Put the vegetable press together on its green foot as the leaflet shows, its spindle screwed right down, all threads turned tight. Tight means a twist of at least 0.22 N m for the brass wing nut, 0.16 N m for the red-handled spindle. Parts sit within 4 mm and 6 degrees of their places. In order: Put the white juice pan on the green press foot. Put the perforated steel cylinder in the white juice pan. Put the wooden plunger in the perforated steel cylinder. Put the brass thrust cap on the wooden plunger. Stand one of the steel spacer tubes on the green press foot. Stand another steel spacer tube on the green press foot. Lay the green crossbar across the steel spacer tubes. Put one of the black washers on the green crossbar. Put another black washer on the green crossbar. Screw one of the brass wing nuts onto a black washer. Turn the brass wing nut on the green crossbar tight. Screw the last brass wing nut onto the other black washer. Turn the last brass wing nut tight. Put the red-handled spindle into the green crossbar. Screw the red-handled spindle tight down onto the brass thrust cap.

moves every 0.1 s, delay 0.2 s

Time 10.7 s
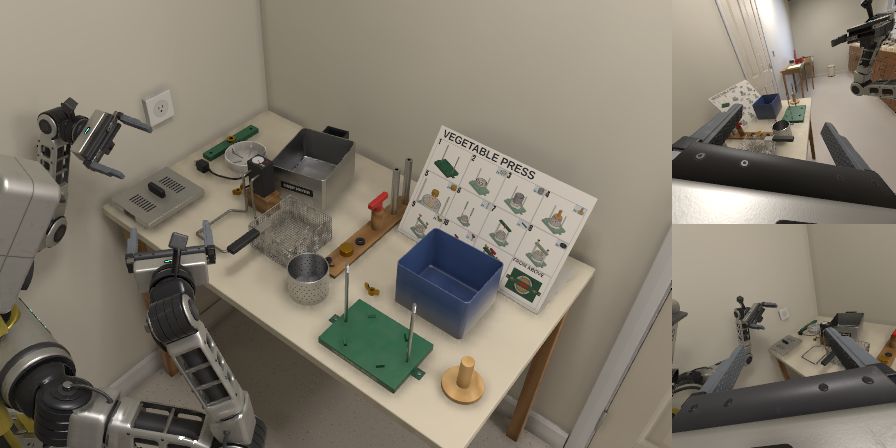C542 R428685458479508597598504521110e459749392 L393701536590507458459544420110e321764546

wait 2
L502498502501499499500
L504496505503497497500
L507493508505494495500
L509490511507492494500e497496502
L511487514509490492500e495495503
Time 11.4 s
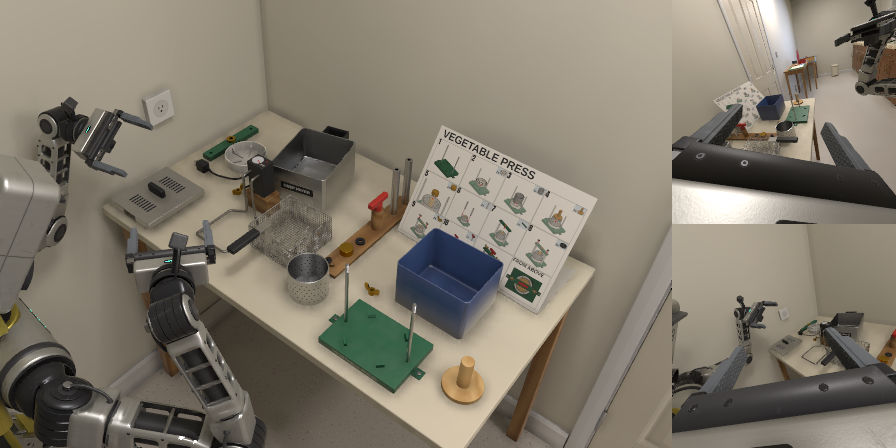C542 R428685458479508597598504521110e459749392 L394699538592505462465548420110e321764546

L512484517512487490500e496494503
L512481520515485488500e497494503
L510476522519483487500e498493503
L508472523522481486500e496491504
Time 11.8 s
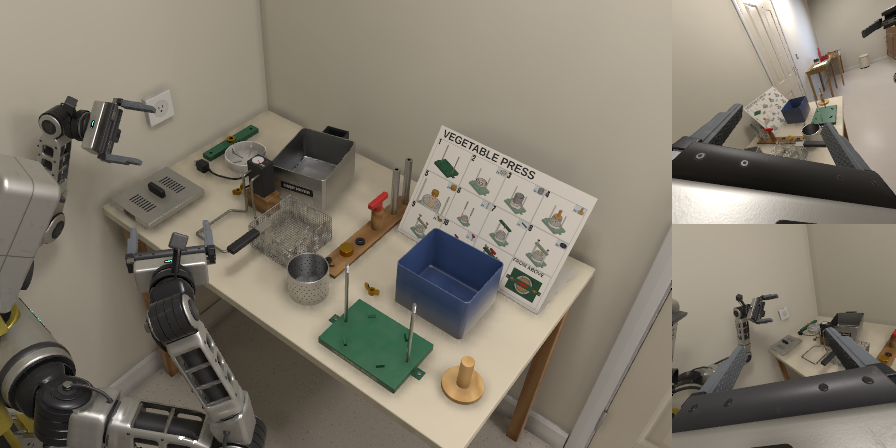C542 R428685458479508597598504521110e459749392 L400692545598496479487566426110e320761547

L506468522525480484500e495490504
L502464520529479483500e495490504
L498461517533477483500e494490504
L493457511537475483500e494489504
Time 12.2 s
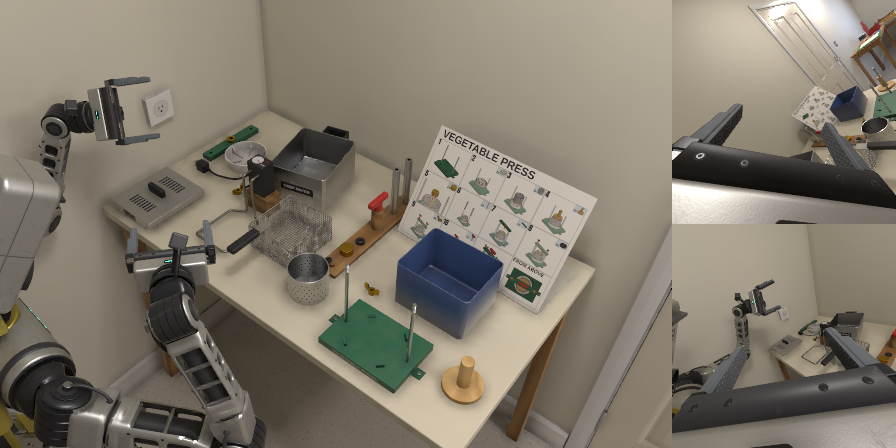C542 R428685458479508597598504521110e459749392 L402679554597477503522587457110e318757549

L488455502541474482500e493487504
L485455492545474482500e494489503
L498500501500500500500
hold
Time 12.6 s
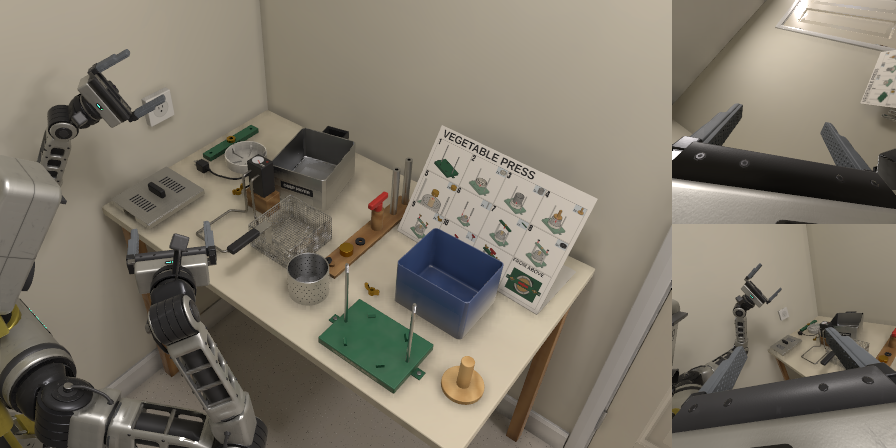C542 R429685457479508597598504521110e459749392 L400665556589456514544590502110e317753550

hold
L499502503
hold
L499500502500500500500
Le504502499
Le508504498
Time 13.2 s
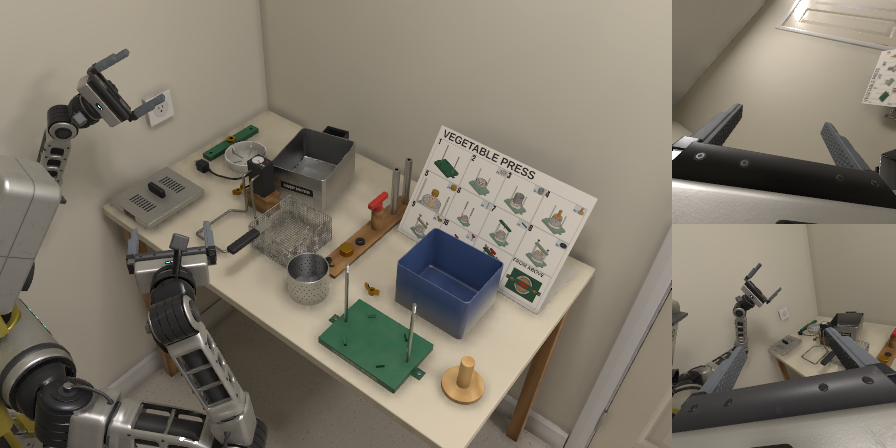C542 R429685457479508597598504521110e459749392 L401665556588455514545589504110e317753550

L500502500
Le506504498
hold
hold
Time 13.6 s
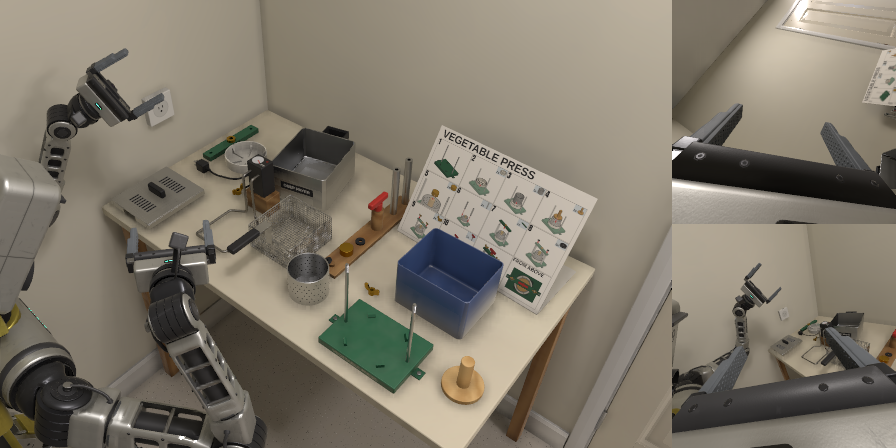C542 R428685458479508597598504521110e459749392 L400665556588455514545589504110e319754549

hold
L500500500
B505500495
B516500482
B530499465
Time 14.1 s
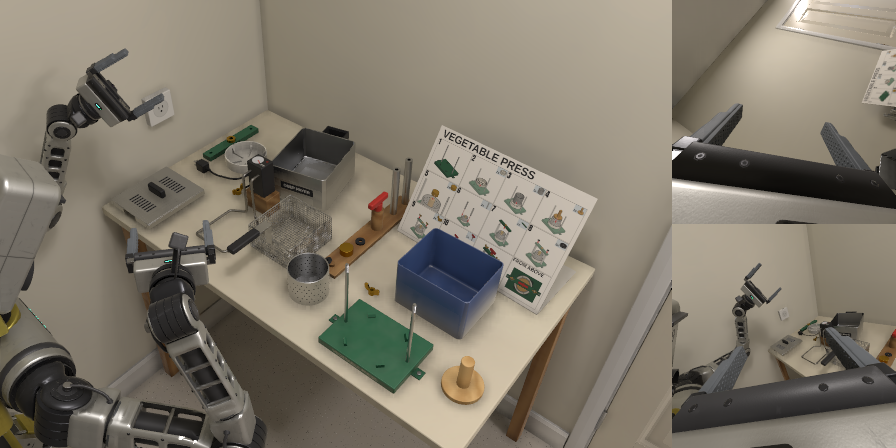C542 R428685458479508597598504521110e459749392 L401665556588455513545589504110e321755550

L503501501 B542498450
R502501500 L503501500 B552497440
B558497433
L502501500 B560497431
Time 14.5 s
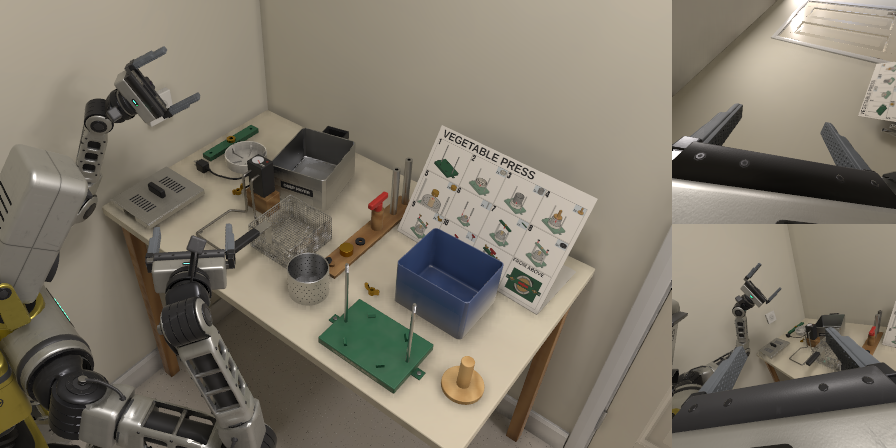C542 R444685456493508599600504507110e465749387 L430665557589455501545589497110e349754562

R500500499 L501500499 B558496433
B552496439
B543497449
L498499500 B531499463
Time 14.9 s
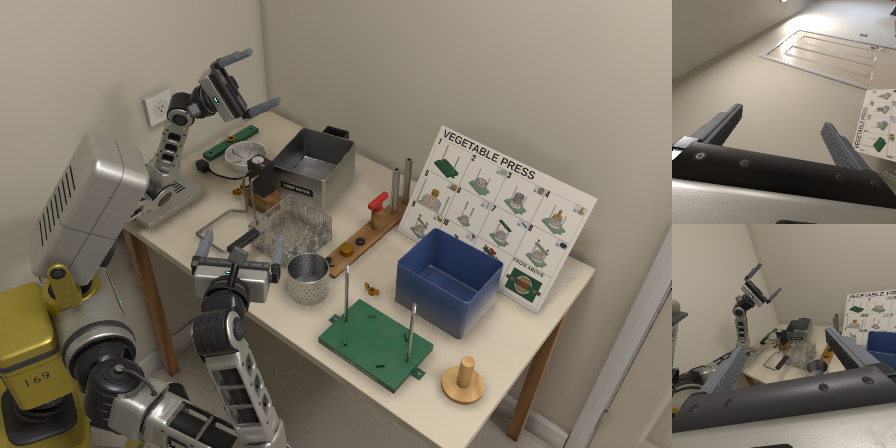C542 R466685450513508599599504487110e473749378 L473665552588455483543589488110e395755573

L497499501 B517500479
R498499501
R498499501 L497499501
hold
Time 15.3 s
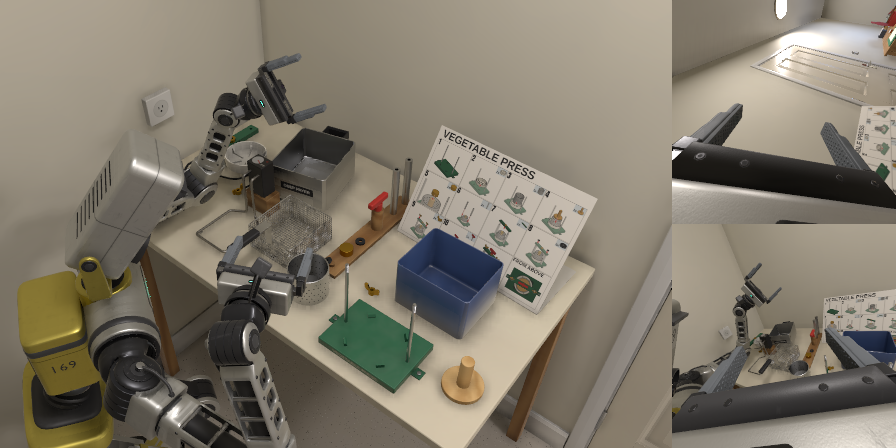C542 R474685447520508598598504480110e475749374 L488665548586455477543589485110e412755574

hold
hold
hold
hold
R500498500 L500498500
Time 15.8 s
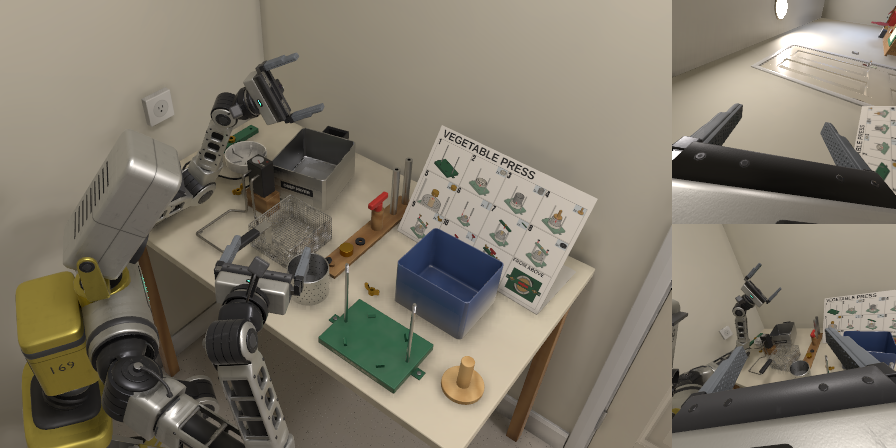C542 R473685447520508598598504480110e475749374 L487665548586455477542589485110e411755574

R500493500e500493500 L500493500e500493500
R500488500e500488500 L500488500e500487500
R500483500e500483500 L499483500e500483500
R500479500e500479500 L500479500e501480500
R500474500e501474500 L500474500e502475500
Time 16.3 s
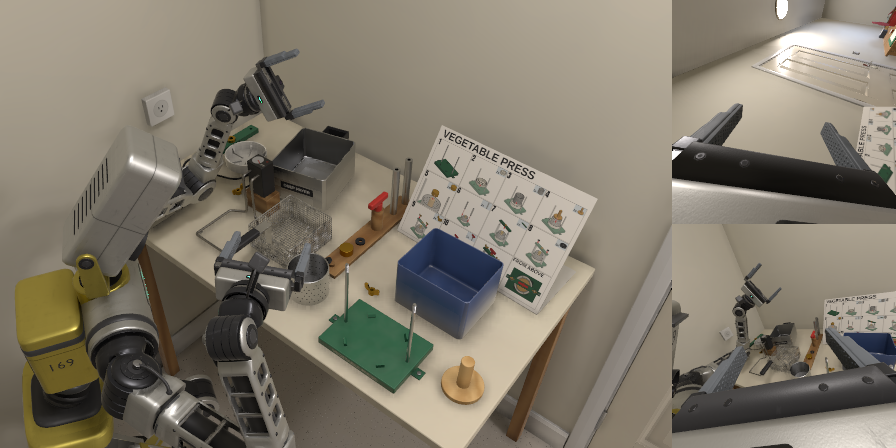C542 R473681447520508598598504480110e475744374 L487661548586455477542589485110e411750574

R499477500e500477500 L500477499e501477500
R500479500e500479500 L500479500e500479500
R500479500e500480500 L500479500e500480500
R500479500e500479500 L500479500e500479500
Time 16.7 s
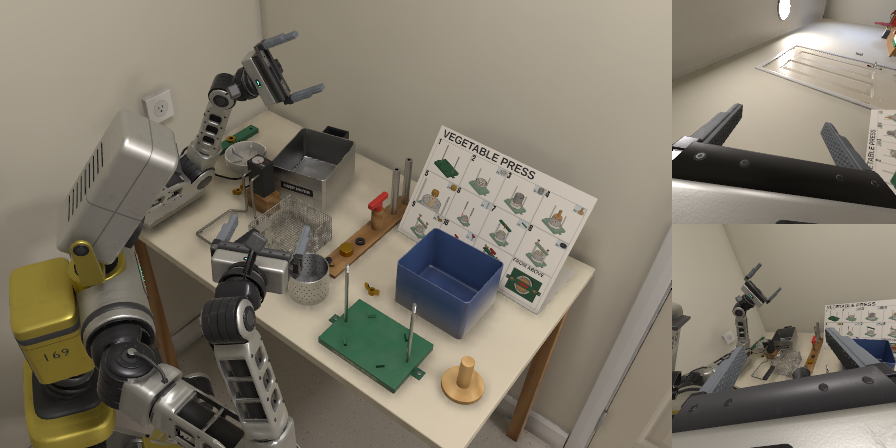C542 R473670447520508598598504480110e475734374 L487650548586455477542589485110e411740574

R500479500e500479500 L500479500e500479500
R500480500e500480500 L500480500e500480500
R500481500e500481500 L500481500e500481500
R500482500e500482500 L500482500e500482500
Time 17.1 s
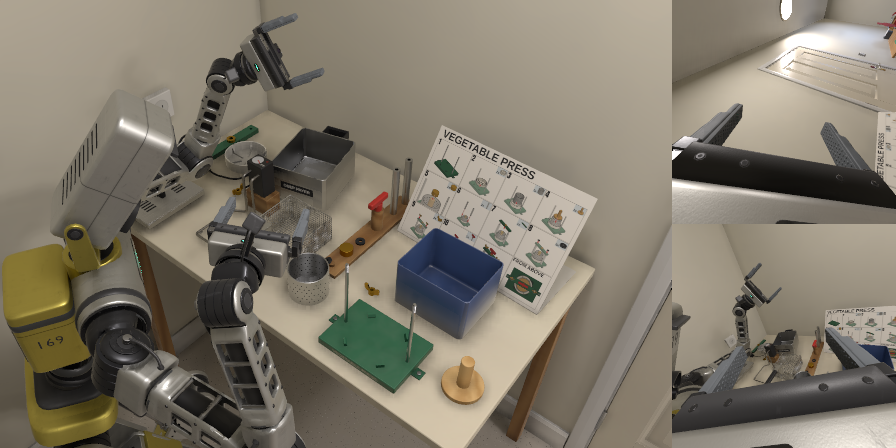C542 R473662447520508598598504480110e475725374 L487642548586455477542589485110e412731574

R500481500e500482500 L500482500e500482500
R500481500e500482500 L500481500e499481500
R500480500e500480500 L500480500e499480500
R500480500e500480500 L500479500e500479500
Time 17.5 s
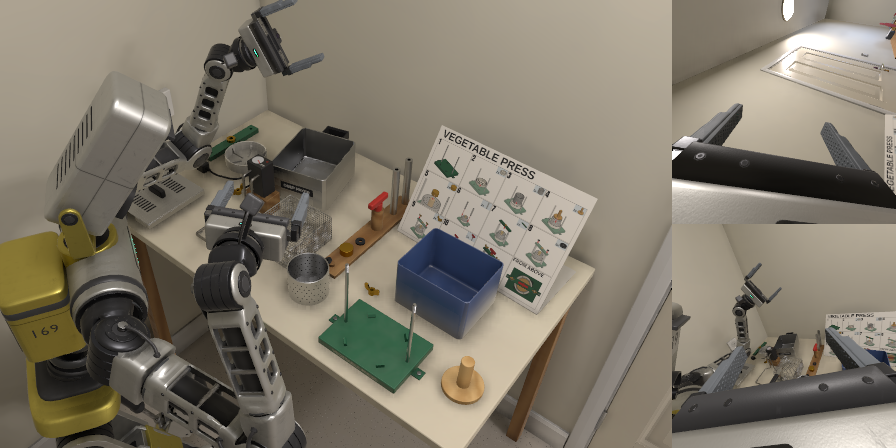C542 R473653447520508598598504480110e475716375 L487633548586455477542589485110e412722574

R500479500e500479500 L500479500e500480500
R500478500e500478500 L500478500e500479500
R500478500e500478500 L500478500e500479500
R500479500e500479500 L500479500e500479500
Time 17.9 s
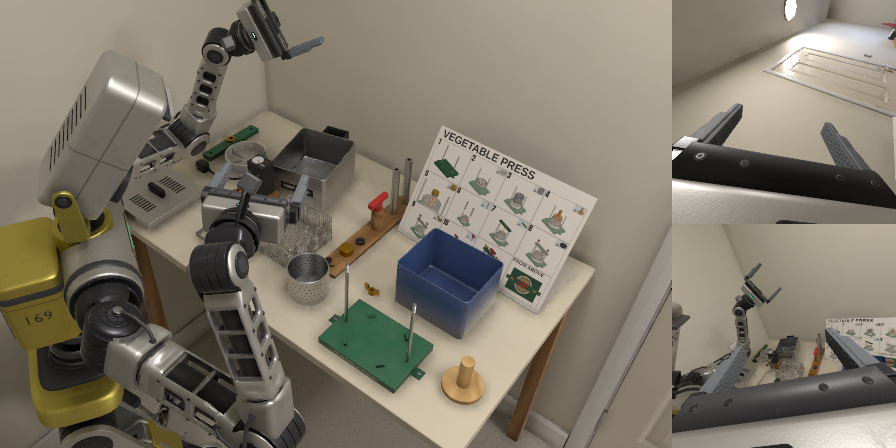C542 R473645447520508598598504480110e475707375 L487625548586455477542589485110e412713574

R500480500e500480500 L500480500e500480500
R500481500e500481500 L500481500e499481500
R500482500e499482499 L500482500e499481500
R500484500e499484499 L500484500e498483500
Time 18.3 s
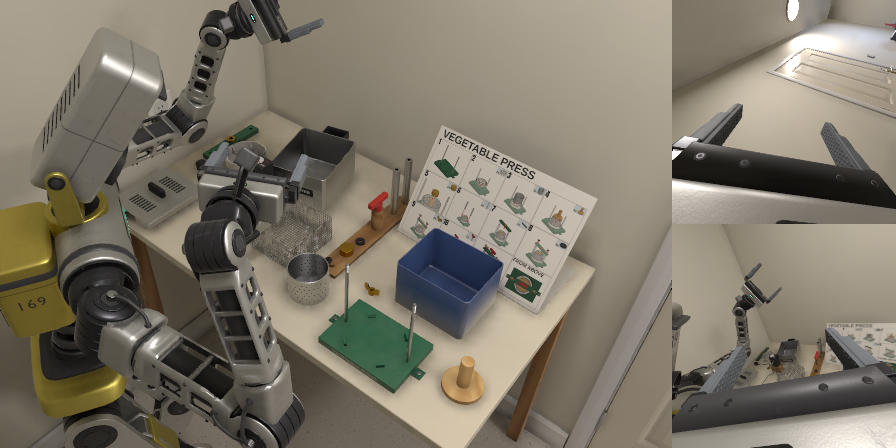C542 R473636447520508598598504480110e475698375 L487616548586455477542589485110e412704574

R500488500e499489500 L500488500e498488500
R500494500 L500494501
L500498501
hold
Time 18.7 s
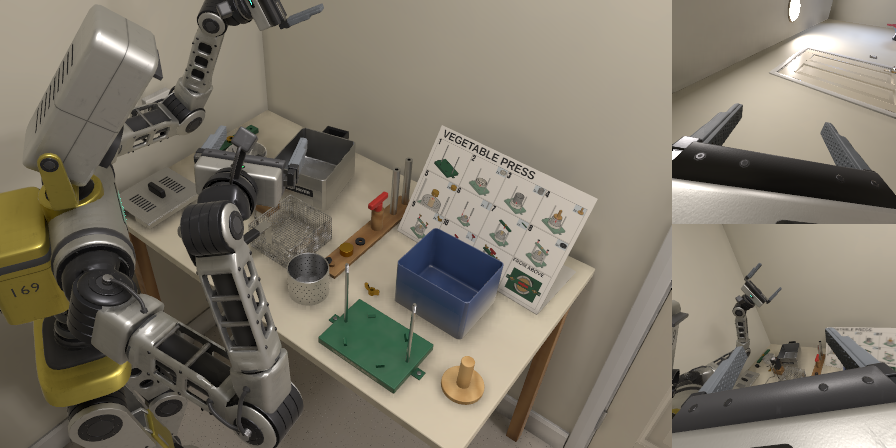C542 R473629447520508598598504480110e475694374 L487610548586455477543589485110e411699574

hold
hold
hold
hold
L500499503501498499500
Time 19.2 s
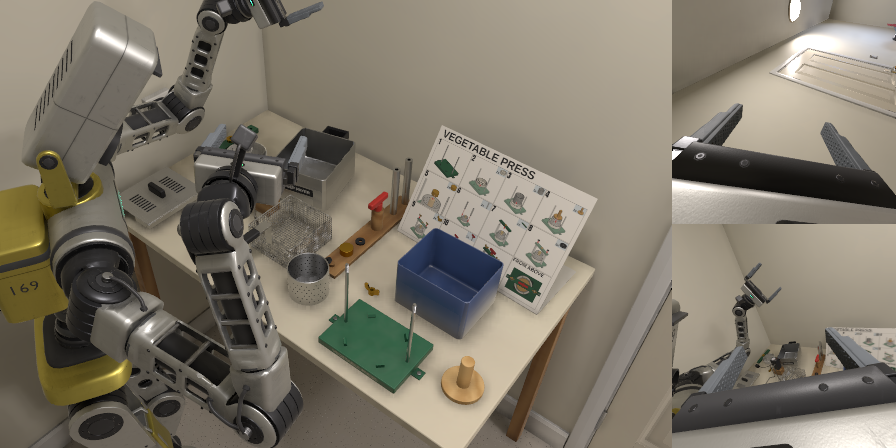C542 R473630447520508598598504480110e475694374 L487610549586455477542589485110e411699574

L501499507502496497500
L501499510503494496500
L502498513503492496500e496502502
L501497516505490494500e495501503
L500497518506488493500e494503503
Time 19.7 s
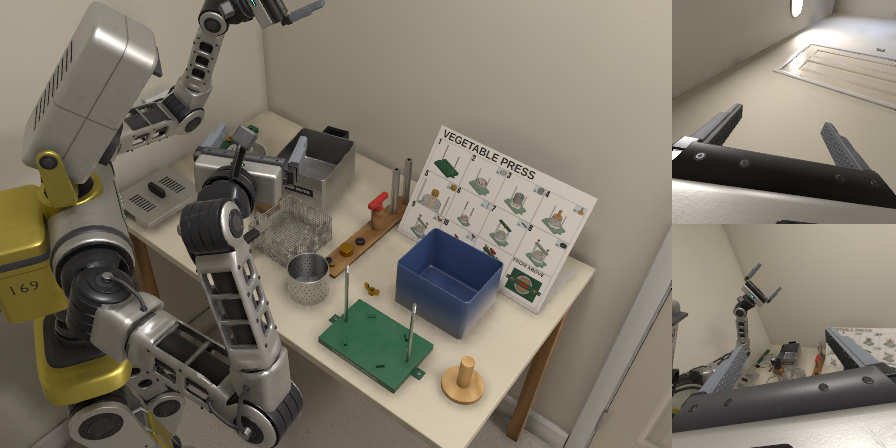C542 R473629447520508598598504480110e475693374 L488609552586452481547588491110e410700575

L499498520508486492500e495504502
L498497521510484492500e494506502
L497498521512483491500e494505502
L495497519514482490500e494505502
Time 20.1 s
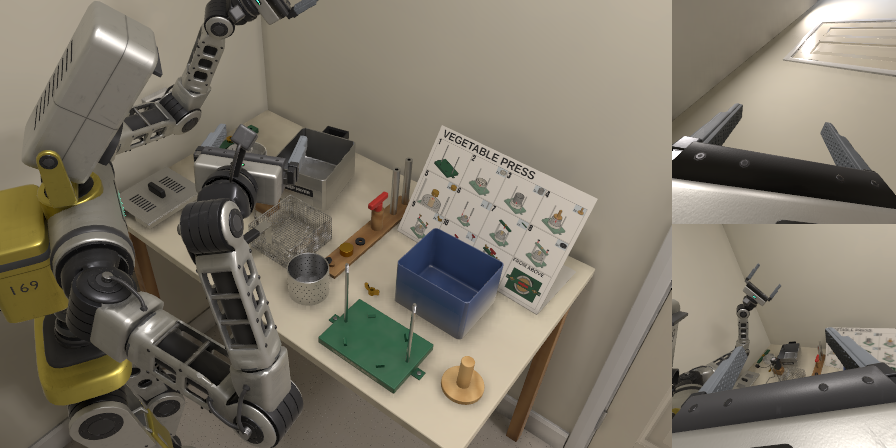C542 R473630447520508598598504480110e475694374 L488608560583444492556582510110e408701576

L494499517516481490500e493506502
L494500514518480491500e493505502
L494501510521479491500e491505503
L494504505525479491500
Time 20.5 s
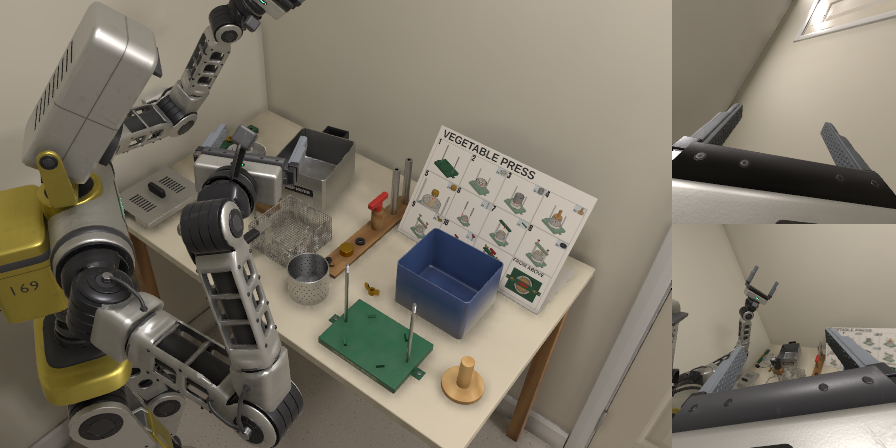C542 R473629447520508598598504480110e475693374 L486607568575434500560568543110e404704577

L495508500527479492500
L497512495529480494500
L500517490532480495500
L504523487535481497500
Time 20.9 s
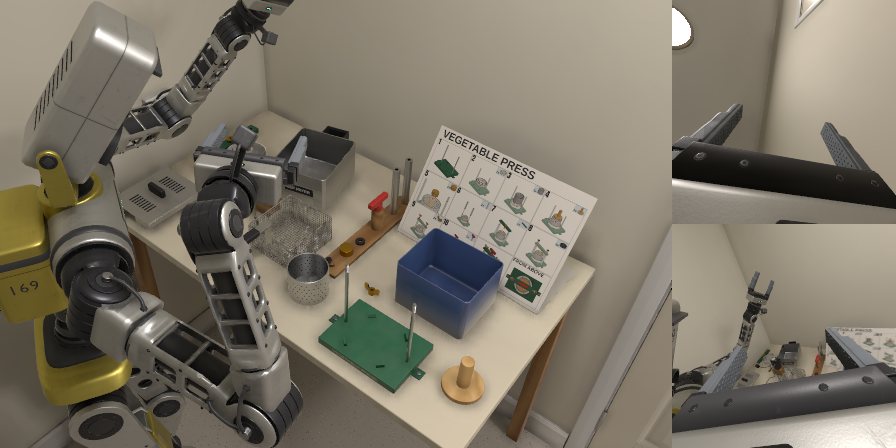C542 R473629447520508598598504480110e475694374 L483610569566425496547537581110e400706578

L509531484537482499500e487504504
L512539484538483502500e488506502
L517549484539484505500e488505502
L519556487541485506500e487503503
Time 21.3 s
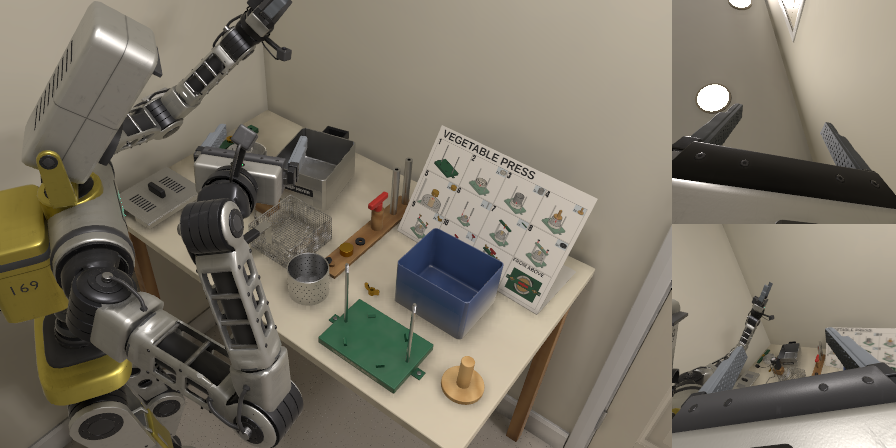C542 R473629447520508598598504480110e475693374 L486621563568431475522487597110e395709579

L519565491542486509500e487503503
L519572498541487512500e486503503
L517578505541489514500e487502503
L514582513540490517500e487501503
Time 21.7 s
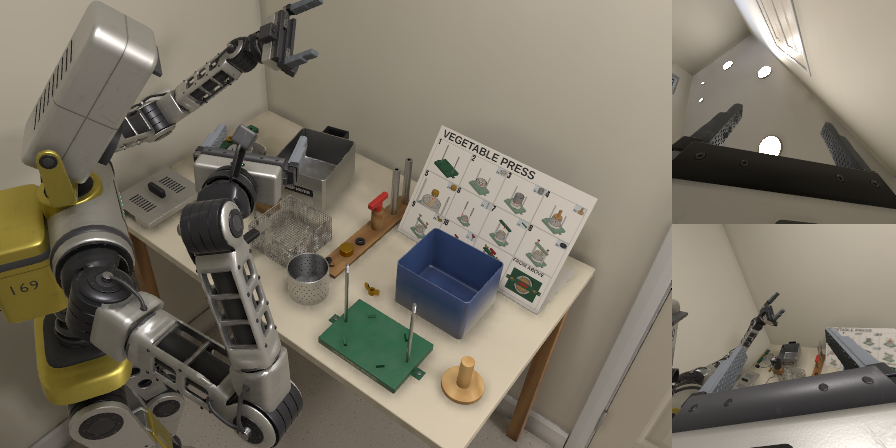C542 R473629447520508598598504480110e475694374 L494651558583465457507428570110e389710580

L508585522539491519500e487501503
L502584529538491520500e487500503
L495583536536492522500e488500502
L488578542534492523500e489500502
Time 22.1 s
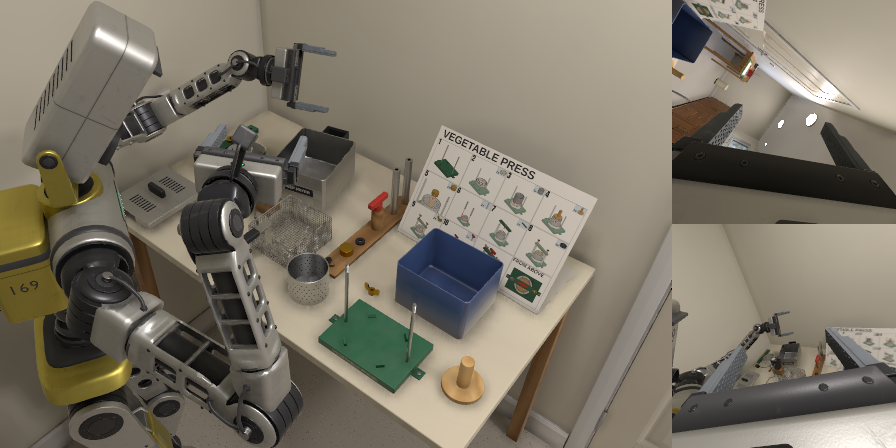C542 R473629447520508598598504480110e475694374 L498682565591508460520406527110e383711582

L481573547532492524500e489500502
L474565550530492524500e490500502
L469557551528493524500e490499501
L466549550526493524500e491499501
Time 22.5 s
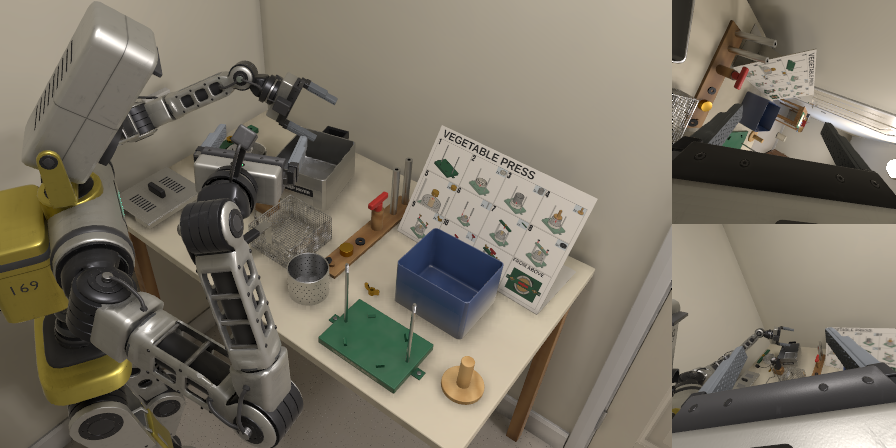C542 R473629447520508598598504480110e475693374 L492715584584553486551415484110e378711582

L463540549524493523500e492499501
L462533546521493522500e492500501
L462525542519493520500e493499501
L463518538517493518500e494499501
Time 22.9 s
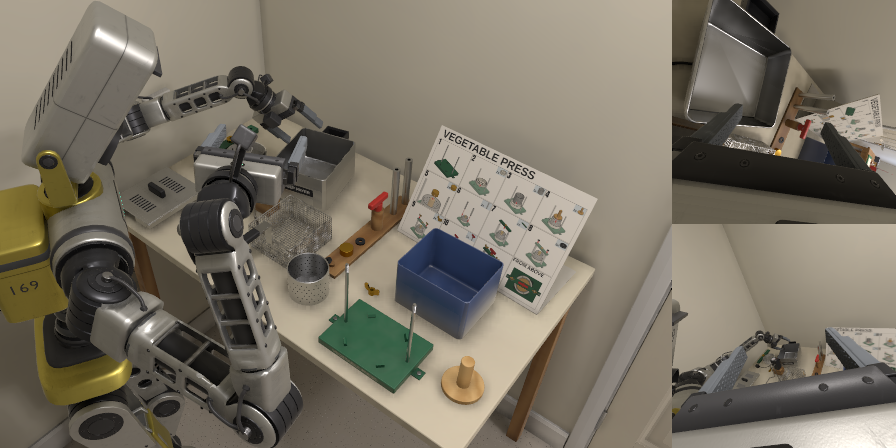C542 R473629447520508598598504480110e475693374 L477735605560577519578448464110e375711583

L466513533515494516500e494500500
L469509529513495515500e496500500
L473505524512495513500e497499500
L477504519510496511500e497500500
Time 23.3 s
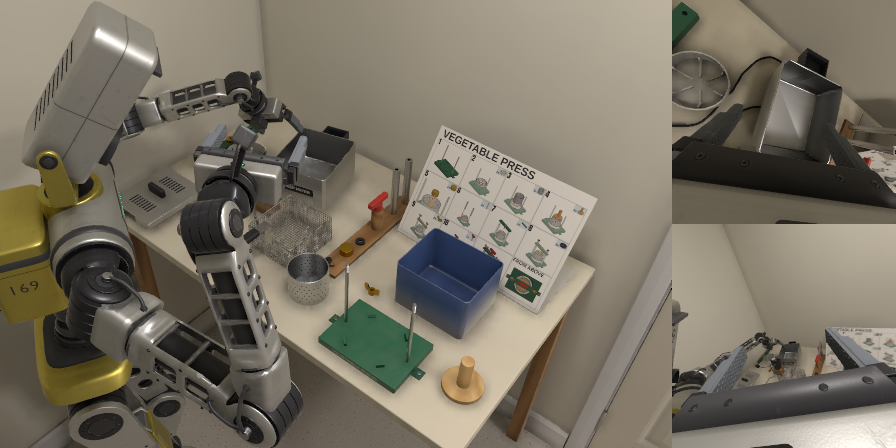C542 R473629447520508598598504480110e475693374 L461743621537583543591479463110e372711583

L482502514507496508500
L487501510505497506500
L492499507503498503500
hold
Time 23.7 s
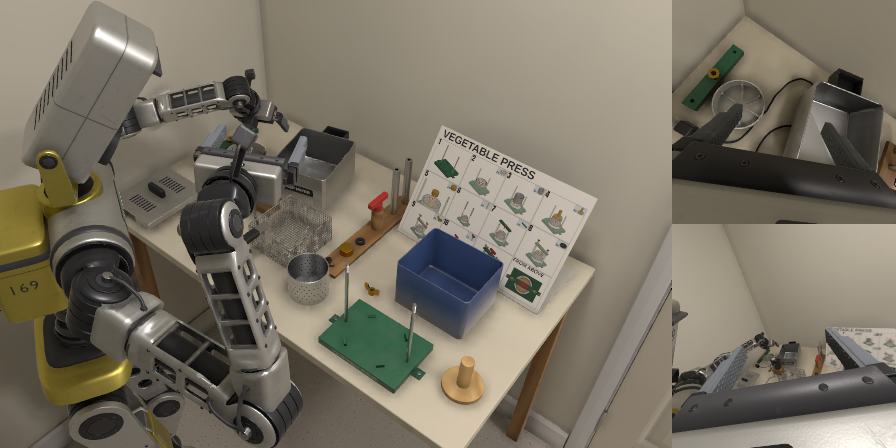C542 R473629447520508598598504480110e475693374 L452744629521581555594497467110e371710583

L499500501
L500501500500500501500
L500500500
L500500500500500500480
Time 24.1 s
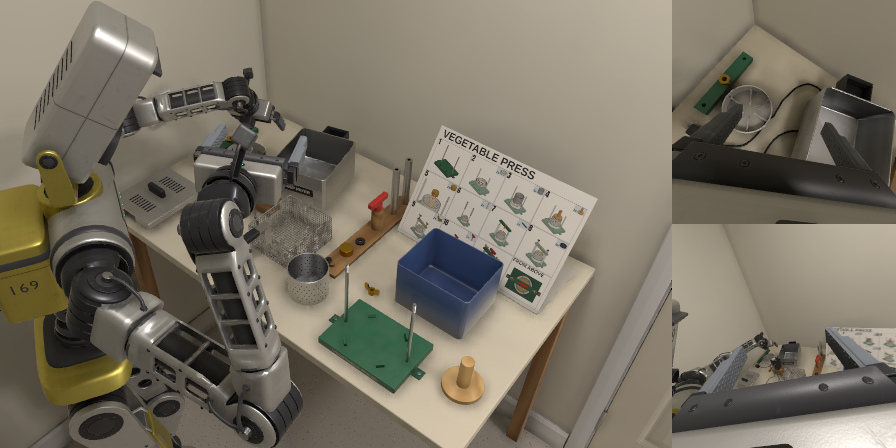C542 R473629447520508598598504480110e475693374 L451744630519580557595500468110e370710583

L499506502
L497517506500500500460
L496531511500500500460
L494544515500501500471
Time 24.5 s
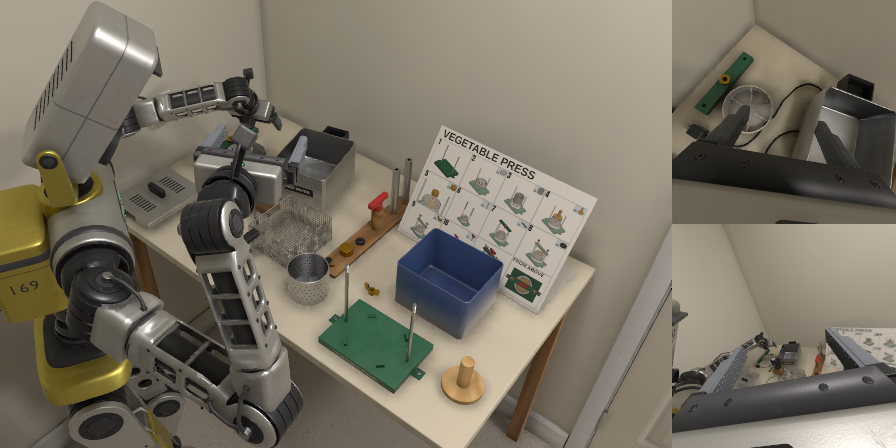C542 R473629447520508598598504480110e475693374 L450746631519580557595500468076e370711583

L495545515
L497538511
L500526507
L501515503
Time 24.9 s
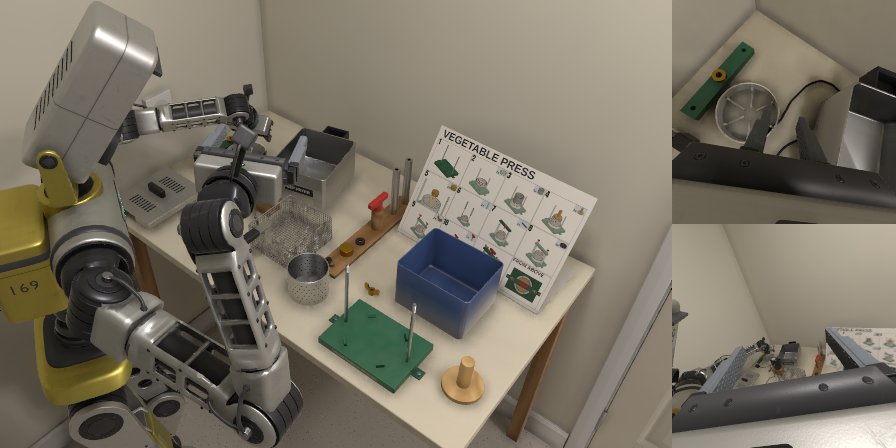C542 R473629447520508598598504480110e475693374 L448763637519580557595500468036e370716581

L501506502
hold
hold
hold
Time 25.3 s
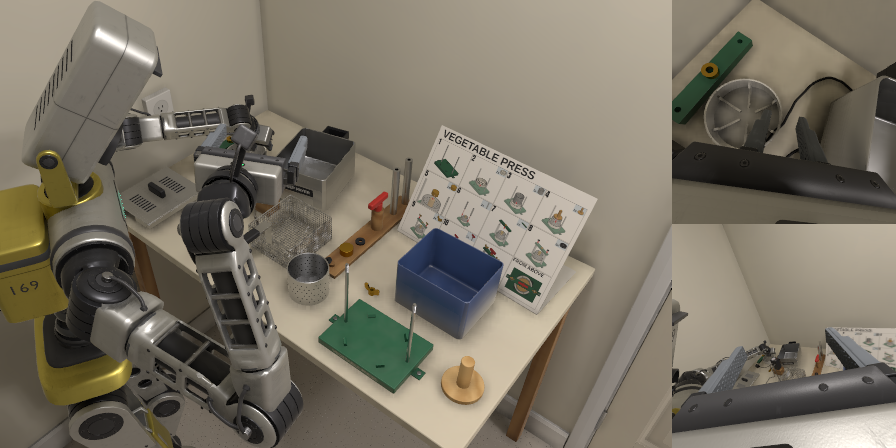C542 R473629447520508598598504480110e475693374 L449769638519580557595500468036e372717580

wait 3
L499500500
hold
hold
L500501500
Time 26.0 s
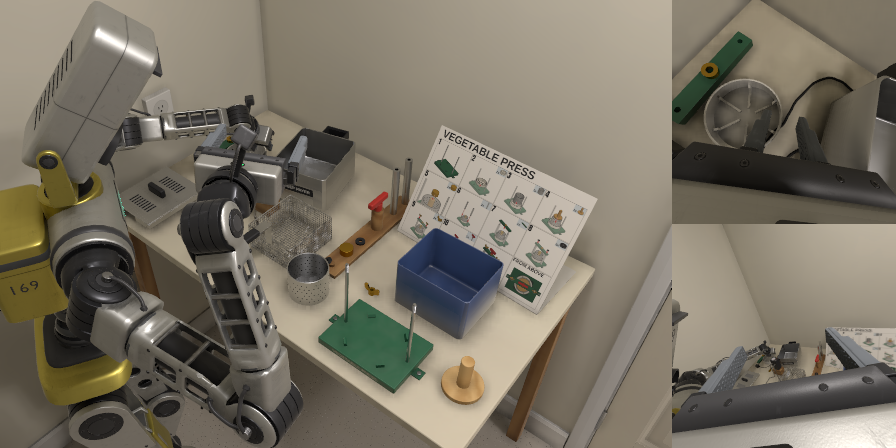C542 R473629447520508598598504480110e475693374 L448769638519580557595500468036e371717580

L500507503500499500500
L501514505
L502519506
L501522505
L500521502
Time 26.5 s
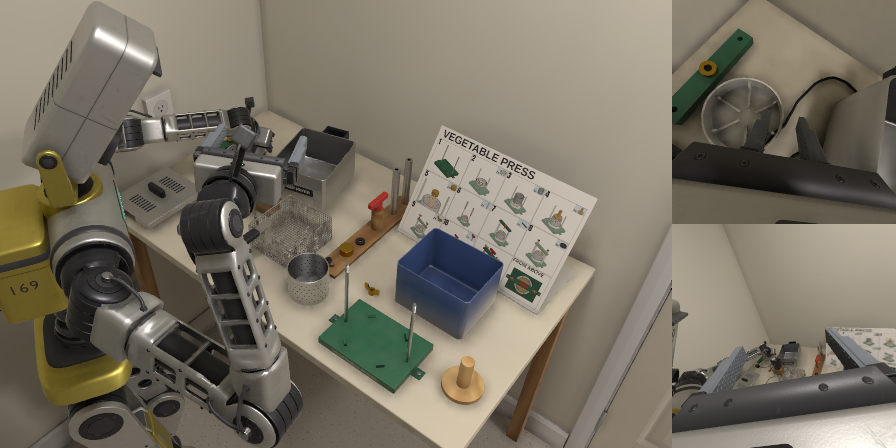C542 R473629447520508598598504480110e475693374 L449773640519580557595500469036e374719579

L500518500
L500512500
L500507500
hold
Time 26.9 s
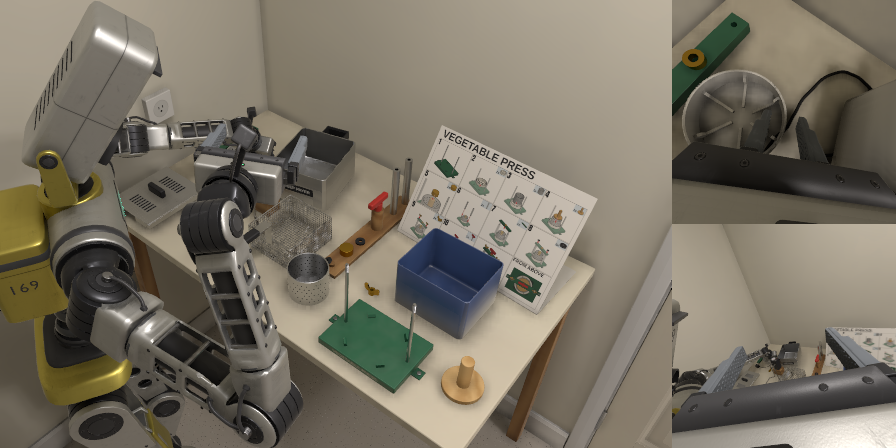C542 R473629447520508598598504480110e475693374 L449781641519580557595500468036e376722577

L500501500
L500500500500499500464
hold
hold
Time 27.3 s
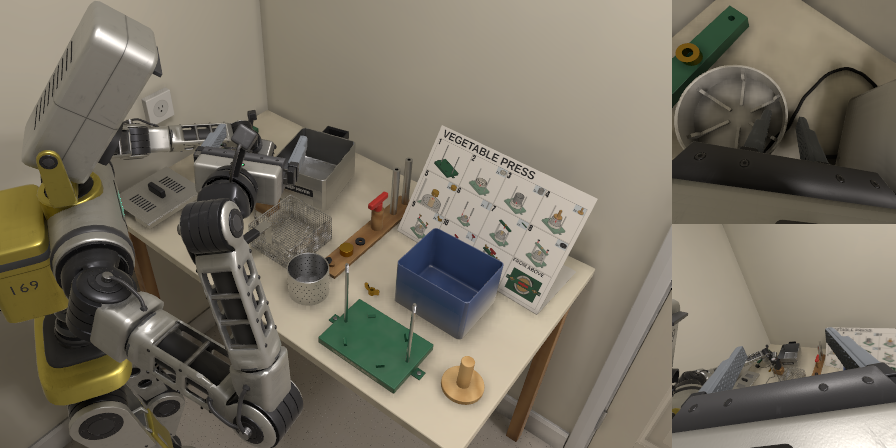C542 R473629447520508598598504480110e475693374 L449783641519580557595500469035e376722577

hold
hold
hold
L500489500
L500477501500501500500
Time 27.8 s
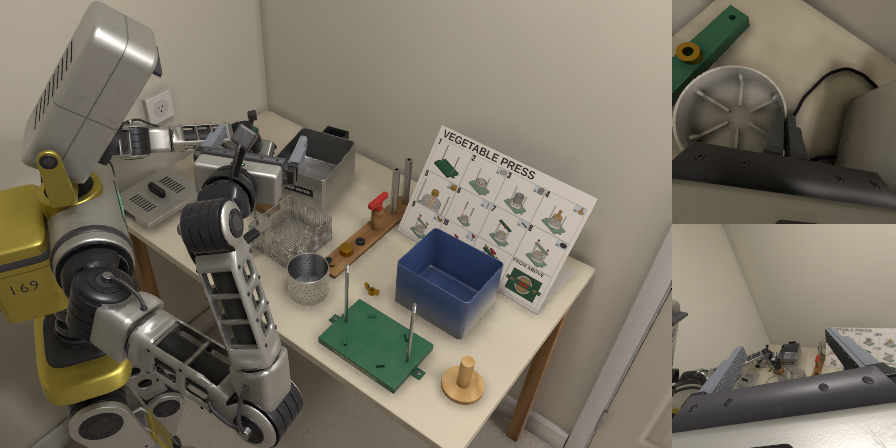C542 R473629447520508598598504480110e475693374 L449783640518580557595500469004e376722577

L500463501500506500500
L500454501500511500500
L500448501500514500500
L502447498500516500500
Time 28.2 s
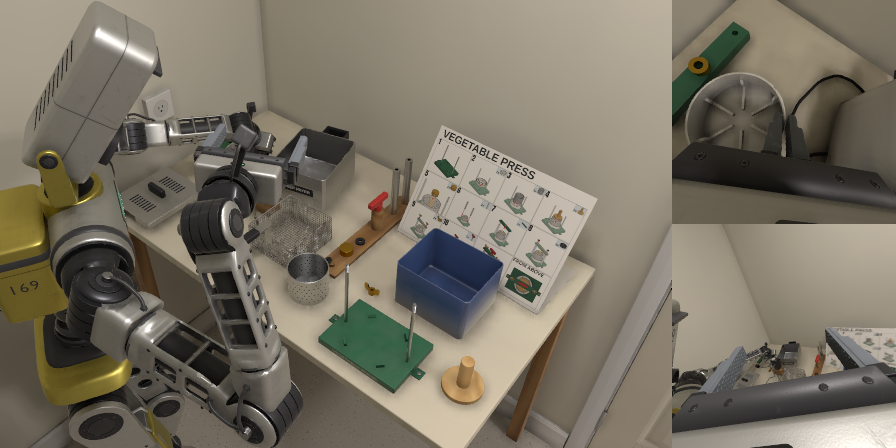C542 R473629447520508598598504480110e475693374 L449771641522580556593500464011e371716581

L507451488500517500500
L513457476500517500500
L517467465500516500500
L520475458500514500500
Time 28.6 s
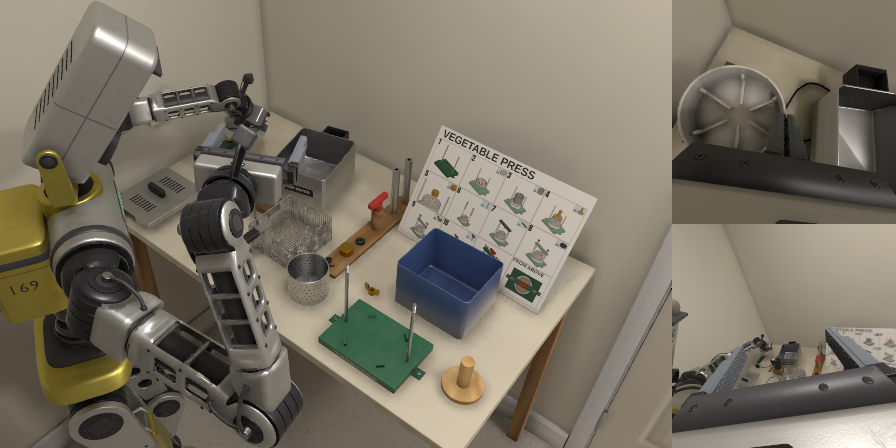C542 R473629447520508598598504480110e475693374 L451750637535580549582500443003e364706585

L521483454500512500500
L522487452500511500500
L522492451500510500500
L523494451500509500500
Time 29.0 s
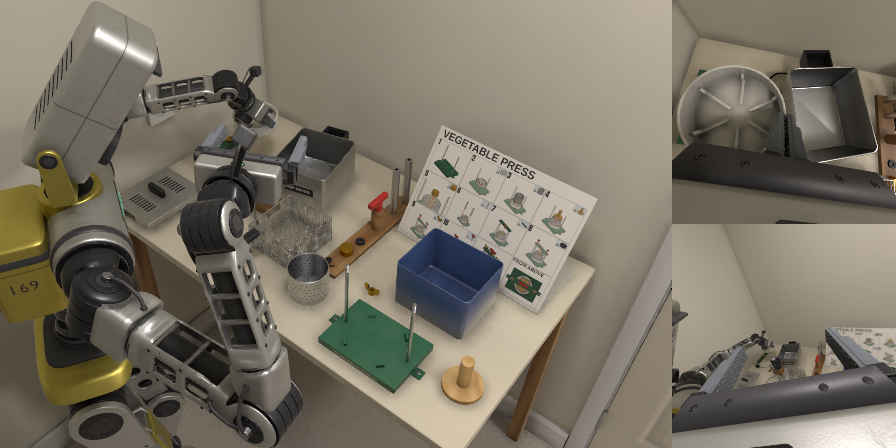C542 R473629447520508598598504480110e475693374 L459740619544580542569500428003e365705585

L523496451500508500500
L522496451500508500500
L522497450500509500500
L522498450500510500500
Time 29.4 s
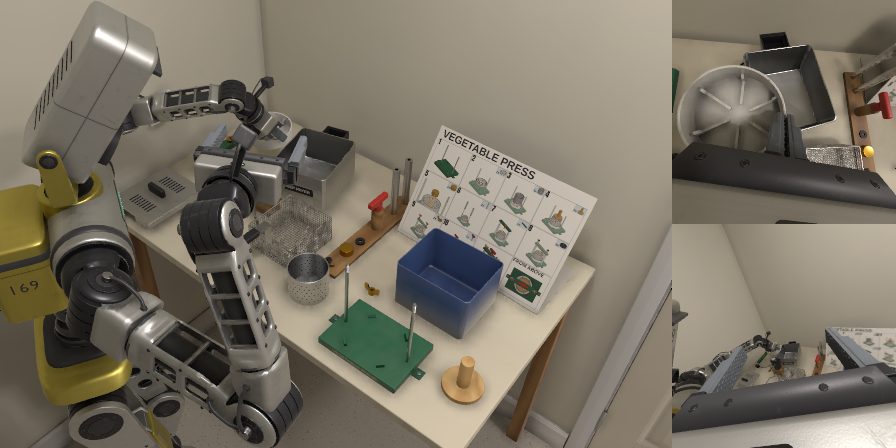C542 R473629447520508598598504480110e475693374 L470737595550579535558500418003e373710583

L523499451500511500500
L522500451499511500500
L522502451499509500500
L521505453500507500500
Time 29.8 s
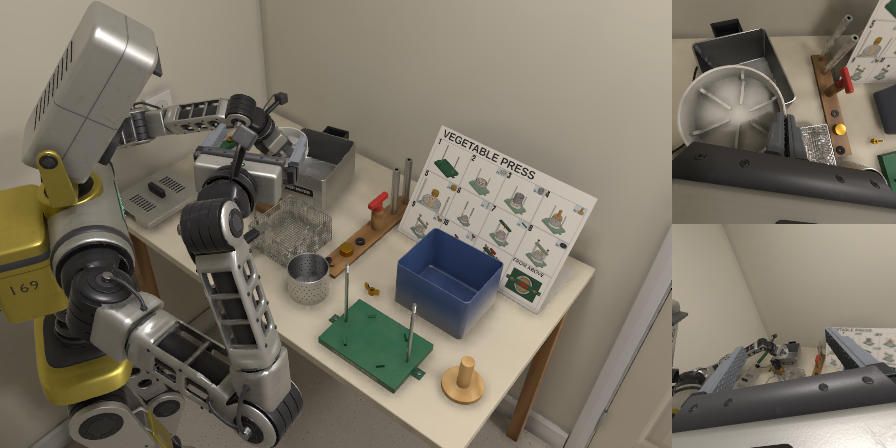C542 R473629447520508598598504480110e475693374 L480736574554580527544500410003e384716579

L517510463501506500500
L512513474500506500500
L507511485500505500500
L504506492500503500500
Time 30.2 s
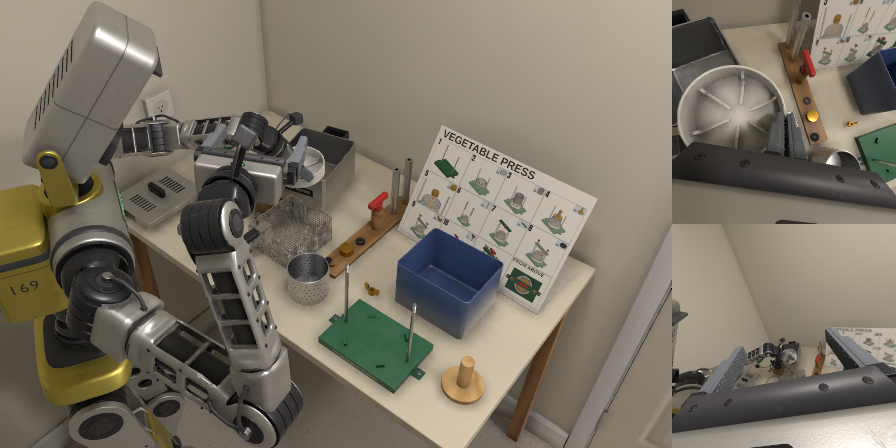C542 R474629447520508598598504480110e475693374 L487739559556580522536500407003e394720574

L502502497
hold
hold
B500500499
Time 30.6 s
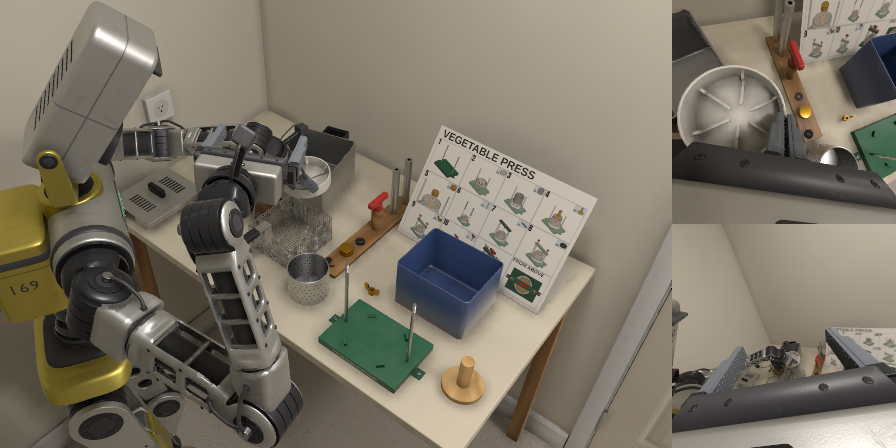C542 R473629447520508598598504480110e475693374 L488742555557580520533500406003e394721573

B507500489
B519499472
L502501499 B530499457
R504501499 B533499452
R501500499 B529499458
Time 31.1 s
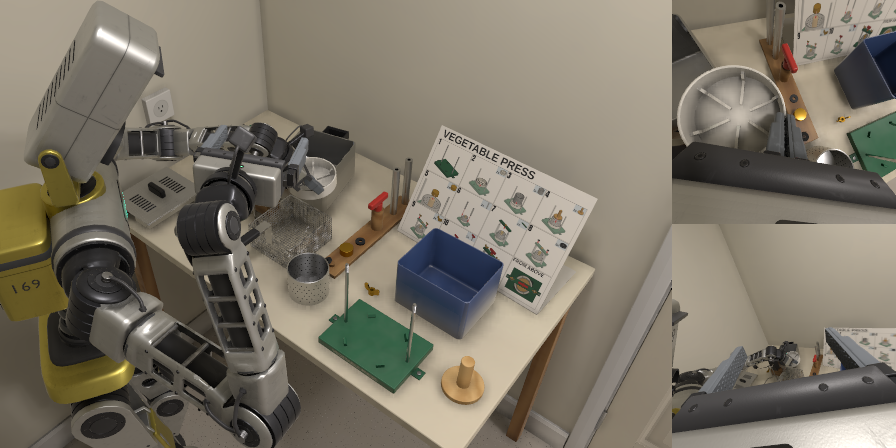C542 R477629444525508596597504475110e475693370 L497742551558580516528500404003e409721574

B517499474
hold
R497499501 L498499501
hold
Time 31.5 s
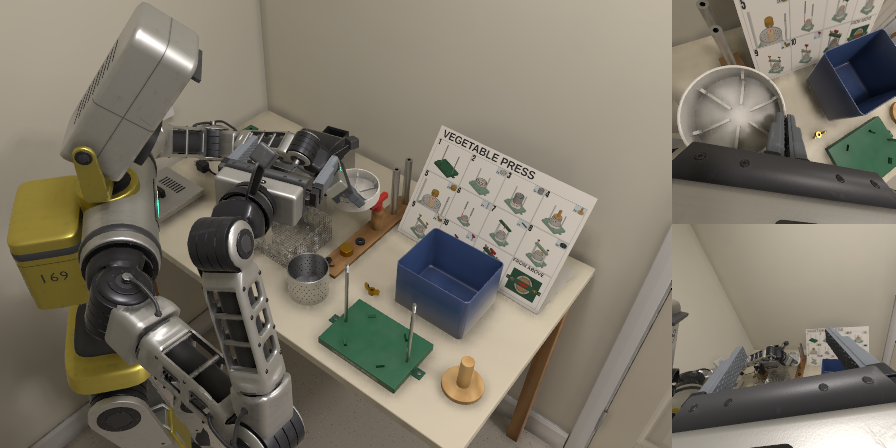C542 R486630436535508593593505465110e475693365 L517742541559580510518500402003e427721573

L500500501
hold
hold
hold
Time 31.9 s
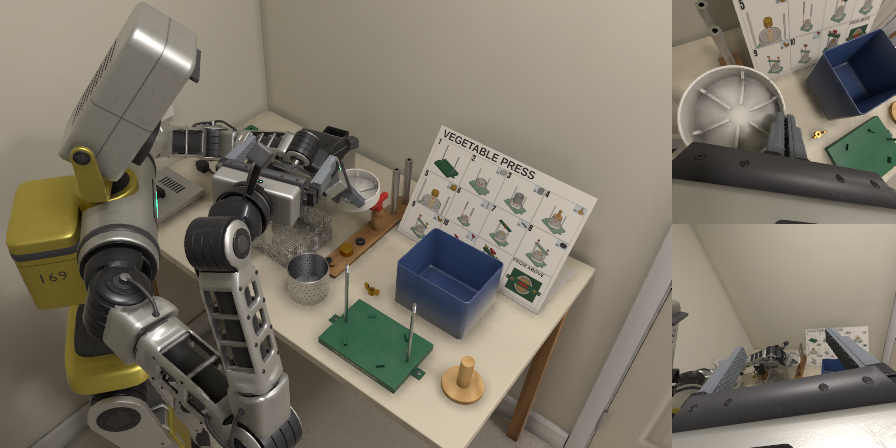C542 R485629437535508593594504465110e475693365 L516742542559580511518500402003e426721573

L505496491
L512491481
L519486470
L525482462
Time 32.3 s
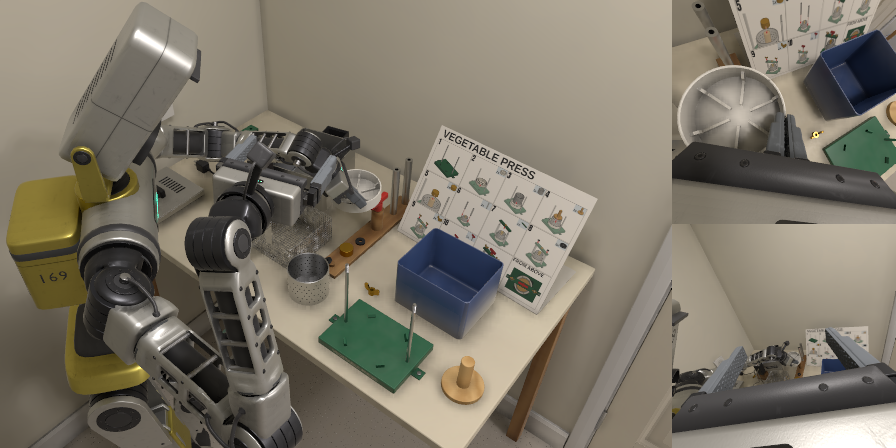C542 R485629437535508593594504465110e475693365 L518740538559580510518500402003e430721571

L527480457
L527479456e538483469
L526479457e536475471
L527479457e534469472
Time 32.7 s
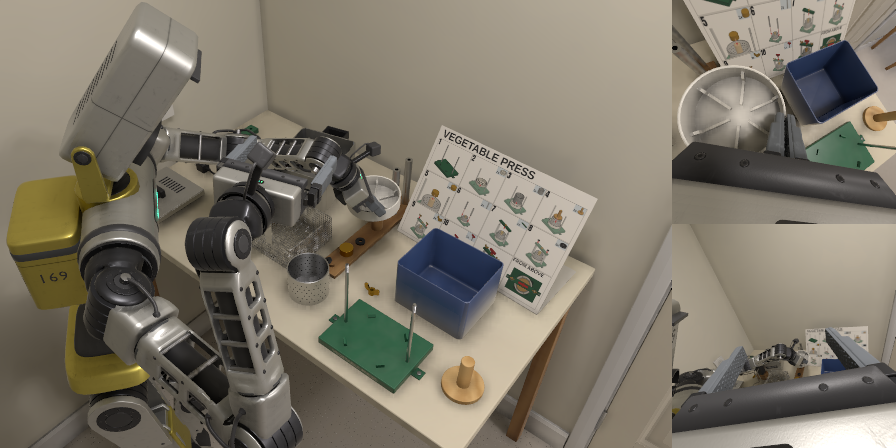C542 R485629437535508593594504465110e475693365 L529732520559580511518500402003e446716558

L526479457e531471467
L525479456e527470464
L523478455e524468461
L519481455500499500500e519472458
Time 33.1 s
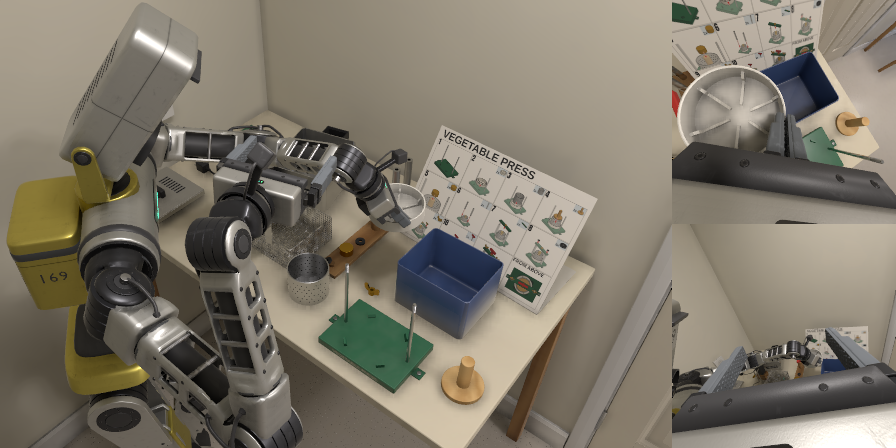C542 R485629437535508593594504465110e475693365 L541724502559580511518500402003e460704543

L507499455e511485465
L494519457e504498476
L486534463500500499500e500510483
L483540468e499512487
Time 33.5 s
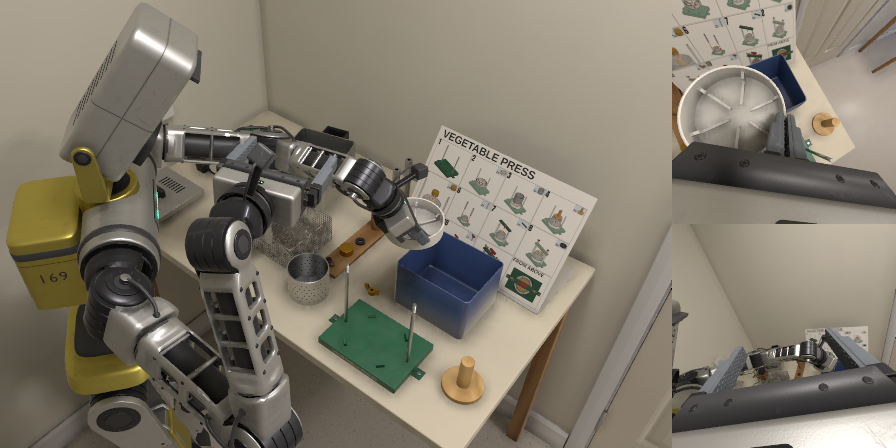C542 R485629437535508593594504465110e475693365 L544723483559580512519500402003e465696529

L481544471e498513489
L481544473e498510490
L480544474e497513487
L480543474e498510484
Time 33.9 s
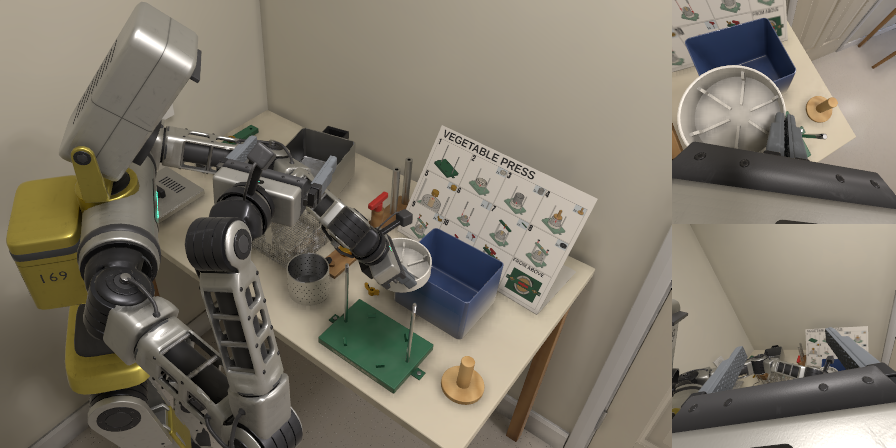C542 R485629437535508593594504465110e475693365 L537741470559580512519500402003e465701524

L481545475e496512482
L483543477e496510480
L487538484e497508482
L493530492
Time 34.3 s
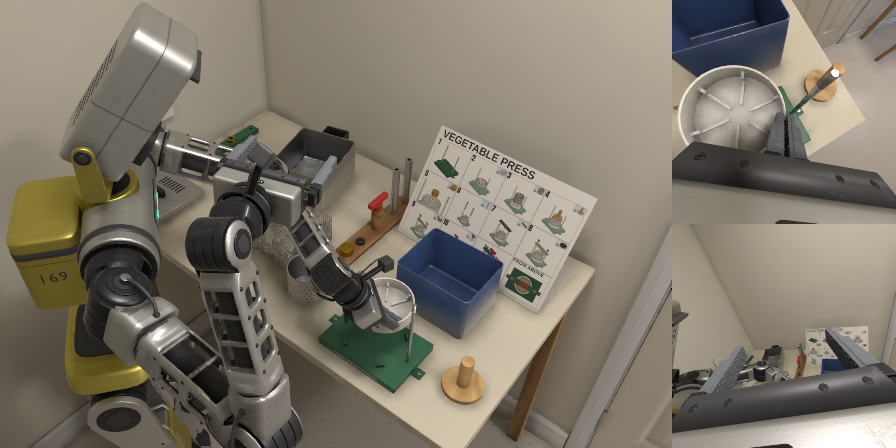C542 R485629437535508593594504465110e475693365 L529760459559580512519500402003e463706516

L497520498
L499510500
L500504500
L500501500
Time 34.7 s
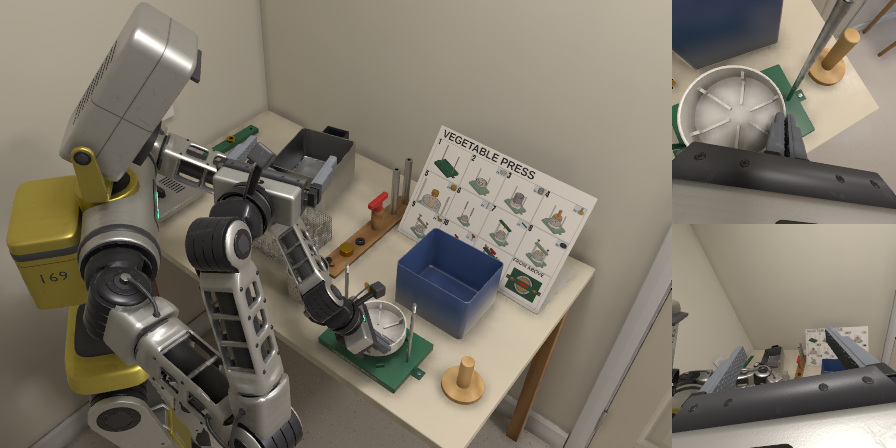C542 R485629437535508593594504465110e475693365 L527770457559580512519500402003e462709513

hold
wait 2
L500504499500499501500
L499509498501498501500
L499512497
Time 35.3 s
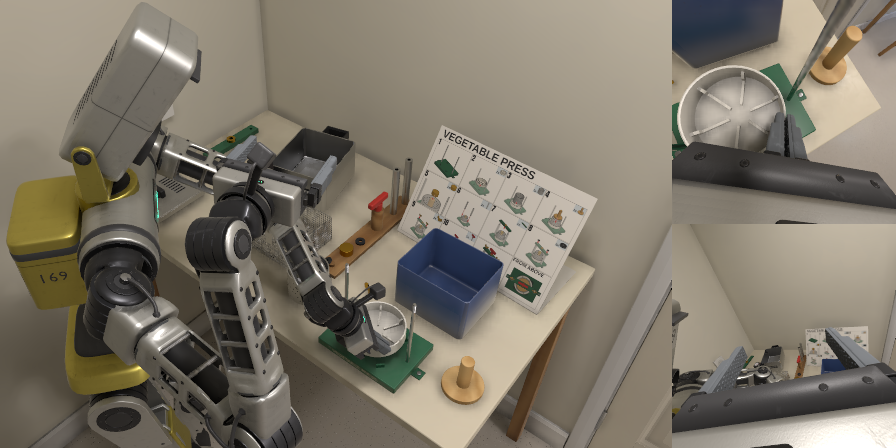C542 R485629437535508593594504465110e475693365 L527770457559580512519500402003e461710512

L500511498
L500508500
L499505500
L499505500
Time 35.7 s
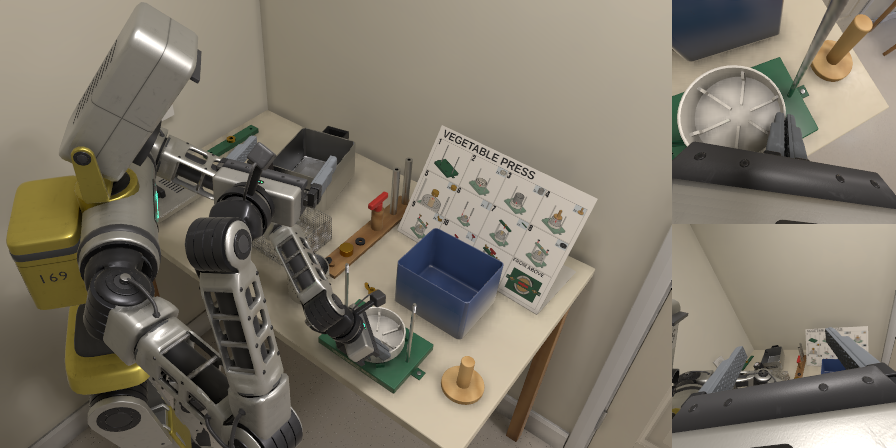C542 R485629437535508593594504465110e475693365 L527775456558580513521501402003e460712509

hold
L499505501
hold
L499504501
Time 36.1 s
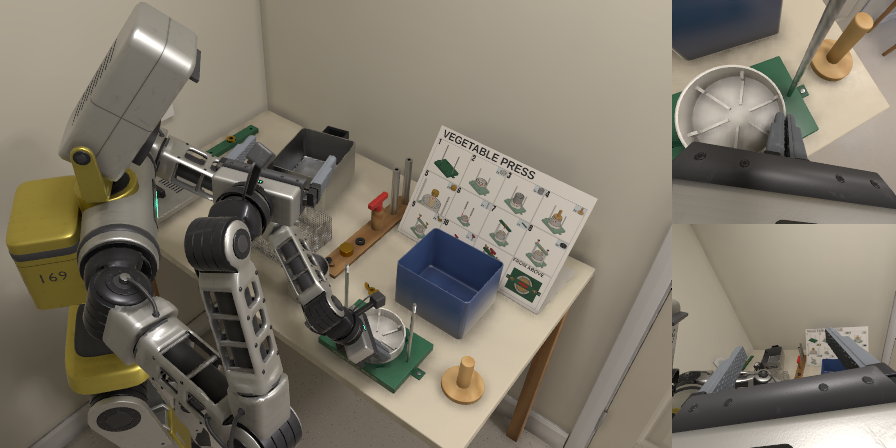C542 R484629437535508593594504465110e475693365 L527775456559580513521501402003e460712509

L499501501
L499497501
L499495501
L500494500
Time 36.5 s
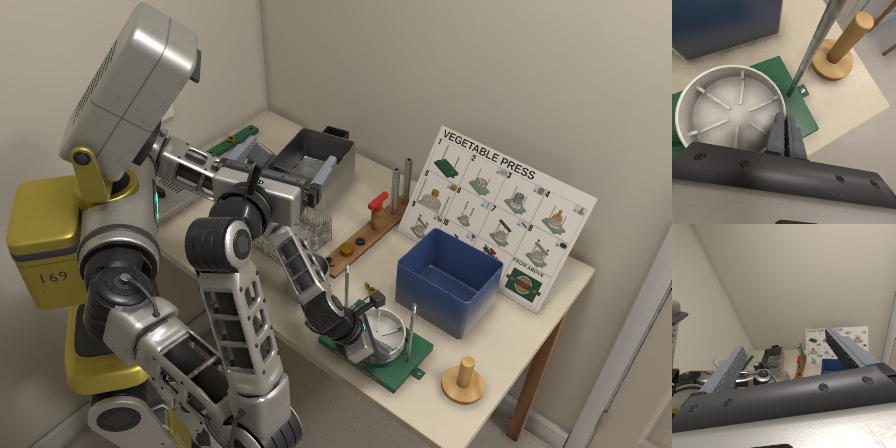C542 R485629437535508593594504465110e475693365 L527775456558580513521501402003e460712510

L500497500
hold
hold
hold
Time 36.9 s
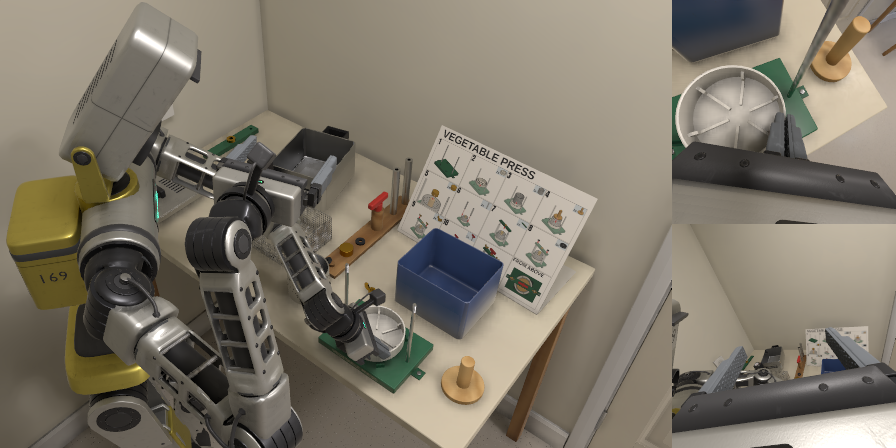C542 R485629437535508593594504465110e475693365 L527773456558580513521501402003e461711510

hold
L500504500
L500507500
L500507500
L501504500
L500504500
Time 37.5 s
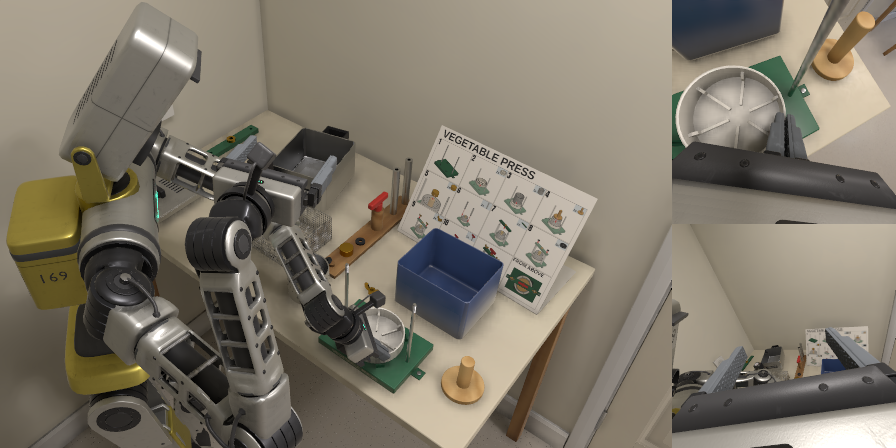C542 R485629437535508593594504465110e475693365 L527775456558580513521501402003e460712509

L500504500
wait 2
L500500500
L500496501
L500494501
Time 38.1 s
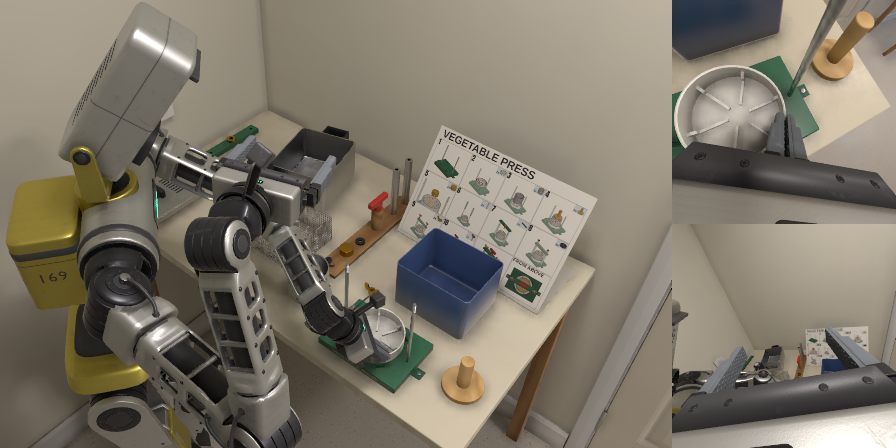C542 R485629437535508593594504465110e475693365 L527775456559580513521501402003e460712509

L500495500
hold
L500499500
L500499500
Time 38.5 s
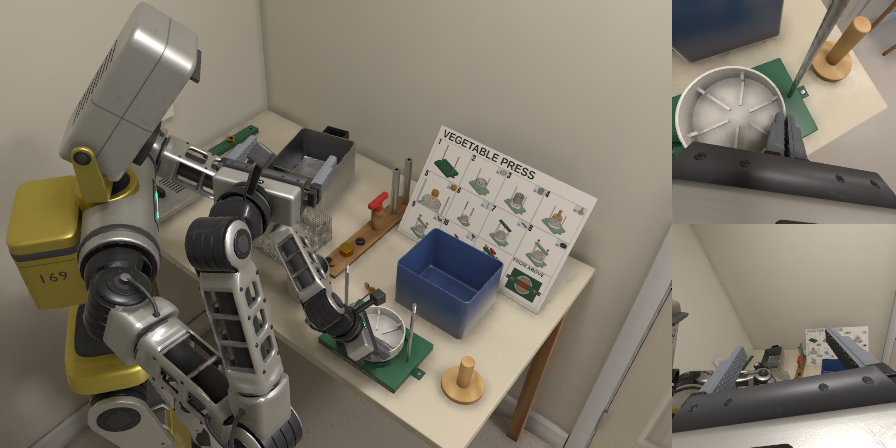C542 R485629437535508593594504465110e475693365 L527773456558580513521501402003e460711510

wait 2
L500503500
L501507500
L500507500
L500505500
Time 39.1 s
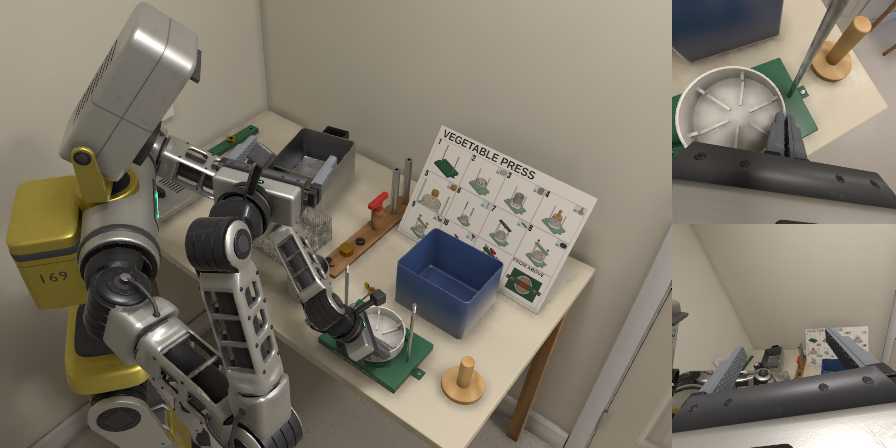C542 R485629437535508593594504465110e475693365 L527775456558580513521501402003e460712509

hold
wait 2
L500500500
L500496500
L500494501
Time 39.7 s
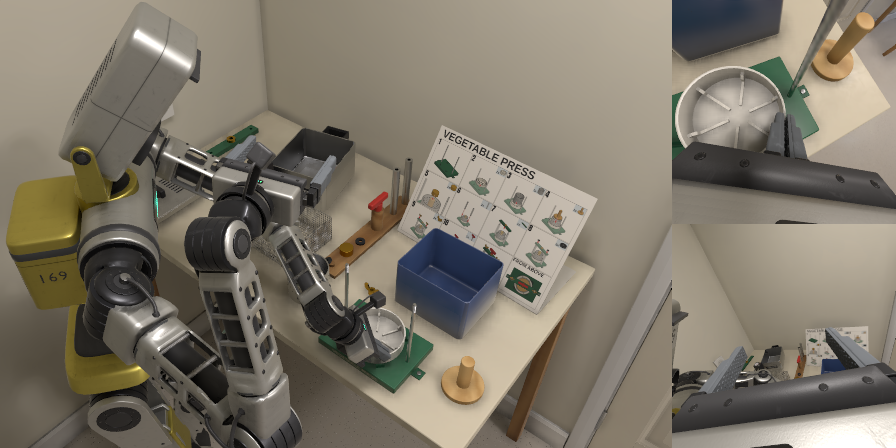C542 R484629437535508593594504465110e475693365 L527775456559580513521501402003e460712509

L500494501
hold
hold
hold
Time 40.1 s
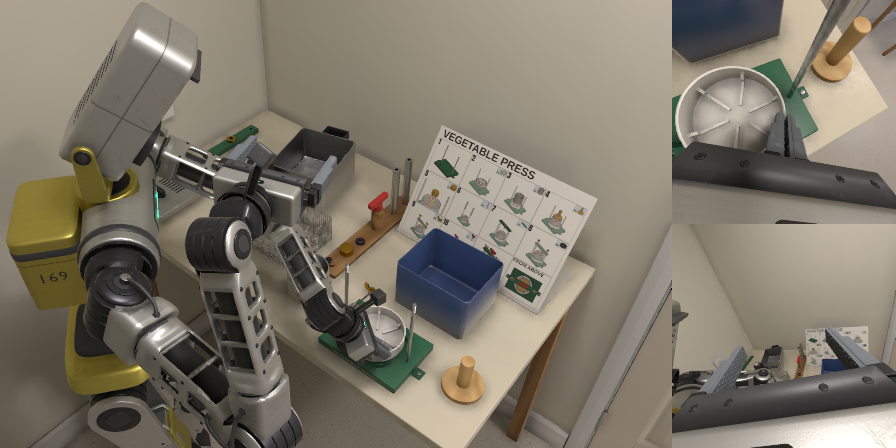C542 R485629437535508593594504465110e475693365 L527773456558580513521501402003e461711510

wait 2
L499498500497500500500
L499497500494500499500
L500500501495500499500
L500504500497501500500
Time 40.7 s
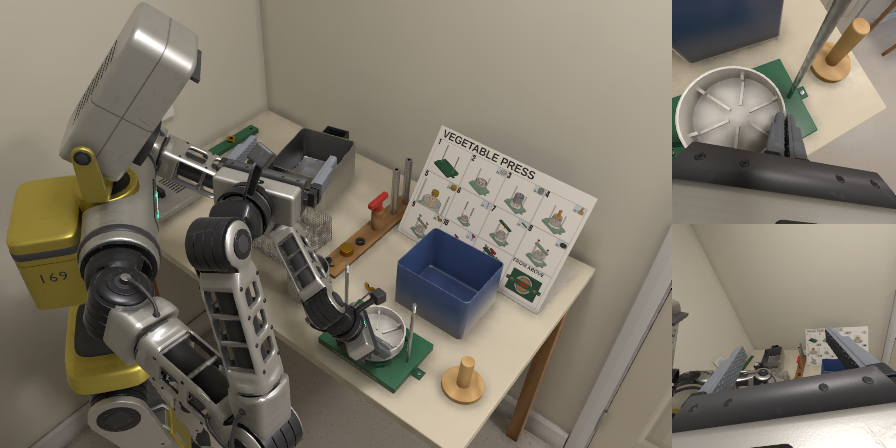C542 R485629437535508593594504465110e475693365 L527773456558580511521498402003e461711513

L500506500
L500505500
L500503500
hold
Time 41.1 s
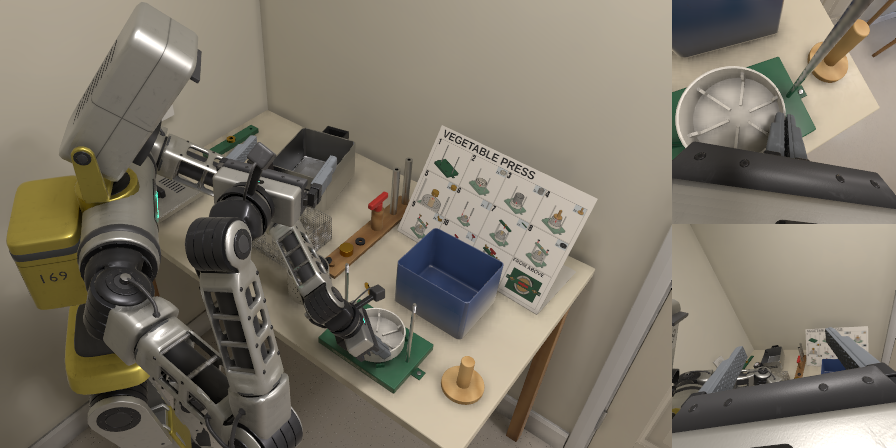C542 R485629437535508593594504465110e475693365 L527774457559581507520493402003e460712514

hold
hold
L500500500500499500523
hold
L500500500500500500500
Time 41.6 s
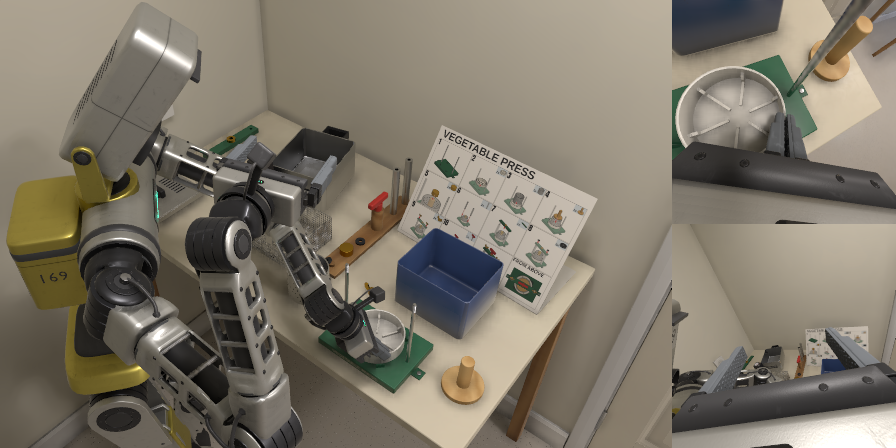C542 R485629437535508593594504465110e475693365 L527775456559581507520493402003e460712513

hold
hold
hold
R500510506498500501500 L498490500
R500522513495500502500 L497478501
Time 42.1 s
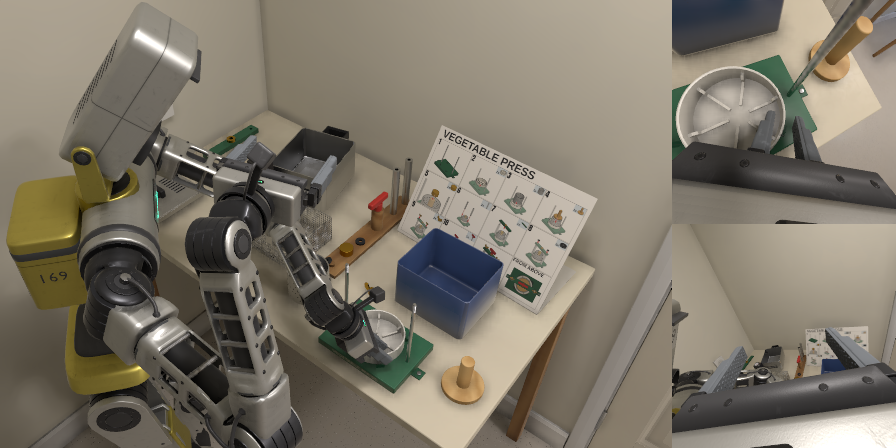C542 R485630437535508593594504465110e475693365 L527774456559581507521493402026e460712513

R501534522493501502500 L498464504500501500500
R501543528491501503500 L500455509500502499500
R501548530490501503500 L503451514501503499500
R500549530490501503500e501514508 L506452519501504499500
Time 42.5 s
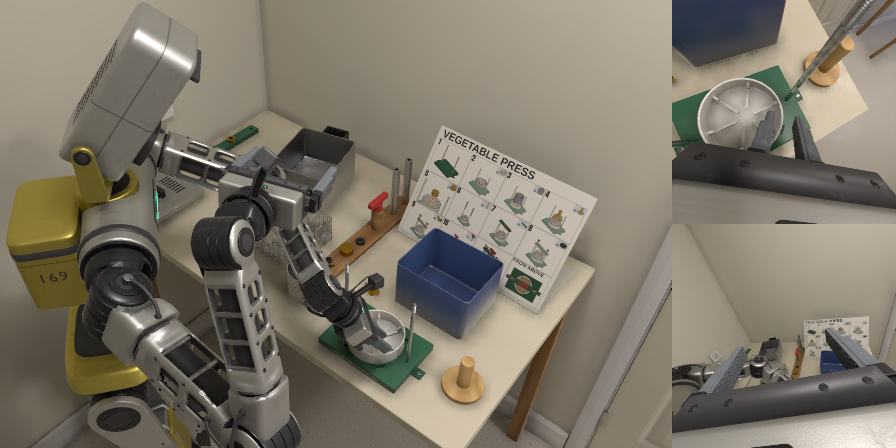C542 R485643445535518592593504464110e474698365 L526761458560580506519493402026e463706520

R500548530490500503500e502512508 L510456524501506498500
R500548531489500504500e504508509 L513461528502509497500
R500548531487501505500e509503513 L516466531502513496500
R499548531486501505500e513501520 L518470533502515495500
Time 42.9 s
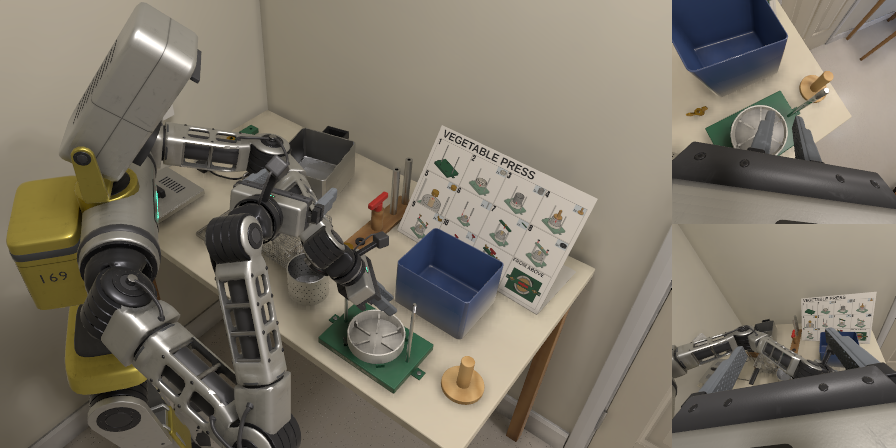C542 R485664458534534588593503463110e475703368 L530741468563578502510495401026e465697532

R499548531485501505500e516501525 L519474536502517494500
R499548531485501506500 L520476538502517494500
R499548531485502506500 L519480541502513495500
R498547530485502505500 L518485543502508497500
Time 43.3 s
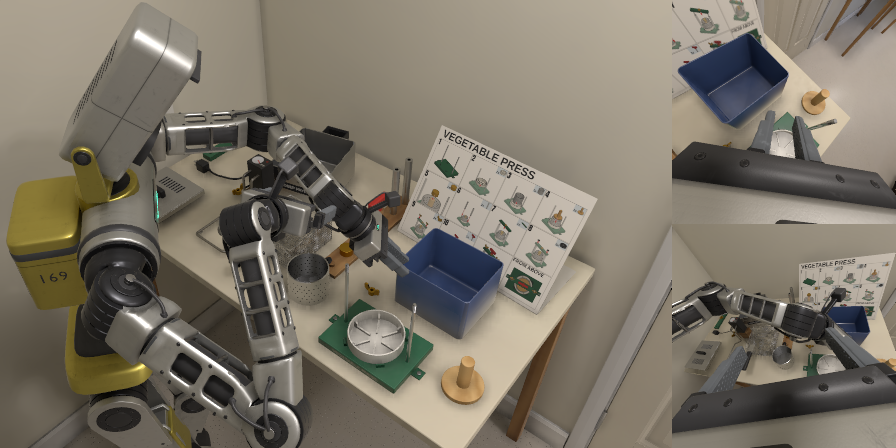C542 R485685472532555578592502461110e481704379 L538730483568573488485498401026e461691549

R498548529485501505500 L517491546501504498500
R498548528486501505500 L516495547e487494522
R499548529490501504500 L513499542
R499547529494500502500 L510500532
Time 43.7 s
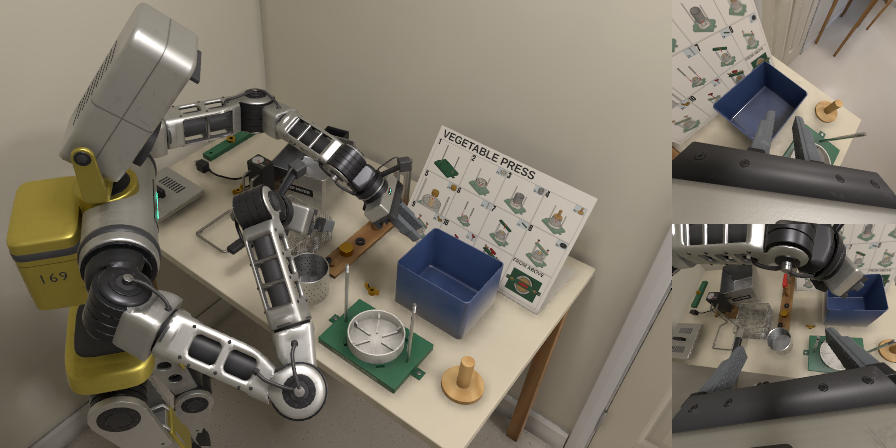C542 R484706485529572563591500458110e486707394 L545725503569571484477500403026e455688561

R499547528497500502500 L506500520
R499547528498500501500 L504500512
R499548528498500501500
R499548528498500501500
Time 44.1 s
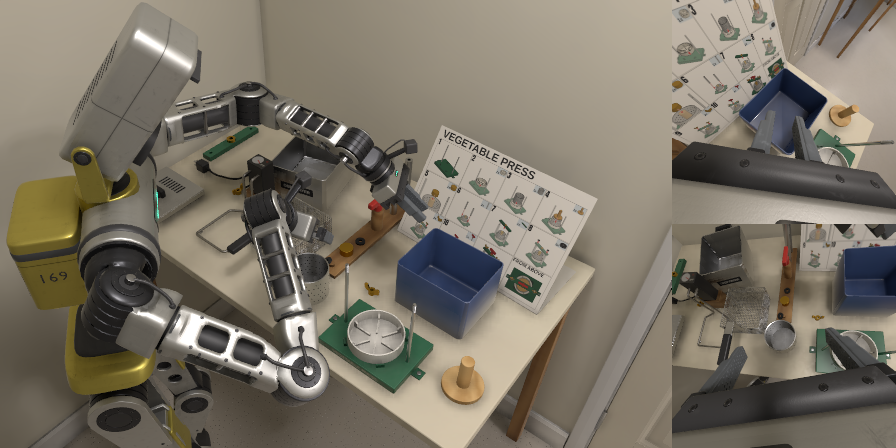C542 R484726497527577557591500458110e484715403 L549725513569571484477500403026e452688564

R500547527499500501500 L500500500
R500546526499501501500
R501540519
R502532512
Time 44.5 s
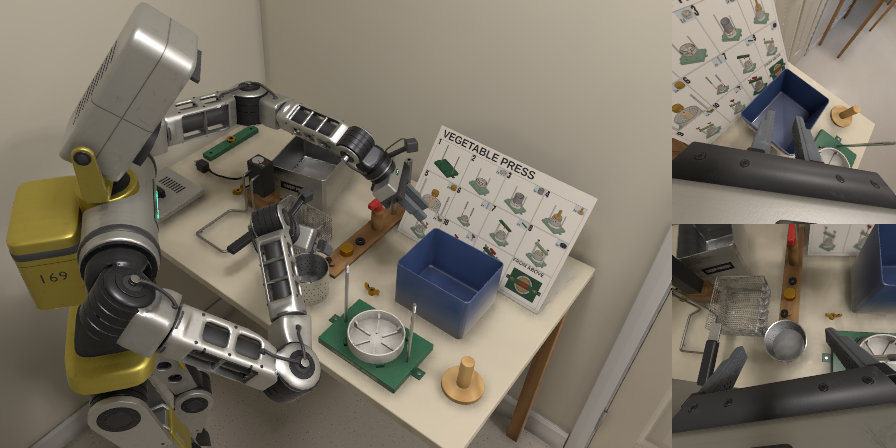C542 R484747509526580555591500458110e479724411 L549725513569571484478500403026e452688564

R502520506500500500500
R502510503
R501504501
hold
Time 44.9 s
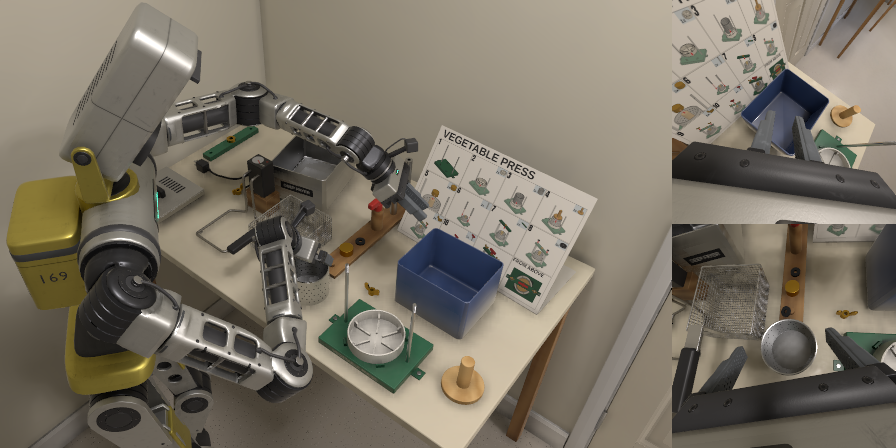C542 R484756513526580554590499457110e477727413 L549725513569571484478500403026e452688564

hold
hold
hold
R501508502
R502518503
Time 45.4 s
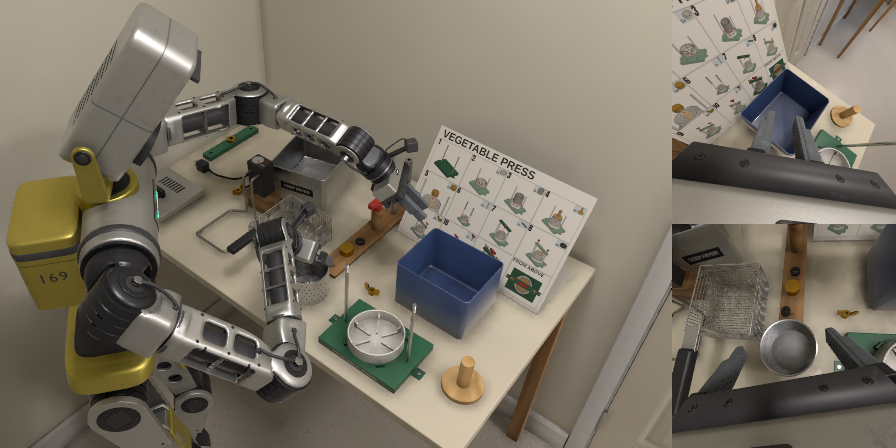C542 R484757513526580554590500457110e476727413 L549725513569571484478500403026e452688564

R502524503
R502526503
R501525502
R500521501
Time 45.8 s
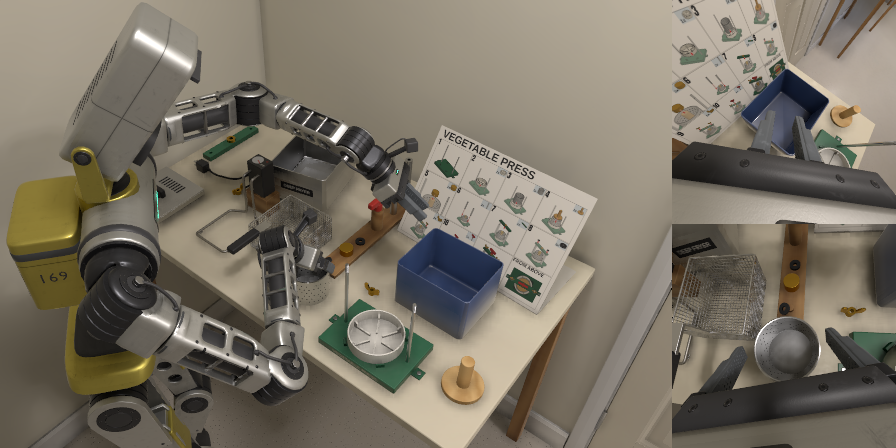C542 R485766514526580554590500457110e474730413 L549725513569571484478500403026e452688564

R500514500
R500508500
hold
hold
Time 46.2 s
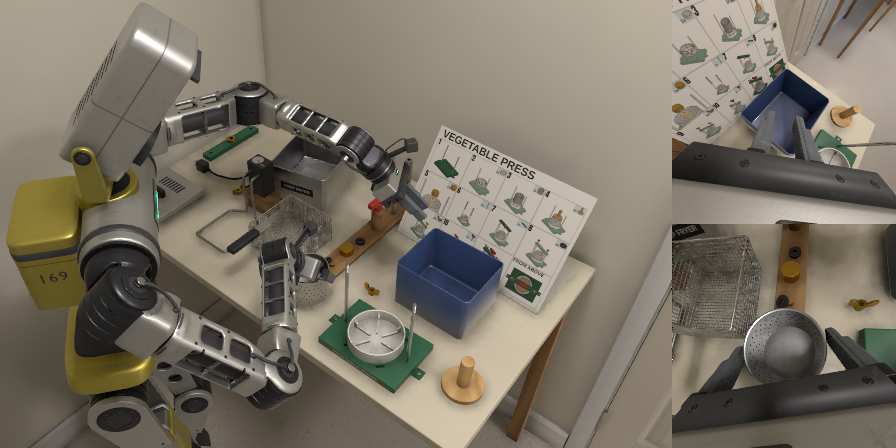C542 R485773514526580554591500457110e472733413 L549725513569571484478500403026e452688564

R500500500500500501460
R500500500500500501460
R500500500500500500460
R500500500500500500490
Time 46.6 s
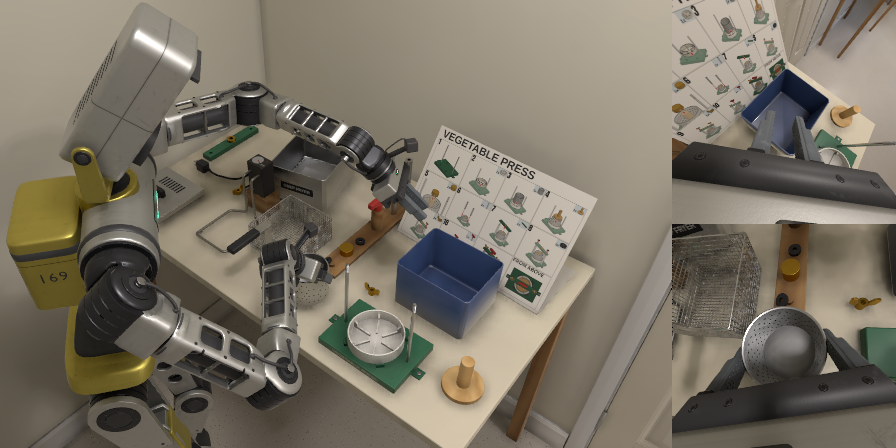C542 R485773514525580554590500457098e472733412 L549725513569571484478500403026e452688564

R500500500500500500490
R500500500500500500490
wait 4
R500489500
R499478498
R497468487
R494464474
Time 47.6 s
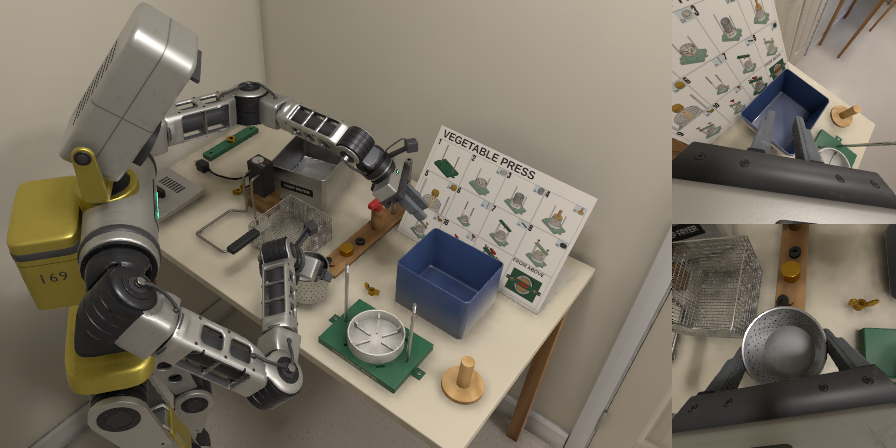C542 R485769514525580554590500457098e473731412 L549725513569571484478500403026e452688564

R496467462
R500472456500501500500
R507478452500504500500
R512483450500506500500
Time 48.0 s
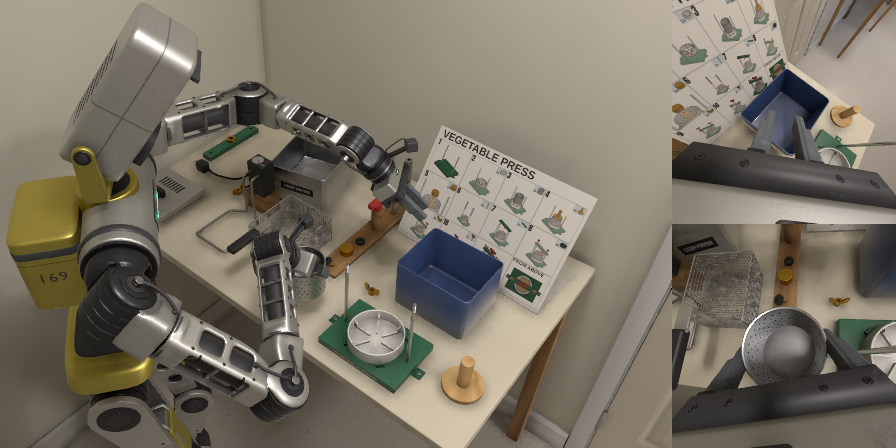C542 R483755499526580554590500457098e476727400 L549725513569571484478500403026e452688564

R516488450500507500500
R519489450500508500500e490480452
R522490450500508500500e488477453
R525491452500508500500e485477456
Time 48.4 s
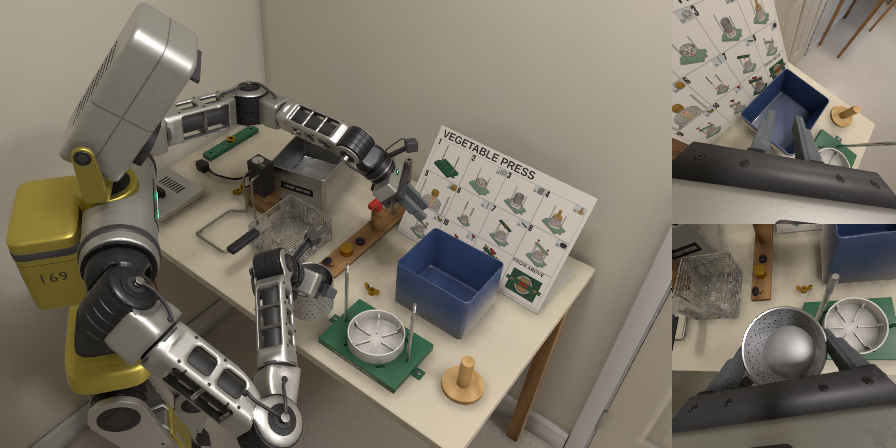C542 R490749478531580552585500448098e472721379 L549725513569571484478500403026e452688564

R532494458500508500500e486479465
R538497468500508500500
R543502490500506500500
R544506513
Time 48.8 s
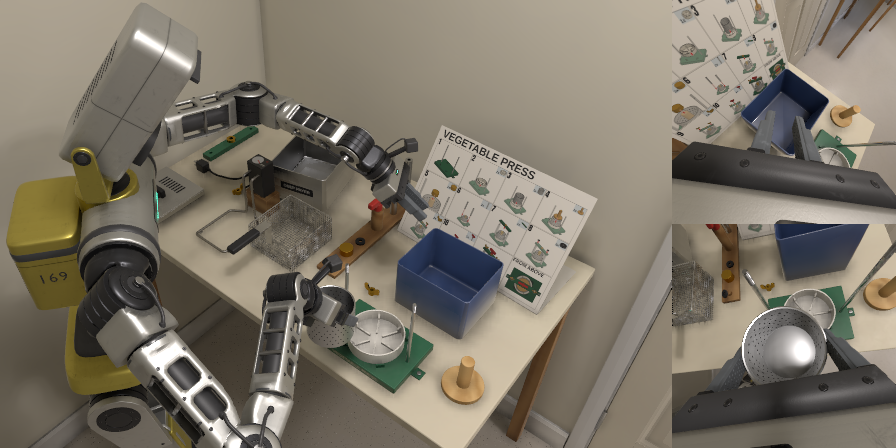C542 R503746460537580548579501438098e467712364 L549725513569571484478500403026e452688564

R541510528499502499500
R535514532
R523518524
R512521513
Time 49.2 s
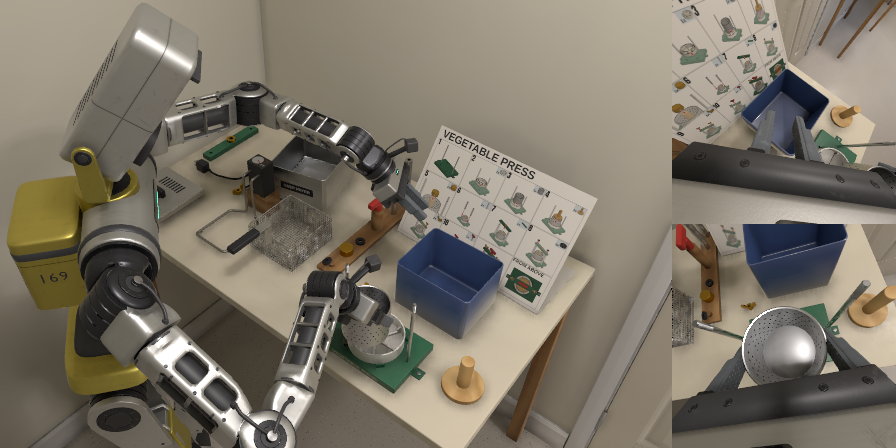C542 R520751469538580546577500436098e474716377 L549725513569571484478500403026e452688564

R504517505
R500510502
R499504501
hold
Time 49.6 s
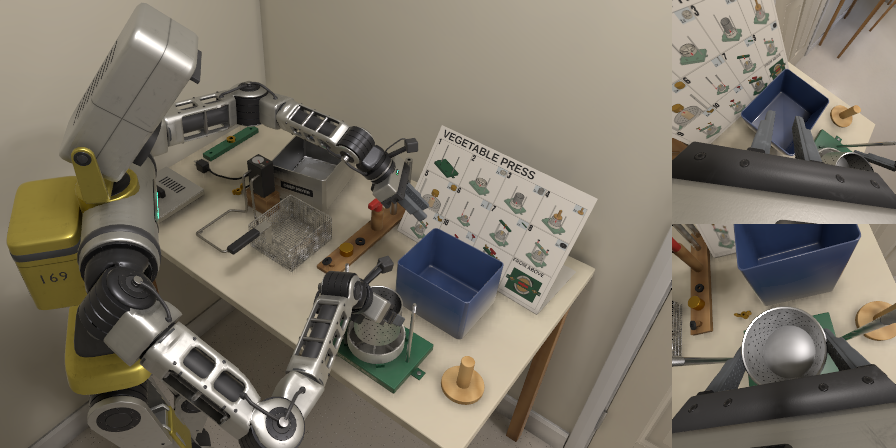C542 R524757472539580546577500436098e475719381 L549725513569571484478500403026e452688564

hold
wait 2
R500505500501500500500
R500511499
R500514499
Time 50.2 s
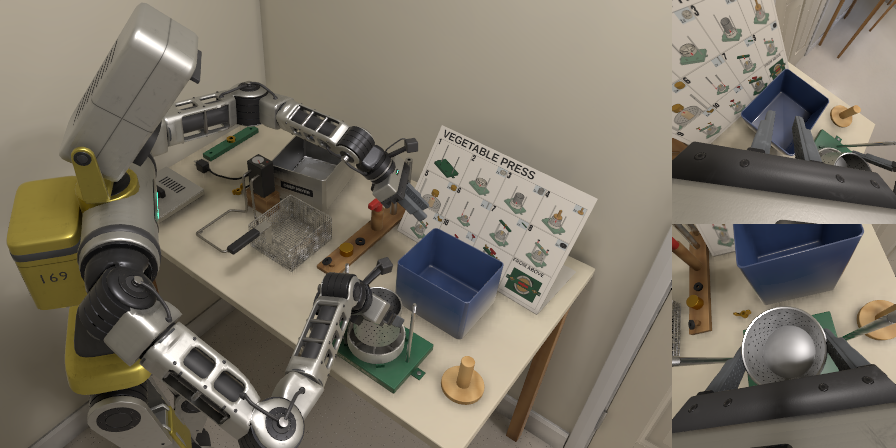C542 R523758472539580546577500436098e474719381 L549725513569571484478500403026e452688564

R500514499
R499512500
R499508500
hold
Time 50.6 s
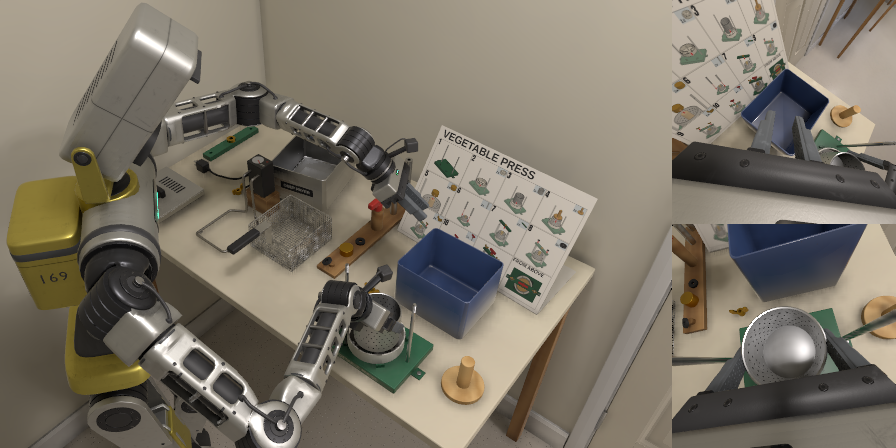C542 R524764472539580546576500436098e473721381 L549725513569571484478500403026e452688564

R500501500
hold
hold
R500500500500500501512
hold
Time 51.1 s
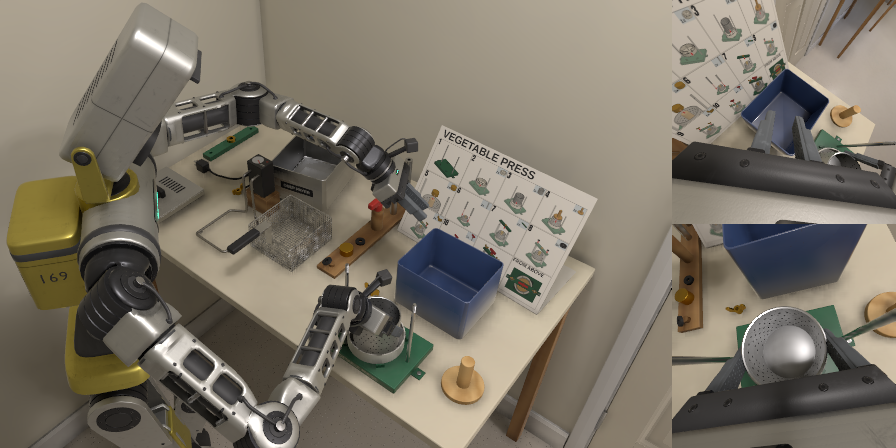C542 R524765472539580546577500436098e473722381 L549725513569571484478500403026e452688564

R500500500500500500500
hold
hold
hold
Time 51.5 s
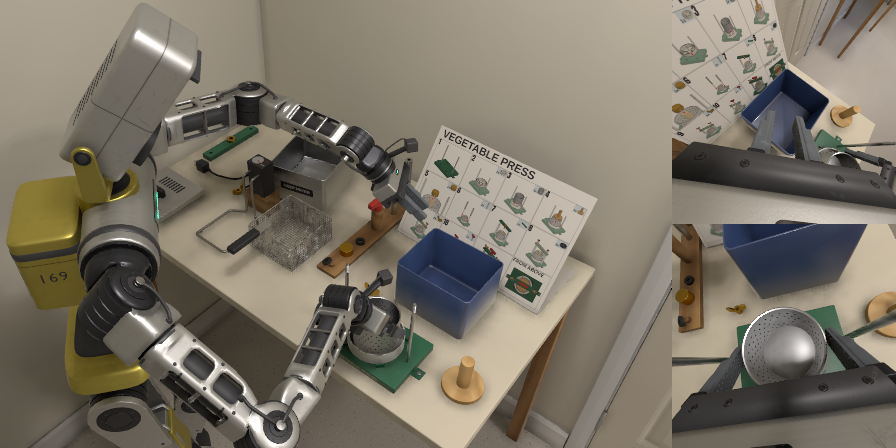C542 R524765472538580546577501436110e473722381 L549725513569571484478500403026e452688564

R499490499
R497479497500500500497
R493470490500501500500e502485487
R488469481500503500492
R482478469500506500500
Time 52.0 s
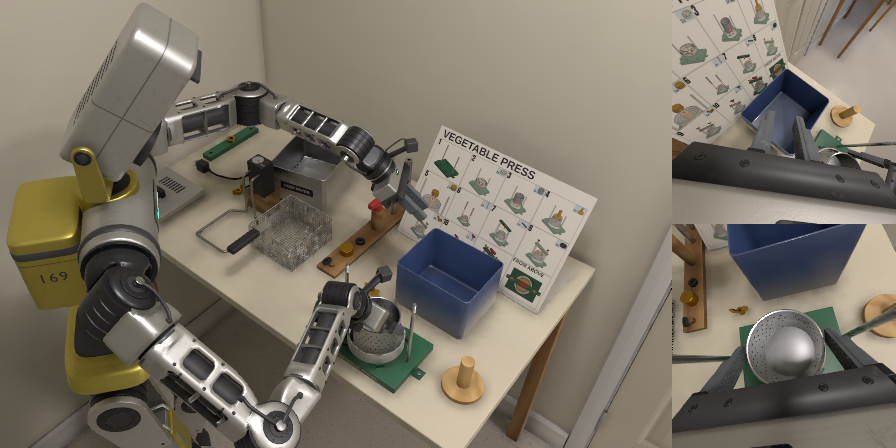C542 R522760471538580546576501436107e473718378 L549725513569571484478500403026e452688564

R481490459500508500484
R496496456500511500500
R516497458500514500485
R534497466500514501500
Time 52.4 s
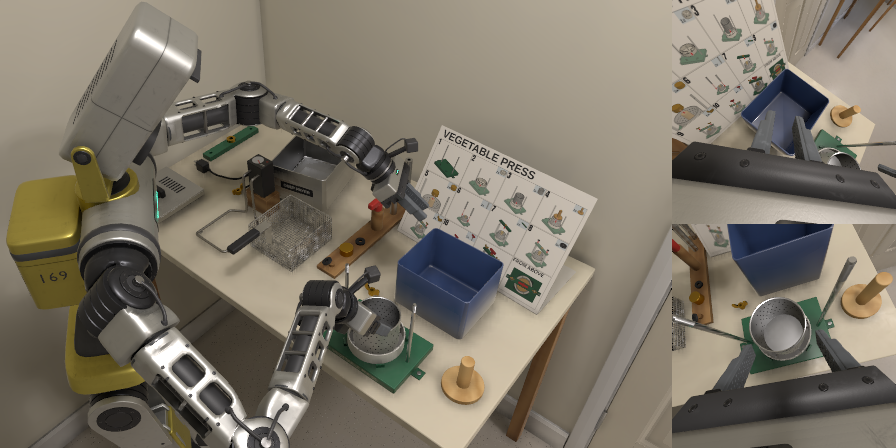C542 R516751457543580542570500428083e466713365 L549725513569571484478500403026e452688564

R545497474500514501490
R551496483500513500500
R553496489500512500500
R553495496499510499500
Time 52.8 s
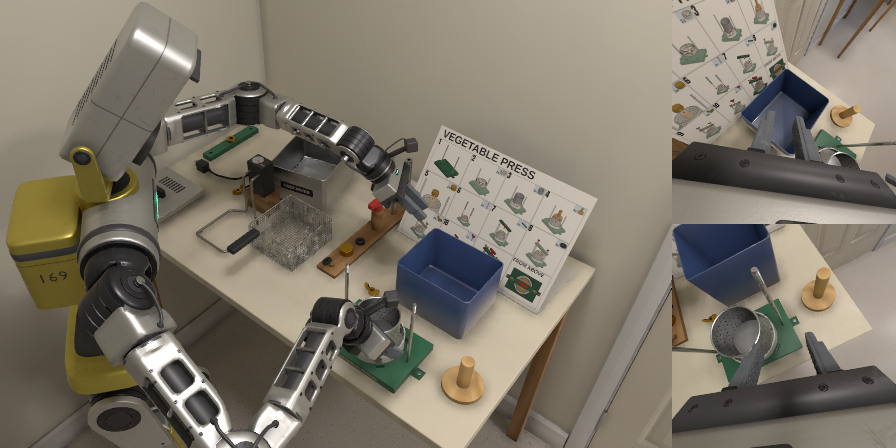C542 R531750443550580533553501415058e467711364 L549725513569571484478500403026e452688564

R552495502499509499500e524498530
R551497506500509500500
R549499508500508500500
R535508507499505499500
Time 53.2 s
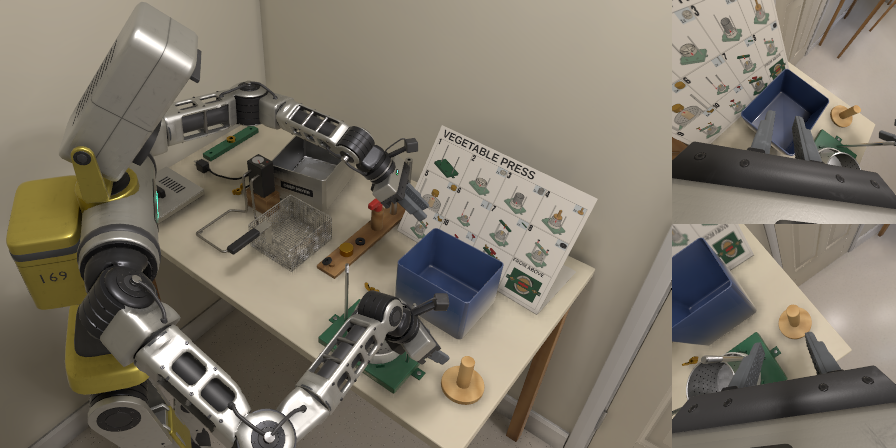C542 R554748442555580525540501408058e477711377 L549725513569571485478500403026e452688564

R519516505
R508516502
R503510502
R501504501
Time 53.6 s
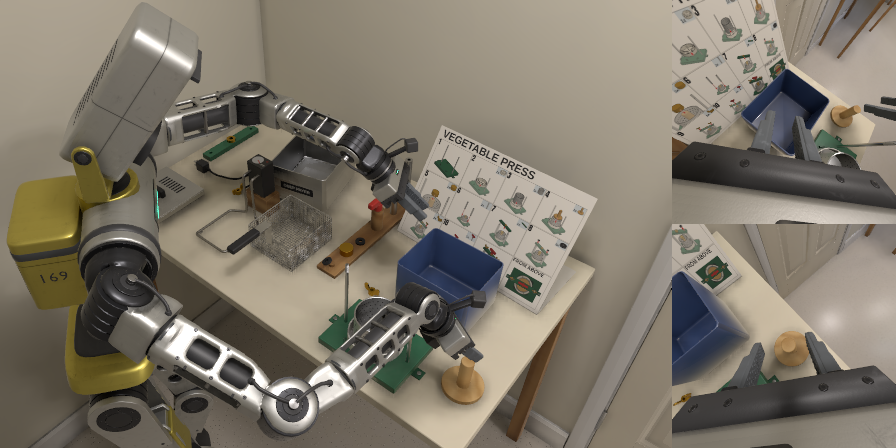C542 R567752444556580521534500406058e481712386 L549725513569571484478500403026e452688564

hold
hold
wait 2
R502508500
R503516500
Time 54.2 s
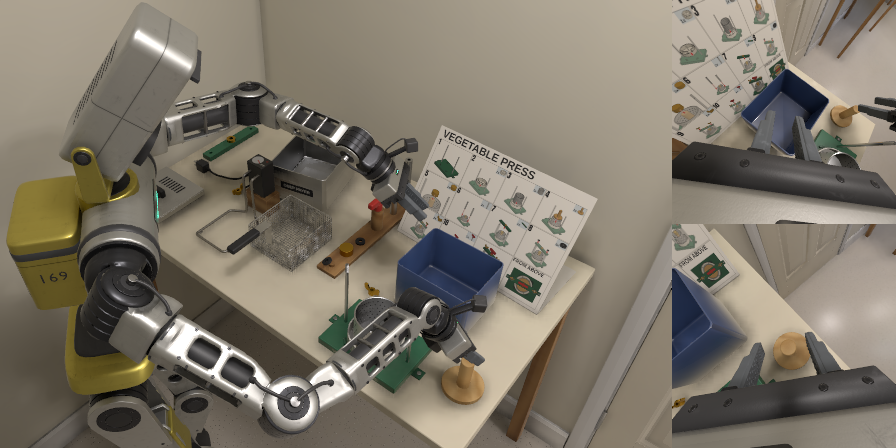C542 R567754445557580521534500406058e481712386 L549725513569571484478500403026e452688564

R503522501
R503523501
R501522500501501500500
R500518500
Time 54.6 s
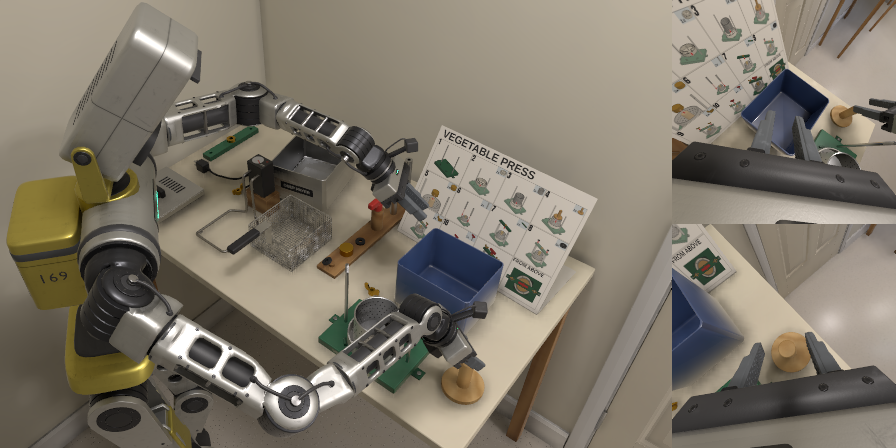C542 R568761445557580521534500406058e481715389 L549725513569571484478500403026e452688564

R500512500500500500500
R500507500
hold
hold
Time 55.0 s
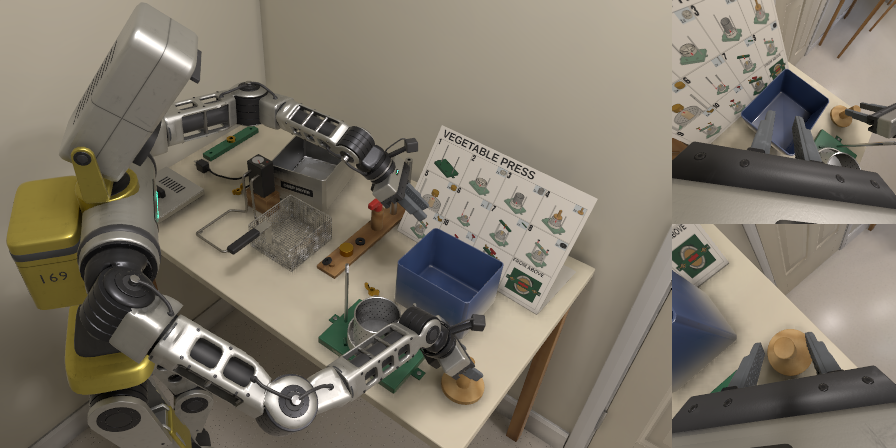C542 R569768445557580521534501406058e480717390 L549725513569571484478500403026e452688564

R500500500500500500460
R500500500500500500460
R500500500500500500460
R500500500500500500473
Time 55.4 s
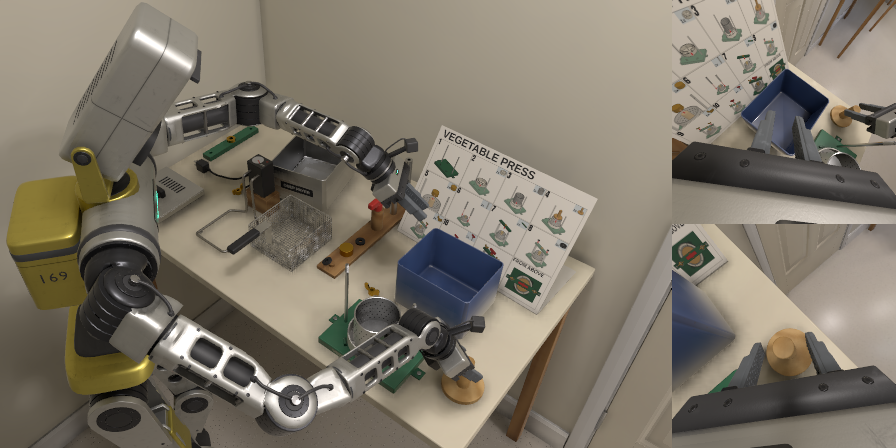C542 R568768445557580521534500406034e480717390 L549725513569571484478500403026e452688564

hold
hold
R500489500
R498478499
R486469496500499500500
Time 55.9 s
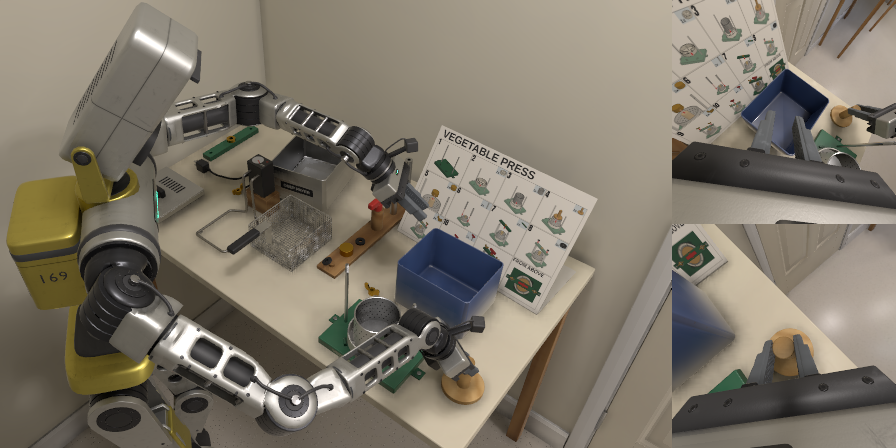C542 R568767445556580521534500406026e480717390 L549725513569571484478500403026e452688564

R471467493500497500500
R462467491500496500500
R457470490500496500500
R455472492500496501500
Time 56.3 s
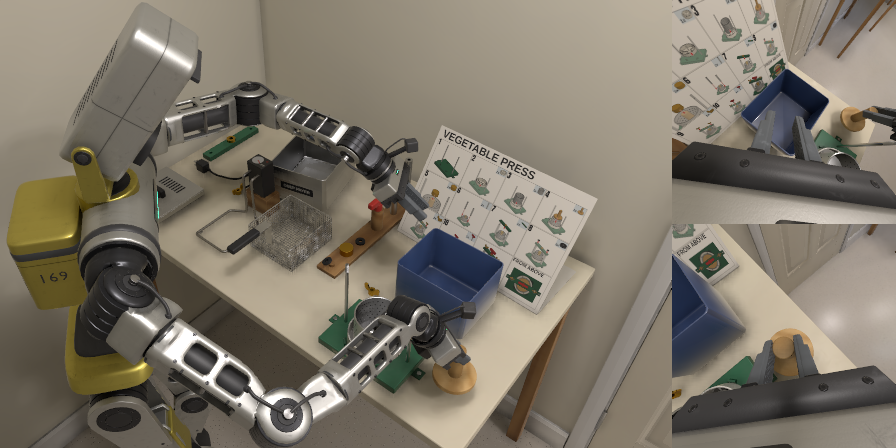C542 R558753442556579523537500407026e477713378 L549725513569571484478500403026e452688564

R455472495500495501500
R455471501500496500500
R455472508500497500500
R457473517500497501500
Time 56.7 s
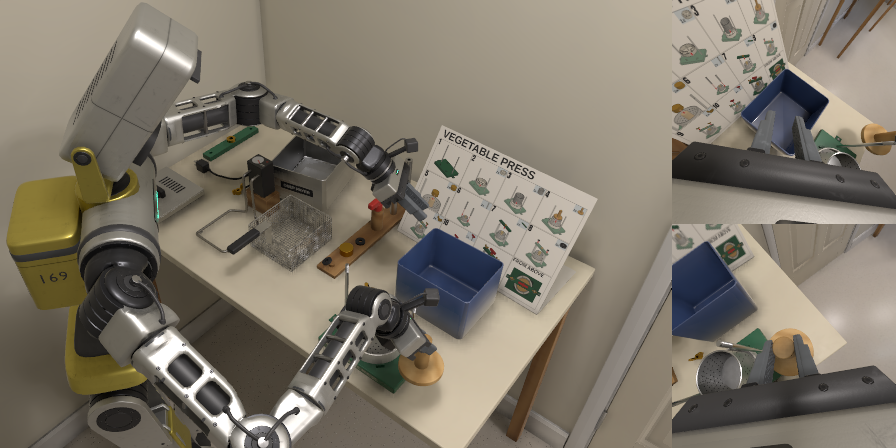C542 R536739441555579526543500410026e470709366 L549725513569571484478500403026e452688564

R462476526500497501500
R472483538500495500500e517500521
R483490547501493500500
R497498551501492500500
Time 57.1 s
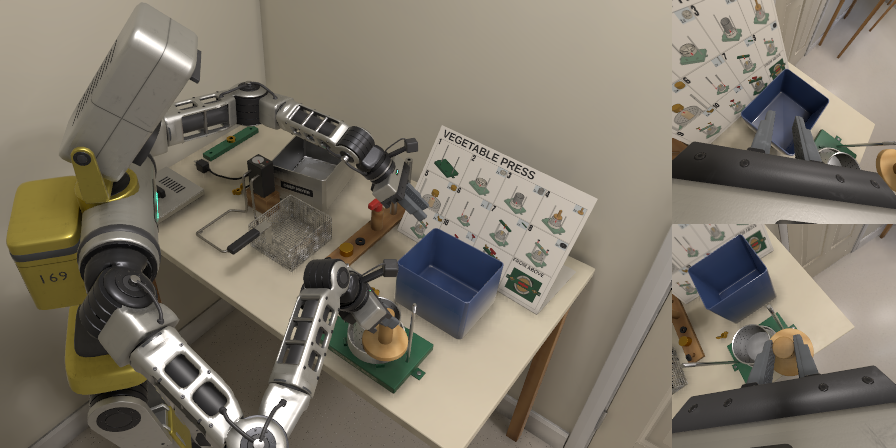C542 R523731451553580529547500412026e473707369 L549725513569571484478500403026e452688564

R506507549500492500500
R506515535500494500500
R503520518
R501517506501499500500
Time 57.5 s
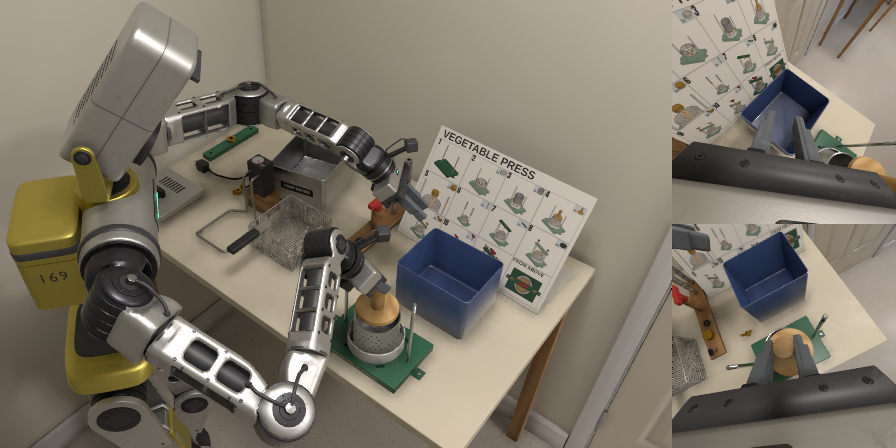C542 R523733470550580534556500417026e481711384 L549725513569571484478500403026e452688564

R501510502
hold
hold
hold
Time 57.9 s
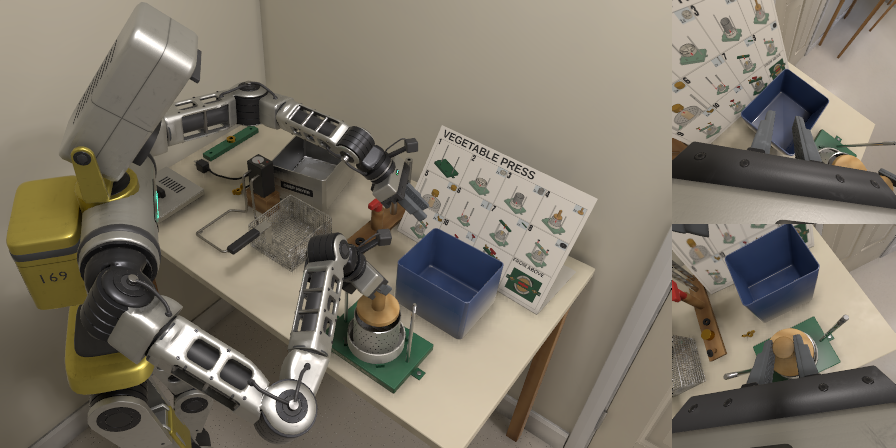C542 R524739472549580535557501418026e480713385 L549725513569571484478500403026e452688564

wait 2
R500505500
R499510499499500499500
R499514499
R500516500
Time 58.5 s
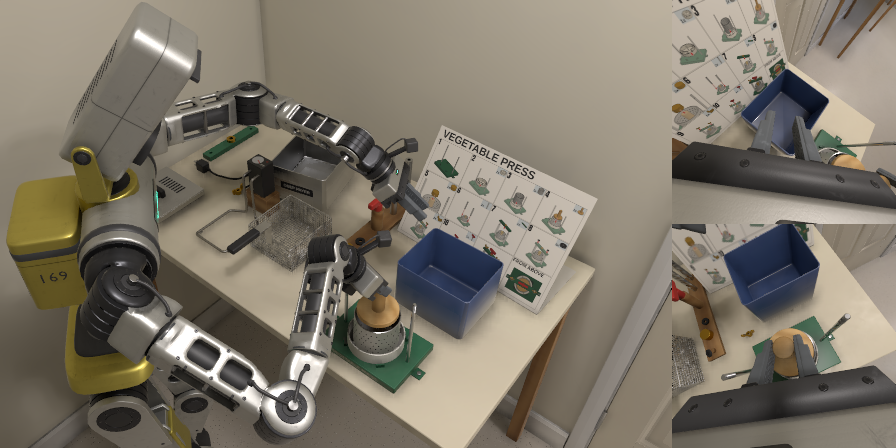C542 R524741472550580535557500418026e479714385 L549725513569571484478500403026e452688564

R500525500
R500532501
R500532500
R500526500
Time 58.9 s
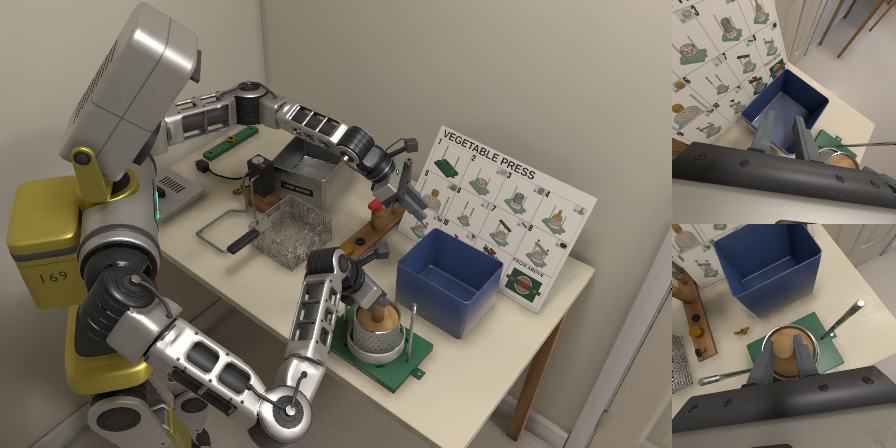C542 R524751472550580534557500418026e477718384 L549725513569571484478500403026e452688564

R500518500
R499510500
hold
R500501499
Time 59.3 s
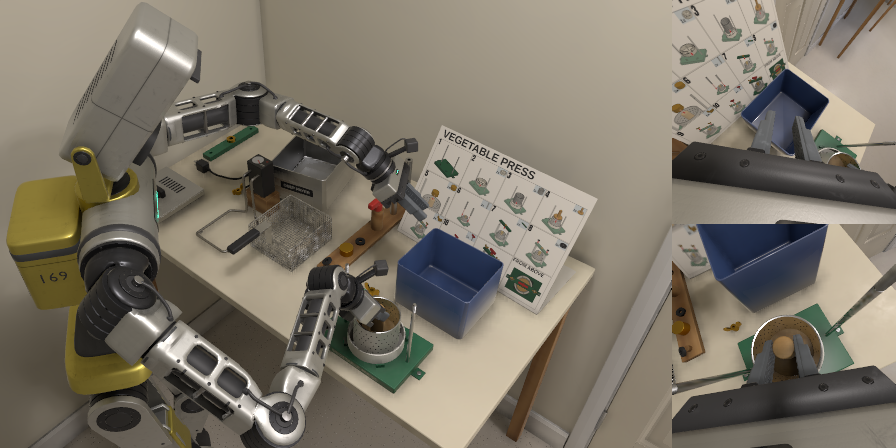C542 R524760472550579535557500418026e475721384 L549725513569571484478500403026e452688564

hold
R500500500
R500500500500500500519
hold
hold
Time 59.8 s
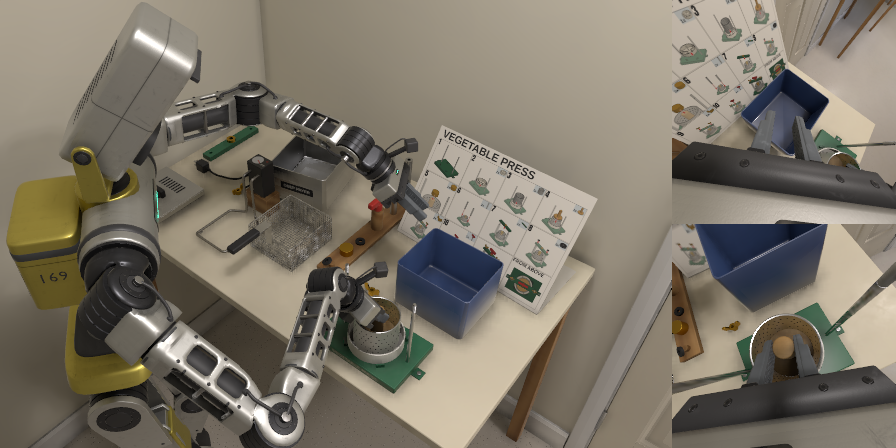C542 R524760472550579534557500418026e474721384 L549725513569571484478500403026e452688564

hold
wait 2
R498489499 L493504504500497501503
R498476497 L486510509500492501509
R500461493501501499500 L476517515500487501500
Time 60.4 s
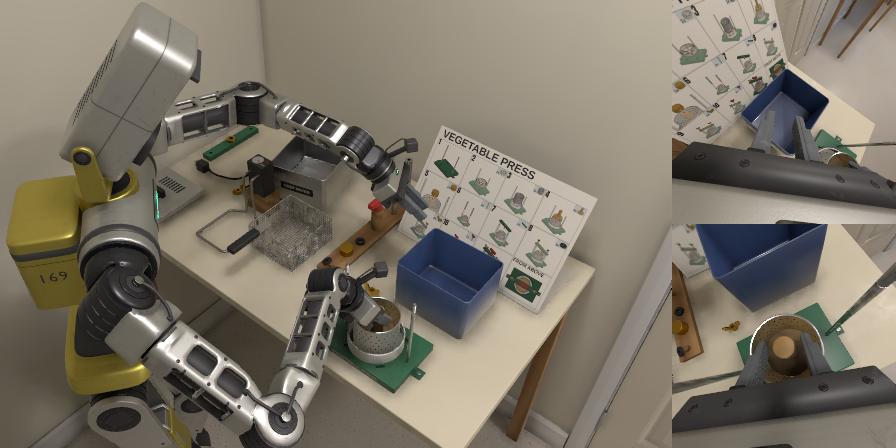C542 R523758472550580535557500418045e475721384 L548725514569571486479500402026e452688565

R503453487501502499500 L470521519500483502506
R510451481501503498500e507476487 L470521520500481502500
R520456477502504498500 L473520517500481502505
R533465476502505498500 L478518515499481502500
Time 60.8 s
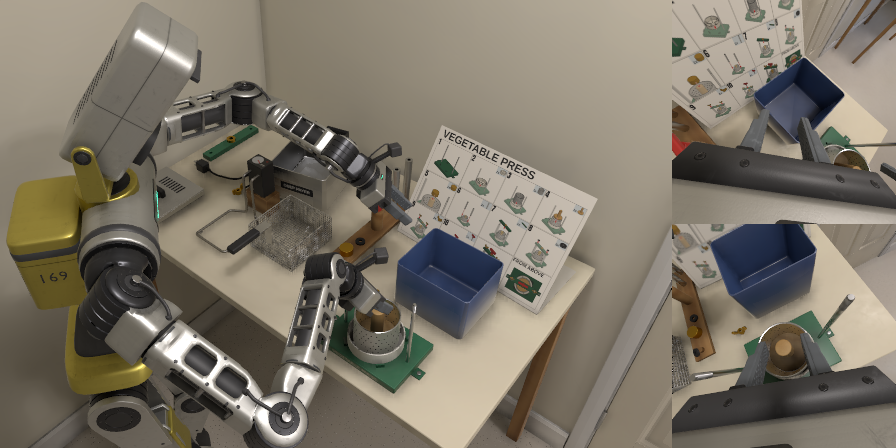C542 R524742468552578534555500417045e477713380 L538732520569572499499500400041e447692570

R543475477501504497500 L481516513499481502506
R549483479501504497500 L482515513500481502500
R552488480501504498500 L481516512500481503505
R553491482502504497500 L481515512499481502500
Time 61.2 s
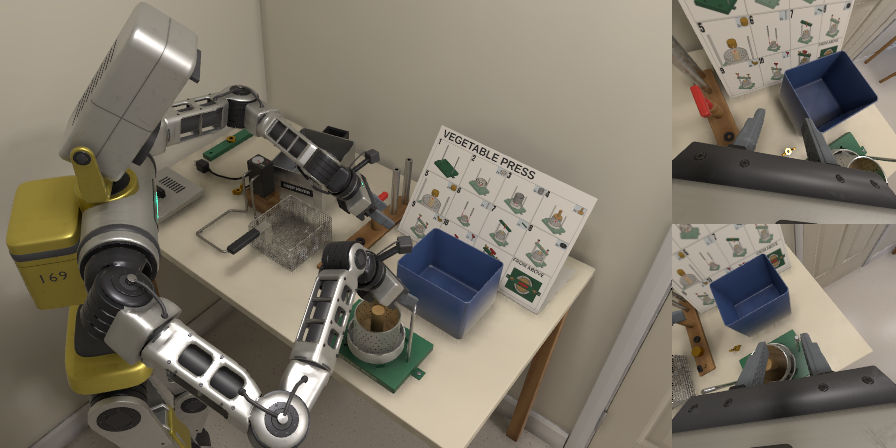C542 R539728458557575533550500413045e479707377 L528740526565574517527499404052e445696571

R551493483502504497500 L481515511499481502506
R543496486501504497500 L482515511499481502500e503506495
R534499489501503497500 L483516511499481502500
R522501494501503497500 L483517512499481502500
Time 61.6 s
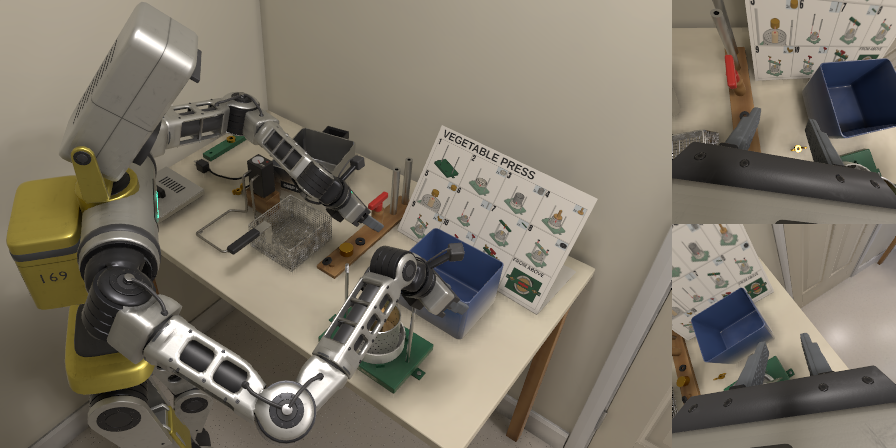C542 R561725450561573531545501411045e482704381 L520746531555576534553499415063e445699569

R512501497 L482519511499481502500
L483520511499481502500
L485520510499481502500e503506494
L488520510499481502500e505501494
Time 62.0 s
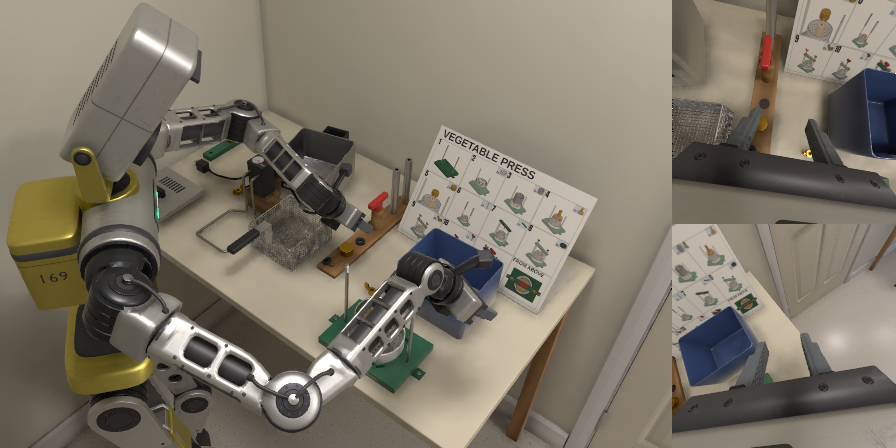C542 R570725447564571530542500409045e483704383 L512755537540578548577500436063e446704567

L490519509499483501500e504504493
L494522508499489500500
L498524506499495500500
L500518504
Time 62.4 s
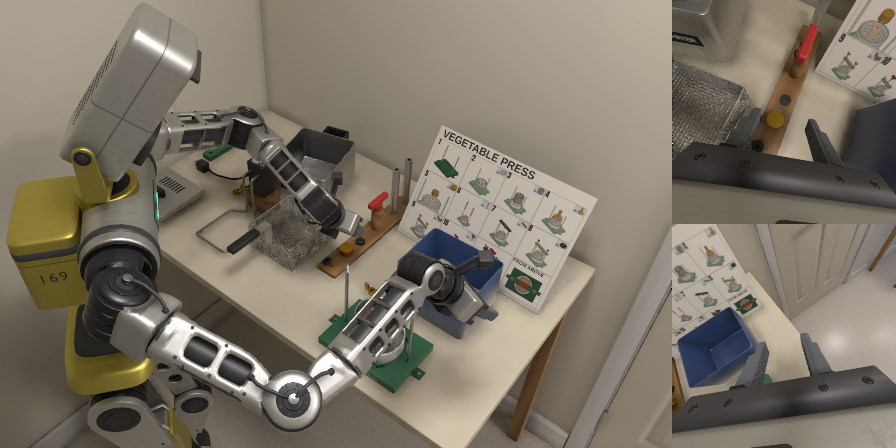C542 R570725447564571530542500409045e483704383 L508762541527580554589500455063e447706565

L501510502
L500504501
hold
L500500500
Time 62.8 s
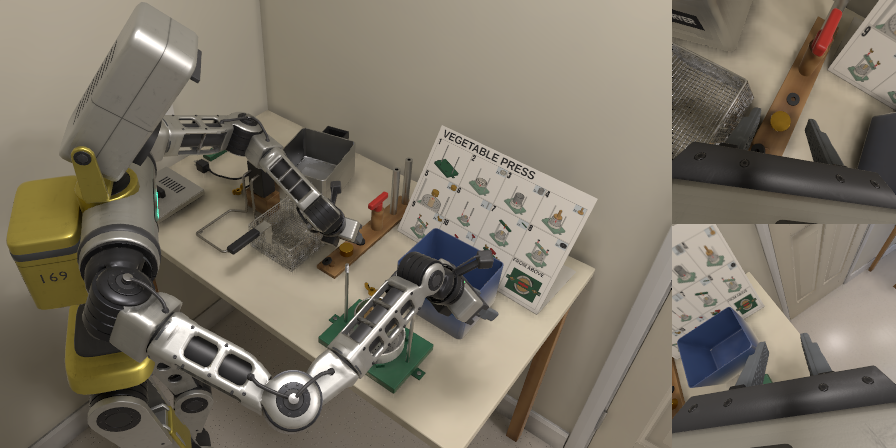C542 R570725447564571530542500409045e483704383 L508769542526580554590500457063e446709564

hold
hold
L502510503
L503520505
L502526505
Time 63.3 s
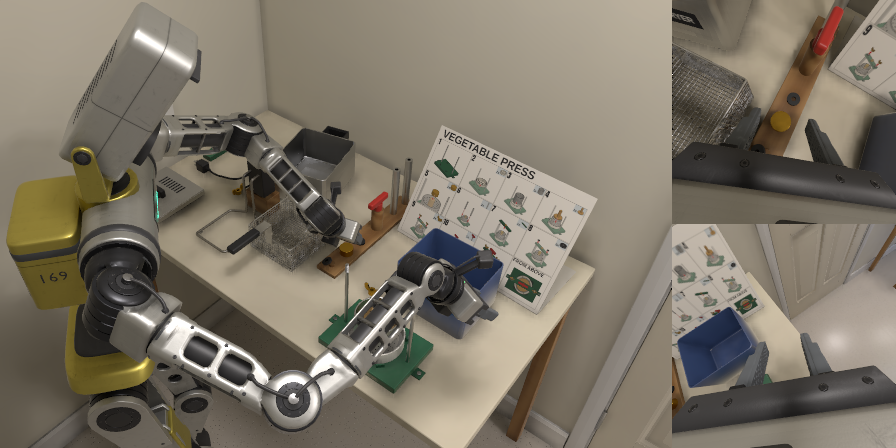C542 R569725447564571530542500409045e483704383 L508771543526580554590500457063e446709564

L501525503
L500518501
L500510500500500500500
hold
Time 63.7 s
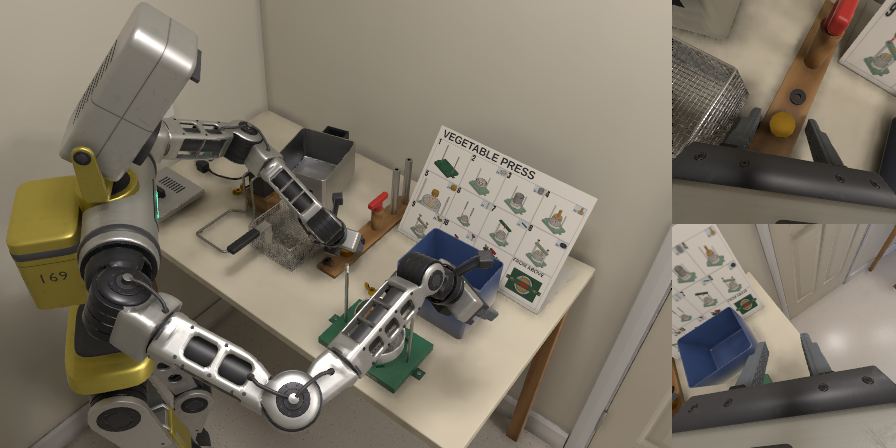C542 R570725447564571530542500409045e483704383 L508781544526580554590500457063e445713562

L500501500
L500500500500500500460
L500500500500500500460
L500500500500500500460
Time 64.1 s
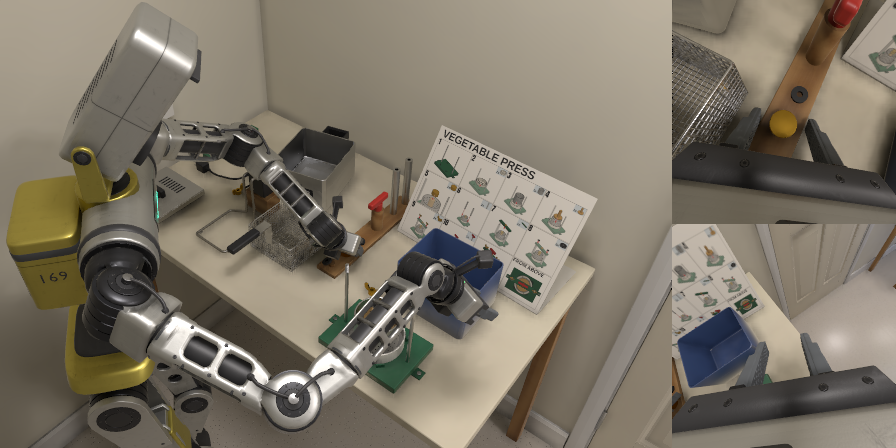C542 R570725447564571530542500409045e483704383 L508782544526580554590500457055e445714561

L500500500500500500490
L500500500500500500490
L500500500500500500490
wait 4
L499490500
L500478499
L506467492500502500500
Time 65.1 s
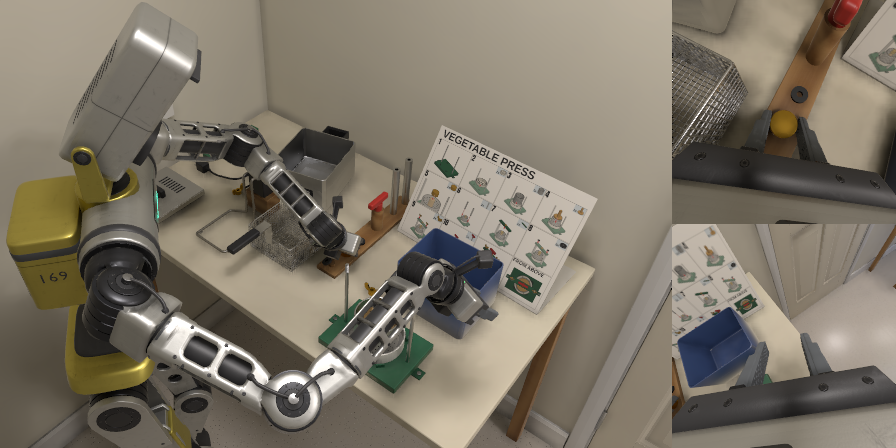C542 R570725447564571530542500409045e483704383 L508782544526580554590500457035e445713562

L511461484500505500500
L517460476500507500500
L520462470500509500500
L522465466500510501500
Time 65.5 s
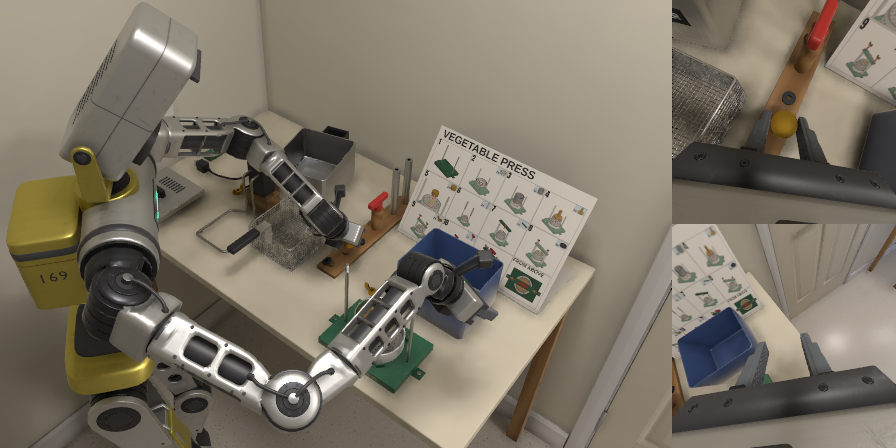C542 R570725447564571530542500409045e483704383 L513765538529580552587500451035e449707562

L522466464500510500500e520482479
L520469461500510500500
L517472459500511500500
L514477455500511500500
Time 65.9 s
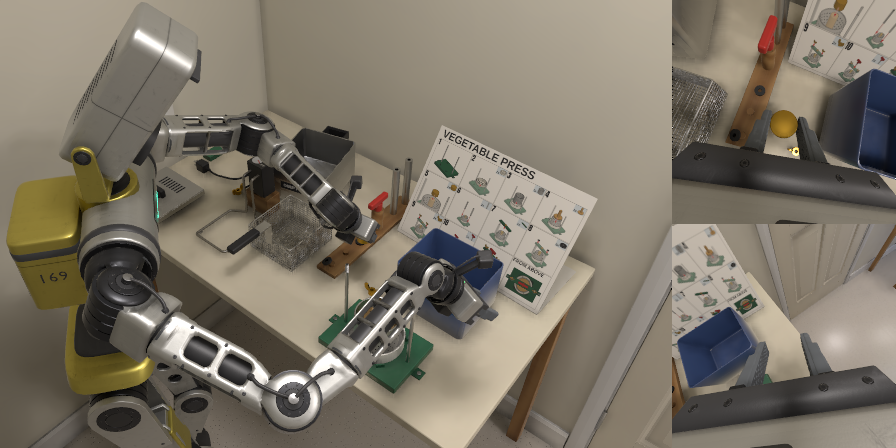C542 R570725447564571530542500409045e483704383 L521752525536580548580500440035e457700553

L511481451500510500500
L507487449500510499500
L504492448500510499500
L501496447500511500500
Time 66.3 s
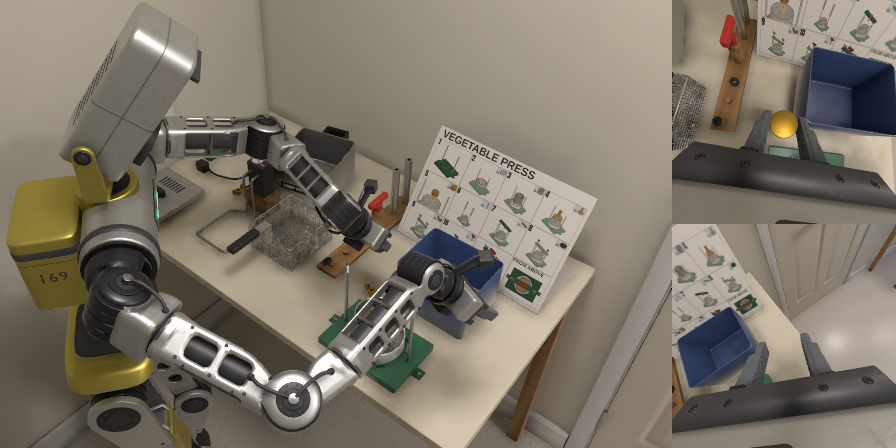C542 R570725447564571530542500409045e483704383 L526742505542580542570501429035e463696539

L499499446500511500500
L496506450500508500500
L493513457
L493520472
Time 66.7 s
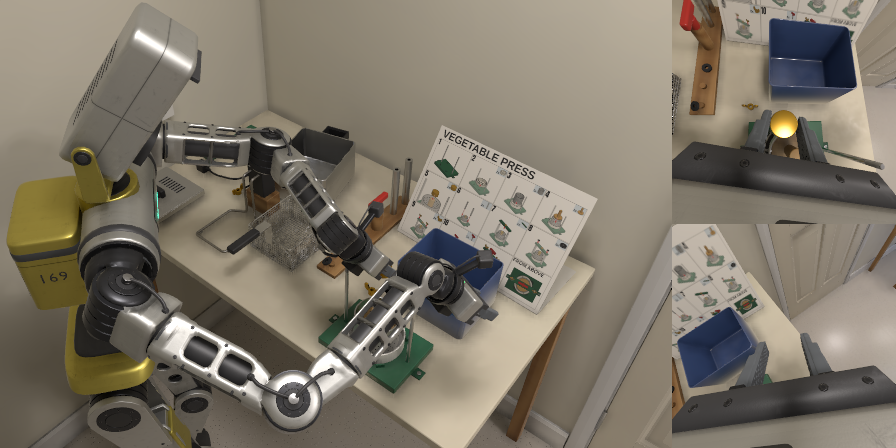C542 R570725447564571530542500409045e483704383 L526741482548580535558501419035e466696524

L495523487
L498517497
L500510500
L500504500
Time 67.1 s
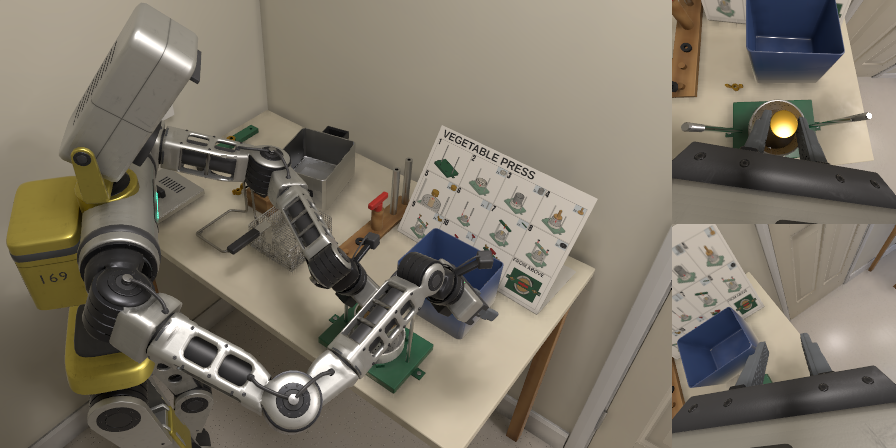C542 R570725447564571530542500409045e483704383 L524750472549580535557501418035e465700517

hold
hold
hold
hold
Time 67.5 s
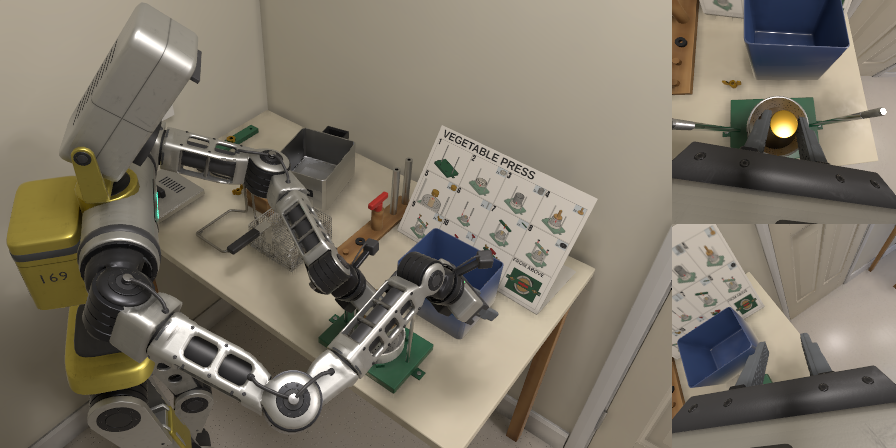C542 R570725447564571530542500409045e483704383 L524751472549580535557501418035e465701517

L500503501500501498500
L500506501501501497500
L499509501
L499511500
L500510500
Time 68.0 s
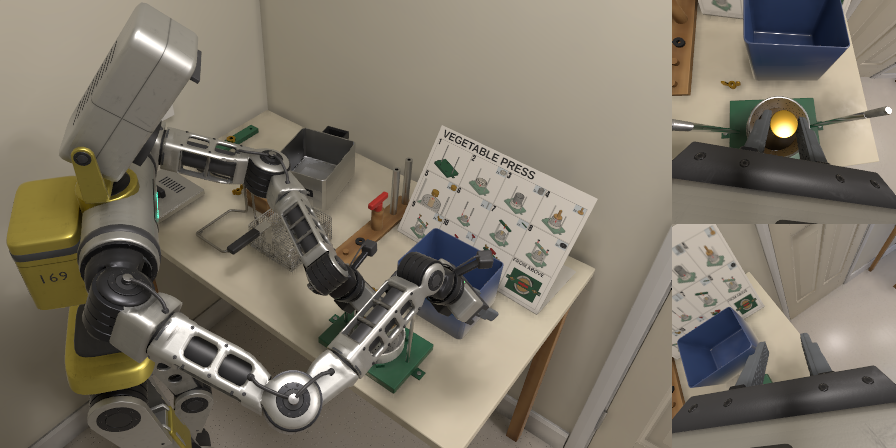C542 R570725447564571530542500409045e483704383 L524754472551579535556500417035e465702517

L501506500
L500502500
hold
L500500500
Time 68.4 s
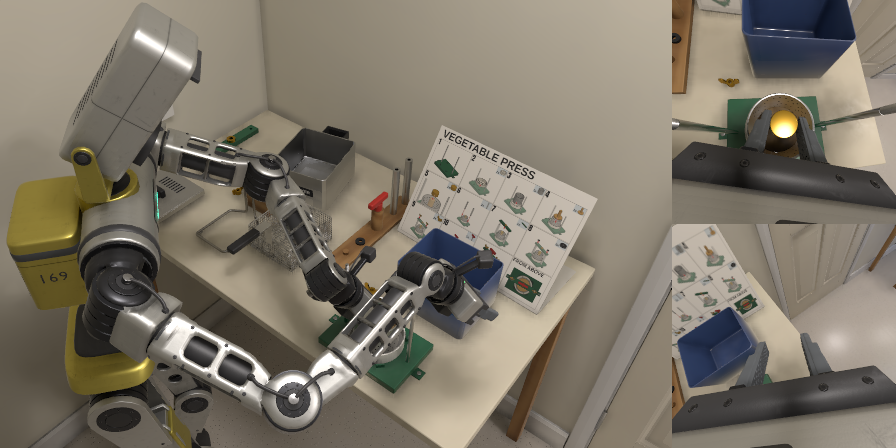C542 R570725447564571530542500409045e483704383 L524757472551579535556500417035e464703517

hold
L500500499500500500519
hold
hold
hold
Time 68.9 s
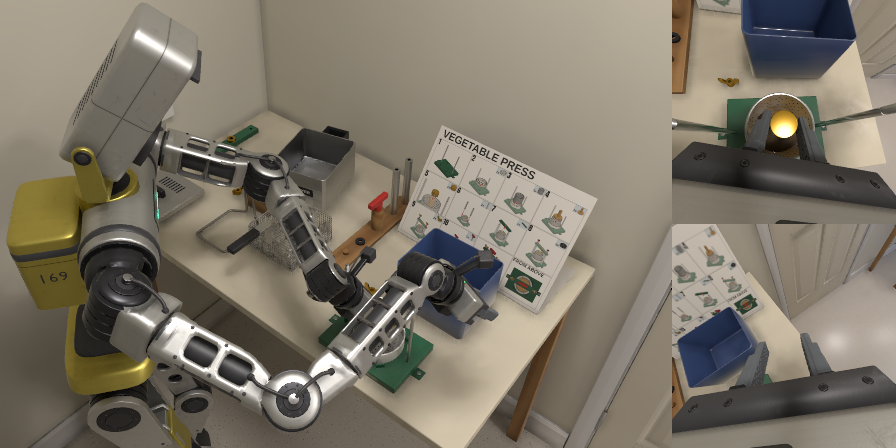C542 R570725447564571530542500409045e483704383 L524757472551579535556500417052e464703517

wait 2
R502500488500502500500 L498490500
R503500474500505500500 L498478500
R505500459500508500500 L501467509501503499500
R506500449500510500500 L505464522501505499500
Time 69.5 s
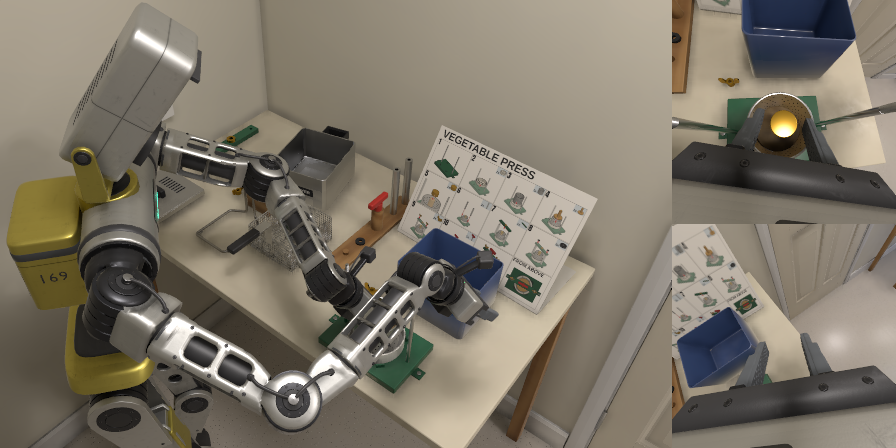C542 R570725444565571528540500408045e482704380 L523754472551579535556500417054e465701518

R506500443500511500500 L508469537501505499500
R506500444500510500500 L508478546501505499500
R505500451500509500500 L507484550501505499500
R504500462500507500500 L506488552501504499497
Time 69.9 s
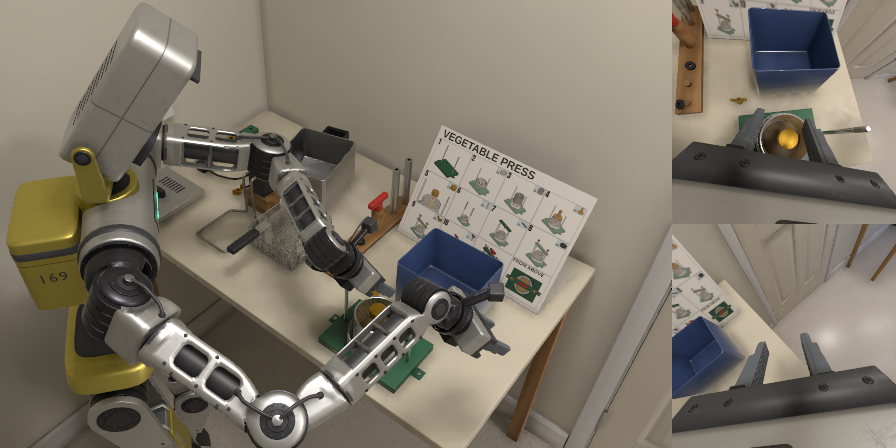C542 R572725422568571518526500403045e476702370 L526740483555577532551500414054e465694534

R503500476500505500500 L506490553500503499500
R502500487 L506491553500503499500
L505492553501503499500
R500500499 L505492553501503499500
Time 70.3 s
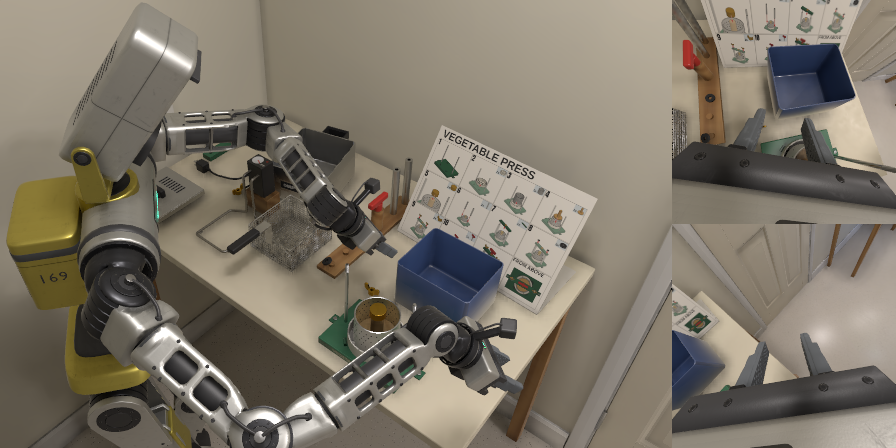C542 R574725408570571512517500402045e474701366 L528735506558576529546500411051e458691554

L505493553
L505493553500502499500
L505493553500503499500e475491529
L505493553501503499500
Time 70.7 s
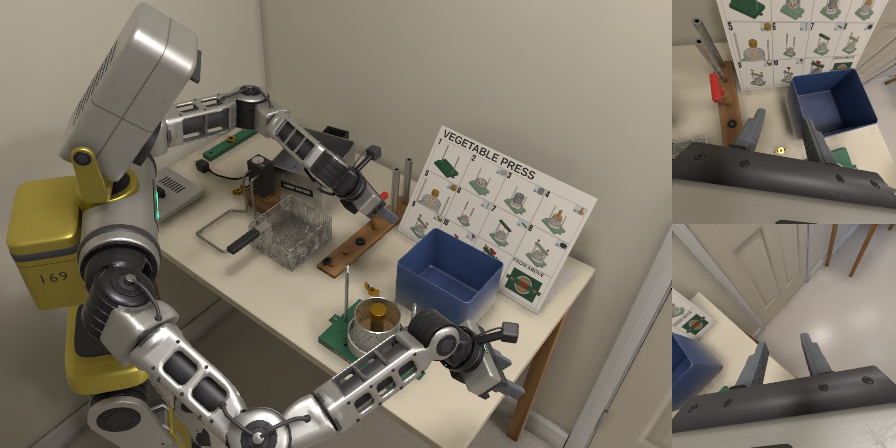C542 R574725407570571512517500401045e474701366 L531731531560575527542500409051e448690569

L506494553501503499500
L506496553500503499500
L507497554500503499500
L507499553
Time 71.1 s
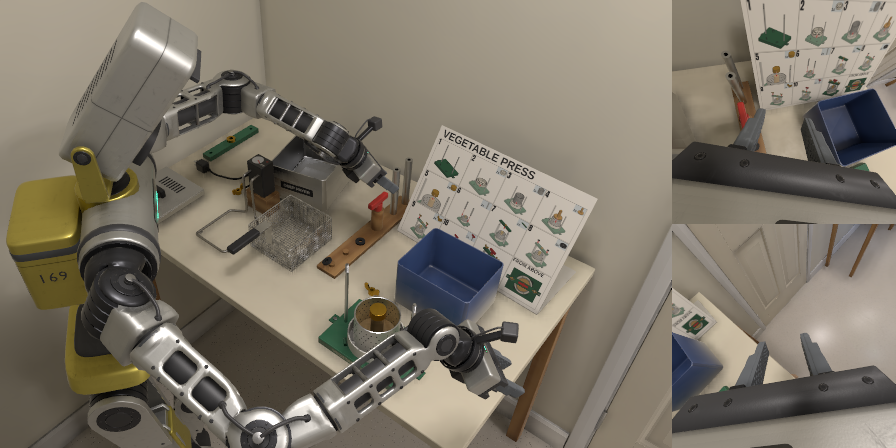C542 R574725407570571512517500401045e474701366 L533729554563574525537500407051e438687579

L509503551500502500500
L511508548501502500500
L511515534501501499500
L509520517
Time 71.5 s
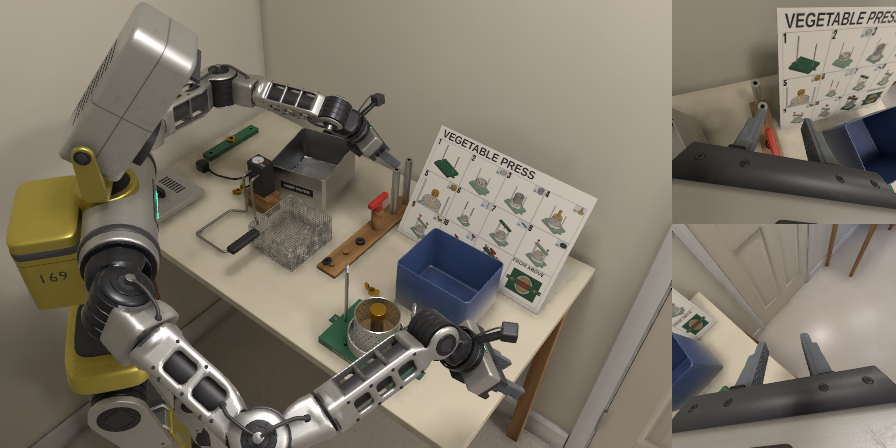C542 R574725407570571512517500401045e474701366 L537729574563574523534500406051e433688582

L506517506
L503510502
L501504500500500500500
hold
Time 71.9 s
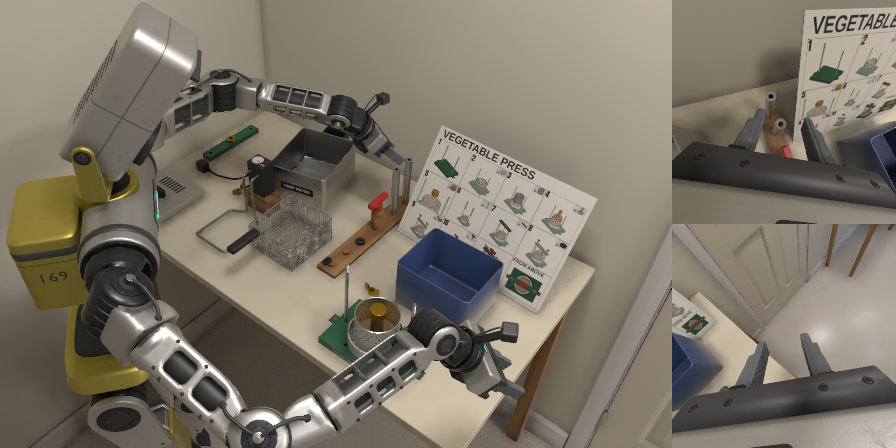C542 R574725407570571512517500401045e474701366 L540736581564573523534500406051e434691581

L500500499
hold
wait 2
L503509500
L505519501
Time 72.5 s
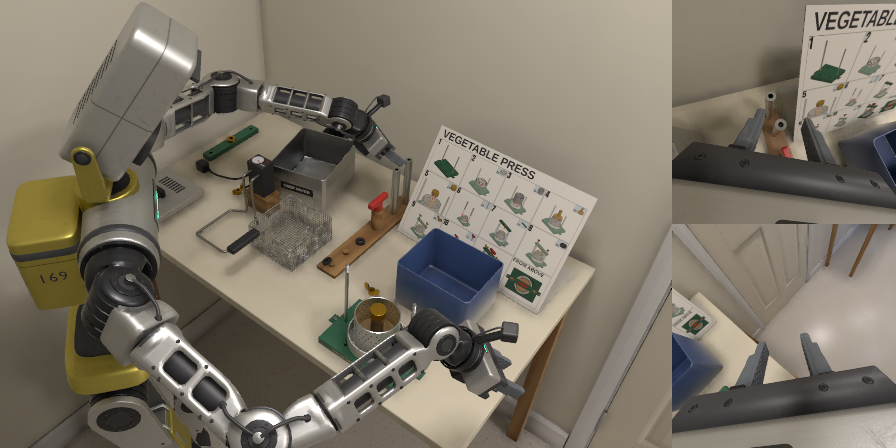C542 R574725407570571512517500401045e474701366 L540737581564573523534500406051e434691581

L505526501e507508494
L504527501e507508494
L502526500
L501522500
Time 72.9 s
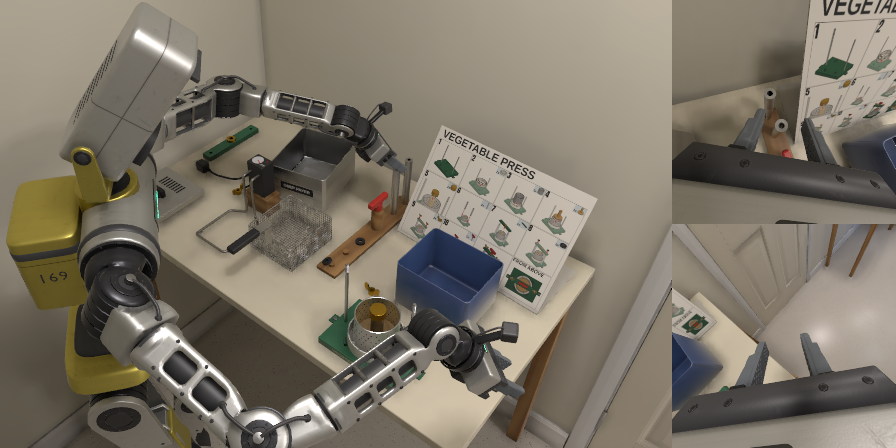C542 R574725407570571512517500401045e474701366 L542747581564573523534500406051e437694579

L500515500
L500509500
hold
hold
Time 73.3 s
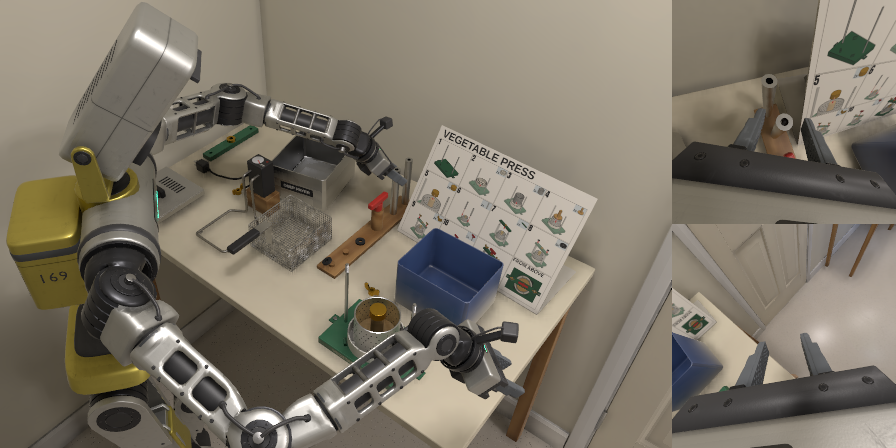C542 R574725407570571512517500401045e474701366 L542753581564573523534500406051e437697577

hold
L500500500500500500460
L500500500500500500460
L500500500500500500460
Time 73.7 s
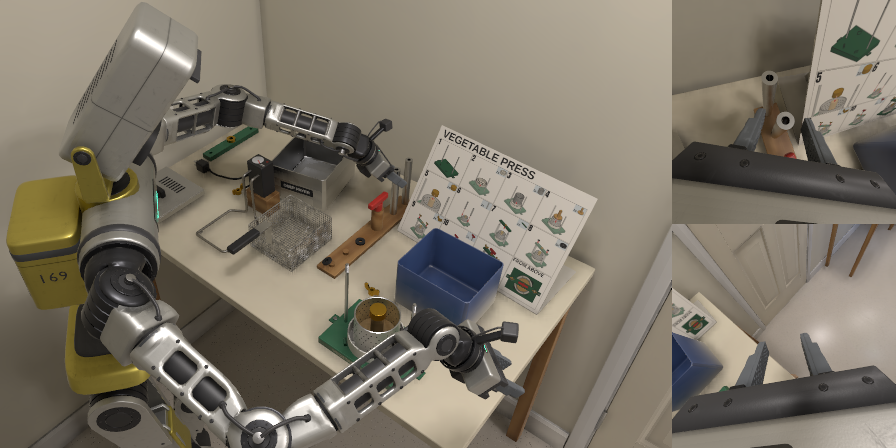C542 R574725407570571512517500401045e474701366 L542754581564573523534500406049e437697577

L500500500500500500481
hold
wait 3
L500489500
L500477500
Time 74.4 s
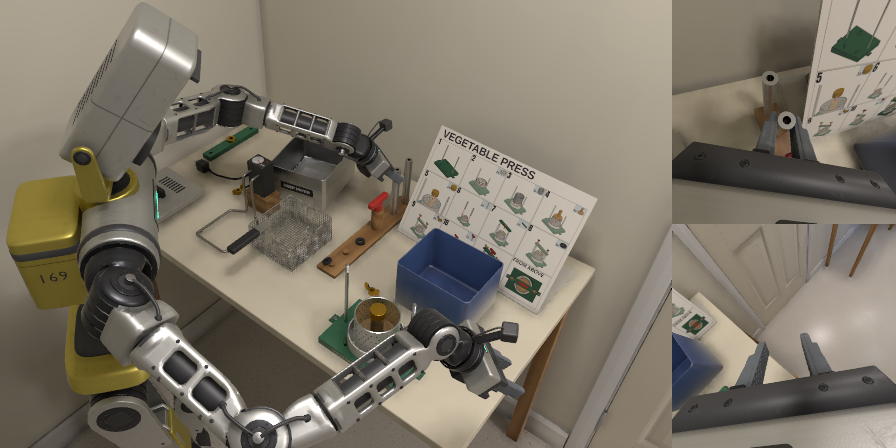C542 R574725407570571512517500401045e474701366 L542754581564573523534500406018e437697577

L500462499
L501452496500501500500
L503448488500504500500
L505450482500506500500
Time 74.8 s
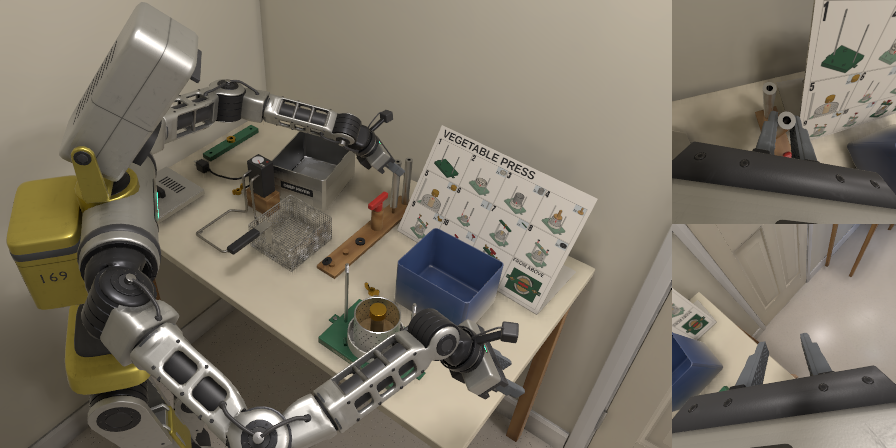C542 R574725407570571512517500401045e474701366 L542742581564573523534500406018e436692579

L507451478500507500500e505478498
L507452475500507500500
L505457469500506500500
L503464461500506500500
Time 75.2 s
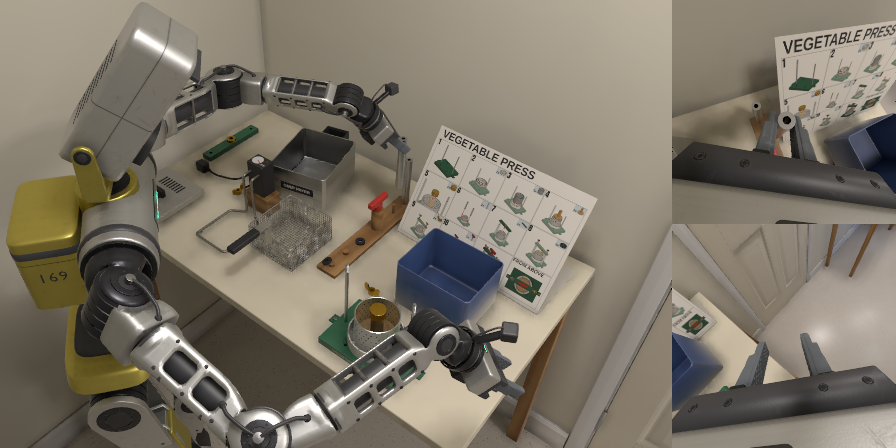C542 R574725407570571512517500401045e474701366 L545718572566573517524500403018e438683579

L502470455500506500500
L500476452500506500500
L499481449500506500500
L499484448500506500500
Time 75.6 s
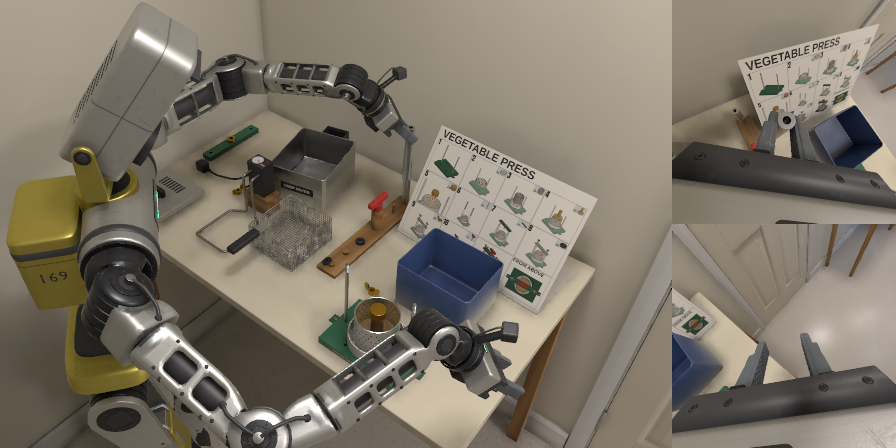C542 R574725407570571512517500401045e474701366 L546706556567573511516500401018e443677575

L499487447500506500500
L498490446500506500500
L497491446500506499500e514491482
L496493446500505499500e515489479
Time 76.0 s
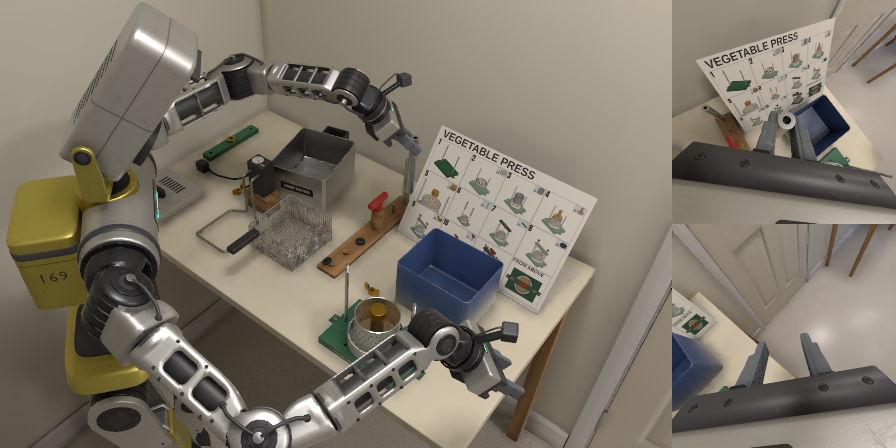C542 R574725407570571512517500401045e474701366 L545700533568573505507500400018e449674568

L496494446499505500500e516494477
L497495446499505500500e517496474
L497496446500505500500e516493471
L496496446500506500500
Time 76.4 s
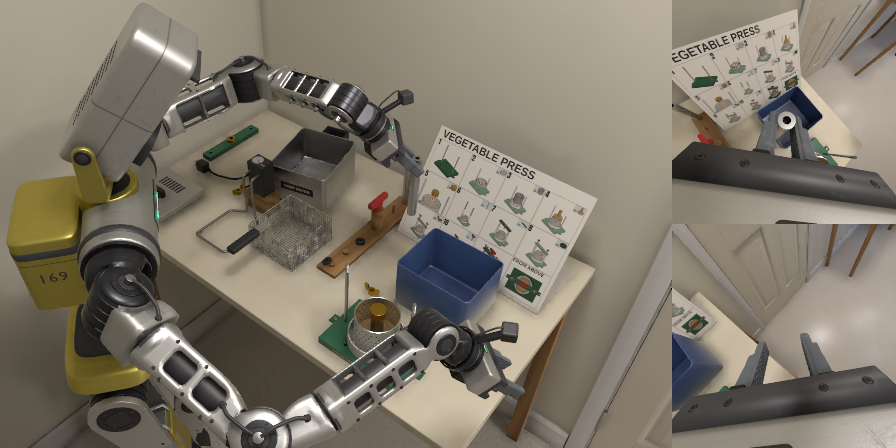C542 R574725407570571512517500401045e474701366 L544697510568573500500500400018e456671558

L496496445500506500500
L497495446500506500500
L497496446500506500500
L496498446500505500500
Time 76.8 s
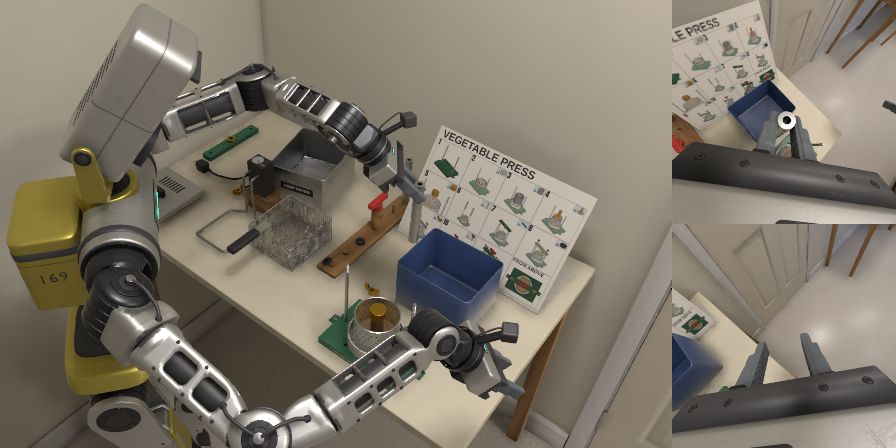C542 R574725407570571512517500401045e474702366 L542695484568573494490500400018e462668544

L497502447500505499500
L498508452500504499500
L498517468
L499522485499502500500
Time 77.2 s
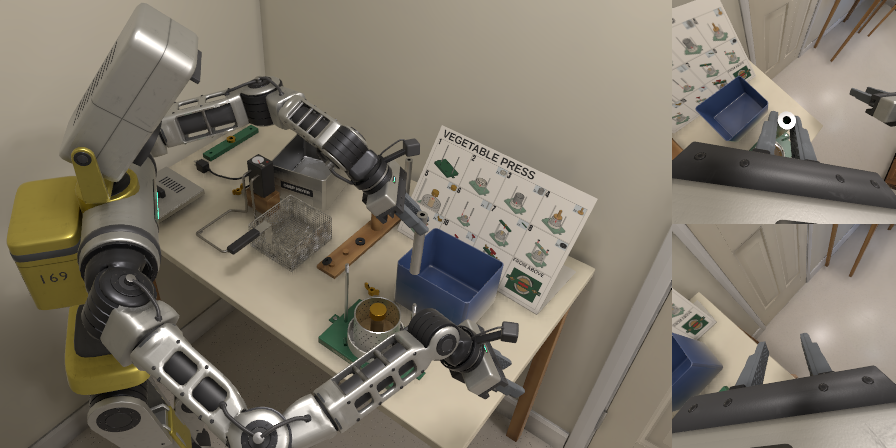C542 R574725407570571512517500401045e474702366 L541695463568573489484501401018e466668528

L500518497499501500500
R500500500 L500510500
L500504500
hold
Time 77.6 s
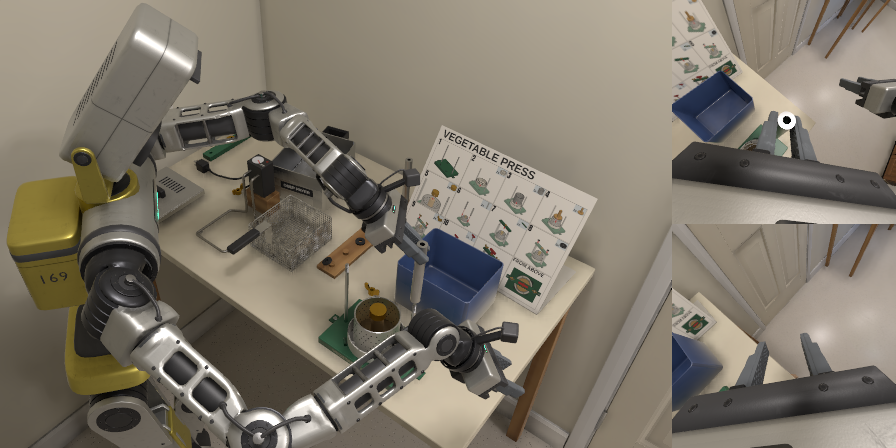C542 R574725407570571512517500402045e474702366 L541703457567573488482500402018e467672526

hold
hold
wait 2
L499502500
L499504499
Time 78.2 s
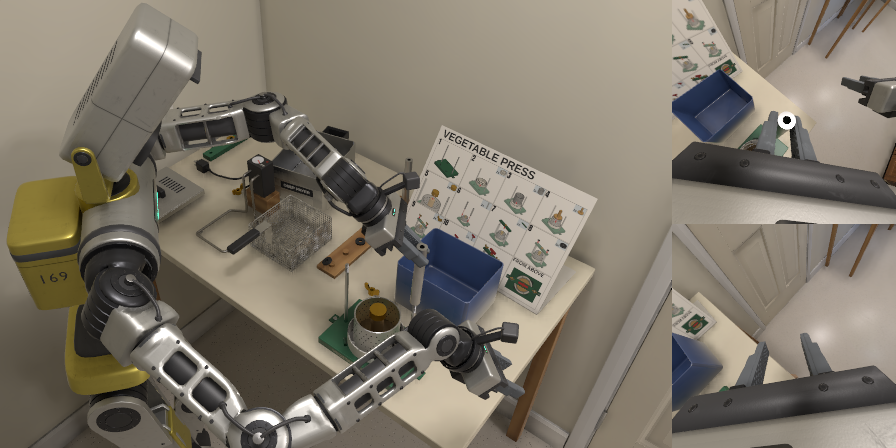C542 R574725407570571512517500401045e474702366 L541704457567573488482500402018e467672526

L499506499
L499505499501500499500
L500505500
L500505500500500500500
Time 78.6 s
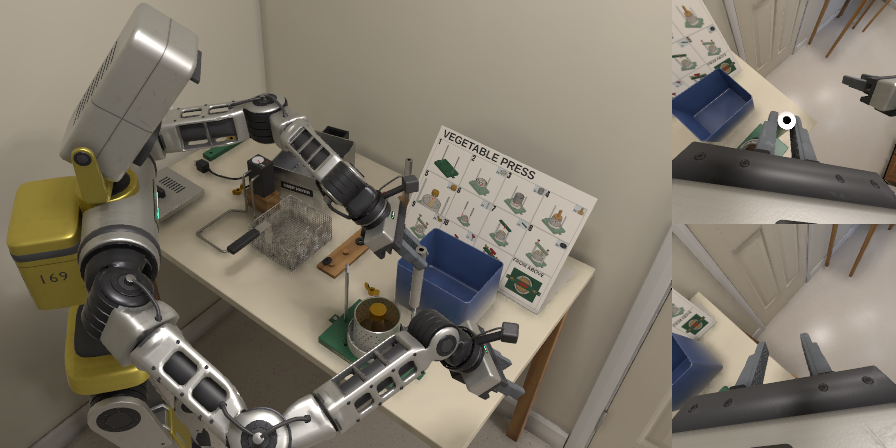C542 R574725407570571512517500401045e474702366 L540706457568573488482500402018e467673526

hold
hold
hold
L500510500
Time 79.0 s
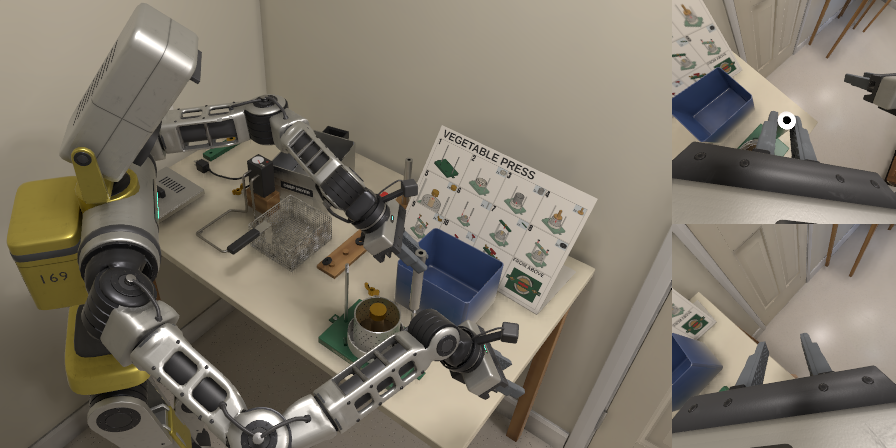C542 R574725407570571512517500401045e474702366 L540707457568572488482501402018e467673526

L500522500
L500535500
L500543500
L500547500
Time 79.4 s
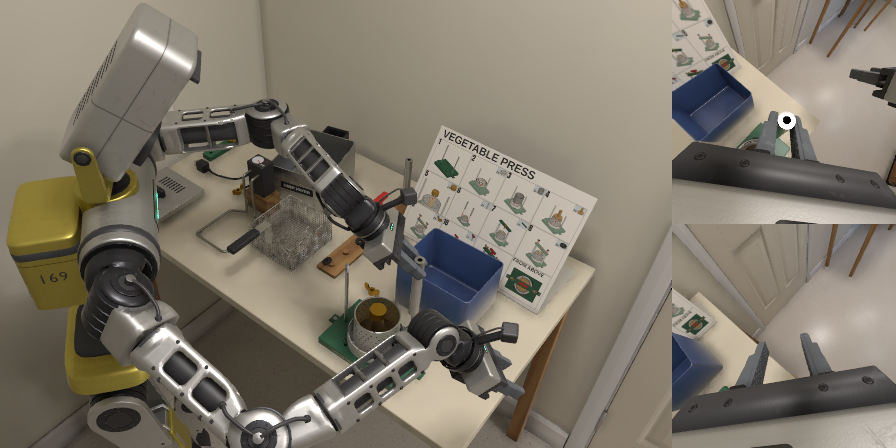C542 R574725407570571512517500401045e474702366 L540716457568573488482501402018e467678526

L499547500
L499547500
L499546500
L499541500
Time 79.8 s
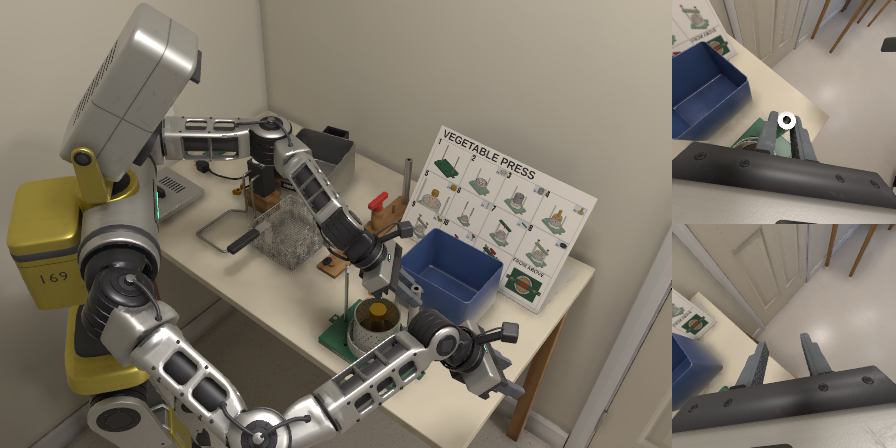C542 R574725407570571512517500401045e474702366 L540736457568572488482500402018e467689526

L499534499
L499522499
L499512500
L499505500
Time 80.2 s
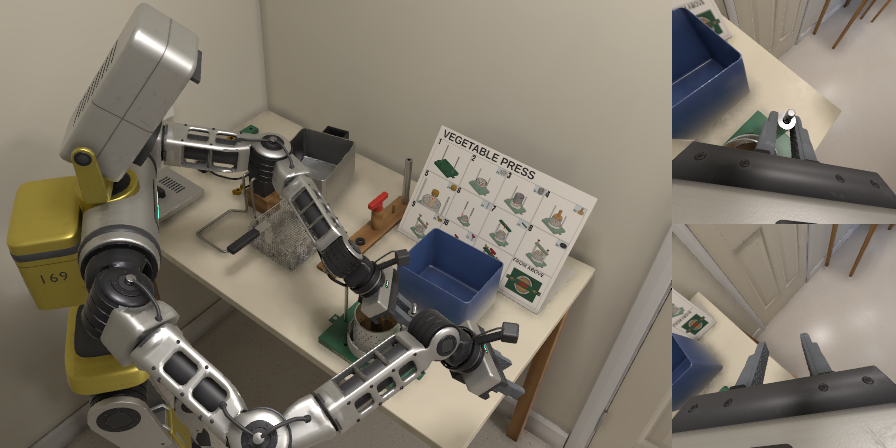C542 R574725407570571512517500401045e474702366 L540751457568573488482501402018e466697524

hold
hold
L500500500
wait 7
L500500500500500500522
hold
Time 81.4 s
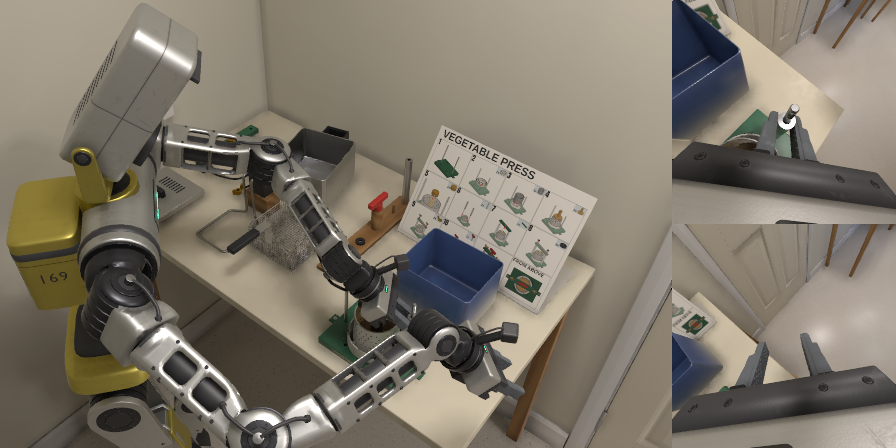C542 R574725407570571512517500401045e474702366 L540752457568572488482500402018e466698524

hold
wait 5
L501500500
hold
hold
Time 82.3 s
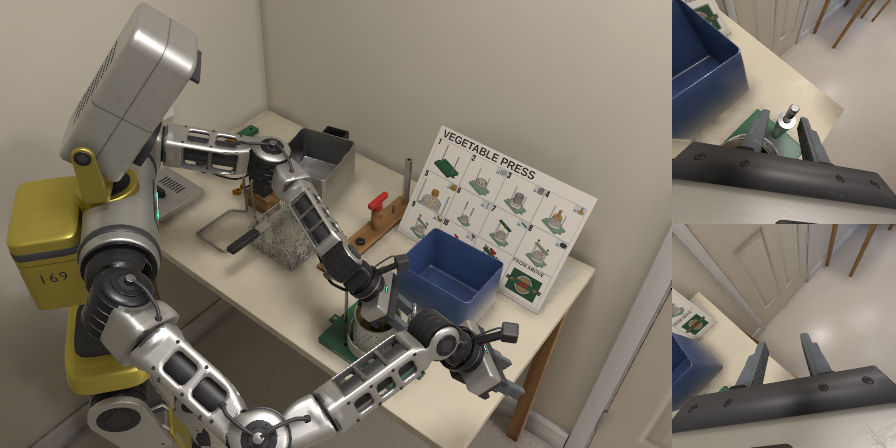C542 R574725407570571512517500401045e474702366 L541752457568572488482500402040e466698523

L500498500
L498490500
L495479501
L490468502
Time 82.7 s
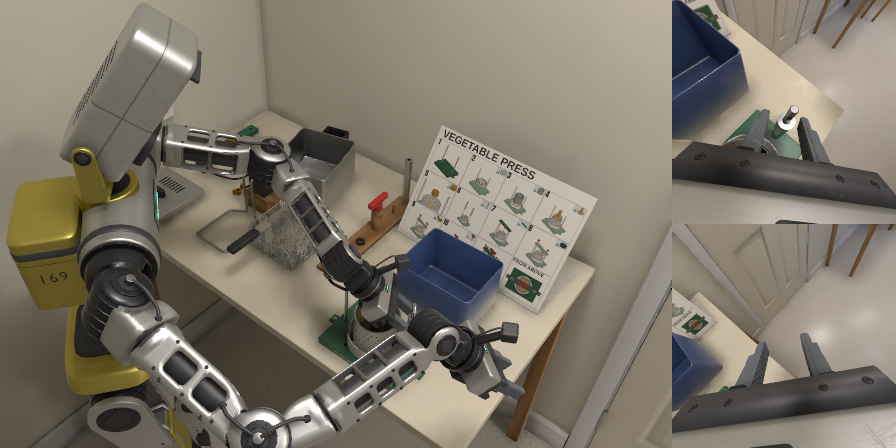C542 R574725407570571512517500401045e474702366 L540750457568572488482500402040e466697524

L482462503
L469466505
L459475509500500500503
L461481521
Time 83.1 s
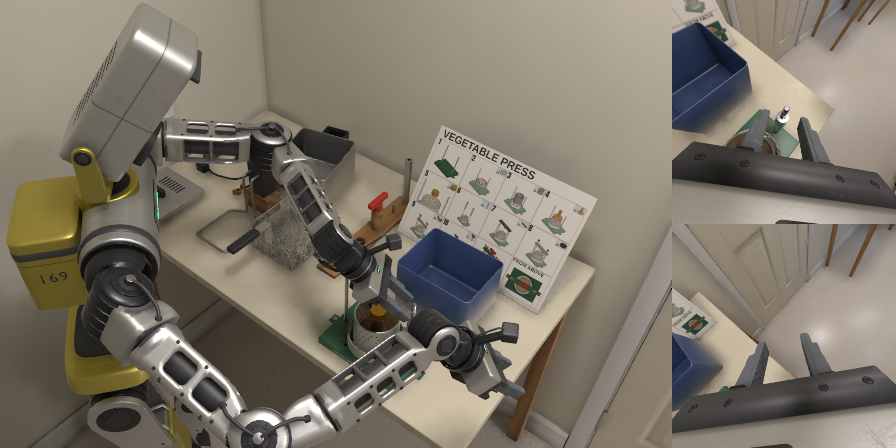C542 R574725407570571512517500401045e474702366 L532736458568572488482500402040e466690531

L470483533e490488540
L483487544500499501500e486487544
L495490551501498500500
L504493554501496500500
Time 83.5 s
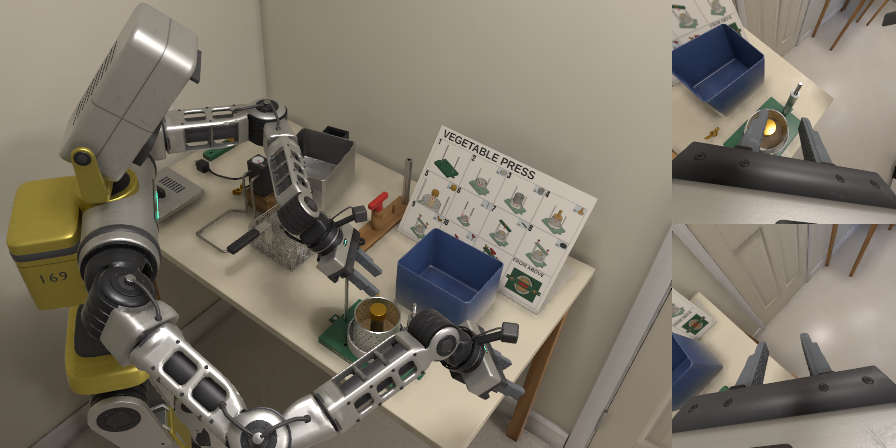C542 R574725407570571512517500401045e474702366 L519728471568572488483500402043e462685547

L508494554500494500503
L510496553500494499500
L512496553500495499500e478497530
L514497553500495499500e477496528
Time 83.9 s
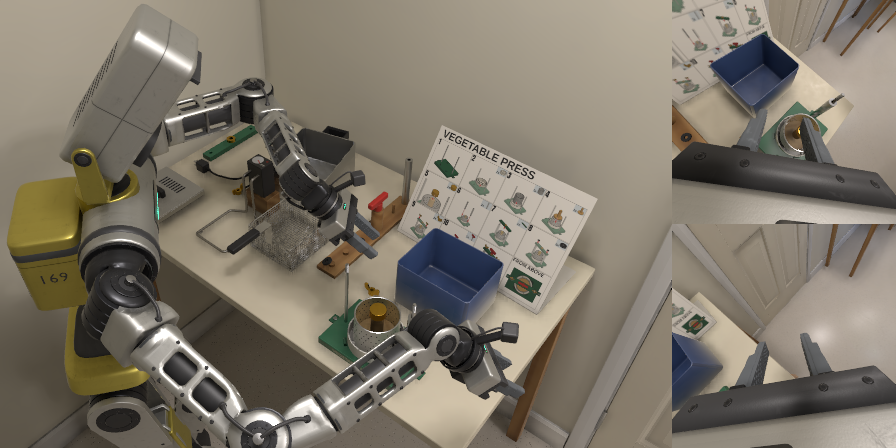C542 R574725407570571512517500402045e474702366 L522726494570571493490501401046e453683563

L515497553500495499500e479497523
L515497552500496499500e480498520
L515497552500496499500e481498518
L516497552500496499500
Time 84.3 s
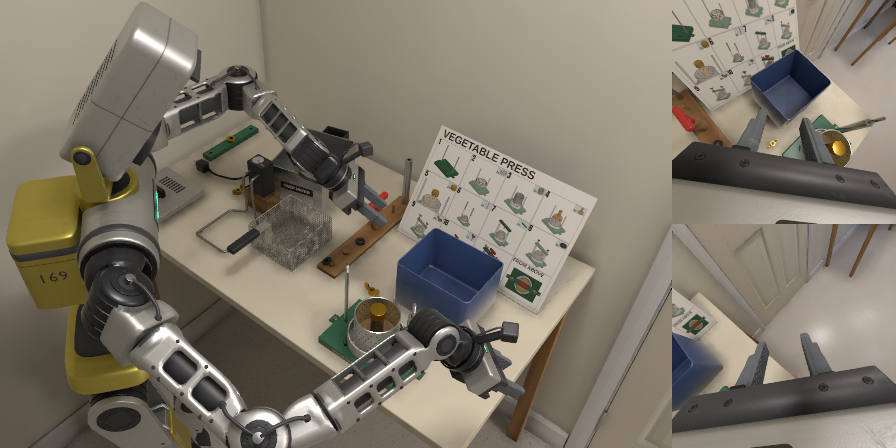C542 R574725407570571512517500401045e474701366 L528724517571570498496501400046e444682574

L516497552500496499503
L516498552500495499500
L515499552500495499500
L515499552500495499500
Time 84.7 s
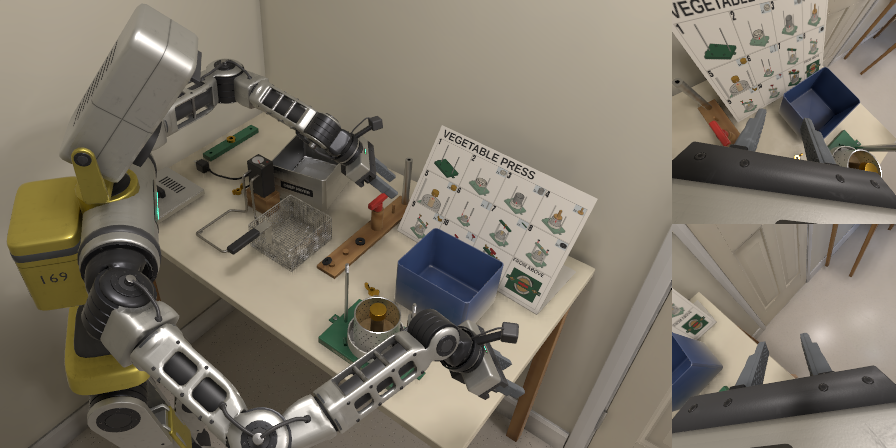C542 R574725407570571512517500401045e474702366 L535723539572569502503500400049e437682580

L515499552500494499500e495497504
L515500553501494498500
L514501553501494498500
L513505553500493499500
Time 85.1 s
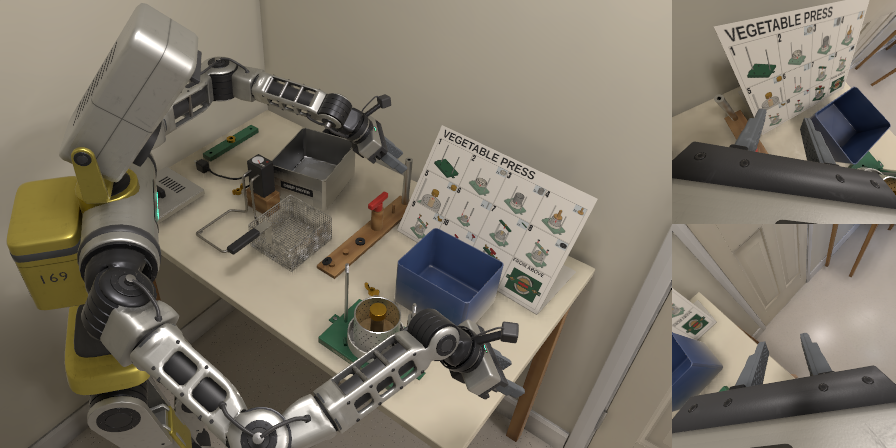C542 R574725407570571512517500401045e474701366 L542723562573568508511500401049e434682582

L512507552500491498500
L509515547501487497500
L505521540501485497500
L505525526501489498500
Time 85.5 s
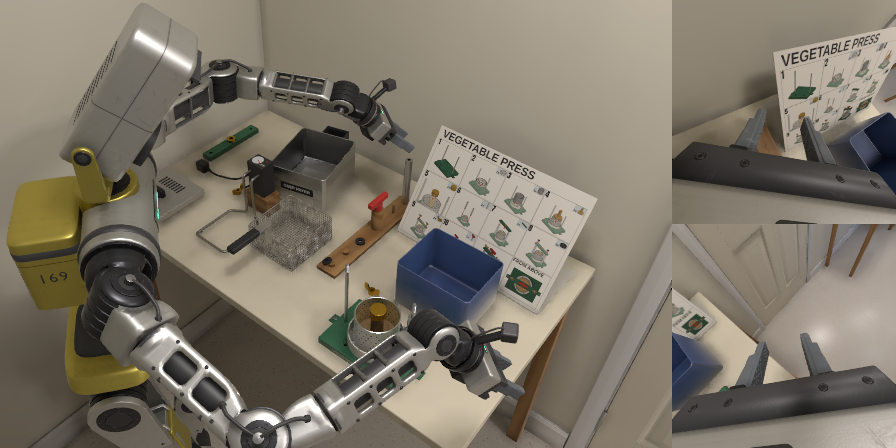C542 R574725407570571512517500401045e474702366 L547726584573566518524500403049e435685581

L506523513
L505517504500499499500
L503510502
hold
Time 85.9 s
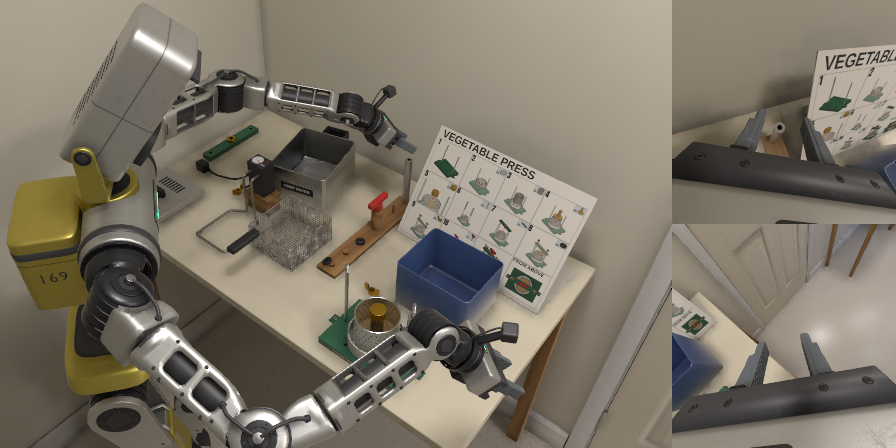C542 R574725407570571512517500401045e474702366 L549736592572564526534500406049e438689579

L500501500
hold
hold
hold
L503509500
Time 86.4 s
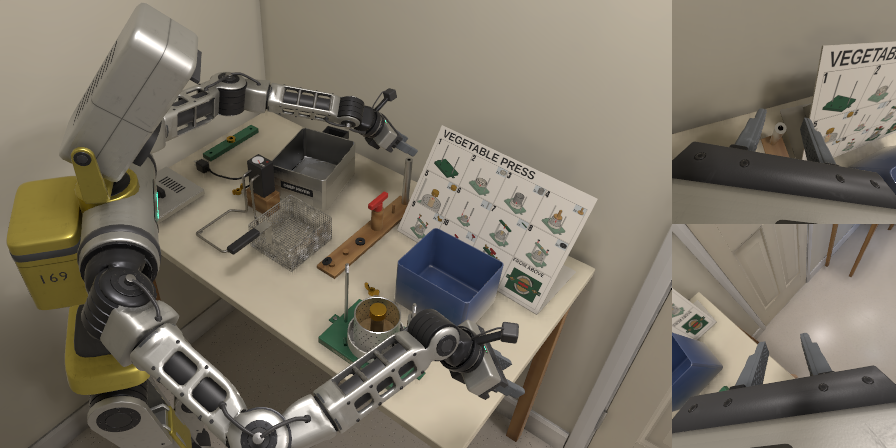C542 R574725407570571512517500401045e474702366 L549737592572564526534500406049e438690578

L505519500
L506526500
L505527501
L502526501
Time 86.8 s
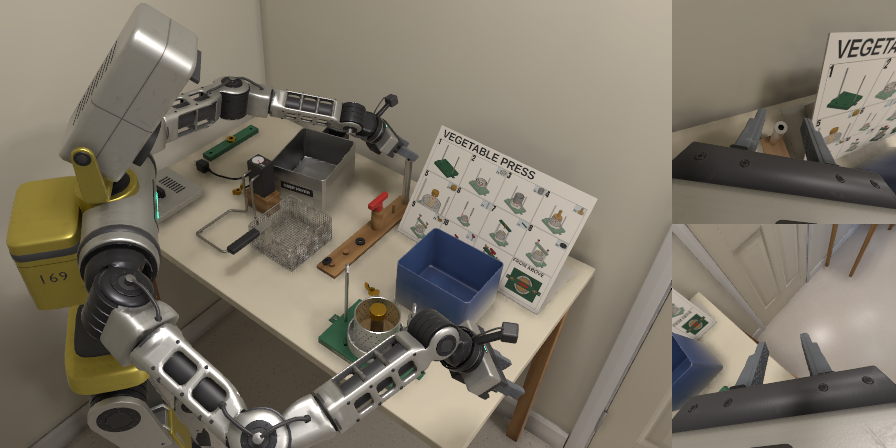C542 R574725407570571512517500401045e474702366 L551744592572564526534500406049e441693576

L501522500
L500515500
L500509500
hold
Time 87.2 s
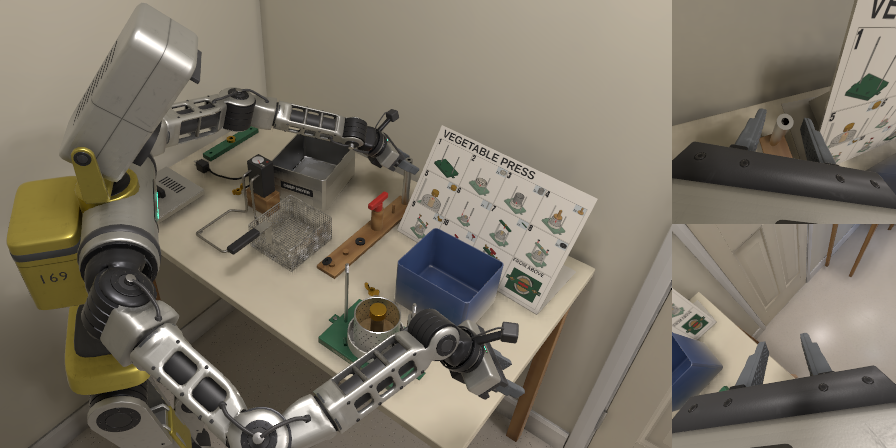C542 R574725407570571512517500401045e474702366 L551753592572564526534500406049e443698573

hold
L500500500500500500460
L500500500500500500460
L500500500500500500460
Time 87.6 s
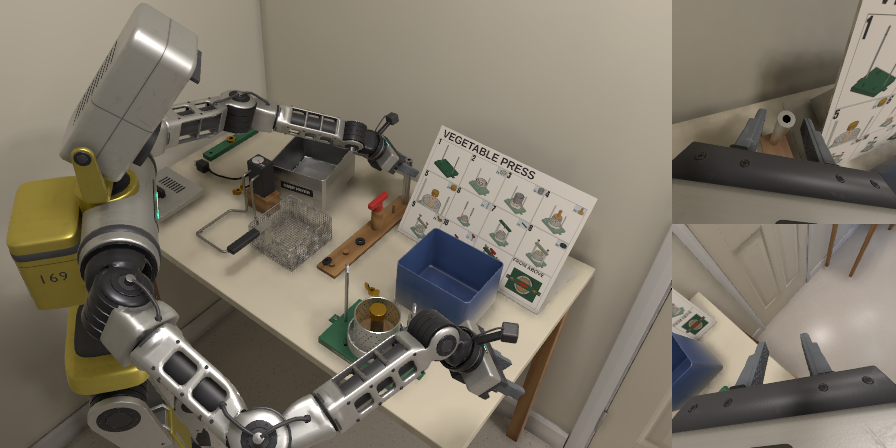C542 R574725407570571512517500401045e474702366 L552754592572564526534500406048e443698572

L500500500500500500481
hold
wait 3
L500489500e499491504
L499476499
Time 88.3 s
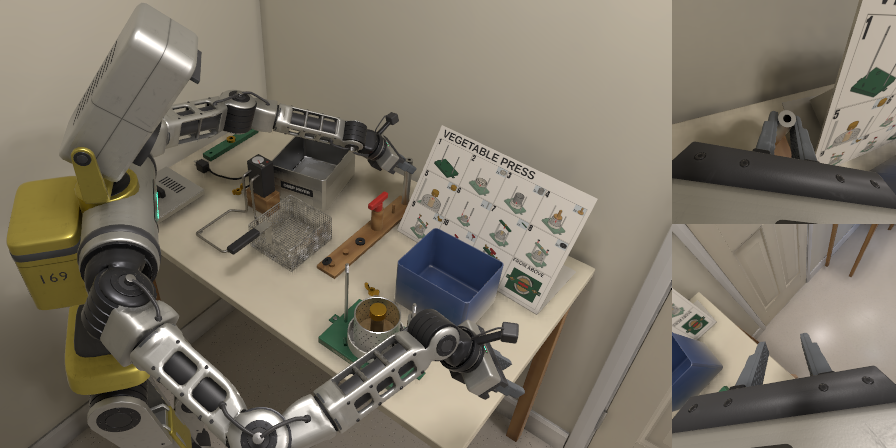C542 R574725407570571512517500401045e474702366 L552754592572564526534500406018e443698572

L498461497500501500500
L496453492500503500500
L489453480500508500500
L483459469500512500500
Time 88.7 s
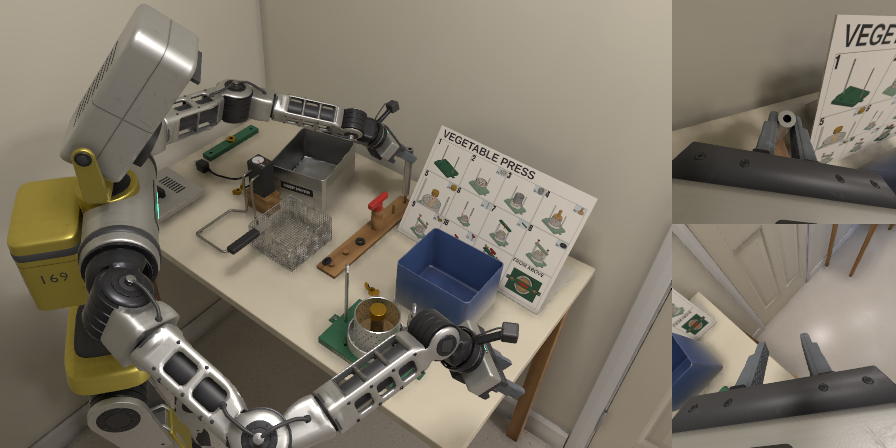C542 R574725407570571512517500401045e474702366 L551739591573564525532500405018e440691577

L480463462500514500500
L480465459500514500500
L481468457500513500500e484485510
L482471455500513500500e488486506
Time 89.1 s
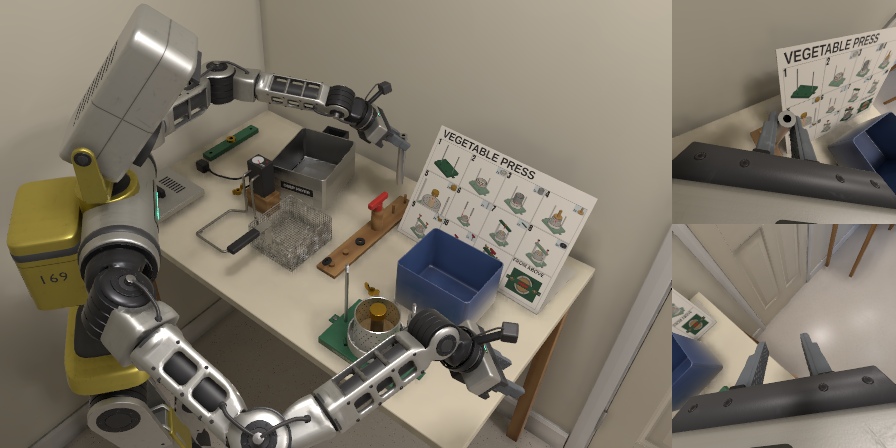C542 R574725407570571512517500401045e474702366 L543723576576564511514501401018e430684584

L482473452500514500500e492488504
L483476449500515500500
L484477448499516500500
L484479447499516500500
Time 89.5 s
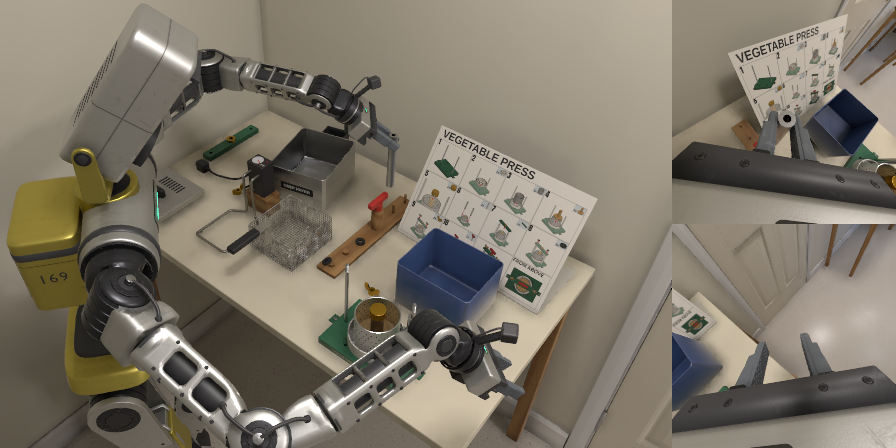C542 R574725407570571512517500401045e474702366 L535711555577564496494501400018e426679586

L484481447500515500500
L485481447500514500500
L485482447500514500500e510491494
L484484446500515500500e511490493
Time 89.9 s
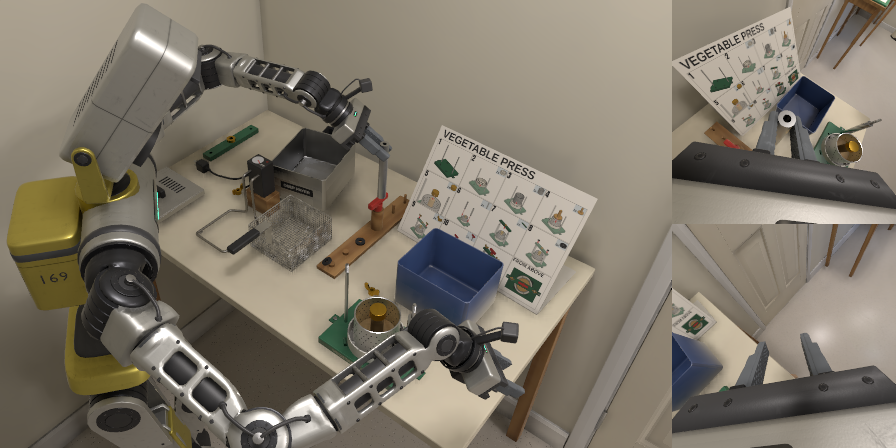C542 R574725407570571512517500401045e474702366 L528702533574564479472501404018e428676585

L483485446499516500500e512491492
L482487446499517500500e513493491
L481489447500513499500
L479493448500509499500
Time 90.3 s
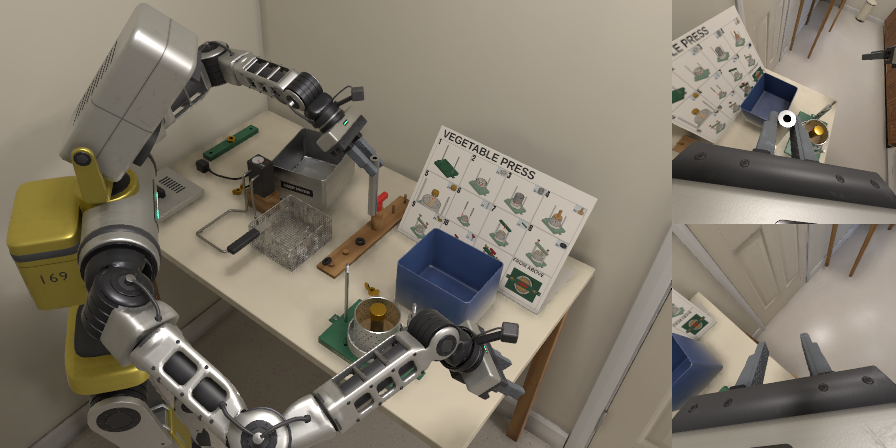C542 R574725407570571512517500401045e474702366 L520696510567564462450500413018e434672581

L476500450500509500500
L475508454500510500500
L482517468499507500500
L490522482499504500500
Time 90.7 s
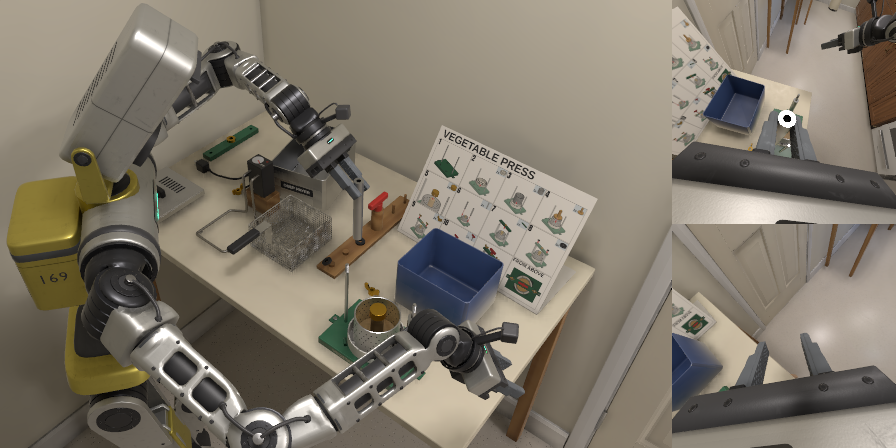C542 R574725407570571512517500401045e474702366 L510696488561564453438501421018e441671576

L496518493
L498510498
L500504500
hold
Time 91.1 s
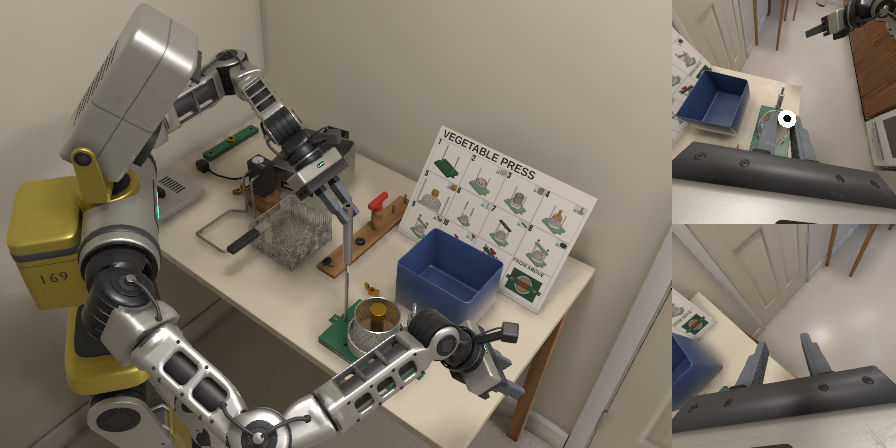C542 R574725407570571512517500401045e474702366 L508703483559563450435500424018e443674575

L500500501
hold
hold
L500500500
hold
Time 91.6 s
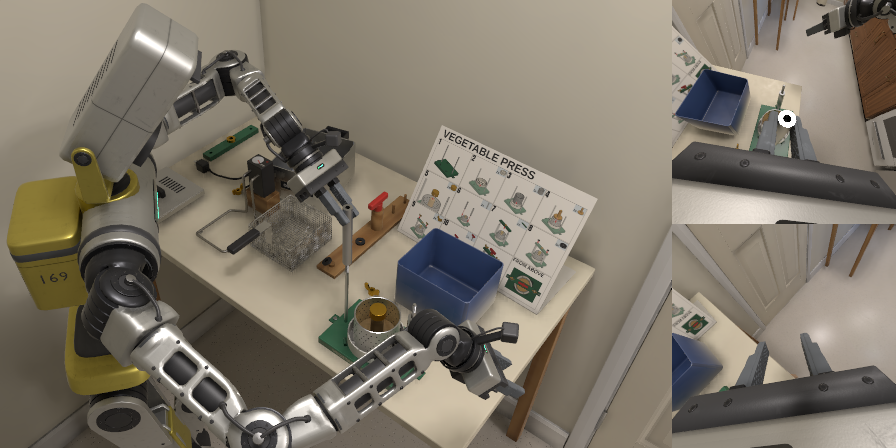C542 R574725407570571512517500401045e474702366 L508703483559563450436500424018e443675575

hold
L500501500
L501503500e500496499
L501505500e501498498
L501505499
L500506500
L500505500
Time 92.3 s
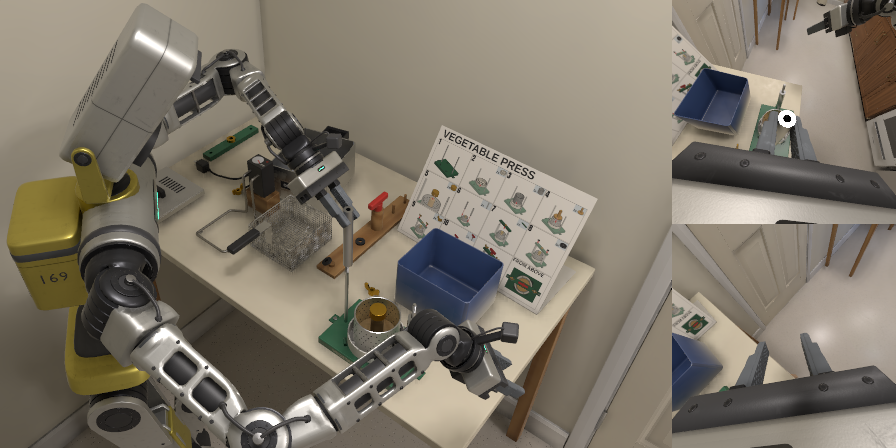C542 R574725407570571512517500401045e474701366 L508705483559563450436500424018e443674575

L500506500501500501500
hold
L501500500500500500500
L500500501500500501500
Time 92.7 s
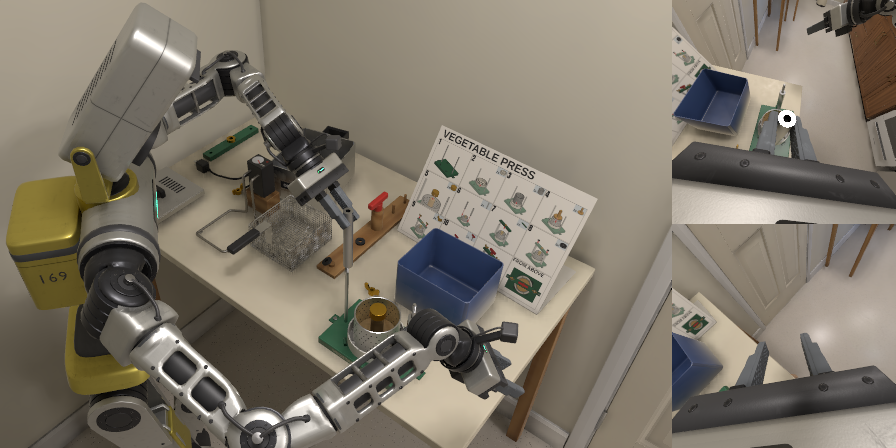C542 R574725407570571512517500401045e474701366 L508705483560563450435501424018e443675575

hold
L500500500500500500500
hold
hold
L500501500
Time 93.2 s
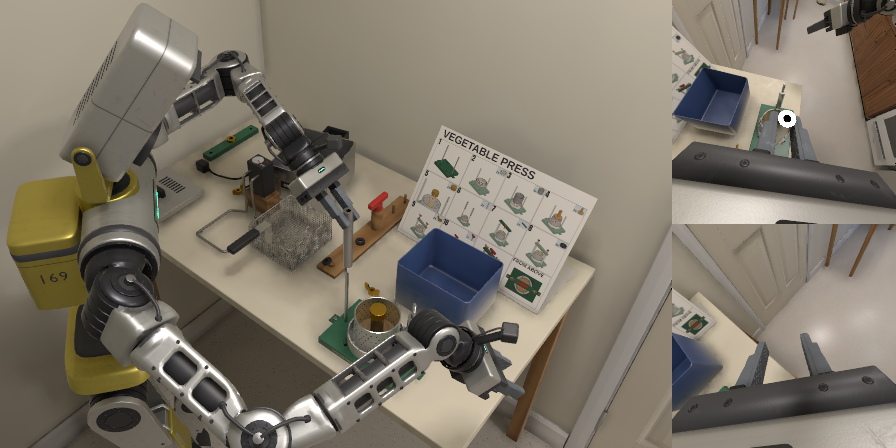C542 R574725407570571512517500401045e474702366 L508705483560563450435501424018e443675575

hold
L500502500500500501500
L500503500
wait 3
L500503501
L501503500
L501503499
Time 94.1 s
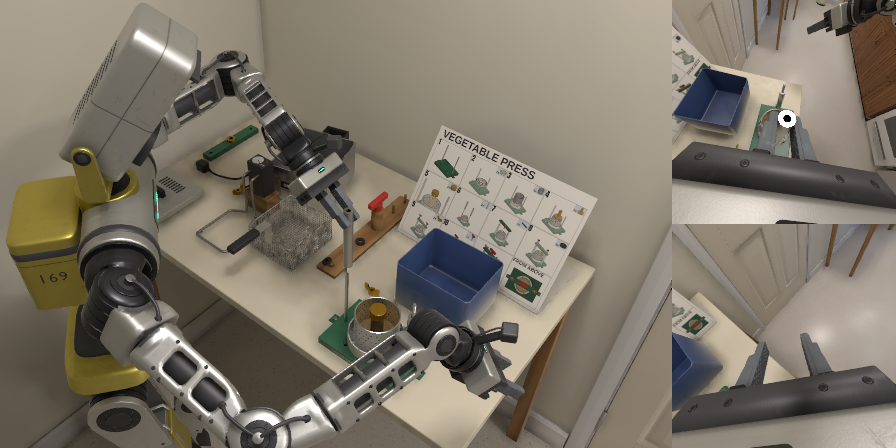C542 R574725407570571512517500401045e474701366 L508705483559563450435500424018e443675575

L500503499
L499503499
L498503500
L499503501
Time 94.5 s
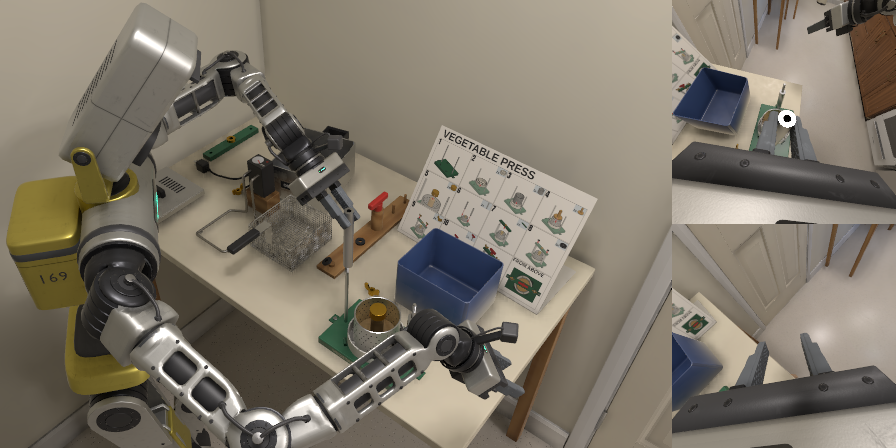C542 R574725407570571512517500401045e474702366 L508705483559563450435500424018e443675575

hold
L500503502
L500503502501500501500
L501503501
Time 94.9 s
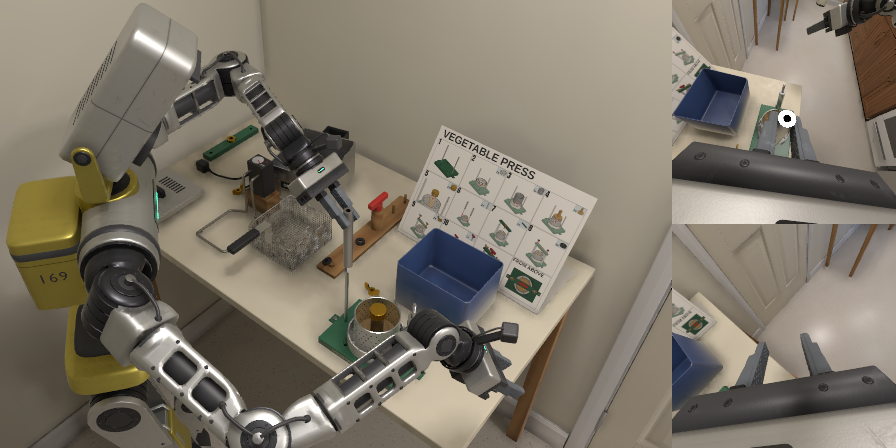C542 R574725407570571512517500401045e474702366 L508705483560563450435500424018e442675575

L502503501
L503503501
hold
L502503500
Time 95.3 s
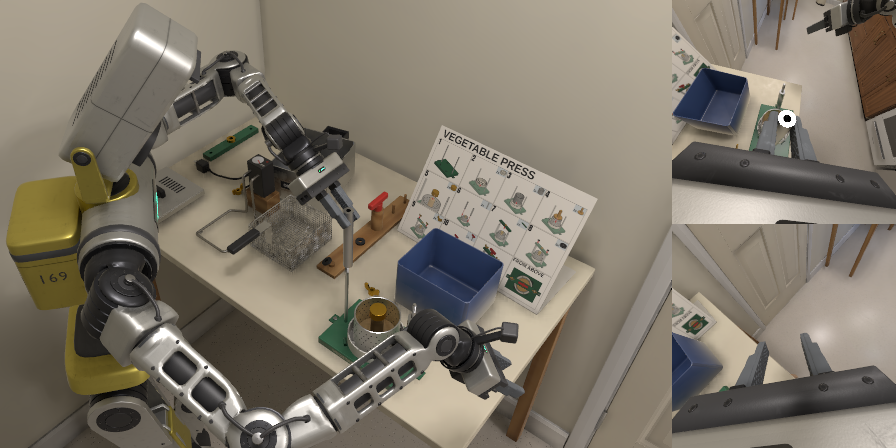C542 R574725407570571512517500401045e474701366 L508705483559563450435500424018e443675575

L501503499
L500503498
L500503498
L500503498
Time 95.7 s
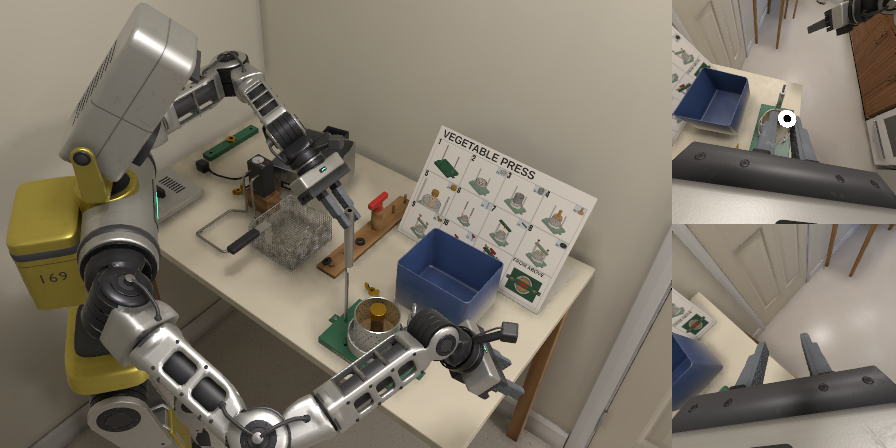C542 R574725407570571512517500401045e474701366 L509705483559564450435500424018e443675574

L499502498
L498502498
L497502498
L497503499
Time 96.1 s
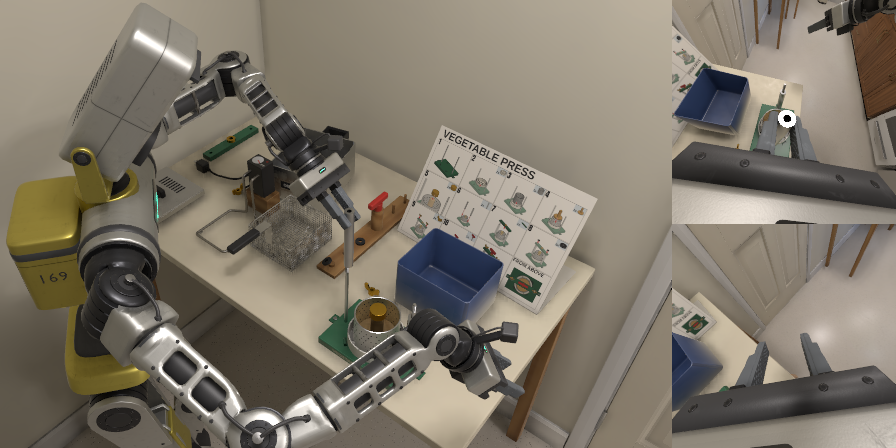C542 R574725407570571512517500401045e474702366 L508705483559564451436501424018e443675574

L498503500
L498503502
L499503502
L499503502
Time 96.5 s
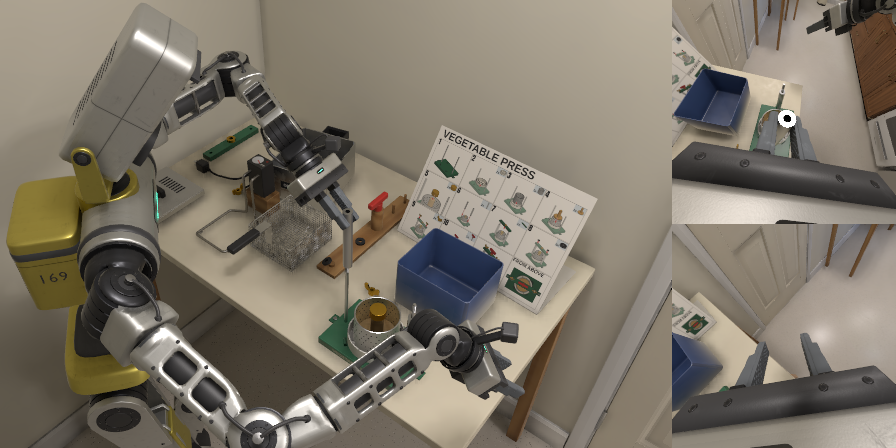C542 R574725407570571512517500401045e474701366 L508705483560563450435501424018e443675575

L500503503
L501503503
L500501500
L499500499500500500500
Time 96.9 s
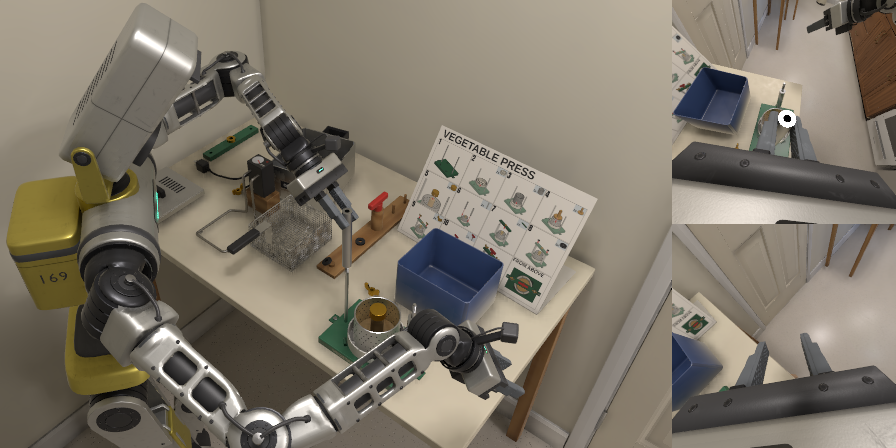C542 R574725407570571512517500401045e474702366 L508706484559563450435501424018e442675575

L499501499
L499502500499500499500
L500503500
L500502500
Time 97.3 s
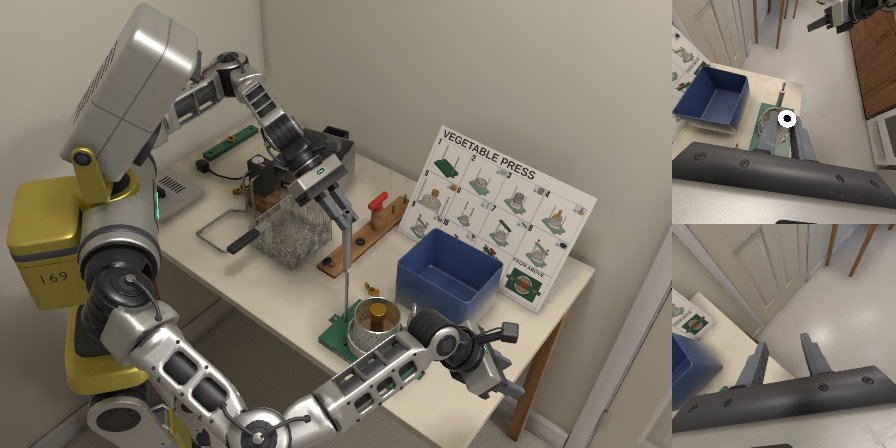C542 R574725407570571512517500401045e474701366 L507707483559563450435500424018e442676575

L500502500
L500503500
L500503500
L500503500
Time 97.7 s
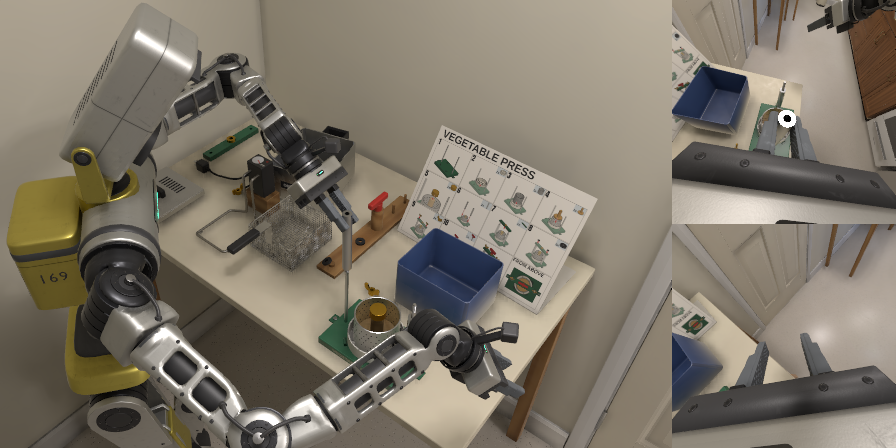C542 R574725407570571512517500401045e474701366 L508708484560563450435500424018e442677575

L500503500
L500503500
L500502500
L499502500
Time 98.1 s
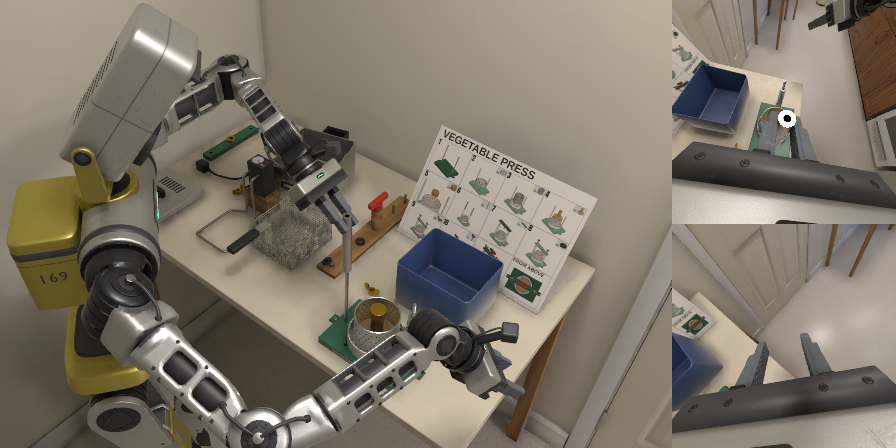C542 R574725407570571512517500401045e474701366 L508709484560563450435500424018e442678575

L499503500
L500503500
L500503500
L500502500
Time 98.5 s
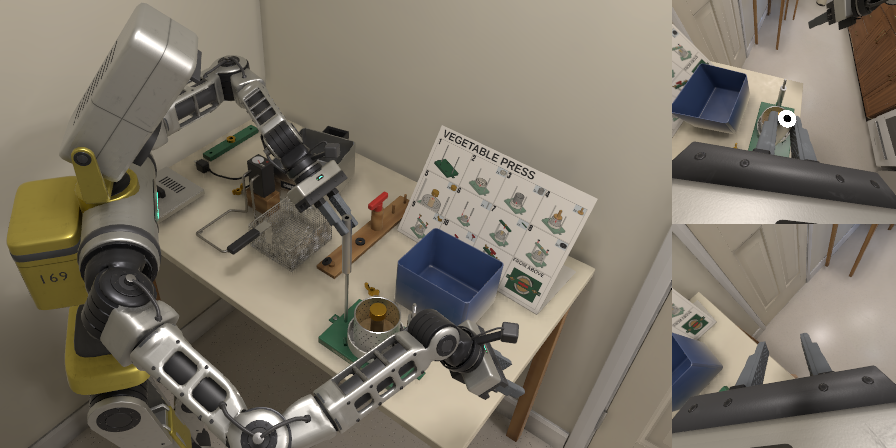C542 R574725407570571512517500401045e474701366 L507711484560563450435500424018e442678576

L500503500500500499500
L500504500
hold
hold
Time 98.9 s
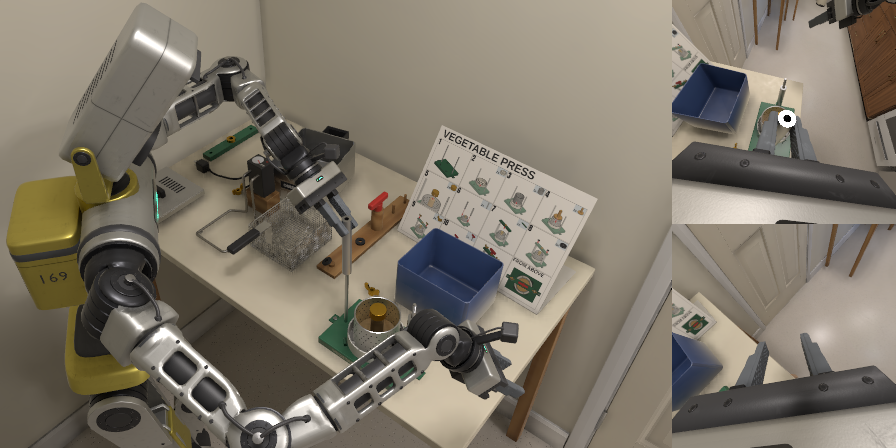C542 R574725407570571512517500401045e474701366 L507711484560562450435501424018e442679576

hold
L500500500
L500501500
L500503500
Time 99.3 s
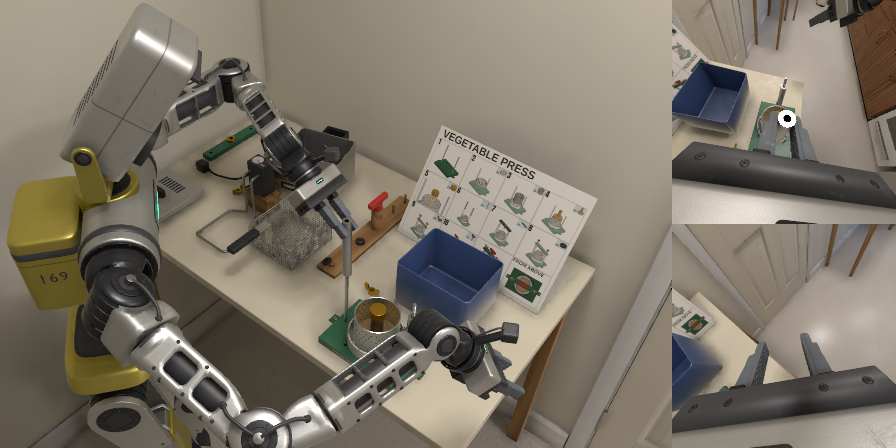C542 R574725407570571512517500401045e474702366 L507712484560562450435501424018e442680576

L500503500
L500503500
L500502500
L500503500
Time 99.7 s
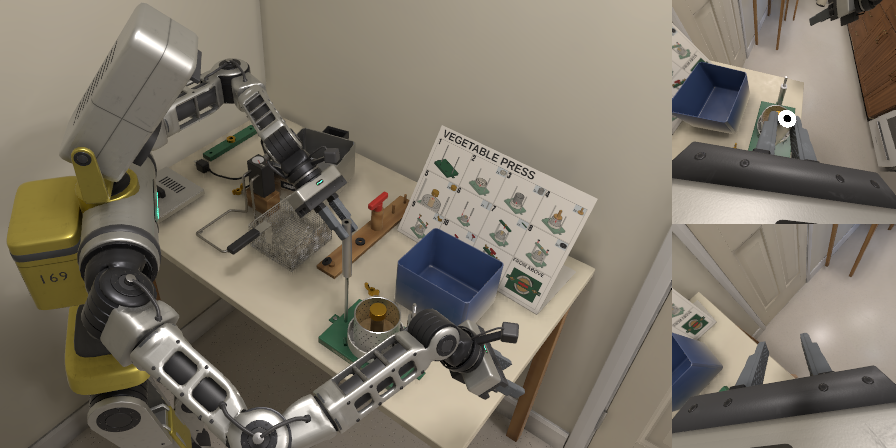C542 R574725407570571512517500401045e474701366 L507713484560562450435501424018e442680576

L500503500
L500503500
L500502500
L500503500
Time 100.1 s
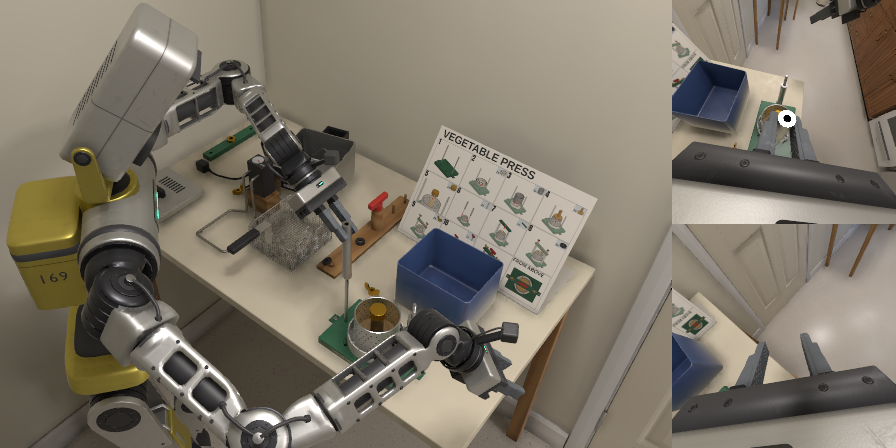C542 R574725407570571512517500401045e474701366 L507715484560562450435501424018e442681576

L500503500
L500503500
L500502500
L500502500
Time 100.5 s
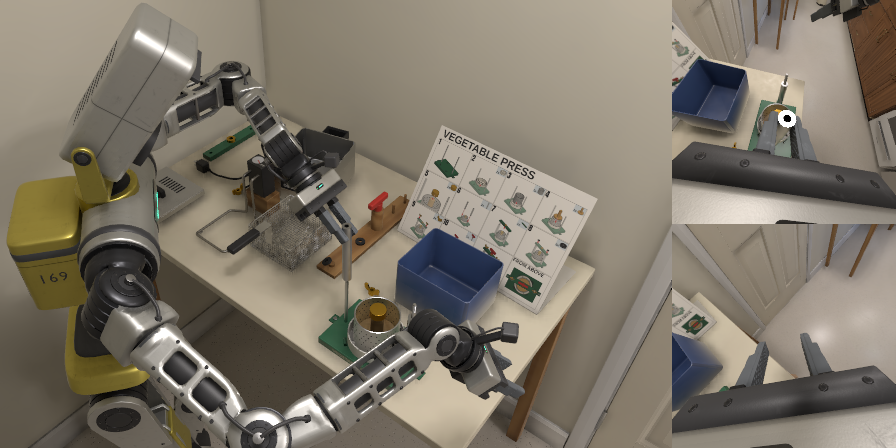C542 R574725407570571512517500401045e474701366 L508716484560562450435501424018e442682576

L500503500
L500503500
L500503500
L500503500
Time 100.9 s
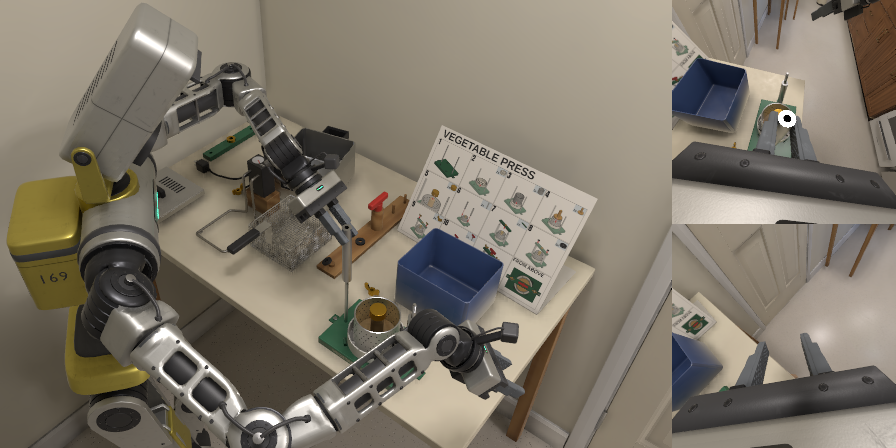C542 R574725407570571512517500401045e474701366 L508717484560562450435501424018e442683576

L500503500
L500502500
L500502500
L500503500
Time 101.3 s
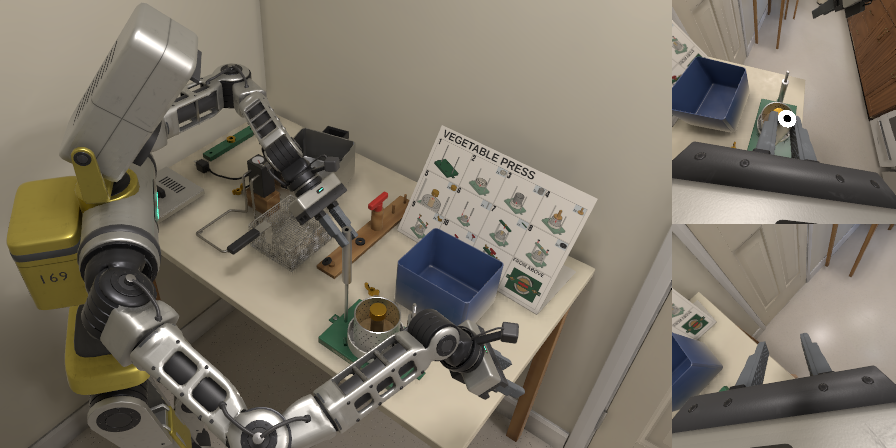C542 R574725407570571512517500401045e474701366 L508718484560562450435501424018e442683576

L500503500
L500502500
L500502500
L500503500
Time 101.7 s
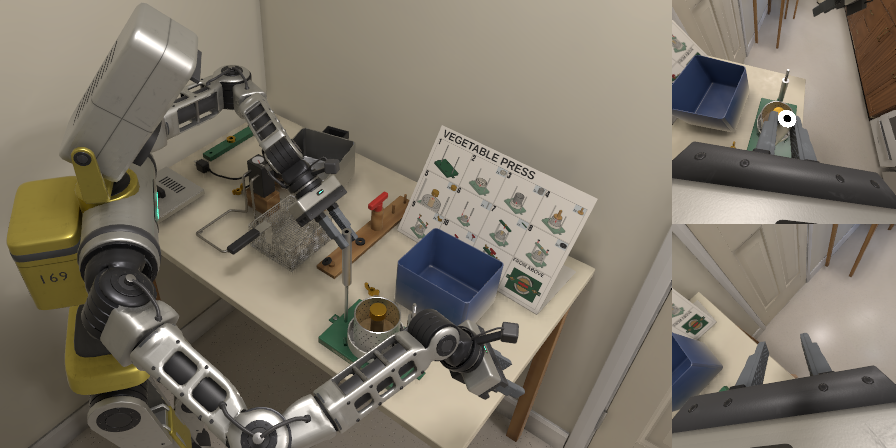C542 R574725407570571512517500401045e474701366 L508720484560562450435501424018e442684576

L500503500
L500503500
L500503500
L500503500
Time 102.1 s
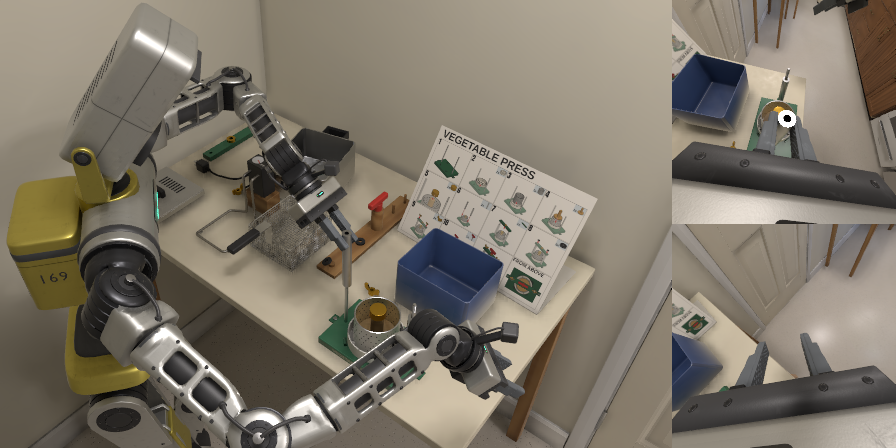C542 R574725407570571512517500401045e474701366 L508721484560562450435501424018e442685576

L500502500
L500502500
L500503500
L500503500
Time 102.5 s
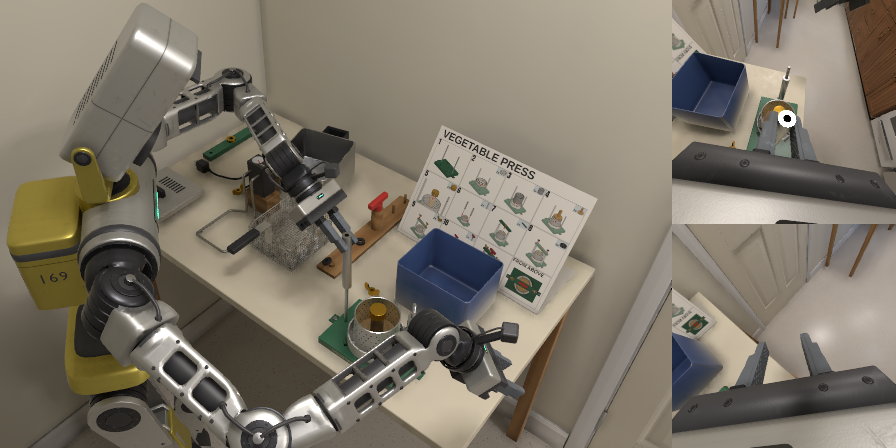C542 R574725407570571512517500401045e474701366 L508722484560562450435501424018e442686576

L499503500
L499502500
L500502500
L500503500
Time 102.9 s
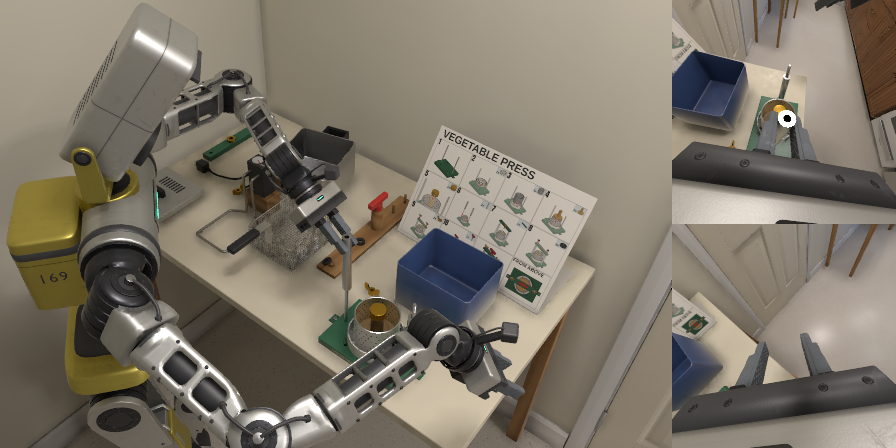C542 R574725407570571512517500401045e474701366 L507723484560562450435501424018e442687576

L500503500
L500503500
L500502500
L500502499
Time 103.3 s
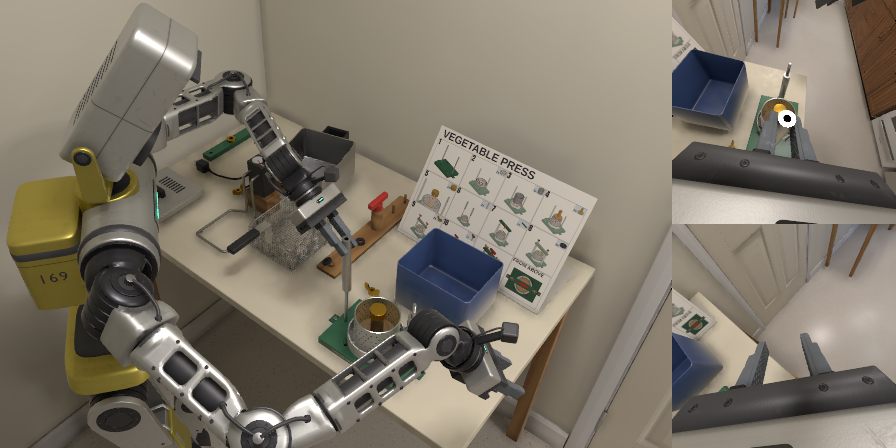C542 R574725407570571512517500401045e474701366 L508725484560562450435501424018e442688576

hold
L500500500
hold
hold
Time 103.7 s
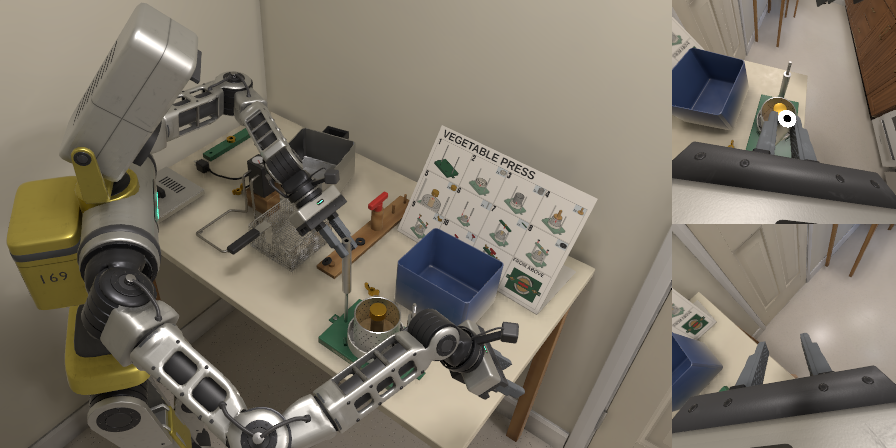C542 R574725407570571512517500401045e474701366 L508725483560562450435501424018e442688575

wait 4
L500511500
L500525500
L500539499500500501500
L501545499e499524495
L500544500e498523495
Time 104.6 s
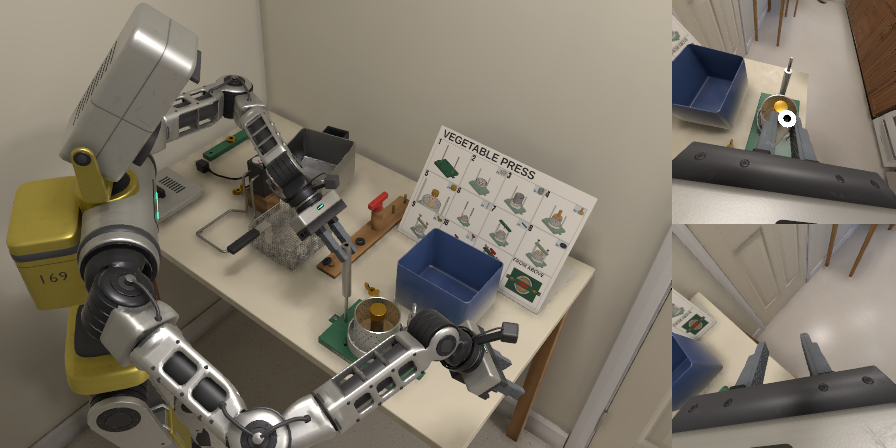C542 R574725407570571512517500401045e474701366 L508732483560562450435501424018e442694575

L500537499500500500500
L500525499
L500513500500500501500
L500505500
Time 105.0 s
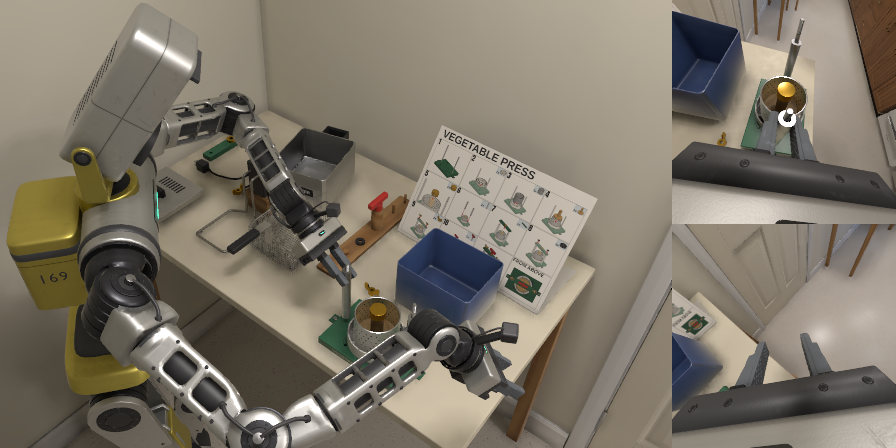C542 R574725407570571512517500401045e474702366 L508750483559563450436500424018e441703573

hold
hold
L500501500500500500522
hold
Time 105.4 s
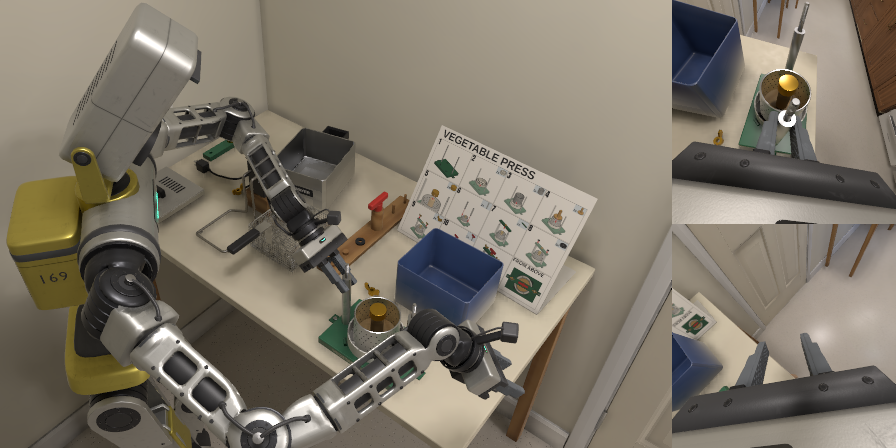C542 R574725407570571512517500401045e474702366 L508752483559563450436500424018e441703572

hold
hold
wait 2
L499489501
L497478502
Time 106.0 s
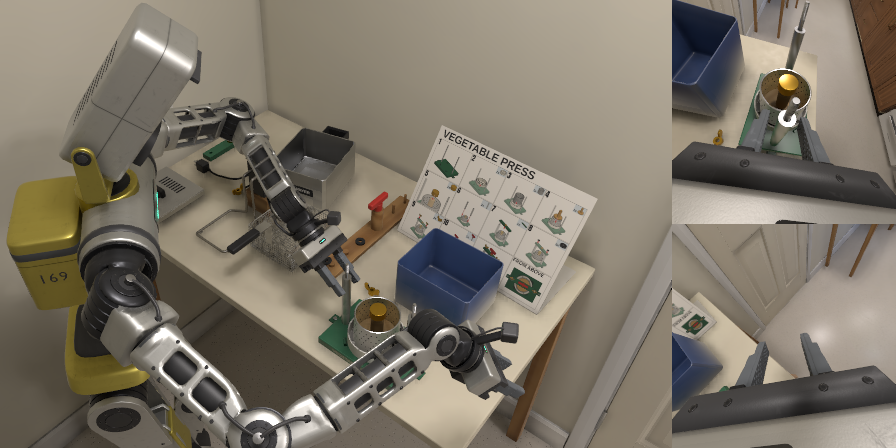C542 R574725407570571512517500401045e474702366 L508752483559563450436500424040e441703572

L495466505501498500500
L492459507501495502503e500475507
L486458510502490504500e499475508
L482462513503486505500e500477505
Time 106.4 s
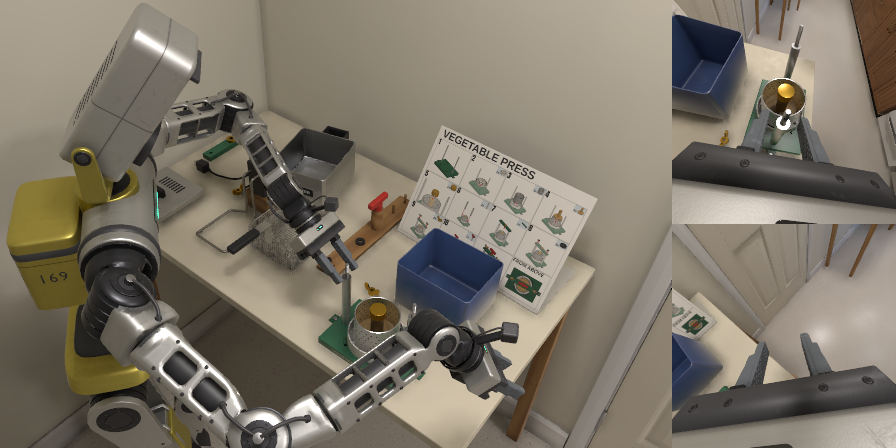C542 R574725407570571512517500401045e474701366 L505736486561565454440500420043e440696575

L481466514503483505500
L483468515503482505504
L485472515503482506500
L488476516502483506506
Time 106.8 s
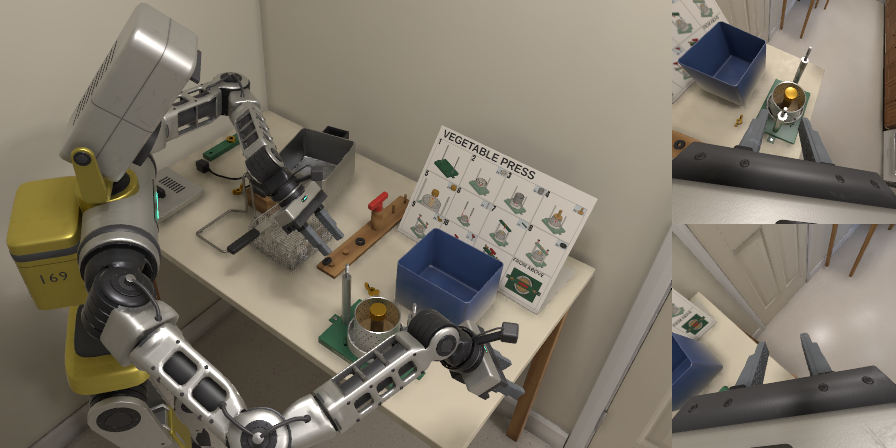C542 R574725407570571512517500401045e474702366 L497722492565571472461500408047e441687576

L492481518502483506500
L496486520502482506506
L501494520501482506500
L506501520500482506503e504491495
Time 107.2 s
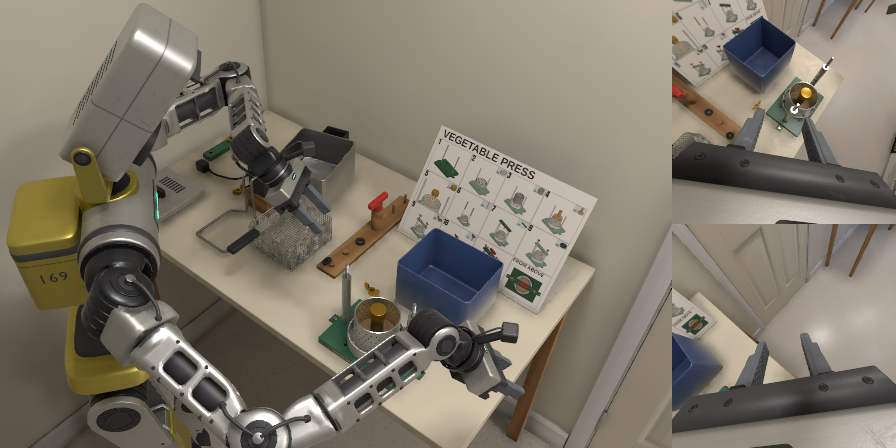C542 R574725407570571512517500401045e474701366 L494715499564576489483500402059e443680575

L512508520500483506500e504495496
L518515520500483506500e506502494
L524523519500483506500e509511492
L527527517499483506500e510514490
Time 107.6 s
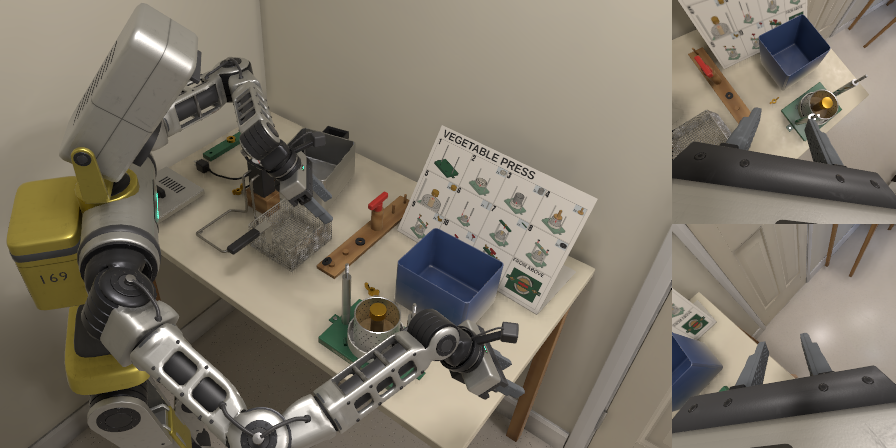C542 R574725407570571512517500401045e474702366 L499718507557582504509499400062e445679573

L525526514499486505500e510511489
L520521511500489504500
L513513507500493502500
L507506503500496501500
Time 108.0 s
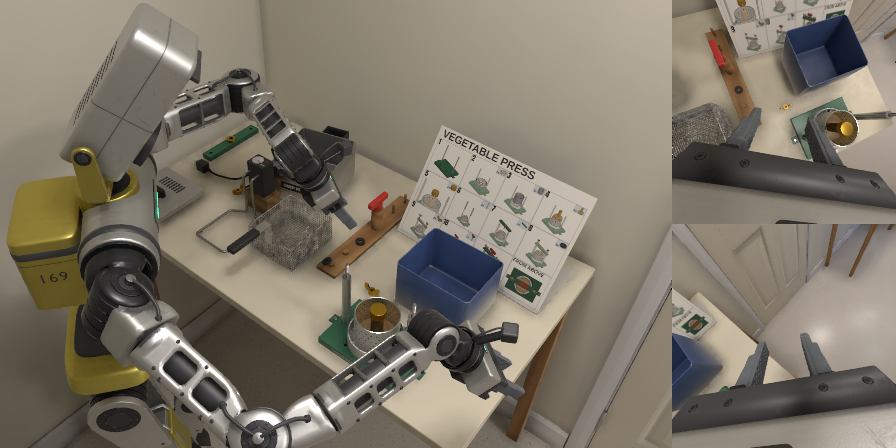C542 R574725407570571512517500401045e474702366 L509728514548586515530500405062e449684569

L503503501
hold
L500500500
hold
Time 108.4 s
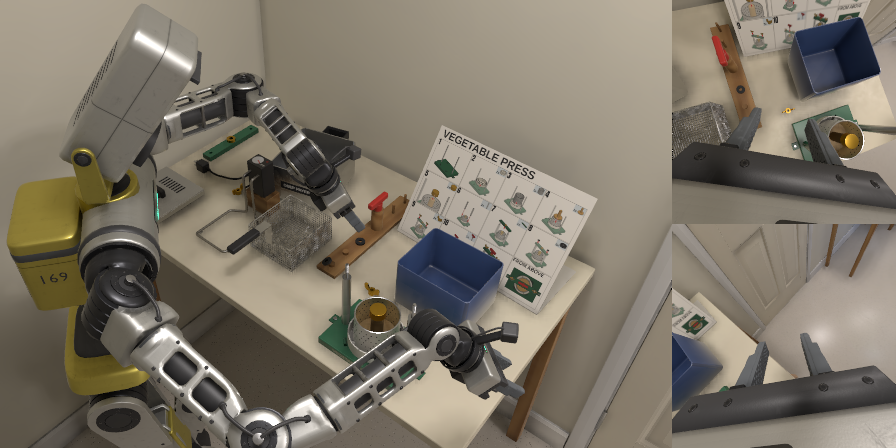C542 R574725407570571512517500401045e474702366 L511730515547587517533501406062e450685568

hold
Le499514500
Le498530498
Le498536495
Le498536492
Le498536489
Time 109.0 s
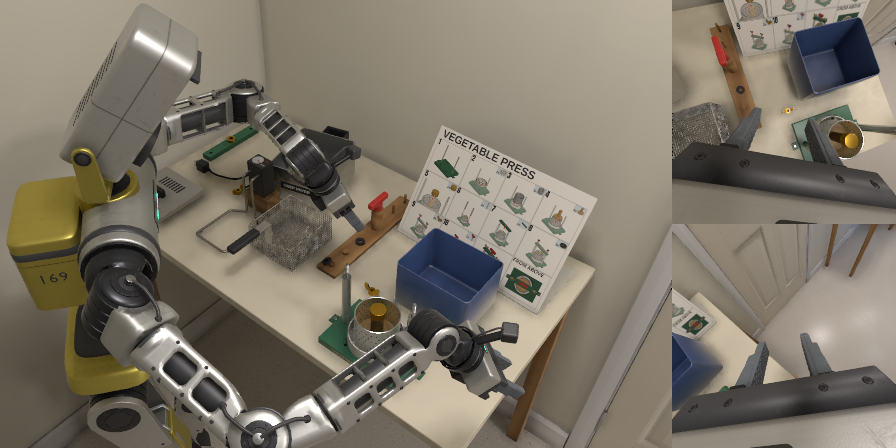C542 R574725407570571512517500401045e474701366 L511730515547587517533500406062e449694567

L500500500500500499500e497535486
Le497534484
Le497533481
Le497532478
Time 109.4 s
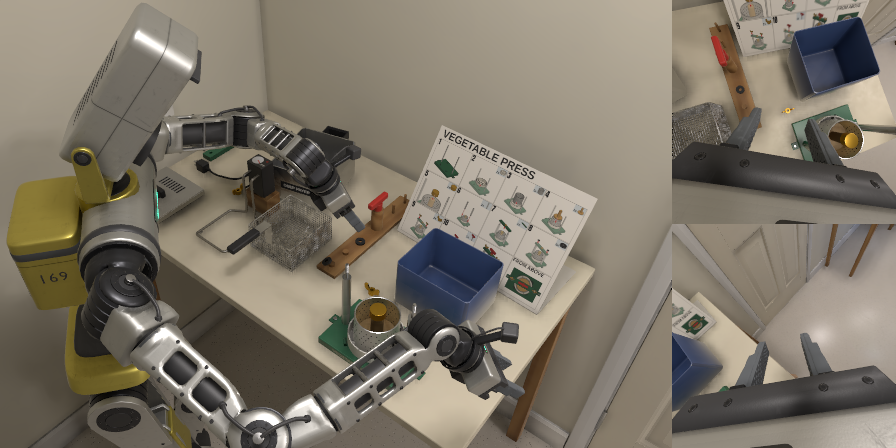C542 R574725407570571512517500401045e474701366 L511730515547587516533500406062e448710561

Le497529476
Le497520482
hold
hold
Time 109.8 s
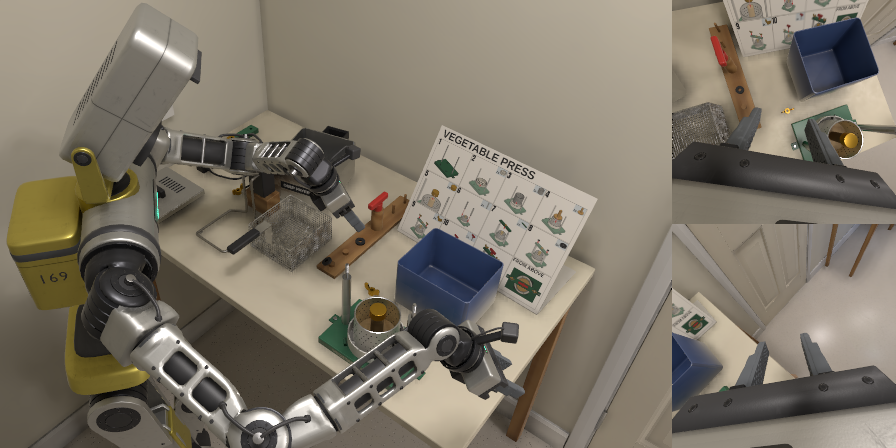C542 R574725407570571512517500401045e474701366 L511730515547587516533500406062e446721553

L500500500500500500500
hold
hold
B501500506
B504500517
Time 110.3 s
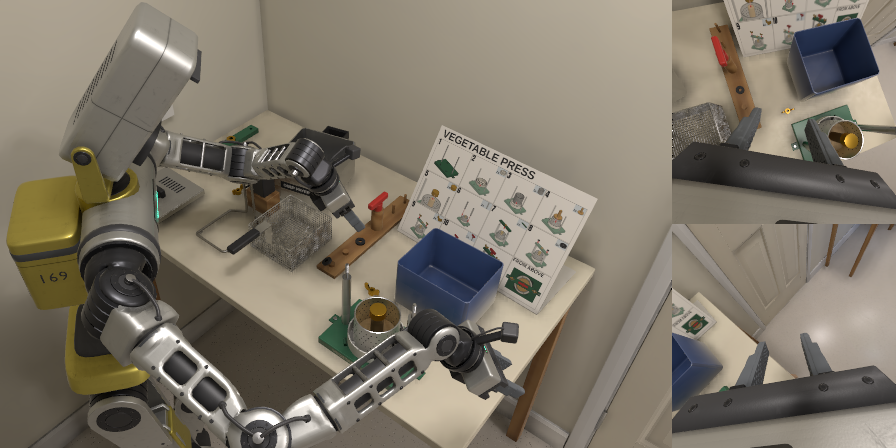C542 R574725407570571512517500401045e474701366 L511730515547587517533500406062e446722552

B507500531
R501500502 B509500543
R501500502 B512501553
R500500502 L500500501 B514501562
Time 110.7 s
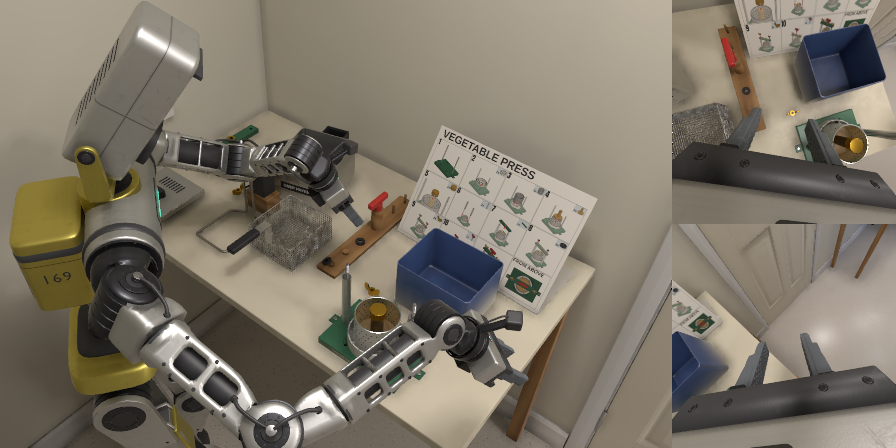C542 R579725419569571517524500403045e484701374 L509730523546587520539500408062e441722557

B515501570
B516501574
L499500500 B517501576
B517501576
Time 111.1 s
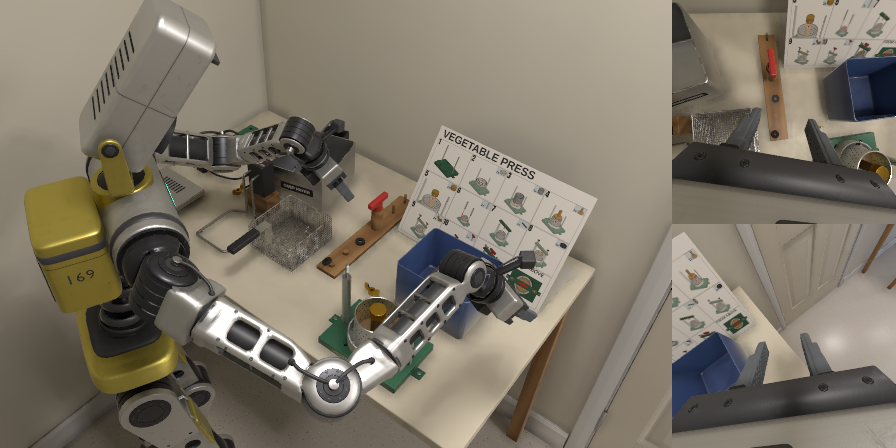C542 R591725464563571532544500410045e506701397 L500730549541587529558500419062e427722567

R500500501 B516501574
B514501568
R500499499 B513501561
B511501551
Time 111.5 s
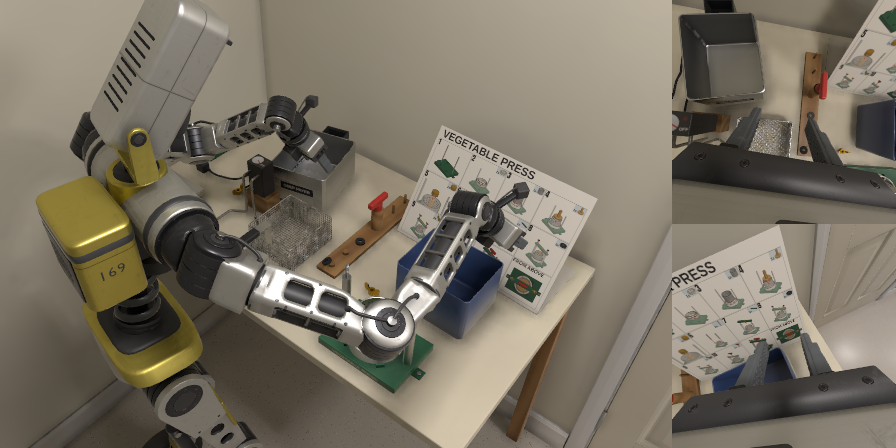C542 R593725505556571543561500421045e525701425 L487730571534587536573500432062e410722574

B509500540
R500500499 B506500528
R500500498 B503500516
R500500497 L501500499
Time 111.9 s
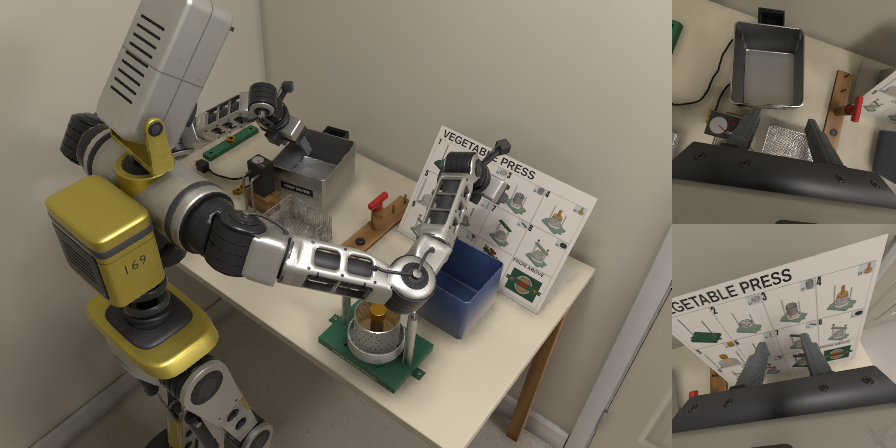C542 R589725534549571551572500430045e532701443 L475730584529587541582500443062e399722577

hold
L501499499
hold
R500500501 L500500500
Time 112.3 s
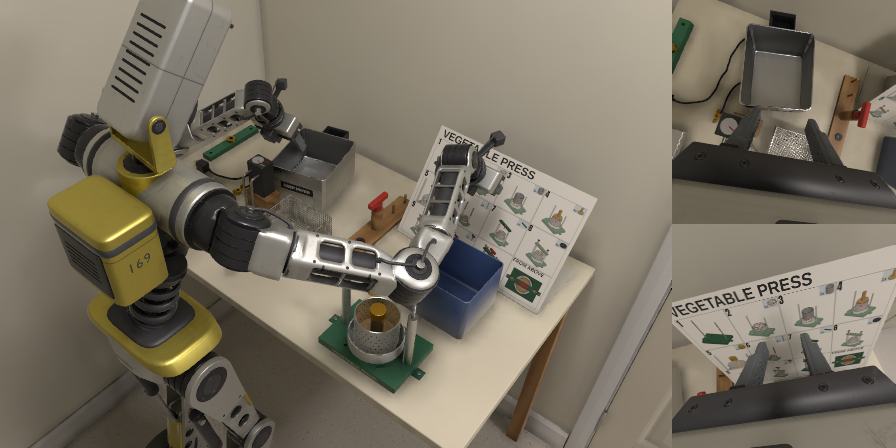C542 R588725536548571552573500431045e532701444 L473730585528587542583500444062e399722577

hold
hold
hold
L501502510e495494506
L502505522e489487512
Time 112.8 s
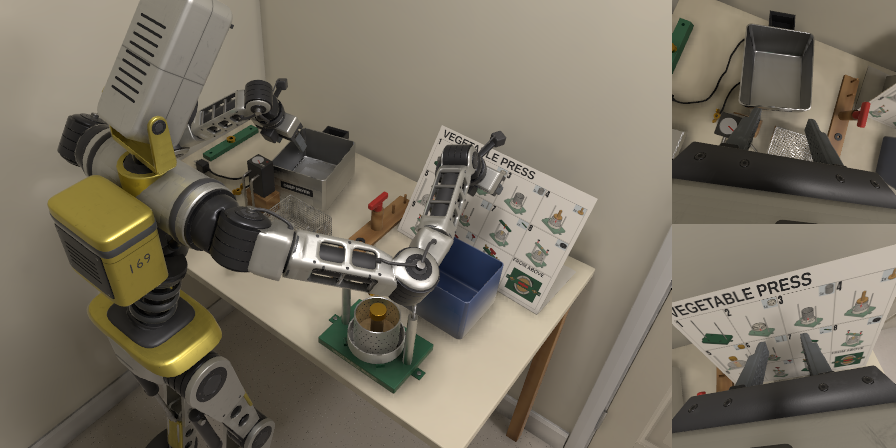C542 R588725537548571552573500431045e532701444 L473730585528587542583500444062e399722577

L504509536e485480517
L505511545e484476518
L504512551e488481513
L503512552
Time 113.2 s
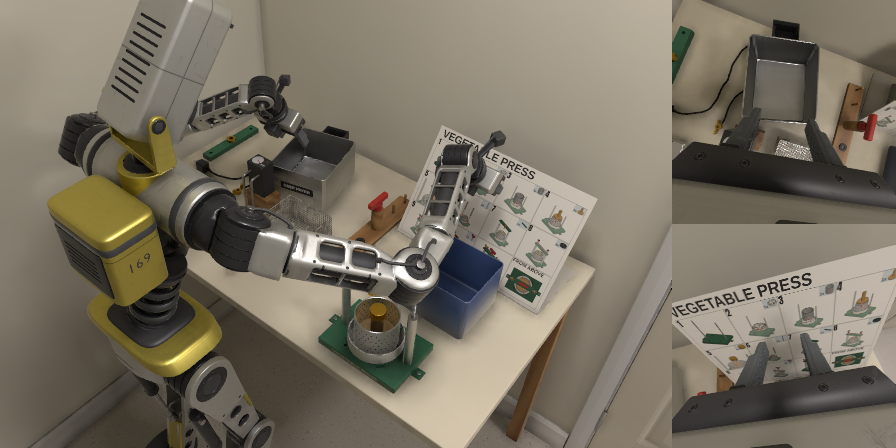C542 R588725537548571552573500431045e532701444 L475734599528587542583500444062e394714583

L499514552
L495514552
L489515550
L483515548
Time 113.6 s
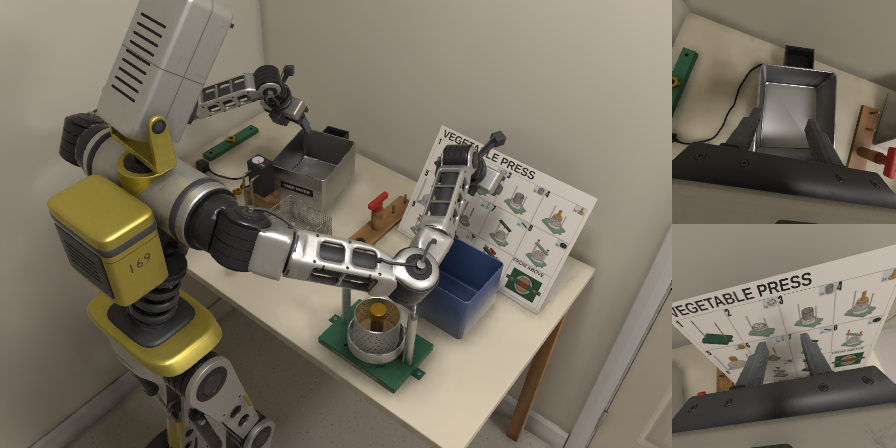C542 R588725537548571552573500431045e532701444 L475739621528587541583500444062e391710585

L476516545
L471516542
L466517538
L463517535
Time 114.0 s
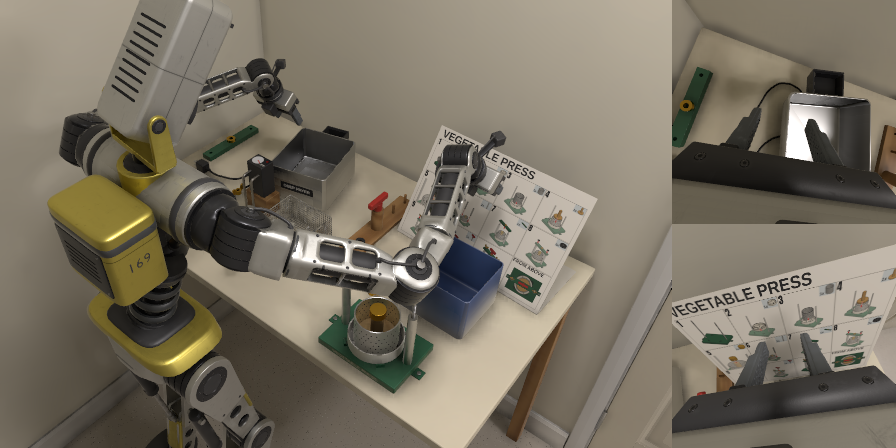C542 R588725537548571552573500432045e532701444 L465746641528587541583500444062e386709586

L460518530
L457518526
L454518520
L453517515
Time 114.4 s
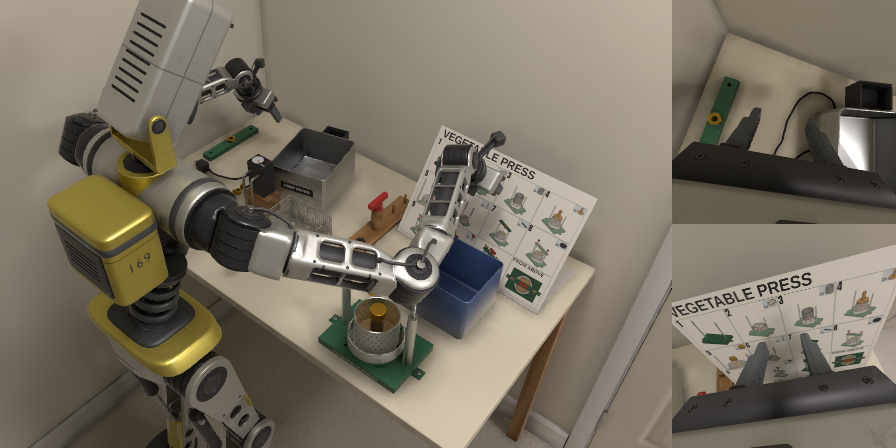C542 R588725537548571552573500432045e532701444 L448754654528587541583500444062e376710587

L455518511
L458518510
L467518510
L477517510
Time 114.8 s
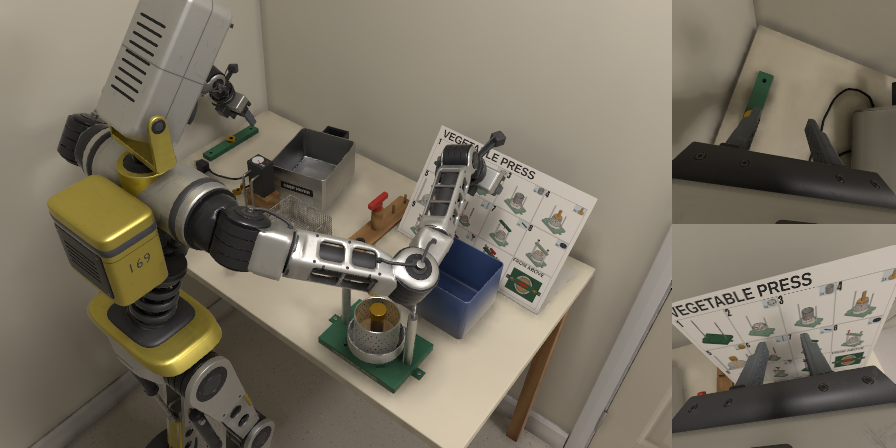C542 R588725537548571552573500432045e532701444 L429762660528587542583500444062e363711585

L484517509
L487517509
L492513507
L495508504
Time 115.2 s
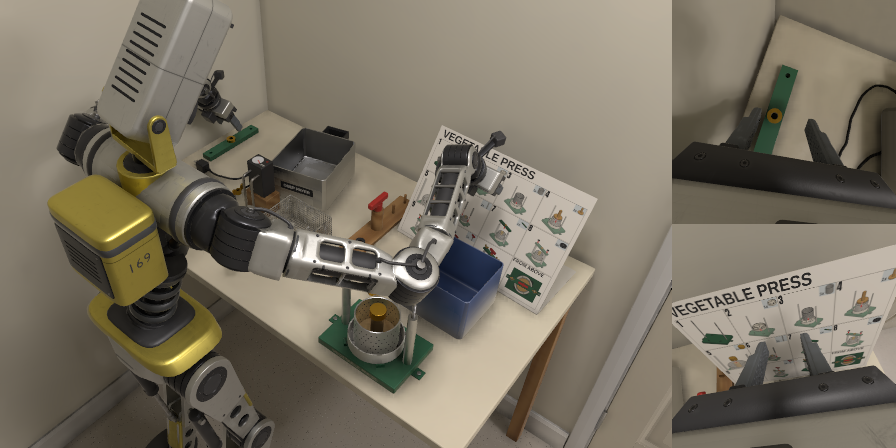C542 R588725537548571552573500431045e532701444 L420770664528587541583500444062e362713584

hold
hold
hold
hold
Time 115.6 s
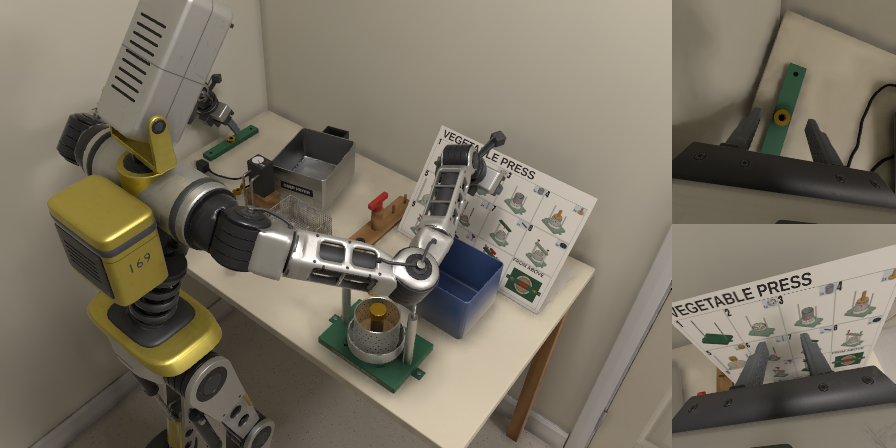C542 R588725537548571552573500431045e532701444 L420771665528587542583500444062e362713584

hold
L502507502
L503515504
L504522504
L503523503
L502522501
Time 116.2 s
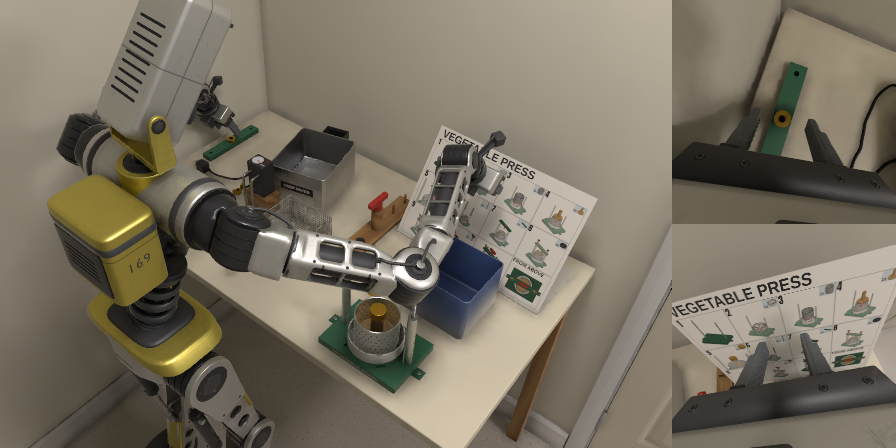C542 R588725537548571552573500431045e532701444 L420775666528587541583500444062e367715584

L501518500
L500513500500501501500
L500507500
L500502500500500500500
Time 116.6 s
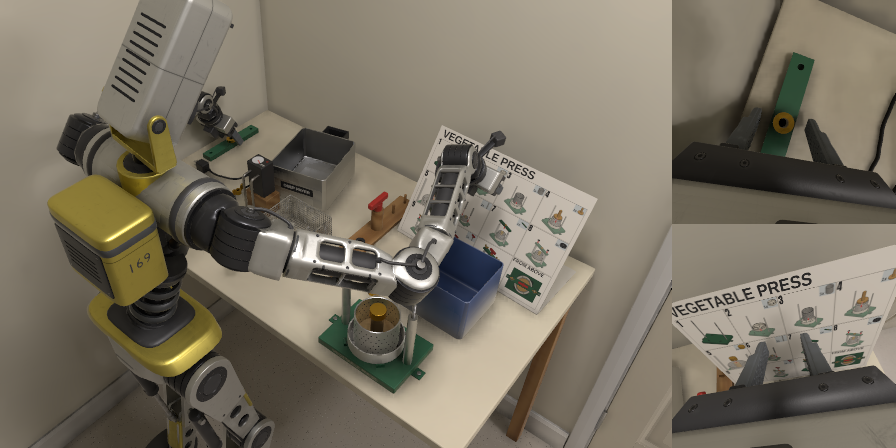C542 R588725537548571552573500431045e532701444 L421784667528587541583500444062e372717583

hold
hold
L500500501500500500460
L500500500500500500460
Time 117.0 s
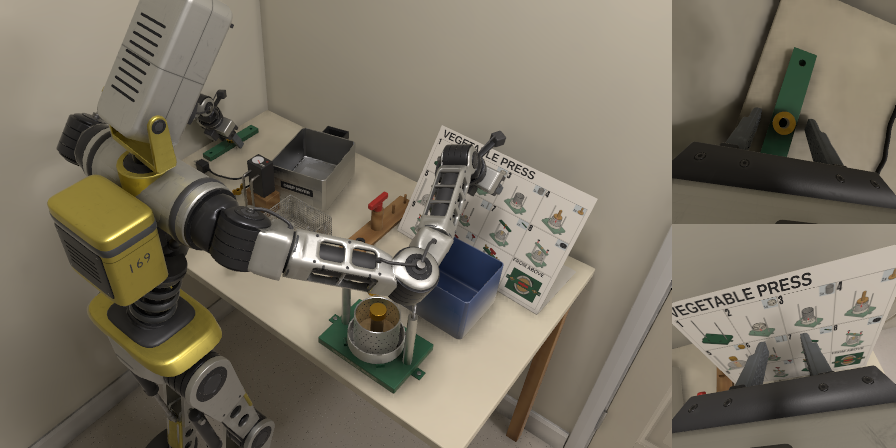C542 R588725537548571552573500431045e532701444 L421785667528587541583500444062e372717583

L501500500500500500460
L500500500500500500490
L500500500500500500490
L500500500500500500490
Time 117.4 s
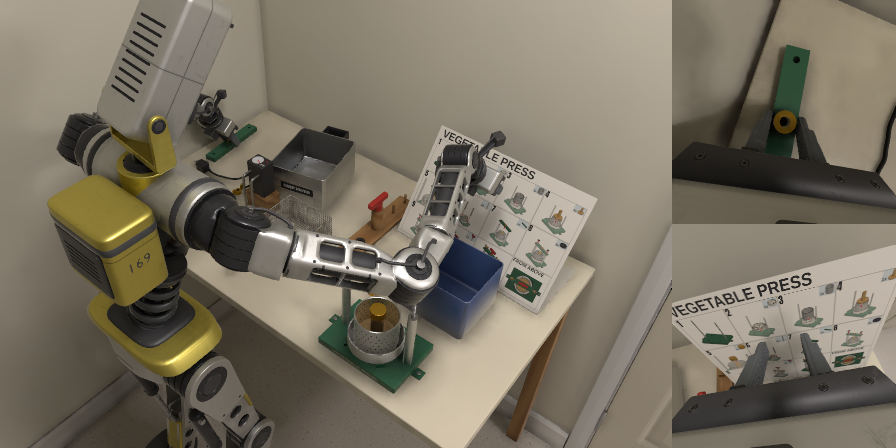C542 R588725537548571552573500431045e532701444 L421785667528587541583500444034e372717583

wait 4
L499490500
L501479499
L511468494501501500500
L522463486
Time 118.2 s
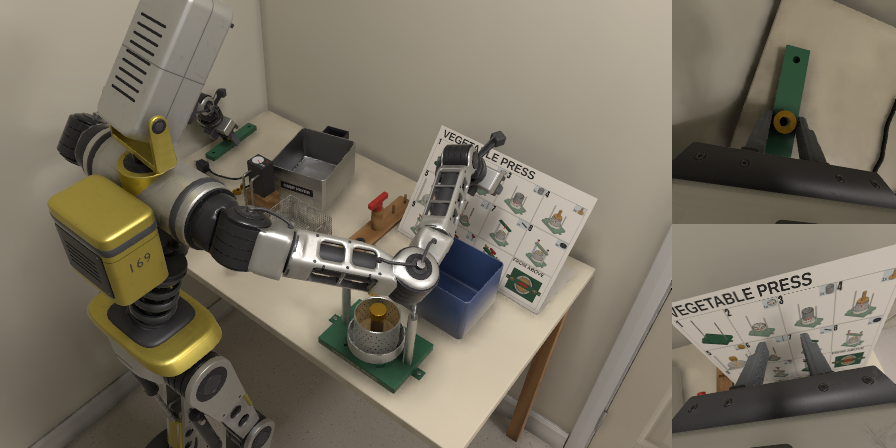C542 R588725537548571552573500431045e532701444 L421781667528587541583500444034e370716584

L529463480500502500500
L532466477500503500500
L533467475500503499500
L532468472500503499500
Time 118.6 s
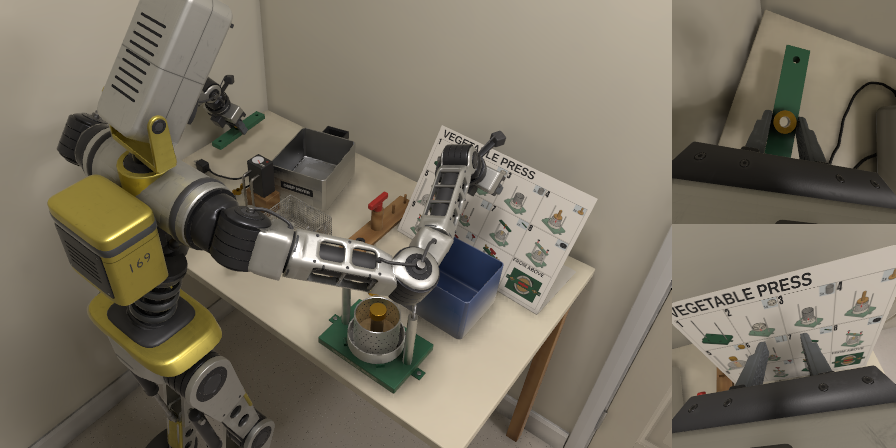C542 R588725537548571552573500431045e532701444 L432766659529587541581501442034e366713585

L530468469500504500500
L528469467500504500500e505500501
L525471464500504500500e504500501
L523472462499505500500
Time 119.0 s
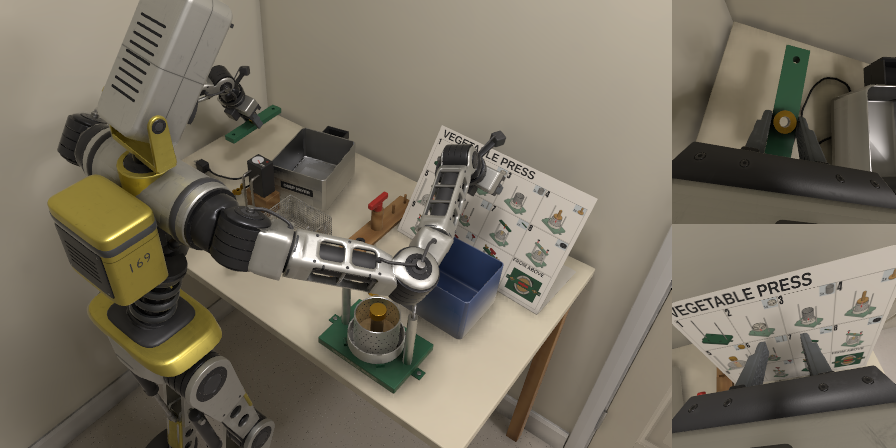C542 R588725537548571552573500431045e532701444 L445753646531587540578501438034e367711586

L521472460500505500500
L519473458500504499500
L516475457
L512477458
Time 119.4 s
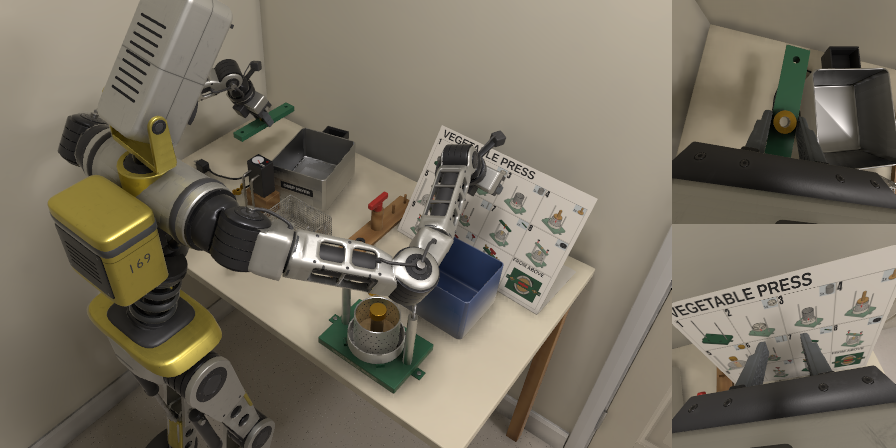C542 R588725537548571552573500431045e532701444 L454742629533586538574501433034e369710587

L509482464
L507486472
L504491482
L502494490
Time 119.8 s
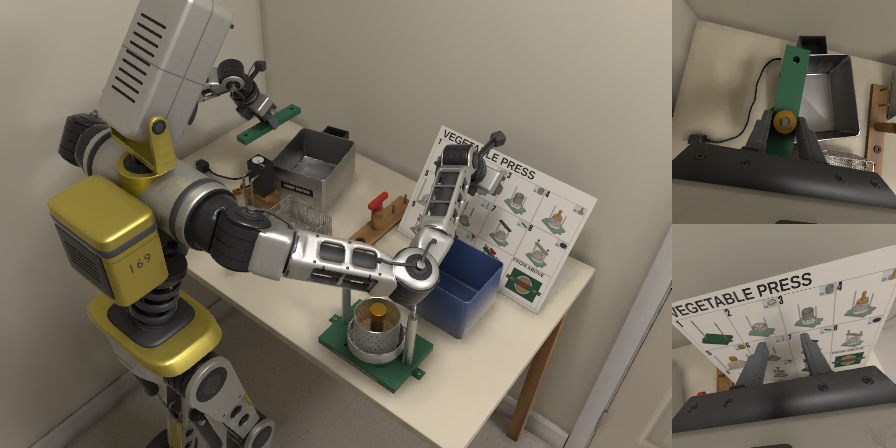C542 R588725537548571552573500431045e532701444 L458733612534586537574500432034e372710587

L501497496
hold
hold
B499500499
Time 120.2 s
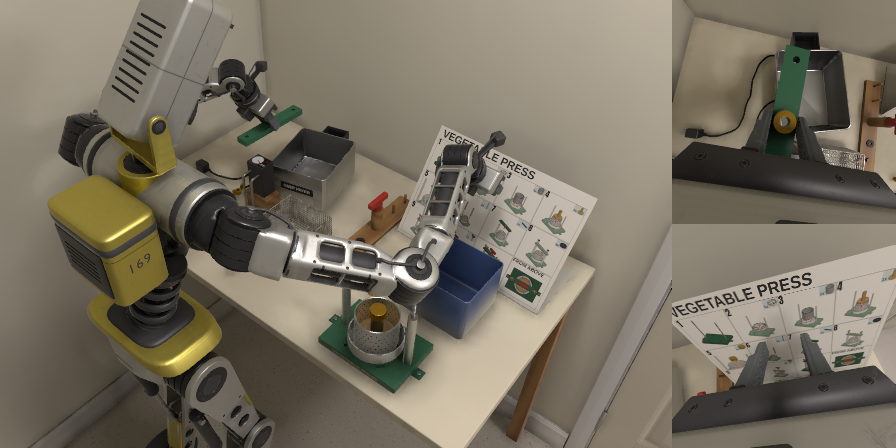C542 R588725537548571552573500431045e532701444 L459732611534587537574500432034e373710587

B495500490
B486500474
R500499497 L501498498500501500500 B477501457
B470502444
R500499497 L500498498 B467502437
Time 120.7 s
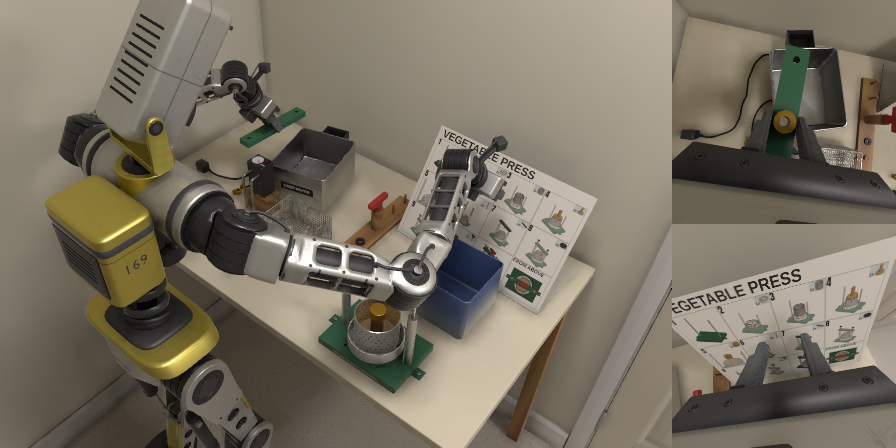C542 R589725525551571549569500428045e526701432 L463733606535587535570500429034e377710586

B467502438
B470501445
B477501457
R500500502 B487501474
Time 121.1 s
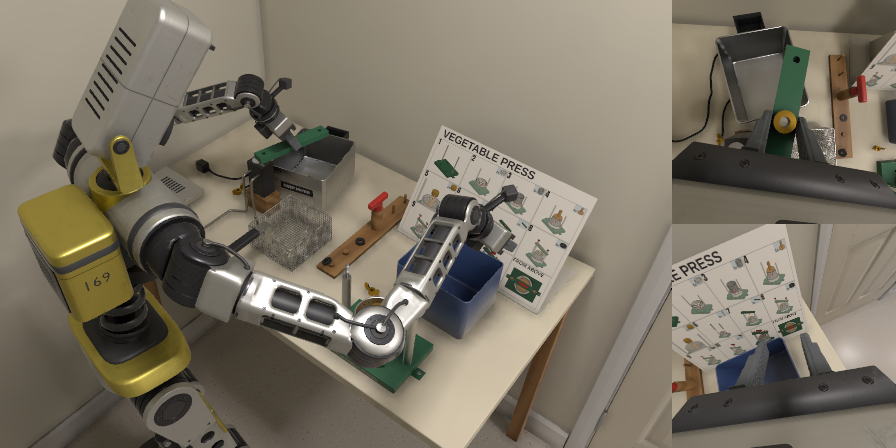C542 R585725481559571539555500417045e507701401 L477732583541587528556500417034e388710580

L500500502
R501501504
hold
L499499500
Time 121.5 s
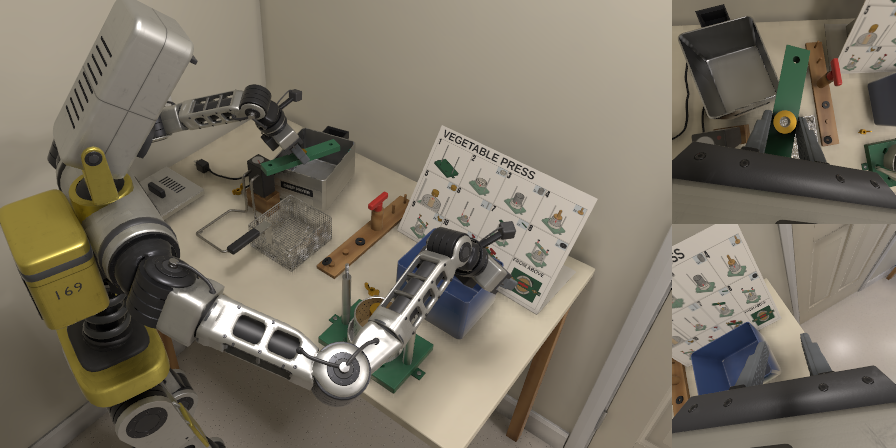C542 R582725467561571535550500413045e501701395 L480732576543587525550500413034e391710578

hold
hold
R500492501 L504498490500504500500
R499482501 L509496477500508500500
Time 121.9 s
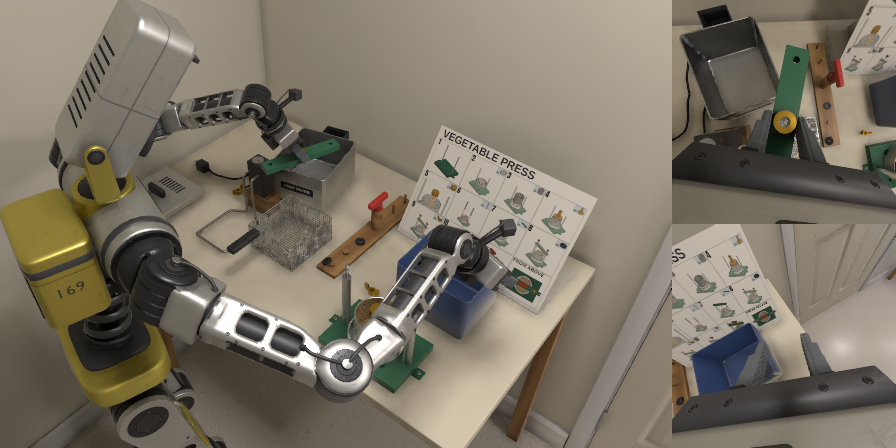C542 R582725467561571535550500413045e502701395 L480732576543587525550500413034e391710578

R498470502 L515493463500512500500
R498462502 L518492454500516500500
R498458503 L520491448500518500500
R498460502 L521490447500518499500
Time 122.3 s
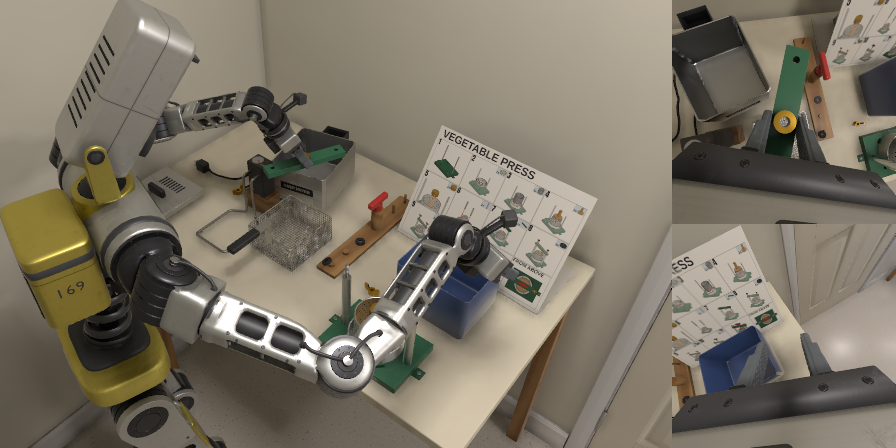C542 R582716468561571535550500413045e503697397 L485731564546587519538500407034e398710576

R499468502 L521491447500518500500
R499477501 L521491448500517500500
R500487501 L521490449500517500500
R500493500 L521490448500517499500
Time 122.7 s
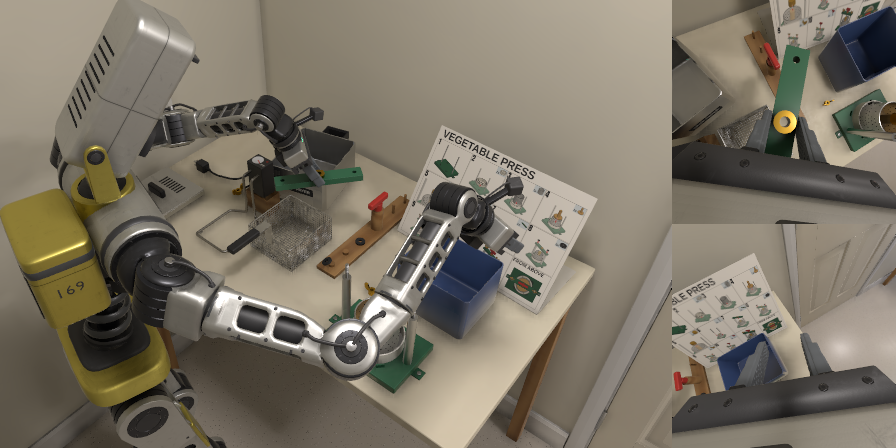C542 R581700469561571535550500413045e505692400 L494727542549587506511500401034e411709570

R500497500 L521489449500517499500
L521489449499517500500
L521489449499517500500
L521490449500517499500
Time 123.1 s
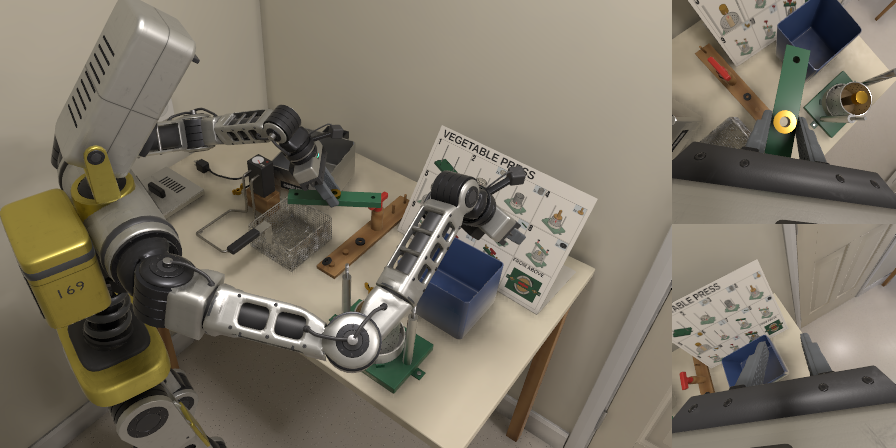C542 R581697469561571535550500413045e506691401 L503723520549587493486500401034e425706560

L520492451500518499500
L520494452500518500500
L520497452500516500500e522493464
L520501451500514499500
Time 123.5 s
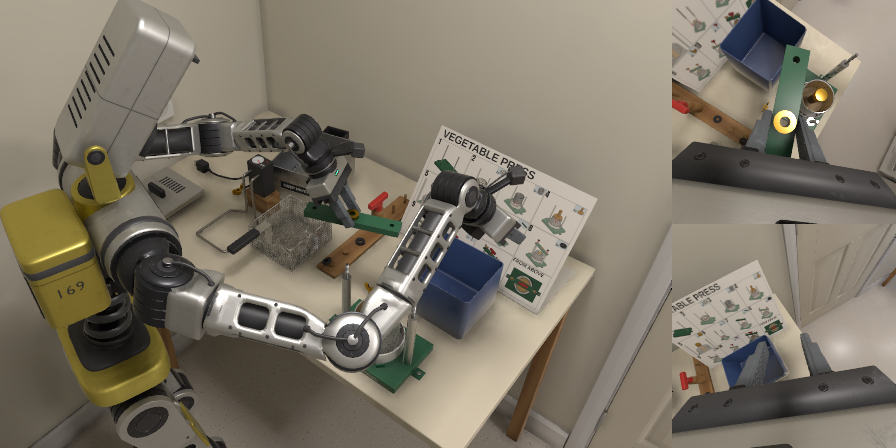C542 R581697469561571535550500413045e506691401 L512720498545587480460500408034e436700547

L520509452499515499500
L518516456500515499500
L512521470500510500500
L506522485500505500500
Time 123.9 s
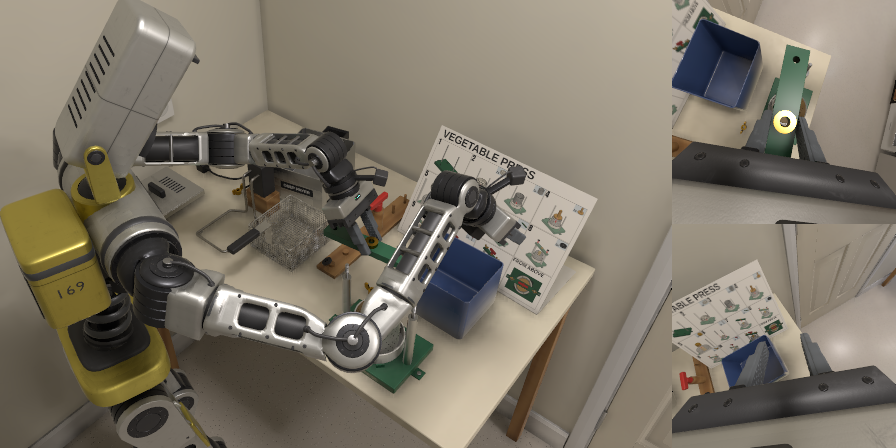C542 R581698469561571535550500413045e506691401 L521723475539587469438500421034e444698531

L502518496
L500510499
L500504501
hold
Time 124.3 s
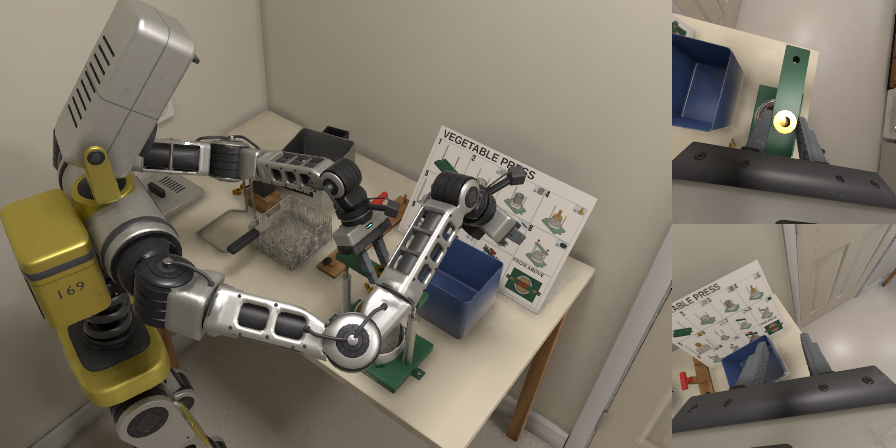C542 R581698469561571535550500413045e506691401 L523731470537587468435500424034e444700527

hold
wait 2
L500500500
L499502500
L499504500499500499500
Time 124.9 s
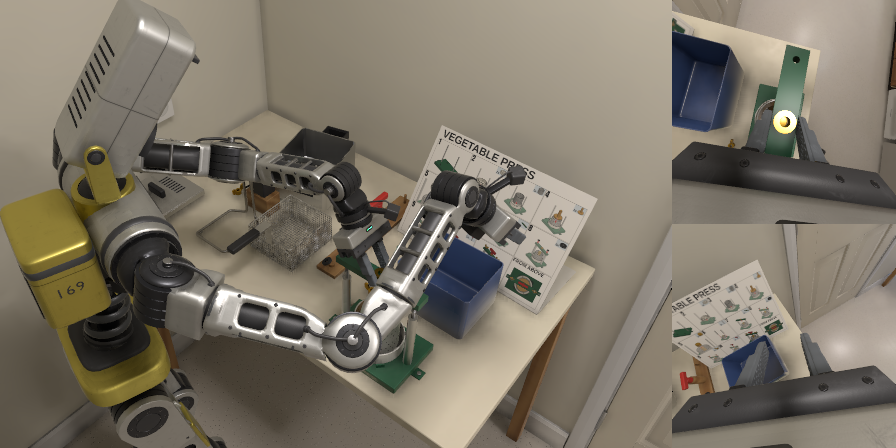C542 R581698469561571535550500413045e506691401 L523732471537587468435500424034e444701527

L499505501
L499505501
L499504500
L500503500
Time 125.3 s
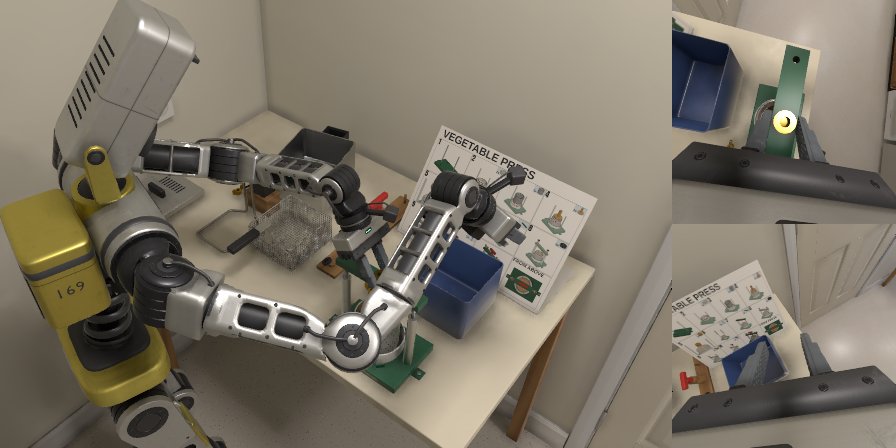C542 R581698469561571535550500413045e506691401 L523734471538586467435500424034e443702528

hold
hold
hold
L499506500
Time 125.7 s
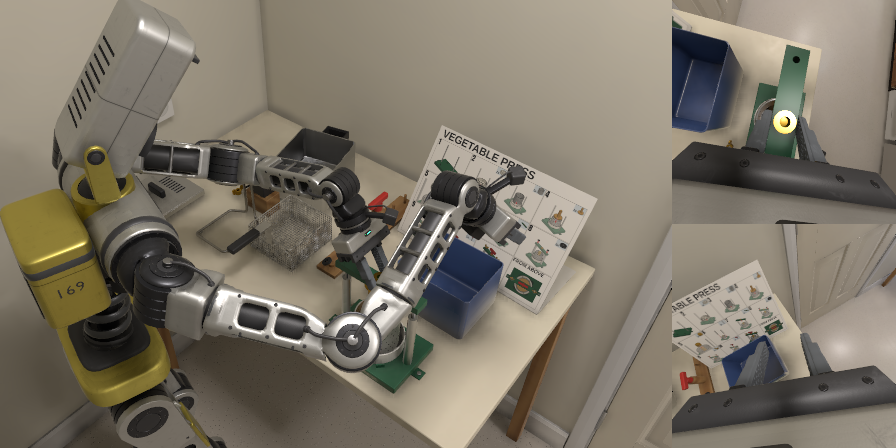C542 R581698469561571535550500413045e506691401 L523735471538586467435500424034e443703528

L499513500
L500517500
L500515500
L500511500
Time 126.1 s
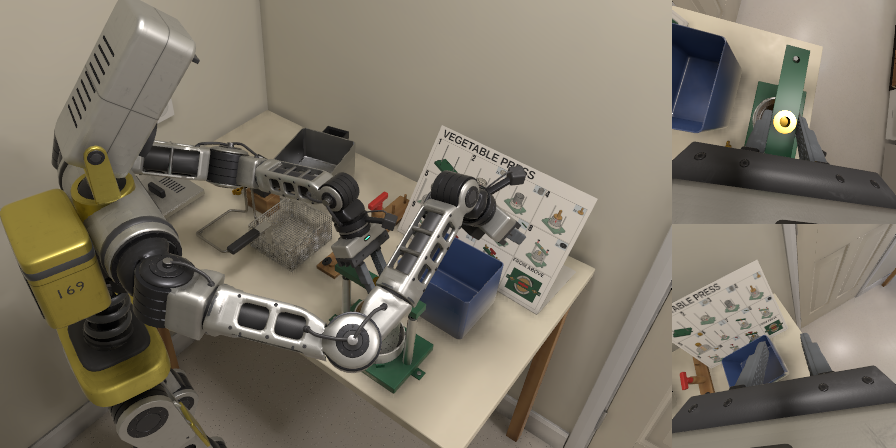C542 R581698469561571535550500413045e506691401 L523740471538586467435500424034e442705527

L500506501
hold
hold
hold
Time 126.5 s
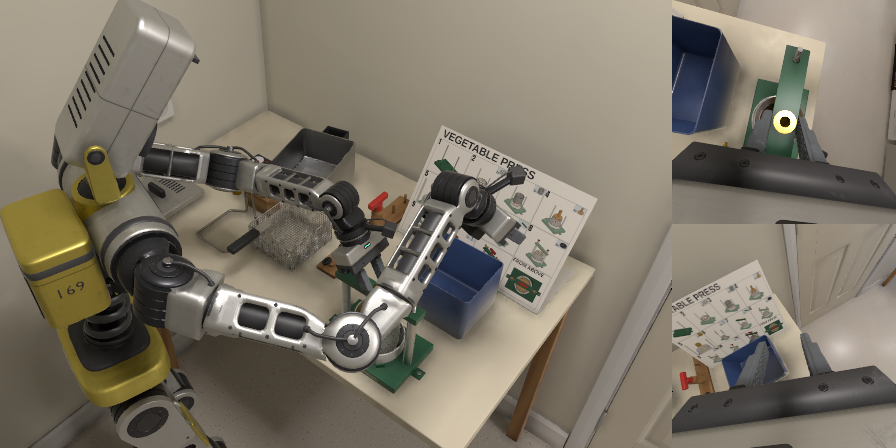C542 R581697469561571535550500413045e506691401 L523743471538587467435500424034e442707527

L500501500500500500518
hold
hold
L500500500
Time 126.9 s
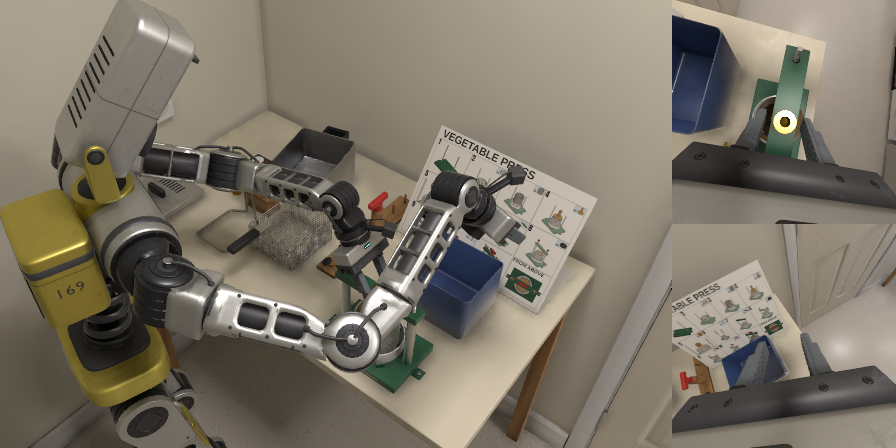C542 R581697469561571535550500413045e506691401 L523743471538587467435500424052e442707527

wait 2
R494504505499496501500 L499490501
R487508511497490502500 L497480502
R478513517496483503500 L489471503499500499500
R472517522495478503500 L479468502499499499500e495499518
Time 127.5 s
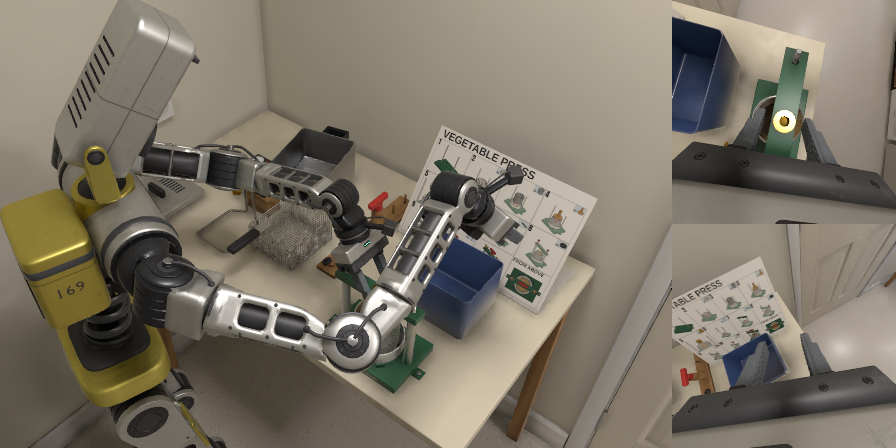C542 R577700472556573539558499419045e505692401 L522738471538586467435500424052e442705528

R469519524495476504500 L465476501499499499500
R469520525494476504500 L455487499499499499500
R468520525494476504500 L450495498499499499500
R467521525494475504500 L449497497
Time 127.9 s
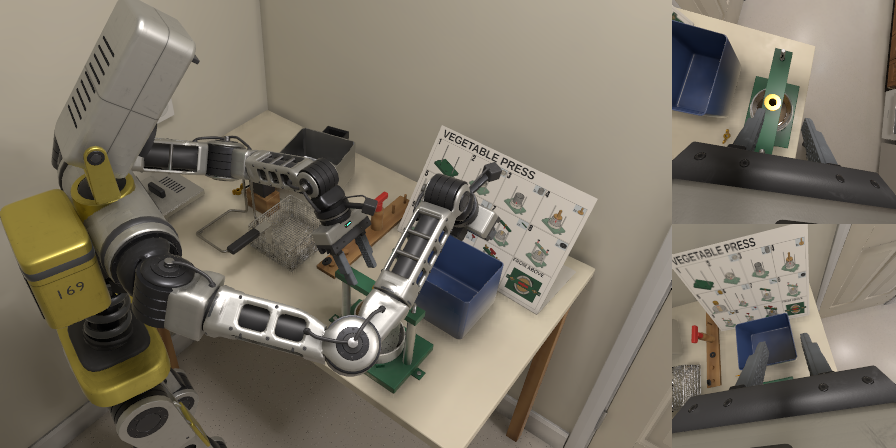C542 R566707481539578549580497440045e505694402 L509729472540585466436500423052e438707538

R466521525494475504500 L448497497499500500500
R465523526493474502500 L448497497
R464524526493473501500 L449498498499500500500e486513511
R463525526492473500500 L449498498
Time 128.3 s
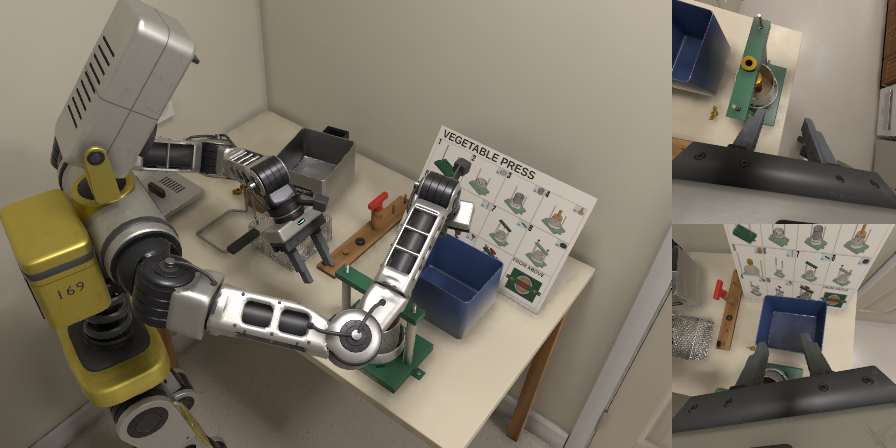C542 R551716492516584551597497474045e506697408 L487727471542584466436500423052e432712546

R462526526492473499500 L450498497499499500500
R462527527492472499500 L452498497
R462529526492472499500 L461499498499499500500
R462529526492473499500 L472500498499499499500
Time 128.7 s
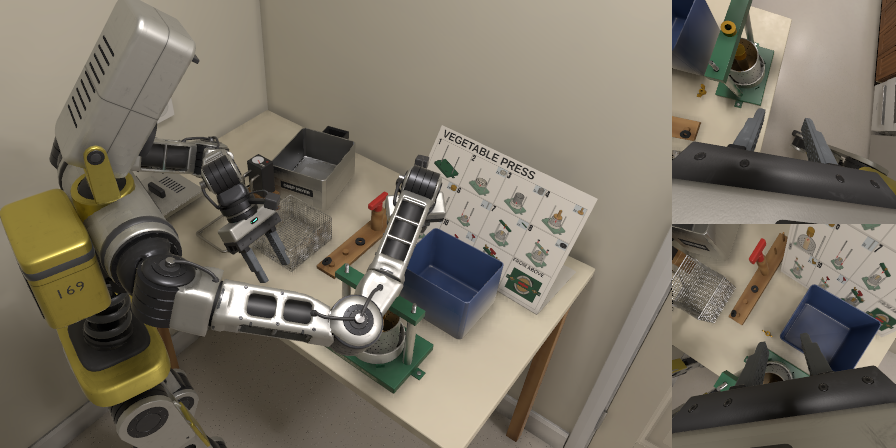C542 R535728503497590543599496516045e506699418 L466726470543583465437500422052e427716550

R462531526493474498500 L483500499
R464532526495475496500 L491500499
R465533525495476495500 L496501500500500500500
R465533525495477495500
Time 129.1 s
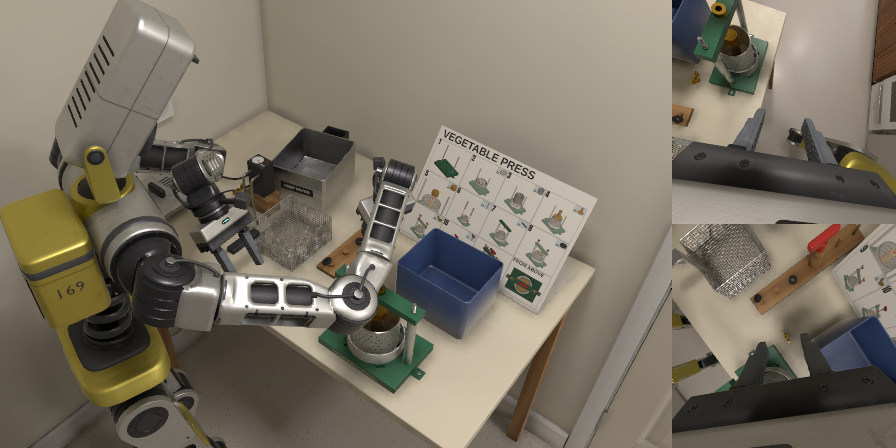C542 R517743516485595529582496557045e504703431 L457726469545582465438500421052e426718550

R465533526496477495500 L500500500
R466533526496477495500
R467534524496477495500
R469534522496479495500
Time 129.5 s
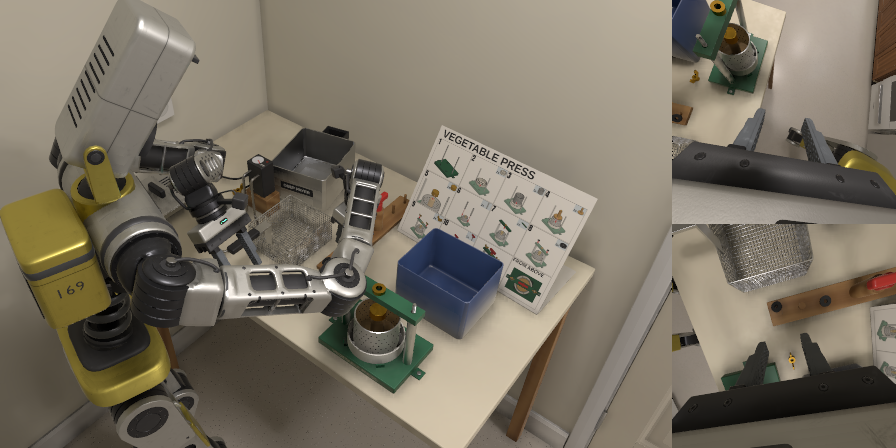C542 R504755526484597518561495579045e499706445 L457726469545582465438500421052e426718550

R479532516498486497500
R490528508499494499500
R497520502
R499511501
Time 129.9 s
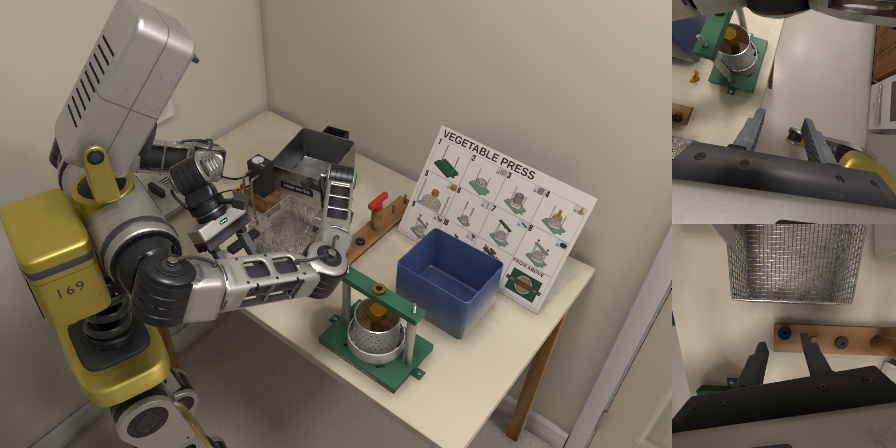C542 R494770533485598510542497591045e492710456 L457726469545582465438500421052e426718550

R500504501
hold
hold
hold
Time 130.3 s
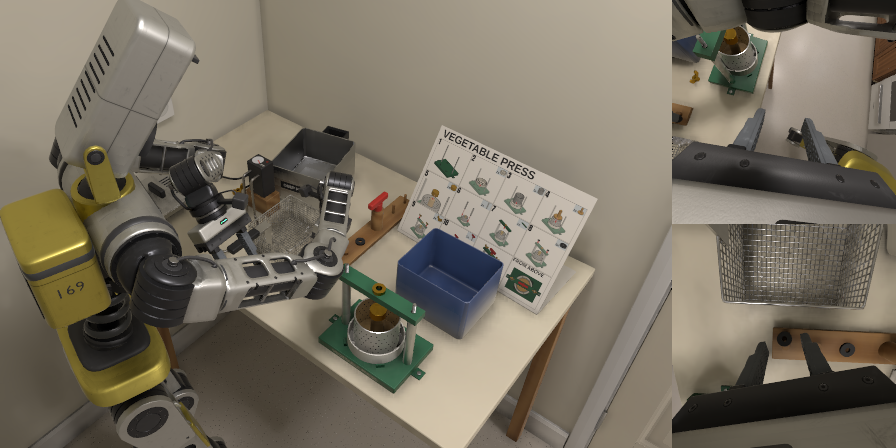C542 R494772533485598510542497591045e491711457 L457726469545582465438500421052e426718550

hold
R500509500501500498500
R499518500501500496500
R499522500
R499520500500500498500
R500514500
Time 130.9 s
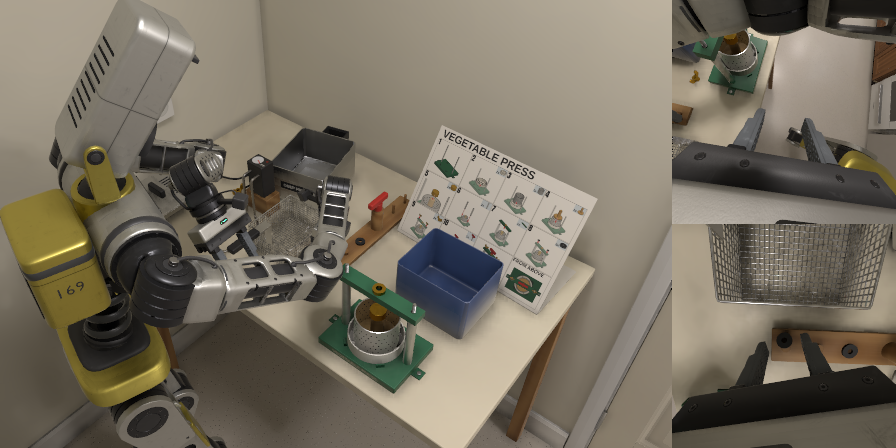C542 R494778533489599511542494591045e489713456 L457726469545582465438500421052e426718550

R500508500
R500503500
R499501500
R500500500500500500497
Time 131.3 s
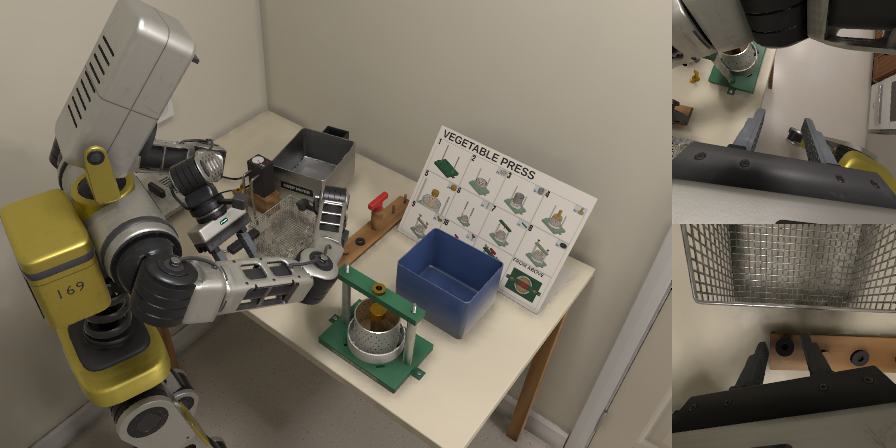C542 R494782533490599511542494591045e488715457 L457726469545582465438500421052e426718550

hold
R500500500500500500497
hold
R500500500500500500497
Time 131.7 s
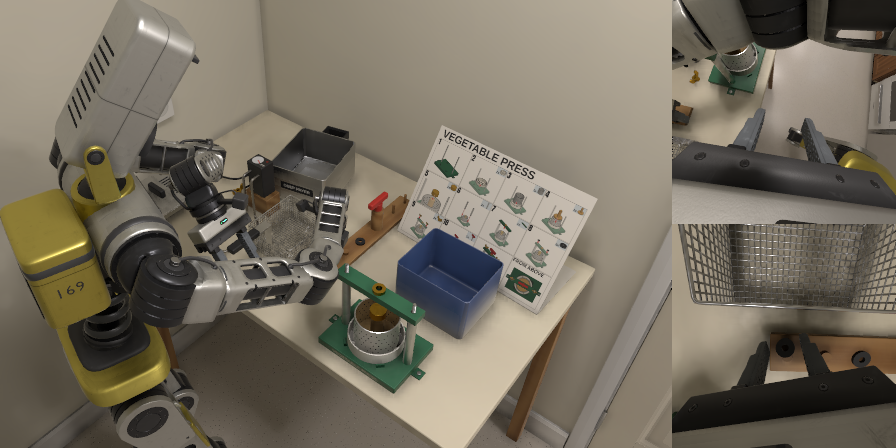C542 R494783533490599511542494591039e488715457 L457726469545582465438500421052e426718550

hold
R500500500500500500497
hold
R500500500500500500497
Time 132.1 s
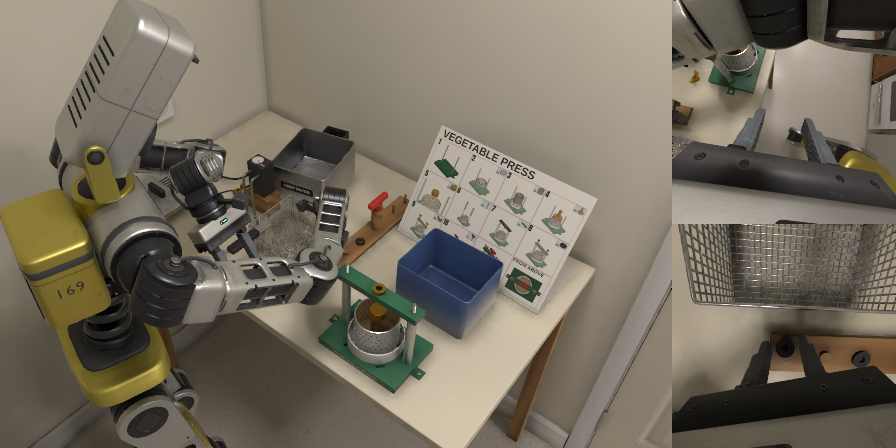C542 R494783533490599511542494591033e488715457 L457726469545582465438500421052e426718550

hold
R500500500500500500497
hold
R500500500500500500497
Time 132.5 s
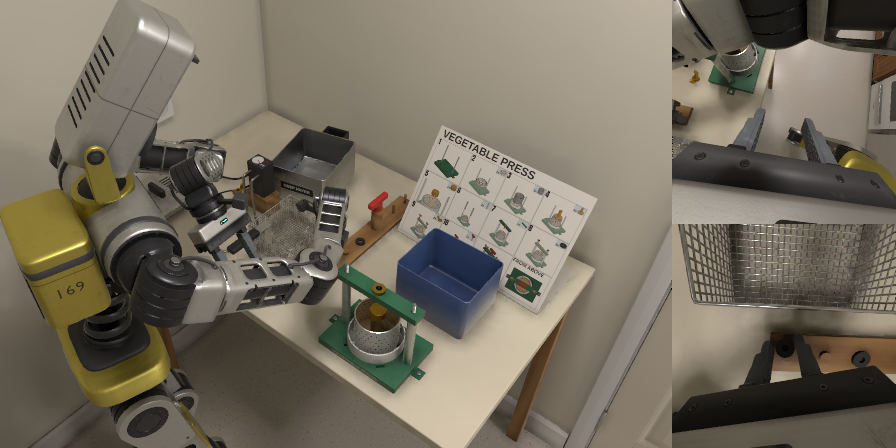C542 R494783533490599511541494591027e488715457 L457726469545582465438500421052e426718550

hold
R500500500500500500497
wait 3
R500489500
R500479499
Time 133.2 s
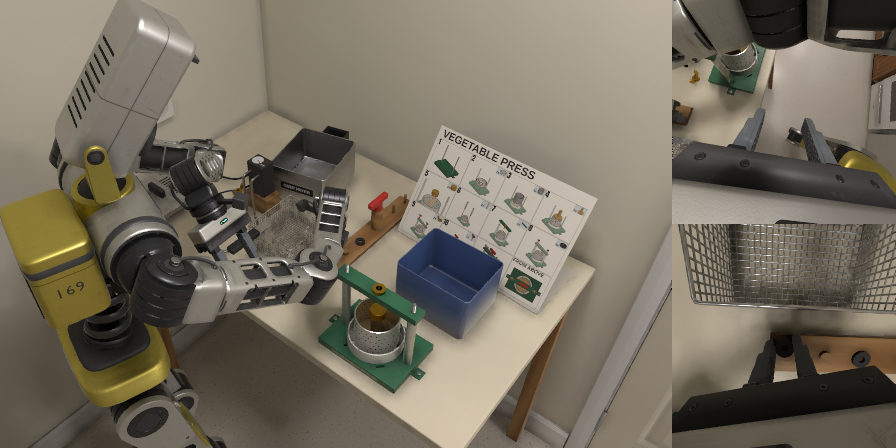C542 R494783533490599511541494591024e488715457 L457726469545582465438500421052e426718550

R502472496501505502500
R504472492502511504500
R505473489503515504500e513499479
R505476487503517505500
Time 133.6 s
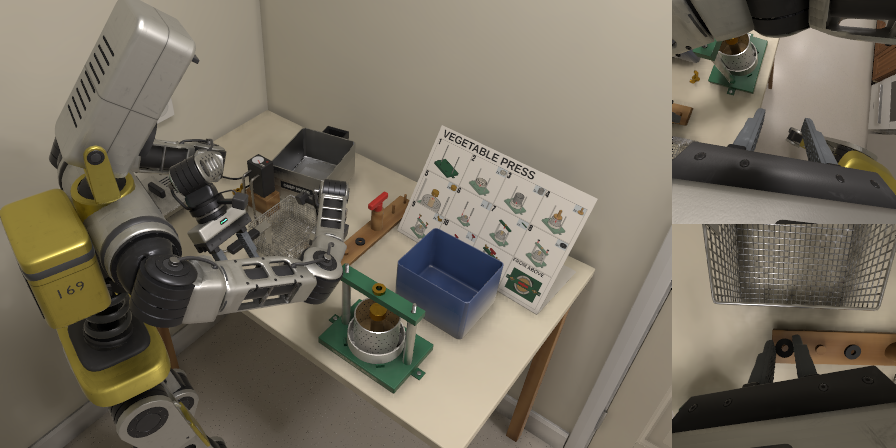C542 R495772531488598514549493587024e493712452 L457726469545582465438500421052e426718550

R506477486503517505500
R506476486503517505500
R505475486503518505500
R504475484503518505500
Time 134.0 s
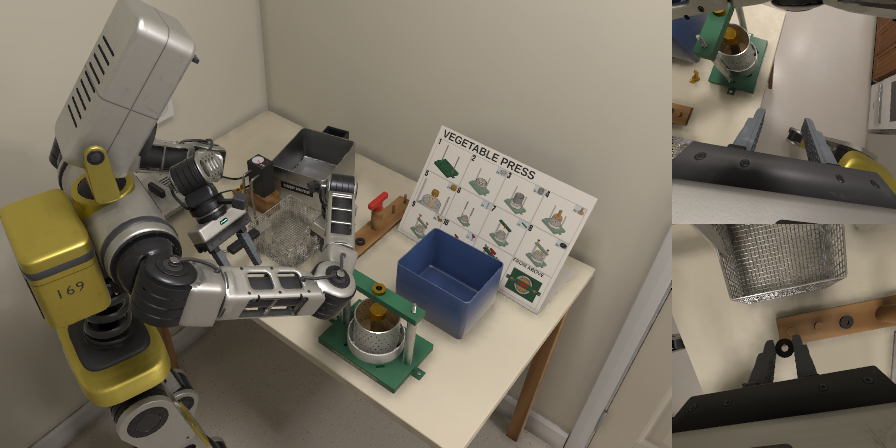C542 R497763526487597521567493574024e498711442 L457726469545582465438500421052e426718550

R504477484503517504500
R503479485504517503500
R503479485505517503500
R502479485505517503500
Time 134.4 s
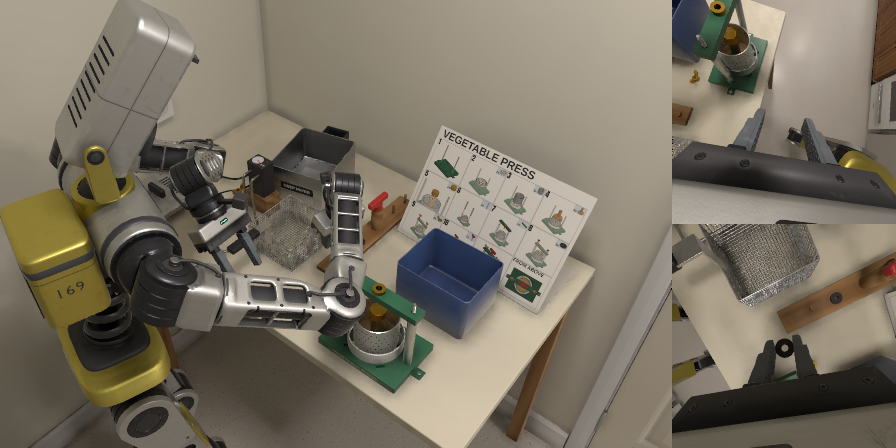C542 R499752520487595529584495553024e501711431 L457726469545582465438500421052e426718550

R502479484505517503500
R502478483505518502500
R503479482505518502500
R503481483505517503500
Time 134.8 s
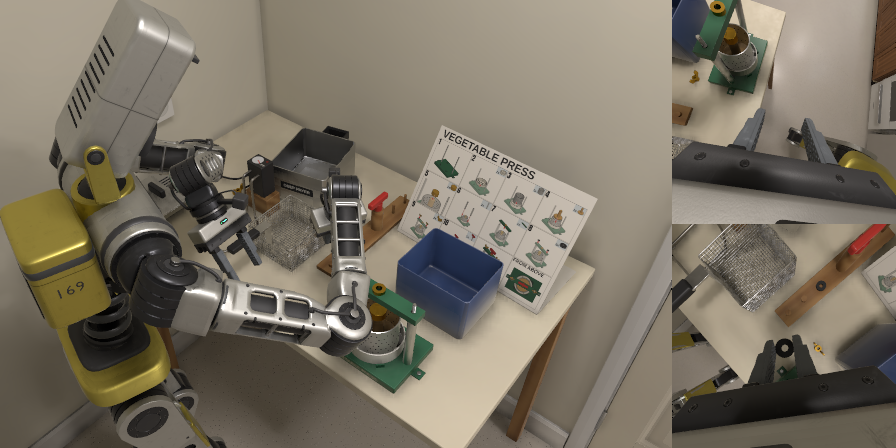C542 R500743513493592539595495529024e503710420 L457726469545582465438500421052e426718550

R503482483505517503500
R503483483505517502500
R504483480505517501500
R506484477505518501500
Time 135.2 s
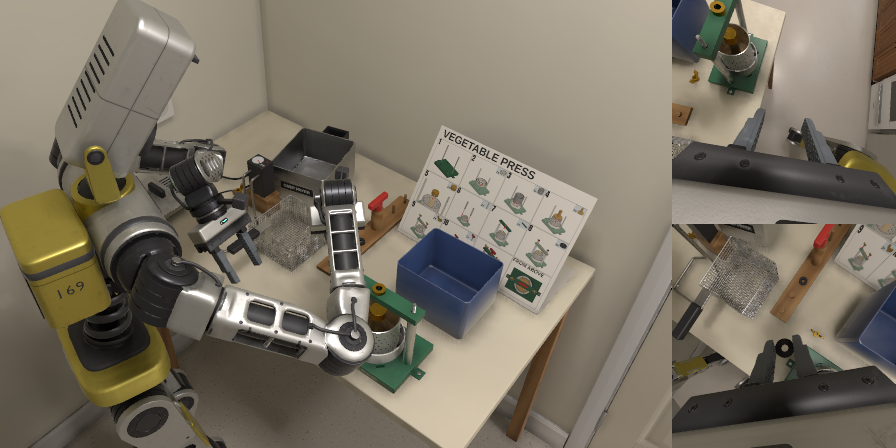C542 R501734504503588548600497500024e503709410 L457726469545582465438500421052e426718550

R508486474506518500500
R508489474506517499500
R508494475505517499500
R508499478505516500500
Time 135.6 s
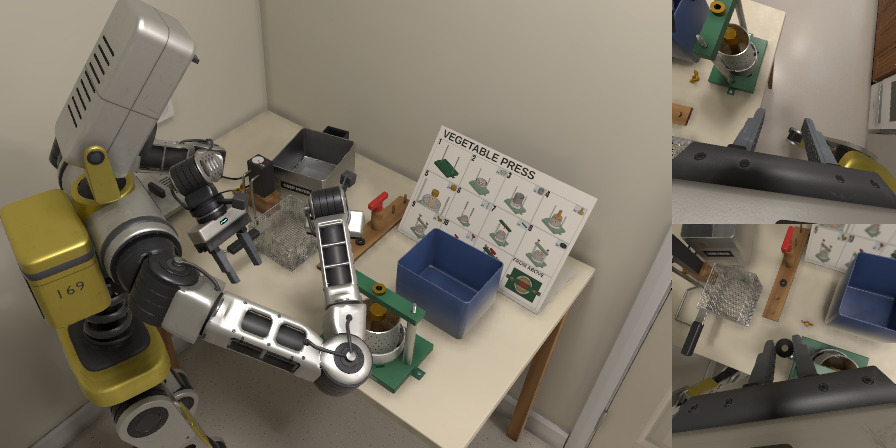C542 R504728495514584553597498476024e500707397 L457726469545582465438500421052e426718550

R506508484503511500500
R504515490501505500500
R502514496
R500509499
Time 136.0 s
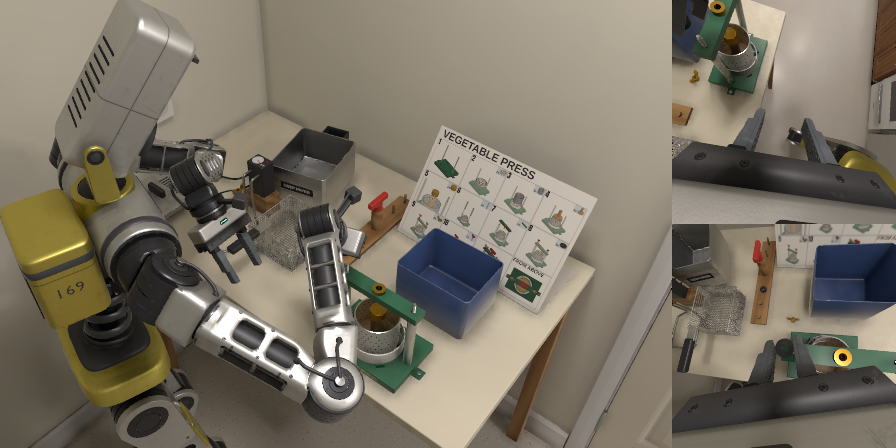C542 R506729487525581554591499458024e497707388 L457726469545582465438500421052e426718550

R500505500
hold
hold
hold
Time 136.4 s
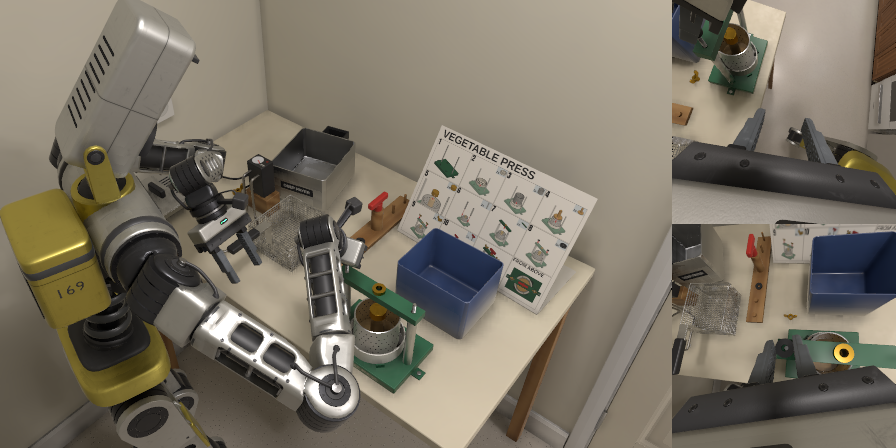C542 R507733486525581553591500457024e496708387 L457726469545582465438500421052e426718550

hold
R500501500
R500503500
R500505500
R501506500
R500506500
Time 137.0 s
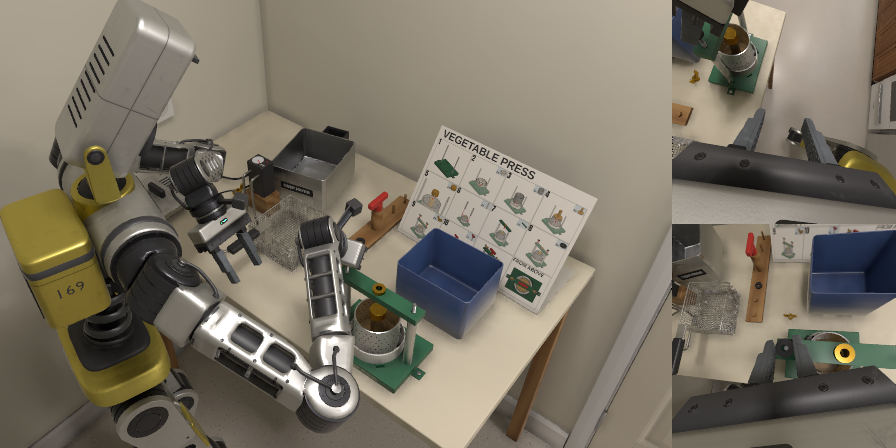C542 R507734486525581553591500458024e496708387 L457726469545582465438500421052e426718550

R500505500
R500503500
hold
hold
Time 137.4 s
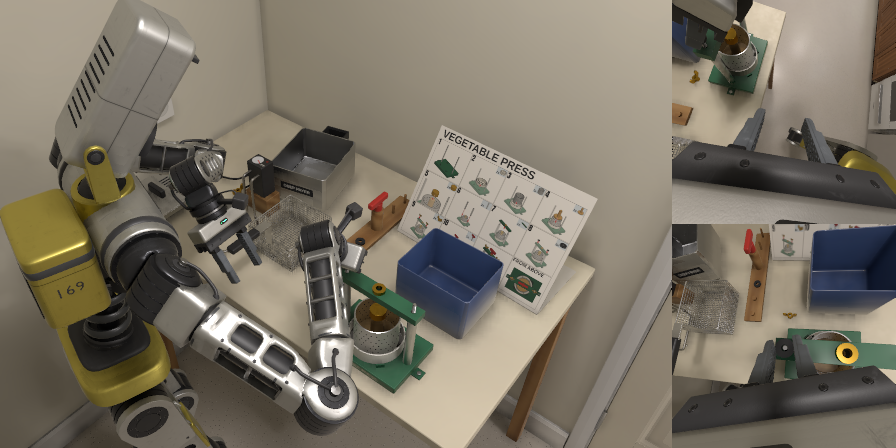C542 R507736486525581553591500457024e495709387 L457726469545582465438500421052e426718550

R500501500
R500505500
R500510500
R500509500
R500505500
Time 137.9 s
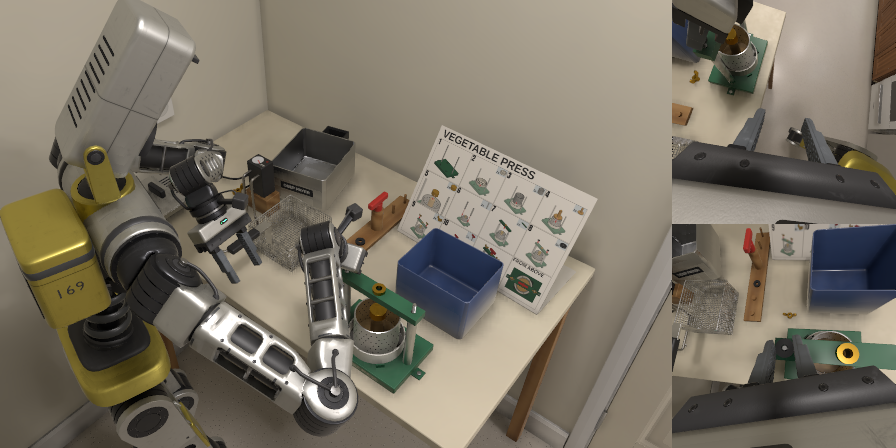C542 R507737486526581553591500457024e495710386 L457726469545582465438500421052e426718550

R500502500
R500501500
hold
hold
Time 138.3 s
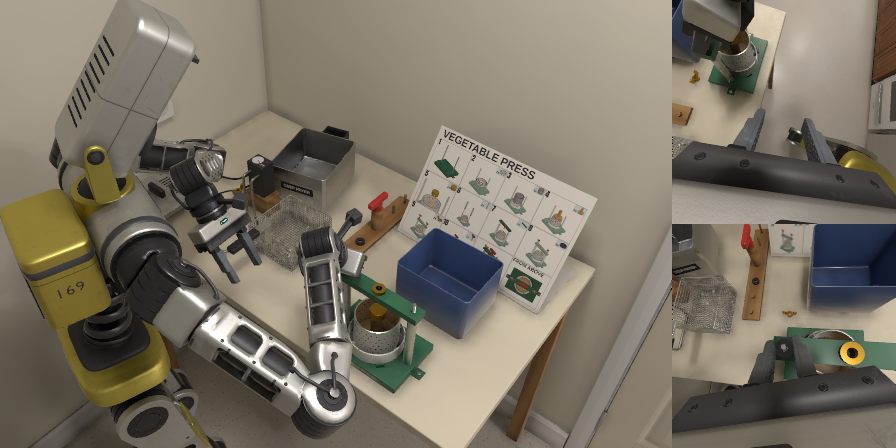C542 R507739486526581553591499458024e495710386 L457726469545582465438500421052e426718550

R500500500500500500518
hold
hold
hold
hold
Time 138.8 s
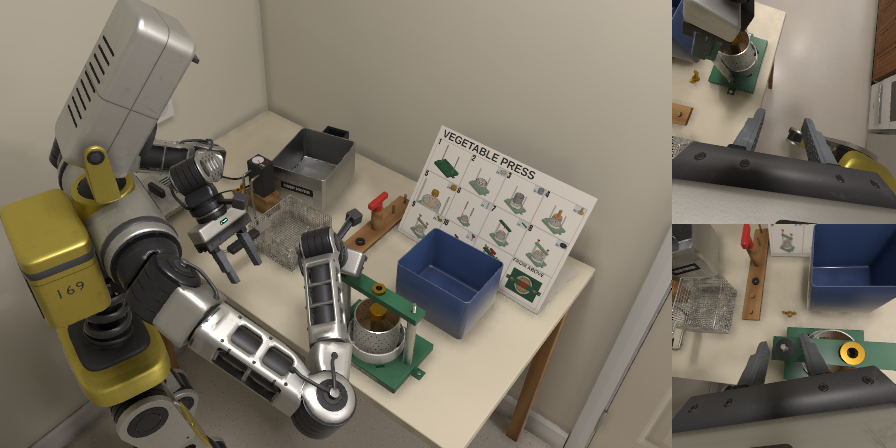C542 R507739486526581553591499458042e495710386 L457726469545582465438500421052e426718550

hold
R499490498
R498479498
R501474510
R505477526499500501500
R507493540498500501500
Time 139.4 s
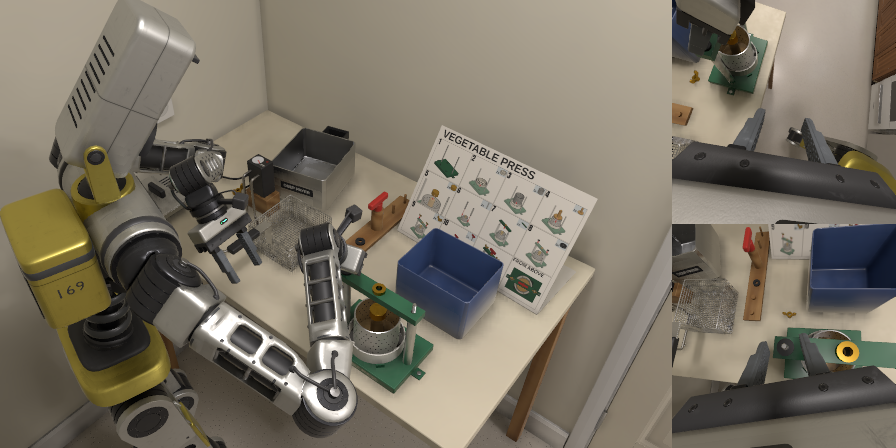C542 R507734486526581553590499457042e497709389 L457726469545582465438500421052e426718550

R507510547497501501503
R507519549
R507522550499500500500
R507524549499500500500
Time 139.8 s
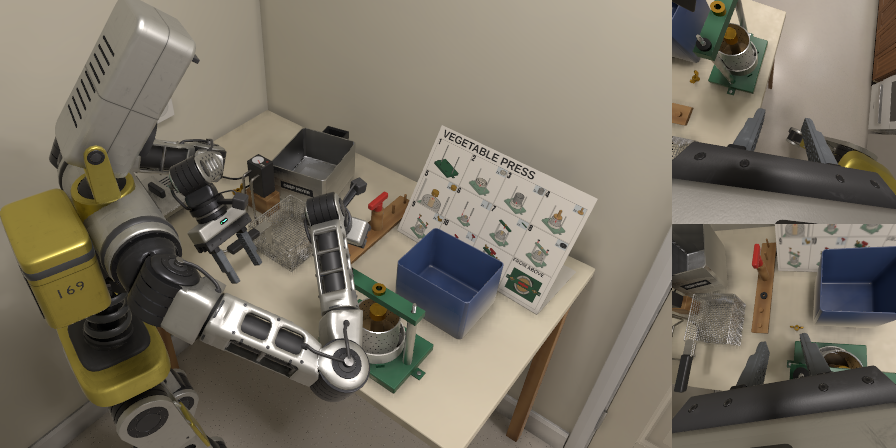C542 R509733503524583551590500457045e501713410 L457726469545582465438500421052e426718550

R507525548499500501500
R507527546
R506530545499500500500
R506533543499500500500
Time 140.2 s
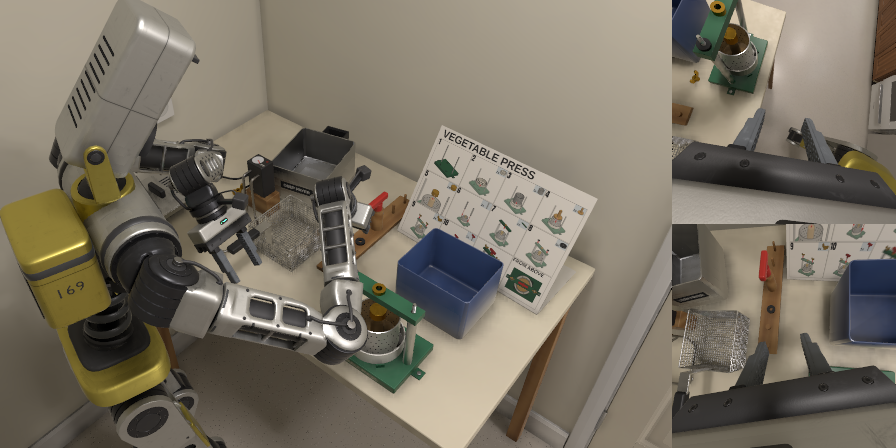C542 R513743524523584549590500457045e499716430 L457726469545582465438500421052e426718550

R506535541499500500500
R506537539499500500500
R505538536
R504535525500500500500
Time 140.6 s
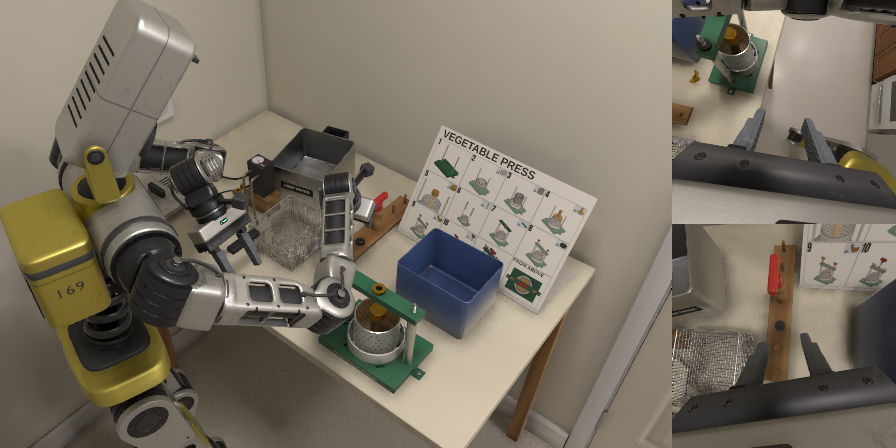C542 R515757542522585547590500457045e492717448 L457726469545582465438500421052e426718550

R503530513
R502521505
R501512502
R501505501
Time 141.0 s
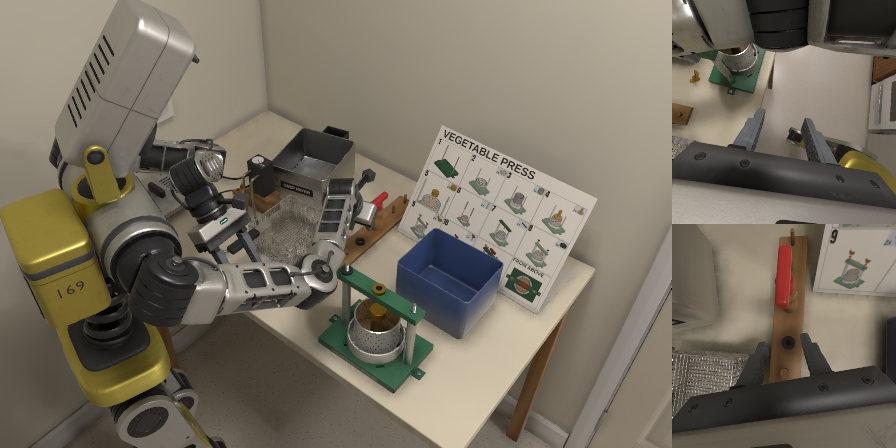C542 R516771552522586546590500457045e486718457 L457726469545582465438500421052e426718550

hold
hold
hold
hold
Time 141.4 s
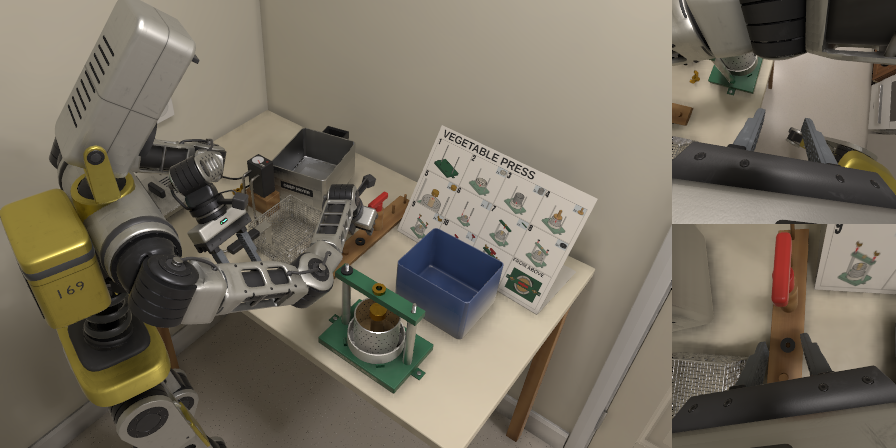C542 R517773552522586547590500457045e486718457 L457726469545582465438500421052e426718550

R502508501
R503517502
R502521503
R501519502
R500514501
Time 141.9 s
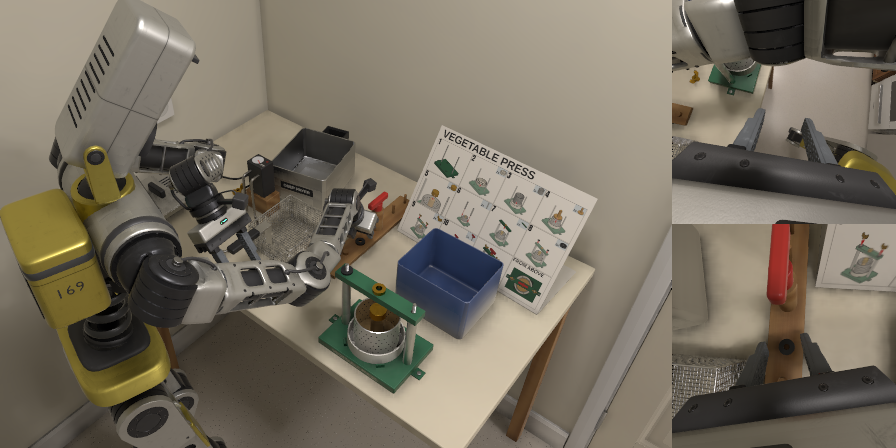C542 R518778553522586547590500457045e483719460 L457726469545582465438500421052e426718550

R500508500
R500503500
hold
hold
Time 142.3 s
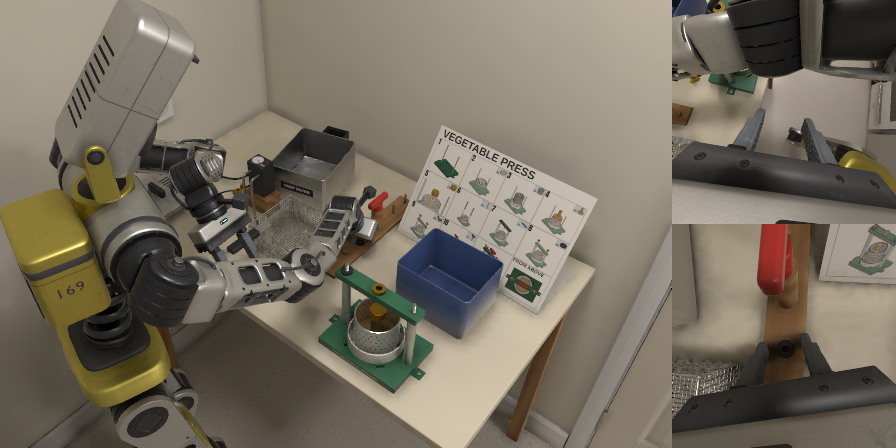C542 R518782553522586547590500457045e481719461 L457726469545582465438500421052e426718550

R500500499500501500497
hold
hold
R500500501500499500497
hold
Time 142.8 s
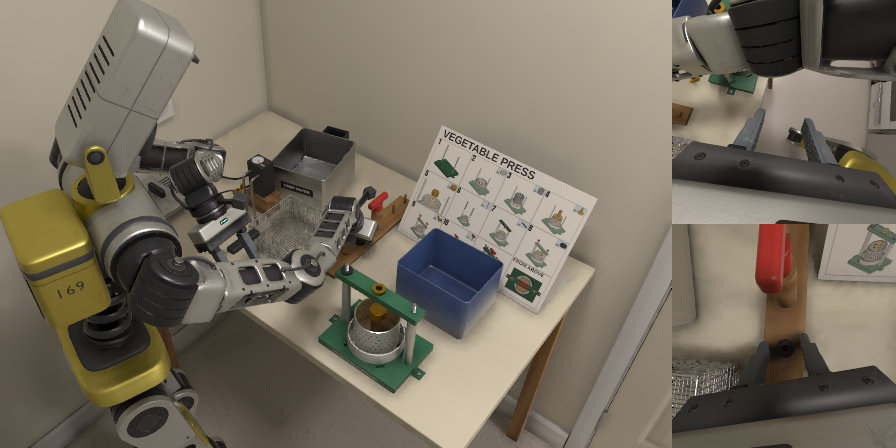C542 R518782553523586547590500456042e482719461 L457726469545582465438500421052e426718550

R500500500500500500497
hold
R501500500500500500497
hold
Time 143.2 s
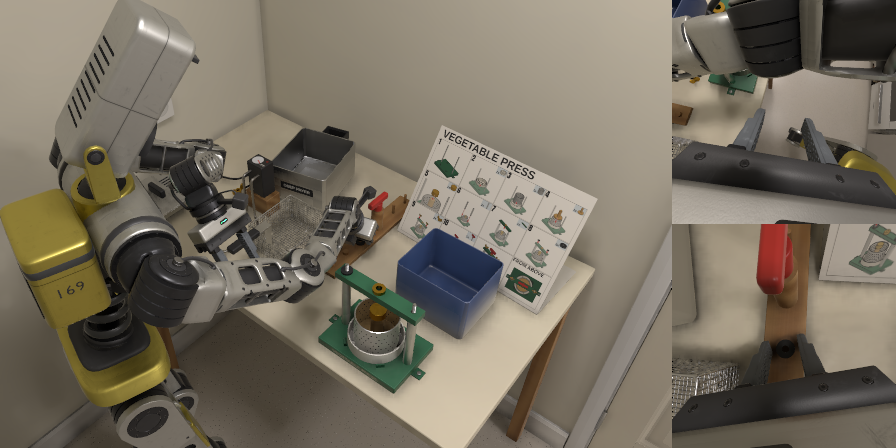C542 R518783553522586547590500457036e482719461 L457726469545582465438500421052e426718550

R500500500500500500497
hold
R500500499500500500497
R500500500
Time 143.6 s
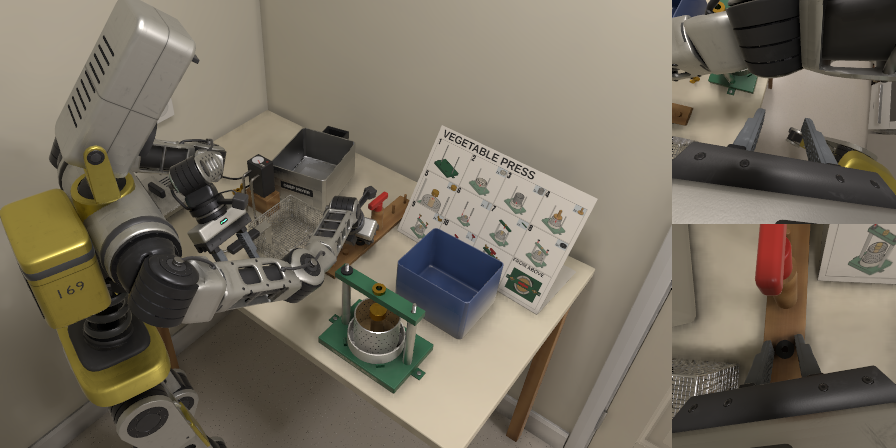C542 R518783553522586547590500457030e481719461 L457726469545582465438500421052e426718550

R500500500500500500497
hold
R500500500500500500497
hold
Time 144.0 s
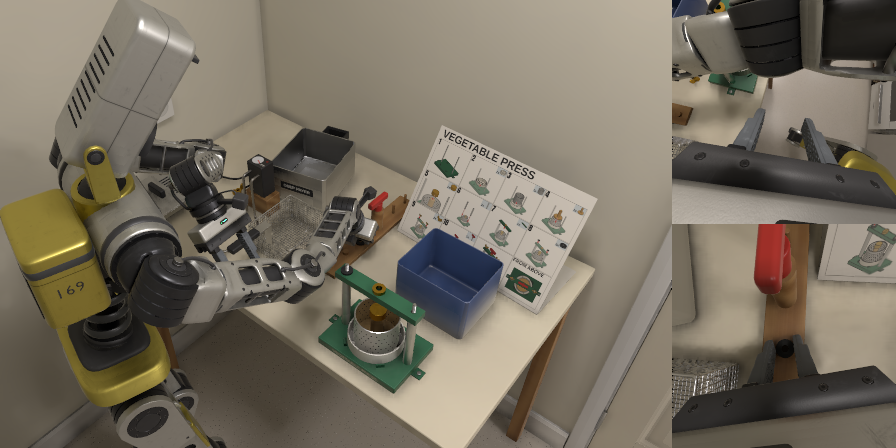C542 R518783553522586547590500457026e482719461 L457726469545582465438500421052e426718550

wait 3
R500488500
R501476498500501500500
R504466485500503500500
R507463470500505500500
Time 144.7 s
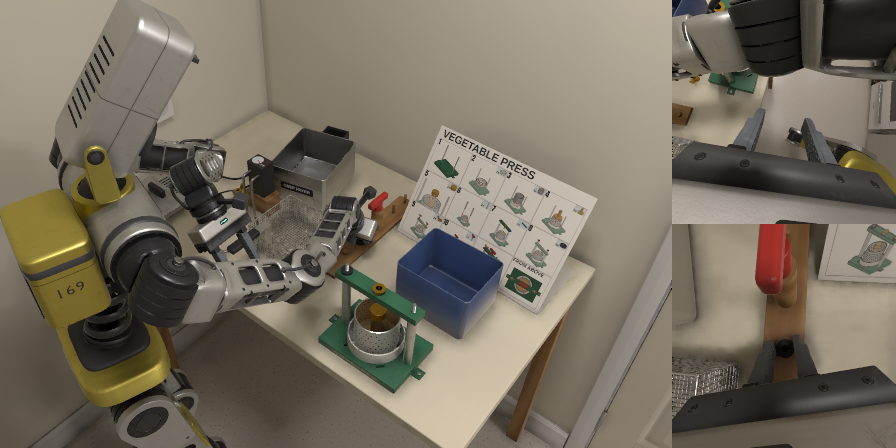C542 R518779553522585547590500457025e484718459 L457726470545582465438500421052e426718550

R509462461500507500500
R510464458500508500500
R510465457499508501500e516498461
R510466455499507501500
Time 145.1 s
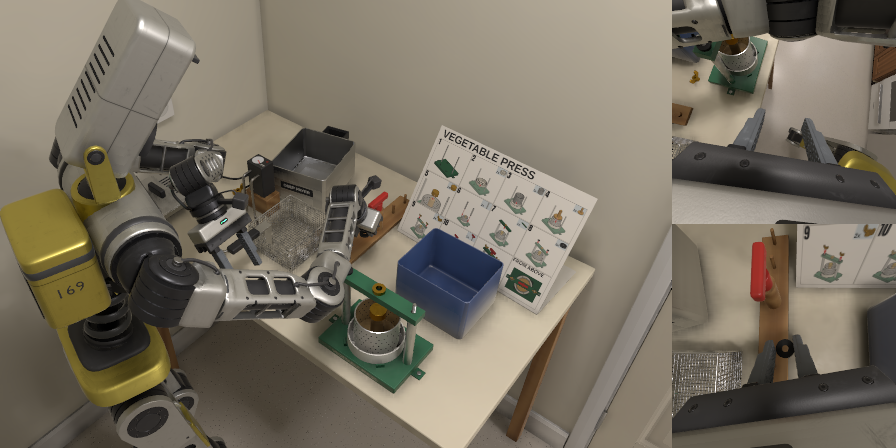C542 R521763540527585545586500449025e494718442 L457726469545582465438500421052e426718550

R510467454500507501500
R510469453500506500500
R509470453500505500500
R509470453499504501500
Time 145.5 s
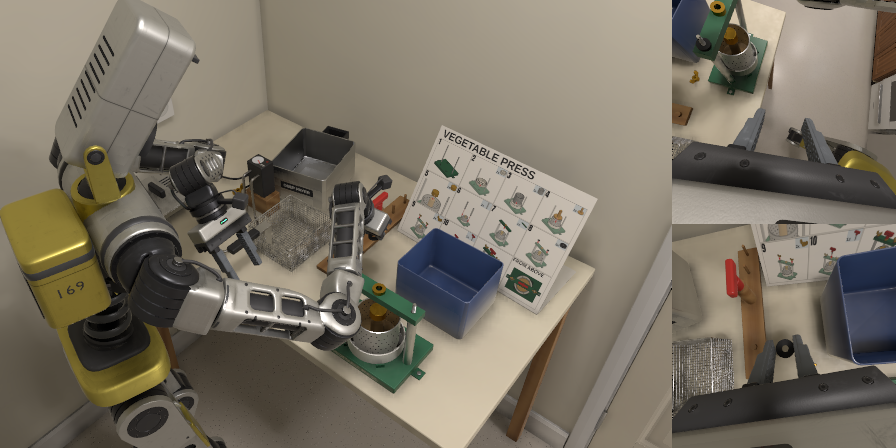C542 R525749521531585542580500440025e500716425 L457726469545582465438500421052e426718550

R509471452499504501500
R509472451500503500500
R509474450500503500500
R510476449500504501500
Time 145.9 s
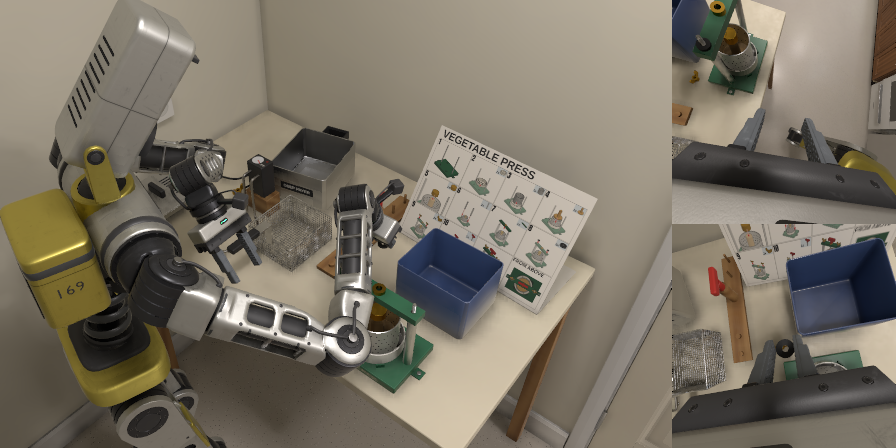C542 R529736500534585540577500436025e502710408 L457726469545582465438500421052e426718550

R512479448499507501500
R514484447499510500500
R517491446500513500500
R518500448500514501500
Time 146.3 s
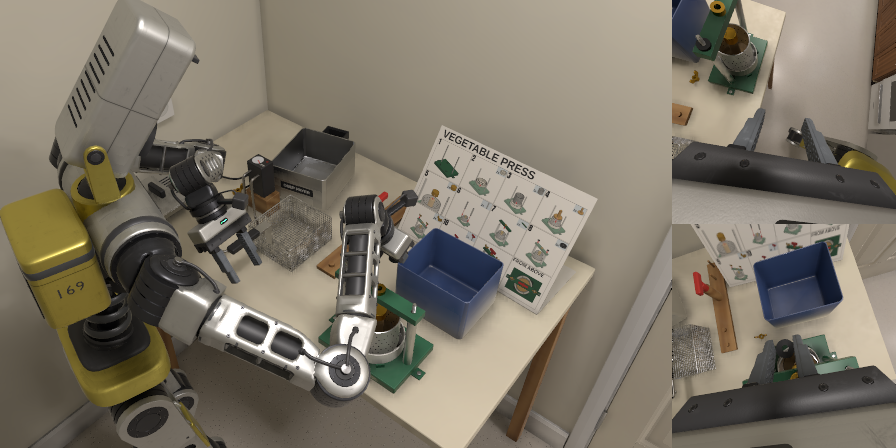C542 R534725475538585536569499428025e499704390 L457726469545582465438500421052e426718550

R514511462500511501500
R508519479500507500500
R503517492
R501511497
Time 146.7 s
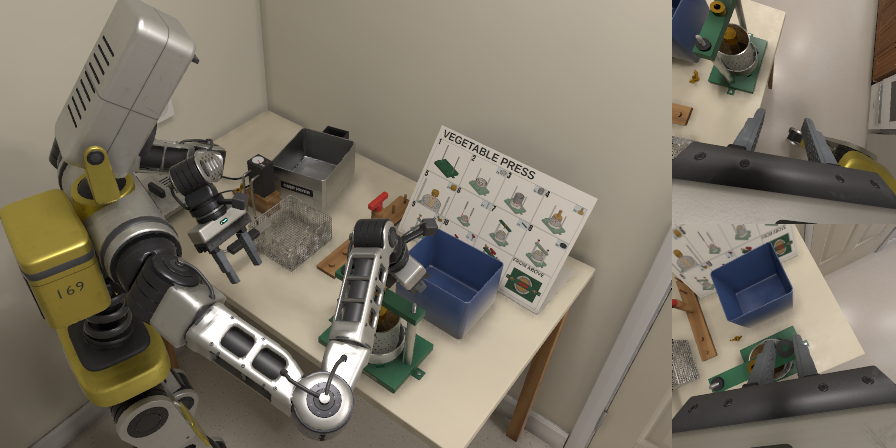C542 R540729459543585530557500418025e493700377 L457726469545582465438500421052e426718550

hold
hold
hold
hold
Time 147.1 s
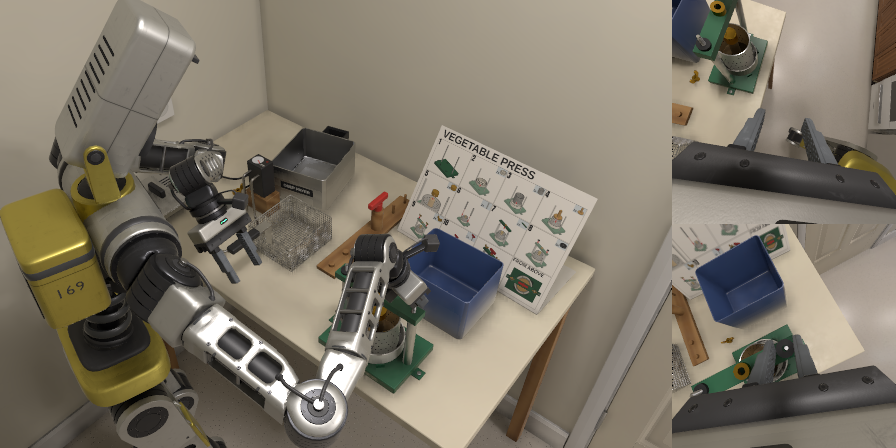C542 R540732458543585529556500417025e492700376 L457726469545582465438500421052e426718550

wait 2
R500501501
R500503500
R500505500
R500506500
R500505500
R500505500
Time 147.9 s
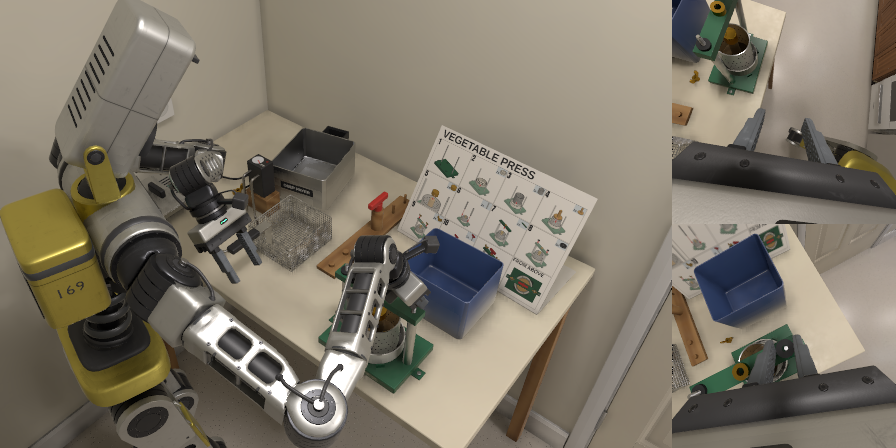C542 R540733458543585529556500417025e492701376 L457726469545582465438500421052e426718550

R500505500
hold
R500501500
hold
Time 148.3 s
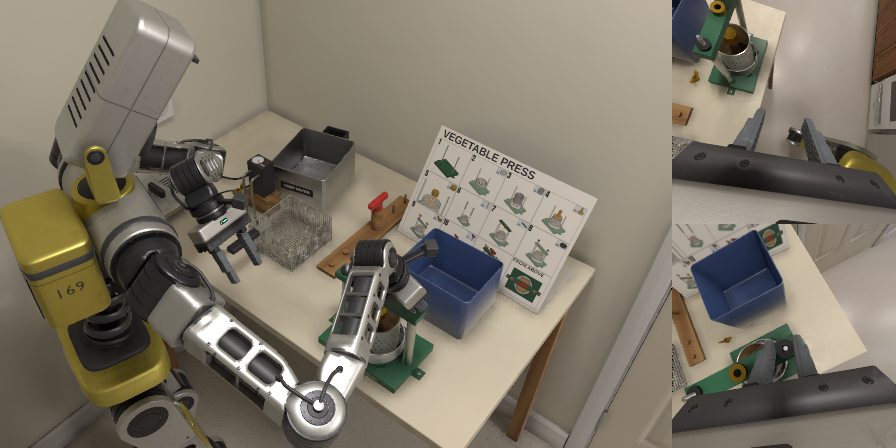C542 R540735458543585529556500417025e492701376 L457726469545582465438500421052e426718550

hold
R500506500
R500511500
R500511500
R500506500
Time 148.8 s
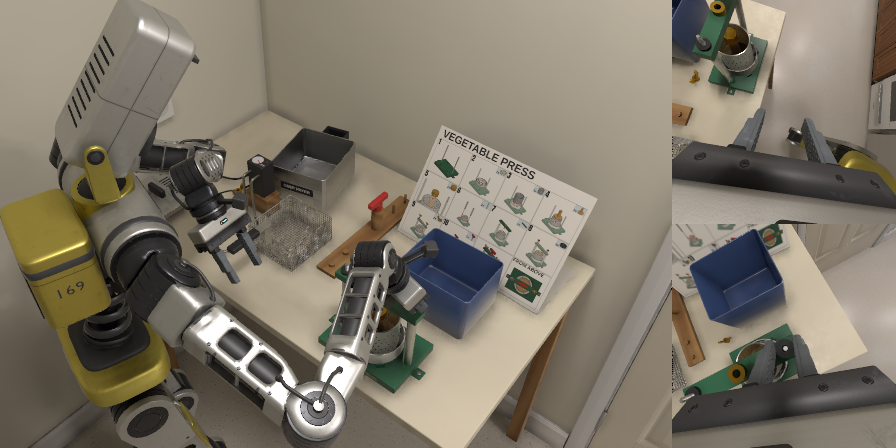C542 R540737458543585529556500417025e491702375 L457726469545582465438500421052e426718550

R500503500
hold
hold
hold
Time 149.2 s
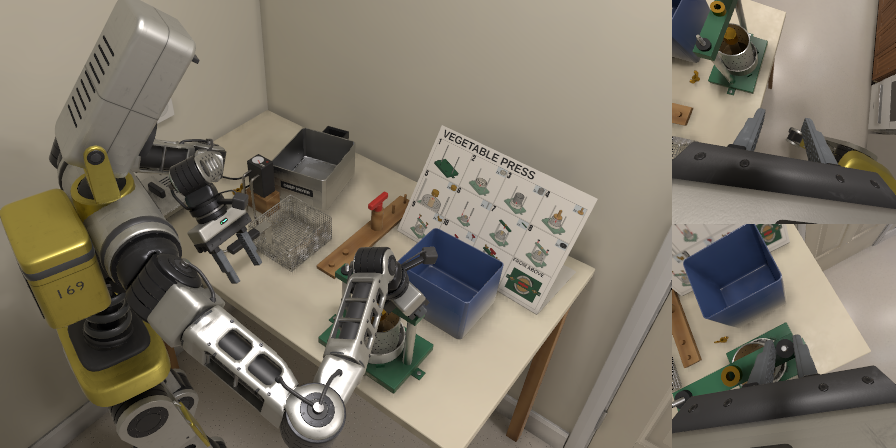C542 R540739458543585529556500417025e491702375 L457726469545582465438500421052e426718550

R500500500500500500517
hold
hold
hold
hold
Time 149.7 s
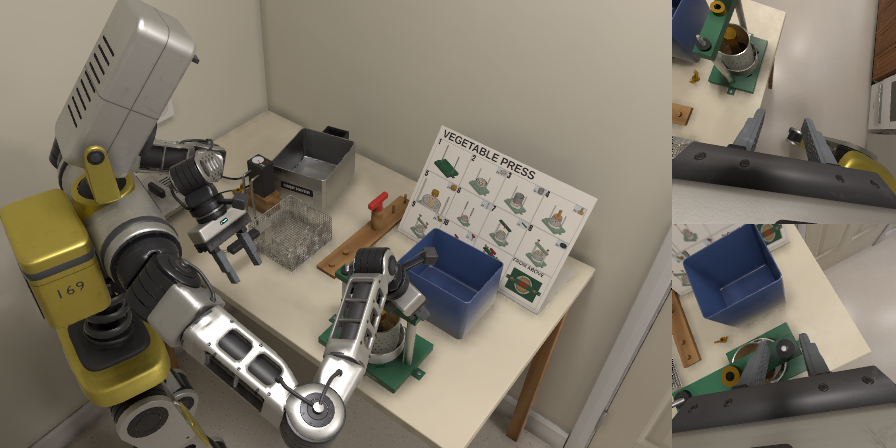C542 R540740458543585529556500417042e491702375 L457726469545582465438500421052e426718550

hold
R498489499
R498477501500501500500
R506467511500506500500
R514462524500512500500
R518462533500515499500
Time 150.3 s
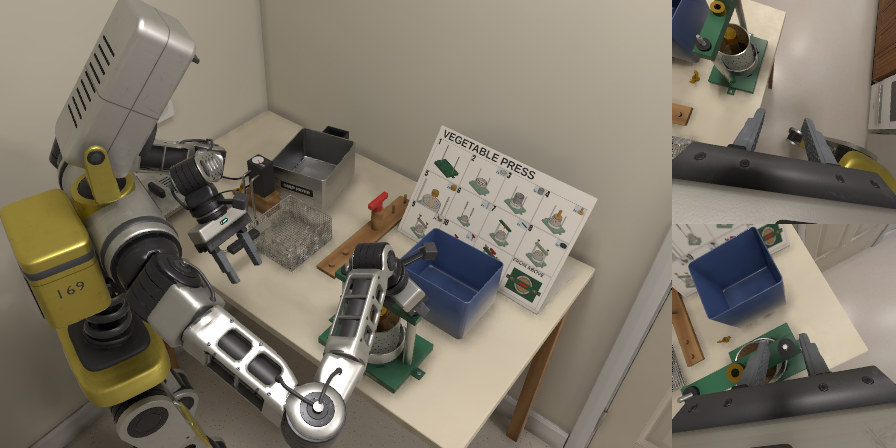C542 R540733459544585529555500417042e493702378 L457726469545582465438500421052e426718550

R517465537500516499503
R511476543500517499500
R504490549500517499500e515490561
R496504551500516499500e510485553
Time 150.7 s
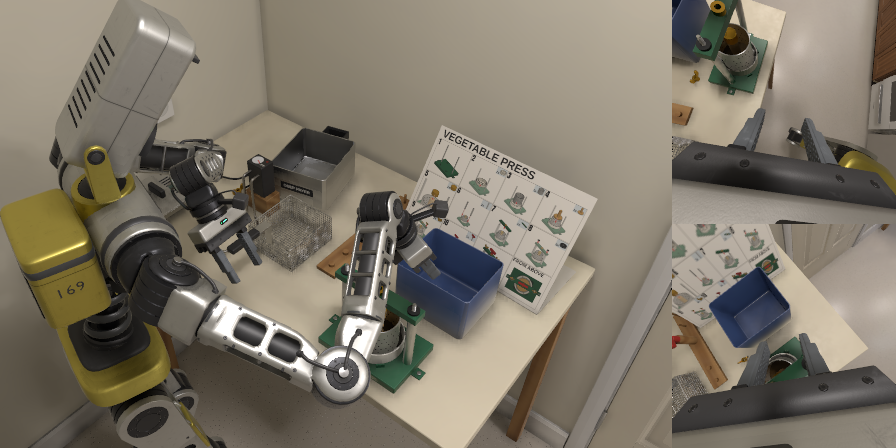C542 R547718473549585519535500406045e504702404 L457726469545582465438500421052e426718550

R491514549500515498503e505485547
R487523546501514498500e501489545
R485528543501513499500e497493544
R482533538500514499500e493498542
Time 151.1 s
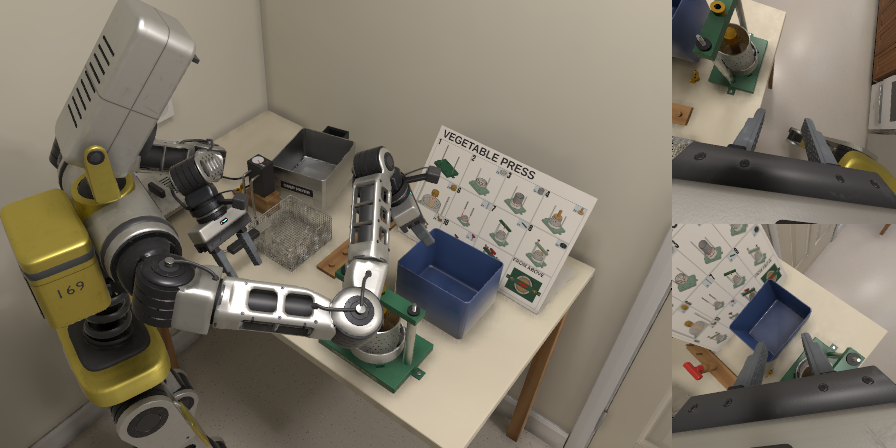C542 R545720494554584506512499401048e507696425 L457726469545582465438500421052e426718550

R479536533500515499500e490499541
R478539524501516499500e489502536
R477541515501518499503e488504531
R476544507500519499500
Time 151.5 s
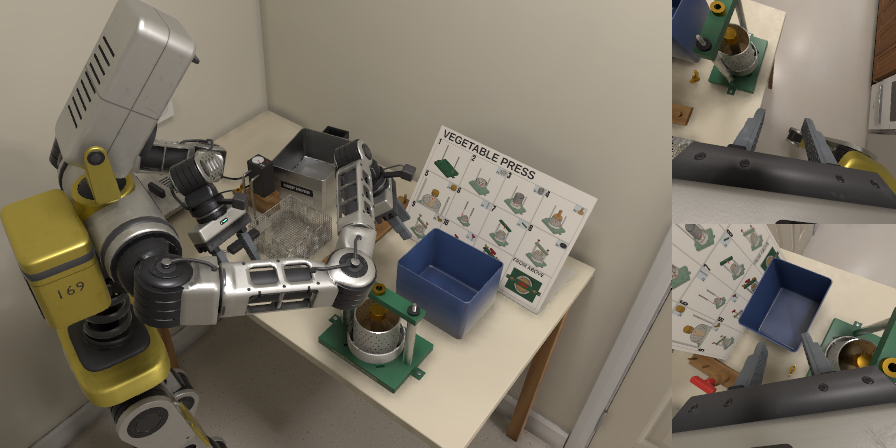C542 R537735510555583494490499400048e503696443 L457726469545582465438500421052e426718550

R475545502500519499500e485517523
R475546498500519499500e484518521
R477544497500518499500e483519518
R486539497500512500500
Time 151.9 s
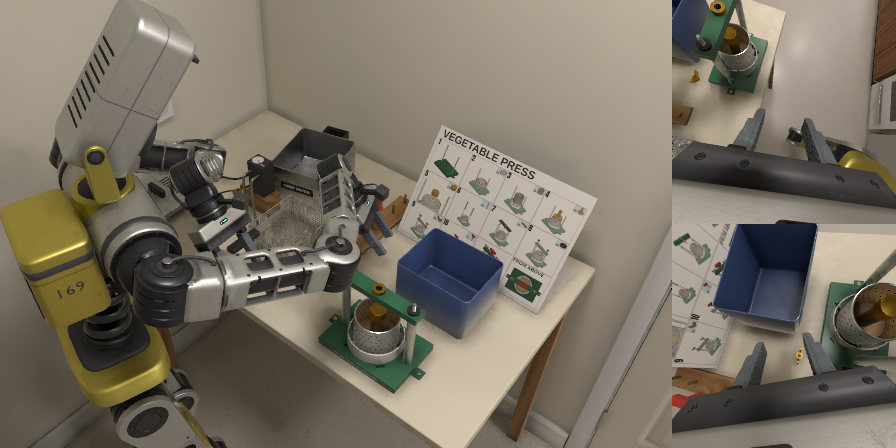C542 R527754513553582479463500407051e496702454 L457726469545582465438500421052e426718550

R496532497500505500500
R501520497
R501511499
R501504500
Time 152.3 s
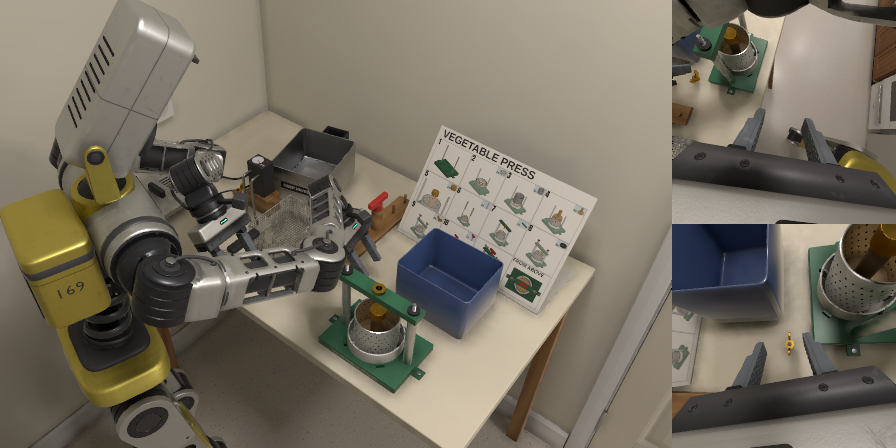C542 R522769511550582471449500414051e492708457 L457726469545582465438500421052e426718550

hold
hold
hold
hold
R502507498
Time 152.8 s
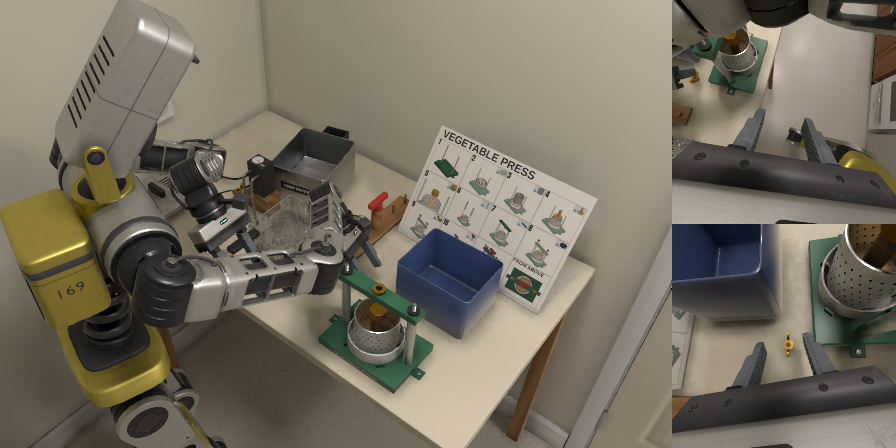C542 R522771511550582471450500414051e491709457 L457726469545582465438500421052e426718550

R504515497500501500500
R504522496
R503523498
R501522498
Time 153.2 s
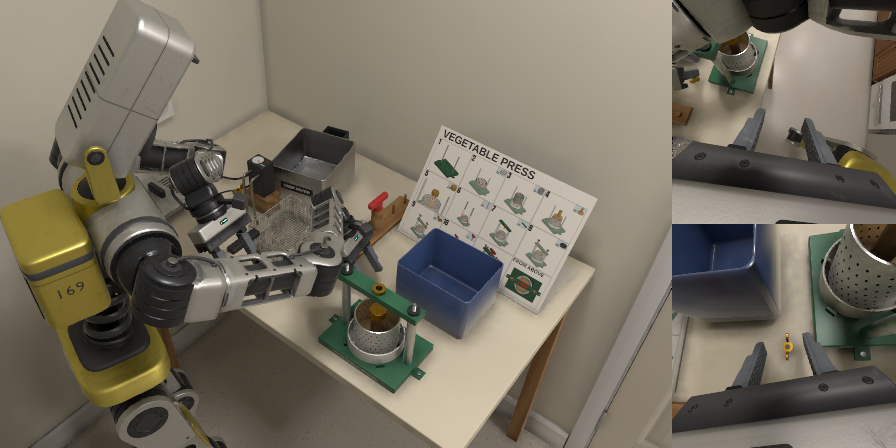C542 R523777510549582470449500414051e490711457 L457726469545582465438500421052e426718550

R500518500
R500512500
R500506500
R500503500
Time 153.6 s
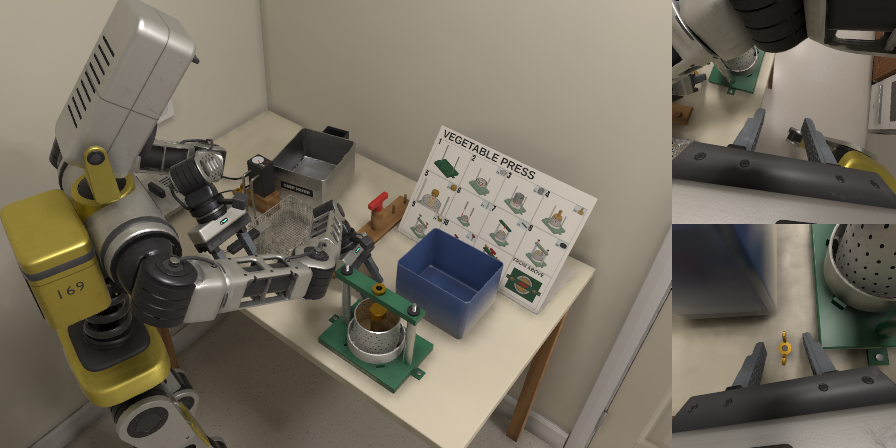C542 R524784509549582470449500414051e487714459 L457726469545582465438500421052e426718550

hold
hold
R500500501500500500460
R500500500500500500460
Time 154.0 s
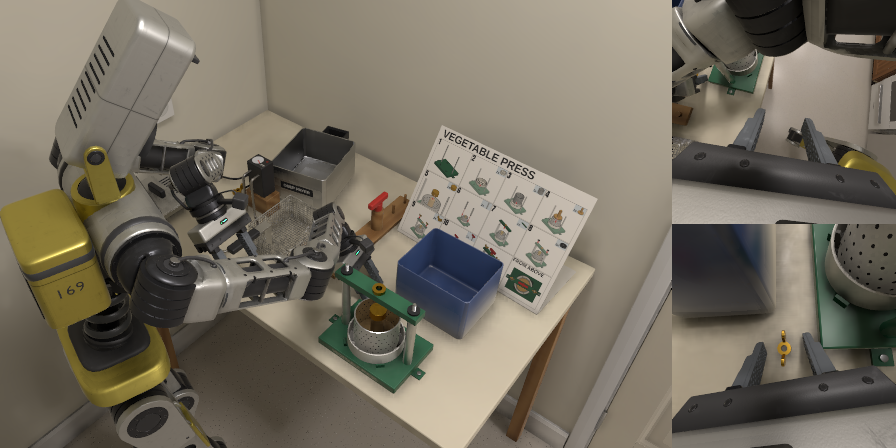C542 R524785509549582471449500414051e487715459 L457726469545582465438500421052e426718550

R500499500500500501460
R501499500500500500483
hold
hold
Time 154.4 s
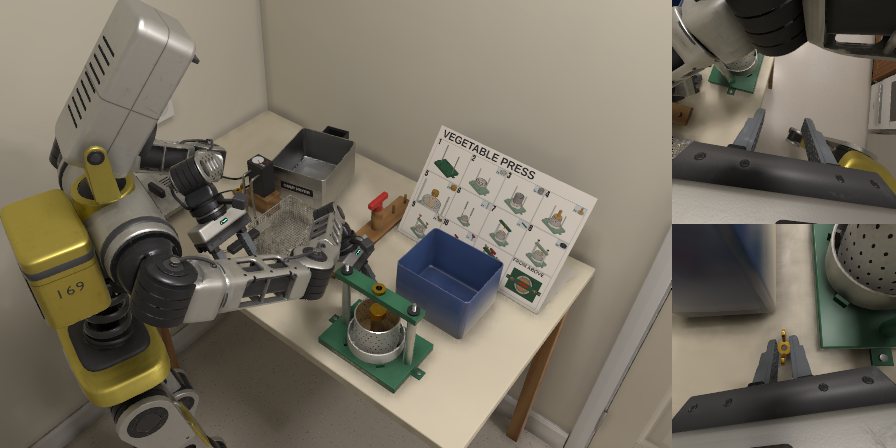C542 R524785509549582471449500414016e487715459 L457726469545582465438500421052e426718550

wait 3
R499489500
R499477500500499500500
R500466499500494501500
R499461497500488501500
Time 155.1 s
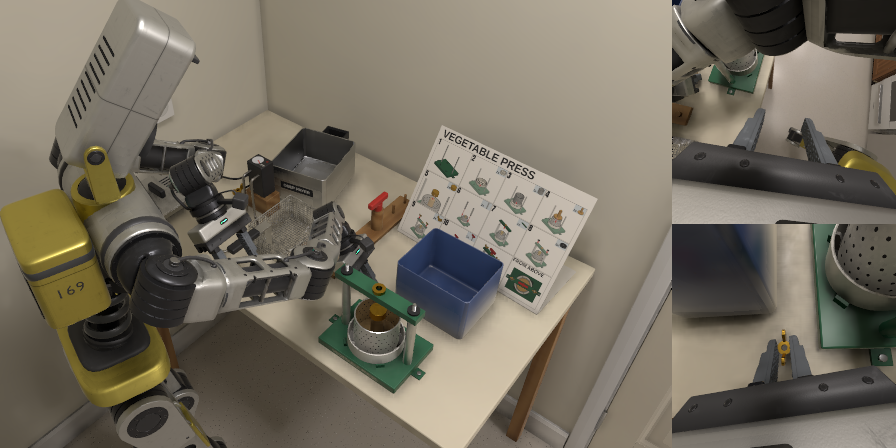C542 R524782510550582471449500414016e489713457 L457726469545582465438500421052e426718550

R498459496500484500500
R498460496500482500500
R498460496499481500500
R498461495499481500500
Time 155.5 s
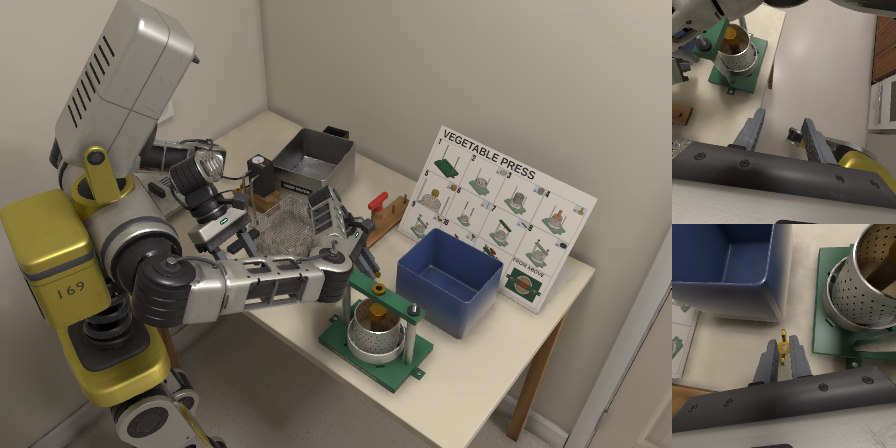C542 R523765509554582481466500406016e499704447 L457726469545582465438500421052e426718550

R500463491500481500500
R503464487500481500500
R506466482500481500500
R508469478500481500500
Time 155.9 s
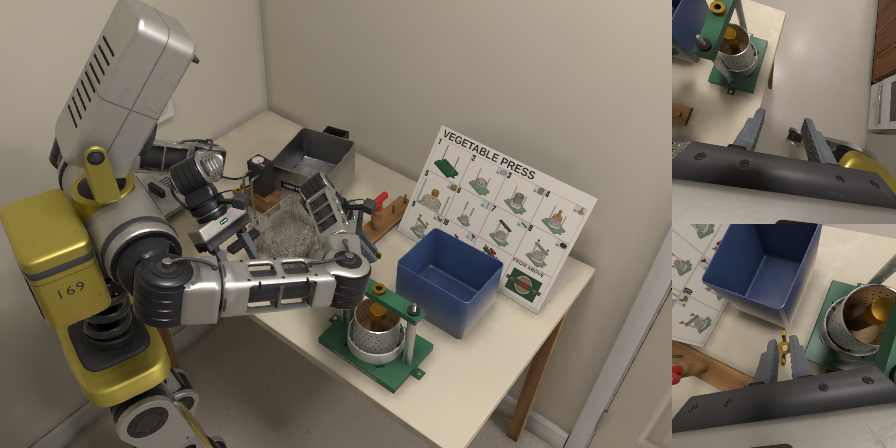C542 R523747505557582499498500400016e505695435 L457726469545582465438500421052e426718550

R512471472500481500500
R514473467500482500500
R517475462500482500500
R518478460500481500500
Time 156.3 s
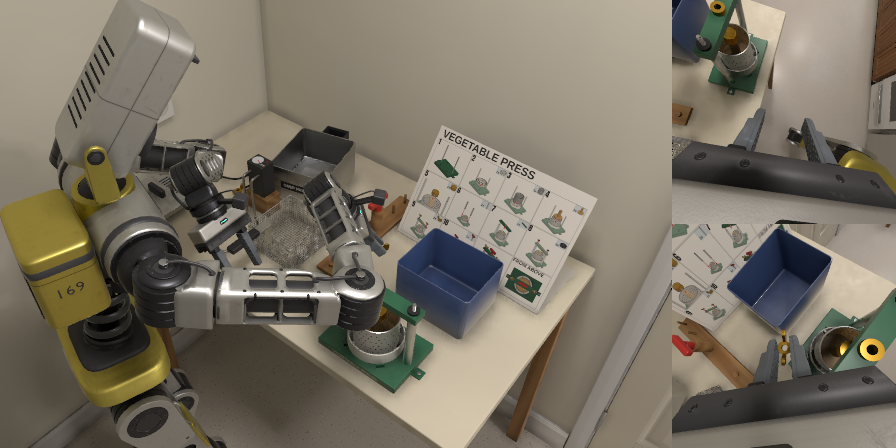C542 R527735495556582514523500403016e508688413 L457726469545582465438500421052e426718550

R518480461500481500500
R516483462499481500500e481489446
R515486464499482500500e479490452
R513489465500483500500
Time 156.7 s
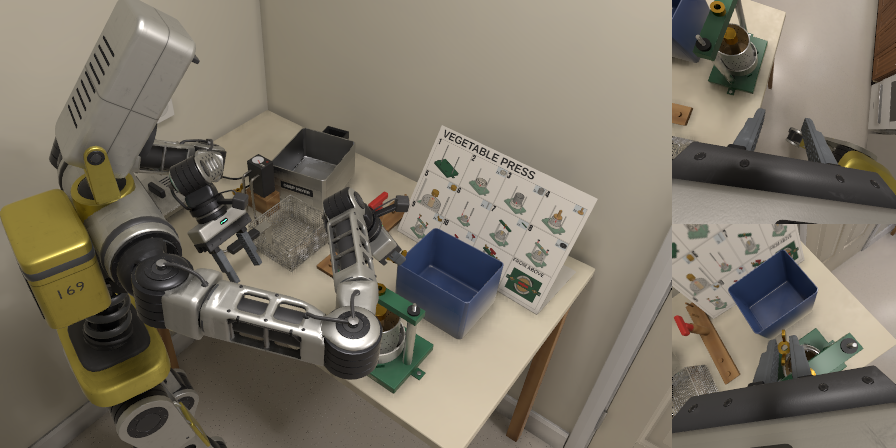C542 R534726478550582529549500413016e502683388 L457726469545582465438500421052e426718550

R511498465500483500500
R508507468500483500500
R504517478500488500500
R501522488500494500500
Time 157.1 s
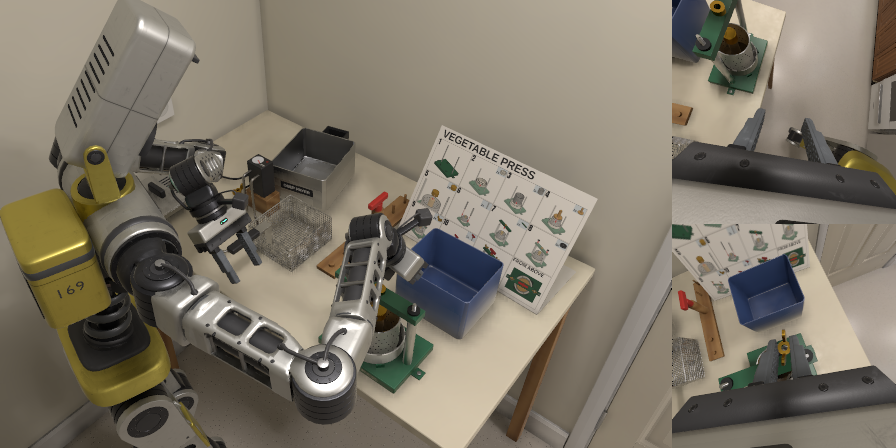C542 R539723463541582540570500429016e492682371 L457726469545582465438500421052e426718550

R500518496
R500511498
R500505500
hold
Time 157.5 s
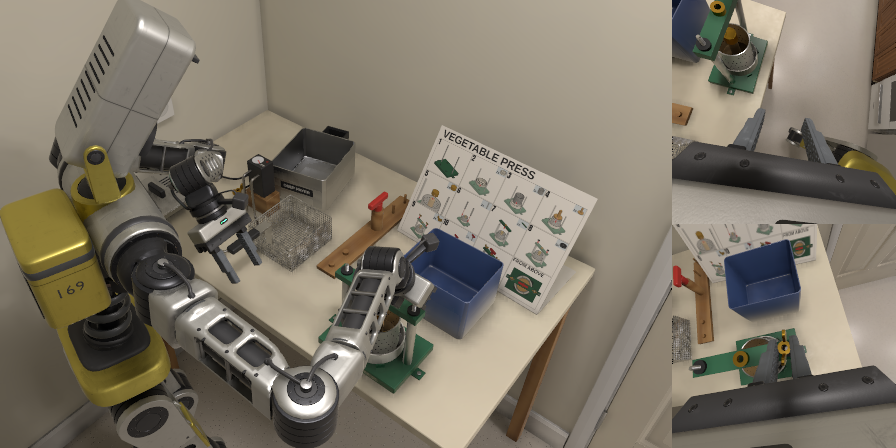C542 R540731458537582544576500435016e489683368 L457726469545582465438500421052e426718550

hold
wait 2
R500501500
R500503500500499499500
R500506500
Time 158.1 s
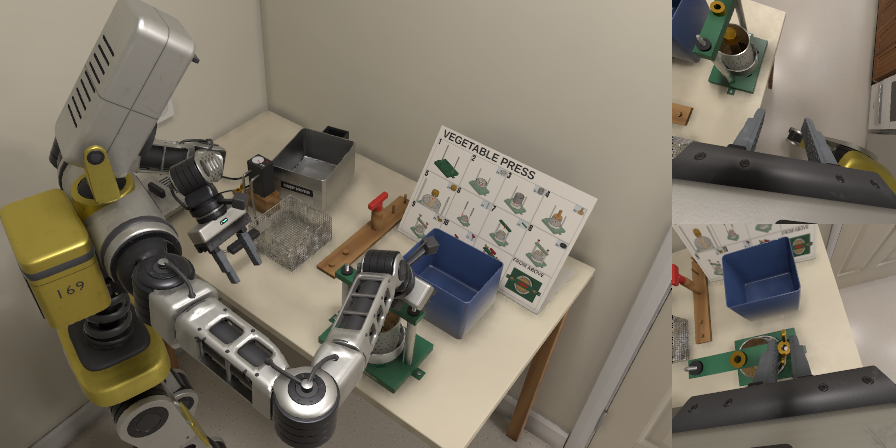C542 R540731458537582544576500435016e489683369 L457726469545582465438500421052e426718550

R500506500
R500506500
R500506500
R500506500
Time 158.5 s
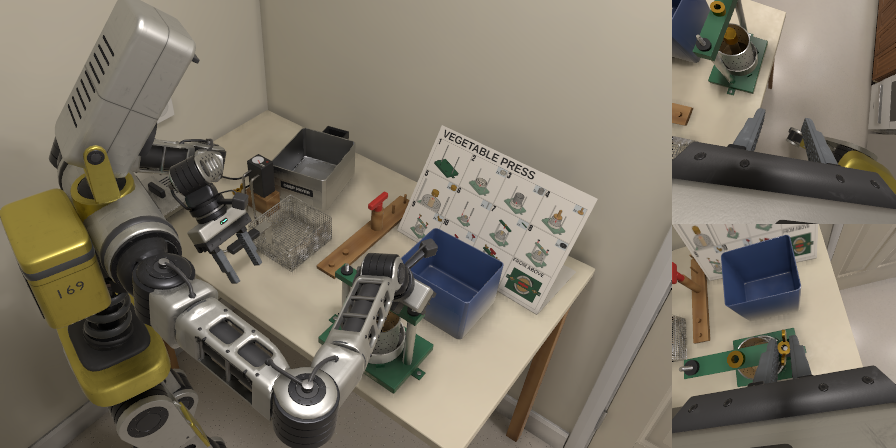C542 R540734458538582544576500435016e489684369 L457726469545582465438500421052e426718550

R500505500
R500505500
R500505500
R500504500
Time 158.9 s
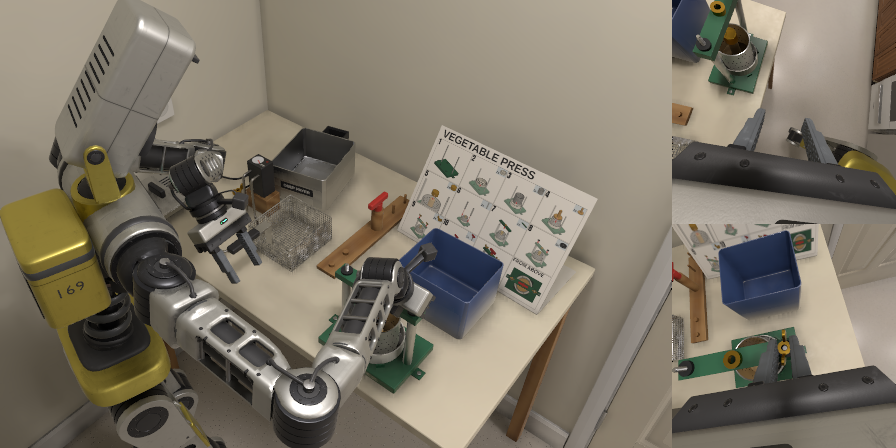C542 R540736458538581544576500435016e489684369 L457726469545582465438500421052e426718550

R500500500
hold
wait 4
R501500501500508501500
R501500500500516501500
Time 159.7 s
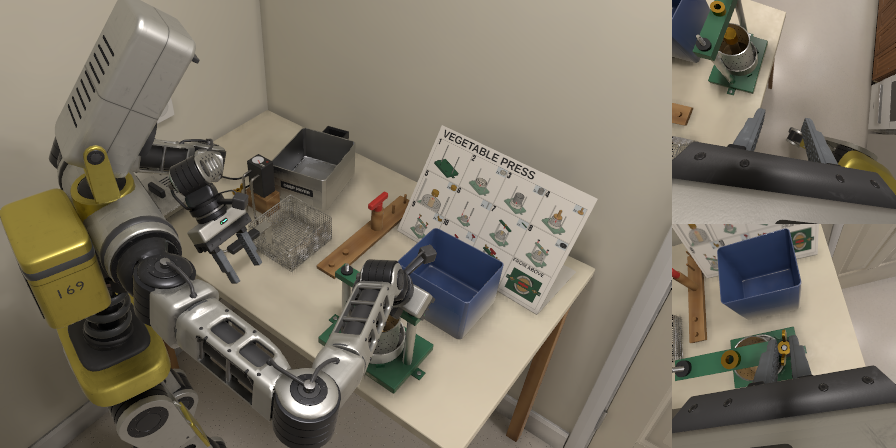C542 R540737458538581544576500435016e489685369 L457726469545582465438500421052e426718550

R501500500500519500500
R501500500500518500500
R501500500501518500500
R501500500501519500500
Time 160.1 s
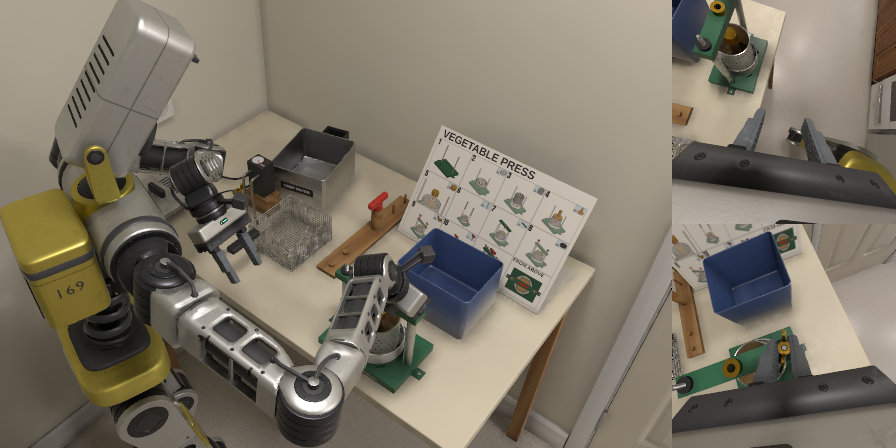C542 R540737458546582534560500420016e492685372 L457726469545582465438500421052e426718550

R501500500500519500500
R500500501500518500500
R500500501501518500500
R500500501501517500530
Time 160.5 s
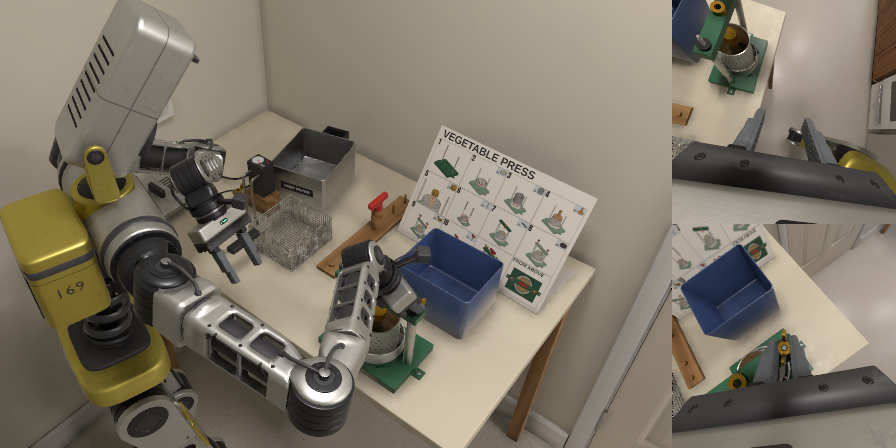C542 R540737458554582520536500407016e496687377 L457726469545582465438500421052e426718550

R500500501500511500500
hold
hold
hold
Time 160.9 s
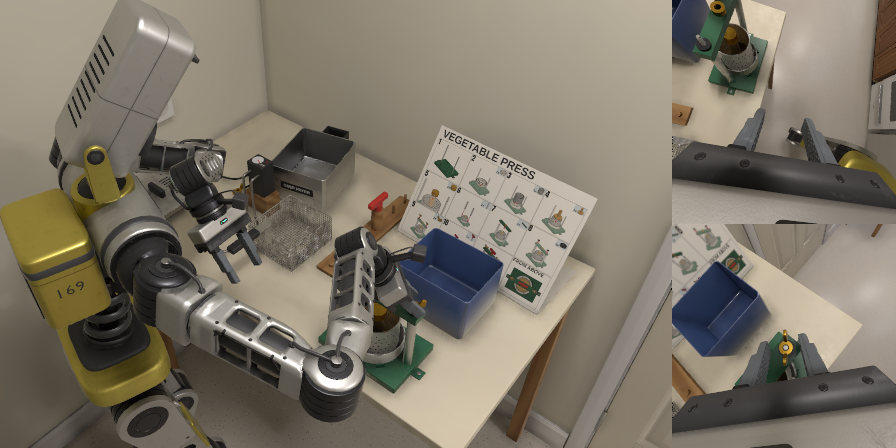C542 R540737458557582509517500401046e498688382 L457726470545582465438500421052e426718550

R500500500500500504500
R500500500499500509500
R500499500498500513500
R499499500497500516500e505494508
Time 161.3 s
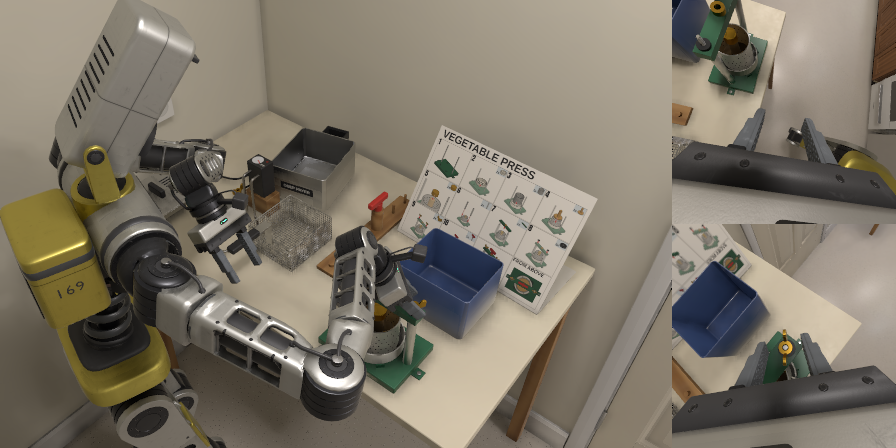C542 R540737458554584509516500401046e499688382 L457726469545582465438500421052e426718550

R498499500497500518500
R498499500497500519500
R499498500497500519500
R499498500497499519500
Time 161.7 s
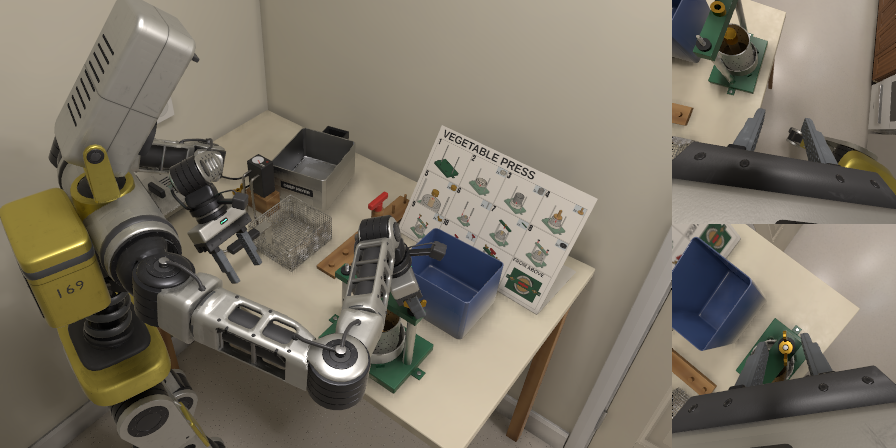C542 R540737458532595505516500401046e501686387 L457726469545582465438500421052e425718550

R498498500497499516500
R499498500497500513500
R499498499498501508500
R500499499499500505500
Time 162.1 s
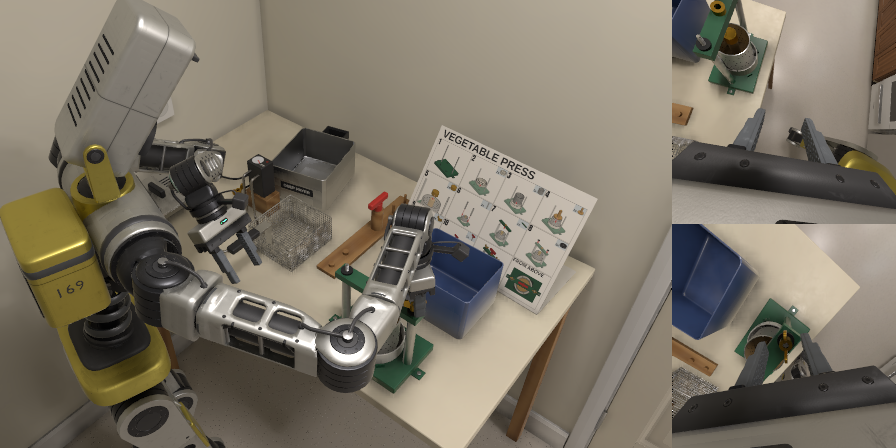C542 R539736458506600502517500401046e504685393 L457726469545582465438500421052e425718550

R501500494
R503500491
R510500495
R517500501500499500500
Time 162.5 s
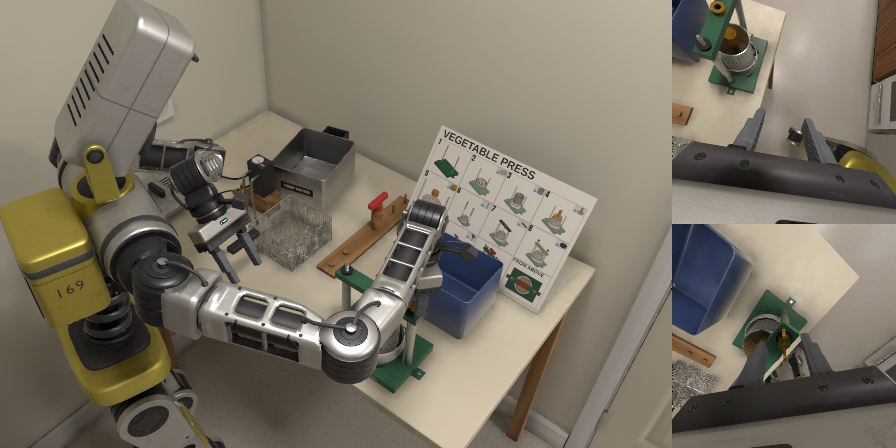C542 R539735456500600500517500401046e504685393 L457726470545582465438500421052e425718550

R518501496500498500500
R514501486
R507500478500498499500
R499500478
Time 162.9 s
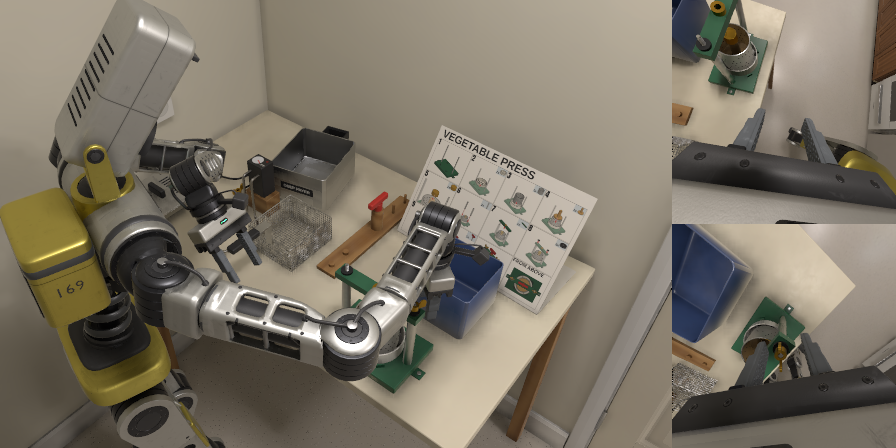C542 R545735454499600500519500402046e504685394 L457726470545582465438500421052e425718550

R490500483500498500500
R482500489
R478500494500498500500
R478500497499498500500
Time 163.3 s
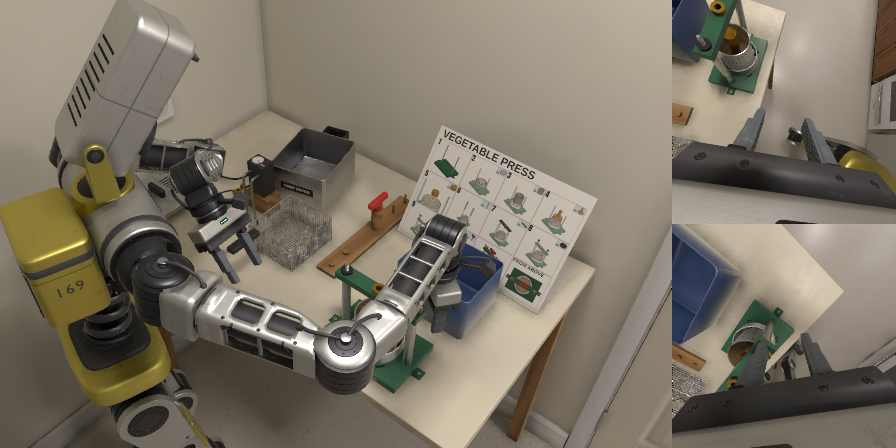C542 R543735446500600501522501402047e501685387 L457726469545582465438500421052e425718550

R481500506499498501500
R485500515500498501500
R493501522500498501500e507499514
R500501523500497500500e508498517
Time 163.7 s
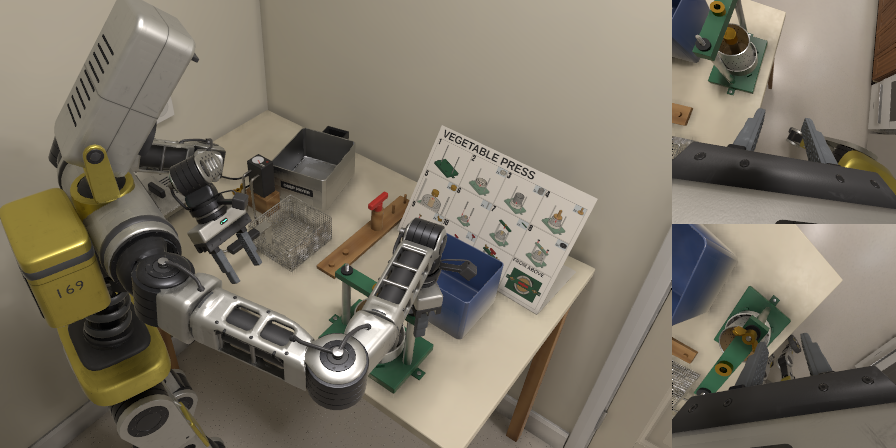C542 R535735448500600500524500403046e500685385 L457726469545582465438500421052e425718550

R510500519
R518499513501498500500
R522500508501498500500
R523500504500498500500
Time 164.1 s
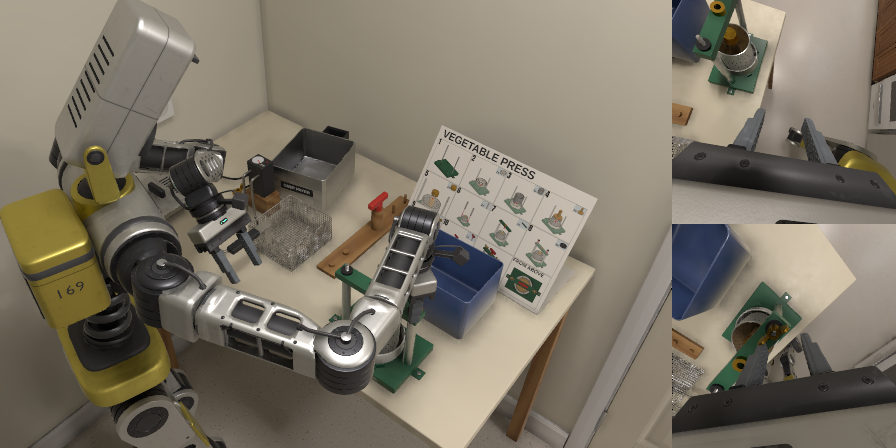C542 R537736455500600499527500404046e504685392 L457726469545582465438500421052e426718550

R520500495500498500500
R516500486
R509500479500499499500
R501501477500498500500
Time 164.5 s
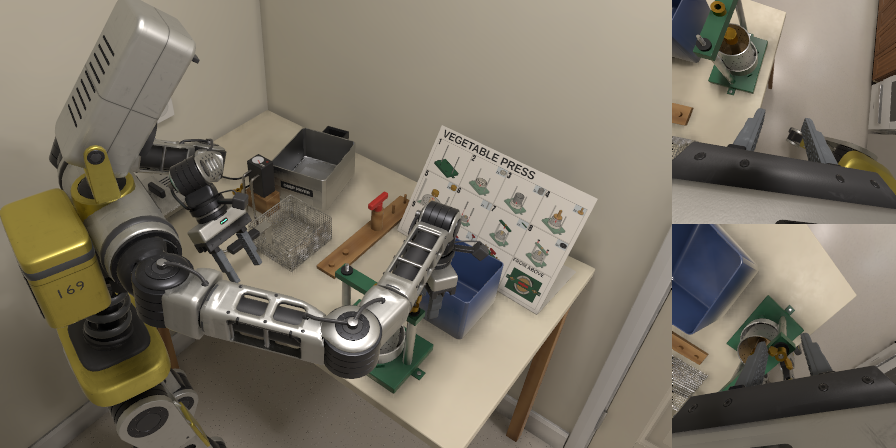C542 R546736455499600500530500405046e505685395 L457726470545582465438500421052e426718550

R492501481500498500500
R484500487499498500500
R479500492499498500500
R478500495500498500500
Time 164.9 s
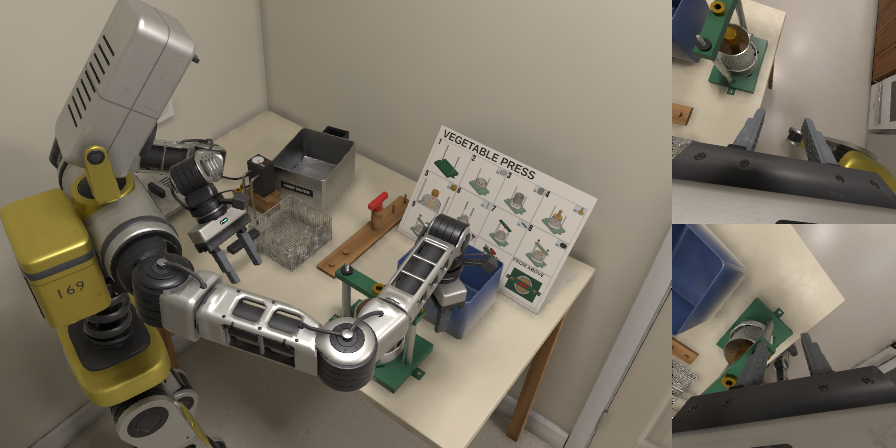C542 R545736447500600500532501405046e502685388 L457726469545582465438500421052e426718550

R480500503
R484500513500498501500
R490501521500498501500
R497501524500498501500
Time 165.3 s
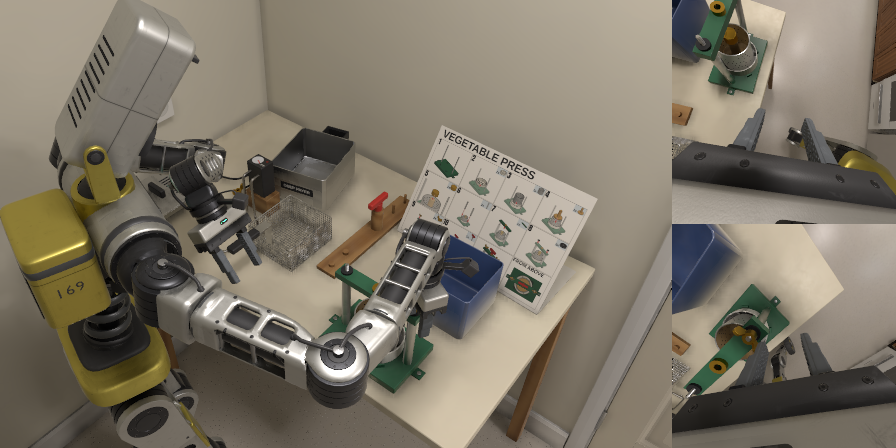C542 R537736446500600500534500406046e500685385 L457726469545582465438500421052e426718550

R508500520500498500500
R517500514500498500500
R520500508501498500500
R519500504501498500500
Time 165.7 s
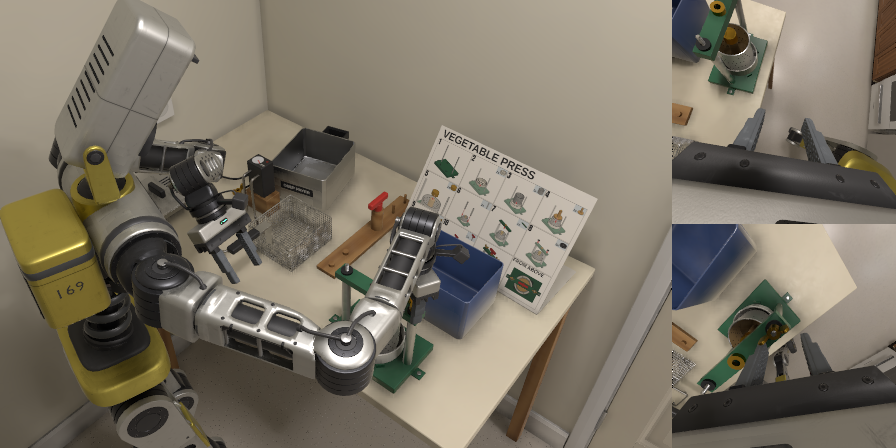C542 R537736455500600499537500407046e504686393 L457726469545582465438500421052e426718550

R512500501
R505500500
hold
hold
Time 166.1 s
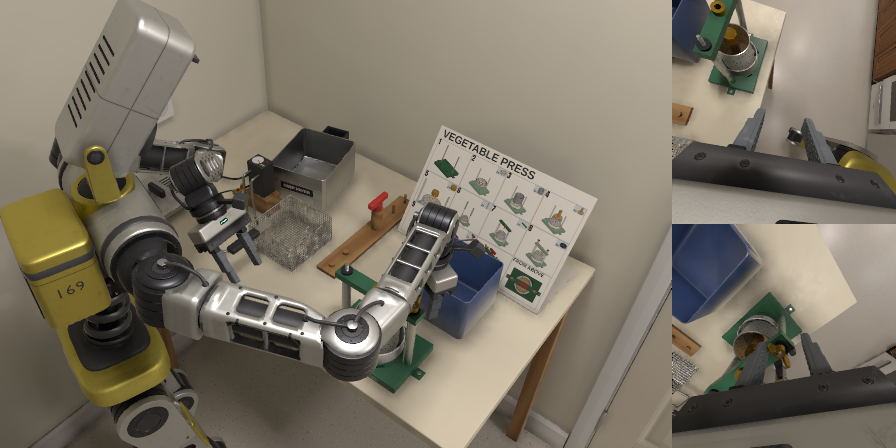C542 R544736456499600500539501408046e505686396 L457726469545582465438500421052e426718550

R508500495500499499500
R515500490
R513500483500498500500
R505500479
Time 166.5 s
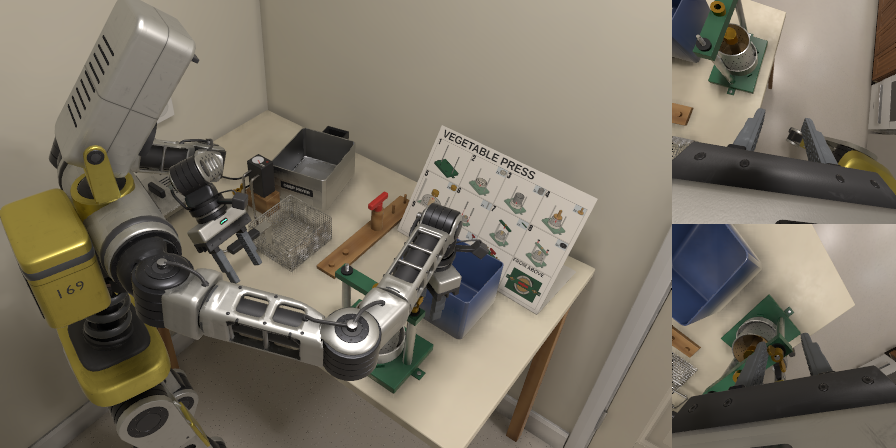C542 R547736454500600500540500408047e505686396 L457726469545582465438500421052e426718550

R494501480499498500500
R485501485
R480501490500498500500
R479501493500498500500
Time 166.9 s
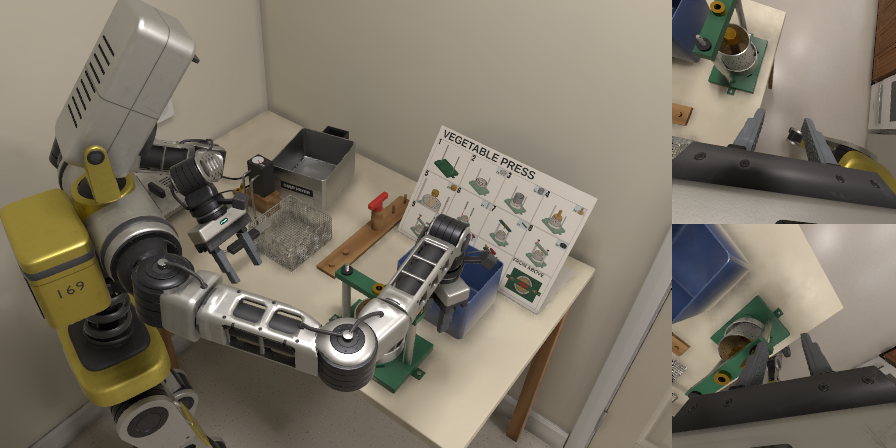C542 R545736447500600500542500409046e502685389 L457726469545582465438500421052e426718550

R479500501500498501500
R482500512500498501500e500497500
R489500520500498500500
R495500523500498500500
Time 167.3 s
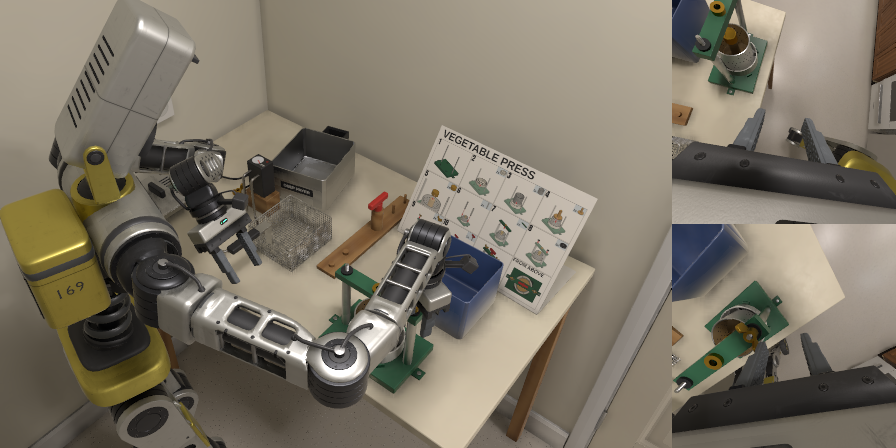C542 R537736447500600500545500411046e501685385 L457726469545582465438500421052e426718550

R505500521500498500500
R515500516500498500500
R520500512500498500500
R521500509501498500500
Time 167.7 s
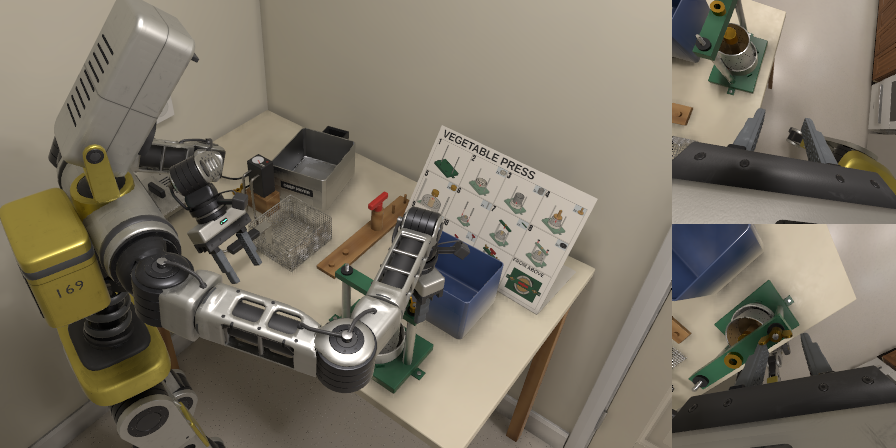C542 R539736455500600499547500412046e504685393 L457726469545582465438500421052e425718550

R521500500501498500500
R519500490500498500500
R514500482
R507500478500498499500
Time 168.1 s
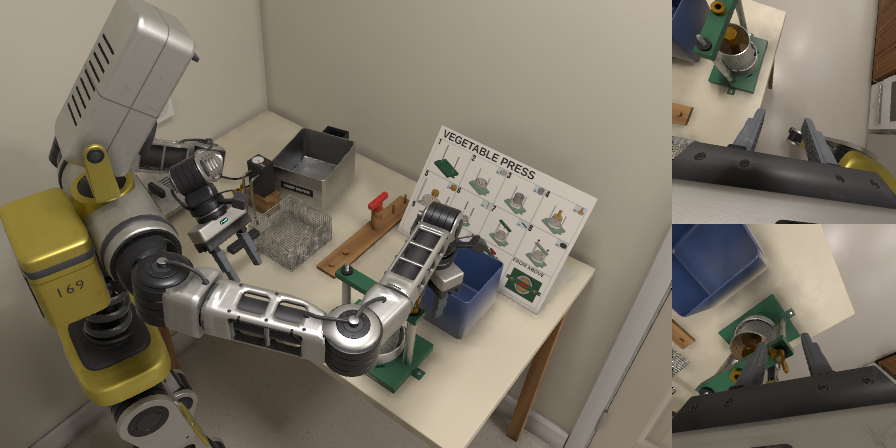C542 R547737456499600500550500414046e505685397 L457726470545582465438500421052e425718550

R496501479
R487501483500498500500
R481501488
R480500491499498500500
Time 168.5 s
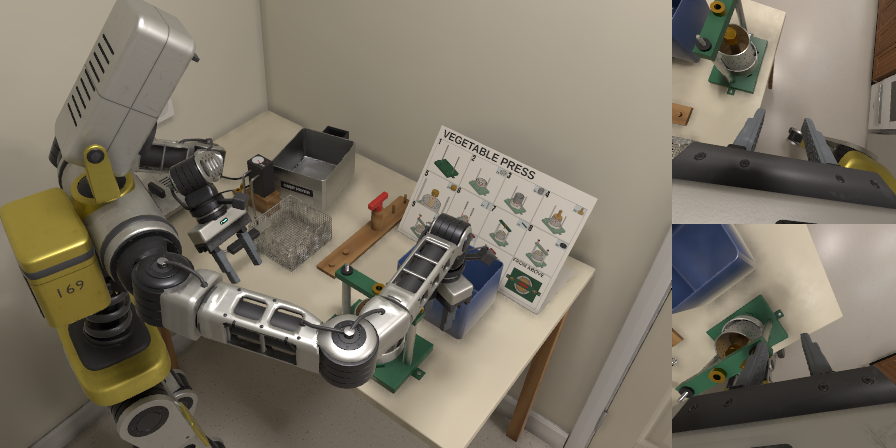C542 R545737447500600500553500415046e503685390 L457726469545582465438500421052e425718550

R479500499
R481500509500498501500
R486500518500497501500
R493500522
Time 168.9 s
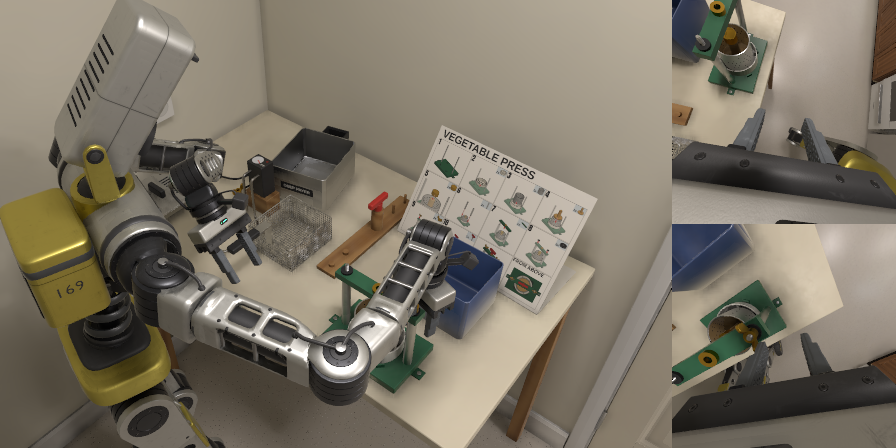C542 R538737447500600500554500416046e501685386 L457726469545582465438500421052e425718550

R504500520500498500500
R513500515501497500500
R510501510501492500500
R502502508500488500497
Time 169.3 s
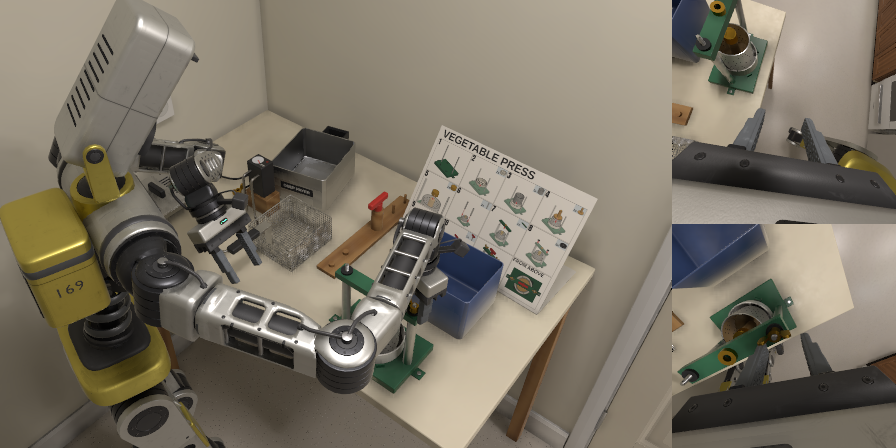C542 R539737454500600500557500418046e503686392 L457726469545582465438500421052e425718550

R497505506500486500500
R497506504500485500497
R499506502500485500500
R500504501500486500497
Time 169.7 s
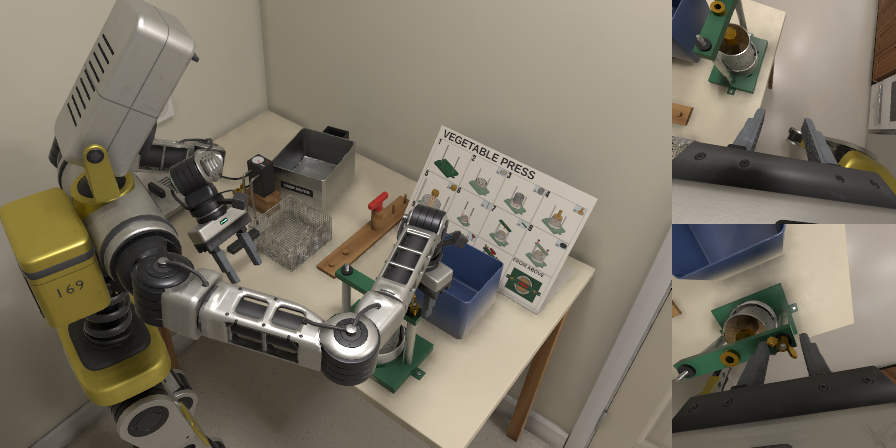C542 R539739457500600500574500433040e504687394 L457726469545582465438500421052e425718550

R500503500500491500500
R500501500500497500497
hold
R500500500500500500497
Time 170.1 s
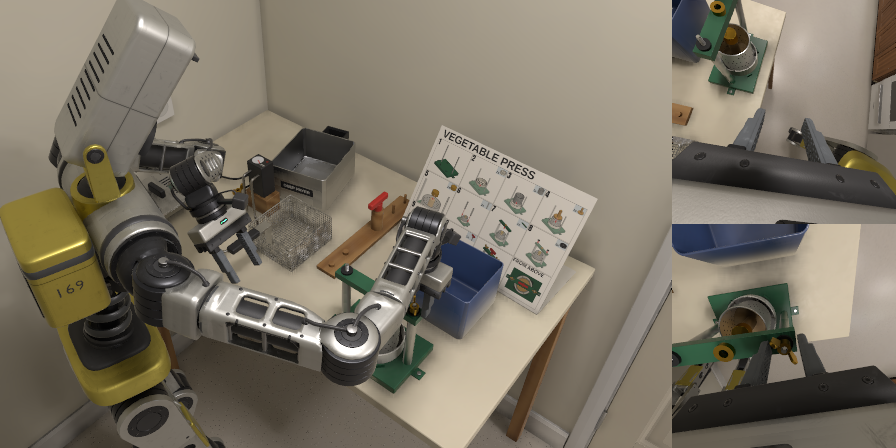C542 R539740458500600500581500442034e504687395 L457726469545582465438500421052e425718550

hold
R500500500500500500497
hold
R500500500500500500497
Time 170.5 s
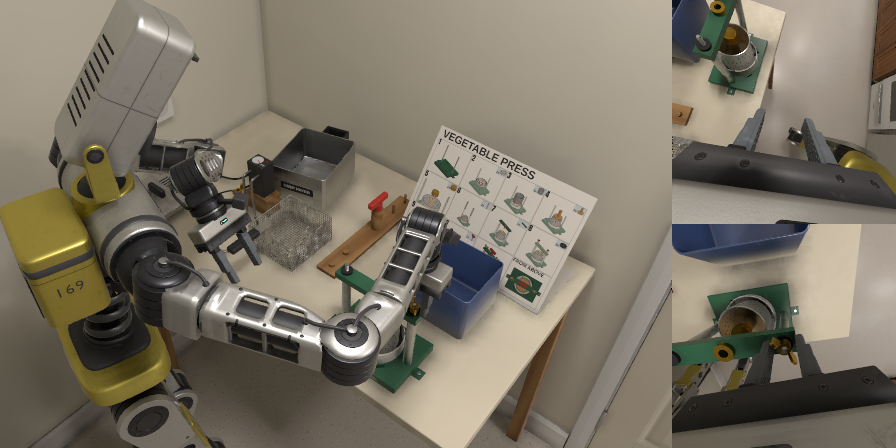C542 R539740458500600500581500442028e504687395 L457726469545582465438500421052e425718550

hold
R500500500500500500497
hold
R500500500500501500497
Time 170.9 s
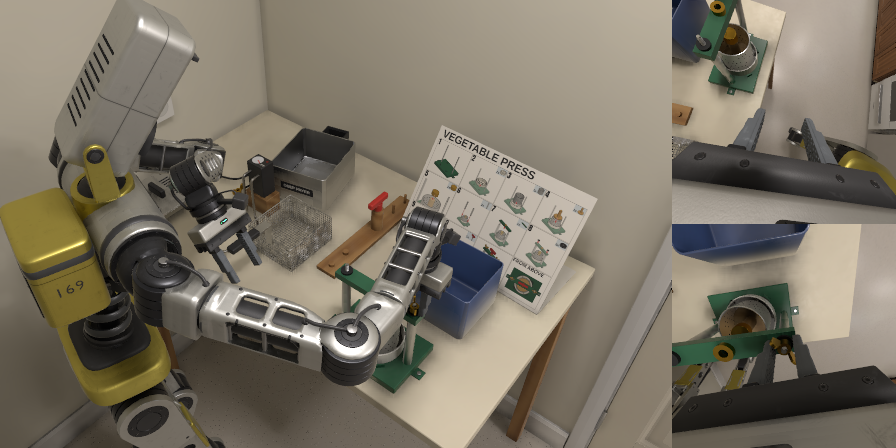C542 R539740458500600500581500442022e504687395 L457726469545582465438500421052e425718550

hold
R500500500500500500497
hold
R500500500500500500497
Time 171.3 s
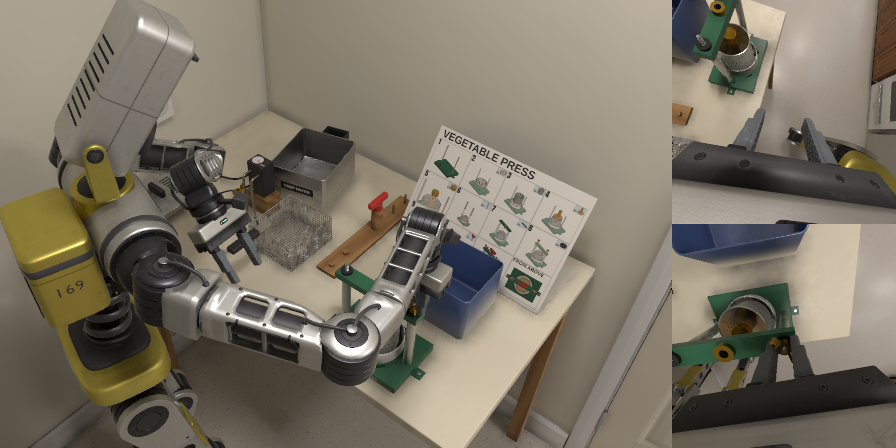C542 R539740458500600500581500441017e504687395 L457726469545582465438500421052e425718550

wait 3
R500500500500516500500e500496499
R500500500500532500500
R500500500500538500500
R500500500500538500500
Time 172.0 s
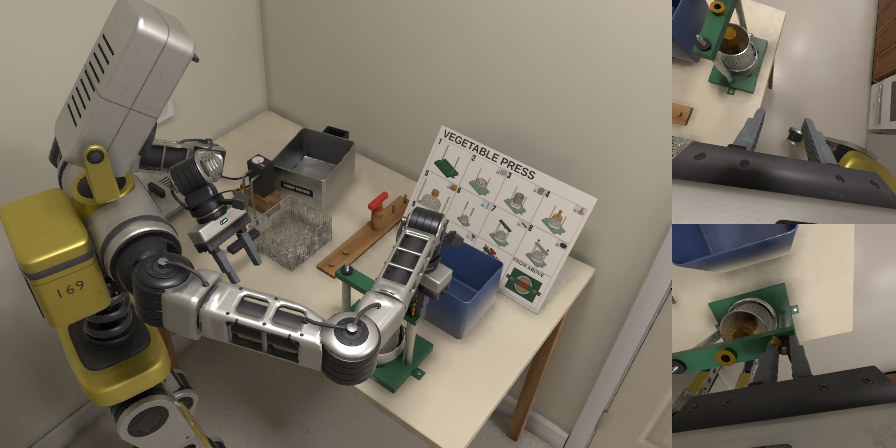C542 R539740457500600500566500424017e504686394 L457726469545582465438500421052e426718550

R499500500500539500500
R499500501500539500500
R499500501500538500500
R499499501500538500500
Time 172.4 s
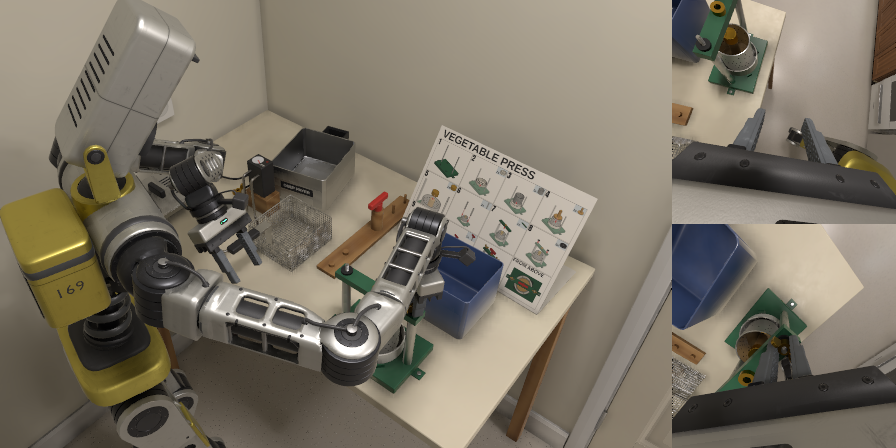C542 R539740457500600500514500401017e504687394 L457726469545582465438500421052e426718550

R499499501501539500500
R500500501501537500500
R500500501501524500500
hold
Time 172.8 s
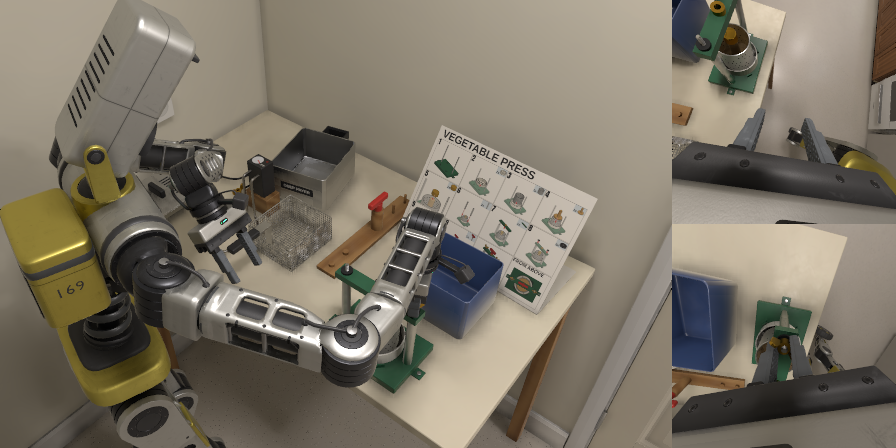C542 R539740457500600500460500408018e504687394 L457726469545582465438500421052e426718550

R500500501500503500507
hold
hold
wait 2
R500500501501501500532
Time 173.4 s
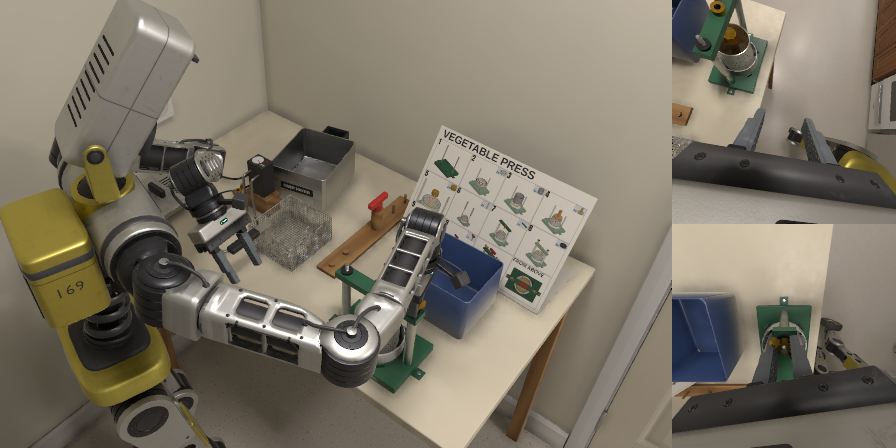C542 R539740457500600500454500411018e504687394 L457726469545582465438500421052e426718550

hold
R500500500
hold
hold
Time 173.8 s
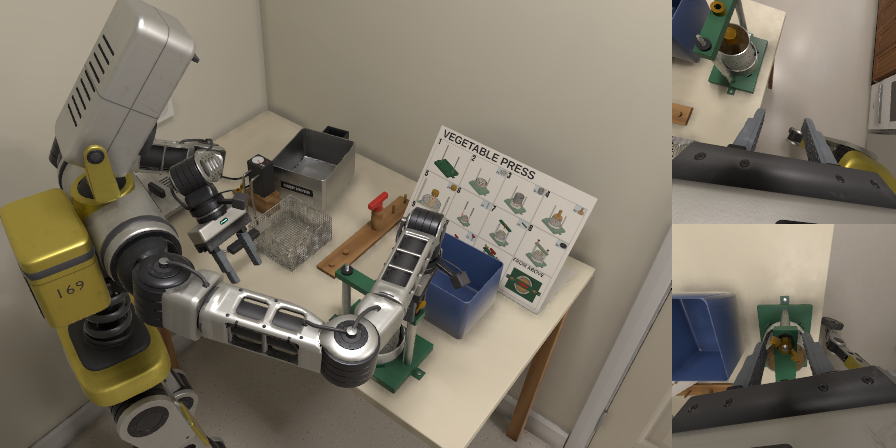C542 R539740458500600501453500412050e504687394 L457726469545582465438500421052e426718550

hold
R500489500 L502499510501503501500
R500479500 L504497522502506502500
R500474501499496498500 L505496536503508503500
R500476501498492496500 L505497546503509504500
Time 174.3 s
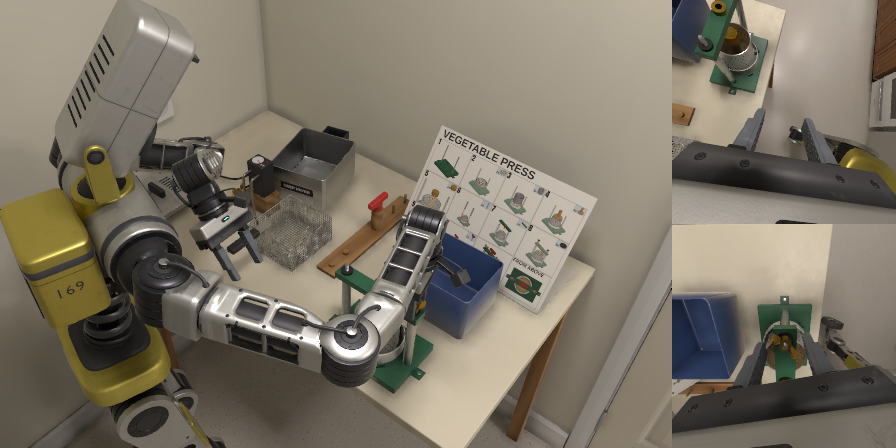C542 R539735457500600501453500412050e504686394 L458725474542583464435500424052e423716555

R501485501498488493500 L500498551503509503500
R501493501498485492500 L495499553503508503500
R500497501497484492500e499495496 L491501552504509503500
R499498502497484491500 L489502552506512503500
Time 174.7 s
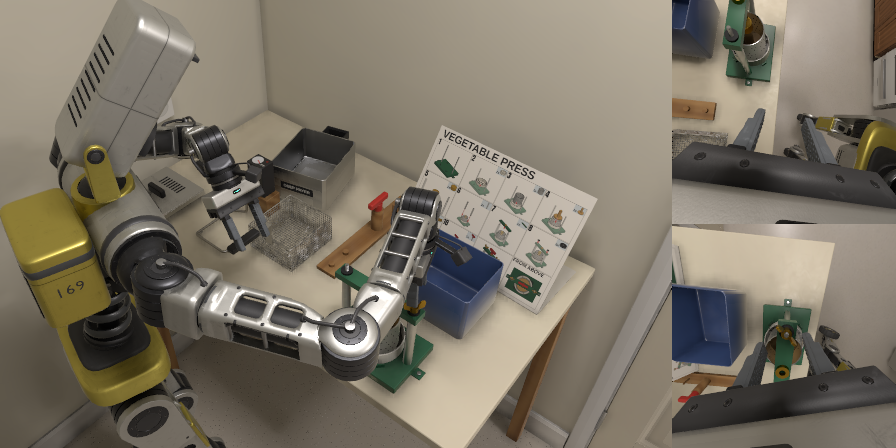C542 R539728458509600499468502405050e504683394 L458724495534587463426500433052e408713569

R498498505498484491500 L487502553508514503500
R496498508498484492500 L487502553508514503500
R493499511499484492500 L487503553507513502500
R490499515501483491500 L486503553506512502500
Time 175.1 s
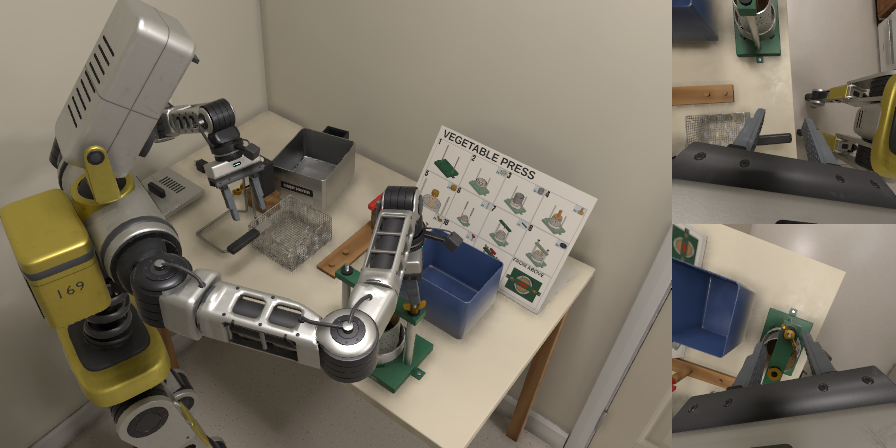C542 R538727460522598499492500400050e504682393 L453725518523591466414503448052e392708579

R488498518501484491500 L486503553506512502500
R486498521502484491500 L486503553506511503500
R486499522502484491500 L486504553506511503500
R487499520502484491500 L486504553506512502500
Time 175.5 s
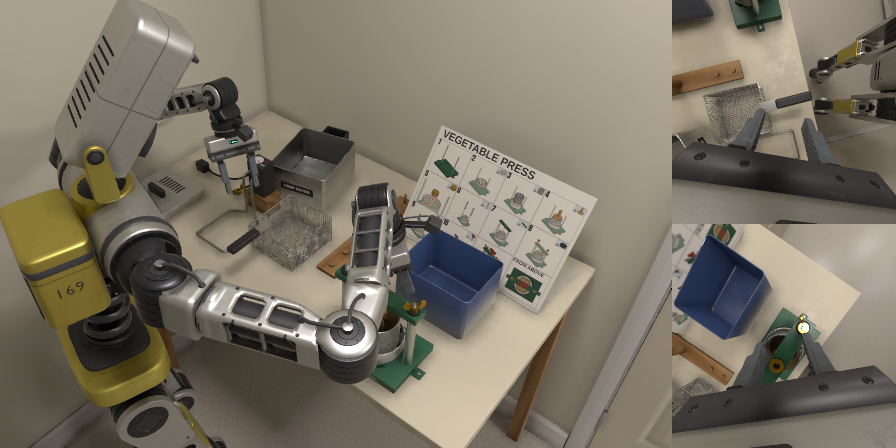C542 R533727468534594507517501401050e504683393 L447726541515595471407503464052e378703583

R488499517502484492500 L486505553507512502500
R490499515503484492500 L485507553507512503500
R493499512504483492500 L486510553508514503500
R495499510505483493500 L487512552508515503500e489491501
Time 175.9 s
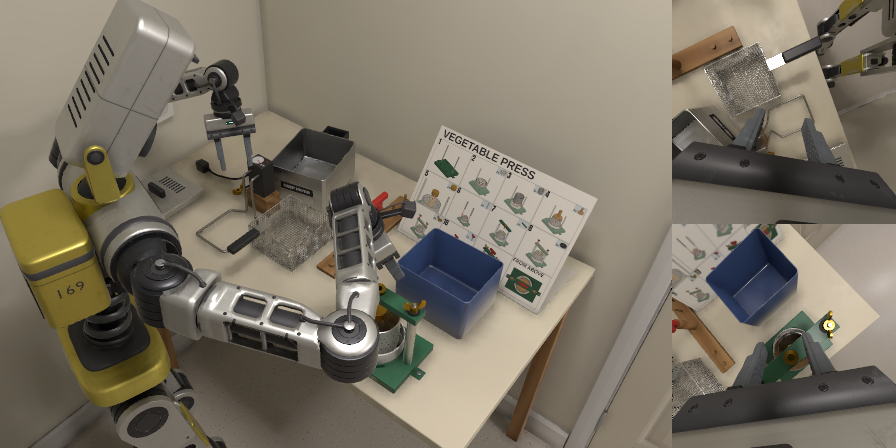C542 R528726475543588519540501408050e504684393 L440728564507597477402502482052e369699584

R496499509505484493500 L487515551507513502500e489490501
R496500507505485493500 L488519550506511501500
R496500506504486494500 L490526546506510500500
R498499505503489495500 L492533541506510499500
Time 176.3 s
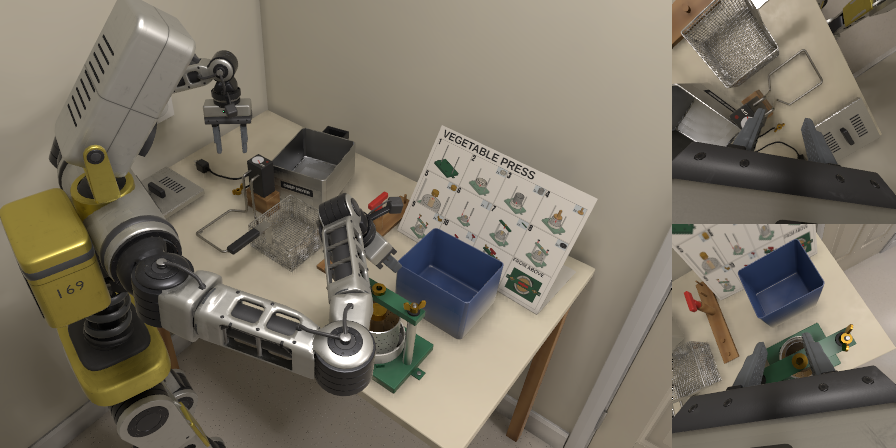C542 R526726479546581538563501422050e502685387 L434736588500599487400500503052e365696584

R499500503502493497500 L494541533506510499500
R499500501502496498500 L497547526506510499500
L499550520506511499500
L499549516506510499500
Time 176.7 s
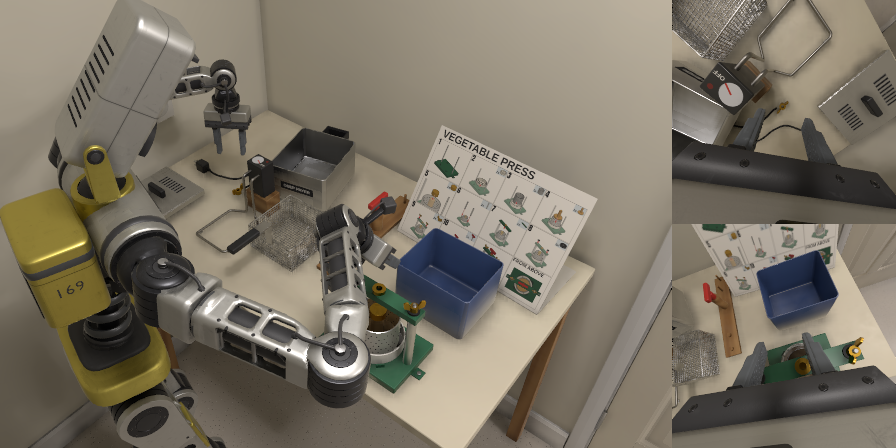C542 R525726481545577544570500429050e500686384 L432751601500600494401501516052e363699583

L500541510504507499500
L500531504
R500500500 L501520501
L500511500
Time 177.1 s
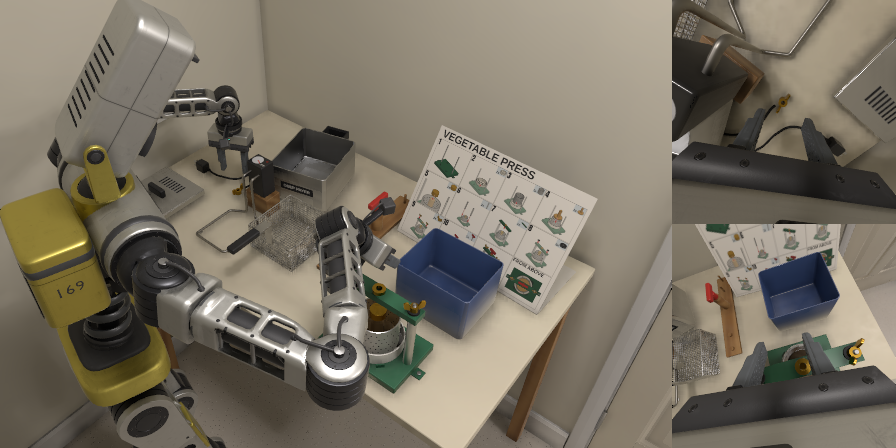C542 R525726481545577545570500429050e500686384 L432770606500600499403500526052e364704582

L500504500
hold
hold
hold
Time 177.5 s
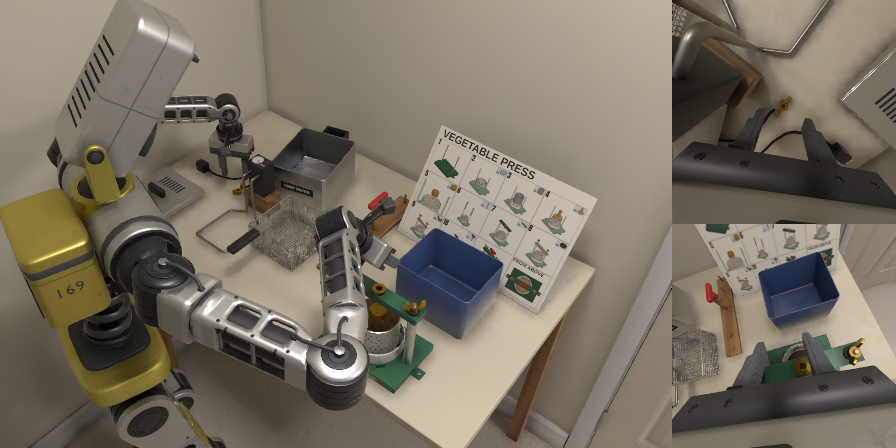C542 R525726481545577545570500429050e500686384 L432772606500600499403500526052e365705582

hold
L501508500501499500500
L501516500
L501522499
L501524500500499500500
L500523500
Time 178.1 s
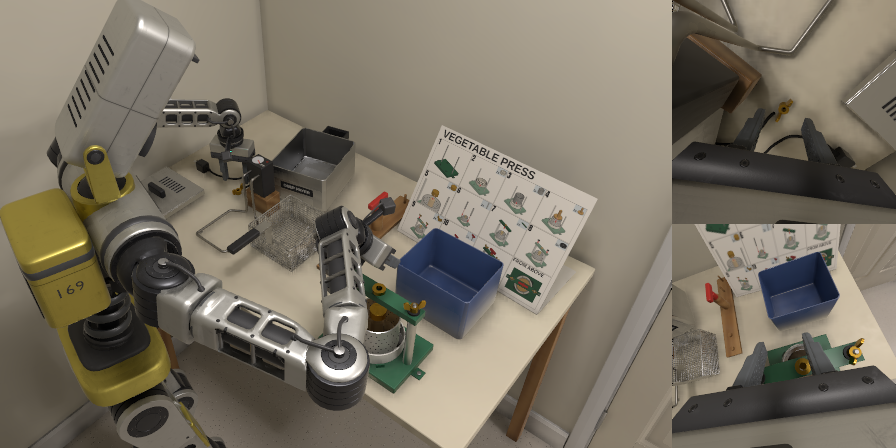C542 R525726481545577545570500429050e500686384 L432778606500600500403500525052e366707581

L500519500
L500512500
L500507500
hold
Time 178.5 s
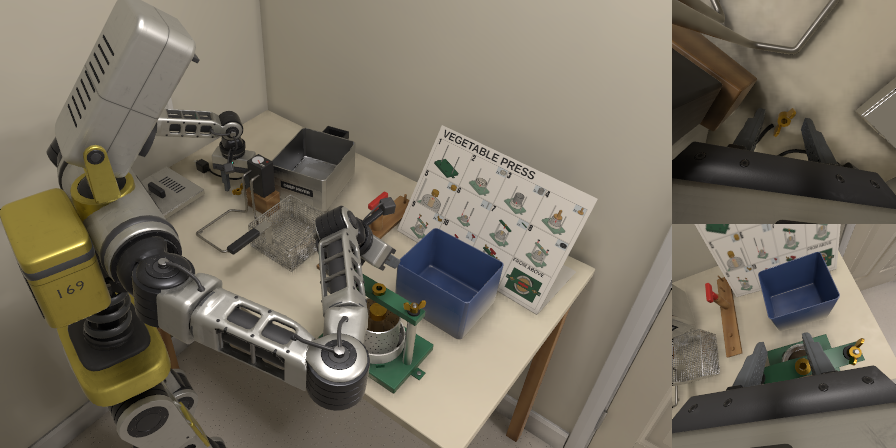C542 R525726481545577545570500429050e500686384 L432786606500600500403500524052e368710580

hold
L500500500500500500460
L500500500500500500460
L500500500500500500463
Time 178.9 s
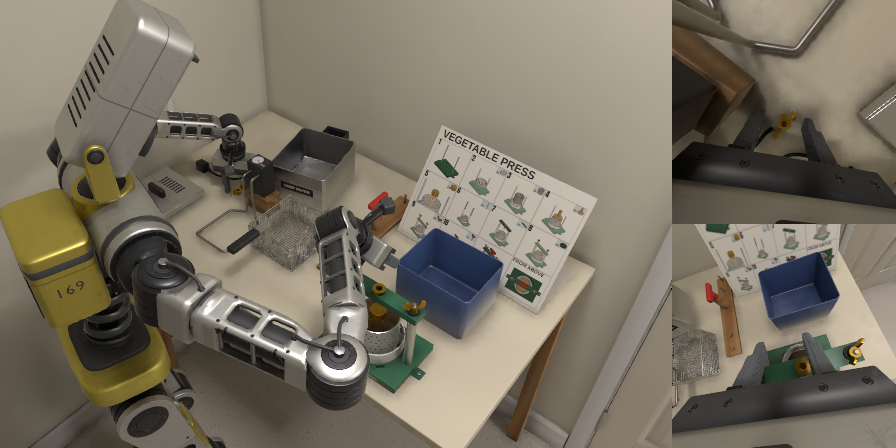C542 R525726481545577545570500429050e500686384 L432787606500600500403500524037e368711580

hold
hold
hold
L500489500
L500477501500499500500
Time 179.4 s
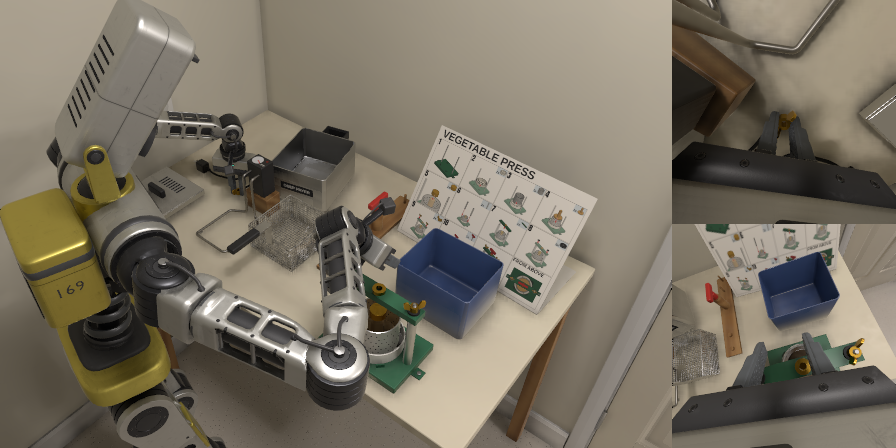C542 R525726481545577545570500429050e500686384 L432787606500600500403500524016e368711580

L497465505500495500500
L493457507500489500500
L493453501500486500500
L496454489499484500500
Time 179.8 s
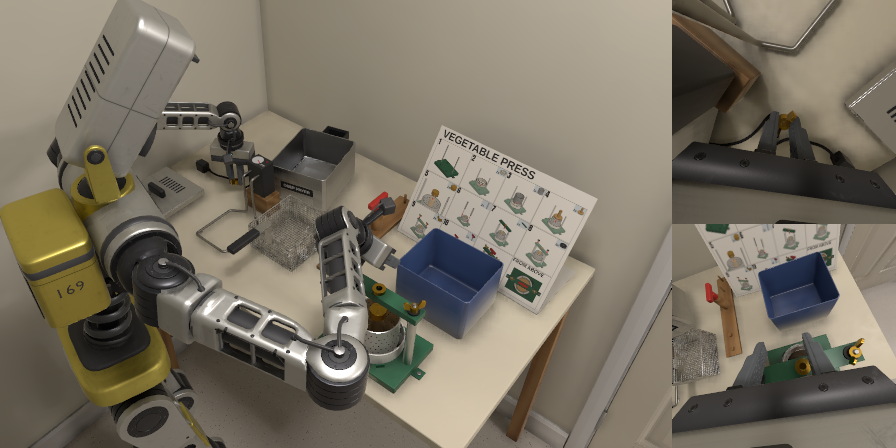C542 R525726481545577545570500429050e500686384 L431773607500600501401500516016e364705582

L500459476499484501500
L504465465499484501500
L507470459500485500500
L508473456500486500500
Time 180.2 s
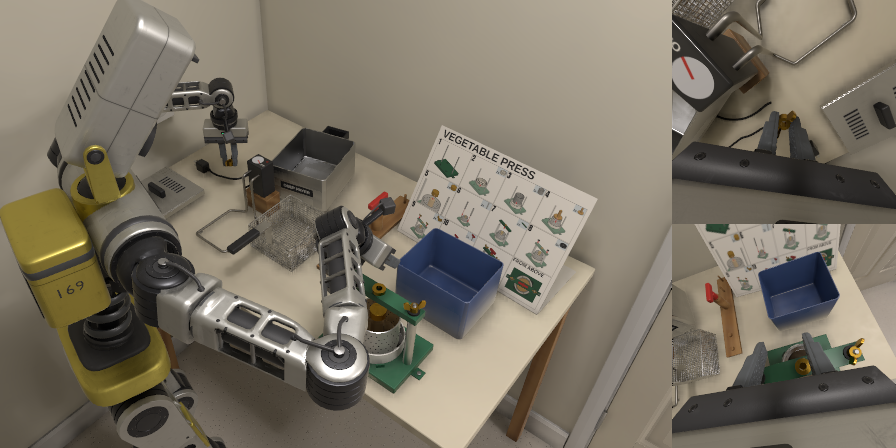C542 R525726481545577545570500429050e500686384 L430755598500600500400500493016e360699583

L510474455499487500500
L512475455499487500500
L516476455499487500500
L519477456500487500500
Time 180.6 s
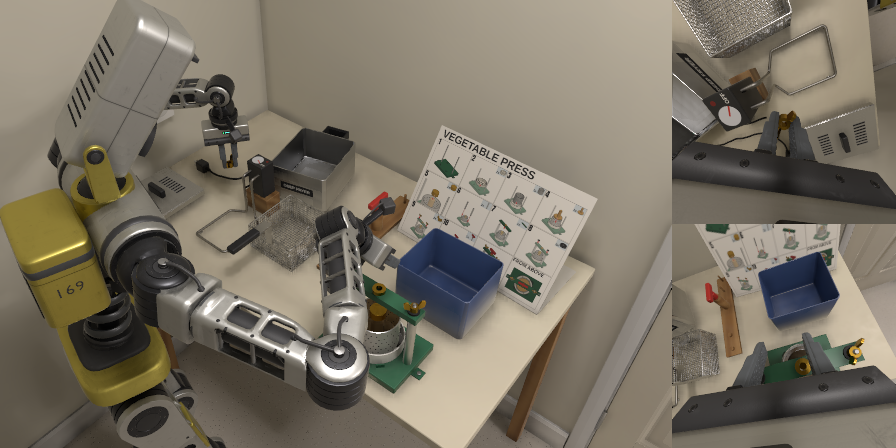C542 R525726481545577545570500429050e500686384 L434743579500600500404500473016e363699583

L524478459500491500500e539498502
L529479462499495500500e542485503
L535481466e546478501
L540484469e549475497
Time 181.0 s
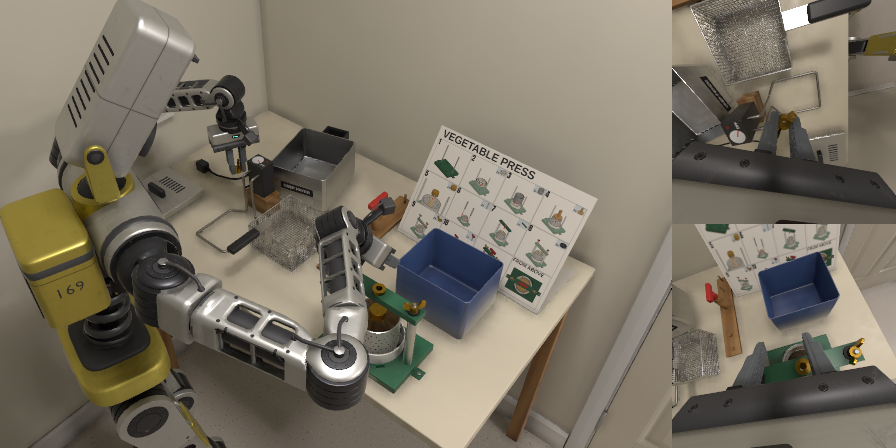C542 R525726481545577545570500429050e500686384 L444734561500600500408500460016e379698584

L544486473500500500500e549474493
L544487477e548478488
Re500496500 L538490481e537483488
L529492486e528485489
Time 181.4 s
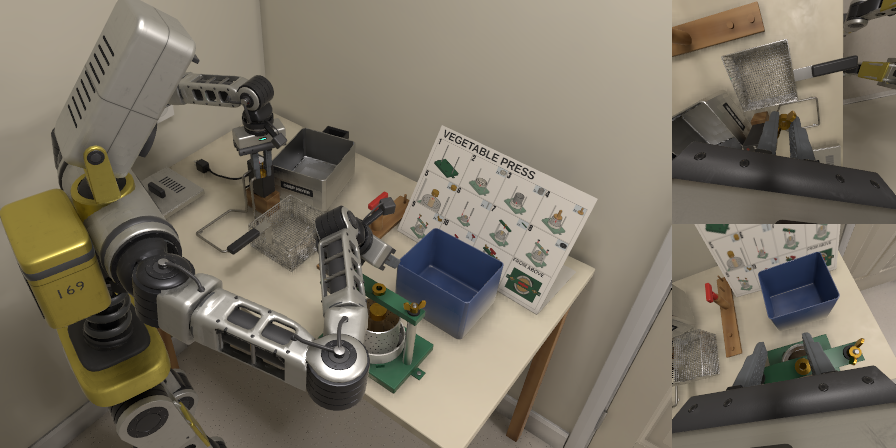C542 R525726481545577545570500429050e500686384 L462727549499600500409499459016e400687581

L519495491
L511497495
L505498498
hold
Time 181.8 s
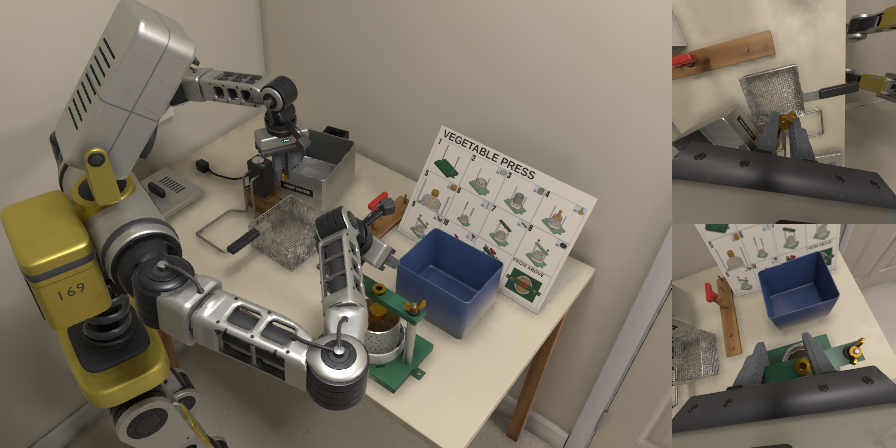C542 R525726481545577545570500429050e500685384 L472725545500600500409500460016e409683577

hold
B500500499
B500500493
B500500481
B500500467
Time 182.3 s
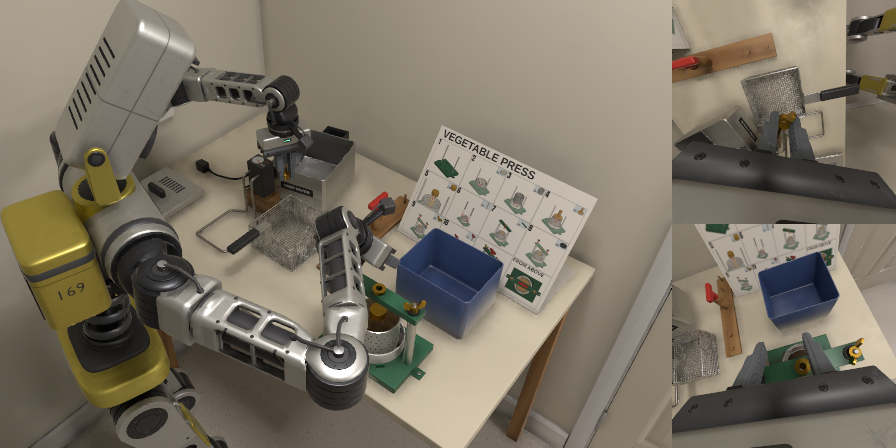C542 R525726480546577544570500428050e499685383 L473725544500600500408500460016e410683577

L501500499 B500500455
R500500499 B500500444
R500500499 L500500499 B500500436
B500500429
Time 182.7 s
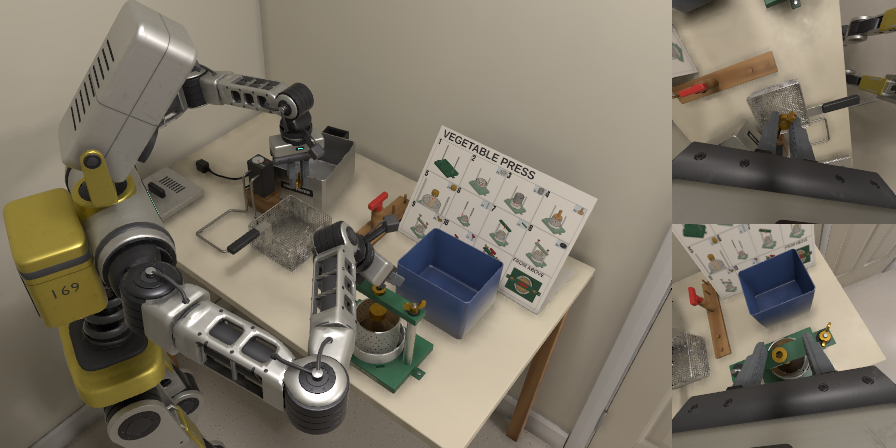C542 R527726463551577538560500420050e489685370 L483725533500600500404500472016e425683574

R500500499 B500500425
B500500424
B500500426
B500500431
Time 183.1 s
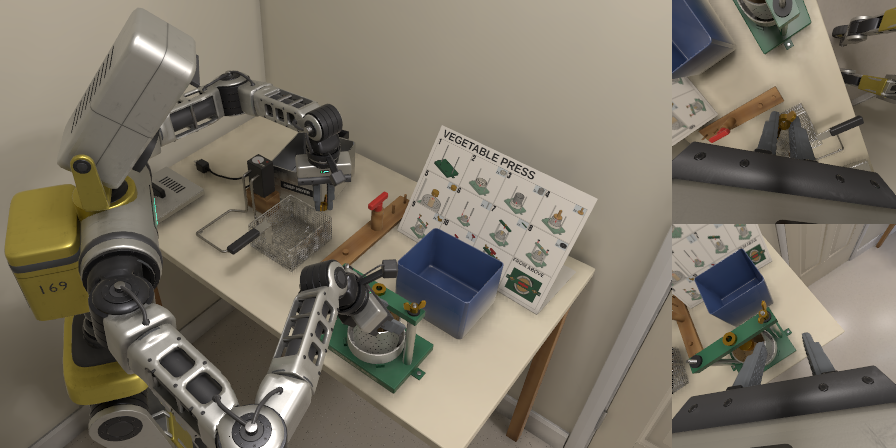C542 R525726433558577526541500409050e467685351 L497725512500600500400500494016e450683564

B500500437
B500500446
B500500457
R500500501 B500500470
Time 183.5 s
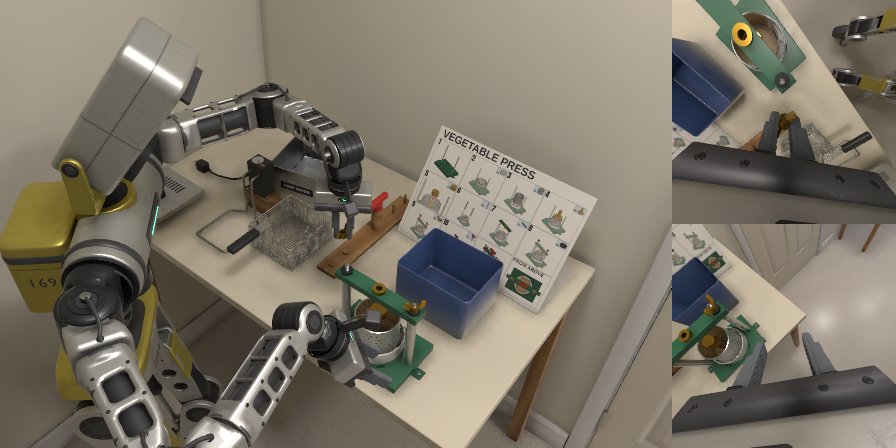C542 R517726406562577514521500402050e445685339 L506725489500600500401500515016e469683551

B500500483
R501500502 L500500502
hold
hold
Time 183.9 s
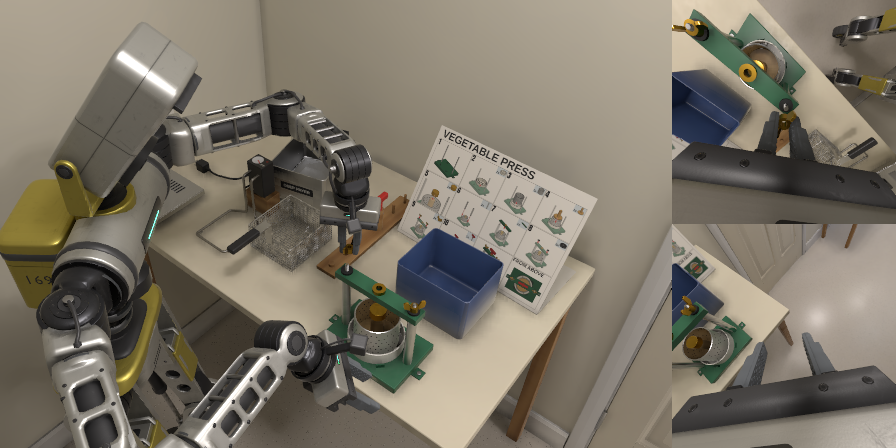C542 R514726401563577511517500401050e438685336 L507725484500600500402500519016e474683547

hold
hold
L499507500
L498514501500499500500
L498517501
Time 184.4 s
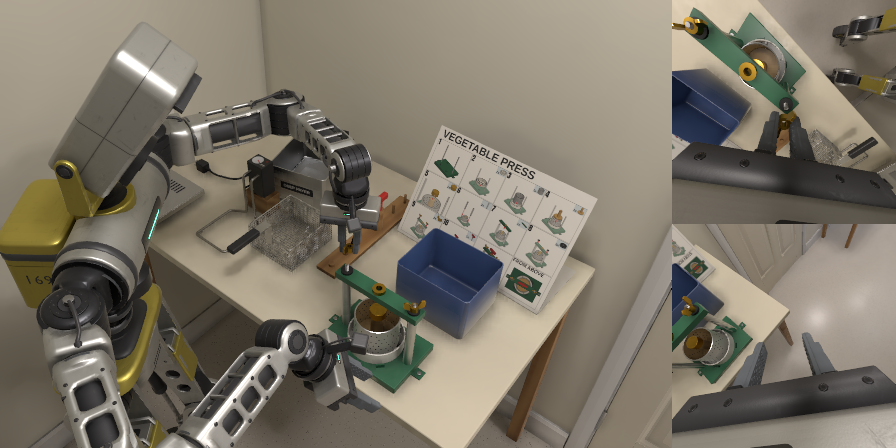C542 R515726402563577511517500401050e439685336 L507725485500600500402500519016e474684547

L499515500
L500511500
L500507500
hold
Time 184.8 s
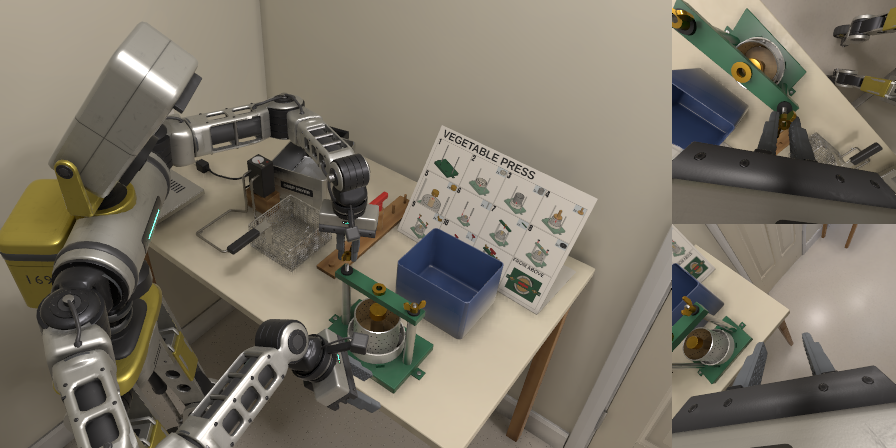C542 R515726402563577511517500401050e439685336 L507732485500600500402500518016e473687548

hold
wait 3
L500501500
L500503500
L499505501
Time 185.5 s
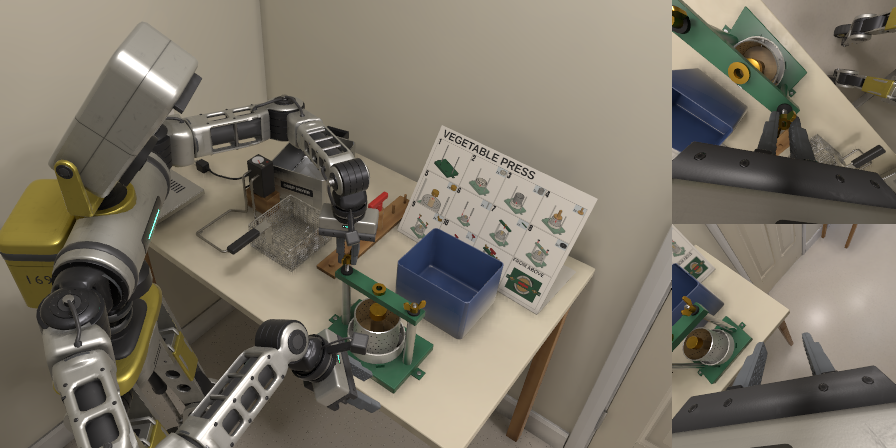C542 R514726401563577511517500401050e439685336 L507733485500600500402500518016e473687548

L499506501
L499506500
L500506500
L500506500
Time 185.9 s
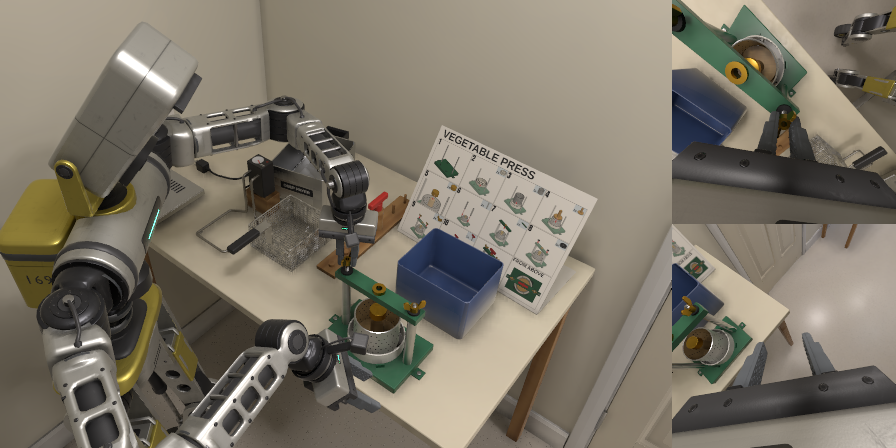C542 R514726401563577511517500401050e439685336 L506735485500600500402500518016e473688548

L500506500
L500506500
L500505500
L500504501
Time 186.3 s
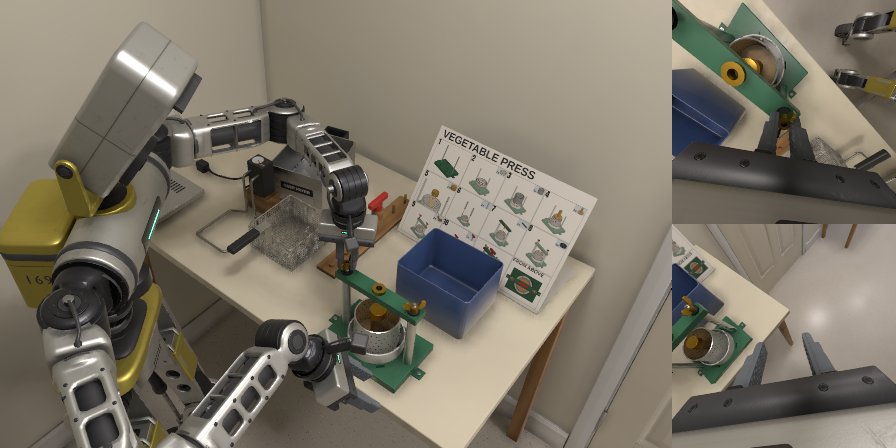C542 R514726401563577511517500401050e439685336 L506738485500600500402500518016e473690549

hold
L500500500
hold
hold
hold
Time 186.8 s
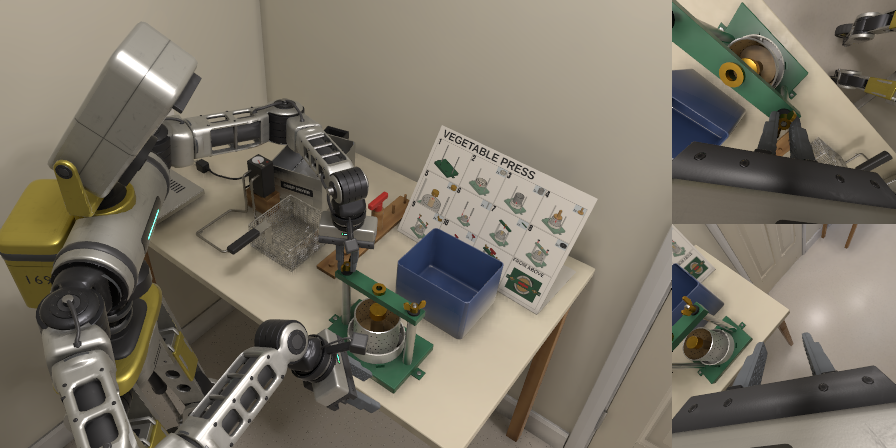C542 R515726401563577511517500401050e439685336 L506738485500600500402500518016e473690548

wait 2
L500500501500523500500
L500500501500546500500
L500500501500556500500
L500500501500556500500
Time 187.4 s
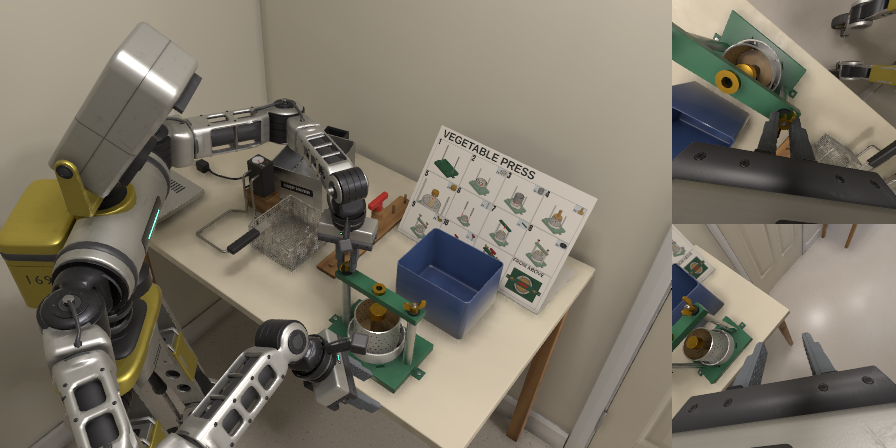C542 R514726401563577511517500401050e439685336 L506738485500600500413500549016e473689549

L500500501500556500500
L500500501500552500530
L500500501500533500500
L500500500500513500500
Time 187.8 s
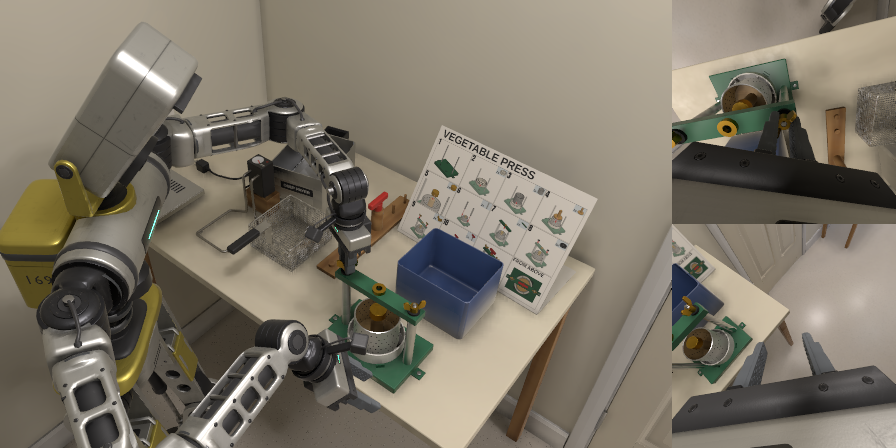C542 R515726401563577511517500401050e439685336 L506738485500600500475500597030e473689549

hold
L500499498
L501494494
L503490491500499500500
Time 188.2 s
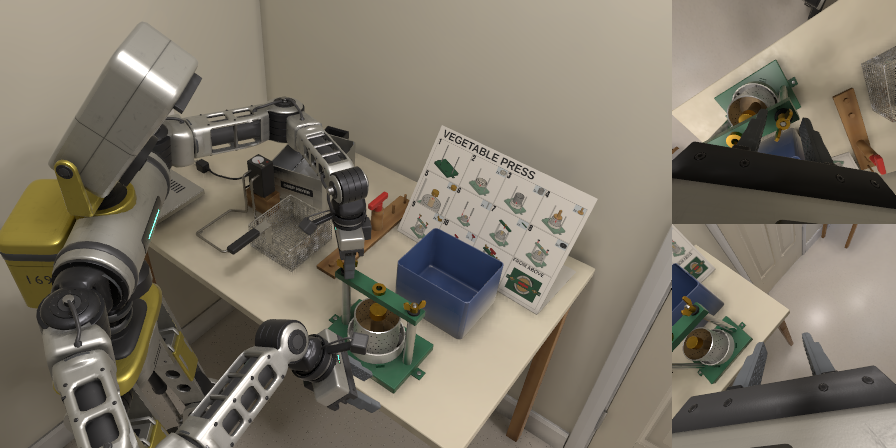C542 R515726401563577511517500401050e439685336 L506738485500600500487500599046e473689549

L510492496500498500500
L517497501500497500500
L518500495500497500500
L514500485500497500500
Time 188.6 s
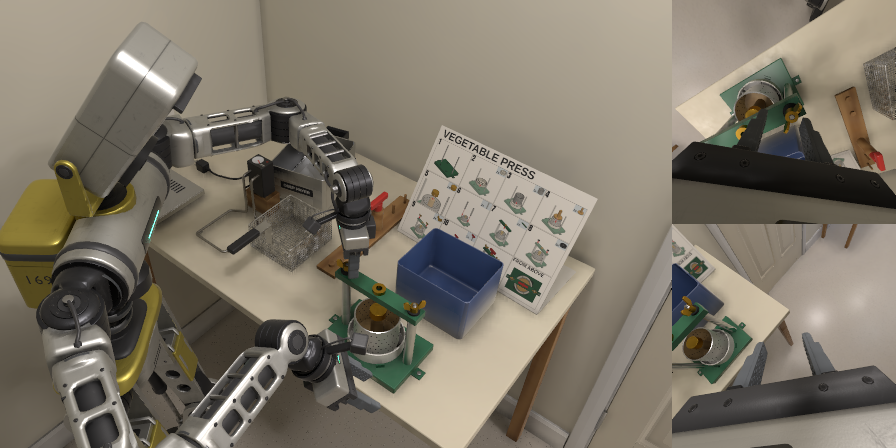C542 R514726402563577511517500401050e439685336 L511735483500600500483500599046e475687545

L506500479500497500500
L499500479500496499500
L490500483499496499500
L483500489499497500500
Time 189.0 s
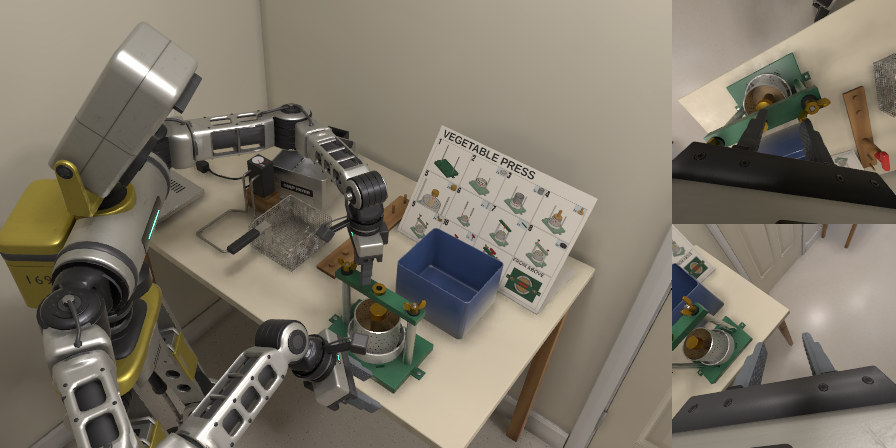C542 R515726402563577511517500401050e439685336 L513735476500600500479500598046e478687538

L479500495500497500500
L479500497500497500500
L481501505500496500500
L486501515500496501500
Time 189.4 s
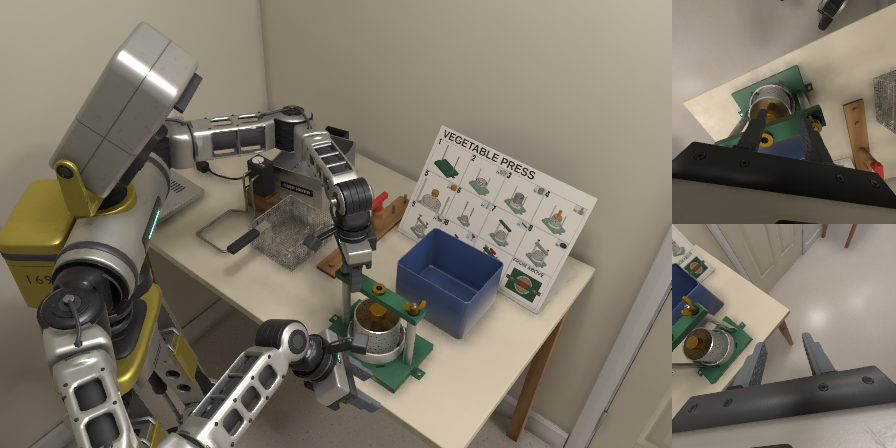C542 R515726402563577511517500401050e439685336 L506735473500600500475500597046e477688539

L493500522500497501500
L500500523500497501500
L509500518500496500500
L517500513500496500500
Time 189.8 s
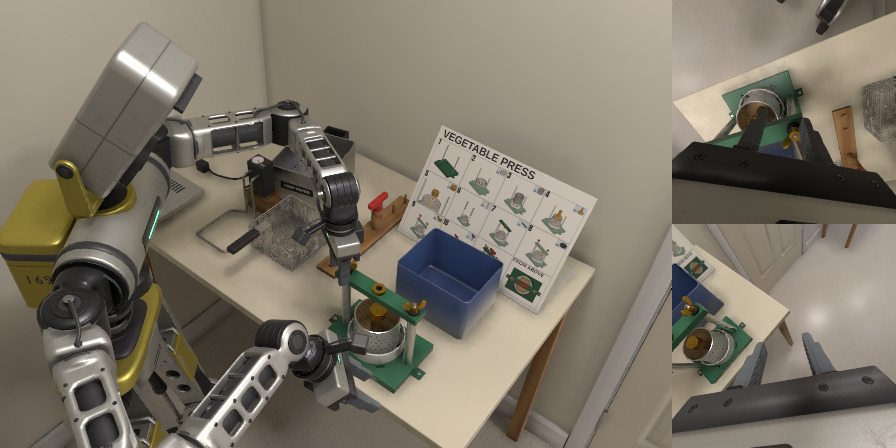C542 R514726401563577511517500401050e439685336 L502735480500600499470501595046e474688546

L522500509501497500500
L523500506501497500500
L521501496500497500500
L517501487500497500500
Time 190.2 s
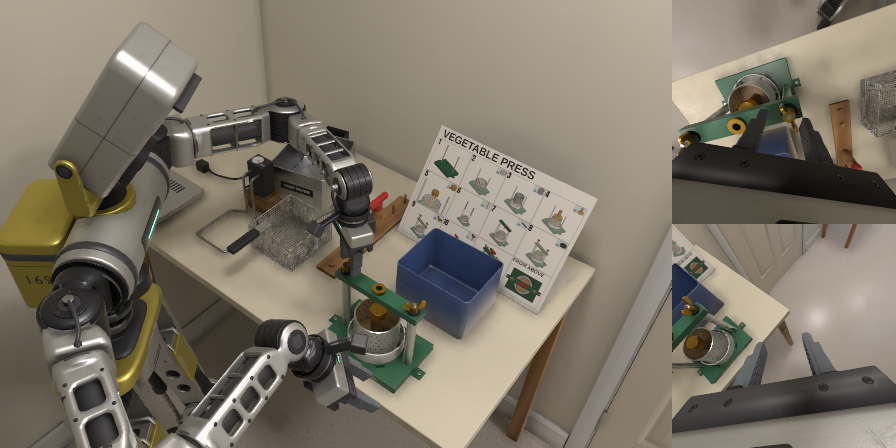C542 R514726402563577511517500401050e439685336 L510735484500600500465500594046e474688546

L511500480500497499500
L504500478500497499500
L494500481500497499500
L485500486500496500500
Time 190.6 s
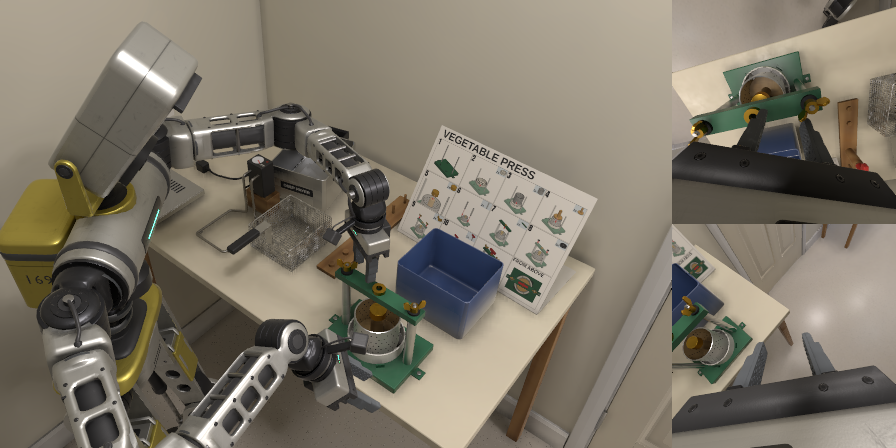C542 R515726402563577511517500401050e439685336 L515736478500600500461500592046e477687539

L480500490499496500500
L479500493499497500500
L480500502500497500500
L483500512500496500500
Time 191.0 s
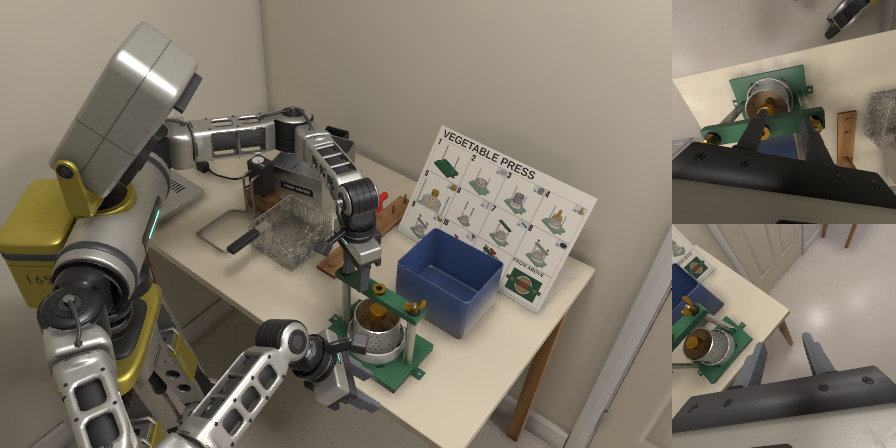C542 R515726402563577511517500401050e439685336 L508736473500600500456501590046e478688538

L489501519500496501500
L496501522500497501500
L506500520500497501500
L514500516500496500500
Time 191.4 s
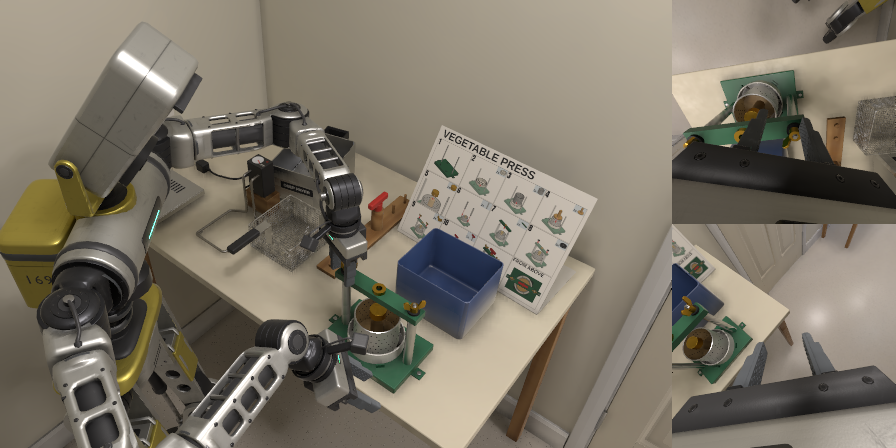C542 R514726401563577511517500401050e439685336 L503736479500600500452501588046e474689545

L520500513501496500500
L521500510501497500500
L521500501500497500500
L519501491500497499500
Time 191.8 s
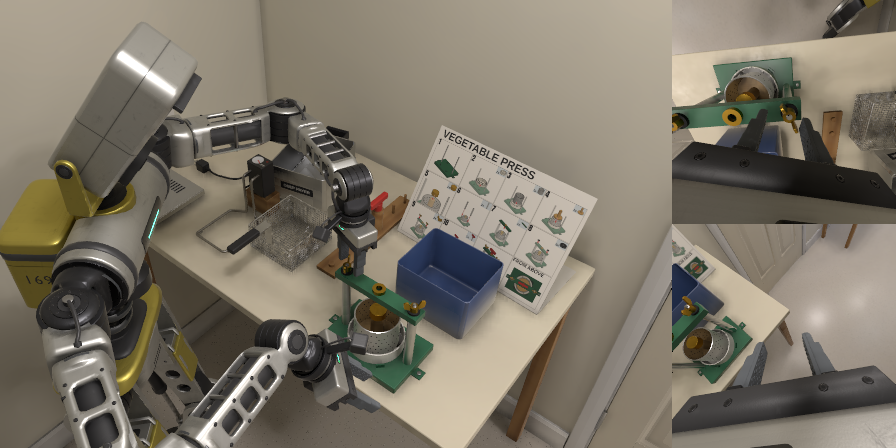C542 R514726402563577511517500401050e439685336 L510736485500600500447500585046e474688547

L515500482500497499500
L508500479500497500500
L497500480500497500500
L488500484500496499500
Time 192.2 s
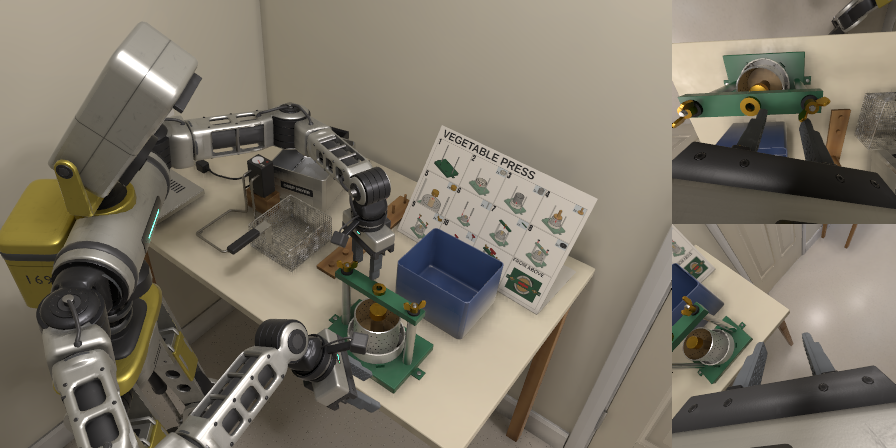C542 R515726402563577511517500401050e439685336 L517736480499600500443500582046e477688539

L483500486499497499500
L482500489499497500500
L480500498500496501500
L481501508500496500500
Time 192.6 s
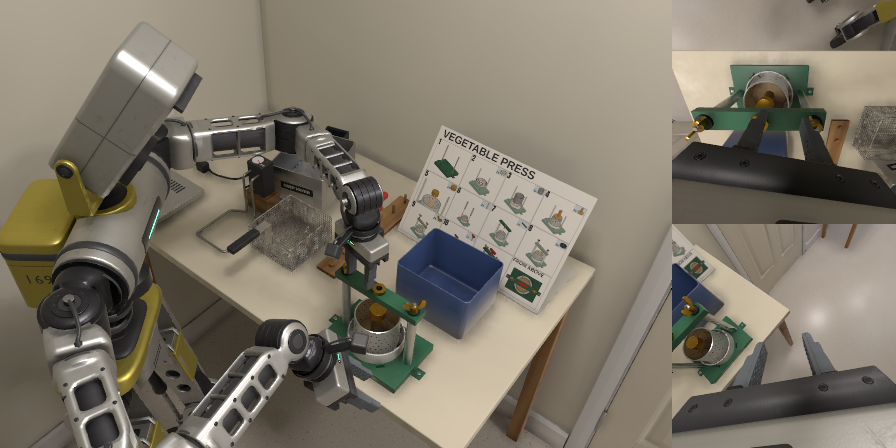C542 R515726402563577511517500401050e439685336 L511736473500600500439501580046e478688538

L485501517500497500500
L491501521500497501500
L502500521500496501500
L511500518500496501500
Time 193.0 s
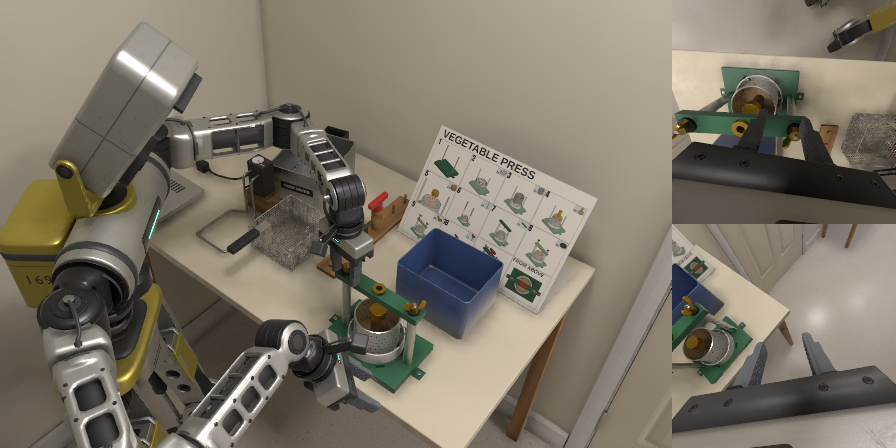C542 R515726401563577511517500401050e439685336 L504736479501600500435501576046e475689545

L517500514500497500500
L517500510500497500500
L512500506
hold
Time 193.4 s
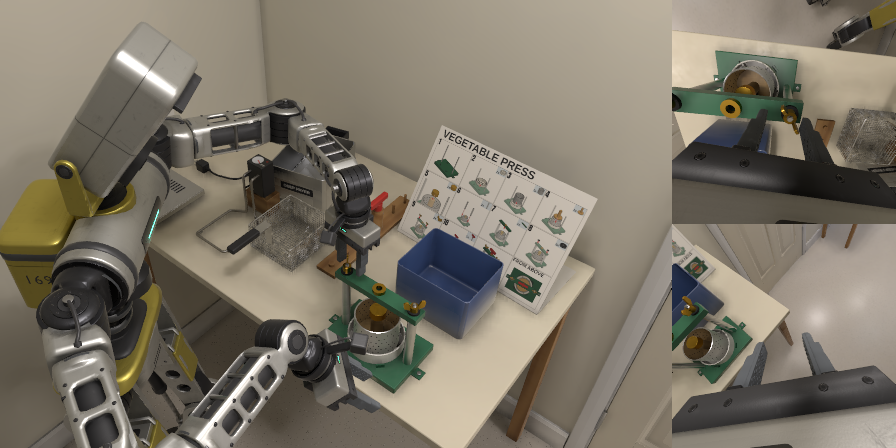C542 R514726401563577511517500401050e439685336 L510736485500600499431500573046e474689547

hold
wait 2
L500500499
L500500498
hold
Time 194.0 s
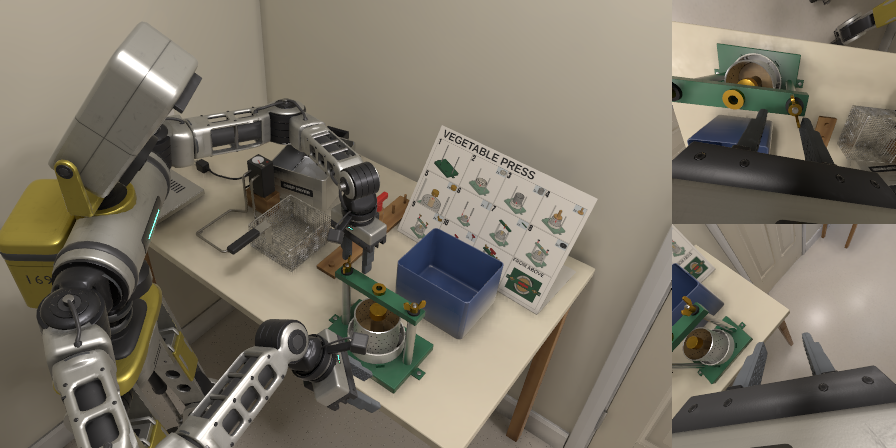C542 R514726402563577511517500401050e439685336 L511736486500600499431500573046e474689547

hold
L500500499
hold
L501500499
L509500498500498500500
L517500496500497500500
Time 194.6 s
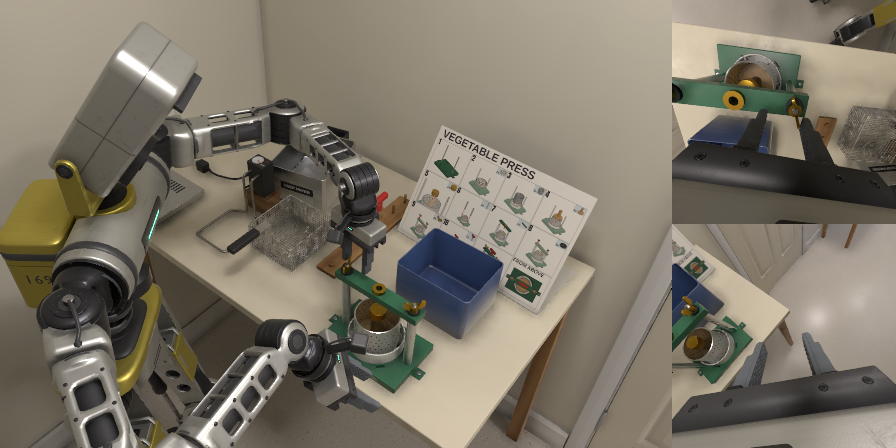C542 R514726402563577511517500401050e439685336 L511736485500600500431500573046e474689547

L518500490500497500500
L513500483500497499500
L502500480500497499500
L492500482500496499500
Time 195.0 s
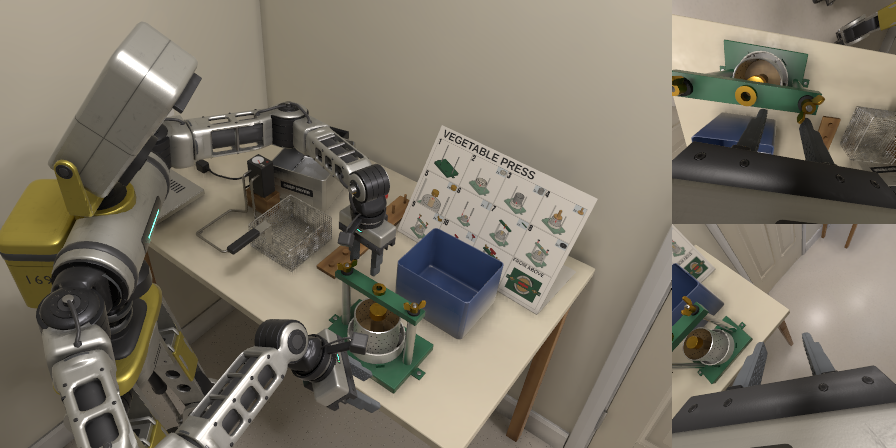C542 R514726402563577511517500401050e439685336 L517736483499600500428500570046e477688540

L486501484500496500500
L484501485500497500500
L481500493500497500500
L480500505500496500500
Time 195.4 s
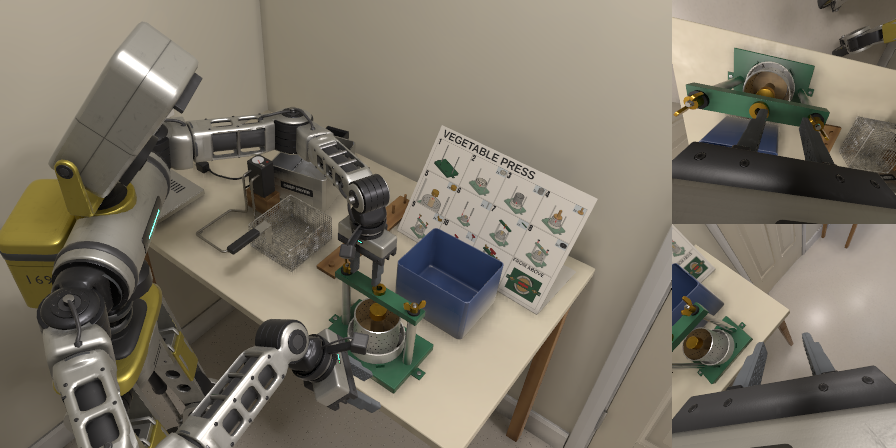C542 R515726402563577511517500401050e439685336 L514737475500600500425500566046e478689537

L482501514500496500500
L487501519500497500500
L499500519500497501500
L509500517500496501500
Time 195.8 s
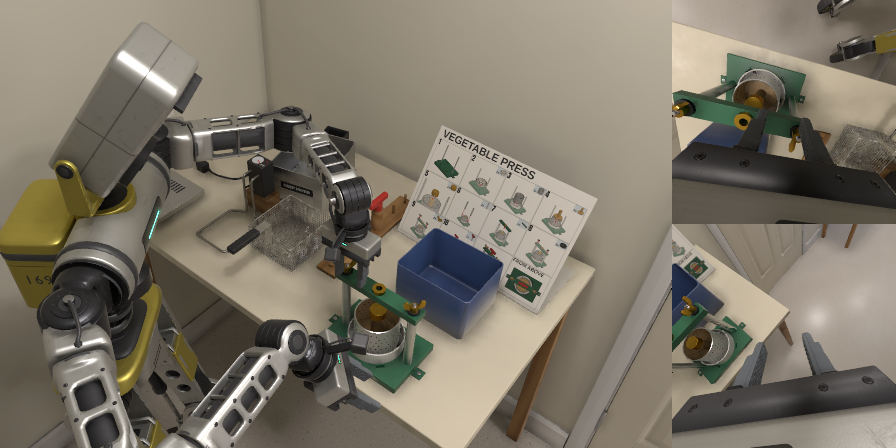C542 R515726402563577511517500401050e439685336 L506737477501600500422501562045e475689544

L508501512500492500500
L500503508500487500497
L496504505500485500500
L496505503500485500497
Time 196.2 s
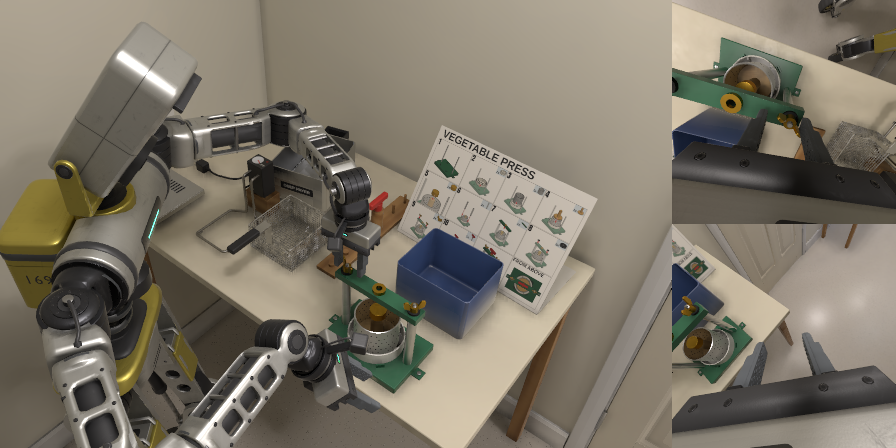C542 R515726401563577511517500401050e439685336 L508737484500600500416500554046e473690547

L498505501500485500497e499499502
L499505501500486500497
L500502500500492500497
L500501500500497500497
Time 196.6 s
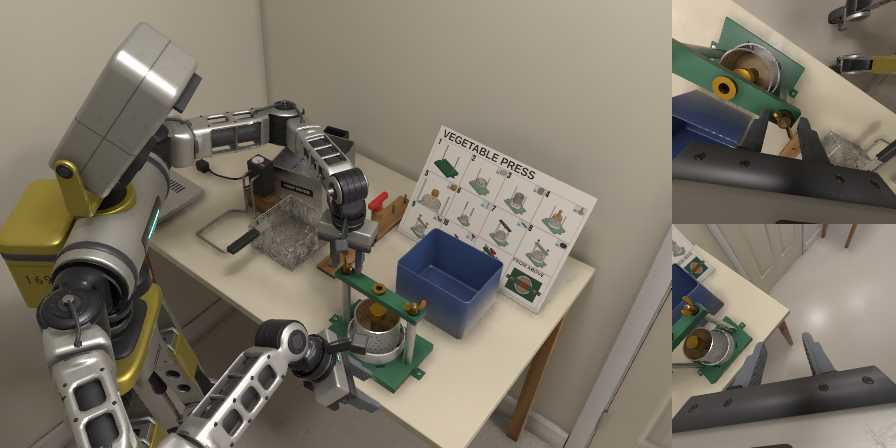C542 R515726401563577511517500401050e439685336 L506739485500600500406500534038e473690549

L500500500500500500497
L500500500500500500497
L500500500500500500497
L500500500500500500497
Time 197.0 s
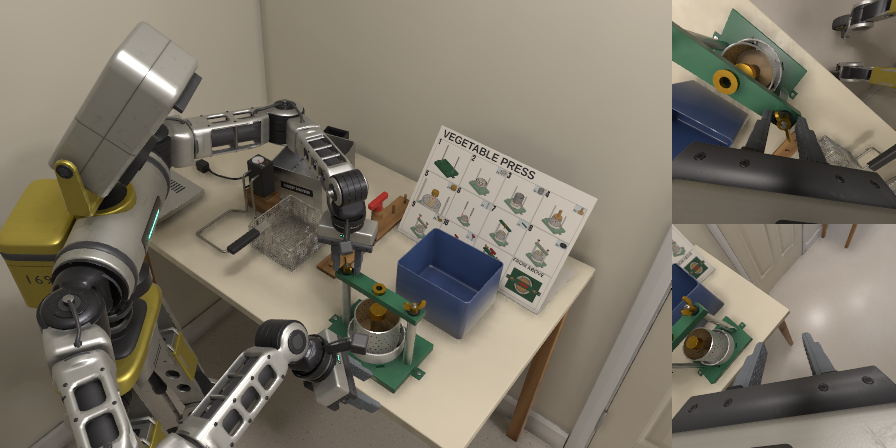C542 R514726401563577511517500401050e439685336 L506740485500600500404500529032e473690549

L500500500500500500497
L500500500500500500497
L500500500500500500497
L500500500500500500497
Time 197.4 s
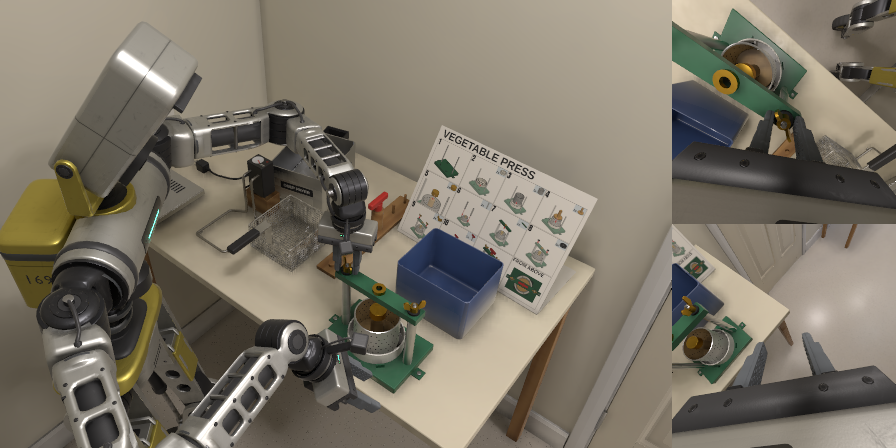C542 R514726401563577511517500401050e439685336 L506740485500600500404500529026e473690549

L500500500500500500497
L500500500500500500497
L500500500500500500497
L500500500500500500497
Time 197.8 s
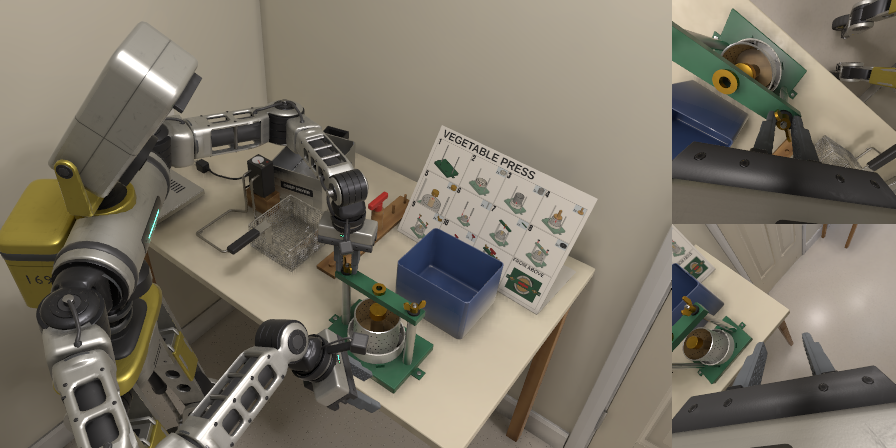C542 R514726401563577511517500401050e439685336 L506740485500600500404500529020e473690549

L500500500500500500497
L500500500500500500497
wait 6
L500500501
hold
hold
L500500501500516500500
L500500501500533500500
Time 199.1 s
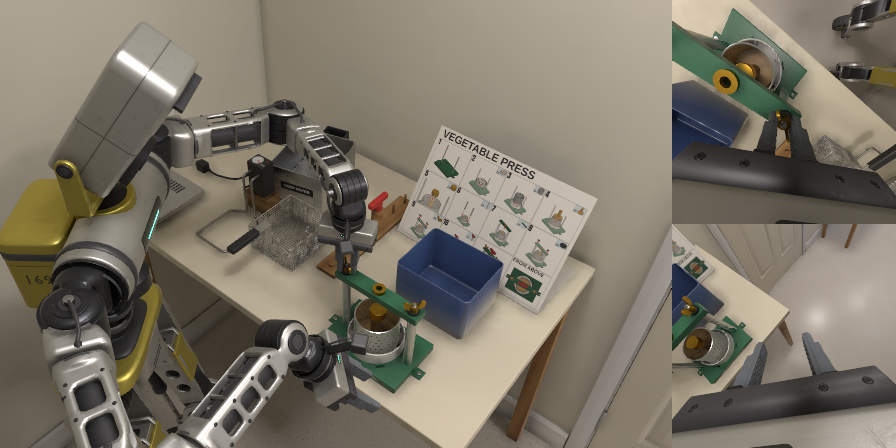C542 R514726401563577511517500401050e439685336 L506740485500600500404500529017e473690549

L500500501500539500500
L500500501500539500500
L500500501500539500500
L500500501500539500500
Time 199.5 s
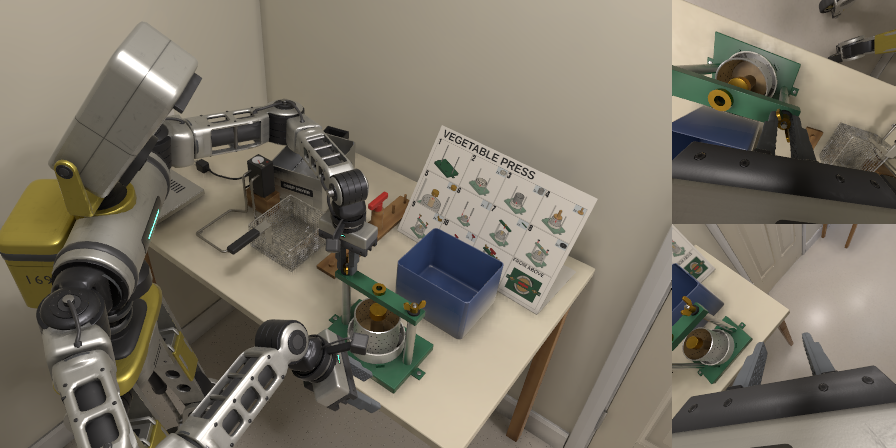C542 R514726401563577511517500401050e439685336 L506740485500600499431500573017e473690549

L500500501500539500500
L500500501500539500500
L500500501500539500500
L500500501500537500500
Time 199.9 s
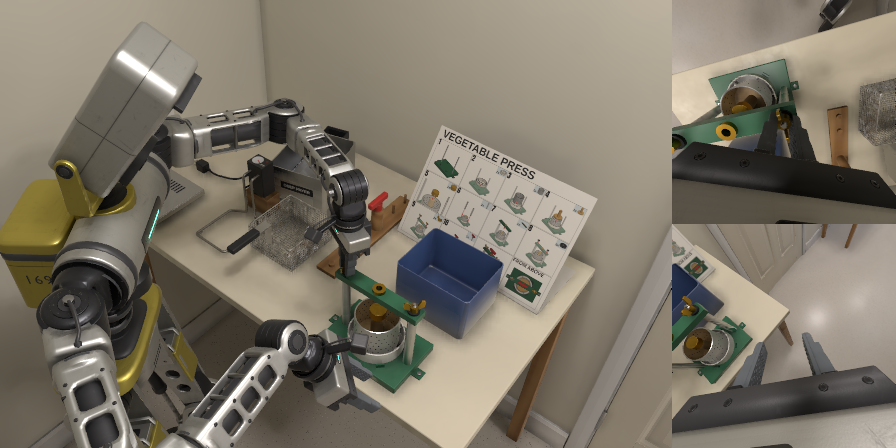C542 R514726401563577511517500401050e439685336 L506740485500600499482500598017e473689549

L499500501500524500500
hold
hold
hold
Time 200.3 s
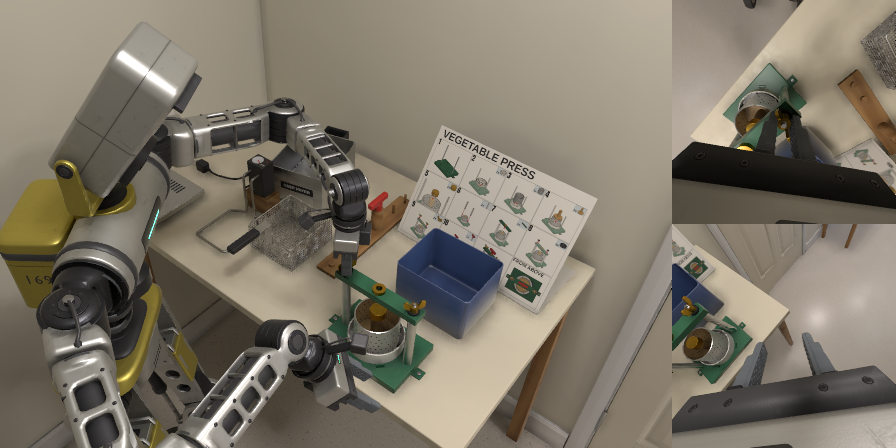C542 R515726401563577511517500401050e439685336 L506740485500600499515501599018e473689549

hold
L499500501501501500532
hold
L500500500500501500500
hold
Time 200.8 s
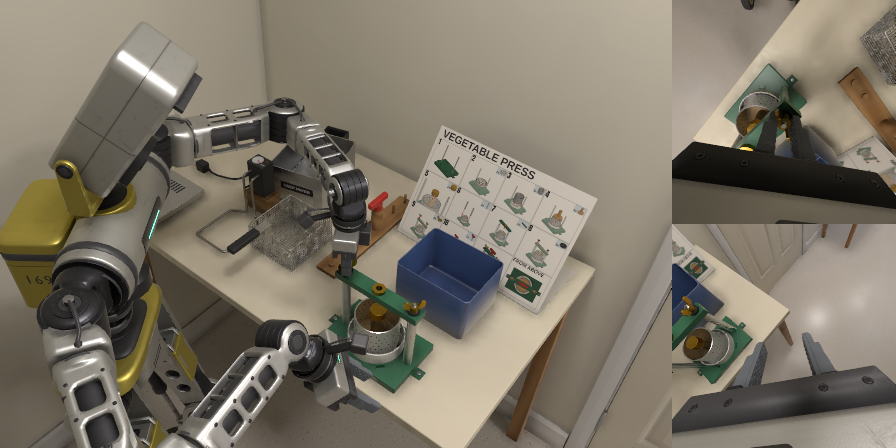C542 R515726401563577511517500401050e439685336 L506740485500600500516500599045e473689549

hold
hold
L500489500
L501478502500499500500
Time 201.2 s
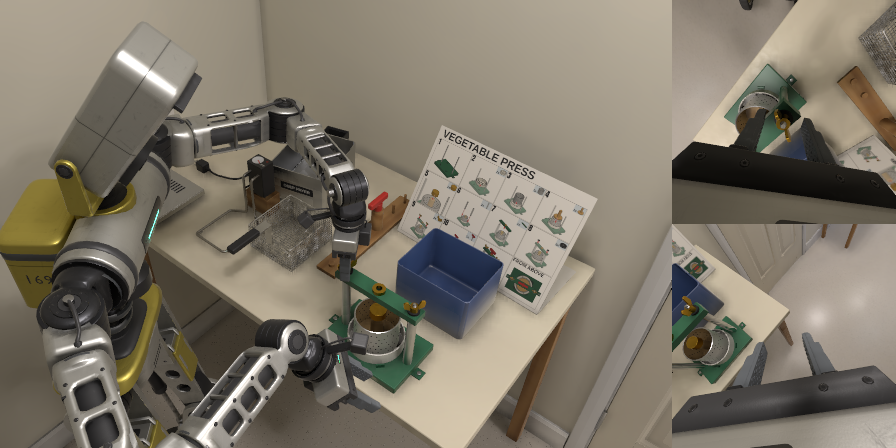C542 R514726402563577511517500401050e439685336 L506740485500600500517500599050e473689549

L508473511500495500500
L517476523500490500500
L526485535500486500500
L530494542500483500500
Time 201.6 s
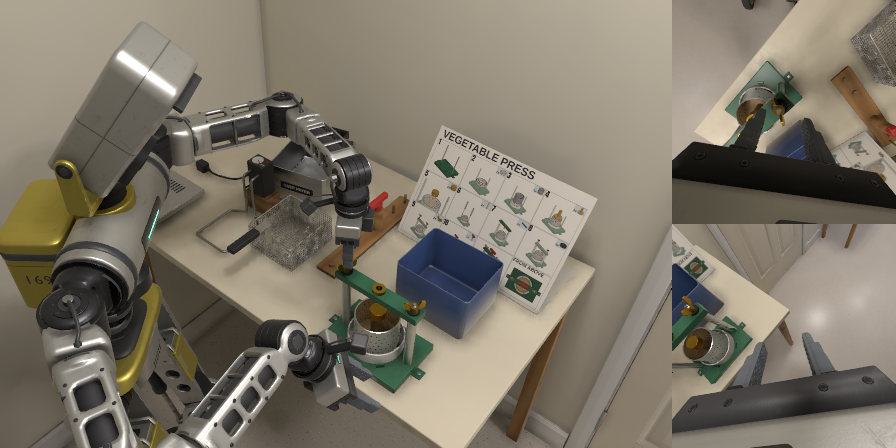C542 R514726401563577511517500401050e439685336 L511729492500600500507500600050e472684551

L529498545500482500500
L525499546500481500497
L520501549500482499500
L515503552501484499500
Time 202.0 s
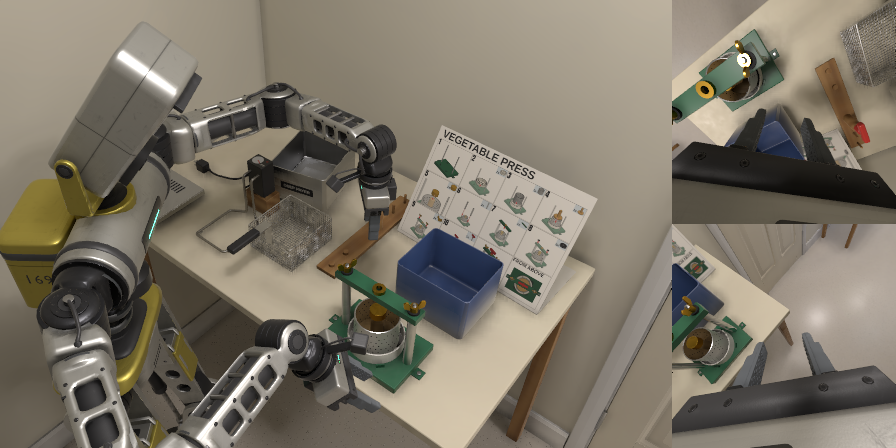C542 R515726401563577511517500401050e439685336 L522728509499600499483501599047e468683556

L509507554501485500497
L505510553500486500500
L503513550500484500500
L502514548500482500500
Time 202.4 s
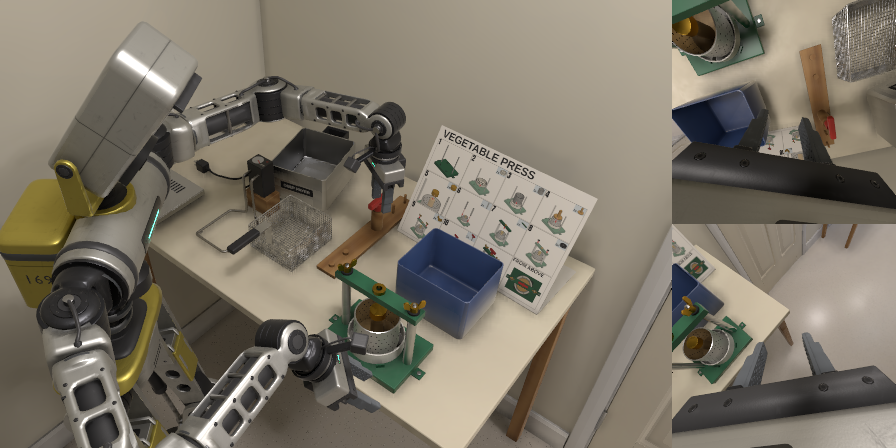C542 R515726401563577511517500401050e439685336 L526731531500600499461500592044e462684564

L502516548501481500500
L502518549501481500500
L502520550500481500500
L502520547500482499500
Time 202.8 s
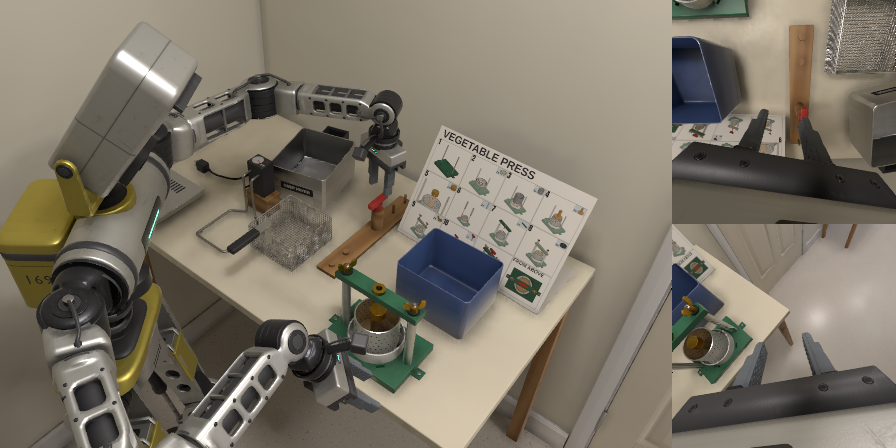C542 R514726401563577511517500401050e439685336 L527737552499600500437500578044e457686569

L502523532501488499500
L501525515501495500500
L500520504
L500511501
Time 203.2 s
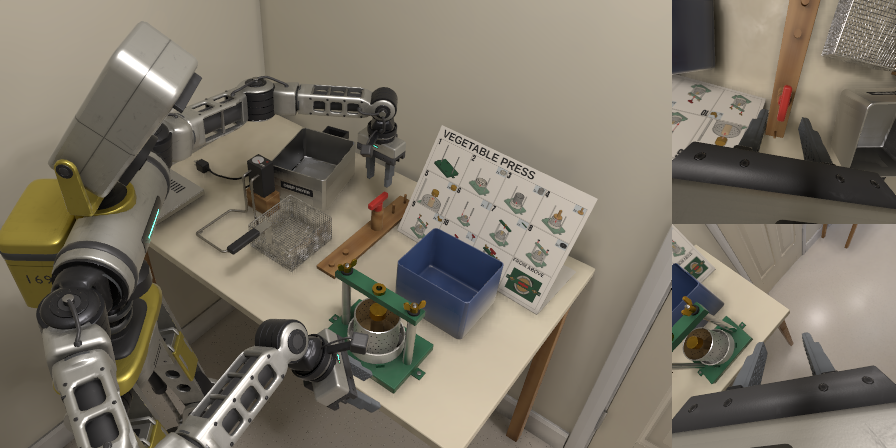C542 R514726401563577511517500401050e439685336 L528748567500600500424500565044e456690569

L501504500500500499500
hold
hold
hold
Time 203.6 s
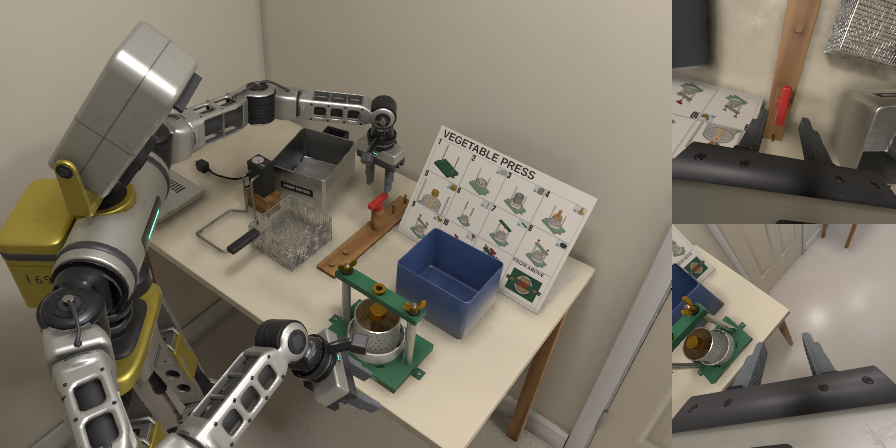C542 R515726401563577511517500401050e439685336 L528750567500600500424500565044e456691569

hold
L500510499
L500519498500499501500
L500524498
L501523499
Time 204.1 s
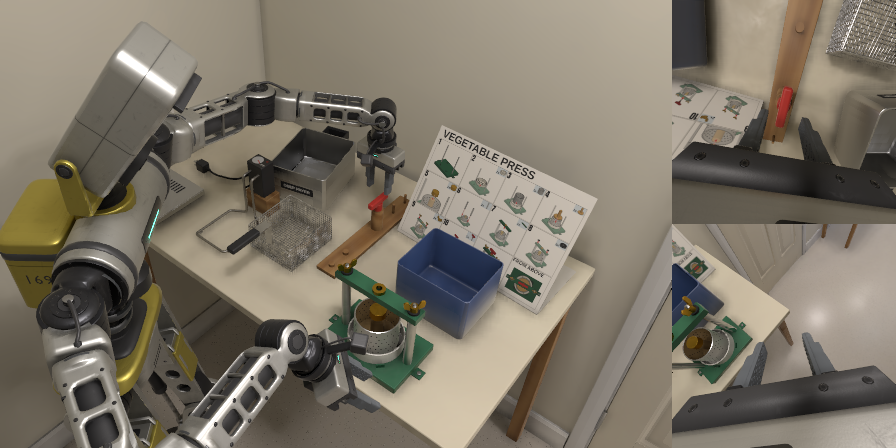C542 R514726402563577511517500401050e439685336 L528754567500600500424500565044e456692569

L500517500
L500509500
L500504500
hold
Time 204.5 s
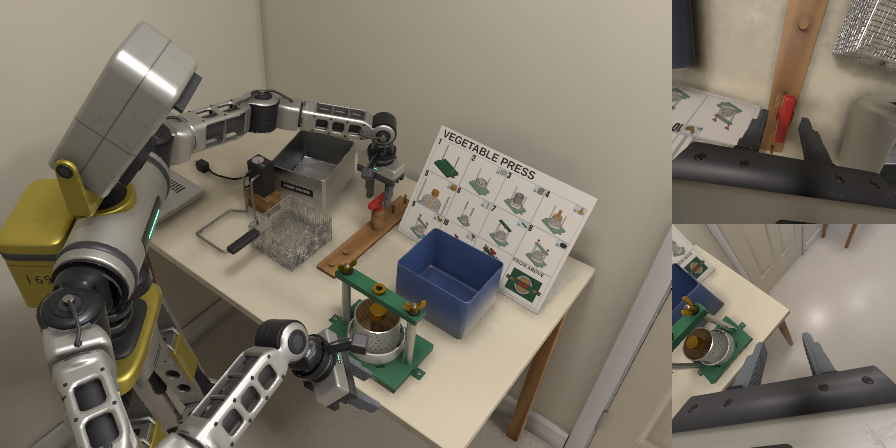C542 R515726402563577511517500401050e439685336 L528762566499600500423500564044e457695567

hold
L500499500500500500460
L500499500500500500460
L500500500500500500460
L500500500500500500485
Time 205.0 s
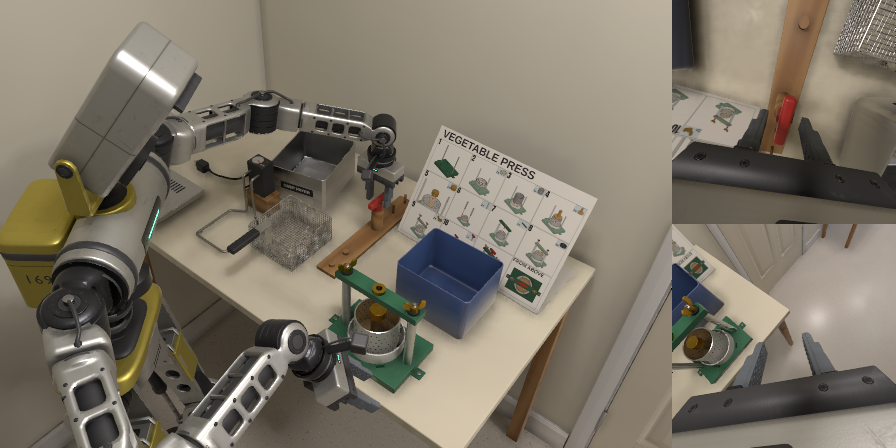C542 R514726401563577511517500401050e439685336 L528762566499600500423500564029e457695567

hold
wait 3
L500490500
L500478500
L501463500
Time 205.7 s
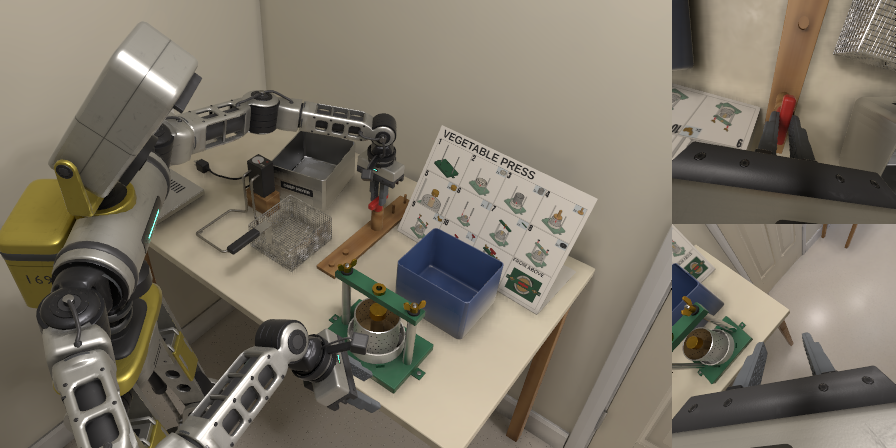C542 R515726401563577511517500401050e439685336 L528762566499600500423500564015e457695567

L500454498500499500500e498479505
L499454486500493500500
L499460471500486500500
L499466461500480500500
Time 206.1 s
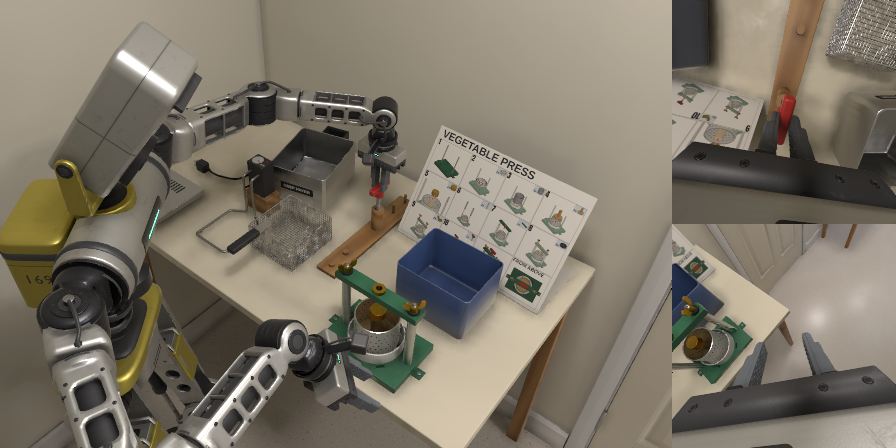C542 R515726402563577511517500401050e439686336 L528745566500600500422500563015e456687570

L498470457499478500500
L497473455499478501500
L498474454500477501500
L499475452500477500500
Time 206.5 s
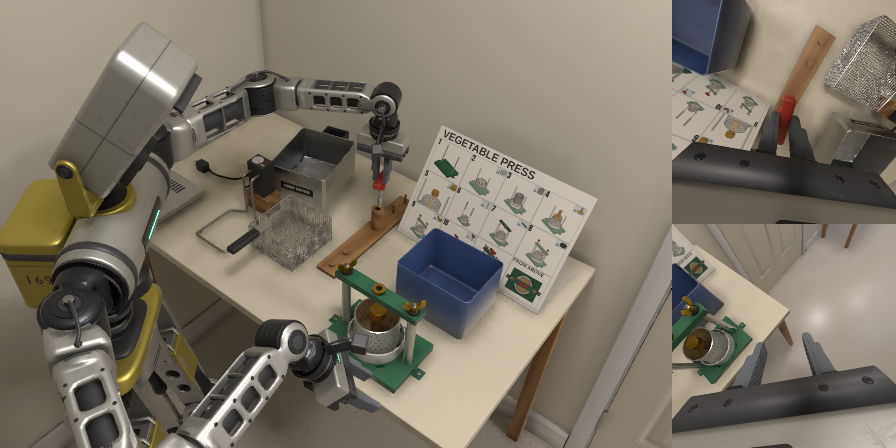C542 R515726401563577511517500401050e439685336 L527731549500600500407500538015e459683567

L498477452499477500500
L497480451499476500500
L498482451500476500500
L498483450500476500500
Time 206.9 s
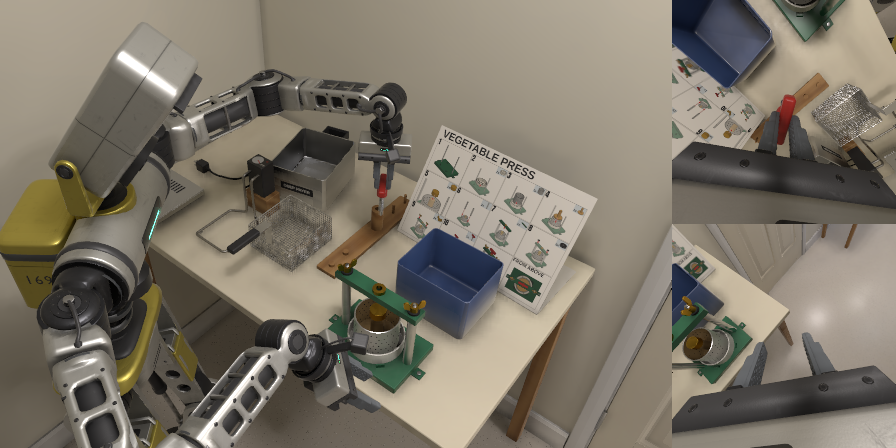C542 R515726401563577511517500401050e439685336 L527721528500600499400500504015e465680561

L498484449499476500500
L497487448499476500500e516489473
L496489448500476500500e513483473
L496491448500476500500e512484471
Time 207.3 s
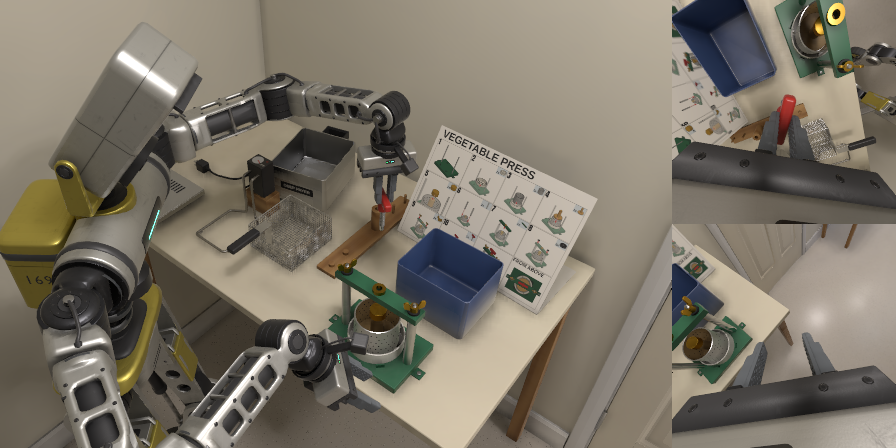C542 R515726401563577511517500401050e439685336 L526714506500600499405500469015e472676550

L496493448499476500500
L495495449499476500500
L495498452500478500500
L497508465500484499500
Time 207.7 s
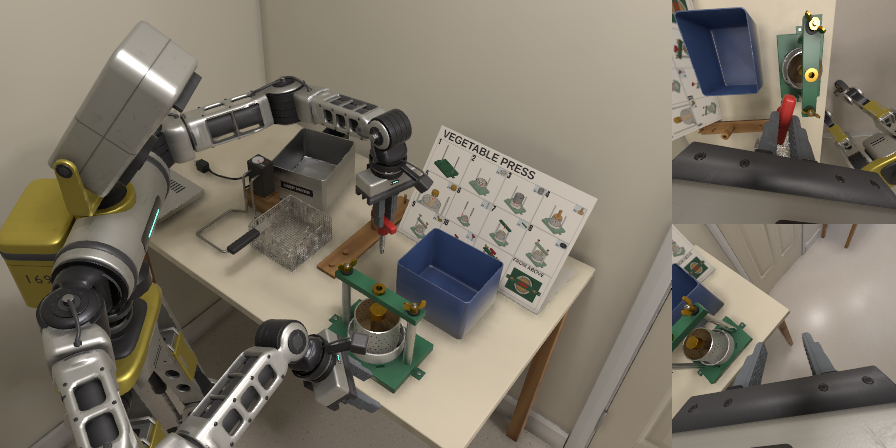C542 R515726401563577511517500401050e439685336 L524710484500600499421500438015e478671536

L498517481499492499500
L499516494499497500500
L500509499
L500504500
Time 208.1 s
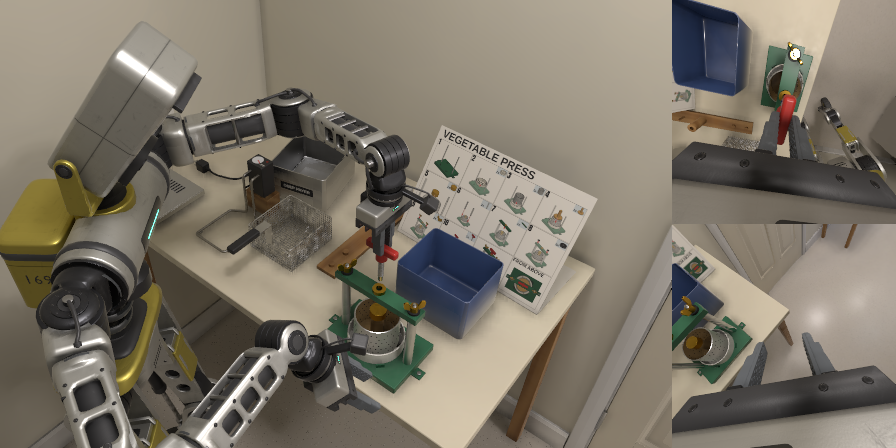C542 R515726401563577511517500401050e439685336 L522714471501600499435500424015e480673529

hold
hold
hold
hold
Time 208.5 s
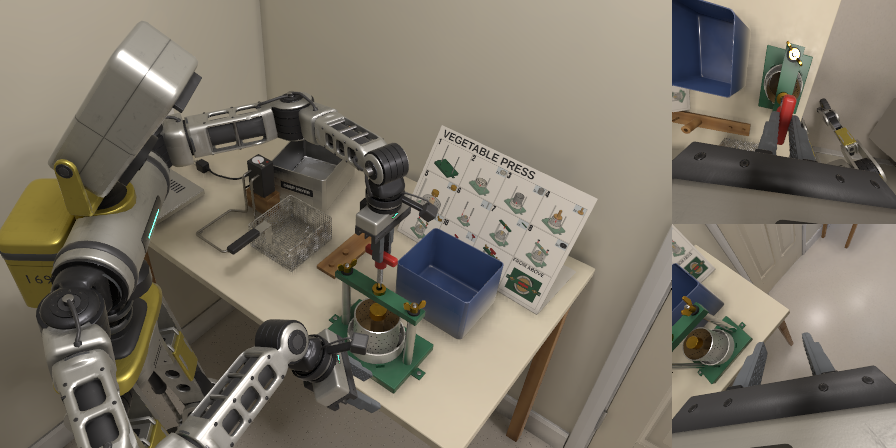C542 R515726401563577511517500401050e439685336 L522716471501600499435500424015e480674529

L500501500
L500503500
L500505500
L500505501
L500505501
L500505500
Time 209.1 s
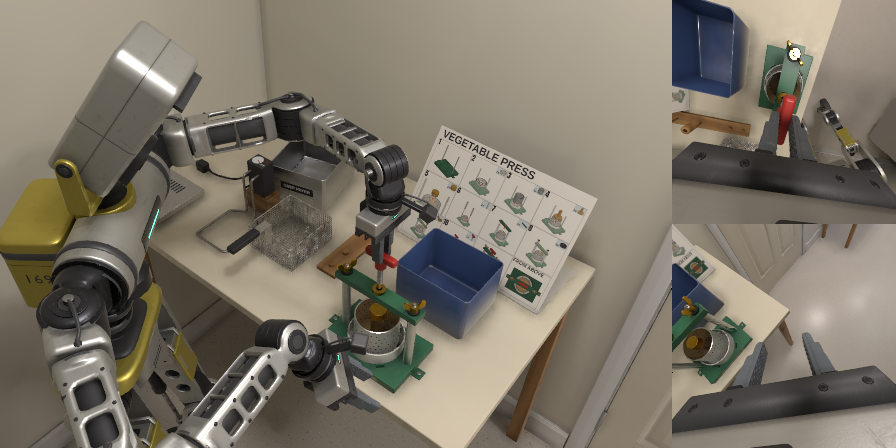C542 R515726401563577511517500401050e439685336 L522718471501600499435500424015e480675530

L500506499
L500506499
L499506500
L499505500
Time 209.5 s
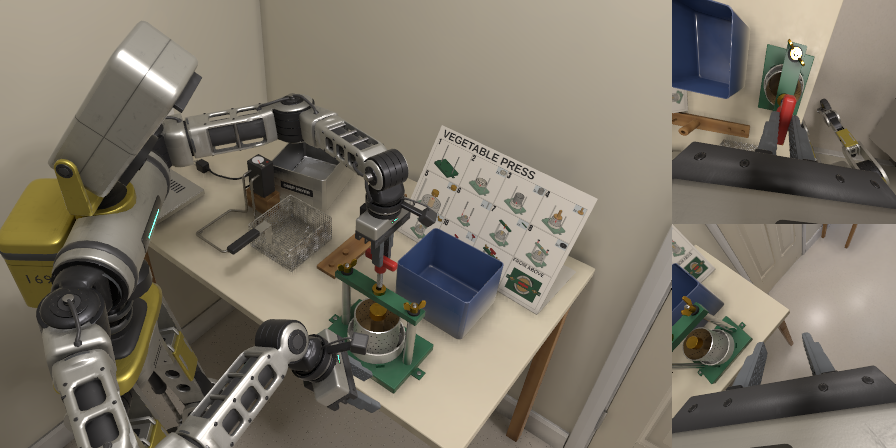C542 R515726401563577511517500401050e439685336 L522720471501600499435500424015e480676530

L500505500
L501505500
L501505500
L500504501501500500500
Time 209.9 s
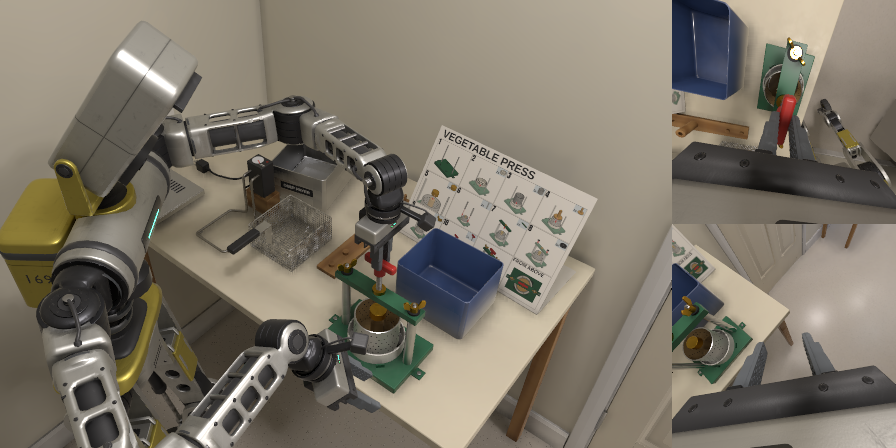C542 R515726401563577511517500401050e439685336 L522722471501600499435500424015e480677530

hold
L500500500500500500500
hold
hold
hold
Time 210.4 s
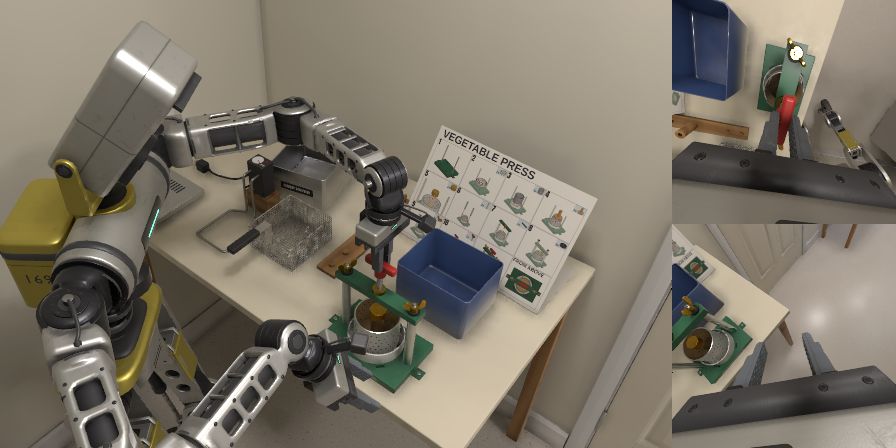C542 R514726401563577511517500401050e439685336 L522723471501600499435500424015e480677530

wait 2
L500500500501523501500
L500500500502546501500
L500500500502555500500
L500500500501556500500
L499500500501557500500
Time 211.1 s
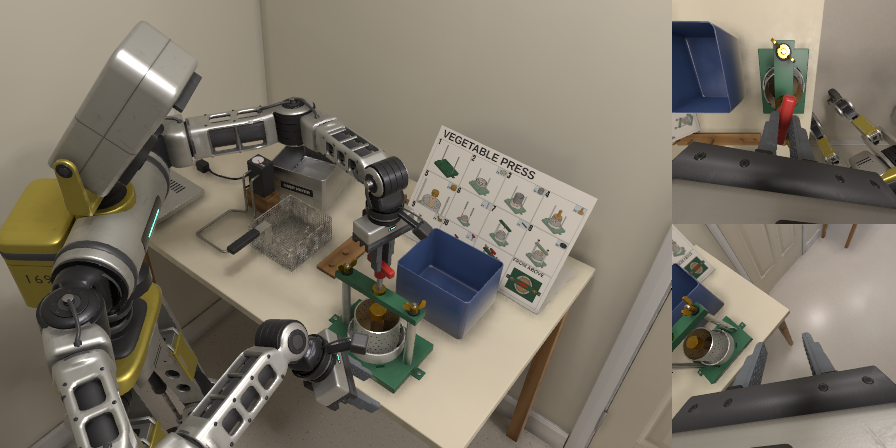C542 R514726402563577511517500401050e439685336 L522723471500600499409500458015e480677529

L499501500501553500540
L499500500501533500540
L500500500501512500539
hold
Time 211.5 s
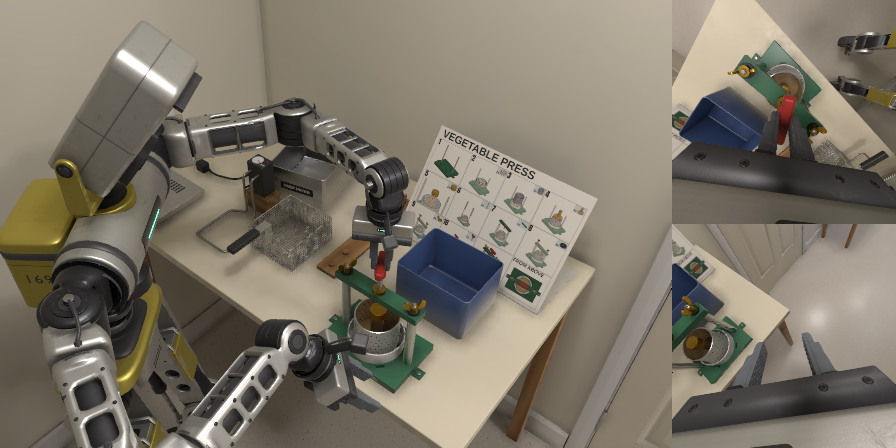C542 R515726401563577511517500401050e439685336 L522723471500600500407500536056e480678529

hold
hold
L499500500
L494501503
L490502503
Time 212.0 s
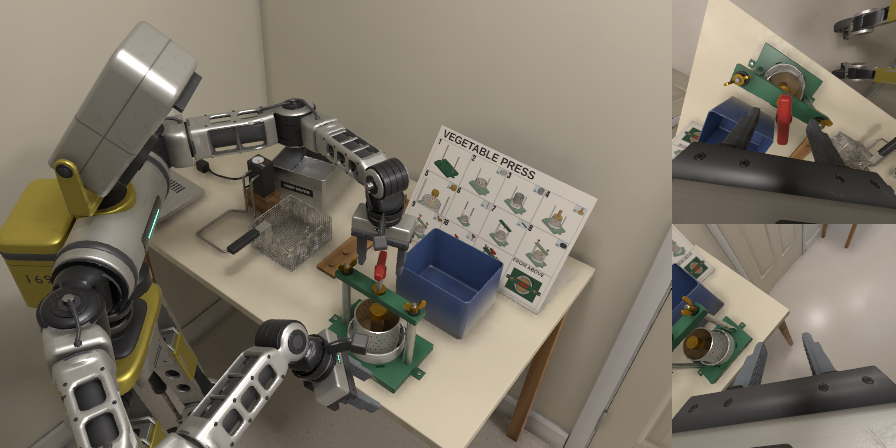C542 R514726401563577511517500401050e439685336 L522723471500600500407500537066e480678529

L489501492500498500500
L488500480500497500500
L481500481500496500500
L473501493500496500500
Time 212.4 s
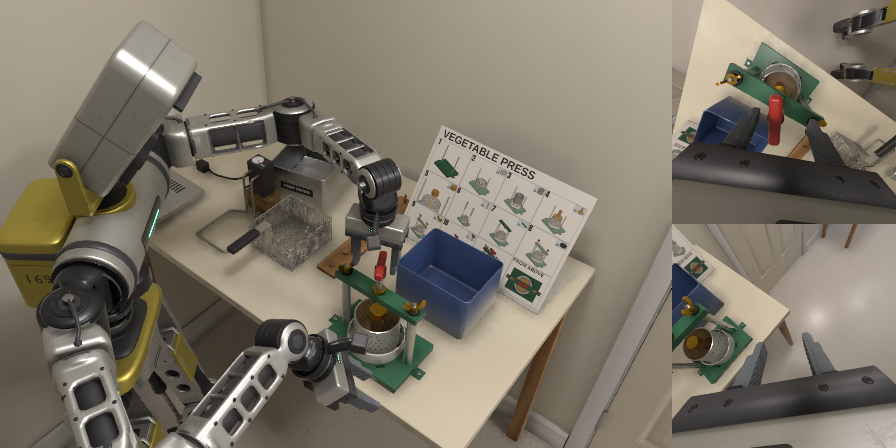C542 R514726402563577511517500401050e439685336 L518724469500600500407500536066e480678529

L471502507500496500500
L475502516500496500500
L486501523500496501500
L497501527500496501500
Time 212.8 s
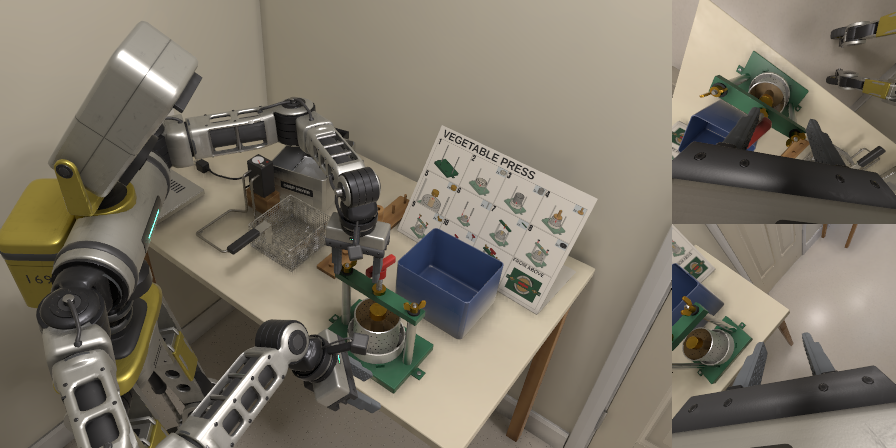C542 R515726402563577511517500401050e439685336 L508724468501600500405501530066e479679535

L506501528500496501500
L512501526500496500500
L520501517500497500500
L527501507500496500500
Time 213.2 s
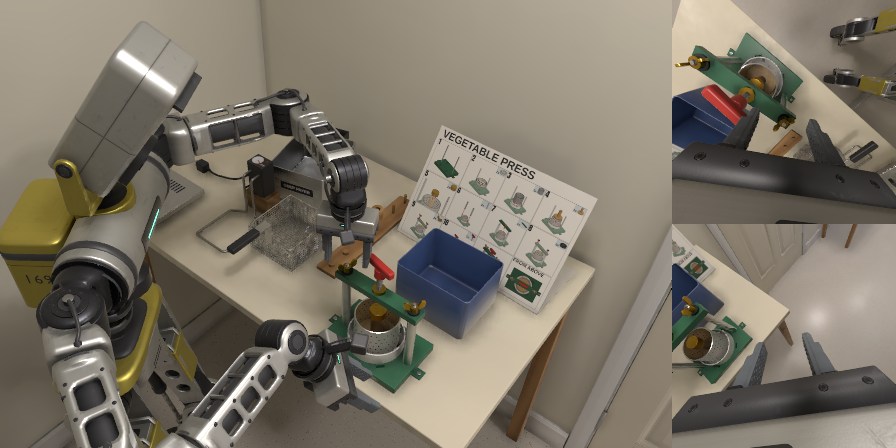C542 R514726401563577511517500401050e439685336 L508725480500600500403500524066e475679544

L530502495501496500500
L527502485501496500500
L516501476500496499500
L505500471500496499500
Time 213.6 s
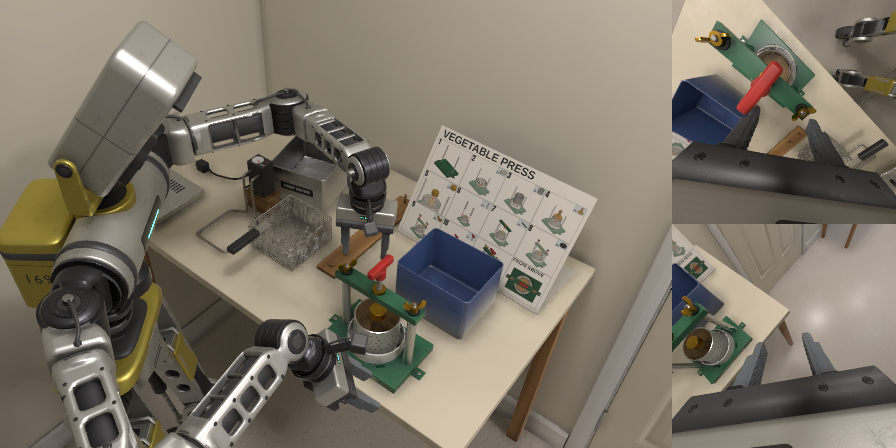C542 R514726402563577511517500401050e439685336 L518725480500600501402500519065e478679537

L496500469500497499500
L491501470500497500500
L482501477499496500500
L473501487499496500500
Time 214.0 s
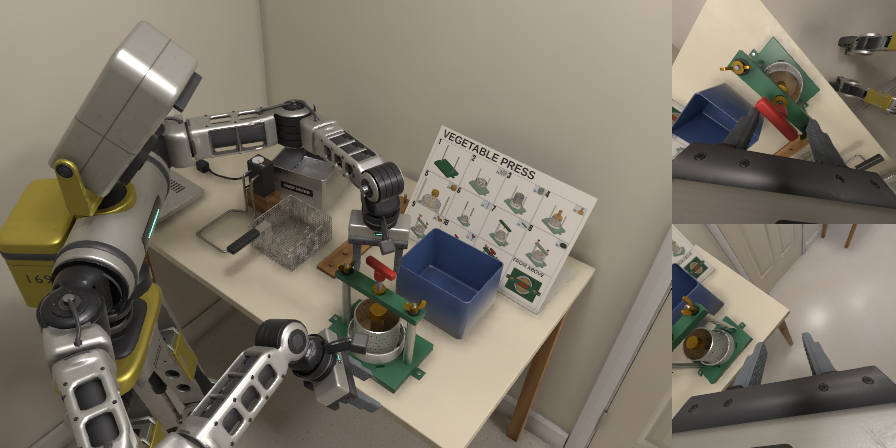C542 R515726402563577511517500401050e439685336 L519725468500600501401500514066e481679527

L470501500500496500500
L472501510500496500500
L481501519500496500500
L492502526500497500500
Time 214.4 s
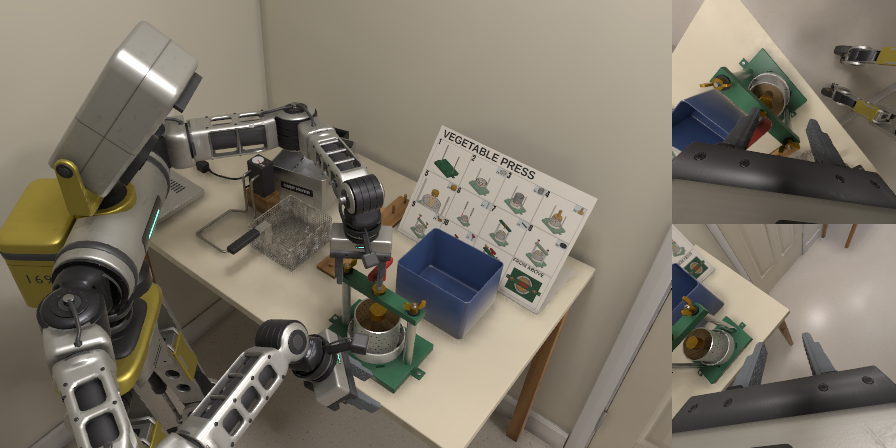C542 R515726401563577511517500401050e439685336 L507726465501600500400501507066e480680532

L500502529500496501500
L505501528500496501500
L515501522500496501500
L525501514501496500500
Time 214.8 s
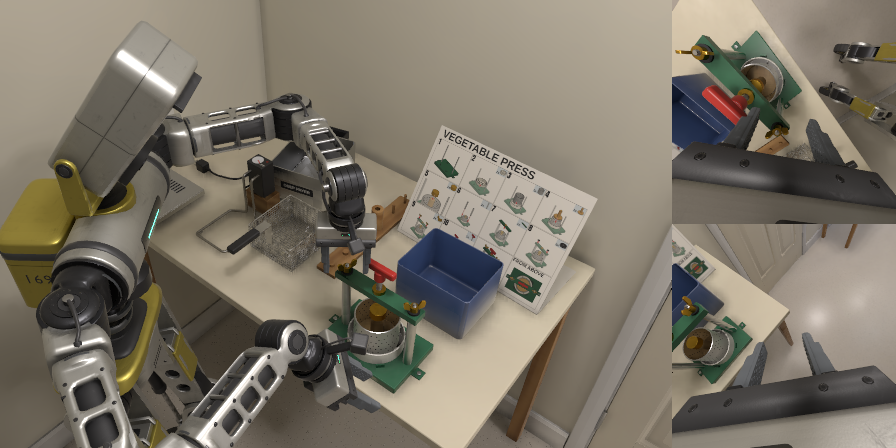C542 R514726401563577511517500401050e439685336 L506727475500600500400500502066e476681542

L530502502501496500500
L529502491500496500500
L521501480500496500500
L512501473500496499500
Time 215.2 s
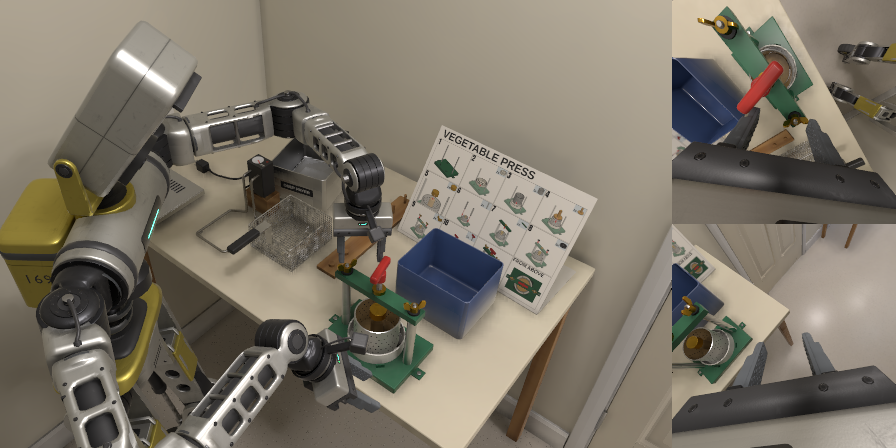C542 R514726401563577511517500401050e439685336 L516727479500600500400500497065e478681538

L504501468500496499500
L498501469500497499500
L487501474500497499500
L477501481500496500500
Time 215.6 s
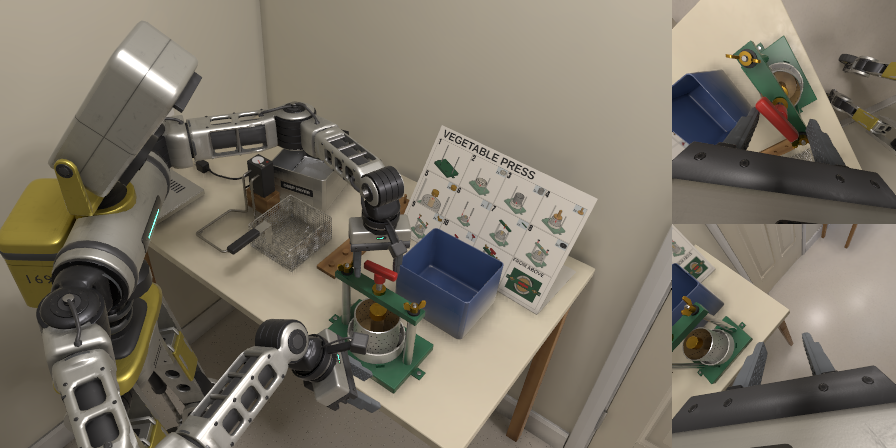C542 R514726402563577511517500401050e439685336 L520728468500600500400500490066e481680526

L471501492500496500500
L470501503500497500500
L477501515500496500500
L486501523500496501500
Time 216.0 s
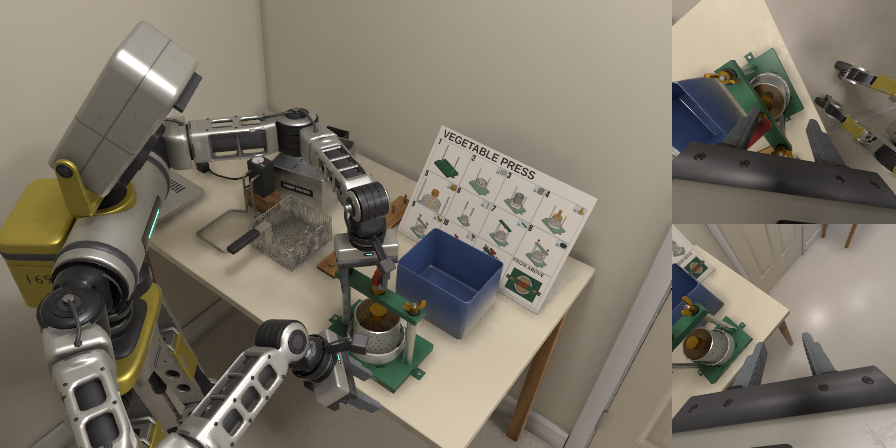C542 R515726401563577511517500401050e439685336 L511728462501600501401501485066e481681528

L494501528500496501500
L499501529500496501500
L510501525500496500500
L521501518500496500500
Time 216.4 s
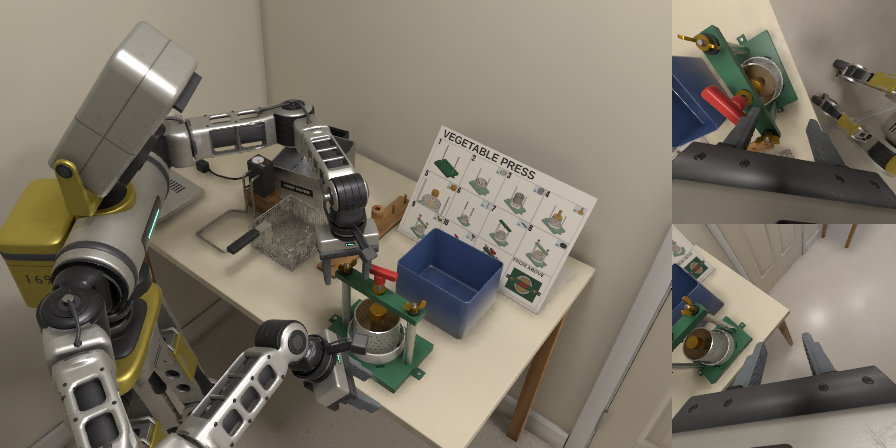C542 R514726401563577511517500401050e439685336 L505729473500600500402500479066e478682539

L529501508500496500500
L531502499500496500500
L525501486501496500500
L517501476501496500500
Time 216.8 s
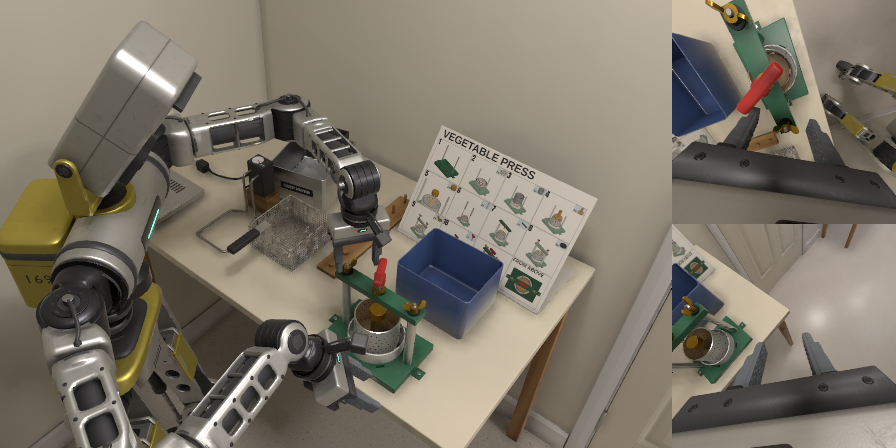C542 R514726401563577511517500401050e439685336 L514729477500600500403500474065e478682538

L507501471500497499500
L501501473499497499500
L499500483
hold
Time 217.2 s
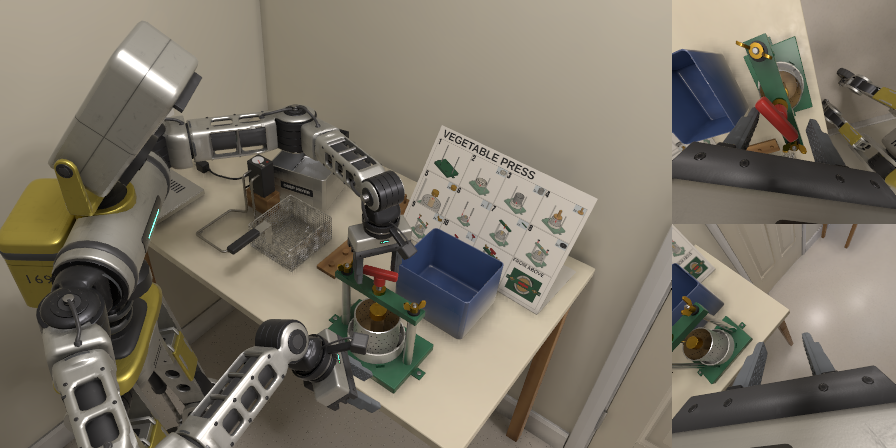C542 R515726401563577511517500401050e439685336 L520730468500600501405500469066e481682526

hold
hold
L493500489500498500500
L485501480500497500500
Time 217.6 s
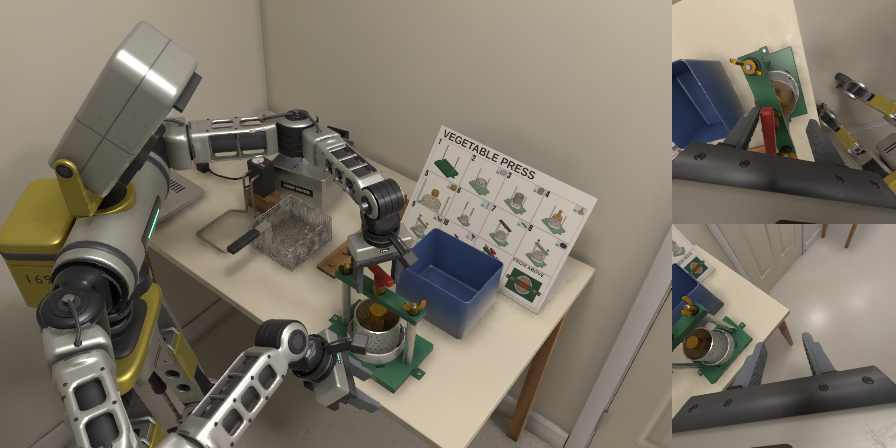C542 R515726402563577511517500401050e439685336 L520730465500600500405500467066e481682525

L476501483500497500500
L472501495500496500500
L475501509500496500500e498499518
L481502519500496500500e495498524
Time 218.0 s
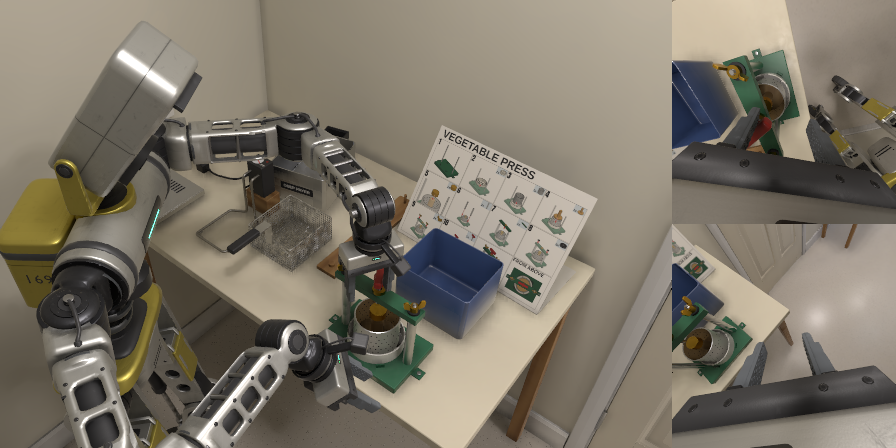C542 R515726401563577511517500401050e439685336 L513730459500600500407500463066e481682525

L487502526500496501500
L493501528500496501500
L505501526500496500500
L517501523500496500500
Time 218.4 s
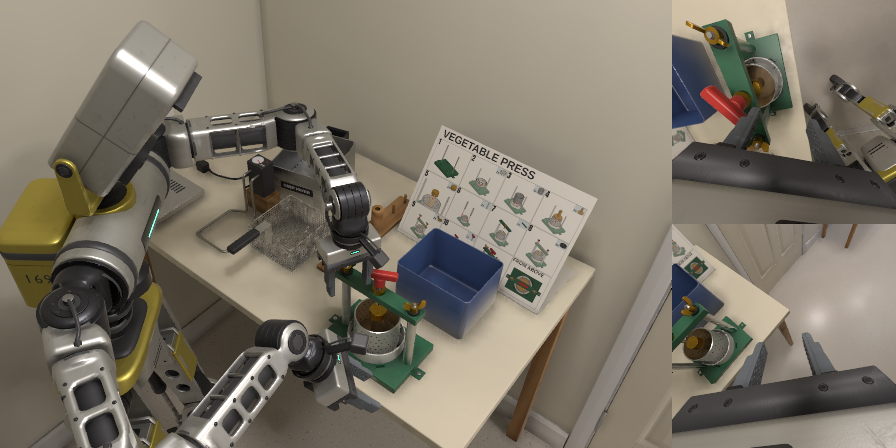C542 R515726401563577511517500401050e439685336 L506731468500600500409500458066e479682536

L526502515501496500500
L530502505501496500500
L527501492500496500500
L522501481500496500500
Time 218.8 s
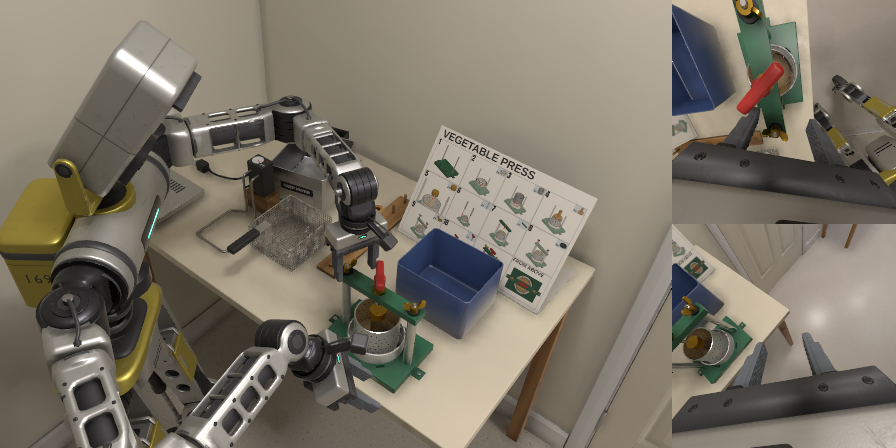C542 R514726402563577511517500401050e439685336 L513731475500600500412500453065e478682537

L517501473500496500500
L512501471500497499500
L500500471500497499500
L488500473500496499500
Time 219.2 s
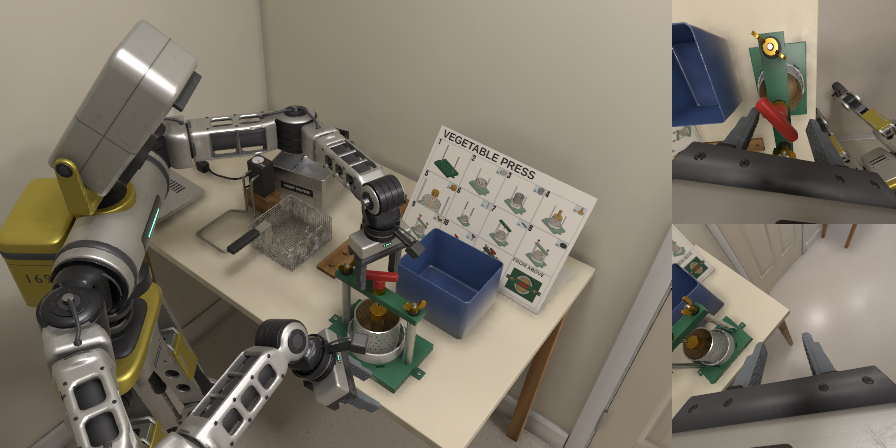C542 R514726402563577511517500401050e439685336 L522732467499600500415500447066e481682524

L477501480500496500500
L472501489499497500500
L473501503499497500500
L477501515500496500500
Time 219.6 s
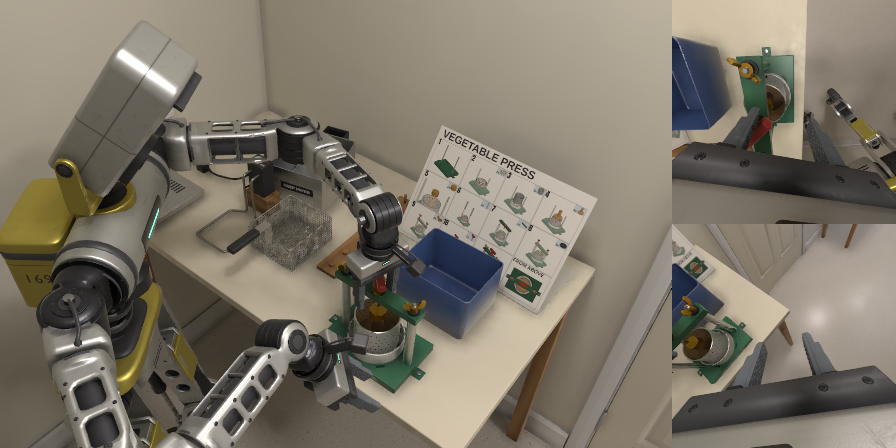C542 R515726401563577511517500401050e439685336 L514732457500600501418500443066e482682521

L482502522500496500500
L487502525500496501500
L498501527500496501500
L511501526500496501500
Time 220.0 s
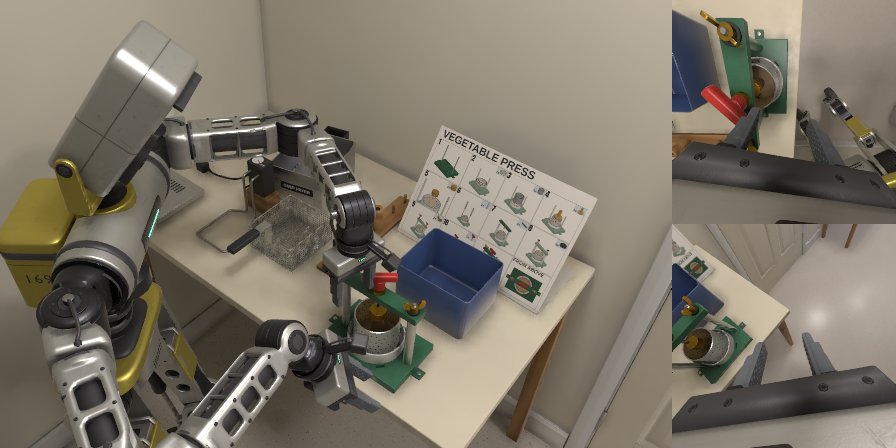C542 R514726401563577511517500401050e439685336 L506733465500600500422500438066e480683532

L522501520501496500500
L528502512501496500500
L526501496500496500500
L522501485500494500500
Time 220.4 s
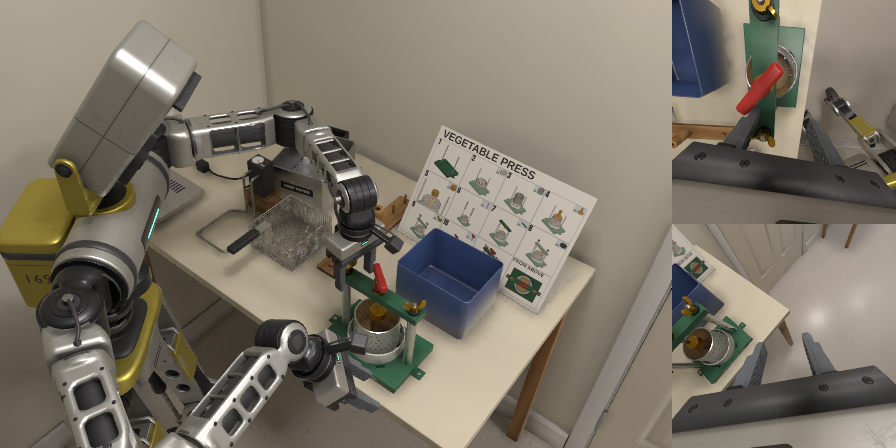C542 R514726401563577511517500401050e439685336 L514733474500600500425500434065e479683536

L515500488500483499500
L509499498500471499495
L506499505500466499500
L504499505500465500500
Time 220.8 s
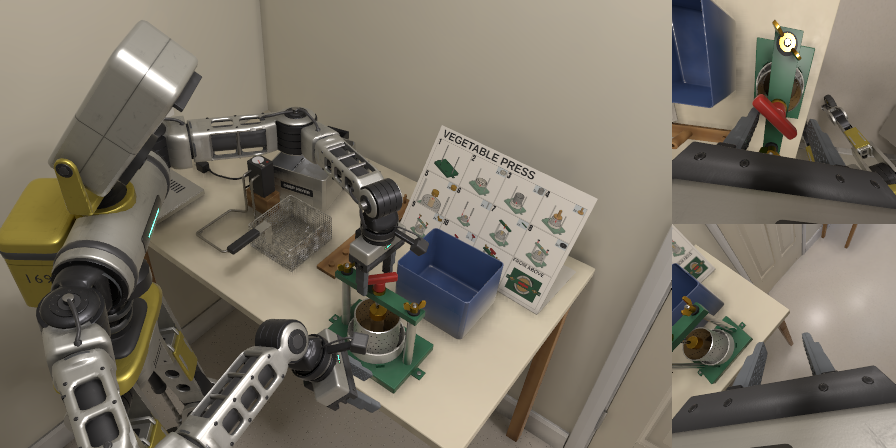C542 R515726401563577511517500401050e439685336 L521733470500600500439500421066e480683529

L502499502500464500495
L501499500500466500500
L500499500500479500495
hold
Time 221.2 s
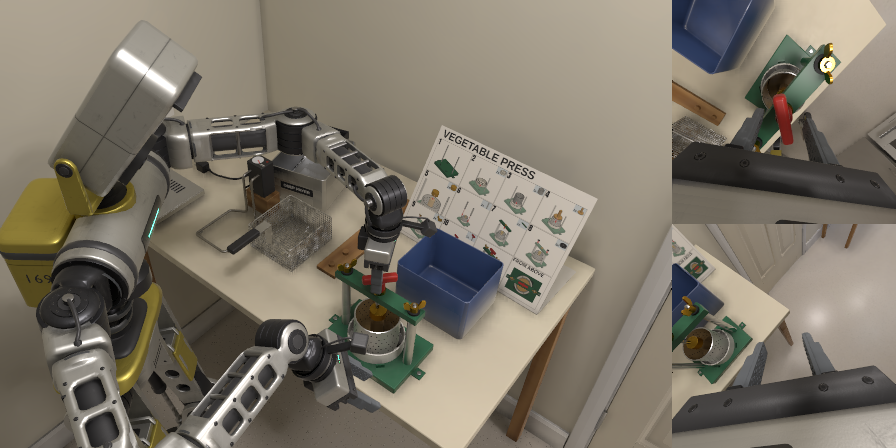C542 R515726401563577511517500401050e439685336 L522733471500600500487500401056e480683530

L500500500500499500495
hold
L500500500500501500495
hold
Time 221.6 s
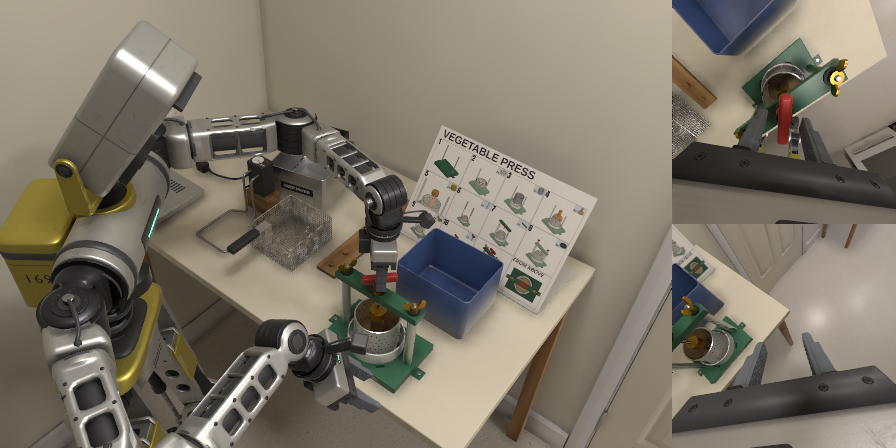C542 R514726401563577511517500401050e439685336 L522733471500600500500500400046e480683530

L500500500500500500495
hold
L500500500500500500495
hold
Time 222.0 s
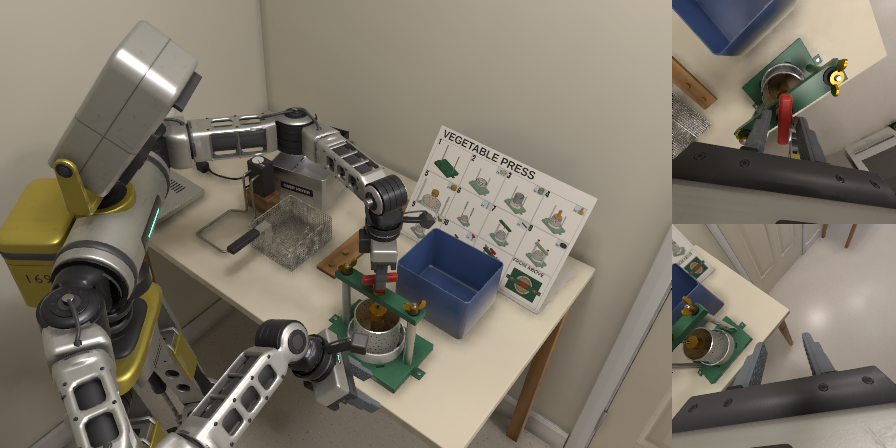C542 R514726401563577511517500401050e439685336 L522733471500600500499500400036e480683530

L500500500500500500495
hold
L500500500500500500495
hold
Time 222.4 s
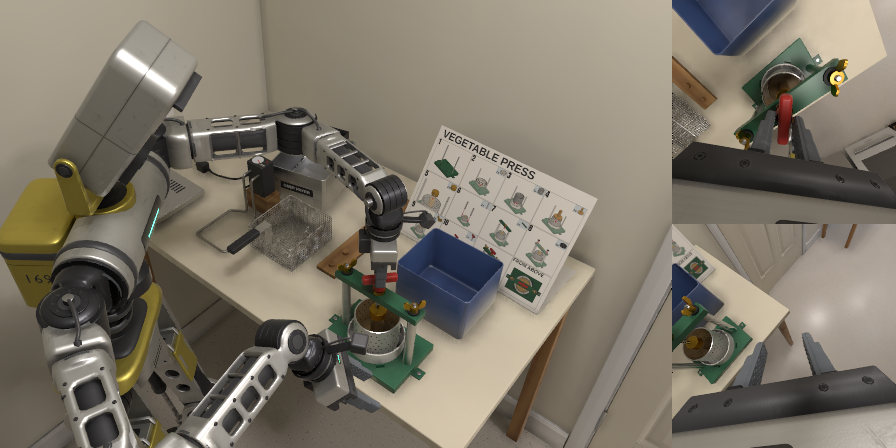C542 R514726401563577511517500401050e439685336 L522733471500600500499500400026e480683530

L500500500500500500495
hold
L500500500500500500495
hold
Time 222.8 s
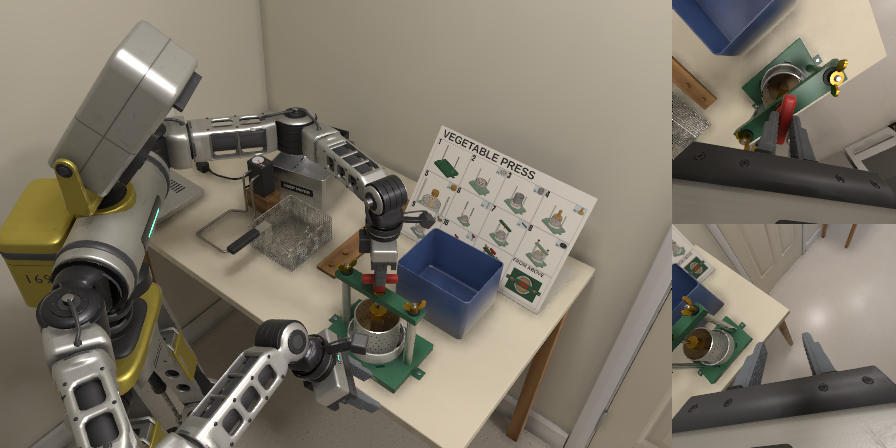C542 R515726401563577511517500401050e439685336 L522733471500600500499500400016e480683530

hold
hold
L500500500500500500505
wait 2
L500500500500517500500
L500500500500533500500
L500500500500540500500
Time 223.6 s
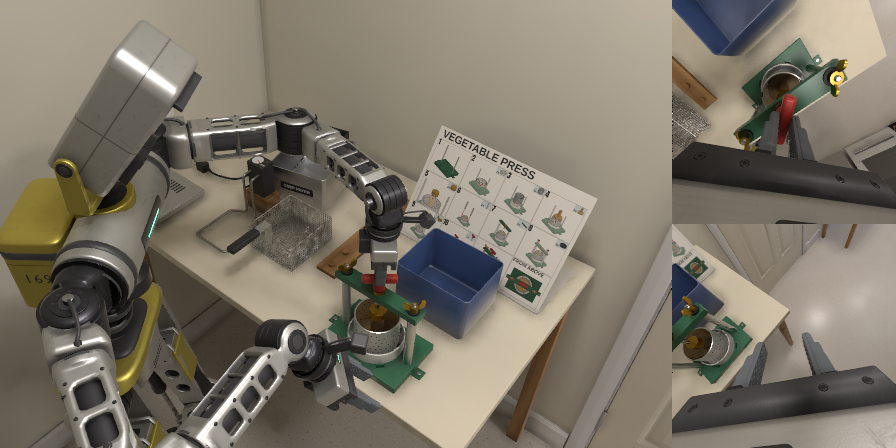C542 R514726401563577511517500401050e439685336 L522733471500600500497500400015e480683530

L500500500500540500500
L500500500500540500500
L500500500500538500500
L500500500500525500500
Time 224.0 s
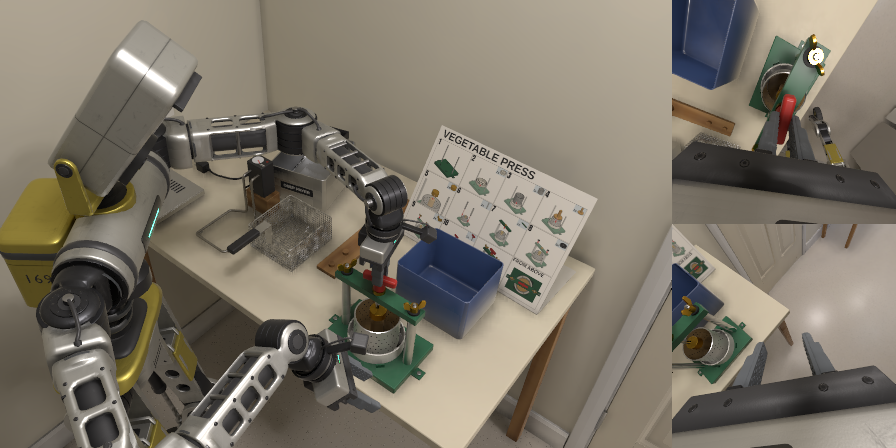C542 R515726401563577511517500401050e439685336 L522733471500600500443500418015e480683530

L500500500500511500505
hold
L500500500500503500505
hold
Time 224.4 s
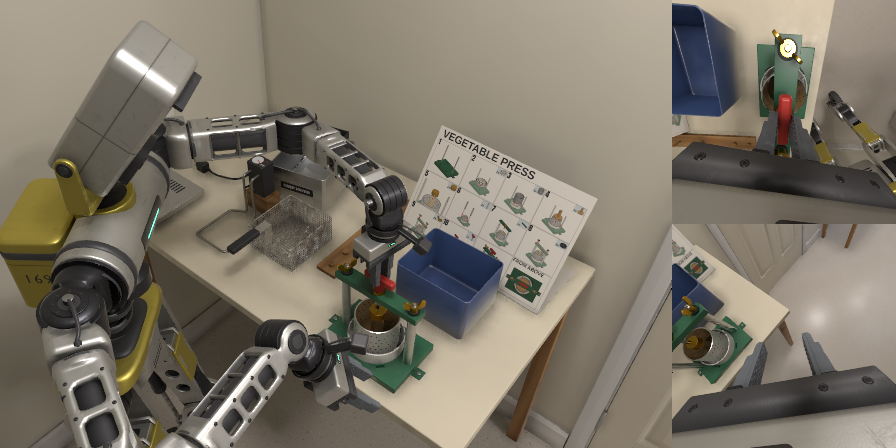C542 R514726401563577511517500401050e439685336 L522733471500600500423500436019e480683530

hold
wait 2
L500500501500502500531
hold
hold
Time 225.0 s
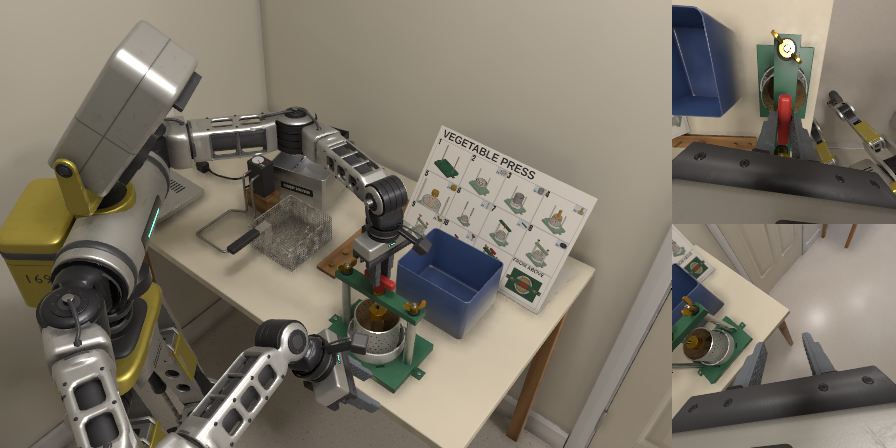C542 R514726401563577511517500401050e439685336 L522733471500600500422500437033e480683530

hold
hold
hold
L500489500
L499478501500499499500
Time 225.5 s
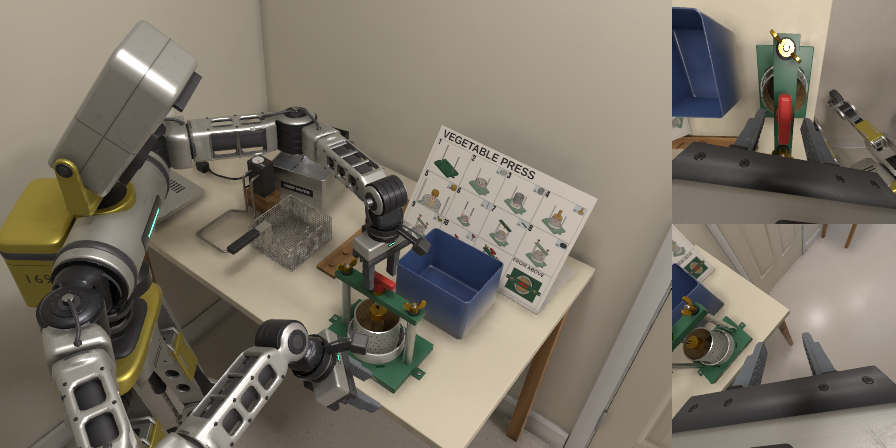C542 R514726401563577511517500401050e439685336 L522733471500600500421500438050e480683530

L496469505498496497500
L493465512495492495500
L491464517492488493500
L489467520491487492500
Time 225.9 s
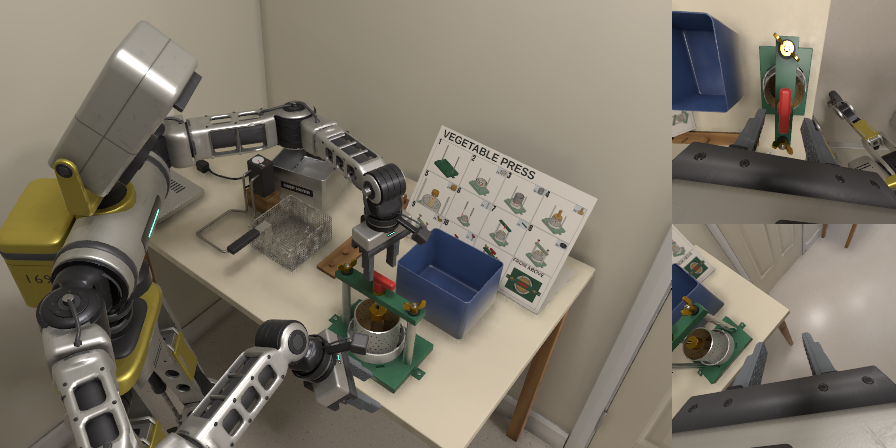C542 R515726401563577511517500401050e439685336 L521723473503600498424501435050e479678535

L488471521492487491500
L488475523492486491500
L488480524493486490500
L488483525493486490500
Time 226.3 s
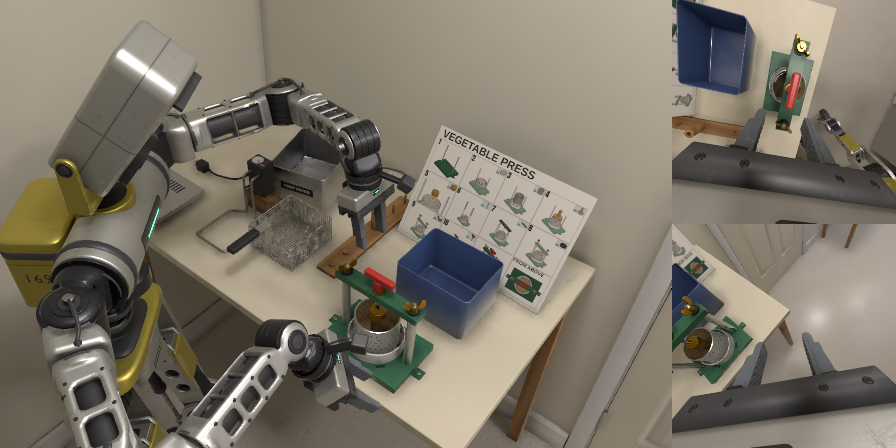C542 R515726401563577511517500401050e439685336 L516709482517598488438501422050e472675551

L486486527494487490500
L485488529494487489500
L483491532495486489500
L482493534496487490500
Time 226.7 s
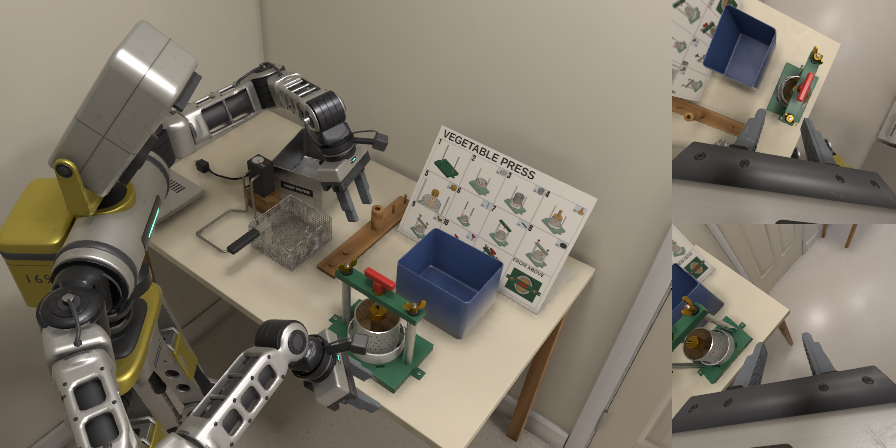C542 R515726401563577511517500401050e439685336 L511702493536592483456501410050e460675566

L484495530497489491500
L488496524498491493500
L493498515499494496500
L496499508499497498500
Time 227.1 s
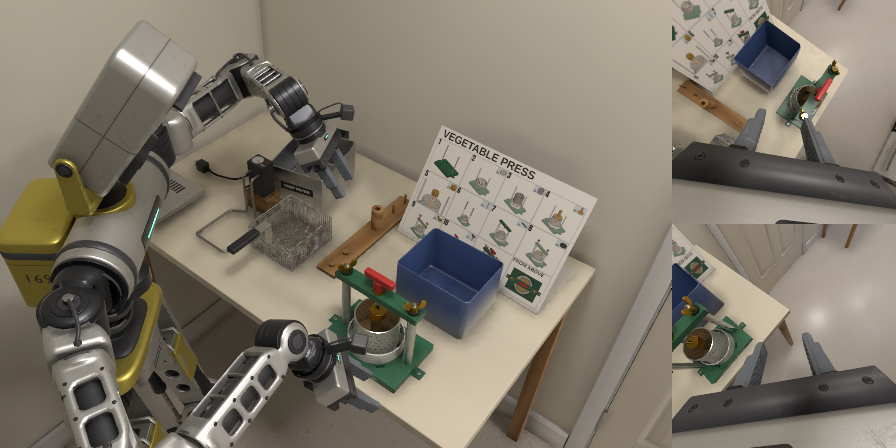C542 R514726402563577511517500401050e439685336 L504699506552584486473501404050e446677577

hold
hold
L500500500
hold
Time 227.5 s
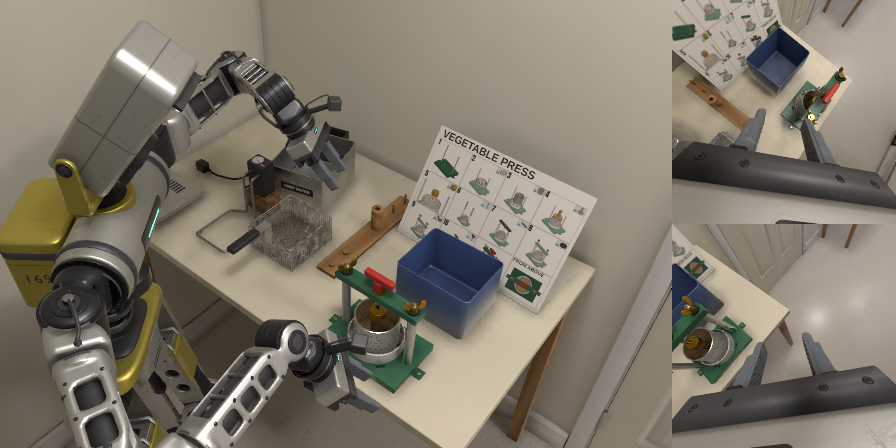C542 R514726401563577511517500401050e439685336 L502699510555582487477500403050e443677579

hold
hold
hold
hold
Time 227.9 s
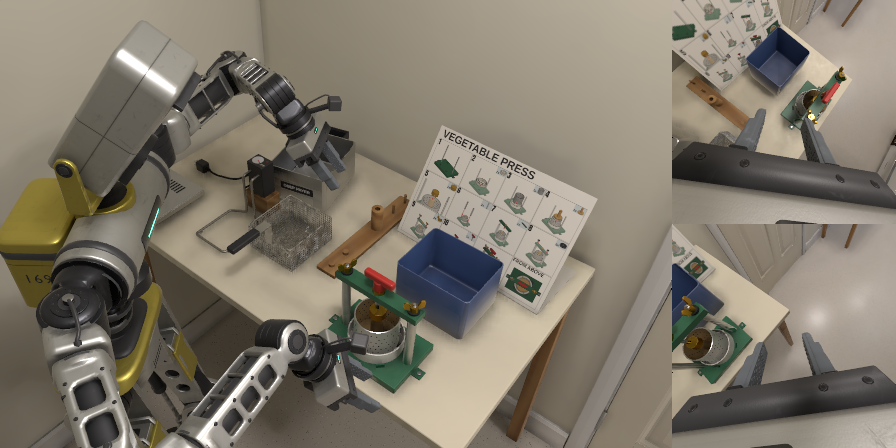C542 R514726401563577511517500401050e439685336 L502699510555583487477500403050e443677579

hold
hold
hold
hold
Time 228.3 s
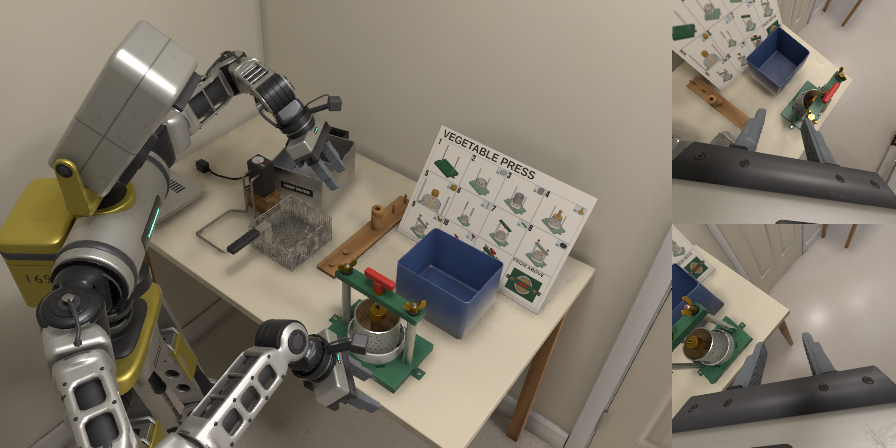C542 R514726402563577511517500401050e439685336 L502699510555583487477500403050e443677579

done
